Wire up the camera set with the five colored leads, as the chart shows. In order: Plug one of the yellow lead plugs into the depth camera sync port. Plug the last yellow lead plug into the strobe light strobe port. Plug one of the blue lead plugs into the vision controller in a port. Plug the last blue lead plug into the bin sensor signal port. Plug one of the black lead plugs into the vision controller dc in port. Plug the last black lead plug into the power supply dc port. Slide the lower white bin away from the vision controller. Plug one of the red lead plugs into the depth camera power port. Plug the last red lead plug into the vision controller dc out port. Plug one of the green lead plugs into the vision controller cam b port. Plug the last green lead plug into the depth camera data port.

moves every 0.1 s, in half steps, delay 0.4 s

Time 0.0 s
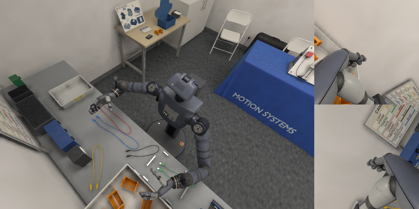C557 R440683355503500400401512497096t515488623i521606624m504606625r487607622l472604602e442741451 L512707268409493541541504591096t515512623i521394624m504394625r487393622l472396602e617771293

hold
Lm500502500
Li498500500m500519499r500511501l500502501
Li496500500m500544485r500542494l502524507
Li495500500m502554462r502563467l506554496
Lm502539457r503549448l507560468
Li498500500m502516471l504536455
Ll501509466
Lm500501494l500499488
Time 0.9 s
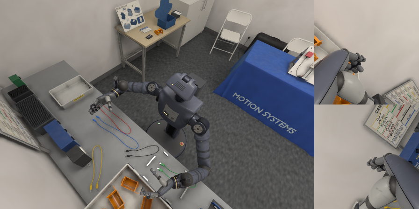C557 R440683355503500400401512497096t515488623i521606624m504606625r487607622l472604602e442741451 L512707268409493541541504591085t515512623i518395624m504430616r487425619l473413608e617771293

Lm500500495r500499495l501500495
Rm500498500 Ll501499497
Ri498500500m500481499r500489501l500498501 Lr500500498l501500498
Ri496500500m500456485r500458494l502476507 Lr500500499l500500499
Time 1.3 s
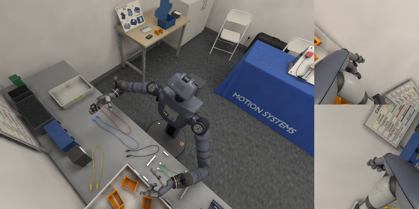C557 R440683355503500400401512497096t515488623i521606624m504606625r487607622l472604602e442741451 L512707268409493541541504591071t515512623i515395624m506457578r490461571l478462564e617771293

Ri495500500m502446462r502437467l506446496 Ll500500499
Rm502461457r503452448l507440467
Ri498500500m502484471l505464455
Rl501491467
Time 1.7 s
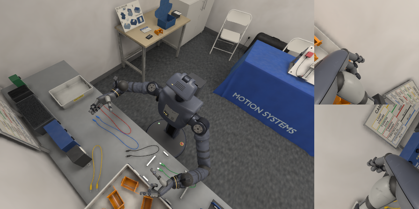C557 R440683355503500400401512497096t515488623i520606624m504592625r487598623l472602604e442741451 L512707268409493541541504591072t515512623i515394624m506457574r490460567l479461560e617771293

Rm500499494l500501486
Rt500501500i500499500m500500495r500500495l500501495 Lt500499500i500501500
Rt500509501i500491501l500501497 Lt500491502i500509502
Rt500514501i500488501 Lt500487501i500512501
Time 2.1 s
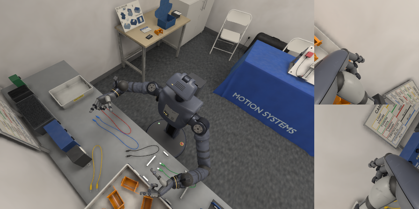C557 R440683355503500400401512497071t515488623i515605624m506544580r490540572l479537569e442741451 L512707268409493541541504591072t515512623i515394624m506457574r490460566l479461560e617771293

Rt500514499i500485495 Lt500486499i500515496
Rt500512493i500486489 Lt500489494i500512491
Rt500513485i500487484 Lt500489488i501513483
Rt501510485i501490488 Lt501489484i501511487
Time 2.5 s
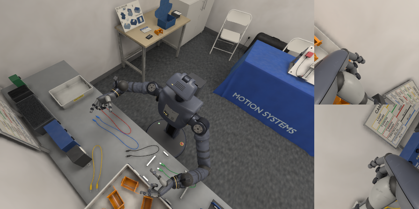C557 R440683355503500400401512497062t515494624i515599625m506543574r490540566l478539560e442741451 L512707268409493541541504591063t515507624i515401625m506457574r490460566l479461560e617771293

Rt501511489i501490494 Lt501488488i501510493
Rt501511496i501491499 Lt501488494i501510499
Rt501508499i501495500 Lt501490498i501505500
Rt500502500i500496500 Lt500498500i500504500
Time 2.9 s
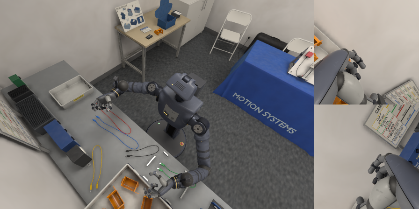C557 R440683355503500400401512497033t516513613i516578611m506543574r490540566l478539560e442741451 L512707268409493541541504591035t516489616i516421611m506457574r490460566l479461560e617771293

Ri500498500 Lt500501500
Rt500499500 Lt500501500
Rt500503500 Lt500497500
Rt500502499i500497499 Lt500499499i501503499
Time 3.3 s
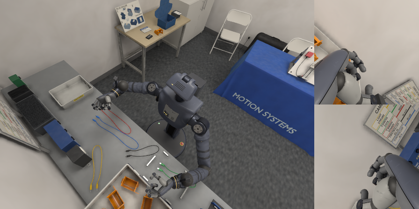C557 R440683355503500400401512497017t517524607i517569608m506543574r490540566l478539560e442741451 L512707268409493541541504591017t517476607i517431608m506457574r490460566l479461560e617771293

Rt500505498i501494498m500500498r500500498l501500498 Lt500495498i501506498m500500498r500499498l500500498
Rt500501499i500498499m500501500r500501500l501500500 Lt500499499i500502499m500499500r500499500l500499500
Rt501501501i500502501m500500501r500500501 Lt500499501i499498501m500500501r500500501l500500501
Rr500500501 Lt500500501l500500501
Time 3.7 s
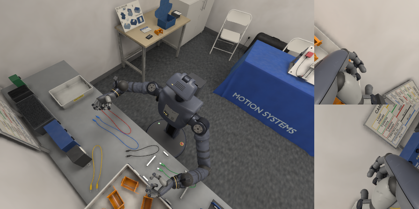C557 R440683355503500400401512497016t517525607i517567608m506543574r490540566l478539560e442741451 L512707268409493541541504591015t517475607i517432608m506457574r490460566l479461560e617771293

hold
hold
R500498500 L500498500
R500492500e500494500 L500492500e500494500
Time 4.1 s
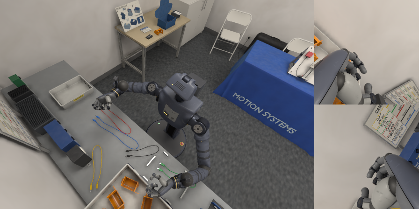C557 R440683355503500400401512497013t517527606i518566608m506543574r490540566l479539560e442741451 L512707268409493541541504591013t517473606i517434608m506457574r490460566l479461560e617771293

R500484500e500484500 L500484500e500482500
R501472501e501472501 L500472500e501472501
R501462501e500462500 L501462501e500462500
R500452500e499454496 L501452501e497456497
R500448500e496452493 L500448500e497454494
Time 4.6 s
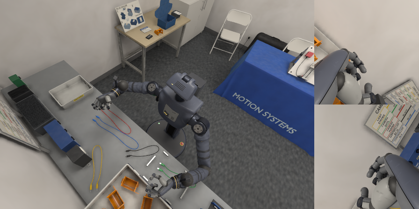C557 R440682355503500400401512497013t518527607i518567608m506543574r490540566l479539560e442740451 L512706268409493541541504591013t517473606i517433608m506457574r490460566l479461560e617770293

R500454500e499456496 L500454500e499456496
R500460500e499460499 L500460500e500460500
R500462500e501462501 L500462500e500462503
R500458500e500458500 L500456500e500458500
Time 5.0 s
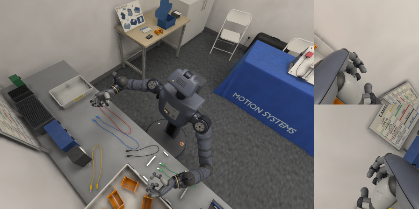C557 R440672356503500400401512497013t518527607i518567608m506543574r490540566l479539560e442732451 L512697268409493541541504591013t517473606i517433608m506457574r490460566l479461560e617762292

R500458500e500458500 L500458500e500458500
R500460500e500458500 L500460500e500460500
R501462501e501462501 L500462500e501462501
R501460501e501460501 L500460500e501460501
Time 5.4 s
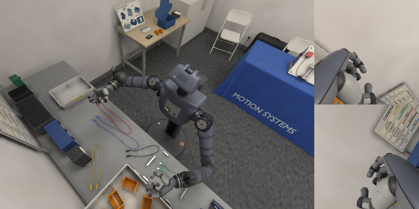C557 R440663355503500400401512497013t518527607i518567608m506543574r490540566l479539560e442723450 L512688268409493541541504591013t517473606i517433608m506457574r490460566l479461560e617753292

R500456500e500456500 L501456501e500458500
R500456500e500456500 L501456501e500458500
R500458500e500458500 L500458500e500458500
R500460500e500460500 L500460500e500458500
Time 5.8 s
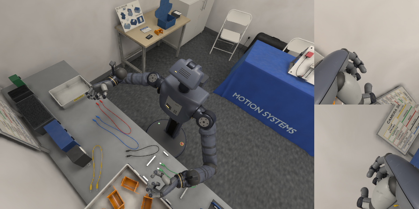C557 R440654356503500400401512497013t518527607i518567608m506543574r490540566l479539560e442714450 L512679268409493541541504591013t517473606i517433608m506457574r490460566l479461560e617744292

R500460500e500460500 L500460500e500460500
R500460500e500460500 L500460500e500460500
R500462500e501462501 L500462500e501462501
R500470500e504466507 L500470500e503464506
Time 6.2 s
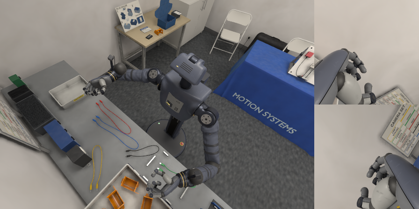C557 R440645355503500400401512497013t518527607i518567608m506543574r490540566l479539560e442704450 L512669268409493541541504591013t517473606i517433608m506457574r490460566l479461560e617734292

R501480501e503476508 L500480500e504474507
hold
R500498500
hold
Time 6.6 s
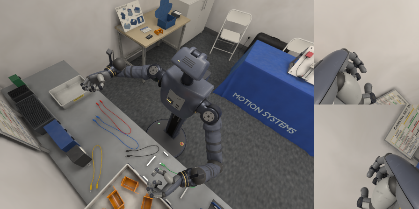C557 R440636355503500400401512497013t518527607i518567608m506543574r490540566l479539560e442696450 L512661268409493541541504591013t517473606i517433608m506457574r490460566l479461560e617726292

hold
hold
R503530511509494503500 L516522507496502493500
R504564521517488505500 L531548511493504485500
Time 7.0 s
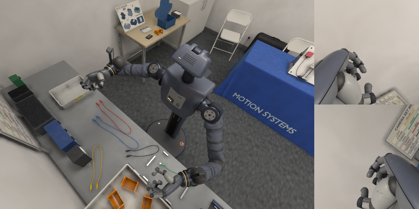C557 R440635356503500400401512497013t518527607i518567608m506543574r490540566l479539560e442693452 L512659268409493541541504591013t517473606i517433608m506457574r490460566l479461560e618723293

R509580528521484507500 L541562515490504479500
R510586530523482508500e546544567 L543566517488504477500
R509592528523482508500e551562548 L543572517488506475500
R506598525524482507500 L541576512488506475500
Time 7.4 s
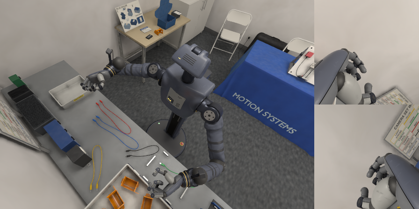C557 R440640357506505400401511495013t518527607i518567608m506543574r490540566l479539560e443693455 L514663268409497542542504591013t517473606i517433608m506457574r490460566l479461560e620722293

R505598527526482508500 L543576514488506475500
R507598530526480508500 L544574515488506475500
R510596530526480508500 L545574517488506475500
R509596528524482510500 L544574518487506473500
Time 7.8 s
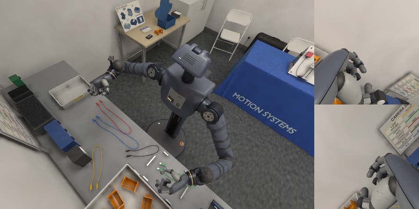C557 R443660363518522404402507483013t518527607i518567608m506543574r490540566l479539560e453703470 L524679272412517544546504589013t517473606i517433608m506457574r490460566l479461560e635720298

R507598527526482511500 L543576517487506473500
R507598527524482512500 L543576514487504476500
R507596527523482514500 L541576515487504476500
R509596528521482515500 L543576517486506475500
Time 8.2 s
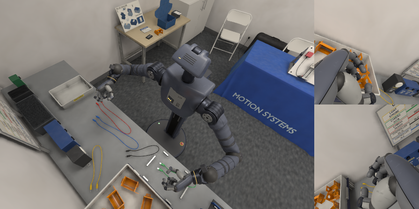C557 R445682370529540413405506471013t518527607i518567608m506543574r490540566l479539560e466715477 L534696275419537545550503587013t517473606i517433608m506457574r490460566l479461560e648718306

R510598527521480515500 L543576517486506475500
R510598527521480515500 L543576517487506476500
R510596527523482517500 L543576517487506476500
R510596527521482518500 L543576517486506475500
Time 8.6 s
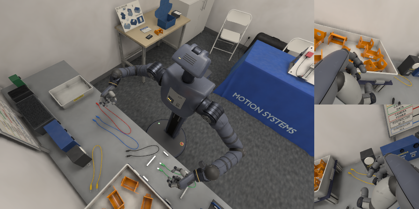C557 R447704376535557426409503459013t518527607i518567608m506543574r490540566l479539560e479721483 L544714278429555543553502585013t517473606i517433608m506457574r490460566l479461560e656717314

R509596525520482517500 L541576518484506476500
R509596525521482515500 L540574517486504478500
R509584523517484514500 L534564514488504480500
R507568518514486511500 L526550511491504483500
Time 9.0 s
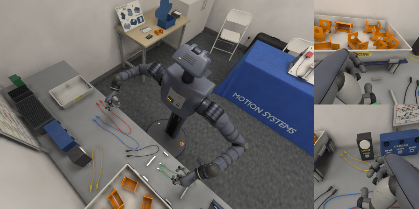C557 R450726383537572442416500446013t518527607i518567608m506543574r490540566l479539560e489723488 L554731281442572539557501582013t517473606i517433608m506457574r490460566l479461560e662716323

R504538513510492507500 L516530507494502489500
R501512504
hold
hold
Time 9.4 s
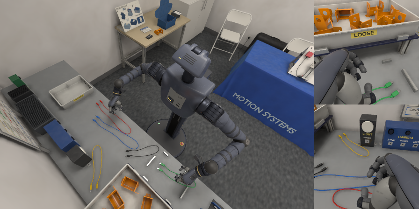C557 R452746389535583457423500436013t518527607i518567608m506543574r490540566l479539560e495722491 L562747285456583533560500580013t517473606i517433608m506457574r490460566l479461560e666716330

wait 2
E493500
E472498
E445496
E428495
E431496
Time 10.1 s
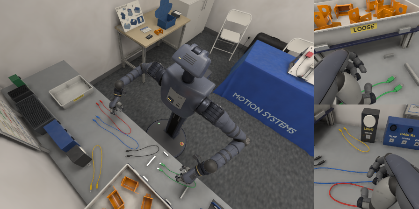C557 R452749390535585461425500434013t518527607i518567608m506543574r490540566l479539560e495721492 L564749285459585532561500580013t517473606i517433608m506457574r490460566l479461560e667715331

E454497
hold
hold
hold
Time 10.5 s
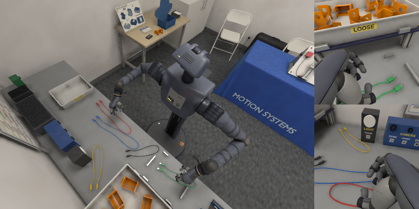C557 R452749390535585461425500434013t518527607i518567608m506543574r490540566l479539560e495721492 L564749285459585532561500580013t517473606i517433608m506457574r490460566l479461560e667715331

hold
hold
hold
R476506500501512503500
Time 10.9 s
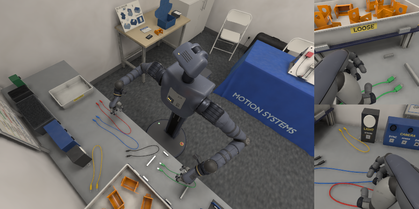C557 R452749390535585461425500434013t518527607i518567608m506543574r490540566l479539560e495721492 L564749285459585532561500580013t517473606i517433608m506457574r490460566l479461560e667715331

R453512501505522504500
R440516501506528505500
R435518498508530506500
R441516499509528504500
R454512499507524503500
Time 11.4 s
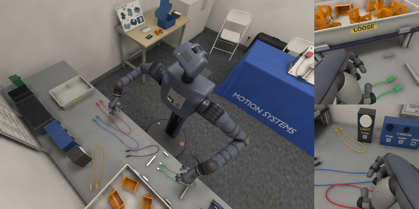C557 R448750390531586459421500439013t518527607i518567608m506543574r490540566l479539560e495722492 L564749285459585532561500580013t517473606i517433608m506457574r490460566l479461560e667715331

R476506500503514503500
R493502501
hold
R500500500
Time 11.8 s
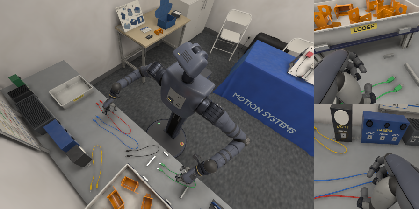C557 R435754390520589459410500456013t518527607i518567608m506543574r490540566l479539560e492726486 L564749285459585532561500580013t517473606i517433608m506457574r490460566l479461560e667715331

B500500501
B500500507
B500500518
L503500499 B500500532
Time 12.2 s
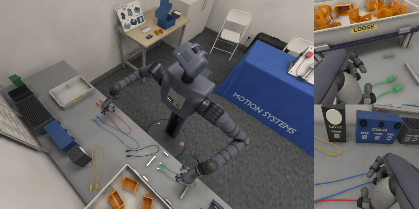C557 R433754390517590459408500460013t518527607i518567608m506543574r490540566l479539560e492728484 L564749285459585532561500580013t517473606i517433608m506457574r490460566l479461560e667715331

B500500545
R502500496 B500500555
B500500563
L502500501 B500500570
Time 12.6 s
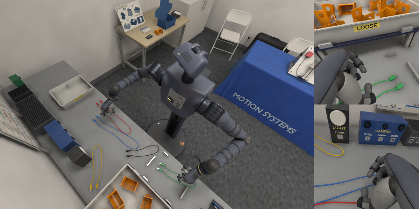C557 R433754385519590460410500456013t518527607i518567608m506543574r490540566l479539560e490728482 L568749285458585530558500582013t517473606i517433608m506457574r490460566l479461560e668715334

B500500574
B500500575
B500500574
B500500570
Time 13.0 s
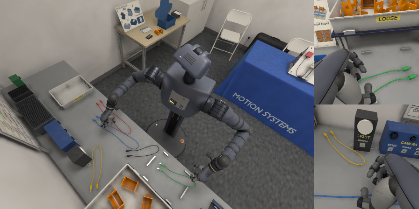C557 R439754361526590464419499441013t518527607i518567608m506543574r490540566l479539560e479728468 L589749286453585523543500590013t517473606i517433608m506457574r490460566l479461560e679715350

L500500500 B500500564
B500500556
B500500546
B500500535
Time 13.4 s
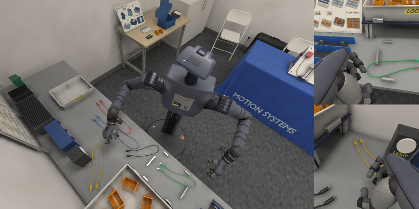C557 R453754332533590471434500425013t518527607i518567608m506543574r490540566l479539560e467728446 L616749293449585511521500598013t517473606i517433608m506457574r490460566l479461560e689715376

R498500501 L499500498 B500500522
L497500499
R497500502 L497500499
L497498499
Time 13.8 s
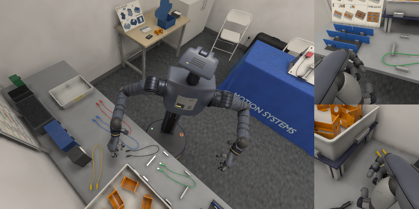C557 R466754314537590476447500415013t518527607i518567608m506543574r490540566l479539560e462728427 L634749301448585503505500600013t517473606i517433608m506457574r490460566l479461560e692715396

hold
hold
hold
R474506483500512500500
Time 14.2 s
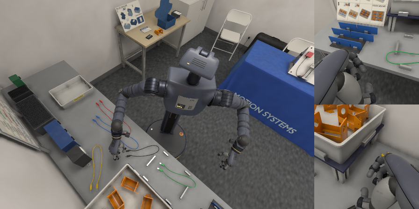C557 R468754311538590477449500414013t518527607i518567608m506543574r490540566l479539560e461728423 L636750303448585502503500600013t517473606i517433608m506457574r490460566l479461560e692715401

R448514465500526500500
R434520452500534500500
R427522449500536500500
R424520447500538500500
R423518445500538500500
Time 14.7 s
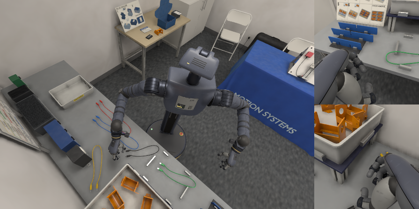C557 R466755310537590476446499416013t518527607i518567608m506543574r490540566l479539560e462728422 L636749303448585502503500600013t517473606i517433608m506457574r490460566l479461560e692715400

R420518444501538502500
R418518441501540502500
R415514440498540501500
R414512438498538501500
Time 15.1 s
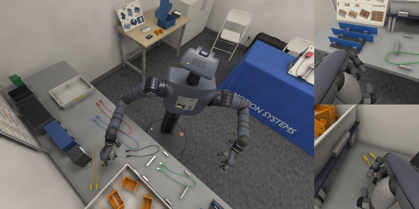C557 R450759299530589467426500433013t518527607i518567608m506543574r490540566l479539560e464734410 L636749303448585502503500600013t517473606i517433608m506457574r490460566l479461560e692715400

R422522439501536502500
R432536442501536502500
R461552455499528503500
R488556470499518503500
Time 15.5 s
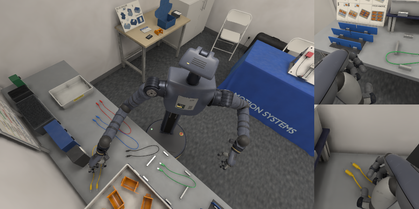C557 R432763286520589460410501457013t518527607i518567608m506543574r490540566l479539560e466737393 L636749303448585502503500600013t517473606i517433608m506457574r490460566l479461560e692715400

R499538487
R501512497500504500500
R501500502500502500500
hold
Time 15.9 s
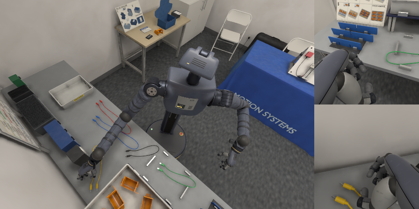C557 R417771274510590457402501479013t518527607i518567608m506543574r490540566l479539560e469736375 L636749303448585502503500600013t517473606i517433608m506457574r490460566l479461560e692715400

R499504498
R497516483
R497526470
R494532462
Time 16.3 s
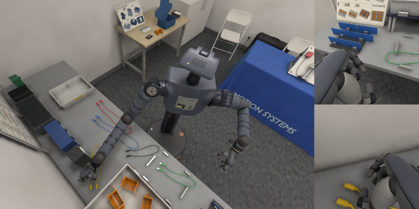C557 R417776273508590456401500484013t518527607i518567608m506543574r490540566l479539560e472737372 L636749303448585502503500600013t517473606i517433608m506457574r490460566l479461560e692715400

R495534464498498501500
R497532474
R498526488
R500522496
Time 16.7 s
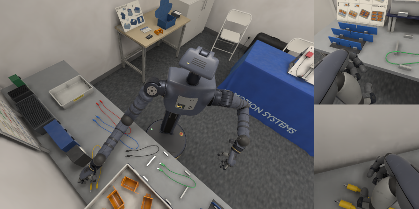C557 R417779269508590456401500484013t518527607i518567608m506543574r490540566l479539560e472736368 L636749303448585502503500600013t517473606i517433608m506457574r490460566l479461560e692715400

R500518500
R496514500
R490512499t499499500
R487514498
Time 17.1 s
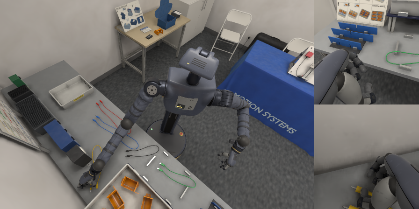C557 R416786263508589456402500483013t518527607i518567608m506543574r490540566l479539560e473733360 L636749303448585502503500600013t517473606i517433608m506457574r490460566l479461560e692715400

R486518499
R491516500503500501500t498497502
Rt497497503
hold
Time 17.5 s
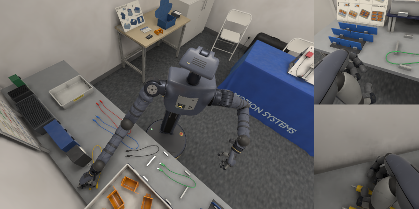C557 R415788263507589455402499483012t519528605i518567608m506543574r490540566l479539560e473732359 L636749303448585502503500600013t517473606i517433608m506457574r490460566l479461560e692715400

hold
R499514503t497497504
R499510503t498501503i500496500
Rt499503502i500495500
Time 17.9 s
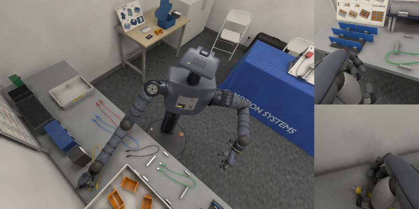C557 R413788262507589455402499483012t518528604i518567608m506543574r490540566l479539560e473730357 L636749303448585502503500600013t517473606i517433608m506457574r490460566l479461560e692715400

Rt499503501i500495500
Rt499502501i501495500
Rt499501501i501495500
Rt499501502i501494500
R501510502t498501502i500495500
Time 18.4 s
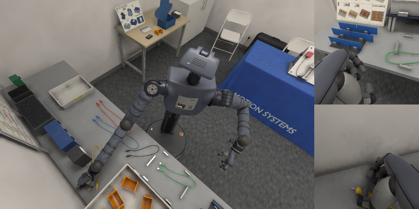C557 R413787262507589456402499483009t518530605i518564608m506543574r490540566l479539560e472730357 L636749303448585502503500600013t517473606i517433608m506457574r490460566l479461560e692715400

Rt498502502i500495500
Rt498502501i500495499
hold
Rt499501502
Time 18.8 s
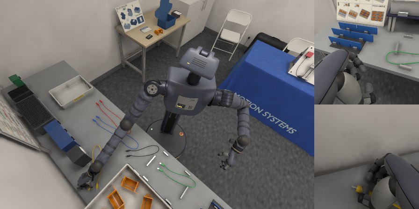C557 R413788263507589456402499483001t519534605i519558608m506543574r490540566l479539560e473730357 L636749303448585502503500600013t517473606i517433608m506457574r490460566l479461560e692715400

hold
Rt498501502
Rt498502502
Rt498497501i500499499
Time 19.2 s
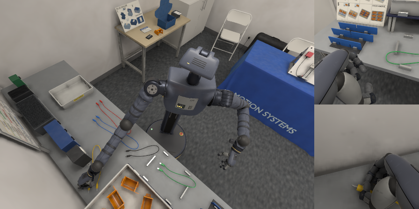C557 R413788262507589456402499483000t519539604i519552608m506543574r490540566l479539560e473730357 L636749303448585502503500600013t517473606i517433608m506457574r490460566l479461560e692715400

R500500500500500500500t499501499i501495497m500500499r500500499l500500499
Rt500505497i502491495m500500497r500500497l500500497
Rt501509495i502489493m500500497
Rm500500497r500500497l501500497
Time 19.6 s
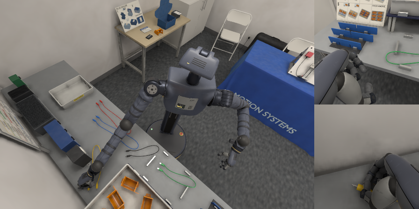C557 R413788262507589456402499483000t519542605i519553609m506543574r490540566l479539560e473730357 L636749303448585502503500600013t517473606i517433608m506457574r490460566l479461560e692715400

Ri501491494m500500497r500500497l501500498
R500500500t501508495m500500497r500500497l500500498
Rt501506496i501494495r500500499
Rt500497499i500504498m500500502r500500502l500500501
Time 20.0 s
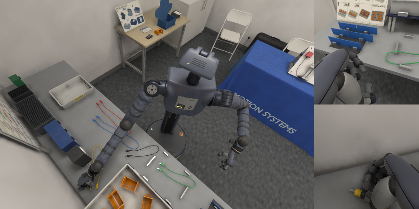C557 R413788262507589456402499483000t518541605i521551608m506543572r490540564l479539557e473730357 L636749303448585502503500600013t517473606i517433608m506457574r490460566l479461560e692715400

Rt500488502i499514501m500500505l500500504
Rt500486502i498517501m500500505
Rt500487503m500500502r500500502l500499502
Rt500491501m500500502l500500502
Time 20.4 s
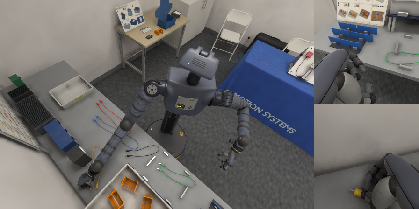C557 R413788262507589456402499483000t517541605i519551607m506543568r491540561l479539555e473730357 L636749303448585502503500600013t517473606i517433608m506457574r490460566l479461560e692715400

Rt499494501r500500502
Ri499500500
R499492507t499499501i500499500
R499474519i500499500
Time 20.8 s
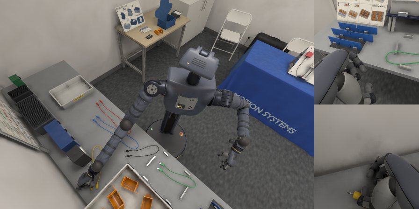C557 R413788262507589456402499483012t518528606i518567608m506543573r491540563l479539558e473730357 L636749303448585502503500600013t517473606i517433608m506457574r490460566l479461560e692715400

R498458524t499502499
R497452527t500503499i500499500
R497462520
R499482507
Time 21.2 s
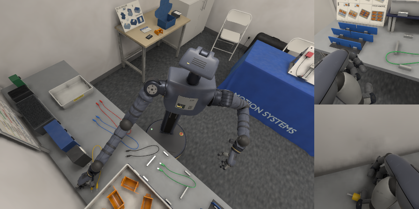C557 R413787263507589456402500483017t517523607i517568608m506543574r491540565l479539560e472731358 L636749303448585502503500600013t517473606i517433608m506457574r490460566l479461560e692715400

hold
hold
hold
R498474513
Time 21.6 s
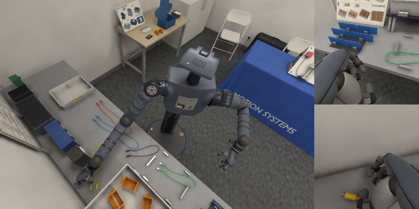C557 R412778268507589456402499483014t517526606i517567608m506543574r491540565l479539560e471734366 L636749303448585502503500600013t517473606i517433608m506457574r490460566l479461560e692715400

R497448523500498500500
R504434523502494499500
R514444517502490499500
R522490499502488499500
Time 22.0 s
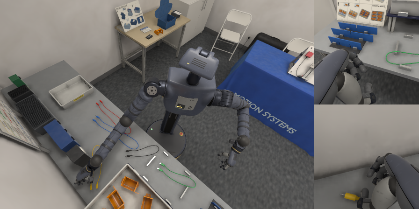C557 R412778268507589456402499483014t517526606i517567608m506543574r491540565l479539560e471734366 L636749303448585502503500600013t517473606i517433608m506457574r490460566l479461560e692715400

R527540482501488497500
R518558478499492498500
R507552484500496500500
R502530492
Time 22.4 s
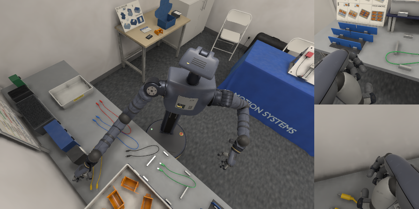C557 R413766273509590457402499479014t517526606i517567608m506543574r491540565l479539560e468734371 L636749303448585502503500600013t517473606i517433608m506457574r490460566l479461560e692715400

hold
R500500500
hold
R501504497
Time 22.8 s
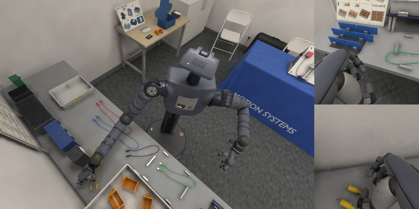C557 R417775269512590458404500473014t517526606i517567608m506543574r491540565l479539560e470735369 L636749302448585502503500600013t517473606i517433608m506457574r490460566l479461560e692715400

R502514483
R502526471
R503532473498502501500
R502532483
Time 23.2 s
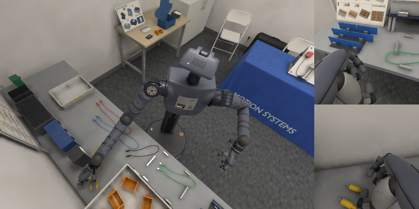C557 R417777269512590458404500473014t517526606i517567608m506543574r491540565l479539560e470735369 L636749303448585502503500600013t517473606i517433608m506457574r490460566l479461560e692715400

R502526492
R499520498
R493514499
R487510498
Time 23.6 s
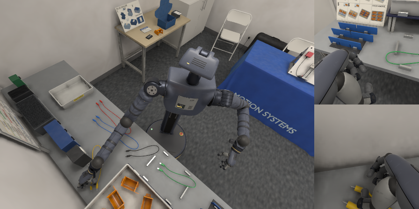C557 R418782264512590457404500473014t517526606i517567608m506543574r491540565l479539560e472734363 L636749303448585502503500600013t517473606i517433608m506457574r490460566l479461560e692715400

R485508497
R486506496
R492504498
hold
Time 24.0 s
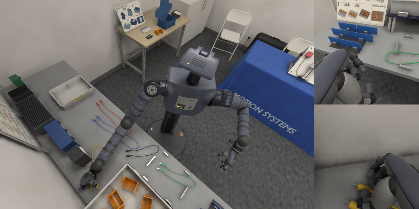C557 R417786263512589457404500473014t517526606i517567608m506543574r491540565l479539560e473733361 L636749303448585502503500600013t517473606i517433608m506457574r490460566l479461560e692715400

Rt500500501
Rt500502501i500496500
Rt500503501i500495500
Rt500503501i500495500
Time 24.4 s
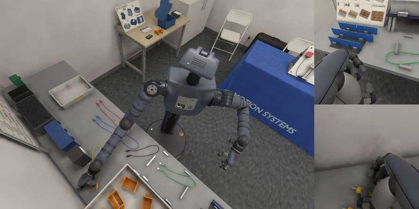C557 R415787262512589457404500473013t517527606i517567608m506543574r491540565l479539560e472731359 L636749303448585502503500600013t517473606i517433608m506457574r490460566l479461560e692715400

Rt500503500i501495500
Ri501495500
R500504500t500502501i501495500
Rt499502501i500495500
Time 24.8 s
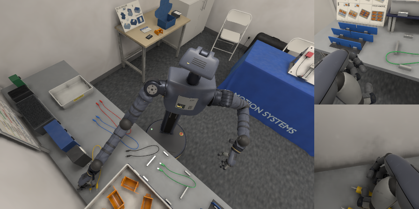C557 R415787262512589457404500473010t518529606i518564608m506543574r491540565l479539560e472731359 L636749303448585502503500600013t517473606i517433608m506457574r490460566l479461560e692715400

Rt499503501i500495500
Rt499503501i500495500
Rt500503501i501496500
Rt500502501
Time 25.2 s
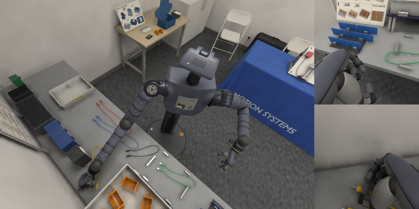C557 R415787262511589457404500473003t518533605i519558608m506543574r491540565l479539560e472731359 L636749303448585502503500600013t517473606i517433608m506457574r490460566l479461560e692715400

Rt500502501
Rt500503500
Rt500504500
Rt500501500
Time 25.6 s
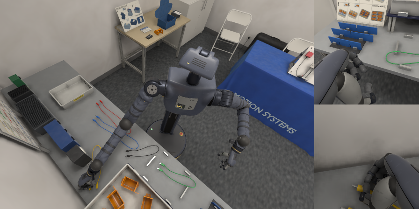C557 R415787262511589457404500473000t518537606i519552608m506543574r491540565l479539560e472731359 L636749303448585502503500600013t517473606i517433608m506457574r490460566l479461560e692715400

Rt500502499i501495497m500500499l500500499
Rt500506496i501491494m500500497r499501498l500500497
Rt501509494i502489492r500500498l501500498
Rt501505497i500494495r500500498
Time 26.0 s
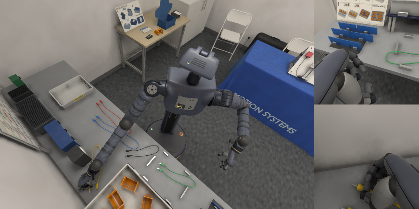C557 R415787262511589457404500473000t518541606i520552609m506543574r491540565l479539560e472731359 L636749303448585502503500600013t517473606i517433608m506457574r490460566l479461560e692715400

Rt500495500i498505499m500500501r500500501l500500501
Rt499487502i497515501m500500502r500500502l500500502
Rt499487502i496517501m500500502
Rt499490502i497511501r500500501
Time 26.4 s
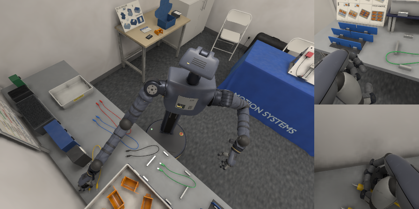C557 R415788262511589457404500474000t518541605i521550607m506543572r490540564l479539558e472731359 L636749303448585502503500600013t517473606i517433608m506457574r490460566l479461560e692715400

Rt500494501
Rt499496500
R500500500
R498484508
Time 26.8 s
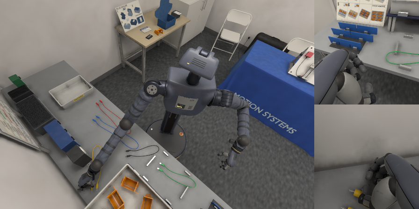C557 R415788262512590457404500474007t518531606i518564608m506543573r490540565l479539559e472731359 L636749303448585502503500600013t517473606i517433608m506457574r490460566l479461560e692715400

R495460519
R493448525t500501500
R493450525e480504534
R495468516t500502500
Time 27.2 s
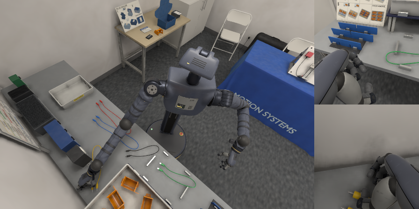C557 R415788262512590457404500473015t517526606i517568608m506543574r490540566l479539560e472731359 L636749303448585502503500600013t517473606i517433608m506457574r490460566l479461560e692715400

hold
hold
hold
R508510498504494500500
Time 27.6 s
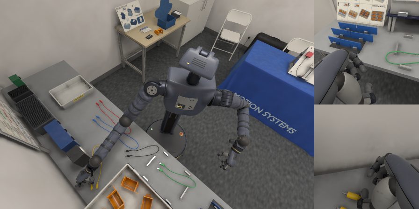C557 R413778267511590457404499474015t517526606i517568608m506543574r490540566l479539560e469733366 L636749303448585502503500600013t517473606i517433608m506457574r490460566l479461560e692715400

R516520496507490501500
R511516496
hold
hold
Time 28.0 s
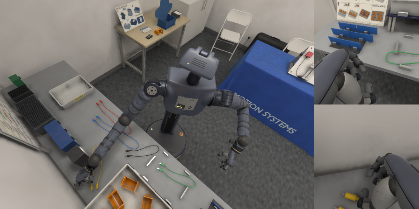C557 R413777267511590457404500474014t517527606i517568608m506543574r490540566l479539560e469733367 L636749303448585502503500600013t517473606i517433608m506457574r490460566l479461560e692715400

hold
R506514487
R511530475
R510534478
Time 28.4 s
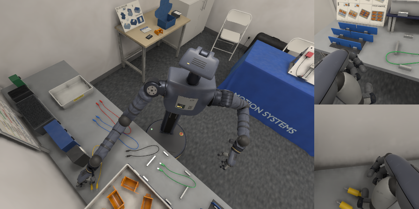C557 R416780267513591460405500469014t517527606i517568608m506543574r490540566l479539560e469732366 L636749303448585502503500600013t517473606i517433608m506457574r490460566l479461560e692715400

R506530487
R502524495
R499520498
R493516499
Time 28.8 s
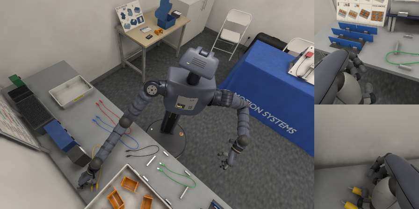C557 R417784264513591460405501469014t517527606i517568608m506543574r490540566l479539560e470732363 L636749303448585502503500600013t517473606i517433608m506457574r490460566l479461560e692715400

R487518498
R484520495t499498502
R483522494503500501500t499497503
R489522497
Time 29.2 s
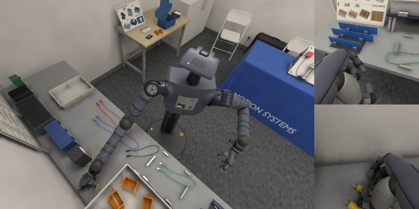C557 R417788262513591460405500469012t518528605i517568608m506543574r490540566l479539560e472731359 L636749303448585502503500600013t517473606i517433608m506457574r490460566l479461560e692715400

Rt498497504
Rt498496505
Rt497496505
R502520503
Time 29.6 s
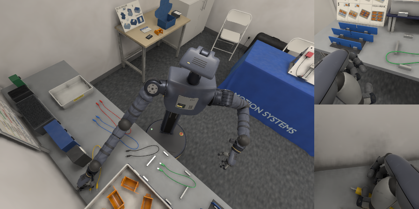C557 R413788261513591460405500469012t518528604i517568608m506543574r490540566l479539560e470728356 L636749303448585501503500600013t517473606i517433608m506457574r490460566l479461560e692715400

R505504504t497495505
R510484506
R523472512t497496503
R535464517t499500500
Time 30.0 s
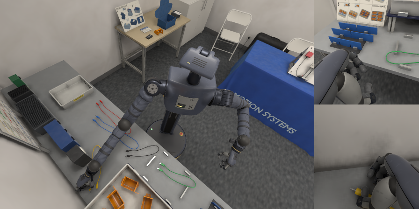C557 R413788261513591460405500469012t518528605i517568608m506543574r490540566l479539560e470727355 L636749303448585502503500600013t517473606i517433608m506457574r490460566l479461560e692715400

R540464521t501502498
R535470517t502503497
R521486509
hold
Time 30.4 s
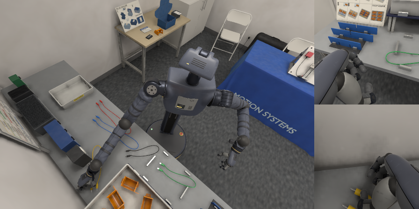C557 R417784263513591461405500469017t515524610i517568608m506543574r490540566l479539560e471731360 L636749302448585502503500600013t517473606i517433608m506457574r490460566l479461560e692715400

hold
hold
hold
Rt512507502i500507503m500501506r500500502
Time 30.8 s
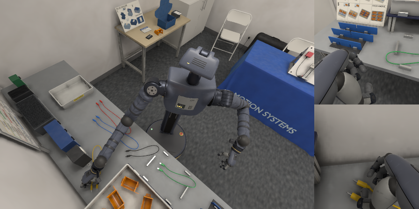C557 R423778266512591461405500470014t517526607i517568608m506543574r490540566l479539560e472735367 L636749303448585502503500600013t517473606i517433608m506457574r490460566l479461560e692715400

Rt535523500i500530510m498510531r499500516l500499506
Rt546541489i502556502m497552550r496526548l496507529
Rt534553475i506563484m498596528r493577546l487541543
Rt507554468i509541480m500592496r494597514l479577520
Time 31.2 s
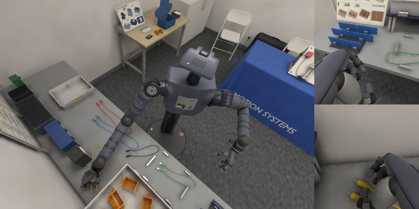C557 R423779266513591461405500469014t518527607i517568608m506543574r490540566l479539560e472735367 L636749303448585502503500600013t517473606i517433608m506457574r490460566l479461560e692715400

Rt490538475i507515489r497570485l484570496
Rt490517487i504503497m501515489r499527484l495531489
Rt498500501i498490510m500499500r499509492l500508494
Rt497486510i491462525m499463517r500481512l501495504
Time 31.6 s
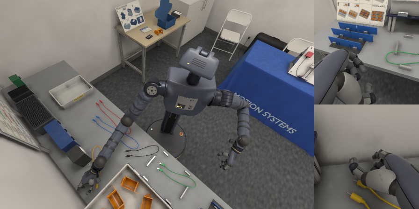C557 R423779265513591461405500469036t570576592i521634606m503619624r484592622l467562602e472735367 L636749303448585502503500600013t517473606i517433608m506457574r490460566l479461560e692715400

Rt488472515i491431527m500414505r504433515l507463512
Rt476461509i496425513m502408468r507406482l516429493
Rt468459497i500447500m503442453r506431452l516435464
Rt476470493i501475496r503472452l504466461
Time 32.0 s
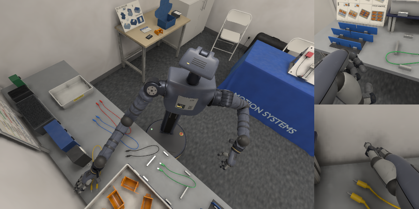C557 R423779266513591461405500469024t561600576i524634606m504645611r482640603l459616592e472735367 L636749303448585502503500600013t517473606i517433608m506457574r490460566l479461560e692715400

Rt486483496r501496477l505494475
Rt494495497m500499494l503500492
Rt498498499r500500498l501500496
R499510498497500499500t499499498i500498499
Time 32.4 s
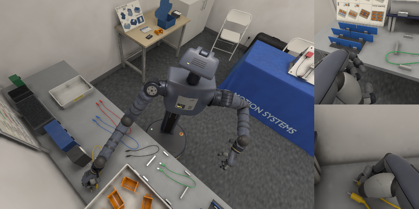C557 R423779266513591461405500469000t531555585i517553626m506545583r490541579l473539575e472735367 L636749303448585502503500600013t517473606i517433608m506457574r490460566l479461560e692715400

R498522497
R499526498
R501520497i500499500
R500518500i500498500
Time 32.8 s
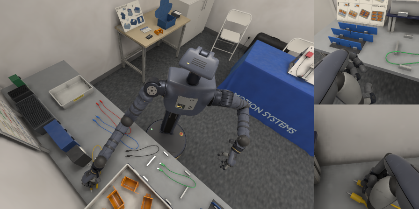C557 R423779265513591460405500469000t522545581i517549625m506543575r490540566l477538560e472735367 L636749303448585502503500600013t517473606i517433608m506457574r490460566l479461560e692715400

R500514500i500500501
R500508500
R500502500
hold
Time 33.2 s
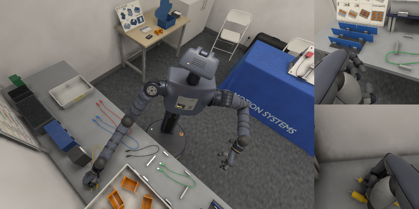C557 R423784265513591460405500469000t521544580i517548624m506543574r490540566l477538560e473735366 L636749303448585502503500600013t517473606i517433608m506457574r490460566l479461560e692715400

hold
R490500499
R479500500
R475500500
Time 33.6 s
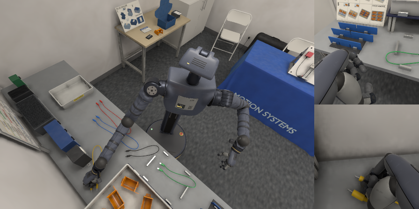C557 R423785265513591460405500469000t521544580i517547624m506543574r490540566l477538560e474735365 L636749303448585502503500600013t517473606i517433608m506457574r490460566l479461560e692715400

R477496499
R485472502
R492450509
R491440521e477498529
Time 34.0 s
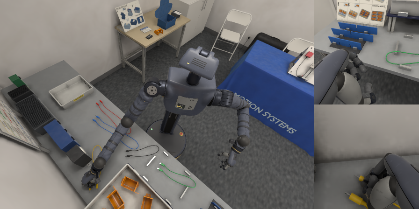C557 R420785265513591460405500469000t521544580i517547624m506543574r490540566l477538560e473734365 L636749303448585502503500600013t517473606i517433608m506457574r490460566l479461560e692715400

R489444525
R491466517
hold
hold
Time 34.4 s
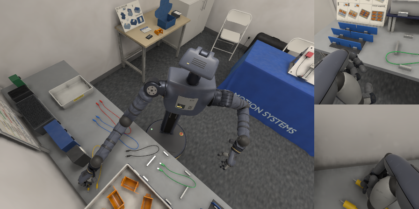C557 R417778266513591460405500469000t521544580i517547624m506543574r490540566l477538560e470733365 L636749303448585502503500600013t517473606i517433608m506457574r490460566l479461560e692715400

hold
hold
Rt500500508i499509503
Rt498492529i497528505
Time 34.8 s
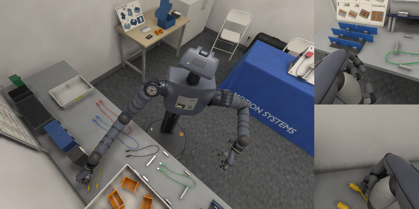C557 R415772269513591460405500469000t521544580i517547624m506543574r490540566l477538560e467733370 L636749303448585502503500600013t517473606i517433608m506457574r490460566l479461560e692715400

Rt495468542i497541503l501500500
Rt495451532i499546497l501501500
Rt496454513i500533495
Rt499474500
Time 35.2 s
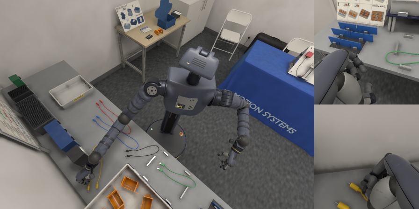C557 R415772269513591460405500469000t521544586i517552626m506543574r490540566l477538560e467733369 L636749303448585502503500600013t517473606i517433608m506457574r490460566l479461560e692715400

Rt499489498l501500500
Rt500496499
Rt500506501i500497501
Rt500515501i500488501
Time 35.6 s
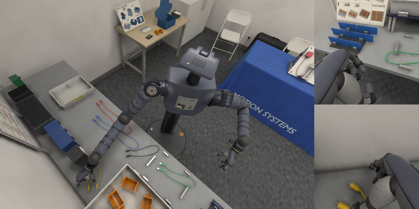C557 R415772269513591460405500469063t515494624i515601625m506543574r490540566l478539560e467733369 L636749303448585502503500600013t517473606i517433608m506457574r490460566l479461560e692715400

Rt500515498i500488501
Rt500511494i500489496
Rt500511487i500489488
Rt501510485i501488483
Rt501512489i501490487
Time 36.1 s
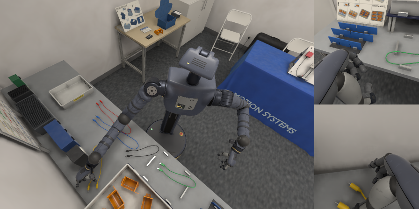C557 R415772269513591460405500469060t515496624i515599626m506543574r490540566l479539560e467733369 L636749303448585502503500600013t517473606i517433608m506457574r490460566l479461560e692715400

Rt501512494i501490494
Rt501509498i501490499
Rt501502500i501495500
Rt500499500i500496500
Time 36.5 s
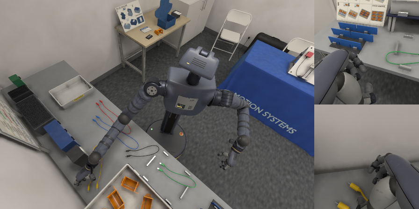C557 R415772269513591460405500469034t516513612i515580614m506543574r490540566l479539560e467733369 L636749303448585502503500600013t517473606i517433608m506457574r490460566l479461560e692715400

Rt500499500i500498500
Rt500503500
Rt500500499
Rt500504499i501495498m500500499r500500499l500500499
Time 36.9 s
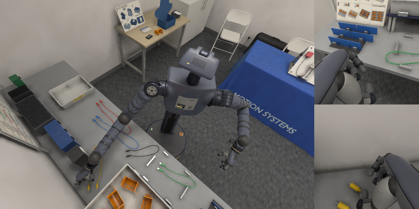C557 R415772269513591460405500469017t517524606i517569608m506543574r490540566l479539560e467733369 L636749303448585502503500600013t517473606i517433608m506457574r490460566l479461560e692715400

Rt500500499i500499500m500501500r501500500l501500500
Rt500504499i500496498m500500499r500500499l500500499
Rt500501501i499502501m500500501r500500501l500500501
hold
R499500498
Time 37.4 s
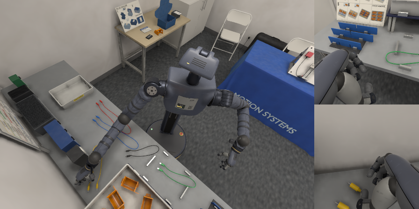C557 R415772269513591460405500469015t517525606i517566607m506543574r490540566l479539559e467733369 L636749303448585502503500600013t517473606i517433608m506457574r490460566l479461560e692715400

R496514493500508500500i500501500
R494530485500516500500
R494540478500520500500
R493542476501522502500
R495542480501520502500
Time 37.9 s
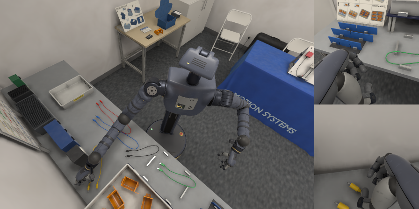C557 R415772269513591459405500470013t517527607i517567608m506543574r490540566l479539560e467733369 L636749303448585502503500600013t517473606i517433608m506457574r490460566l479461560e692715400

R496538484500516500500
R497534490
R499528494500504500500
R500524500
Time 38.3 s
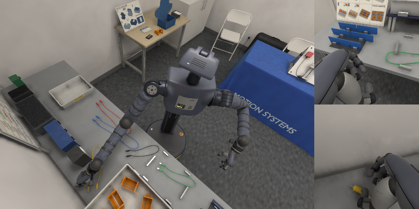C557 R413781264506591458401500485013t517527607i517567608m506543574r490540566l479539560e471732361 L636749303448585502503500600013t517473606i517433608m506457574r490460566l479461560e692715400

R501522502
R499522503
R498520501503500501500t499498502
R497518502
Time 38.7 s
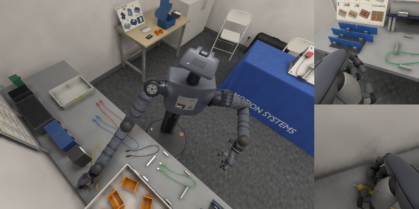C557 R413788262504590458400500491013t517528606i517567608m506543574r490540566l479539560e474729354 L636749303448585502503500600013t517473606i517433608m506457574r490460566l479461560e692715400

hold
hold
Rt499500500
R501498502
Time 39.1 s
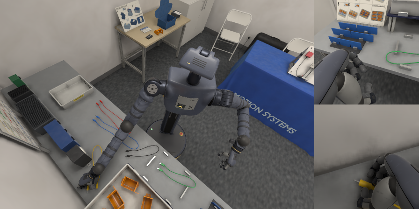C557 R413790262504591458400500491013t518527606i517567608m506543574r490540566l479539560e474729353 L636749303448585502503500600013t517473606i517433608m506457574r490460566l479461560e692715400

R501496502t499504500i500496500
R501498502t500505500i500495500
R501498502i501495500
Ri501495500
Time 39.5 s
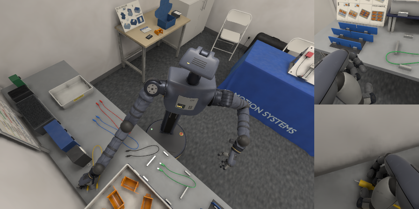C557 R413790262504591458400500491014t518527606i517567608m506543574r490540566l479539560e474729353 L636749303448585502503500600013t517473606i517433608m506457574r490460566l479461560e692715400

Rt500502500i500495500
R500500500t500502500i500495500
Rt500503500i500495500
Rt500501500i500497500
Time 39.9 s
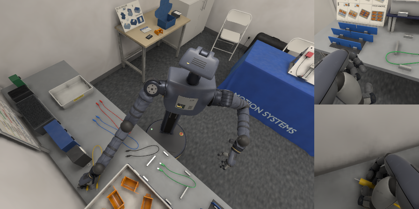C557 R413790263504591458400500491007t517531606i518562608m506543574r490540566l479539560e474729354 L636749303448585502503500600013t517473606i517433608m506457574r490460566l479461560e692715400

Rt501503498i501496497m500500499r500500499l500500499
Rt501508495i502491494m500500497r500500497l501500497
Rt502512493i503488492m500500497
Ri502489493m500500497r500500497l501500497
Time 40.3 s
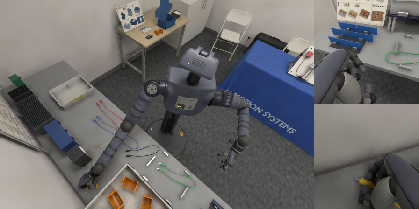C557 R413790263504591458400500491002t517533607i518557609m506543574r490540566l479539560e474729354 L636749303448585502503500600013t517473606i517433608m506457574r490460566l479461560e692715400

Rt501513494i502487493m500500497r500500497l501500497
Rt501512494m500500497r500500497
Ri501487493m500500497r500500497l500500498
Rt502513493i499487492m500500497r500500497l500500498
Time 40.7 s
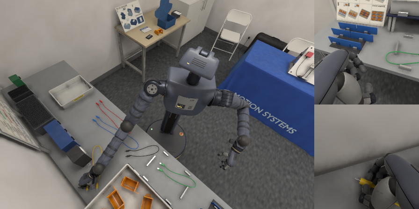C557 R413790263504591458400500491000t518534605i519556607m506543571r490540564l479539557e474729354 L636749303448585502503500600013t517473606i517433608m506457574r490460566l479461560e692715400

hold
Rm500500497r500501498l500501498
Rt502508496i502492495m500500498
Rt500502499i501498499m500500501r500500501l500500501
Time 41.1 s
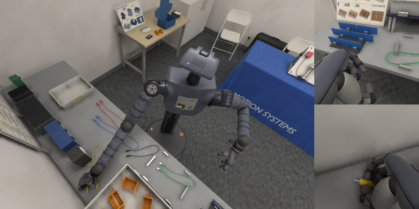C557 R413790263504591458400500491000t517534606i520556608m506543567r490540560l479539554e474729354 L636749303448585502503500600013t517473606i517433608m506457574r490460566l479461560e692715400

Rt499499500i500501500
Rt499497501i499502500
Rt500496501i500503500
Rt500496501i500503500
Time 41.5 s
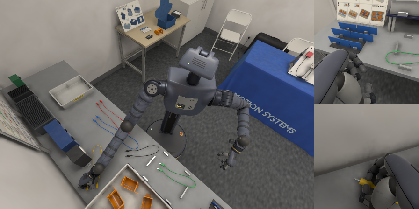C557 R413790263504591458400500491000t517534606i519556608m506543564r491541558l479540552e474729354 L636749303448585502503500600013t517473606i517433608m506457574r490460566l479461560e692715400

Rt500498499i500503500m500500501
Rt500501499i499503499m500500504r500500502l500500502
R500500500m500500506r500500504l500499504
R500502500t501502500m500500505r500500504
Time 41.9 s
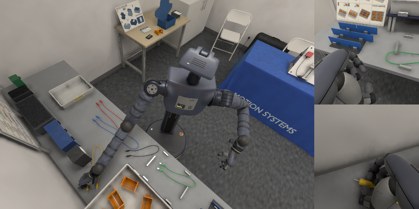C557 R413790263504591458400500491006t517531607i519559608m506543566r491540559l479540554e474729354 L636749303448585502503500600013t517473606i517433608m506457574r490460566l479461560e692715400

R500504500t501505500i501495500m500501504r499500505l500500504
Ri500495500
Ri500495500
Rt500499500i500499500
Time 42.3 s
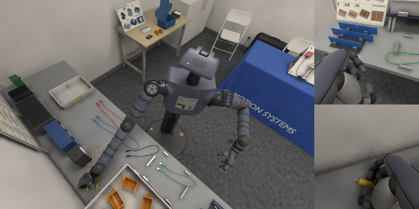C557 R413790263504591458400500491007t517531606i518563608m506543571r491540562l479539557e474729354 L636749303448585502503500600013t517473606i517433608m506457574r490460566l479461560e692715400

Rt500503497i501495497m500500498r500500498l501500499
Rt501509495i502490494m500500497r500500497l501500497
Rt501512494i502489493m500500497
Rt501510495i502490494m500500497r500500497l501500497
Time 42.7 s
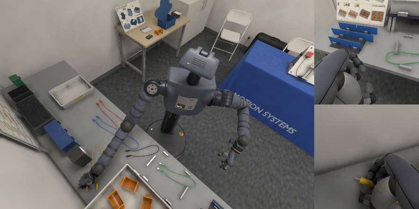C557 R413790263504591458400500491002t518534607i518559608m506544574r490540566l478539560e474729354 L636749303448585502503500600013t517473606i517433608m506457574r490460566l479461560e692715400

Rt501509496i502491496m500500497r500500497
Rt500505498i501495498m500500497r500500497l501501498
Rt500504498m500500497r500500497l500500498
R500496500t500505497i500494497m500500497l500500498
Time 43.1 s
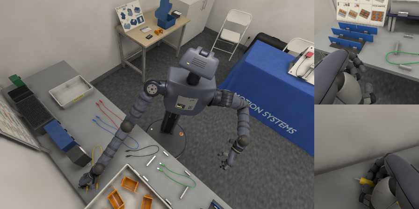C557 R413791263504591458400500491000t518535605i519557607m506544571r490540563l479539557e474729354 L636749303448585502503500600013t517473606i517433608m506457574r490460566l479461560e692715400

R506476506t501508496i501492496m500500497r500501497l500500498
R512454516t501509496m500500497l500501498
R519448538500504500500i502491496m500501498
R528454558500508500500t501511495i502489494r500501499l500501499
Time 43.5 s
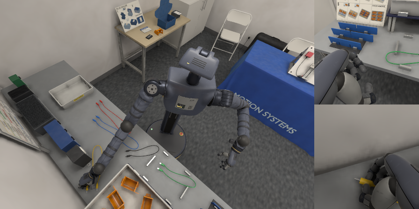C557 R413790263504591458400500491001t518535605i519557607m506544567r490540560l479540554e474729354 L636749303448585502503500600013t517473606i517433608m506457574r490460566l479461560e692715400

R539466577500508500500t502513494i503487493m500501499l500501499e509544585
R545478587499510498500t502516492i503486491r500501499l500501499e515542591
R545484592499512498500t502517490i503484490r500501499e521536589
R546484593502512499500t502519488i504482488r500501499
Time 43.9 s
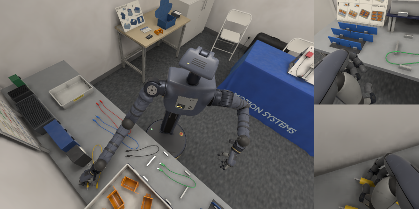C557 R416781268503591458400500493001t518535605i519557607m506545563r490541557l478540552e475734361 L636749303448585502503500600013t517473606i517433608m506457574r490460566l479461560e692715400

R546484593502512499500t503520488i504481487r499501499
R542484594500514500500
R532486597500516500500
R522484600502520499500e531508575
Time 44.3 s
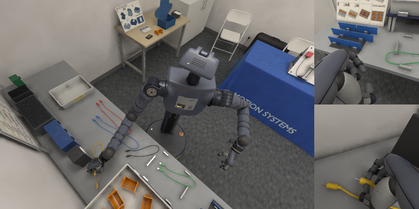C557 R426776287499591458400500501001t518536606i519557608m506545563r490542556l478542551e479743381 L636749303448585502503500600013t517473606i517433608m506457574r490460566l479461560e692715400

R510484602501526497500e527504568
R498486602500528500500e530502561
R493488601500530500500e533502555
R488486601502532499500e532498548
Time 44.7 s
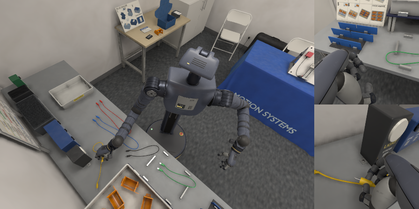C557 R434772308494591458401500512000t518536606i518557608m506545563r489543556l478542551e486748398 L636749303448585502503500600013t517473606i517433608m506457574r490460566l479461560e692715400

R487486602502532499500e531496547
R485488603502532499500e514488557
R479490601500530500500e499480563
R475490597500528500500e504480555
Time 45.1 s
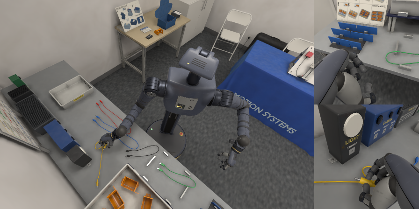C557 R434769330486591460406500533000t518536606i518557608m506545563r489543556l478542551e493749412 L636749303448585502503500600013t517473606i517433608m506457574r490460566l479461560e692715400

R474492588502524499500t502518489i504482488r500501500e513484543
R472494580502520499500t502514492i503486491m500500499r500501499l500501499e504480544
R469494575500516500500t501510495i502490494e492472551
R465494575501514502500t501508496i502491495e491470549
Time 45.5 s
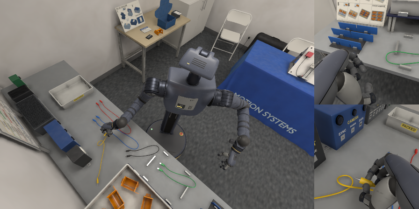C557 R430766353477591464415500553000t518536606i518557608m506545563r489543556l478542551e497746425 L636749303448585502503500600013t517473606i517433608m506457574r490460566l479461560e692715400

R462496575501514502500l501500501e499476539
R464498574500514500500t501509496m500500501r500500501e506482531
R465498573502514499500e509484527
R464496574502514499500e508484526
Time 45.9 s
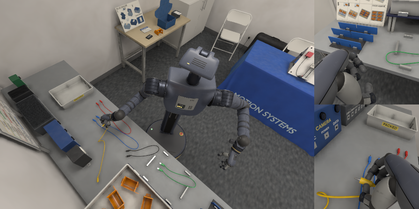C557 R424764371473591468424500565001t518536606i518557608m506545562r490543555l478543550e498741435 L636749303448585502503500600013t517473606i517433608m506457574r490460566l479461560e692715400

R464496574500514500500e507484524
R464498574500514500500e506484522
R464496574501514502500e505484520
R464496574501514502500e502486520
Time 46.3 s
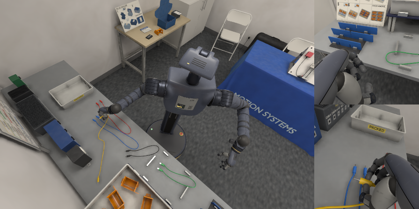C557 R416763387470591471431500572001t518535606i519557608m506545563r490543556l478542551e499736443 L636749303448585502503500600013t517473606i517433608m506457574r490460566l479461560e692715400

R467498567500512500500
R473496557500510500500
R485498534
R494500510
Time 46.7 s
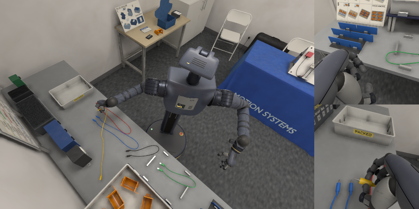C557 R408763403467591474439500579001t518535606i519557608m506545563r490543556l478542551e500733448 L636749303448585502503500600013t517473606i517433608m506457574r490460566l479461560e692715400

hold
hold
R499500494
R492504470500496500500
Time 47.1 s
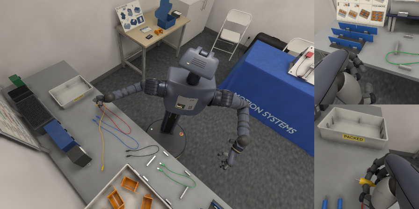C557 R403762414466591476444501583001t518535606i519557608m506545563r490543556l478542551e500731450 L636749303448585502503500600013t517473606i517433608m506457574r490460566l479461560e692715400

R486508439500492500500e468510477
R480512417499490503500e458514466
R477514407499488503500e453518458
R475512404498486501500e450516452
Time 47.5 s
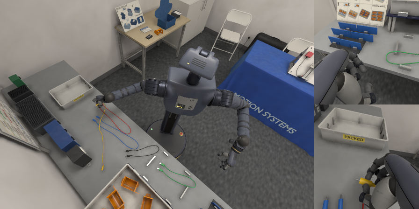C557 R403762412465591476443500582001t518535606i519557608m506545563r490543556l478542551e499731450 L636749303448585502503500600013t517473606i517433608m506457574r490460566l479461560e692715400

R475508404498488501500e450514448
R477506403498488501500e451512445
R477504403498488501500e452508444
R477502403499488503500e455506441
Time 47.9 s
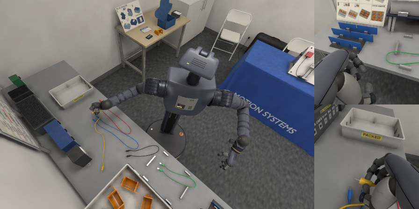C557 R398765394467590473437500577001t518535606i519557608m506545563r490543556l478542551e491734443 L636749303448585502503500600013t517473606i517433608m506457574r490460566l479461560e692715400

R477504407499488503500t502510495i501490494l500499500e458504439
R478524421498490501500t502509496i501491495e469504446
R479544438498492501500t502511494i502489493e482504455
R483556461t502514493i503487492e493506467
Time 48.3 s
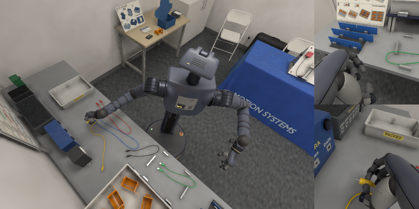C557 R393766373468590469430500571001t518535606i519557608m506545563r490543556l478542551e480737431 L636749303448585502503500600013t517473606i517433608m506457574r490460566l479461560e692715400

R489556481500496500500t502516491i502485490
R496536493t502518490i503484489
Rt503519489i504482488
R500500500
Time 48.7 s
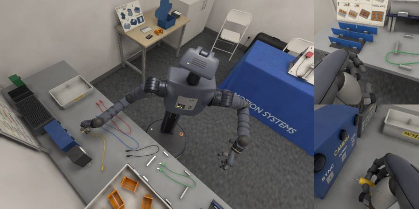C557 R388773356470589467425499566001t518535606i519557608m506545563r490543556l478542551e473738419 L636749303448585502503500600013t517473606i517433608m506457574r490460566l479461560e692715400

Rt502514492i503486491m500500499r500500499l500501499
Rt501509495i502490494
R491502492502500496500t501508496i502491495
R481506479508502491500l501500500
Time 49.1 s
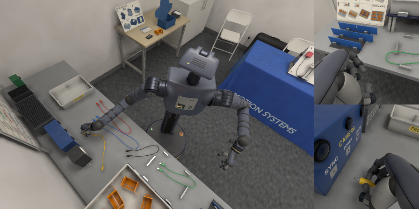C557 R386779355470589467424499565000t518536606i519557608m506545563r490543556l478542551e473738416 L636749303448585502503500600013t517473606i517433608m506457574r490460566l479461560e692715400

R475506473513502490500t501509496
R475504473511502491500
R480502477
R486500483
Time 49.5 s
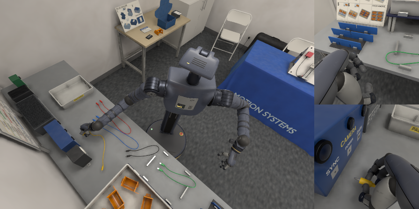C557 R385780354472590468424500566001t518535606i519557608m506545562r490543555l477543550e472738415 L636749303448585502503500600013t517473606i517433608m506457574r490460566l479461560e692715400

R491498492
R496498498
R499500498502500499500
hold
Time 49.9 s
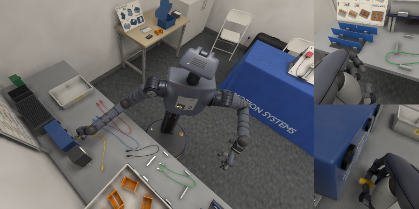C557 R380781348477594474425500566001t518535606i519557608m507545562r490543555l478542550e465736405 L636749303448585502503500600013t517473606i517433608m506457574r490460566l479461560e692715400

R500500500500500500500
hold
hold
hold
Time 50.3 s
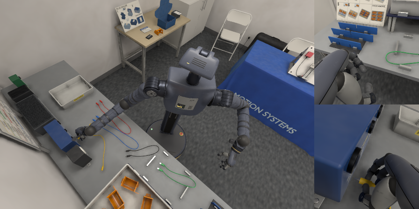C557 R379781347477594474425500566001t518535606i519557608m507545562r490543555l478542550e464735403 L636749303448585502503500600013t517473606i517433608m506457574r490460566l479461560e692715400

R499500498
R497500495
R494498494
R493500492
R493500492
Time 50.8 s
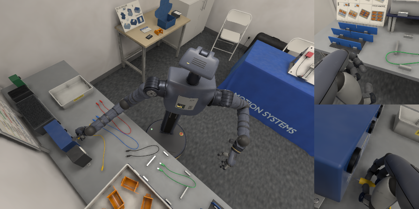C557 R379781347477594474425500566001t518535606i519557608m507545562r490543555l478542550e464735403 L636749303448585502503500600013t517473606i517433608m506457574r490460566l479461560e692715400

hold
R498498497t502511495i502489494m500500501l500499501
Rt502513493i502487492
Rt502515492i501485490
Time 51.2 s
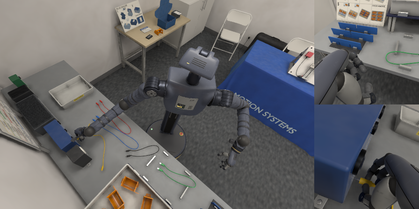C557 R378781346477594474425500566001t518535606i519557608m507545562r490543555l478542550e464735402 L636749303448585502503500600013t517473606i517433608m506457574r490460566l479461560e692715400

Rt503518490i501483488
Rt504519488i502482487
Rt505520487i504481486
R497500499t504520488i504482487
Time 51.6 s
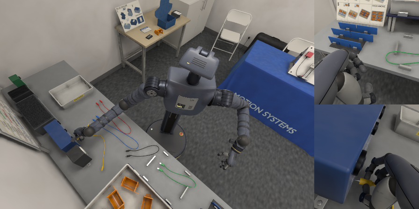C557 R378781346477594474425500567001t517535606i521557608m506545563r490543555l478542551e463735401 L636749303448585502503500600013t517473606i517433608m506457574r490460566l479461560e692715400

Rt502515491i503485490m500500499l501501500
Rt502513493i503487492
R496500498t502512494i502488493
R495500496t502509496i502491495
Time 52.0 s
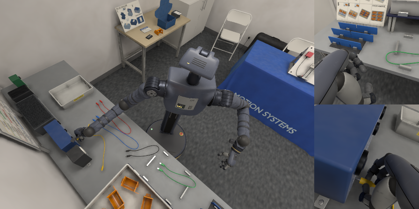C557 R378781345477594474425500566000t518536606i519557608m506545563r490543555l478542551e463735401 L636749303448585502503500600013t517473606i517433608m506457574r490460566l479461560e692715400

Rt501510495i500489493
Rt502512494i498487491m500500501
Rt503514492i502486491
Rt503512494i502488493
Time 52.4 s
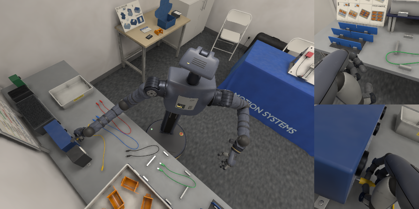C557 R378781346477594475426500567001t519535606i523557609m506545562r490543555l478542551e463735401 L636749303448585502503500600013t517473606i517433608m506457574r490460566l479461560e692715400

Rt503515492i503486491
R498502497t503517490i501483488
R498502492t503519488i499481485
R496502493t505520488
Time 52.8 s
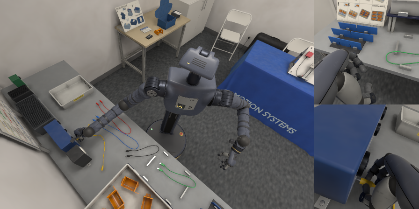C557 R378781345477594474425500566001t518535606i519557608m506545563r490543555l478542551e463735400 L636749303448585502503500600013t517473606i517433608m506457574r490460566l479461560e692715400

R493500492t505520488
R492500491
R491500489
R493500488
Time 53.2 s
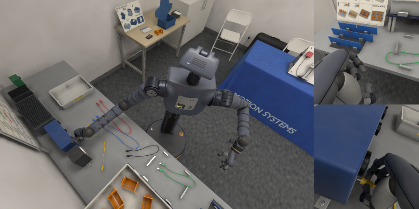C557 R377781345477594474425500567000t517536606i519557608m506545563r490543555l478542551e463735400 L636749303448585502503500600013t517473606i517433608m506457574r490460566l479461560e692715400

R492498486
R489498485
R488500484
hold
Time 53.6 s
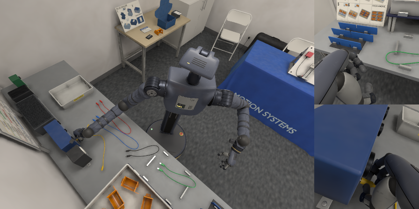C557 R377781344477594474425500567000t517536606i519557608m506545563r490543555l478542551e462734398 L636749303448585502503500600013t517473606i517433608m506457574r490460566l479461560e692715400

hold
Rt503520488i504481487
R495500491
hold
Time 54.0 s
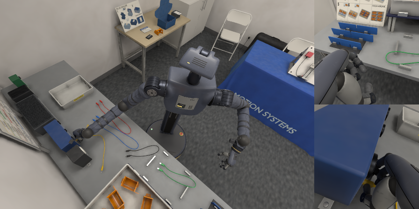C557 R376781343477594474426500567000t516536606i519557607m506545563r490543555l478542551e462734397 L636749303448585502503500600013t517473606i517433608m506457574r490460566l479461560e692715400

R496500493
R498502497
R501502502
R501502506
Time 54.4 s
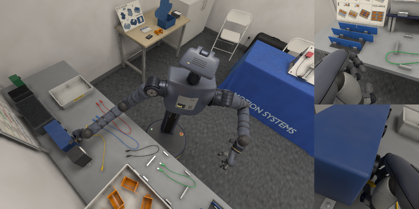C557 R376781343477594474426500567000t516536606i519557608m506545563r490543555l478542551e462734397 L636749303448585502503500600013t517473606i517433608m506457574r490460566l479461560e692715400

hold
Rt504518489i504483488
R502502503t503516491i503484490
R500502504t503518489i504483488
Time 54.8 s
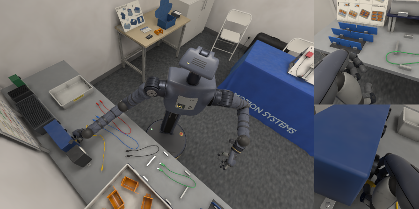C557 R376781343476594474425500567000t516536606i519557608m506545563r490543555l478542551e462734397 L636749303448585502503500600013t517473606i517433608m506457574r490460566l479461560e692715400

Rt503517489i504484489
R500502504t501508496i502492496
Rt500499500i500500501
R501502502t500498500i500502500
Rt499497501i499503500
Rt499496501i499504500
Rt500494501i499507500m500499504r500499502l500499501
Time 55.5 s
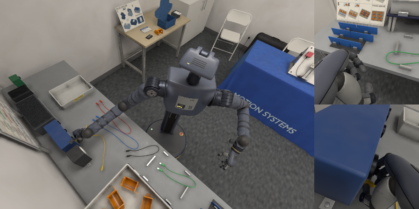C557 R376781343477594474425500566001t518535606i519557608m506545563r490543555l478542551e462734398 L636749303448585502503500600013t517473606i517433608m506457574r490460566l479461560e692715400

Rt500495500m500499506r500498506l501497503
Rt500499499m500500506r500499504l501498506
Rm500500506r500499506l500499503
Rm500499505r500499505l500500502
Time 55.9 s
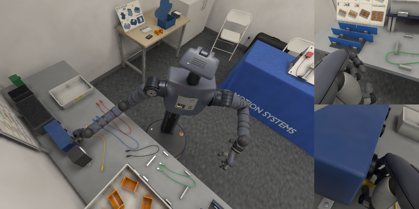C557 R376781344477594474425500567006t517531607i518560608m506545563r490543555l478542551e462734398 L636749303448585502503500600013t517473606i517433608m506457574r490460566l479461560e692715400

Rm500499504r500499505l500500502
Rr500500502
Rr500500501
Rl500500502
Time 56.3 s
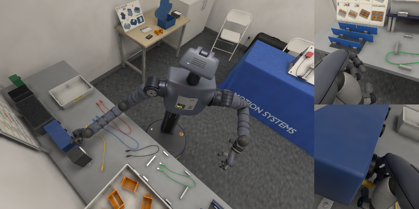C557 R376781344477594474425500567012t517528606i518566608m506544570r490541561l478540556e462734398 L636749303448585502503500600013t517473606i517433608m506457574r490460566l479461560e692715400

hold
Rl501500501
Rt500498500i499501500
R507476505500496500500l501499501e496496521
R516444512498492501500t500499500e495494544
R537432500497484502500
R561440477497478502500
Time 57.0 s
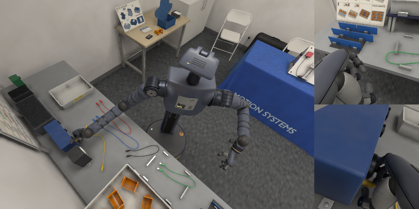C557 R376781344477594474425500566011t517528606i518566608m506543574r490540566l478540559e462734398 L636749303448585502503500600013t517473606i517433608m506457574r490460566l479461560e692715400

R576460455498476501500
R580482438498476501500
R581496431497476502500e517514497
R582500433496476500500e515512494
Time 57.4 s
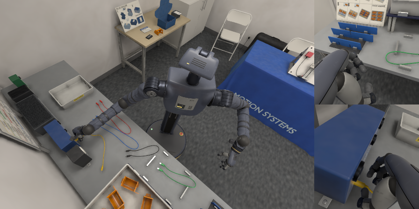C557 R380772344478593472421500561013t517527606i517567608m506543574r490540566l479539560e462734405 L636749303448585502503500600013t517473606i517433608m506457574r490460566l479461560e692715400

R583502435496476500500e517512490
R582504433496476500500e519514485
R581508431496476500500e518514483
R581512431496476500500e519514480
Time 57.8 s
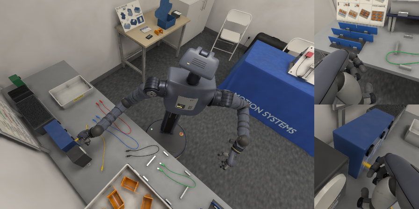C557 R397766332482592466411499546013t517527606i517567608m506543574r490540566l479539560e466737407 L636749303448585502503500600013t517473606i517433608m506457574r490460566l479461560e692715400

R577518433496476500500e519514480
R572526436496474500500e518512478
R550540446496478500500e516510484
R522552462497484499500e510506490
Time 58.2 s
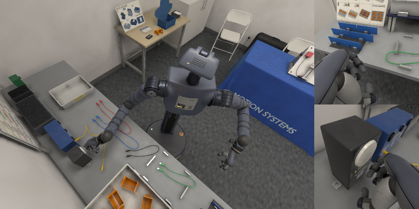C557 R415767317488591461405500530013t517527606i517567608m506543574r490540566l479539560e470740404 L636749303448585502503500600013t517473606i517433608m506457574r490460566l479461560e692715400

R505542481
R499518494498496501500
hold
R499500503500500500500
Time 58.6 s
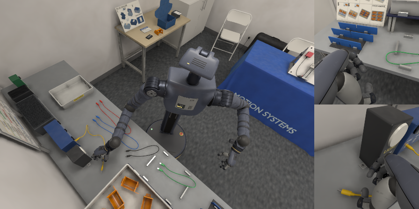C557 R430773303494590457401500512013t517527606i517567608m506543574r490540566l479539560e474742399 L636749303448585502503500600013t517473606i517433608m506457574r490460566l479461560e692715400

R500500500
R499512487500498500500
R498530469500494500500
R499540470
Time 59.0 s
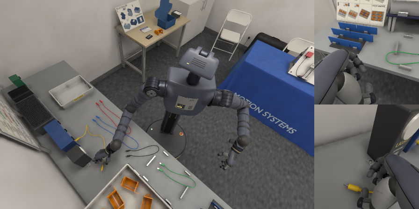C557 R431778300496590456400500508013t517527606i517567608m506543574r490540566l479539560e475743398 L636749303448585502503500600013t517473606i517433608m506457574r490460566l479461560e692715400

R499536482500496500500
R501530493
R501524497
R500516500
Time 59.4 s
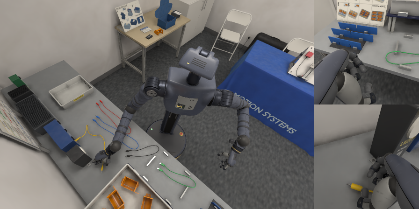C557 R431781297497590456400500506013t517527606i517567608m506543574r490540566l479539560e475743396 L636749303448585502503500600013t517473606i517433608m506457574r490460566l479461560e692715400

hold
hold
R501500502t500501500i500498499
Rt501505500i501494499
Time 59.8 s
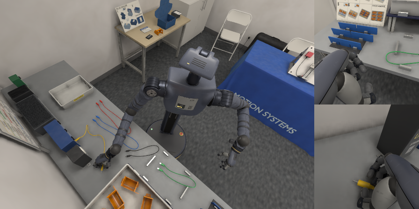C557 R431788294498590456400500504013t517527606i517567608m506543574r490540566l479539560e476744393 L636749303448585502503500600013t517473606i517433608m506457574r490460566l479461560e692715400

Ri501495500
Rt500504500i500495500
Ri501495500
Rt500501500i501495500
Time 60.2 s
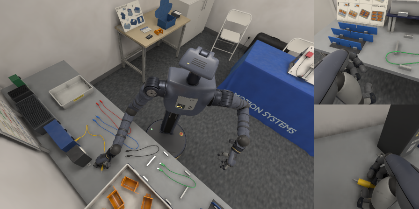C557 R431789294498590456400500504012t517527606i517566608m506543574r490540566l479539560e477744393 L636749303448585502503500600013t517473606i517433608m506457574r490460566l479461560e692715400

Rt500502500i501495500
Rt500503500i500495500
Rt500500499i500499499
Rt501505497i501495496m500500498r500500498l500501498
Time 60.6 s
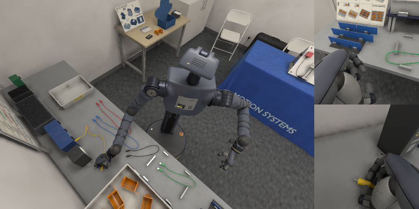C557 R431789294498590456400500504004t518532606i519559608m507543574r490540566l479539560e477744393 L636749303448585502503500600013t517473606i517433608m506457574r490460566l479461560e692715400

Rt501511494i502491493m500500497r500500497l500500497
Rt501513494i502489493m500500497r500500497l501500497
Rt501510495i502490494m500500497r500500497l501500497
Rt500505497i500494497m500500497r500500497
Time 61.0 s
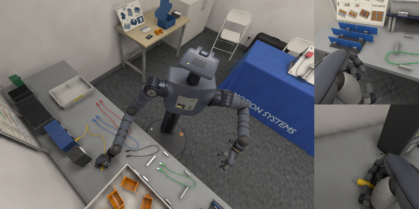C557 R431789294498590456400500504002t518533606i519556608m507543574r490540566l479539560e477744393 L636749303448585502503500600013t517473606i517433608m506457574r490460566l479461560e692715400

Rt500504497i499495497m500500497r500500497l500500498
Rm500500497r500500497l500500498
Rm500500497l500501498
Rm500500497r500501498l500501498
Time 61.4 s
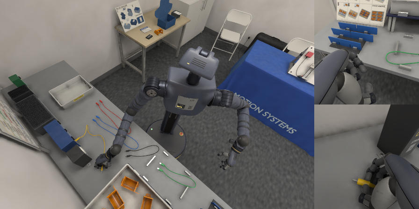C557 R431789294498590456400500504001t518534606i520556608m507544570r490540562l479539556e477744393 L636749303448585502503500600013t517473606i517433608m506457574r490460566l479461560e692715400

R500480500500502500500t500507496i502491495m500500497r500501498
R500454500499504498500t500508496m500501498l500501499e488494500
R498438501499506498500t500510495i502489494r499501499l500501499e486492499
R498434504500508500500m500501499e489494497
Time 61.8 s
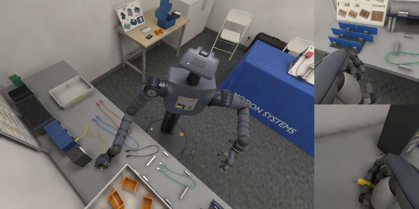C557 R431789294498590456400500504001t518534606i518557608m507544566r490540559l479540553e477744393 L636749303448585502503500600013t517473606i517433608m506457574r490460566l479461560e692715400

R498434508500508500500t501510495r500501499l500501499e491494496
R494434515500510500500t501511494i502488493r500502499e490494499
R487428530500516500500t501513494i503487492e489494504
R482420545498520501500t501511494i500488492e488494507
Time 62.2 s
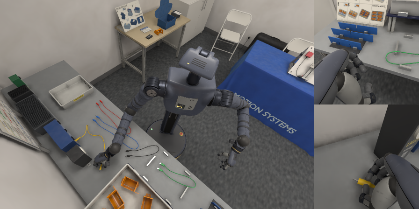C557 R431779295497589455400501508001t517534606i518556608m507544563r490541557l478541552e475743393 L636749303448585502503500600013t517473606i517433608m506457574r490460566l479461560e692715400

R475422562498526501500t502514493i499486491e490494515
R469434575498532501500t503516491i502484489e493496520
R464466583498534501500t503518489i503482487e502500529
R463506588500536500500t503520487i504481486e513508539
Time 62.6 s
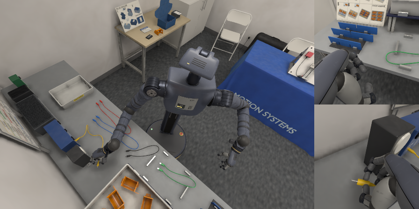C557 R428764300492589456402500518002t517534607i521556609m507545563r490543556l478542551e473742393 L636749303448585502503500600013t517473606i517433608m506457574r490460566l479461560e692715400

R465540584500536500500t504521486i505480484e524512542
R466564574498534501500e532514540
R472578553498528501500i504480485e533512525
R477584529500522500500t503517490i504484489m500500499r500500499e527512508
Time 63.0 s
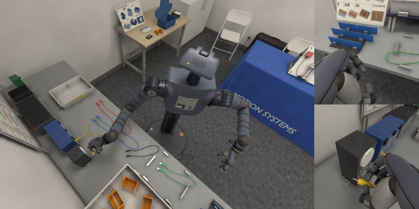C557 R422753316481588457408500540002t517534607i519556609m507545563r490543556l478542551e472741398 L636749303448585502503500600013t517473606i517433608m506457574r490460566l479461560e692715400

R482580508501516502500t503518489i504483488e518510492
R487574494501510502500t503520487i504481486e514508485
R493548492t504522486i505480485
R499518498500502500500m500500501
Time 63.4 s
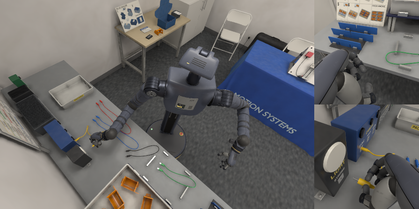C557 R415767331472588462420501560002t517534607i519556609m507545563r490543556l478542551e478744406 L636749303448585502503500600013t517473606i517433608m506457574r490460566l479461560e692715400

Rt503521486
Rt503517490i504484489m500501500
R499500498t502512493i503488492m500501499r500501499l500500499
R495500491498496501500t502510494i502489493
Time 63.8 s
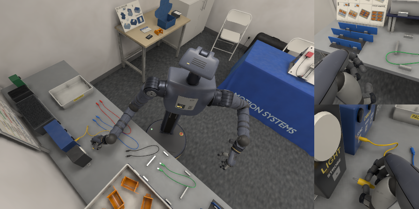C557 R412780330469588464424500565002t517534607i519556609m507545562r490543555l478542551e481745404 L636749303448585502503500600013t517473606i517433608m506457574r490460566l479461560e692715400

R489498485495488503500
R486498480495486503500r500500501l501500501
R484498479495488503500
R484498479497492502500
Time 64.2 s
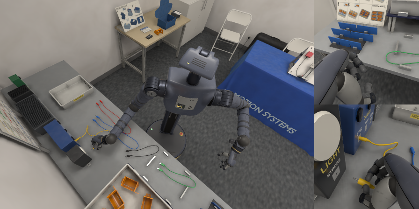C557 R412780330469588464424500565002t517534607i518556609m507546562r490543555l478542550e481745403 L636749303448585502503500600013t517473606i517433608m506457574r490460566l479461560e692715400

R486498483
R491500489
hold
hold
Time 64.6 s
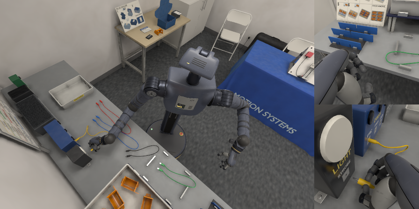C557 R409780325471586458419501558002t517534607i519556609m507546562r490544556l478542551e479745404 L636749303448585502503500600013t517473606i517433608m506457574r490460566l479461560e692715400

R499498498
R498498497
R494498494
R494498494
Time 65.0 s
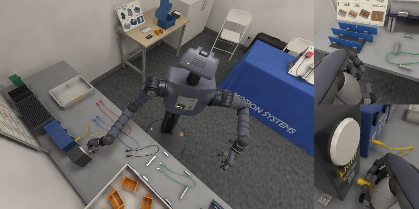C557 R407780323471586457418501558002t517534607i519556609m507546562r490544556l478542551e478744402 L636749303448585502503500600013t517473606i517433608m506457574r490460566l479461560e692715400

R494498494
R493500492t502511494m500499501
Rt502513493i503486491
R496498493t502515491i503485489
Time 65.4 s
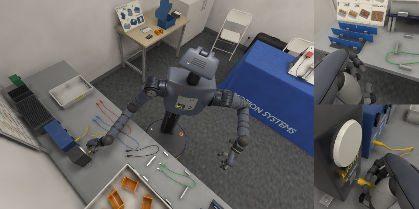C557 R406779323471586457418501558002t517534607i519556609m507546562r490544556l478542551e478744401 L636749303448585502503500600013t517473606i517433608m506457574r490460566l479461560e692715400

Rt503517490i504483488
Rt503519489i504481486
Rt504521487i504480484
hold
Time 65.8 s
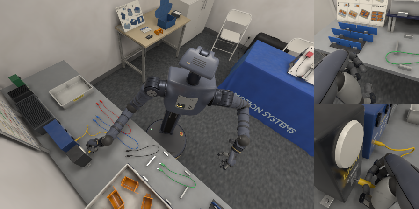C557 R406780322471586458418501558002t517534606i518556609m507545563r490544556l478542551e477744400 L636749303448585502503500600013t517473606i517433608m506457574r490460566l479461560e692715400

hold
R495498491
R494498490
hold
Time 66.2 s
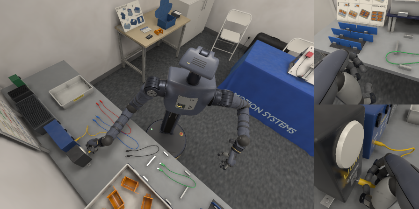C557 R406779322471586458418501558001t517534606i519556609m507545563r490544556l478542551e477744400 L636749303448585502503500600013t517473606i517433608m506457574r490460566l479461560e692715400

hold
R497498495
R503498501
R506498506
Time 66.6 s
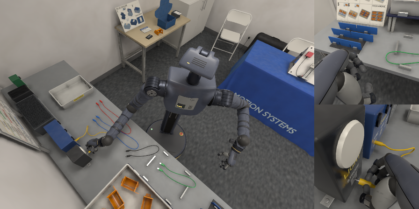C557 R406780322471586458418501558001t516534606i519556609m507545563r490544556l478542551e477744399 L636749303448585502503500600013t517473606i517433608m506457574r490460566l479461560e692715400

R508500509
R505502509t504517491i504483488e497498511
R498502505t503512494i502487491m500501499r499500499l500500499
R497502502t503509496i502489493
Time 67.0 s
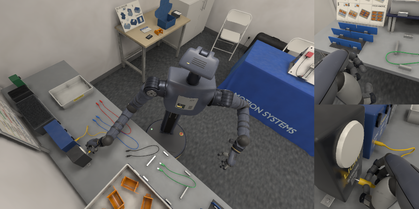C557 R406779322471586457418501557001t517535606i519556608m507545563r490544556l478542551e478744400 L636749303448585502503500600013t517473606i517433608m506457574r490460566l479461560e692715400

R496502498
R496500493
R494498494
R494498494
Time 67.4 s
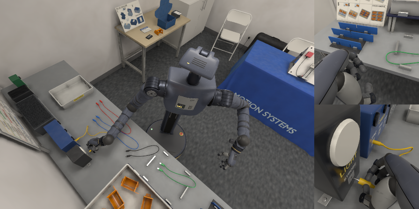C557 R407780324471586457418501557002t517534607i520556609m507546562r490543555l478542550e477744402 L636749303448585502503500600013t517473606i517433608m506457574r490460566l479461560e692715400

R494500494
R497500495
Rt503512494i501487491m500499501r500500501l500500501
Rt503514492i501486489
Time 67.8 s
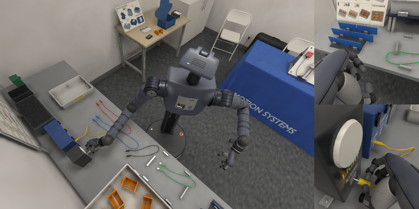C557 R406780323471586457418501558002t518534607i521556609m507546562r489543555l478542550e477744401 L636749303448585502503500600013t517473606i517433608m506457574r490460566l479461560e692715400

Rt503516491i502484488
R496500498t503518489i504483487
Rt503521487i504480485
R495498496
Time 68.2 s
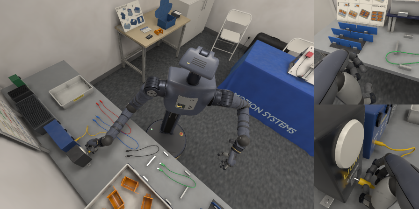C557 R406780322471586457418501557002t518534607i519556608m507545562r489543556l478542550e477744400 L636749303448585502503500600013t517473606i517433608m506457574r490460566l479461560e692715400

R494498494
R493498492
hold
R494496494
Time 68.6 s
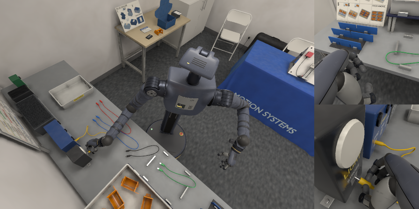C557 R406780322471586457418501557001t518534607i519555608m507545563r490543556l477542551e477744400 L636749303448585502503500600013t517473606i517433608m506457574r490460566l479461560e692715400

hold
hold
R499496498
R502496503
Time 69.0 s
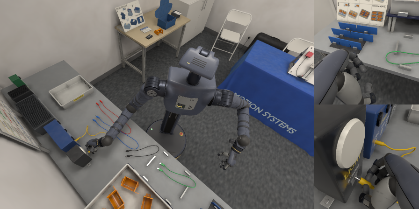C557 R405780322471586458418501558001t518534607i519555608m507545563r490543556l477542551e477744400 L636749303448585502503500600013t517473606i517433608m506457574r490460566l479461560e692715400

R507498508
R509500511t503520488i504481485
R512498505t502515492i503485489m500501499r500500499l501500499
R511494496t502511495i502489492
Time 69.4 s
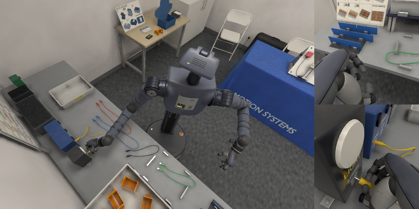C557 R406780322471585457418501557001t518534607i519555608m507545563r490543556l477542551e477744400 L636749303448585502503500600013t517473606i517433608m506457574r490460566l479461560e692715400

R507496492t502509495i502490493
R501500493
R497502495m500499501l500500501
R494500494
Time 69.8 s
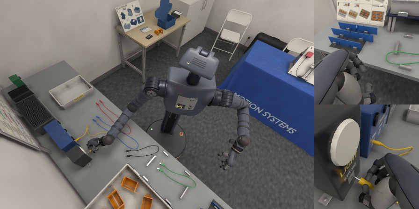C557 R408779323471586457418501557002t518534607i519555608m507546562r490543556l478542550e478744402 L636749303448585502503500600013t517473606i517433608m506457574r490460566l479461560e692715400

R493500495
R494500494
R497498495
Rt502511495i501488492
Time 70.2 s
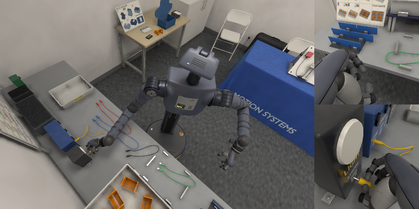C557 R407779322471586457418501558002t518534607i521556608m507545562r490543555l478542550e478744400 L636749303448585502503500600013t517473606i517433608m506457574r490460566l479461560e692715400

Rt502513494i501487491
Rt503515492i503485489
R496500498t503518490i504483487
R495500496t503520488i505481485
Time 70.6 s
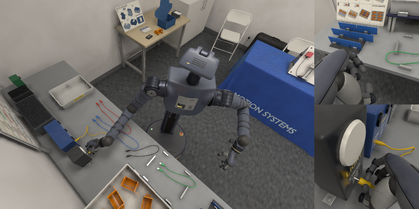C557 R407779321471586458418501558001t518534606i520556608m507545563r490543555l478542551e477744399 L636749303448585502503500600013t517473606i517433608m506457574r490460566l479461560e692715400

R494500494t503521488
R494498494
hold
hold
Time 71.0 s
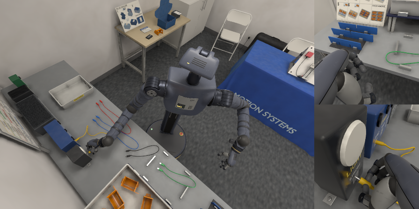C557 R407779321471586457418501558001t518534607i519555608m507545563r490543555l478542551e477744399 L636749303448585502503500600013t517473606i517433608m506457574r490460566l479461560e692715400

R511496512500498500500
R528496530502496499500e509502541
R551506545507494496500t502519489i504482486e517504555
R561514546510490497500t502515492i504485489m500501499l501500499e523504556
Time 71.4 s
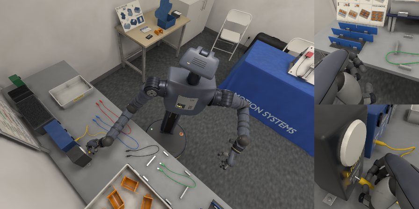C557 R406779321471586458418501558001t518534607i519555608m507545563r490543555l478542551e477744399 L636749303448585502503500600013t517473606i517433608m506457574r490460566l479461560e692715400

R548526535510492497500t501510495i502489492e519502542
R527534519507494496500i502490493
R511540507t501509496
R504538502i499489492m500499501l500500501
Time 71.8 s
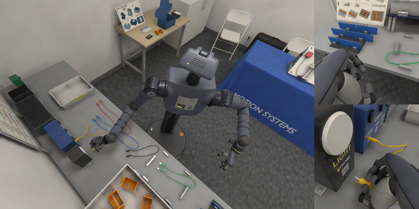C557 R415780328474587459416500554001t519534607i519555608m507545563r490543555l478542551e480745406 L636749303448585502503500600013t517473606i517433608m506457574r490460566l479461560e692715400

R500522500
hold
hold
hold
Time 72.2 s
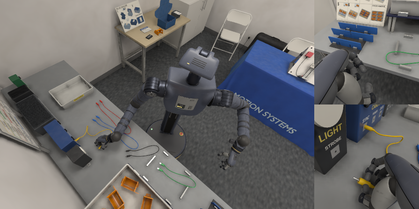C557 R420787332477589462414500551002t518534607i521555608m507546562r490543555l478542550e483745412 L636749303448585502503500600013t517473606i517433608m506457574r490460566l479461560e692715400

Rt501508496i501492494
Rt500503499i500497498
Rt500499500i500501500
Rt500498500i500502500
Rt500496500i500503500
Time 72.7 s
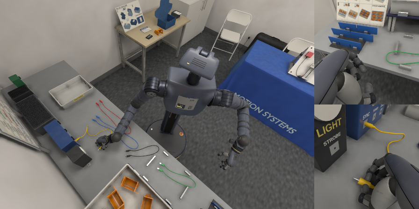C557 R420789332477589462414500551002t518534607i520555608m507545563r490543555l478542551e484745412 L636749303448585502503500600013t517473606i517433608m506457574r490460566l479461560e692715400

Rt500495500i500504500
Rt500493501i499509500m500499505r500499502l500499501
Rt499497500i498508500m500498507r500498506l501497503
Rm500498507r500499504l501498506
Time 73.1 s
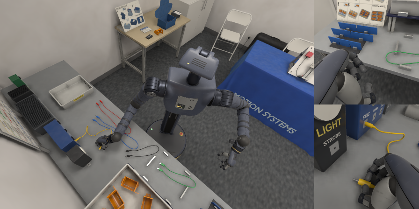C557 R420789332477589462414500551003t518533607i520557608m507545563r490543555l478542551e484745412 L636749303448585502503500600013t517473606i517433608m506457574r490460566l479461560e692715400

Rm500500506r500499506l501499504
Rr500499505
Rm500501503r500499504l500500502
hold
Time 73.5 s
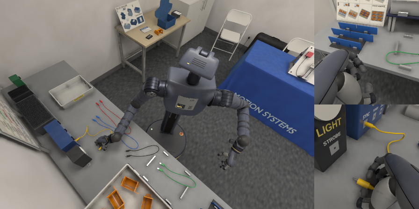C557 R420789332477589462414500551014t518526607i519565608m507543567r490542558l478541552e484745412 L636749303448585502503500600013t517473606i517433608m506457574r490460566l479461560e692715400

Rr500500502
Rl501500502
hold
hold
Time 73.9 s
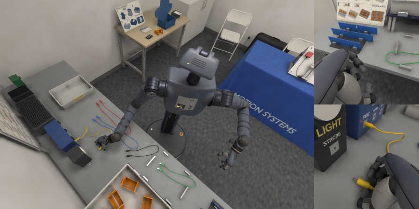C557 R420789332477589462414500551014t517526607i518567608m507543574r490540565l478539557e484745412 L636749303448585502503500600013t517473606i517433608m506457574r490460566l479461560e692715400

R501502497500504500500
R501504497502508499500
R501504497502510499500
R499502498502510499500
R499504498500512500500
R499504498500510500500
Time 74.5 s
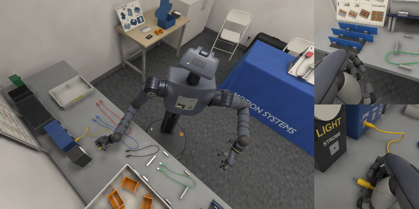C557 R420789331476589462415500553014t517526607i518567608m507544574r490540566l479539559e484746411 L636749303448585502503500600013t517473606i517433608m506457574r490460566l479461560e692715400

R501502497502506499500
hold
hold
Rt500504500i500495500
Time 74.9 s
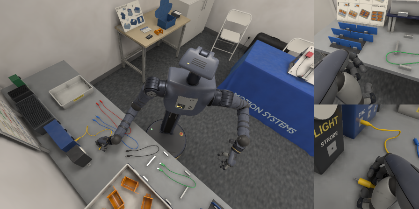C557 R420790331474590465420500560014t517527607i518567608m507544574r490540566l479539559e486747407 L636749303448585502503500600013t517473606i517433608m506457574r490460566l479461560e692715400

Rt500505500
Ri501495500
Ri501495500
Ri501495500
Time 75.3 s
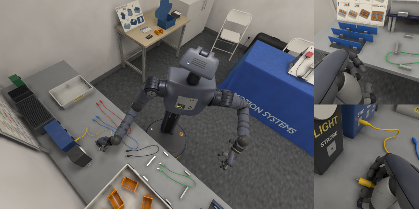C557 R420790331473590466421500561013t518527606i518567608m507544574r490540566l479539559e486747406 L636749303448585502503500600013t517473606i517433608m506457574r490460566l479461560e692715400

Rt499502500i500495500
Rt499503500i500495500
Rt500501499i500498499
Rt501506497i502494496m500500498r500500498l500500499
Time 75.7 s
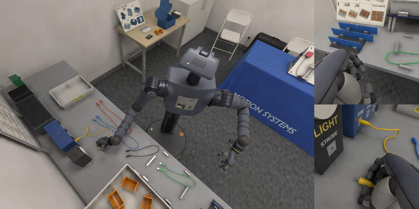C557 R420790331474590466421500561005t518532606i518560608m507544574r490540566l479539559e486747406 L636749303448585502503500600013t517473606i517433608m506457574r490460566l479461560e692715400

Rt501511494i502490493m500500497r500500497l500500497
Rt501508496i501492495m500500497r500500497l501500497
Rt500503499i500496498m500500497r500500497
Ri501496498m500500497r500500497l501501498
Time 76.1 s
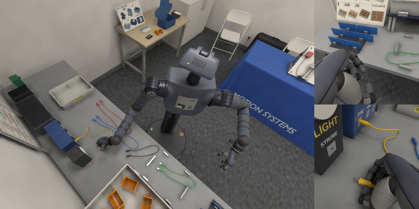C557 R420790331474590466421500561003t518532606i519557608m507544574r490540566l479539559e486747406 L636749303448585502503500600013t517473606i517433608m506457574r490460566l479461560e692715400

Rt500503498m500500497r500500497l500500498
Rm500500497r500500497l500500498
R497496499t500504498i501494497m500500497r500501497l500500498
R498476501t500506497i501492496m500500497l500501498
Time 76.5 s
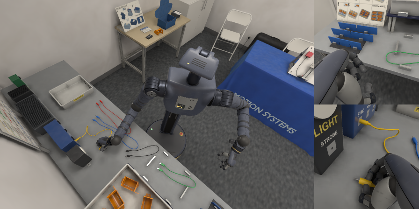C557 R420790331474590466421500561001t518534606i519557607m507544570r490540563l479540556e486747406 L636749303448585502503500600013t517473606i517433608m506457574r490460566l479461560e692715400

R500452500498500501500t501507496i502491495m500500497r500501498l500501498e489494504
R500442500t501509496i502490495m500501498r500501498e484494504
R496442500498502501500m500501498l500501499e486494499
R478452506497506502500i501490495r500501499l500501499
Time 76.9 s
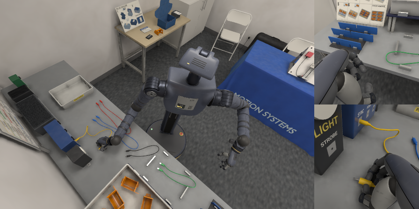C557 R420790331474590466421500561001t518534606i519557608m507544566r490541559l479540553e486747405 L636749303448585502503500600013t517473606i517433608m506457574r490460566l479461560e692715400

R459470509495508503500
R462506498495506503500
R477536488
R491532489t501510495i502489494r499501499
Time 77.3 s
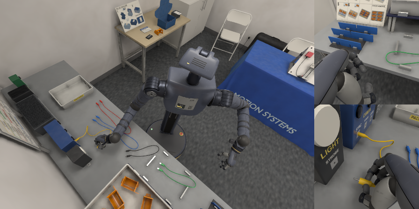C557 R419777331472589465421500562001t518534606i519556608m507545563r490542557l478541551e483746406 L636749303448585502503500600013t517473606i517433608m506457574r490460566l479461560e692715400

Rt502512494i503487493
Rt501512494i502488493
Rt501509496i502490495
R500500500500502500500t501509495
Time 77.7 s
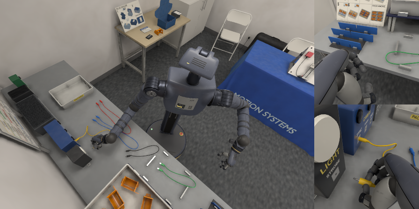C557 R412780330470588464424501565001t518534606i519556608m507545563r490542556l478542551e482746404 L636749303448585502503500600013t517473606i517433608m506457574r490460566l479461560e692715400

R493502492503502498500
R487500485509500492500
R484500479511500491500
R483500478508500493500
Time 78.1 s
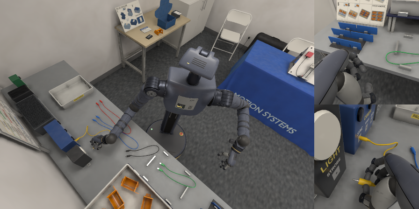C557 R412780330470588464424500565001t517534606i520556608m507545563r489543556l478542551e482746403 L636749303448585502503500600013t517473606i517433608m506457574r490460566l479461560e692715400

R484500479504500495500
R486498483
R491498489e488494491
hold
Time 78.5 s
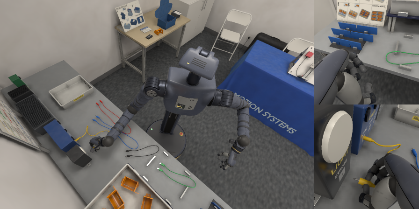C557 R410781327474591469424500565001t518534606i519556608m507545563r489543556l478542551e479745398 L636749303448585502503500600013t517473606i517433608m506457574r490460566l479461560e692715400

hold
R498502501
R497504499
R495502496
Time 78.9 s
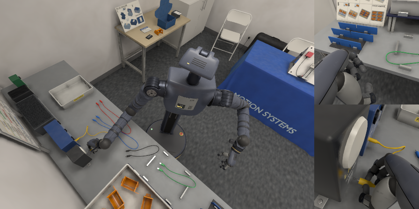C557 R407780324475592470424501565001t518534606i519556608m507545563r489543556l478542551e476743393 L636749303448585502503500600013t517473606i517433608m506457574r490460566l479461560e692715400

R494500494
R493500492
R494500494
R495500496
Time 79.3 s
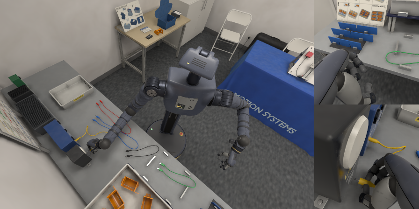C557 R407781324475592470424501565001t518534606i519556608m507545563r489543556l478542551e476743393 L636749303448585502503500600013t517473606i517433608m506457574r490460566l479461560e692715400

hold
hold
R499500498t502512494i503487492
R498498497t502515492i503485490
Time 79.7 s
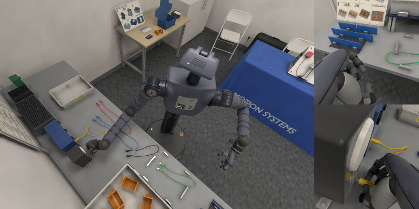C557 R405781322475592470424501565001t518534606i519556608m507545563r489543556l478542551e475743391 L636749303448585502503500600013t517473606i517433608m506457574r490460566l479461560e692715400

R497498495t502517491i503484489
R496498493t503519489i504482487
R495498491t503520488i504481486
R496498489
R495498487
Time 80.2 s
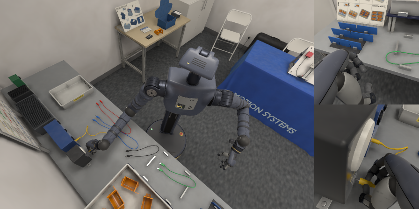C557 R405781322475592470424501565001t518534606i519556608m507545563r489543556l478542551e475743391 L636749303448585502503500600013t517473606i517433608m506457574r490460566l479461560e692715400

R493500488
R493498488
R494498485
R492498482
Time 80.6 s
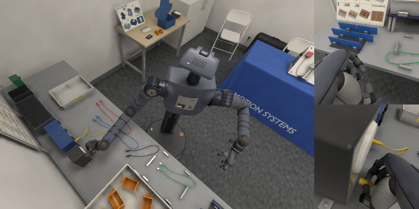C557 R405781321475592470424501565001t517535606i519556608m507545563r489543556l478542551e475742390 L636749303448585502503500600013t517473606i517433608m506457574r490460566l479461560e692715400

R492498482500498500500
R492498482
R495498487
hold
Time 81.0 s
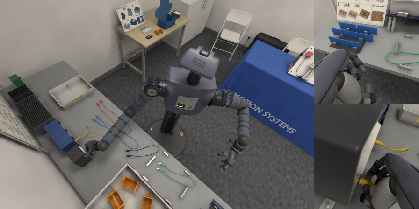C557 R404781321475592471425500566000t516535606i519556608m507545563r489543556l478542551e474742388 L636749303448585502503500600013t517473606i517433608m506457574r490460566l479461560e692715400

hold
R498498492
R500498496
R501500502
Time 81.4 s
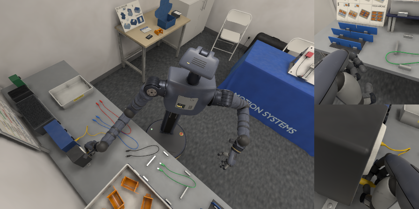C557 R404781320475592471424500565000t516535606i519556608m507545563r489543556l478542551e474742387 L636749303448585502503500600013t517473606i517433608m506457574r490460566l479461560e692715400

R502500503
hold
R503500501t503516491i504484489
Rt503512494i503488492m500501499r500501499l500500499
R501500502t502509496i502490494 L500500500
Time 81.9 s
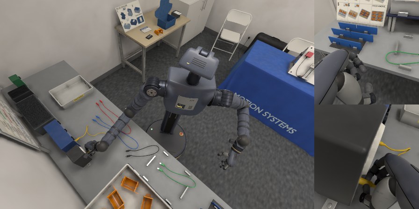C557 R404781320475592470424500565000t517535606i519556608m507545563r489543556l478542551e474742388 L636749303448585502503500600013t517473606i517433608m506457574r490460566l479461560e692715400

hold
R502500499l501500501
Rt500505498i501495497
Rt500501500i500499500l499500500
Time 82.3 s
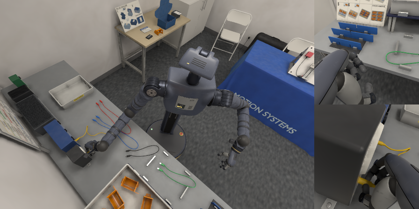C557 R404781320475592470424500565001t518535606i519556608m507545562r490543556l478542551e474742388 L636749303448585502503500600013t517473606i517433608m506457574r490460566l479461560e692715400

Rt500499500i500501500l500500499
Rt500497500i500502499
Rt500496499i500503499
Rt500493500i499508499m500499503r500498502l501499502
Rt499497500m500499506r500499503l501498505
Rt499500500i499504500r500499505
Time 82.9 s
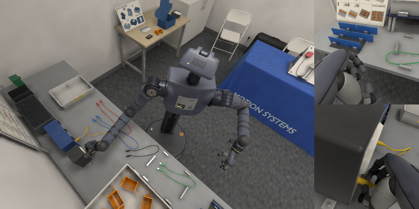C557 R404780320475592470424500565004t518533607i518558609m507546562r490544555l477542550e474742389 L636749303448585502503500600013t517473606i517433608m506457574r490460566l479461560e692715400

Rm499500506r500497505l501499506
Rm499500506r500498506
Rm500499505l500499504
Rm500499503r500500502l500500502
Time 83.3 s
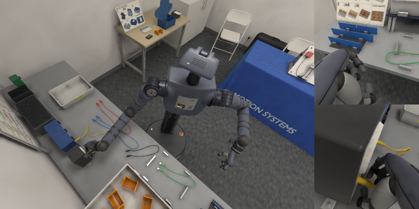C557 R404781320475592470424500565013t518527607i517565607m507545566r490543558l478540553e474742389 L636749303448585502503500600013t517473606i517433608m506457574r490460566l479461560e692715400

Rr500500502
Rm500500501l501500501
hold
R503480505500496500500
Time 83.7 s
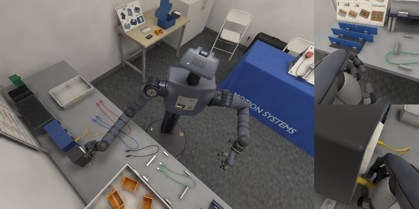C557 R404781320475592470424500565011t518529606i517565608m506544573r490540564l478539559e474742389 L636749303448585502503500600013t517473606i517433608m506457574r490460566l479461560e692715400

R510448513500488500500
R527426515500482500500e487496542
R550420511500478500500e491496542
R572432498500478500500e503502530
R591456483500480500500e517508513
R603476474500482500500e525514500
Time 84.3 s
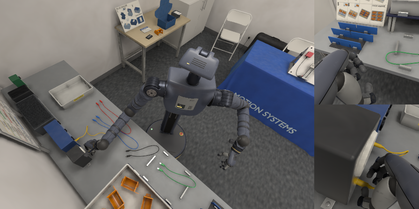C557 R405775321476592469421500562011t518529606i517565608m506543574r490540566l479539560e474742391 L636749302448585502503500600013t517473606i517433608m506457574r490460566l479461560e692715400

R603484471502484499500e527514494
R603488471502486499500e527514487
R603486471499486498500e528514484
R605486470499484498500e530514480
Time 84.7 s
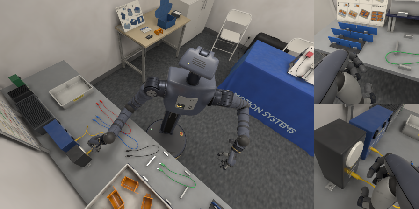C557 R420761321481592466413500549011t518529606i517565608m506543574r490540566l479539560e474743398 L636749303448585502503500600013t517473606i517433608m506457574r490460566l479461560e692715400

R603486471500484500500e530512476
R603486471500484500500e535512473
R603488471500482500500e545514470
R603490471500480500500e542512474
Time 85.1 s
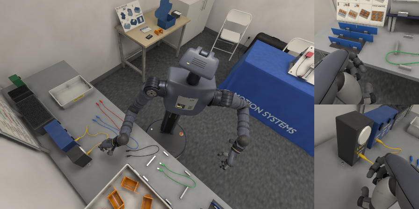C557 R443758314485592464408500539011t518529606i517565608m506543574r490540566l479539560e480746396 L636749303448585502503500600013t517473606i517433608m506457574r490460566l479461560e692715400

R603492471499476498500e535508476
R602496472501470497500e529506481
R599500472502466499500e523504484
R599502472500464500500e521502488
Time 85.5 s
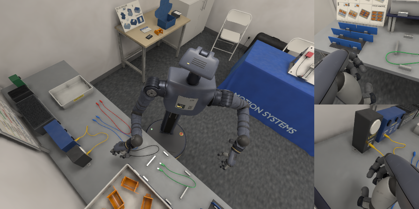C557 R466755308489592463404499527011t518529606i517565608m506543574r490540566l479539560e488749390 L636749303448585502503500600013t517473606i517433608m506457574r490460566l479461560e692715400

R599504472499462498500e521502488
R597504473499462498500e520502486
R597504473500462500500e520502482
R597504473500462500500e520500479
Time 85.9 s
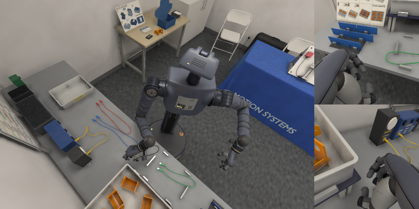C557 R488754301498592462400500506011t518529606i517565608m506543574r490540566l479539560e495750385 L636749303448585502503500600013t517473606i517433608m506457574r490460566l479461560e692715400

R597504473499462498500e522500478
R597504473499462498500e521498476
R597502473499462498500
R589502475500464500500
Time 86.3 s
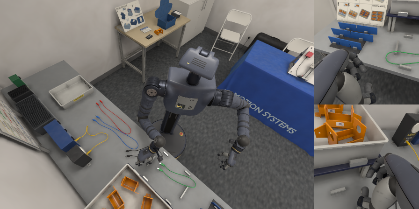C557 R510755295508592462403499477011t518529606i517565608m506543574r490540566l479539560e500750382 L636749303448585502503500600013t517473606i517433608m506457574r490460566l479461560e692715400

R575502478500470500500
R549502486499480498500
R522500494
hold
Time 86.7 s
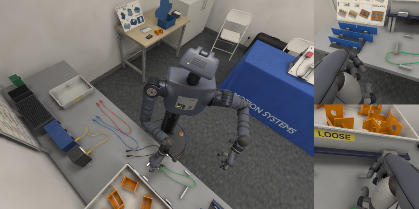C557 R532755288519592466413500451011t518529606i517565608m506543574r490540566l479539560e505750376 L636749303448585502503500600013t517473606i517433608m506457574r490460566l479461560e692715400

hold
hold
hold
hold
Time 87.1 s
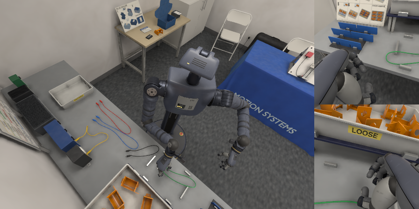C557 R544756285524592469422500438011t518529606i517565608m506543574r490540566l479539560e508749373 L636749303448585502503500600013t517473606i517433608m506457574r490460566l479461560e692715400

B500500505
B500500513
B500500523
R502500499 L503500501 B500500533
R502500499500498500500 B500500542
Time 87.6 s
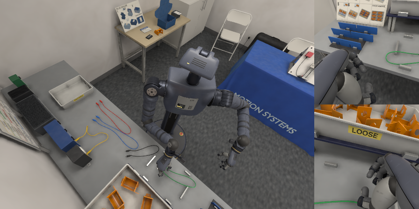C557 R544756285524592469422500438011t518529606i517565608m506543574r490540566l479539560e508749373 L636749303448585502503500600013t517473606i517433608m506457574r490460566l479461560e692715400

B500500549
L501500502 B500500556
R501500502 B500500563
B500500568
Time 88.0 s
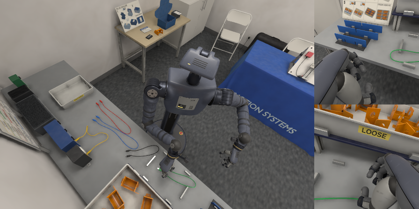C557 R551756283526592471426500433011t518529606i517565608m506543574r490540566l479539560e510749369 L642749307448585498497500600013t517473606i517433608m506457574r490460566l479461560e692715408

B500500573
R502498500 L500500502 B500500577
B500500579
B500500580
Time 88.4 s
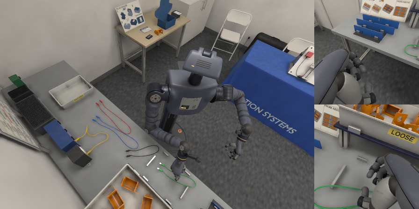C557 R572756282531592476439500421011t518529606i517565608m506543574r490540566l479539560e517749359 L658749320449585490480500598013t517473606i517433608m506457574r490460566l479461560e690715428

B500500581
B500500581
B500500578
B500500575
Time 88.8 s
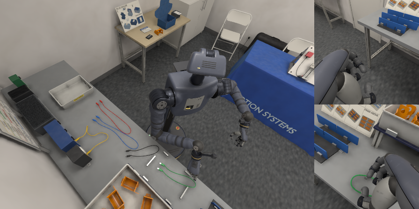C557 R601756285536592484458500409011t518529606i517565608m506543574r490540566l479539560e530749348 L675749342453585478458500591013t517473606i517433608m506457574r490460566l479461560e682715455

B500500571
R498500500 B500500566
B500500559
B500500552
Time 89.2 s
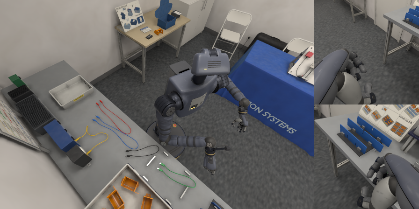C557 R630756296539592493481500402011t518529606i517565608m506543574r490540566l479539560e545749339 L688749369459585467437500578013t517473606i517433608m506457574r490460566l479461560e667715480

B500500545
L499498497 B500500537
R498500499 B500500527
L501500498 B500500518
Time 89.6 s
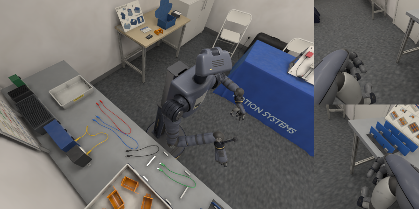C557 R650756310539592501502500400011t518529606i517565608m506543574r490540566l479539560e559749335 L693749393467585460423500564013t517473606i517433608m506457574r490460566l479461560e650715498

R497500496 L500500496 B500500509
L499500497 B498500502
B493500499
B486500499
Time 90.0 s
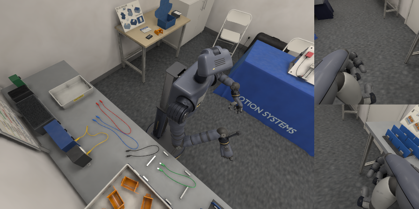C557 R661756319539592505513500401011t518529606i517565608m506543574r490540566l479539560e567749334 L693749407471585456416500554013t517473606i517433608m506457574r490460566l479461560e639715506

B479500499
B473500499
B467500499
B461500499
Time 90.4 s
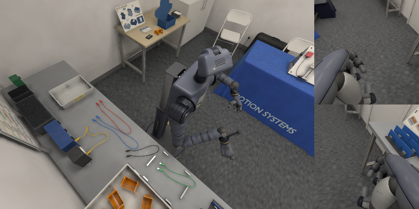C557 R661756321539592506515500401011t518529606i517565608m506543574r490540566l479539560e567749335 L693750409472585456415499553013t517473606i517433608m506457574r490460566l479461560e636715508

B455500500
B449500500
B445500500
B441500499
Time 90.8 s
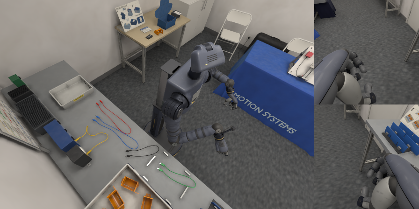C557 R652756328539592506515500401011t518529606i517565608m506543574r490540566l479539560e558749342 L684749416472585456415500553013t517473606i517433608m506457574r490460566l479461560e628715515

B437500500
B434500500
B432500500
B430500499
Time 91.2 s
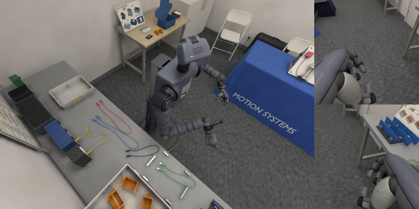C557 R635756341539592506515500401011t518529606i517565608m506543574r490540566l479539560e541749355 L666749430472585456415500553013t517473606i517433608m506457574r490460566l479461560e611715528

B428500499
B427500499
B427500500
B428500500
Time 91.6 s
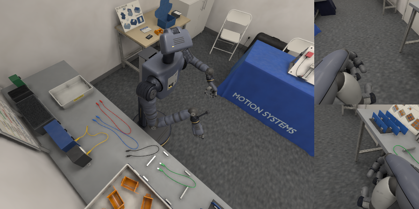C557 R612756359539592506514500401011t518529606i517565608m506543574r490540566l479539560e518749372 L644749447472585456415500553013t517473606i517433608m506457574r490460566l479461560e588715545

B430500500
B432500500
B434500500
B436500499
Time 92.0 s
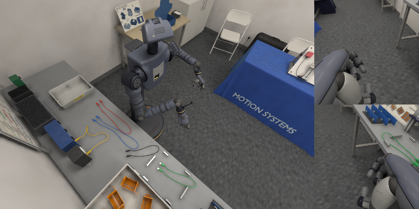C557 R587756378539592506514500401011t518529606i517565608m506543574r490540566l479539560e493749392 L619749466472585456415500553013t517473606i517433608m506457574r490460566l479461560e563715565

B440500499
B444500500
B449500500
B454500500
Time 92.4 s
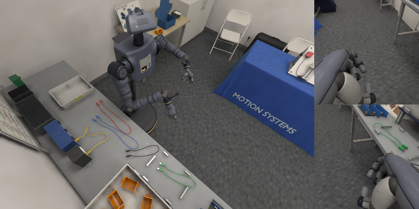C557 R563756397539592506514500401011t518529606i517565608m506543574r490540566l479539560e469749410 L595749485472585456415500553013t517473606i517433608m506457574r490460566l479461560e540715583

B460500500
B466500500
B471500499
B477500499
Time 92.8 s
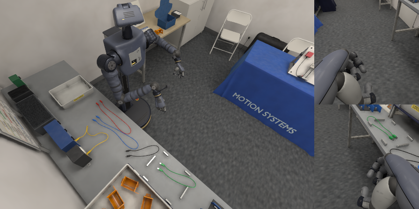C557 R543755412539592505514500401011t518529606i517565608m506543574r490540566l479539560e450749426 L575749500472585456415500553013t517473606i517433608m506457574r490460566l479461560e520715598

B485500500
B492500500
hold
B500500495
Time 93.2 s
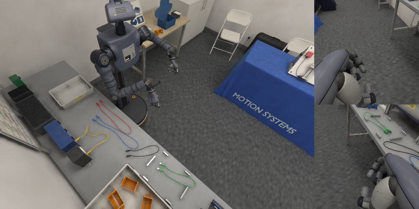C557 R531755421539592505514500401011t518529606i517565608m506543574r490540566l479539560e437749435 L563749510472585456415500553013t517473606i517433608m506457574r490460566l479461560e508715608

B500500487
B500500479
L498498499 B500500472
R498500499 B500500464
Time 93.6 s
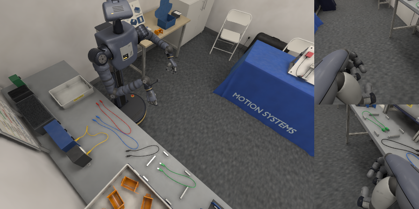C557 R527756424539592505514500401011t518529606i517565608m506543574r490540566l479539560e434749438 L559749512472585456416500554013t517473606i517433608m506457574r490460566l479461560e504715611

B500500457
R499502497500502500500 L501500498 B500500451
L499500497 B500500446
R498500499 B500500440
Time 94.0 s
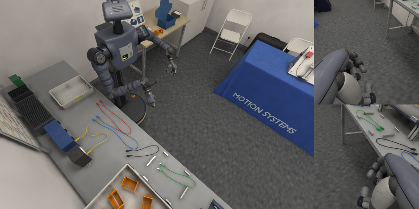C557 R523756419539592503508500400011t518529606i517565608m506543574r490540566l479539560e430749438 L559749505469585458419500558013t517473606i517433608m506457574r490460566l479461560e510715607

B500500434
B500500430
B500500426
B500500423
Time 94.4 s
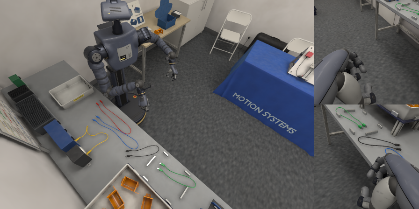C557 R508756407539592497493500400011t518529606i517565608m506543574r490540566l479539560e419749441 L558749487464585463428500569013t517473606i517433608m506457574r490460566l479461560e524715595

B500500420
R498500500 B500500419
B500500417
B500500417
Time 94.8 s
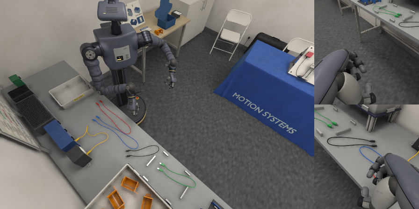C557 R485756395538592489472500404011t518529606i517565608m506543574r490540566l479539560e405749446 L550749463456585471444500583013t517473606i517433608m506457574r490460566l479461560e540715575

B500500417
B500500418
B500500419
B500500421
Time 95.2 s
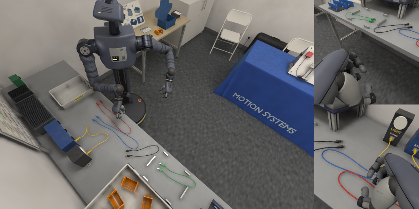C557 R455756387534592480449500414011t518529606i517565608m506543574r490540566l479539560e390749456 L535749437451585483466500594013t517473606i517433608m506457574r490460566l479461560e552715548

B500500424
B500500428
B500500433
B500500438
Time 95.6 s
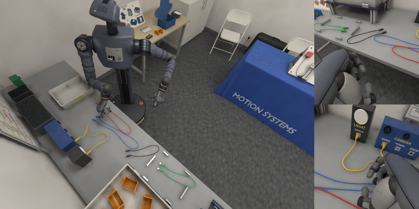C557 R424756387528592472430500429011t518529606i517565608m506543574r490540566l479539560e378749470 L514749415448585496491500600013t517473606i517433608m506457574r490460566l479461560e558715519

B500500443
B500500449
R503498500 B500500456
B500500462
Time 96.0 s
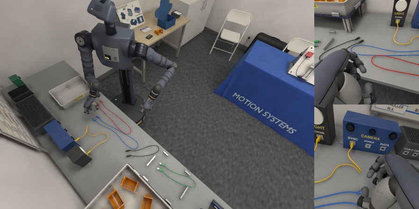C557 R397756393521592467416500446011t518529606i517565608m506543574r490540566l479539560e371749484 L491749401448585507513500599013t517473606i517433608m506457574r490460566l479461560e557715492

B500500469
B500500476
L501500501 B500500484
R501500499 L503500500 B500500492
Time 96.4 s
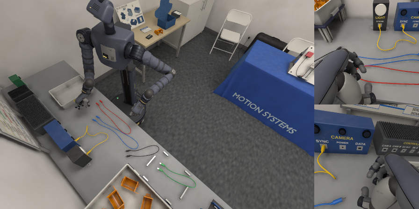C557 R379756401516592464408500460011t518529606i517565608m506543574r490540566l479539560e368749495 L473749394450585515528500596013t517473606i517433608m506457574r490460566l479461560e553715474

hold
hold
hold
hold
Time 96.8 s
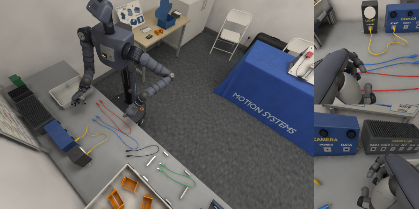C557 R371756406513592463405500467011t518529606i517565608m506543574r490540566l479539560e367749500 L464749392451585519536500593013t517473606i517433608m506457574r490460566l479461560e550715465

R489494525500488500500t500498500i500502500
R478490550500474500500e440498554
R471486564500466500500i500501500e420492571
R467486572500464500500e422486581
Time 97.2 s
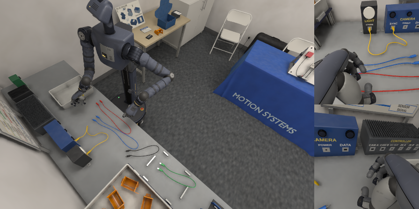C557 R371756406513592463405500468011t518529606i517565608m506543574r490540566l479539560e367749500 L464749391451585519536500593013t517473606i517433608m506457574r490460566l479461560e550715465

R467486572501462498500e424478588
R470484572501462498500e423466592
R469486576500462500500
R465492580500462500500
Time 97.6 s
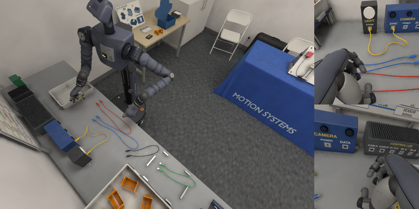C557 R367753417519592466413500450014t518527606i517567608m506544574r490540566l479539560e357749510 L464749392451585519536500593013t517473606i517433608m506457574r490460566l479461560e550715465

R460502589500464500500
R459510596500468500500
R463514592500476500500
R467518580501480498500
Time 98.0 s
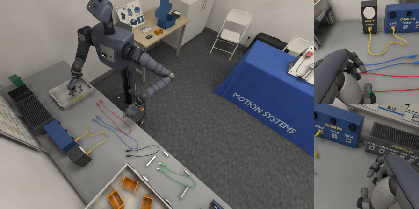C557 R360751433528592473431500427014t518527606i517567608m506544574r490540566l479539560e340741531 L464750391451585519536500593013t517473606i517433608m506457574r490460566l479461560e550715465

R471520573501482498500e477386581
R472522569500482500500e505412573
R472524569500484500500e526436568
R477538557500484500500e523460544
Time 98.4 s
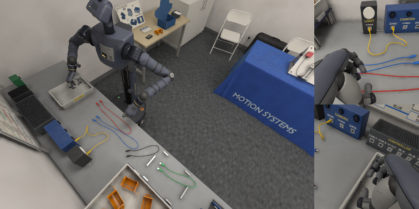C557 R352753454533592480449500414014t518527606i517567608m506544574r490540566l479539560e326718559 L464749392451585519536500593013t517473606i517433608m506457574r490460566l479461560e550715465

R487554534500480500500e498476509
R491544513500486500500e484484491 L498500499
R495520503
hold
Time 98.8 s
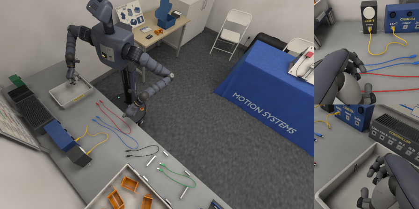C557 R347758469536592484461500408014t518527606i517567608m506544574r490540566l479539560e326698575 L464749392451585519536500593013t517473606i517433608m506457574r490460566l479461560e550715465

R502498501502500501500
hold
R500500500
hold
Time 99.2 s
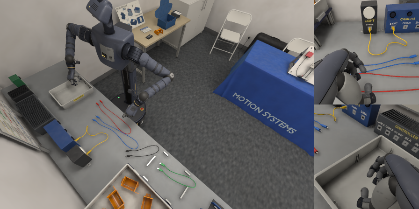C557 R345765472537592487468500405014t518527606i517567608m506544574r490540566l479539560e325694576 L464750391451585519536500593013t517473606i517433608m506457574r490460566l479461560e550715465

hold
R503528500
R504554498 L502500501
R503566497498498499500
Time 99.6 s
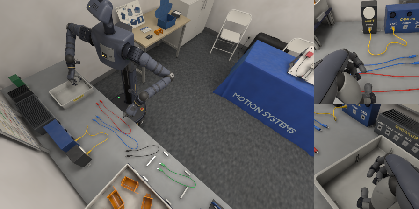C557 R345765472537592488468500405014t518527606i517567608m506544574r490540566l479539560e325695576 L464749391451585519536500593013t517473606i517433608m506457574r490460566l479461560e550715465

R503568500
R509558508
R517540517
R522520527
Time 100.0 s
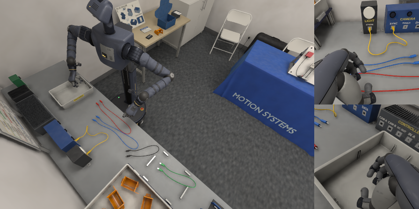C557 R346772472537592488468500405014t518527606i517567608m506544574r490540566l479539560e326698575 L464749392451585519536500593013t517473606i517433608m506457574r490460566l479461560e550715465

R525506532
R526500531
R526500531
R520500526
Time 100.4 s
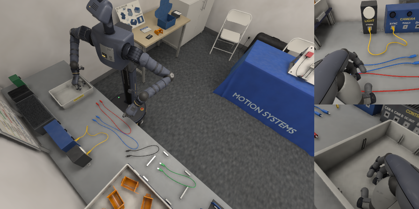C557 R348784474537592488469500405014t518527606i517567608m506544574r490540566l479539560e329705574 L464749392451585519536500593013t517473606i517433608m506457574r490460566l479461560e550715465

R517500520
R509500511
R502498501
R491486489t500499501
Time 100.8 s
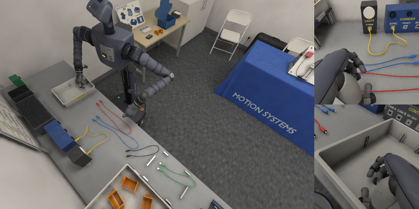C557 R354784481537592488469500405013t517527606i517567608m506544574r490540566l479539560e334704580 L464750392451585519536500593013t517473606i517433608m506457574r490460566l479461560e550715465

R484470481
R488446487
R495428496
R501430498t500500499
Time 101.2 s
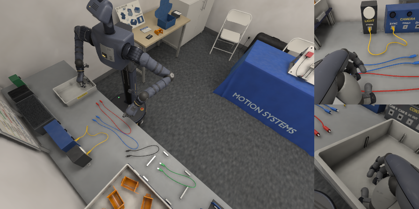C557 R355783482537592488469500405013t517527606i517567608m506544574r490540566l479539560e336703582 L464749392451585519536500593013t517473606i517433608m506457574r490460566l479461560e550715465

R503444500
R501468498
hold
hold
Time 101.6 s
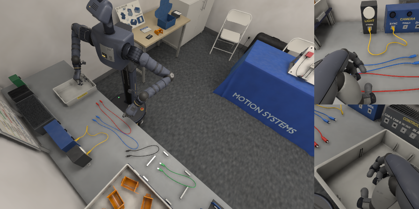C557 R353771480537592488469500405014t517527607i517567608m506544574r490540566l479539560e333697582 L464749392451585519536500593013t517473606i517433608m506457574r490460566l479461560e550715465

hold
L466512497498500499500
L431524494498502496500
R500500500 L409532489498502496500
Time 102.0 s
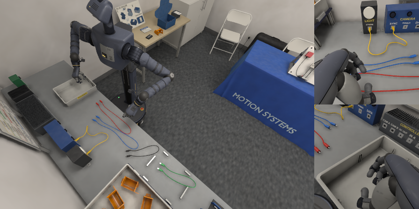C557 R353765480537592488469500405014t517527606i517567608m506544574r490540566l479539560e332693583 L464749392451585519536500593013t517473606i517433608m506457574r490460566l479461560e550715465

L400536487498502496500
L399534489497502495500
L397530490497502495500
L393526492498502496500
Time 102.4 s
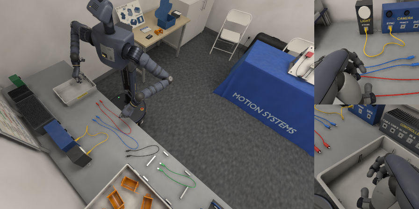C557 R353765480537592488469500405014t517527606i517567608m506544574r490540566l479539560e332693583 L454753391453586519537500593013t517473606i517433608m506457574r490460566l479461560e547719460

L392524491498502496500
L393522489497502495500
L394522490
L403534493498500496500
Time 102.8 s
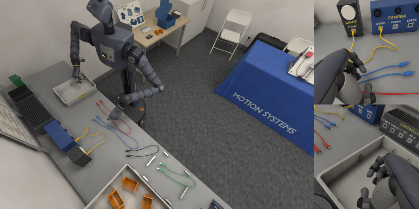C557 R354765480537592488469500405014t517527606i517567608m506544574r490540566l479539560e332693583 L432761389457588518538500592013t517473606i517433608m506457574r490460566l479461560e530733449

L418552497498502496500
L448564502497502497500
L476564503
L495540503
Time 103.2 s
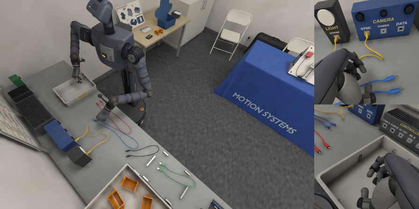C557 R353765480537592488469500405014t517527606i517567608m506544574r490540566l479539560e332693583 L408766387460590518540500592013t517473606i517433608m506457574r490460566l479461560e507743442

L500514503
R500500500
hold
L497502500
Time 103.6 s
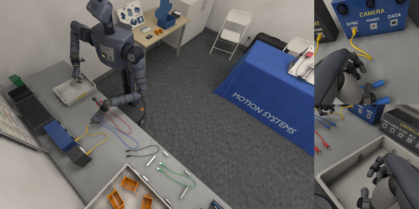C557 R353765480537592488469500405014t517527606i517567608m506544574r490540566l479539560e332693583 L398779387462591517541500591013t517473606i517433608m506457574r490460566l479461560e495747442

L486514501500498500500
L473528503
L473534503
L483532501
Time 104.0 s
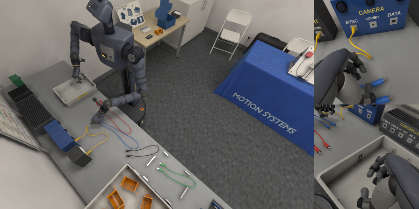C557 R353765480537592488469500405014t517527606i517567608m506544574r490540566l479539560e332693583 L398779387462591517541500591013t517473606i517433608m506457574r490460566l479461560e495747443

L494528500500498500500
L500522500
L498516496
L495514490t500501500
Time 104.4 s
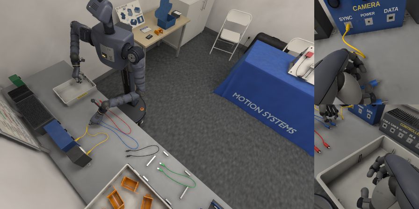C557 R353765480537592488469500405014t517527606i517567608m506544574r490540566l479539560e332693583 L393785388462591517540500592013t517473606i517433608m506457574r490460566l479461560e491748444

L494514489
L493506486
L498506493i500499500
R500500500
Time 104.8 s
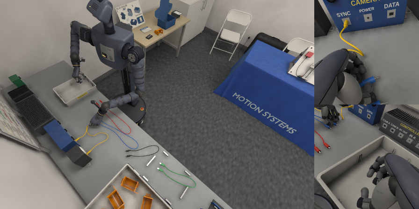C557 R354765480537592488469500405014t517527606i517567608m506544574r490540566l479539560e332693583 L393789387462591517539500592012t518472606i517433608m506457574r490460566l479461560e489749445

hold
Lt499500501i500498501
hold
L501508498
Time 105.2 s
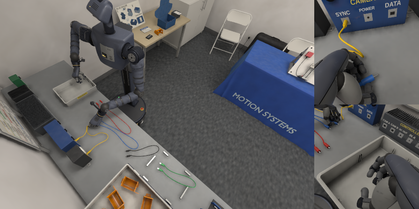C557 R353765480537592488469500405014t517527606i517567608m506544574r490540566l479539560e332693583 L392790385461591516539500592013t518473606i517434607m506457574r490460566l479461560e488748444

L501512498t499496501i500503501
Lt500495500i500505500
hold
Li500505500
hold
Lt499498501i500504501
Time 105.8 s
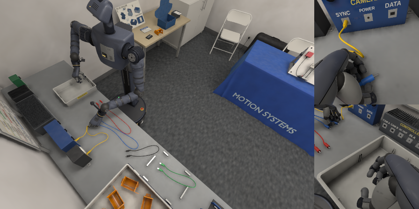C557 R353765480537592488469500405014t517527606i517567608m506544574r490540566l479539560e332692583 L391790385461591516539500592011t518472606i518434608m506457574r490460566l479461560e488748443

L504510501t499498501i501504501
Lt499497501i501504501
Lt499501500i500501500
Lt499496498i500504498m500500499r500500499l500500499
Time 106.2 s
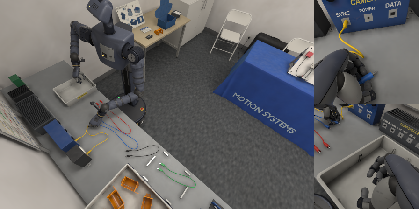C557 R353765480537592488469500405014t517527606i517567608m506544574r490540566l479539560e332692583 L391790385461591516539501592005t519468606i518439607m506457574r490460566l479461560e488748443

Lt500491495i501508495m500500497r500500497l501500497
Lt500488494i502511494
Lm500500497r500500497l501500497
Lt501489496i502511495m500500497r500500497
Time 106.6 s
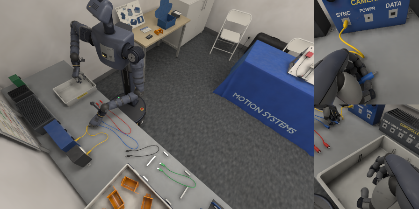C557 R353765480537592488469500405014t517527606i517567608m506544574r490540566l479539560e332692583 L391790384461591516539501592003t519467606i519442608m506457574r490460566l479461560e488748443

Lm500500497r500500497l500500498
Lm500500497r500500497l500500498
hold
L504506501501502498500m500500497r500499497l500499498
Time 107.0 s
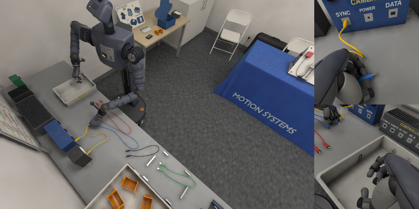C557 R353765480537592488469500405014t517527606i517567608m506544574r490540566l479539560e332692583 L391790384461591516539501592000t518465604i519443606m506457570r490460562l479461556e488748443

L508488499501510498500
L514466499501518498500m500500497l500499498
L510454506500522500500i502512493m500499498r499499499
L502458523500526500500t501493497i501508496m500499498r499499499l500499499
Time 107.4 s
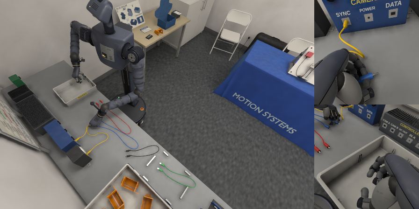C557 R353765480537592488469500405014t517527606i517567608m506544574r490540566l479539560e332692583 L392790384461591516539501592000t518465605i519443607m506457567r491460559l479461554e488748443

L482470551500530500500t501497498i500505497m500499499l500499499
L465480573500534500500m500499499r500499499
L459490581502536501500
L462494578502536501500t501495498i501506497r500499499
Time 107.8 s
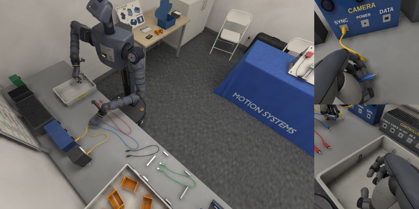C557 R353765480537592488469500405014t517527606i517567608m506544574r490540566l479539560e332692583 L394784386464591521551500586000t518465606i520443608m506456564r490459557l478459552e492746438

L465496571500534500500t501496498i501505497
L469498560500534500500r500499500
L474502551501536498500
L478506544501536498500
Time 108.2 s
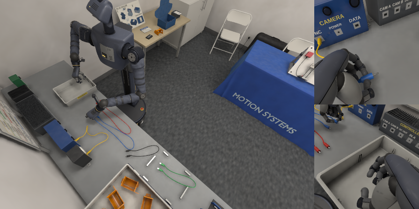C557 R353765480537592488469500405014t517527606i517567608m506544574r490540566l479539560e332692583 L387780402471591529571500570001t518465605i519443608m506455562r490458556l478458551e493745436

L480506538502536501500t501494498i501506497
L480506538502536501500t501496498i501505497
L480506538500534500500
L479504540500534500500
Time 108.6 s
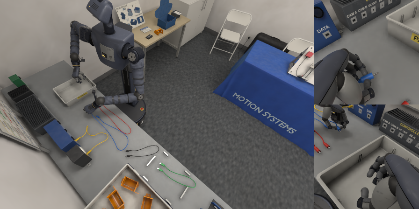C557 R353765480537592488469500405014t517527606i517567608m506544574r490540566l479539560e332692583 L381780415480591536587500549001t518465605i519443607m506455562r490457556l478458551e489744433

L479504540500534500500t501496499
L479506540500536500500
L481510537500534500500
L484514531500532500500t501495498i501506497
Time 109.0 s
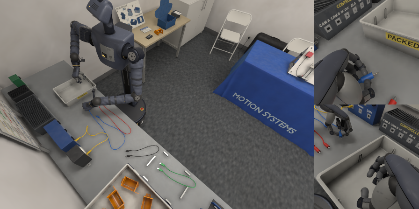C557 R353765480537592488469500405014t517527606i517567608m506544574r490540566l479539560e332692583 L377781424490591540597500524002t519465605i519443607m506455562r490457556l478458551e484742428

L489522519500524500500i500505498
L495526509500516500500
L499532504501514498500
L499532502500514500500t500494498i501506497
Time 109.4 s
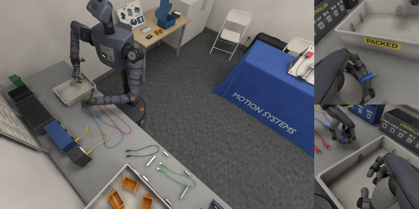C557 R353765480537592488469500405014t517527606i517567608m506544574r490540566l479539560e332692583 L373783432501591541600500498002t519466606i519443607m506455562r490457556l478458551e475740426

L498520499
L500508500500502500500
Lt500492497i501507497
Lt500491496i501508496
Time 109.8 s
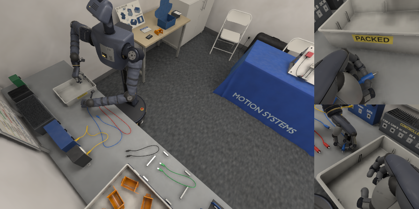C557 R353765480537592488469500405014t517527606i517567608m506544574r490540566l479539560e332692583 L372789434508591541599499484002t519466606i518443608m506455562r490457556l478458551e470740426

L498500499500500500500t501490496i502509496
hold
hold
hold
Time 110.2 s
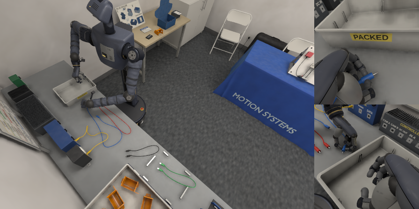C557 R353765480537592488469500405014t517527606i517567608m506544574r490540566l479539560e332692583 L372790434508591540598500481002t519466606i519443607m506455562r490457556l478458551e468739426

hold
L502502501t500494497i500506496
L502506501t500499499i500502499
L503508500t500501500i500499500
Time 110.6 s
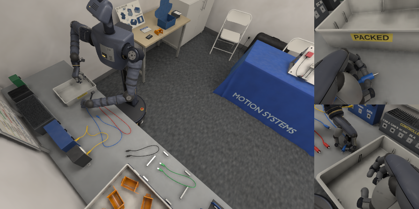C557 R353765480537592488469500405014t517527606i517567608m506544574r490540566l479539560e332692583 L372790434508591540598500481001t519465606i520443608m506455562r490457556l478458551e468739426

L503508500500500497500t500503501i500497501
Lt500504500i500496500
Lt500506501i500493501m500500501r500500501l500500501
Lt499509501i499489501m500501505r500503503l500501504
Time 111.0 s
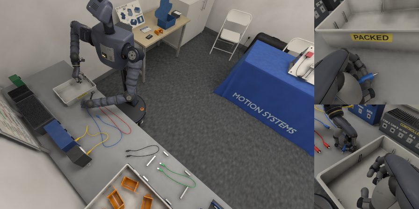C557 R353765480537592488469500405014t517527606i517567608m506544574r490540566l479539560e332692583 L372790434507591540598500481002t519466606i519443607m506455562r490457556l478458551e468739426

Lt498509502i498489502m500502507r500502506l500501503
Lt497508502i498491502m500502508r500500504l501502505
Li497495501m500500507r500500507l501502505
Lt498499500i499501500r500501505
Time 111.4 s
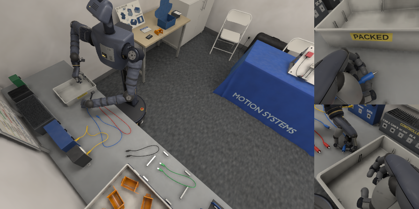C557 R353765480537592488469500405014t517527606i517567608m506544574r490540566l479539560e332692583 L372790434508591540598499481008t519470605i520439606m506455563r490457557l478458551e468739426

Lt499493498i500508498m500499499r500501501l500500501
L504508498t500488497i502512496m500500497r500500497l501499498
Lt500488497i502511496m500500497
Li501506499m500500497r500500497l501499497
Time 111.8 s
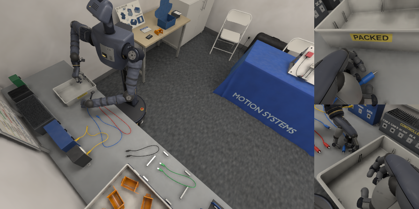C557 R353765480537592488469500405014t517527606i517567608m506544574r490540566l479539560e332692583 L372790434508591540598499481018t518476606i517431607m506457573r490459564l479461558e468739426

Lt500499501i500501501m500500497r500500497
Lt499504503i499497503m500500497l500500498
Lt499507503i499495503m500500497r500499497l500500498
Lm500500501r499499500l499500500
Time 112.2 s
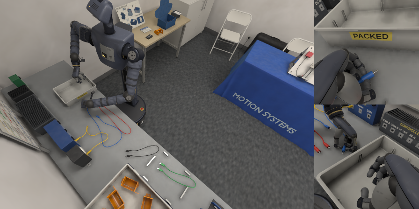C557 R353765480537592488469500405014t517527606i517567608m506544574r490540566l479539560e332693583 L372791434509591540598499481002t518466603i519441604m506456570r490460563l479460556e468739426

Li499494502m500500503r500500503l500500502
Lm500500505r500500504l500501504
hold
Lm500500503r500500502
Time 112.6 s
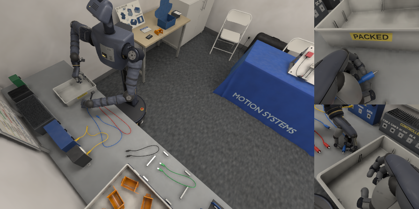C557 R353765480537592488469500405014t517527606i517567608m506544574r490540566l479539560e332692583 L372790434508591540598499481006t518469605i518439606m506456566r490459559l479460554e468739426

R500500494500496500500 L501500498500498500500
R504500480500486500500 L502480491500494500500
R507500464500476500500 L500458484501488498500r500500501l501500501
R508502457500470500500 L504444477503484500500t500501500i500499500m500500502r500500502l500500502
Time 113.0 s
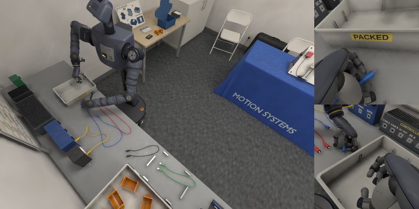C557 R353765480537592488469500405014t517527606i517567608m506544574r490540566l479539560e332692583 L372790434508591540598499481009t518471605i518436606m506456571r490459563l478461557e468739426

R508502457500468500500e426480415 L512442474503482500500l500500502
R506500460500472500500e450494430 L521450476502482501500
R505500464500476500500e474516451 L528462477502482501500
R508502467500476500500e490538465 L538470477503482500500
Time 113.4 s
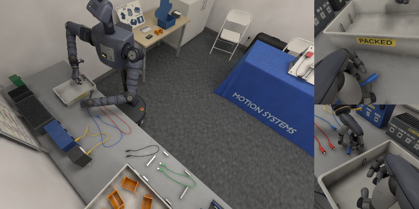C557 R355765475539592493481500402014t517527606i517567608m506544574r490540566l479539560e323691576 L372784432506591541599499488012t517472606i518434608m506457573r490459565l479461558e470739425

R508502460500470500500e502562467 L551474472503478500500
R509500453500464500500e508576457 L563480470503476500500
R514498451498462499500 L570484468503474500500
R515500452497464500500 L571486467503474500500
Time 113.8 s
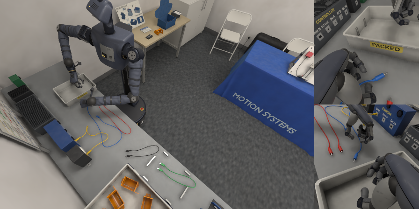C557 R356766467539592501502500400014t517527606i517567608m506544574r490540566l479539560e312690561 L377774426499590543600500502013t517473606i518433608m506457575r490459566l478461560e477738422

R514500456499464502500 L572486469503476500500
R513500461500464500500 L570486471503476503500
R515500465500464500500 L572486469503474503500
R518500468500464500500 L573486471503474500500
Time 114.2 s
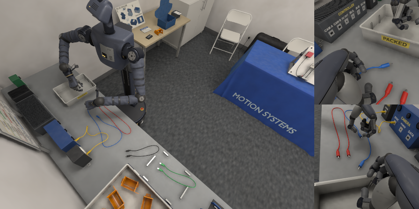C557 R358766457538592511528500404014t517527606i517567608m506544574r490540566l479539560e313705552 L390770419491590543598500521013t517473606i518433608m506457575r490459566l478461560e492737423

R519498469500464500500 L572484472503474500500
R518498470500464500500 L570484474502474501500
R516500469499464502500 L572486475502474501500
R516500469499464502500 L571486477503474500500
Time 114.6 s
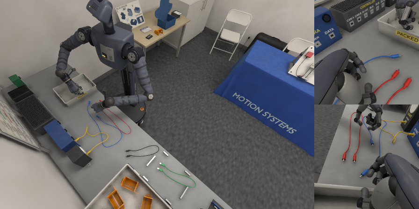C557 R361766449533592521554500416014t517527606i517567608m506544574r490540566l479539560e315717538 L406767412482589542592500539013t517473606i518433608m506457575r490459566l478461560e510734426

R518498470500462500500 L569484478503474503500
R519498472500462500500 L570484481503474503500
R518500470500464500500 L570484481502474501500
R516500472500464500500 L570484481502474501500
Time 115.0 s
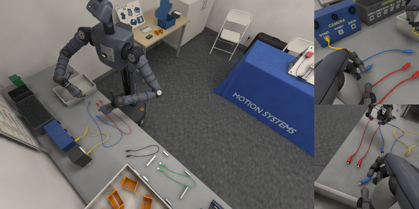C557 R365766443526592529575500434014t517527606i517567608m506544574r490540566l479539560e317723522 L421763406473588539582500557013t517473606i518433608m506457575r490459566l478461560e526728431

R516500472500464500500 L570486481502472501500
R519500472499464502500 L570486481502472501500e549440532
R519500472499464502500 L570484481502474501500e542442534
R517504475502464501500 L568484482502476501500
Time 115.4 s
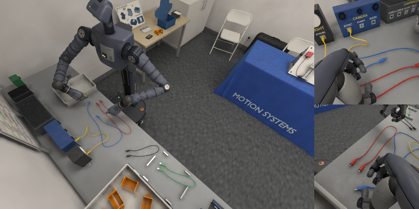C557 R368766437517592535590499457014t517527606i517567608m506544574r490540566l479539560e320725506 L436759401464587534569501572013t517473606i518433608m506457575r490459566l478461560e541717437

R514522483500464500500 L565484483502476501500
R510542495500464500500 L560486483502476501500
R503554505500470500500 L551488486502478501500
R501556511499476502500 L543492490502484501500
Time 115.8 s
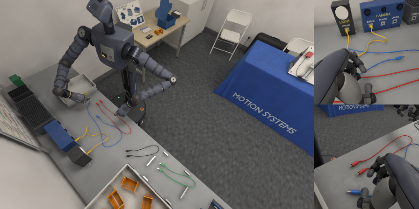C557 R371766431507592538599500484014t517527606i517567608m506544574r490540566l479539560e326725491 L451756397457586526553501585013t517473606i518433608m506457575r490459566l478461560e552703444

R501536508499486502500 L525496495501492498500
hold
L500500500500500500500
R500500500
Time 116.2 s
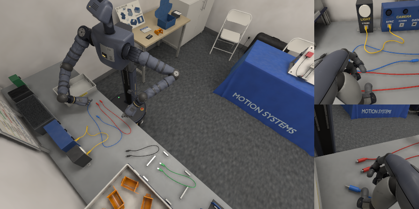C557 R373776430497592539600500508014t517527606i517567608m506544574r490540566l479539560e332725481 L463753393451585520538500593013t517473606i518433608m506457575r490459566l478461560e557698455

L500500500
R499500502498502499500
R499498504490506499500
R498494509479510500500
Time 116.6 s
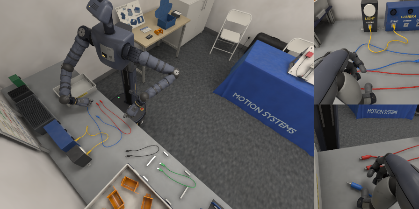C557 R373779431495592539599500513014t517527606i517567608m506544574r490540566l479539560e333725480 L465752392451585519536500593013t517473606i518433608m506457575r490459566l478461560e558698458

R497492513470514501500
R497492516466516500500
R498492517466516500500
R498492514467516498500
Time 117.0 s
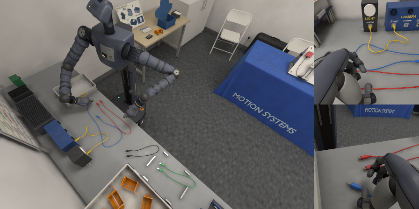C557 R373778431496594534600501510014t517527606i517567608m506544574r490540566l479539560e332726483 L465753392451585519536500593013t517473606i518433608m506457575r490459566l478461560e558698458

R498494514467516498500
R498494514469516499500
R499496513473514500500
R499496510476512500500
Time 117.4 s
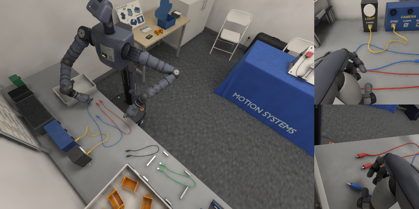C557 R372777433498600510600502497014t517527606i517567608m506544574r490540566l479539560e325728498 L465752392451585519536500593013t517473606i518433608m506457575r490459566l478461560e558698458

hold
hold
hold
hold
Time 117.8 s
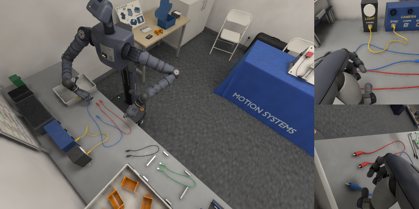C557 R372776435498599488599500486014t517527606i517567608m506544574r490540566l479539560e322728513 L465752392451585519536500593013t517473606i518433608m506457575r490459566l478461560e558698458

R501502496511494499500
R502504491521488500500
R502506486528484501500
R503508484533484502500
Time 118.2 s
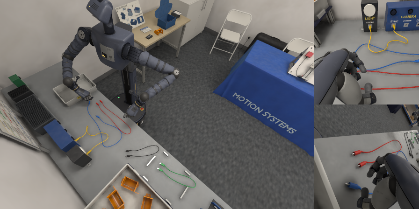C557 R372775435498599484599500484014t517527606i517567608m506544574r490540566l479539560e321728517 L465753392451585519536500593013t517473606i518433608m506457575r490459566l478461560e558698458

R505506485534482500500
R505506485534482500500
R503506484534482500500
R503506487531482501500
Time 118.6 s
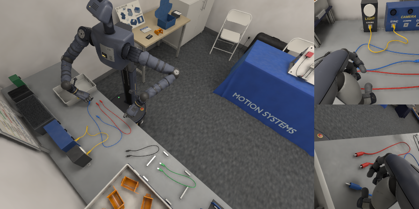C557 R372777434499600501600501493014t517527606i517567608m506544574r490540566l479539560e323728508 L465752392451585519536500593013t517473606i518433608m506457575r490459566l478461560e558698458

R503506487528486501500
R504506490523488501500
R501504496513494501500
R500500500
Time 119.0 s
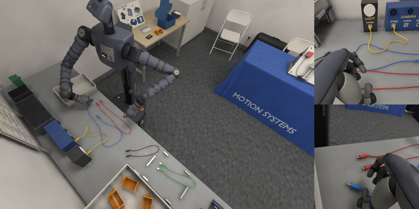C557 R373778431497597526600501508014t517527606i517567608m506544574r490540566l479539560e328727490 L465752392451585519536500593013t517473606i518433608m506457575r490459566l478461560e558698458

hold
hold
R498516511
R496532523
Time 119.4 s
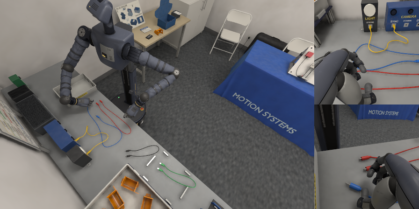C557 R374779430495592539599499514014t517527606i517567608m506544574r490540566l479539560e334725480 L465753392451585519536500593013t517473606i518433608m506457575r490459566l478461560e558698458

R496536523
R497532516499500502500
R498528509
R499524504
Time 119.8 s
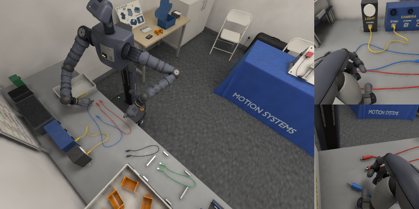C557 R373781432495592539599500514014t517527606i517567608m506544574r490540566l479539560e334726481 L465753392451585519536500593013t517473606i518433608m506457575r490459566l478461560e558698458

R500520500
R500516500
R500510500
hold
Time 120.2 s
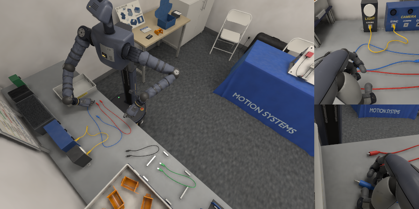C557 R373788435494592538599500514014t517527606i517567608m506544574r490540566l479539560e334728484 L465752392451585519536500593013t517473606i518433608m506457575r490459566l478461560e558698458

hold
Rt499500501
Rt500504501i500496501
hold
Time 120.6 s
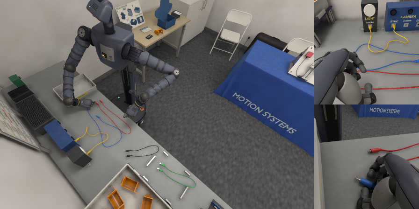C557 R373790435494592538599500514014t518527606i518567607m506544574r490540566l479539560e335729483 L465752392451585519536500593013t517473606i518433608m506457575r490459566l478461560e558698458

Rt500505500i501495500
Ri500495500
Ri500495500
Rt499502500i500495500
Rt499502500i500495500
Rt499499500i500500501
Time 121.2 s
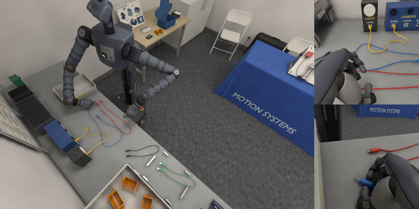C557 R373790435494592538599500514008t518530606i518563608m506544574r490540566l479539560e335729483 L465752392451585519536500593013t517473606i518433608m506457575r490459566l478461560e558698458

Rt500503498i501497498m500500499r500500499l500500499
Rt501509496i502492496m500500497r500500497l500500497
Rt501513494i502489493
Rt501511495m500500497r500500497l501500497
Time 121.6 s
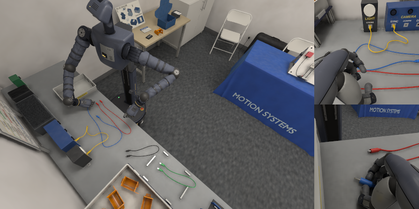C557 R373790435494592538599500514003t518533606i518558608m506544574r490540566l479539560e335729483 L465752392451585519536500593013t517473606i518433608m506457575r490459566l478461560e558698458

Rt501512494i502489494m500500497r500500497
Rt501512495m500500497l501501498
Rm500500497r500500497l500501498
R499498502t502514493i503486493m500500497l500500498
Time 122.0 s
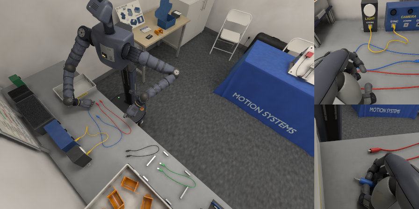C557 R373791435494592538599500514001t518534605i519556607m506544571r490540563l479539557e335729483 L465752392451585519536500593013t517473606i518433608m506457575r490459566l478461560e558698458

R499484502500508500500t502519489i504482489m500500497r500501497l500500498
R500466500500518500500t502518490i503484490m500500497l500501498
R498458499500522500500t502513493i503488493m500500497r500501498l500501498
R499456502501522498500t501509495i502492495m500501498r500501498l500501498
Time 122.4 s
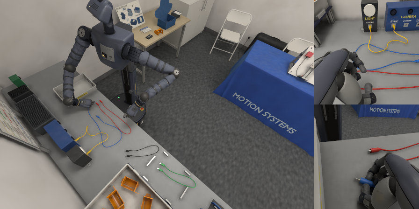C557 R373791435494592538599500514000t518535605i519556607m506544568r490540560l479540555e335729483 L465752392451585519536500593013t517473606i518433608m506457575r490459566l478461560e558698458

R499456502501522498500t501509496e473490522
R497458500500522500500m500501499r500501499l500501499
R496460499500524500500r499502500
R493462499501524498500
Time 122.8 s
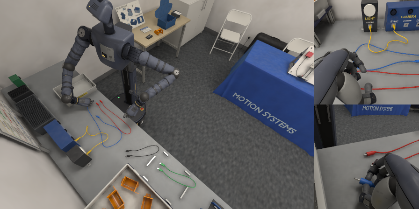C557 R373785435498592538600501504000t518535606i519556607m507544564r490541557l478541552e332729487 L465752392451585519536500593013t517473606i518433608m506457575r490459566l478461560e558698458

R489462501501524498500
R484464500500526500500
R474464499500530500500
R466464497501534498500
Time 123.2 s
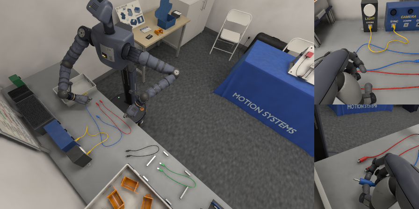C557 R372775435505592538599500486001t517534606i520556607m506545562r490542556l478542550e327727492 L465752392451585519536500593013t517473606i518433608m506457575r490459566l478461560e558698458

R460468497501536498500
R457472497500538500500
R454474498500538500500
R454474498500536500500t503509495
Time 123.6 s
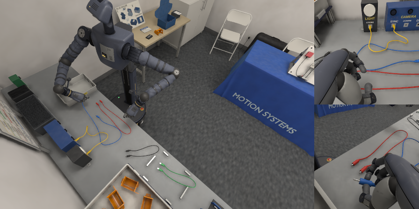C557 R369767435513592537594500467001t517534606i521556607m506545562r490543556l478542550e322725499 L465752392451585519536500593013t517473606i518433608m506457575r490459566l478461560e558698458

R457474497501536498500
R456474496500536500500
R454474498500536500500
R454474498500538500500
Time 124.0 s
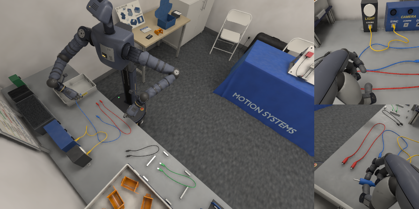C557 R360760434523592532581500442001t517534606i521556607m506545562r490543556l478542550e317722508 L465752392451585519536500593013t517473606i518433608m506457575r490459566l478461560e558698458

R456474499500538500500
R457476497500536500500
R462480498501536498500
R464484498500536500500
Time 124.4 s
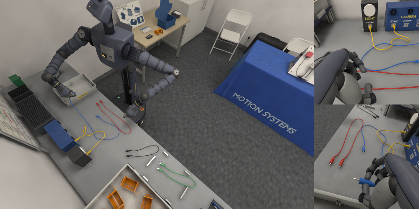C557 R350755433531592525562500422001t518534606i521556607m506545562r490543556l478542550e313718517 L465752392451585519536500593013t517473606i518433608m506457575r490459566l478461560e558698458

R469492499500536500500
R473496500500536500500
R477502502500538500500
R480506501498538499500
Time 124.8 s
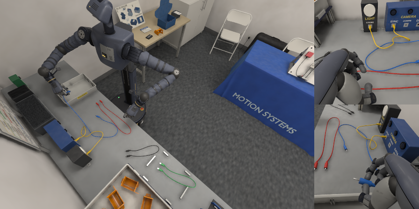C557 R341750432537591515538500407001t518534606i521556607m506545562r490543556l478542550e311714525 L465752392451585519536500593013t517473606i518433608m506457575r490459566l478461560e558698458

R482506500498536499500
R484504500500534500500
R492504501499522502500
hold
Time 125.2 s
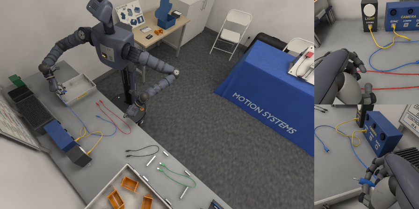C557 R335749432540591505510500401001t519534606i521556607m506545562r490543556l478542550e310711533 L465752392451585519536500593013t517473606i518433608m506457575r490459566l478461560e558698458

R500500500
hold
R497500500
R492502501500514500500
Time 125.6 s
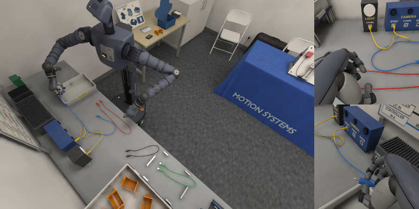C557 R332750431540591494487499401001t519534606i521556607m506545562r490543556l478542550e310709538 L465752392451585519536500593013t517473606i518433608m506457575r490459566l478461560e558698458

R486504501500530500500
R483506501500536500500
R482506500500536500500
R482506500500536500500t503509495
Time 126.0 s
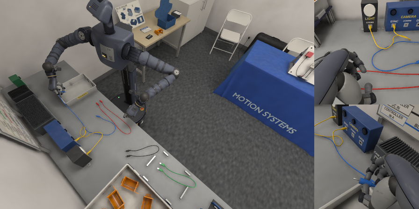C557 R332750431540591493485499401001t519534606i521556607m506545562r490543556l478542550e310709538 L465752392451585519536500593013t517473606i518433608m506457575r490459566l478461560e558698458

R483508501500538500500
R484506500500538500500
R484506500500538500500t502510495i500490495m500500501
R483506498500536500500t501509496i500491496
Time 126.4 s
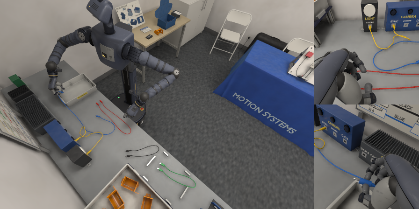C557 R328751431537591483460499408001t519534606i521556607m506545562r490543556l478542550e311709542 L465752392451585519536500593013t517473606i518433608m506457575r490459566l478461560e558698458

R482506500500536500500t501511494i501490494
R484506500500538500500t501509496i501492496
R484506500500538500500t501510495i501491494
R483506498500536500500t501512494i502489493
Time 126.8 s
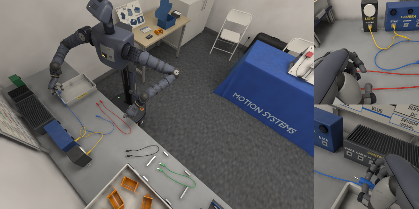C557 R324752431531591473436499424001t521534606i519556608m506545563r490543556l478542550e315715543 L465752392451585519536500593013t517473606i518433608m506457575r490459566l478461560e558698458

R483506498500536500500t501510496i502491495m500500499
R484506500500536500500t500512494i502489493
R484508500500536500500t500510496i501491495r500500499
R484508497499538502500i500490494
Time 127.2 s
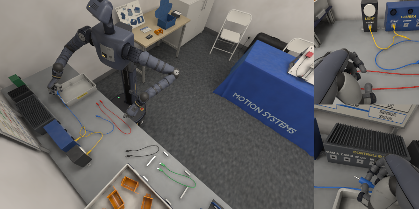C557 R320754430523591465417500445001t521535606i519556608m506545563r490543556l478542550e320723541 L465752392451585519536500593013t517473606i518433608m506457575r490459566l478461560e558698458

R484506497499538502500t501510495e523526467
R483506498500536500500t501512494i502489493
R484506500500536500500t501509496i501492495
R486506498500538500500
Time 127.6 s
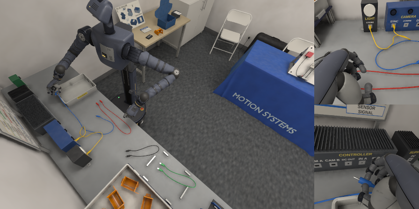C557 R316755430513591460405500469001t520535606i519556608m506545562r490543556l478542550e326730537 L465752392451585519536500593013t517473606i518433608m506457575r490459566l478461560e558698458

R484506497500538500500
R484506497500536500500t501510495i502491494
R484508497500536500500t501509496i502492495
R484512497500536500500e517512456
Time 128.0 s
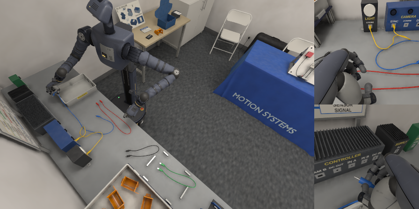C557 R312756430501590457400500497001t520535606i519556608m507545562r490543555l478542550e331736530 L465752392451585519536500593013t517473606i518433608m506457575r490459566l478461560e558698458

R485518495501536498500e517510456
R488522492500534500500t500508496i501491495e521508457
R491524492502532501500
R494530492502530501500
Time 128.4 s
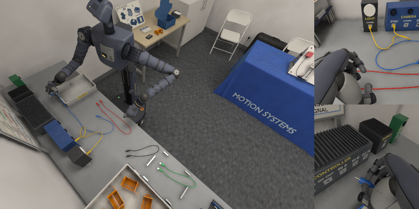C557 R307758429489590458403500525001t520535606i519556608m507545562r490543555l478542550e337740521 L465752392451585519536500593013t517473606i518433608m506457575r490459566l478461560e558698458

R495534490500528500500
R494536492500526500500
R494530492499524502500
R497518495499516502500
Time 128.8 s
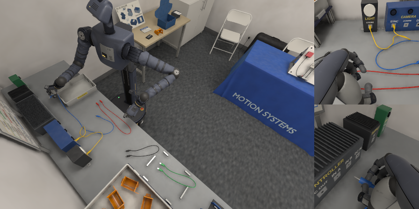C557 R305763428479590463413500549001t520535606i519556608m507545562r490543555l478542550e341742512 L465752392451585519536500593013t517473606i518433608m506457575r490459566l478461560e558698458

hold
R500500500500500500500
hold
hold
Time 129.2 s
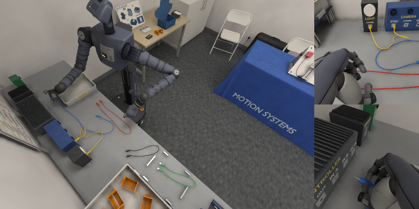C557 R303770426472590467423500564001t520535606i519556608m507545562r490543555l478542550e346744504 L465752392451585519536500593013t517473606i518433608m506457575r490459566l478461560e558698458

R491502492504498495500
R483506480511496491500
R477508472515496489500
R477512472515496489500
R481516479509498492500t500509496i502490494m500500501
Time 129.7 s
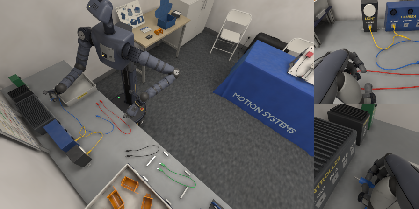C557 R303771426472590467424500565001t520535606i519556608m507545562r490543555l478542550e347744503 L465752392451585519536500593013t517473606i518433608m506457575r490459566l478461560e558698458

R489522488t500508496i502491494
R492524493
R494526495
R497524495
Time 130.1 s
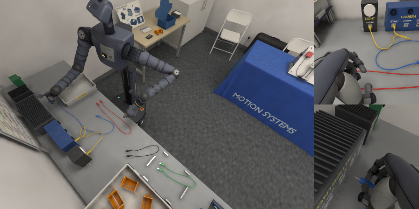C557 R299773421480595475422500563001t520535606i519556608m507545562r490543555l478542550e344740495 L465752392451585519536500593013t517473606i518433608m506457575r490459566l478461560e558698458

R497520495
hold
R500502500
hold
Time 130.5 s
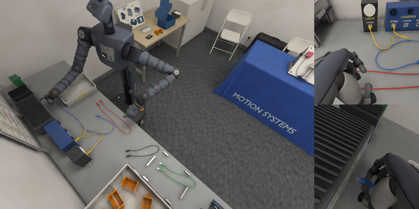C557 R297778419481595477422500563001t520534606i519556608m506545563r490543555l478542550e345739492 L465752392451585519536500593013t517473606i518433608m506457575r490459566l478461560e558698458

hold
hold
hold
R498502499
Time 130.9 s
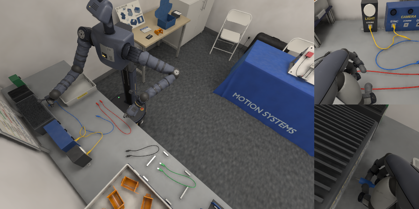C557 R297781418481595477422500562001t520534606i519556608m506545563r490543555l478542550e345739492 L465752392451585519536500593013t517473606i518433608m506457575r490459566l478461560e558698458

R497500497
R494500495
R492500493
R494500492
R495498493t499508497e491494495
R497498495t500509496i502490493
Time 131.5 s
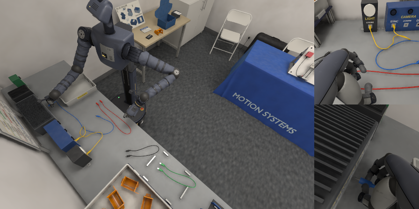C557 R296781418481595477422500562001t520534606i519556608m506545563r490543555l478542550e345739491 L465752392451585519536500593013t517473606i518433608m506457575r490459566l478461560e558698458

Rt501511495i503488492
Rt502513494i503486491
R498500496t502515492i504484489
Rt502518490i504482487
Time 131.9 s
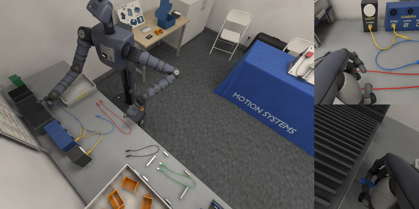C557 R295781417481595477422500563001t518535606i519556607m506545563r490543555l478542550e344738490 L465752392451585519536500593013t517473606i518433608m506457575r490459566l478461560e558698458

R495500493t502519489i504481486
R494500492
Rt503519489
hold
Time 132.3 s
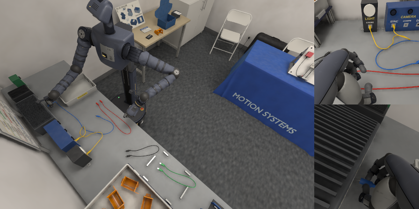C557 R295781417481595477422500563001t518535606i519556607m506545563r490543555l478542550e344738490 L465752392451585519536500593013t517473606i518433608m506457575r490459566l478461560e558698458

hold
R501500496
R506500502
R508502507
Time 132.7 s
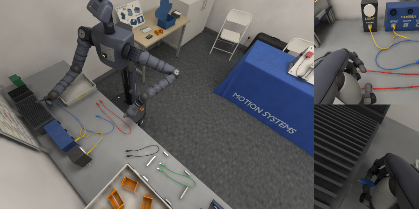C557 R295781417481595477422500563001t517535606i519556607m506545563r490543555l478542550e344738490 L465752393451585519536500593013t517473606i518433608m506457575r490459566l478461560e558698458

R509502511t504518490i504482487
R505500510t503513493i503486491m500500499
R499502507t502509496i502490494m500501498r500501499
R496504502t501508497i502491495m500500499
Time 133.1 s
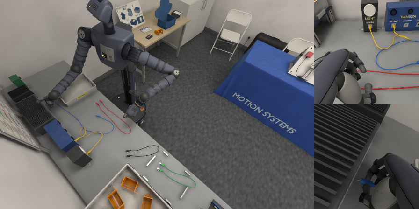C557 R295781417481595477422500562001t517535606i519556607m506545563r490543555l478542550e344738490 L465753392451585519536500593013t517473606i518433608m506457575r490459566l478461560e558698458

R495502496
R495500493r500500501
R495498493
R495498493
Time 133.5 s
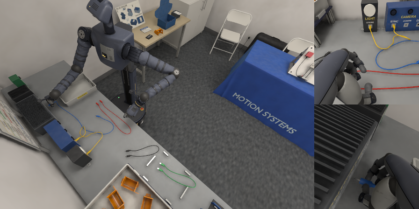C557 R296781419481595477422500562002t519534606i519556607m506546562r490544555l478542550e344739492 L465752392451585519536500593013t517473606i518433608m506457575r490459566l478461560e558698458

R495500493
R495500496
Rt503511494i502489493m500500501
Rt503513493i502487492
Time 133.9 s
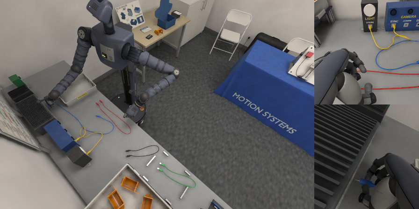C557 R295781418481595477422500563002t518534606i520556607m507545562r490544556l478542550e344739491 L465752392451585519536500593013t517473606i518433608m506457575r490459566l478461560e558698458

Rt503515492i503486491
Rt504518490i504483489
R495500496t504520488i504482487
R494500492
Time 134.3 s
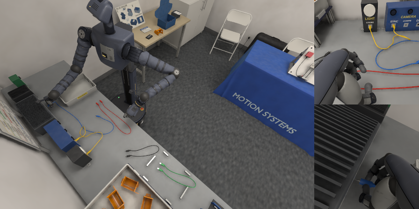C557 R295781417481595477422500563001t518534606i519556607m507545562r490544556l478542550e344738490 L465752392451585519536500593013t517473606i518433608m506457575r490459566l478461560e558698458

hold
hold
hold
R498500499
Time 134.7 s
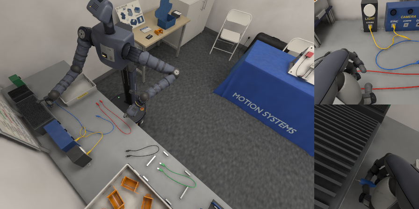C557 R295781417481595477422500562001t518534606i519556607m507545563r490544556l478542550e344738490 L465752392451585519536500593013t517473606i518433608m506457575r490459566l478461560e558698458

R502500504
R506502508
R509500511t503518490i504483488
R506494508t502514493i503487491m500500499r500500499
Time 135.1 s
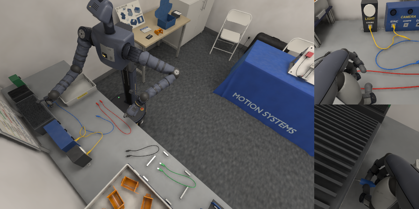C557 R295781417481595477422500562001t517535606i519556607m507545563r490544556l478542550e344738490 L465752392451585519536500593013t517473606i518433608m506457575r490459566l478461560e558698458

R503488503t502509496i502491494
R500492497t502508497i502492495
R497498495
R495500496t501509496
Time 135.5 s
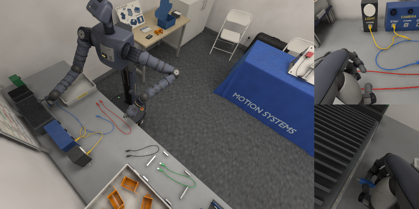C557 R296781418481595477422500562001t519535606i519556607m507545563r490544556l478542550e345739492 L465752392451585519536500593013t517473606i518433608m506457575r490459566l478461560e558698458

R494500495
R494500492
R495500493
R497500495t502510496i501490494m500500501
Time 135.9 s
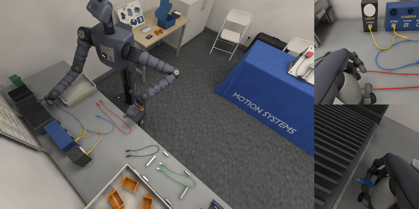C557 R296780418481595477422500563002t519534606i520556607m507545562r490544555l478542550e344739492 L465752392451585519536500593013t517473606i518433608m506457575r490459566l478461560e558698458

R497500495t502512494i501488492
Rt503514493i502486491
Rt503516491i502484489
Rt504518490i502483488
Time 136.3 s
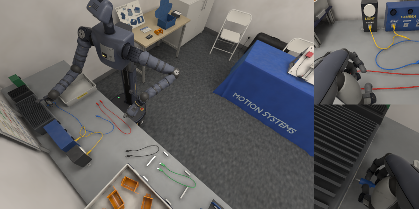C557 R295780417481595477422500563001t518534606i520556607m507545562r490544555l478542550e344738490 L465752392451585519536500593013t517473606i518433608m506457575r490459566l478461560e558698458

Rt504520488i504482487
hold
hold
R495500496
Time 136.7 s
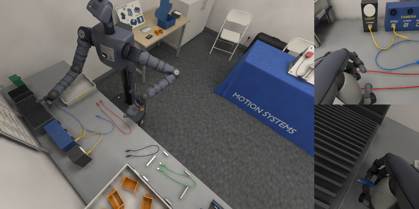C557 R295780417481595477422500563001t518534606i519556607m507545563r490544555l478542550e344738490 L465752392451585519536500593013t517473606i518433608m506457575r490459566l478461560e558698458

R492500493
hold
hold
hold
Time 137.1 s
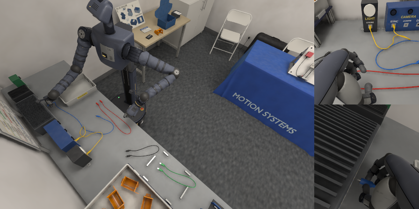C557 R295780417481595477422500562001t518535606i519556607m507545563r490544555l478542550e344738490 L465752392451585519536500593013t517473606i518433608m506457575r490459566l478461560e558698458

R497500497
R500500500
R500500503
R503500505501500498500
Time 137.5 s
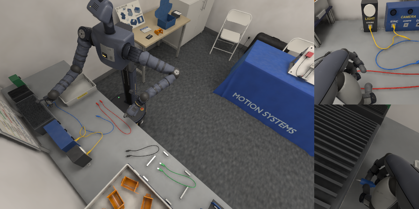C557 R295780417481595477422500562001t517535606i519556607m507545563r490544555l478542550e344738490 L465752392451585519536500593013t517473606i518433608m506457575r490459566l478461560e558698458

R500502506
Rt502515492i503485490
R498502499t502511495i502489493m500500499
R497500495t502508497i502492495
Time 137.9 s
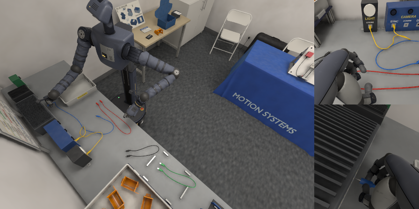C557 R295780417481595477422500562001t519535606i519556607m507545563r490544555l478542550e344738490 L465752392451585519536500593013t517473606i518433608m506457575r490459566l478461560e558698458

R495500493i500491494
R494500492t502511495i499488493
Rt503513493i501487492m500500501
R494500495t504515492i503486491
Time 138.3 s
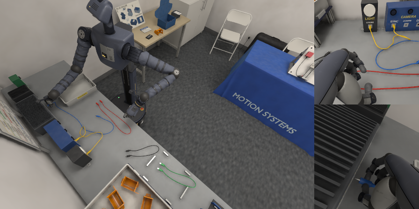C557 R295780418482596477422500562001t519534606i522556608m507545562r490544555l478542550e344739491 L465752392451585519536500593013t517473606i518433608m506457575r490459566l478461560e558698458

Rt505517491i504485490
Rt505519489i504483488
Rt505520488i504482487
hold
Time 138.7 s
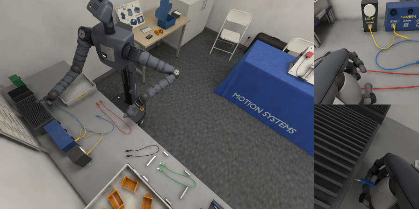C557 R295780417482596477422500562001t518534606i519556607m507545562r490544555l478542550e344738490 L465752392451585519536500593013t517473606i518433608m506457575r490459566l478461560e558698458

hold
R496500499
R497500497
hold
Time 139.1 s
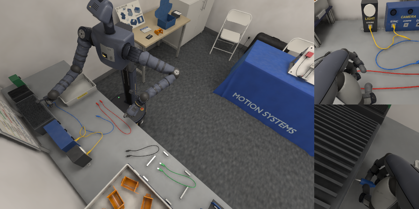C557 R295780417482596477422500562001t518535606i519556607m507545563r490544555l478542550e344738490 L465752392451585519536500593013t517473606i518433608m506457575r490459566l478461560e558698458

R497498500
hold
R497498500
R499500502
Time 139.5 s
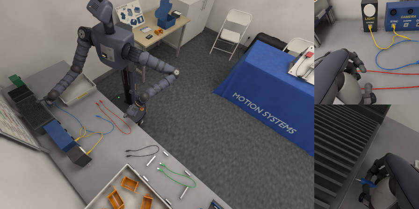C557 R295780417482596477422500562001t518535606i519556607m507545563r490544555l478542550e344738490 L465752392451585519536500593013t517473606i518433608m506457575r490459566l478461560e558698458

R497502500
R496500499
Rt503517491i504484489
R495500496t503519489i504482487
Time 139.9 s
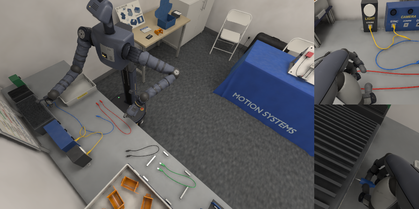C557 R295780417482596477422500562001t519535606i519556607m507545563r490544555l478542550e344738490 L465752392451585519536500593013t517473606i518433608m506457575r490459566l478461560e558698458

hold
R498502499
R500502497
R498502499
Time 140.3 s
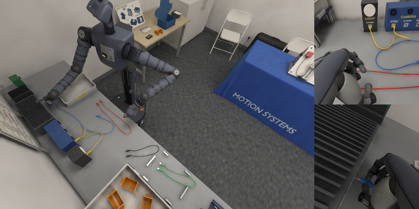C557 R295780417482596477422500562001t519535606i519556607m507545563r490544555l478542550e344738490 L465752392451585519536500593013t517473606i518433608m506457575r490459566l478461560e558698458

R503502500
R503502497
R500502497t502518491i504484489
R497500497t502513494i503487492m500500499
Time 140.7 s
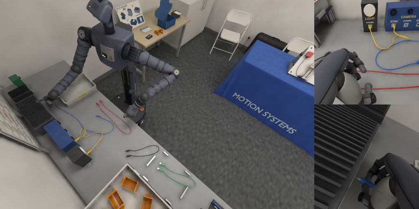C557 R295780417482596477422500562001t520535605i519556607m507545563r490544555l478542550e344738490 L465752392451585519536500593013t517473606i518433608m506457575r490459566l478461560e558698458

R495500496t501512495i502488493
R497498495t502514493i503486491
Rt502517491i503484489
R500500497t502516491
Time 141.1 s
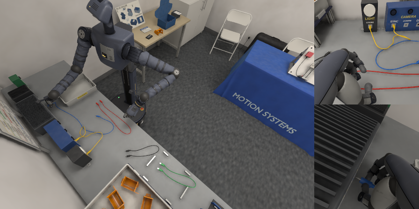C557 R295781417482596477422500562000t520535606i519556607m507545563r490544555l478542550e345738490 L465752392451585519536500593013t517473606i518433608m506457575r490459566l478461560e558698458

R503498500t502517491m500500501
Rt503516491i504485489
R498498499t502511495i503489493m500500499
R495500496t501508497i502492495m500500499
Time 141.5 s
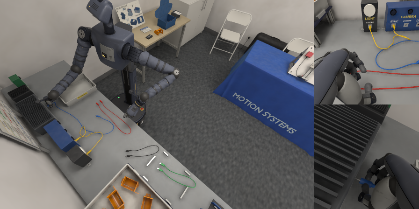C557 R295781417482596477422500562001t519535606i519556608m507545562r490544555l478542550e344738490 L465752392451585519536500593013t517473606i518433608m506457575r490459566l478461560e558698458

R497500495
R497500495t501511495i502490493m500500501
R495500496501502498500t502513493i502487491
R494500495503502497500t502515492i503486491
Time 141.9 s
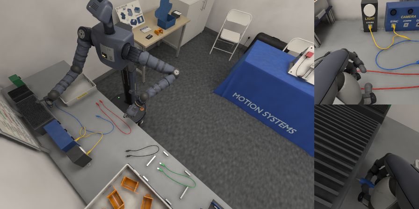C557 R295780416482596477422500562001t520534606i519556608m507545562r490544555l478542550e345738490 L465752392451585519536500593013t517473606i518433608m506457575r490459566l478461560e558698458

R495498493503502497500t503517491i504484489
R495498493501504498500t503519489i504482487
R494500495501504498500
R495500496500502497500
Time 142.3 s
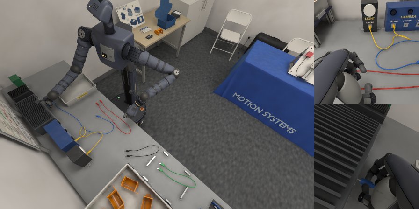C557 R294780416482596478422500563001t519535606i519556607m507545562r490544555l478542550e344738489 L465752392451585519536500593013t517473606i518433608m506457575r490459566l478461560e558698458

R495498496501502496500
R494498495
R494500495501504498500
R494500492
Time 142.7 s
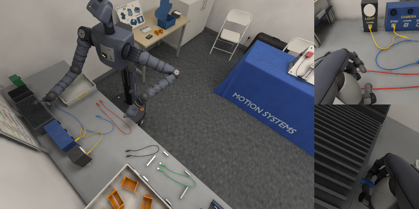C557 R294780415483596480424500565001t519535606i519556607m507545562r490544555l478542550e344737486 L465752392451585519536500593013t517473606i518433608m506457575r490459566l478461560e558698458

R494498495501502498500
hold
R495500496500502500500
R498502499500500500500
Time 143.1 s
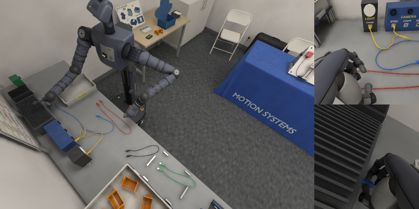C557 R294780415485597481425501566001t518535606i519556607m507545562r490544555l478542550e344736485 L465752392451585519536500593013t517473606i518433608m506457575r490459566l478461560e558698458

hold
hold
hold
hold
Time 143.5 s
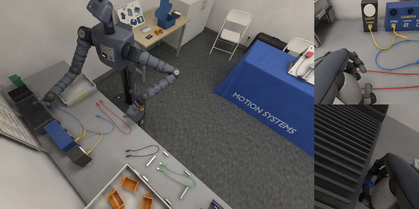C557 R294780415485597481425501567001t518535606i519556607m507545562r490544555l478542550e344735484 L465752392451585519536500593013t517473606i518433608m506457575r490459566l478461560e558698458

hold
R495500496
R494500495
R492500491
R492500488
R491498486
R489498485
R489498482
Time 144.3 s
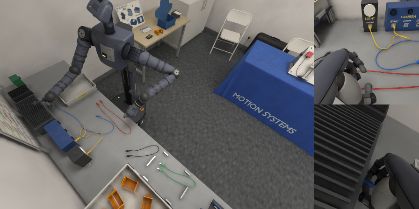C557 R294781415485597482425501566001t519535606i519556607m507545562r490544555l478542550e344735484 L465752392451585519536500593013t517473606i518433608m506457575r490459566l478461560e558698458

R487498481
R487498481t502519488
hold
hold
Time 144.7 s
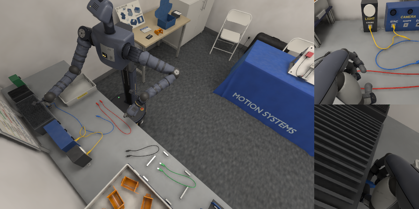C557 R294781415485597482425501566000t518535605i519556607m507545562r490544555l478542550e344735483 L465752393451585519536500593013t517473606i518433608m506457575r490459566l478461560e558698458

hold
R494496492
R497498497
R500498503
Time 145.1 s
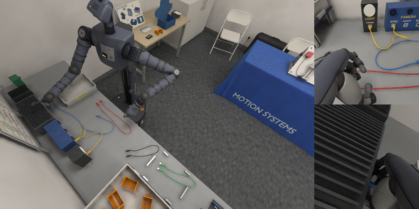C557 R293781414485597482425501567000t516536605i519557607m507545562r490544555l478542550e344734481 L465752393451585519536500593013t517473606i518433608m506457575r490459566l478461560e558698458

R503498505
R502500504
R502500504
Rt503517489i504483488
Rt502514492i503485491
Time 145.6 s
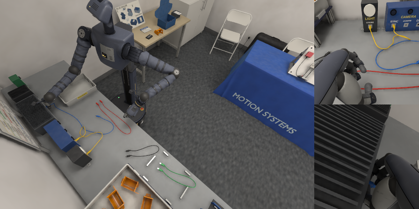C557 R293781414485597481425501566000t517536605i519557608m507545562r490544555l478542550e344735483 L465752392451585519536500593013t517473606i518433608m506457575r490459566l478461560e558698458

Rt501511494i502488493
Rt500504498i501496498
Rt499499500i498500500
Rt499498499i497502499
Rt499497501i498503499
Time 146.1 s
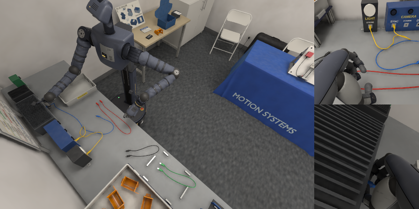C557 R293781414485597481425501566000t518535606i519556608m507545562r490544555l478542550e344735483 L465753392451585519536500593013t517473606i518433608m506457575r490459566l478461560e558698458

Rt500496501i499504500
Rt500494501i499507500m500499505r500498504l501498504
Rt500497499i499505500m500498507l500499503
Rm500498508r500498506l501498505
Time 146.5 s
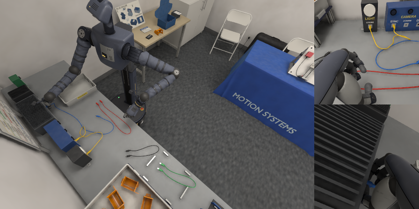C557 R293781414485597482425501566004t518533606i519559608m507545562r490544555l478542550e344735483 L465753392451585519536500593013t517473606i518433608m506457575r490459566l478461560e558698458

Rt500501500m500500506r500499503l500499503
Rm500501504
Rr500500502l500500502
Rm500500502
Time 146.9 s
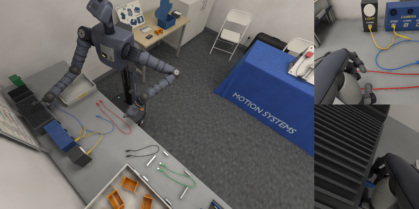C557 R293781415485597482425501566011t518528606i517565608m507543568r490542559l478540553e344735483 L465752392451585519536500593013t517473606i518433608m506457575r490459566l478461560e558698458

Rr500500502l501500502
Rr500500502l501500502
Rr500500502
Rl500500501
R500494500500498500500r500499501 L497500500
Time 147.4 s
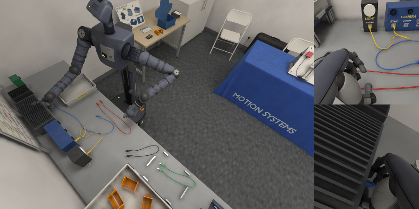C557 R293781415485597482425501566011t518529607i517565608m507544574r490541563l478539557e344735483 L465752392451585519536500593013t517473606i518433608m506457575r490459566l478461560e558698458

R503462505499492502500 L485496503
R508430512499484502500 L468492504498498499500
R514410523496476502500 L456490505498496496500
R521406534496468502500e469510560 L448488505500496497500
R532416546495464503500e468510573 L444486507500496497500
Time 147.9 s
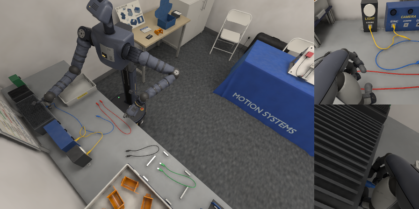C557 R294779415485597481424501565011t518529606i517565608m507543574r490540566l478539559e344735484 L465753392451585519536500593013t517473606i518433608m506457575r490459566l478461560e558699458

R541430557495464503500 L442488506498496496500
R544444565496462502500 L442490506497494497500
R543454566494462500500 L442494505498494499500
R541464562494462500500 L441500507500496497500
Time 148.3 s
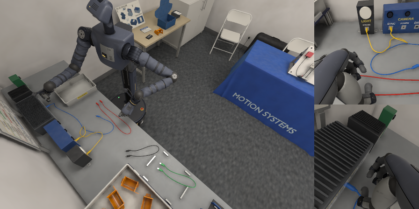C557 R297760420488596475413501549011t518529606i517565608m507543574r490540566l478539559e340737493 L455750393452586517534500594013t517473606i518433608m506457575r490459566l478461560e554704453

R537474556494462500500e485494590 L441504507498496496500
R530486545493462499500e485488590 L441508504
R524494539494462498500 L442512505500498497500
R521502534494462498500 L445518505500496497500
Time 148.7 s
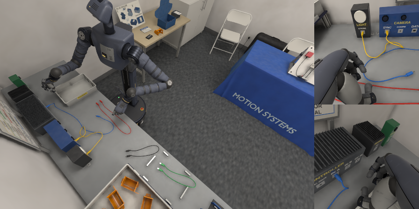C557 R307748433494595468403501523011t518529606i517565608m507543574r490540566l478539559e336740512 L442749395454587514530500595013t517473606i518433608m506457575r490459566l478461560e546717447

R518506529493462496500 L448524505500496497500
R517508526493464496500 L448528505500496497500
R516508524493464496500 L448528505497496497500
R516510524493462496500 L451530505
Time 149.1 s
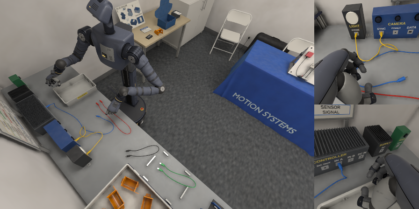C557 R314745443504593464400502494011t518529606i517565608m507543574r490540566l478539559e334737532 L429751396456589513528500596013t517473606i518433608m506457575r490459566l478461560e532730443

R516510527493462496500 L451530505500498497500
R516508527494464498500 L455536506500496497500
R516508524494464498500 L459540504
R516510524493462496500 L468546504498498499500
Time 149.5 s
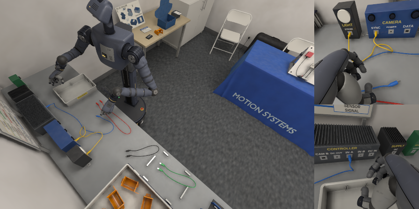C557 R319747448517591462406503466011t518529606i517565608m507543574r490540566l478539559e334732549 L418757397457590511525500597013t517473606i518433608m506457575r490459566l478461560e519739443

R517510526493462496500 L476550503
R516510524493462496500e485438542 L483550504500498497500
R516510524494464498500 L487546502
R513508522494470498500 L492540501
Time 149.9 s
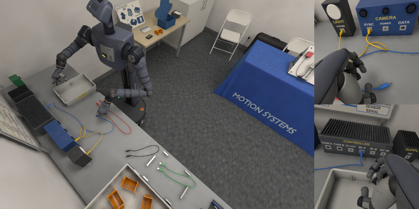C557 R323748454529589464420503441011t518529606i517565608m507543574r490540566l478539559e334723564 L408765398458590510523500597013t517473606i518433608m506457575r490459566l478461560e508744445

R511506515495476496500 L495532503
R506502508498486499500 L499516502
L500506500
hold
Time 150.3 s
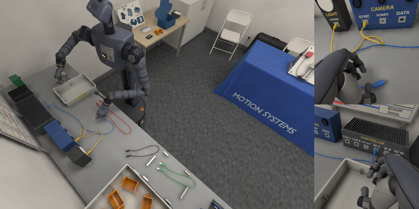C557 R327751460540586470439501421011t518529606i517565608m507543574r490540566l478539559e331710573 L405776399460591509522500598013t517473606i518433608m506457575r490459566l478461560e504747448

hold
L487514502500498500500e490502499
L476528503
L476532503
L485530503
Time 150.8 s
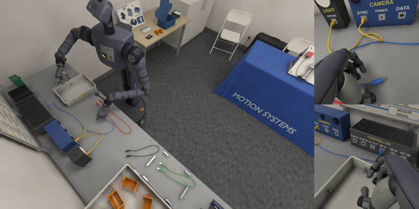C557 R328751461544586472446500416011t518529606i517565608m507543574r490540566l478539559e329705575 L404779399460591509522500598013t517473606i518433608m506457575r490459566l478461560e503747450

L493526502
L496524502
L500522500
L500518500
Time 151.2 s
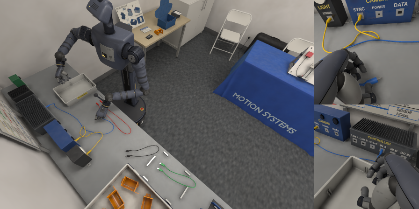C557 R328751461544585472446500416011t518529606i517565608m507543574r490540566l478539559e329705575 L400784399460591509521500598013t517473606i518433608m506457575r490459566l478461560e500748451

hold
hold
hold
L502508501t499501501
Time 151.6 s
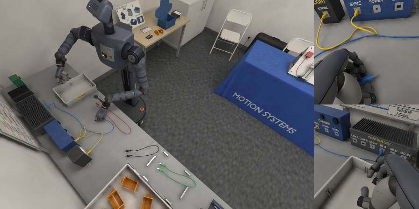C557 R328751461544585472446500416011t518529606i517565608m507543574r490540566l478539559e329705575 L399790400459591509521500598013t517473606i518433608m506457575r490459566l478461560e499749452

L502510501t500497501i500504501
Lt500496501
Li500505501
Lt499497500i500505500
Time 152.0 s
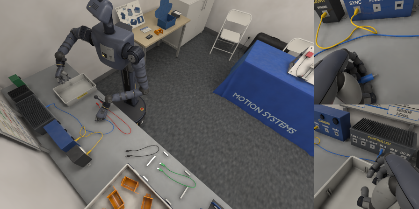C557 R328751461544585472446500416011t518529606i517565608m507543574r490540566l478539559e329705575 L399790399459591508521500598013t518473606i518433607m506457575r490459566l478461560e499749452

L502512501i500505500
Lt499498500i500505500
Lt499497501i500504501
Lt499497501i500504501
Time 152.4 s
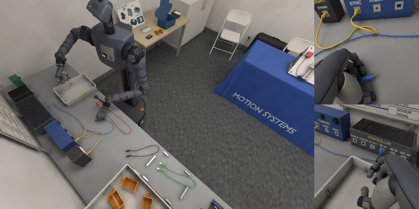C557 R328751461544585472446500416011t518529606i517565608m507543574r490540566l478539559e329705575 L399790399459591508521501598008t518470606i518437608m506457575r490459566l478461560e499749452

Lt500499500i501502499m500500499
Lt500494497i501506496m500500497r500500498l501500498
Lt501489494i502510493r500500497
Lt500489495i502510494m500500497l501500497
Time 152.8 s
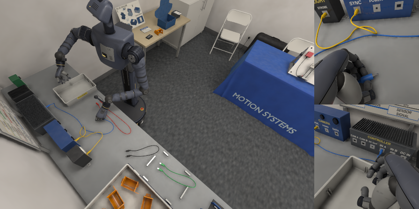C557 R328751461544585472446500416011t518529606i517565608m507543574r490540566l478539559e329705575 L399790399459591508521501598003t518468606i518442607m506457575r490459566l478461560e499749452

Lt500489495i502511495m500500497r500500497
Lm500500497r500500497l501500497
Lm500500497
Lm500500497r500500497l500500498
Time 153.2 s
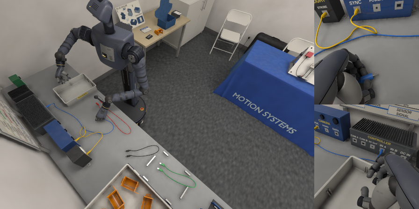C557 R328751461544585472446500416011t518529606i517565608m507543574r490540566l478539559e329705575 L399790400459591508521501598001t519466605i519444606m506456572r490459564l479461558e499749452

Lm500500497l500500498
L504506501m500500497r499499497l500500498
L508492499501508498500
L514478496501518498500m500499498l500499499
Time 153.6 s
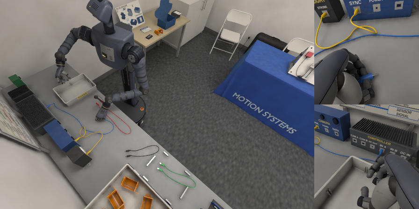C557 R328751461544585472446500416011t518529606i517565608m507543574r490540566l478539559e329705575 L399790400459591508521501598000t518465605i519443607m507456568r491459561l480461555e499749452

L514466496502522501500t501491496i502510495m500499498r500499498l500499499
L513466498502522501500t500495498i501506497l500499499
L508470499500526500500t500496498m500499499r500499499l500499499
L503474500500530500500i500505497r500499499
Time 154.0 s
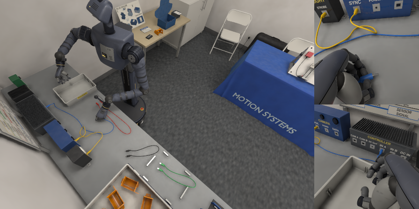C557 R328751461544585472446500416011t518529606i517565608m507543574r490540566l478539559e329705575 L400790400460591509523500597000t518465605i519444607m507456565r490459558l479461553e500749451

L497484503500532500500i501506497l500499499
L493492505500536500500
L492496506502536501500l500499500
L490496505502536501500t501494497i502508496
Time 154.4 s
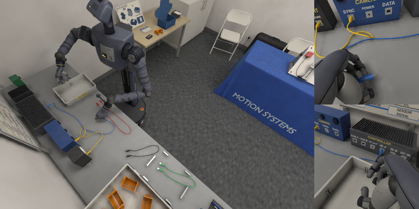C557 R328751461544585472446500416011t518529606i517565608m507543574r490540566l478539559e329705575 L402783399462591516540500592001t518466606i519443608m507455563r490458556l478459551e507744442

L489498506500536500500t500495498i501506497
L489496506500536500500t500494497i501507496
L491496508501536498500t501495498i501506497
L489496509500536500500t501494497i502507496
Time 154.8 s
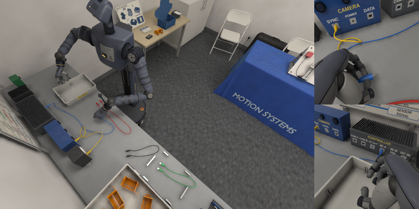C557 R328751461544585472446500416011t518529606i517565608m507543574r490540566l478539559e329705575 L401781401467591526562500578001t518466606i518443608m507455562r490457556l478458550e510738432

L488498508500536500500t501495498i501506497
L489498506500536500500t500496498e479478463
L488496508502536501500
L489496509503536500500t500495498
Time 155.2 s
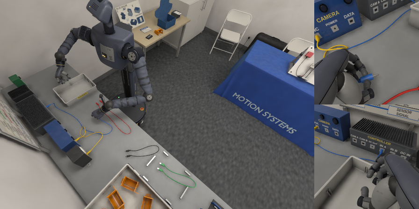C557 R328751461544585472446500416011t518529606i517565608m507543574r490540566l478539559e329705575 L399780403476591534581500558001t518466606i519443608m507455562r490457556l478458551e508732422

L488498511501536498500
L486500509500536500500i501505497
L484500512500536500500
L483502514500536500500
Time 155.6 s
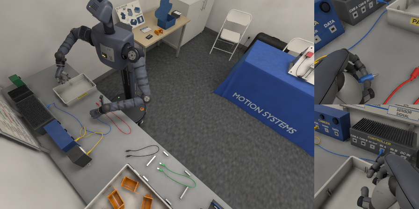C557 R328751461544585472446500416011t518529606i517565608m507543574r490540566l478539559e329705575 L397780405486591539594500534002t518466606i518443608m507455562r490457556l478458551e504728414

L481506518500536500500
L481508518500536500500
L479508519500536500500
L479508519500536500500
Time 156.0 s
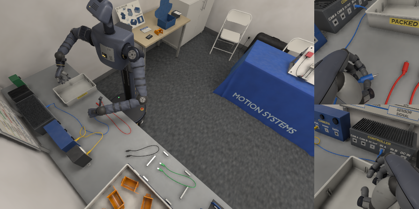C557 R328751461544586472446500416011t518529606i517565608m507543574r490540566l478539559e329705575 L395779407498591542600499507002t518466606i518443608m507455562r490457556l478458551e495727411

L480512520500536500500
L483516517500534500500
L488518511500526500500
L493518505500518500500
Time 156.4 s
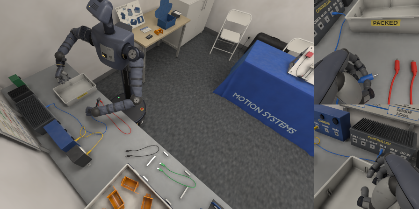C557 R328751461544586472446500416011t518529606i517565608m507543574r490540566l478539559e329705575 L391781411509591541598499480002t518466606i518443608m507455562r490457556l478458551e484727409

L497520503498516499500
L499522502498514499500
L497526500499514502500
L499524502499514502500
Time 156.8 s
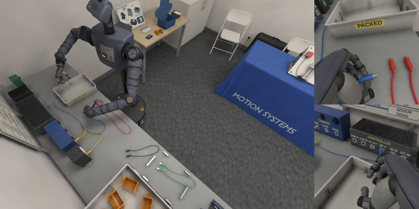C557 R328751461544585472446500416011t518529606i517565608m507543574r490540566l478539559e329705575 L388784415518591538590500457002t518466606i518443608m507455562r490457556l478458551e472726409

L499514502
Lt501495497
Lt501493497i501507497
Lt501492496i502508496
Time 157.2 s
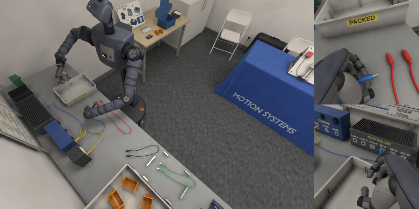C557 R328751461544586472446500416011t518529606i517565608m507543574r490540566l478539559e329705575 L387789415523591535585499447002t518466606i518443608m507455562r490457556l478458551e466726410

L498500499500500500500t501491496i502509496
hold
R500500500
Lt500491495
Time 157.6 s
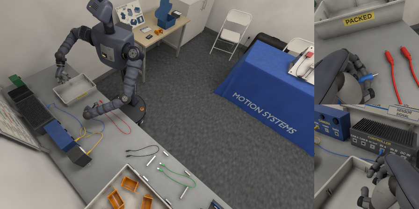C557 R328751461544586472446500416011t518529606i517565608m507543574r490540566l478539559e329705575 L387790415523591534583500444001t519466606i519443607m507455562r490457556l478458551e464726411

L502502501t500492496i500508496
L502504501t500497498i500503498
L503506500501500498500t500501500i501500500
L503508500t500502500i500498500
Lt500504501i500497500
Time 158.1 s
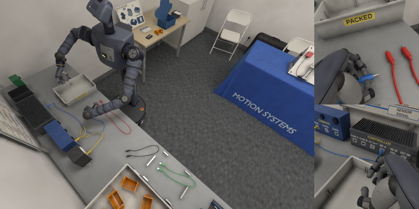C557 R328751461544585472446500416011t518529606i517565608m507543574r490540566l478539559e329705575 L387790415523591534583500444001t519466606i520444608m507455562r490457556l478458551e464726411

Lt500505501i500496501
Lt499509501i499490501m500501504r500501504l501502503
Lt498509502i498489501m500501506l500501503
Lt497508502i497490502m500500506r500502506l500501503
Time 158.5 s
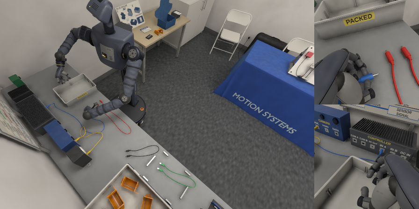C557 R328751461544585472446500416011t518529606i517565608m507543574r490540566l478539559e329705575 L387790415524591534583500444003t519467605i520443607m507455562r490457556l478458551e463726411

Lt497506502i497493502m500500506r500501504l501503503
Lt498502501i499498501m500501506r500501506l501502506
Lt499496499i500504499m500501503r500500503l501500504
Lt500490498i502510497m500500498r500499499l500499499
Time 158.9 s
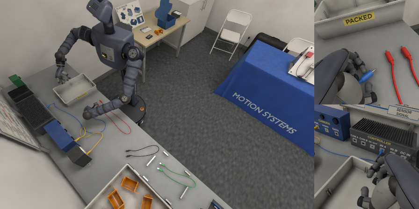C557 R328751461544585472446500416011t518529606i517565608m507543574r490540566l478539559e329705575 L387790415524591534583500444013t519473605i519435606m507456566r490458559l478459553e463726411

Lt500487496i502513495m500500497r500500497l501500497
Lt500490498i501509497m500500497r500500497l501500497
Lt500497501i500502501m500500497r500500497l501499498
Lt499502503i499498503m500500497r500500497l500499498
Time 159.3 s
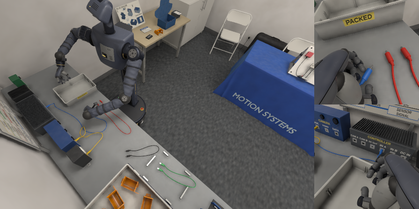C557 R328751461544585472446500416011t518529606i517565608m507543574r490540566l478539559e329705575 L387790415524591534583500444016t518475606i517432607m507456573r490460565l479461559e463726411

Lt499506503i499495503m500500497r500500497l500500498
L502504501m500500499r499499499l500499499
Lt499506502i499493502m500500502r500499502l500500502
Lm500500504r500500504l500500503
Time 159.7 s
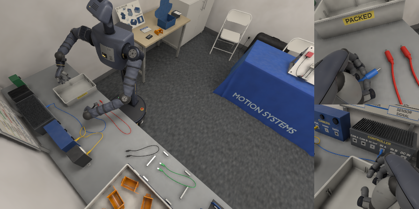C557 R328751461544585472446500416011t518529606i517565608m507543574r490540566l478539559e329705575 L387791415524591534583499444002t518466603i519441605m507456569r490459561l479461555e463726411

Lm500500504r500501504l500501504
Lm500500503
R500500500500498500500t500498500i500502500 L503504500m500500502r500500502
R503502497500492500500 L499480492501492498500
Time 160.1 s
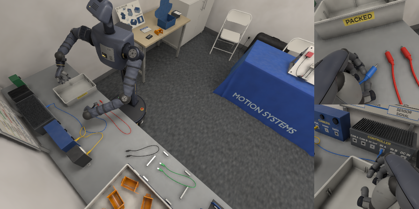C557 R328751461544585472446500416011t518529606i517565608m507543574r490540566l478539559e329705575 L387790415524591534583500444007t518469605i518438606m507456567r490459560l479460554e463726411

R505502494500486500500i500501500 L496448483501482498500
R511502491500480503500 L507424474501472498500t500502500m499500502r500500502l500500502
R514502491500476503500 L528422471501466498500t500501500i500499500
R515502489500474503500 L556436472503464500500m500500502
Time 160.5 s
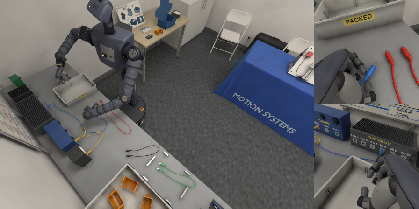C557 R328751461544585472447500415011t518528606i517566608m507543574r490540566l478539559e329705575 L387790415524591534583500444009t518470605i518435607m507456572r490460564l478461558e463726411

R515502489500472503500 L583456474503466500500
R515502489500472503500 L598470476503466500500e626486504
R513502488500474503500 L602476477504468501500e624478512
R512502489500474503500 L601478479504466501500
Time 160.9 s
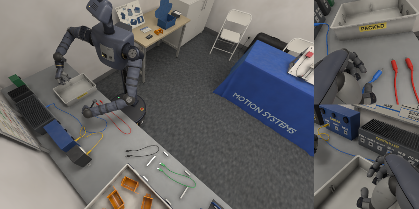C557 R330752460546586479459500409013t518527606i517567608m507543574r490540566l478539559e323701572 L389776410518591539592499460013t518473606i518433608m506456574r490460566l478461559e474724407

R514502491500474503500 L596480480503466500500
R514504491500474503500 L587482483503466500500
R514504491500472503500 L576482486504464501500
R514504491500472503500 L563486488504464501500
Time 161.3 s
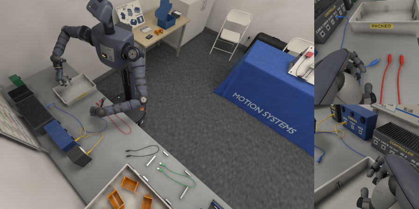C557 R333752458548587489479499402013t518527606i517567608m507543574r490540566l478539559e316696565 L408768405507590543599500485013t518473606i518433608m506456575r490459566l478461560e501721407

R515502489500474503500 L555488489503464500500
R515502489500474503500 L548488491503464500500
R515504489500474503500 L545488491503464503500
R514504491499474502500 L545488491503464503500
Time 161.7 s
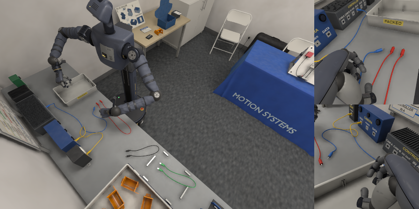C557 R336753456547588499499500400013t518527606i517567608m507543574r490540566l478539559e312697559 L426764401494589545599500512013t517473606i518433608m506456575r490459566l478461560e524714414

R514504491497474503500 L546486492502466501500
R514504491499474504500 L546486492502466501500
R515502489500472503500 L546488492502464501500
R515502489499472502500 L546488492503464503500
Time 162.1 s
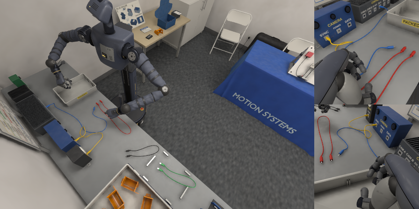C557 R339754454544589509520500402013t518527606i517567608m507543574r490540566l478539559e312704552 L437761398481588544592501539013t517473606i518433608m506456575r490459566l478461560e538704421

R515504489497474503500 L546488492503464503500
R514504491499476504500 L543488493503464500500
R514502491500476503500 L542488494503466500500
R512502492499478502500 L536490495502470501500
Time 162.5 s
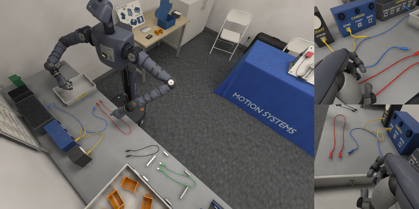C557 R342755452540590517539500408013t518527606i517567608m507543574r490540566l478539559e312710544 L447758396469587538578501562013t517473606i518433608m506456575r490459566l478461560e548690426

R511502494499482502500 L530490496502476501500
R510502495499484502500 L528492498502478501500
R508502494499484502500 L528492495502476501500
R510502495499484502500 L528490495502476501500
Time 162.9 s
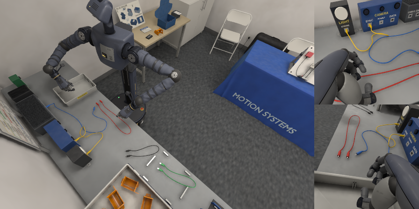C557 R345755450534591523556500417013t518527606i517567608m507543574r490540566l478539559e313715536 L456755394459586529559500581013t517473606i518433608m506456575r490459566l478461560e552674428

R508500497499488502500 L523492498502482501500
R503500497500494500500 L511496499502490501500
L503500500
R500500500
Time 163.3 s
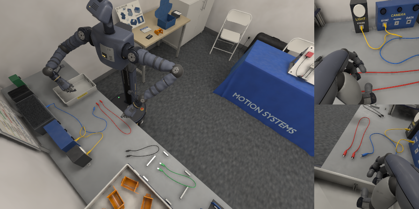C557 R347756449530592526567500426013t518527606i517567608m507543574r490540566l478539559e313717531 L462753393454586522543500590013t517473606i518433608m506456575r490459566l478461560e554666431

hold
B500500503
B500500514
B500500530
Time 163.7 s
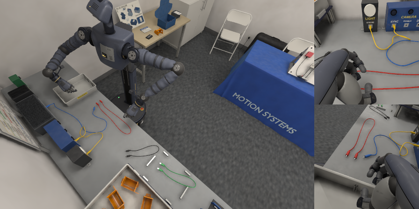C557 R348756448528592528571500430013t518527606i517567608m507543574r490540566l478539559e314718528 L465752392451585519535500594013t517473606i518433608m506456575r490459566l478461560e555664434

B500500545
R503500497 L503500500 B500500557
L504500501 B500500565
B500500568
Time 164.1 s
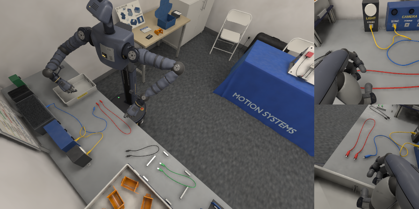C557 R349756447527592528572500431013t518527606i517567608m507543574r490540566l478539559e313718526 L467752393451585518534500594013t517473606i518433608m506456575r490459566l478461560e556664435

R501498502 B500500568
B500500563
B500500554
B500500542
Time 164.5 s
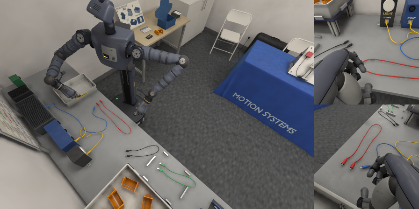C557 R361756433523592532582500443013t518527606i517567608m507543574r490540566l478539559e313718505 L486752399448585510518499598013t517473606i518433608m506456575r490459566l478461560e567664456

L497500499 B500500527
R496500500 B500500511
L496500497
hold
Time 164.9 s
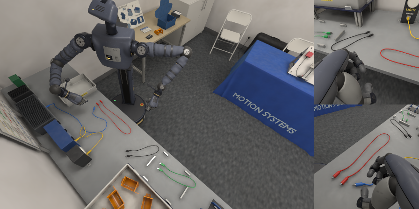C557 R377756420516592536592500460013t518527606i517567608m507543574r490540566l478539559e316718482 L506752410447585500499500600013t517473606i518433608m506456575r490459566l478461560e575664481

hold
R501500502
hold
hold
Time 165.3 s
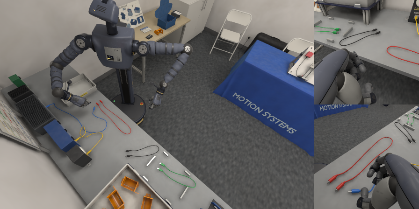C557 R381756417514592537594500465013t518527606i517567608m507543574r490540566l478539559e317718475 L511752413447585497494500600013t517473606i518433608m506456575r490459566l478461560e576664488

hold
R508514494500488500500
R518530487500474500500
R523540483500466500500
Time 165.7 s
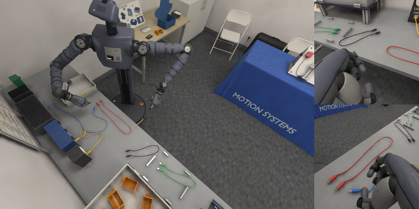C557 R381756417514592537594500465013t518527606i517567608m507543574r490540566l478539559e317718476 L511753413448585497494500600013t517473606i518433608m506456575r490459566l478461560e576664487

R525546482500464500500
R525550484498464501500
R522556490498464501500
R512562503500474500500
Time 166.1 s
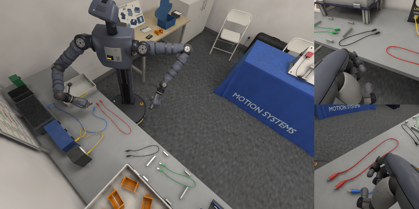C557 R383760415510592538597500477013t518527606i517567608m507543574r490540566l478539559e320720472 L511752413448585497494500600013t517473606i518433608m506456575r490459566l478461560e576664487

R503560512500486500500
R501538511498494501500
R500514504
hold
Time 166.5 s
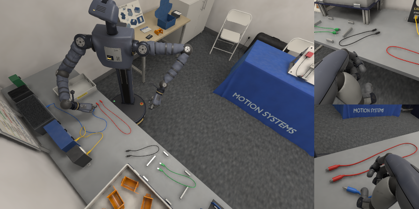C557 R388772412499592539600499503013t518527606i517567608m507543574r490540566l478539559e330725461 L511753413448585497494500600013t517473606i518433608m506456575r490459566l478461560e576664487

hold
R499518516
R497538530
R498542528
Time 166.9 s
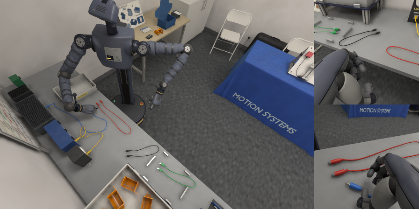C557 R388779414497592539600500508013t518527606i517567608m507543574r490540566l478539559e333727461 L511752413448585497494500600013t517473606i518433608m506456575r490459566l478461560e576664487

R500534513
R500530504
R500524500
R500514500
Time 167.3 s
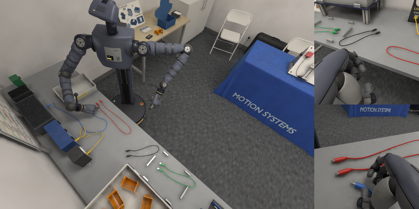C557 R388784418497592539600500507013t518527606i517567608m507543574r490540566l478539559e333729464 L511753413448585497494499600013t517473606i518433608m506456575r490459566l478461560e576664487

hold
Rt499500500
hold
hold
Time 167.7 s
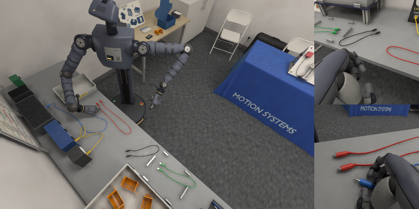C557 R387790419497592539600500507013t518527606i517567608m507543574r490540566l478539559e334730465 L511753413448585498494499600013t517473606i518433608m506456575r490459566l478461560e576664487

hold
R501502502t499504500i500496500
Rt500505500
Ri501495500
Ri501495500
R500502500i501495500
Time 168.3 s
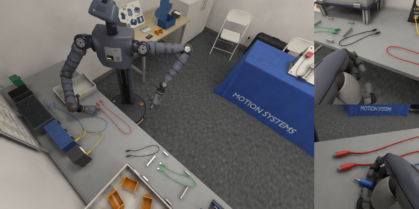C557 R387790419497592539600500507013t518527606i517567608m507543574r490540566l478539559e334730465 L511753413448585497494500600013t517473606i518433608m506456575r490459566l478461560e576664487

Rt499502500i500495500
Rt499503500i500495500
Rt500501500i499500500
Rt501503498i501496498m500500499r500500499
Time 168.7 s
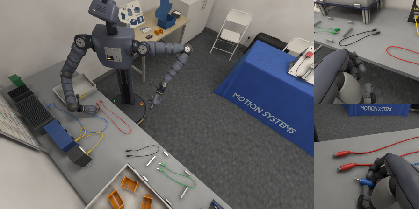C557 R388790419497592539600500507005t518532606i518560608m507543574r490540566l478539559e334730465 L511753413448585497494500600013t517473606i518433608m506456575r490459566l478461560e576664487

Rt501508496i502492495m500500497r500500497l501500497
R500502500t501512494i502488493
Rt500507497i501493496m500500497r500500497
Rt500505498i501495498m500500497r500500497l501500498
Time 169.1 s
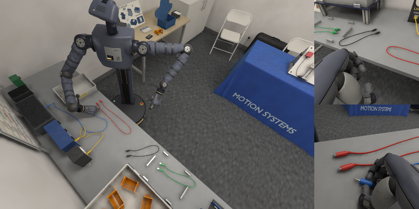C557 R388790419497592539600500507003t518533606i518558608m507543574r490540566l478539559e334730465 L511752413448585497494500600013t517473606i518433608m506456575r490459566l478461560e576664487

Rt500504498i501496498m500500497l501501498
Rt500505497i501494497m500500497r500500497l500500498
R500498500502502499500t500508496i501492495m500500497l500500498
R500474500502510499500t501513493i503486492m500500497r500501497l500500498
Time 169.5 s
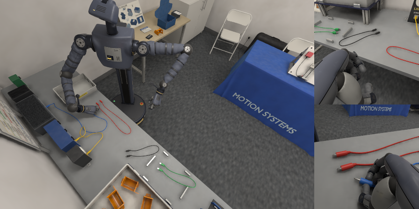C557 R388790419497592539600500507001t518534605i519556607m507544571r490540562l479539556e334730465 L511752413448585497494500600013t517473606i518433608m506456575r490459566l478461560e576664487

R500448500500518500500t501514492i503486491m500500497l500501498
R498436501500522500500t501509495i502490495m500500497r500501498l500501498
R496434502500522500500t501507496i502493496
R496434502500522500500i501493496m500501498r499501499l500501499
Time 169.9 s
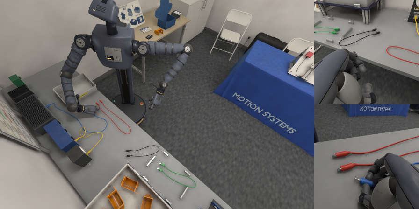C557 R388790419498592539600500506001t518535605i519557607m507544567r490540559l479540553e334730465 L511753413448585498494499600013t517473606i518433608m506456575r490459566l478461560e576664487

R496436500502522499500
R492442502502522499500
R486448507502524499500r500502499
R473454513500526500500
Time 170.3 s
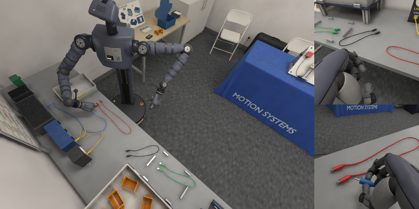C557 R387776419504592539599500490001t518535606i519557607m507544563r490541557l479541551e328727469 L511752413448585497494500600013t517473606i518433608m506456575r490459566l478461560e576664487

R457458520500530500500
R434470529502534499500
R418484536502534499500
R419494538500532500500t501509495i502491494
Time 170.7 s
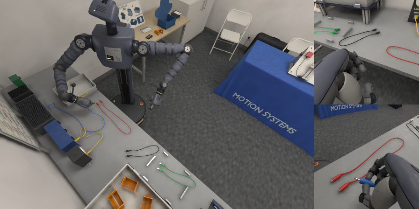C557 R385763420511592538596500472001t518535605i519557607m507545562r490542556l478541551e321723475 L511753413448585498494499600013t517473606i518433608m506456575r490459566l478461560e576664487

R424498536500528500500t500507496i501493496e450394563
R430500530502524499500e458384542
R447500523502518499500e472402524
R461500516500514500500e486436518
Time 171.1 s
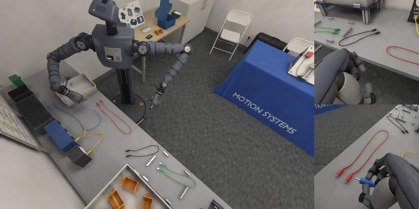C557 R371758427520592534586500449001t518535605i519557607m507545562r490543556l478542551e310711490 L511752413447585498494499600013t517473606i518433608m506456575r490459566l478461560e576664487

R467500515500512500500e496470529
R466502518500512500500e504502542
R465502519500512500500e511526552
R451500523502516499500e521542568
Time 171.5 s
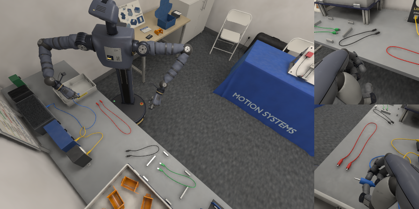C557 R358758433526592531577500436001t518535605i519557607m507545562r490543556l478542551e301688500 L511753413448585497494500600013t517473606i518433608m506456575r490459566l478461560e576664487

R425500533502526499500t501509495i502491495e537556593
R405500542501534502500t501511494i502489494e555570604
R398502550501536502500t502513493i503487493e561566593
R399502549502536499500t502515491i503485491e562562570
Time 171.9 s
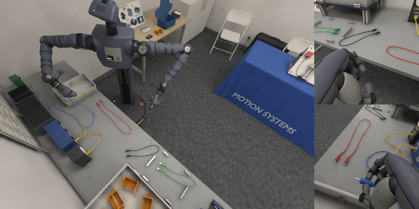C557 R350758436529592527570499428001t518535605i519557607m507545562r490543556l478542551e302687509 L511753413448585497494500600013t517473606i518433608m506456575r490459566l478461560e576664487

R402502546502536499500t502517490i504484490e551546553
R409502541503536501500t502518489i504483489e546540538
R418502536503538501500t502520488i504481488e538530529
R429500533502538499500
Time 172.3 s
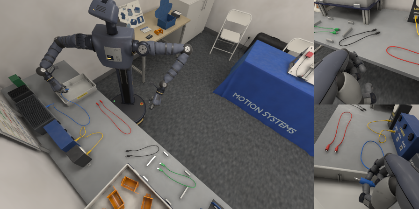C557 R330757446535592519549499413001t518535605i519556607m507545562r490543556l478542551e313701530 L511752413448585497494500600013t517473606i518433608m506456575r490459566l478461560e576664487

R440500528500536500500
R447500525500536500500t502519488i504482488e534526517
R453502522500538500500t502517490i503484490e537532513
R457502520500538500500t502513493i503487493m500501500
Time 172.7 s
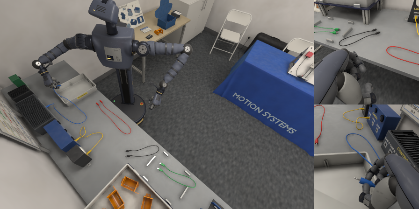C557 R311758454540591509522500403000t518535606i519556607m507545562r490543556l478542551e323710539 L511753413448585497494500600013t517473606i518433608m506456575r490459566l478461560e576664487

R457500522500536500500t501513493
R456500523500538500500t501509495i502491495
R456500523500538500500
R455500521500538500500
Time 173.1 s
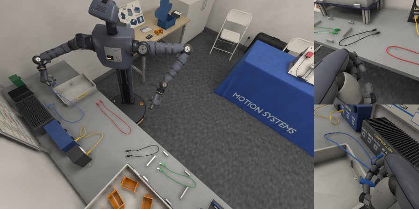C557 R300758460541591497494499400000t518535606i519556608m507545562r490543556l478542551e330714543 L511752413448585497494500600013t517473606i518433608m506456575r490459566l478461560e576664487

R457500520500538500500
R457500522500538500500
R457500522500536500500
R456500523500536500500
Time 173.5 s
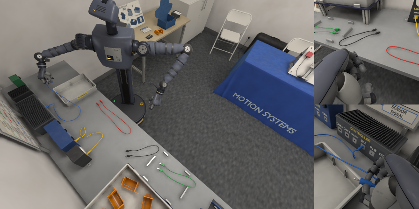C557 R290758464539591486466500406001t518535606i519556608m507546562r490543556l478542551e335715547 L511752413448585497494500600013t517473606i518433608m506456575r490459566l478461560e576664487

R457500522500538500500
R457500520501538502500
R457500520501538502500
R457500522500538500500t501511495i501489494
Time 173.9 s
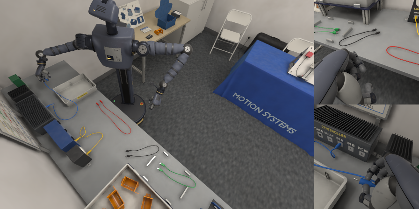C557 R280758469534591475441500419001t518535606i519556608m507546562r490543556l478542551e339716549 L511752413448585497494500600013t517473606i518433608m506456575r490459566l478461560e576664487

R459500521500538500500t501510495i501490494
R458500520498538501500
R457500520498538501500t501511494i502490494
R457500520500538500500t501510495i502491495
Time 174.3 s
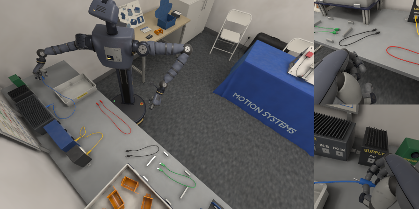C557 R270758473525591467420500439001t518535606i519556608m507546562r490543556l478542551e341717551 L511752413448585497494500600013t517473606i518433608m506456575r490459566l478461560e576664487

R458500520500538500500
R458500520500536500500
R457500522502538499500
R457500520502538499500
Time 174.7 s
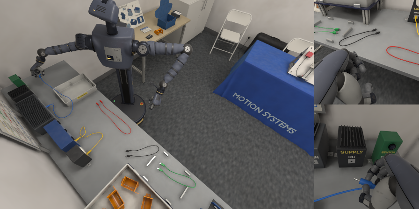C557 R260758478515590460406499465001t518534606i519556608m507546562r490543556l478542551e342718551 L511752413448585497494500600013t517473606i518433608m506456575r490459566l478461560e576664487

R458500520500538500500t502511495i502490494
R457500518501538502500t502513493i502488492
R457500518501538502500
R459504517500538500500
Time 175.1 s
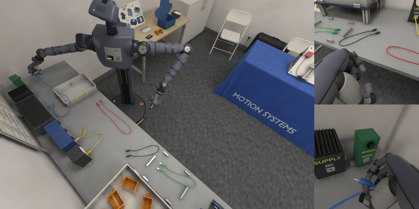C557 R251758482503591458400500493002t518534606i519556608m507546562r490543556l478542551e342720548 L511752413448585497494500600013t517473606i518433608m506456575r490459566l478461560e576664487

R465516514500538500500t502515491i500486491
R469530510500536500500t503517490i501484490
R477540502500534500500t503519488i502483488e495522460
R485550496500530500500t503517490i502484490
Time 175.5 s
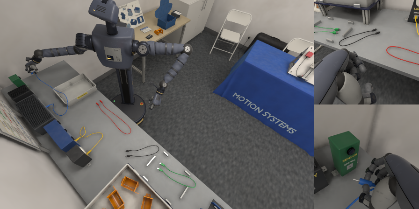C557 R241758487491590458402500521001t518534606i521556608m507546562r490543556l478542551e340724542 L511752413448585497494500600013t517473606i518433608m506456575r490459566l478461560e576664487

R490562493501530502500i503485491
R492568493502530499500t501512494i502489494m500500499r500501499l500501499
R493566490502526499500
R496550491501520502500t502514493i502487492
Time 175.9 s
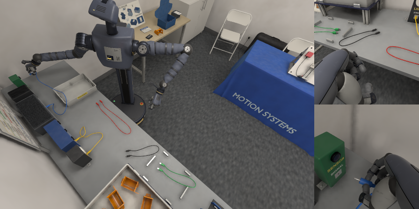C557 R234765488480590461411501546001t518535606i519556607m507546562r490543556l478542551e338729534 L511752413448585497494500600013t517473606i518433608m506456575r490459566l478461560e576664487

R500526496t503516491i500485490m500500501l500500501
R502506499500502500500t502513493i500488493
Rt502510495i502491495
Rt501510495
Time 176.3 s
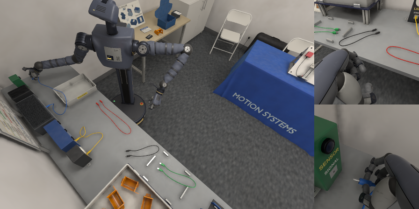C557 R232779487473590467422500563001t518534606i522556608m507546562r490544555l478542550e338735523 L511753413448585497494499600013t517473606i518433608m506456575r490459566l478461560e576664487

R496498495502500499500r500499500
R484498485508500494500
R477500475513502490500
R474498472513502490500
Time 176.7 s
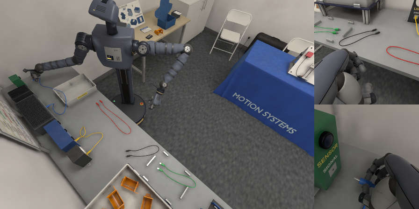C557 R233781487472590467424500565001t519534606i520556608m507546563r490544555l478542551e339736520 L511752413448585497494500600013t517473606i518433608m506456575r490459566l478461560e576664487

R477498473511500490500
R481498478
R486498484
hold
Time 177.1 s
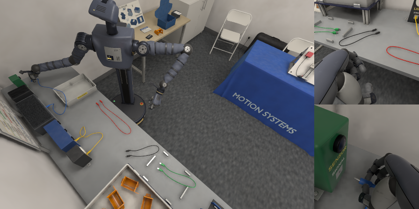C557 R229781483477593473425500566001t518534606i519556608m507546563r490543555l478542551e334734516 L511752413448585497494500600013t517473606i518433608m506456575r490459566l478461560e576664487

hold
R500500500
hold
hold
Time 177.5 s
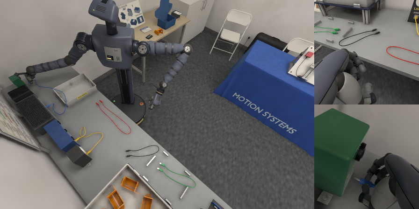C557 R225781479480595476424500565001t518534606i519556608m507546563r490543555l478542551e328731509 L511752413448585497494500600013t517473606i518433608m506456575r490459566l478461560e576664487

R497498499
R496500495
R495500494
R495500494
R494500492
R495500494
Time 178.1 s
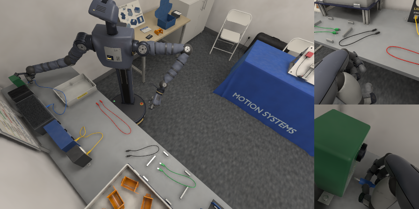C557 R225781479480595476424500565001t518534606i519556608m507546563r490543555l478542551e327731509 L511752413448585497494500600013t517473606i518433608m506456575r490459566l478461560e576664487

hold
Rt502511494i502489494
Rt502514493i502488492r500500501
Rt502516491i501485490
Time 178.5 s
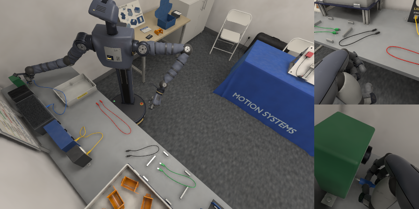C557 R224781477480595476424500566001t518534606i519556608m507546563r490543555l478542551e326730507 L511752413448585497494500600013t517473606i518433608m506456575r490459566l478461560e576664487

R500498496t502518489i500483487
R500498496t503514492i502487492r499501499
R497500495
R497500493t503516491i503486491
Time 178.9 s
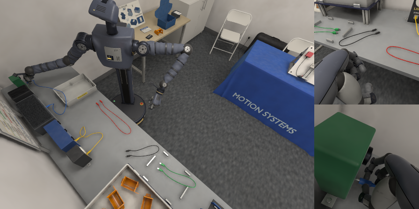C557 R224781478480595476425500566001t519534606i522556608m507546563r490543555l478542551e326730507 L511752413448585497494500600013t517473606i518433608m506456575r490459566l478461560e576664487

R497500493t503518490i504484489
R494500492t503520489i504482488
R492500488t503520488i504481487
R492498488
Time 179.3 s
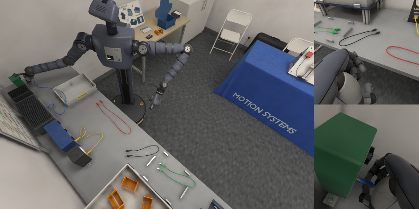C557 R224781477480595476424500566001t518535606i519556608m507546563r489544555l478542551e326730507 L511752413448585497494500600013t517473606i518433608m506456575r490459566l478461560e576664487

R494498487500500500500
R493498486
R491498485
R489498481
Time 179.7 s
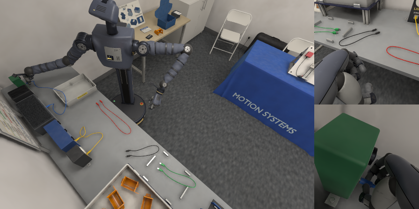C557 R223781476480595476425500566001t518535606i519556608m507546563r489544555l477542551e325730506 L511752413448585497494500600013t517473606i518433608m506456575r490459566l478461560e576664487

R490498478
hold
R495498485 L499500498
hold
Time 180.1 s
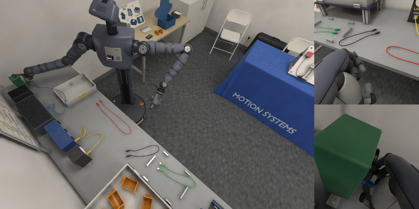C557 R223781476480595477425500566001t517535606i519556608m507546563r489544555l477542551e324729504 L511752413447585497495500600013t517473606i518433608m506456575r490459566l478461560e576664487

hold
R498500490
R497500495e497496508
R500500500
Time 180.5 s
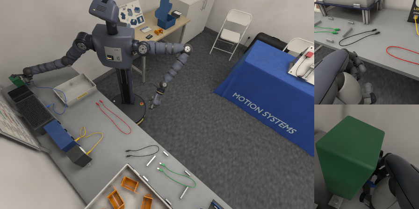C557 R222781475480595477425500566000t517536605i519556608m507546563r489544555l477542551e324729503 L511752413447585497495500600013t517473606i518433608m506456575r490459566l478461560e576664487

R502500504 L498502496
hold
hold
R503500501t503518490i504482488 L500500500
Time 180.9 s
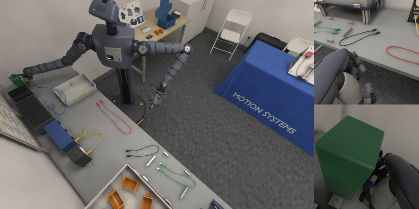C557 R222781475480595477425500566000t517535605i519556608m507546563r489544555l477542551e324729504 L511752413447585497494500600013t517473606i518433608m506456575r490459566l478461560e576664488

Rt503520488i504481486
R501502502
Rt503518489i504482488
Rt502515492i503485491
Rt502512494i503488493
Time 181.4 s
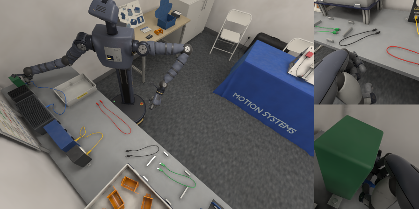C557 R222781475480595476424500565001t519535606i519556608m507546563r489544555l477542551e324729505 L511753413448585497494500600013t517473606i518433608m506456575r490459566l478461560e576664487

Rt501505498i501495498
R502502499t500499500i500501500
Rt500498500i500502500
Rt500497501i500503500
Rt500496501i500503500
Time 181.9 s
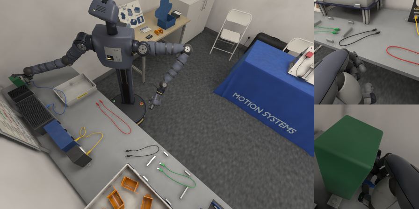C557 R222781475480595476424500565002t519534606i519556608m507546563r489544555l477542551e324729506 L511753413448585497494499600013t517473606i518433608m506456575r490459566l478461560e576664487

Rt499493501i499508499m500499505r500498504l501498503
Rt499497499i499506499m500499506r501496505l501497504
Rm500500506r500499504l501499503
Rt499502499m499500506r500500502l501498503
Rt499501500m499499505r500500502l501498503
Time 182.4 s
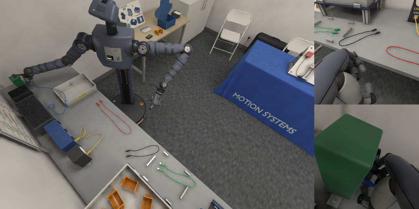C557 R223781475480595477425500566007t519531607i518560608m507546563r489544555l477542551e324729506 L511753413448585497494500600013t517473606i518433608m506456575r490459566l478461560e576664487

Rm500499504
Rr500500502l500500502
Rm500500501r500500502
Rr500500502
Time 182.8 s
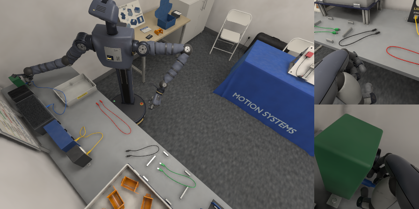C557 R223781475480595477425500566012t518528606i517566607m506545570r490541560l478540555e324729506 L511753413448585498494500600013t517473606i518433608m506456575r490459566l478461560e576664487

Rr500500502l501501501
Rr500500502
R501494502t500498500i500501500
R506468508l500500501
R516440515t500499500
R532424525498498501500
R546420532496498502500
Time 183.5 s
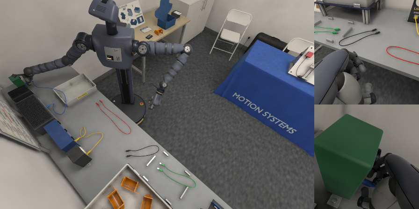C557 R222781475480595476425500566011t517528606i517566607m506544574r490541565l479539559e324729505 L511753413448585497494500600013t517473606i518433608m506456575r490459566l478461560e576664487

R559426536496498502500
R569436538e543514559
R573444539498498501500e548512559
R574444540496498502500e550512554
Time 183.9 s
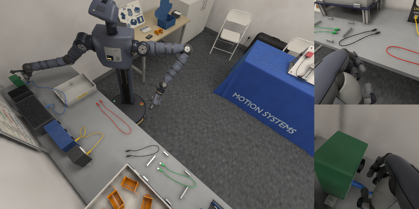C557 R226770478479595476424500565013t517527606i518567607m506544574r490541566l479539560e327730512 L511753413448585497494499600013t517473606i518433608m506456575r490459566l478461560e576664487

R574444540496498502500e549510548
R576444540496498502500e549506543
R576444540496498502500e548504541
R574444540496498502500
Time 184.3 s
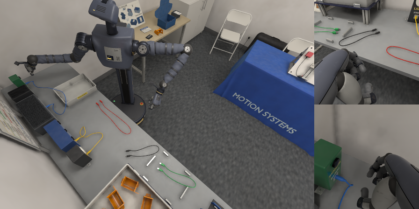C557 R240755486478594474423500564013t517527606i518567607m506544574r490541566l479539560e336733524 L511753413448585498494499600013t517473606i518433608m506456575r490459566l478461560e576664487

R574442540496496502500
R574442540
R573444539498498501500
R571444538496498502500e539494531
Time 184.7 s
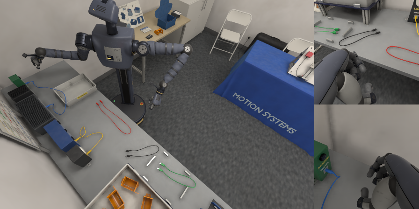C557 R257742494476592471423500563013t517527606i518567607m506544574r490541566l479539560e347735534 L511753413448585497494500600013t517473606i518433608m506456575r490459566l478461560e576664487

R562452533496498502500e532492527
R548462526e525494519
R526480514497498499500e511496510
Re504500503
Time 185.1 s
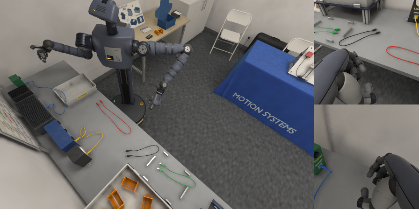C557 R273729503474591468422499562013t517527606i518567607m506544574r490541566l479539560e357735541 L511753413448585497494500600013t517473606i518433608m506456575r490459566l478461560e576664487

hold
hold
hold
hold
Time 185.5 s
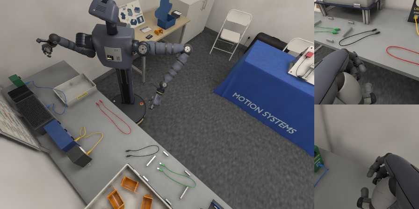C557 R284721508474590466421500561013t517527606i518567607m506544574r490541566l479539560e363734545 L511753413447585497494500600013t517473606i518433608m506456575r490459566l478461560e576664487

B500500502
B500500509
B500500519
B500500529
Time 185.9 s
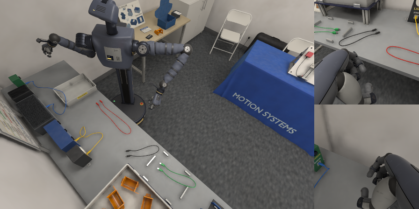C557 R283721508474590466421500561013t517527606i518567607m506544574r490541566l479539560e362734545 L511753413448585497494500600013t517473606i518433608m506456575r490459566l478461560e576664487

R502498499 L503500501 B500500538
B500500547
B500500555
R499500498 L501500502 B500500561
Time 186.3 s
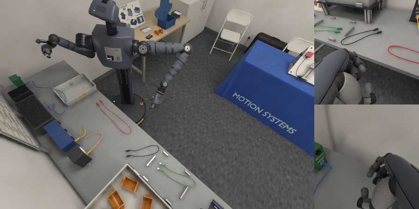C557 R283721504475590465419500559013t517527606i518567607m506544574r490541566l479539560e362734543 L513753415448585496492499600013t517473606i518433608m506456575r490459566l478461560e577664491

B500500567
B500500572
B500500576
B500500579
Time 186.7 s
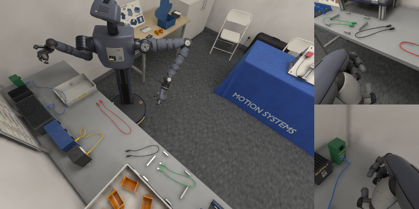C557 R286721482480590462412500547013t517527606i518567607m506544574r490541566l479539560e358734532 L526753426449585489478499598013t517473606i518433608m506456575r490459566l478461560e578664510

R500500500 B500500580
B500500580
B500500579
B500500577
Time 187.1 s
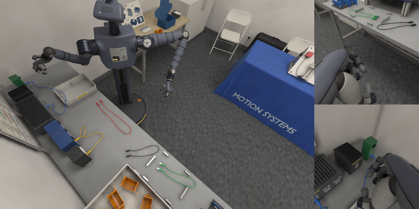C557 R296721450489590459404500527013t517527606i518567607m506544574r490541566l479539560e355734514 L542753447452585478458499591013t517473606i518433608m506456575r490459566l478461560e575664540

B500500573
B500500568
L500498500 B500500562
B500500556
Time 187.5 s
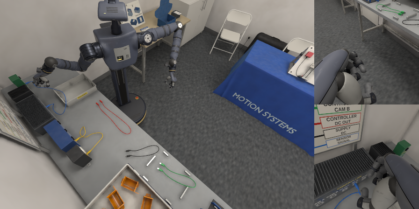C557 R314721417499590457400500503013t517527606i518567607m506544574r490541566l479539560e356734493 L554753474459585467437499578013t517473606i518433608m506456575r490459566l478461560e563664572

B500500548
B500500539
R499500502 B500500530
L499500497 B500500521
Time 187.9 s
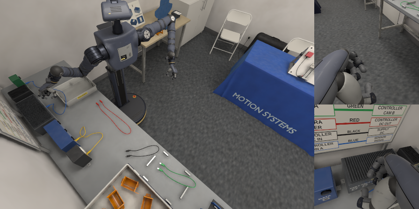C557 R337721393508590458402500482013t517527606i518567607m506544574r490541566l479539560e362734477 L559752499467585459422500563013t517473606i518433608m506456575r490459566l478461560e548664597

R497500501 B500500511
L499500497 B501500503
B505500500
B510500499
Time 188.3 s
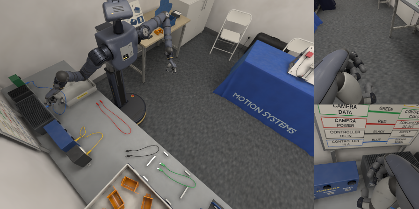C557 R352721382513590459405500470013t517527606i518567607m506544574r490541566l479539560e366734468 L559752514472585456415500553013t517473606i518433608m506456575r490459566l478461560e536664610

B515500499
R504500498 L504502498 B519500500
B524500500
B529500500
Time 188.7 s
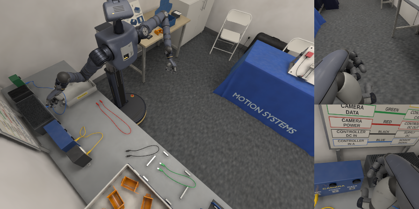C557 R355721380514590459405500468013t517527606i518567607m506544574r490541566l479539560e368734466 L560752516473585455414500551013t517473606i518433608m506456575r490459566l478461560e535664611

B534500500
B538500500
B543500500
B547500500
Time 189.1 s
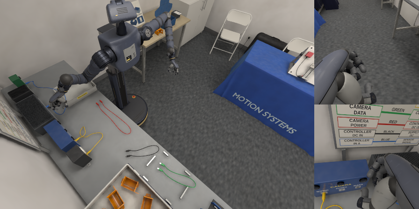C557 R361721375514590459405500468013t517527606i518567607m506544574r490541566l479539560e374734461 L566752511473585455414500551013t517473606i518433608m506456575r490459566l478461560e541664606

B550500500
B554500500
B558500500
B561500500
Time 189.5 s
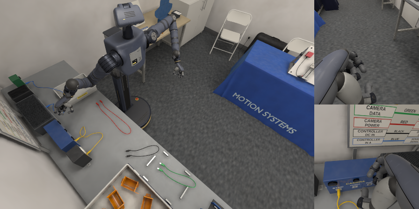C557 R374721365514590459405500468013t517527606i518567607m506544574r490541566l479539560e388734451 L580752501473585455414500551013t517473606i518433608m506456575r490459566l478461560e555664597

B563500500
B565500500
B568500500
B570500500
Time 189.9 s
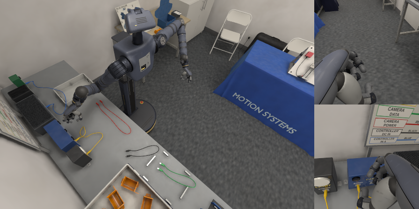C557 R393721351514590459405500468013t517527606i518567607m506544574r490541566l479539560e406734437 L598752487473585455414500551013t517473606i518433608m506456575r490459566l478461560e573664582

B572500500
B573500500
B574500500
B574500500
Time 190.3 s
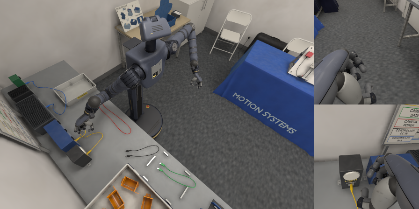C557 R416721334514590459405500468013t517527606i518567607m506544574r490541566l479539560e429734420 L621752470473585455414500551013t517473606i518433608m506456575r490459566l478461560e596664565

B574500500
B574500500
B574500500
B573500500
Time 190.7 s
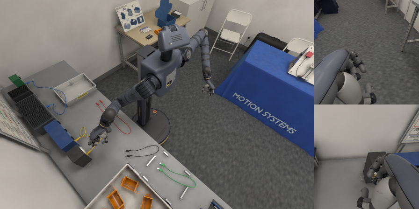C557 R442721315514590459405500468013t517527606i518567607m506544574r490541566l479539560e455734401 L647752450473585455414500551013t517473606i518433608m506456575r490459566l478461560e622664546

B572500500
B570500500
B568500500
B566500500
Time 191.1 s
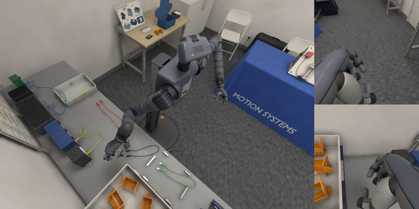C557 R468721295514590459405500468013t517527606i518567607m506544574r490541566l479539560e481734381 L673752431473585455414500551013t517473606i518433608m506456575r490459566l478461560e648664527

B564500500
B561500500
B558500500
B555500500
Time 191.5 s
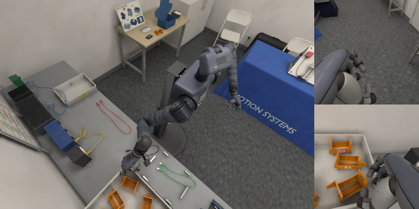C557 R493721277514590459405500468013t517527606i518567607m506544574r490541566l479539560e506734363 L698753412473585455414499551013t517473606i518433608m506456575r490459566l478461560e673664508

B551500500
B547500500
B543500500
B539500500
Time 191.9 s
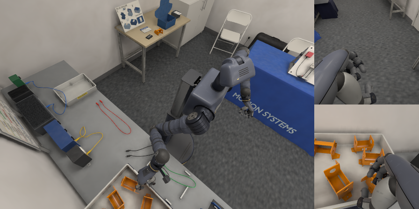C557 R514721260514590459405500468013t517527606i518567607m506544574r490541566l479539560e527734347 L720753396473585455414499551013t517473606i518433608m506456575r490459566l478461560e694664492

B535500500
B530500500
B525500500
B520500500
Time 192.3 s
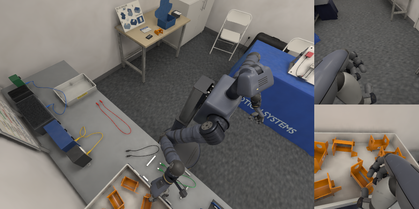C557 R531721248514590459405500468013t517527606i518567607m506544574r490541566l479539560e544734334 L736753383473585455414499551013t517473606i518433608m506456575r490459566l478461560e711664479

B516500500
B511500500
B505500499
B501500497
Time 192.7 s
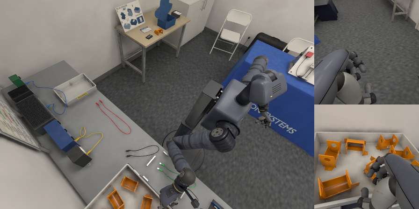C557 R542721240514590460405500468013t517527606i518567607m506544574r490541566l479539560e555734326 L747753375473585455414499551013t517473606i518433608m506456575r490459566l478461560e722664471

B500500489
B500500477
R500500500 B500500465
L502502497 B500500455
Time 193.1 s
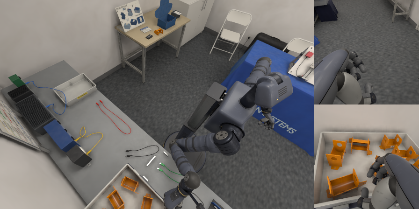C557 R546721236514590460405500468013t517527606i518567607m506544574r490541566l479539560e559734323 L751753372473585455414499551013t517473606i518433608m506456575r490459566l478461560e726664468

R498500499 B500500446
L498500499 B500500438
R497500503 B500500431
B500500426
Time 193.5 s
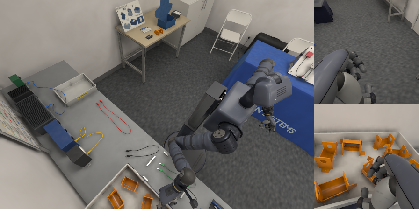C557 R538721242511590459403500474013t517527606i518567607m506544574r490541566l479539560e556734327 L751752365470585457417500556013t517473606i518433608m506456575r490459566l478461560e732664462

B500500423
L500500498 B500500423
B500500423
B500500426
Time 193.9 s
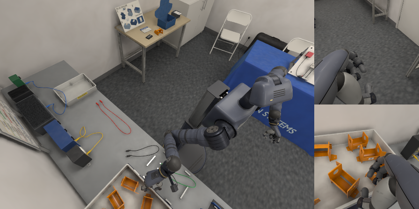C557 R516721262504590457400500492013t517527606i518567607m506544574r490541566l479539560e551734342 L749753343463585463429500570013t517473606i518433608m506456575r490459566l478461560e748664442

B500500430
B500500437
B500500444
B500500454
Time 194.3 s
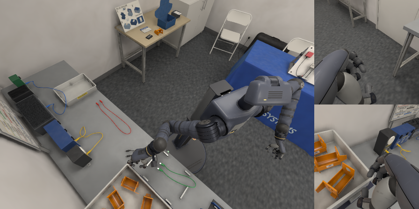C557 R495721291494590458401500515013t517527606i518567607m506544574r490541566l479539560e547734361 L740753315455585473447499585013t517473606i518433608m506456575r490459566l478461560e762664412

R500500498 L500498502 B500500464
B500500475
L500500502 B500500487
R502500498 L502500502
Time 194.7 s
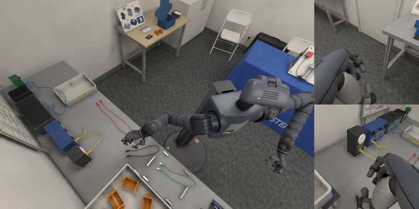C557 R483721319485590460406500534013t517527606i518567607m506544574r490541566l479539560e548734377 L728753295451585482465499594013t517473606i518433608m506456575r490459566l478461560e769664385

hold
hold
hold
hold
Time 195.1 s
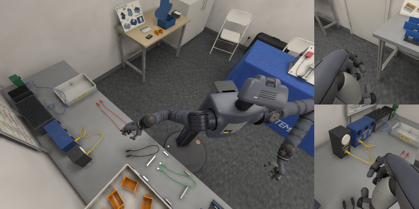C557 R479721331482590461409500542013t517527606i518567607m506544574r490541566l479539560e549734384 L722753287449585486473499596013t517473606i518433608m506456575r490459566l478461560e770664374

E492500
E470500
E437500
E404500
E380500
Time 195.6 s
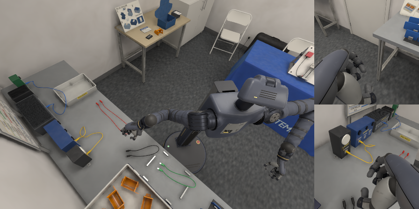C557 R479721331482590461409500542013t517527606i518567607m506544574r490541566l479539560e548734384 L722752288449585486473500596013t517473606i518433608m506456575r490459566l478461560e770664374

E369500
E374500
E393500
E426500
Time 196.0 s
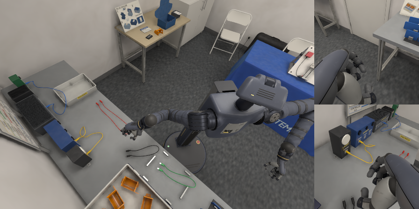C557 R480721331482590461409500542013t517527606i518567607m506544574r490541566l479539560e548734384 L722752288449585486473500596013t517473606i518433608m506456575r490459566l478461560e770664374

hold
hold
hold
hold
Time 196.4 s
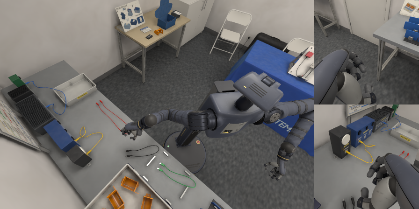C557 R479721331482590461409500542013t517527606i518567607m506544574r490541566l479539560e548734384 L722752288449585486473500596013t517473606i518433608m506456575r490459566l478461560e770664374

hold
hold
hold
R503518499500512500500
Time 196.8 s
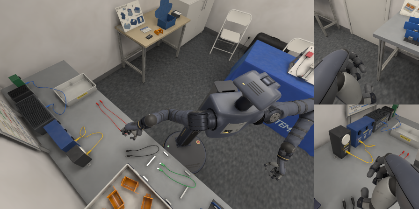C557 R479721331482590461409500542013t517527606i518567607m506544574r490541566l479539560e548734384 L722752288449585486473500596013t517473606i518433608m506456575r490459566l478461560e770664374

R503536499500522500500
R504546497500530500500
R504550497500534500500
R504554497500534500500
R504554497500534500500e520520476
R504554497500536500500e515518474
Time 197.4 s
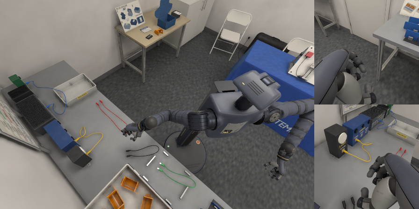C557 R480725331479590462413500549013t517527606i518567607m506544574r490541566l479539560e551736382 L722752288449585486473500596013t517473606i518433608m506456575r490459566l478461560e770664374

R504556497501536498500e517520470
R504562495501534498500e523520467
R504570495500534500500e527520467
R504580495500534500500e531522464
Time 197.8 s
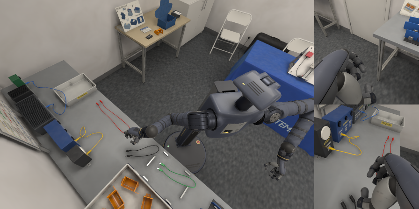C557 R480736330470590469428500570013t517527606i518567607m506544574r490541566l479539560e556741377 L722752288449585486473500596013t517473606i518433608m506456575r490459566l478461560e770664374

R504590495500534500500e532520462
R498594495500530500500e526518464
R492594494500524500500e519514465
R487582494500518500500e509510471
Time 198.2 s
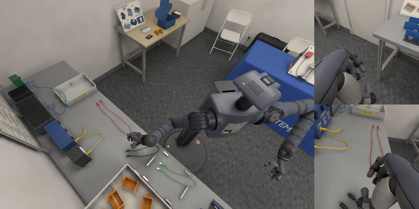C557 R481750330463590478449501586013t517527606i518567607m506544574r490541566l479539560e560745370 L722752288449585486473500596013t517473606i518433608m506456575r490459566l478461560e770664374

R488564497500512500500e502506477
R492536498500506500500e499502488
R498510499
hold
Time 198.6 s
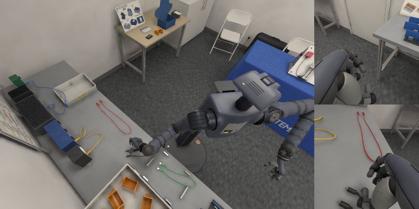C557 R480770329459590487470500595013t517527606i518567607m506544574r490541566l479539560e566749362 L722752288449585486473500596013t517473606i518433608m506456575r490459566l478461560e770664374

hold
hold
hold
hold
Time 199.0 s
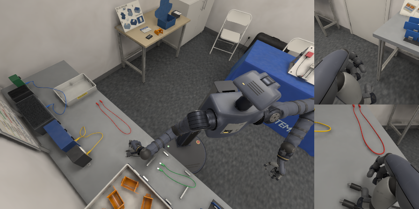C557 R478779329458590489476500597013t517527606i518567607m506544574r490541566l479539560e566750359 L722752288449585486473500596013t517473606i518433608m506456575r490459566l478461560e770664374

R499500502
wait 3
R485516499
R471530499
R473534500502502501500
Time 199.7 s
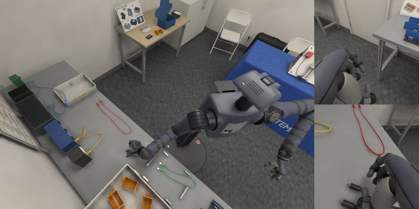C557 R478779329458590489475500597013t517527606i518567607m506544574r490541566l479539560e566750359 L722752288449585486473500596013t517473606i518433608m506456575r490459566l478461560e770664374

R484532501
R494526499500500500500
R498518499
R500510500
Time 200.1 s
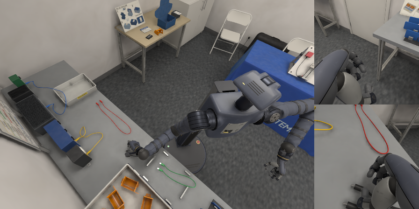C557 R474783329458590489476500597013t517527606i518567607m506544574r490541566l479539560e565750358 L722752288449585486473500596013t517473606i518433608m506456575r490459566l478461560e770664374

hold
hold
R501508498
R500512500t499499500
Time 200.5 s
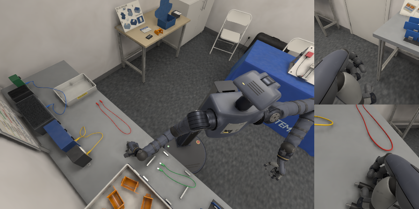C557 R473788329458590490476500597013t518527606i518567607m506544574r490541566l479539560e564750357 L722752288449585486473500596013t517473606i518433608m506456575r490459566l478461560e770664374

R501512503
R499512506
R496506509
R497506512t500500501
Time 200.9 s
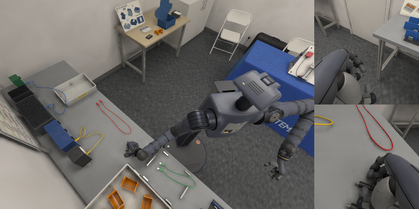C557 R473789329458590490476500597013t518528606i518567607m506544574r490541566l479539560e564750357 L722752288449585486473500596013t517473606i518433608m506456575r490459566l478461560e770664374

R497506510
R499506506
hold
Ri500501501
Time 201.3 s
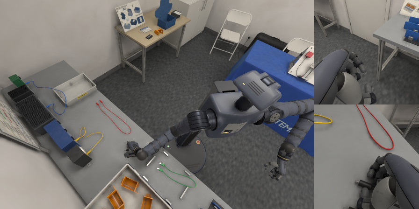C557 R473790330458590490476500597014t517526606i518567607m506544574r490541566l479539560e565750357 L722753287449585486473499596013t517473606i518433608m506456575r490459566l478461560e770664374

R500506504t498501501i499501501
R499508506
Rt499505500i500496500
R499510506i501495500
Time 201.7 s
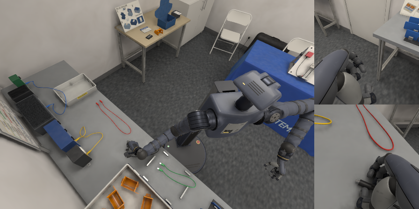C557 R473790331458590489476500597014t518526606i518567607m506544574r490541566l479539560e565750358 L722753288449585486473499596013t517473606i518433608m506456575r490459566l478461560e770664374

hold
Ri500495500
R500508500t499502500i500496500
Rt499502500i500496500
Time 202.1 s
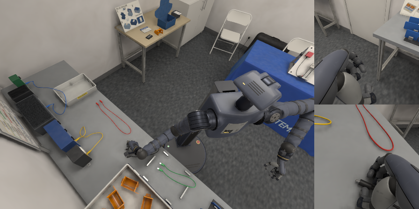C557 R473790331458590490476500597011t518529606i517565608m506544574r490541566l479539560e565750358 L722753288449585486473499596013t517473606i518433608m506456575r490459566l478461560e770664374

Rt499503501i500496501
Rt499503501i500496501
Rt499501500i500499500
Rt500506497i501495497m500500498r500500498l500500498
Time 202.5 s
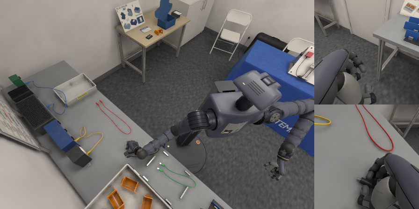C557 R472790331458590490476500597005t518532606i518560607m506544574r490541566l479539560e565750358 L722753288449585486473499596013t517473606i518433608m506456575r490459566l478461560e770664374

Rt501511494i502491494m500500497r500500497l501500497
Rt501512494i502490494m500500497r500500497
Rt501512495i502489495m500500497r500500497l501501497
Ri502489495m500500497r500500497
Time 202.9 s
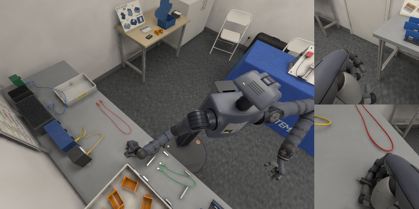C557 R472790332458590490476500597003t518533606i518558608m506544574r490541566l479539560e565750358 L722753288449585486473500596013t517473606i518433608m506456575r490459566l478461560e770664374

Rm500500497r500500497l500500498
Rm500500497r500500497l500500498
hold
R500502500t502514493i503487492m500500497r500501498l500501498
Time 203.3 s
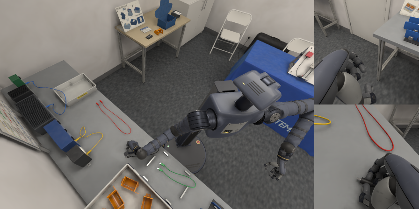C557 R472790332458590490476500597000t518535605i519557607m506544570r490541562l479540556e565750358 L722752288449585486473500596013t517473606i518433608m506456575r490459566l478461560e770664374

R502482501500498500500t502518490i504483489m500500497r500501498l500501498e497498512
R503456499500494500500t502519489i504482488e494496517
R506438496500492500500t502516492i503484491m500501498r500501498l500501499e497494516
R516436490499490502500t501511495i502488494m500501498l500501498e502496514
R534438476499484502500t501508496i502491495l500501499e515498519
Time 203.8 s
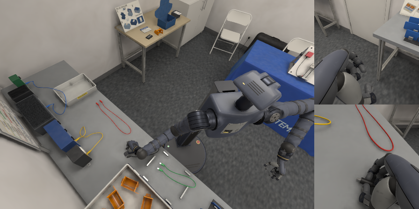C557 R472790332458590490476500597000t518535605i519557607m506544566r490541558l479540553e565750358 L722752288449585486473500596013t517473606i518433608m506456575r490459566l478461560e770664374

R554442462499476502500t502510495i500489494m500501499r499501499e525498521
R568452451498472504500t503512493i498488492e535496524
R575464447498470504500t503515492i499486491e527492535
R578474444498466504500t504517490i500484489m500500501e511484550
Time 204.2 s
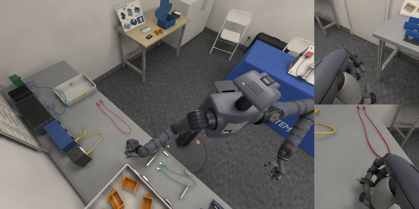C557 R474779330458590487471500596000t518535606i521557608m506545563r490542556l478542551e564749362 L722752288449585486473500596013t517473606i518433608m506456575r490459566l478461560e770664374

R576482448496466503500t504518489i501483488e494476559
R564488455496470503500t505520487i503481486e493480546
R549492464497474501500i504482487e503488526
R528498478e507496512
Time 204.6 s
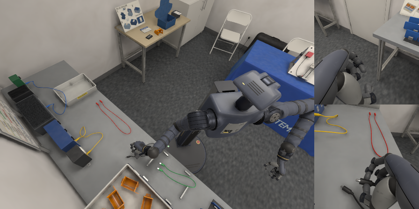C557 R488768320460589478452500588001t517535606i521556608m506545562r490543555l478542550e570748367 L722752288449585486473499596013t517473606i518433608m506456575r490459566l478461560e770664374

R511500492498496499500t503518490i504483489e503498504
Rt502514493i503487492m500500499r500501500e501500503
Rt501509496i502491495r500501499l500500499
Rr500501500
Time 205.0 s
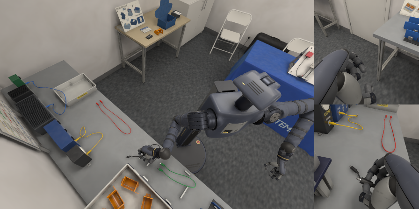C557 R502765309464588468434500575000t518536605i519556607m506545563r490543555l478542550e570744376 L722752288449585486473500596013t517473606i518433608m506456575r490459566l478461560e770664374

Rt501509496l501500500 B500500506
B500500517
B500500530
L501500503 B500500542
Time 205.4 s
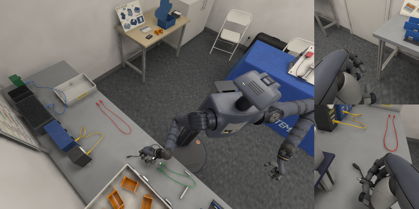C557 R504765308464587467432500574001t519535606i519557608m506545562r490543555l478542550e571744377 L722752288449585486473500596013t517473606i518433608m506456575r490459566l478461560e770664374

R501500498500498500500 B500500552
B500500561
L502500501 B500500567
B500500572
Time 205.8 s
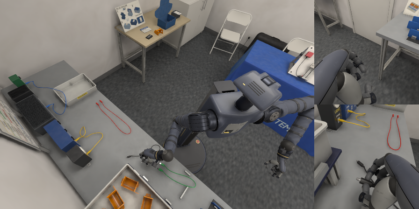C557 R506765302466587465429500570001t518535606i519557608m506545562r490544555l478542550e570744374 L726752292450585484468499595013t517473606i518433608m506456575r490459566l478461560e769664381

B500500576
B500500577
B500500575
B500500572
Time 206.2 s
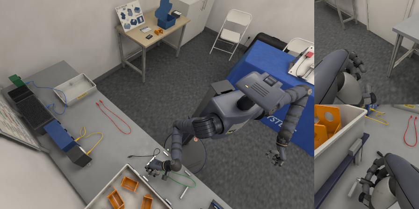C557 R520765281473587459417500556001t518535606i519557608m506545562r490544555l478542550e570744363 L737752310454585475452499588013t517473606i518433608m506456575r490459566l478461560e764664405

R500500500 B500500567
B500500560
B500500551
B500500541
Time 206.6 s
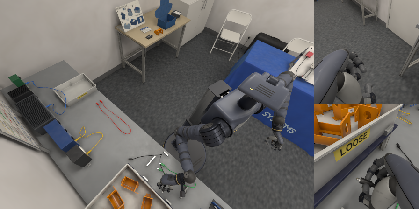C557 R543765258483587454406500535001t518535606i519557608m506545562r490544555l478542550e572744349 L748753337461585465433499574013t517473606i518433608m506456575r490459566l478461560e752664435

L499500498 B500500530
R498500501 B500500518
hold
R497500499 L499500498 B497500500
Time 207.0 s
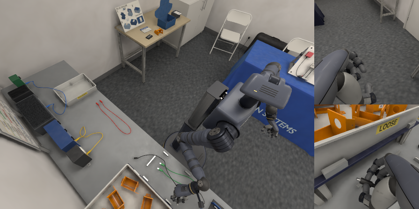C557 R564765244492587452402500517001t518535606i519557608m506545562r490544555l478542550e576744339 L751752359468585458421500561013t517473606i518433608m506456575r490459566l478461560e737664456

B492500499
B487500499
L496498502 B482500500
B477500500
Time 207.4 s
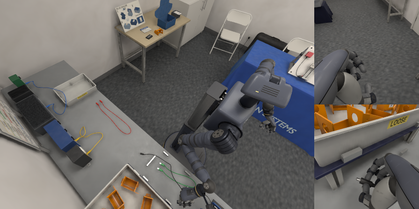C557 R572765240495587452401500511001t518535606i519557608m506545562r490544555l478542550e578744336 L751752366470585456417500556013t517473606i518433608m506456575r490459566l478461560e731664463

B472500500
B467500500
B463500500
B459500499
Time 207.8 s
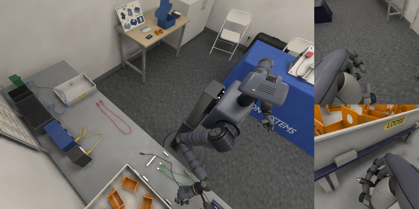C557 R567765244495587452401500511001t518535606i519557608m506545562r490544555l478542550e574744339 L747753369470585457417499556013t517473606i518433608m506456575r490459566l478461560e727664466

B455500499
Rt503509496m500500501r500499500l500500501 B450500500
B447500500
B444500500
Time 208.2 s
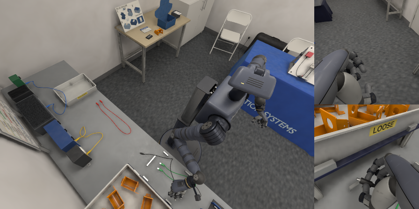C557 R557765252495587452401500511001t518535606i519557608m506545562r490544555l478542550e563744348 L737753378470585457417499556013t517473606i518433608m506456575r490459566l478461560e717664475

B440500500
B437500500
B435500500
B433500500
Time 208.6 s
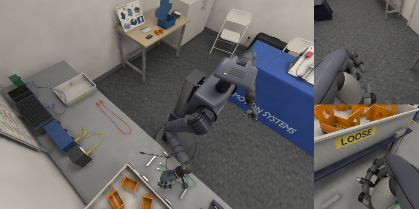C557 R540765266495587452401500511001t519535606i519557608m506545562r490543556l478542551e547744362 L720753392470585457417499556013t517473606i518433608m506456575r490459566l478461560e701664489

B431500500
B429500499
B427500499
B426500500
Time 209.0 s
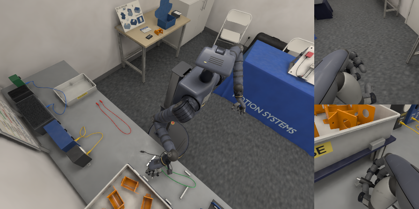C557 R519765284495587452401500511001t520535606i519557608m506545563r490543556l478542551e526744379 L700753409470585457417499556013t517473606i518433608m506456575r490459566l478461560e680664506

B426500500
B426500500
R500500500 B426500500
Rt499510496i501490494 B426500500
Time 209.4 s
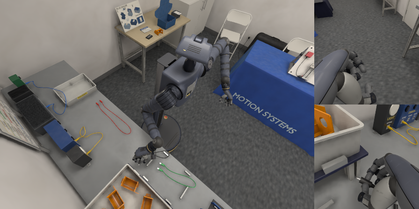C557 R496765304495587452401500512001t520535606i519557608m506545563r490543556l478542551e502744400 L676753429470585457417499556013t517473606i518433608m506456575r490459566l478461560e656664526

Rt499509496 B426500499
Ri502491494 B427500499
B429500500
B431500500
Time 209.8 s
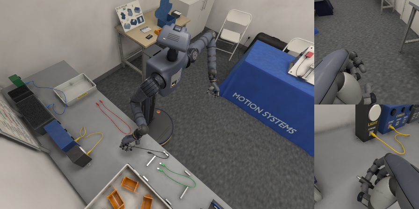C557 R471765325495587452401500512002t521534606i519557608m506545563r490543556l478542551e478744421 L651753450470585457417499556013t517473606i518433608m506456575r490459566l478461560e631664547

B433500500
B435500500
B438500500
B441500500
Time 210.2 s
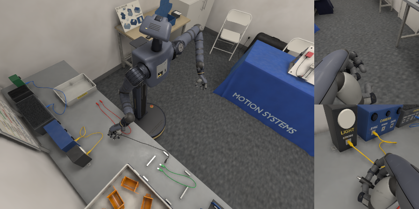C557 R446765346495587452401501512002t520534606i519556608m506545563r490543556l478542551e453744441 L626752471470585457417500556013t517473606i518433608m506456575r490459566l478461560e607664568

B444500500
B447500499
B451500499
B455500500
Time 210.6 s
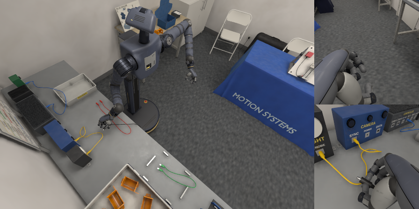C557 R424765364495587452401501512002t520534606i519556608m506545563r490543556l478542551e431744460 L604752489470585457417500556013t517473606i518433608m506456575r490459566l478461560e585664586

B460500500
B464500500
B468500500
B473500500
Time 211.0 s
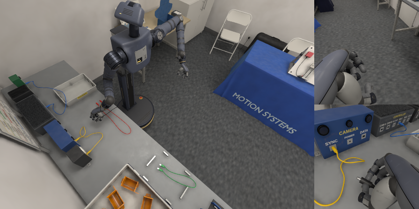C557 R406765380495587452401501512001t519535606i519556607m506545563r490543556l478542551e413744475 L587752504470585457417500556013t517473606i518433608m506456575r490459566l478461560e567664601

B478500500
B482500500
B487500500
B493500500
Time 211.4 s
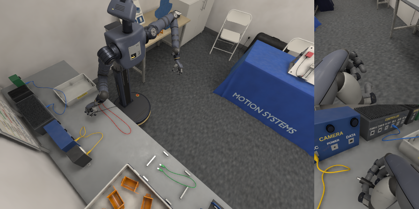C557 R394765390495587452401501512002t519535606i519556607m506545563r490543556l478542551e401744486 L574752515470585457417500556013t517473606i518433608m506456575r490459566l478461560e555664612

B497500499
R502500499501502502500 B499500494
B500500485
R499500498500500500500 B501500474
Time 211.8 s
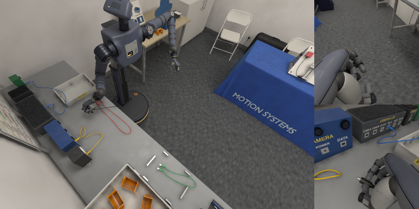C557 R387765395495587452401501512002t519535606i519556607m506545563r490543556l478542551e395744491 L568752520470585457417500556013t517473606i518433608m506456575r490459566l478461560e549664617

R497500499 B501500463
L499500498 B500500454
B500500446
R498500501 L499498498 B500500439
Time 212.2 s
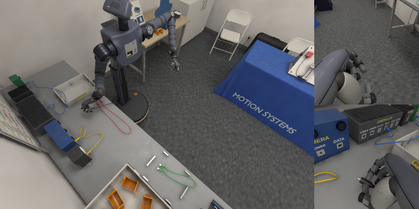C557 R384765397493587452401500515002t519535606i519556607m506545563r490543556l478542551e394744492 L568753518469585457418500558013t517473606i518433608m506456575r490459566l478461560e550664615

B500500433
L499500498 B500500428
B500500424
R499500501 B500500422
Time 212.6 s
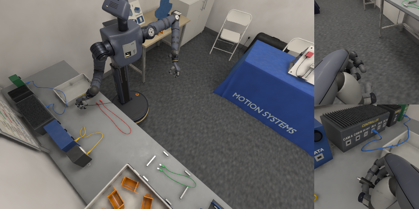C557 R368765406487587453404500527002t519535606i519556607m506545563r490543556l478542551e390744499 L566753502464585462427500568013t517473606i518433608m506456575r490459566l478461560e562664600

B500500421
B500500421
B500500422
B500500426
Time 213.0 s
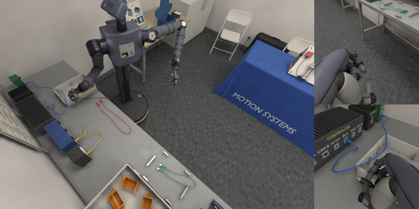C557 R345765426477587457412500547001t519535606i519556607m506545563r490543556l478542551e387744512 L559752476456585471443499582013t517473606i518433608m506456575r490459566l478461560e576664574

B500500430
R500500500 B500500436
B500500443
B500500451
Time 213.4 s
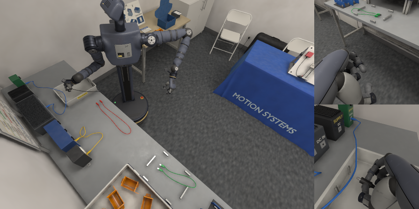C557 R325765453467587464426500567001t519535606i519556607m506545563r490543556l478542551e386743527 L545752451451585482464499593013t517473606i518433608m506456575r490459566l478461560e585664541

R501500498 B500500460
L502500501 B500500469
B500500479
B500500489
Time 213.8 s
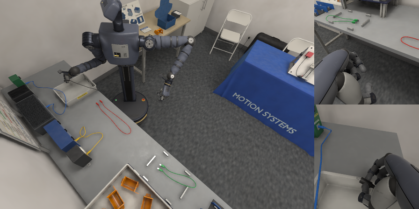C557 R314765478461587471440500580001t519535606i519556607m506545563r490543556l478542551e389743539 L529752433448585492484499599013t517473606i518433608m506456575r490459566l478461560e586664514

R500500498 L501498502
Rt499509496
L500500500
hold
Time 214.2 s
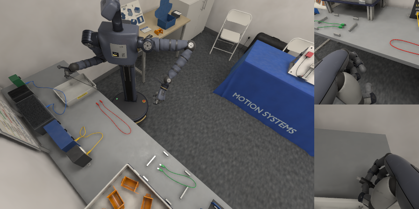C557 R311765491458587475449500586001t519535606i519556607m506545563r490543556l478542551e390744544 L520753425448585497494499600013t517473606i518433608m506456575r490459566l478461560e584664500

hold
hold
R482498471500494500500
R465496440500488500500
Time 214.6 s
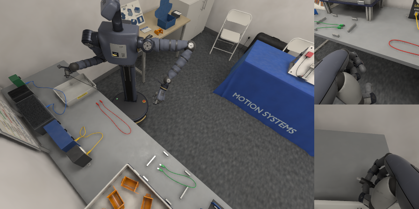C557 R311765492458587475449500586001t518535606i519556607m506545563r490543556l478542551e391744544 L519752425448585497494500600013t517473606i518433608m506456575r490459566l478461560e584664499

R454496419500484500500e434518449
R449496412500482500500e429512446
R449494412500482500500t501510495i502490493e432508440
R449492412500484500500t502512494i503488492e437504437
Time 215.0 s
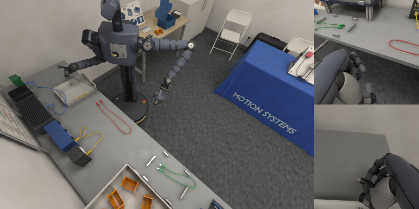C557 R309765490458587475448500585001t518535606i519556607m506545563r490543556l478542551e389745542 L519752425448585497494500600013t517473606i518433608m506456575r490459566l478461560e584664499

R449492412500484502500t502514493i503486491e439500436
R450492410500484502500t502516491i503484489e444496435
R449496412498484500500t502518490i504483488e448494436
R450502416498484500500t503520488i504481486e452490441
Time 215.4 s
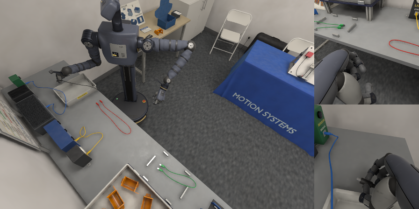C557 R299764471462588470437500578001t518535606i519556607m506545563r490543556l478542551e374748530 L519752425448585497494499600013t517473606i518433608m506456575r490459566l478461560e584664499

R460522437500488500500e469492460
R472536460500492500500e485494478
R488528483
R497510495
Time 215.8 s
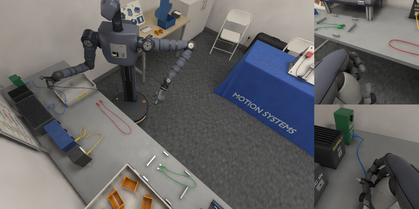C557 R287762451466587465429500570001t518535606i519556607m506545563r490543556l478542551e361747516 L519752425448585497494500600013t517473606i518433608m506456575r490459566l478461560e584664499

Rt503518490i504483488
Rt502514493i503486491m500500499r500501499l500500499
Rt501509496i502490494
Rt501508497
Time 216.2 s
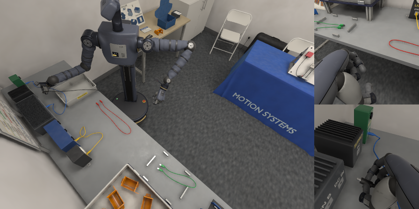C557 R281768441468587463424500565001t518535606i519556607m506545563r490543556l478542551e356745509 L519752425448585497494499600013t517473606i518433608m506456575r490459566l478461560e584664499

Ri502491494
Rl501500501
hold
hold
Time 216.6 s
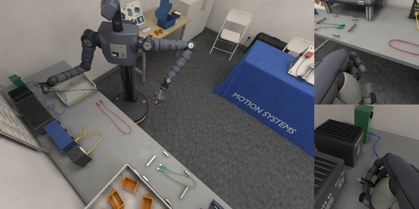C557 R281768441468587463424500565001t518535606i519556607m506545562r490544555l478542550e356746509 L519752425448585497494500600013t517473606i518433608m506456575r490459566l478461560e584664499

hold
hold
hold
hold
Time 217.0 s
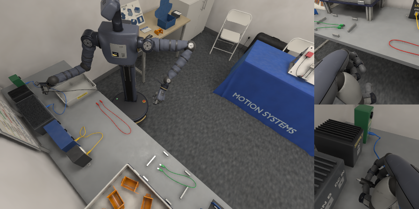C557 R281768441468587463424500565001t518534606i519556607m506545562r490544555l478542551e356746509 L519752425448585497494500600013t517473606i518433608m506456575r490459566l478461560e584664499

hold
Rt502509496i502491495m500500501r500499500
hold
hold
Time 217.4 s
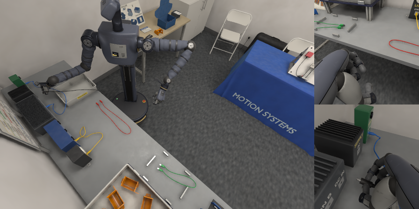C557 R281768441468587463424500565002t518534606i519556607m506545562r490544555l478542551e356746509 L519752425448585497494500600013t517473606i518433608m506456575r490459566l478461560e584664499

hold
hold
hold
hold
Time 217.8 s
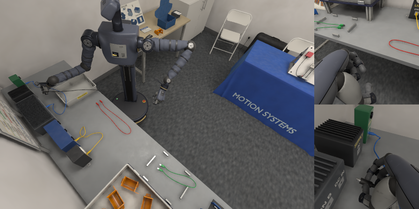C557 R281768441468587463424500565002t518534606i520556608m506545562r490543555l478542551e356746509 L519752425448585497494500600013t517473606i518433608m506456575r490459566l478461560e584664499

hold
hold
R492504490505498495500
R482508481511498490500
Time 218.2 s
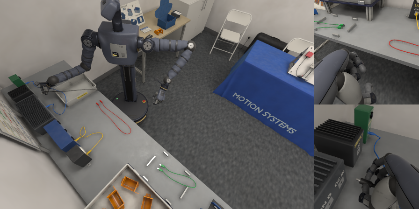C557 R281768441468587463424500565002t518534606i520556608m506545563r490543555l478542551e356746509 L519752425448585497494500600013t517473606i518433608m506456575r490459566l478461560e584664499

R478514478513500491500
R480522479513500491500
R485526484
R492526492
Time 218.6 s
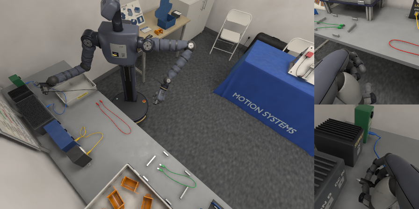C557 R280768440470588464424500565002t518534606i520556608m506545563r490543555l478542551e355745508 L519752425448585497494500600013t517473606i518433608m506456575r490459566l478461560e584664499

R495528495500500500500
R497528495
R497526495
R497522495
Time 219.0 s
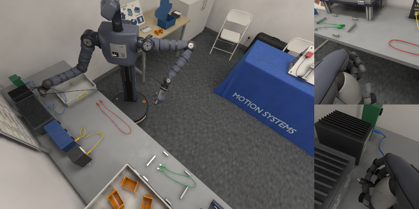C557 R276773436475593471424500565002t518534606i520556608m506545563r490543555l478542551e351743501 L519752425448585497494499600013t517473606i518433608m506456575r490459566l478461560e584664499

R499512498
R500504500
hold
hold
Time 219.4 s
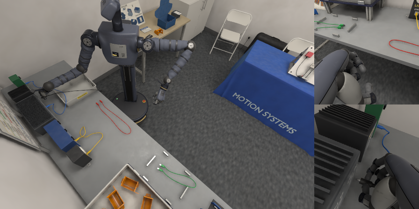C557 R275779435476593472424500565002t518534606i520556608m506545563r490543555l478542551e352743499 L519752425448585497494500600013t517473606i518433608m506456575r490459566l478461560e584664499

R496500499
R492500498
R491500496t503510495
R494500492
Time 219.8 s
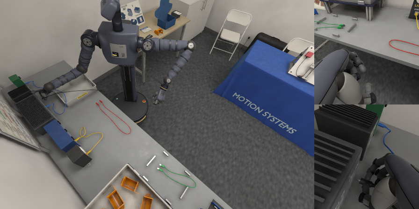C557 R275781435475593471424500565002t518534606i520556608m506545563r490543555l478542551e352743499 L519752425448585497494500600013t517473606i518433608m506456575r490459566l478461560e584664499

R494498490
R494498492
Ri501490493
Rt502513494i501488492
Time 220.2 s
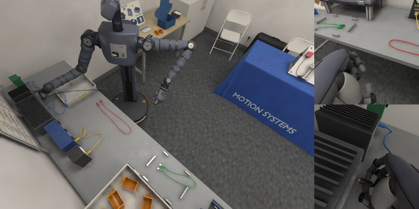C557 R274781434476593472424500565001t519535606i520556608m506545563r490543555l478542551e351743498 L519752425448585497494500600013t517473606i518433608m506456575r490459566l478461560e584664499

Rt502515493i502486491
Rt503517491i502484489
Rt503520488i502481486
R499498498
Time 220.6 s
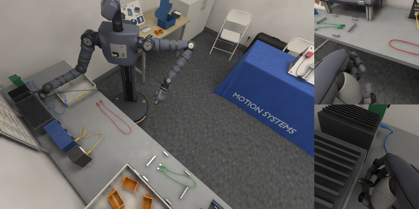C557 R273781433476593472424500565001t519535606i519556607m506545563r490543555l478542551e351742497 L519752425448585497494500600013t517473606i518433608m506456575r490459566l478461560e584664499

R499498494t504521488
R496496491
R495496488
R493496486
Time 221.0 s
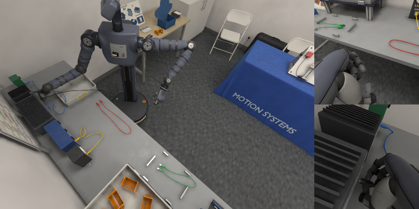C557 R273781433476593471424500565001t518535606i519556608m506545563r490543555l478542551e351742497 L519753425448585497494500600013t517473606i518433608m506456575r490459566l478461560e584664499

R492496484
R490496483
R488496481
R487496478
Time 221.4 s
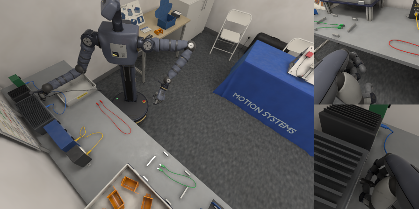C557 R273781432476593472424500565001t518535606i519557608m506545563r490543555l478542551e351742496 L519752425448585497494500600013t517473606i518433608m506456575r490459566l478461560e584664499

R488496481
R490494481t503520488
hold
hold
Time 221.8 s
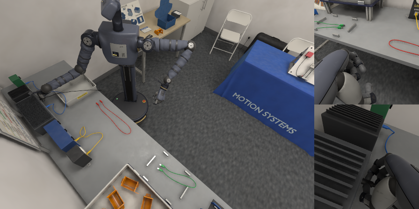C557 R272781431476593472424500565000t517536606i519557608m506545563r490543555l478542551e350741494 L519752425448585497494500600013t517473606i518433608m506456575r490459566l478461560e584664499

hold
R494496490
R499496496
R501498502e495500511
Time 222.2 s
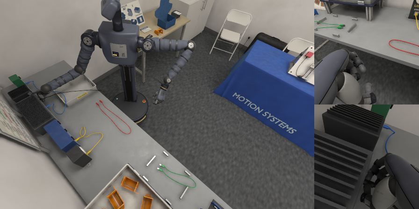C557 R272781431476593472424500565000t515536605i518557608m506545563r490543555l478542551e350741493 L519752425447585497494500600013t517473606i518433608m506456575r490459566l478461560e584664499

R503498505
R503498505
R503498505 L500500500
hold
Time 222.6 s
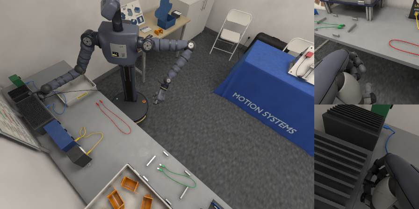C557 R272781431475593472424500565000t516536606i519557608m506545563r490543555l478542551e350741493 L519752425448585497494500600013t517473606i518433608m506456575r490459566l478461560e584664499

L500500500
R501498504t502515491i503485490
Rt501505497i501494497
Rt500499500i500501500
R501498504t500498500i500502500
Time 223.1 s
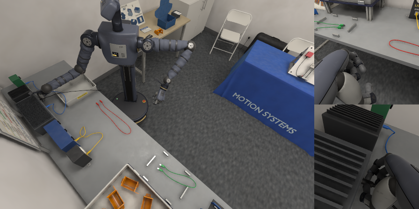C557 R272781431476593471424500565000t517536606i519557608m506545563r490543555l478542551e350741495 L519752425448585497494499600013t517473606i518433608m506456575r490459566l478461560e584664499

Rt500497500i500503500
R501500502t500496500i500504500
Rt500494500i499507500m500499505r500498504l500498504
R502500499t500496500m500498507r500499503l500499503 L501500502
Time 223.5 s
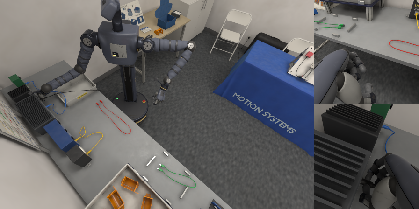C557 R272780432476593471424500565003t517534607i519558608m506545563r490543555l478542551e350741495 L519753425448585497494499600013t517473606i518433608m506456575r490459566l478461560e584664499

R500500498t500499500m500498508r500498506l501498505
Rm500500506r500499504l500500503
Ri500500499m500500504l500500503
R500500500r500500502l500500502
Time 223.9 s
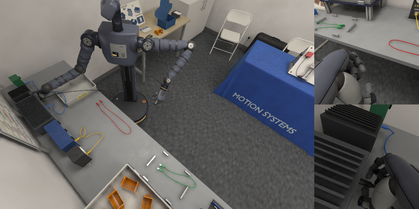C557 R272780432475593472424500565011t517528606i518564608m506544566r490542558l478541553e350742496 L519752425448585497494500600013t517473606i518433608m506456575r490459566l478461560e584664499

Rm500500501r500500502
Rr500500502
Rr500500502l501500501
Rr500500502
hold
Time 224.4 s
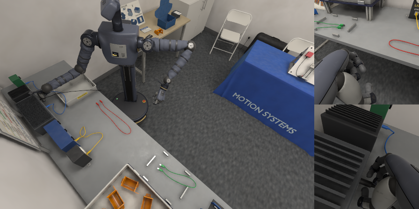C557 R272780432475593471424500565011t517528607i518566607m506543574r490540563l478540558e350742495 L519753425448585497494500600013t517473606i518433608m506456575r490459566l478461560e584664499

Rl500499501 E502500
E518501
E546502
E580503
E609504
E625504
E626504
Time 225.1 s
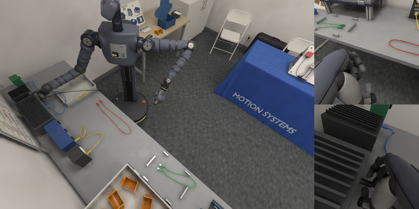C557 R272780432475593471424500565011t517528607i518566607m506543574r490540566l479539560e350742495 L519753425448585497494500600013t517473606i518433608m506456575r490459566l478461560e584664499

E610504
E581503
hold
hold
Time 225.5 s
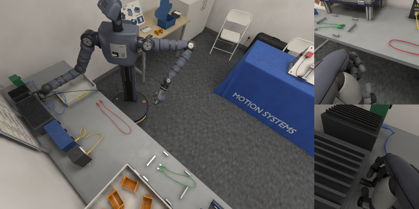C557 R273780432475593471424500565011t517528607i518566607m506543574r490540566l479539560e350742495 L519753425448585497494500600013t517473606i518433608m506456575r490459566l478461560e584664499

hold
hold
hold
hold
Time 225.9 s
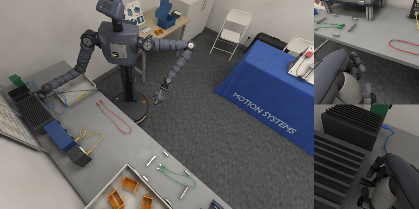C557 R273780432475593471424500565011t517528607i518566607m506543574r490540566l479539560e350742495 L519753425448585497494500600013t517473606i518433608m506456575r490459566l478461560e584664499

hold
R505464506500490500500t500498500i499501500
R508428511502478499500
R511408517502470499500t500499500i500501500
R516408518502466499500e475488552
R525422518502464499500e477488555
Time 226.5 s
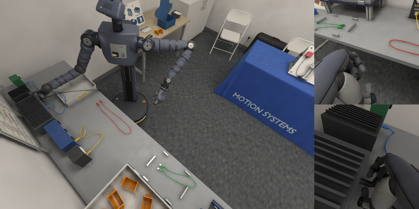C557 R272780432475593471424500565011t517528607i518566607m506543574r490540566l479539560e350742495 L519753425448585497494500600013t517473606i518433608m506456575r490459566l478461560e584664499

R532442517504462498500
R541466517504462498500
R547484516502462499500
R550496517502462499500
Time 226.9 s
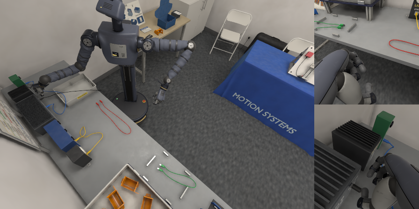C557 R276762435482593468412500548013t517527606i517567607m506543574r490540566l479539560e346740505 L519753425448585497494499600013t517473606i518433608m506456575r490459566l478461560e584664499

R550498519503464501500
R550500519503464501500
R551500516502462499500e509488561
R551502516502462499500e507484560
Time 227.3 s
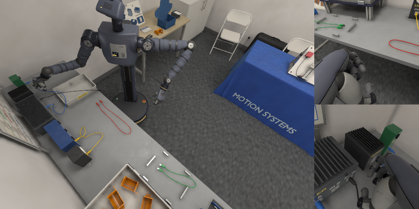C557 R285754438492594466402499521013t517527606i517567607m506543574r490540566l479539560e346739517 L519753425448585497494499600013t517473606i518433608m506456575r490459566l478461560e584664499

R551500516502464499500e507482555
R551500516502464499500
R551500516503462501500
R551500516503462501500
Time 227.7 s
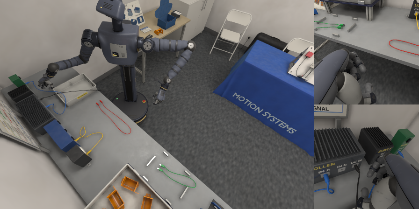C557 R296754442501595467400499493013t517527606i517567607m506543574r490540566l479539560e349738530 L519753425448585497494499600013t517473606i518433608m506456575r490459566l478461560e584664499

R551500516502462499500
R551500516502462499500
R550500517502464499500
R549500515503464501500
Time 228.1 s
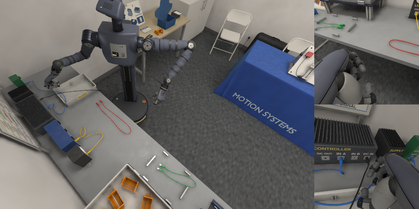C557 R308754445510595471406499465013t517527606i517567607m506543574r490540566l479539560e350734541 L519753425448585497494499600013t517473606i518433608m506456575r490459566l478461560e584664499

R548500513501462502500
R545500512501462502500
R543500513501464502500
R543500513501464502500
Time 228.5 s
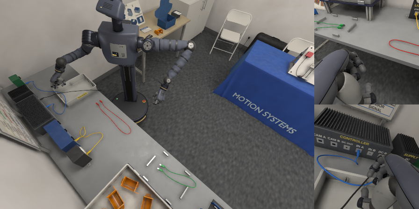C557 R320754449517596476420499441013t517527606i517567607m506543574r490540566l479539560e351728551 L519753425448585497494500600013t517473606i518433608m506456575r490459566l478461560e584664499

R542500512500462500500
R542500512500462500500e498484513
R541500513501464502500e505494509
R542500512499464503500e504496507
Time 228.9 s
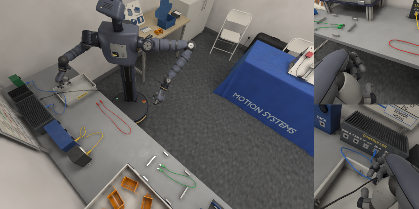C557 R330754452521596483439499420013t517527606i517567607m506543574r490540566l479539560e350722558 L519753425448585497494500600013t517473606i518433608m506456575r490459566l478461560e584664499

R542500512499462503500e505504502
R542500512501462502500
R542500512501462502500e501502497
R543500513501464502500e508512494
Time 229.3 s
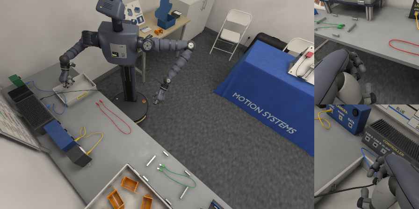C557 R339754455524597490464499407013t517527606i517567607m506543574r490540566l479539560e349717561 L519752425448585497494500600013t517473606i518433608m506456575r490459566l478461560e584664499

R542500512501464502500e497504495
R542500512501462502500
R542500512501462502500
R543500513501464502500
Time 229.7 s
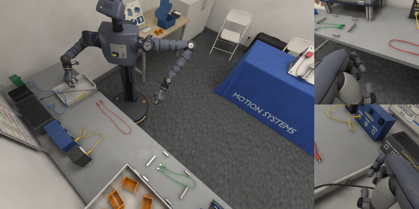C557 R349754458523597497492498400013t517527606i517567607m506543574r490540566l479539560e350717561 L519752425448585497494500600013t517473606i518433608m506456575r490459566l478461560e584664499

R543500513501464502500
R543500513501462502500
R542500512499464503500
R537500510501470502500
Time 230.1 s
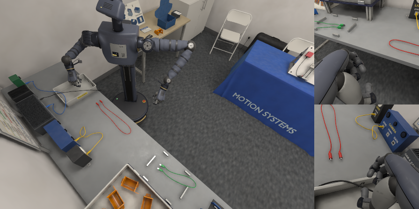C557 R358754460522598504520499402013t517527606i517567607m506543574r490540566l479539560e347716560 L519753425448585497494499600013t517473606i518433608m506456575r490459566l478461560e584664499

R529500507500476500500
R515498503500486500500
hold
hold
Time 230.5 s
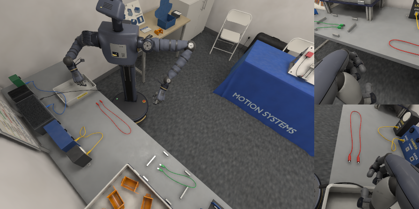C557 R368754463518598509547500411013t517527606i517567607m506543574r490540566l479539560e341714558 L519753425448585497494500600013t517473606i518433608m506456575r490459566l478461560e584664499

hold
hold
hold
hold
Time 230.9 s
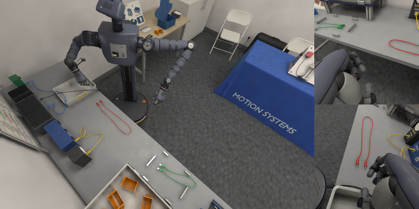C557 R372754464516598512557501418013t517527606i517567607m506543574r490540566l479539560e338713555 L519753425448585497494500600013t517473606i518433608m506456575r490459566l478461560e584664499

hold
B495500500
B483500500
R501500502 B468500499
B460500499
B462500500
B473500500
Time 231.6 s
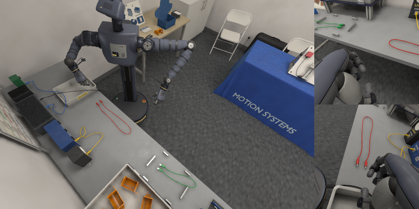C557 R372754465516598512556501417013t517527606i517567607m506543574r490540566l479539560e338713556 L519753426448585498494499600013t517473606i518433608m506456575r490459566l478461560e584664500

hold
hold
hold
L499500498
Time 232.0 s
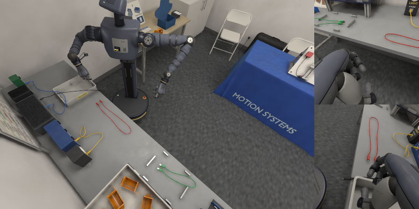C557 R372753483516598511556500417013t517527606i517567607m506543574r490540566l479539560e339713571 L520752444448585497494500600013t517473606i518433608m506456575r490459566l478461560e585664515

hold
hold
hold
hold
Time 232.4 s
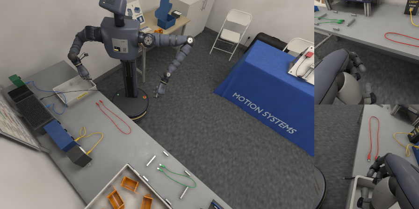C557 R372754482516598512556501417013t517527606i517567607m506543574r490540566l479539560e339713574 L520753442448585498494499600013t517473606i518433608m506456575r490459566l478461560e585664518

R521520489496496505500
R542538485489494510500
R551544482487492514500
R551546482486492516500
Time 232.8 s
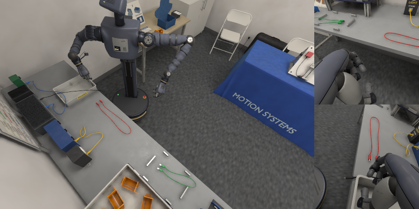C557 R372754483516598511556500417013t517527606i517567607m506543574r490540566l479539560e339713574 L520752443448585497494500600013t517473606i518433608m506456575r490459566l478461560e585664518

R547546482486492516500
R540542486485490515500
R528536492485490515500
R519528497487492514500
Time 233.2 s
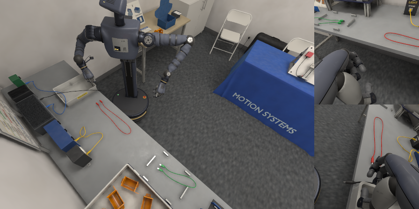C557 R381762479508600505560500420013t517527606i517567607m506543574r490540566l479539560e340717571 L520752443448585497494500600013t517473606i518433608m506456575r490459566l478461560e585664518

R512524498488494511500
R509522500488492511500
R505520502489492513500
R501520502489494513500
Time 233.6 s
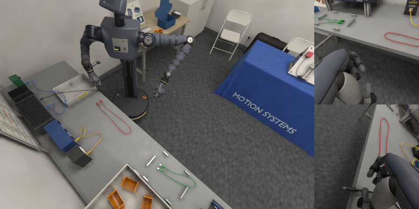C557 R388771476496600495566499425013t517527606i517567607m506543574r490540566l479539560e346724569 L520752443448585497494500600013t517473606i518433608m506456575r490459566l478461560e585664518

R500520504490494512500e518498517
R500518504490492512500e517498518
R499516503488492511500
R499516503489494510500
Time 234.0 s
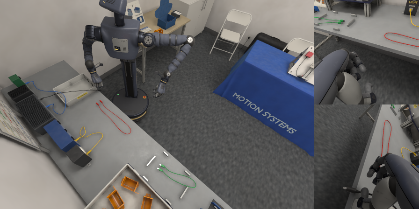C557 R389775475487598486570499428013t517527606i517567607m506543574r490540566l479539560e350725572 L520752443448585497494499600013t517473606i518433608m506456575r490459566l478461560e585664518

R499510503495496507500
R501504502497498504500
hold
R500500500
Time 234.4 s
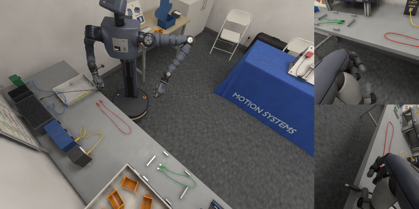C557 R389779476479595477574500432013t517527606i517567607m506543574r490540566l479539560e353725575 L520752443448585497494500600013t517473606i518433608m506456575r490459566l478461560e585664518

R499502498
R494522494499496498500
R491544491499492498500
R488546490500492500500
R491538491500494500500
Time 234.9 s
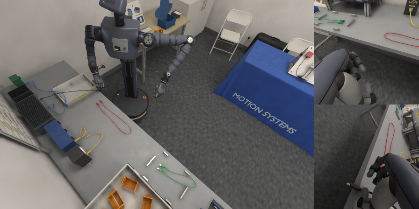C557 R389780476477594475575501433013t517527606i517567607m506543574r490540566l479539560e355724576 L520752443448585497494500600013t517473606i518433608m506456575r490459566l478461560e585664518

R494530492
R494522494
R496512497
hold
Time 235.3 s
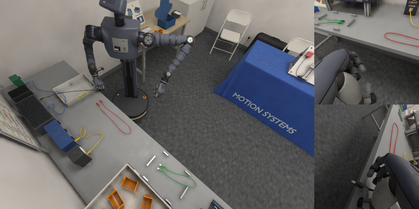C557 R387787474479594474577500437013t517527606i517567607m506543574r490540566l479539560e350725573 L520752443448585497494499600013t517473606i518433608m506456575r490459566l478461560e585664518

hold
hold
hold
hold
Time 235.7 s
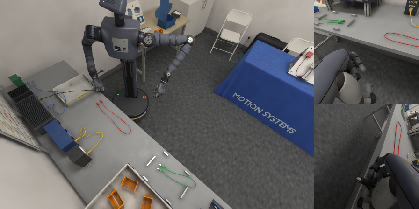C557 R386792473479594474578500438013t517527606i517567607m506543574r490540566l479539560e349726570 L520752443448585497494500600013t517473606i518433608m506456575r490459566l478461560e585664518

R503500501
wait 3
Rt500505500i500495500
hold
Ri500495500
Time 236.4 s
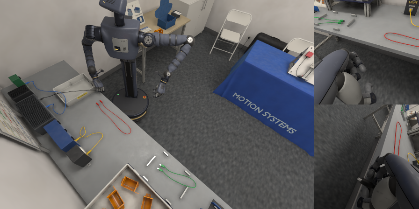C557 R386792473479594474578500438013t517527606i517567607m506543574r490540566l479539560e349726570 L520752443448585497494500600013t517473606i518433608m506456575r490459566l478461560e585664518

Ri500495500
Rt500501500i500495500
Rt500502500i500495500
Rt500503500i500495500
Rt501501499i501498499
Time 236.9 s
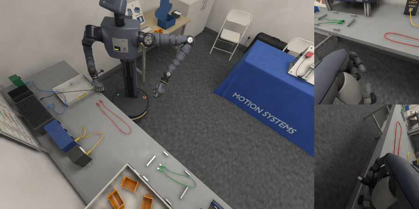C557 R386792473479594474578500438006t517532607i518562608m506543574r490540566l479539560e349726570 L520752443448585497494500600013t517473606i518433608m506456575r490459566l478461560e585664518

Rt501506496i501494496m500500498r500500498l500501498
Rt501511493i502490493m500500497r500500497l501500497
Rt501512493i502489493m500500497r500500497l501500497
Rt501512495i502488494m500500497r500500497l501501497
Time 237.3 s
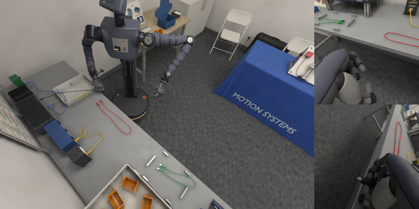C557 R386792473479594474578500438003t517533607i518557609m506543574r490540566l479539560e349726570 L520752443448585497494500600013t517473606i518433608m506456575r490459566l478461560e585664518

Rm500500497r500500497l501500498
Rm500500497r500500497l500500498
Rt503511495i497489493m500500497r500500497l500500498
hold
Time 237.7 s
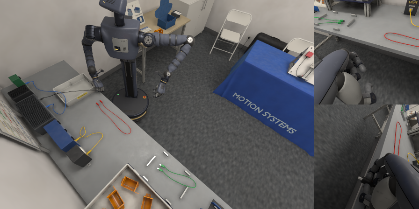C557 R386792473479594474578500438000t517535605i519557607m506544571r490540563l479539557e349726570 L520752443448585497494500600013t517473606i518433608m506456575r490459566l478461560e585664518

Rt504512494m500500497r500501497l500501498
hold
hold
Rm500501498r499501499l500501499
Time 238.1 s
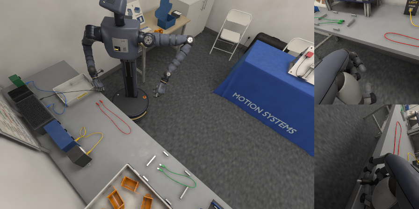C557 R386792473479594474578500438000t516535606i521556607m506544567r491540559l479540554e349726570 L520752443448585497494500600013t517473606i518433608m506456575r490459566l478461560e585664518

R504488495501502497500
R516468483503504496500
R519456463507508492500r500502499
R511458444511514483500
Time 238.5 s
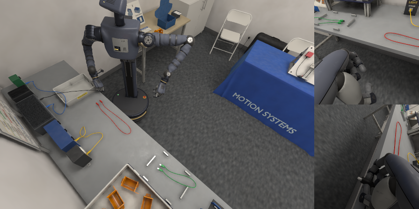C557 R386792473479594474578500438000t518535606i519556607m506544564r491541557l479541552e349726570 L520752443448585497494500600013t517473606i518433608m506456575r490459566l478461560e585664518

R501466434515518476500e502542436
R495474430516518475500
R491482432516520475500
R488486434515520476500
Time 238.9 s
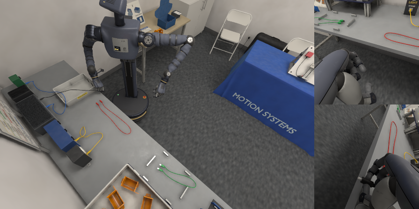C557 R389786468483596478575498434001t518535606i519556607m506545563r490543556l478542551e351729567 L520752443448585497494500600013t517473606i518433608m506456575r490459566l478461560e585664518

R485490438515520476500
R482494440516520475500
R476500442516518475500
R474506446515518476500e509514445
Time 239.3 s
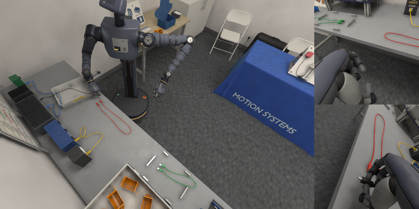C557 R389781454499600491563493423001t518535606i519556607m506545563r490543556l478542551e351737553 L520752443448585497494500600013t517473606i518433608m506456575r490459566l478461560e585664518

R474508446516520478500
R475510448517520477500
R472510447515520476500
R472514447515520476500
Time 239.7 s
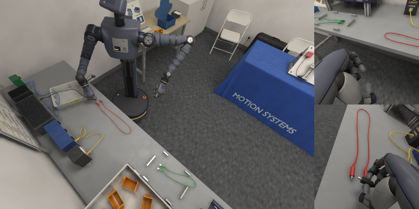C557 R385780441517599501550493414001t518535606i519556607m506545563r490543556l478542551e350741539 L520752443448585497494500600013t517473606i518433608m506456575r490459566l478461560e585664518

R473522453513518477500
R476532467510512481500
R478546480509508486500
R481560490506504490500
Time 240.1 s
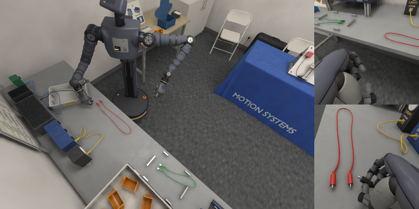C557 R381781430535593509535496406001t520534606i519556607m506545563r490543556l478542551e352743527 L520752443447585497494500600013t517473606i518433608m506456575r490459566l478461560e585664518

R482566496503500489500
R485564501
R490510489502500499500t489514495i502490495 L489502488
R490510489501500497500
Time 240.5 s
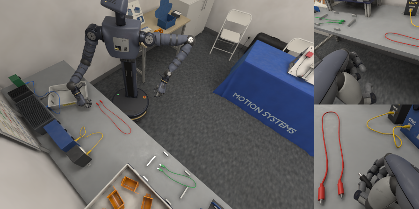C557 R379782424545589511524500403000t529534605i519554606m506545563r490543556l478542551e354744520 L521752444447585497494500600013t517473606i518433608m506456575r490459566l478461560e585664518

hold
R488512502
hold
hold
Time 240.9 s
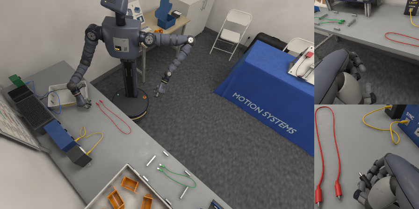C557 R379782422542590513519505402000t527535606i519554607m506545563r490543556l478542551e353743518 L521753444447585497494500600013t517473606i518433608m506456575r490459566l478461560e585664518

R488514499i503488492
R489512501
R490512503
R492510502
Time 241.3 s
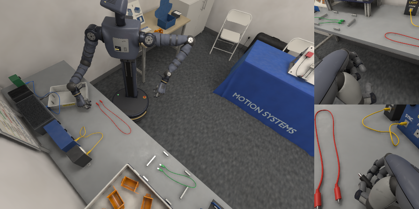C557 R379782422544589512519504402000t527535606i519555608m506545563r490543556l478542551e354744518 L521753444447585497494500600013t517473606i518433608m506456575r490459566l478461560e585664518

R492510502
R495508503
hold
R495506503
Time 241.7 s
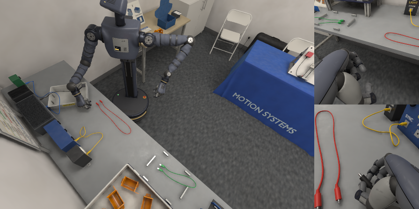C557 R380782422545589512520503402000t526535606i519555608m506545563r490543556l478542551e354744518 L521753443447585497494500600013t517473606i518433608m506456575r490459566l478461560e585664518

R495506503
R495506503
hold
hold
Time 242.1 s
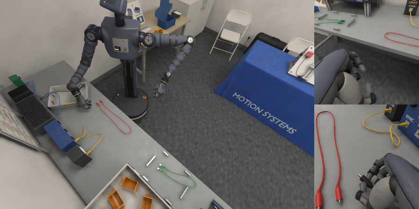C557 R380781422545588512520503402000t525535606i519555608m506545563r490543556l478542551e354744518 L520753443447585497494500600013t517473606i518433608m506456575r490459566l478461560e585664518

R494506501
hold
hold
hold
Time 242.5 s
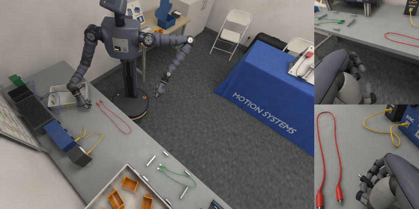C557 R380781422545588512520503402000t524535606i519555608m506545563r490543556l478542551e354744518 L520753443447585497494500600013t517473606i518433608m506456575r490459566l478461560e585664518

R504498486
R512494467497502499500
R506504443496508500500
R497518429495512498500t499514493
R490530438497512499500
R486542457497510499500
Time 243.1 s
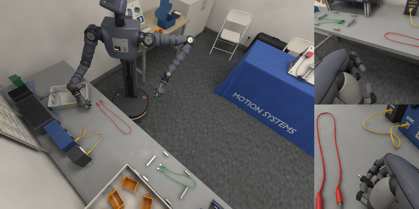C557 R381780420546588512520503402000t523535606i519556608m506545563r490543556l478542551e355744517 L520753443448585497494500600013t517473606i518433608m506456575r490459566l478461560e585664518

R489556479t495514493
R493566495499500498500
R498532496496500497500
hold
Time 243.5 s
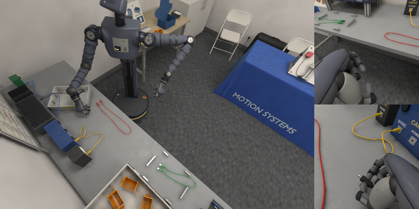C557 R381781406546588505511500401000t525534606i519555608m506545563r490543556l478542551e358744507 L521752444447585497494500600013t517473606i518433608m506456575r490459566l478461560e585664518

R502502508497500499500
hold
hold
hold
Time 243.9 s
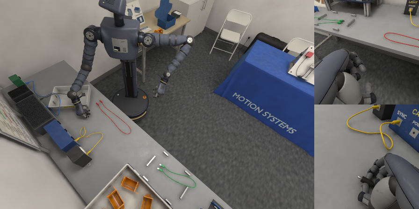C557 R379790404546589504509500400000t520535606i518556608m506545563r490543556l478542551e360744505 L520753443448585497494499600013t517473606i518433608m506456575r490459566l478461560e585664518

hold
hold
hold
hold
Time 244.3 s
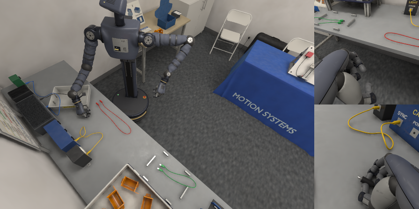C557 R380790405547588503509499400000t520535606i518556608m506545563r490543556l478542551e361744506 L520753443448585497494499600013t517473606i518433608m506456575r490459566l478461560e585664518

hold
hold
hold
hold
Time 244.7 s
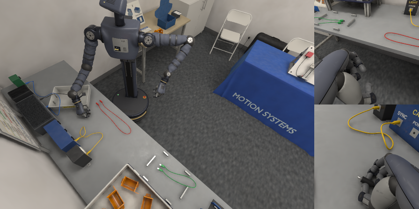C557 R380790405547588503509499400000t520535606i518556608m506545563r490543556l478542551e361744506 L520753443448585497494500600013t517473606i518433608m506456575r490459566l478461560e585664518

hold
hold
hold
hold
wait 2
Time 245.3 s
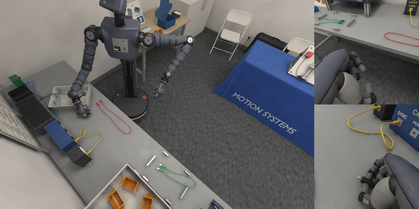C557 R380790405547588503509499400000t520535606i518556608m506545563r490543556l478542551e361744506 L520753443448585497494500600013t517473606i518433608m506456575r490459566l478461560e585664518

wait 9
Rt499511494i502489493m500500501r500499501
Rt499503498i501498497m500499505r500498504l501498502
R500500500t498495501i499508499m500499509r500497508l500499505
Rt498493500i499510500m500501508r500499505l501498507
Rt498491500i498510500m500500506r500499504l500499506
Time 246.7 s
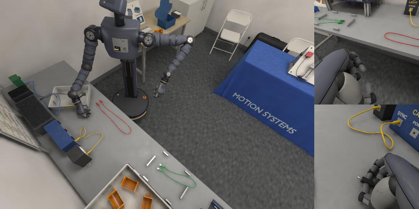C557 R380790405547588503509499400000t519535606i518556608m506545563r490543556l478542551e361744506 L520753443448585497494500600013t517473606i518433608m506456575r490459566l478461560e585664518

Rt499493501i499505500m500500502r500500502
Rt499495501i500501500m500499502r500500502
R500502500r500500503
hold
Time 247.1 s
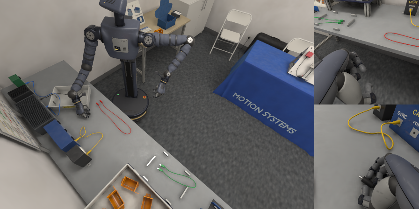C557 R380790405547588503509499400010t518530606i518565608m507544572r490541562l479539557e361744506 L520753443448585497494500600013t517473606i518433608m506456575r490459566l478461560e585664518

Rr500500502
Rt500499500
Rt499500500
Rt500501500
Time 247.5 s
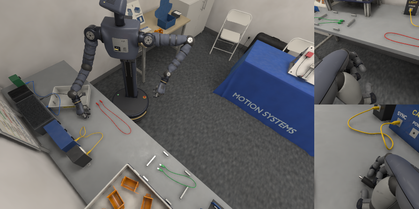C557 R380790405547588503509499400016t517525606i517567608m507543574r490540565l478539559e361744506 L520753443448585497494500600013t517473606i518433608m506456575r490459566l478461560e585664518

hold
hold
Rt500501500m499501500
R500502500500504500500
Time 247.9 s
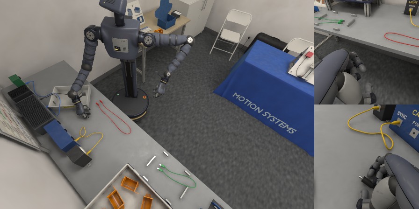C557 R380790405547588503509499400016t517525606i517567608m507543574r490540566l478539559e361744506 L520753443448585497494500600013t517473606i518433608m506456575r490459566l478461560e585664518

R497500499500508500500r499500500
R497500499500512500500t499501500
R499500498501512502500
R500500500501510502500t500501500m501500500
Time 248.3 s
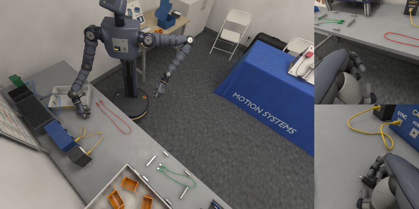C557 R380790405547588503509499400015t517526606i517567608m506544574r490540566l478539559e361744506 L520753443448585497494500600013t517473606i518433608m506456575r490459566l478461560e585664518

R500500500500510500500r501500500
R497500499500510500500
R497500499501510502500
R497500499501512502500
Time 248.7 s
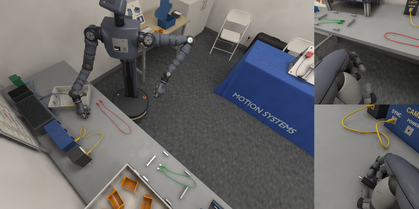C557 R379790404546589500501500400014t517527606i517567608m506544574r489540566l478539560e362745507 L520753443448585497494500600013t517473606i518433608m506456575r490459566l478461560e585664518

R499502498500512500500
R500502500500510500500
R498502501501510502500
hold
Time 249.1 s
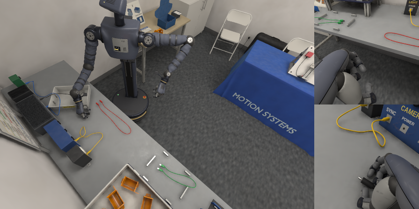C557 R379790404545589497493500400014t517527606i517567608m507544574r490540566l478539560e363746509 L520753443448585497494499600013t517473606i518433608m506456575r490459566l478461560e585664518

Rt500499500
hold
Rt500504500i500495500
hold
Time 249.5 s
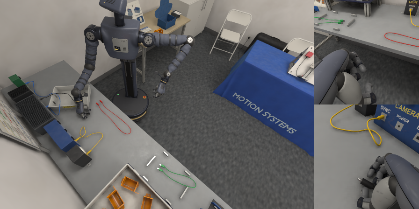C557 R379790404544589494485501401014t517527606i517567608m507544574r490540566l478539560e365747510 L520753443448585497494500600013t517473606i518433608m506456575r490459566l478461560e585664518

Ri500495500
Rt500502500i501495500
Rt500502500
Rt500502500i501496500
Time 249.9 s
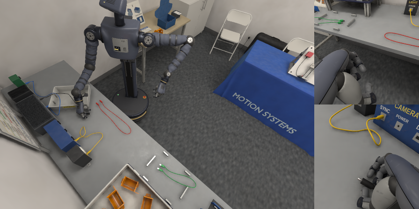C557 R378790404544590494485501401011t518529606i518565607m507544574r490540566l478539560e366747510 L520753443448585497494500600013t517473606i518433608m506456575r490459566l478461560e585664518

Rt500503500i500496500
Rt500499500i499500500
Rt500505498i500495498m500500499r500500498l501500499
Rt501510495i502491495m500500497r500500497l501500497
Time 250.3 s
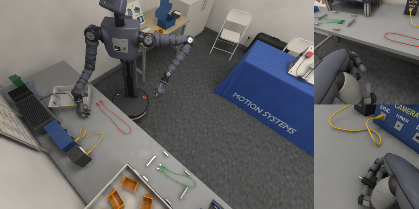C557 R378790404544590494485501401005t518532606i519559607m507544574r490540566l478539560e366747510 L520753443448585497494500600013t517473606i518433608m506456575r490459566l478461560e585664518

Rt501514494i502488493
Rt501509496i502492496m500500497r500500497l501500497
Rt500505498i501495498m500500497r500500497
Rm500500497r500500497l500500498
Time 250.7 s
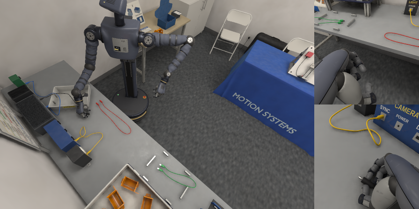C557 R378790404544590494485501401002t518533606i518557607m507544573r490540565l479539559e366747510 L520753443448585497494500600013t517473606i518433608m506456575r490459566l478461560e585664518

Rm500500497r500500497l500500498
R500500500i501494498m500500497l500500498
Rm500500497r500500497l500501498
hold
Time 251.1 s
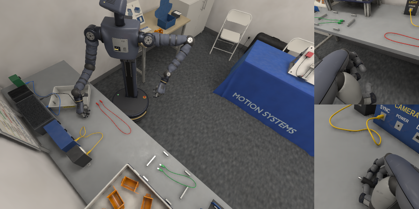C557 R378790404544590494485501401001t518534606i519557607m507544569r491540562l479539555e366747510 L520753443448585497494500600013t517473606i518433608m506456575r490459566l478461560e585664518

Rt501506498m500500497r499501498l500501498
hold
hold
Ri501493497m500501499r500502499l500501499
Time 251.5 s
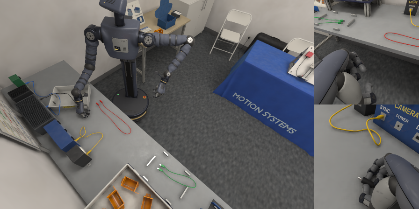C557 R378790404544590494485501401001t517534606i519557608m507544565r491540558l479540553e366747510 L520753443448585497494500600013t517473606i518433608m506456575r490459566l478461560e585664518

hold
hold
Rt501507497i501493496r500501499
Ri501493497
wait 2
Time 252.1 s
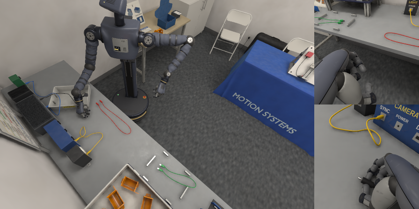C557 R378790404544590494485501401002t517534606i519557608m507545562r490542556l478542551e366747510 L520753443448585497494500600013t517473606i518433608m506456575r490459566l478461560e585664518

hold
hold
hold
hold
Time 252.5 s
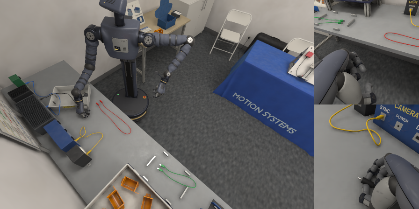C557 R378790404544590494485501401002t518534606i519557608m507545562r490543556l478542551e366747510 L520753443448585497494500600013t517473606i518433608m506456575r490459566l478461560e585664518

hold
Ri501493496
hold
Rt501509496i501492495
Rt501507497i501493497
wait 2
Rt501508496i502492496
Rt500507497i501494497
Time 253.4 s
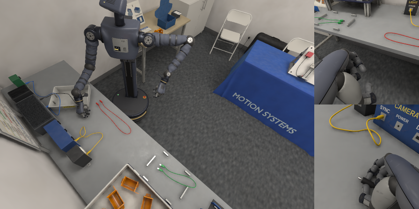C557 R378790404544590494485501401002t517534606i519556608m507545562r490543556l478542551e366747510 L520753443448585497494500600013t517473606i518433608m506456575r490459566l478461560e585664518

R500498500t501508496i501492496
R502478499t501510496i501490495
R503456496t501510495
R503442496t501511495
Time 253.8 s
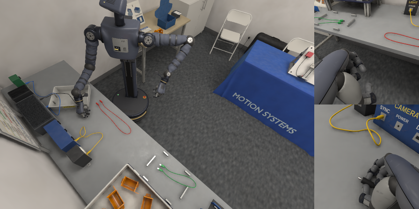C557 R378790404544590494485501401002t518534606i519557608m507545562r490543556l478542551e366747510 L520753443448585497494500600013t517473606i518433608m506456575r490459566l478461560e585664518

R502438499
R499428503i502490494
R496422505
R489426508t502512495i502489494
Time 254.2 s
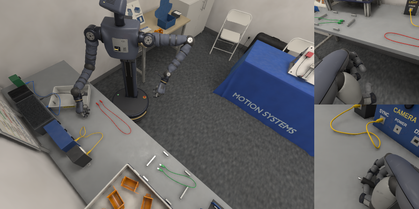C557 R379786404544589494485501401002t517534606i518556608m507545562r490543556l478542551e365747510 L520753443448585497494499600013t517473606i518433608m506456575r490459566l478461560e585664518

R486436512t503514493i503487492
R490462507t502513494i502488493e495496498
R496488502t502510495i502490494
hold
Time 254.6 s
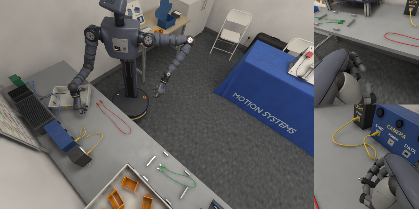C557 R379770404544590494485500401001t517534606i518556608m507545562r490543556l478542551e362746509 L520753443448585497494499600013t517473606i518433608m506456575r490459566l478461560e585664518

hold
hold
hold
hold
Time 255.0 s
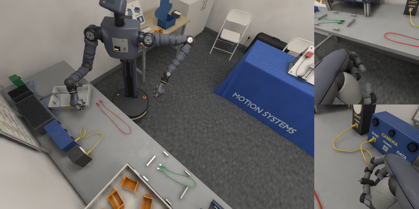C557 R377762406544589494485500401000t516535606i522556608m507545562r490543556l478542551e360745508 L520752443448585497494500600013t517473606i518433608m506456575r490459566l478461560e585664518

hold
hold
hold
R475498513500512500500
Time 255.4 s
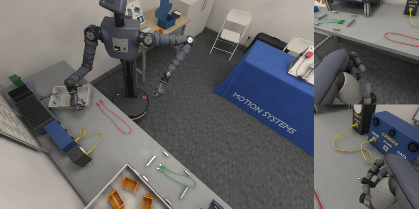C557 R377762405544589494485501401001t517534606i519556608m507545562r490543556l478542551e360745508 L520753443448585497494500600013t517473606i518433608m506456575r490459566l478461560e585664518

R449496527500526500500
R436494536499534498500
R430494539499536498500
R428496540500538500500t502512494i502489494
R428496538500538500500t502514493i502487492
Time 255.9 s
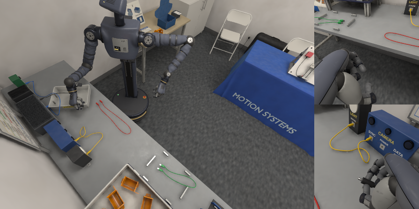C557 R373761407544590491479501402001t517534606i519556608m507545562r490543556l478542551e360745509 L520753443448585497494499600013t517473606i518433608m506456575r490459566l478461560e585664518

R428496538500538500500t502516492i503485491
R428496538500538500500t503518490i503484489
R430496539500538500500t504519489i502482488
R429496537500538500500t505521487i504480486
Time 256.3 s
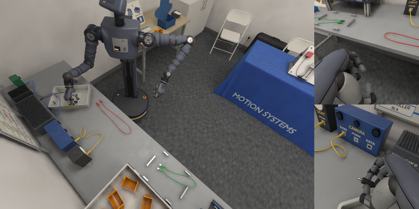C557 R358760415540589479453500412001t517535606i519556608m507545562r490543556l478542551e361747520 L520753443448585497494500600013t517473606i518433608m506456575r490459566l478461560e585664518

R429496537500538500500i504481486
R429494537500538500500
R428496538500538500500
R428496538500538500500
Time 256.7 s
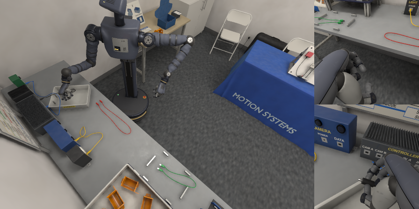C557 R342759424533589468429500429000t515535606i519556608m507545562r490543556l478542551e363748528 L520753443448585497494500600013t517473606i518433608m506456575r490459566l478461560e585664518

R426496539500538500500
R424496540501538502500
R419498540501538502500
R418500541500538500500
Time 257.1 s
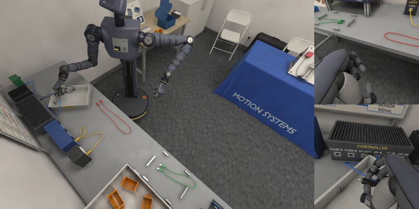C557 R325758432522588459412500452000t516536605i519556608m507545562r490543556l478542551e366749530 L520753443448585497494499600013t517473606i518433608m506456575r490459566l478461560e585664518

R416500542500538500500t505519490i504482488
R415500545500538500500t505517491i503484489
R414500543501538502500i504483489
R416500542501538502500
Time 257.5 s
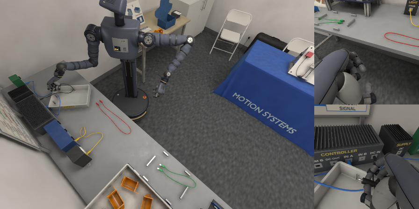C557 R308757441510588454402500479000t516536605i519556608m507545562r490543556l478542551e368749530 L520753443448585497494500600013t517473606i518433608m506456575r490459566l478461560e585664518

R416500542498538501500t504518490i504483489
R416500542498538501500i504484489e474490477
R416502542501538502500i504483489e469488476
R418506541501538502500t504520489i504481487e471486470
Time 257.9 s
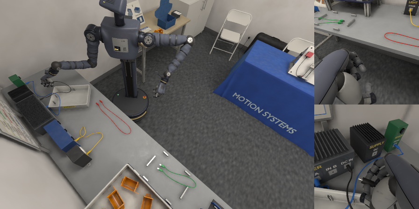C557 R289758451497588453400500508000t517535606i519556608m507545562r490543556l478542551e366749526 L520753443448585497494500600013t517473606i518433608m506456575r490459566l478461560e585664518

R428524531500538500500t505521488i505481486e479488468
R441542520500536500500
R459564508501530502500
R474576498501524502500
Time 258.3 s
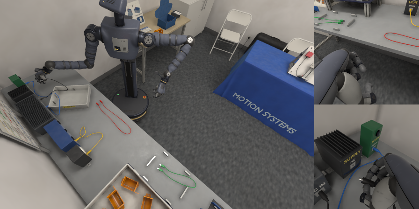C557 R270758460483588456407500536000t517535606i519556608m507545562r490543556l478542551e361747521 L520753443448585497494500600013t517473606i518433608m506456575r490459566l478461560e585664518

R486578491501520502500
R494568489500516500500
R499542494500508500500
hold
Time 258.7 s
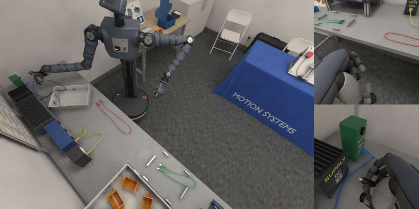C557 R258769464473588461418500557000t517535605i519556608m507545562r490543556l478542551e357745514 L520753443448585497494500600013t517473606i518433608m506456575r490459566l478461560e585664518

Rt504519490i504482488
Rt503515493i503486491r499501499l500501500
Rt503510496i502490494m500501499l500501499
R502504499t503509496i502491495
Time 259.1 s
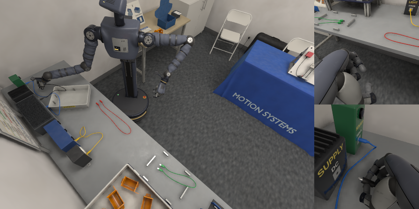C557 R256781463469588464424500565000t517535605i519556608m507545562r490543556l478542551e358744509 L520753443448585497494499600013t517473606i518433608m506456575r490459566l478461560e585664518

R502522504498502501500l500499500
R502542508496502502500t501508497i501492496m500499501r500500501
R502544508496500502500
R502536504t501506498i501494497
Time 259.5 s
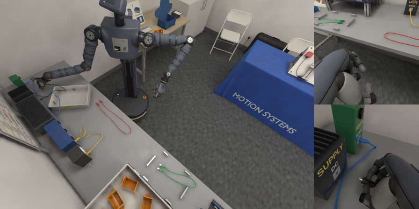C557 R256780463469588464424500565001t517535606i519556608m507546562r490543555l478543550e358744509 L520753443448585497494500600013t517473606i518433608m506456575r490459566l478461560e585664518

R501520502t501503499i501497499m500501500r500500499
Rt500500499i501500500m500501499
Rt500498499i500502499
Rt500497500i500503499
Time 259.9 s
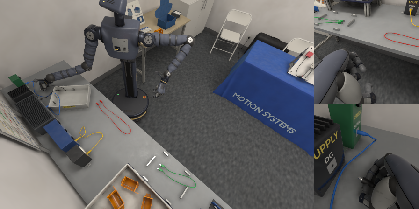C557 R257788464468587462424500565002t518534607i518556608m507545562r490543556l477542550e360745510 L520753443448585497494500600013t517473606i518433608m506456575r490459566l478461560e585664518

R500500500t500496500i500504499
Rt499492501i499509500m500499505r500500503l501499503
Rt500495500i499507500r500499504
Rt500499500i499504500m500498508r500498507l501498506
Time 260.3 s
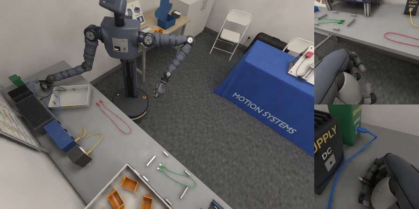C557 R257790464468587462424500565005t518532606i519558608m507546562r490543555l477541550e360745510 L520753443448585497494499600013t517473606i518433608m506456575r490459566l478461560e585664518

Ri499501500m499499508r500499503l501499503
Rr500497504l500500502
Rm500500503r500498504l500500502
hold
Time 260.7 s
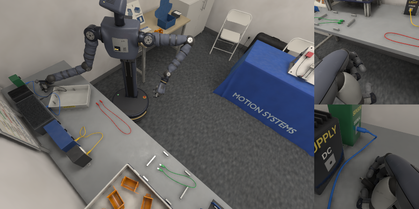C557 R257790464468587462424500565016t518525607i518567608m507545566r490542559l478540553e360745510 L520753443448585497494500600013t517473606i518433608m506456575r490459566l478461560e585664518

Rm500500501
Rr500501501l501500502
hold
hold
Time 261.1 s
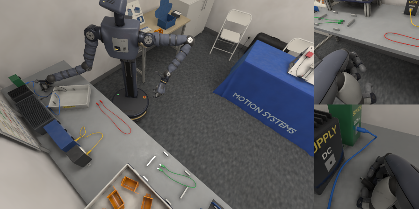C557 R257790464468587462424500565014t518527607i517567608m506544573r490539564l478539557e360745510 L520753443448585497494500600013t517473606i518433608m506456575r490459566l478461560e585664518

R500500500500506500500l500500501
R503500501500510500500
R503500501500510500500
R503500501500510500500
R503500501500512500500
R503500501502512499500
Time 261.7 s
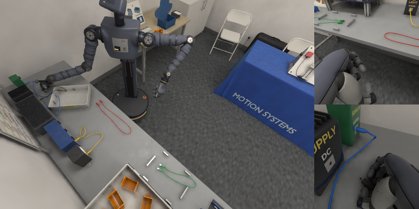C557 R257790464467587463426500567014t518527607i517567608m506544574r490540566l478539559e360745509 L520753443448585497494500600013t517473606i518433608m506456575r490459566l478461560e585664518

R501500502502510499500
R500500500500510500500
R503500501500512500500
R503500501500512500500
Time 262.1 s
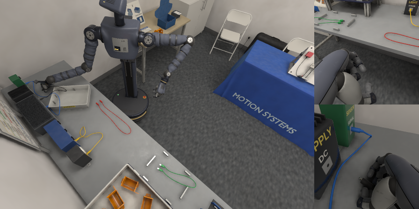C557 R257790465464587466432500573014t518527607i517567608m506544574r490540566l478539560e360744506 L520753443448585497494500600013t517473606i518433608m506456575r490459566l478461560e585664518

R503500501502510499500
R501500502502510499500
R500500500500512500500
R502502499500512500500
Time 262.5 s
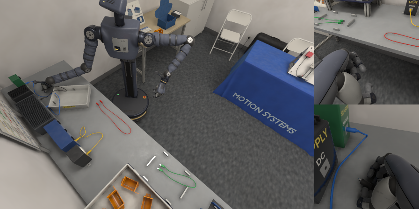C557 R258790465461587469438500579014t518527607i517567608m506544574r490540566l478539560e360743503 L520753443448585497494500600013t517473606i518433608m506456575r490459566l478461560e585664518

R503500501502510499500
R501500502502510499500t499500500
hold
hold
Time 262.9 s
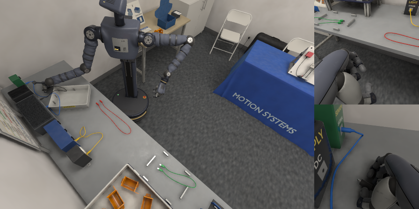C557 R258790465459587473445500583014t518527607i517567608m506544574r490540566l478539560e360742500 L520753443448585497494500600013t517473606i518433608m506456575r490459566l478461560e585664518

hold
Rt500505500i500495500
hold
Ri501495500
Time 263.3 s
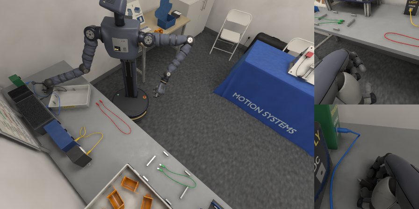C557 R258790465458588476450499586013t517527607i517567608m506544574r490540566l478539560e359741498 L520753443448585497494500600013t517473606i518433608m506456575r490459566l478461560e585664518

Ri501495500
Rt500501500i501495500
Rt500502500i500495500
Rt500500499i500497499
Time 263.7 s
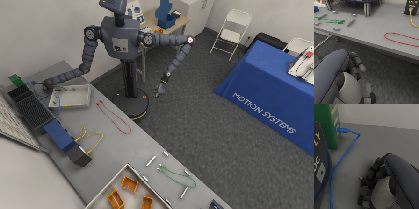C557 R258790465458588476450499586008t518531607i518563608m506544574r490540566l478539560e359741498 L520753443448585497494500600013t517473606i518433608m506456575r490459566l478461560e585664518

Rt500506497i501493496m500500498r500500498l501500498
Rt501511495i502489494m500500497r500500497
Rt501512494i502489493m500500497r500500497l501500497
Rt501508497i502492496m500500497r500500497
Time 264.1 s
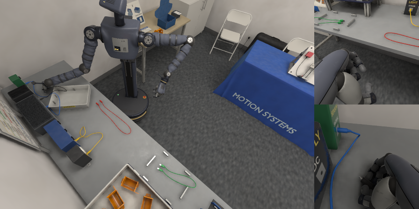C557 R258790465458588476450499586004t518532607i518559609m506544574r490540566l478539560e359741498 L520753443448585497494500600013t517473606i518433608m506456575r490459566l478461560e585664518

Rt501505498i501494497m500500497r500500497l501500497
Rm500500497r500500497
Rt500506498m500500497l500500498
R500500500i501493497m500500497r500500497l500500498
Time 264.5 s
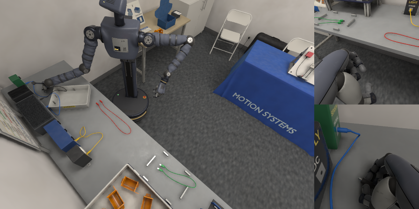C557 R258790465458588476449499586001t517534605i518557608m506544571r490540563l479539557e359741498 L520753443448585497494500600013t517473606i518433608m506456575r490459566l478461560e585664518

hold
Rm500500497r500501497l500501498
hold
hold
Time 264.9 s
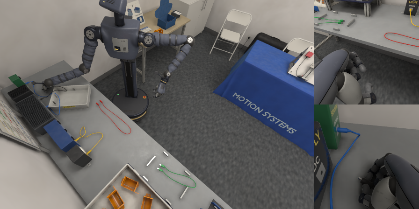C557 R258790465458588476449499586002t518534606i518557608m506544567r490540561l479539554e359741498 L520753443448585497494499600013t517473606i518433608m506456575r490459566l478461560e585664518

Rm500501499r500501498l500501499
hold
hold
hold
hold
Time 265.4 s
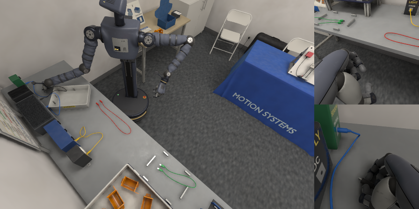C557 R258790465458588476449499586002t518534606i518557609m506544563r490541558l479540552e359741498 L520753443448585497494500600013t517473606i518433608m506456575r490459566l478461560e585664518

hold
hold
hold
hold
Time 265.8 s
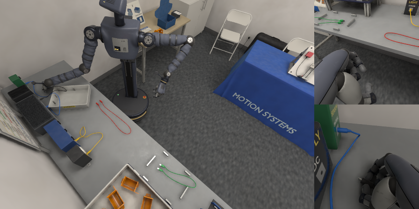C557 R258790465458588476449499586002t517534606i518557609m506545563r490542556l478541551e359741498 L520753443448585497494500600013t517473606i518433608m506456575r490459566l478461560e585664518

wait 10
R500490500498492501500
R500478500498484501500
R498476501498482501500
R497478499498480501500e501510527
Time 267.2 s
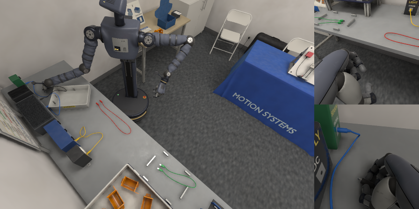C557 R258790465458588476449499586002t517534606i518557609m506545563r490542556l478541551e359741498 L520753443448585497494500600013t517473606i518433608m506456575r490459566l478461560e585664518

R495480496498480501500
R493482495499478503500
R492486493499478503500
R492486493498478501500
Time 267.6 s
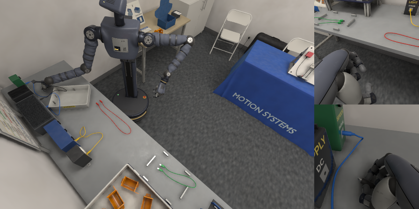C557 R258787465460587472442500581002t517534606i518557609m506545563r490542556l478541551e361743501 L520753443448585497494500600013t517473606i518433608m506456575r490459566l478461560e585664518

R494486492498478501500
R494488494498480501500
R496492497498488501500
R498498501500496500500
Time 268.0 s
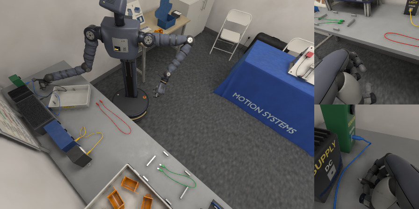C557 R257783464464587465429500571002t517534606i518557609m506545563r490542556l478541551e360744507 L520753443448585497494500600013t517473606i518433608m506456575r490459566l478461560e585664518

hold
hold
hold
hold
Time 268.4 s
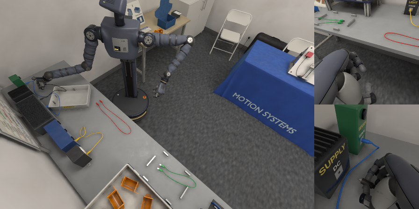C557 R256780462469586459421500561002t517534606i518557609m506545563r490542556l478541551e359745510 L520753443448585497494500600013t517473606i518433608m506456575r490459566l478461560e585664518

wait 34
R488500486504498495500
R479498473510496493500
R478498471510496493500t502507497i502492496r499501499l500501500
R480500475506498494500i501493496
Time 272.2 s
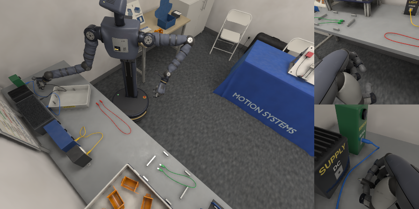C557 R256781462469586460420500561002t517534606i518557609m506545563r490542556l478541551e359745511 L520753443448585497494500600013t517473606i518433608m506456575r490459566l478461560e585664518

R483498480
R488498486502500499500i501493496
R494500492
hold
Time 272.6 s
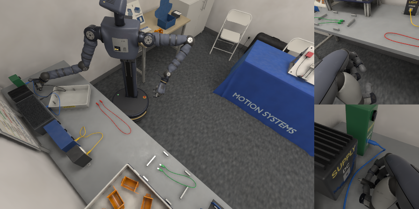C557 R253781458474589463419500559002t517534606i519557609m506545563r490542556l478541551e353741506 L520753443448585497494499600013t517473606i518433608m506456575r490459566l478461560e585664518

hold
hold
hold
R500500500
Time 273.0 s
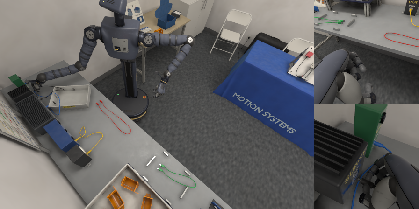C557 R250781455475590465419500559002t517534606i518557609m506545563r489543556l478542551e350738502 L520753443448585497494500600013t517473606i518433608m506456575r490459566l478461560e585664518

R496500497
R494500494
R494498492
R494498492
Rt501507497i501492496
Rt502509496i502491495
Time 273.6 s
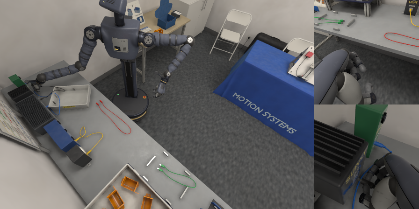C557 R249781455475590465419500559002t517534606i518557609m506545563r489543556l478542551e349738502 L520753443448585497494500600013t517473606i518433608m506456575r490459566l478461560e585664518

Rt502510495i502490494
Rt502511495i502489493
Rt503514493i503486491
R498500496t504520488i505480486r500500501
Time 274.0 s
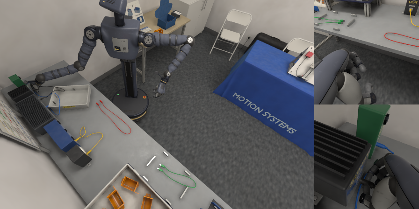C557 R248780454475590465419500559002t517534606i518557608m506545563r489543556l478542551e348736501 L520753443448585497494500600013t517473606i518433608m506456575r490459566l478461560e585664518

R497500495t504521488
hold
Ri505479485r500500499
hold
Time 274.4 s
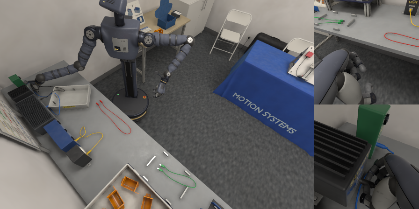C557 R248780454475590465419500559001t516535606i518557608m506545563r489543556l478542551e348736501 L520753443448585497494500600013t517473606i518433608m506456575r490459566l478461560e585664518

hold
R501500497
hold
R503502496
R504498498
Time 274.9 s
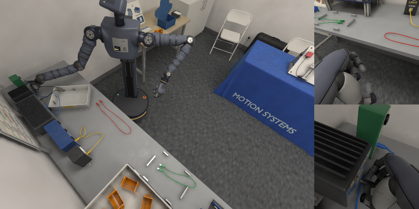C557 R248781453475590465419500559000t516535606i518556608m506545563r490543556l478542551e348736500 L520753443448585497494500600013t517473606i518433608m506456575r490459566l478461560e585664518

R501498497
hold
R499498494
hold
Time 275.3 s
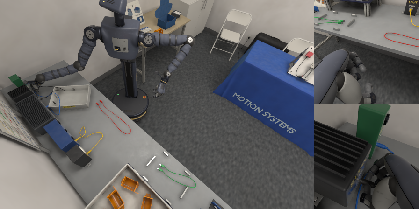C557 R248781453475590465419500559000t516535606i518556609m506545563r490543556l478542551e348736500 L520753443448585497494500600013t517473606i518433608m506456575r490459566l478461560e585664518

R497498495
R499498494
R501496497
R500500500
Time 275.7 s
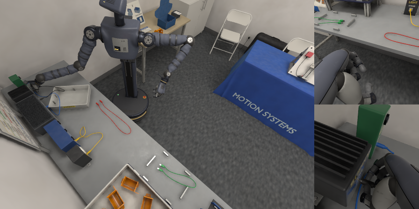C557 R248780453475590465419500559000t516536606i518557609m506545563r490543556l478542551e348736500 L520753443448585497494500600013t517473606i518433608m506456575r490459566l478461560e585664518

R497500499
R496500497
R497500495
R496500493
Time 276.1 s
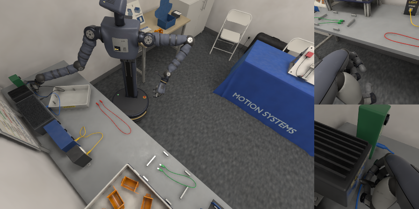C557 R248780453475590465419500559000t516536606i518557609m506545563r490543556l478542551e348736500 L520753443448585497494500600013t517473606i518433608m506456575r490459566l478461560e585664518

R495500496
R496500497
R499502498
R500502496
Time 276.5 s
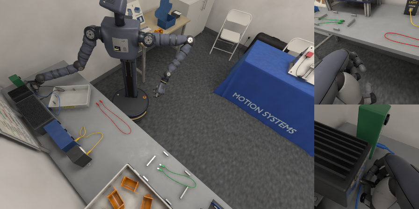C557 R248780453475590465419500559000t516535606i518556609m506545563r490543556l478542551e348736500 L520753443448585497494500600013t517473606i518433608m506456575r490459566l478461560e585664518

hold
R497502495
hold
R496502493
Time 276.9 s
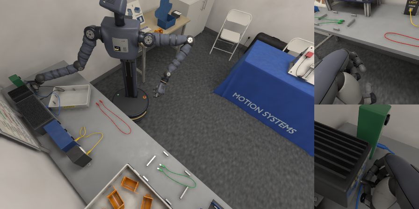C557 R248781453475590465419500559000t515535606i518556609m506545563r490543556l478542551e348736500 L520753443448585497494500600013t517473606i518433608m506456575r490459566l478461560e585664518

hold
R494500494498498501500
hold
R496500493498500501500
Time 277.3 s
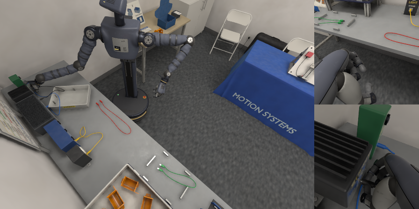C557 R248781453475590465419500559000t515535606i518556609m506545563r490543556l478542551e348736500 L520753443448585497494500600013t517473606i518433608m506456575r490459566l478461560e585664518

R496500493498500501500
R497500495498500501500
hold
hold
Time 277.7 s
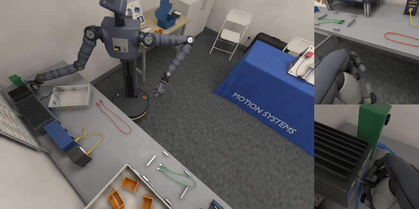C557 R247781453475590464419501558000t515535606i518556609m506545563r490543556l478542551e348736500 L520753443447585497494500600013t517473606i518433608m506456575r490459566l478461560e585664518

hold
R500502496
R500500496
R501500497
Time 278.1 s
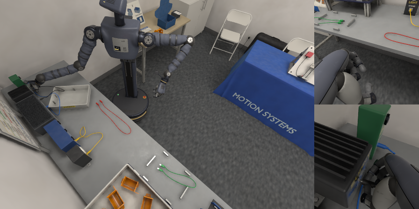C557 R247781453474589463419501559000t515536606i518556609m506545563r490543556l478542551e348736501 L520753443448585497494500600013t517473606i518433608m506456575r490459566l478461560e585664518

R502498499
R501498497
R500498500
R501498502
R498498501
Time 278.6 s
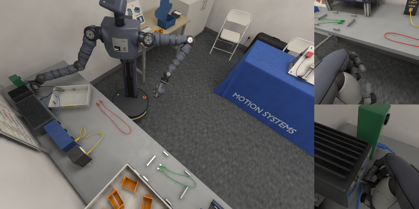C557 R248781453474589463419501559000t515536606i518556609m506545563r490543556l478542551e348736501 L520753443448585497494500600013t517473606i518433608m506456575r490459566l478461560e585664518

R496498497
R495498496t504519488i504481486
Rt505521487i505479485
R495498498
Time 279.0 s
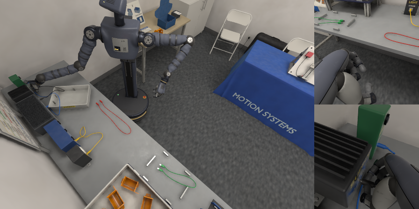C557 R248781453474589463419501558000t516535606i518556609m506545563r490543556l478542551e348737501 L520753443448585497494500600013t517473606i518433608m506456575r490459566l478461560e585664518

R496498500
R498502501
hold
R499502503
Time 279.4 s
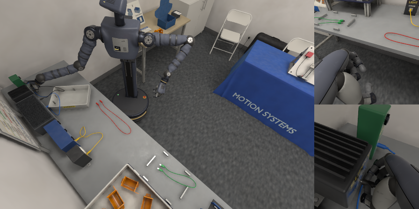C557 R247781453474589463419501559000t515535606i519556609m506545563r490543556l478542551e348736501 L520753443448585497494500600013t517473606i518433608m506456575r490459566l478461560e585664518

R501504502
R499504498t505520488i505480486
R496504497i505480485
Rt505521487i505479485
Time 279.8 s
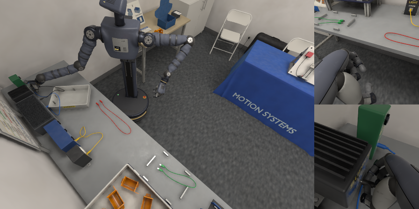C557 R247781453474589463419501558000t515535606i518556609m506545563r490543556l478542551e348736501 L520753443448585497494500600013t517473606i518433608m506456575r490459566l478461560e585664518

R495504496
hold
R497506495
R498504496
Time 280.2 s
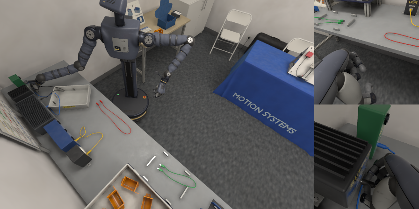C557 R247781453474589463419501558000t516535606i518556609m506545563r490543556l478542551e348736501 L520753443447585497494500600013t517473606i518433608m506456575r490459566l478461560e585664518

R501504497
R498504496
hold
R497502495
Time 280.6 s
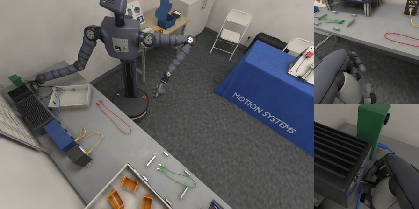C557 R247781453474589463419500559000t516535606i518556609m506545563r490543556l478542551e348736501 L520753443447585497494500600013t517473606i518433608m506456575r490459566l478461560e585664518

hold
R496502493
R499500494
R502500495
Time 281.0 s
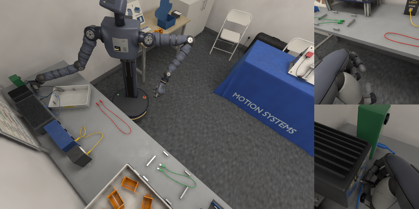C557 R248781453474589463419501559000t516535606i518556609m506545563r490543556l478542551e348736501 L520753443447585497494500600013t517473606i518433608m506456575r490459566l478461560e585664518

R501500493
R503498496
R503496496
R503496496
R504494498
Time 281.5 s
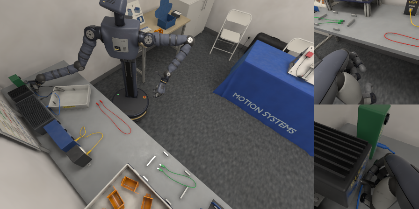C557 R248781453474589463419501559000t516535606i518556609m506545563r490543556l478542551e348736501 L520753443448585497494500600013t517473606i518433608m506456575r490459566l478461560e585664518

R502496499
R498500496
R497498495
R497498495
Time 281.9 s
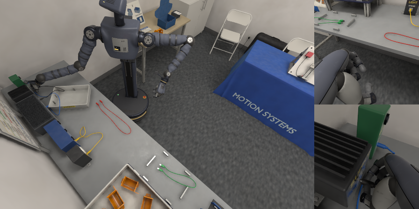C557 R248781453474589463419501559000t516536606i518556609m506545563r490543556l478542551e349737501 L520752443448585497494500600013t517473606i518433608m506456575r490459566l478461560e585664518

R496500493
R496498493
R496496497
R496496500
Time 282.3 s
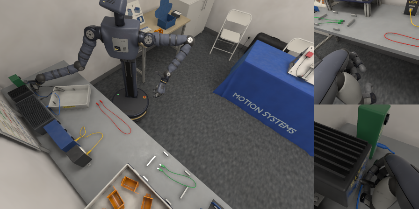C557 R248780453474589463419501559000t516536606i518556609m506545563r490543556l478542551e348736501 L520753443448585497494500600013t517473606i518433608m506456575r490459566l478461560e585664518

hold
R496498502
R495500503
R495498503
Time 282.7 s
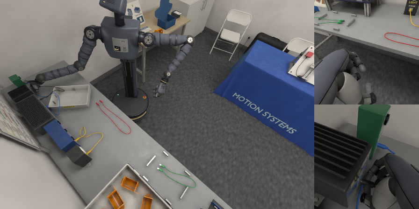C557 R248780453474589463419501559000t516536606i518556609m506545563r490543556l478542551e348736501 L520753443448585497494500600013t517473606i518433608m506456575r490459566l478461560e585664518

R496500505
R496502505
R495500503
R495498498
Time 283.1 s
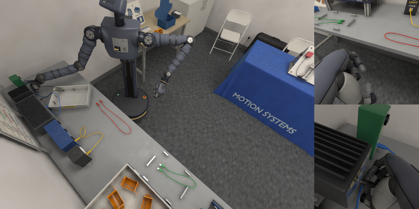C557 R247780453474589463419501558000t516535606i518556609m506545563r490543556l478542551e348736501 L520753443448585497494500600013t517473606i518433608m506456575r490459566l478461560e585664518

hold
R494498497
hold
R494500497
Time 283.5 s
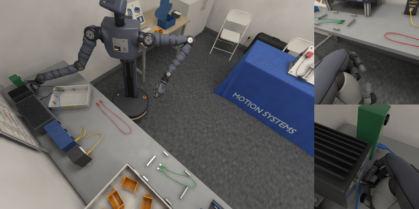C557 R247780453474589463419501558000t516535606i518556609m506545563r490543556l478542551e348736501 L520753443448585497494499600013t517473606i518433608m506456575r490459566l478461560e585664518

R495502498
R494500501
R496500500
R496500497
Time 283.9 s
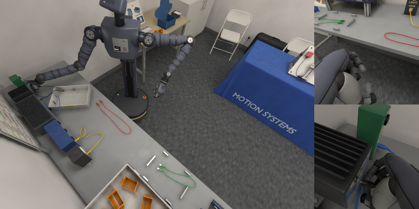C557 R247780453474589463419501558000t515535606i518556609m506545563r490543556l478542551e348736501 L520753443447585497494500600013t517473606i518433608m506456575r490459566l478461560e585664518

R495500496
hold
hold
R496504497
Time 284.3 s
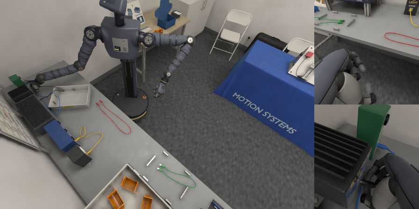C557 R247780453474589463419501558000t515535606i518556609m506545563r490543556l478542551e348736501 L520753443448585497494500600013t517473606i518433608m506456575r490459566l478461560e585664518

R498506496
R499506498
R501508497
R503510496
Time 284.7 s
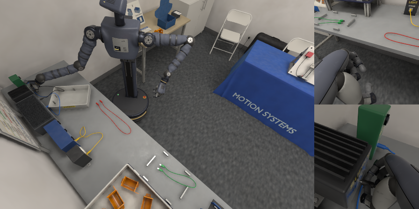C557 R247781453474589463419501558000t515535606i518556609m506545563r490543556l478542551e348736501 L520753443447585497494500600013t517473606i518433608m506456575r490459566l478461560e585664518

hold
R504506498
R503504496
R500502496
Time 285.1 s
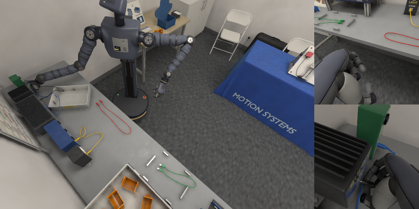C557 R247781453474589463419500559000t516535606i518556609m506545563r490543556l478542551e348736501 L520753443448585497494500600013t517473606i518433608m506456575r490459566l478461560e585664518

hold
R497502495
hold
R498502492
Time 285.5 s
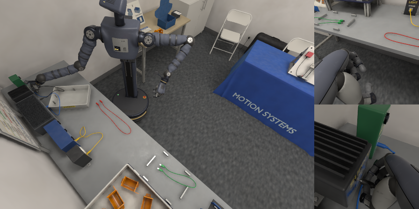C557 R248781453474589463419501559000t516535606i518556609m506545563r490543556l478542551e349737501 L520753443448585497494500600013t517473606i518433608m506456575r490459566l478461560e585664518

R502502492
R505500493
hold
hold
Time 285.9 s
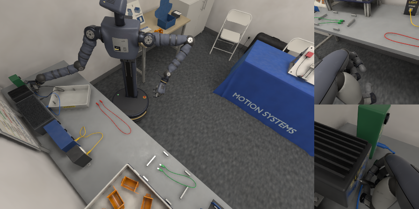C557 R248781453474589463419501559000t516535606i518556609m506545563r490543556l478542551e348736500 L520753443447585497494500600013t517473606i518433608m506456575r490459566l478461560e585664518

R506498494
R503498494 L502500499
R500500496
R497498495
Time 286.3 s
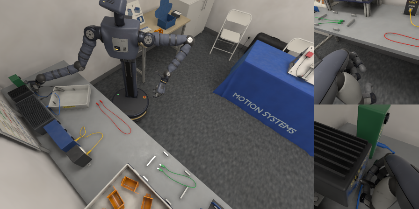C557 R248781453474589463419501559000t516535606i518556609m506545563r490543556l478542551e349737501 L520752443448585497494500600013t517473606i518433608m506456575r490459566l478461560e585664517

hold
R498498492
hold
R502494495
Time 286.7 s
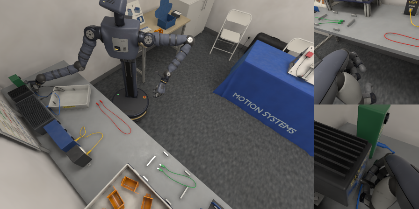C557 R248781453474589463419501559000t517535606i518556609m506545563r490543556l478542551e349737500 L520752443448585497494500600013t517473606i518433608m506456575r490459566l478461560e585664518

R502492495
R502492495
R501494497
R501498497
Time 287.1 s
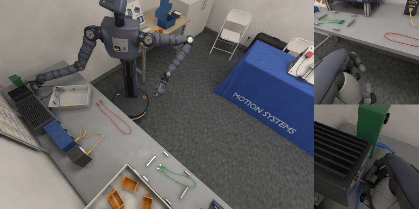C557 R248781453474589463419501559000t517535606i518556609m506545563r490543556l478542551e349736500 L520752443448585497494500600013t517473606i518433608m506456575r490459566l478461560e585664518

R498498496
R497498495
hold
R496496493
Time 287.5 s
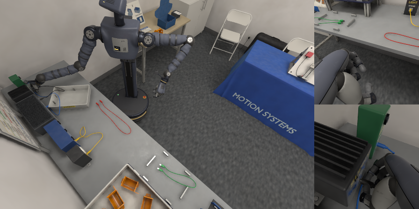C557 R248780453474589463419501559000t517535606i518556610m506545563r490543556l478542551e349737500 L520752443448585497494500600013t517473606i518433608m506456575r490459566l478461560e585664518

R497494495
R498492496
R499492498
R497492499
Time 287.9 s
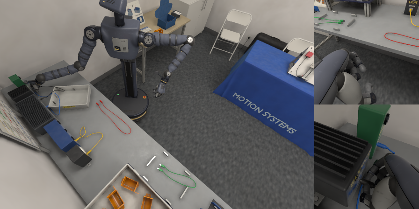C557 R248781453474589463419501559000t517535606i518556609m506545563r490543556l478542551e349736500 L520752443448585497494500600013t517473606i518433608m506456575r490459566l478461560e585664518

R498492501t504522486i505478483
R499494498
R498496496
R498498496
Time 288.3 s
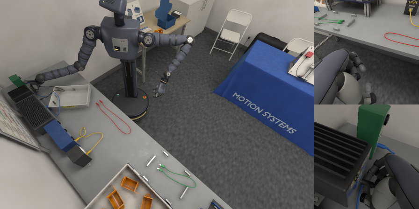C557 R248780453474589463419501559000t516535606i518556610m506545563r490543556l478542551e349737500 L520752443448585497494500600013t517473606i518433608m506456575r490459566l478461560e585664518

R497498495
R495496496
R496496497
R498496501
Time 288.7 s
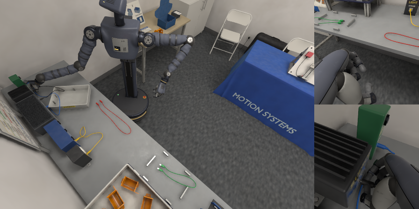C557 R248780453474589463419501559000t516535606i518556610m506545563r490543556l478542551e348736500 L520752443448585497494500600013t517473606i518433608m506456575r490459566l478461560e585664518

R497498499
R496498497
R495498496
hold
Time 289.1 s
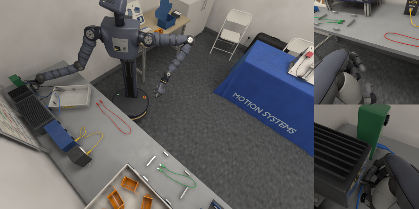C557 R247780453474589463419501558000t515535606i518556610m506545563r490543556l478542551e348736500 L520752443448585497494500600013t517473606i518433608m506456575r490459566l478461560e585664518

R494500494
hold
hold
hold
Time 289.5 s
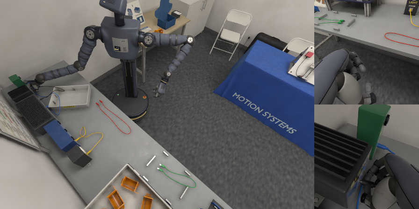C557 R247780453474589463419501559000t515535606i519556610m506545563r490543556l478542551e348736500 L520752443448585497494500600013t517473606i518433608m506456575r490459566l478461560e585664518

R495500496498500501500
hold
hold
hold
R498500496
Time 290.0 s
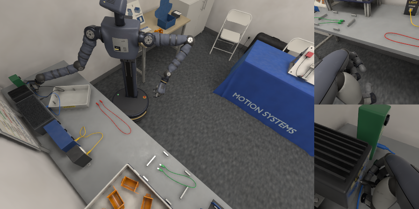C557 R247780453474589463419501559000t515535606i519556609m506545563r490543556l478542551e348736500 L520752443447585497494500600013t517473606i518433608m506456575r490459566l478461560e585664518

R499500498
hold
R500498500
hold
R501498497
hold
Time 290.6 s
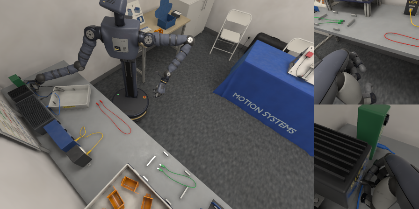C557 R247780453474589462419501559000t515535606i519556609m506545563r490543556l478542551e348737501 L520752443448585497494500600013t517473606i518433608m506456575r490459566l478461560e585664518

L500500500
hold
hold
hold
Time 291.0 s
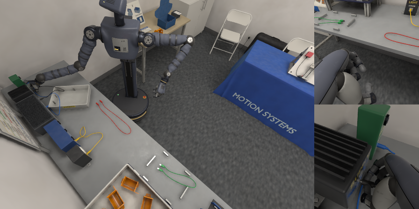C557 R247780453474589463419501559000t515536606i519556610m506545563r490543556l478542551e349737501 L520752443448585497494500600013t517473606i518433608m506456575r490459566l478461560e585664518

R498498496
R497498495
R495498491
R493498488
R492496484
R490496481
R490498476
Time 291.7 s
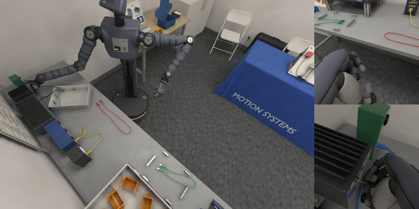C557 R247780453474589463419501559000t515536606i519556609m506545563r490543556l478542551e348736500 L520752443448585497494500600013t517473606i518433608m506456575r490459566l478461560e585664518

R489496474
R488496473 L498502496
R488496473
hold
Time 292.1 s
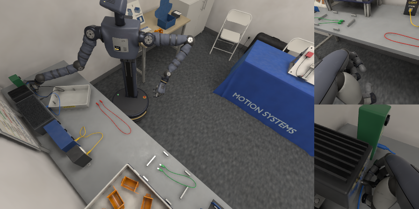C557 R247780453474589463419501559000t513536606i518556609m506545563r490543556l478542551e348735499 L520752444447585497494500600013t517473606i518433608m506456575r490459566l478461560e585664517

hold
hold
R490496473498502501500
R492496472498504501500
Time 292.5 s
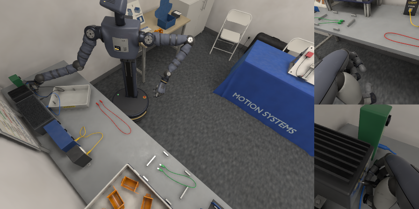C557 R247780452474589463420501559000t510536605i518556610m506545563r490543556l478542551e347735498 L520752444447585497494500600013t517473606i518433608m506456575r490459566l478461560e585664517

R492496472499502503500
R492496472501500502500
hold
hold
R493496474498500501500
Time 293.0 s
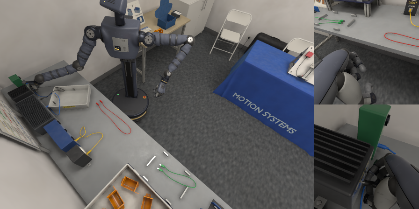C557 R246780452473589464421501561000t510537605i518557610m506545563r490543556l478542551e347734498 L520752444447585497494500600013t517473606i518433608m506456575r490459566l478461560e585664518

R495496473498504501500
R494496472498504501500
R493496474498504501500 L496502493
hold
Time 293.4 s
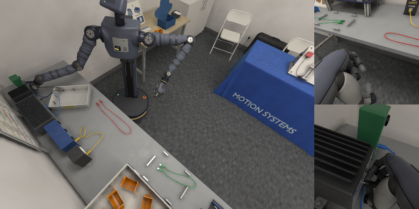C557 R246780452473589464422501562000t510537605i518557610m506545563r490543556l478542551e347734497 L520752444447585497494500600013t517473606i518433608m506456575r490459566l478461560e585664518

hold
hold
R495496473499500503500
R495496473499502503500
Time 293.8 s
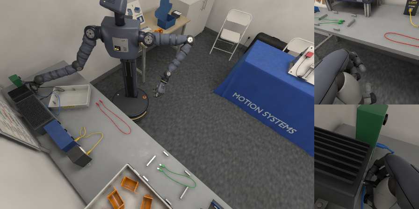C557 R246780451471589465424501565000t510537605i518557610m506545563r490543556l478542551e347733496 L520752444448585497494500600013t517473606i518433608m506456575r490459566l478461560e585664518

R497496472500502500500
R497498477500502500500
R497498477
hold
hold
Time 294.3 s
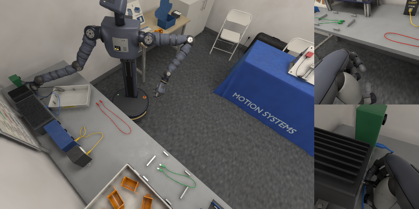C557 R246780451470589466425501567000t511537605i518557610m506545563r490543555l478542551e347733495 L520752444448585497494500600013t517473606i518433608m506456575r490459566l478461560e585664518

R497498486
R499498494
R501500502
R502500508500500500500 L501500497
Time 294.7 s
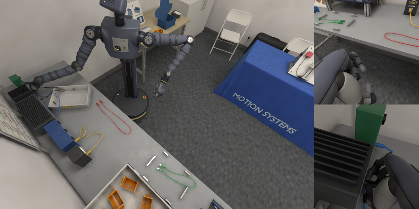C557 R246780451470589467427501568000t512537605i518557610m506545563r490543555l478542551e347733494 L520752444447585497494500600013t517473606i518433608m506456575r490459566l478461560e585664518

hold
R501498506 L500500500
Rt507520488i505479485
Rt507521487i505478484
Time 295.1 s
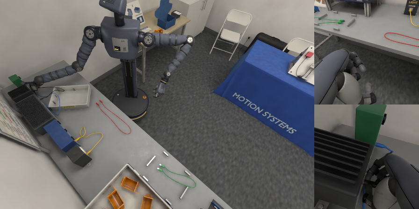C557 R246780451470589466426501567000t512537606i519557610m506545563r490543555l478542551e347734495 L520753443448585497494500600013t517473606i518433608m506456575r490459566l478461560e585664518

Rt507521486i505478483
Rt506516491i504484488m500500502r500499502l501499501
Rt504504498i501498495m500499507r500499504l501498505
Rt503495501i499508498m500500508r500498508
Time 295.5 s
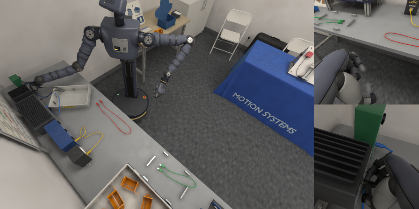C557 R247780451470589466426501568000t514536606i519556610m506545563r490543555l478542551e348734496 L520753443448585497494499600013t517473606i518433608m506456575r490459566l478461560e585664518

R501498502t504493502i499510499m500500505r500499505
R500500500t503493501m500500502l500500502 L501500502
Rt501497499m500500502r500500502
Ri500501500m500500504l500500502
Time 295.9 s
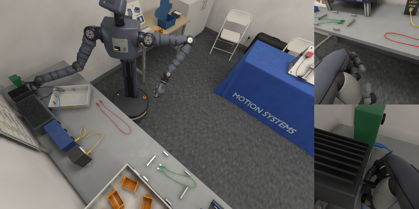C557 R247780452470589466426501568000t514535606i518556609m506544566r490542558l479541553e348734496 L520753443448585497494499600013t517473606i518433608m506456575r490459566l478461560e585664518

Rt499501499i500499500r500500502l500500502
Rr500500502l500499502
R500500500r500500502l501499502 L501498502
Rl501499502
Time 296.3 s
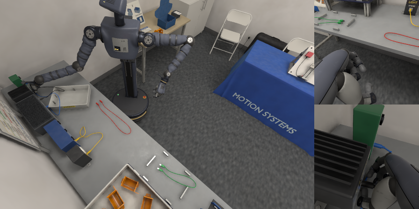C557 R247780452469589466427501568012t518528607i517566608m506544571r490541563l478540557e348734496 L520753443448585497494499600013t517473606i518433608m506456575r490459566l478461560e585664517

Rl501499502 L499500498
hold
L500500500
R499494503
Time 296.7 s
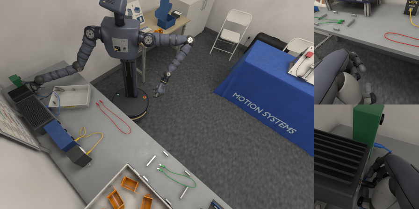C557 R247780452469589466427501568011t517528606i517565608m506544574r490540566l478539559e348734496 L520753443448585497494499600013t517473606i518433608m506456575r490459566l478461560e585664518

R503464505500498500500
R506432508500494500500
R510408511500494500500l500501499
R511396512500494500500
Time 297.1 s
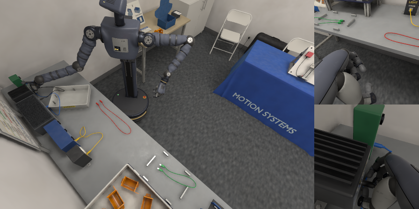C557 R247780452470589466427501568011t517529606i517565608m506544574r490540566l479538561e348734496 L520753443448585497494500600013t517473606i518433608m506456575r490459566l478461560e585664518

R513392511500492500500
R516396505502490499500
R535408488502484499500e495496498
R556426468502476499500e504502498
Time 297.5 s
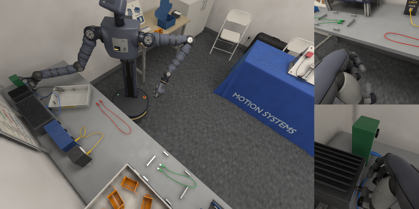C557 R248767454470589465425500566011t517529606i517565608m506544574r490540566l479538561e349736497 L520752443448585497494500600013t517473606i518433608m506456575r490459566l478461560e585664518

R573456450504470498500e518510495
R580482437504466498500e528514494
R583496434502466499500e533514494
R584500433501468497500e533514494
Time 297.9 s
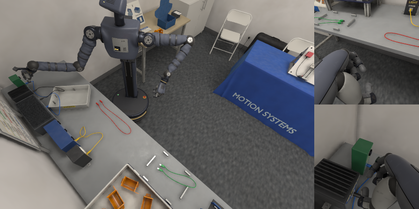C557 R253745454473589463419500559011t517529606i517565608m506544574r490540566l479539560e348735497 L520752443448585497494500600013t517473606i518433608m506456575r490459566l478461560e585664518

R588502440501468497500
R593500449502470499500
R598500464502476499500
R602500480502482499500
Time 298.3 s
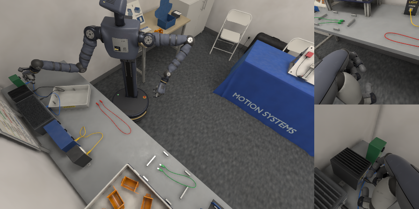C557 R270739441483590460408499538011t517529606i517565608m506544574r490540566l479539560e354738496 L520753443448585497494499600013t517473606i518433608m506456575r490459566l478461560e585664518

R605500494502486499500e543522522
R607500502502488499500e525522539
R606500507499490498500e520520542
R607500509499490498500e513516543
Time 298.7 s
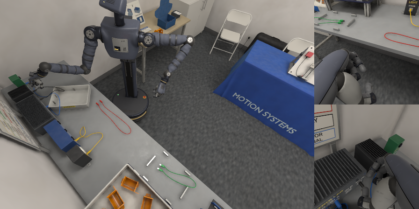C557 R291739430492591459402500518011t517529606i517565608m506544574r490540566l479539560e362742495 L520752443448585497494500600013t517473606i518433608m506456575r490459566l478461560e585664518

R607500509502490499500e501510540
R607502509502492499500e500508534
R607502509502492499500e518510522
R608500508502490499500e536510513
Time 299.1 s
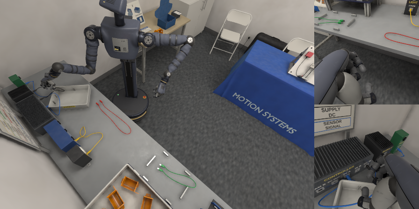C557 R314739429496591459400500509011t517529606i517565608m506544574r490540566l479539560e370746502 L520753443448585497494499600013t517473606i518433608m506456575r490459566l478461560e585664518

R608500507501490497500e542510507 L500500500
R606504507501492497500e545508508
R601516508502490499500e545508517
R594534507502488499500e540510533
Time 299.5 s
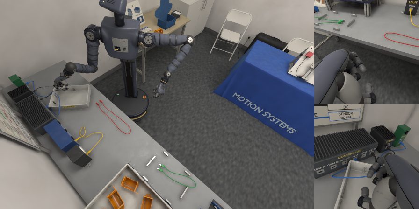C557 R338739431499591460400500502011t517529606i517565608m506544574r490540566l479539560e372749510 L520753443448585497494500600013t517473606i518433608m506456575r490459566l478461560e585664518

R566564506500488500500e525510557
R538588503500490500500e505506570
R514588501502490499500e473500560
R503574501502492499500e447494541
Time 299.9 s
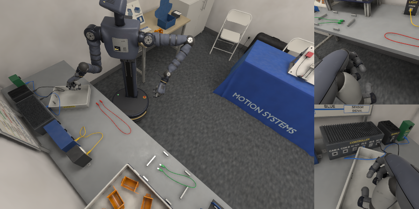C557 R362740432502592460400500495011t517529606i517565608m506544574r490540566l479539560e382751512 L520753443448585497494499600013t517473606i518433608m506456575r490459566l478461560e585664518

R498542501e459496521
R498514501
R500500500
hold
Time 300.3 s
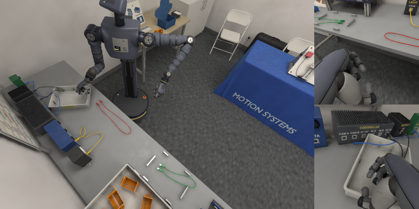C557 R372756433505592461401500487011t517529606i517565608m506544574r490540566l479539560e383752525 L520753443448585497494500600013t517473606i518433608m506456575r490459566l478461560e585664518

hold
hold
R497500499
hold
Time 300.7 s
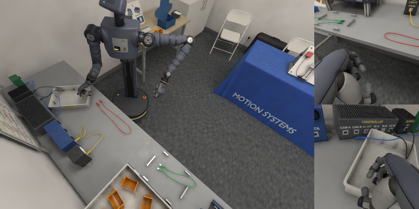C557 R372762433506592462401500485011t517529606i517565608m506544574r490540566l479539560e378751527 L520753443448585497494500600013t517473606i518433608m506456575r490459566l478461560e585664518

R499500498
hold
hold
hold
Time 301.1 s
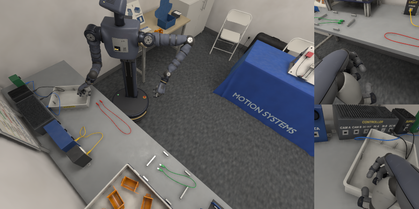C557 R372762433506592462401500485011t517529606i517565608m506544574r490540566l479539560e378751527 L520753443448585497494500600013t517473606i518433608m506456575r490459566l478461560e585664518

Rt500499501i500501502
Rt501493509i499509511m499500511r500499505l500499501
Rt502479517i498523517m498510532r500499523l501497513
Rt501470516i501532513m498539546r497523548l499509537
Rt499471507i502526504m498559536r497558548l494542545
Rt496480499i505514498m500549515r498558528l491562527
Ri504506499m500523501r500541504l495549504
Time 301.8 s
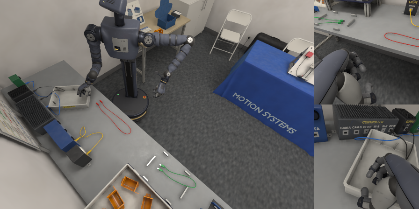C557 R371762433506592462401500485015t517526609i517569613m506543578r490540568l479539560e378751527 L520753443448585497494500600013t517473606i518433608m506456575r490459566l478461560e585664518

Rm500508499r501518498l499526493
Rl500510495
Rt500509501i500493501m500495500r500497499l500489504
R500506500t500517501i500484501m500488500r500488500l501490505e490498503
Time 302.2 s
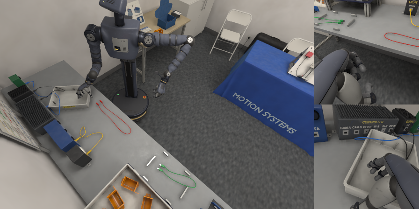C557 R371762433506592462401500485093t517492624i519603625m504598626r487589624l473578610e378751527 L520753443448585497494500600013t517473606i518433608m506456575r490459566l478461560e585664518

R500514500t500515501i500485501m500488500r500489500l500489503e480496506
R500520500t500513500i500488500m500488500r500488500l500488501e479496507
R501520502t500514500i500488500m500488500r500489500l500488500e480498506
R501518502t500513500i500489500m500488500r500489500l500489500e488498507
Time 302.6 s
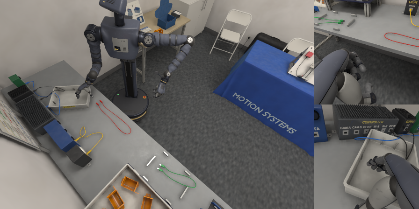C557 R371762433506592462401500485096t515490623i521603625m504604625r488605622l472598606e378751527 L520753443448585497494500600013t517473606i518433608m506456575r490459566l478461560e585664518

R500518500t500511500i500488500m500488500r500488500l500496500
R500518500t500509500i500493500m500488500r500488500l500496500
R500518500t500502500i500494500m500495500r500489500
R501520502t500502500m500495500r500494500l500498500
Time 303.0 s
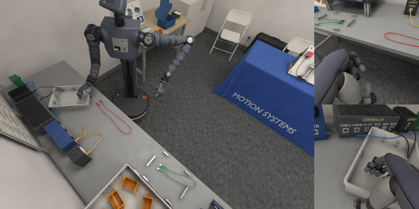C557 R372766433506592462401500485060t515510624i521584625m504587625r488588622l473580609e374751528 L520753443448585497494500600013t517473606i518433608m506456575r490459566l478461560e585664518

R500518500m500499500
R500518500t501509498i500495499m500497499
R500518500t500502500i500498500m500499500
Rt500507499i500496499m500497500
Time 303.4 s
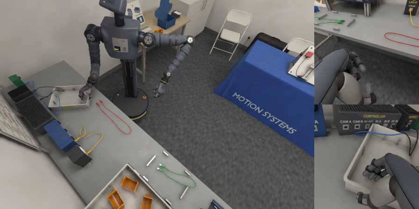C557 R372770433506592462401500485036t515522624i521572626m504573625r488573622l472573609e374750530 L520753443448585497494499600013t517473606i518433608m506456575r490459566l478461560e585664518

Rt499497501i500502501m500500501
Rt500501500i500497500m500497500r500495500l500496500
Rt500502500i500496500m500495500r500494500l500495500
Rt500504500i500494500m500495500r500494500l500495500
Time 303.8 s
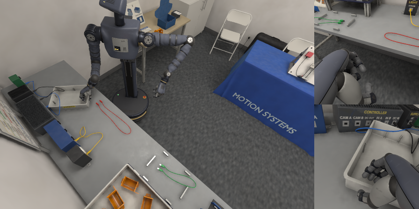C557 R372774433506592462401500485027t516527624i521568625m504570625r488571622l472573609e374750531 L520753443448585497494500600013t517473606i518433608m506456575r490459566l478461560e585664518

Ri500495500m500495500r500494500l500495500
Rt500503500i500495500m500495500r500494500l500495500
Rt500503500i500495500m500495500r500494500l500494500
Rt500503500i500495500m500495500r500494500l500494500
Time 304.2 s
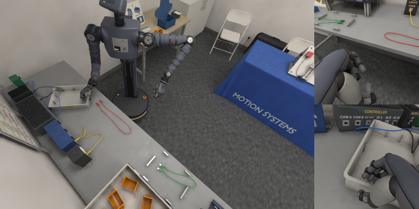C557 R372774433506592462401500485024t515528624i521565625m504567625r488567622l472569609e374750531 L520753443448585497494500600013t517473606i518433608m506456575r490459566l478461560e585664518

R500502500t500503500i500495500m500495500r500499499l500494500
Rt500503500i500494500m500495500r500500499l500494500
Rt500504500i500494500m500495500l501494500
Rm500495500
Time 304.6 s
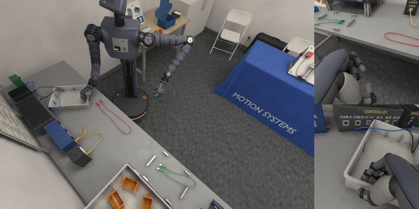C557 R372774433506592462401500485013t515532624i521559625m504561625r488560622l472563609e374750531 L520753443448585497494500600013t517473606i518433608m506456575r490459566l478461560e585664518

Rt500504500i500498499m500496500
Rt500503499i500495498m500499499l500495500
Rt501511496i499492497m500498498r500499500
Rt502519492i499490496m500496497r500498499
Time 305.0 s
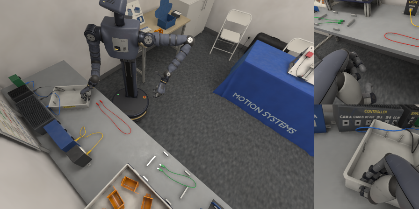C557 R372774433506592462401500485003t515535624i521553626m504554626r487559622l472555610e374750531 L520753443448585497494500600013t517473606i518433608m506456575r490459566l478461560e585664518

Rt502522492r500498499l501498499
Rt502520492r500498499
Rm501497499r500499500
hold
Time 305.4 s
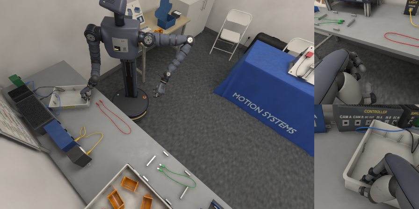C557 R372774433506592462401500485000t515535624i521549625m504552625r488559622l472550610e374750531 L520753443448585497494500600013t517473606i518433608m506456575r490459566l478461560e585664518

hold
hold
hold
R501498502
hold
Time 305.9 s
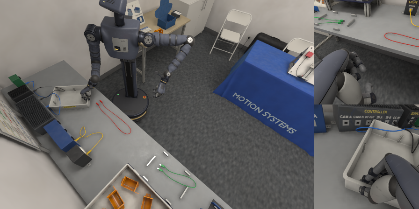C557 R372774433505592462401500485000t515536624i522549625m504551624r487557621l472550610e374750531 L520753443448585497494499600013t517473606i518433608m506456575r490459566l478461560e585664518

R503498501499500498500
hold
R500498500
hold
R500498509500496500500
R500500518500494500500
R501500527499490498500t503520493r500499500l502498499
R501500531501488497500e474490536
R503498535502486499500e471488540
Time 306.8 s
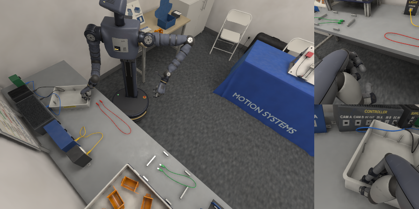C557 R372774433506592461401500485000t515536624i522549625m504551624r487557621l472550610e374750531 L520753443448585497494499600013t517473606i518433608m506456575r490459566l478461560e585664518

R504498537500486500500e473486544
R503500539500486500500i499492497r500499500l500499500
R504500541499484498500
R502500542501482497500
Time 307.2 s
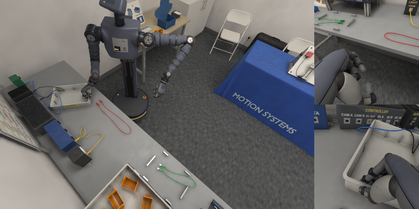C557 R373774439509592462403500477000t515536624i522549625m504550624r487557621l473550609e371749538 L520753443448585497494500600013t517473606i518433608m506456575r490459566l478461560e585664518

R500498543502482499500
R499498541500484500500r500498499l501498499
R499500541499484498500e462462547
R498500539499484498500e459458542
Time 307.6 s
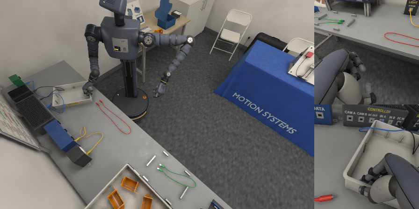C557 R374774448513592463406500466000t516536624i522550625m504551625r487556621l473550610e365745548 L520753443448585497494500600013t517473606i518433608m506456575r490459566l478461560e585664518

R497500538502486499500
R498500535502486499500
R499500532500486500500
R497500529500490500500
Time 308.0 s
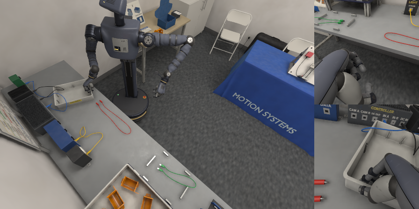C557 R374774457518592465411500454000t516536624i522550625m504551624r487556621l473549609e358738559 L520753443448585497494499600013t517473606i518433608m506456575r490459566l478461560e585664518

R496498522502492499500
R498498513
R500500504
hold
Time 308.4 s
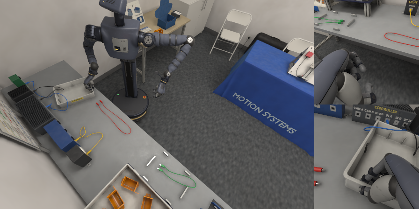C557 R374774464521592467416500445000t516536624i522550625m504551624r487556621l473549609e352729567 L520753443448585497494499600013t517473606i518433608m506456575r490459566l478461560e585664518

hold
R498500510499494498500
R496500522499488498500
R494498528500486500500e464454517
R493498526502486499500e464454512
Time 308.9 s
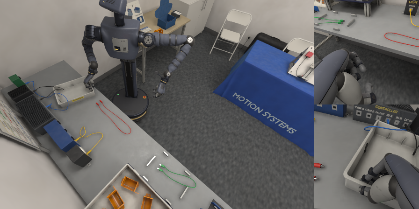C557 R373774467522592468418500443000t516536624i522550625m504551625r487556621l473549609e349726570 L520753443448585497494499600013t517473606i518433608m506456575r490459566l478461560e585664518

R494500523502486499500r501499500l500501500e469456514
R495500525500486500500e473454514
R496500527500486500500e475454513
R496500527502486499500e477456512
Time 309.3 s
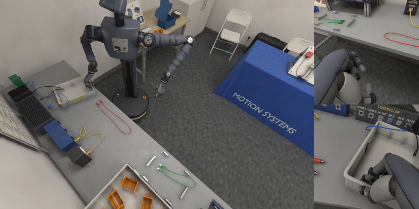C557 R373774471524592469422500438000t516537624i522550626m504551624r487556621l473549609e345720573 L520753443448585497494500600013t517473606i518433608m506456575r490459566l478461560e585664518

R495500525501486497500
R495500525501486497500
R495500525500486500500
R497500524500486500500t501515495i498492497m500498499e494464514
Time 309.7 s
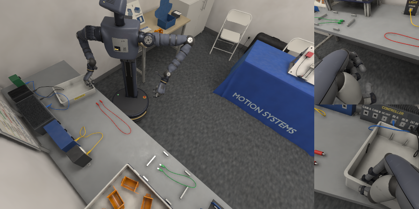C557 R372774476527592472429500430000t516537624i522551626m504551624r488555621l473549609e340710577 L520753443448585497494499600013t517473606i518433608m506456575r490459566l478461560e585664518

R499500516t500505498i499497499m500499499e496478509
R498500505502496499500t500499500i500501500m500501500r500501500l500501500e496492502
Rt500498500i501502501m500502500r500503500l500502500e496498497
R500500500t500498500i501504501m500504500r500504500l500504500
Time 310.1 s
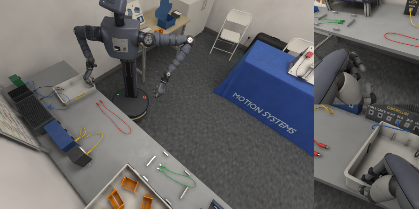C557 R371774482530592475436500423000t517537624i522551626m504550624r488555621l473550609e337701580 L520753443448585497494500600013t517473606i518433608m506456575r490459566l478461560e585664518

Rt500497500i501508502m500505501r500505500l500505500
Rt499489500i501518500m500513501r500510500l499515500
Rt499482500i500526499m500516500r500515501l500519501
Rt499487500i498518499m500514500l499515501
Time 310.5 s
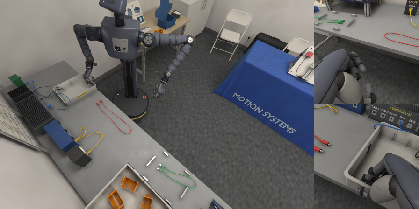C557 R371774484532592476439500420003t517534624i522551626m504551624r488556621l473550609e336698581 L520753443448585497494500600013t517473606i518433608m506456575r490459566l478461560e585664518

Rt499496500i498508499m500511501r499508500l500511500
Rm500506500l500507499
Rt500501500m500503500
hold
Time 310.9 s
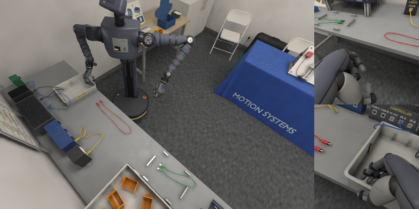C557 R371774484532592477440501420028t516523625i523568627m504564625r488568621l473566609e336698581 L520753443448585497494500600013t517473606i518433608m506456575r490459566l478461560e585664518

hold
hold
hold
hold
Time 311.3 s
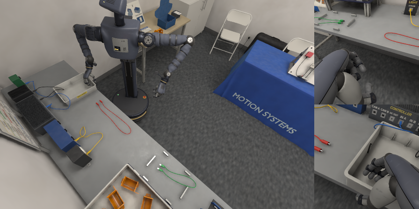C557 R371774484532592477440501420042t515518625i521575626m504575625r487576621l473577609e336698581 L520753443448585497494500600013t517473606i518433608m506456575r490459566l478461560e585664518

hold
R498502501
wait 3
R496478493e548518536
R493456486500498500500e565522547
R485450472499490498500e516508509
R474454442497478495500e442490454
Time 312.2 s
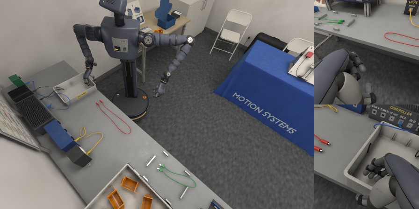C557 R370774484532592477440501420042t515518625i521575626m504575625r487576621l473578609e336698581 L520753443448585497494500600013t517473606i518433608m506456575r490459566l478461560e585664518

R468458418495470491500e408480420
R473462410497466490500e410480407
R487462416496466488500e424476407
R505460425494466489500e433470407
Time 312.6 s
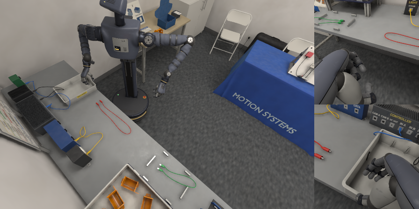C557 R368766479534591478444501417042t515518625i521575626m504575625r487576621l473578609e343701586 L520753443447585497494500600013t517473606i518433608m506456575r490459566l478461560e585664518

R514462436495468491500e444468412
R511468444496472493500e457468423
R506478460496480493500e475476443
R501490481
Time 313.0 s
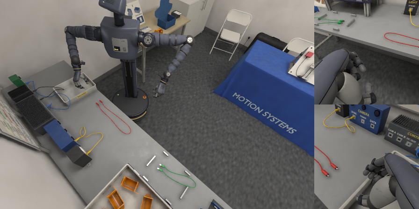C557 R364757461545588486467502406042t515518625i521575626m504575625r487576621l473578609e324696567 L520752443448585497494499600013t517473606i518433608m506456575r490459566l478461560e585664518

hold
R502500504500500500500
hold
hold
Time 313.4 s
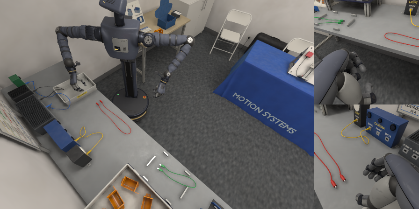C557 R366751450552585492485500401042t515518625i521575626m504575625r487576621l473578609e314689550 L520753443448585497494499600013t517473606i518433608m506456575r490459566l478461560e585664518

Ri500501500
Rt500494501i499508501m500491495r500496499l500499500
Rt500483501i497518501m501475480r501482489l502486498
Rt500475499i495524499m501473464r502465466l506467483
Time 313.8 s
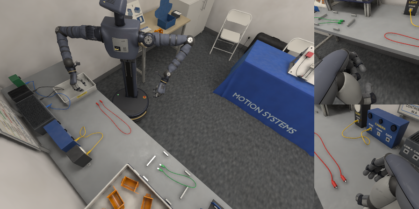C557 R366751451552585492485500401042t515518625i521575626m504575625r487576621l473578609e314689549 L520753443448585497494500600013t517473606i518433608m506456575r490459566l478461560e585664518

Rt500477498i495520497m501482461r503471457l506465465
Ri497511497m501493473r501487461l502480457
Rr501498482l501494474
Rt500498499m500499495l500500487
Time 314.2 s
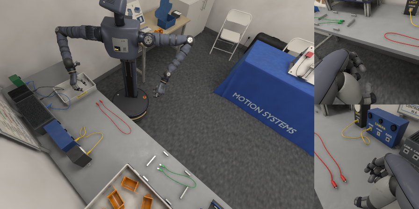C557 R366751451552585492485500401051t515507626i519590627m505555611r488561613l475567607e314689549 L520752443448585497494500600013t517473606i518433608m506456575r490459566l478461560e585664518

Rr500500498l500500496
Rt500511501i500493501r500501497l500501497 L508502494501498497500
Rt500516501i500489502r500501497e505510504 L520506478501496493500
Rt500516496i500487501 L533510464501494488500
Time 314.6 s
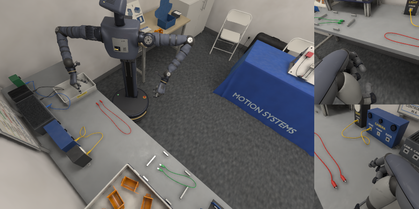C557 R366751451552585492485500401071t515489623i515605624m506543576r490539569l479538564e314689549 L520753443448585497494500600013t517473606i518433608m506456575r490459566l478461560e585664518

Rt500513489i500488493e506516508 L542514455501490486500
Rt501512484i500489489 L542514455501490486500
R500498500t501510487i501489483e509520509 L534510462501492488500
Rt501513493i501490489 L524506474500494491500
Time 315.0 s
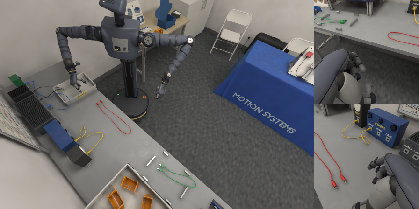C557 R366751451552585492485500401053t515501624i515596626m506543575r490540566l478539560e314690550 L523753440451587497492499600013t517473606i518433608m506456575r490459566l478461560e585664517

Ri501490494 L511502487
Rt500504499i501491499
Ri501495500
Rt500499500i500496500 L500500500
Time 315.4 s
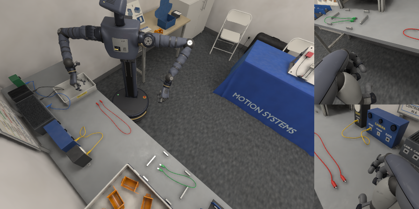C557 R366751451552585492485500401029t516517608i516578610m506543575r490540566l478539560e316693551 L531756431459591495486499599013t517473606i518433608m506456575r490459566l478461560e585668514

Ri500498500 B500500499
Rt501503500 B500500494
Rt500502499i500497499m500500499 B500500486
Rt500501500i500499500 B500500478
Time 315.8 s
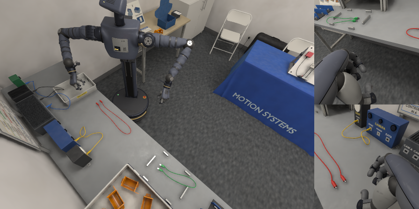C557 R366751451552585492485500401018t516523606i517569608m506543575r490540566l478539560e316694552 L532756430460592494485500599013t517473606i518433608m506456575r490459566l478461560e585669513

Rt500502499i500498499 B500500470
R498500501t501502500i500501500m500501501 L497500499 B500500462
B500500455
Rt500500501 B500500448
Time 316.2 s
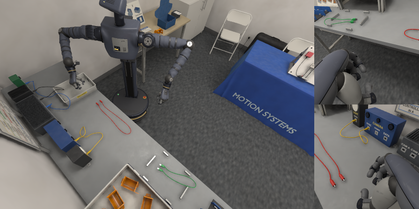C557 R364751453552585491483500402015t517525606i517566608m506543574r490540566l478539560e316694554 L529757428460592495487500599013t517473606i518433608m506456575r490459566l478461560e585669511

B500500442
R498500501 B500500437
B500500432
L499500499 B500500427
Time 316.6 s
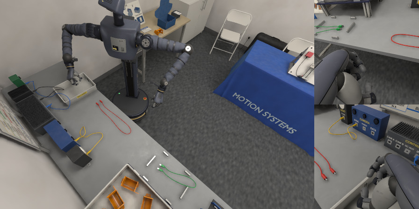C557 R354751464550585485471500404014t518527606i517567608m506544574r490540566l478539560e318694569 L515757419460592500500500600013t517473606i518433608m506456575r490459566l478461560e581670496

B500500424
B500500421
B500500419
B500500418
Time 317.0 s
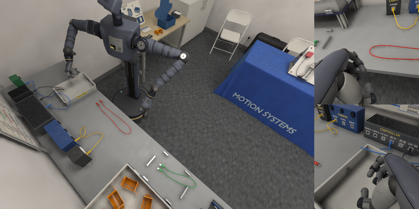C557 R340751484546585475452500412014t517527607i517567608m506544575r490540566l478539560e326694593 L489757408461592508519500598013t517473606i518433608m506456575r490459566l478461560e570670471

R501500503 B500500417
L499500502 B500500417
B500500419
B500500421
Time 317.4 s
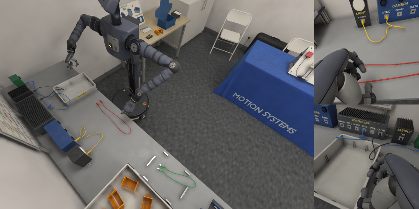C557 R330751511539585465433500426014t517527607i517567608m506544575r490540566l478539560e342694620 L456757401464592517542500591013t517473606i518433608m506456575r490459566l478461560e550670444

B500500424
B500500427
B500500432
R500500498 B500500437
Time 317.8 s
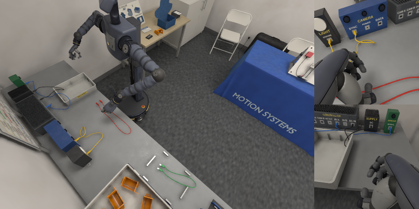C557 R327751541529585456417500445014t517527607i517567608m506544575r490540566l478539560e366694644 L421757404469592525563500577013t517473606i518433608m506456575r490459566l478461560e523670422

B500500442
L502498498 B500500448
B500500456
L502500500 B500500463
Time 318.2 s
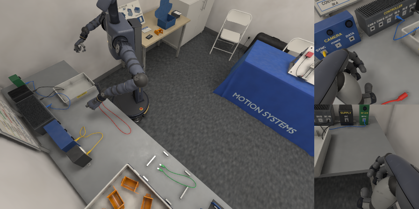C557 R330751567519585451407500464014t517527607i517567608m506544575r490540566l478539560e391694659 L392757412475592532579500562013t517473606i518433608m506456575r490459566l478461560e495670408

B500500470
R500500498 B500500478
L502500498 B500500486
hold
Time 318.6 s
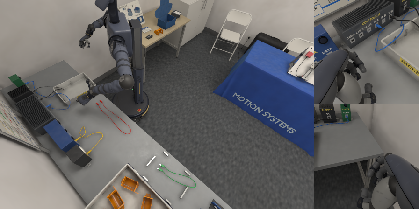C557 R335751585511585449402500479014t517527607i517567608m506544575r490540566l478539560e410694667 L374756422480592535587500549013t517473606i518433608m506456575r490459566l478461560e473670402

R500498498 L502500498
hold
R500500500
hold
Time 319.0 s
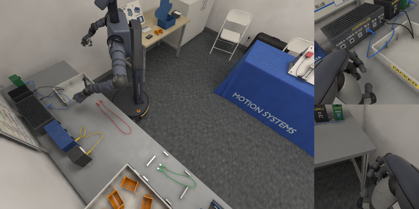C557 R338751591508585448401500485014t517527607i517567608m506544575r490540566l478539560e419694669 L367757426482592536590500544013t517473606i518433608m506456575r490459566l478461560e463670401

hold
hold
E506500
E525499
E555499
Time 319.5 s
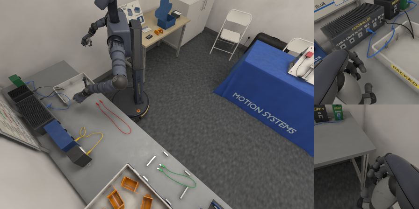C557 R338751591508585448401500485014t517527607i517567608m506544575r490540566l478539560e419694669 L368757426482592536590500544013t517473606i518433608m506456575r490459566l478461560e463669401

E588498
E617497
E637496
E645496
E641496
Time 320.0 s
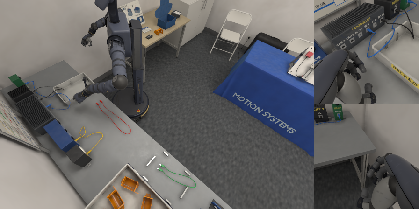C557 R338751591508585448401500485014t517527607i517567608m506544575r490540566l478539560e419694669 L368757426482592536590500544013t517473606i518433608m506456575r490459566l478461560e463669401

E624497
E597498
E563499
hold
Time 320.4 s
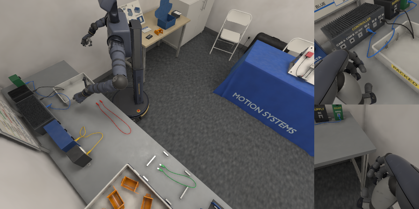C557 R338751591508585448401500485014t517527607i517567608m506544575r490540566l478539560e419694669 L368757426482592536590500544013t517473606i518433608m506456575r490459566l478461560e463669401

hold
hold
hold
hold
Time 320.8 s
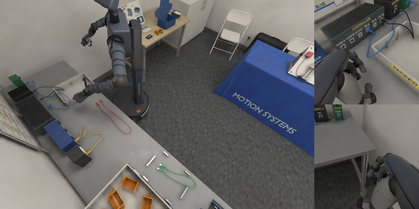C557 R338751591508585448401500485014t517527607i517567608m506544575r490540566l478539560e419694669 L368757426482592536590500544013t517473606i518433608m506456575r490459566l478461560e463669401

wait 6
Re500498500 Le506508501
hold
hold
hold
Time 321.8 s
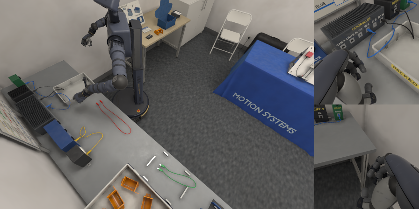C557 R338751591508585448401500485014t517527607i517567608m506544575r490540566l478539560e419694669 L368757426482592536590500544013t517473606i518433608m506456575r490459566l478461560e463669401

hold
hold
Le501502502
Le501502502
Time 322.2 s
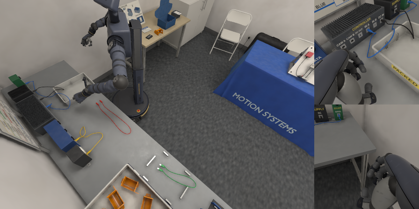C557 R338751591508585448401500485014t517527607i517567608m506544575r490540566l478539560e419694669 L368757426482592536590500544013t517473606i518433608m506456575r490459566l478461560e464670401

Le500502500
Le500500500
Le500500500
Le500500500
Le500500500
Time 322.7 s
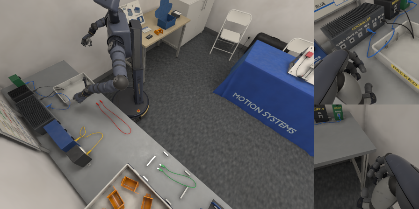C557 R338751591508585448401500485014t517527607i517567608m506544575r490540566l478539560e419694669 L368757426482592536590500544013t517473606i518433608m506456575r490459566l478461560e464671401

Le500500500
Le500500500
Le500500500
Le500500500
Le500500500
Le500500500
Le500500500
Le500500500
Le500500500
Le500500500
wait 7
Re502500499 Le506508501
hold
hold
hold
hold
Le501504502
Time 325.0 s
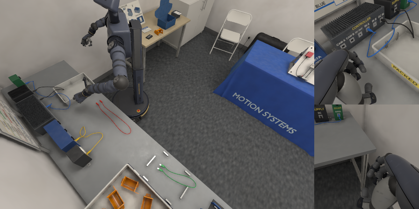C557 R338751591508585448401500485014t517527607i517567608m506544575r490540566l478539560e419694669 L368757426482592536590500544013t517473606i518433608m506456575r490459566l478461560e464671401

hold
Le500502500
Re502500499 Le507510503
hold
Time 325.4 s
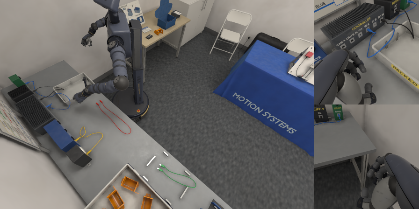C557 R338751591508585448401500485014t517527607i517567608m506544575r490540566l478539560e419694669 L368757426482592536590500544013t517473606i518433608m506456575r490459566l478461560e465672401

hold
hold
hold
hold
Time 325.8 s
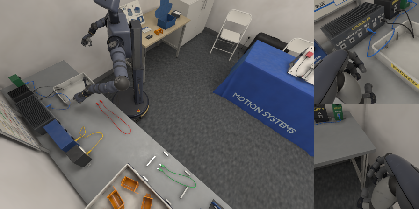C557 R338751591508585448401500485014t517527607i517567608m506544575r490540566l478539560e419695669 L368757426482592536590500544013t517473606i518433608m506456575r490459566l478461560e465672401

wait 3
Le502504503
hold
Re502502499 Le507510503
hold
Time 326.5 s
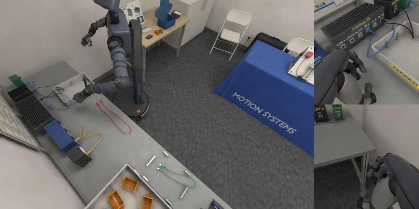C557 R338751591508585448401500485014t517527607i517567608m506544575r490540566l478539560e419695669 L368757426482592536590500544013t517473606i518433608m506456575r490459566l478461560e466673401

hold
Re500498500 Le507510503
hold
hold
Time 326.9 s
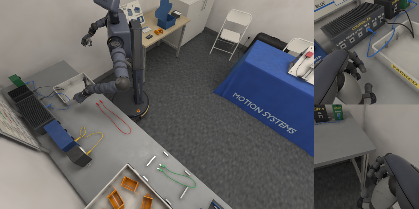C557 R338751591508585448401500485014t517527607i517567608m506544575r490540566l478539560e419696669 L368756426482592536590500544013t517473606i518433608m506456575r490459566l478461560e467674402

hold
hold
L530516501500488500500
L563534503500476500500
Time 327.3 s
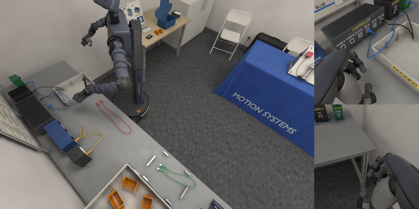C557 R338751591508585448401500485014t517527607i517567608m506544575r490540566l478539560e419695669 L368756426482592536590500544013t517473606i518433608m506456575r490459566l478461560e468676402

L584542506500468500500e566522530
L591544506500464500500e556500525
L591550506500464500500e528482512
L578556507498468501500e483470490
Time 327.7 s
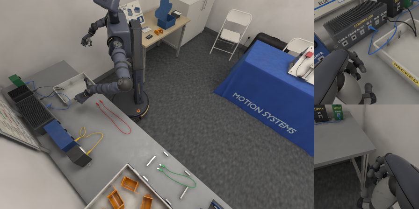C557 R337751591508585448401500485014t517527607i517567608m506544575r490540566l478539560e419695669 L372759426481592535587500549013t517473606i518433608m506456575r490459566l478461560e470677403

L541560511500478500500
L505558514500488500500
L492538510
L495514503500498500500
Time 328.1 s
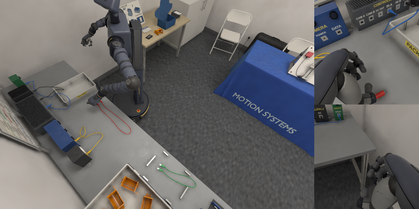C557 R338751591508585448401500485014t517527607i517567608m506544575r490540566l478539560e419695669 L391770427472592528571500570013t517473606i518433608m506456575r490459566l478461560e482678408

hold
hold
L500498500
hold
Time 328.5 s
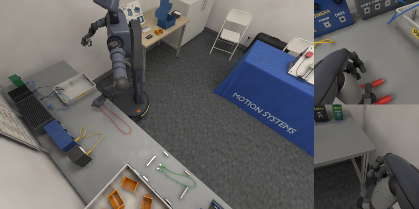C557 R337751591508585448401500485014t517527607i517567608m506544575r490540566l478539560e419695669 L393780429470592526565500576013t517473606i518433608m506456575r490459566l478461560e464676401

L491508504
L481522511
L476532514502502499500e438520491
L480534509e453524496
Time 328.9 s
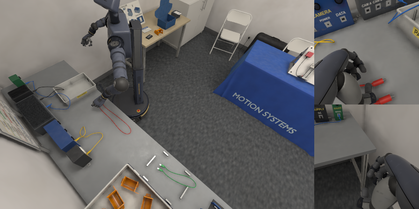C557 R338751591508585448401500485014t517527607i517567608m506544575r490540566l478539560e419695669 L394779429469592526565500576013t517473606i518433608m506456575r490459566l478461560e464676401

L491530504e470522499
L497522502e481518501
L501514502
L500506500
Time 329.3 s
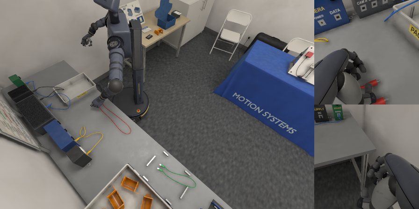C557 R338751591508585448401500485014t517527607i517567608m506544575r490540566l478539560e419695669 L390784431470592527566500576013t517473606i518433608m506456575r490459566l478461560e455678399

hold
hold
L501508502t499501501
L501512502
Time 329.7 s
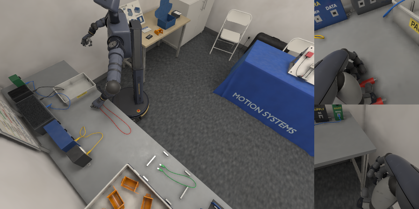C557 R338751591508585448401500485014t517527607i517567608m506544575r490540566l478539560e419695669 L389788431470592526565500576013t518473606i518433608m506456575r490459566l478461560e450682399

L500514500t498501501
L497514495e498512501
L495514493
L494506492
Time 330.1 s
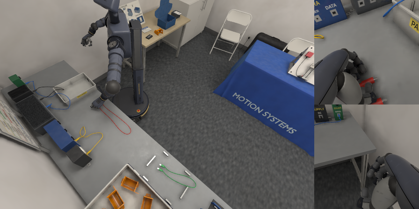C557 R338751591508585448401500485014t517527607i517567608m506544575r490540566l478539560e419695669 L389789431470592527565499576013t518472606i518433608m506456575r490459566l478461560e450682399

hold
L497506495
L497506495
Li499500501
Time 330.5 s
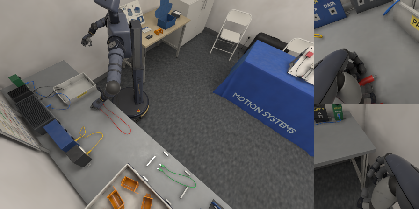C557 R338751591508585448401500485014t517527607i517567608m506544575r490540566l478539560e419695669 L388790430471592527566499575013t518473606i518433607m506456575r490459566l478461560e450683400

Lt499497501i500503501
Lt499495500i500504500
Lt500495500i501505500
Li501505500
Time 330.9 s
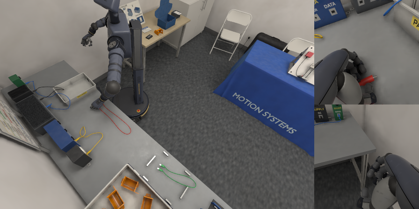C557 R338751591508585448401500485014t517527607i517567608m506544575r490540566l478539560e419695669 L388790430470592527566499575013t518473606i518433607m506456575r490459566l478461560e450683400

Li500504501
Lt499498501i500504501
Lt499497501i500504501
Lt499497500i500505500
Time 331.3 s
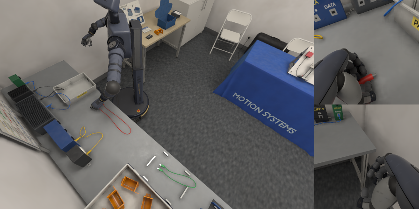C557 R338751591508585448401500485014t517527607i517567608m506544575r490540566l478539560e419695669 L387790430470592526565500576007t518470606i518438607m506456575r490459566l478461560e450683400

Lt499499499i500501499
Lt500495497i501505497m500500497r500500498l501500498
Lt501490495i502509495r500500497
Lt501488495i502511494m500500497l501500497
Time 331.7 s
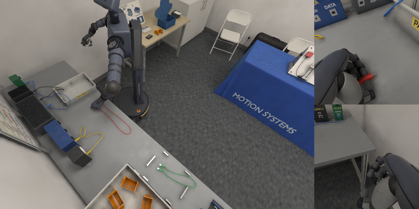C557 R338751591508585448401500485014t517527607i517567608m506544575r490540566l478539560e419695669 L387790430470592526565500576003t518467606i518442608m506456575r490459566l478461560e450683400

Li502512494m500500497r500500497
Lt501489495m500500497r500500497l501500498
Lm500500497r500500497l500500498
Lt501489495m500500497r500500497l500500498
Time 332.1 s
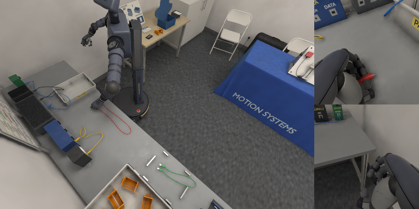C557 R338751591508585448401500485014t517527607i517567608m506544575r490540566l478539560e419695669 L387790429470592526565500576001t518466605i519443606m506456572r490459564l479461558e449684400

hold
L502500499t501487494i500514492m500500497r500499497l500499498
L503478501500494500500t502482490i501518488m500500497l500499498e526494502
L501452502500490500500i502519487l500499498e546482503
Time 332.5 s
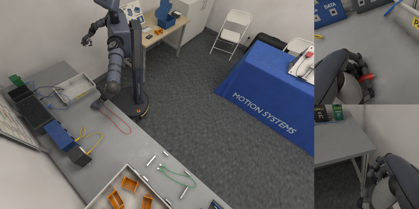C557 R338751591508585448401500485014t517527607i517567608m506544575r490540566l478539560e419695669 L387790429470592526565500576000t518465605i522443607m507456568r490460560l479461555e449684400

L502436499501486502500t503483491i504516490m500499498r499499498l500499498
L501432497501484502500t502488494i502512493m500499498
L497436492500480500500t502491496i502510495l500499499
L496444483500476500500r500499499
L495458475501470502500r500498499
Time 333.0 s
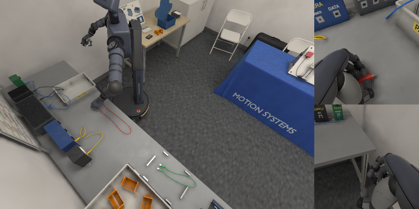C557 R338751591508585448401500485014t517527607i517567608m506544575r490540566l478539560e419695669 L387786429469592525562499578000t518465605i519444607m507456564r491459558l479459552e454682400

L494474466499464503500
L492488460498462501500
L491496458500462500500t501489495i502511493
L490500456501462502500t501491496i502510494
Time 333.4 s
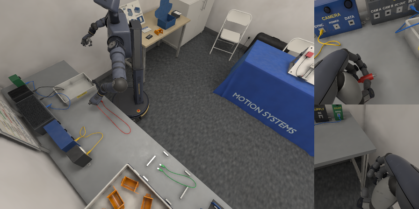C557 R338751591508585448401500485014t517527607i517567608m506544575r490540566l478539560e419695669 L387772427465592520550500587001t518465606i519444608m507455562r490458556l478458551e463676401

L490502456500462500500
L490500456498462501500
L491500455498462501500
L491500455500462500500
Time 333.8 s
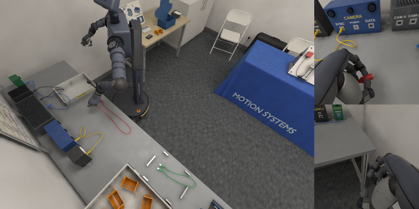C557 R338751591508585448401500485014t517527607i517567608m506544575r490540566l478539560e419695669 L385768419460591510524500597001t518465606i519444608m507455562r490456555l478458551e461676400

L490500454500462500500
L487500446498462501500
L486500437500462500500
L484500426500462500500
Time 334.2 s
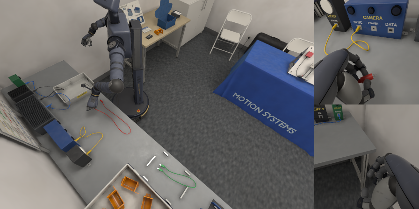C557 R338751591508585448401500485014t517527607i517567608m506544575r490540566l478539560e419695669 L383768408458591498495500600001t518465606i519444608m507455562r490456555l478458551e456678400

L481500419498462501500
L480500414498462501500e463502499
L479502413500462500500t502489495i502511493
L479518423500464500500t502487494i502513492
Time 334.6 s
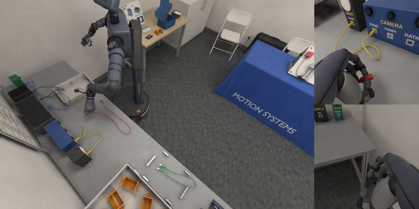C557 R338751591508585448401500485014t517527607i517567608m506544575r490540566l478539560e419695669 L380768396460591486467500594001t518465606i519444608m507455562r490456555l478458551e450680399

L482540438498466501500t502485493i502515490
L483556458498472501500t503483491i502517488
L484560477500478500500t503481490i503518487
L492540491499488498500t504480488i504520485
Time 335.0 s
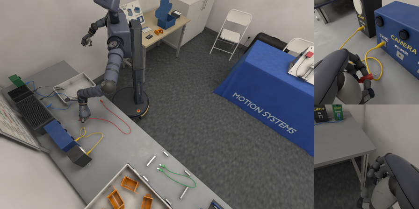C557 R338751591508585448401500485014t517527607i517567608m506544575r490540566l478539560e419695669 L376769377465590475441500581001t518465606i519444608m507455562r490456555l478458551e442681399

hold
Lt503481489i504519487
Lt502486493i503515491m500499500
Lt501490496i502511494m500499499r500500499l500499499
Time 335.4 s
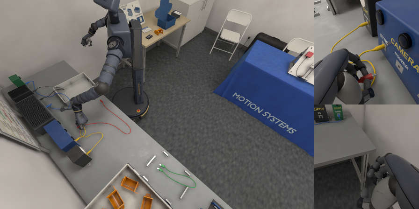C557 R338751591508585448401500485014t517527607i517567608m506544575r490540566l478539560e419695669 L372780367471590468425499566000t518465606i519444608m507455562r490456555l478458551e430689402

Lt501491497i502510494
L494500492505500497500t501491496m500501500
L489498483510500493500r500500501l500501501
L483494478512502489500
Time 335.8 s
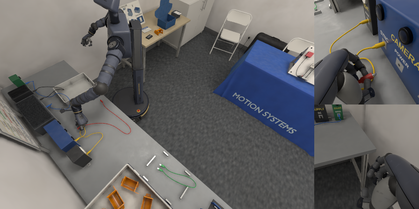C557 R338751591508585448401500485014t517527607i517567608m506544575r490540566l478539560e419695669 L372781367472590467424500565000t519465606i519444608m507455562r490456555l478458551e428690402

L480494477514502488500
L480496477510502490500
L481498476507500493500
L484498480505500497500
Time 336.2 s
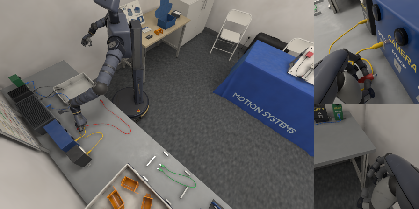C557 R338751591508585448401500485014t517527607i517567608m506544575r490540566l478539560e419695669 L371781365474592470424500565001t518465606i520444608m507455562r490457555l478457550e427690403

L487498485
L493500490
hold
hold
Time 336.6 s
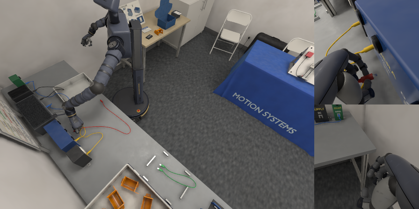C557 R338751591508585448401500485014t517527607i517567608m506544575r490540566l478539560e419695669 L367781360481596478425500566001t518465606i521444608m507455562r490457556l477458551e421691405

hold
L501500497
L500500493
L497500492
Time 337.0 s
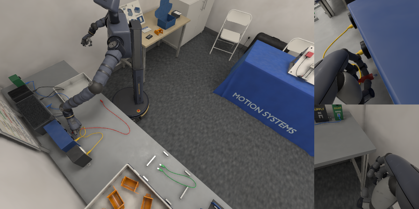C557 R338751591508585448401500485014t517527607i517567608m506544575r490540566l478539560e419695669 L365781358481596479425500566001t518465606i521444608m507455562r490457556l477458551e419692405

L495500493e487496502
L493500493e488496503
L494496492t503491496i500511493m500500501l501500500
Lt504490495i501512492
L498500497t504487494i502513492
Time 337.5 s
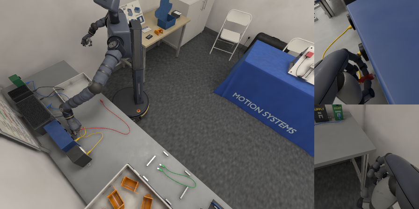C557 R338751591508585448401500485014t517527607i517567608m506544575r490540566l478539560e419695669 L365781357481596479425500566001t518465606i521444608m507455562r490457556l477458551e419692406

Lt504484492i503514491
Lt504482491i504515490
Lt504480488i504518487
L498502497t504479488
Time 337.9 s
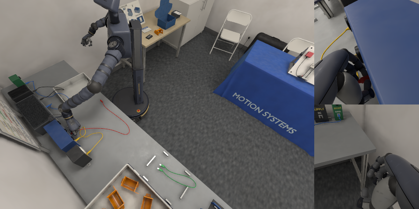C557 R338751591508585448401500485014t517527607i517567608m506544575r490540566l478539560e419695669 L364780356481596479425500566001t518466606i519444608m507455563r490457556l478458551e417692406

L497504495
L493502493i504519486
L490502490
L488500489
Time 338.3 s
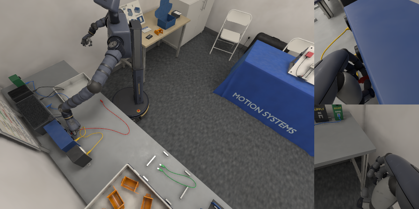C557 R338751591508585448401500485014t517527607i517567608m506544575r490540566l478539560e419695669 L364780356481596479425500566001t519466606i519444608m507455563r490457556l478458551e417692406

L487500487
L484500487
L483500485
L482500488
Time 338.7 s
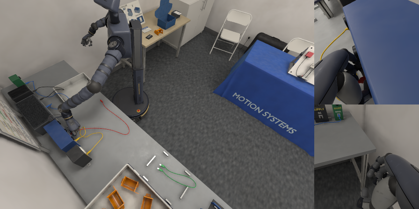C557 R338751591508585448401500485014t517527607i517567608m506544575r490540566l478539560e419695669 L363781355481596479425500566000t518465606i519444608m507455563r490457556l478458551e416692407

L481498486t503480488i504519487
hold
hold
hold
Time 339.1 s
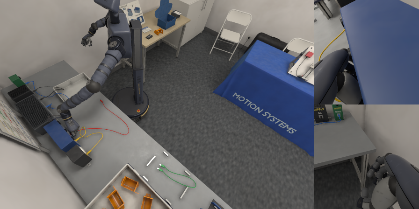C557 R338751591508585448401500484014t517527607i517567608m506544575r490540566l478539560e419695669 L362781354482596479425500566000t517465606i519444608m507455563r490457556l478458551e414693408

hold
L491500494
L497502499
L504502502
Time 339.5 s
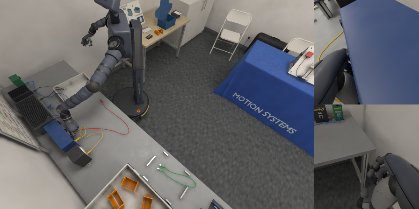C557 R338751591508585448401500484014t517527607i517567608m506544575r490540566l478539560e419695669 L361780354482596478424500565000t515464605i519444608m507455563r490457556l478458551e413694408

L506502505
hold
L503502505t503482489i504518488
Lt503480487i504519486
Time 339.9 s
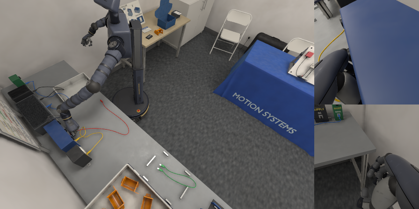C557 R338751591508585448401500485014t517527607i517567608m506544575r490540566l478539560e419695669 L362780354481596478425500566000t516464605i519444608m507455563r490457556l478458551e414693408

hold
L500498500500500500500
hold
hold
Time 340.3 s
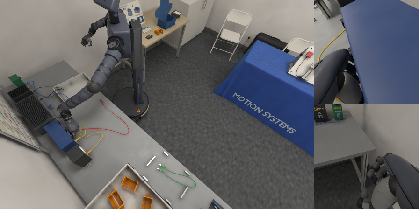C557 R338751591508585448401500485014t517527607i517567608m506544575r490540566l478539560e419695669 L362780354481596478425500566000t517465606i519444608m507455563r490457556l478458551e415693407

hold
L503500501t502483489i503517488
L504500502t501492496i501508496
L505502504t500501500i499500500
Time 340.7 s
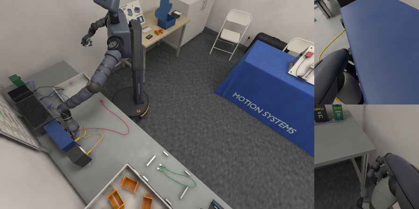C557 R338751591508585448401500485014t517527607i517567608m506544575r490540566l478539560e419695669 L362780354481596479425500566000t516464606i519444608m507455563r490457556l478458551e415693407

L505502504502500499500t500502500i500498500
Lt500503500i500497500
Lt499504500i500497500
Lt499506500i499493499m500501504r500502504l500501503
Lt500505500m500502507r500501503
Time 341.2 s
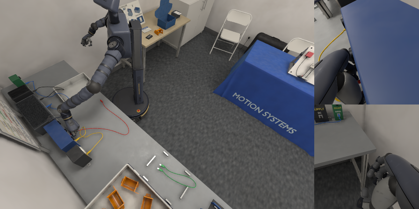C557 R338751591508585448401500485014t517527607i517567608m506544575r490540566l478539560e419695669 L362781355481596478425500566002t517466606i518443609m507455563r490457556l478458551e416693407

Lt501501500m500501507r500502506l501502506
R501500502 L498500501m500500506r500501504l500501503
Lm500499504r500500504l500500503
Lm500499503r500500502l500500502
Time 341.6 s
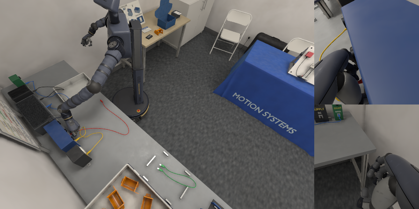C557 R338751591508585448401500485014t517527607i517567608m506544575r490540566l478539560e419695669 L363781355481596479425500566010t516472606i518437608m507456565r490458558l478459553e416693407

Lr500500502
Lr500500502
Lr500500502l501500501
Lr500501501
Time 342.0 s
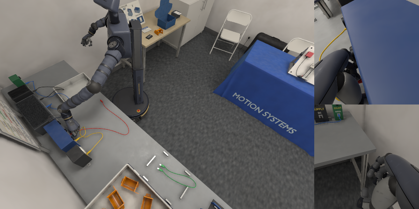C557 R338751591508585448401500484014t517527607i517567608m506544575r490540566l478539560e420695669 L363781355481596479425500566011t517472606i518434607m507456573r490459563l478460557e416693407

Lr500501501
Ll500501501
Le506510501
Le513520501
Le517526503
Le515530504
Le513530505
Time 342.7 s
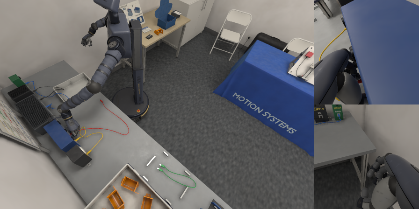C557 R338751591508585448401500485014t517527607i517567608m506544575r490540566l478539560e420695669 L362781355481596479425500566011t517472606i518434608m507456574r490460566l479461560e416693407

Le515530507
Le513530508
Le511530509
Le510532510
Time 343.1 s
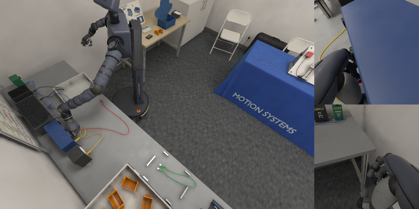C557 R338751591508585448401500485014t517527607i517567608m506544575r490540566l478539560e420695669 L363781355481596479425500566011t517472606i518434608m507456574r490460566l479461560e419698407

Le509532513
Le506532515
Le504532517
Le504534519
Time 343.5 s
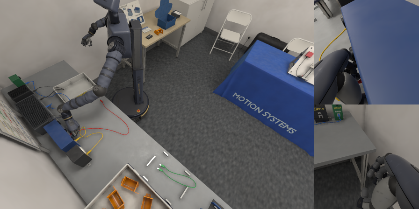C557 R338751591508585448401500485014t517527607i517567608m506544575r490540566l478539560e420695669 L363781355481596479425500566011t517472606i518434608m507456574r490460566l479461560e422704409

Le502534521
Le500532522
Le499532523
Le495532525
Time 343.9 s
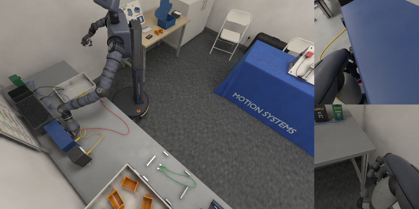C557 R338751591508585448401500485014t517527607i517567608m506544575r490540566l478539560e420695669 L363781355481596479425500566011t517472606i518434608m507456574r490460566l479461560e423711412

Le492532527
Le490532528
Le487530531
Le485528532
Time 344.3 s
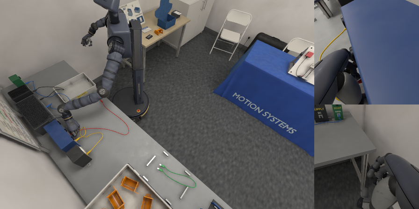C557 R338751591508585448401500485014t517527607i517567608m506544575r490540566l478539560e420695669 L363781355481596479425500566011t517472606i518434608m507456574r490460566l479461560e423719417

Le482526534
Le483520528
hold
hold
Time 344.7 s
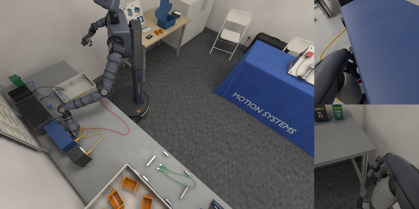C557 R338751591508585448401500485014t517527607i517567608m506544575r490540566l478539560e420695669 L363781355481596479425499566011t517472606i518434608m507456574r490460566l479461560e421725423

hold
L507468507498512501500t500501500i500499500
L513436515498526501500
L522432526498534501500t500501500
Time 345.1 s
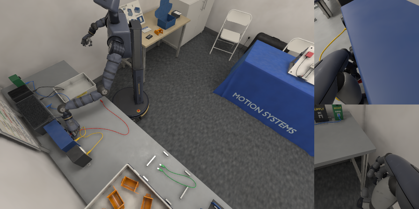C557 R338751591508585448401500485014t517527607i517567608m506544575r490540566l478539560e420695669 L363781355481596479425500566011t517472606i518434608m507456574r490460566l479461560e419729428

L524448535498536501500
L525470544499538503500
L525488548499538503500
L525498551499538503500
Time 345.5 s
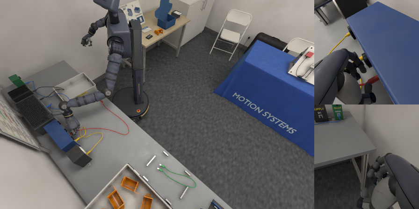C557 R338751591508585448401500484014t517527607i517567608m506544575r490540566l478539560e420695669 L364772357478596481434500575013t517473606i518434608m507456574r490460566l479461560e426731427

L525500551499538503500
L527500550501538502500
L527500550501538502500
L525500551499538503500e579482506
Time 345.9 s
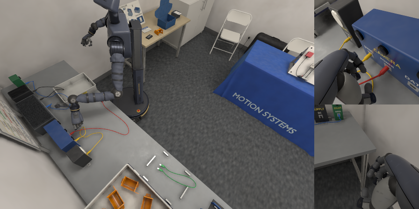C557 R338751591508585448401500484014t517527607i517567608m506544575r490540566l478539560e420695669 L370767367472595486457500590013t517473606i518433608m507456574r490460566l479461560e444734427

L525500551501538504500
L524500549502538503500
L527502550499538503500
L527500554499538503500
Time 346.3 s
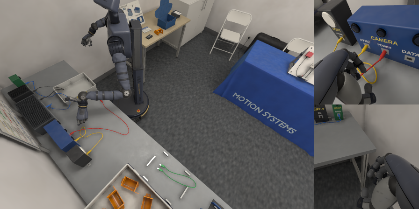C557 R338751591508585448401500484014t517527607i517567608m506544575r490540566l478539560e420695669 L375766379468595495485500599013t517473606i518433608m507456574r490460566l479461560e462733429

L530500562501538502500
L536500570501538502500e571460519
L540502579501538504500e575454524
L544500589502538503500
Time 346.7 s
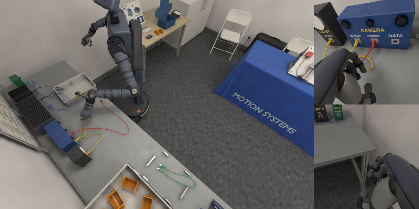C557 R338751591508585448401500484014t517527607i517567608m506544575r490540566l478539560e420695669 L381767390466594504514500599013t517473606i518433608m507456574r490460566l479461560e478728431

L545500595501536502500
L547500597501536502500
L545504595502536503500e555464552
L536522584504536502500e541484552
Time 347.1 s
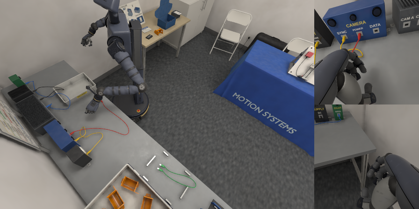C557 R338751591508585448401500485014t517527607i517567608m506544575r490540566l478539560e420695669 L389767407467593515542501591013t517473606i518433608m507456574r490460566l479461560e494720436

L524540571504536502500e520484523
L509556545501532502500e500484483
L497562521501524502500
L495540506503514501500
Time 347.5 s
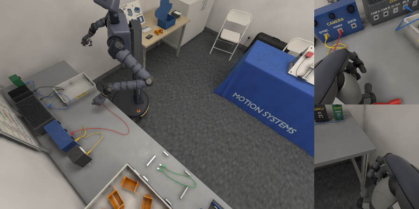C557 R338751591508585448401500484014t517527607i517567608m506544575r490540566l478539560e420695669 L400767428471593524564501576013t517473606i518433608m507456574r490460566l479461560e508710445

hold
L501500502
hold
hold
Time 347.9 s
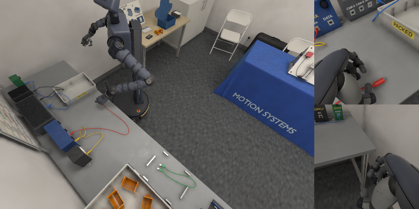C557 R338751591508585448401500485014t517527607i517567608m506544575r490540566l478539560e420695669 L401779437475592531579501561013t517473606i518433608m507456574r490460566l479461560e509709445

hold
L498502497
hold
L498500501
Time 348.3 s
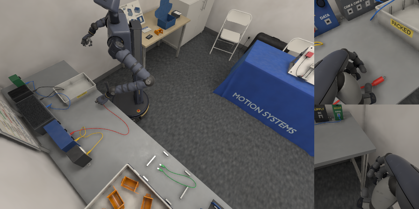C557 R338751591508585448401500485014t517527607i517567608m506544575r490540566l478539560e420695669 L401779437476592531580500560013t517473606i518433608m507456574r490460566l479461560e508708443

hold
hold
hold
L495508506500492500500
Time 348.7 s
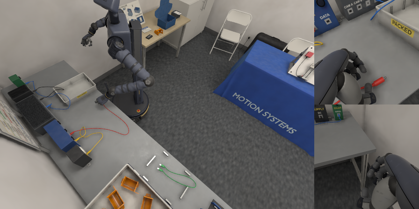C557 R338751591508585448401500485014t517527607i517567608m506544575r490540566l478539560e420695669 L401779436476592531580500560013t517473606i518433608m507456574r490460566l479461560e508708443

L489518515499482498500
L487526521499480498500
L489528520500482500500
L492530513500488500500
L496528505
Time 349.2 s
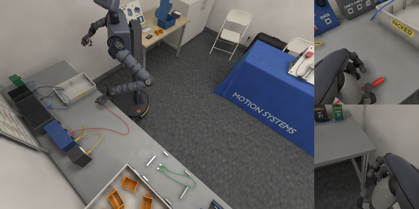C557 R338751591508585448401500485014t517527607i517567608m506544575r490540566l478539560e420695669 L401780437475592531578500562013t517473606i518433608m507456574r490460566l479461560e508711445

L498526501
L500520500
L500510500
hold
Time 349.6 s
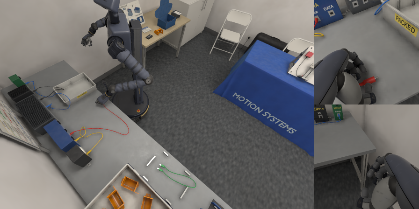C557 R338751591508585448401500485014t517527607i517567608m506544575r490540566l478539560e420695669 L398786441472592527570500572013t517473606i518433608m507456574r490460566l479461560e506723459

hold
L500502500t500501501
hold
hold
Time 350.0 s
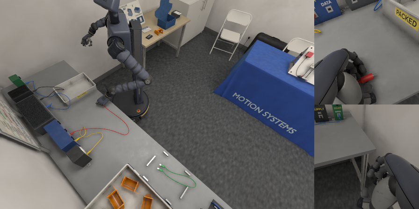C557 R338751591508585448401500485014t517527607i517567608m506544575r490540566l478539560e420695669 L398790441472592527570500572013t517473606i518433608m507456574r490460566l479461560e505724461

L501504502t500497501i500504500
Lt500496500i500505500
L500504500500498500500
Lt500497500i501505500
hold
Lt500498501i501504501
Lt499497501i500504501
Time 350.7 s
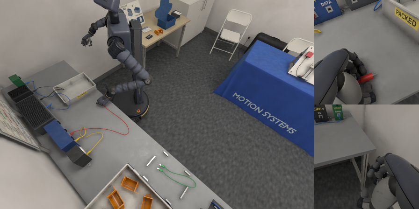C557 R338751591508585448401500485014t517527607i517567608m506544575r490540566l478539560e420695669 L398790441472592527570500572009t518471606i518437608m507456574r490460566l479461560e505724461

Li500502500
Lt500499499i500502498r500500499
R499500498 Lt500494496i501507495m500500497r500500497l500499498
Lt501489494i502511493l501500497
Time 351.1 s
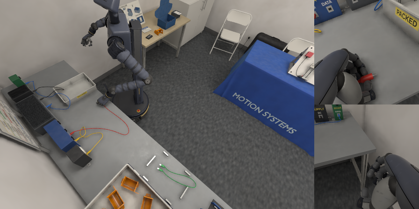C557 R338751591508585448401500485014t517527607i517567608m506544575r490540566l478539560e420695669 L398790441472592527569500572004t518468606i519441608m507456574r490460566l479461560e505725461

Li502511494m500500497r500500497l501499497
Lt501488495i502512495m500500497r500500497l501499497
Lm500500497r500500497
Li502512494m500500497r500500497l500500498
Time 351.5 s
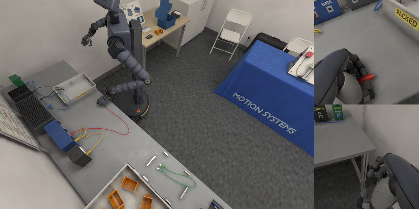C557 R338751591508585448401500485014t517527607i517567608m506544575r490540566l478539560e420695669 L398790441472592527569500572002t518466606i519443607m507456573r490460565l479461559e505725461

Lt501488494m500500497r500500497l500500498
L503504501
L503502501t502487493i503512492m500500497r500499498l500499498
L503482501500492500500t503481489i504517488m500500497
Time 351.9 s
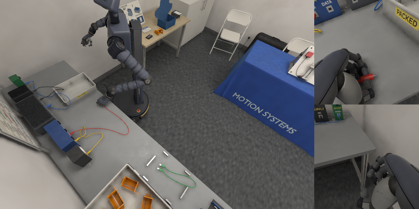C557 R338751591508585448401500485014t517527607i517567608m506544575r490540566l478539560e420695669 L398790441472592527569500572001t518466606i522444608m507456569r490460561l479460555e505725461

L502456499500484500500t503480488i504518487l500499498
L504442495500478500500t502482490i503517490m500499498r499499499
L508444490500478500500t502487493i503513493m500499498r499499498l500499498
L517450472500474500500t501490495i502511495
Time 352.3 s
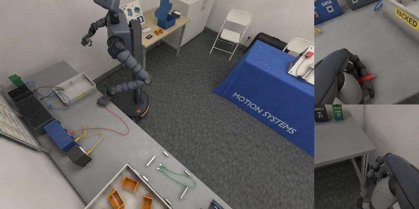C557 R338751591508585448401500485014t517527607i517567608m506544575r490540566l478539560e420695669 L398790441472592527569500572001t518466606i519444607m507456565r491460558l479460553e505725461

L527454450501468502500i502510495r500499499
L538462431501464502500r500498500
L543472417500462500500t502488494i500512493m500500501l500500501e500500510
L545478414500462500500t502489494i501511493e496504505
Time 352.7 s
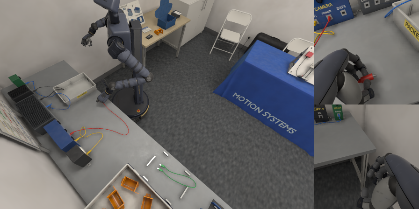C557 R338751591508585448401500485014t517527607i517567608m506544575r490540566l478539560e420695669 L399779440468592522558500582001t518465606i519444608m507455562r490459556l478458551e506726471

L543478417500462500500t502487493i503513492e491512504
L538480428498462501500t502485491i503515490e483520507
L533482439498462501500t502483490i504516489e476524507
L528484449500462500500t503481488i504518487e479520495
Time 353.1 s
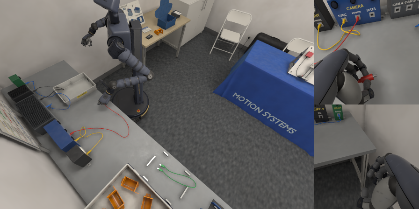C557 R338751591508585448401500485014t517527607i517567608m506544575r490540566l478539560e420695669 L406771425463592514535500594001t518466606i518444608m507455562r490457556l478458550e507726475

L522484458500462500500t503479487i504519486e481516486
L518486463497462499500t502480488i504519487
L515486465497462499500t502480488e449544511
L516486467500462500500t502479487i504519486e445544508
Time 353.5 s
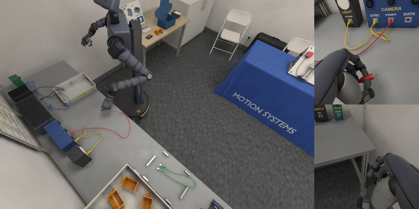C557 R338751591508585448401500485014t517527607i517567608m506544575r490540566l478539560e419695669 L414767409459591503507500600001t518465606i519444608m507455562r490457556l478458551e504729476

L517488469500462500500e449536496
L516488467500462500500e452532487
L516486467500462500500e452530482
L516486467500462500500t502482489i503517488e451526478
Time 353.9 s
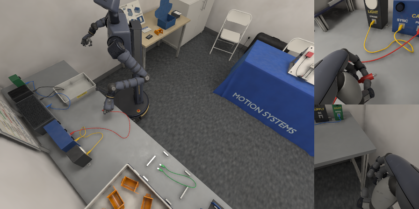C557 R338751591508585448401500485014t517527607i517567608m506544575r490540566l478539560e420695669 L419763399460591490478501598001t518465606i519444608m507455563r490457556l478458551e497735476

L516488467500462500500t502485492i503515491r500500499e450524473
L515486465499462498500e451520471
L515486465497462499500t501487493i502513492e449516467
L516486467498462501500t501490495i502510494l500500499e450514466
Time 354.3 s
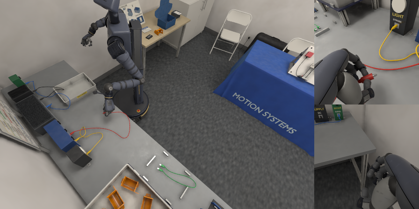C557 R338751591508585448401500485014t517527607i517567608m506544575r490540566l478539560e420695669 L423760392464591479451500587001t518465606i519444608m507455563r490457556l478458551e486743474

L516486467500462500500e451512463
L514488471500466500500l501500500e456506464
L510490476500472500500
L507494486500484500500
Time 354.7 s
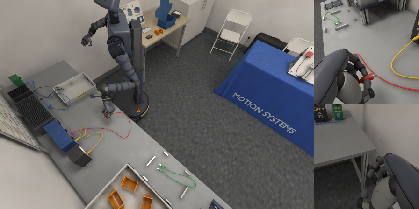C557 R338751591508585448401500485014t517527607i517567608m506544575r490540566l478539560e420695669 L426757384471591469428500569001t518465606i519444608m507455563r490457555l478458551e475747469

hold
hold
L500498500
hold
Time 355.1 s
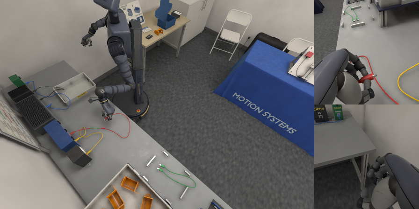C557 R338751591508585448401500485014t517527607i517567608m506544575r490540566l478539560e420695669 L430755377479590463413500549001t518466606i519444608m507455563r490457555l478458550e466749461

hold
L502500499 B500500498
B500500491
B500500481
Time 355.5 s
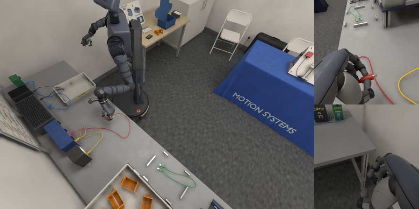C557 R338751591508585448401500485014t517527607i517567608m506544575r490540566l478539560e420695669 L430754377480590462412500547001t518466606i519444608m507455563r490457555l478458550e465749461

L498500501 B500500470
B500500459
L497500502 B500500450
R501500502 B500500442
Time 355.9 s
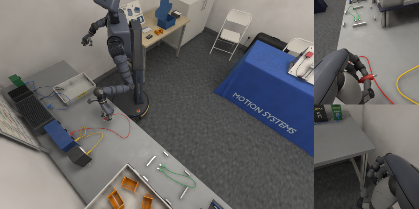C557 R339751593507585448401500486014t517527607i517567608m506544575r490540566l478539560e421695669 L427755377479590463413500549001t518466606i519444608m507455563r490457555l478458550e464749460

B500500435
R501500501 B500500429
B500500425
L498500499 B500500422
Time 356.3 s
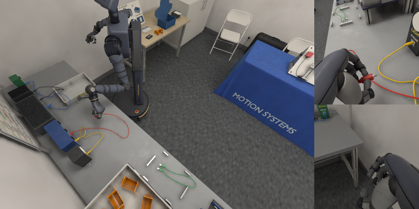C557 R346751607500585448400500499014t517527607i517567608m506544575r490540566l478539560e436695672 L406755381474590466420500560001t518466606i519444608m507455563r490457555l478458550e455749459

B500500421
B500500422
B500500424
B500500427
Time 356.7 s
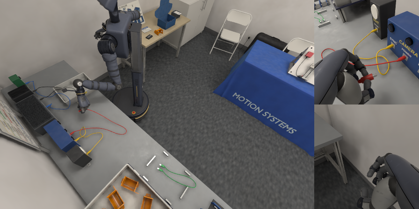C557 R364751627489585449402500521014t517527607i517567608m506544575r490540566l478539560e464695671 L372755394468590472435500576001t518466606i519444608m507455563r490457555l478458550e437749459

B500500433
B500500440
B500500447
B500500456
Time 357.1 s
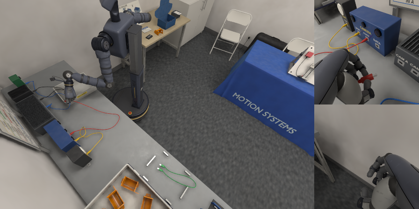C557 R386751644477585453410500543014t517527607i517567608m506544575r490540566l478539560e495695663 L340755416462590480454500589001t518466606i519444608m507455563r490457555l478458550e418749464

L502500498 B500500466
R498500500 B500500477
B500500488
R498498500 L500500498
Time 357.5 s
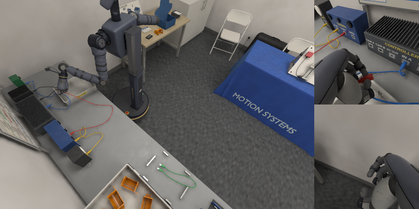C557 R406751654469585457419500559014t517527607i517567608m506544575r490540566l478539560e517695652 L320755437459590487471500596001t518466606i519444608m507455563r490457555l478458550e405749471

R498500498
R498500498
hold
hold
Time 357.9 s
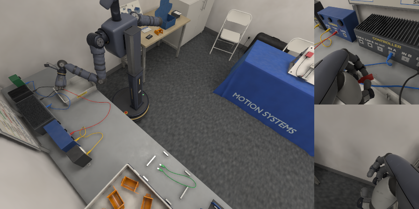C557 R412751656467585459423500563014t517527607i517567608m506544575r490540566l478539560e525695647 L314755444459590490476500597001t518466606i519444608m507455563r490457555l478458550e400749474

E502500
E518500
E547500
E576500
E591500
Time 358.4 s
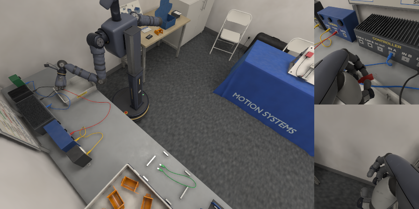C557 R412751656467585459423500563014t517527607i517567608m506544575r490540566l478539560e525695647 L314755444458590490476500597001t518466606i519444608m507455563r490457555l478458550e400749474

E584500
E557500
hold
hold
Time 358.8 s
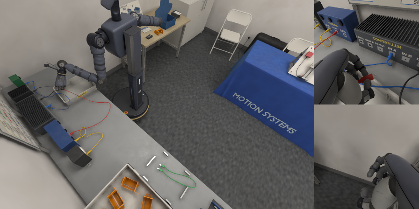C557 R412751656467585459423500563014t517527607i517567608m506544575r490540566l478539560e525695647 L314755444459590490476500597001t518466606i519444608m507455563r490457555l478458550e400749474

hold
hold
hold
hold
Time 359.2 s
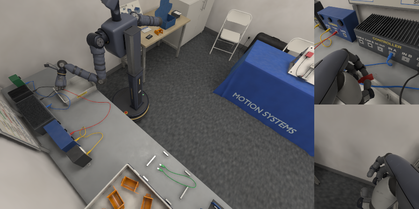C557 R412751656467585459423500563014t517527607i517567608m506544575r490540566l478539560e525695647 L314755444459590490476500597001t518466606i519444608m507455563r490457555l478458550e400749474

L502506487500490500500
L502512472500480500500
L502514465500472500500
L502516461500468500500
L503518456500468500500
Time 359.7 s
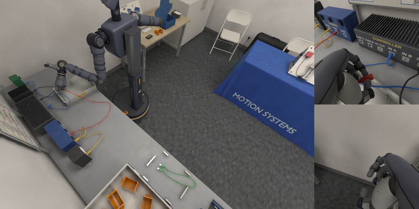C557 R412751656467585459423500563014t517527607i517567608m506544575r490540566l478539560e525695647 L314755444459590490476500597001t518466606i519444608m507455563r490457555l478458550e400749474

L504518455500468500500
L504518455498468499500e472494495
L504520452498468499500e470492492
L502524451500468500500
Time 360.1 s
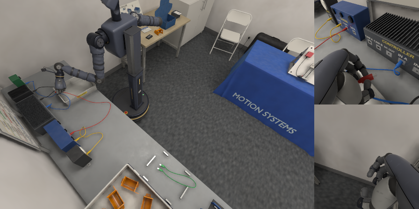C557 R412751656467585459423500563014t517527607i517567608m506544575r490540566l478539560e525695647 L315758435462590481455500589001t518466606i519444608m507455563r490457555l478458550e395749476

L498530453500470500500
L491536460500478500500
L486540474500486500500t502489495i502511493
L492526487500492500500t502487493i503513491
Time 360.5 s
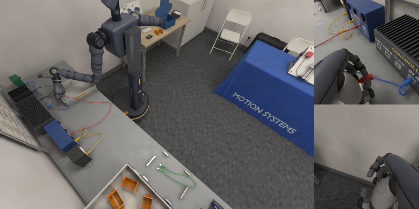C557 R412751656467585459423500563014t517527607i517567608m506544575r490540566l478539560e525695647 L316763424468590472435500576001t518466606i519444608m507455563r490457555l478458550e389748476

Li501512492
Lt502489495i500510494
Lt502490495
hold
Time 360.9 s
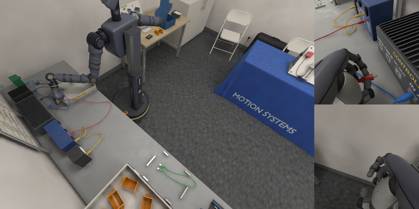C557 R412751656467585459423500563014t517527607i517567608m506544575r490540566l478539560e525695647 L314771417472591468424500565001t518466607i522444608m507455563r490457555l478458550e382747476

L498500499
hold
Lt504489494i494509493
hold
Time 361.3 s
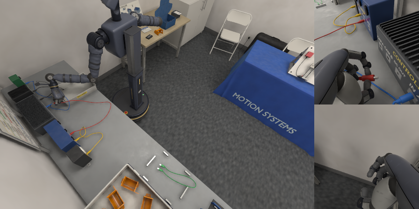C557 R412751656467585459423500563014t517527607i517567608m506544575r490540566l478539560e525695647 L314771417472591468424500565001t517466607i526446608m507455563r490457555l478458550e381747476

L517498490t505490495
L545498470499502502500t505491495i494508495
L569498455499506502500i494507495e565506479
L584498448500506500500t504492496i496507496e577504475
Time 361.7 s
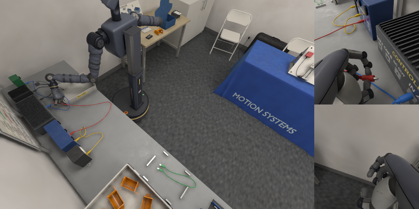C557 R412751656467585459423500563014t517527607i517567608m506544575r490540566l478539560e525695647 L314771417472591468424500565000t517466607i527446607m507455563r490457555l478458550e381747476

L587504450498506499500i500507496e578502485
L583514459497506501500t500493497i501506497e577502497
L578526471e574502504
L574532480500504500500
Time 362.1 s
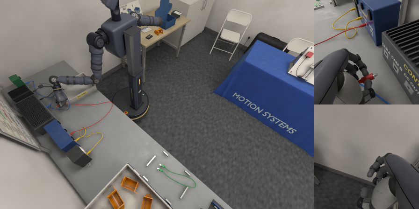C557 R412751656467585459423500563014t517527607i517567608m506544575r490540566l478539560e525695647 L324770409471590468426500567001t520466607i519444608m507455563r490457555l478458550e389748474

L568538485500504500500
L561546488
L544544491498502499500
L524538497
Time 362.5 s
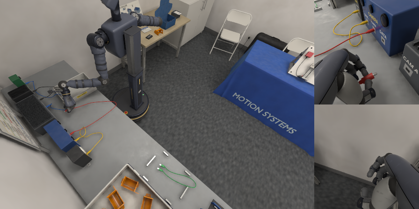C557 R412751656467585459423500563014t517527607i517567608m506544575r490540566l478539560e525695647 L342774401470590469428500570002t520466607i519444608m507455563r490457555l478458550e406748472

L510536500
L503536499
L500526500t500497499i500503499
L500512500t500501500i500500501
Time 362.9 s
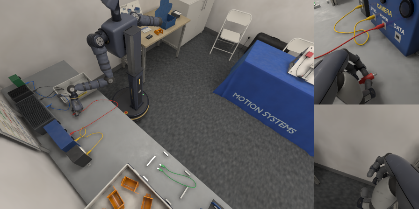C557 R412751656467585459423500563014t517527607i517567608m506544575r490540566l478539560e525695647 L353783399469590469430501571002t520466607i519444608m507455563r490457555l478458550e417748476

Lt500502500i500499500e503496495
L500500500502500501500t500503500i500497499
Lt500504501i500496499
L500500500t499508501i499490499m500501503r500502502l500501502
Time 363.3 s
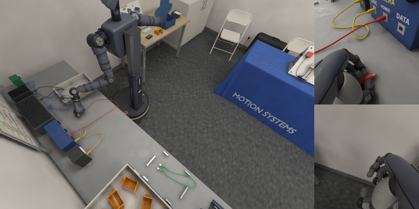C557 R412751656467585459423500563014t517527607i517567608m506544575r490540566l478539560e525695647 L354790399469590469430501571002t520467607i519444609m507455563r490457555l478458550e418749478

Lt498504500m500502507r500501503l500501503
Lt498501499i499495500m500502507r500502507l501502506
Lm500500506r500500505l500501503
Lt499499499m499500505r500501502
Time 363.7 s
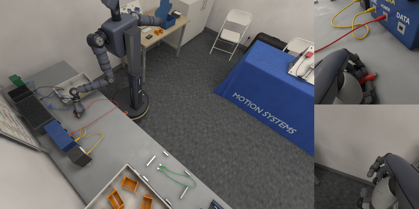C557 R412751656467585459423500563014t517527607i517567608m506544575r490540566l478539560e525695647 L354790399469590470430500571009t520471608i519440608m507455563r490457555l478458551e418748477

Lr500500502l500500502
Lm500500502
Lr500500502
Lr500500502l500500502
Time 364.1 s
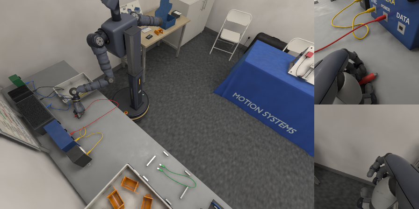C557 R412751656467585459423500563014t517527607i517567608m506544575r490540566l478539560e525695647 L354790399469590469430500571014t518474607i518433608m507457571r490459562l478460556e418748477

hold
Lr500500502
Lr500501501l501501501
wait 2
L500500500500498500500
L497502501499494502500
L497502501497492501500
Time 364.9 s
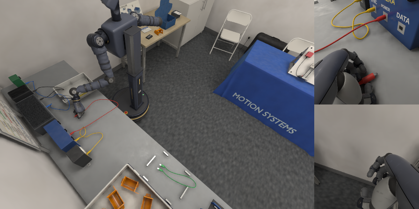C557 R412751656467585459423500563014t517527607i517567608m506544575r490540566l478539560e525695647 L354790399469590469430500571013t517473606i518433608m506457574r490460566l479461560e418748477

L497502501498490499500
L497502501500490500500
L496504499499490502500
L496504499499492502500
L497504501500492500500
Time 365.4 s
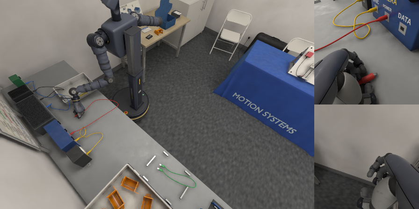C557 R412751656467585459423500563014t517527607i517567608m506544575r490540566l478539560e525695647 L354790399470590467427500569013t517473606i518433608m506457574r490460566l479461560e417749478

L498504499500492500500
Li499501500
hold
Lt500500501
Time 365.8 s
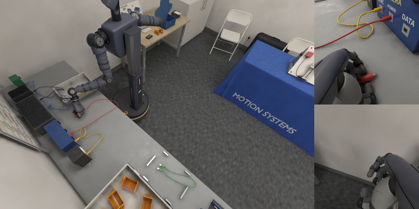C557 R412751656467585459423500563014t517527607i517567608m506544575r490540566l478539560e525695647 L353790399471589465423500564013t517473606i518433608m506457574r490460566l479461560e413749478

Lt500496501i500505500
hold
Lt500496500i501505500
Li501505500
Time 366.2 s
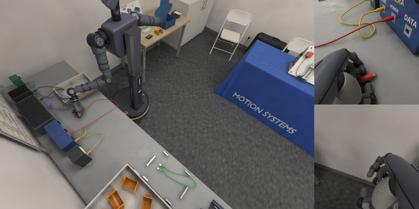C557 R412751656467585459423500563014t517527607i517567608m506544575r490540566l478539560e525695647 L353790398473589464421500561013t517473606i517433608m506457574r490460566l479461560e412750478

Lt500498500i501505500
Lt499498500i500505500
L500504500t499497500i500505500
Lt499498499i500502499
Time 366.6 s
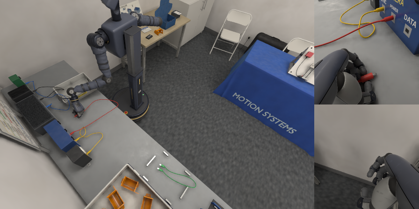C557 R412751656467585459423500563014t517527607i517567608m506544575r490540566l478539560e525695647 L353790399472589464421500561007t518470606i518438608m506457574r490460566l479461560e412750478

Lt500493497i501507496m500500498r500499498l500499498
Lt501488494i502511493m500500497r500500497l501500497
Lt501487494i503513493m500500497r500500497l501500497
Lm500500497r500500497l501500497
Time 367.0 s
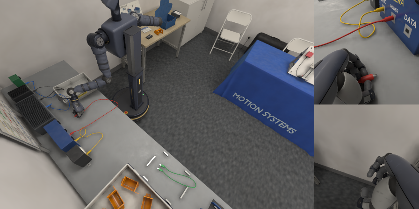C557 R412751656467585459423500563014t517527607i517567608m506544575r490540566l478539560e525695647 L353790398472589464421500561002t518468606i518443608m506457574r490460566l479461560e412750478

Lm500500497r500500497
Lm500500497r500500497l500500498
hold
Lt501489494i502510494l500500499
Lt500495498i501503497m500500502r500500502l500500502
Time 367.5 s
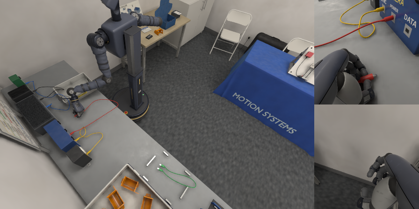C557 R412751656467585459423500563014t517527607i517567608m506544575r490540566l478539560e525695647 L353790399473589464421500561000t518466606i519444607m507457570r490460562l479461556e412750478

Lt500502500i500495500m500502504l500501503
Lt499504501i499493501m500502504r499499505l500500505
Lt499505501i499493501m499499505
Li499494501r500500502l500500502
Lm500499501r500500502
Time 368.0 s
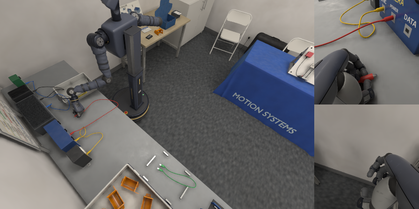C557 R412751656467585459423500563014t517527607i517567608m506544575r490540566l478539560e525695647 L353790399473589464421500561001t518466606i519443607m507457569r491460561l479461555e412750478

Lt499502501m500499500
Lt500501501i500499500r500500501
L500508500t500498500i500503499m500500499r500500499l501500499
Lt501495499i501506498m500500497r500500497l501500497
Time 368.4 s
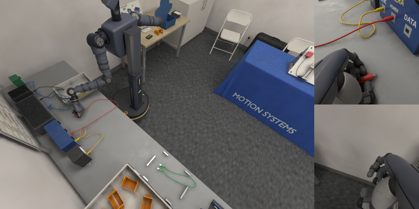C557 R412751656467585459423500563014t517527607i517567608m506544575r490540566l478539560e525695647 L353790399473589464421500561008t518470606i518436608m506457574r490460565l478461559e412750478

L500510500t500493497i501508497
Lt500494498i501505498m500500497r500500497l501500497
Lt499499501i500500501m500500497r500500497
Lt499504503i499497503m500500497l500500498
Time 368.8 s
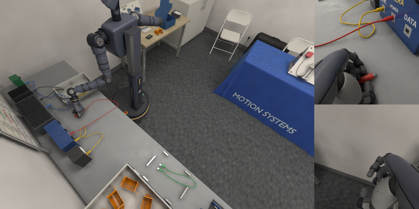C557 R412751656467585459423500563014t517527607i517567608m506544575r490540566l478539560e525695647 L353790399472589464421500561007t518469605i518436607m506456573r490460565l479461559e412750478

Lt499503502m500500499r500499499l500499499
Li499498502m500500502r500499501l500499501
Lm500500503r500500502l500500503
hold
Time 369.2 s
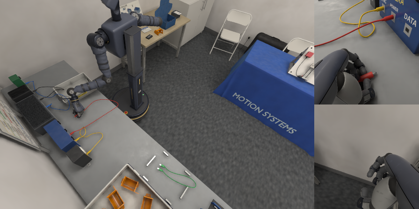C557 R412751656467585459423500563014t517527607i517567608m506544575r490540566l478539560e525695647 L353791399472589463421500561001t519465604i519440606m506456569r490460561l479461555e412750479

Lt499498500i500501500m500500502r500500502
Lt500494498i501506498m500500499r500500499l500500499
Lt501489496i502510496m500500497r500500497l501499498
Lt501489495i502510495
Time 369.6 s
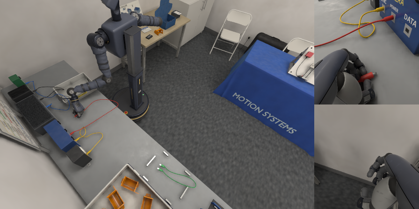C557 R412751656467585459423500563014t517527607i517567608m506544575r490540566l478539560e525695647 L353790399472589463421500561003t518466605i518440606m506457570r490459563l479461557e412750478

Lt501489495i502510495m500500497r500500497l501499498
Lm500500497r500500497l500500498
Lm500500497l500500498
Lt500489495i501511495m500500497r500499498l500500498
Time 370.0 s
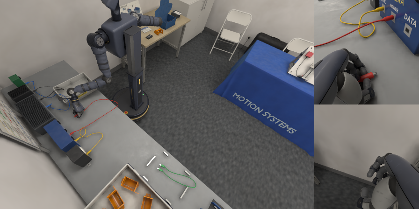C557 R412751656467585459423500563014t517527607i517567608m506544575r490540566l478539560e525695647 L353791399472589463421500561000t519464604i519442606m506457569r490459561l479460556e412750478

hold
L501492498m500499498r499499498l500499498
L500468500
L494448501500502500500t501491496i502509496m500499499r500499499
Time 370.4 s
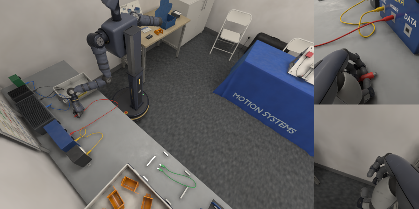C557 R412751656467585459423500563014t517527607i517567608m506544575r490540566l478539560e525695647 L353791399473589463421500561000t519464605i519441606m506456565r490459558l479460553e412750479

L489442505t501495498i501505498l500499499e500496486
L472442513499502502500t501496498i501504498r500498499e486496485
L448442523e465500488
L428450531499502502500e448500491
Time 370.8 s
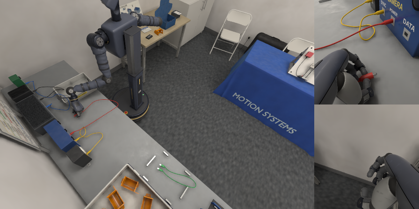C557 R412751655467585459423500563014t517527607i517567608m506544575r490540566l478539560e525695647 L353786399473589464421500561000t517463605i518442607m506456563r490458556l478459551e412750478

L418462536i501505497e438500495
L414470538499504502500e433498499
L413472540i500504498e431498502
L413474540499504502500e428494502
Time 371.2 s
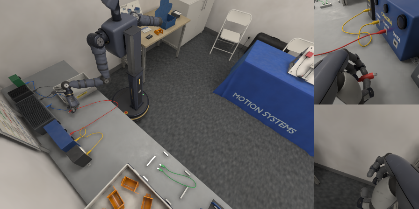C557 R412751656467585459423500563014t517527607i517567608m506544575r490540566l478539560e525695647 L345773403471589464422500562001t518464605i519441607m506455562r490456555l478458550e408749476

L414478538e430490503
L429498522499502502500
L451526498499502502500
L473532489i501505498
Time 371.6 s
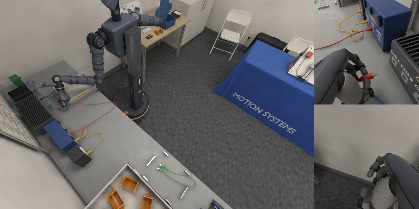C557 R412751656467585459423500563014t517527607i517567608m506544575r490540566l478539560e525695647 L326766411470588464423500564001t518464605i518441607m506455562r490456555l478458550e394749475

hold
hold
L502500501500502500500
hold
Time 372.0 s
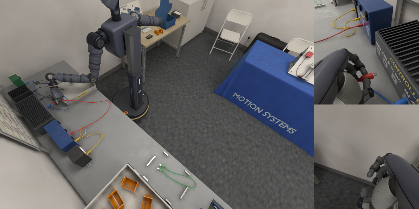C557 R412751656467585459423500563014t517527607i517567608m506544575r490540566l478539560e525695647 L312768414469588463424500565001t518464605i518441607m506455562r490456555l478458550e382747476

hold
hold
L487508487495500504500
L478514475493500507500
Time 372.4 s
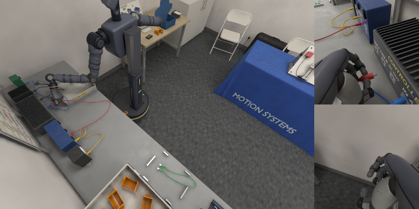C557 R412751656467585459423500563014t517527607i517567608m506544575r490540566l478539560e525695647 L312769414468587463424500566001t518464605i518441607m506455562r490456555l478458550e381747476

L478520475493500507500
L485524483495500504500
L491526489496500502500
L494524494
L496524495
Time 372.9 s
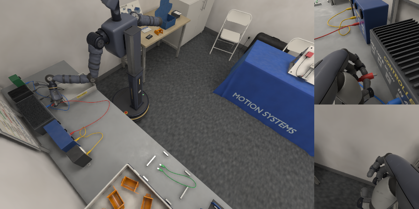C557 R412751656467585459423500563014t517527607i517567608m506544575r490540566l478539560e525695647 L309771411466586461424500566001t518464605i518441607m506455562r490456555l478458550e380746476

L496526495
L496522495
L497518498
L498510499
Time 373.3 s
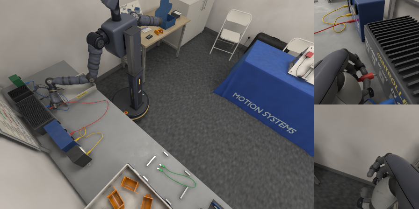C557 R412751656467585459423500563014t517527607i517567608m506544575r490540566l478539560e525695647 L307776408464584459424500566001t518464605i518441607m506455562r490456555l478458550e379746476

hold
hold
hold
hold
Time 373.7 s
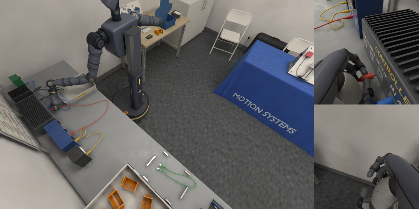C557 R412751656467585459423500563014t517527607i517567608m506544575r490540566l478539560e525695647 L306781408464584459424500566001t518464605i518441607m506455562r490456555l478458550e378746476

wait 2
L503498499
hold
L500500500
hold
L498500499
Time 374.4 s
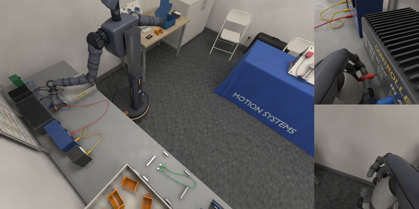C557 R412751656467585459423500563014t517527607i517567608m506544575r490540566l478539560e525695647 L306781408464584459424500566001t518464605i518441607m506455562r490456555l478458550e378746476

L495500497
L493500496
L494500494
L494500494e496494488
L493500493e496494488
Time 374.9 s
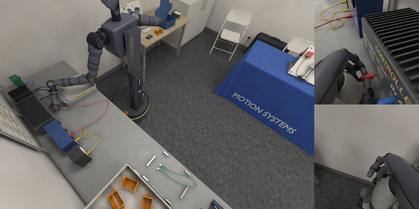C557 R412751656467585459423500563014t517527607i517567608m506544575r490540566l478539560e525695647 L306781407464584459424500566001t518464605i518441607m506455562r490456555l478458550e378746476

L496500492
Lt501493498i501507497
Lt501492497i501508496
L497500498t502491496i502509495
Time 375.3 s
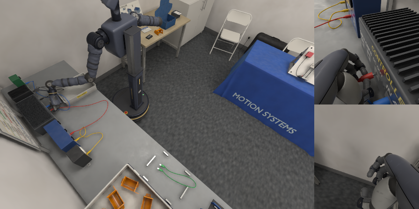C557 R412751656467585459423500563014t517527607i517567608m506544575r490540566l478539560e525695647 L304781406464584459424500565001t518464605i518441607m506455562r490456555l478458550e376745475

Lt502490495i502510495
Lt503484491i503515491m500500501r500501501l500500501
L496498495t504481488i504518488
L493498493
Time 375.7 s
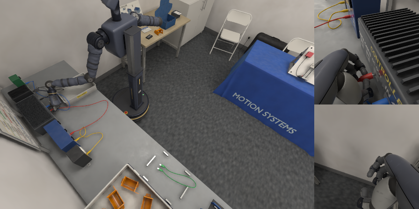C557 R412751656467585459423500563014t517527607i517567608m506544575r490540566l478539560e525695647 L304781406464584459424500565000t517463605i518441607m506455562r490456555l478458550e376744474

L490498491t504481488
L487498487m500500499
L486496485r500499499
L481496485
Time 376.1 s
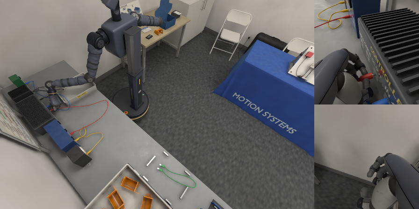C557 R412751656467585459423500563014t517527607i517567608m506544575r490540566l478539560e525695647 L304781406464584459424500565000t516463605i518442607m506455563r490457556l478458551e376744474

L480496484
L477494480
L476494479
L476494479
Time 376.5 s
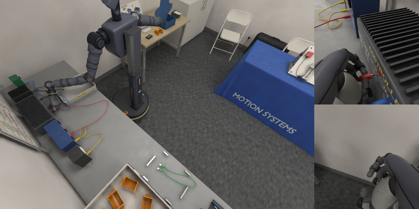C557 R412751656467585459423500563014t517527607i517567608m506544575r490540566l478539560e525695647 L304782405465584459424500565000t515462605i518441607m506455562r490457556l478458551e375744473

hold
hold
hold
hold
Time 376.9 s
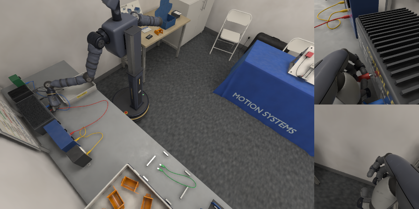C557 R413751656467585459423500563014t517527607i517567608m506544575r490540566l478539560e525695647 L303782404465584459424500565000t513462604i518441607m506455562r490457556l478458551e373743473

hold
L478494483499500502500
L477494484499498502500
L477494484500498500500
L475494483500498500500
hold
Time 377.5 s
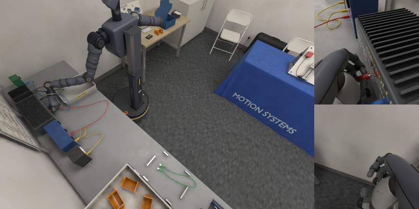C557 R413751656467585459423500563014t517527607i517567608m506544575r490540566l478539560e525695647 L303782404465584459424500565000t512462604i518441607m506455562r490457556l478458551e373743473

L476494486
hold
L477494487
hold
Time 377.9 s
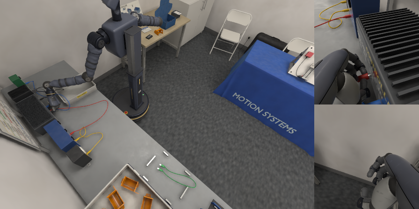C557 R413751656467585459423500563014t517527607i517567608m506544575r490540566l478539560e525695647 L302782404466584458422500562000t512461603i518441606m506455562r490457556l478458551e371742473

L476494486499500502500
L475494488499498502500
L473494487499498502500
L473496487500498500500
hold
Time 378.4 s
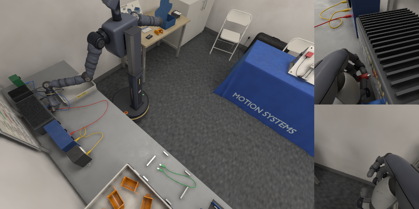C557 R413751656467585459423500563014t517527607i517567608m506544575r490540566l478539560e525695647 L302782404467584457421500562000t512461603i518441606m506455562r490457556l478458551e371742473

hold
L476496489499502502500
hold
L475496488499500502500
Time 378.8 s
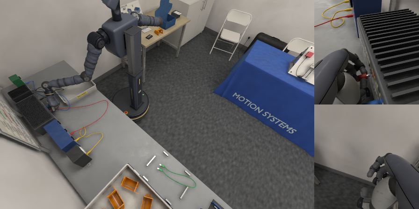C557 R413751656467585459423500563014t517527607i517567608m506544575r490540566l478539560e525695647 L302782404468584456419500559000t512460603i518440606m506455562r490457556l478458551e369741473

L473496489500498500500
L472496488500498500500
L472496488499498502500
hold
L475496490t507485491
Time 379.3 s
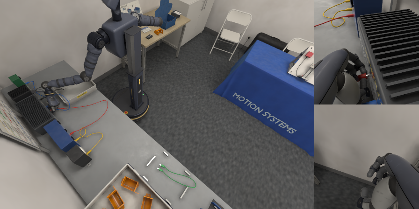C557 R413751656467585459423500563014t517527607i517567608m506544575r490540566l478539560e525695647 L301782403468584456418500558000t512460603i518440606m506455562r490457556l478458551e368741473

L475496490500502500500
hold
hold
L481496492
L490496493
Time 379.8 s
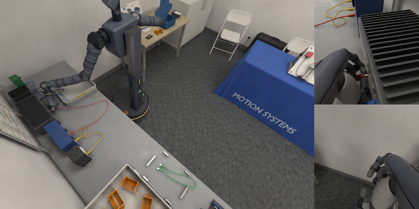C557 R413751656467585459423500563014t517527607i517567608m506544575r490540566l478539560e525695647 L301781403469584455417500556000t513460603i518439606m506455562r490457556l478458551e366740473

L498498496
L504498498
hold
L501500498
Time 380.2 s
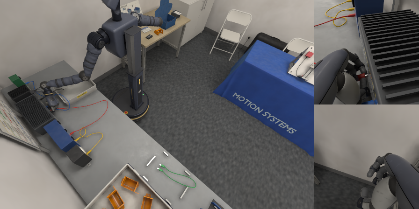C557 R413751656467585459423500563014t517527607i517567608m506544575r490540566l478539560e525695647 L301781403470584455417500556000t512460603i518439606m506455562r490457556l478458551e366740473

hold
hold
Lt505485492i503515492l501500499
Lt505486492
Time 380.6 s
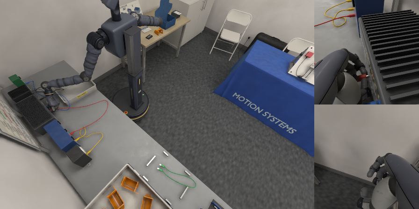C557 R412751656467585459423500563014t517527607i517567608m506544575r490540566l478539560e525695647 L302781403469584455417499557000t514461604i518441606m506455562r490457556l478458551e368741474

Lt506483489i504517490
Lt506481488i504518489
L499500497t505484490i503516491
Lt502493497i501507497
Lt500501500i500499500
Lt500502500i499498500
Lt501503502i500497500
Lt501504502i500497500
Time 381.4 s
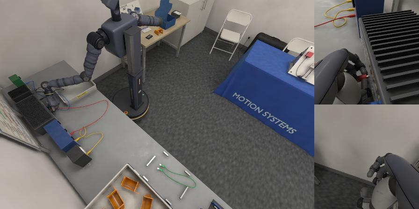C557 R412751656467585459423500563014t517527607i517567608m506544575r490540566l478539560e525695647 L302781403469584455417500556000t514462604i519441607m506455562r490457555l478458550e368741474

hold
L500500500t500502499
Lt501502499m500501505r500501502l500500503
L499500502t502502500i499499500m500502507r500502506l500501503
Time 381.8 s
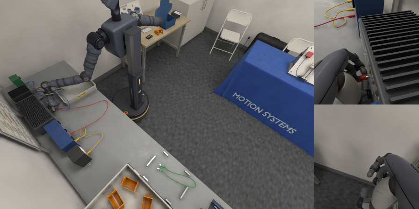C557 R412751656467585459423500563014t517527607i517567608m506544575r490540566l478539560e525695647 L302781403469584455417500556003t514465606i518438607m506455562r490457555l478458550e368741473

Lt503502501m500502507r500502504l501502506
Lm500500506r500503504l500501503
Lr500502503
Lt502502501l500500502
Lr500500502
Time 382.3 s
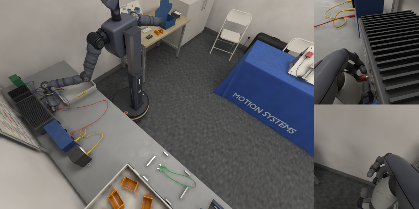C557 R412751656467585459423500563014t517527607i517567608m506544575r490540566l478539560e525695647 L302781403469584455417500556007t515469605i518437607m506457567r490458558l478458553e368741473

hold
R500500500 Lr500499501l500501501
L498500499
L503500502t502503501
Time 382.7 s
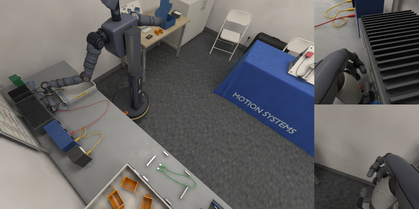C557 R412751656467585459423500563014t517527607i517567608m506544575r490540566l478539560e525695647 L302781403469584455417500556008t517469606i518436607m506457573r490461563l478460557e368741473

L509500508l501500500
L511500512
L512500515t499501500
L509502511
hold
Lt499500500
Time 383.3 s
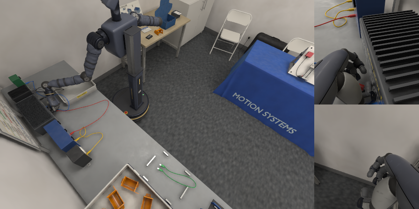C557 R412751656467585459423500563014t517527607i517567608m506544575r490540566l478539560e525695647 L303781404469584455418499557010t519471607i518436607m506457573r490460564l478461558e369742474

Lt499499500i500502500m500500502r500500502l500501501
Lt499495500i500504501
Lt500495500i501504501l500500501
Li500505500
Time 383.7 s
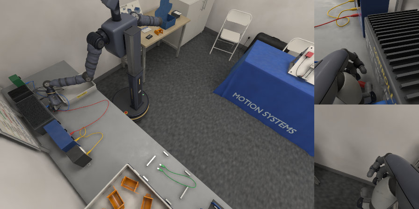C557 R412751656467585459423500563014t517527607i517567608m506544575r490540566l478539560e525695647 L305782406469584455417499556010t518471606i518436607m506457573r490460564l479460558e372743475

Lt500498500i500506500
Lt500498500i501505500
Lt500498500i501506500
Lt500497500i501505499
Lt500497500i500504499
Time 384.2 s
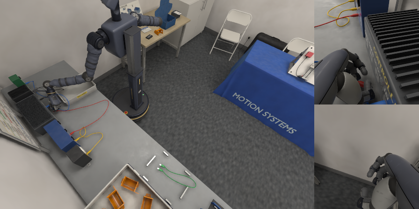C557 R412751656467585459423500563014t517527607i517567608m506544575r490540566l478539560e525695647 L305782406469584455417500556003t517466607i518440608m506457574r490460566l479461559e371743475

Lt500497500
Lt500496500
Lt500495500
Lt500499499i500502499
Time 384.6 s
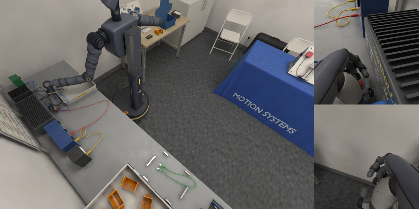C557 R412751656467585459423500563014t517527607i517567608m506544575r490540566l478539560e525695647 L305782406469584455417500556000t517464607i519447608m506457574r490460566l479461560e371743475

Lt501498498i501503498m500500498r500500498l500500498
Lm500500497r500500497
Lm500500497l500500497
L498498499m500500497r500500497
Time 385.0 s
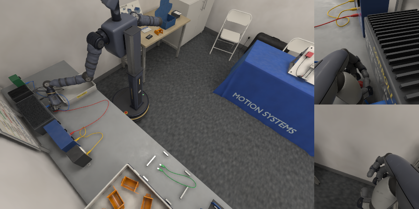C557 R412751656467585459423500563014t517527607i517567608m506544575r490540566l478539560e525695647 L305782406469584455417500556000t517460607i519448608m506457574r490460566l479461560e371743475

Lt500498499m500500497l500499498
L495498497r499499498
L493498496
L493498493
L491500492
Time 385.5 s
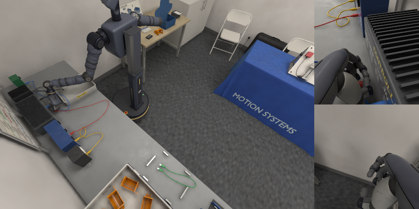C557 R412751656467585459423500563014t517527607i517567608m506544575r490540566l478539560e525695647 L305781406469584455417500556000t518460606i520449607m506457571r491460563l479461556e371743475

L490500493i500502499m500499499
L492498494
L492498494
L493498493
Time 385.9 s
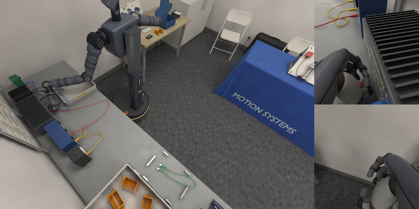C557 R412751656467585459423500563014t517527607i517567608m506544575r490540566l478539560e525695647 L303781405469584455417500556000t518460606i520449607m506457569r490459561l478460555e370742475

L494498494t501497498i501504498m500500501
Lt502488493i502511493
Lt503481487i504518487m500500499r500499498l501500499
Lt503480486i504519486m500500497r500499497l501499498
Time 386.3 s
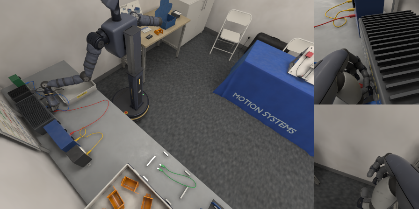C557 R412751656467585459423500563014t517527607i517567608m506544575r490540566l478539560e525695647 L301781403469584455417500556000t517460606i519449607m506456568r490459561l478460555e368741474

L493498496
L496498495m500500497r500499497l500499498
L498500496m500500497l500500498
L501500496m500499498r500499498l500500498
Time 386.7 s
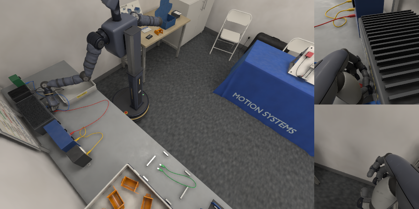C557 R412751656467585459423500563014t517527607i517567608m506544575r490540566l478539560e525695647 L302781403469584455417500556000t517459606i520449607m506456568r490459560l478460555e367741474

L504502498t504481486
Lt503484488i504515488m500499498r500499498l500499498
Lt502488491i503511492m500499497r500499498
Lt501493494i501507495r500499498l500499498
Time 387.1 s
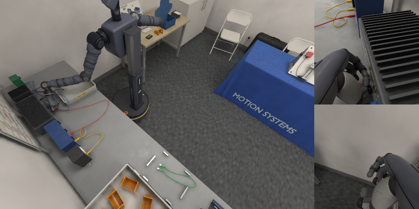C557 R412751656467585459423500563014t517527607i517567608m506544575r490540566l478539560e525695647 L302781403469584455417500556000t517459606i519449607m507456564r490458557l478459552e368741474

Lt501498497i501502498m500499498r499499498l500499498
L500498500t500501499i500499500r499499499l500499500
L507482504t500504500i498496501m500501502r500500501l500501501
L522466515t499509502i498490502m500501505r500502503l502503504
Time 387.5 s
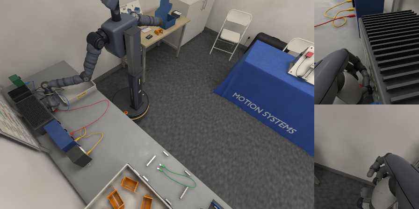C557 R412751656467585459423500563014t517527607i517567608m506544575r490540566l478539560e525695647 L302781403469584455417500556000t517459606i519449607m507454561r490456555l478458550e368741474

L540454515t500513502i498484501m500502512r500502508l502503506
L553448507t500512501i498486501m500502512r500502508l501502509e548516496
L555452501t500506500i498492500r500501505e547512491
L550462498r500500502
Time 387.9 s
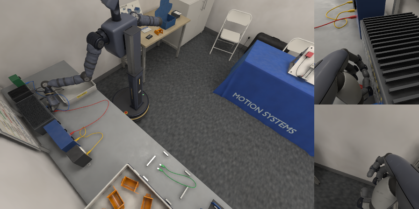C557 R412751655467585459423500563014t517527607i517567608m506544575r490540566l478539560e525695647 L303779404469584455417500556000t517462605i520447607m507454561r490456554l477458549e369742474

L531478497i500500499r500500502
L511490498r500500502
L500498500t500499500i500501500
Lr500501501
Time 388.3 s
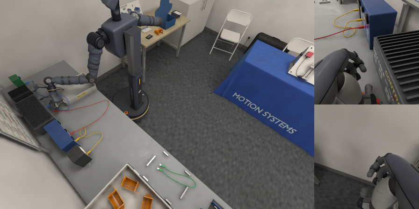C557 R412751656467585459423500563014t517527607i517567608m506544575r490540566l478539560e525695647 L314768405469584455418499557016t517475607i518431608m507457574r490459563l479461559e379745474

Li499501500r500501501
Li500501500
L497502501501504498500
L492508502502514497500t501495498i501505498m500500499r500500499l500500499
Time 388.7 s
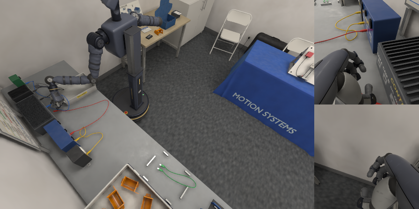C557 R412751656467585459423500563014t517527607i517567608m506544575r490540566l478539560e525695647 L317766405469584455417499557015t517474607i518432608m507457574r490459565l479461559e382746473

L486514503504522493500t500499499i500501499m499500500r500500501l500501500
L482518505506530492500t501495498i501505498m500500499r500500499l500500499
L481518504507534490500t500501501i500500501m500500501r500500501l500500501
L481518504508534491500t500497499i500504499m500500499r500499499l501500499
L481518504508532491500t500501501i500498501m500500501r500500501l501500501e518496481
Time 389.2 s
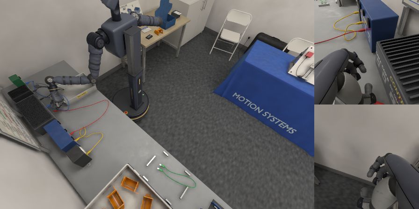C557 R412751656467585459423500563014t517527607i517567608m506544575r490540566l478539560e525695647 L316767405468585457420500560012t517473606i518434607m507457574r490460565l479461559e383746473

L481518504507532493500t500501501i500498501
L482516502507532493500l500500501
L483514503507528493500
L487510501503520495500
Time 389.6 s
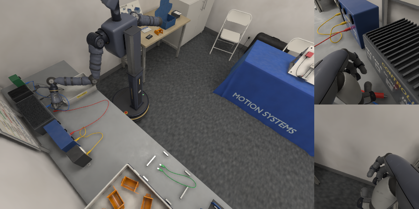C557 R412751656467585459423500563014t517527607i517567608m506544575r490540566l478539560e525695647 L312771407465589470437502577008t518470606i518437607m506457574r490460566l479461559e386746471

L494506501
L499502502500502500500
hold
hold
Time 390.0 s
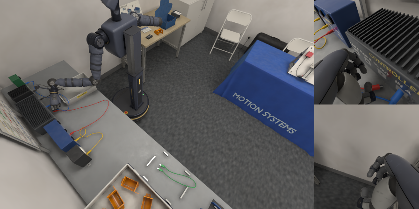C557 R412751656467585459423500563014t517527607i517567608m506544575r490540566l478539560e525695647 L308775408466592483456501590010t518471606i518435608m506457574r490460566l479461560e388745467

L499520497
L496540495503500499500
L496546495
L498540496
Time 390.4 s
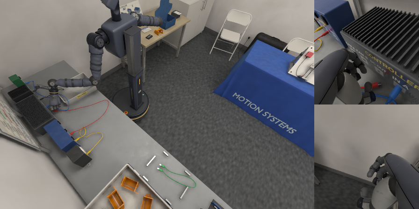C557 R412751656467585459423500563014t517527607i517567608m506544575r490540566l478539560e525695647 L307776408466593484460501592010t518471606i518435608m506457574r490460566l479461560e389744466

L501534498
L502526501
L500522500e504498498
L500518500
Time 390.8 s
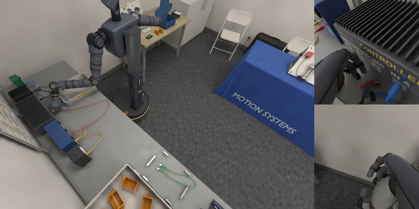C557 R412751656467585459423500563014t517527607i517567608m506544575r490540566l478539560e525695647 L306784407466593486460500592010t518471606i518435608m506457574r490460566l479461560e388745467

L500510500
hold
hold
hold
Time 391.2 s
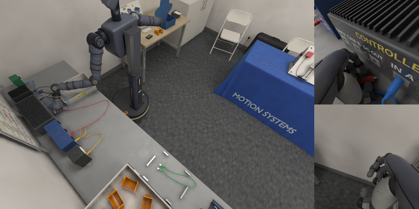C557 R412751656467585459423500563014t517527607i517567608m506544575r490540566l478539560e525695647 L306789407466593485460500592010t518471606i518435608m506457574r490460566l479461560e388745468

L500504500
L500506500t499501500
L499506502
L499508502
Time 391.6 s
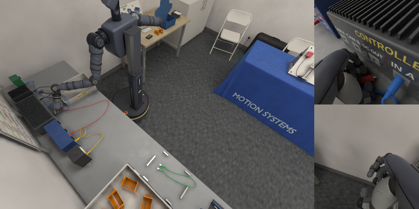C557 R412751656467585459423500563014t517527607i517567608m506544575r490540566l478539560e525695647 L306790407466593485460500592009t518470606i518435608m506457574r490460566l479461560e388745468

Lt499502501
hold
Lt499502502i499500501
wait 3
Lt500497501i501505500
Lt500496500
Li501505500
Lt500497500i500505500
Li500505500
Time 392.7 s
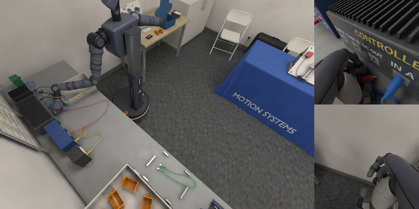C557 R412751656467585459423500563014t517527607i517567608m506544575r490540566l478539560e525695647 L306790407466593485460500592009t517471606i517435608m506457574r490460566l479461560e388745468

Lt500497500i500502500
Lt500496498i501504498m500500499r500500499l500500499
Lt501490496i502509495m500500497r500500497l500500497
Lt501487494i503513493l501500497
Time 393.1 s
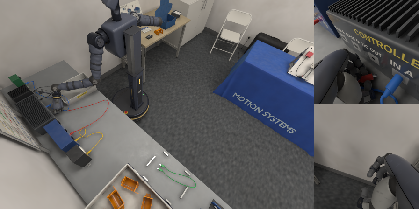C557 R412751656467585459423500563014t517527607i517567608m506544575r490540566l478539560e525695647 L306790408466593485460500592003t518468606i519441608m506457574r490460566l479461560e388745468

Lt501487494m500500497r500500497
Lm500500497r500500497l501499498
Lm500500497r500500497l501500498
Lm500500497r500500497l500500498
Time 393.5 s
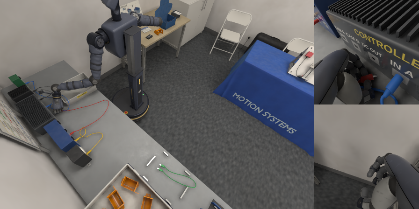C557 R412751656467585459423500563014t517527607i517567608m506544575r490540566l478539560e525695647 L306790408466593485460500592001t518466606i519443607m506457573r490460565l479461558e388745468

Lt501487493m500500497r500500497l500500498
hold
L501496498500496500500m500500497r500499498l500499498
L503476499500490500500
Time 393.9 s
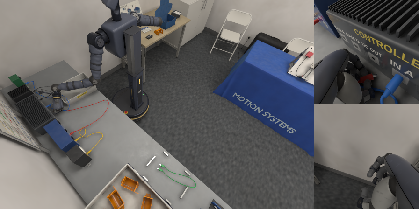C557 R412751656467585459423500563014t517527607i517567608m506544575r490540566l478539560e525695647 L306790408466593485460500592000t518466606i519444607m507457569r490460561l479460555e388745468

L502464501500486500500t500489494i502511494m500499498r500499498l500499498
L501466506499482502500t500493497i501507497m500499498r500499498
L501478506497480501500t500494497i500506497l500499499
L502488504497478501500m500499499r499498499
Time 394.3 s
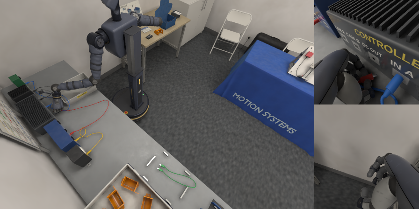C557 R412751656467585459423500563014t517527607i517567608m506544575r490540566l478539560e525695647 L306790408466593485459500591000t518466606i519444607m507457566r490460558l479460553e388745468

L498492503499478502500
L498494503499480502500
L502492501499480502500
L503492502499478502500
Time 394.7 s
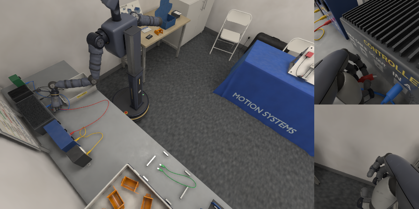C557 R412751656467585459423500563014t517527607i517567608m506544575r490540566l478539560e525695647 L307784408468593480448500585001t518466606i519444608m507456563r490459556l478459551e384745470

L502492504500478500500
L501494503500480500500
L501496503498484499500
hold
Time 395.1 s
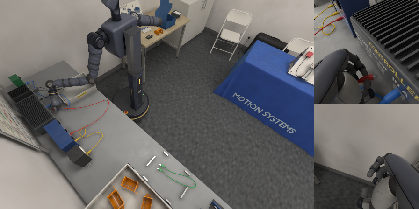C557 R412751656467585459423500563014t517527607i517567608m506544575r490540566l478539560e525695647 L307782409470592474435500576001t518466606i519444608m507455562r490457556l478458551e379745472

hold
hold
L501500498503496499500
L501500498504490498500
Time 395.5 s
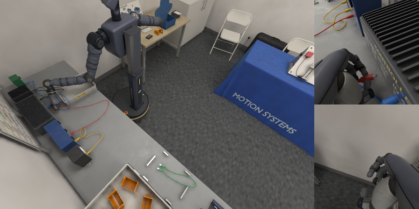C557 R412751656467585459423500563014t517527607i517567608m506544575r490540566l478539560e525695647 L308781409474592470424500565001t518466606i519444608m507455562r490457556l478458551e374744474

L496498492504492498500
L490498486
L491500489
Lt499494497i501507496
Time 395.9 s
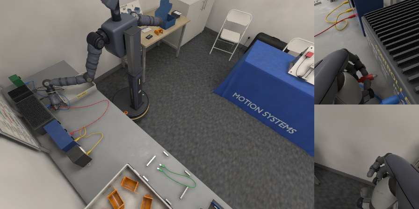C557 R412751656467585459423500563014t517527607i517567608m506544575r490540566l478539560e525695647 L308781409475592470423500564001t518466606i519444608m507455562r490457556l478458551e373743474

hold
hold
hold
hold
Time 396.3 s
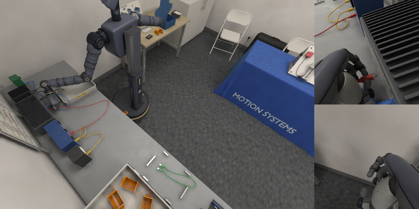C557 R412751656467585459423500563014t517527607i517567608m506544575r490540566l478539560e525695647 L306781407477593470421500561001t518466606i519444608m507455562r490457556l478458551e370741473

L499502497
L496502495
L493500493
L493498493
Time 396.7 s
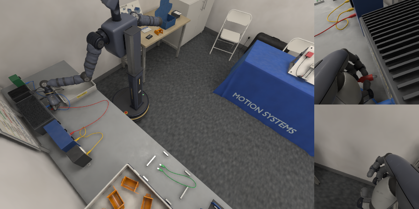C557 R412751656467585459423500563014t517527607i517567608m506544575r490540566l478539560e525695647 L306780407477593470421500561001t516466606i519444608m507455562r490457556l478458551e369741473

L494498494
hold
L497500498i502508496
Lt501492496i502509495
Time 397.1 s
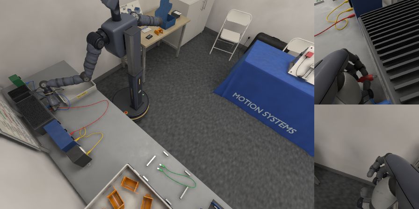C557 R412751656467585459423500563014t517527607i517567608m506544575r490540566l478539560e525695647 L306781406477593470421500561001t516466606i519444608m507455562r490457556l478458551e368741472

Lt501491496i502510495
Lt502489494i502512493
L496500499t502488494i502513493
L494498498t502487493i503513492
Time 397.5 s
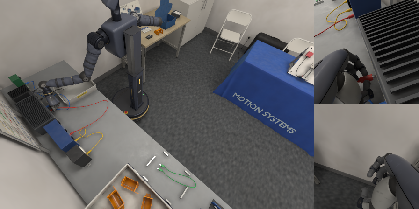C557 R412751656467585459423500563014t517527607i517567608m506544575r490540566l478539560e525695647 L305781406477593470421500561001t516466606i519444608m507455562r490457556l478458551e368740472

hold
L492498497
hold
hold
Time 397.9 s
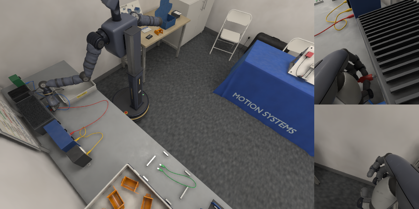C557 R412751656467585459423500563014t517527607i517567608m506544575r490540566l478539560e525695647 L305781406477593470421500561001t516465606i519444608m507455562r490457556l478458551e368740472

hold
Lt503482490i504518488
L493498496t503480488i504520486
L494500498
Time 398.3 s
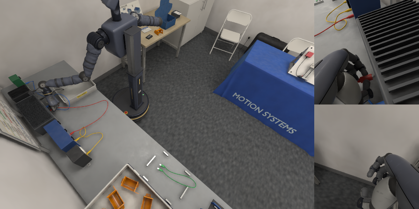C557 R412751656467585459423500563014t517527607i517567608m506544575r490540566l478539560e525695647 L305781405477593470421500561001t516465606i519444608m507455562r490457556l478458551e367740472

L496500499
L497500498
hold
L495498497
hold
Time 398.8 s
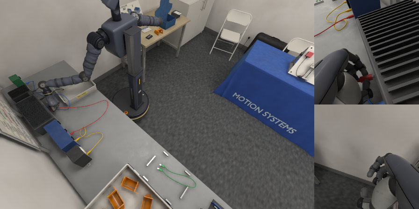C557 R412751656467585459423500563014t517527607i517567608m506544575r490540566l478539560e525695647 L305780405477593470421500561000t516465606i519444608m507455562r490457556l478458551e367740472

L494498494
hold
L495498497
L496498499
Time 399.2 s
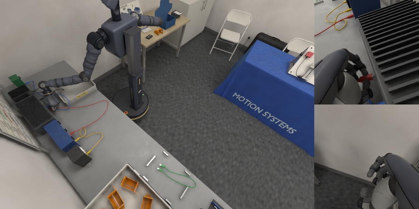C557 R412751656467585459423500563014t517527607i517567608m506544575r490540566l478539560e525695647 L305781405477593470421500561000t516465606i519444608m507455562r490457556l478458551e367740472

hold
L495498497
L496498495
L494498494
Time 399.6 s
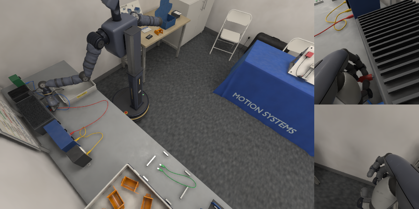C557 R412751656467585459423500563014t517527607i517567608m506544575r490540566l478539560e525695647 L305780405477593470421500561000t515465606i519444608m507455562r490457556l478458551e367740472

hold
L494498494
hold
L494500494
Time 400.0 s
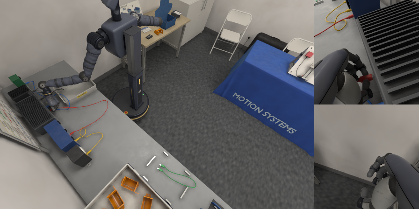C557 R412751656467585459423500563014t517527607i517567608m506544575r490540566l478539560e525695647 L305780405477593471421500561000t515465606i519444608m507455562r490457556l478458551e367740472

hold
hold
Lt506480488
L496498495
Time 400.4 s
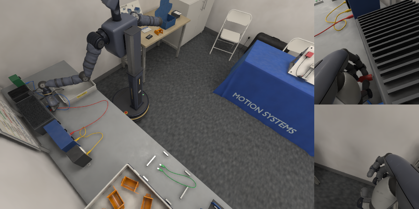C557 R412751656467585459423500563014t517527607i517567608m506544575r490540566l478539560e525695647 L305780405477593471421500561000t515465606i519444608m507455562r490457556l478458551e367739472

hold
hold
hold
L497500498
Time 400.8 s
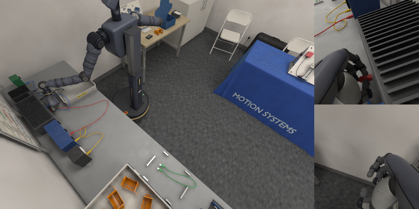C557 R412751656467585459423500563014t517527607i517567608m506544575r490540566l478539560e525695647 L305780405477593470421500561000t515465606i519444608m507455562r490457556l478458551e367739472

L499500497
L499498497
L501496498
hold
L500496500
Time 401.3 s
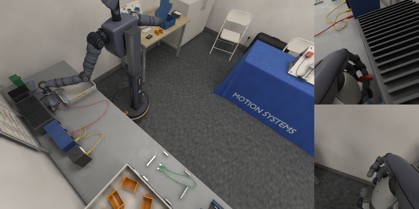C557 R412751656467585459423500563014t517527607i517567608m506544575r490540566l478539560e525695647 L305781405477593470421500561000t515465606i519444608m507455562r490457556l478458551e367740472

L499496502
hold
L497498498
L495498497
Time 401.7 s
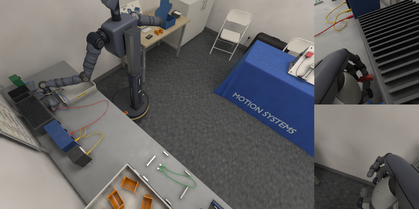C557 R412751656467585459423500563014t517527607i517567608m506544575r490540566l478539560e525695647 L305780405477593471421500561000t516465606i519444608m507455562r490457556l478458551e368740472

hold
L495496497
L496498499
L494500501
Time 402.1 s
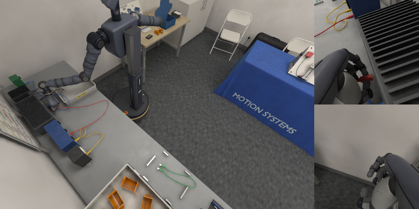C557 R412751656467585459423500563014t517527607i517567608m506544575r490540566l478539560e525695647 L305780405477593471421500561000t516465606i519444608m507455562r490457556l478458551e367740472

L496498499
L497498498
L496498495
hold
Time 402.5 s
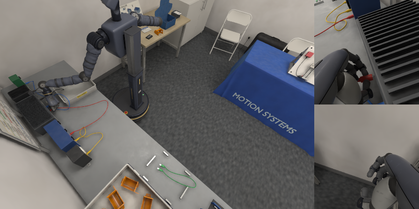C557 R412751656467585459423500563014t517527607i517567608m506544575r490540566l478539560e525695647 L305780405477593470421500561000t516465606i519444608m507455562r490457556l478458551e367740472

L494498494
L496500495
L499502497
hold
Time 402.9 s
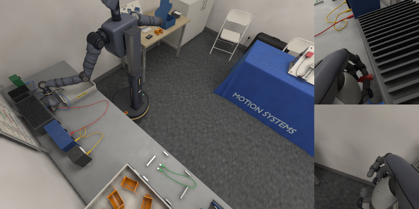C557 R412751656467585459423500563014t517527607i517567608m506544575r490540566l478539560e525695647 L305780405477593470421500561000t516465606i519444608m507455562r490457556l478458551e367740472

hold
L501500498
L502502497
L505502496
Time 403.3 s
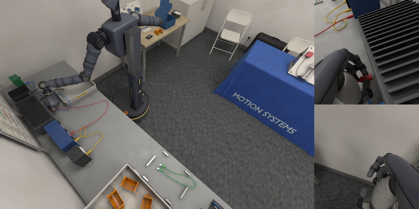C557 R412751656467585459423500563014t517527607i517567608m506544575r490540566l478539560e525695647 L305781405477593470421500561000t516465606i519444608m507455562r490457556l478458551e367740472

L506498499
L504498498
L502500494
L500498493t505479486
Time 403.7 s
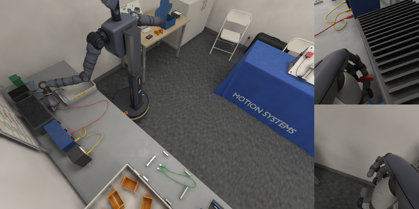C557 R412751656467585459423500563014t517527607i517567608m506544575r490540566l478539560e525695647 L305781405477593470421500561000t516465606i519444608m507455562r490457556l478458551e368740472

L499500494
L497500493
L496500492
hold
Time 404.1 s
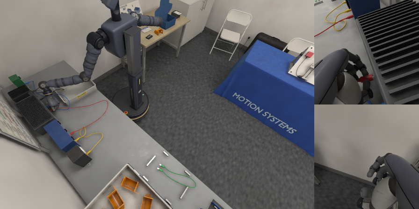C557 R412751656467585459423500563014t517527607i517567608m506544575r490540566l478539560e525695647 L305781405477593471421500561001t516465607i519444608m507455562r490457556l478458551e368740472

hold
L499498494
L501496496
L501494496
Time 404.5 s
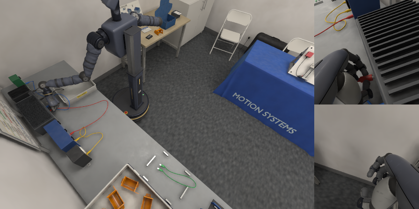C557 R412751656467585459423500563014t517527607i517567608m506544575r490540566l478539560e525695647 L305781405477593470421500561001t515465606i519444608m507455562r490457556l478458551e367740472

L499494497
L501496498
hold
L499498497
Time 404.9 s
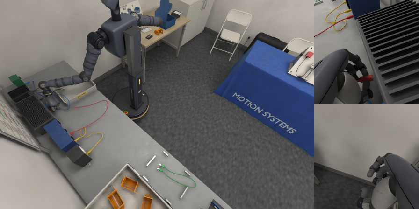C557 R412751656467585459423500563014t517527607i517567608m506544575r490540566l478539560e525695647 L305780405477593470421500561001t515465606i519444608m507455562r490457556l478458551e368740472

L498498496
hold
L496498495
L496496495
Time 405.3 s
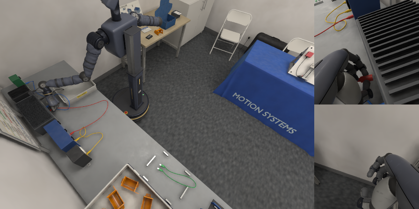C557 R412751656467585459423500563014t517527607i517567608m506544575r490540566l478539560e525695647 L305780405477593471421500561001t515465607i519444608m507455562r490457556l478458551e368740472

L496494499
hold
L494496501
L495496504
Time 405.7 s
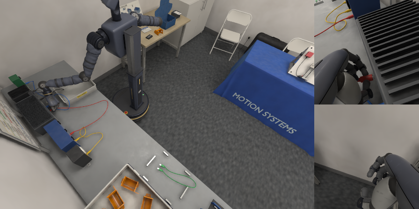C557 R412751656467585459423500563014t517527607i517567608m506544575r490540566l478539560e525695647 L305780405477593471421500561000t515465606i519444608m507455562r490457556l478458551e367740472

L497498501
L497500498
hold
L495498497
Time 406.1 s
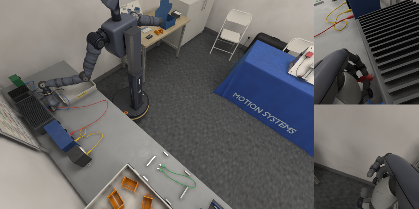C557 R412751655467585459423500563014t517527607i517567608m506544575r490540566l478539560e525695647 L305780405477593470421500561000t516465606i519444608m507455562r490457556l478458551e367740472

hold
L496500499
L496502499
hold
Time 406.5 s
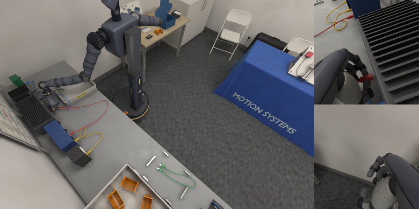C557 R412751656467585459423500563014t517527607i517567608m506544575r490540566l478539560e525695647 L305780405477593470421500561000t517465606i519444608m507455562r490457556l478458551e367740472

L497502501
L499504502
L500504500
L503504499
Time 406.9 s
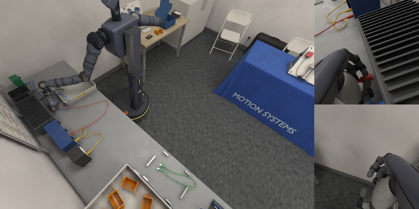C557 R412751656467585459423500563014t517527607i517567608m506544575r490540566l478539560e525695647 L305780405477593470421500561000t517465606i519444608m507455562r490457556l478458551e367740472

L503504499
L501504498t504481488i504518487
L499504497t503485492i502515491m500500499r500499499
L498502496t503489494i502511494l500499499
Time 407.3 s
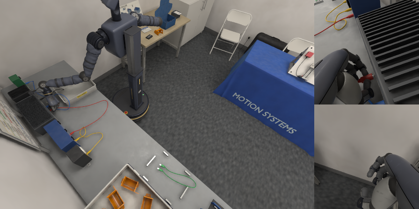C557 R412751656467585459423500563014t517527607i517567608m506544575r490540566l478539560e525695647 L305781406477593470421500561000t517465606i519444608m507455562r490457556l478458551e367740472

L496502495t503487493i503513493
L497502493t503485491i503514491
Lt503482490i503516490m500500501l500501501
L501500496t503481489i504518488r500500501
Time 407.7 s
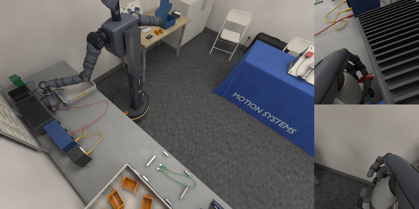C557 R412751656467585459423500563014t517527607i517567608m506544575r490540566l478539560e525695647 L305781406477593470421500561001t518465606i519444608m507455562r490457555l478458551e367740472

L503500495t504479487i505519486
L504502493l501500500
L506500494
L504500498
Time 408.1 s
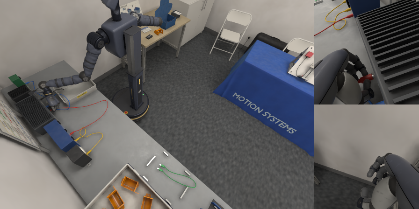C557 R412751656467585459423500563014t517527607i517567608m506544575r490540566l478539560e525695647 L305781405477593470421500561001t517465606i519444608m507455562r490457555l478458550e367740472

L501500498
L498500496
L499500494
L497500493
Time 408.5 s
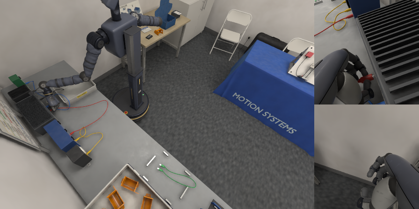C557 R412751656467585459423500563014t517527607i517567608m506544575r490540566l478539560e525695647 L305781405477593470421500562001t517466606i519445608m507455563r490457556l478458551e368740472

hold
L503498492
L506496492
hold
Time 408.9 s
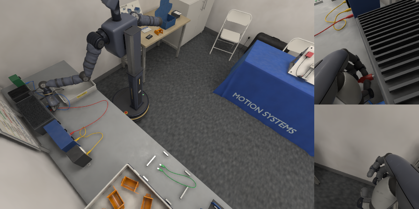C557 R412751656467585459423500563014t517527607i517567608m506544575r490540566l478539560e525695647 L305781405477593470421500561001t517465606i519445608m507455563r490457556l478458551e367740472

L507496493
L505496496
L499498497
L498498496
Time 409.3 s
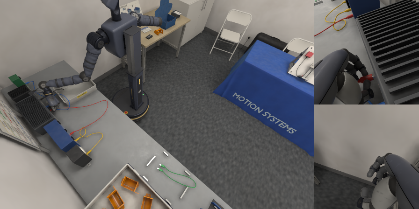C557 R412751656467585459423500563014t517527607i517567608m506544575r490540566l478539560e525695647 L305781405477593471421500562001t517466606i519445608m507455563r490457556l478458551e368740472

hold
L497498493
hold
L502494494
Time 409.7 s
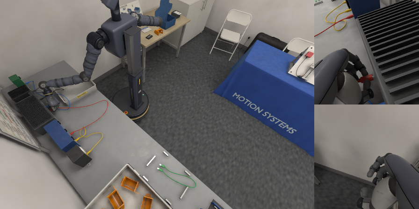C557 R412751656467585459423500563014t517527607i517567608m506544575r490540566l478539560e525695647 L305781405477593471421500562001t516466606i519445608m507455563r490457556l478458551e368740472

L501492496
L502492494
L503492495
L501494498
L498496499
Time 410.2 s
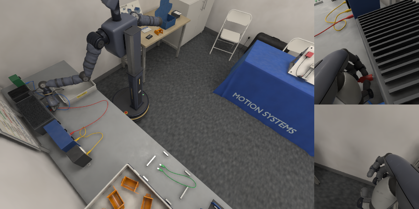C557 R412751656467585459423500563014t517527607i517567608m506544575r490540566l478539560e525695647 L305780405477593471421500562001t516466606i519445608m507455563r490457556l478458551e367740472

L498496496
L496496495
hold
hold
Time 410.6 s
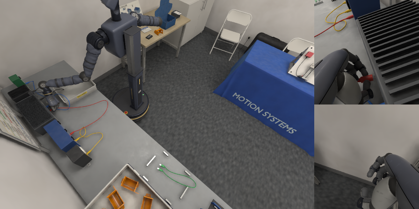C557 R412751656467585459423500563014t517527607i517567608m506544575r490540566l478539560e525695647 L305780405477593471421500562001t516466607i519445608m507455563r490457556l478458551e368740472

L498494496
L499492497
L499490497
L497490501
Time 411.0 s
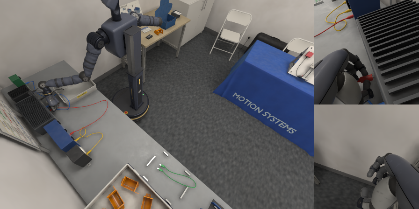C557 R412751656467585459423500563014t517527607i517567608m506544575r490540566l478539560e525695647 L305780405477593471421500561001t516465607i519445608m507455563r490457556l478458551e367740472

L500496500
L499498497
L499498494
L496498495
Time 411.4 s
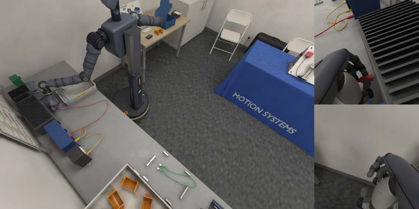C557 R412751655467585459423500563014t517527607i517567608m506544575r490540566l478539560e525695647 L305780405477593471421500561001t516466607i519445608m507455563r490457556l478458551e367740472

hold
L496496495
L497496498
L496496499
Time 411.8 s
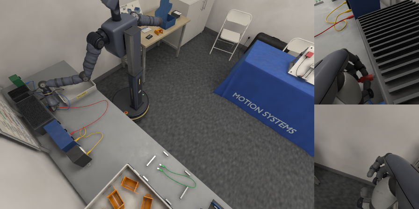C557 R412751656467585459423500563014t517527607i517567608m506544575r490540566l478539560e525695647 L305780405477593471421500561001t517466607i519445608m507455563r490457556l478458551e367740472

L496496499
L496498502
hold
L496498502
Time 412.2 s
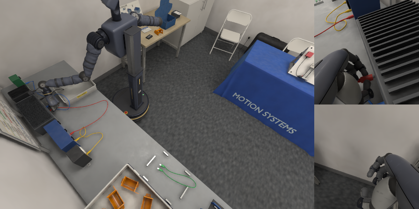C557 R412751656467585459423500563014t517527607i517567608m506544575r490540566l478539560e525695647 L305780405477593471421500561001t517465607i519444608m507455563r490457556l478458551e367740472

L497500505
L498502503
L496500499
hold
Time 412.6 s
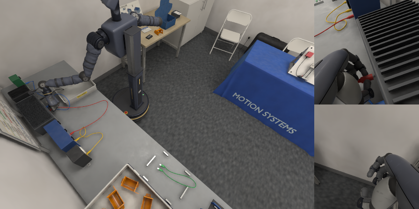C557 R412751656467585459423500563014t517527607i517567608m506544575r490540566l478539560e525695647 L305780406477593470421500561001t517465606i519444608m507455563r490457556l478458551e367740473

L495498497t502479487
L495500497
hold
L498500496
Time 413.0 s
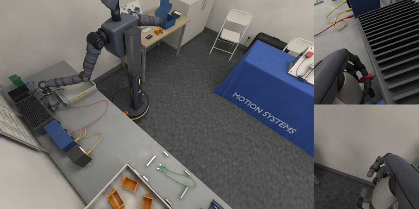C557 R412751656467585459423500563014t517527607i517567608m506544575r490540566l478539560e525695647 L304781406477593470421500561001t518465606i519444608m507455563r490457556l478458551e367740473

L498502499
L498502499
L501504498
L503504499
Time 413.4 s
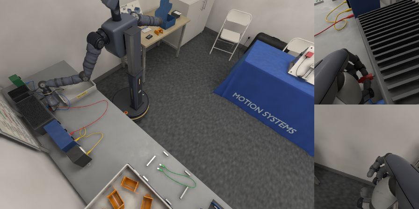C557 R412751656467585459423500563014t517527607i517567608m506544575r490540566l478539560e525695647 L304781406477593470421500561001t518465606i519444608m507455563r490457556l478458551e366740473

L503504499
L501504496t502483490i504517489r500500499
L499504494t501487493i503513492m500500499l500499499
L496502495t501488494i503512493
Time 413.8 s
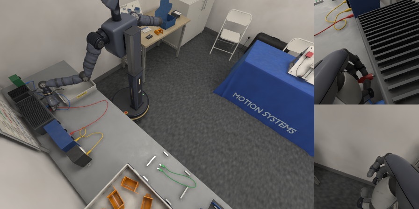C557 R412751656467585459423500563014t517527607i517567608m506544575r490540566l478539560e525695647 L304781406477593470421500561001t518465606i519444608m507455563r490457556l478458551e367740473

L497502493t501486492i503514491
Lt502484491i504516490l500501501
L496500495t503482489i504517488m500500501
Lt503480488i504519486
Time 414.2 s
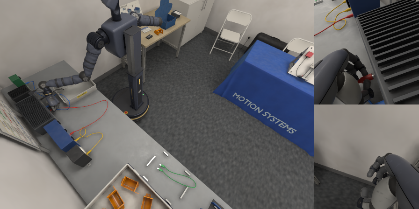C557 R412751656467585459423500563014t517527607i517567608m506544575r490540566l478539560e525695647 L305781405477593470421500561001t517465606i519444608m507455562r490457555l478458550e367740473

L494500494i504520486l501500500
hold
Lt504480488i504520486
hold
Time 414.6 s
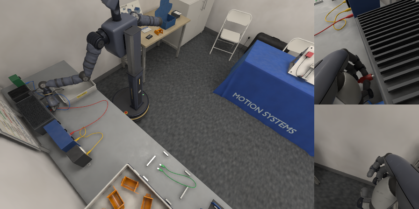C557 R412751656467585459423500563014t517527607i517567608m506544575r490540566l478539560e525695647 L305781405477593470421500561001t516465606i519444608m507455562r490457555l478458551e367740473

hold
L496498495t504482489i504518487
Lt503483491i503517489
L494496494t503484492i503516490
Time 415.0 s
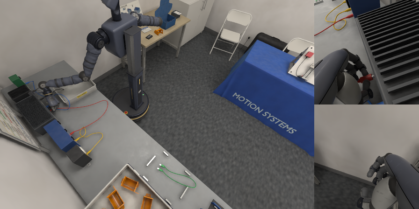C557 R412751656467585459423500563014t517527607i517567608m506544575r490540566l478539560e525695647 L305781405477593470421500561000t516465606i519444608m507455563r490457555l478458550e367740472

L496494495t503485492i503515490r500500501
L497494498
L499496502t504486492i503514491
L501498503
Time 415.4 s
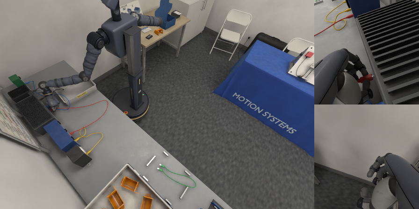C557 R412751656467585459423500563014t517527607i517567608m506544575r490540566l478539560e525695647 L305781405477593470421500561001t515465606i519444608m507455563r490457555l478458550e367740472

L502498504i503514491
L502498504t502490495i502510494r500500499
Lt501494497i502507496
Lt501492496i502508495
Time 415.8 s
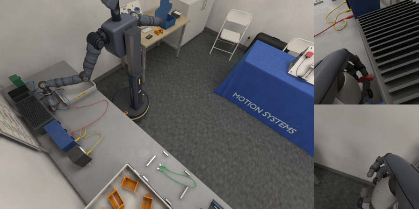C557 R412751656467585459423500563014t517527607i517567608m506544575r490540566l478539560e525695647 L305780405477593470421500561001t516465606i519444608m507455563r490457556l478458551e367740473

Lt501491495i502509494
Lt500494497i500507496
Lt500492496i500508495
Lt501489495i502511494r500500501
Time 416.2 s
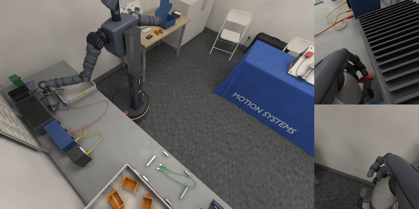C557 R412751655467585459423500563014t517527607i517567608m506544575r490540566l478539560e525695647 L305780405477593470421500561001t517466607i519444608m507455563r490457555l478458550e367740473

L498498499t502484491i504515490m500500501l500500501
L495498497t502480488i503518487
L492498494t502483490i502517489
L491498492t502485491i503515490m500500499r499500499
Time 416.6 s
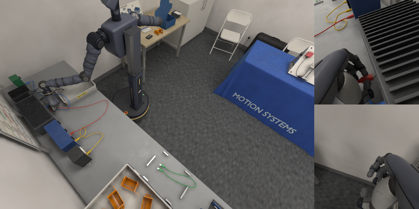C557 R412751655467585459423500563014t517527607i517567608m506544575r490540566l478539560e525695647 L305780406477593470421500561001t517466607i519444608m507455563r490457555l478458550e367740473

L490498491t503483490i503517488
L487498491t504482489i504519487
L487498491t505480487i504520485
Lt505480488
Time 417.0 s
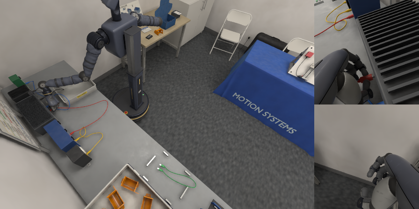C557 R412751656467585459423500563014t517527607i517567608m506544575r490540566l478539560e525695647 L305780405477593471421500561001t515465606i519444608m507455563r490457556l478458551e367740473

hold
hold
L487498491
L483496489
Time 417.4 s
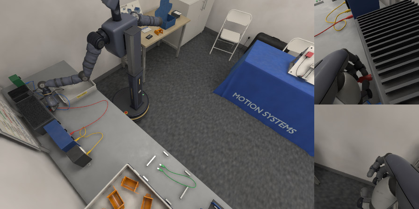C557 R412751656467585459423500563014t517527607i517567608m506544575r490540566l478539560e525695647 L304780405477593471421500561000t514464606i519444608m507455562r489457556l478458551e366739472

L483496486
L483498486
L480498487
L478496485
hold
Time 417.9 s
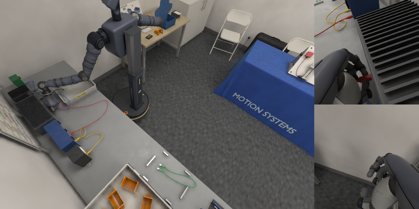C557 R412751656467585459423500563014t517527607i517567608m506544575r490540566l478539560e525695647 L304780405478593471421500561000t514464606i519444608m507455562r489457556l478458551e365739472

L485496490
hold
hold
hold
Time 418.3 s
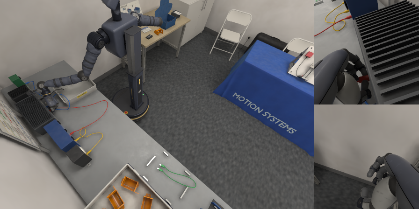C557 R412751656467585459423500563014t517527607i517567608m506544575r490540566l478539560e525695647 L303780404477593470421500561000t513464605i519444608m507455562r489457556l478458551e364738472

L490498493
L495498497
L500498500
L503498502
hold
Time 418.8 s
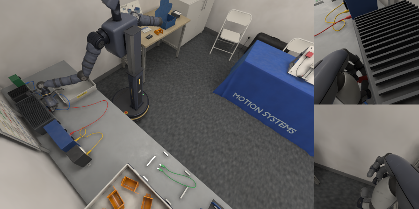C557 R412751656467585459423500563014t517527607i517567608m506544575r490540566l478539560e525695647 L303780404477593470420500561000t513464605i519444608m507455562r489457556l478458551e364738471

L502500501
Lt504483490i503517489l500500499
Lt504486492i503514491
Lt503491495i502509495
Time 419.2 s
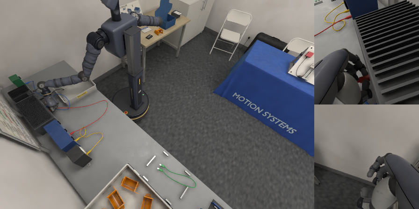C557 R412751655467585459423500563014t517527607i517567608m506544575r490540566l478539560e525695647 L303780404477593470421500561000t515465606i519444608m507455562r489457556l478458551e365739472

Lt501497499i501504499
Lt500501500i499500500l500500501
Lt499502500i498498500
Lt499503500i499497499
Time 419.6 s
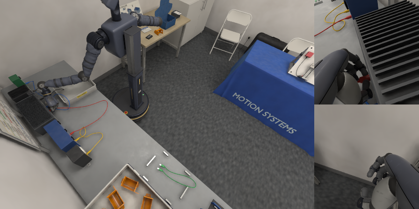C557 R412751656467585459423500563014t517527607i517567608m506544575r490540566l478539560e525695647 L303780404477593470421500561000t515465606i519444608m507455562r489457556l477458550e365739472

Lt500504500i500496499
Lt501507501i499492499m500501505r501502503l501500501
Lt502503500i499494500m500502507r501502506l502502503
Lt502500500i499497500m500501508r500501504l501502506
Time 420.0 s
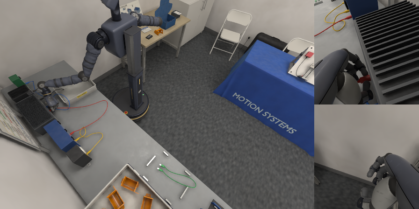C557 R412751656467585459423500563014t517527607i517567608m506544575r490540566l478539560e525695647 L303780404477593470421500561004t515467606i518442609m507455562r489457556l477458551e366739472

Lm500500506r500502504l500501504
Lm500500504r500501505l500500502
Lt501500500l501500502
Lm500500502r500500502
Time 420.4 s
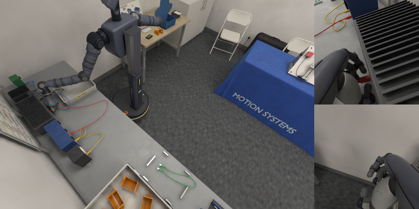C557 R412751656467585459423500563014t517527607i517567608m506544575r490540566l478539560e525695647 L304780404477593470421500561012t516473607i518435608m507457568r490459560l478460553e366739472

Lr500500501l500500502
hold
hold
R493500496501498498500 L504478505500512500500l501501501
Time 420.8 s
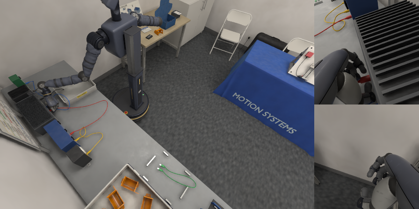C557 R412751656467585459423500563014t517527607i517567608m506544575r490540566l478539560e525695647 L304780404477593470421500561011t517472607i517435608m507457574r490460565l479460558e366739472

R487500491504498498500 L511458512499526502500
R482500490504496498500 L516448523499534502500
R482502488504496498500 L518448534499536502500
R479502488505496496500 L518456548499538502500e567522501
R476500486507496497500 L517468564499538502500
R474500485507494497500 L515476582499538502500
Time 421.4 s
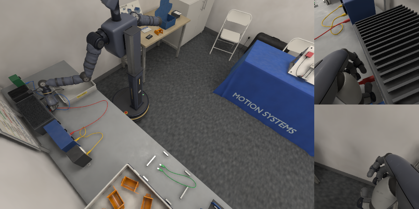C557 R410751655468586460422500563014t517527607i517567608m506544575r490540566l478539560e524696648 L304776405474592472427500568011t517472607i517435608m507457574r490460566l479461560e370741472

R473502482505494496500 L516484595499538502500
R472502484505494496500 L517488603499538502500e569516523
R472502484507494497500 L518488606501538503500e567512519
R473502482507494497500 L519488604502538501500e561508520
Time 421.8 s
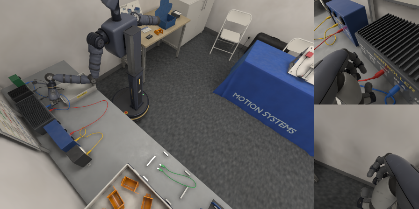C557 R406752652471588462420500560014t517527607i517567608m506544575r490540566l478539560e519696653 L308766416466592480449500586011t517472607i517435608m507457574r490460566l479461560e385746473

R473500482506494494500 L516488602501538503500e559498499
R473500482506494494500 L512490600501538503500e558484460
R473502482507494497500 L513492595502540501500e549478449
R473502482507494497500 L513492584502540501500e540482466
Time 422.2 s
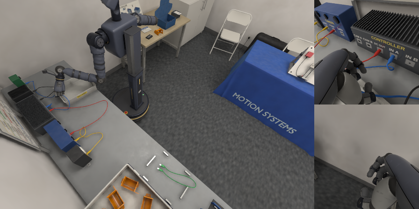C557 R400752649476590465417499556014t517527607i517567608m506544575r490540566l478539560e512700657 L312763439460591490476500597011t517472607i517435608m507457574r490460566l479461560e399750478

R472500484507496497500 L512494571502538501500e537492496
R472500484507496497500 L509494559502538501500e534492499
R472502484507494497500 L505494549503538502500e530486484
R473502482505494496500 L504494541503538502500
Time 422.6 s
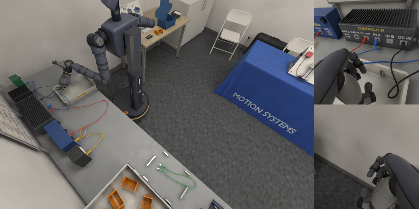C557 R394753645480593468415500552014t517527607i517567608m506544575r490540566l478539560e505708658 L315760461458591502505500600011t517472607i517435608m507457574r490460566l479461560e411748473

R475502480505494496500 L504494537503538502500
R473502482507494497500 L506496538504538501500
R472502484508494496500 L505494539503538499500
R472502484508494496500 L505494539502540501500
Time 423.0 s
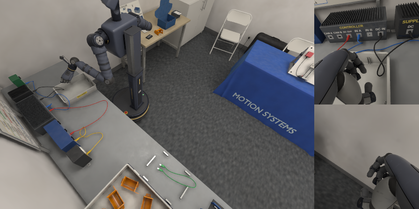C557 R388753642484595472413499549014t517527607i517567608m506544575r490540566l478539560e497717657 L318759475459590515533500594011t517472607i517435608m507457574r490460566l479461560e419746471

R472502484507494497500 L505494539503540502500e512470457
R473500482507496497500 L504494537503538502500e506470456
R475500483507496497500 L504496537503538502500e499472458
R473502482507494497500 L505496539503538502500e496470459
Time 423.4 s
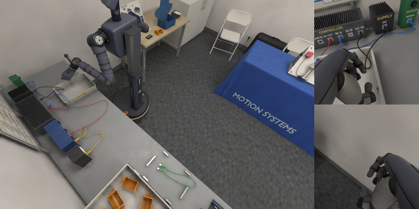C557 R383754638488596476411500545014t517527607i517567608m506544575r490540566l478539560e488723656 L319757484465590527558498581011t517472607i517435608m507457574r490460566l479461560e423741464

R473502482507494497500 L505494539503538499500
R472502484507494497500 L505494539503538499500
R472502484507494497500 L503494538503538502500
R473502482508494498500 L503496538503538502500
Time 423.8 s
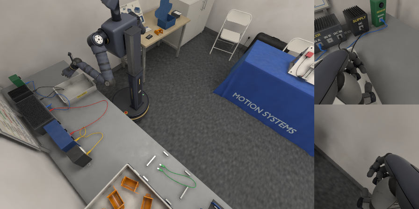C557 R377754634491598481409500541014t517527607i517567608m506544575r490540566l478539560e479728655 L321756493473589538580498560011t517472607i517435608m507457574r490460566l479461560e424735455

R475502483508494498500 L504494541503538502500
R473502482507494497500 L504494541502538501500
R473502482506494499500 L502494540503538499500
R475502483506496499500 L502494540504538501500
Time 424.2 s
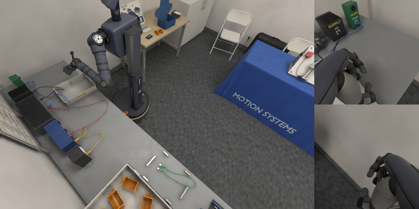C557 R371755631494599485407500537014t517527607i517567608m506544575r490540566l478539560e470731654 L322755502485588546594498535011t517472607i517435608m507457574r490460566l479461560e420729447

R477500484507496497500 L504494541503538502500
R478500485507496497500 L504494541502538501500
R479502488506496499500 L504494541502538501500e436462474
R482502488504496498500 L504494541503536502500e435462478
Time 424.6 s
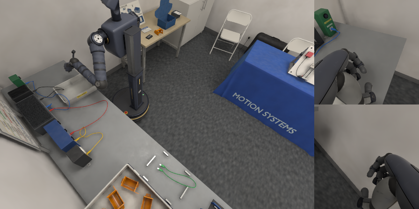C557 R365755627496599490405499533014t517527607i517567608m506544575r490540566l478539560e462733652 L324754511499587549600498507011t517472607i517435608m507457574r490460566l479461560e412723439

R485502490504496498500 L504494541504536501500e434464484
R485500490503496499500 L503494536503532499500
R486500493503496499500 L503494528502526501500
L502498516502514501500
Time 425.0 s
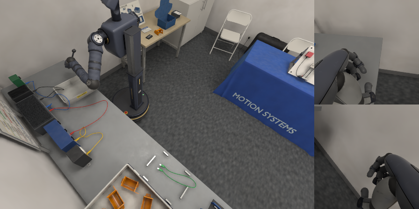C557 R360756624498600495405500530014t517527607i517567608m506544575r490540566l478539560e455734650 L325753520512586549597499478011t517472607i517435608m507457574r490460566l479461560e399715433

hold
L503500499500500500500
hold
hold
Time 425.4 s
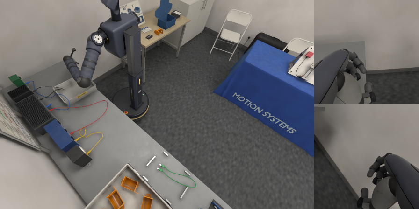C557 R357756622500600497404500527014t517527607i517567608m506544575r490540566l478539560e450734649 L326752528523585546589500455011t517472607i517435608m507457574r490460566l479461560e386709431

hold
B500500494
R501500498 B500500480
B500500465
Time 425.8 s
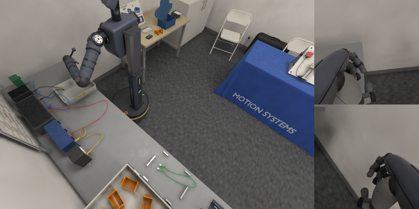C557 R357756622500600498404500526014t517527607i517567608m506544575r490540566l478539560e450734649 L326751528524585546589500453011t517472607i517435608m507457574r490460566l479461560e385708431

R501500503 L500498504 B500500458
B500500464
B500500480
L500500496 B498500495
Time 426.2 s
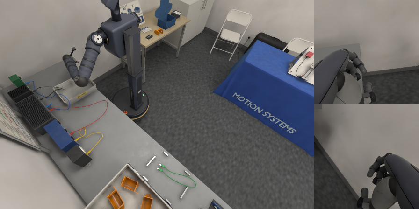C557 R360756625500600498405500530014t517527607i517567608m506544575r490540566l478539560e453734649 L326752533526585546587500450011t517472607i517435608m507457574r490460566l479461560e383708432

B494500501
L502500496 B489500502
B484500501
B479500501
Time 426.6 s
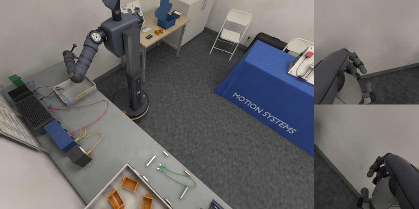C557 R368756633499600497408500538014t517527607i517567608m506544575r490540566l478539560e464734648 L326751544530585543582500443011t517472607i517435608m507457574r490460566l479461560e372708439

B474500501
B469500501
B464500500
B460500500
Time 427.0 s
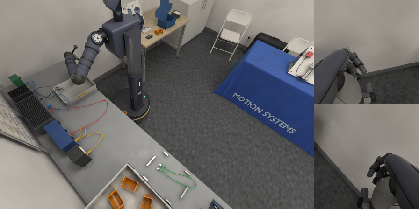C557 R372756629499600498408500538014t517527607i517567608m506544575r490540566l478539560e467734645 L330752540530585543582500443011t517472607i517435608m507457574r490460566l479461560e376708436

B456500500
B452500500
R501500498 B448500500
B445500500
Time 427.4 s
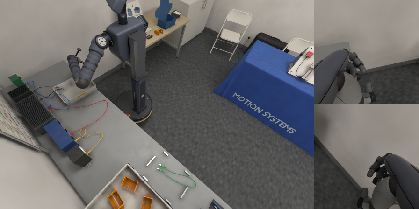C557 R382756620499600498408500538014t517527607i517567608m506544575r490540566l478539560e477734636 L341752531530585543582500443011t517472607i517435608m507457574r490460566l479461560e386708428

B441500500
B438500500
B436500500
B434500500
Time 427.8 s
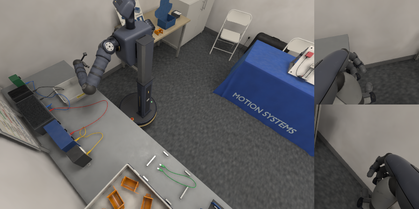C557 R399756606499600498408500538014t517527607i517567608m506544575r490540566l478539560e493734623 L357752517530585543582500443011t517472607i517435608m507457574r490460566l479461560e401708414

B431500500
B429500500
B428500500
B427500500
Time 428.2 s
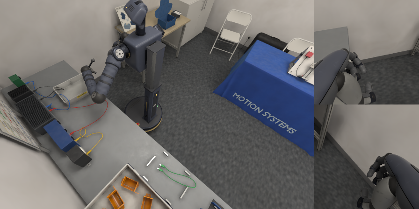C557 R420756588499600498408500538014t517527607i517567608m506544575r490540566l478539560e513734605 L378751499529585543582500443011t517472607i517435608m507457574r490460566l479461560e422708397

B426500500
B425500500
L500500500 B425500500
B426500500
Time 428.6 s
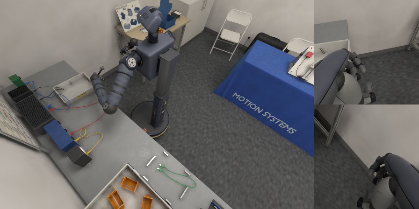C557 R444756568499600498408500538014t517527607i517567608m506544575r490540566l478539560e536734585 L402751478529585543582500443011t517472607i517435608m507457574r490460566l479461560e445708377

B427500500
B428500500
B429500499
B430500499
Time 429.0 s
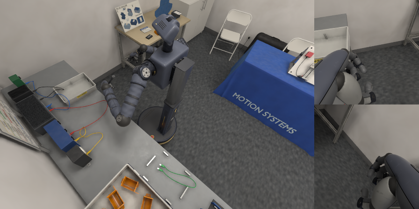C557 R469756546499600498408500538014t517527607i517567608m506544575r490540566l478539560e561734564 L427751457529585543582500443011t517472607i517435608m507457574r490460566l479461560e470708355

B432500500
B435500500
B438500500
B441500500
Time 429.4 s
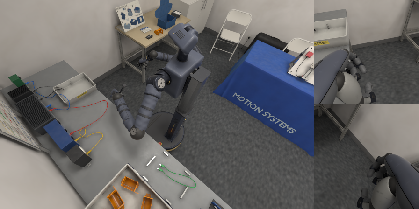C557 R493756526499600498408500538014t517527607i517567608m506544575r490540566l478539560e586734543 L451752437529585543582500443011t517472607i517435608m507457574r490460566l479461560e494708335

B444500500
B447500500
B450500500
B455500500
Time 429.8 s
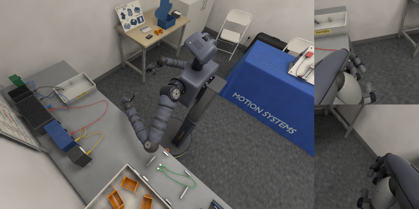C557 R514756507499600498408500538014t517527607i517567608m506544575r490540566l478539560e608734525 L472751418529585543582501443011t517472607i517435608m507457574r490460566l479461560e516708316

B459500500
B463500500
B468500500
B473500500
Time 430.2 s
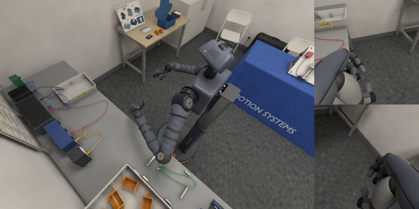C557 R531756493499600498408500538014t517527607i517567608m506544575r490540566l478539560e625734509 L490751403529585543582501443011t517472607i517435608m507457574r490460566l479461560e534708301

B477500500
B482500500
B488500500
B493500500
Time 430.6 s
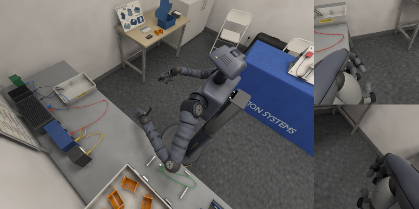C557 R543756483499600498408500538014t517527607i517567608m506544575r490540566l478539560e638734499 L501751393529585543582501443011t517472607i517435608m507457574r490460566l479461560e546708290

hold
B499500504
B500500511
B500500519
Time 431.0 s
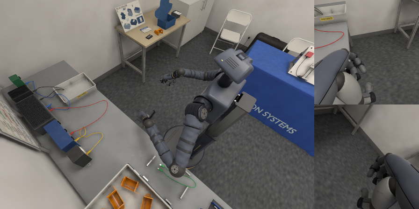C557 R548756478499600498408500538014t517527607i517567608m506544575r490540566l478539560e644734493 L507751389529585543582501443011t517472607i517435608m507457574r490460566l479461560e552708285

B500500527
R499500497 L499500497 B500500534
B500500541
B500500548
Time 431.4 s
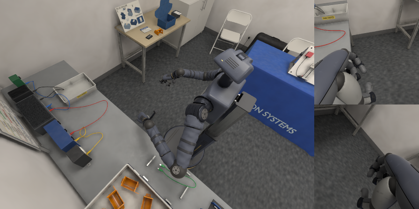C557 R547756476499600498407500536014t517527607i517567608m506544575r490540566l478539560e643734493 L507751386529585544583500445011t517472607i517435608m507457574r490460566l479461560e554708283

L501500498 B500500554
B500500559
R498498499 B500500564
B500500569
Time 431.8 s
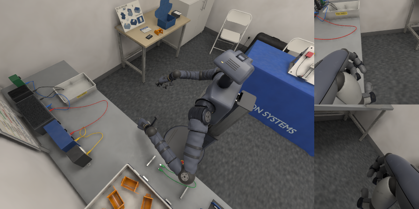C557 R537756466500600498403500526014t517527607i517567608m506544575r490540566l478539560e632734494 L507752372524585546589500454011t517472607i517435608m507457574r490460566l479461560e565708276

B500500573
R501500499 B500500576
B500500579
B500500581
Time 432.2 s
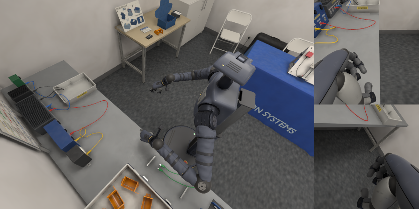C557 R523756448500600498400500507014t517527607i517567608m506544575r490540566l478539560e613734493 L512752350515585550596500471011t517472607i517435608m507457574r490460566l479461560e585708267

L502500499 B500500582
B500500583
B500500584
B500500583
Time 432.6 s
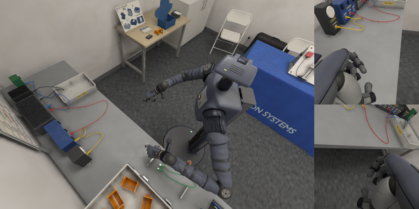C557 R512756422501600498401500484014t517527607i517567608m506544575r490540566l478539560e588734486 L523752324502585552600500495011t517472607i517435608m507457574r490460566l479461560e614708260

B500500581
B500500578
B500500576
B500500572
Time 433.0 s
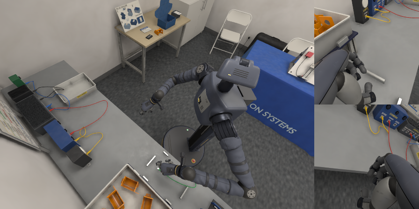C557 R506756391501600498409500460014t517527607i517567608m506544575r490540566l478539560e564734473 L542752299489585551598500520011t517472607i517435608m507457574r490460566l479461560e646708261

B500500568
B500500563
B500500558
R500500502 L498498502 B500500552
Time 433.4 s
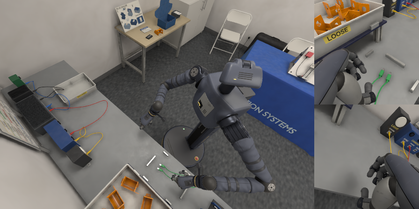C557 R508756362502600498421500439014t517527607i517567608m506544575r490540566l478539560e545734455 L565752281478585547591500542011t517472607i517435608m507457574r490460566l479461560e675708268

B500500546
B500500539
R498500502 B500500532
B500500525
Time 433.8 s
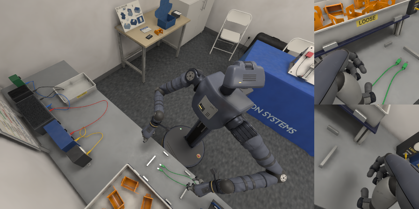C557 R515756340502600499433500426014t517527607i517567608m506544575r490540566l478539560e533734438 L585752271469585542581500559011t517472607i517435608m507457574r490460566l479461560e697708280

B500500518
R500500502 L498500501 B500500510
hold
hold
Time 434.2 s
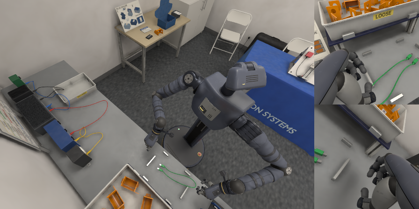C557 R520756328502600499442500418014t517527607i517567608m506544575r490540566l478539560e527734426 L598751267465585538574500567011t517472607i517435608m507457574r490460566l479461560e709708289

B500500500
E488500
E464500
E432500
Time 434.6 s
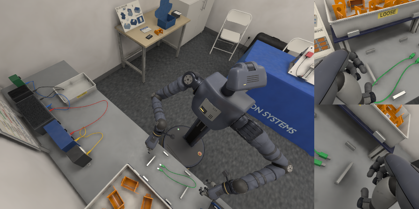C557 R522756325502600499444500417014t517527607i517567608m506544575r490540566l478539560e526734422 L601751267464585537572500569011t517472607i517435608m507457574r490460566l479461560e712708292

E400500
E374500
E358500
E355500
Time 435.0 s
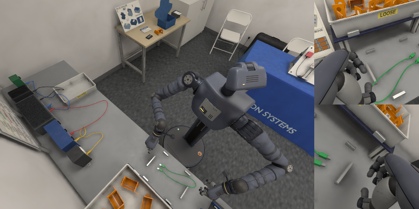C557 R522756325502600499444500417014t517527607i517567608m506544575r490540566l478539560e526734422 L601751267464585537572500569011t517472607i517435608m507457574r490460566l479461560e712708292

E363500
E383500
E413500
E448500
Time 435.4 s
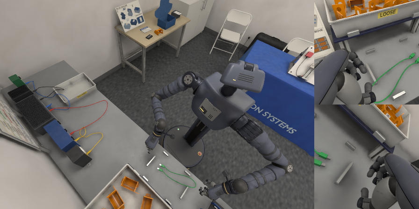C557 R522756325502600499444500417014t517527607i517567608m506544575r490540566l478539560e526734422 L601751267464585537572500569011t517472607i517435608m507457574r490460566l479461560e712708292

hold
hold
hold
hold
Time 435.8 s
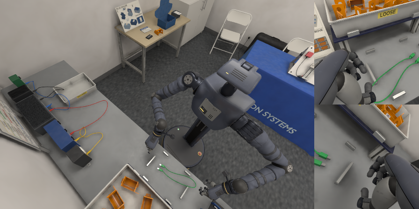C557 R522756325502600499444500417014t517527607i517567608m506544575r490540566l478539560e526734422 L601751267464585537572500569011t517472607i517435608m507457574r490460566l479461560e712708292

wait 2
R517516475500492500500
R536532449500486500500
R546538429500482500500
R551540423499480502500
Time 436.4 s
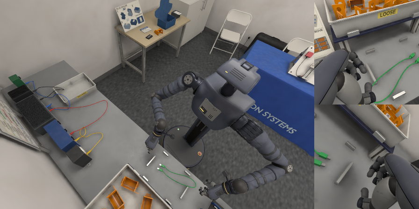C557 R522756325502600499444500417014t517527607i517567608m506544575r490540566l478539560e526734422 L601751267464585537572500569011t517472607i517435608m507457574r490460566l479461560e712708292

R550546428499480502500
R544554438500482500500
R524560463500488500500
R508560486499494502500
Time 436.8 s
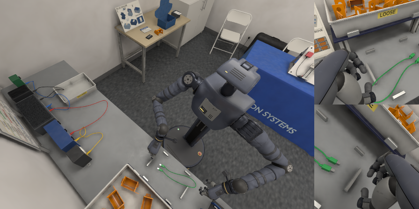C557 R528761316502600499452500412014t517527607i517567608m506544575r490540566l478539560e529736414 L601751267464585537572500569011t517472607i517435608m507457574r490460566l479461560e712708292

R502540501
hold
hold
R500500500
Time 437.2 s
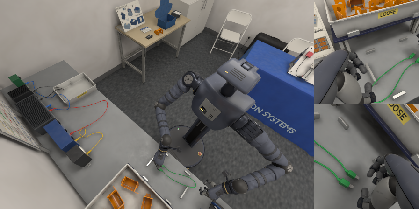C557 R537773303502600500464501407014t517527607i517567608m506544575r490540566l478539560e534738404 L601751267464585537572500569011t517472607i517435608m507457574r490460566l479461560e712708292

R500504500
R503522503498504499500
R507538503498508499500
R506540502500506500500
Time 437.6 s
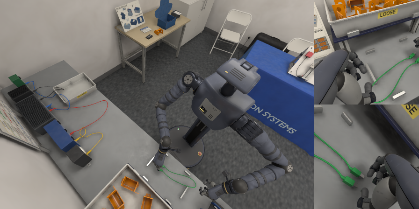C557 R537778303501600499465500407014t517527607i517567608m506544575r490540566l478539560e535740405 L601751267464585537572500569011t517472607i517435608m507457574r490460566l479461560e712708292

R504534501500504500500
R500528500e503502503
R500520500
R499512502
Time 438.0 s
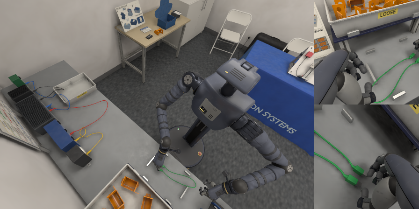C557 R538782303502600499462500408014t517527607i517567608m506544575r490540566l478539560e537741406 L601751267464585537572500569011t517472607i517435608m507457574r490460566l479461560e712708292

hold
hold
hold
R504512501i500500502
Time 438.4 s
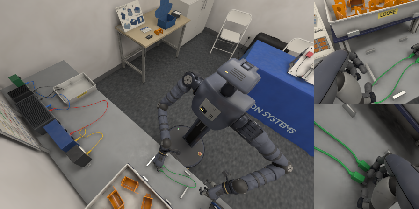C557 R538788303502600498460499408014t517527607i517567607m506544575r490540566l478539560e539742406 L601751267464585537572500569011t517472607i517435608m507457574r490460566l479461560e712708292

R506518502
R506520505i500501502
R508522509
R508522512
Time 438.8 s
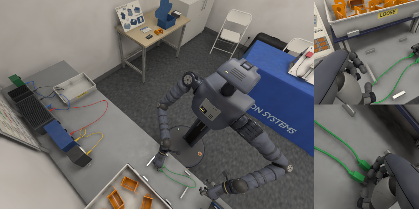C557 R538788303502600498460499408014t517527607i517567607m506544575r490540566l478539560e539742407 L601751267464585537572500569011t517472607i517435608m507457574r490460566l479461560e712708292

R508522512
Ri500500502
R505522507
Ri500498502
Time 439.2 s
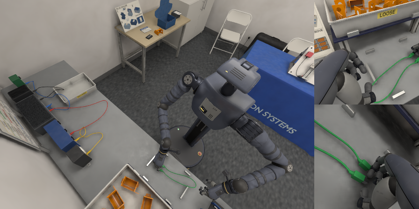C557 R538789303501600496460497409014t517527607i517567607m506544575r490540566l478539560e539742408 L601751267464585537572501569011t517472607i517435608m507457574r490460566l479461560e712708292

hold
Ri500497501
R505514504
R503508503t501504500i501494500
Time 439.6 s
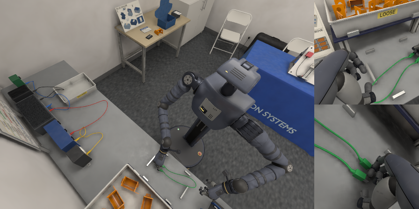C557 R539789304501600495460496409015t517527607i517569609m506544575r490540566l478539560e540743409 L601751267464585537572501569011t517472607i517435608m507457574r490460566l479461560e712708292

R502506501i501493499
Rt500504500i501494499
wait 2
Rt500502500
Rt500500499i500496499m500500499r500500499l501500499
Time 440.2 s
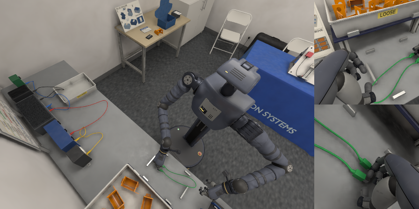C557 R539789304501600497460498408010t518529607i518564609m506544575r490540566l478539560e539743408 L601751267464585537572500569011t517472607i517435608m507457574r490460566l479461560e712708292

Rt500501500i500499500r500500499l501500500
Rt500501499i500497499l500500499
R502500501t500501500i500501500m500500501r500500501l500500501
R502502504
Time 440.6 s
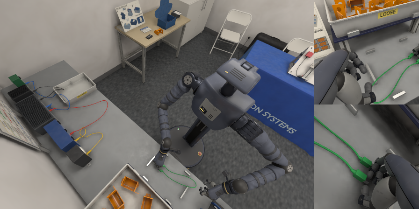C557 R539789304502600499460500408006t517532607i518562608m506544575r490540566l478539560e539743408 L601751267464585537572500569011t517472607i517435608m507457574r490460566l479461560e712708292

R500504503t500499500
R499506502
R500508500l500500499
R500508500
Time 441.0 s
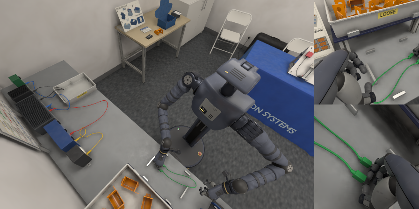C557 R539789304502600499460500408004t517533606i518560608m506544574r490540566l479539559e539743408 L601751267464585537572500569011t517472607i517435608m507457574r490460566l479461560e712708292

R502506501
hold
Rt500500501
hold
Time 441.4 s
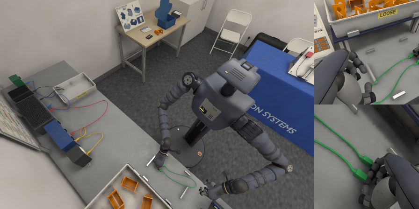C557 R539790305502600499460500408005t517533606i518561607m506544574r490540567l479539560e540743408 L601751267464585537572500569011t517472607i517435608m507457574r490460566l479461560e712708292

hold
Rt500504501i500496501
Rt500504500
Ri500495500
Rt500502500i500495500
Rt501500499i501497499r500500499
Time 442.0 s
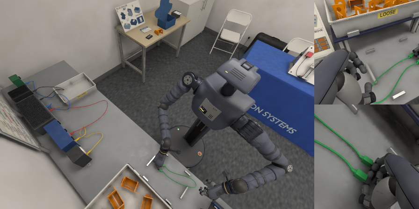C557 R539790305502600498460499408004t517533606i518561607m506544574r490540567l479539559e540743408 L601751267464585537572500569011t517472607i517435608m507457574r490460566l479461560e712708292

Rt502509494i502491494m500500497r500500497l500500498
Rt502516489i503485489l501500497
Rt502518488i503484489m500500497r500500497
Ri503484491m500500497r500500497l501501497
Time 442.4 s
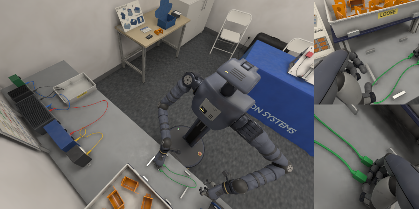C557 R539790304502600498460499408000t517536607i519556608m506544574r490540567l479539559e540743408 L601751267464585537572500569011t517472607i517435608m507457574r490460566l479461560e712708292

Rt503517491m500500497r500500497
Rm500500497r500500497l500500498
Ri503484490m500500497r500500497l500500498
hold
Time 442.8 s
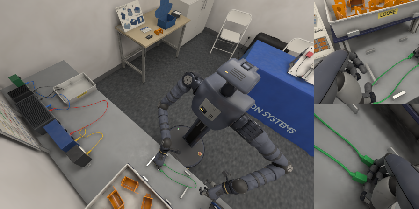C557 R539791305502600499460499408000t517539604i520555605m506544571r490540563l479539556e540743408 L601751267464585537572500569011t517472607i517435608m507457574r490460566l479461560e712708292

R499492502500502500500t504517490m500500497r500501498l500501498 L489498504501500498500t500504500i500496500
R500466503496502502500 L467496512504502495500
R500442500492504504500i503483489m500500497r500501498 L445492520506504489500
R497436503491506505500 L432488527507504488500
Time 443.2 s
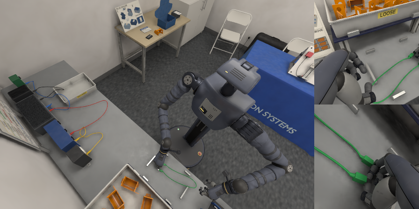C557 R539791305502600498460499408000t516539604i519555606m506544567r490540559l479540553e540743408 L601751267464585537572500569011t517472607i517435608m507457574r490460566l479461560e712708292

R496434505487508507500m500501498r499501499l500501499 L426486528508502486500
R495430509481510511500 L425488530508502486500
R493430512477512512500e500502526 L425488530508504486500
R489436514475514516500r500502499 L424486531508504486500
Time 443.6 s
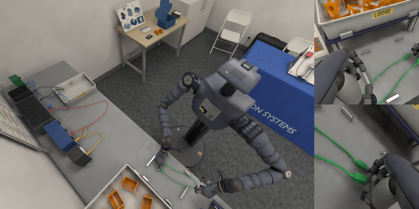C557 R539782305500600494458495409000t516539604i519555607m506544564r490541557l479541552e539743409 L593750270469586541573494568017t518475607i517431608m507457574r490460566l479461560e707709284

R487448516472514516500 L422486533506504487500
R487454516471516517500 L424486531506504487500
R487462516472516519500 L424486531507504488500
R487470516472516521500 L424488531507504488500
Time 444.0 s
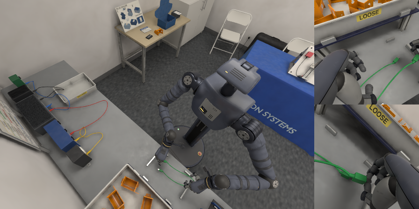C557 R537767306490597480452478415000t516539604i519555607m506545562r490542556l478542551e540743414 L577748277479586547573482565017t518475607i517431608m507457574r490460566l479461560e688716273

R489482514472516522500 L424488531507504488500
R489494514474516523500 L424488531506504489500
R488502511474516523500e541512525 L425488532506504489500
R491508511476516524500e539510521 L425488532507504488500
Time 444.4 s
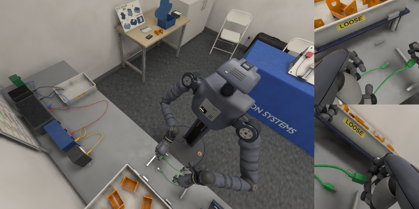C557 R534757309474589462447454428000t516539604i519555607m506545562r490543556l478542551e545746421 L561745284490585552573471562017t518475607i517431608m507457574r490460566l479461560e663726269

R491512511476516524500 L428492532506502487500
R488512511476516524500 L434500534504502488500
R490510510477514522500 L451512535506502489500
R492508509481512521500t505516491i503483488 L477526532505502491500
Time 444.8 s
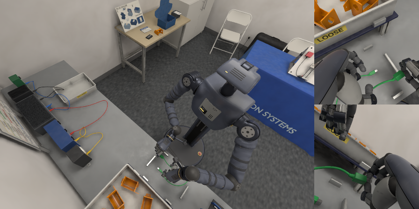C557 R531755311455574451449433446000t516539604i519555607m506545562r490543556l478542551e554749428 L545743292499582557572461558017t518475607i517431608m507457574r490460566l479461560e639727270

R495506506486508514500 L496528525502502494500
hold
R500498500499502502500
L500500500
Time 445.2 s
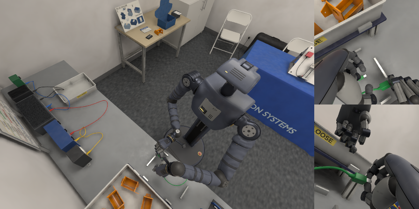C557 R528757314438556445457417464000t516539604i519555607m506545562r490543556l478542551e561751430 L532744300508579560569452554017t518475607i517431608m507457574r490460566l479461560e621725274

hold
L502504504504498501500
L504512508511496499500
L504522514517494498500
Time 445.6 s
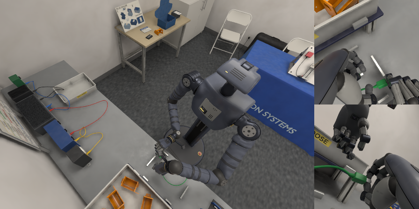C557 R527757314433550445460414469000t517538604i519554607m506545562r490543556l478542551e562751429 L533747302510579561568450554017t518475607i517431608m507457574r490460566l479461560e620726276

L506526518518494499500
L508528519518494499500
L507530521518494499500
L505528522514494498500
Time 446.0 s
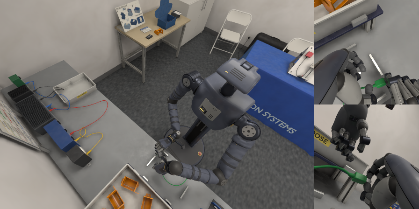C557 R527757314433551445460414469000t517538604i519554607m506545562r490543556l478542551e562751429 L533748303509575565567447552017t518475607i517431608m507457574r490460566l479461560e621727277

L502522522508496499500
L501518521
L501516518
L502510514
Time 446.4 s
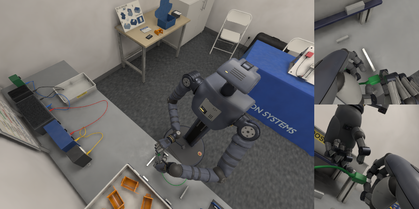C557 R527757314433551445460414469000t517538604i519554607m506545562r490543556l478542551e562751429 L534754308507566575564439547017t518475607i517431608m507457574r490460566l479461560e624732280

L502504507
Lr500499501
Lt500496500i500503500
Lt500495500i500505500
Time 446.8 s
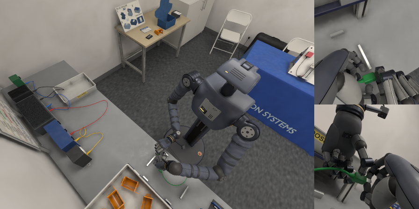C557 R527757314433551445460414469000t517538604i520554607m506545562r490543556l478542551e562751429 L535758312506564577563438547017t518475607i517431608m507457574r490460566l479461560e626735283

Li500505500
Li501505500
Lt500499500i501505500
Lt500498500i501505500
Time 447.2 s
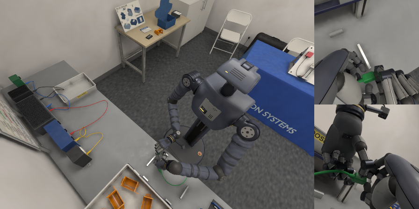C557 R527757314433551445460414469000t517538604i520554607m506545562r490543556l478542551e562751429 L535758313506564577563438547014t518473607i517432608m507457574r490460566l479461560e626735283

Rt506517491i504483487 Lt500497500i500505500
Lt500496500i500505500
Lt500499499i500503499r500500499
Lt501493496i502508496m500500497r500500497l500499498
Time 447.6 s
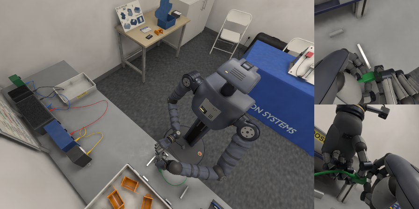C557 R527757314433551445460414469000t517538604i520554607m506545562r490543556l478542551e562751429 L535758313506564577563438547007t518470607i518439608m507457574r490459566l479461560e626735283

Lt502487493i503513492l500500497
Lt502486493i503514492m500500497r500500497l501500497
Lt501486493m500500497r500500497l501500497
Lm500500497
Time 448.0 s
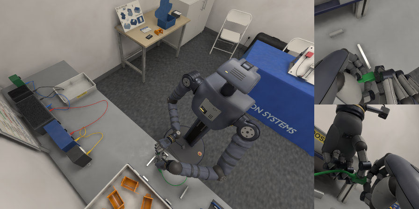C557 R527757314434551445460414469000t517538605i519554606m506545562r490543556l478542551e562751429 L535758312506564577563438547005t517469607i518441608m507457574r490459566l479461560e626735283

Lm500500497r500500497l500500498
Lm500500497l500500498
Lm500500497r500500497l500500498
Rt504515492i503486490
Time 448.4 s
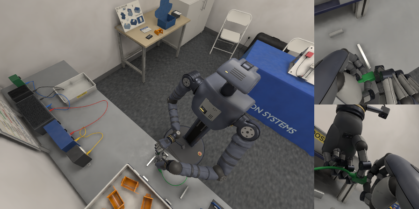C557 R527757314434551445460414469000t517538605i519554606m506545562r490543556l478542551e562751429 L535758313506564577563438547004t518468607i518441609m507456570r490460562l479461556e626735283

Rt502506497i501494496 Lm500500497r499499498l500499498
Rt500499500i500500501
Rt500498500i500501500
Rt501498500i500503499 Lm500499499r500499499l500499499
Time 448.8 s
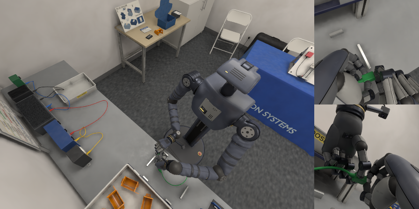C557 R527757314434551445460414469000t517538605i519554606m506545562r490543556l478542551e562751429 L535758312506564577563438547004t518468607i518441609m507456566r491460559l479461553e626735283

Rt501497500i500504499
Rt500493500i498511500m500499504r500498504l500499503
Rt500489501m500499506r500499503 Lr500499499l500499500
Rt500493501i499506501m500500506r500498507l501498506
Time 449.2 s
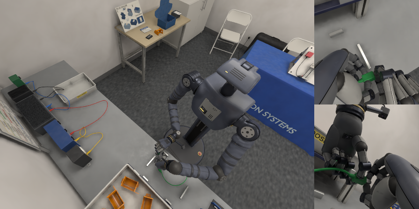C557 R527757314434551445460414469000t517535605i519556607m506545562r490543556l478542551e562751429 L535758313506564577563438547004t518468607i518441609m507456564r490459557l479460552e626735283

Rt500499501m500500506r500500504l500499503
Rm500500506r500500504l500500503
Rr500500502l500500502
Rr500500502
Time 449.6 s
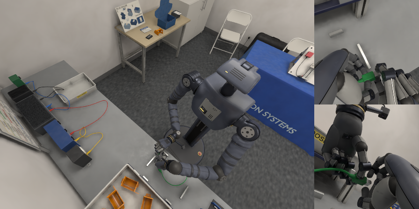C557 R527757314433551445460414469014t517526606i517566607m506544567r490542559l478541554e562751429 L535758313506564577563438547004t518467607i518441609m507455563r490458556l478458551e626735283

Rm500500501
Rr500499501l501500501
Rr500499501
Rr500499501e467494497
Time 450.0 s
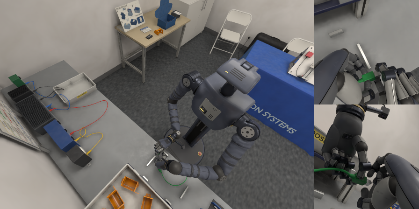C557 R527757314433551445460414469014t517527606i517567608m506544574r490541565l478540558e562751429 L535758313506564577563438547004t518467607i518441609m507455563r490457556l478458551e626735283

Rl500499501e432484489
Re419476483
Re421470477
Re424466473
Re428464468
Re434462465
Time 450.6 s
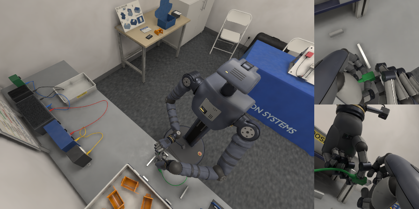C557 R528757314433550445460414469013t517527606i517567608m506544574r490540566l479539559e555750428 L535758313506564577563438547004t518467607i518441609m507455563r490457556l478458551e626735283

Re437460460
Re443458456
Re448456453
Re453454450
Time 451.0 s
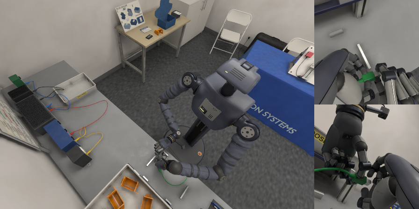C557 R527757314433550445460414469013t517527606i517567608m506544574r490540566l479539560e538743423 L535758313506564577563438547004t518467607i518441609m507455563r490457556l478458551e626735283

Re459452446
Re464450443
Re471448441
Re480458451
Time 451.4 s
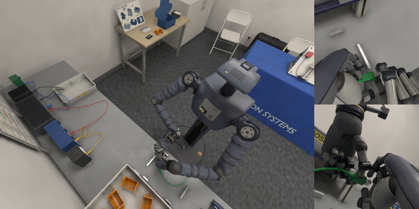C557 R527757314433550445460414469013t517527606i517567608m506544574r490540566l479539560e525733414 L535759313506564577563438547004t518467607i518441609m507455563r490457556l478458551e626735283

L500500500
R500500500
hold
hold
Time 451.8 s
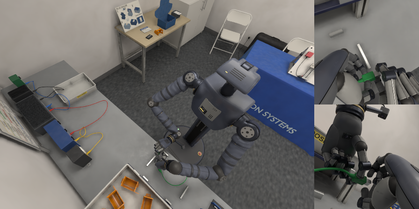C557 R527757314434550445460414469013t517527606i517567608m506544574r490540566l479539560e517723402 L535758313506564577563438547004t518467607i518441609m507455563r490457556l478458551e626735283

R496488527e491504537 L500504490496502505500
R491476557501500496500e484506577 L501508480492502507500t502480489i504520487
R484474574502498488500e480496599 L495506483490502510500t503478487i505521485
R479480578503496480500e474476597 L482500493488502511500
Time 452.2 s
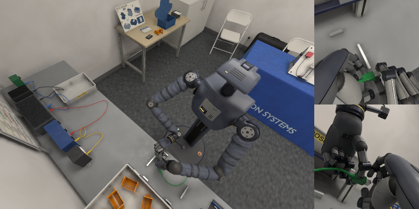C557 R527757314433550445460414469013t517527606i517567608m506544574r490540566l479539560e516720399 L535758313506564577563438547004t518467607i518441609m507455563r490457556l478458551e626735283

R476490571506496474500e471462587 L468494502487504513500
R476498558506494467500e476456581 L455490508486504514500t502478486i505522485
R476502552508494465500e479450581 L451488510486502514500
R475502554506494467500e486446581 L453488514484502513500
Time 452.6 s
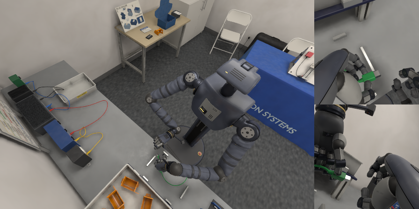C557 R526753324436554445457416468013t517527606i517567608m506544574r490540566l479539560e513720412 L534760309504568574567444548004t518467607i518441609m507455563r490457556l478458551e627735282

R475502557506496467500e489440584 L453486514485504516500
R476500558508496465500 L456486513485504516500
R477498561508494465500 L457486512486502514500
R473498566508494465500 L457488512486502514500
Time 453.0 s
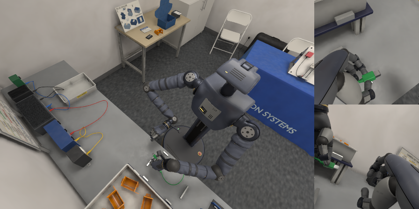C557 R521753338453570446440430462013t517527606i517567608m506544574r490540566l479539560e508711431 L525758310499575567573455552004t518468607i518441609m507455563r490457556l478458551e622734284

R474496571506494467500 L459490513486504514500
R473494576505494465500 L461490510485504516500
R473492578506494464500 L463488511485504516500
R474492577508494465500 L464490510487502516500
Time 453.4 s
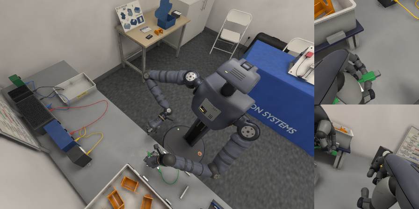C557 R517754351475582448426449456013t517527606i517567608m506544574r490540566l479539560e508697450 L515756313492581558579470554004t518467607i518441609m507455563r490457556l478458551e616733286

R475494572505494468500 L467490509489502514500
R476496568504494470500 L471492507488502511500
R479496558504496473500 L477494507491502508500
R482494547503496477500 L481496505494502508500
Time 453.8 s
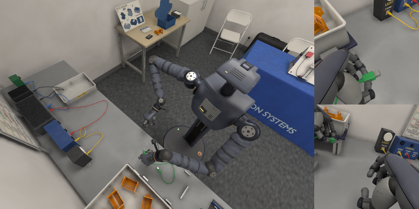C557 R512753368499587452417472451013t517527606i517567608m506544574r490540566l479539560e518681473 L506754315484586549583485554004t518467607i518441609m507455563r490457556l478458551e611732288

R488496534503498484500 L486496504495502506500
R495498516501498493500 L493498502
R499500504
R500500500
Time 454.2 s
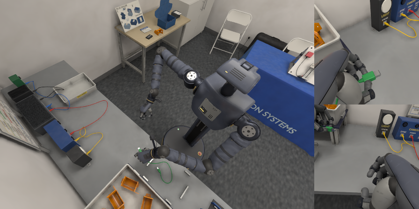C557 R508752383521587455415493448013t517527606i517567608m506544574r490540566l479539560e531672485 L499752317477588543585496553004t518467607i518441609m507455563r490457556l478458551e607731291

hold
hold
L503500497 B500500499
R502500501 L503500497500498500500 B500500498
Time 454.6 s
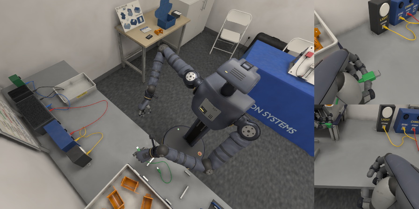C557 R506751387528585456416500446013t517527606i517567608m506544574r490540566l479539560e533669487 L497751317475588541585500552004t518467607i518441609m507455563r490457556l478458551e606731291

R500500503500502500500 L503500497 B500500496
R501500506 L502500497 B500500494
R501500508500502500500 L502500494 B500500493
L505500491500498500500 B500500492
R499498504 L507498488 B500500491
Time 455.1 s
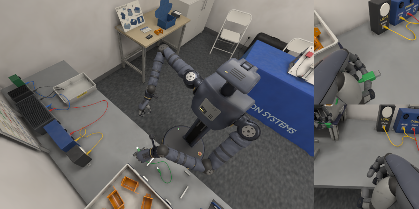C557 R506751388528585456416500446013t517527606i517567608m506544574r490540566l479539560e534669487 L497752317475588541585500552004t518467607i518441609m507455563r490457556l478458551e606731291

R499500504500502500500 L509500485500496500500 B500500489
R501500506 L509500482 B500500488
R502500504 L510500483500496500500 B500500487
R502500504 L511498481500496500500 B500500486
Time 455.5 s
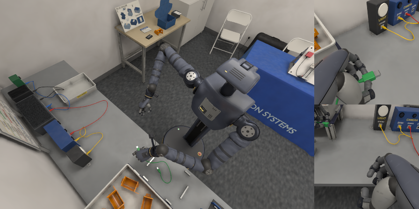C557 R506751391526585455414500449013t517527606i517567608m506544574r490540566l479539560e537668490 L496752319476588541586500551004t518467607i518441609m507455563r490457556l478458551e605731291

R501500506 L512500477500494500500 B500500485
R501500506500502500500 L514500473500494500500 B500500484
L516500472500494500500 B500500483
R501498503 L517500471500494500500 B500500481
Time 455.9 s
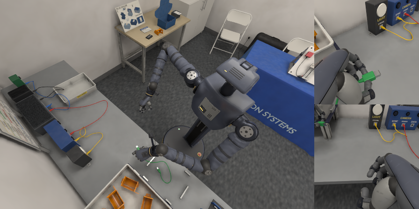C557 R507751397524585454412500453013t517527606i517567608m506544574r490540566l479539560e541668493 L496752320476588541586500551004t518467607i518441609m507455563r490457556l478458551e604732291

R501500506 L515498469500494500500 B500500480
R501500506 L517498468500492500500e519500481 B500500480
R501500503500502500500 L521500466500492500500e522500478 B500500480
R502500501 L521502464500492500500 B500500479
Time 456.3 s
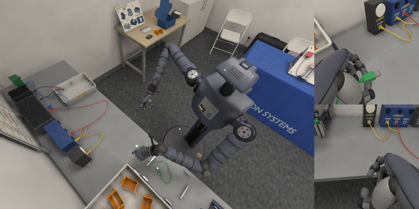C557 R508751403522585452409500458013t517527606i517567608m506544574r490540566l479539560e547667498 L496752321476588542586500550004t518467607i518441609m507455563r490457556l478458551e603732289

R502500501 L520500461500492500500 B500500478
R501500503 L521500461500492500500 B500500477
R501500503 L520498461500492500500 B500500476
R501500503 L522500460500492500500 B500500476
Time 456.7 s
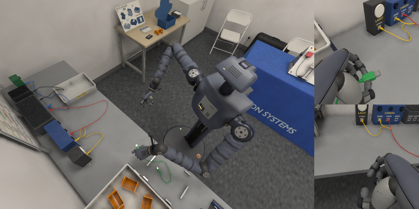C557 R509751412518585451406500465013t517527606i517567608m506544574r490540566l479539560e555667503 L495751321476588542587500550004t518467607i518441609m507455563r490457556l478458551e602733287

L522500457500490500500 B500500476
L524500456500490500500 B500500476
R502498501 L523500456500490500500 B500500476
L524500456500490500500 B500500475
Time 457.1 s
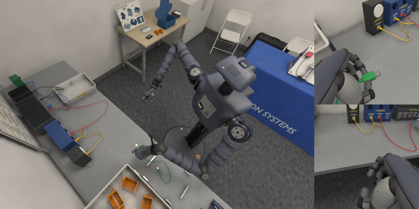C557 R511751420515585450404500471013t517527606i517567608m506544574r490540566l479539560e564667508 L495751322476588542587500549004t518467607i518441609m507455563r490457556l478458551e600733285

R500500500500502500500 L524500455500490500500 B500500475
R499500502 L522500457498490499500e528494474 B500500475
R500500500 L524500455498490499500 B500500476
L525500453500490500500 B500500476
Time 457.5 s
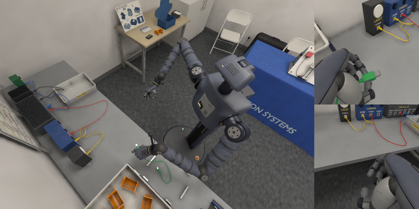C557 R515751429511585449402500479013t517527606i517567608m506544574r490540566l479539560e574667512 L495751322476588542587500549004t518467607i518441609m507455563r490457556l478458551e599734283

L524500455500490500500 B500500476
L523500456501492498500 B500500476
L524500457501492498500 B500500476
L522500458500490500500 B500500477
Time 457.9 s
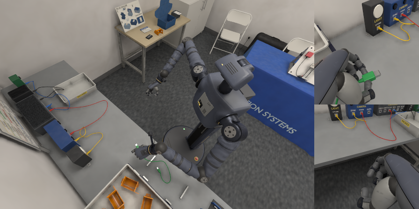C557 R518751438507585448401500487013t517527606i517567608m506544574r490540566l479539560e584667516 L495751322476588541587501549004t518467607i518441609m507455563r490457556l478458551e598733280

R498500498500498500500 L522500458500490500500 B500500478
R499500496 L523500458500492500500 B500500479
L522500457500492500500 B500500479
L521500461500490500500 B500500479
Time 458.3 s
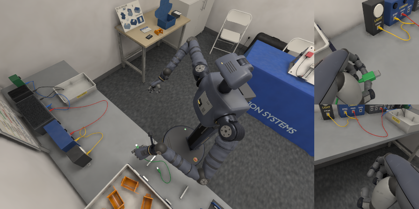C557 R522751446503585448400500494013t517527606i517567608m506544574r490540566l479539560e593667519 L495752322477588542587500549004t518467607i518441609m507455563r490457556l478458551e597733277

R498498498 L520498463500492500500 B500500480
L521500464500492500500 B500500482
R498500496 L520500464500492500500e527486477 B500500483
R498500496500498500500 L518500464500492500500e525484476 B500500483
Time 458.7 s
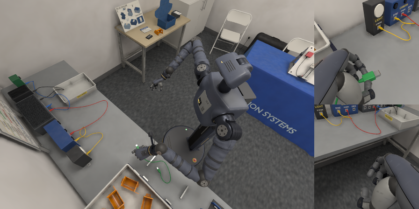C557 R526751452500585448400500500013t517527606i517567608m506544574r490540566l479539560e602667521 L495752321476588542587500549004t518467607i518441609m507455563r490457556l478458551e596731275

R498500496 L517500467500494500500 B500500484
R498500498 L516500471500494500500 B500500486
R496500498 L516500471500494500500 B500500487
R496500496 L514500473500494500500 B500500488
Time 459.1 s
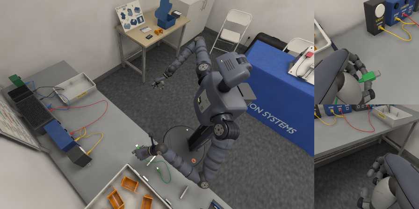C557 R530751457497585448400500506013t517527606i517567608m506544574r490540566l479539560e609667522 L496751321476588541587500550004t518467607i518441609m507455563r490457556l478458551e596729272

R496500496500498500500 L513500477500494500500 B500500489
L513500478500494500500 B500500491
R498500498 L511500480 B500500492
R496500496 L508500482500496500500 B500500493
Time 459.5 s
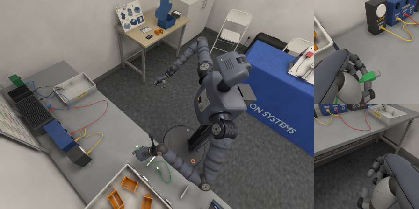C557 R533751461495585448400500509013t517527606i517567608m506544574r490540566l479539560e614668523 L496751320476588542586500550004t518467607i518441609m507455563r490457556l478458551e596727269

R496500496500498500500 L508500486 B500500494
R498500496 L506500488498498500500 B500500496
R498500496 L506500490500498498500 B500500497
R496500494 L504500490500498500500
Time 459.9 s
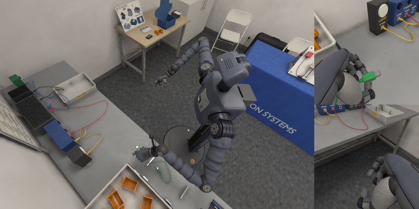C557 R534751463494585448401500511013t517527606i517567608m506544574r490540566l479539560e617668524 L497751319475588541586500551004t518467607i518441609m507455563r490457556l478458551e597725268

R496498496500498500500 L504500492500498500500
R496498496 L504500494
hold
hold
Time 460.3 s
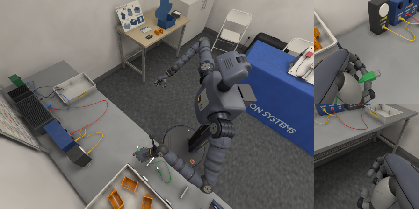C557 R535751463494585448401500512013t517527606i517567608m506544574r490540566l479539560e618668524 L497751318475588541585500552004t518467607i518441609m507455563r490457556l478458551e597724267

hold
B500500500
L502500498 B500500499
R502500502 L502500496 B500500497
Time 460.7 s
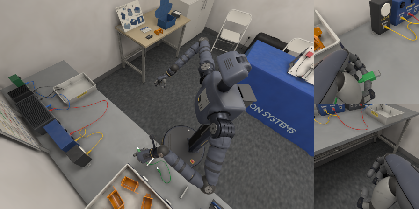C557 R534751463494585448401500511013t517527606i517567608m506544574r490540566l479539560e617669524 L498751317475588541585500553004t518467607i518441609m507455563r490457556l478458551e598723266

R504500504 L502500496 B500500495
R504500506500502500500 L502500496500498500500 B500500494
R504500504 L504500494 B500500493
R504500504 L506498492500498500500 B500500492
R504500504500502500500 L508498488500498500500 B500500490
R502500504 L508500486500496500500 B500500489
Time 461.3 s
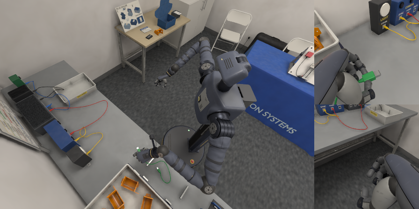C557 R535751464494585448401500512013t517527606i517567608m506544574r490540566l479539560e619668524 L497752317475588541585500552004t518467607i518441609m507455563r490457556l478458551e598723266

R502498502 L510500484500496500500 B500500488
R502500504 L511500482500496500500t502478487i505522484 B500500487
R504500504 L513500479500496500500 B500500486
R504500502500502500500 L513500477500494500500 B500500485
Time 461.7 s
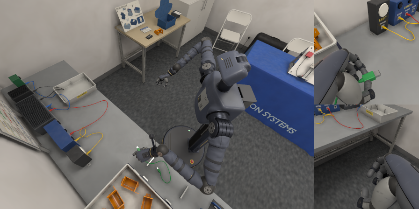C557 R538751467492585448401500516013t517527606i517567608m506544574r490540566l479539560e623668524 L497751318475588541586500551004t518467607i518441609m507455563r490457556l478458551e597722265

R504500502 L512500475500494500500 B500500484
R502500504 L514500473500494500500 B500500483
R502500504 L515500470500494500500 B500500482
R502500502 L517500470500494500500 B500500481
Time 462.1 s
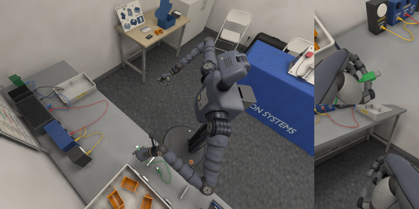C557 R542751472489585448402500520013t517527606i517567608m506544574r490540566l479539560e630667524 L496751319476588541586500551004t518467607i518441609m507455563r490457556l478458551e595720264

R504500502500502500500 L518500468500494500500 B500500480
R504498503 L520500467500492500500 B500500479
L519500465500492500500 B500500479
R502500502 L518500465500492500500 B500500478
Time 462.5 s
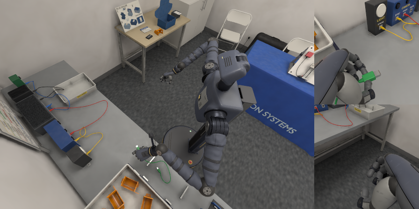C557 R548751477486585449403500526013t517527606i517567608m506544574r490540566l479539560e637667523 L496751320476588542586500550004t518467607i518441609m507455563r490457556l478458551e594717263

L519500462500492498500 B500500477
R502500502 L521500461498492498500 B500500477
L522500460498490500500 B500500477
R502500500500502500500 L523500460500490500500 B500500476
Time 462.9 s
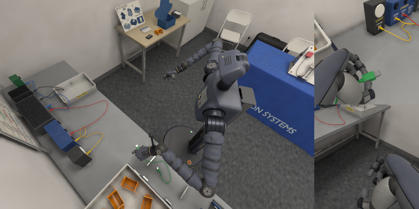C557 R554751482483585450406500533013t517527606i517567608m506544574r490540566l479539560e647667522 L496751321476587542587500550004t518467607i518441609m507455563r490457556l478458551e592712262

R502500501 L524500457500490500500e544488493 B500500475
L523500456500490500500e544490494 B500500475
L523500458500490500500e547494496 B500500476
L524500457500490500500e548496499 B500500476
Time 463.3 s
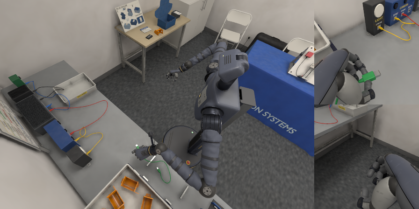C557 R562751487479585452408500540013t517527606i517567608m506544574r490540566l479539560e657666521 L495752321476588542587500549004t518467607i518441609m507455563r490457556l478458551e591709262

L523500454500490500500e551496500 B500500475
L522500456500490500500e549498501 B500500475
L524500457500490500500e548496501 B500500475
L525500455500490500500e548494502 B500500476
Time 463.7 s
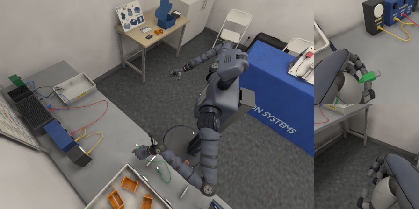C557 R570751492475585454412500547013t517527606i517567608m506544574r490540566l479539560e667667518 L495751322476588542587500549004t518467607i518441609m507455563r490457556l478458551e592707263

L524500455500490500500e549494503 B500500476
L524500456500490500500e547492503 B500500476
R499500498 L522502457498492501500 B500500477
L522502458497492499500 B500500477
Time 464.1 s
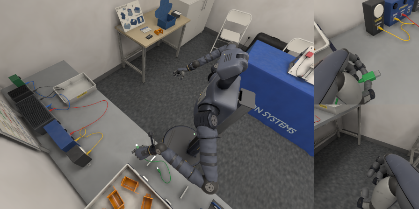C557 R578751496472585456416500554013t517527606i517567608m506544574r490540566l479539560e677667514 L495751322476588542587500549004t518467607i518441609m507455563r490457556l478458551e594706266

R497500499 L523500457499490498500 B500500478
L521498459500490500500 B500500478
R497500499500498500500 L521500461500490500500 B500500479
L522500462500492500500 B500500480
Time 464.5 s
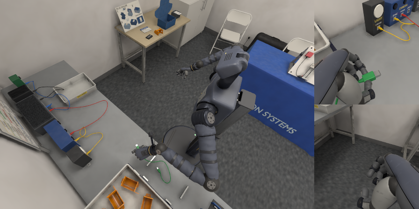C557 R586751500469585458420500560013t517527606i517567608m506544574r490540566l479539560e687667511 L495752321476588542587500549004t518467607i518441609m507455563r490457556l478458551e596704268

R497500499 L521500462500492500500 B500500481
R497500499 L519500462500492500500e542502511 B500500482
R497500499 L519500466500492500500e542508513 B500500482
R497500499 L518500466500492500500e539508515 B500500483
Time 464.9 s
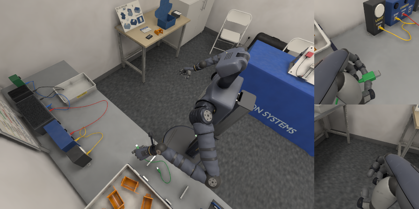C557 R593751502466585460423500564013t517527606i517567608m506544574r490540566l479539560e694667507 L495751321476588541587500550004t518467607i518441609m507455563r490457556l478458551e597703271

R496500498 L517500469500494500500e536506514 B500500484
R494500499500498500500 L515500470500494500500e534504513 B500500486
L516502471500492500500e531504512 B500500487
R496500501 L514500472500494500500e528504511 B500500488
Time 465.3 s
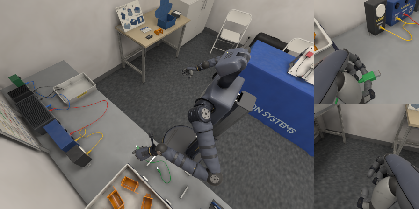C557 R599751504464585462427500568013t517527606i517567608m506544574r490540566l479539560e701667503 L496751320476588541587500550004t518467607i518441609m507455563r490457556l478458551e600703275

R496500498 L512500476500496500500e526504511 B500500489
R496498498500498500500 L511500479500496500500 B500500490
R496500498 L511500481500494500500 B500500491
R494500499 L509500483 B500500493
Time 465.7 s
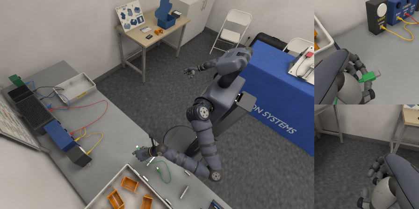C557 R603751505463585463429500571013t517527606i517567608m506544574r490540566l479539560e705667501 L496752319476588541586500551004t518467607i518441609m507455563r490457556l478458551e603704279

R494500499 L509500485500496500500e516504508 B500500494
R494500499500498500500 L509500485e516504507 B500500496
R494500499 L506500488500498500500 B500500497
R494500499 L505500491500498500500
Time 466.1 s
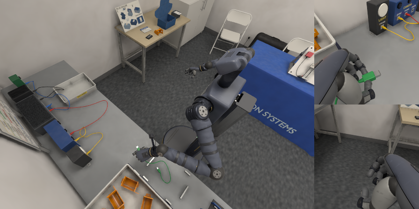C557 R606751505462585463431500572013t517527606i517567608m506544574r490540566l479539560e708668499 L497751319475588541586500551004t518467607i518441609m507455563r490457556l478458551e605704281

L503500495500498500500
R497500500500498500500 L502500496
R497500500 L502500496
R497500500
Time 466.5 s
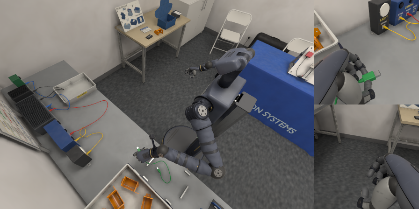C557 R606751505462585464431500572013t517527606i517567608m506544574r490540566l479539560e709668498 L497751317475588541585500552004t518467607i518441609m507455563r490457556l478458551e607704283

hold
hold
hold
B502500500
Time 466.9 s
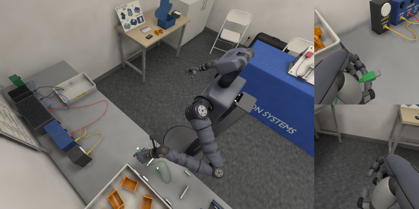C557 R606751505462585463430500572013t517527606i517567608m506544574r490540566l479539560e709669499 L498752316475588541585500552004t518467607i518441609m507455563r490457556l478458551e607704283

B507500500
B514500500
B520500500
B526500500
B533500500
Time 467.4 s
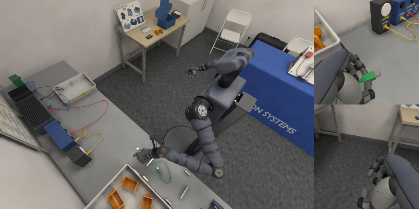C557 R605751505462585463430500572013t517527606i517567608m506544574r490540566l479539560e708669499 L498751316475588541585500553004t518467607i518441609m507455563r490457556l478458551e607704283

B539500500
B544500500
B549500500
B554500500
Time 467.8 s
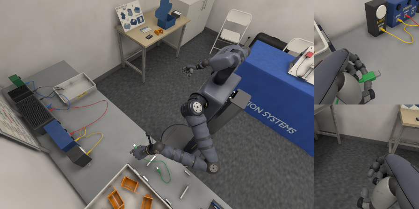C557 R598751512462585463430500572013t517527606i517567608m506544574r490540566l479539560e702669504 L490751323475588541585500553004t518467607i518441609m507455563r490457556l478458551e601704289

B558500500
B561500500
B564500500
B568500500
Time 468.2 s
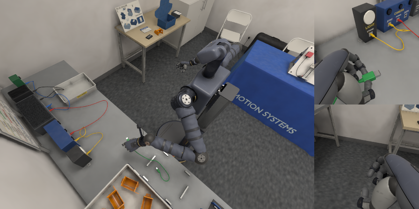C557 R582751525462585463430500572013t517527606i517567608m506544574r490540566l479539560e688669517 L475751336475588541585500553004t518467607i518441609m507455563r490457556l478458551e587704301

B570500500
B571500500
B572500500
B573500500
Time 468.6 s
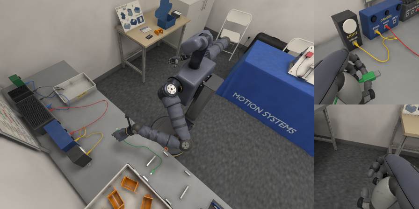C557 R561751542462585463430500572013t517527606i517567608m506544574r490540566l479539560e667669534 L454751353475588541585500553004t518467607i518441609m507455563r490457556l478458551e566704318

B573500500
B572500500
B570500501
B568500501
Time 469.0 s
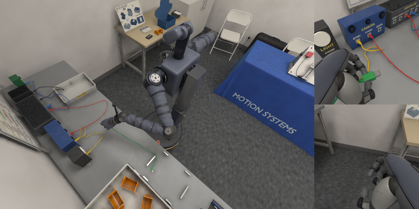C557 R537751563462585463430500572013t517527606i517567608m506544574r490540566l479539560e643669554 L430752374475588541585500553004t518467607i518441609m507455563r490457556l478458551e543704338

B566500500
B563500500
B559500500
B555500500
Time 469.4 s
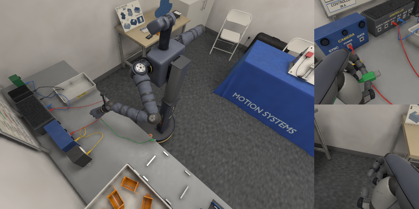C557 R513751583462585463430500572013t517527606i517567608m506544574r490540566l479539560e619669574 L406752394475588541585500553004t518467607i518441609m507455563r490457556l478458551e519704358

B550500500
B545500500
B540500500
B534500500
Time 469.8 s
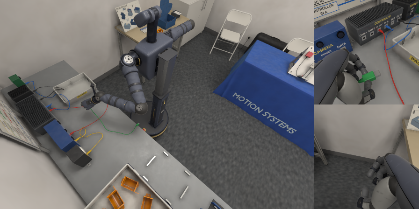C557 R492751600462585463430500572013t517527606i517567608m506544574r490540566l479539560e598669592 L385752411475588541585500553004t518467607i518441609m507455563r490457556l478458551e497704376

B528500500
B522500500
B516500500
B509500500
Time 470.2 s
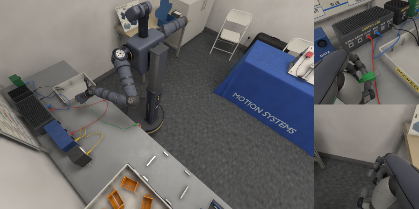C557 R478751613462585463430500572013t517527606i517567608m506544574r490540566l479539560e582669605 L371752424475588541585500553004t518467607i518441609m507455563r490457556l478458551e482704389

hold
hold
hold
E507500
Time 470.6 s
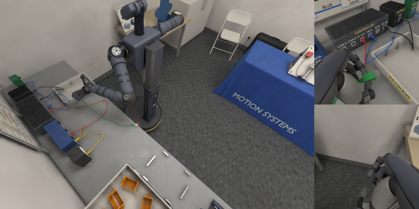C557 R471751618462585463430500572013t517527606i517567608m506544574r490540566l479539560e575669612 L364752429475588541585500553004t518467607i518441609m507455563r490457556l478458551e474704396

E527500
E556500
E589500
E618500
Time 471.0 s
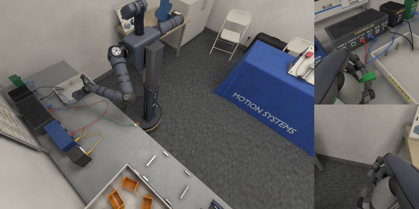C557 R471751618462585463430500572013t517527606i517567608m506544574r490540566l479539560e574669612 L364751429475588541585500553004t518467607i518441609m507455563r490457556l478458551e474704396

E638500
E648500
E647500
E636500
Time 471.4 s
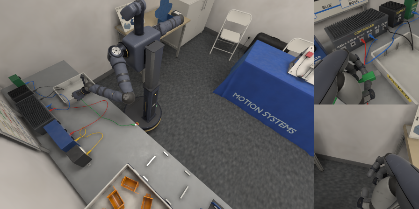C557 R471751618462585463430500572013t517527606i517567608m506544574r490540566l479539560e574669612 L364752429475588541585500553004t518467607i518441609m507455563r490457556l478458551e474704396

E613500
E582500
E548500
hold
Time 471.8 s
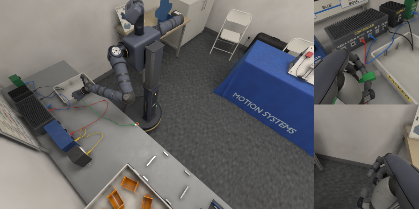C557 R471751618462585463430500572013t517527606i517567608m506544574r490540566l479539560e574669612 L364752429475588541585500553004t518467607i518441609m507455563r490457556l478458551e474704396

hold
hold
hold
hold
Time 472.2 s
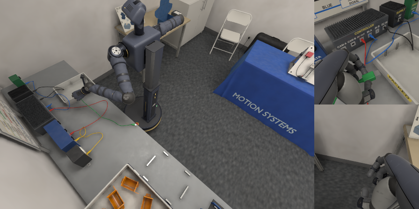C557 R471751618462585463430500572013t517527606i517567608m506544574r490540566l479539560e574669612 L364752429475588541585500553004t518467607i518441609m507455563r490457556l478458551e474704396

hold
L498502492500488500500e506536520
L495502482500474500500e511570543
L493502477498466499500e504590560
L493504474498464499500e495598571
L493506474499462497500e486590570
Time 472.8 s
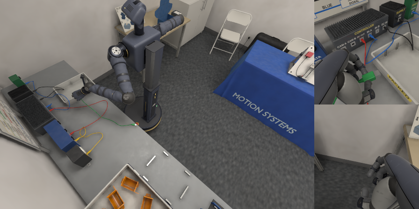C557 R471751618462585463430500572013t517527606i517567608m506544574r490540566l479539560e574669612 L364752429475588541585500553004t518467607i518441609m507455563r490457556l478458551e474704396

L493506474499462497500
L492506476498462499500
L493506474498462499500
L493504474498462499500
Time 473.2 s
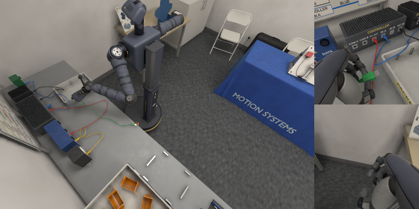C557 R471751618462585463430500572013t517527606i517567608m506544574r490540566l479539560e574669612 L362752424466588534571500571004t518467607i518441609m507455563r490457556l478458551e475722408

L492504476498462499500
L492506476498462499500
L492506476498464499500e459524516
L491504477499466497500e459518512
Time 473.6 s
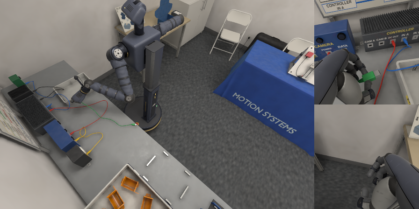C557 R471751618462585463430500572013t517527606i517567608m506544574r490540566l479539560e574669612 L360753418459588523548499588004t518467607i518441609m507455563r490457556l478458551e470733418

L492504478501468498500e458516514
L492504478500470500500
L494504480498470499500
L493504481499470497500
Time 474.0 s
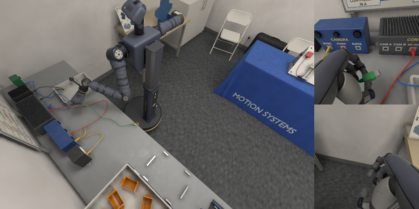C557 R471751618462585463430500572013t517527606i517567608m506544574r490540566l479539560e574669612 L358755412455589510521500598004t518467607i518441609m507455563r490457556l478458551e462740423

L491504480501470498500
L491504480500470500500
L492504478498470499500e458504506
L492504478499470497500e456502505
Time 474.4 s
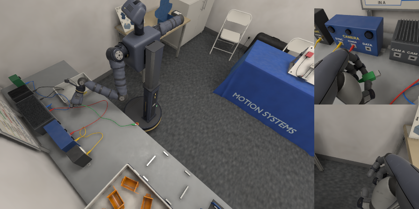C557 R471751618462585463430500572013t517527606i517567608m506544574r490540566l479539560e574669612 L357755407455589499497500600004t518467607i518441609m507455563r490457556l478458551e453743427

L491502480501470498500e454502509
L491504480501470498500e456502510
L491504480498470499500e456500510
L493504481498472499500e460498510
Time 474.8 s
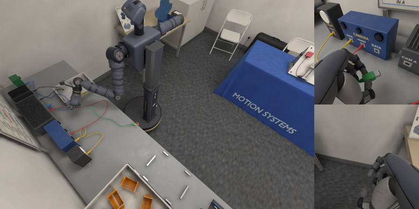C557 R471751618462585463430500572013t517527606i517567608m506544574r490540566l479539560e574669612 L355756402457589489475500597004t518467607i518441609m507455563r490457556l478458551e444745430

L494502484500476500500e465498506
L497500491500486500500
L499500497
hold
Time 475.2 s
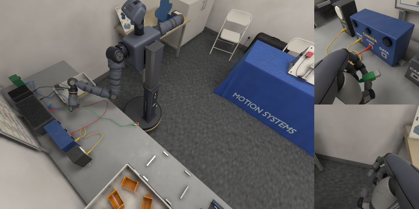C557 R471751618462585463430500572013t517527606i517567608m506544574r490540566l479539560e574669612 L353757398461590480453500588004t518467607i518441609m507455563r490457556l478458551e434746432

L500500500500500500500
L500500500 B502500500
B510500500
B524500500
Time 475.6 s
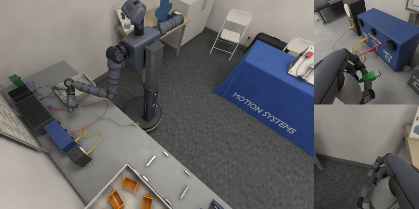C557 R471751618462585463430500572013t517527606i517567608m506544574r490540566l479539560e574669612 L353758395464590475444500583004t518467607i518441609m507455563r490457556l478458551e430746433

B538500500
B547500500
B550500500
B546500500
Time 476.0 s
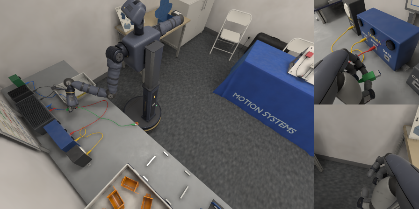C557 R470751619462585463430500572013t517527606i517567608m506544574r490540566l479539560e573669613 L351757396464590476444500583004t518467607i518441609m507455563r490457556l478458551e429746434

B535500500
B518500500
hold
hold
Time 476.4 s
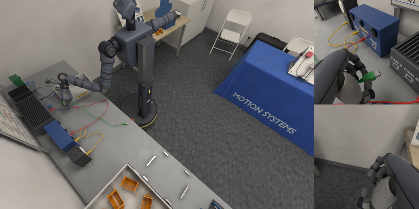C557 R453751634462585463430500572013t517527606i517567608m506544574r490540566l479539560e559669625 L334758411464590475444500583004t518467607i518441609m507455563r490457556l478458551e414746446

hold
hold
hold
hold
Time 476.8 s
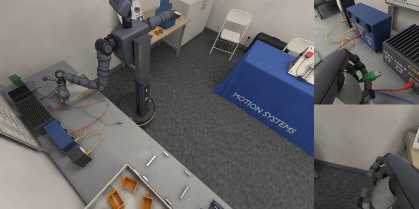C557 R448751638462585463430500572013t517527606i517567608m506544574r490540566l479539560e551669632 L329758415464590475444500583004t518467607i518441609m507455563r490457556l478458551e407746452

hold
L502502497500498500500
L494516491500490500500
L484532485500480500500
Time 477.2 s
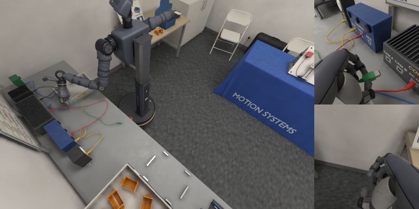C557 R448751638462585463430500572013t517527606i517567608m506544574r490540566l479539560e551669632 L329758415464590475444500583004t518467607i518441609m507455563r490457556l478458551e407746452

L479542482500474500500
L480546480500472500500
L484554480500476500500
L487560482500484500500
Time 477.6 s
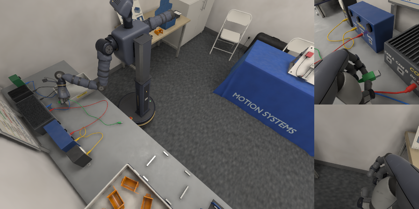C557 R448751637462585463430500572013t517527606i517567608m506544574r490540566l479539560e551669632 L329760413465590473439500579004t518467607i518441609m507455563r490457556l478458551e406746453

L492560490500492500500e488498507
L494554494e498500503
L498532496
L500510500
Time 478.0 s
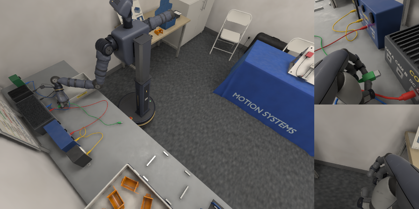C557 R448751637462585463430500572013t517527606i517567608m506544574r490540566l479539560e551669632 L325771409471590468426500567004t518467607i518441609m507455563r490457556l478458551e397745457

hold
hold
L489498488502502497500
L477498473503504492500
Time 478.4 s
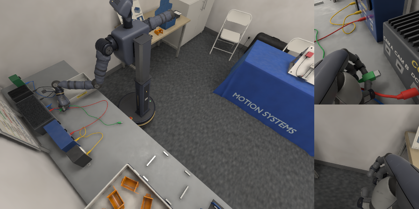C557 R448751637462585463430500572013t517527606i517567608m506544574r490540566l479539560e551669632 L324781407472590467424500565004t518467607i518441609m507455563r490457556l478458551e396745458

L473498471503504492500
L479498477500504496500
L483498482t502477485
L490498486
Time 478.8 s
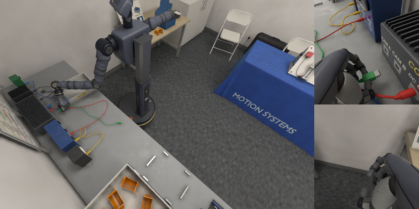C557 R448751638462585463430500572013t517527606i517567608m506544574r490540566l479539560e551669632 L322780406473591468425501566004t518467607i518441609m507455563r490457556l478458551e395744458

L494498491500500500500
hold
hold
hold
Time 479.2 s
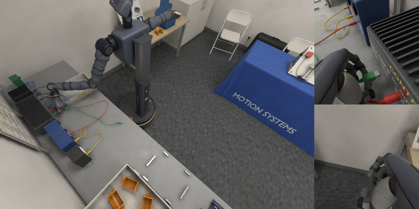C557 R448751637462585463430500572013t517527606i517567608m506544574r490540566l479539560e551669632 L318780401475592469426503568004t518467607i518441609m507455563r490457556l478458551e389741455

L500500500
L498500499
L496500495
L494500491
L494498491
L494498494
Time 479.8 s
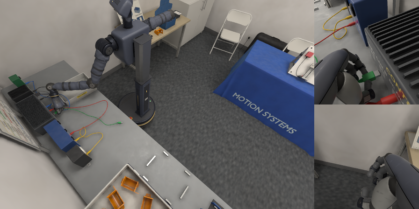C557 R448751637462585463430500572013t517527606i517567608m506544574r490540566l479539560e551669632 L317780400475592469426503568004t518467607i518441609m507455563r490457556l478458551e388740455

hold
L497500498
hold
hold
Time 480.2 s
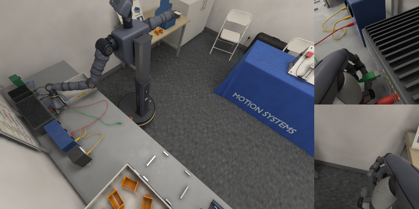C557 R448751637462585463430500572013t517527606i517567608m506544574r490540566l479539560e551669632 L316780399475592469426503567004t518467607i518441609m507455563r490457556l478458551e386739454

L496500495
L493500493
L491498492
L491498492
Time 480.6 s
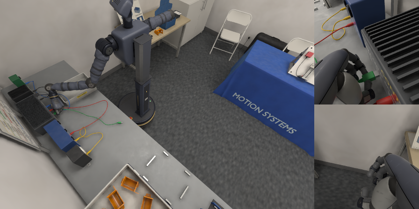C557 R448751638462585463430500572013t517527606i517567608m506544574r490540566l479539560e551669632 L316780398475592469426503567004t518467607i518441609m507455563r490457556l478458551e386739454

hold
L492498495
hold
hold
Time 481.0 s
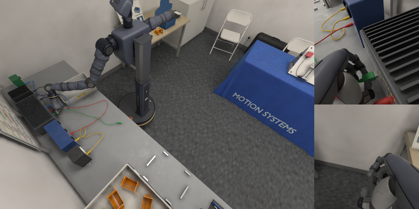C557 R448751638462585463430500572013t517527606i517567608m506544574r490540566l479539560e551669632 L315780398476592469426503567004t518467607i518441609m507455563r490457556l478458551e385738454

L491498492
L488498490
L486498489
L486498489
L486498489
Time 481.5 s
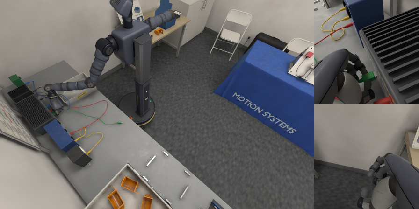C557 R448751638462585463430500572013t517527606i517567608m506544574r490540566l479539560e551669632 L315780397476592469426503567004t518467607i518441609m507455563r490457556l478458551e384738454

L484498488
hold
hold
hold
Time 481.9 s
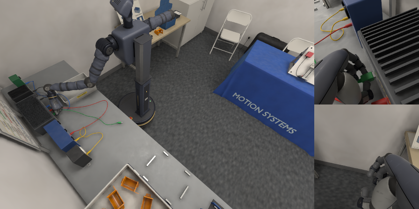C557 R449751638462585463430500572013t517527606i517567608m506544574r490540566l479539560e551669632 L314780397476592469426503567004t515467607i518441610m507455563r490457556l478458551e383737454

L493498496
L497498498
L500500500
L503500502t505478486
hold
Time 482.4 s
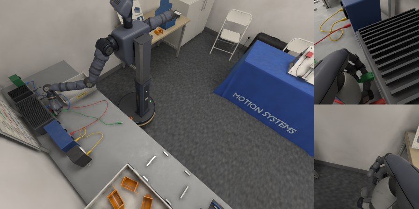C557 R448751638462585463430500572013t517527606i517567608m506544574r490540566l479539560e551669632 L314780396476592469426503567004t516467607i518441610m507455563r490457556l478458551e383737453

hold
hold
hold
Lt504482490i504518488
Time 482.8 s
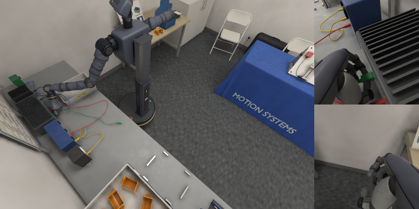C557 R448751637462585463430500572013t517527606i517567608m506544574r490540566l479539560e551669632 L314780396475592469426503567004t516467607i518441610m507455563r490457556l478458551e384737454

Lt501494497i501507497
Lt500501500i500499500
Lt500502500i500498500
Lt500504501i500496500
Lt500505500i500496499
Lt499507501i499492499m500501505r500500503l501502503
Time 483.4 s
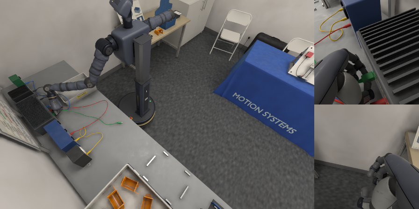C557 R448751637462585463430500572013t517527606i517567608m506544574r490540566l479539560e551669632 L314780396475592469426503568004t517467607i518441610m507455563r490457556l478458551e384737454

Lt500504500i499495499m500502507r500501504l500501503
Lt500503499m500501507r500502507l500502505
L499500502t500501498i500500499m499500506r500501504l500501503
Lr500500503
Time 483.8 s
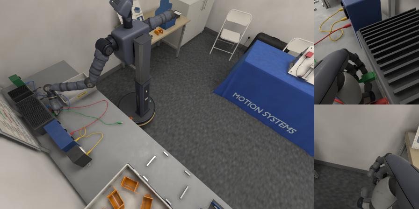C557 R448751637462585463430500572013t517527606i517567608m506544574r490540566l479539560e551669632 L314780396475592469426503568010t517471608i518437609m507455563r490457556l478458551e384737454

Lt500502499m500499503r500500502l501500502
Lr500501503
Lr500500502
Lr500500502l500500502
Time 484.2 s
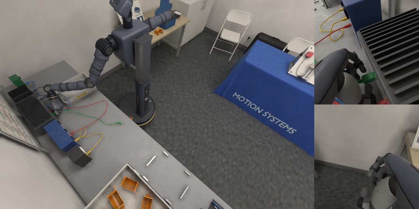C557 R448751637462585463430500572013t517527606i517567608m506544574r490540566l479539560e551669632 L314780396475592469426503568014t517474606i517432608m507457571r490459562l478460556e384738454

hold
Lt501502501
L501496503500502500500t501500502i500501500
L506468509500512500500t500500501i500503499
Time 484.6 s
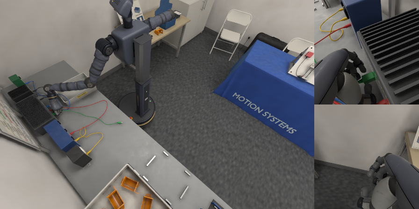C557 R448751637462585463430500572013t517527606i517567608m506544574r490540566l479539560e551669632 L314780396475592469426503568015t517474605i517432608m507456574r490460566l479460559e384738454

L514438519500522500500t500496499i501507497m500500497r500500497l500500498e545514481
L521426535500530500500t500499500i500499500m499500500r500501500l500501500e558516480
L525430554500534500500m500500501r500500501e560518488
L526448574500536500500e559522500
L524470589501534498500e556522510
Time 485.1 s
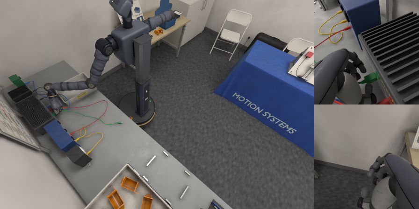C557 R448751637462585463430500572013t517527606i517567608m506544574r490540566l479539560e551669632 L315775398473592471431503572014t517474606i517434607m507456574r490460566l479460559e386739453

L523484598501532498500e550520515
L523488601501530498500e545518515
L523490601500530500500e542516515
L523490601500530500500e538512515
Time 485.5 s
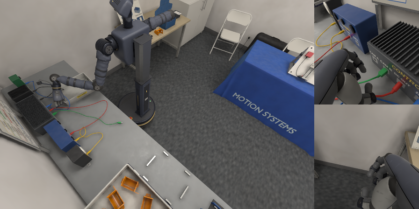C557 R448751637462585463430500572013t517527606i517567608m506544574r490540566l479539560e551669632 L320762411466592478451503587013t518473606i517433608m506456574r490460566l478461559e399743450

L522492602501532498500e534510514
L522492602503532499500e530516531
L522490599503530499500e529520544
L521490601500530500500e522514536
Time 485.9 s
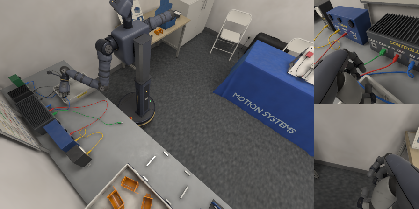C557 R448751637462585463430500572013t517527606i517567608m506544574r490540566l479539560e551669632 L326759433463592486472503596014t518473606i517433608m507456574r490460566l478461559e409747453

L522490602500530500500e518506521
L523490601503530499500e515504514
L523492598503532499500e510504514
L522494599500534500500e503504509
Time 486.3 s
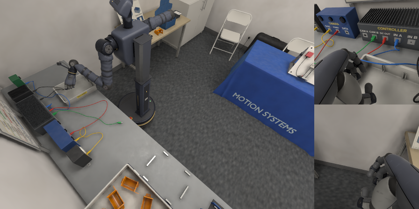C557 R448751637462585463430500572013t517527606i517567608m506544574r490540566l479539560e551669632 L331757456461592496495502600014t518473606i517433608m507456574r490460566l478461559e416750460

L522496599500534500500e494500501
L522498599501534498500e493500503
L520502598501536498500e495502511
L520504598503538499500e495504516
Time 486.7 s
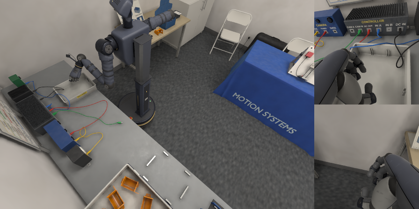C557 R448751637462585463430500572013t517527606i517567608m506544574r490540566l479539560e551669632 L336755478461592505519502598014t518473606i517433608m507456574r490460566l478461559e419751464

L519502596503538499500e494506517
L519502596501536498500e490506522
L519504596501536498500e488504523
L519504596503538499500e487504525
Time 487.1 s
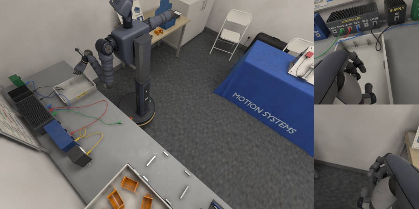C557 R448751637462585463430500572013t517527606i517567608m506544574r490540566l479539560e551669632 L341755501464592515544502590014t518473606i517433608m507456574r490460566l478461559e418751465

L521502597503538499500e485504526
L521502597500536500500e484502532
L518502597500536500500e483502534
L518504597503538499500e482502536
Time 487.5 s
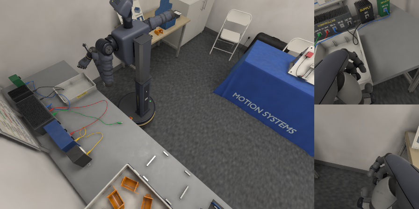C557 R448751638462585463430500572013t517527606i517567608m506544574r490540566l479539560e551669631 L346755522470592525567502574014t518473606i517433608m507456574r490460566l478461559e416752470

L519504596503536499500e480502535
L519502593501536498500e481498538
L516502582501532498500e483498534
L514502564501524498500e485498526
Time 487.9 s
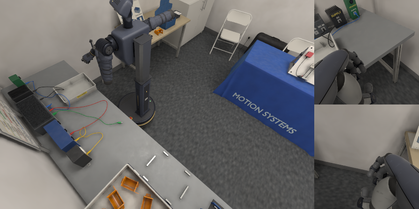C557 R448751638462585463430500572013t517527606i517567608m506544574r490540566l479539560e551669632 L351756544478592532585502553014t518473606i517433608m507456574r490460566l478461559e412753477

L508500536501514498500
hold
L498500499502500501500
L499500497
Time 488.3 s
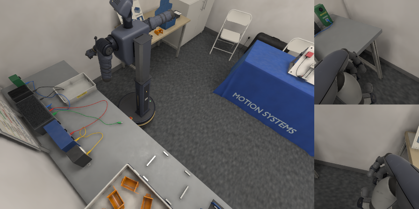C557 R448751638462585463430500572013t517527606i517567608m506544574r490540566l479539560e551669632 L356757563488592536595501531014t518473606i517433608m507456574r490460566l478461559e408753486

hold
B500500499
B500500490
B500500475
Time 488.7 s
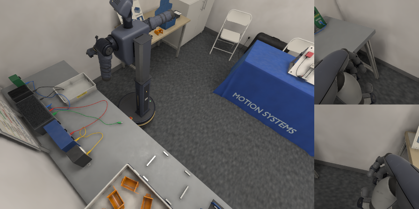C557 R448751637462585463430500572013t517527606i517567608m506544574r490540566l479539560e551669632 L356757566489592537596501527014t518473606i517433608m507456574r490460566l478461559e407753488

B500500458
R504500500 L503500502 B500500445
B500500437
B500500435
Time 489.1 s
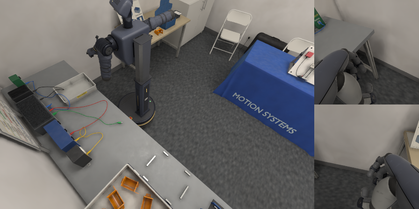C557 R450751638462585464432500573013t517527606i517567608m506544574r490540566l479539560e552669631 L357757568490592538597500525014t518473606i517433608m507456574r490460566l478461559e407753488

B500500440
B500500451
B500500466
L498500499 B500500483
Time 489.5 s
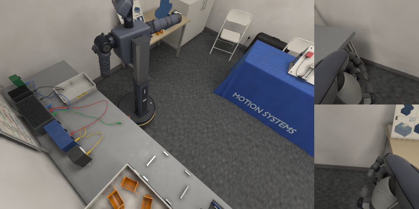C557 R471751640456585471445500584013t517527606i517567608m506544574r490540566l479539560e569669617 L368757587496592539600501508014t518473606i517433608m507456574r490460566l478461559e403753498

L496500499 B495500495
R496500501 B483500501
B468500501
B455500501
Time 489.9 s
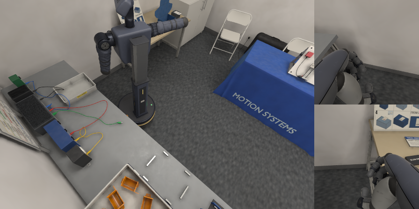C557 R488751639452585477457500590013t517527606i517567608m506544574r490540566l479539560e583669601 L378757600501592539600501495014t518473606i517433608m507456574r490460566l478461559e401753509

B446500500
B443500500
B445500500
B451500500
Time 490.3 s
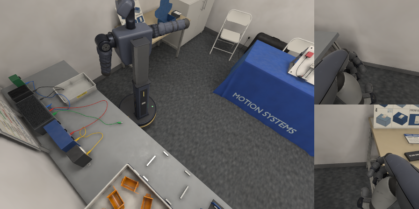C557 R492752631453585477457501590013t517527606i517567608m506544574r490540566l479539560e587669594 L382757593502592538600500495014t518473606i517433608m507456574r490460566l478461559e405753503

B461500500
B475500500
hold
B499500503
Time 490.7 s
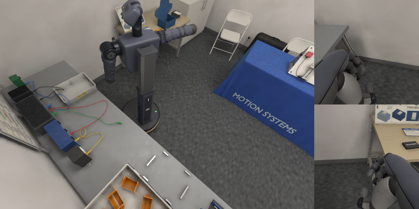C557 R505751609452585477457500590013t517527606i517567608m506544574r490540566l479539560e600669574 L395756571501592539600501495014t518473606i517433608m507456574r490460566l478461559e417753483

B501500507
B501500513
B500500517
B500500522
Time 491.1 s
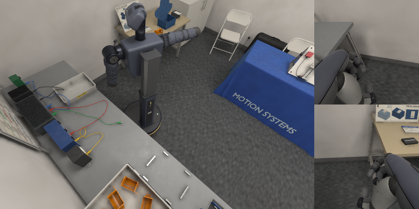C557 R510751602452585477457500590013t517527606i517567608m506544574r490540566l479539560e606669564 L400756563501592539600501495014t518473606i517433608m507456574r490460566l478461559e423753473

L499500498 B500500526
B500500531
R497500501 B500500535
B500500540
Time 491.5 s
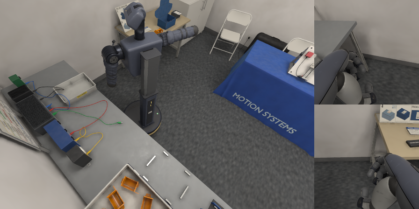C557 R505751603453585475453500588013t517527606i517567608m506544574r490540566l479539560e603669568 L397757560500592539600501499014t518473606i517433608m507456574r490460566l478461559e423753471

R499498497 B500500544
B500500548
B500500551
B500500555
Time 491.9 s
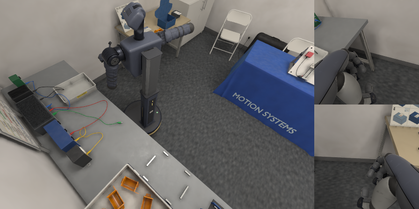C557 R492751604456585471445500583013t517527606i517567608m506544574r490540566l479539560e594669577 L389757550496592539600501509014t518473606i517433608m507456574r490460566l478461559e425753464

B500500559
B500500563
R498500499 L499500497 B500500566
B500500568
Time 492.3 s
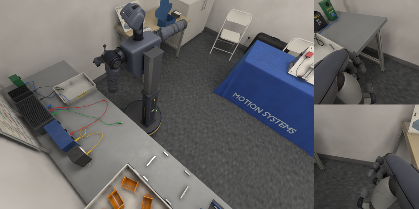C557 R474751602461585464433500574013t517527606i517567608m506544574r490540566l479539560e579669591 L380757533490592538597501524014t518473606i517433608m507456574r490460566l478461559e428753454

B500500571
B500500574
B500500577
B500500579
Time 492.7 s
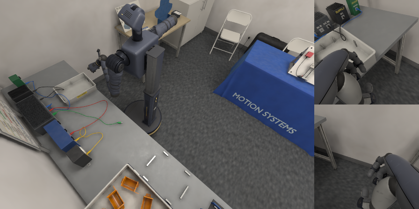C557 R451751596469585457420500560013t517527606i517567608m506544574r490540566l479539560e557669605 L372757510483592535591501542014t518473606i517433608m507456574r490460566l478461559e434753442

B500500580
B500500582
B500500584
B500500585
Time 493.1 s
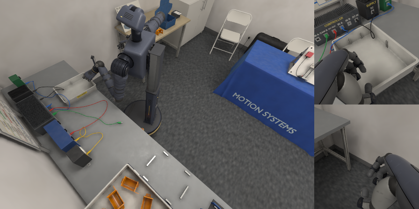C557 R426751583479585452408500540013t517527606i517567608m506544574r490540566l479539560e528669616 L369757482476592530579501562014t518473606i517433608m507456574r490460566l478461559e444753430

B500500585
B500500586
B500500587
B500500587
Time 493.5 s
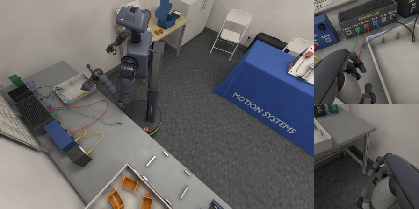C557 R403751563492585448401500516013t517527606i517567608m506544574r490540566l479539560e493669621 L373757451469592523561501579014t518473606i517433608m507456574r490460566l478461559e459753420

B500500587
B500500586
B500500586
B500500585
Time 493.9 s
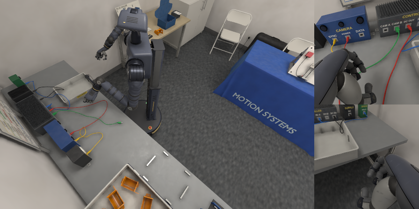C557 R385751537506585448401500489013t517527606i517567608m506544574r490540566l479539560e457669616 L385757420464592514538501592014t518473606i517433608m507456574r490460566l478461559e476753413

B500500583
B500500581
B500500580
B500500578
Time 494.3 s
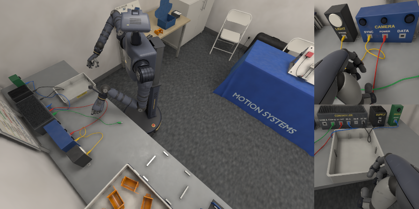C557 R374751507519585451407500464013t517527606i517567608m506544574r490540566l479539560e423669602 L404757394461592505513501599014t518473606i517433608m507456574r490460566l478461559e494753410

B500500576
B500500573
B500500571
B500500568
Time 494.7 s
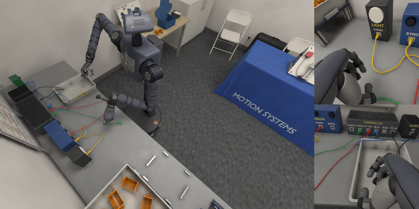C557 R371751477531585457418500442013t517527606i517567608m506544574r490540566l479539560e396669581 L428757375461592495488501599014t518473606i517433608m507456574r490460566l478461559e512753413

B500500564
B500500560
B500500557
B500500554
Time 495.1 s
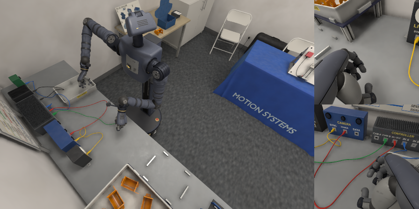C557 R375751450539585465433500426013t517527606i517567608m506544574r490540566l479539560e376669556 L453757363463592487467501594014t518473606i517433608m507456574r490460566l478461559e527753419

B500500550
B500500546
B500500542
L498498501 B500500538
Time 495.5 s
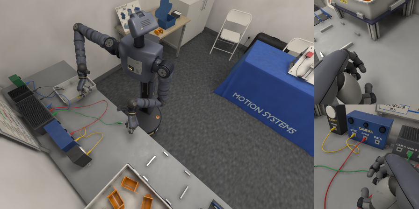C557 R383751429545585473448500415013t517527606i517567608m506544574r490540566l479539560e364669533 L475757358467592480450501587014t518473606i517433608m507456574r490460566l478461559e538753426

R500500503 B500500533
B500500528
L500500500 B500500524
B500500520
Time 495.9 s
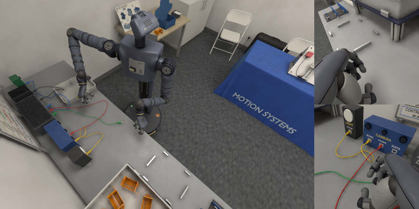C557 R391751414548585479460500408013t517527606i517567608m506544574r490540566l479539560e358669514 L492757357470592476439501579014t518473606i517433608m507456574r490460566l478461559e545753433

B500500515
R498500501 L497500499 B500500510
B500500505
hold
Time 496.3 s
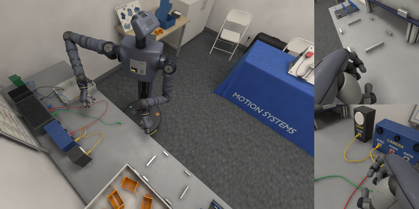C557 R397751406550585483468500405013t517527606i517567608m506544574r490540566l479539560e356669502 L503757357472592473432501574014t518473606i517433608m507456574r490460566l478461559e549753438

hold
E498500
E484500
E459500
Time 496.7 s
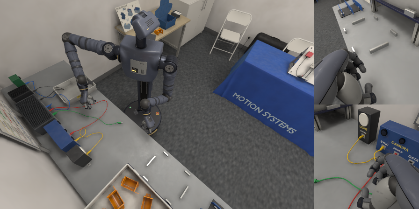C557 R399751404550585484470500405013t517527606i517567608m506544574r490540566l479539560e355669497 L506757357472592473430501572014t518473606i517433608m507456574r490460566l478461559e550753439

E426500
E395500
E370500
E355500
E350500
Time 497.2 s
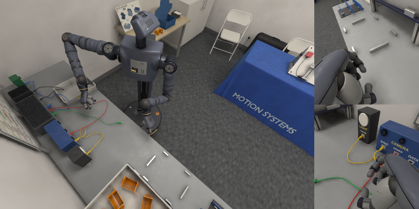C557 R399751404550585484470500405013t517527606i517567608m506544574r490540566l479539560e355669497 L506757357472592473430501572014t518473606i517433608m507456574r490460566l478461559e550753439

E356500
E373500
E400500
E435500
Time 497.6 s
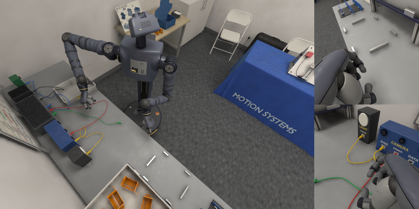C557 R399751404550585484470500405013t517527606i517567608m506544574r490540566l479539560e355669498 L505757357472592473430501572014t518473606i517433608m507456574r490460566l478461559e550753439

hold
R502500500
hold
hold
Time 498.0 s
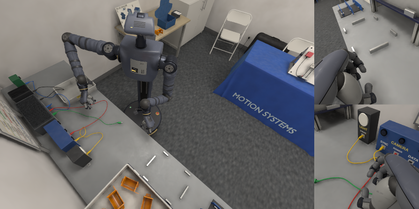C557 R399751404550585484470500405013t517527606i517567608m506544574r490540566l479539560e355669498 L505757357472592473430501572014t518473606i517433608m507456574r490460566l478461559e550753439

hold
hold
L496502503500502500500
L473510516500510500500
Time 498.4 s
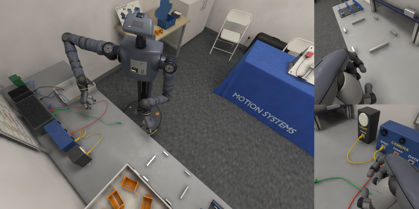C557 R399751404550585484470500405013t517527606i517567608m506544574r490540566l479539560e355669497 L505757357472592473430501572014t518473606i517433608m507456574r490460566l478461559e550753439

L447518531500518500500e501502514
L429524543500526500500e516498501
R498500500 L422528549500530500500e518498498
L422528549500534502500e516498491
L424526546500536502500e517496482
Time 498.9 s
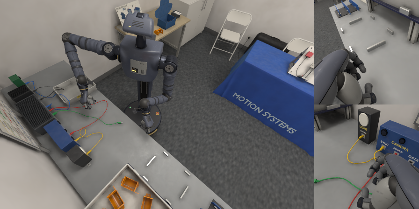C557 R399751404550585484470500405013t517527606i517567608m506544574r490540566l479539560e355669497 L501758360471592474434500575014t518473606i517433608m507456574r490460566l478461559e550753440

L431522541500536500500e509496486
L436520537502536500500e501498494
L438518537502536502500e499500494
L440516535500534502500e498498490
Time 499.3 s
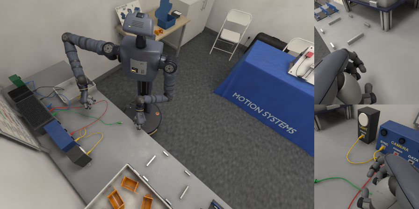C557 R399751404550585484470500405013t517527606i517567608m506544574r490540566l479539560e355669497 L484764370466592481453501588014t518473606i517433608m507456574r490460566l478461559e553753440

L443522532500534500500
L447534529500534500500
L458546517500526502500
L473550506500518502500
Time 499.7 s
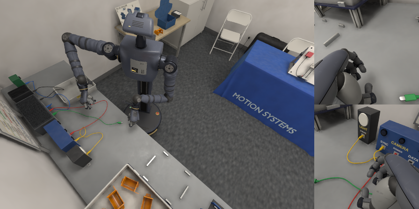C557 R399751404550585484470500405013t517527606i517567608m506544574r490540566l479539560e355669497 L470768379462592492478500598014t518473606i517433608m507456574r490460566l478461559e554752438

L488534500
hold
hold
L500498502500500500500
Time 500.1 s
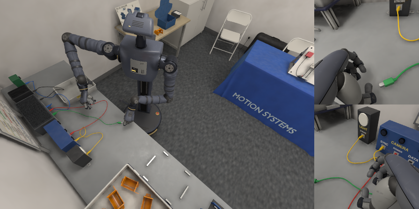C557 R399751404550585484470500405013t517527606i517567608m506544574r490540566l479539560e355669497 L460777385461592500500500600014t518473606i517433608m507456574r490460566l478461559e553752436

L498502502
L484520503500496500500
L471536506500492500500
L475538507500492500500e475504509
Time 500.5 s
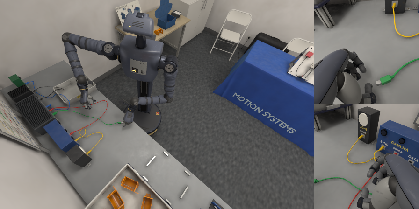C557 R399751404550585484470500405013t517527606i517567608m506544574r490540566l479539560e355669497 L459779385461592501502500600014t518473606i517433608m507456574r490460566l478461559e553752436

L487534505
L496530501
L500524502
hold
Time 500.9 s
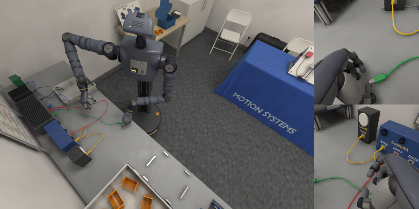C557 R399751404550585484470500405013t517527606i517567608m506544574r490540566l479539560e355669497 L455785386461592500499500600014t518473606i517433608m507456574r490460566l478461559e550753438

L500504500
hold
Li500501501
Lt499496501i500504501
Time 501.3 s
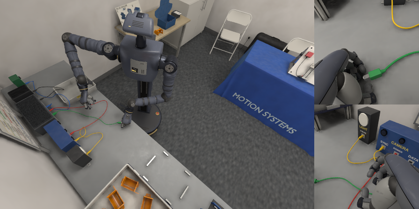C557 R399751404550585484470500405013t517527606i517567608m506544574r490540566l479539560e355669497 L454790386461592499498500600013t518473606i517433607m507456574r490460566l478461559e548753439

Lt500496501i501505501
Lt500496500i501505500
Li501505500
Li500505500
Lt499498500i500505500
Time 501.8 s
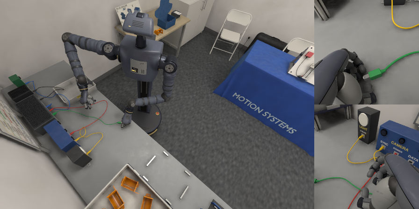C557 R399751404550585484470500405013t517527606i517567608m506544574r490540566l479539560e355669497 L454790386461592499498500600012t518472606i517434608m507456574r490460566l478461559e548753439

Lt499497500i500505500
Lt500496500i501505500
Li501505500
Lt500498499i500503498r500500499
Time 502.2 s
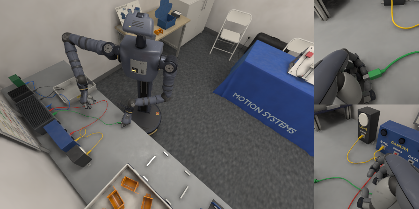C557 R399751404550585484470500405013t517527606i517567608m506544574r490540566l479539560e355669497 L454790386461592499498500600005t518468606i519441608m507456574r490460566l478461559e548753439

Lt501490495i502509494m500500497r500500497l501499498
Lt502483490i503515489
Lt502481489i502517487m500500497r500500497l501499497
Lt503480488i501519486m500500497r500500497
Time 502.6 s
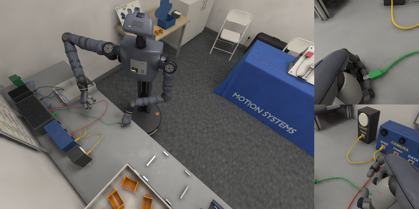C557 R399751404550585484470500405013t517527606i517567608m506544574r490540566l479539560e355669497 L454790386461592499498500600000t518466606i519446608m507456574r490460566l478461559e548753439

Lm500500497r500500497l500500498
Li504518487m500500497r500500497l500500498
Lm500500497r500500497l500500498
hold
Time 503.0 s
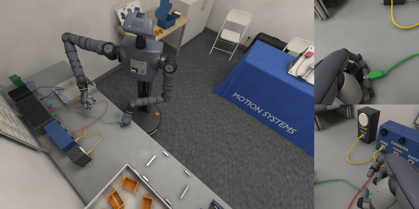C557 R399751404550585484470500405013t517527606i517567608m506544574r490540566l479539560e355669497 L454790386461592499498500600000t517464605i520446607m507456571r490460563l479460557e548753439

R502500498t500498500i500502500 L502500500m500500497r500499497l500499498
R511496485504498501500 L502478500496500501500
R523492471510498500500t500498500 L500452500490502500500t503482489i504517488m500500497l500499498
R534490458516496499500 L498436498486504501500t502486493i503513492r499499498l500499498
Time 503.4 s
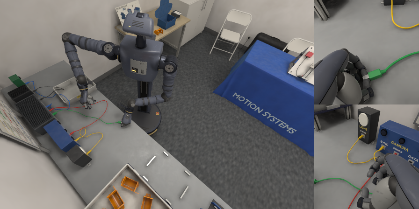C557 R399751404550585484470500405013t517527606i517567608m506544574r490540566l479539560e355669497 L454790386461592499498500600000t518464605i519447607m507456567r490460559l479460554e548753439

R541488451518496498500 L499434494482504500500t502490496i502509495m500499498e504498489
R545486448518496500500 L498440488473504499500t502492496r499499499l500499499e507496484
R542484447518496500500 L494448481467506501500i502509495r500498499
R542484447518496500500 L495458475465508501500
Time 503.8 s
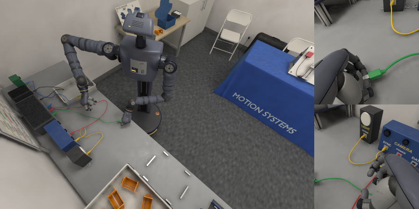C557 R402750400551586489471505404016t517525606i517569608m506544574r490540566l479539560e354670494 L454784386461592495499505600000t518464605i519447607m507456564r490459557l478459552e549753439

R544486446518494500500 L494466473464508501500t501491496r500499500
R544486446518494500500 L494472473464508503500
R544486446516496499500 L493476475464508503500t501490495i502510494
R545486448516496499500 L495478476462508504500t502488493i503512492
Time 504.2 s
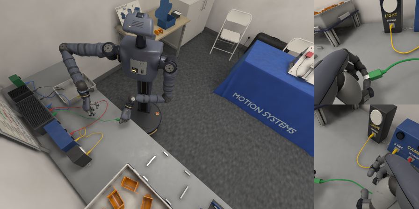C557 R411747389552586503474519405017t517525606i517569608m506544574r490540566l479539560e352678480 L453771382460589477503526597000t518464606i519447608m507455562r490457555l478458550e550752437

R545486448516496501500 L495480476462508506500t503486492i503514490e517494482
R544486446516496501500 L496484478464508505500t503484491i504515489
R542488447515496501500 L495486476464508505500t502487494i503512492
R543498459515496501500e534502428 L496488478464508505500t502490495i502509494
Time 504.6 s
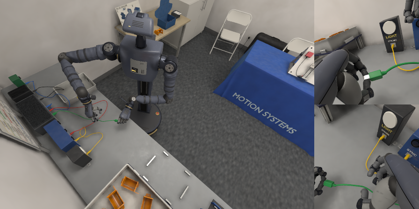C557 R421744378552584517478532408017t517525606i517569608m506544574r490540566l479539560e354685461 L451764376457579457508551586000t517464606i519447608m507455562r490457555l478458550e552752434

R543510473515498501500 L498488478464508505500
R534520489512498500500 L498488480469506506500t502488494i503511493
R523526503508498500500 L497490484475506505500t502491496i502509495
R512518508 L496494493486504503500
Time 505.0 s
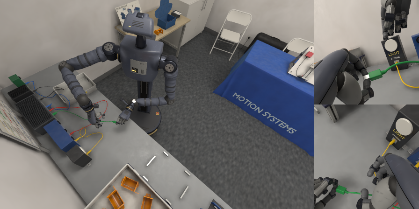C557 R430742366551581529481543412017t517525606i517569608m506544574r490540566l479539560e361688442 L450760370451563440510573568000t518464606i519447608m507455562r490457555l478458550e555750431

hold
R500500502 L500498500498500500500i502509494
hold
hold
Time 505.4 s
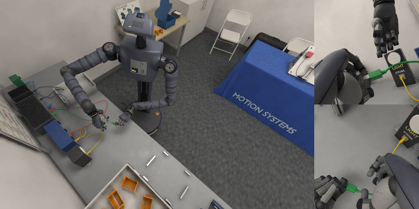C557 R437746365550579536483550415017t517525606i517569608m506544574r490540566l479539560e366689433 L449758366446547430510586550000t518464606i519447608m507455562r490457555l478458550e556749426

hold
hold
hold
L502500500
hold
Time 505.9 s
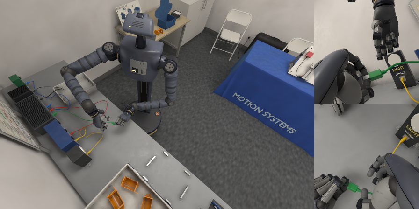C557 R437746365550579536482550415017t517525606i517569608m506544574r490540566l479539560e366690433 L449757365445546430510587549000t518464606i519447608m507455562r490457555l478458550e556749426

L502500500
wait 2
R510518508502504498500
R519534514501510494500
R522540518501510494500
R522538518499508496500
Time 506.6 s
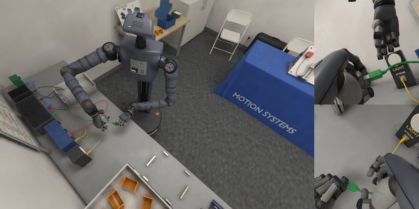C557 R437746365550579536482550415017t517525606i517569608m506544574r490540566l479539560e366690433 L449757365445546430510586549000t518464606i519447608m507455562r490457555l478458550e557749426

R521532514500504498500
R517526511
R514518507
R509514506
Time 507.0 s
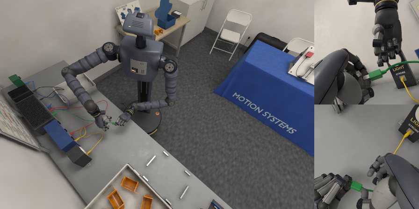C557 R440752368555577534480551416017t517525606i517569608m506544574r490540566l479539560e367693434 L449757365445546430510586549000t518464606i519447608m507455562r490457555l478458550e557749426

R505508505
hold
hold
Rt500504500i500496500
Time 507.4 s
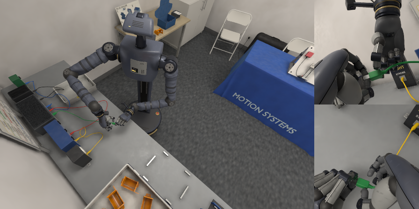C557 R444758370556576533479551417017t517525606i517569608m506544574r490540566l479539560e368696434 L449757365445546430510586549000t518464606i519447608m507455562r490457555l478458550e557749426

Rt500505500i500495500
Ri500495500
Ri500495500
Rt500501500i500495500
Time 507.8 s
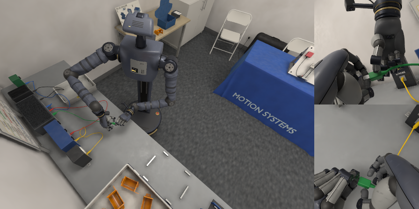C557 R445759371556576533479551417017t517525606i517569608m506544574r490540566l479539560e368697434 L449757365445546430510586549000t518464606i519447608m507455562r490457555l478458550e557749426

Rt500502500i500495500
Rt501503500i501495500
Rt501500500i501495500
Rt501502499i501497499
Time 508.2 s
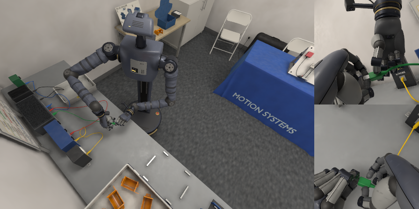C557 R445759371556576533479551417009t517530606i518563608m506544574r490540566l479539560e368697434 L449757365445546430510586549000t518464606i519447608m507455562r490457555l478458550e557749426

Rt500509496i501492495m500500497r500501498l501501498
Rt501514494i502488493r500500497l501500497
Rt501514493i502486492m500500497r500500497l501500497
Ri503486492m500500497r500500497l501500497
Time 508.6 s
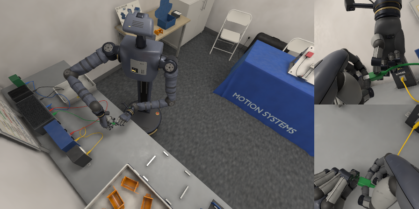C557 R445759371556576533479551417006t518531607i518559609m506544574r490540566l479539560e368697434 L449757365445546430510586549000t518464606i519447608m507455562r490457555l478458550e557749426

Rt501514493m500500497r500500497
Rm500500497r500500497l500500498 Lt502489495i502511493
Ri502485491m500500497r500500497l500500498 Lt502491496i502509494
hold
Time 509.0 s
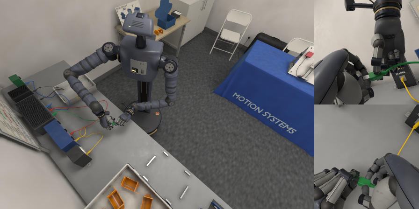C557 R444759371556576532478551417004t518532606i521558609m506544571r490540563l479539557e368697434 L449757365445546430510586549000t518464606i519447608m507455562r490457555l478458550e557749426

Rm500500497r500501497l500501498 Lt501493497i501508495
Lt501497499i501503499
Lt500501500i500499500
Rm500501498r499501499l500501499 Lt500502500i500498500
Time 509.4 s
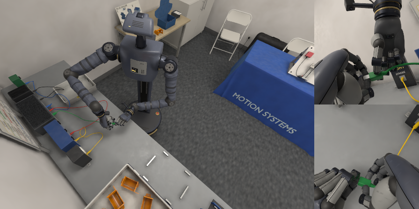C557 R445759371556576532479551417004t517533607i519559609m506544567r490540560l479539554e368697434 L449757365445546430510586549000t518464606i519447608m507455562r490457555l478458550e557749426

Lt500504501i500497500
Lt500504501i500496500
Rt502514493r500502499l500501499 Lt500510501i499488500m500501505r500501502l500501501
Lt500510501m500501506r500502506l501502505
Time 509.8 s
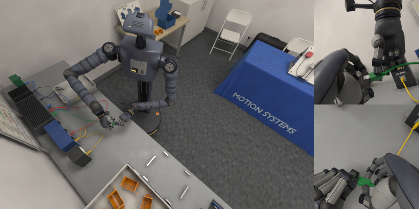C557 R445759371556576532478551417003t517533606i520559609m506544564r490541557l479540552e368697434 L449757365445546430510586549000t517465606i519446608m507455562r490457555l478458550e557749426

Lt500505500m499500507r500502504l501502507
Lt500498499m499500506r500501506l500501504
Lm500500505r500501505l500500503
Lm500501504r500501505
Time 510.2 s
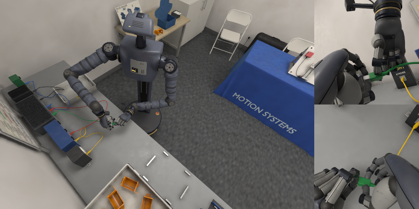C557 R445759371556576533479551417004t517533606i520559609m506545563r490542556l478541551e368697434 L449757365445546430510586549008t517471607i519440608m507455563r490457556l478458551e557749426

Li499500499r500500502
Lm500500501r500500501l500500501
hold
R500500500500502500500t502516492i501483489 L502500502
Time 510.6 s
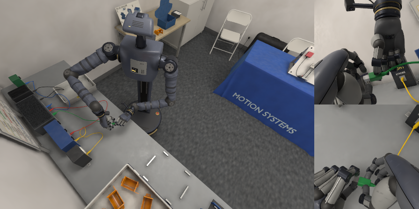C557 R445759371556576533479551417004t517533606i520559609m506545563r490543556l478542551e368697434 L449757365445546430510586549015t517474606i518433608m506456572r490459563l478460557e557749426

R494502499498510500500t503521487i503478484 L515496503l501501501
R485504499496516501500t503522487 L532490506
R480504500494520501500 L545488509502500500500
R478504502495522503500i505477483 L551488510504500499500e550488504
R472504504495526505500t503522486 L553488508506500501500e554484503
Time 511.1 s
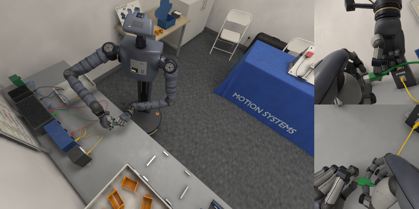C557 R445759371556576532478551417004t517533607i520559609m506545563r490543556l478542551e368697434 L449757365445546430510586549014t517473606i517432607m506456574r490460566l478460559e557749426

R462506506495530505500 L556490505508500500500e555484507
R451510508493532506500 L558492504514498499500e557482511
R443510512493534507500 L558496506518498498500e559478508
R440510514493536507500 L558498504520500500500
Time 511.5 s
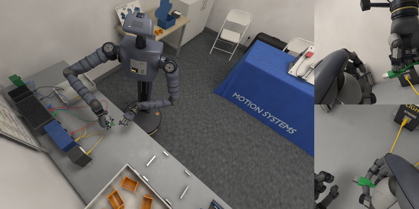C557 R441760370559578521466548419004t517533607i518559610m506545563r490543556l478542551e366697438 L458755367446547431510586551014t517473606i517432607m506456574r490460566l479461559e566747427

R440510514493536507500 L557498501522500500500
R439510512493536507500e486492533 L555498501524500499500
R439510512493536507500 L553500501522500500500
R439512512496536509500 L553500501522498500500
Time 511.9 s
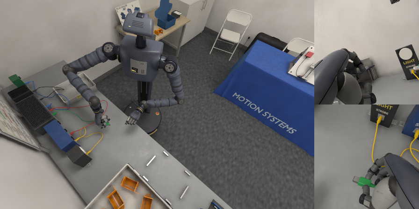C557 R431762371558581503445542428004t517533607i518559610m506545563r490543556l478542551e362697446 L470754368446555436510580559014t517473606i517432607m506456574r490460566l479461559e578743429

R439512512496536509500 L555500501522498498500
R439510512493536507500 L555498501522500498500
R441510512493536507500 L557498501522500500500e555446491
R441510512498538509500 L562498502522500500500e555438491
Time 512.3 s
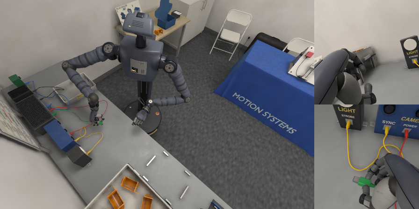C557 R417764373552584484425535444004t517533607i518559610m506545563r490543556l478542551e359695454 L483754369446565446511569572014t517473606i517432607m506456574r490460566l479461559e590736429

R443508510500538510500 L564498501522500500500e554432495
R443508510500536510500 L564496503522500500500
R445508509500536510500 L564496503522500500500
R445506509500536510500e503502493 L564496505520500500500
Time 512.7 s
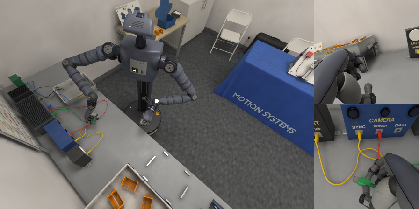C557 R403767376540586468411528465004t517533607i518559610m506545563r490543556l478542551e357696460 L495754370448574458511555583014t517473606i517432607m506456574r490460566l479461559e602726428

R445506509502536510500e502500489 L564494503520500500500
R444506507502536512500 L566496503520500500500
R444508507502536512500 L566496503518500500500
R445506509502536510500 L564496505520498500500
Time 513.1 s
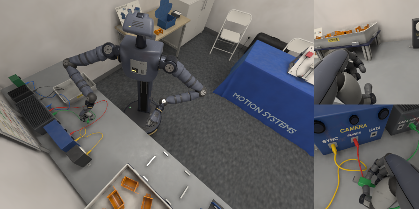C557 R390768378523588459403522492004t517533607i518559610m506545563r490543556l478542551e357697461 L509754370448580471511540591014t517473606i517432607m506456574r490460566l479461559e613710428

R445506509502536510500 L564496505520498500500
R444508507502536510500 L564494503518500500500
R446512505502536510500 L564496503520500500500
R455520499502534510500 L562498504518500498500
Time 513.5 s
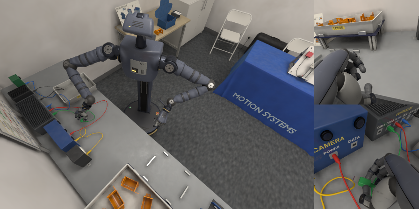C557 R377770379504590456403514519004t517533607i518559610m506545563r490543556l478542551e358698459 L523753372448584483511527596014t517473606i517432607m506456574r490460566l479461559e622692430

R468530492504532507500 L558498503516500499500
R479536488504530507500e526526458 L549498502515500501500
R487538486504524507500 L539496502513500502500
R494526491503514504500 L523498501
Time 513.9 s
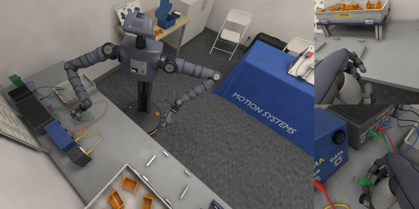C557 R364772382486590459411507545004t517533607i518559610m506545563r490543556l478542551e360700456 L537752373448585495510511599014t517473606i517432607m506456574r490460566l479461559e625673433

hold
hold
hold
hold
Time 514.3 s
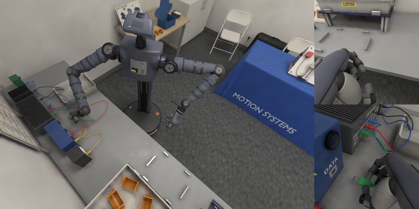C557 R358779379473590466423501563004t517533607i518559610m506545563r490543556l478542551e365706448 L548752374448585505510501600014t517473606i517432607m506456574r490460566l479461559e625662435

hold
R500500498
hold
hold
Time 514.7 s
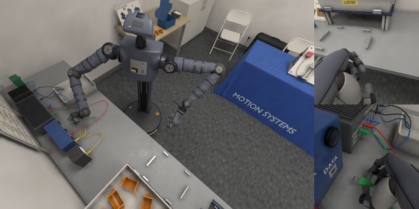C557 R358780379472590467424500565004t517533607i518559610m506545563r490543556l478542551e366707447 L549751374448585505510500599014t517473606i517432607m506456574r490460566l479461559e625661435

R489498486497502495500
R476498472496502491500
R473498469496502491500
R478498474496500493500
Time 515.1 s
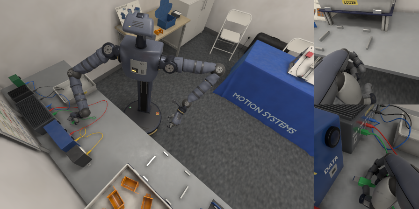C557 R358781379472590467424500565004t517533607i518559610m506545563r490543556l478542551e366707447 L549752374448585505510500599014t517473606i517432607m506456574r490460566l479461559e625661435

R483498479
R487500486
R493500493
hold
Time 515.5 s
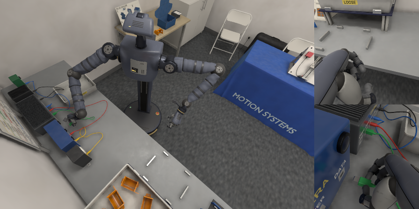C557 R354780375476591465425505566004t517533607i518559610m506545563r490543556l478542551e366707445 L549752374448585505510500599014t517473606i517432607m506456574r490460566l479461559e625661435

hold
hold
R498502500
R498504498
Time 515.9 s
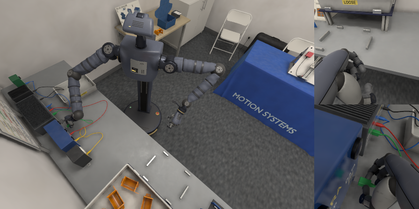C557 R351780371477591464425507566004t517533607i518559610m506545563r490543556l478542551e367706444 L549752374448585505510500599014t517473606i517432607m506456574r490460566l479461559e625661435

R495504495
R494502493
R494500493
R494498493
R493498493
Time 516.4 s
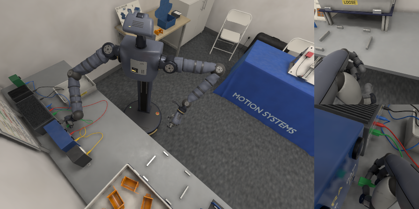C557 R351781371477591464425507566004t517533607i518559610m506545563r490543556l478542551e367707444 L549752374448585505510500599014t517473606i517432607m506456574r490460566l479461559e625661435

R494498491 L500500498
L500500498
hold
hold
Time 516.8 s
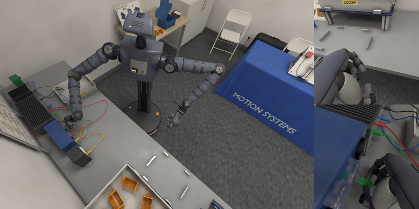C557 R350781370477591464425507566004t516533607i518559610m506545563r490543556l478542551e368707443 L549751374448585505510500599014t517473606i517432607m506456574r490460566l479461559e625661435

hold
hold
hold
hold
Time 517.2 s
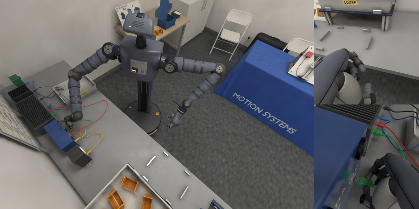C557 R350781370477591465425507566004t516533607i518559610m506545563r490543556l478542551e368707443 L549751374448585505510500599014t517473606i517432607m506456574r490460566l479461559e625661435

hold
hold
hold
hold
hold
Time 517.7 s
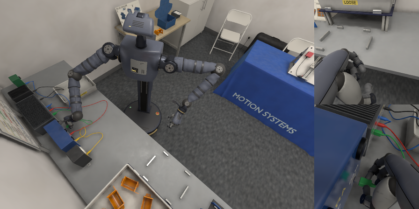C557 R350781370477591464425507566004t515533607i518559610m506545563r490543556l478542551e368707443 L549751374448585505510500599014t517473606i517432607m506456574r490460566l479461559e625661435

R495500495
hold
hold
hold
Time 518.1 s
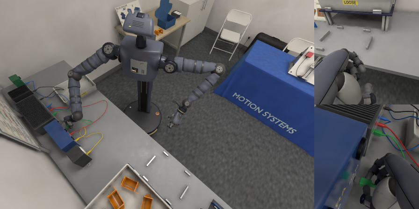C557 R350781370477591464425507566004t515533607i518559609m506545563r490543556l478542551e368707443 L549751374448585505510500599014t517473606i517432607m506456574r490460566l479461559e625661435

R500500500
R503498504500500502500
R505498505507500507500
R503496505513500514500t506522486i505477484
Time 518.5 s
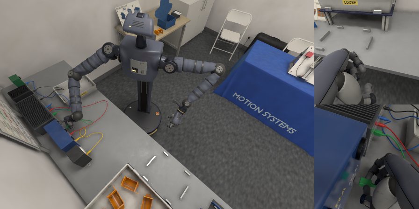C557 R350781370477591464425507566004t515533607i518559609m506545563r490543556l478542551e368707443 L549751374448585505510500599014t517473606i517432607m506456574r490460566l479461559e625661435

R502496502514500518500
R502498498511500516500e517502472 L500500500
R497500496508500509500
R495500495
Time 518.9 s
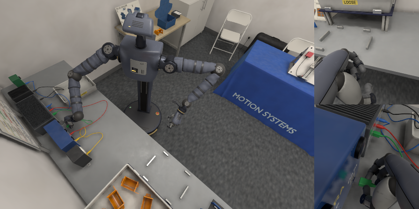C557 R350781371474591467425502566004t515533607i518559610m506545563r490543556l478542551e368707442 L549751374448585505510500600014t517473606i517432607m506456574r490460566l479461559e625661435

R494500493
R494498493
R494498493
R494500491
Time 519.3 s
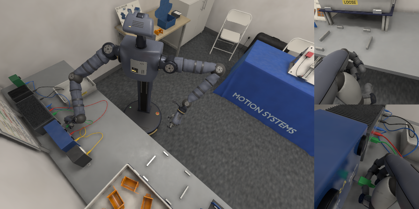C557 R349780371466590474425490566004t518533607i518559610m506545563r490543556l478542551e371708438 L549752374448585505510500600014t517473606i517432607m506456574r490460566l479461559e625661435

L500500498
hold
hold
R497500495
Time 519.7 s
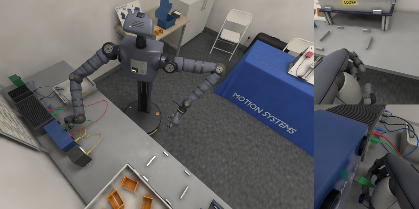C557 R349780371466591475425490565004t518533607i518559610m506545563r490543556l478542551e371708437 L549751374448585505510500599014t517473606i517432607m506456574r490460566l479461559e625661435

R500500498
R502500502
R505500503
R503500505 L498500500
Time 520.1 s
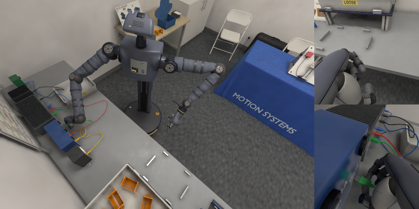C557 R350780371466590475425490566004t518533607i518559610m506545563r490543556l478542551e371708437 L549751374448585505510500599014t517473606i517432607m506456574r490460566l479461559e625661435

hold
hold
hold
R500500500500496502500
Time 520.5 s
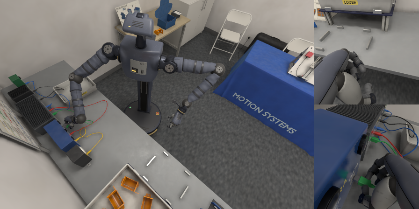C557 R350780371466590474425490565004t518533607i518559610m506545563r490543556l478542551e371708437 L549751374448585505510500600014t517473606i517432607m506456574r490460566l479461559e625661435

R502500500500492502500
R502500500502490502500
R500500500502490502500
R497500496500494502500
R495500495
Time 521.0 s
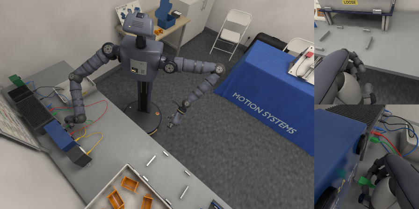C557 R350780371466590474424490565004t518533607i518559610m506545563r490543556l478542551e371708438 L549752374448585505510500599014t517473606i517432607m506456574r490460566l479461559e625661435

R493498493
R494498493
hold
R495500497 L500500500
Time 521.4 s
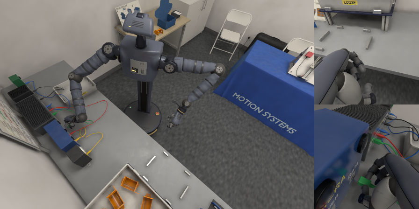C557 R350780371466590473421488560004t518533607i518559610m506545563r490543556l478542551e370708439 L549751374448585505510500599014t517473606i517432607m506456574r490460566l479461559e625661435

hold
R497500496
hold
R496500493t502523485
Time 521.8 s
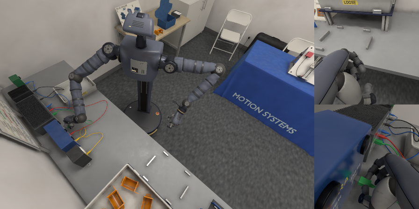C557 R350780370466590473421488560004t518533607i518559610m506545563r490543556l478542551e370708438 L549751374448585505510500599014t517473606i517432607m506456574r490460566l479461559e625661435

R494500491
R493500487
R493500485
L500500498502500500500
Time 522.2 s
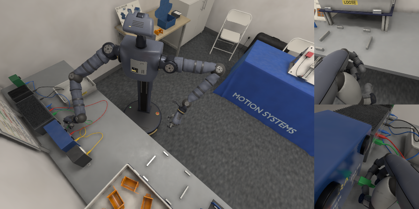C557 R349780370466590473421488560004t518533607i518559610m506545563r490543556l478542551e370708438 L549751374448585505510500599014t517473606i517432607m506456574r490460566l479461559e625661435

hold
R498500490500498500500
Rt505521487i506476482 L500502498
hold
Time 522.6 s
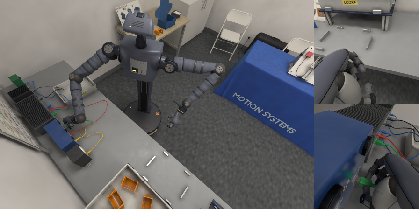C557 R348780370466590473421488560004t515534606i518559610m506545563r490543556l478542551e371708438 L549751374448585505510500599014t517473606i517432607m506456574r490460566l479461559e625661435

hold
R500500490500504500500
R502500487500510500500
R502498487500512500500
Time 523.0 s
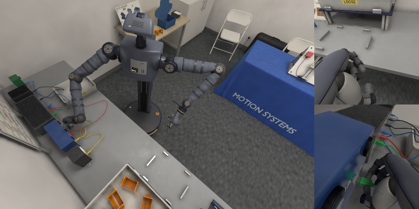C557 R348780369466590473421488560003t515534606i518559610m506545563r490543556l478542551e371708438 L549751374448585506510500599014t517473606i517432607m506456574r490460566l479461559e625661435

R502498487500510500500
R500500488500506500500
R500500490
hold
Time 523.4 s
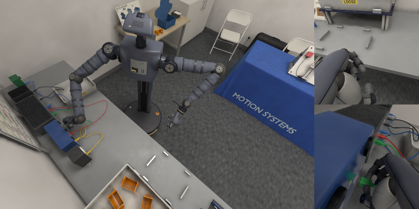C557 R348780369465590474423488562003t516534606i518559610m506545563r490543556l478542551e372708436 L549751374448585506510500599014t517473606i517432607m506456574r490460566l479461559e625661435

hold
R498500488500500500500
R497500486500502500500
R495498485498502500500
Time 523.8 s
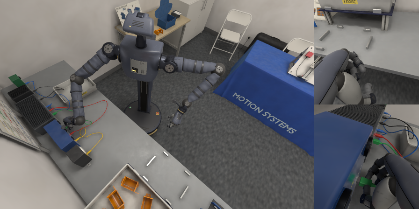C557 R349780369464590476426488567003t516534606i518559610m506545563r490543556l478542551e373709435 L549751374448585506510500599014t517473606i517432607m506456574r490460566l479461559e625661435

R494500483498502500500
R494500483500504500500
R494500483
R494500483
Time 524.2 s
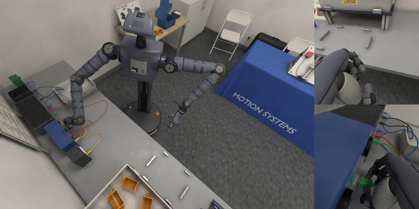C557 R349780369464590477427488567003t515534606i518559610m506545563r490543556l478542551e374709434 L549751374448585506510500599014t517473606i517432607m506456574r490460566l479461559e625661435

hold
hold
R492500481
R492500479
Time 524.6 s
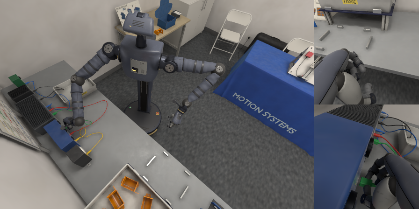C557 R348780368463590478429488569003t515534606i518560610m506545563r490543556l478542551e375709433 L550751374448585506510500599014t517473606i517432607m506456574r490460566l479461559e625661435

R489500478
R492502481
R492500481
hold
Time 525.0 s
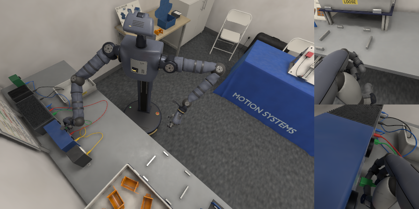C557 R348780368463590478429488569003t514534606i518560610m506545563r490543556l478542551e375709433 L550751374448585506510500599014t517473606i517432607m506456574r490460566l479461559e625661435

hold
R496500489
R499500496
R502502502
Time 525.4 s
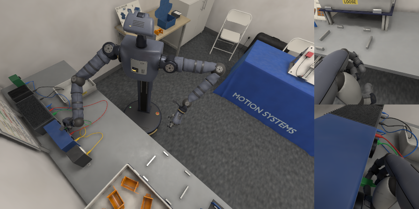C557 R348780367463590478429488569003t515534606i518560610m506545563r490543556l478542551e376709432 L550751374448585505510500599014t517473606i517432607m506456574r490460566l479461559e625661435

R504502507500500500500
R504502507 L500500498
Re498494498 L500500500
hold
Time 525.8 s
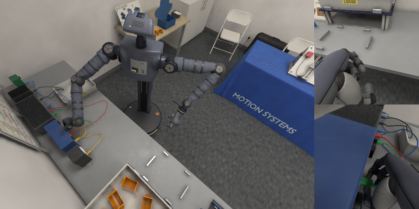C557 R348780367463590477429488569003t515534606i518560610m506545563r490543556l478542551e375709432 L549751374448585506510499599014t517473606i517432607m506456574r490460566l479461559e625661435

hold
Ri506477484
Rt503516492i504483488m500500503r500499502l500499501
Rt502504497i501497494m500499506r500499504l501498505
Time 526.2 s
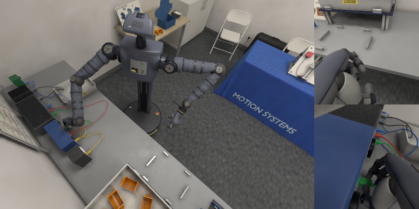C557 R348780367463590477429488569004t516533606i518559610m506545563r490543556l478542551e374709433 L549752374448585506510499600014t517473606i517432607m506456574r490460566l479461559e625661435

Rt501495500i500507497m500498508r500497507l501498506
Rt500493501i499508498m500499508r500498507
Rt500492501i499508500m500499504r500499506
Rt500497500i500503500m500501503l500500502
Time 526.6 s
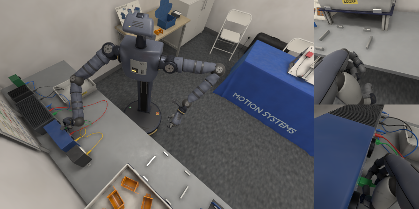C557 R348780368463590477429488569004t517533607i518559610m506545565r490543557l478541551e374708433 L549752374448585506510499599014t517473606i517432607m506456574r490460566l479461559e625661435

R502500500r500500503
Rl500500502
Rr500500502
hold
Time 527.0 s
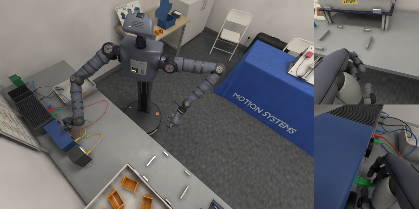C557 R348780368463590477429488569015t517526607i517568607m506543573r490540565l479540557e374708433 L549752374448585506510499599014t517473606i517432607m506456574r490460566l479461559e625661435

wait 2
Rr500500499
R498500500
R496500503
hold
Rr499501500
hold
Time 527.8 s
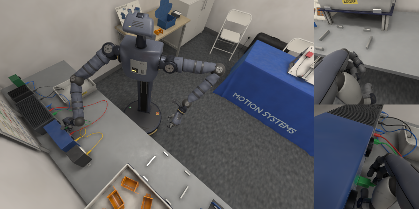C557 R348780368463590478429488569015t517526606i518568607m506544574r490540567l478540559e374709433 L549752374448585506510499599014t517473606i517432607m506456574r490460566l479461559e625661435

R502496502r500501499
R509468506498494500500
R519438512498486498500l501499500
R531422520496478499500r500499500
R540426525496470499500
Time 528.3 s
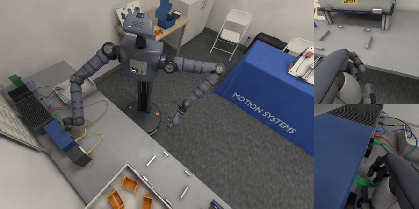C557 R348780368463590477429488569015t517526606i518568607m506544574r489541566l478540559e374708433 L549752374448585506510499599014t517473606i517432607m506456574r490460566l479461559e625661435

R546448525496466499500
R550474525494466499500e472476542
R551494522494464499500e479482537
R549500521495464497500
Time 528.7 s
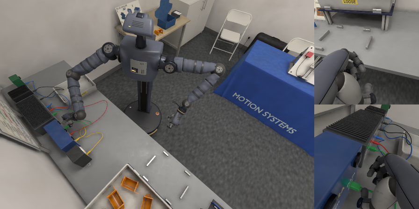C557 R353767371467590471420490560015t517526606i518568607m506544574r490540566l479539559e367703440 L549752374448585506510499599014t517473606i517432607m506456574r490460566l479461559e625661435

R550502523495464497500
R550500523493464497500
R551500522493464497500
R554500524495464497500
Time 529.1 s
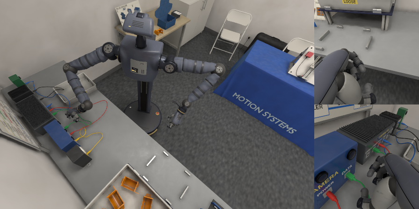C557 R365761376477588459407492537015t517526606i518568607m506544574r490540566l479539559e361698450 L549752374448585506510499599014t517473606i517432607m506456574r490460566l479461559e625661435

R558502525495464497500
R562500526495464497500
R569500529495464497500e494492520
R573500530495464495500e495492515
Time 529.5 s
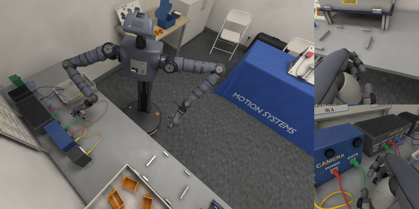C557 R377761380491587451401495511015t517526606i518568607m506544574r490540566l479539559e358696458 L549752374448585506510499599014t517473606i517432607m506456574r490460566l479461559e625661435

R577498529495464495500
R575500530497466495500
R566500525497470495500
R551500522497476496500
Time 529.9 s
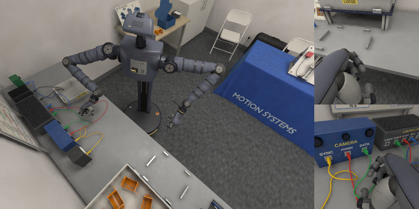C557 R392761386506585447401497484015t517526606i518568607m506544574r490540566l479539559e356695463 L549751374448585506510499599014t517473606i517432607m506456574r490460566l479461559e625661434

R529500512500486498500
hold
hold
hold
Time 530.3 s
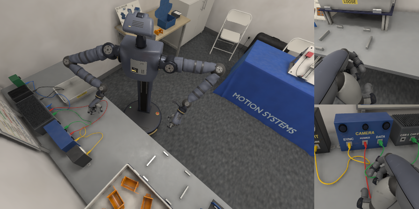C557 R408761392522583448408500461015t517526606i518568607m506544574r490540566l479539559e356696466 L549752374448585506510499599014t517473606i517432607m506456574r490460566l479461559e625661435

hold
hold
B500500498
B500500491
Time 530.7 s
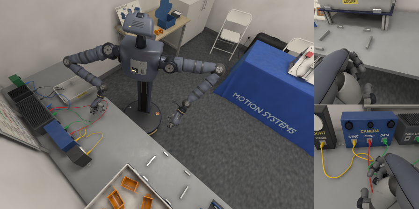C557 R410761393524583450410501457015t517526606i518568607m506544574r490540566l479539559e356696466 L549752374448585506510499599014t517473606i517432607m506456574r490460566l479461559e625661435

B500500481
B500500470
R499500502 B500500461
L498500499 B500500452
L498500499 B500500444
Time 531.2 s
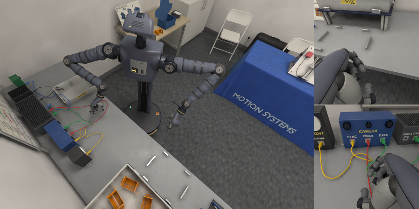C557 R409761394524583449409500459015t517526606i518568607m506544574r490540566l479539559e356696467 L547752373448585507512499599014t517473606i517432607m506456574r490460566l479461559e624661433

R498500501 B500500437
L498498501 B500500432
L498498501500502500500 B500500427
B500500423
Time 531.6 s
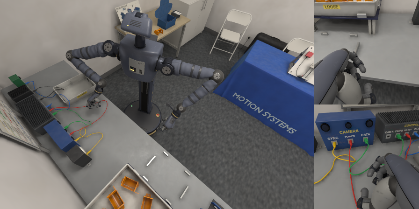C557 R398761406517583447404501471015t517526606i518568607m506544574r490540566l479539559e355696483 L533752367449585513524499597014t517473606i517432607m506456574r490460566l479461559e618661419

B500500421
R501500502 B500500421
B500500421
B500500422
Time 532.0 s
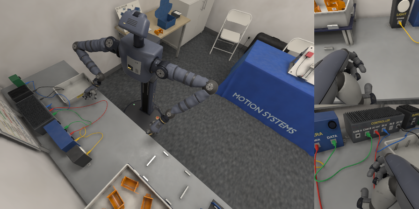C557 R384761428505583444400501491015t517526606i518568607m506544574r490540566l479539559e359696511 L508751361454585524545499589014t517473606i517432607m506456574r490460566l479461559e603661394

B500500425
B500500430
B500500436
B500500443
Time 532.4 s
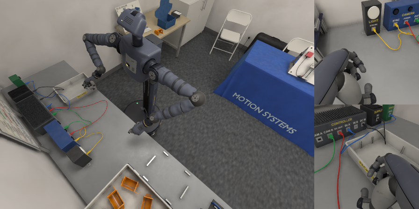C557 R375761456492583445401501516015t517526606i518568607m506544574r490540566l479539559e370696543 L478751361461585535565499576014t517473606i517432607m506456574r490460566l479461559e578661371

B500500450
B500500459
R499500497 B500500468
L503500499 B500500478
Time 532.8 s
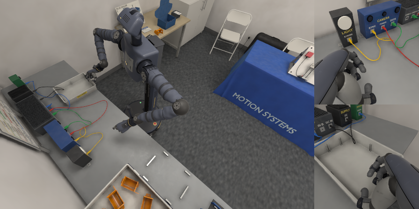C557 R372761481480583447407501536015t517526606i518568607m506544574r490540566l479539559e386696568 L454751367469585542579499561014t517473606i517432607m506456574r490460566l479461559e553661355

B500500487
hold
R501500498
hold
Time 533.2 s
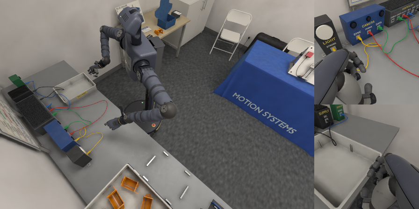C557 R372761495475583450411501546015t517526606i518568607m506544574r490540566l479539559e398696581 L441751372474585545586499551014t517473606i517432607m506456574r490460566l479461559e536661348

hold
L500500500
hold
hold
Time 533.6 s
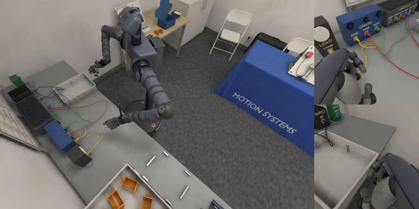C557 R373761496474583450412501548015t517526606i518568607m506544574r490540566l479539559e400696583 L439752373474585546587499550014t517473606i517432607m506456574r490460566l479461559e533661348

R500524500
R497548501
R497560501
R497562501
R495560496499500502500
R491552491e493526477
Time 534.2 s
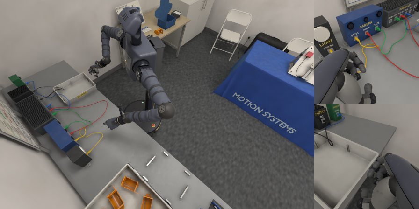C557 R373763496474583451412500548015t517526606i518568607m506544574r490540566l479539559e400697582 L440752373474585546587499550014t517473606i517432607m506456574r490460566l479461559e533661348

R487536485
R481520478
R480510476
R479504475
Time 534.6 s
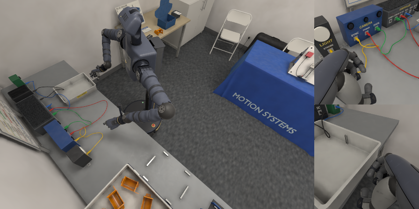C557 R372776496473582450412500548015t517526606i518568607m506544574r490540566l479539559e400703579 L440751373474585546587499550014t517473606i517432607m506456574r490460566l479461559e533661348

R479500475
R480498476
R483500479
R485500484i500499501
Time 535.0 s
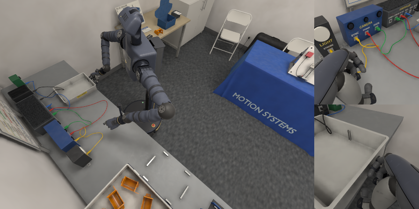C557 R368782492473582450412500548015t517526606i518568607m506544574r490540566l479539559e398707574 L440752373474585546587499550014t517473606i517432607m506456574r490460566l479461559e533661348

R493498492i499499501
hold
R500500500
hold
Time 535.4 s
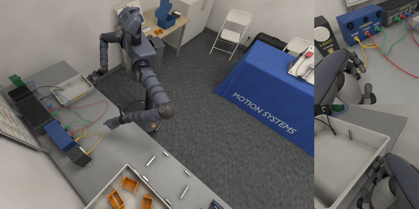C557 R364782487473582450412500548015t517526606i518568607m506544574r490540566l479539559e396709570 L440752373474585546587499550014t517473606i517432607m506456574r490460566l479461559e533661348

R503500503
R518494519i500500499e502488514
R532486537
R536470545
R536454545
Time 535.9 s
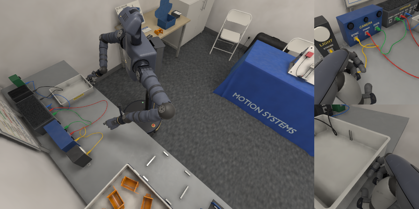C557 R363782485473582450412500548014t517526606i517567608m506544574r490540566l479539559e396709570 L440752373474585546587499550014t517473606i517432607m506456574r490460566l479461559e533661348

R532434541
R528424535
R526420534
R525422531
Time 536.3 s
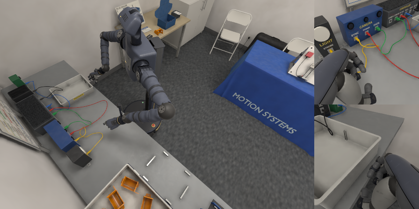C557 R368779492473582450412500548014t517526606i517567607m506544574r490540566l479539559e398706576 L439752373474585546587499550014t517473606i517432607m506456574r490460566l479461559e533661348

R519436526
R510466516
R502490505
hold
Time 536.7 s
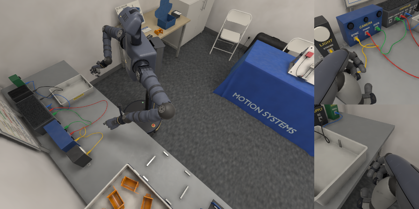C557 R375763500473582450412500548014t517526606i517567607m506544574r490540566l479539559e403695586 L440752373474585546587499550014t517473606i517432607m506456574r490460566l479461559e533661348

hold
hold
hold
hold
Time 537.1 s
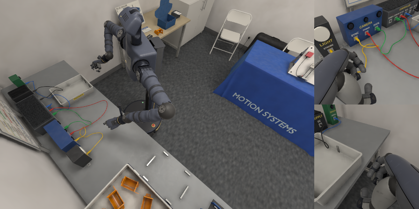C557 R378754504473582450412500548014t517526606i517567607m506544574r490540566l479539559e407689591 L440751373474585546587499550014t517473606i517432607m506456574r490460566l479461559e533661348

hold
hold
hold
hold
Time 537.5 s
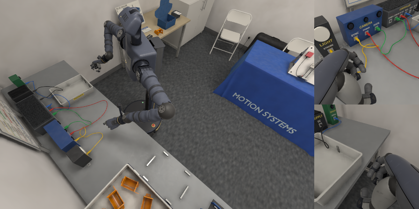C557 R378754504473582450412500548014t517526606i517567607m506544574r490540566l479539559e407689591 L440752373474585546587499550014t517473606i517432607m506456574r490460566l479461559e533661348

hold
hold
hold
hold
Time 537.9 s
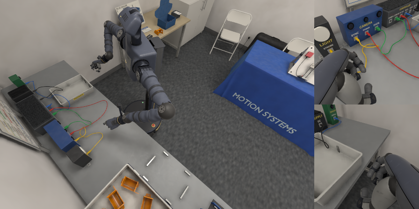C557 R378754504473582450412500548014t517526606i517567607m506544574r490540566l479539559e407689591 L440752373474585546587499550014t517473606i517432607m506456574r490460566l479461559e533661348

hold
hold
hold
hold
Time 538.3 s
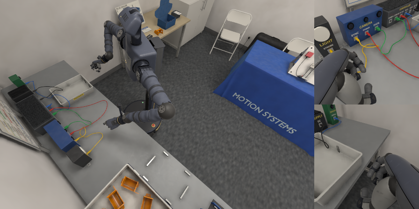C557 R378754504473582450412500548014t517526606i517567607m506544574r490540566l479539559e407689591 L440752373474585546587499550014t517473606i517432607m506456574r490460566l479461559e533661348

done
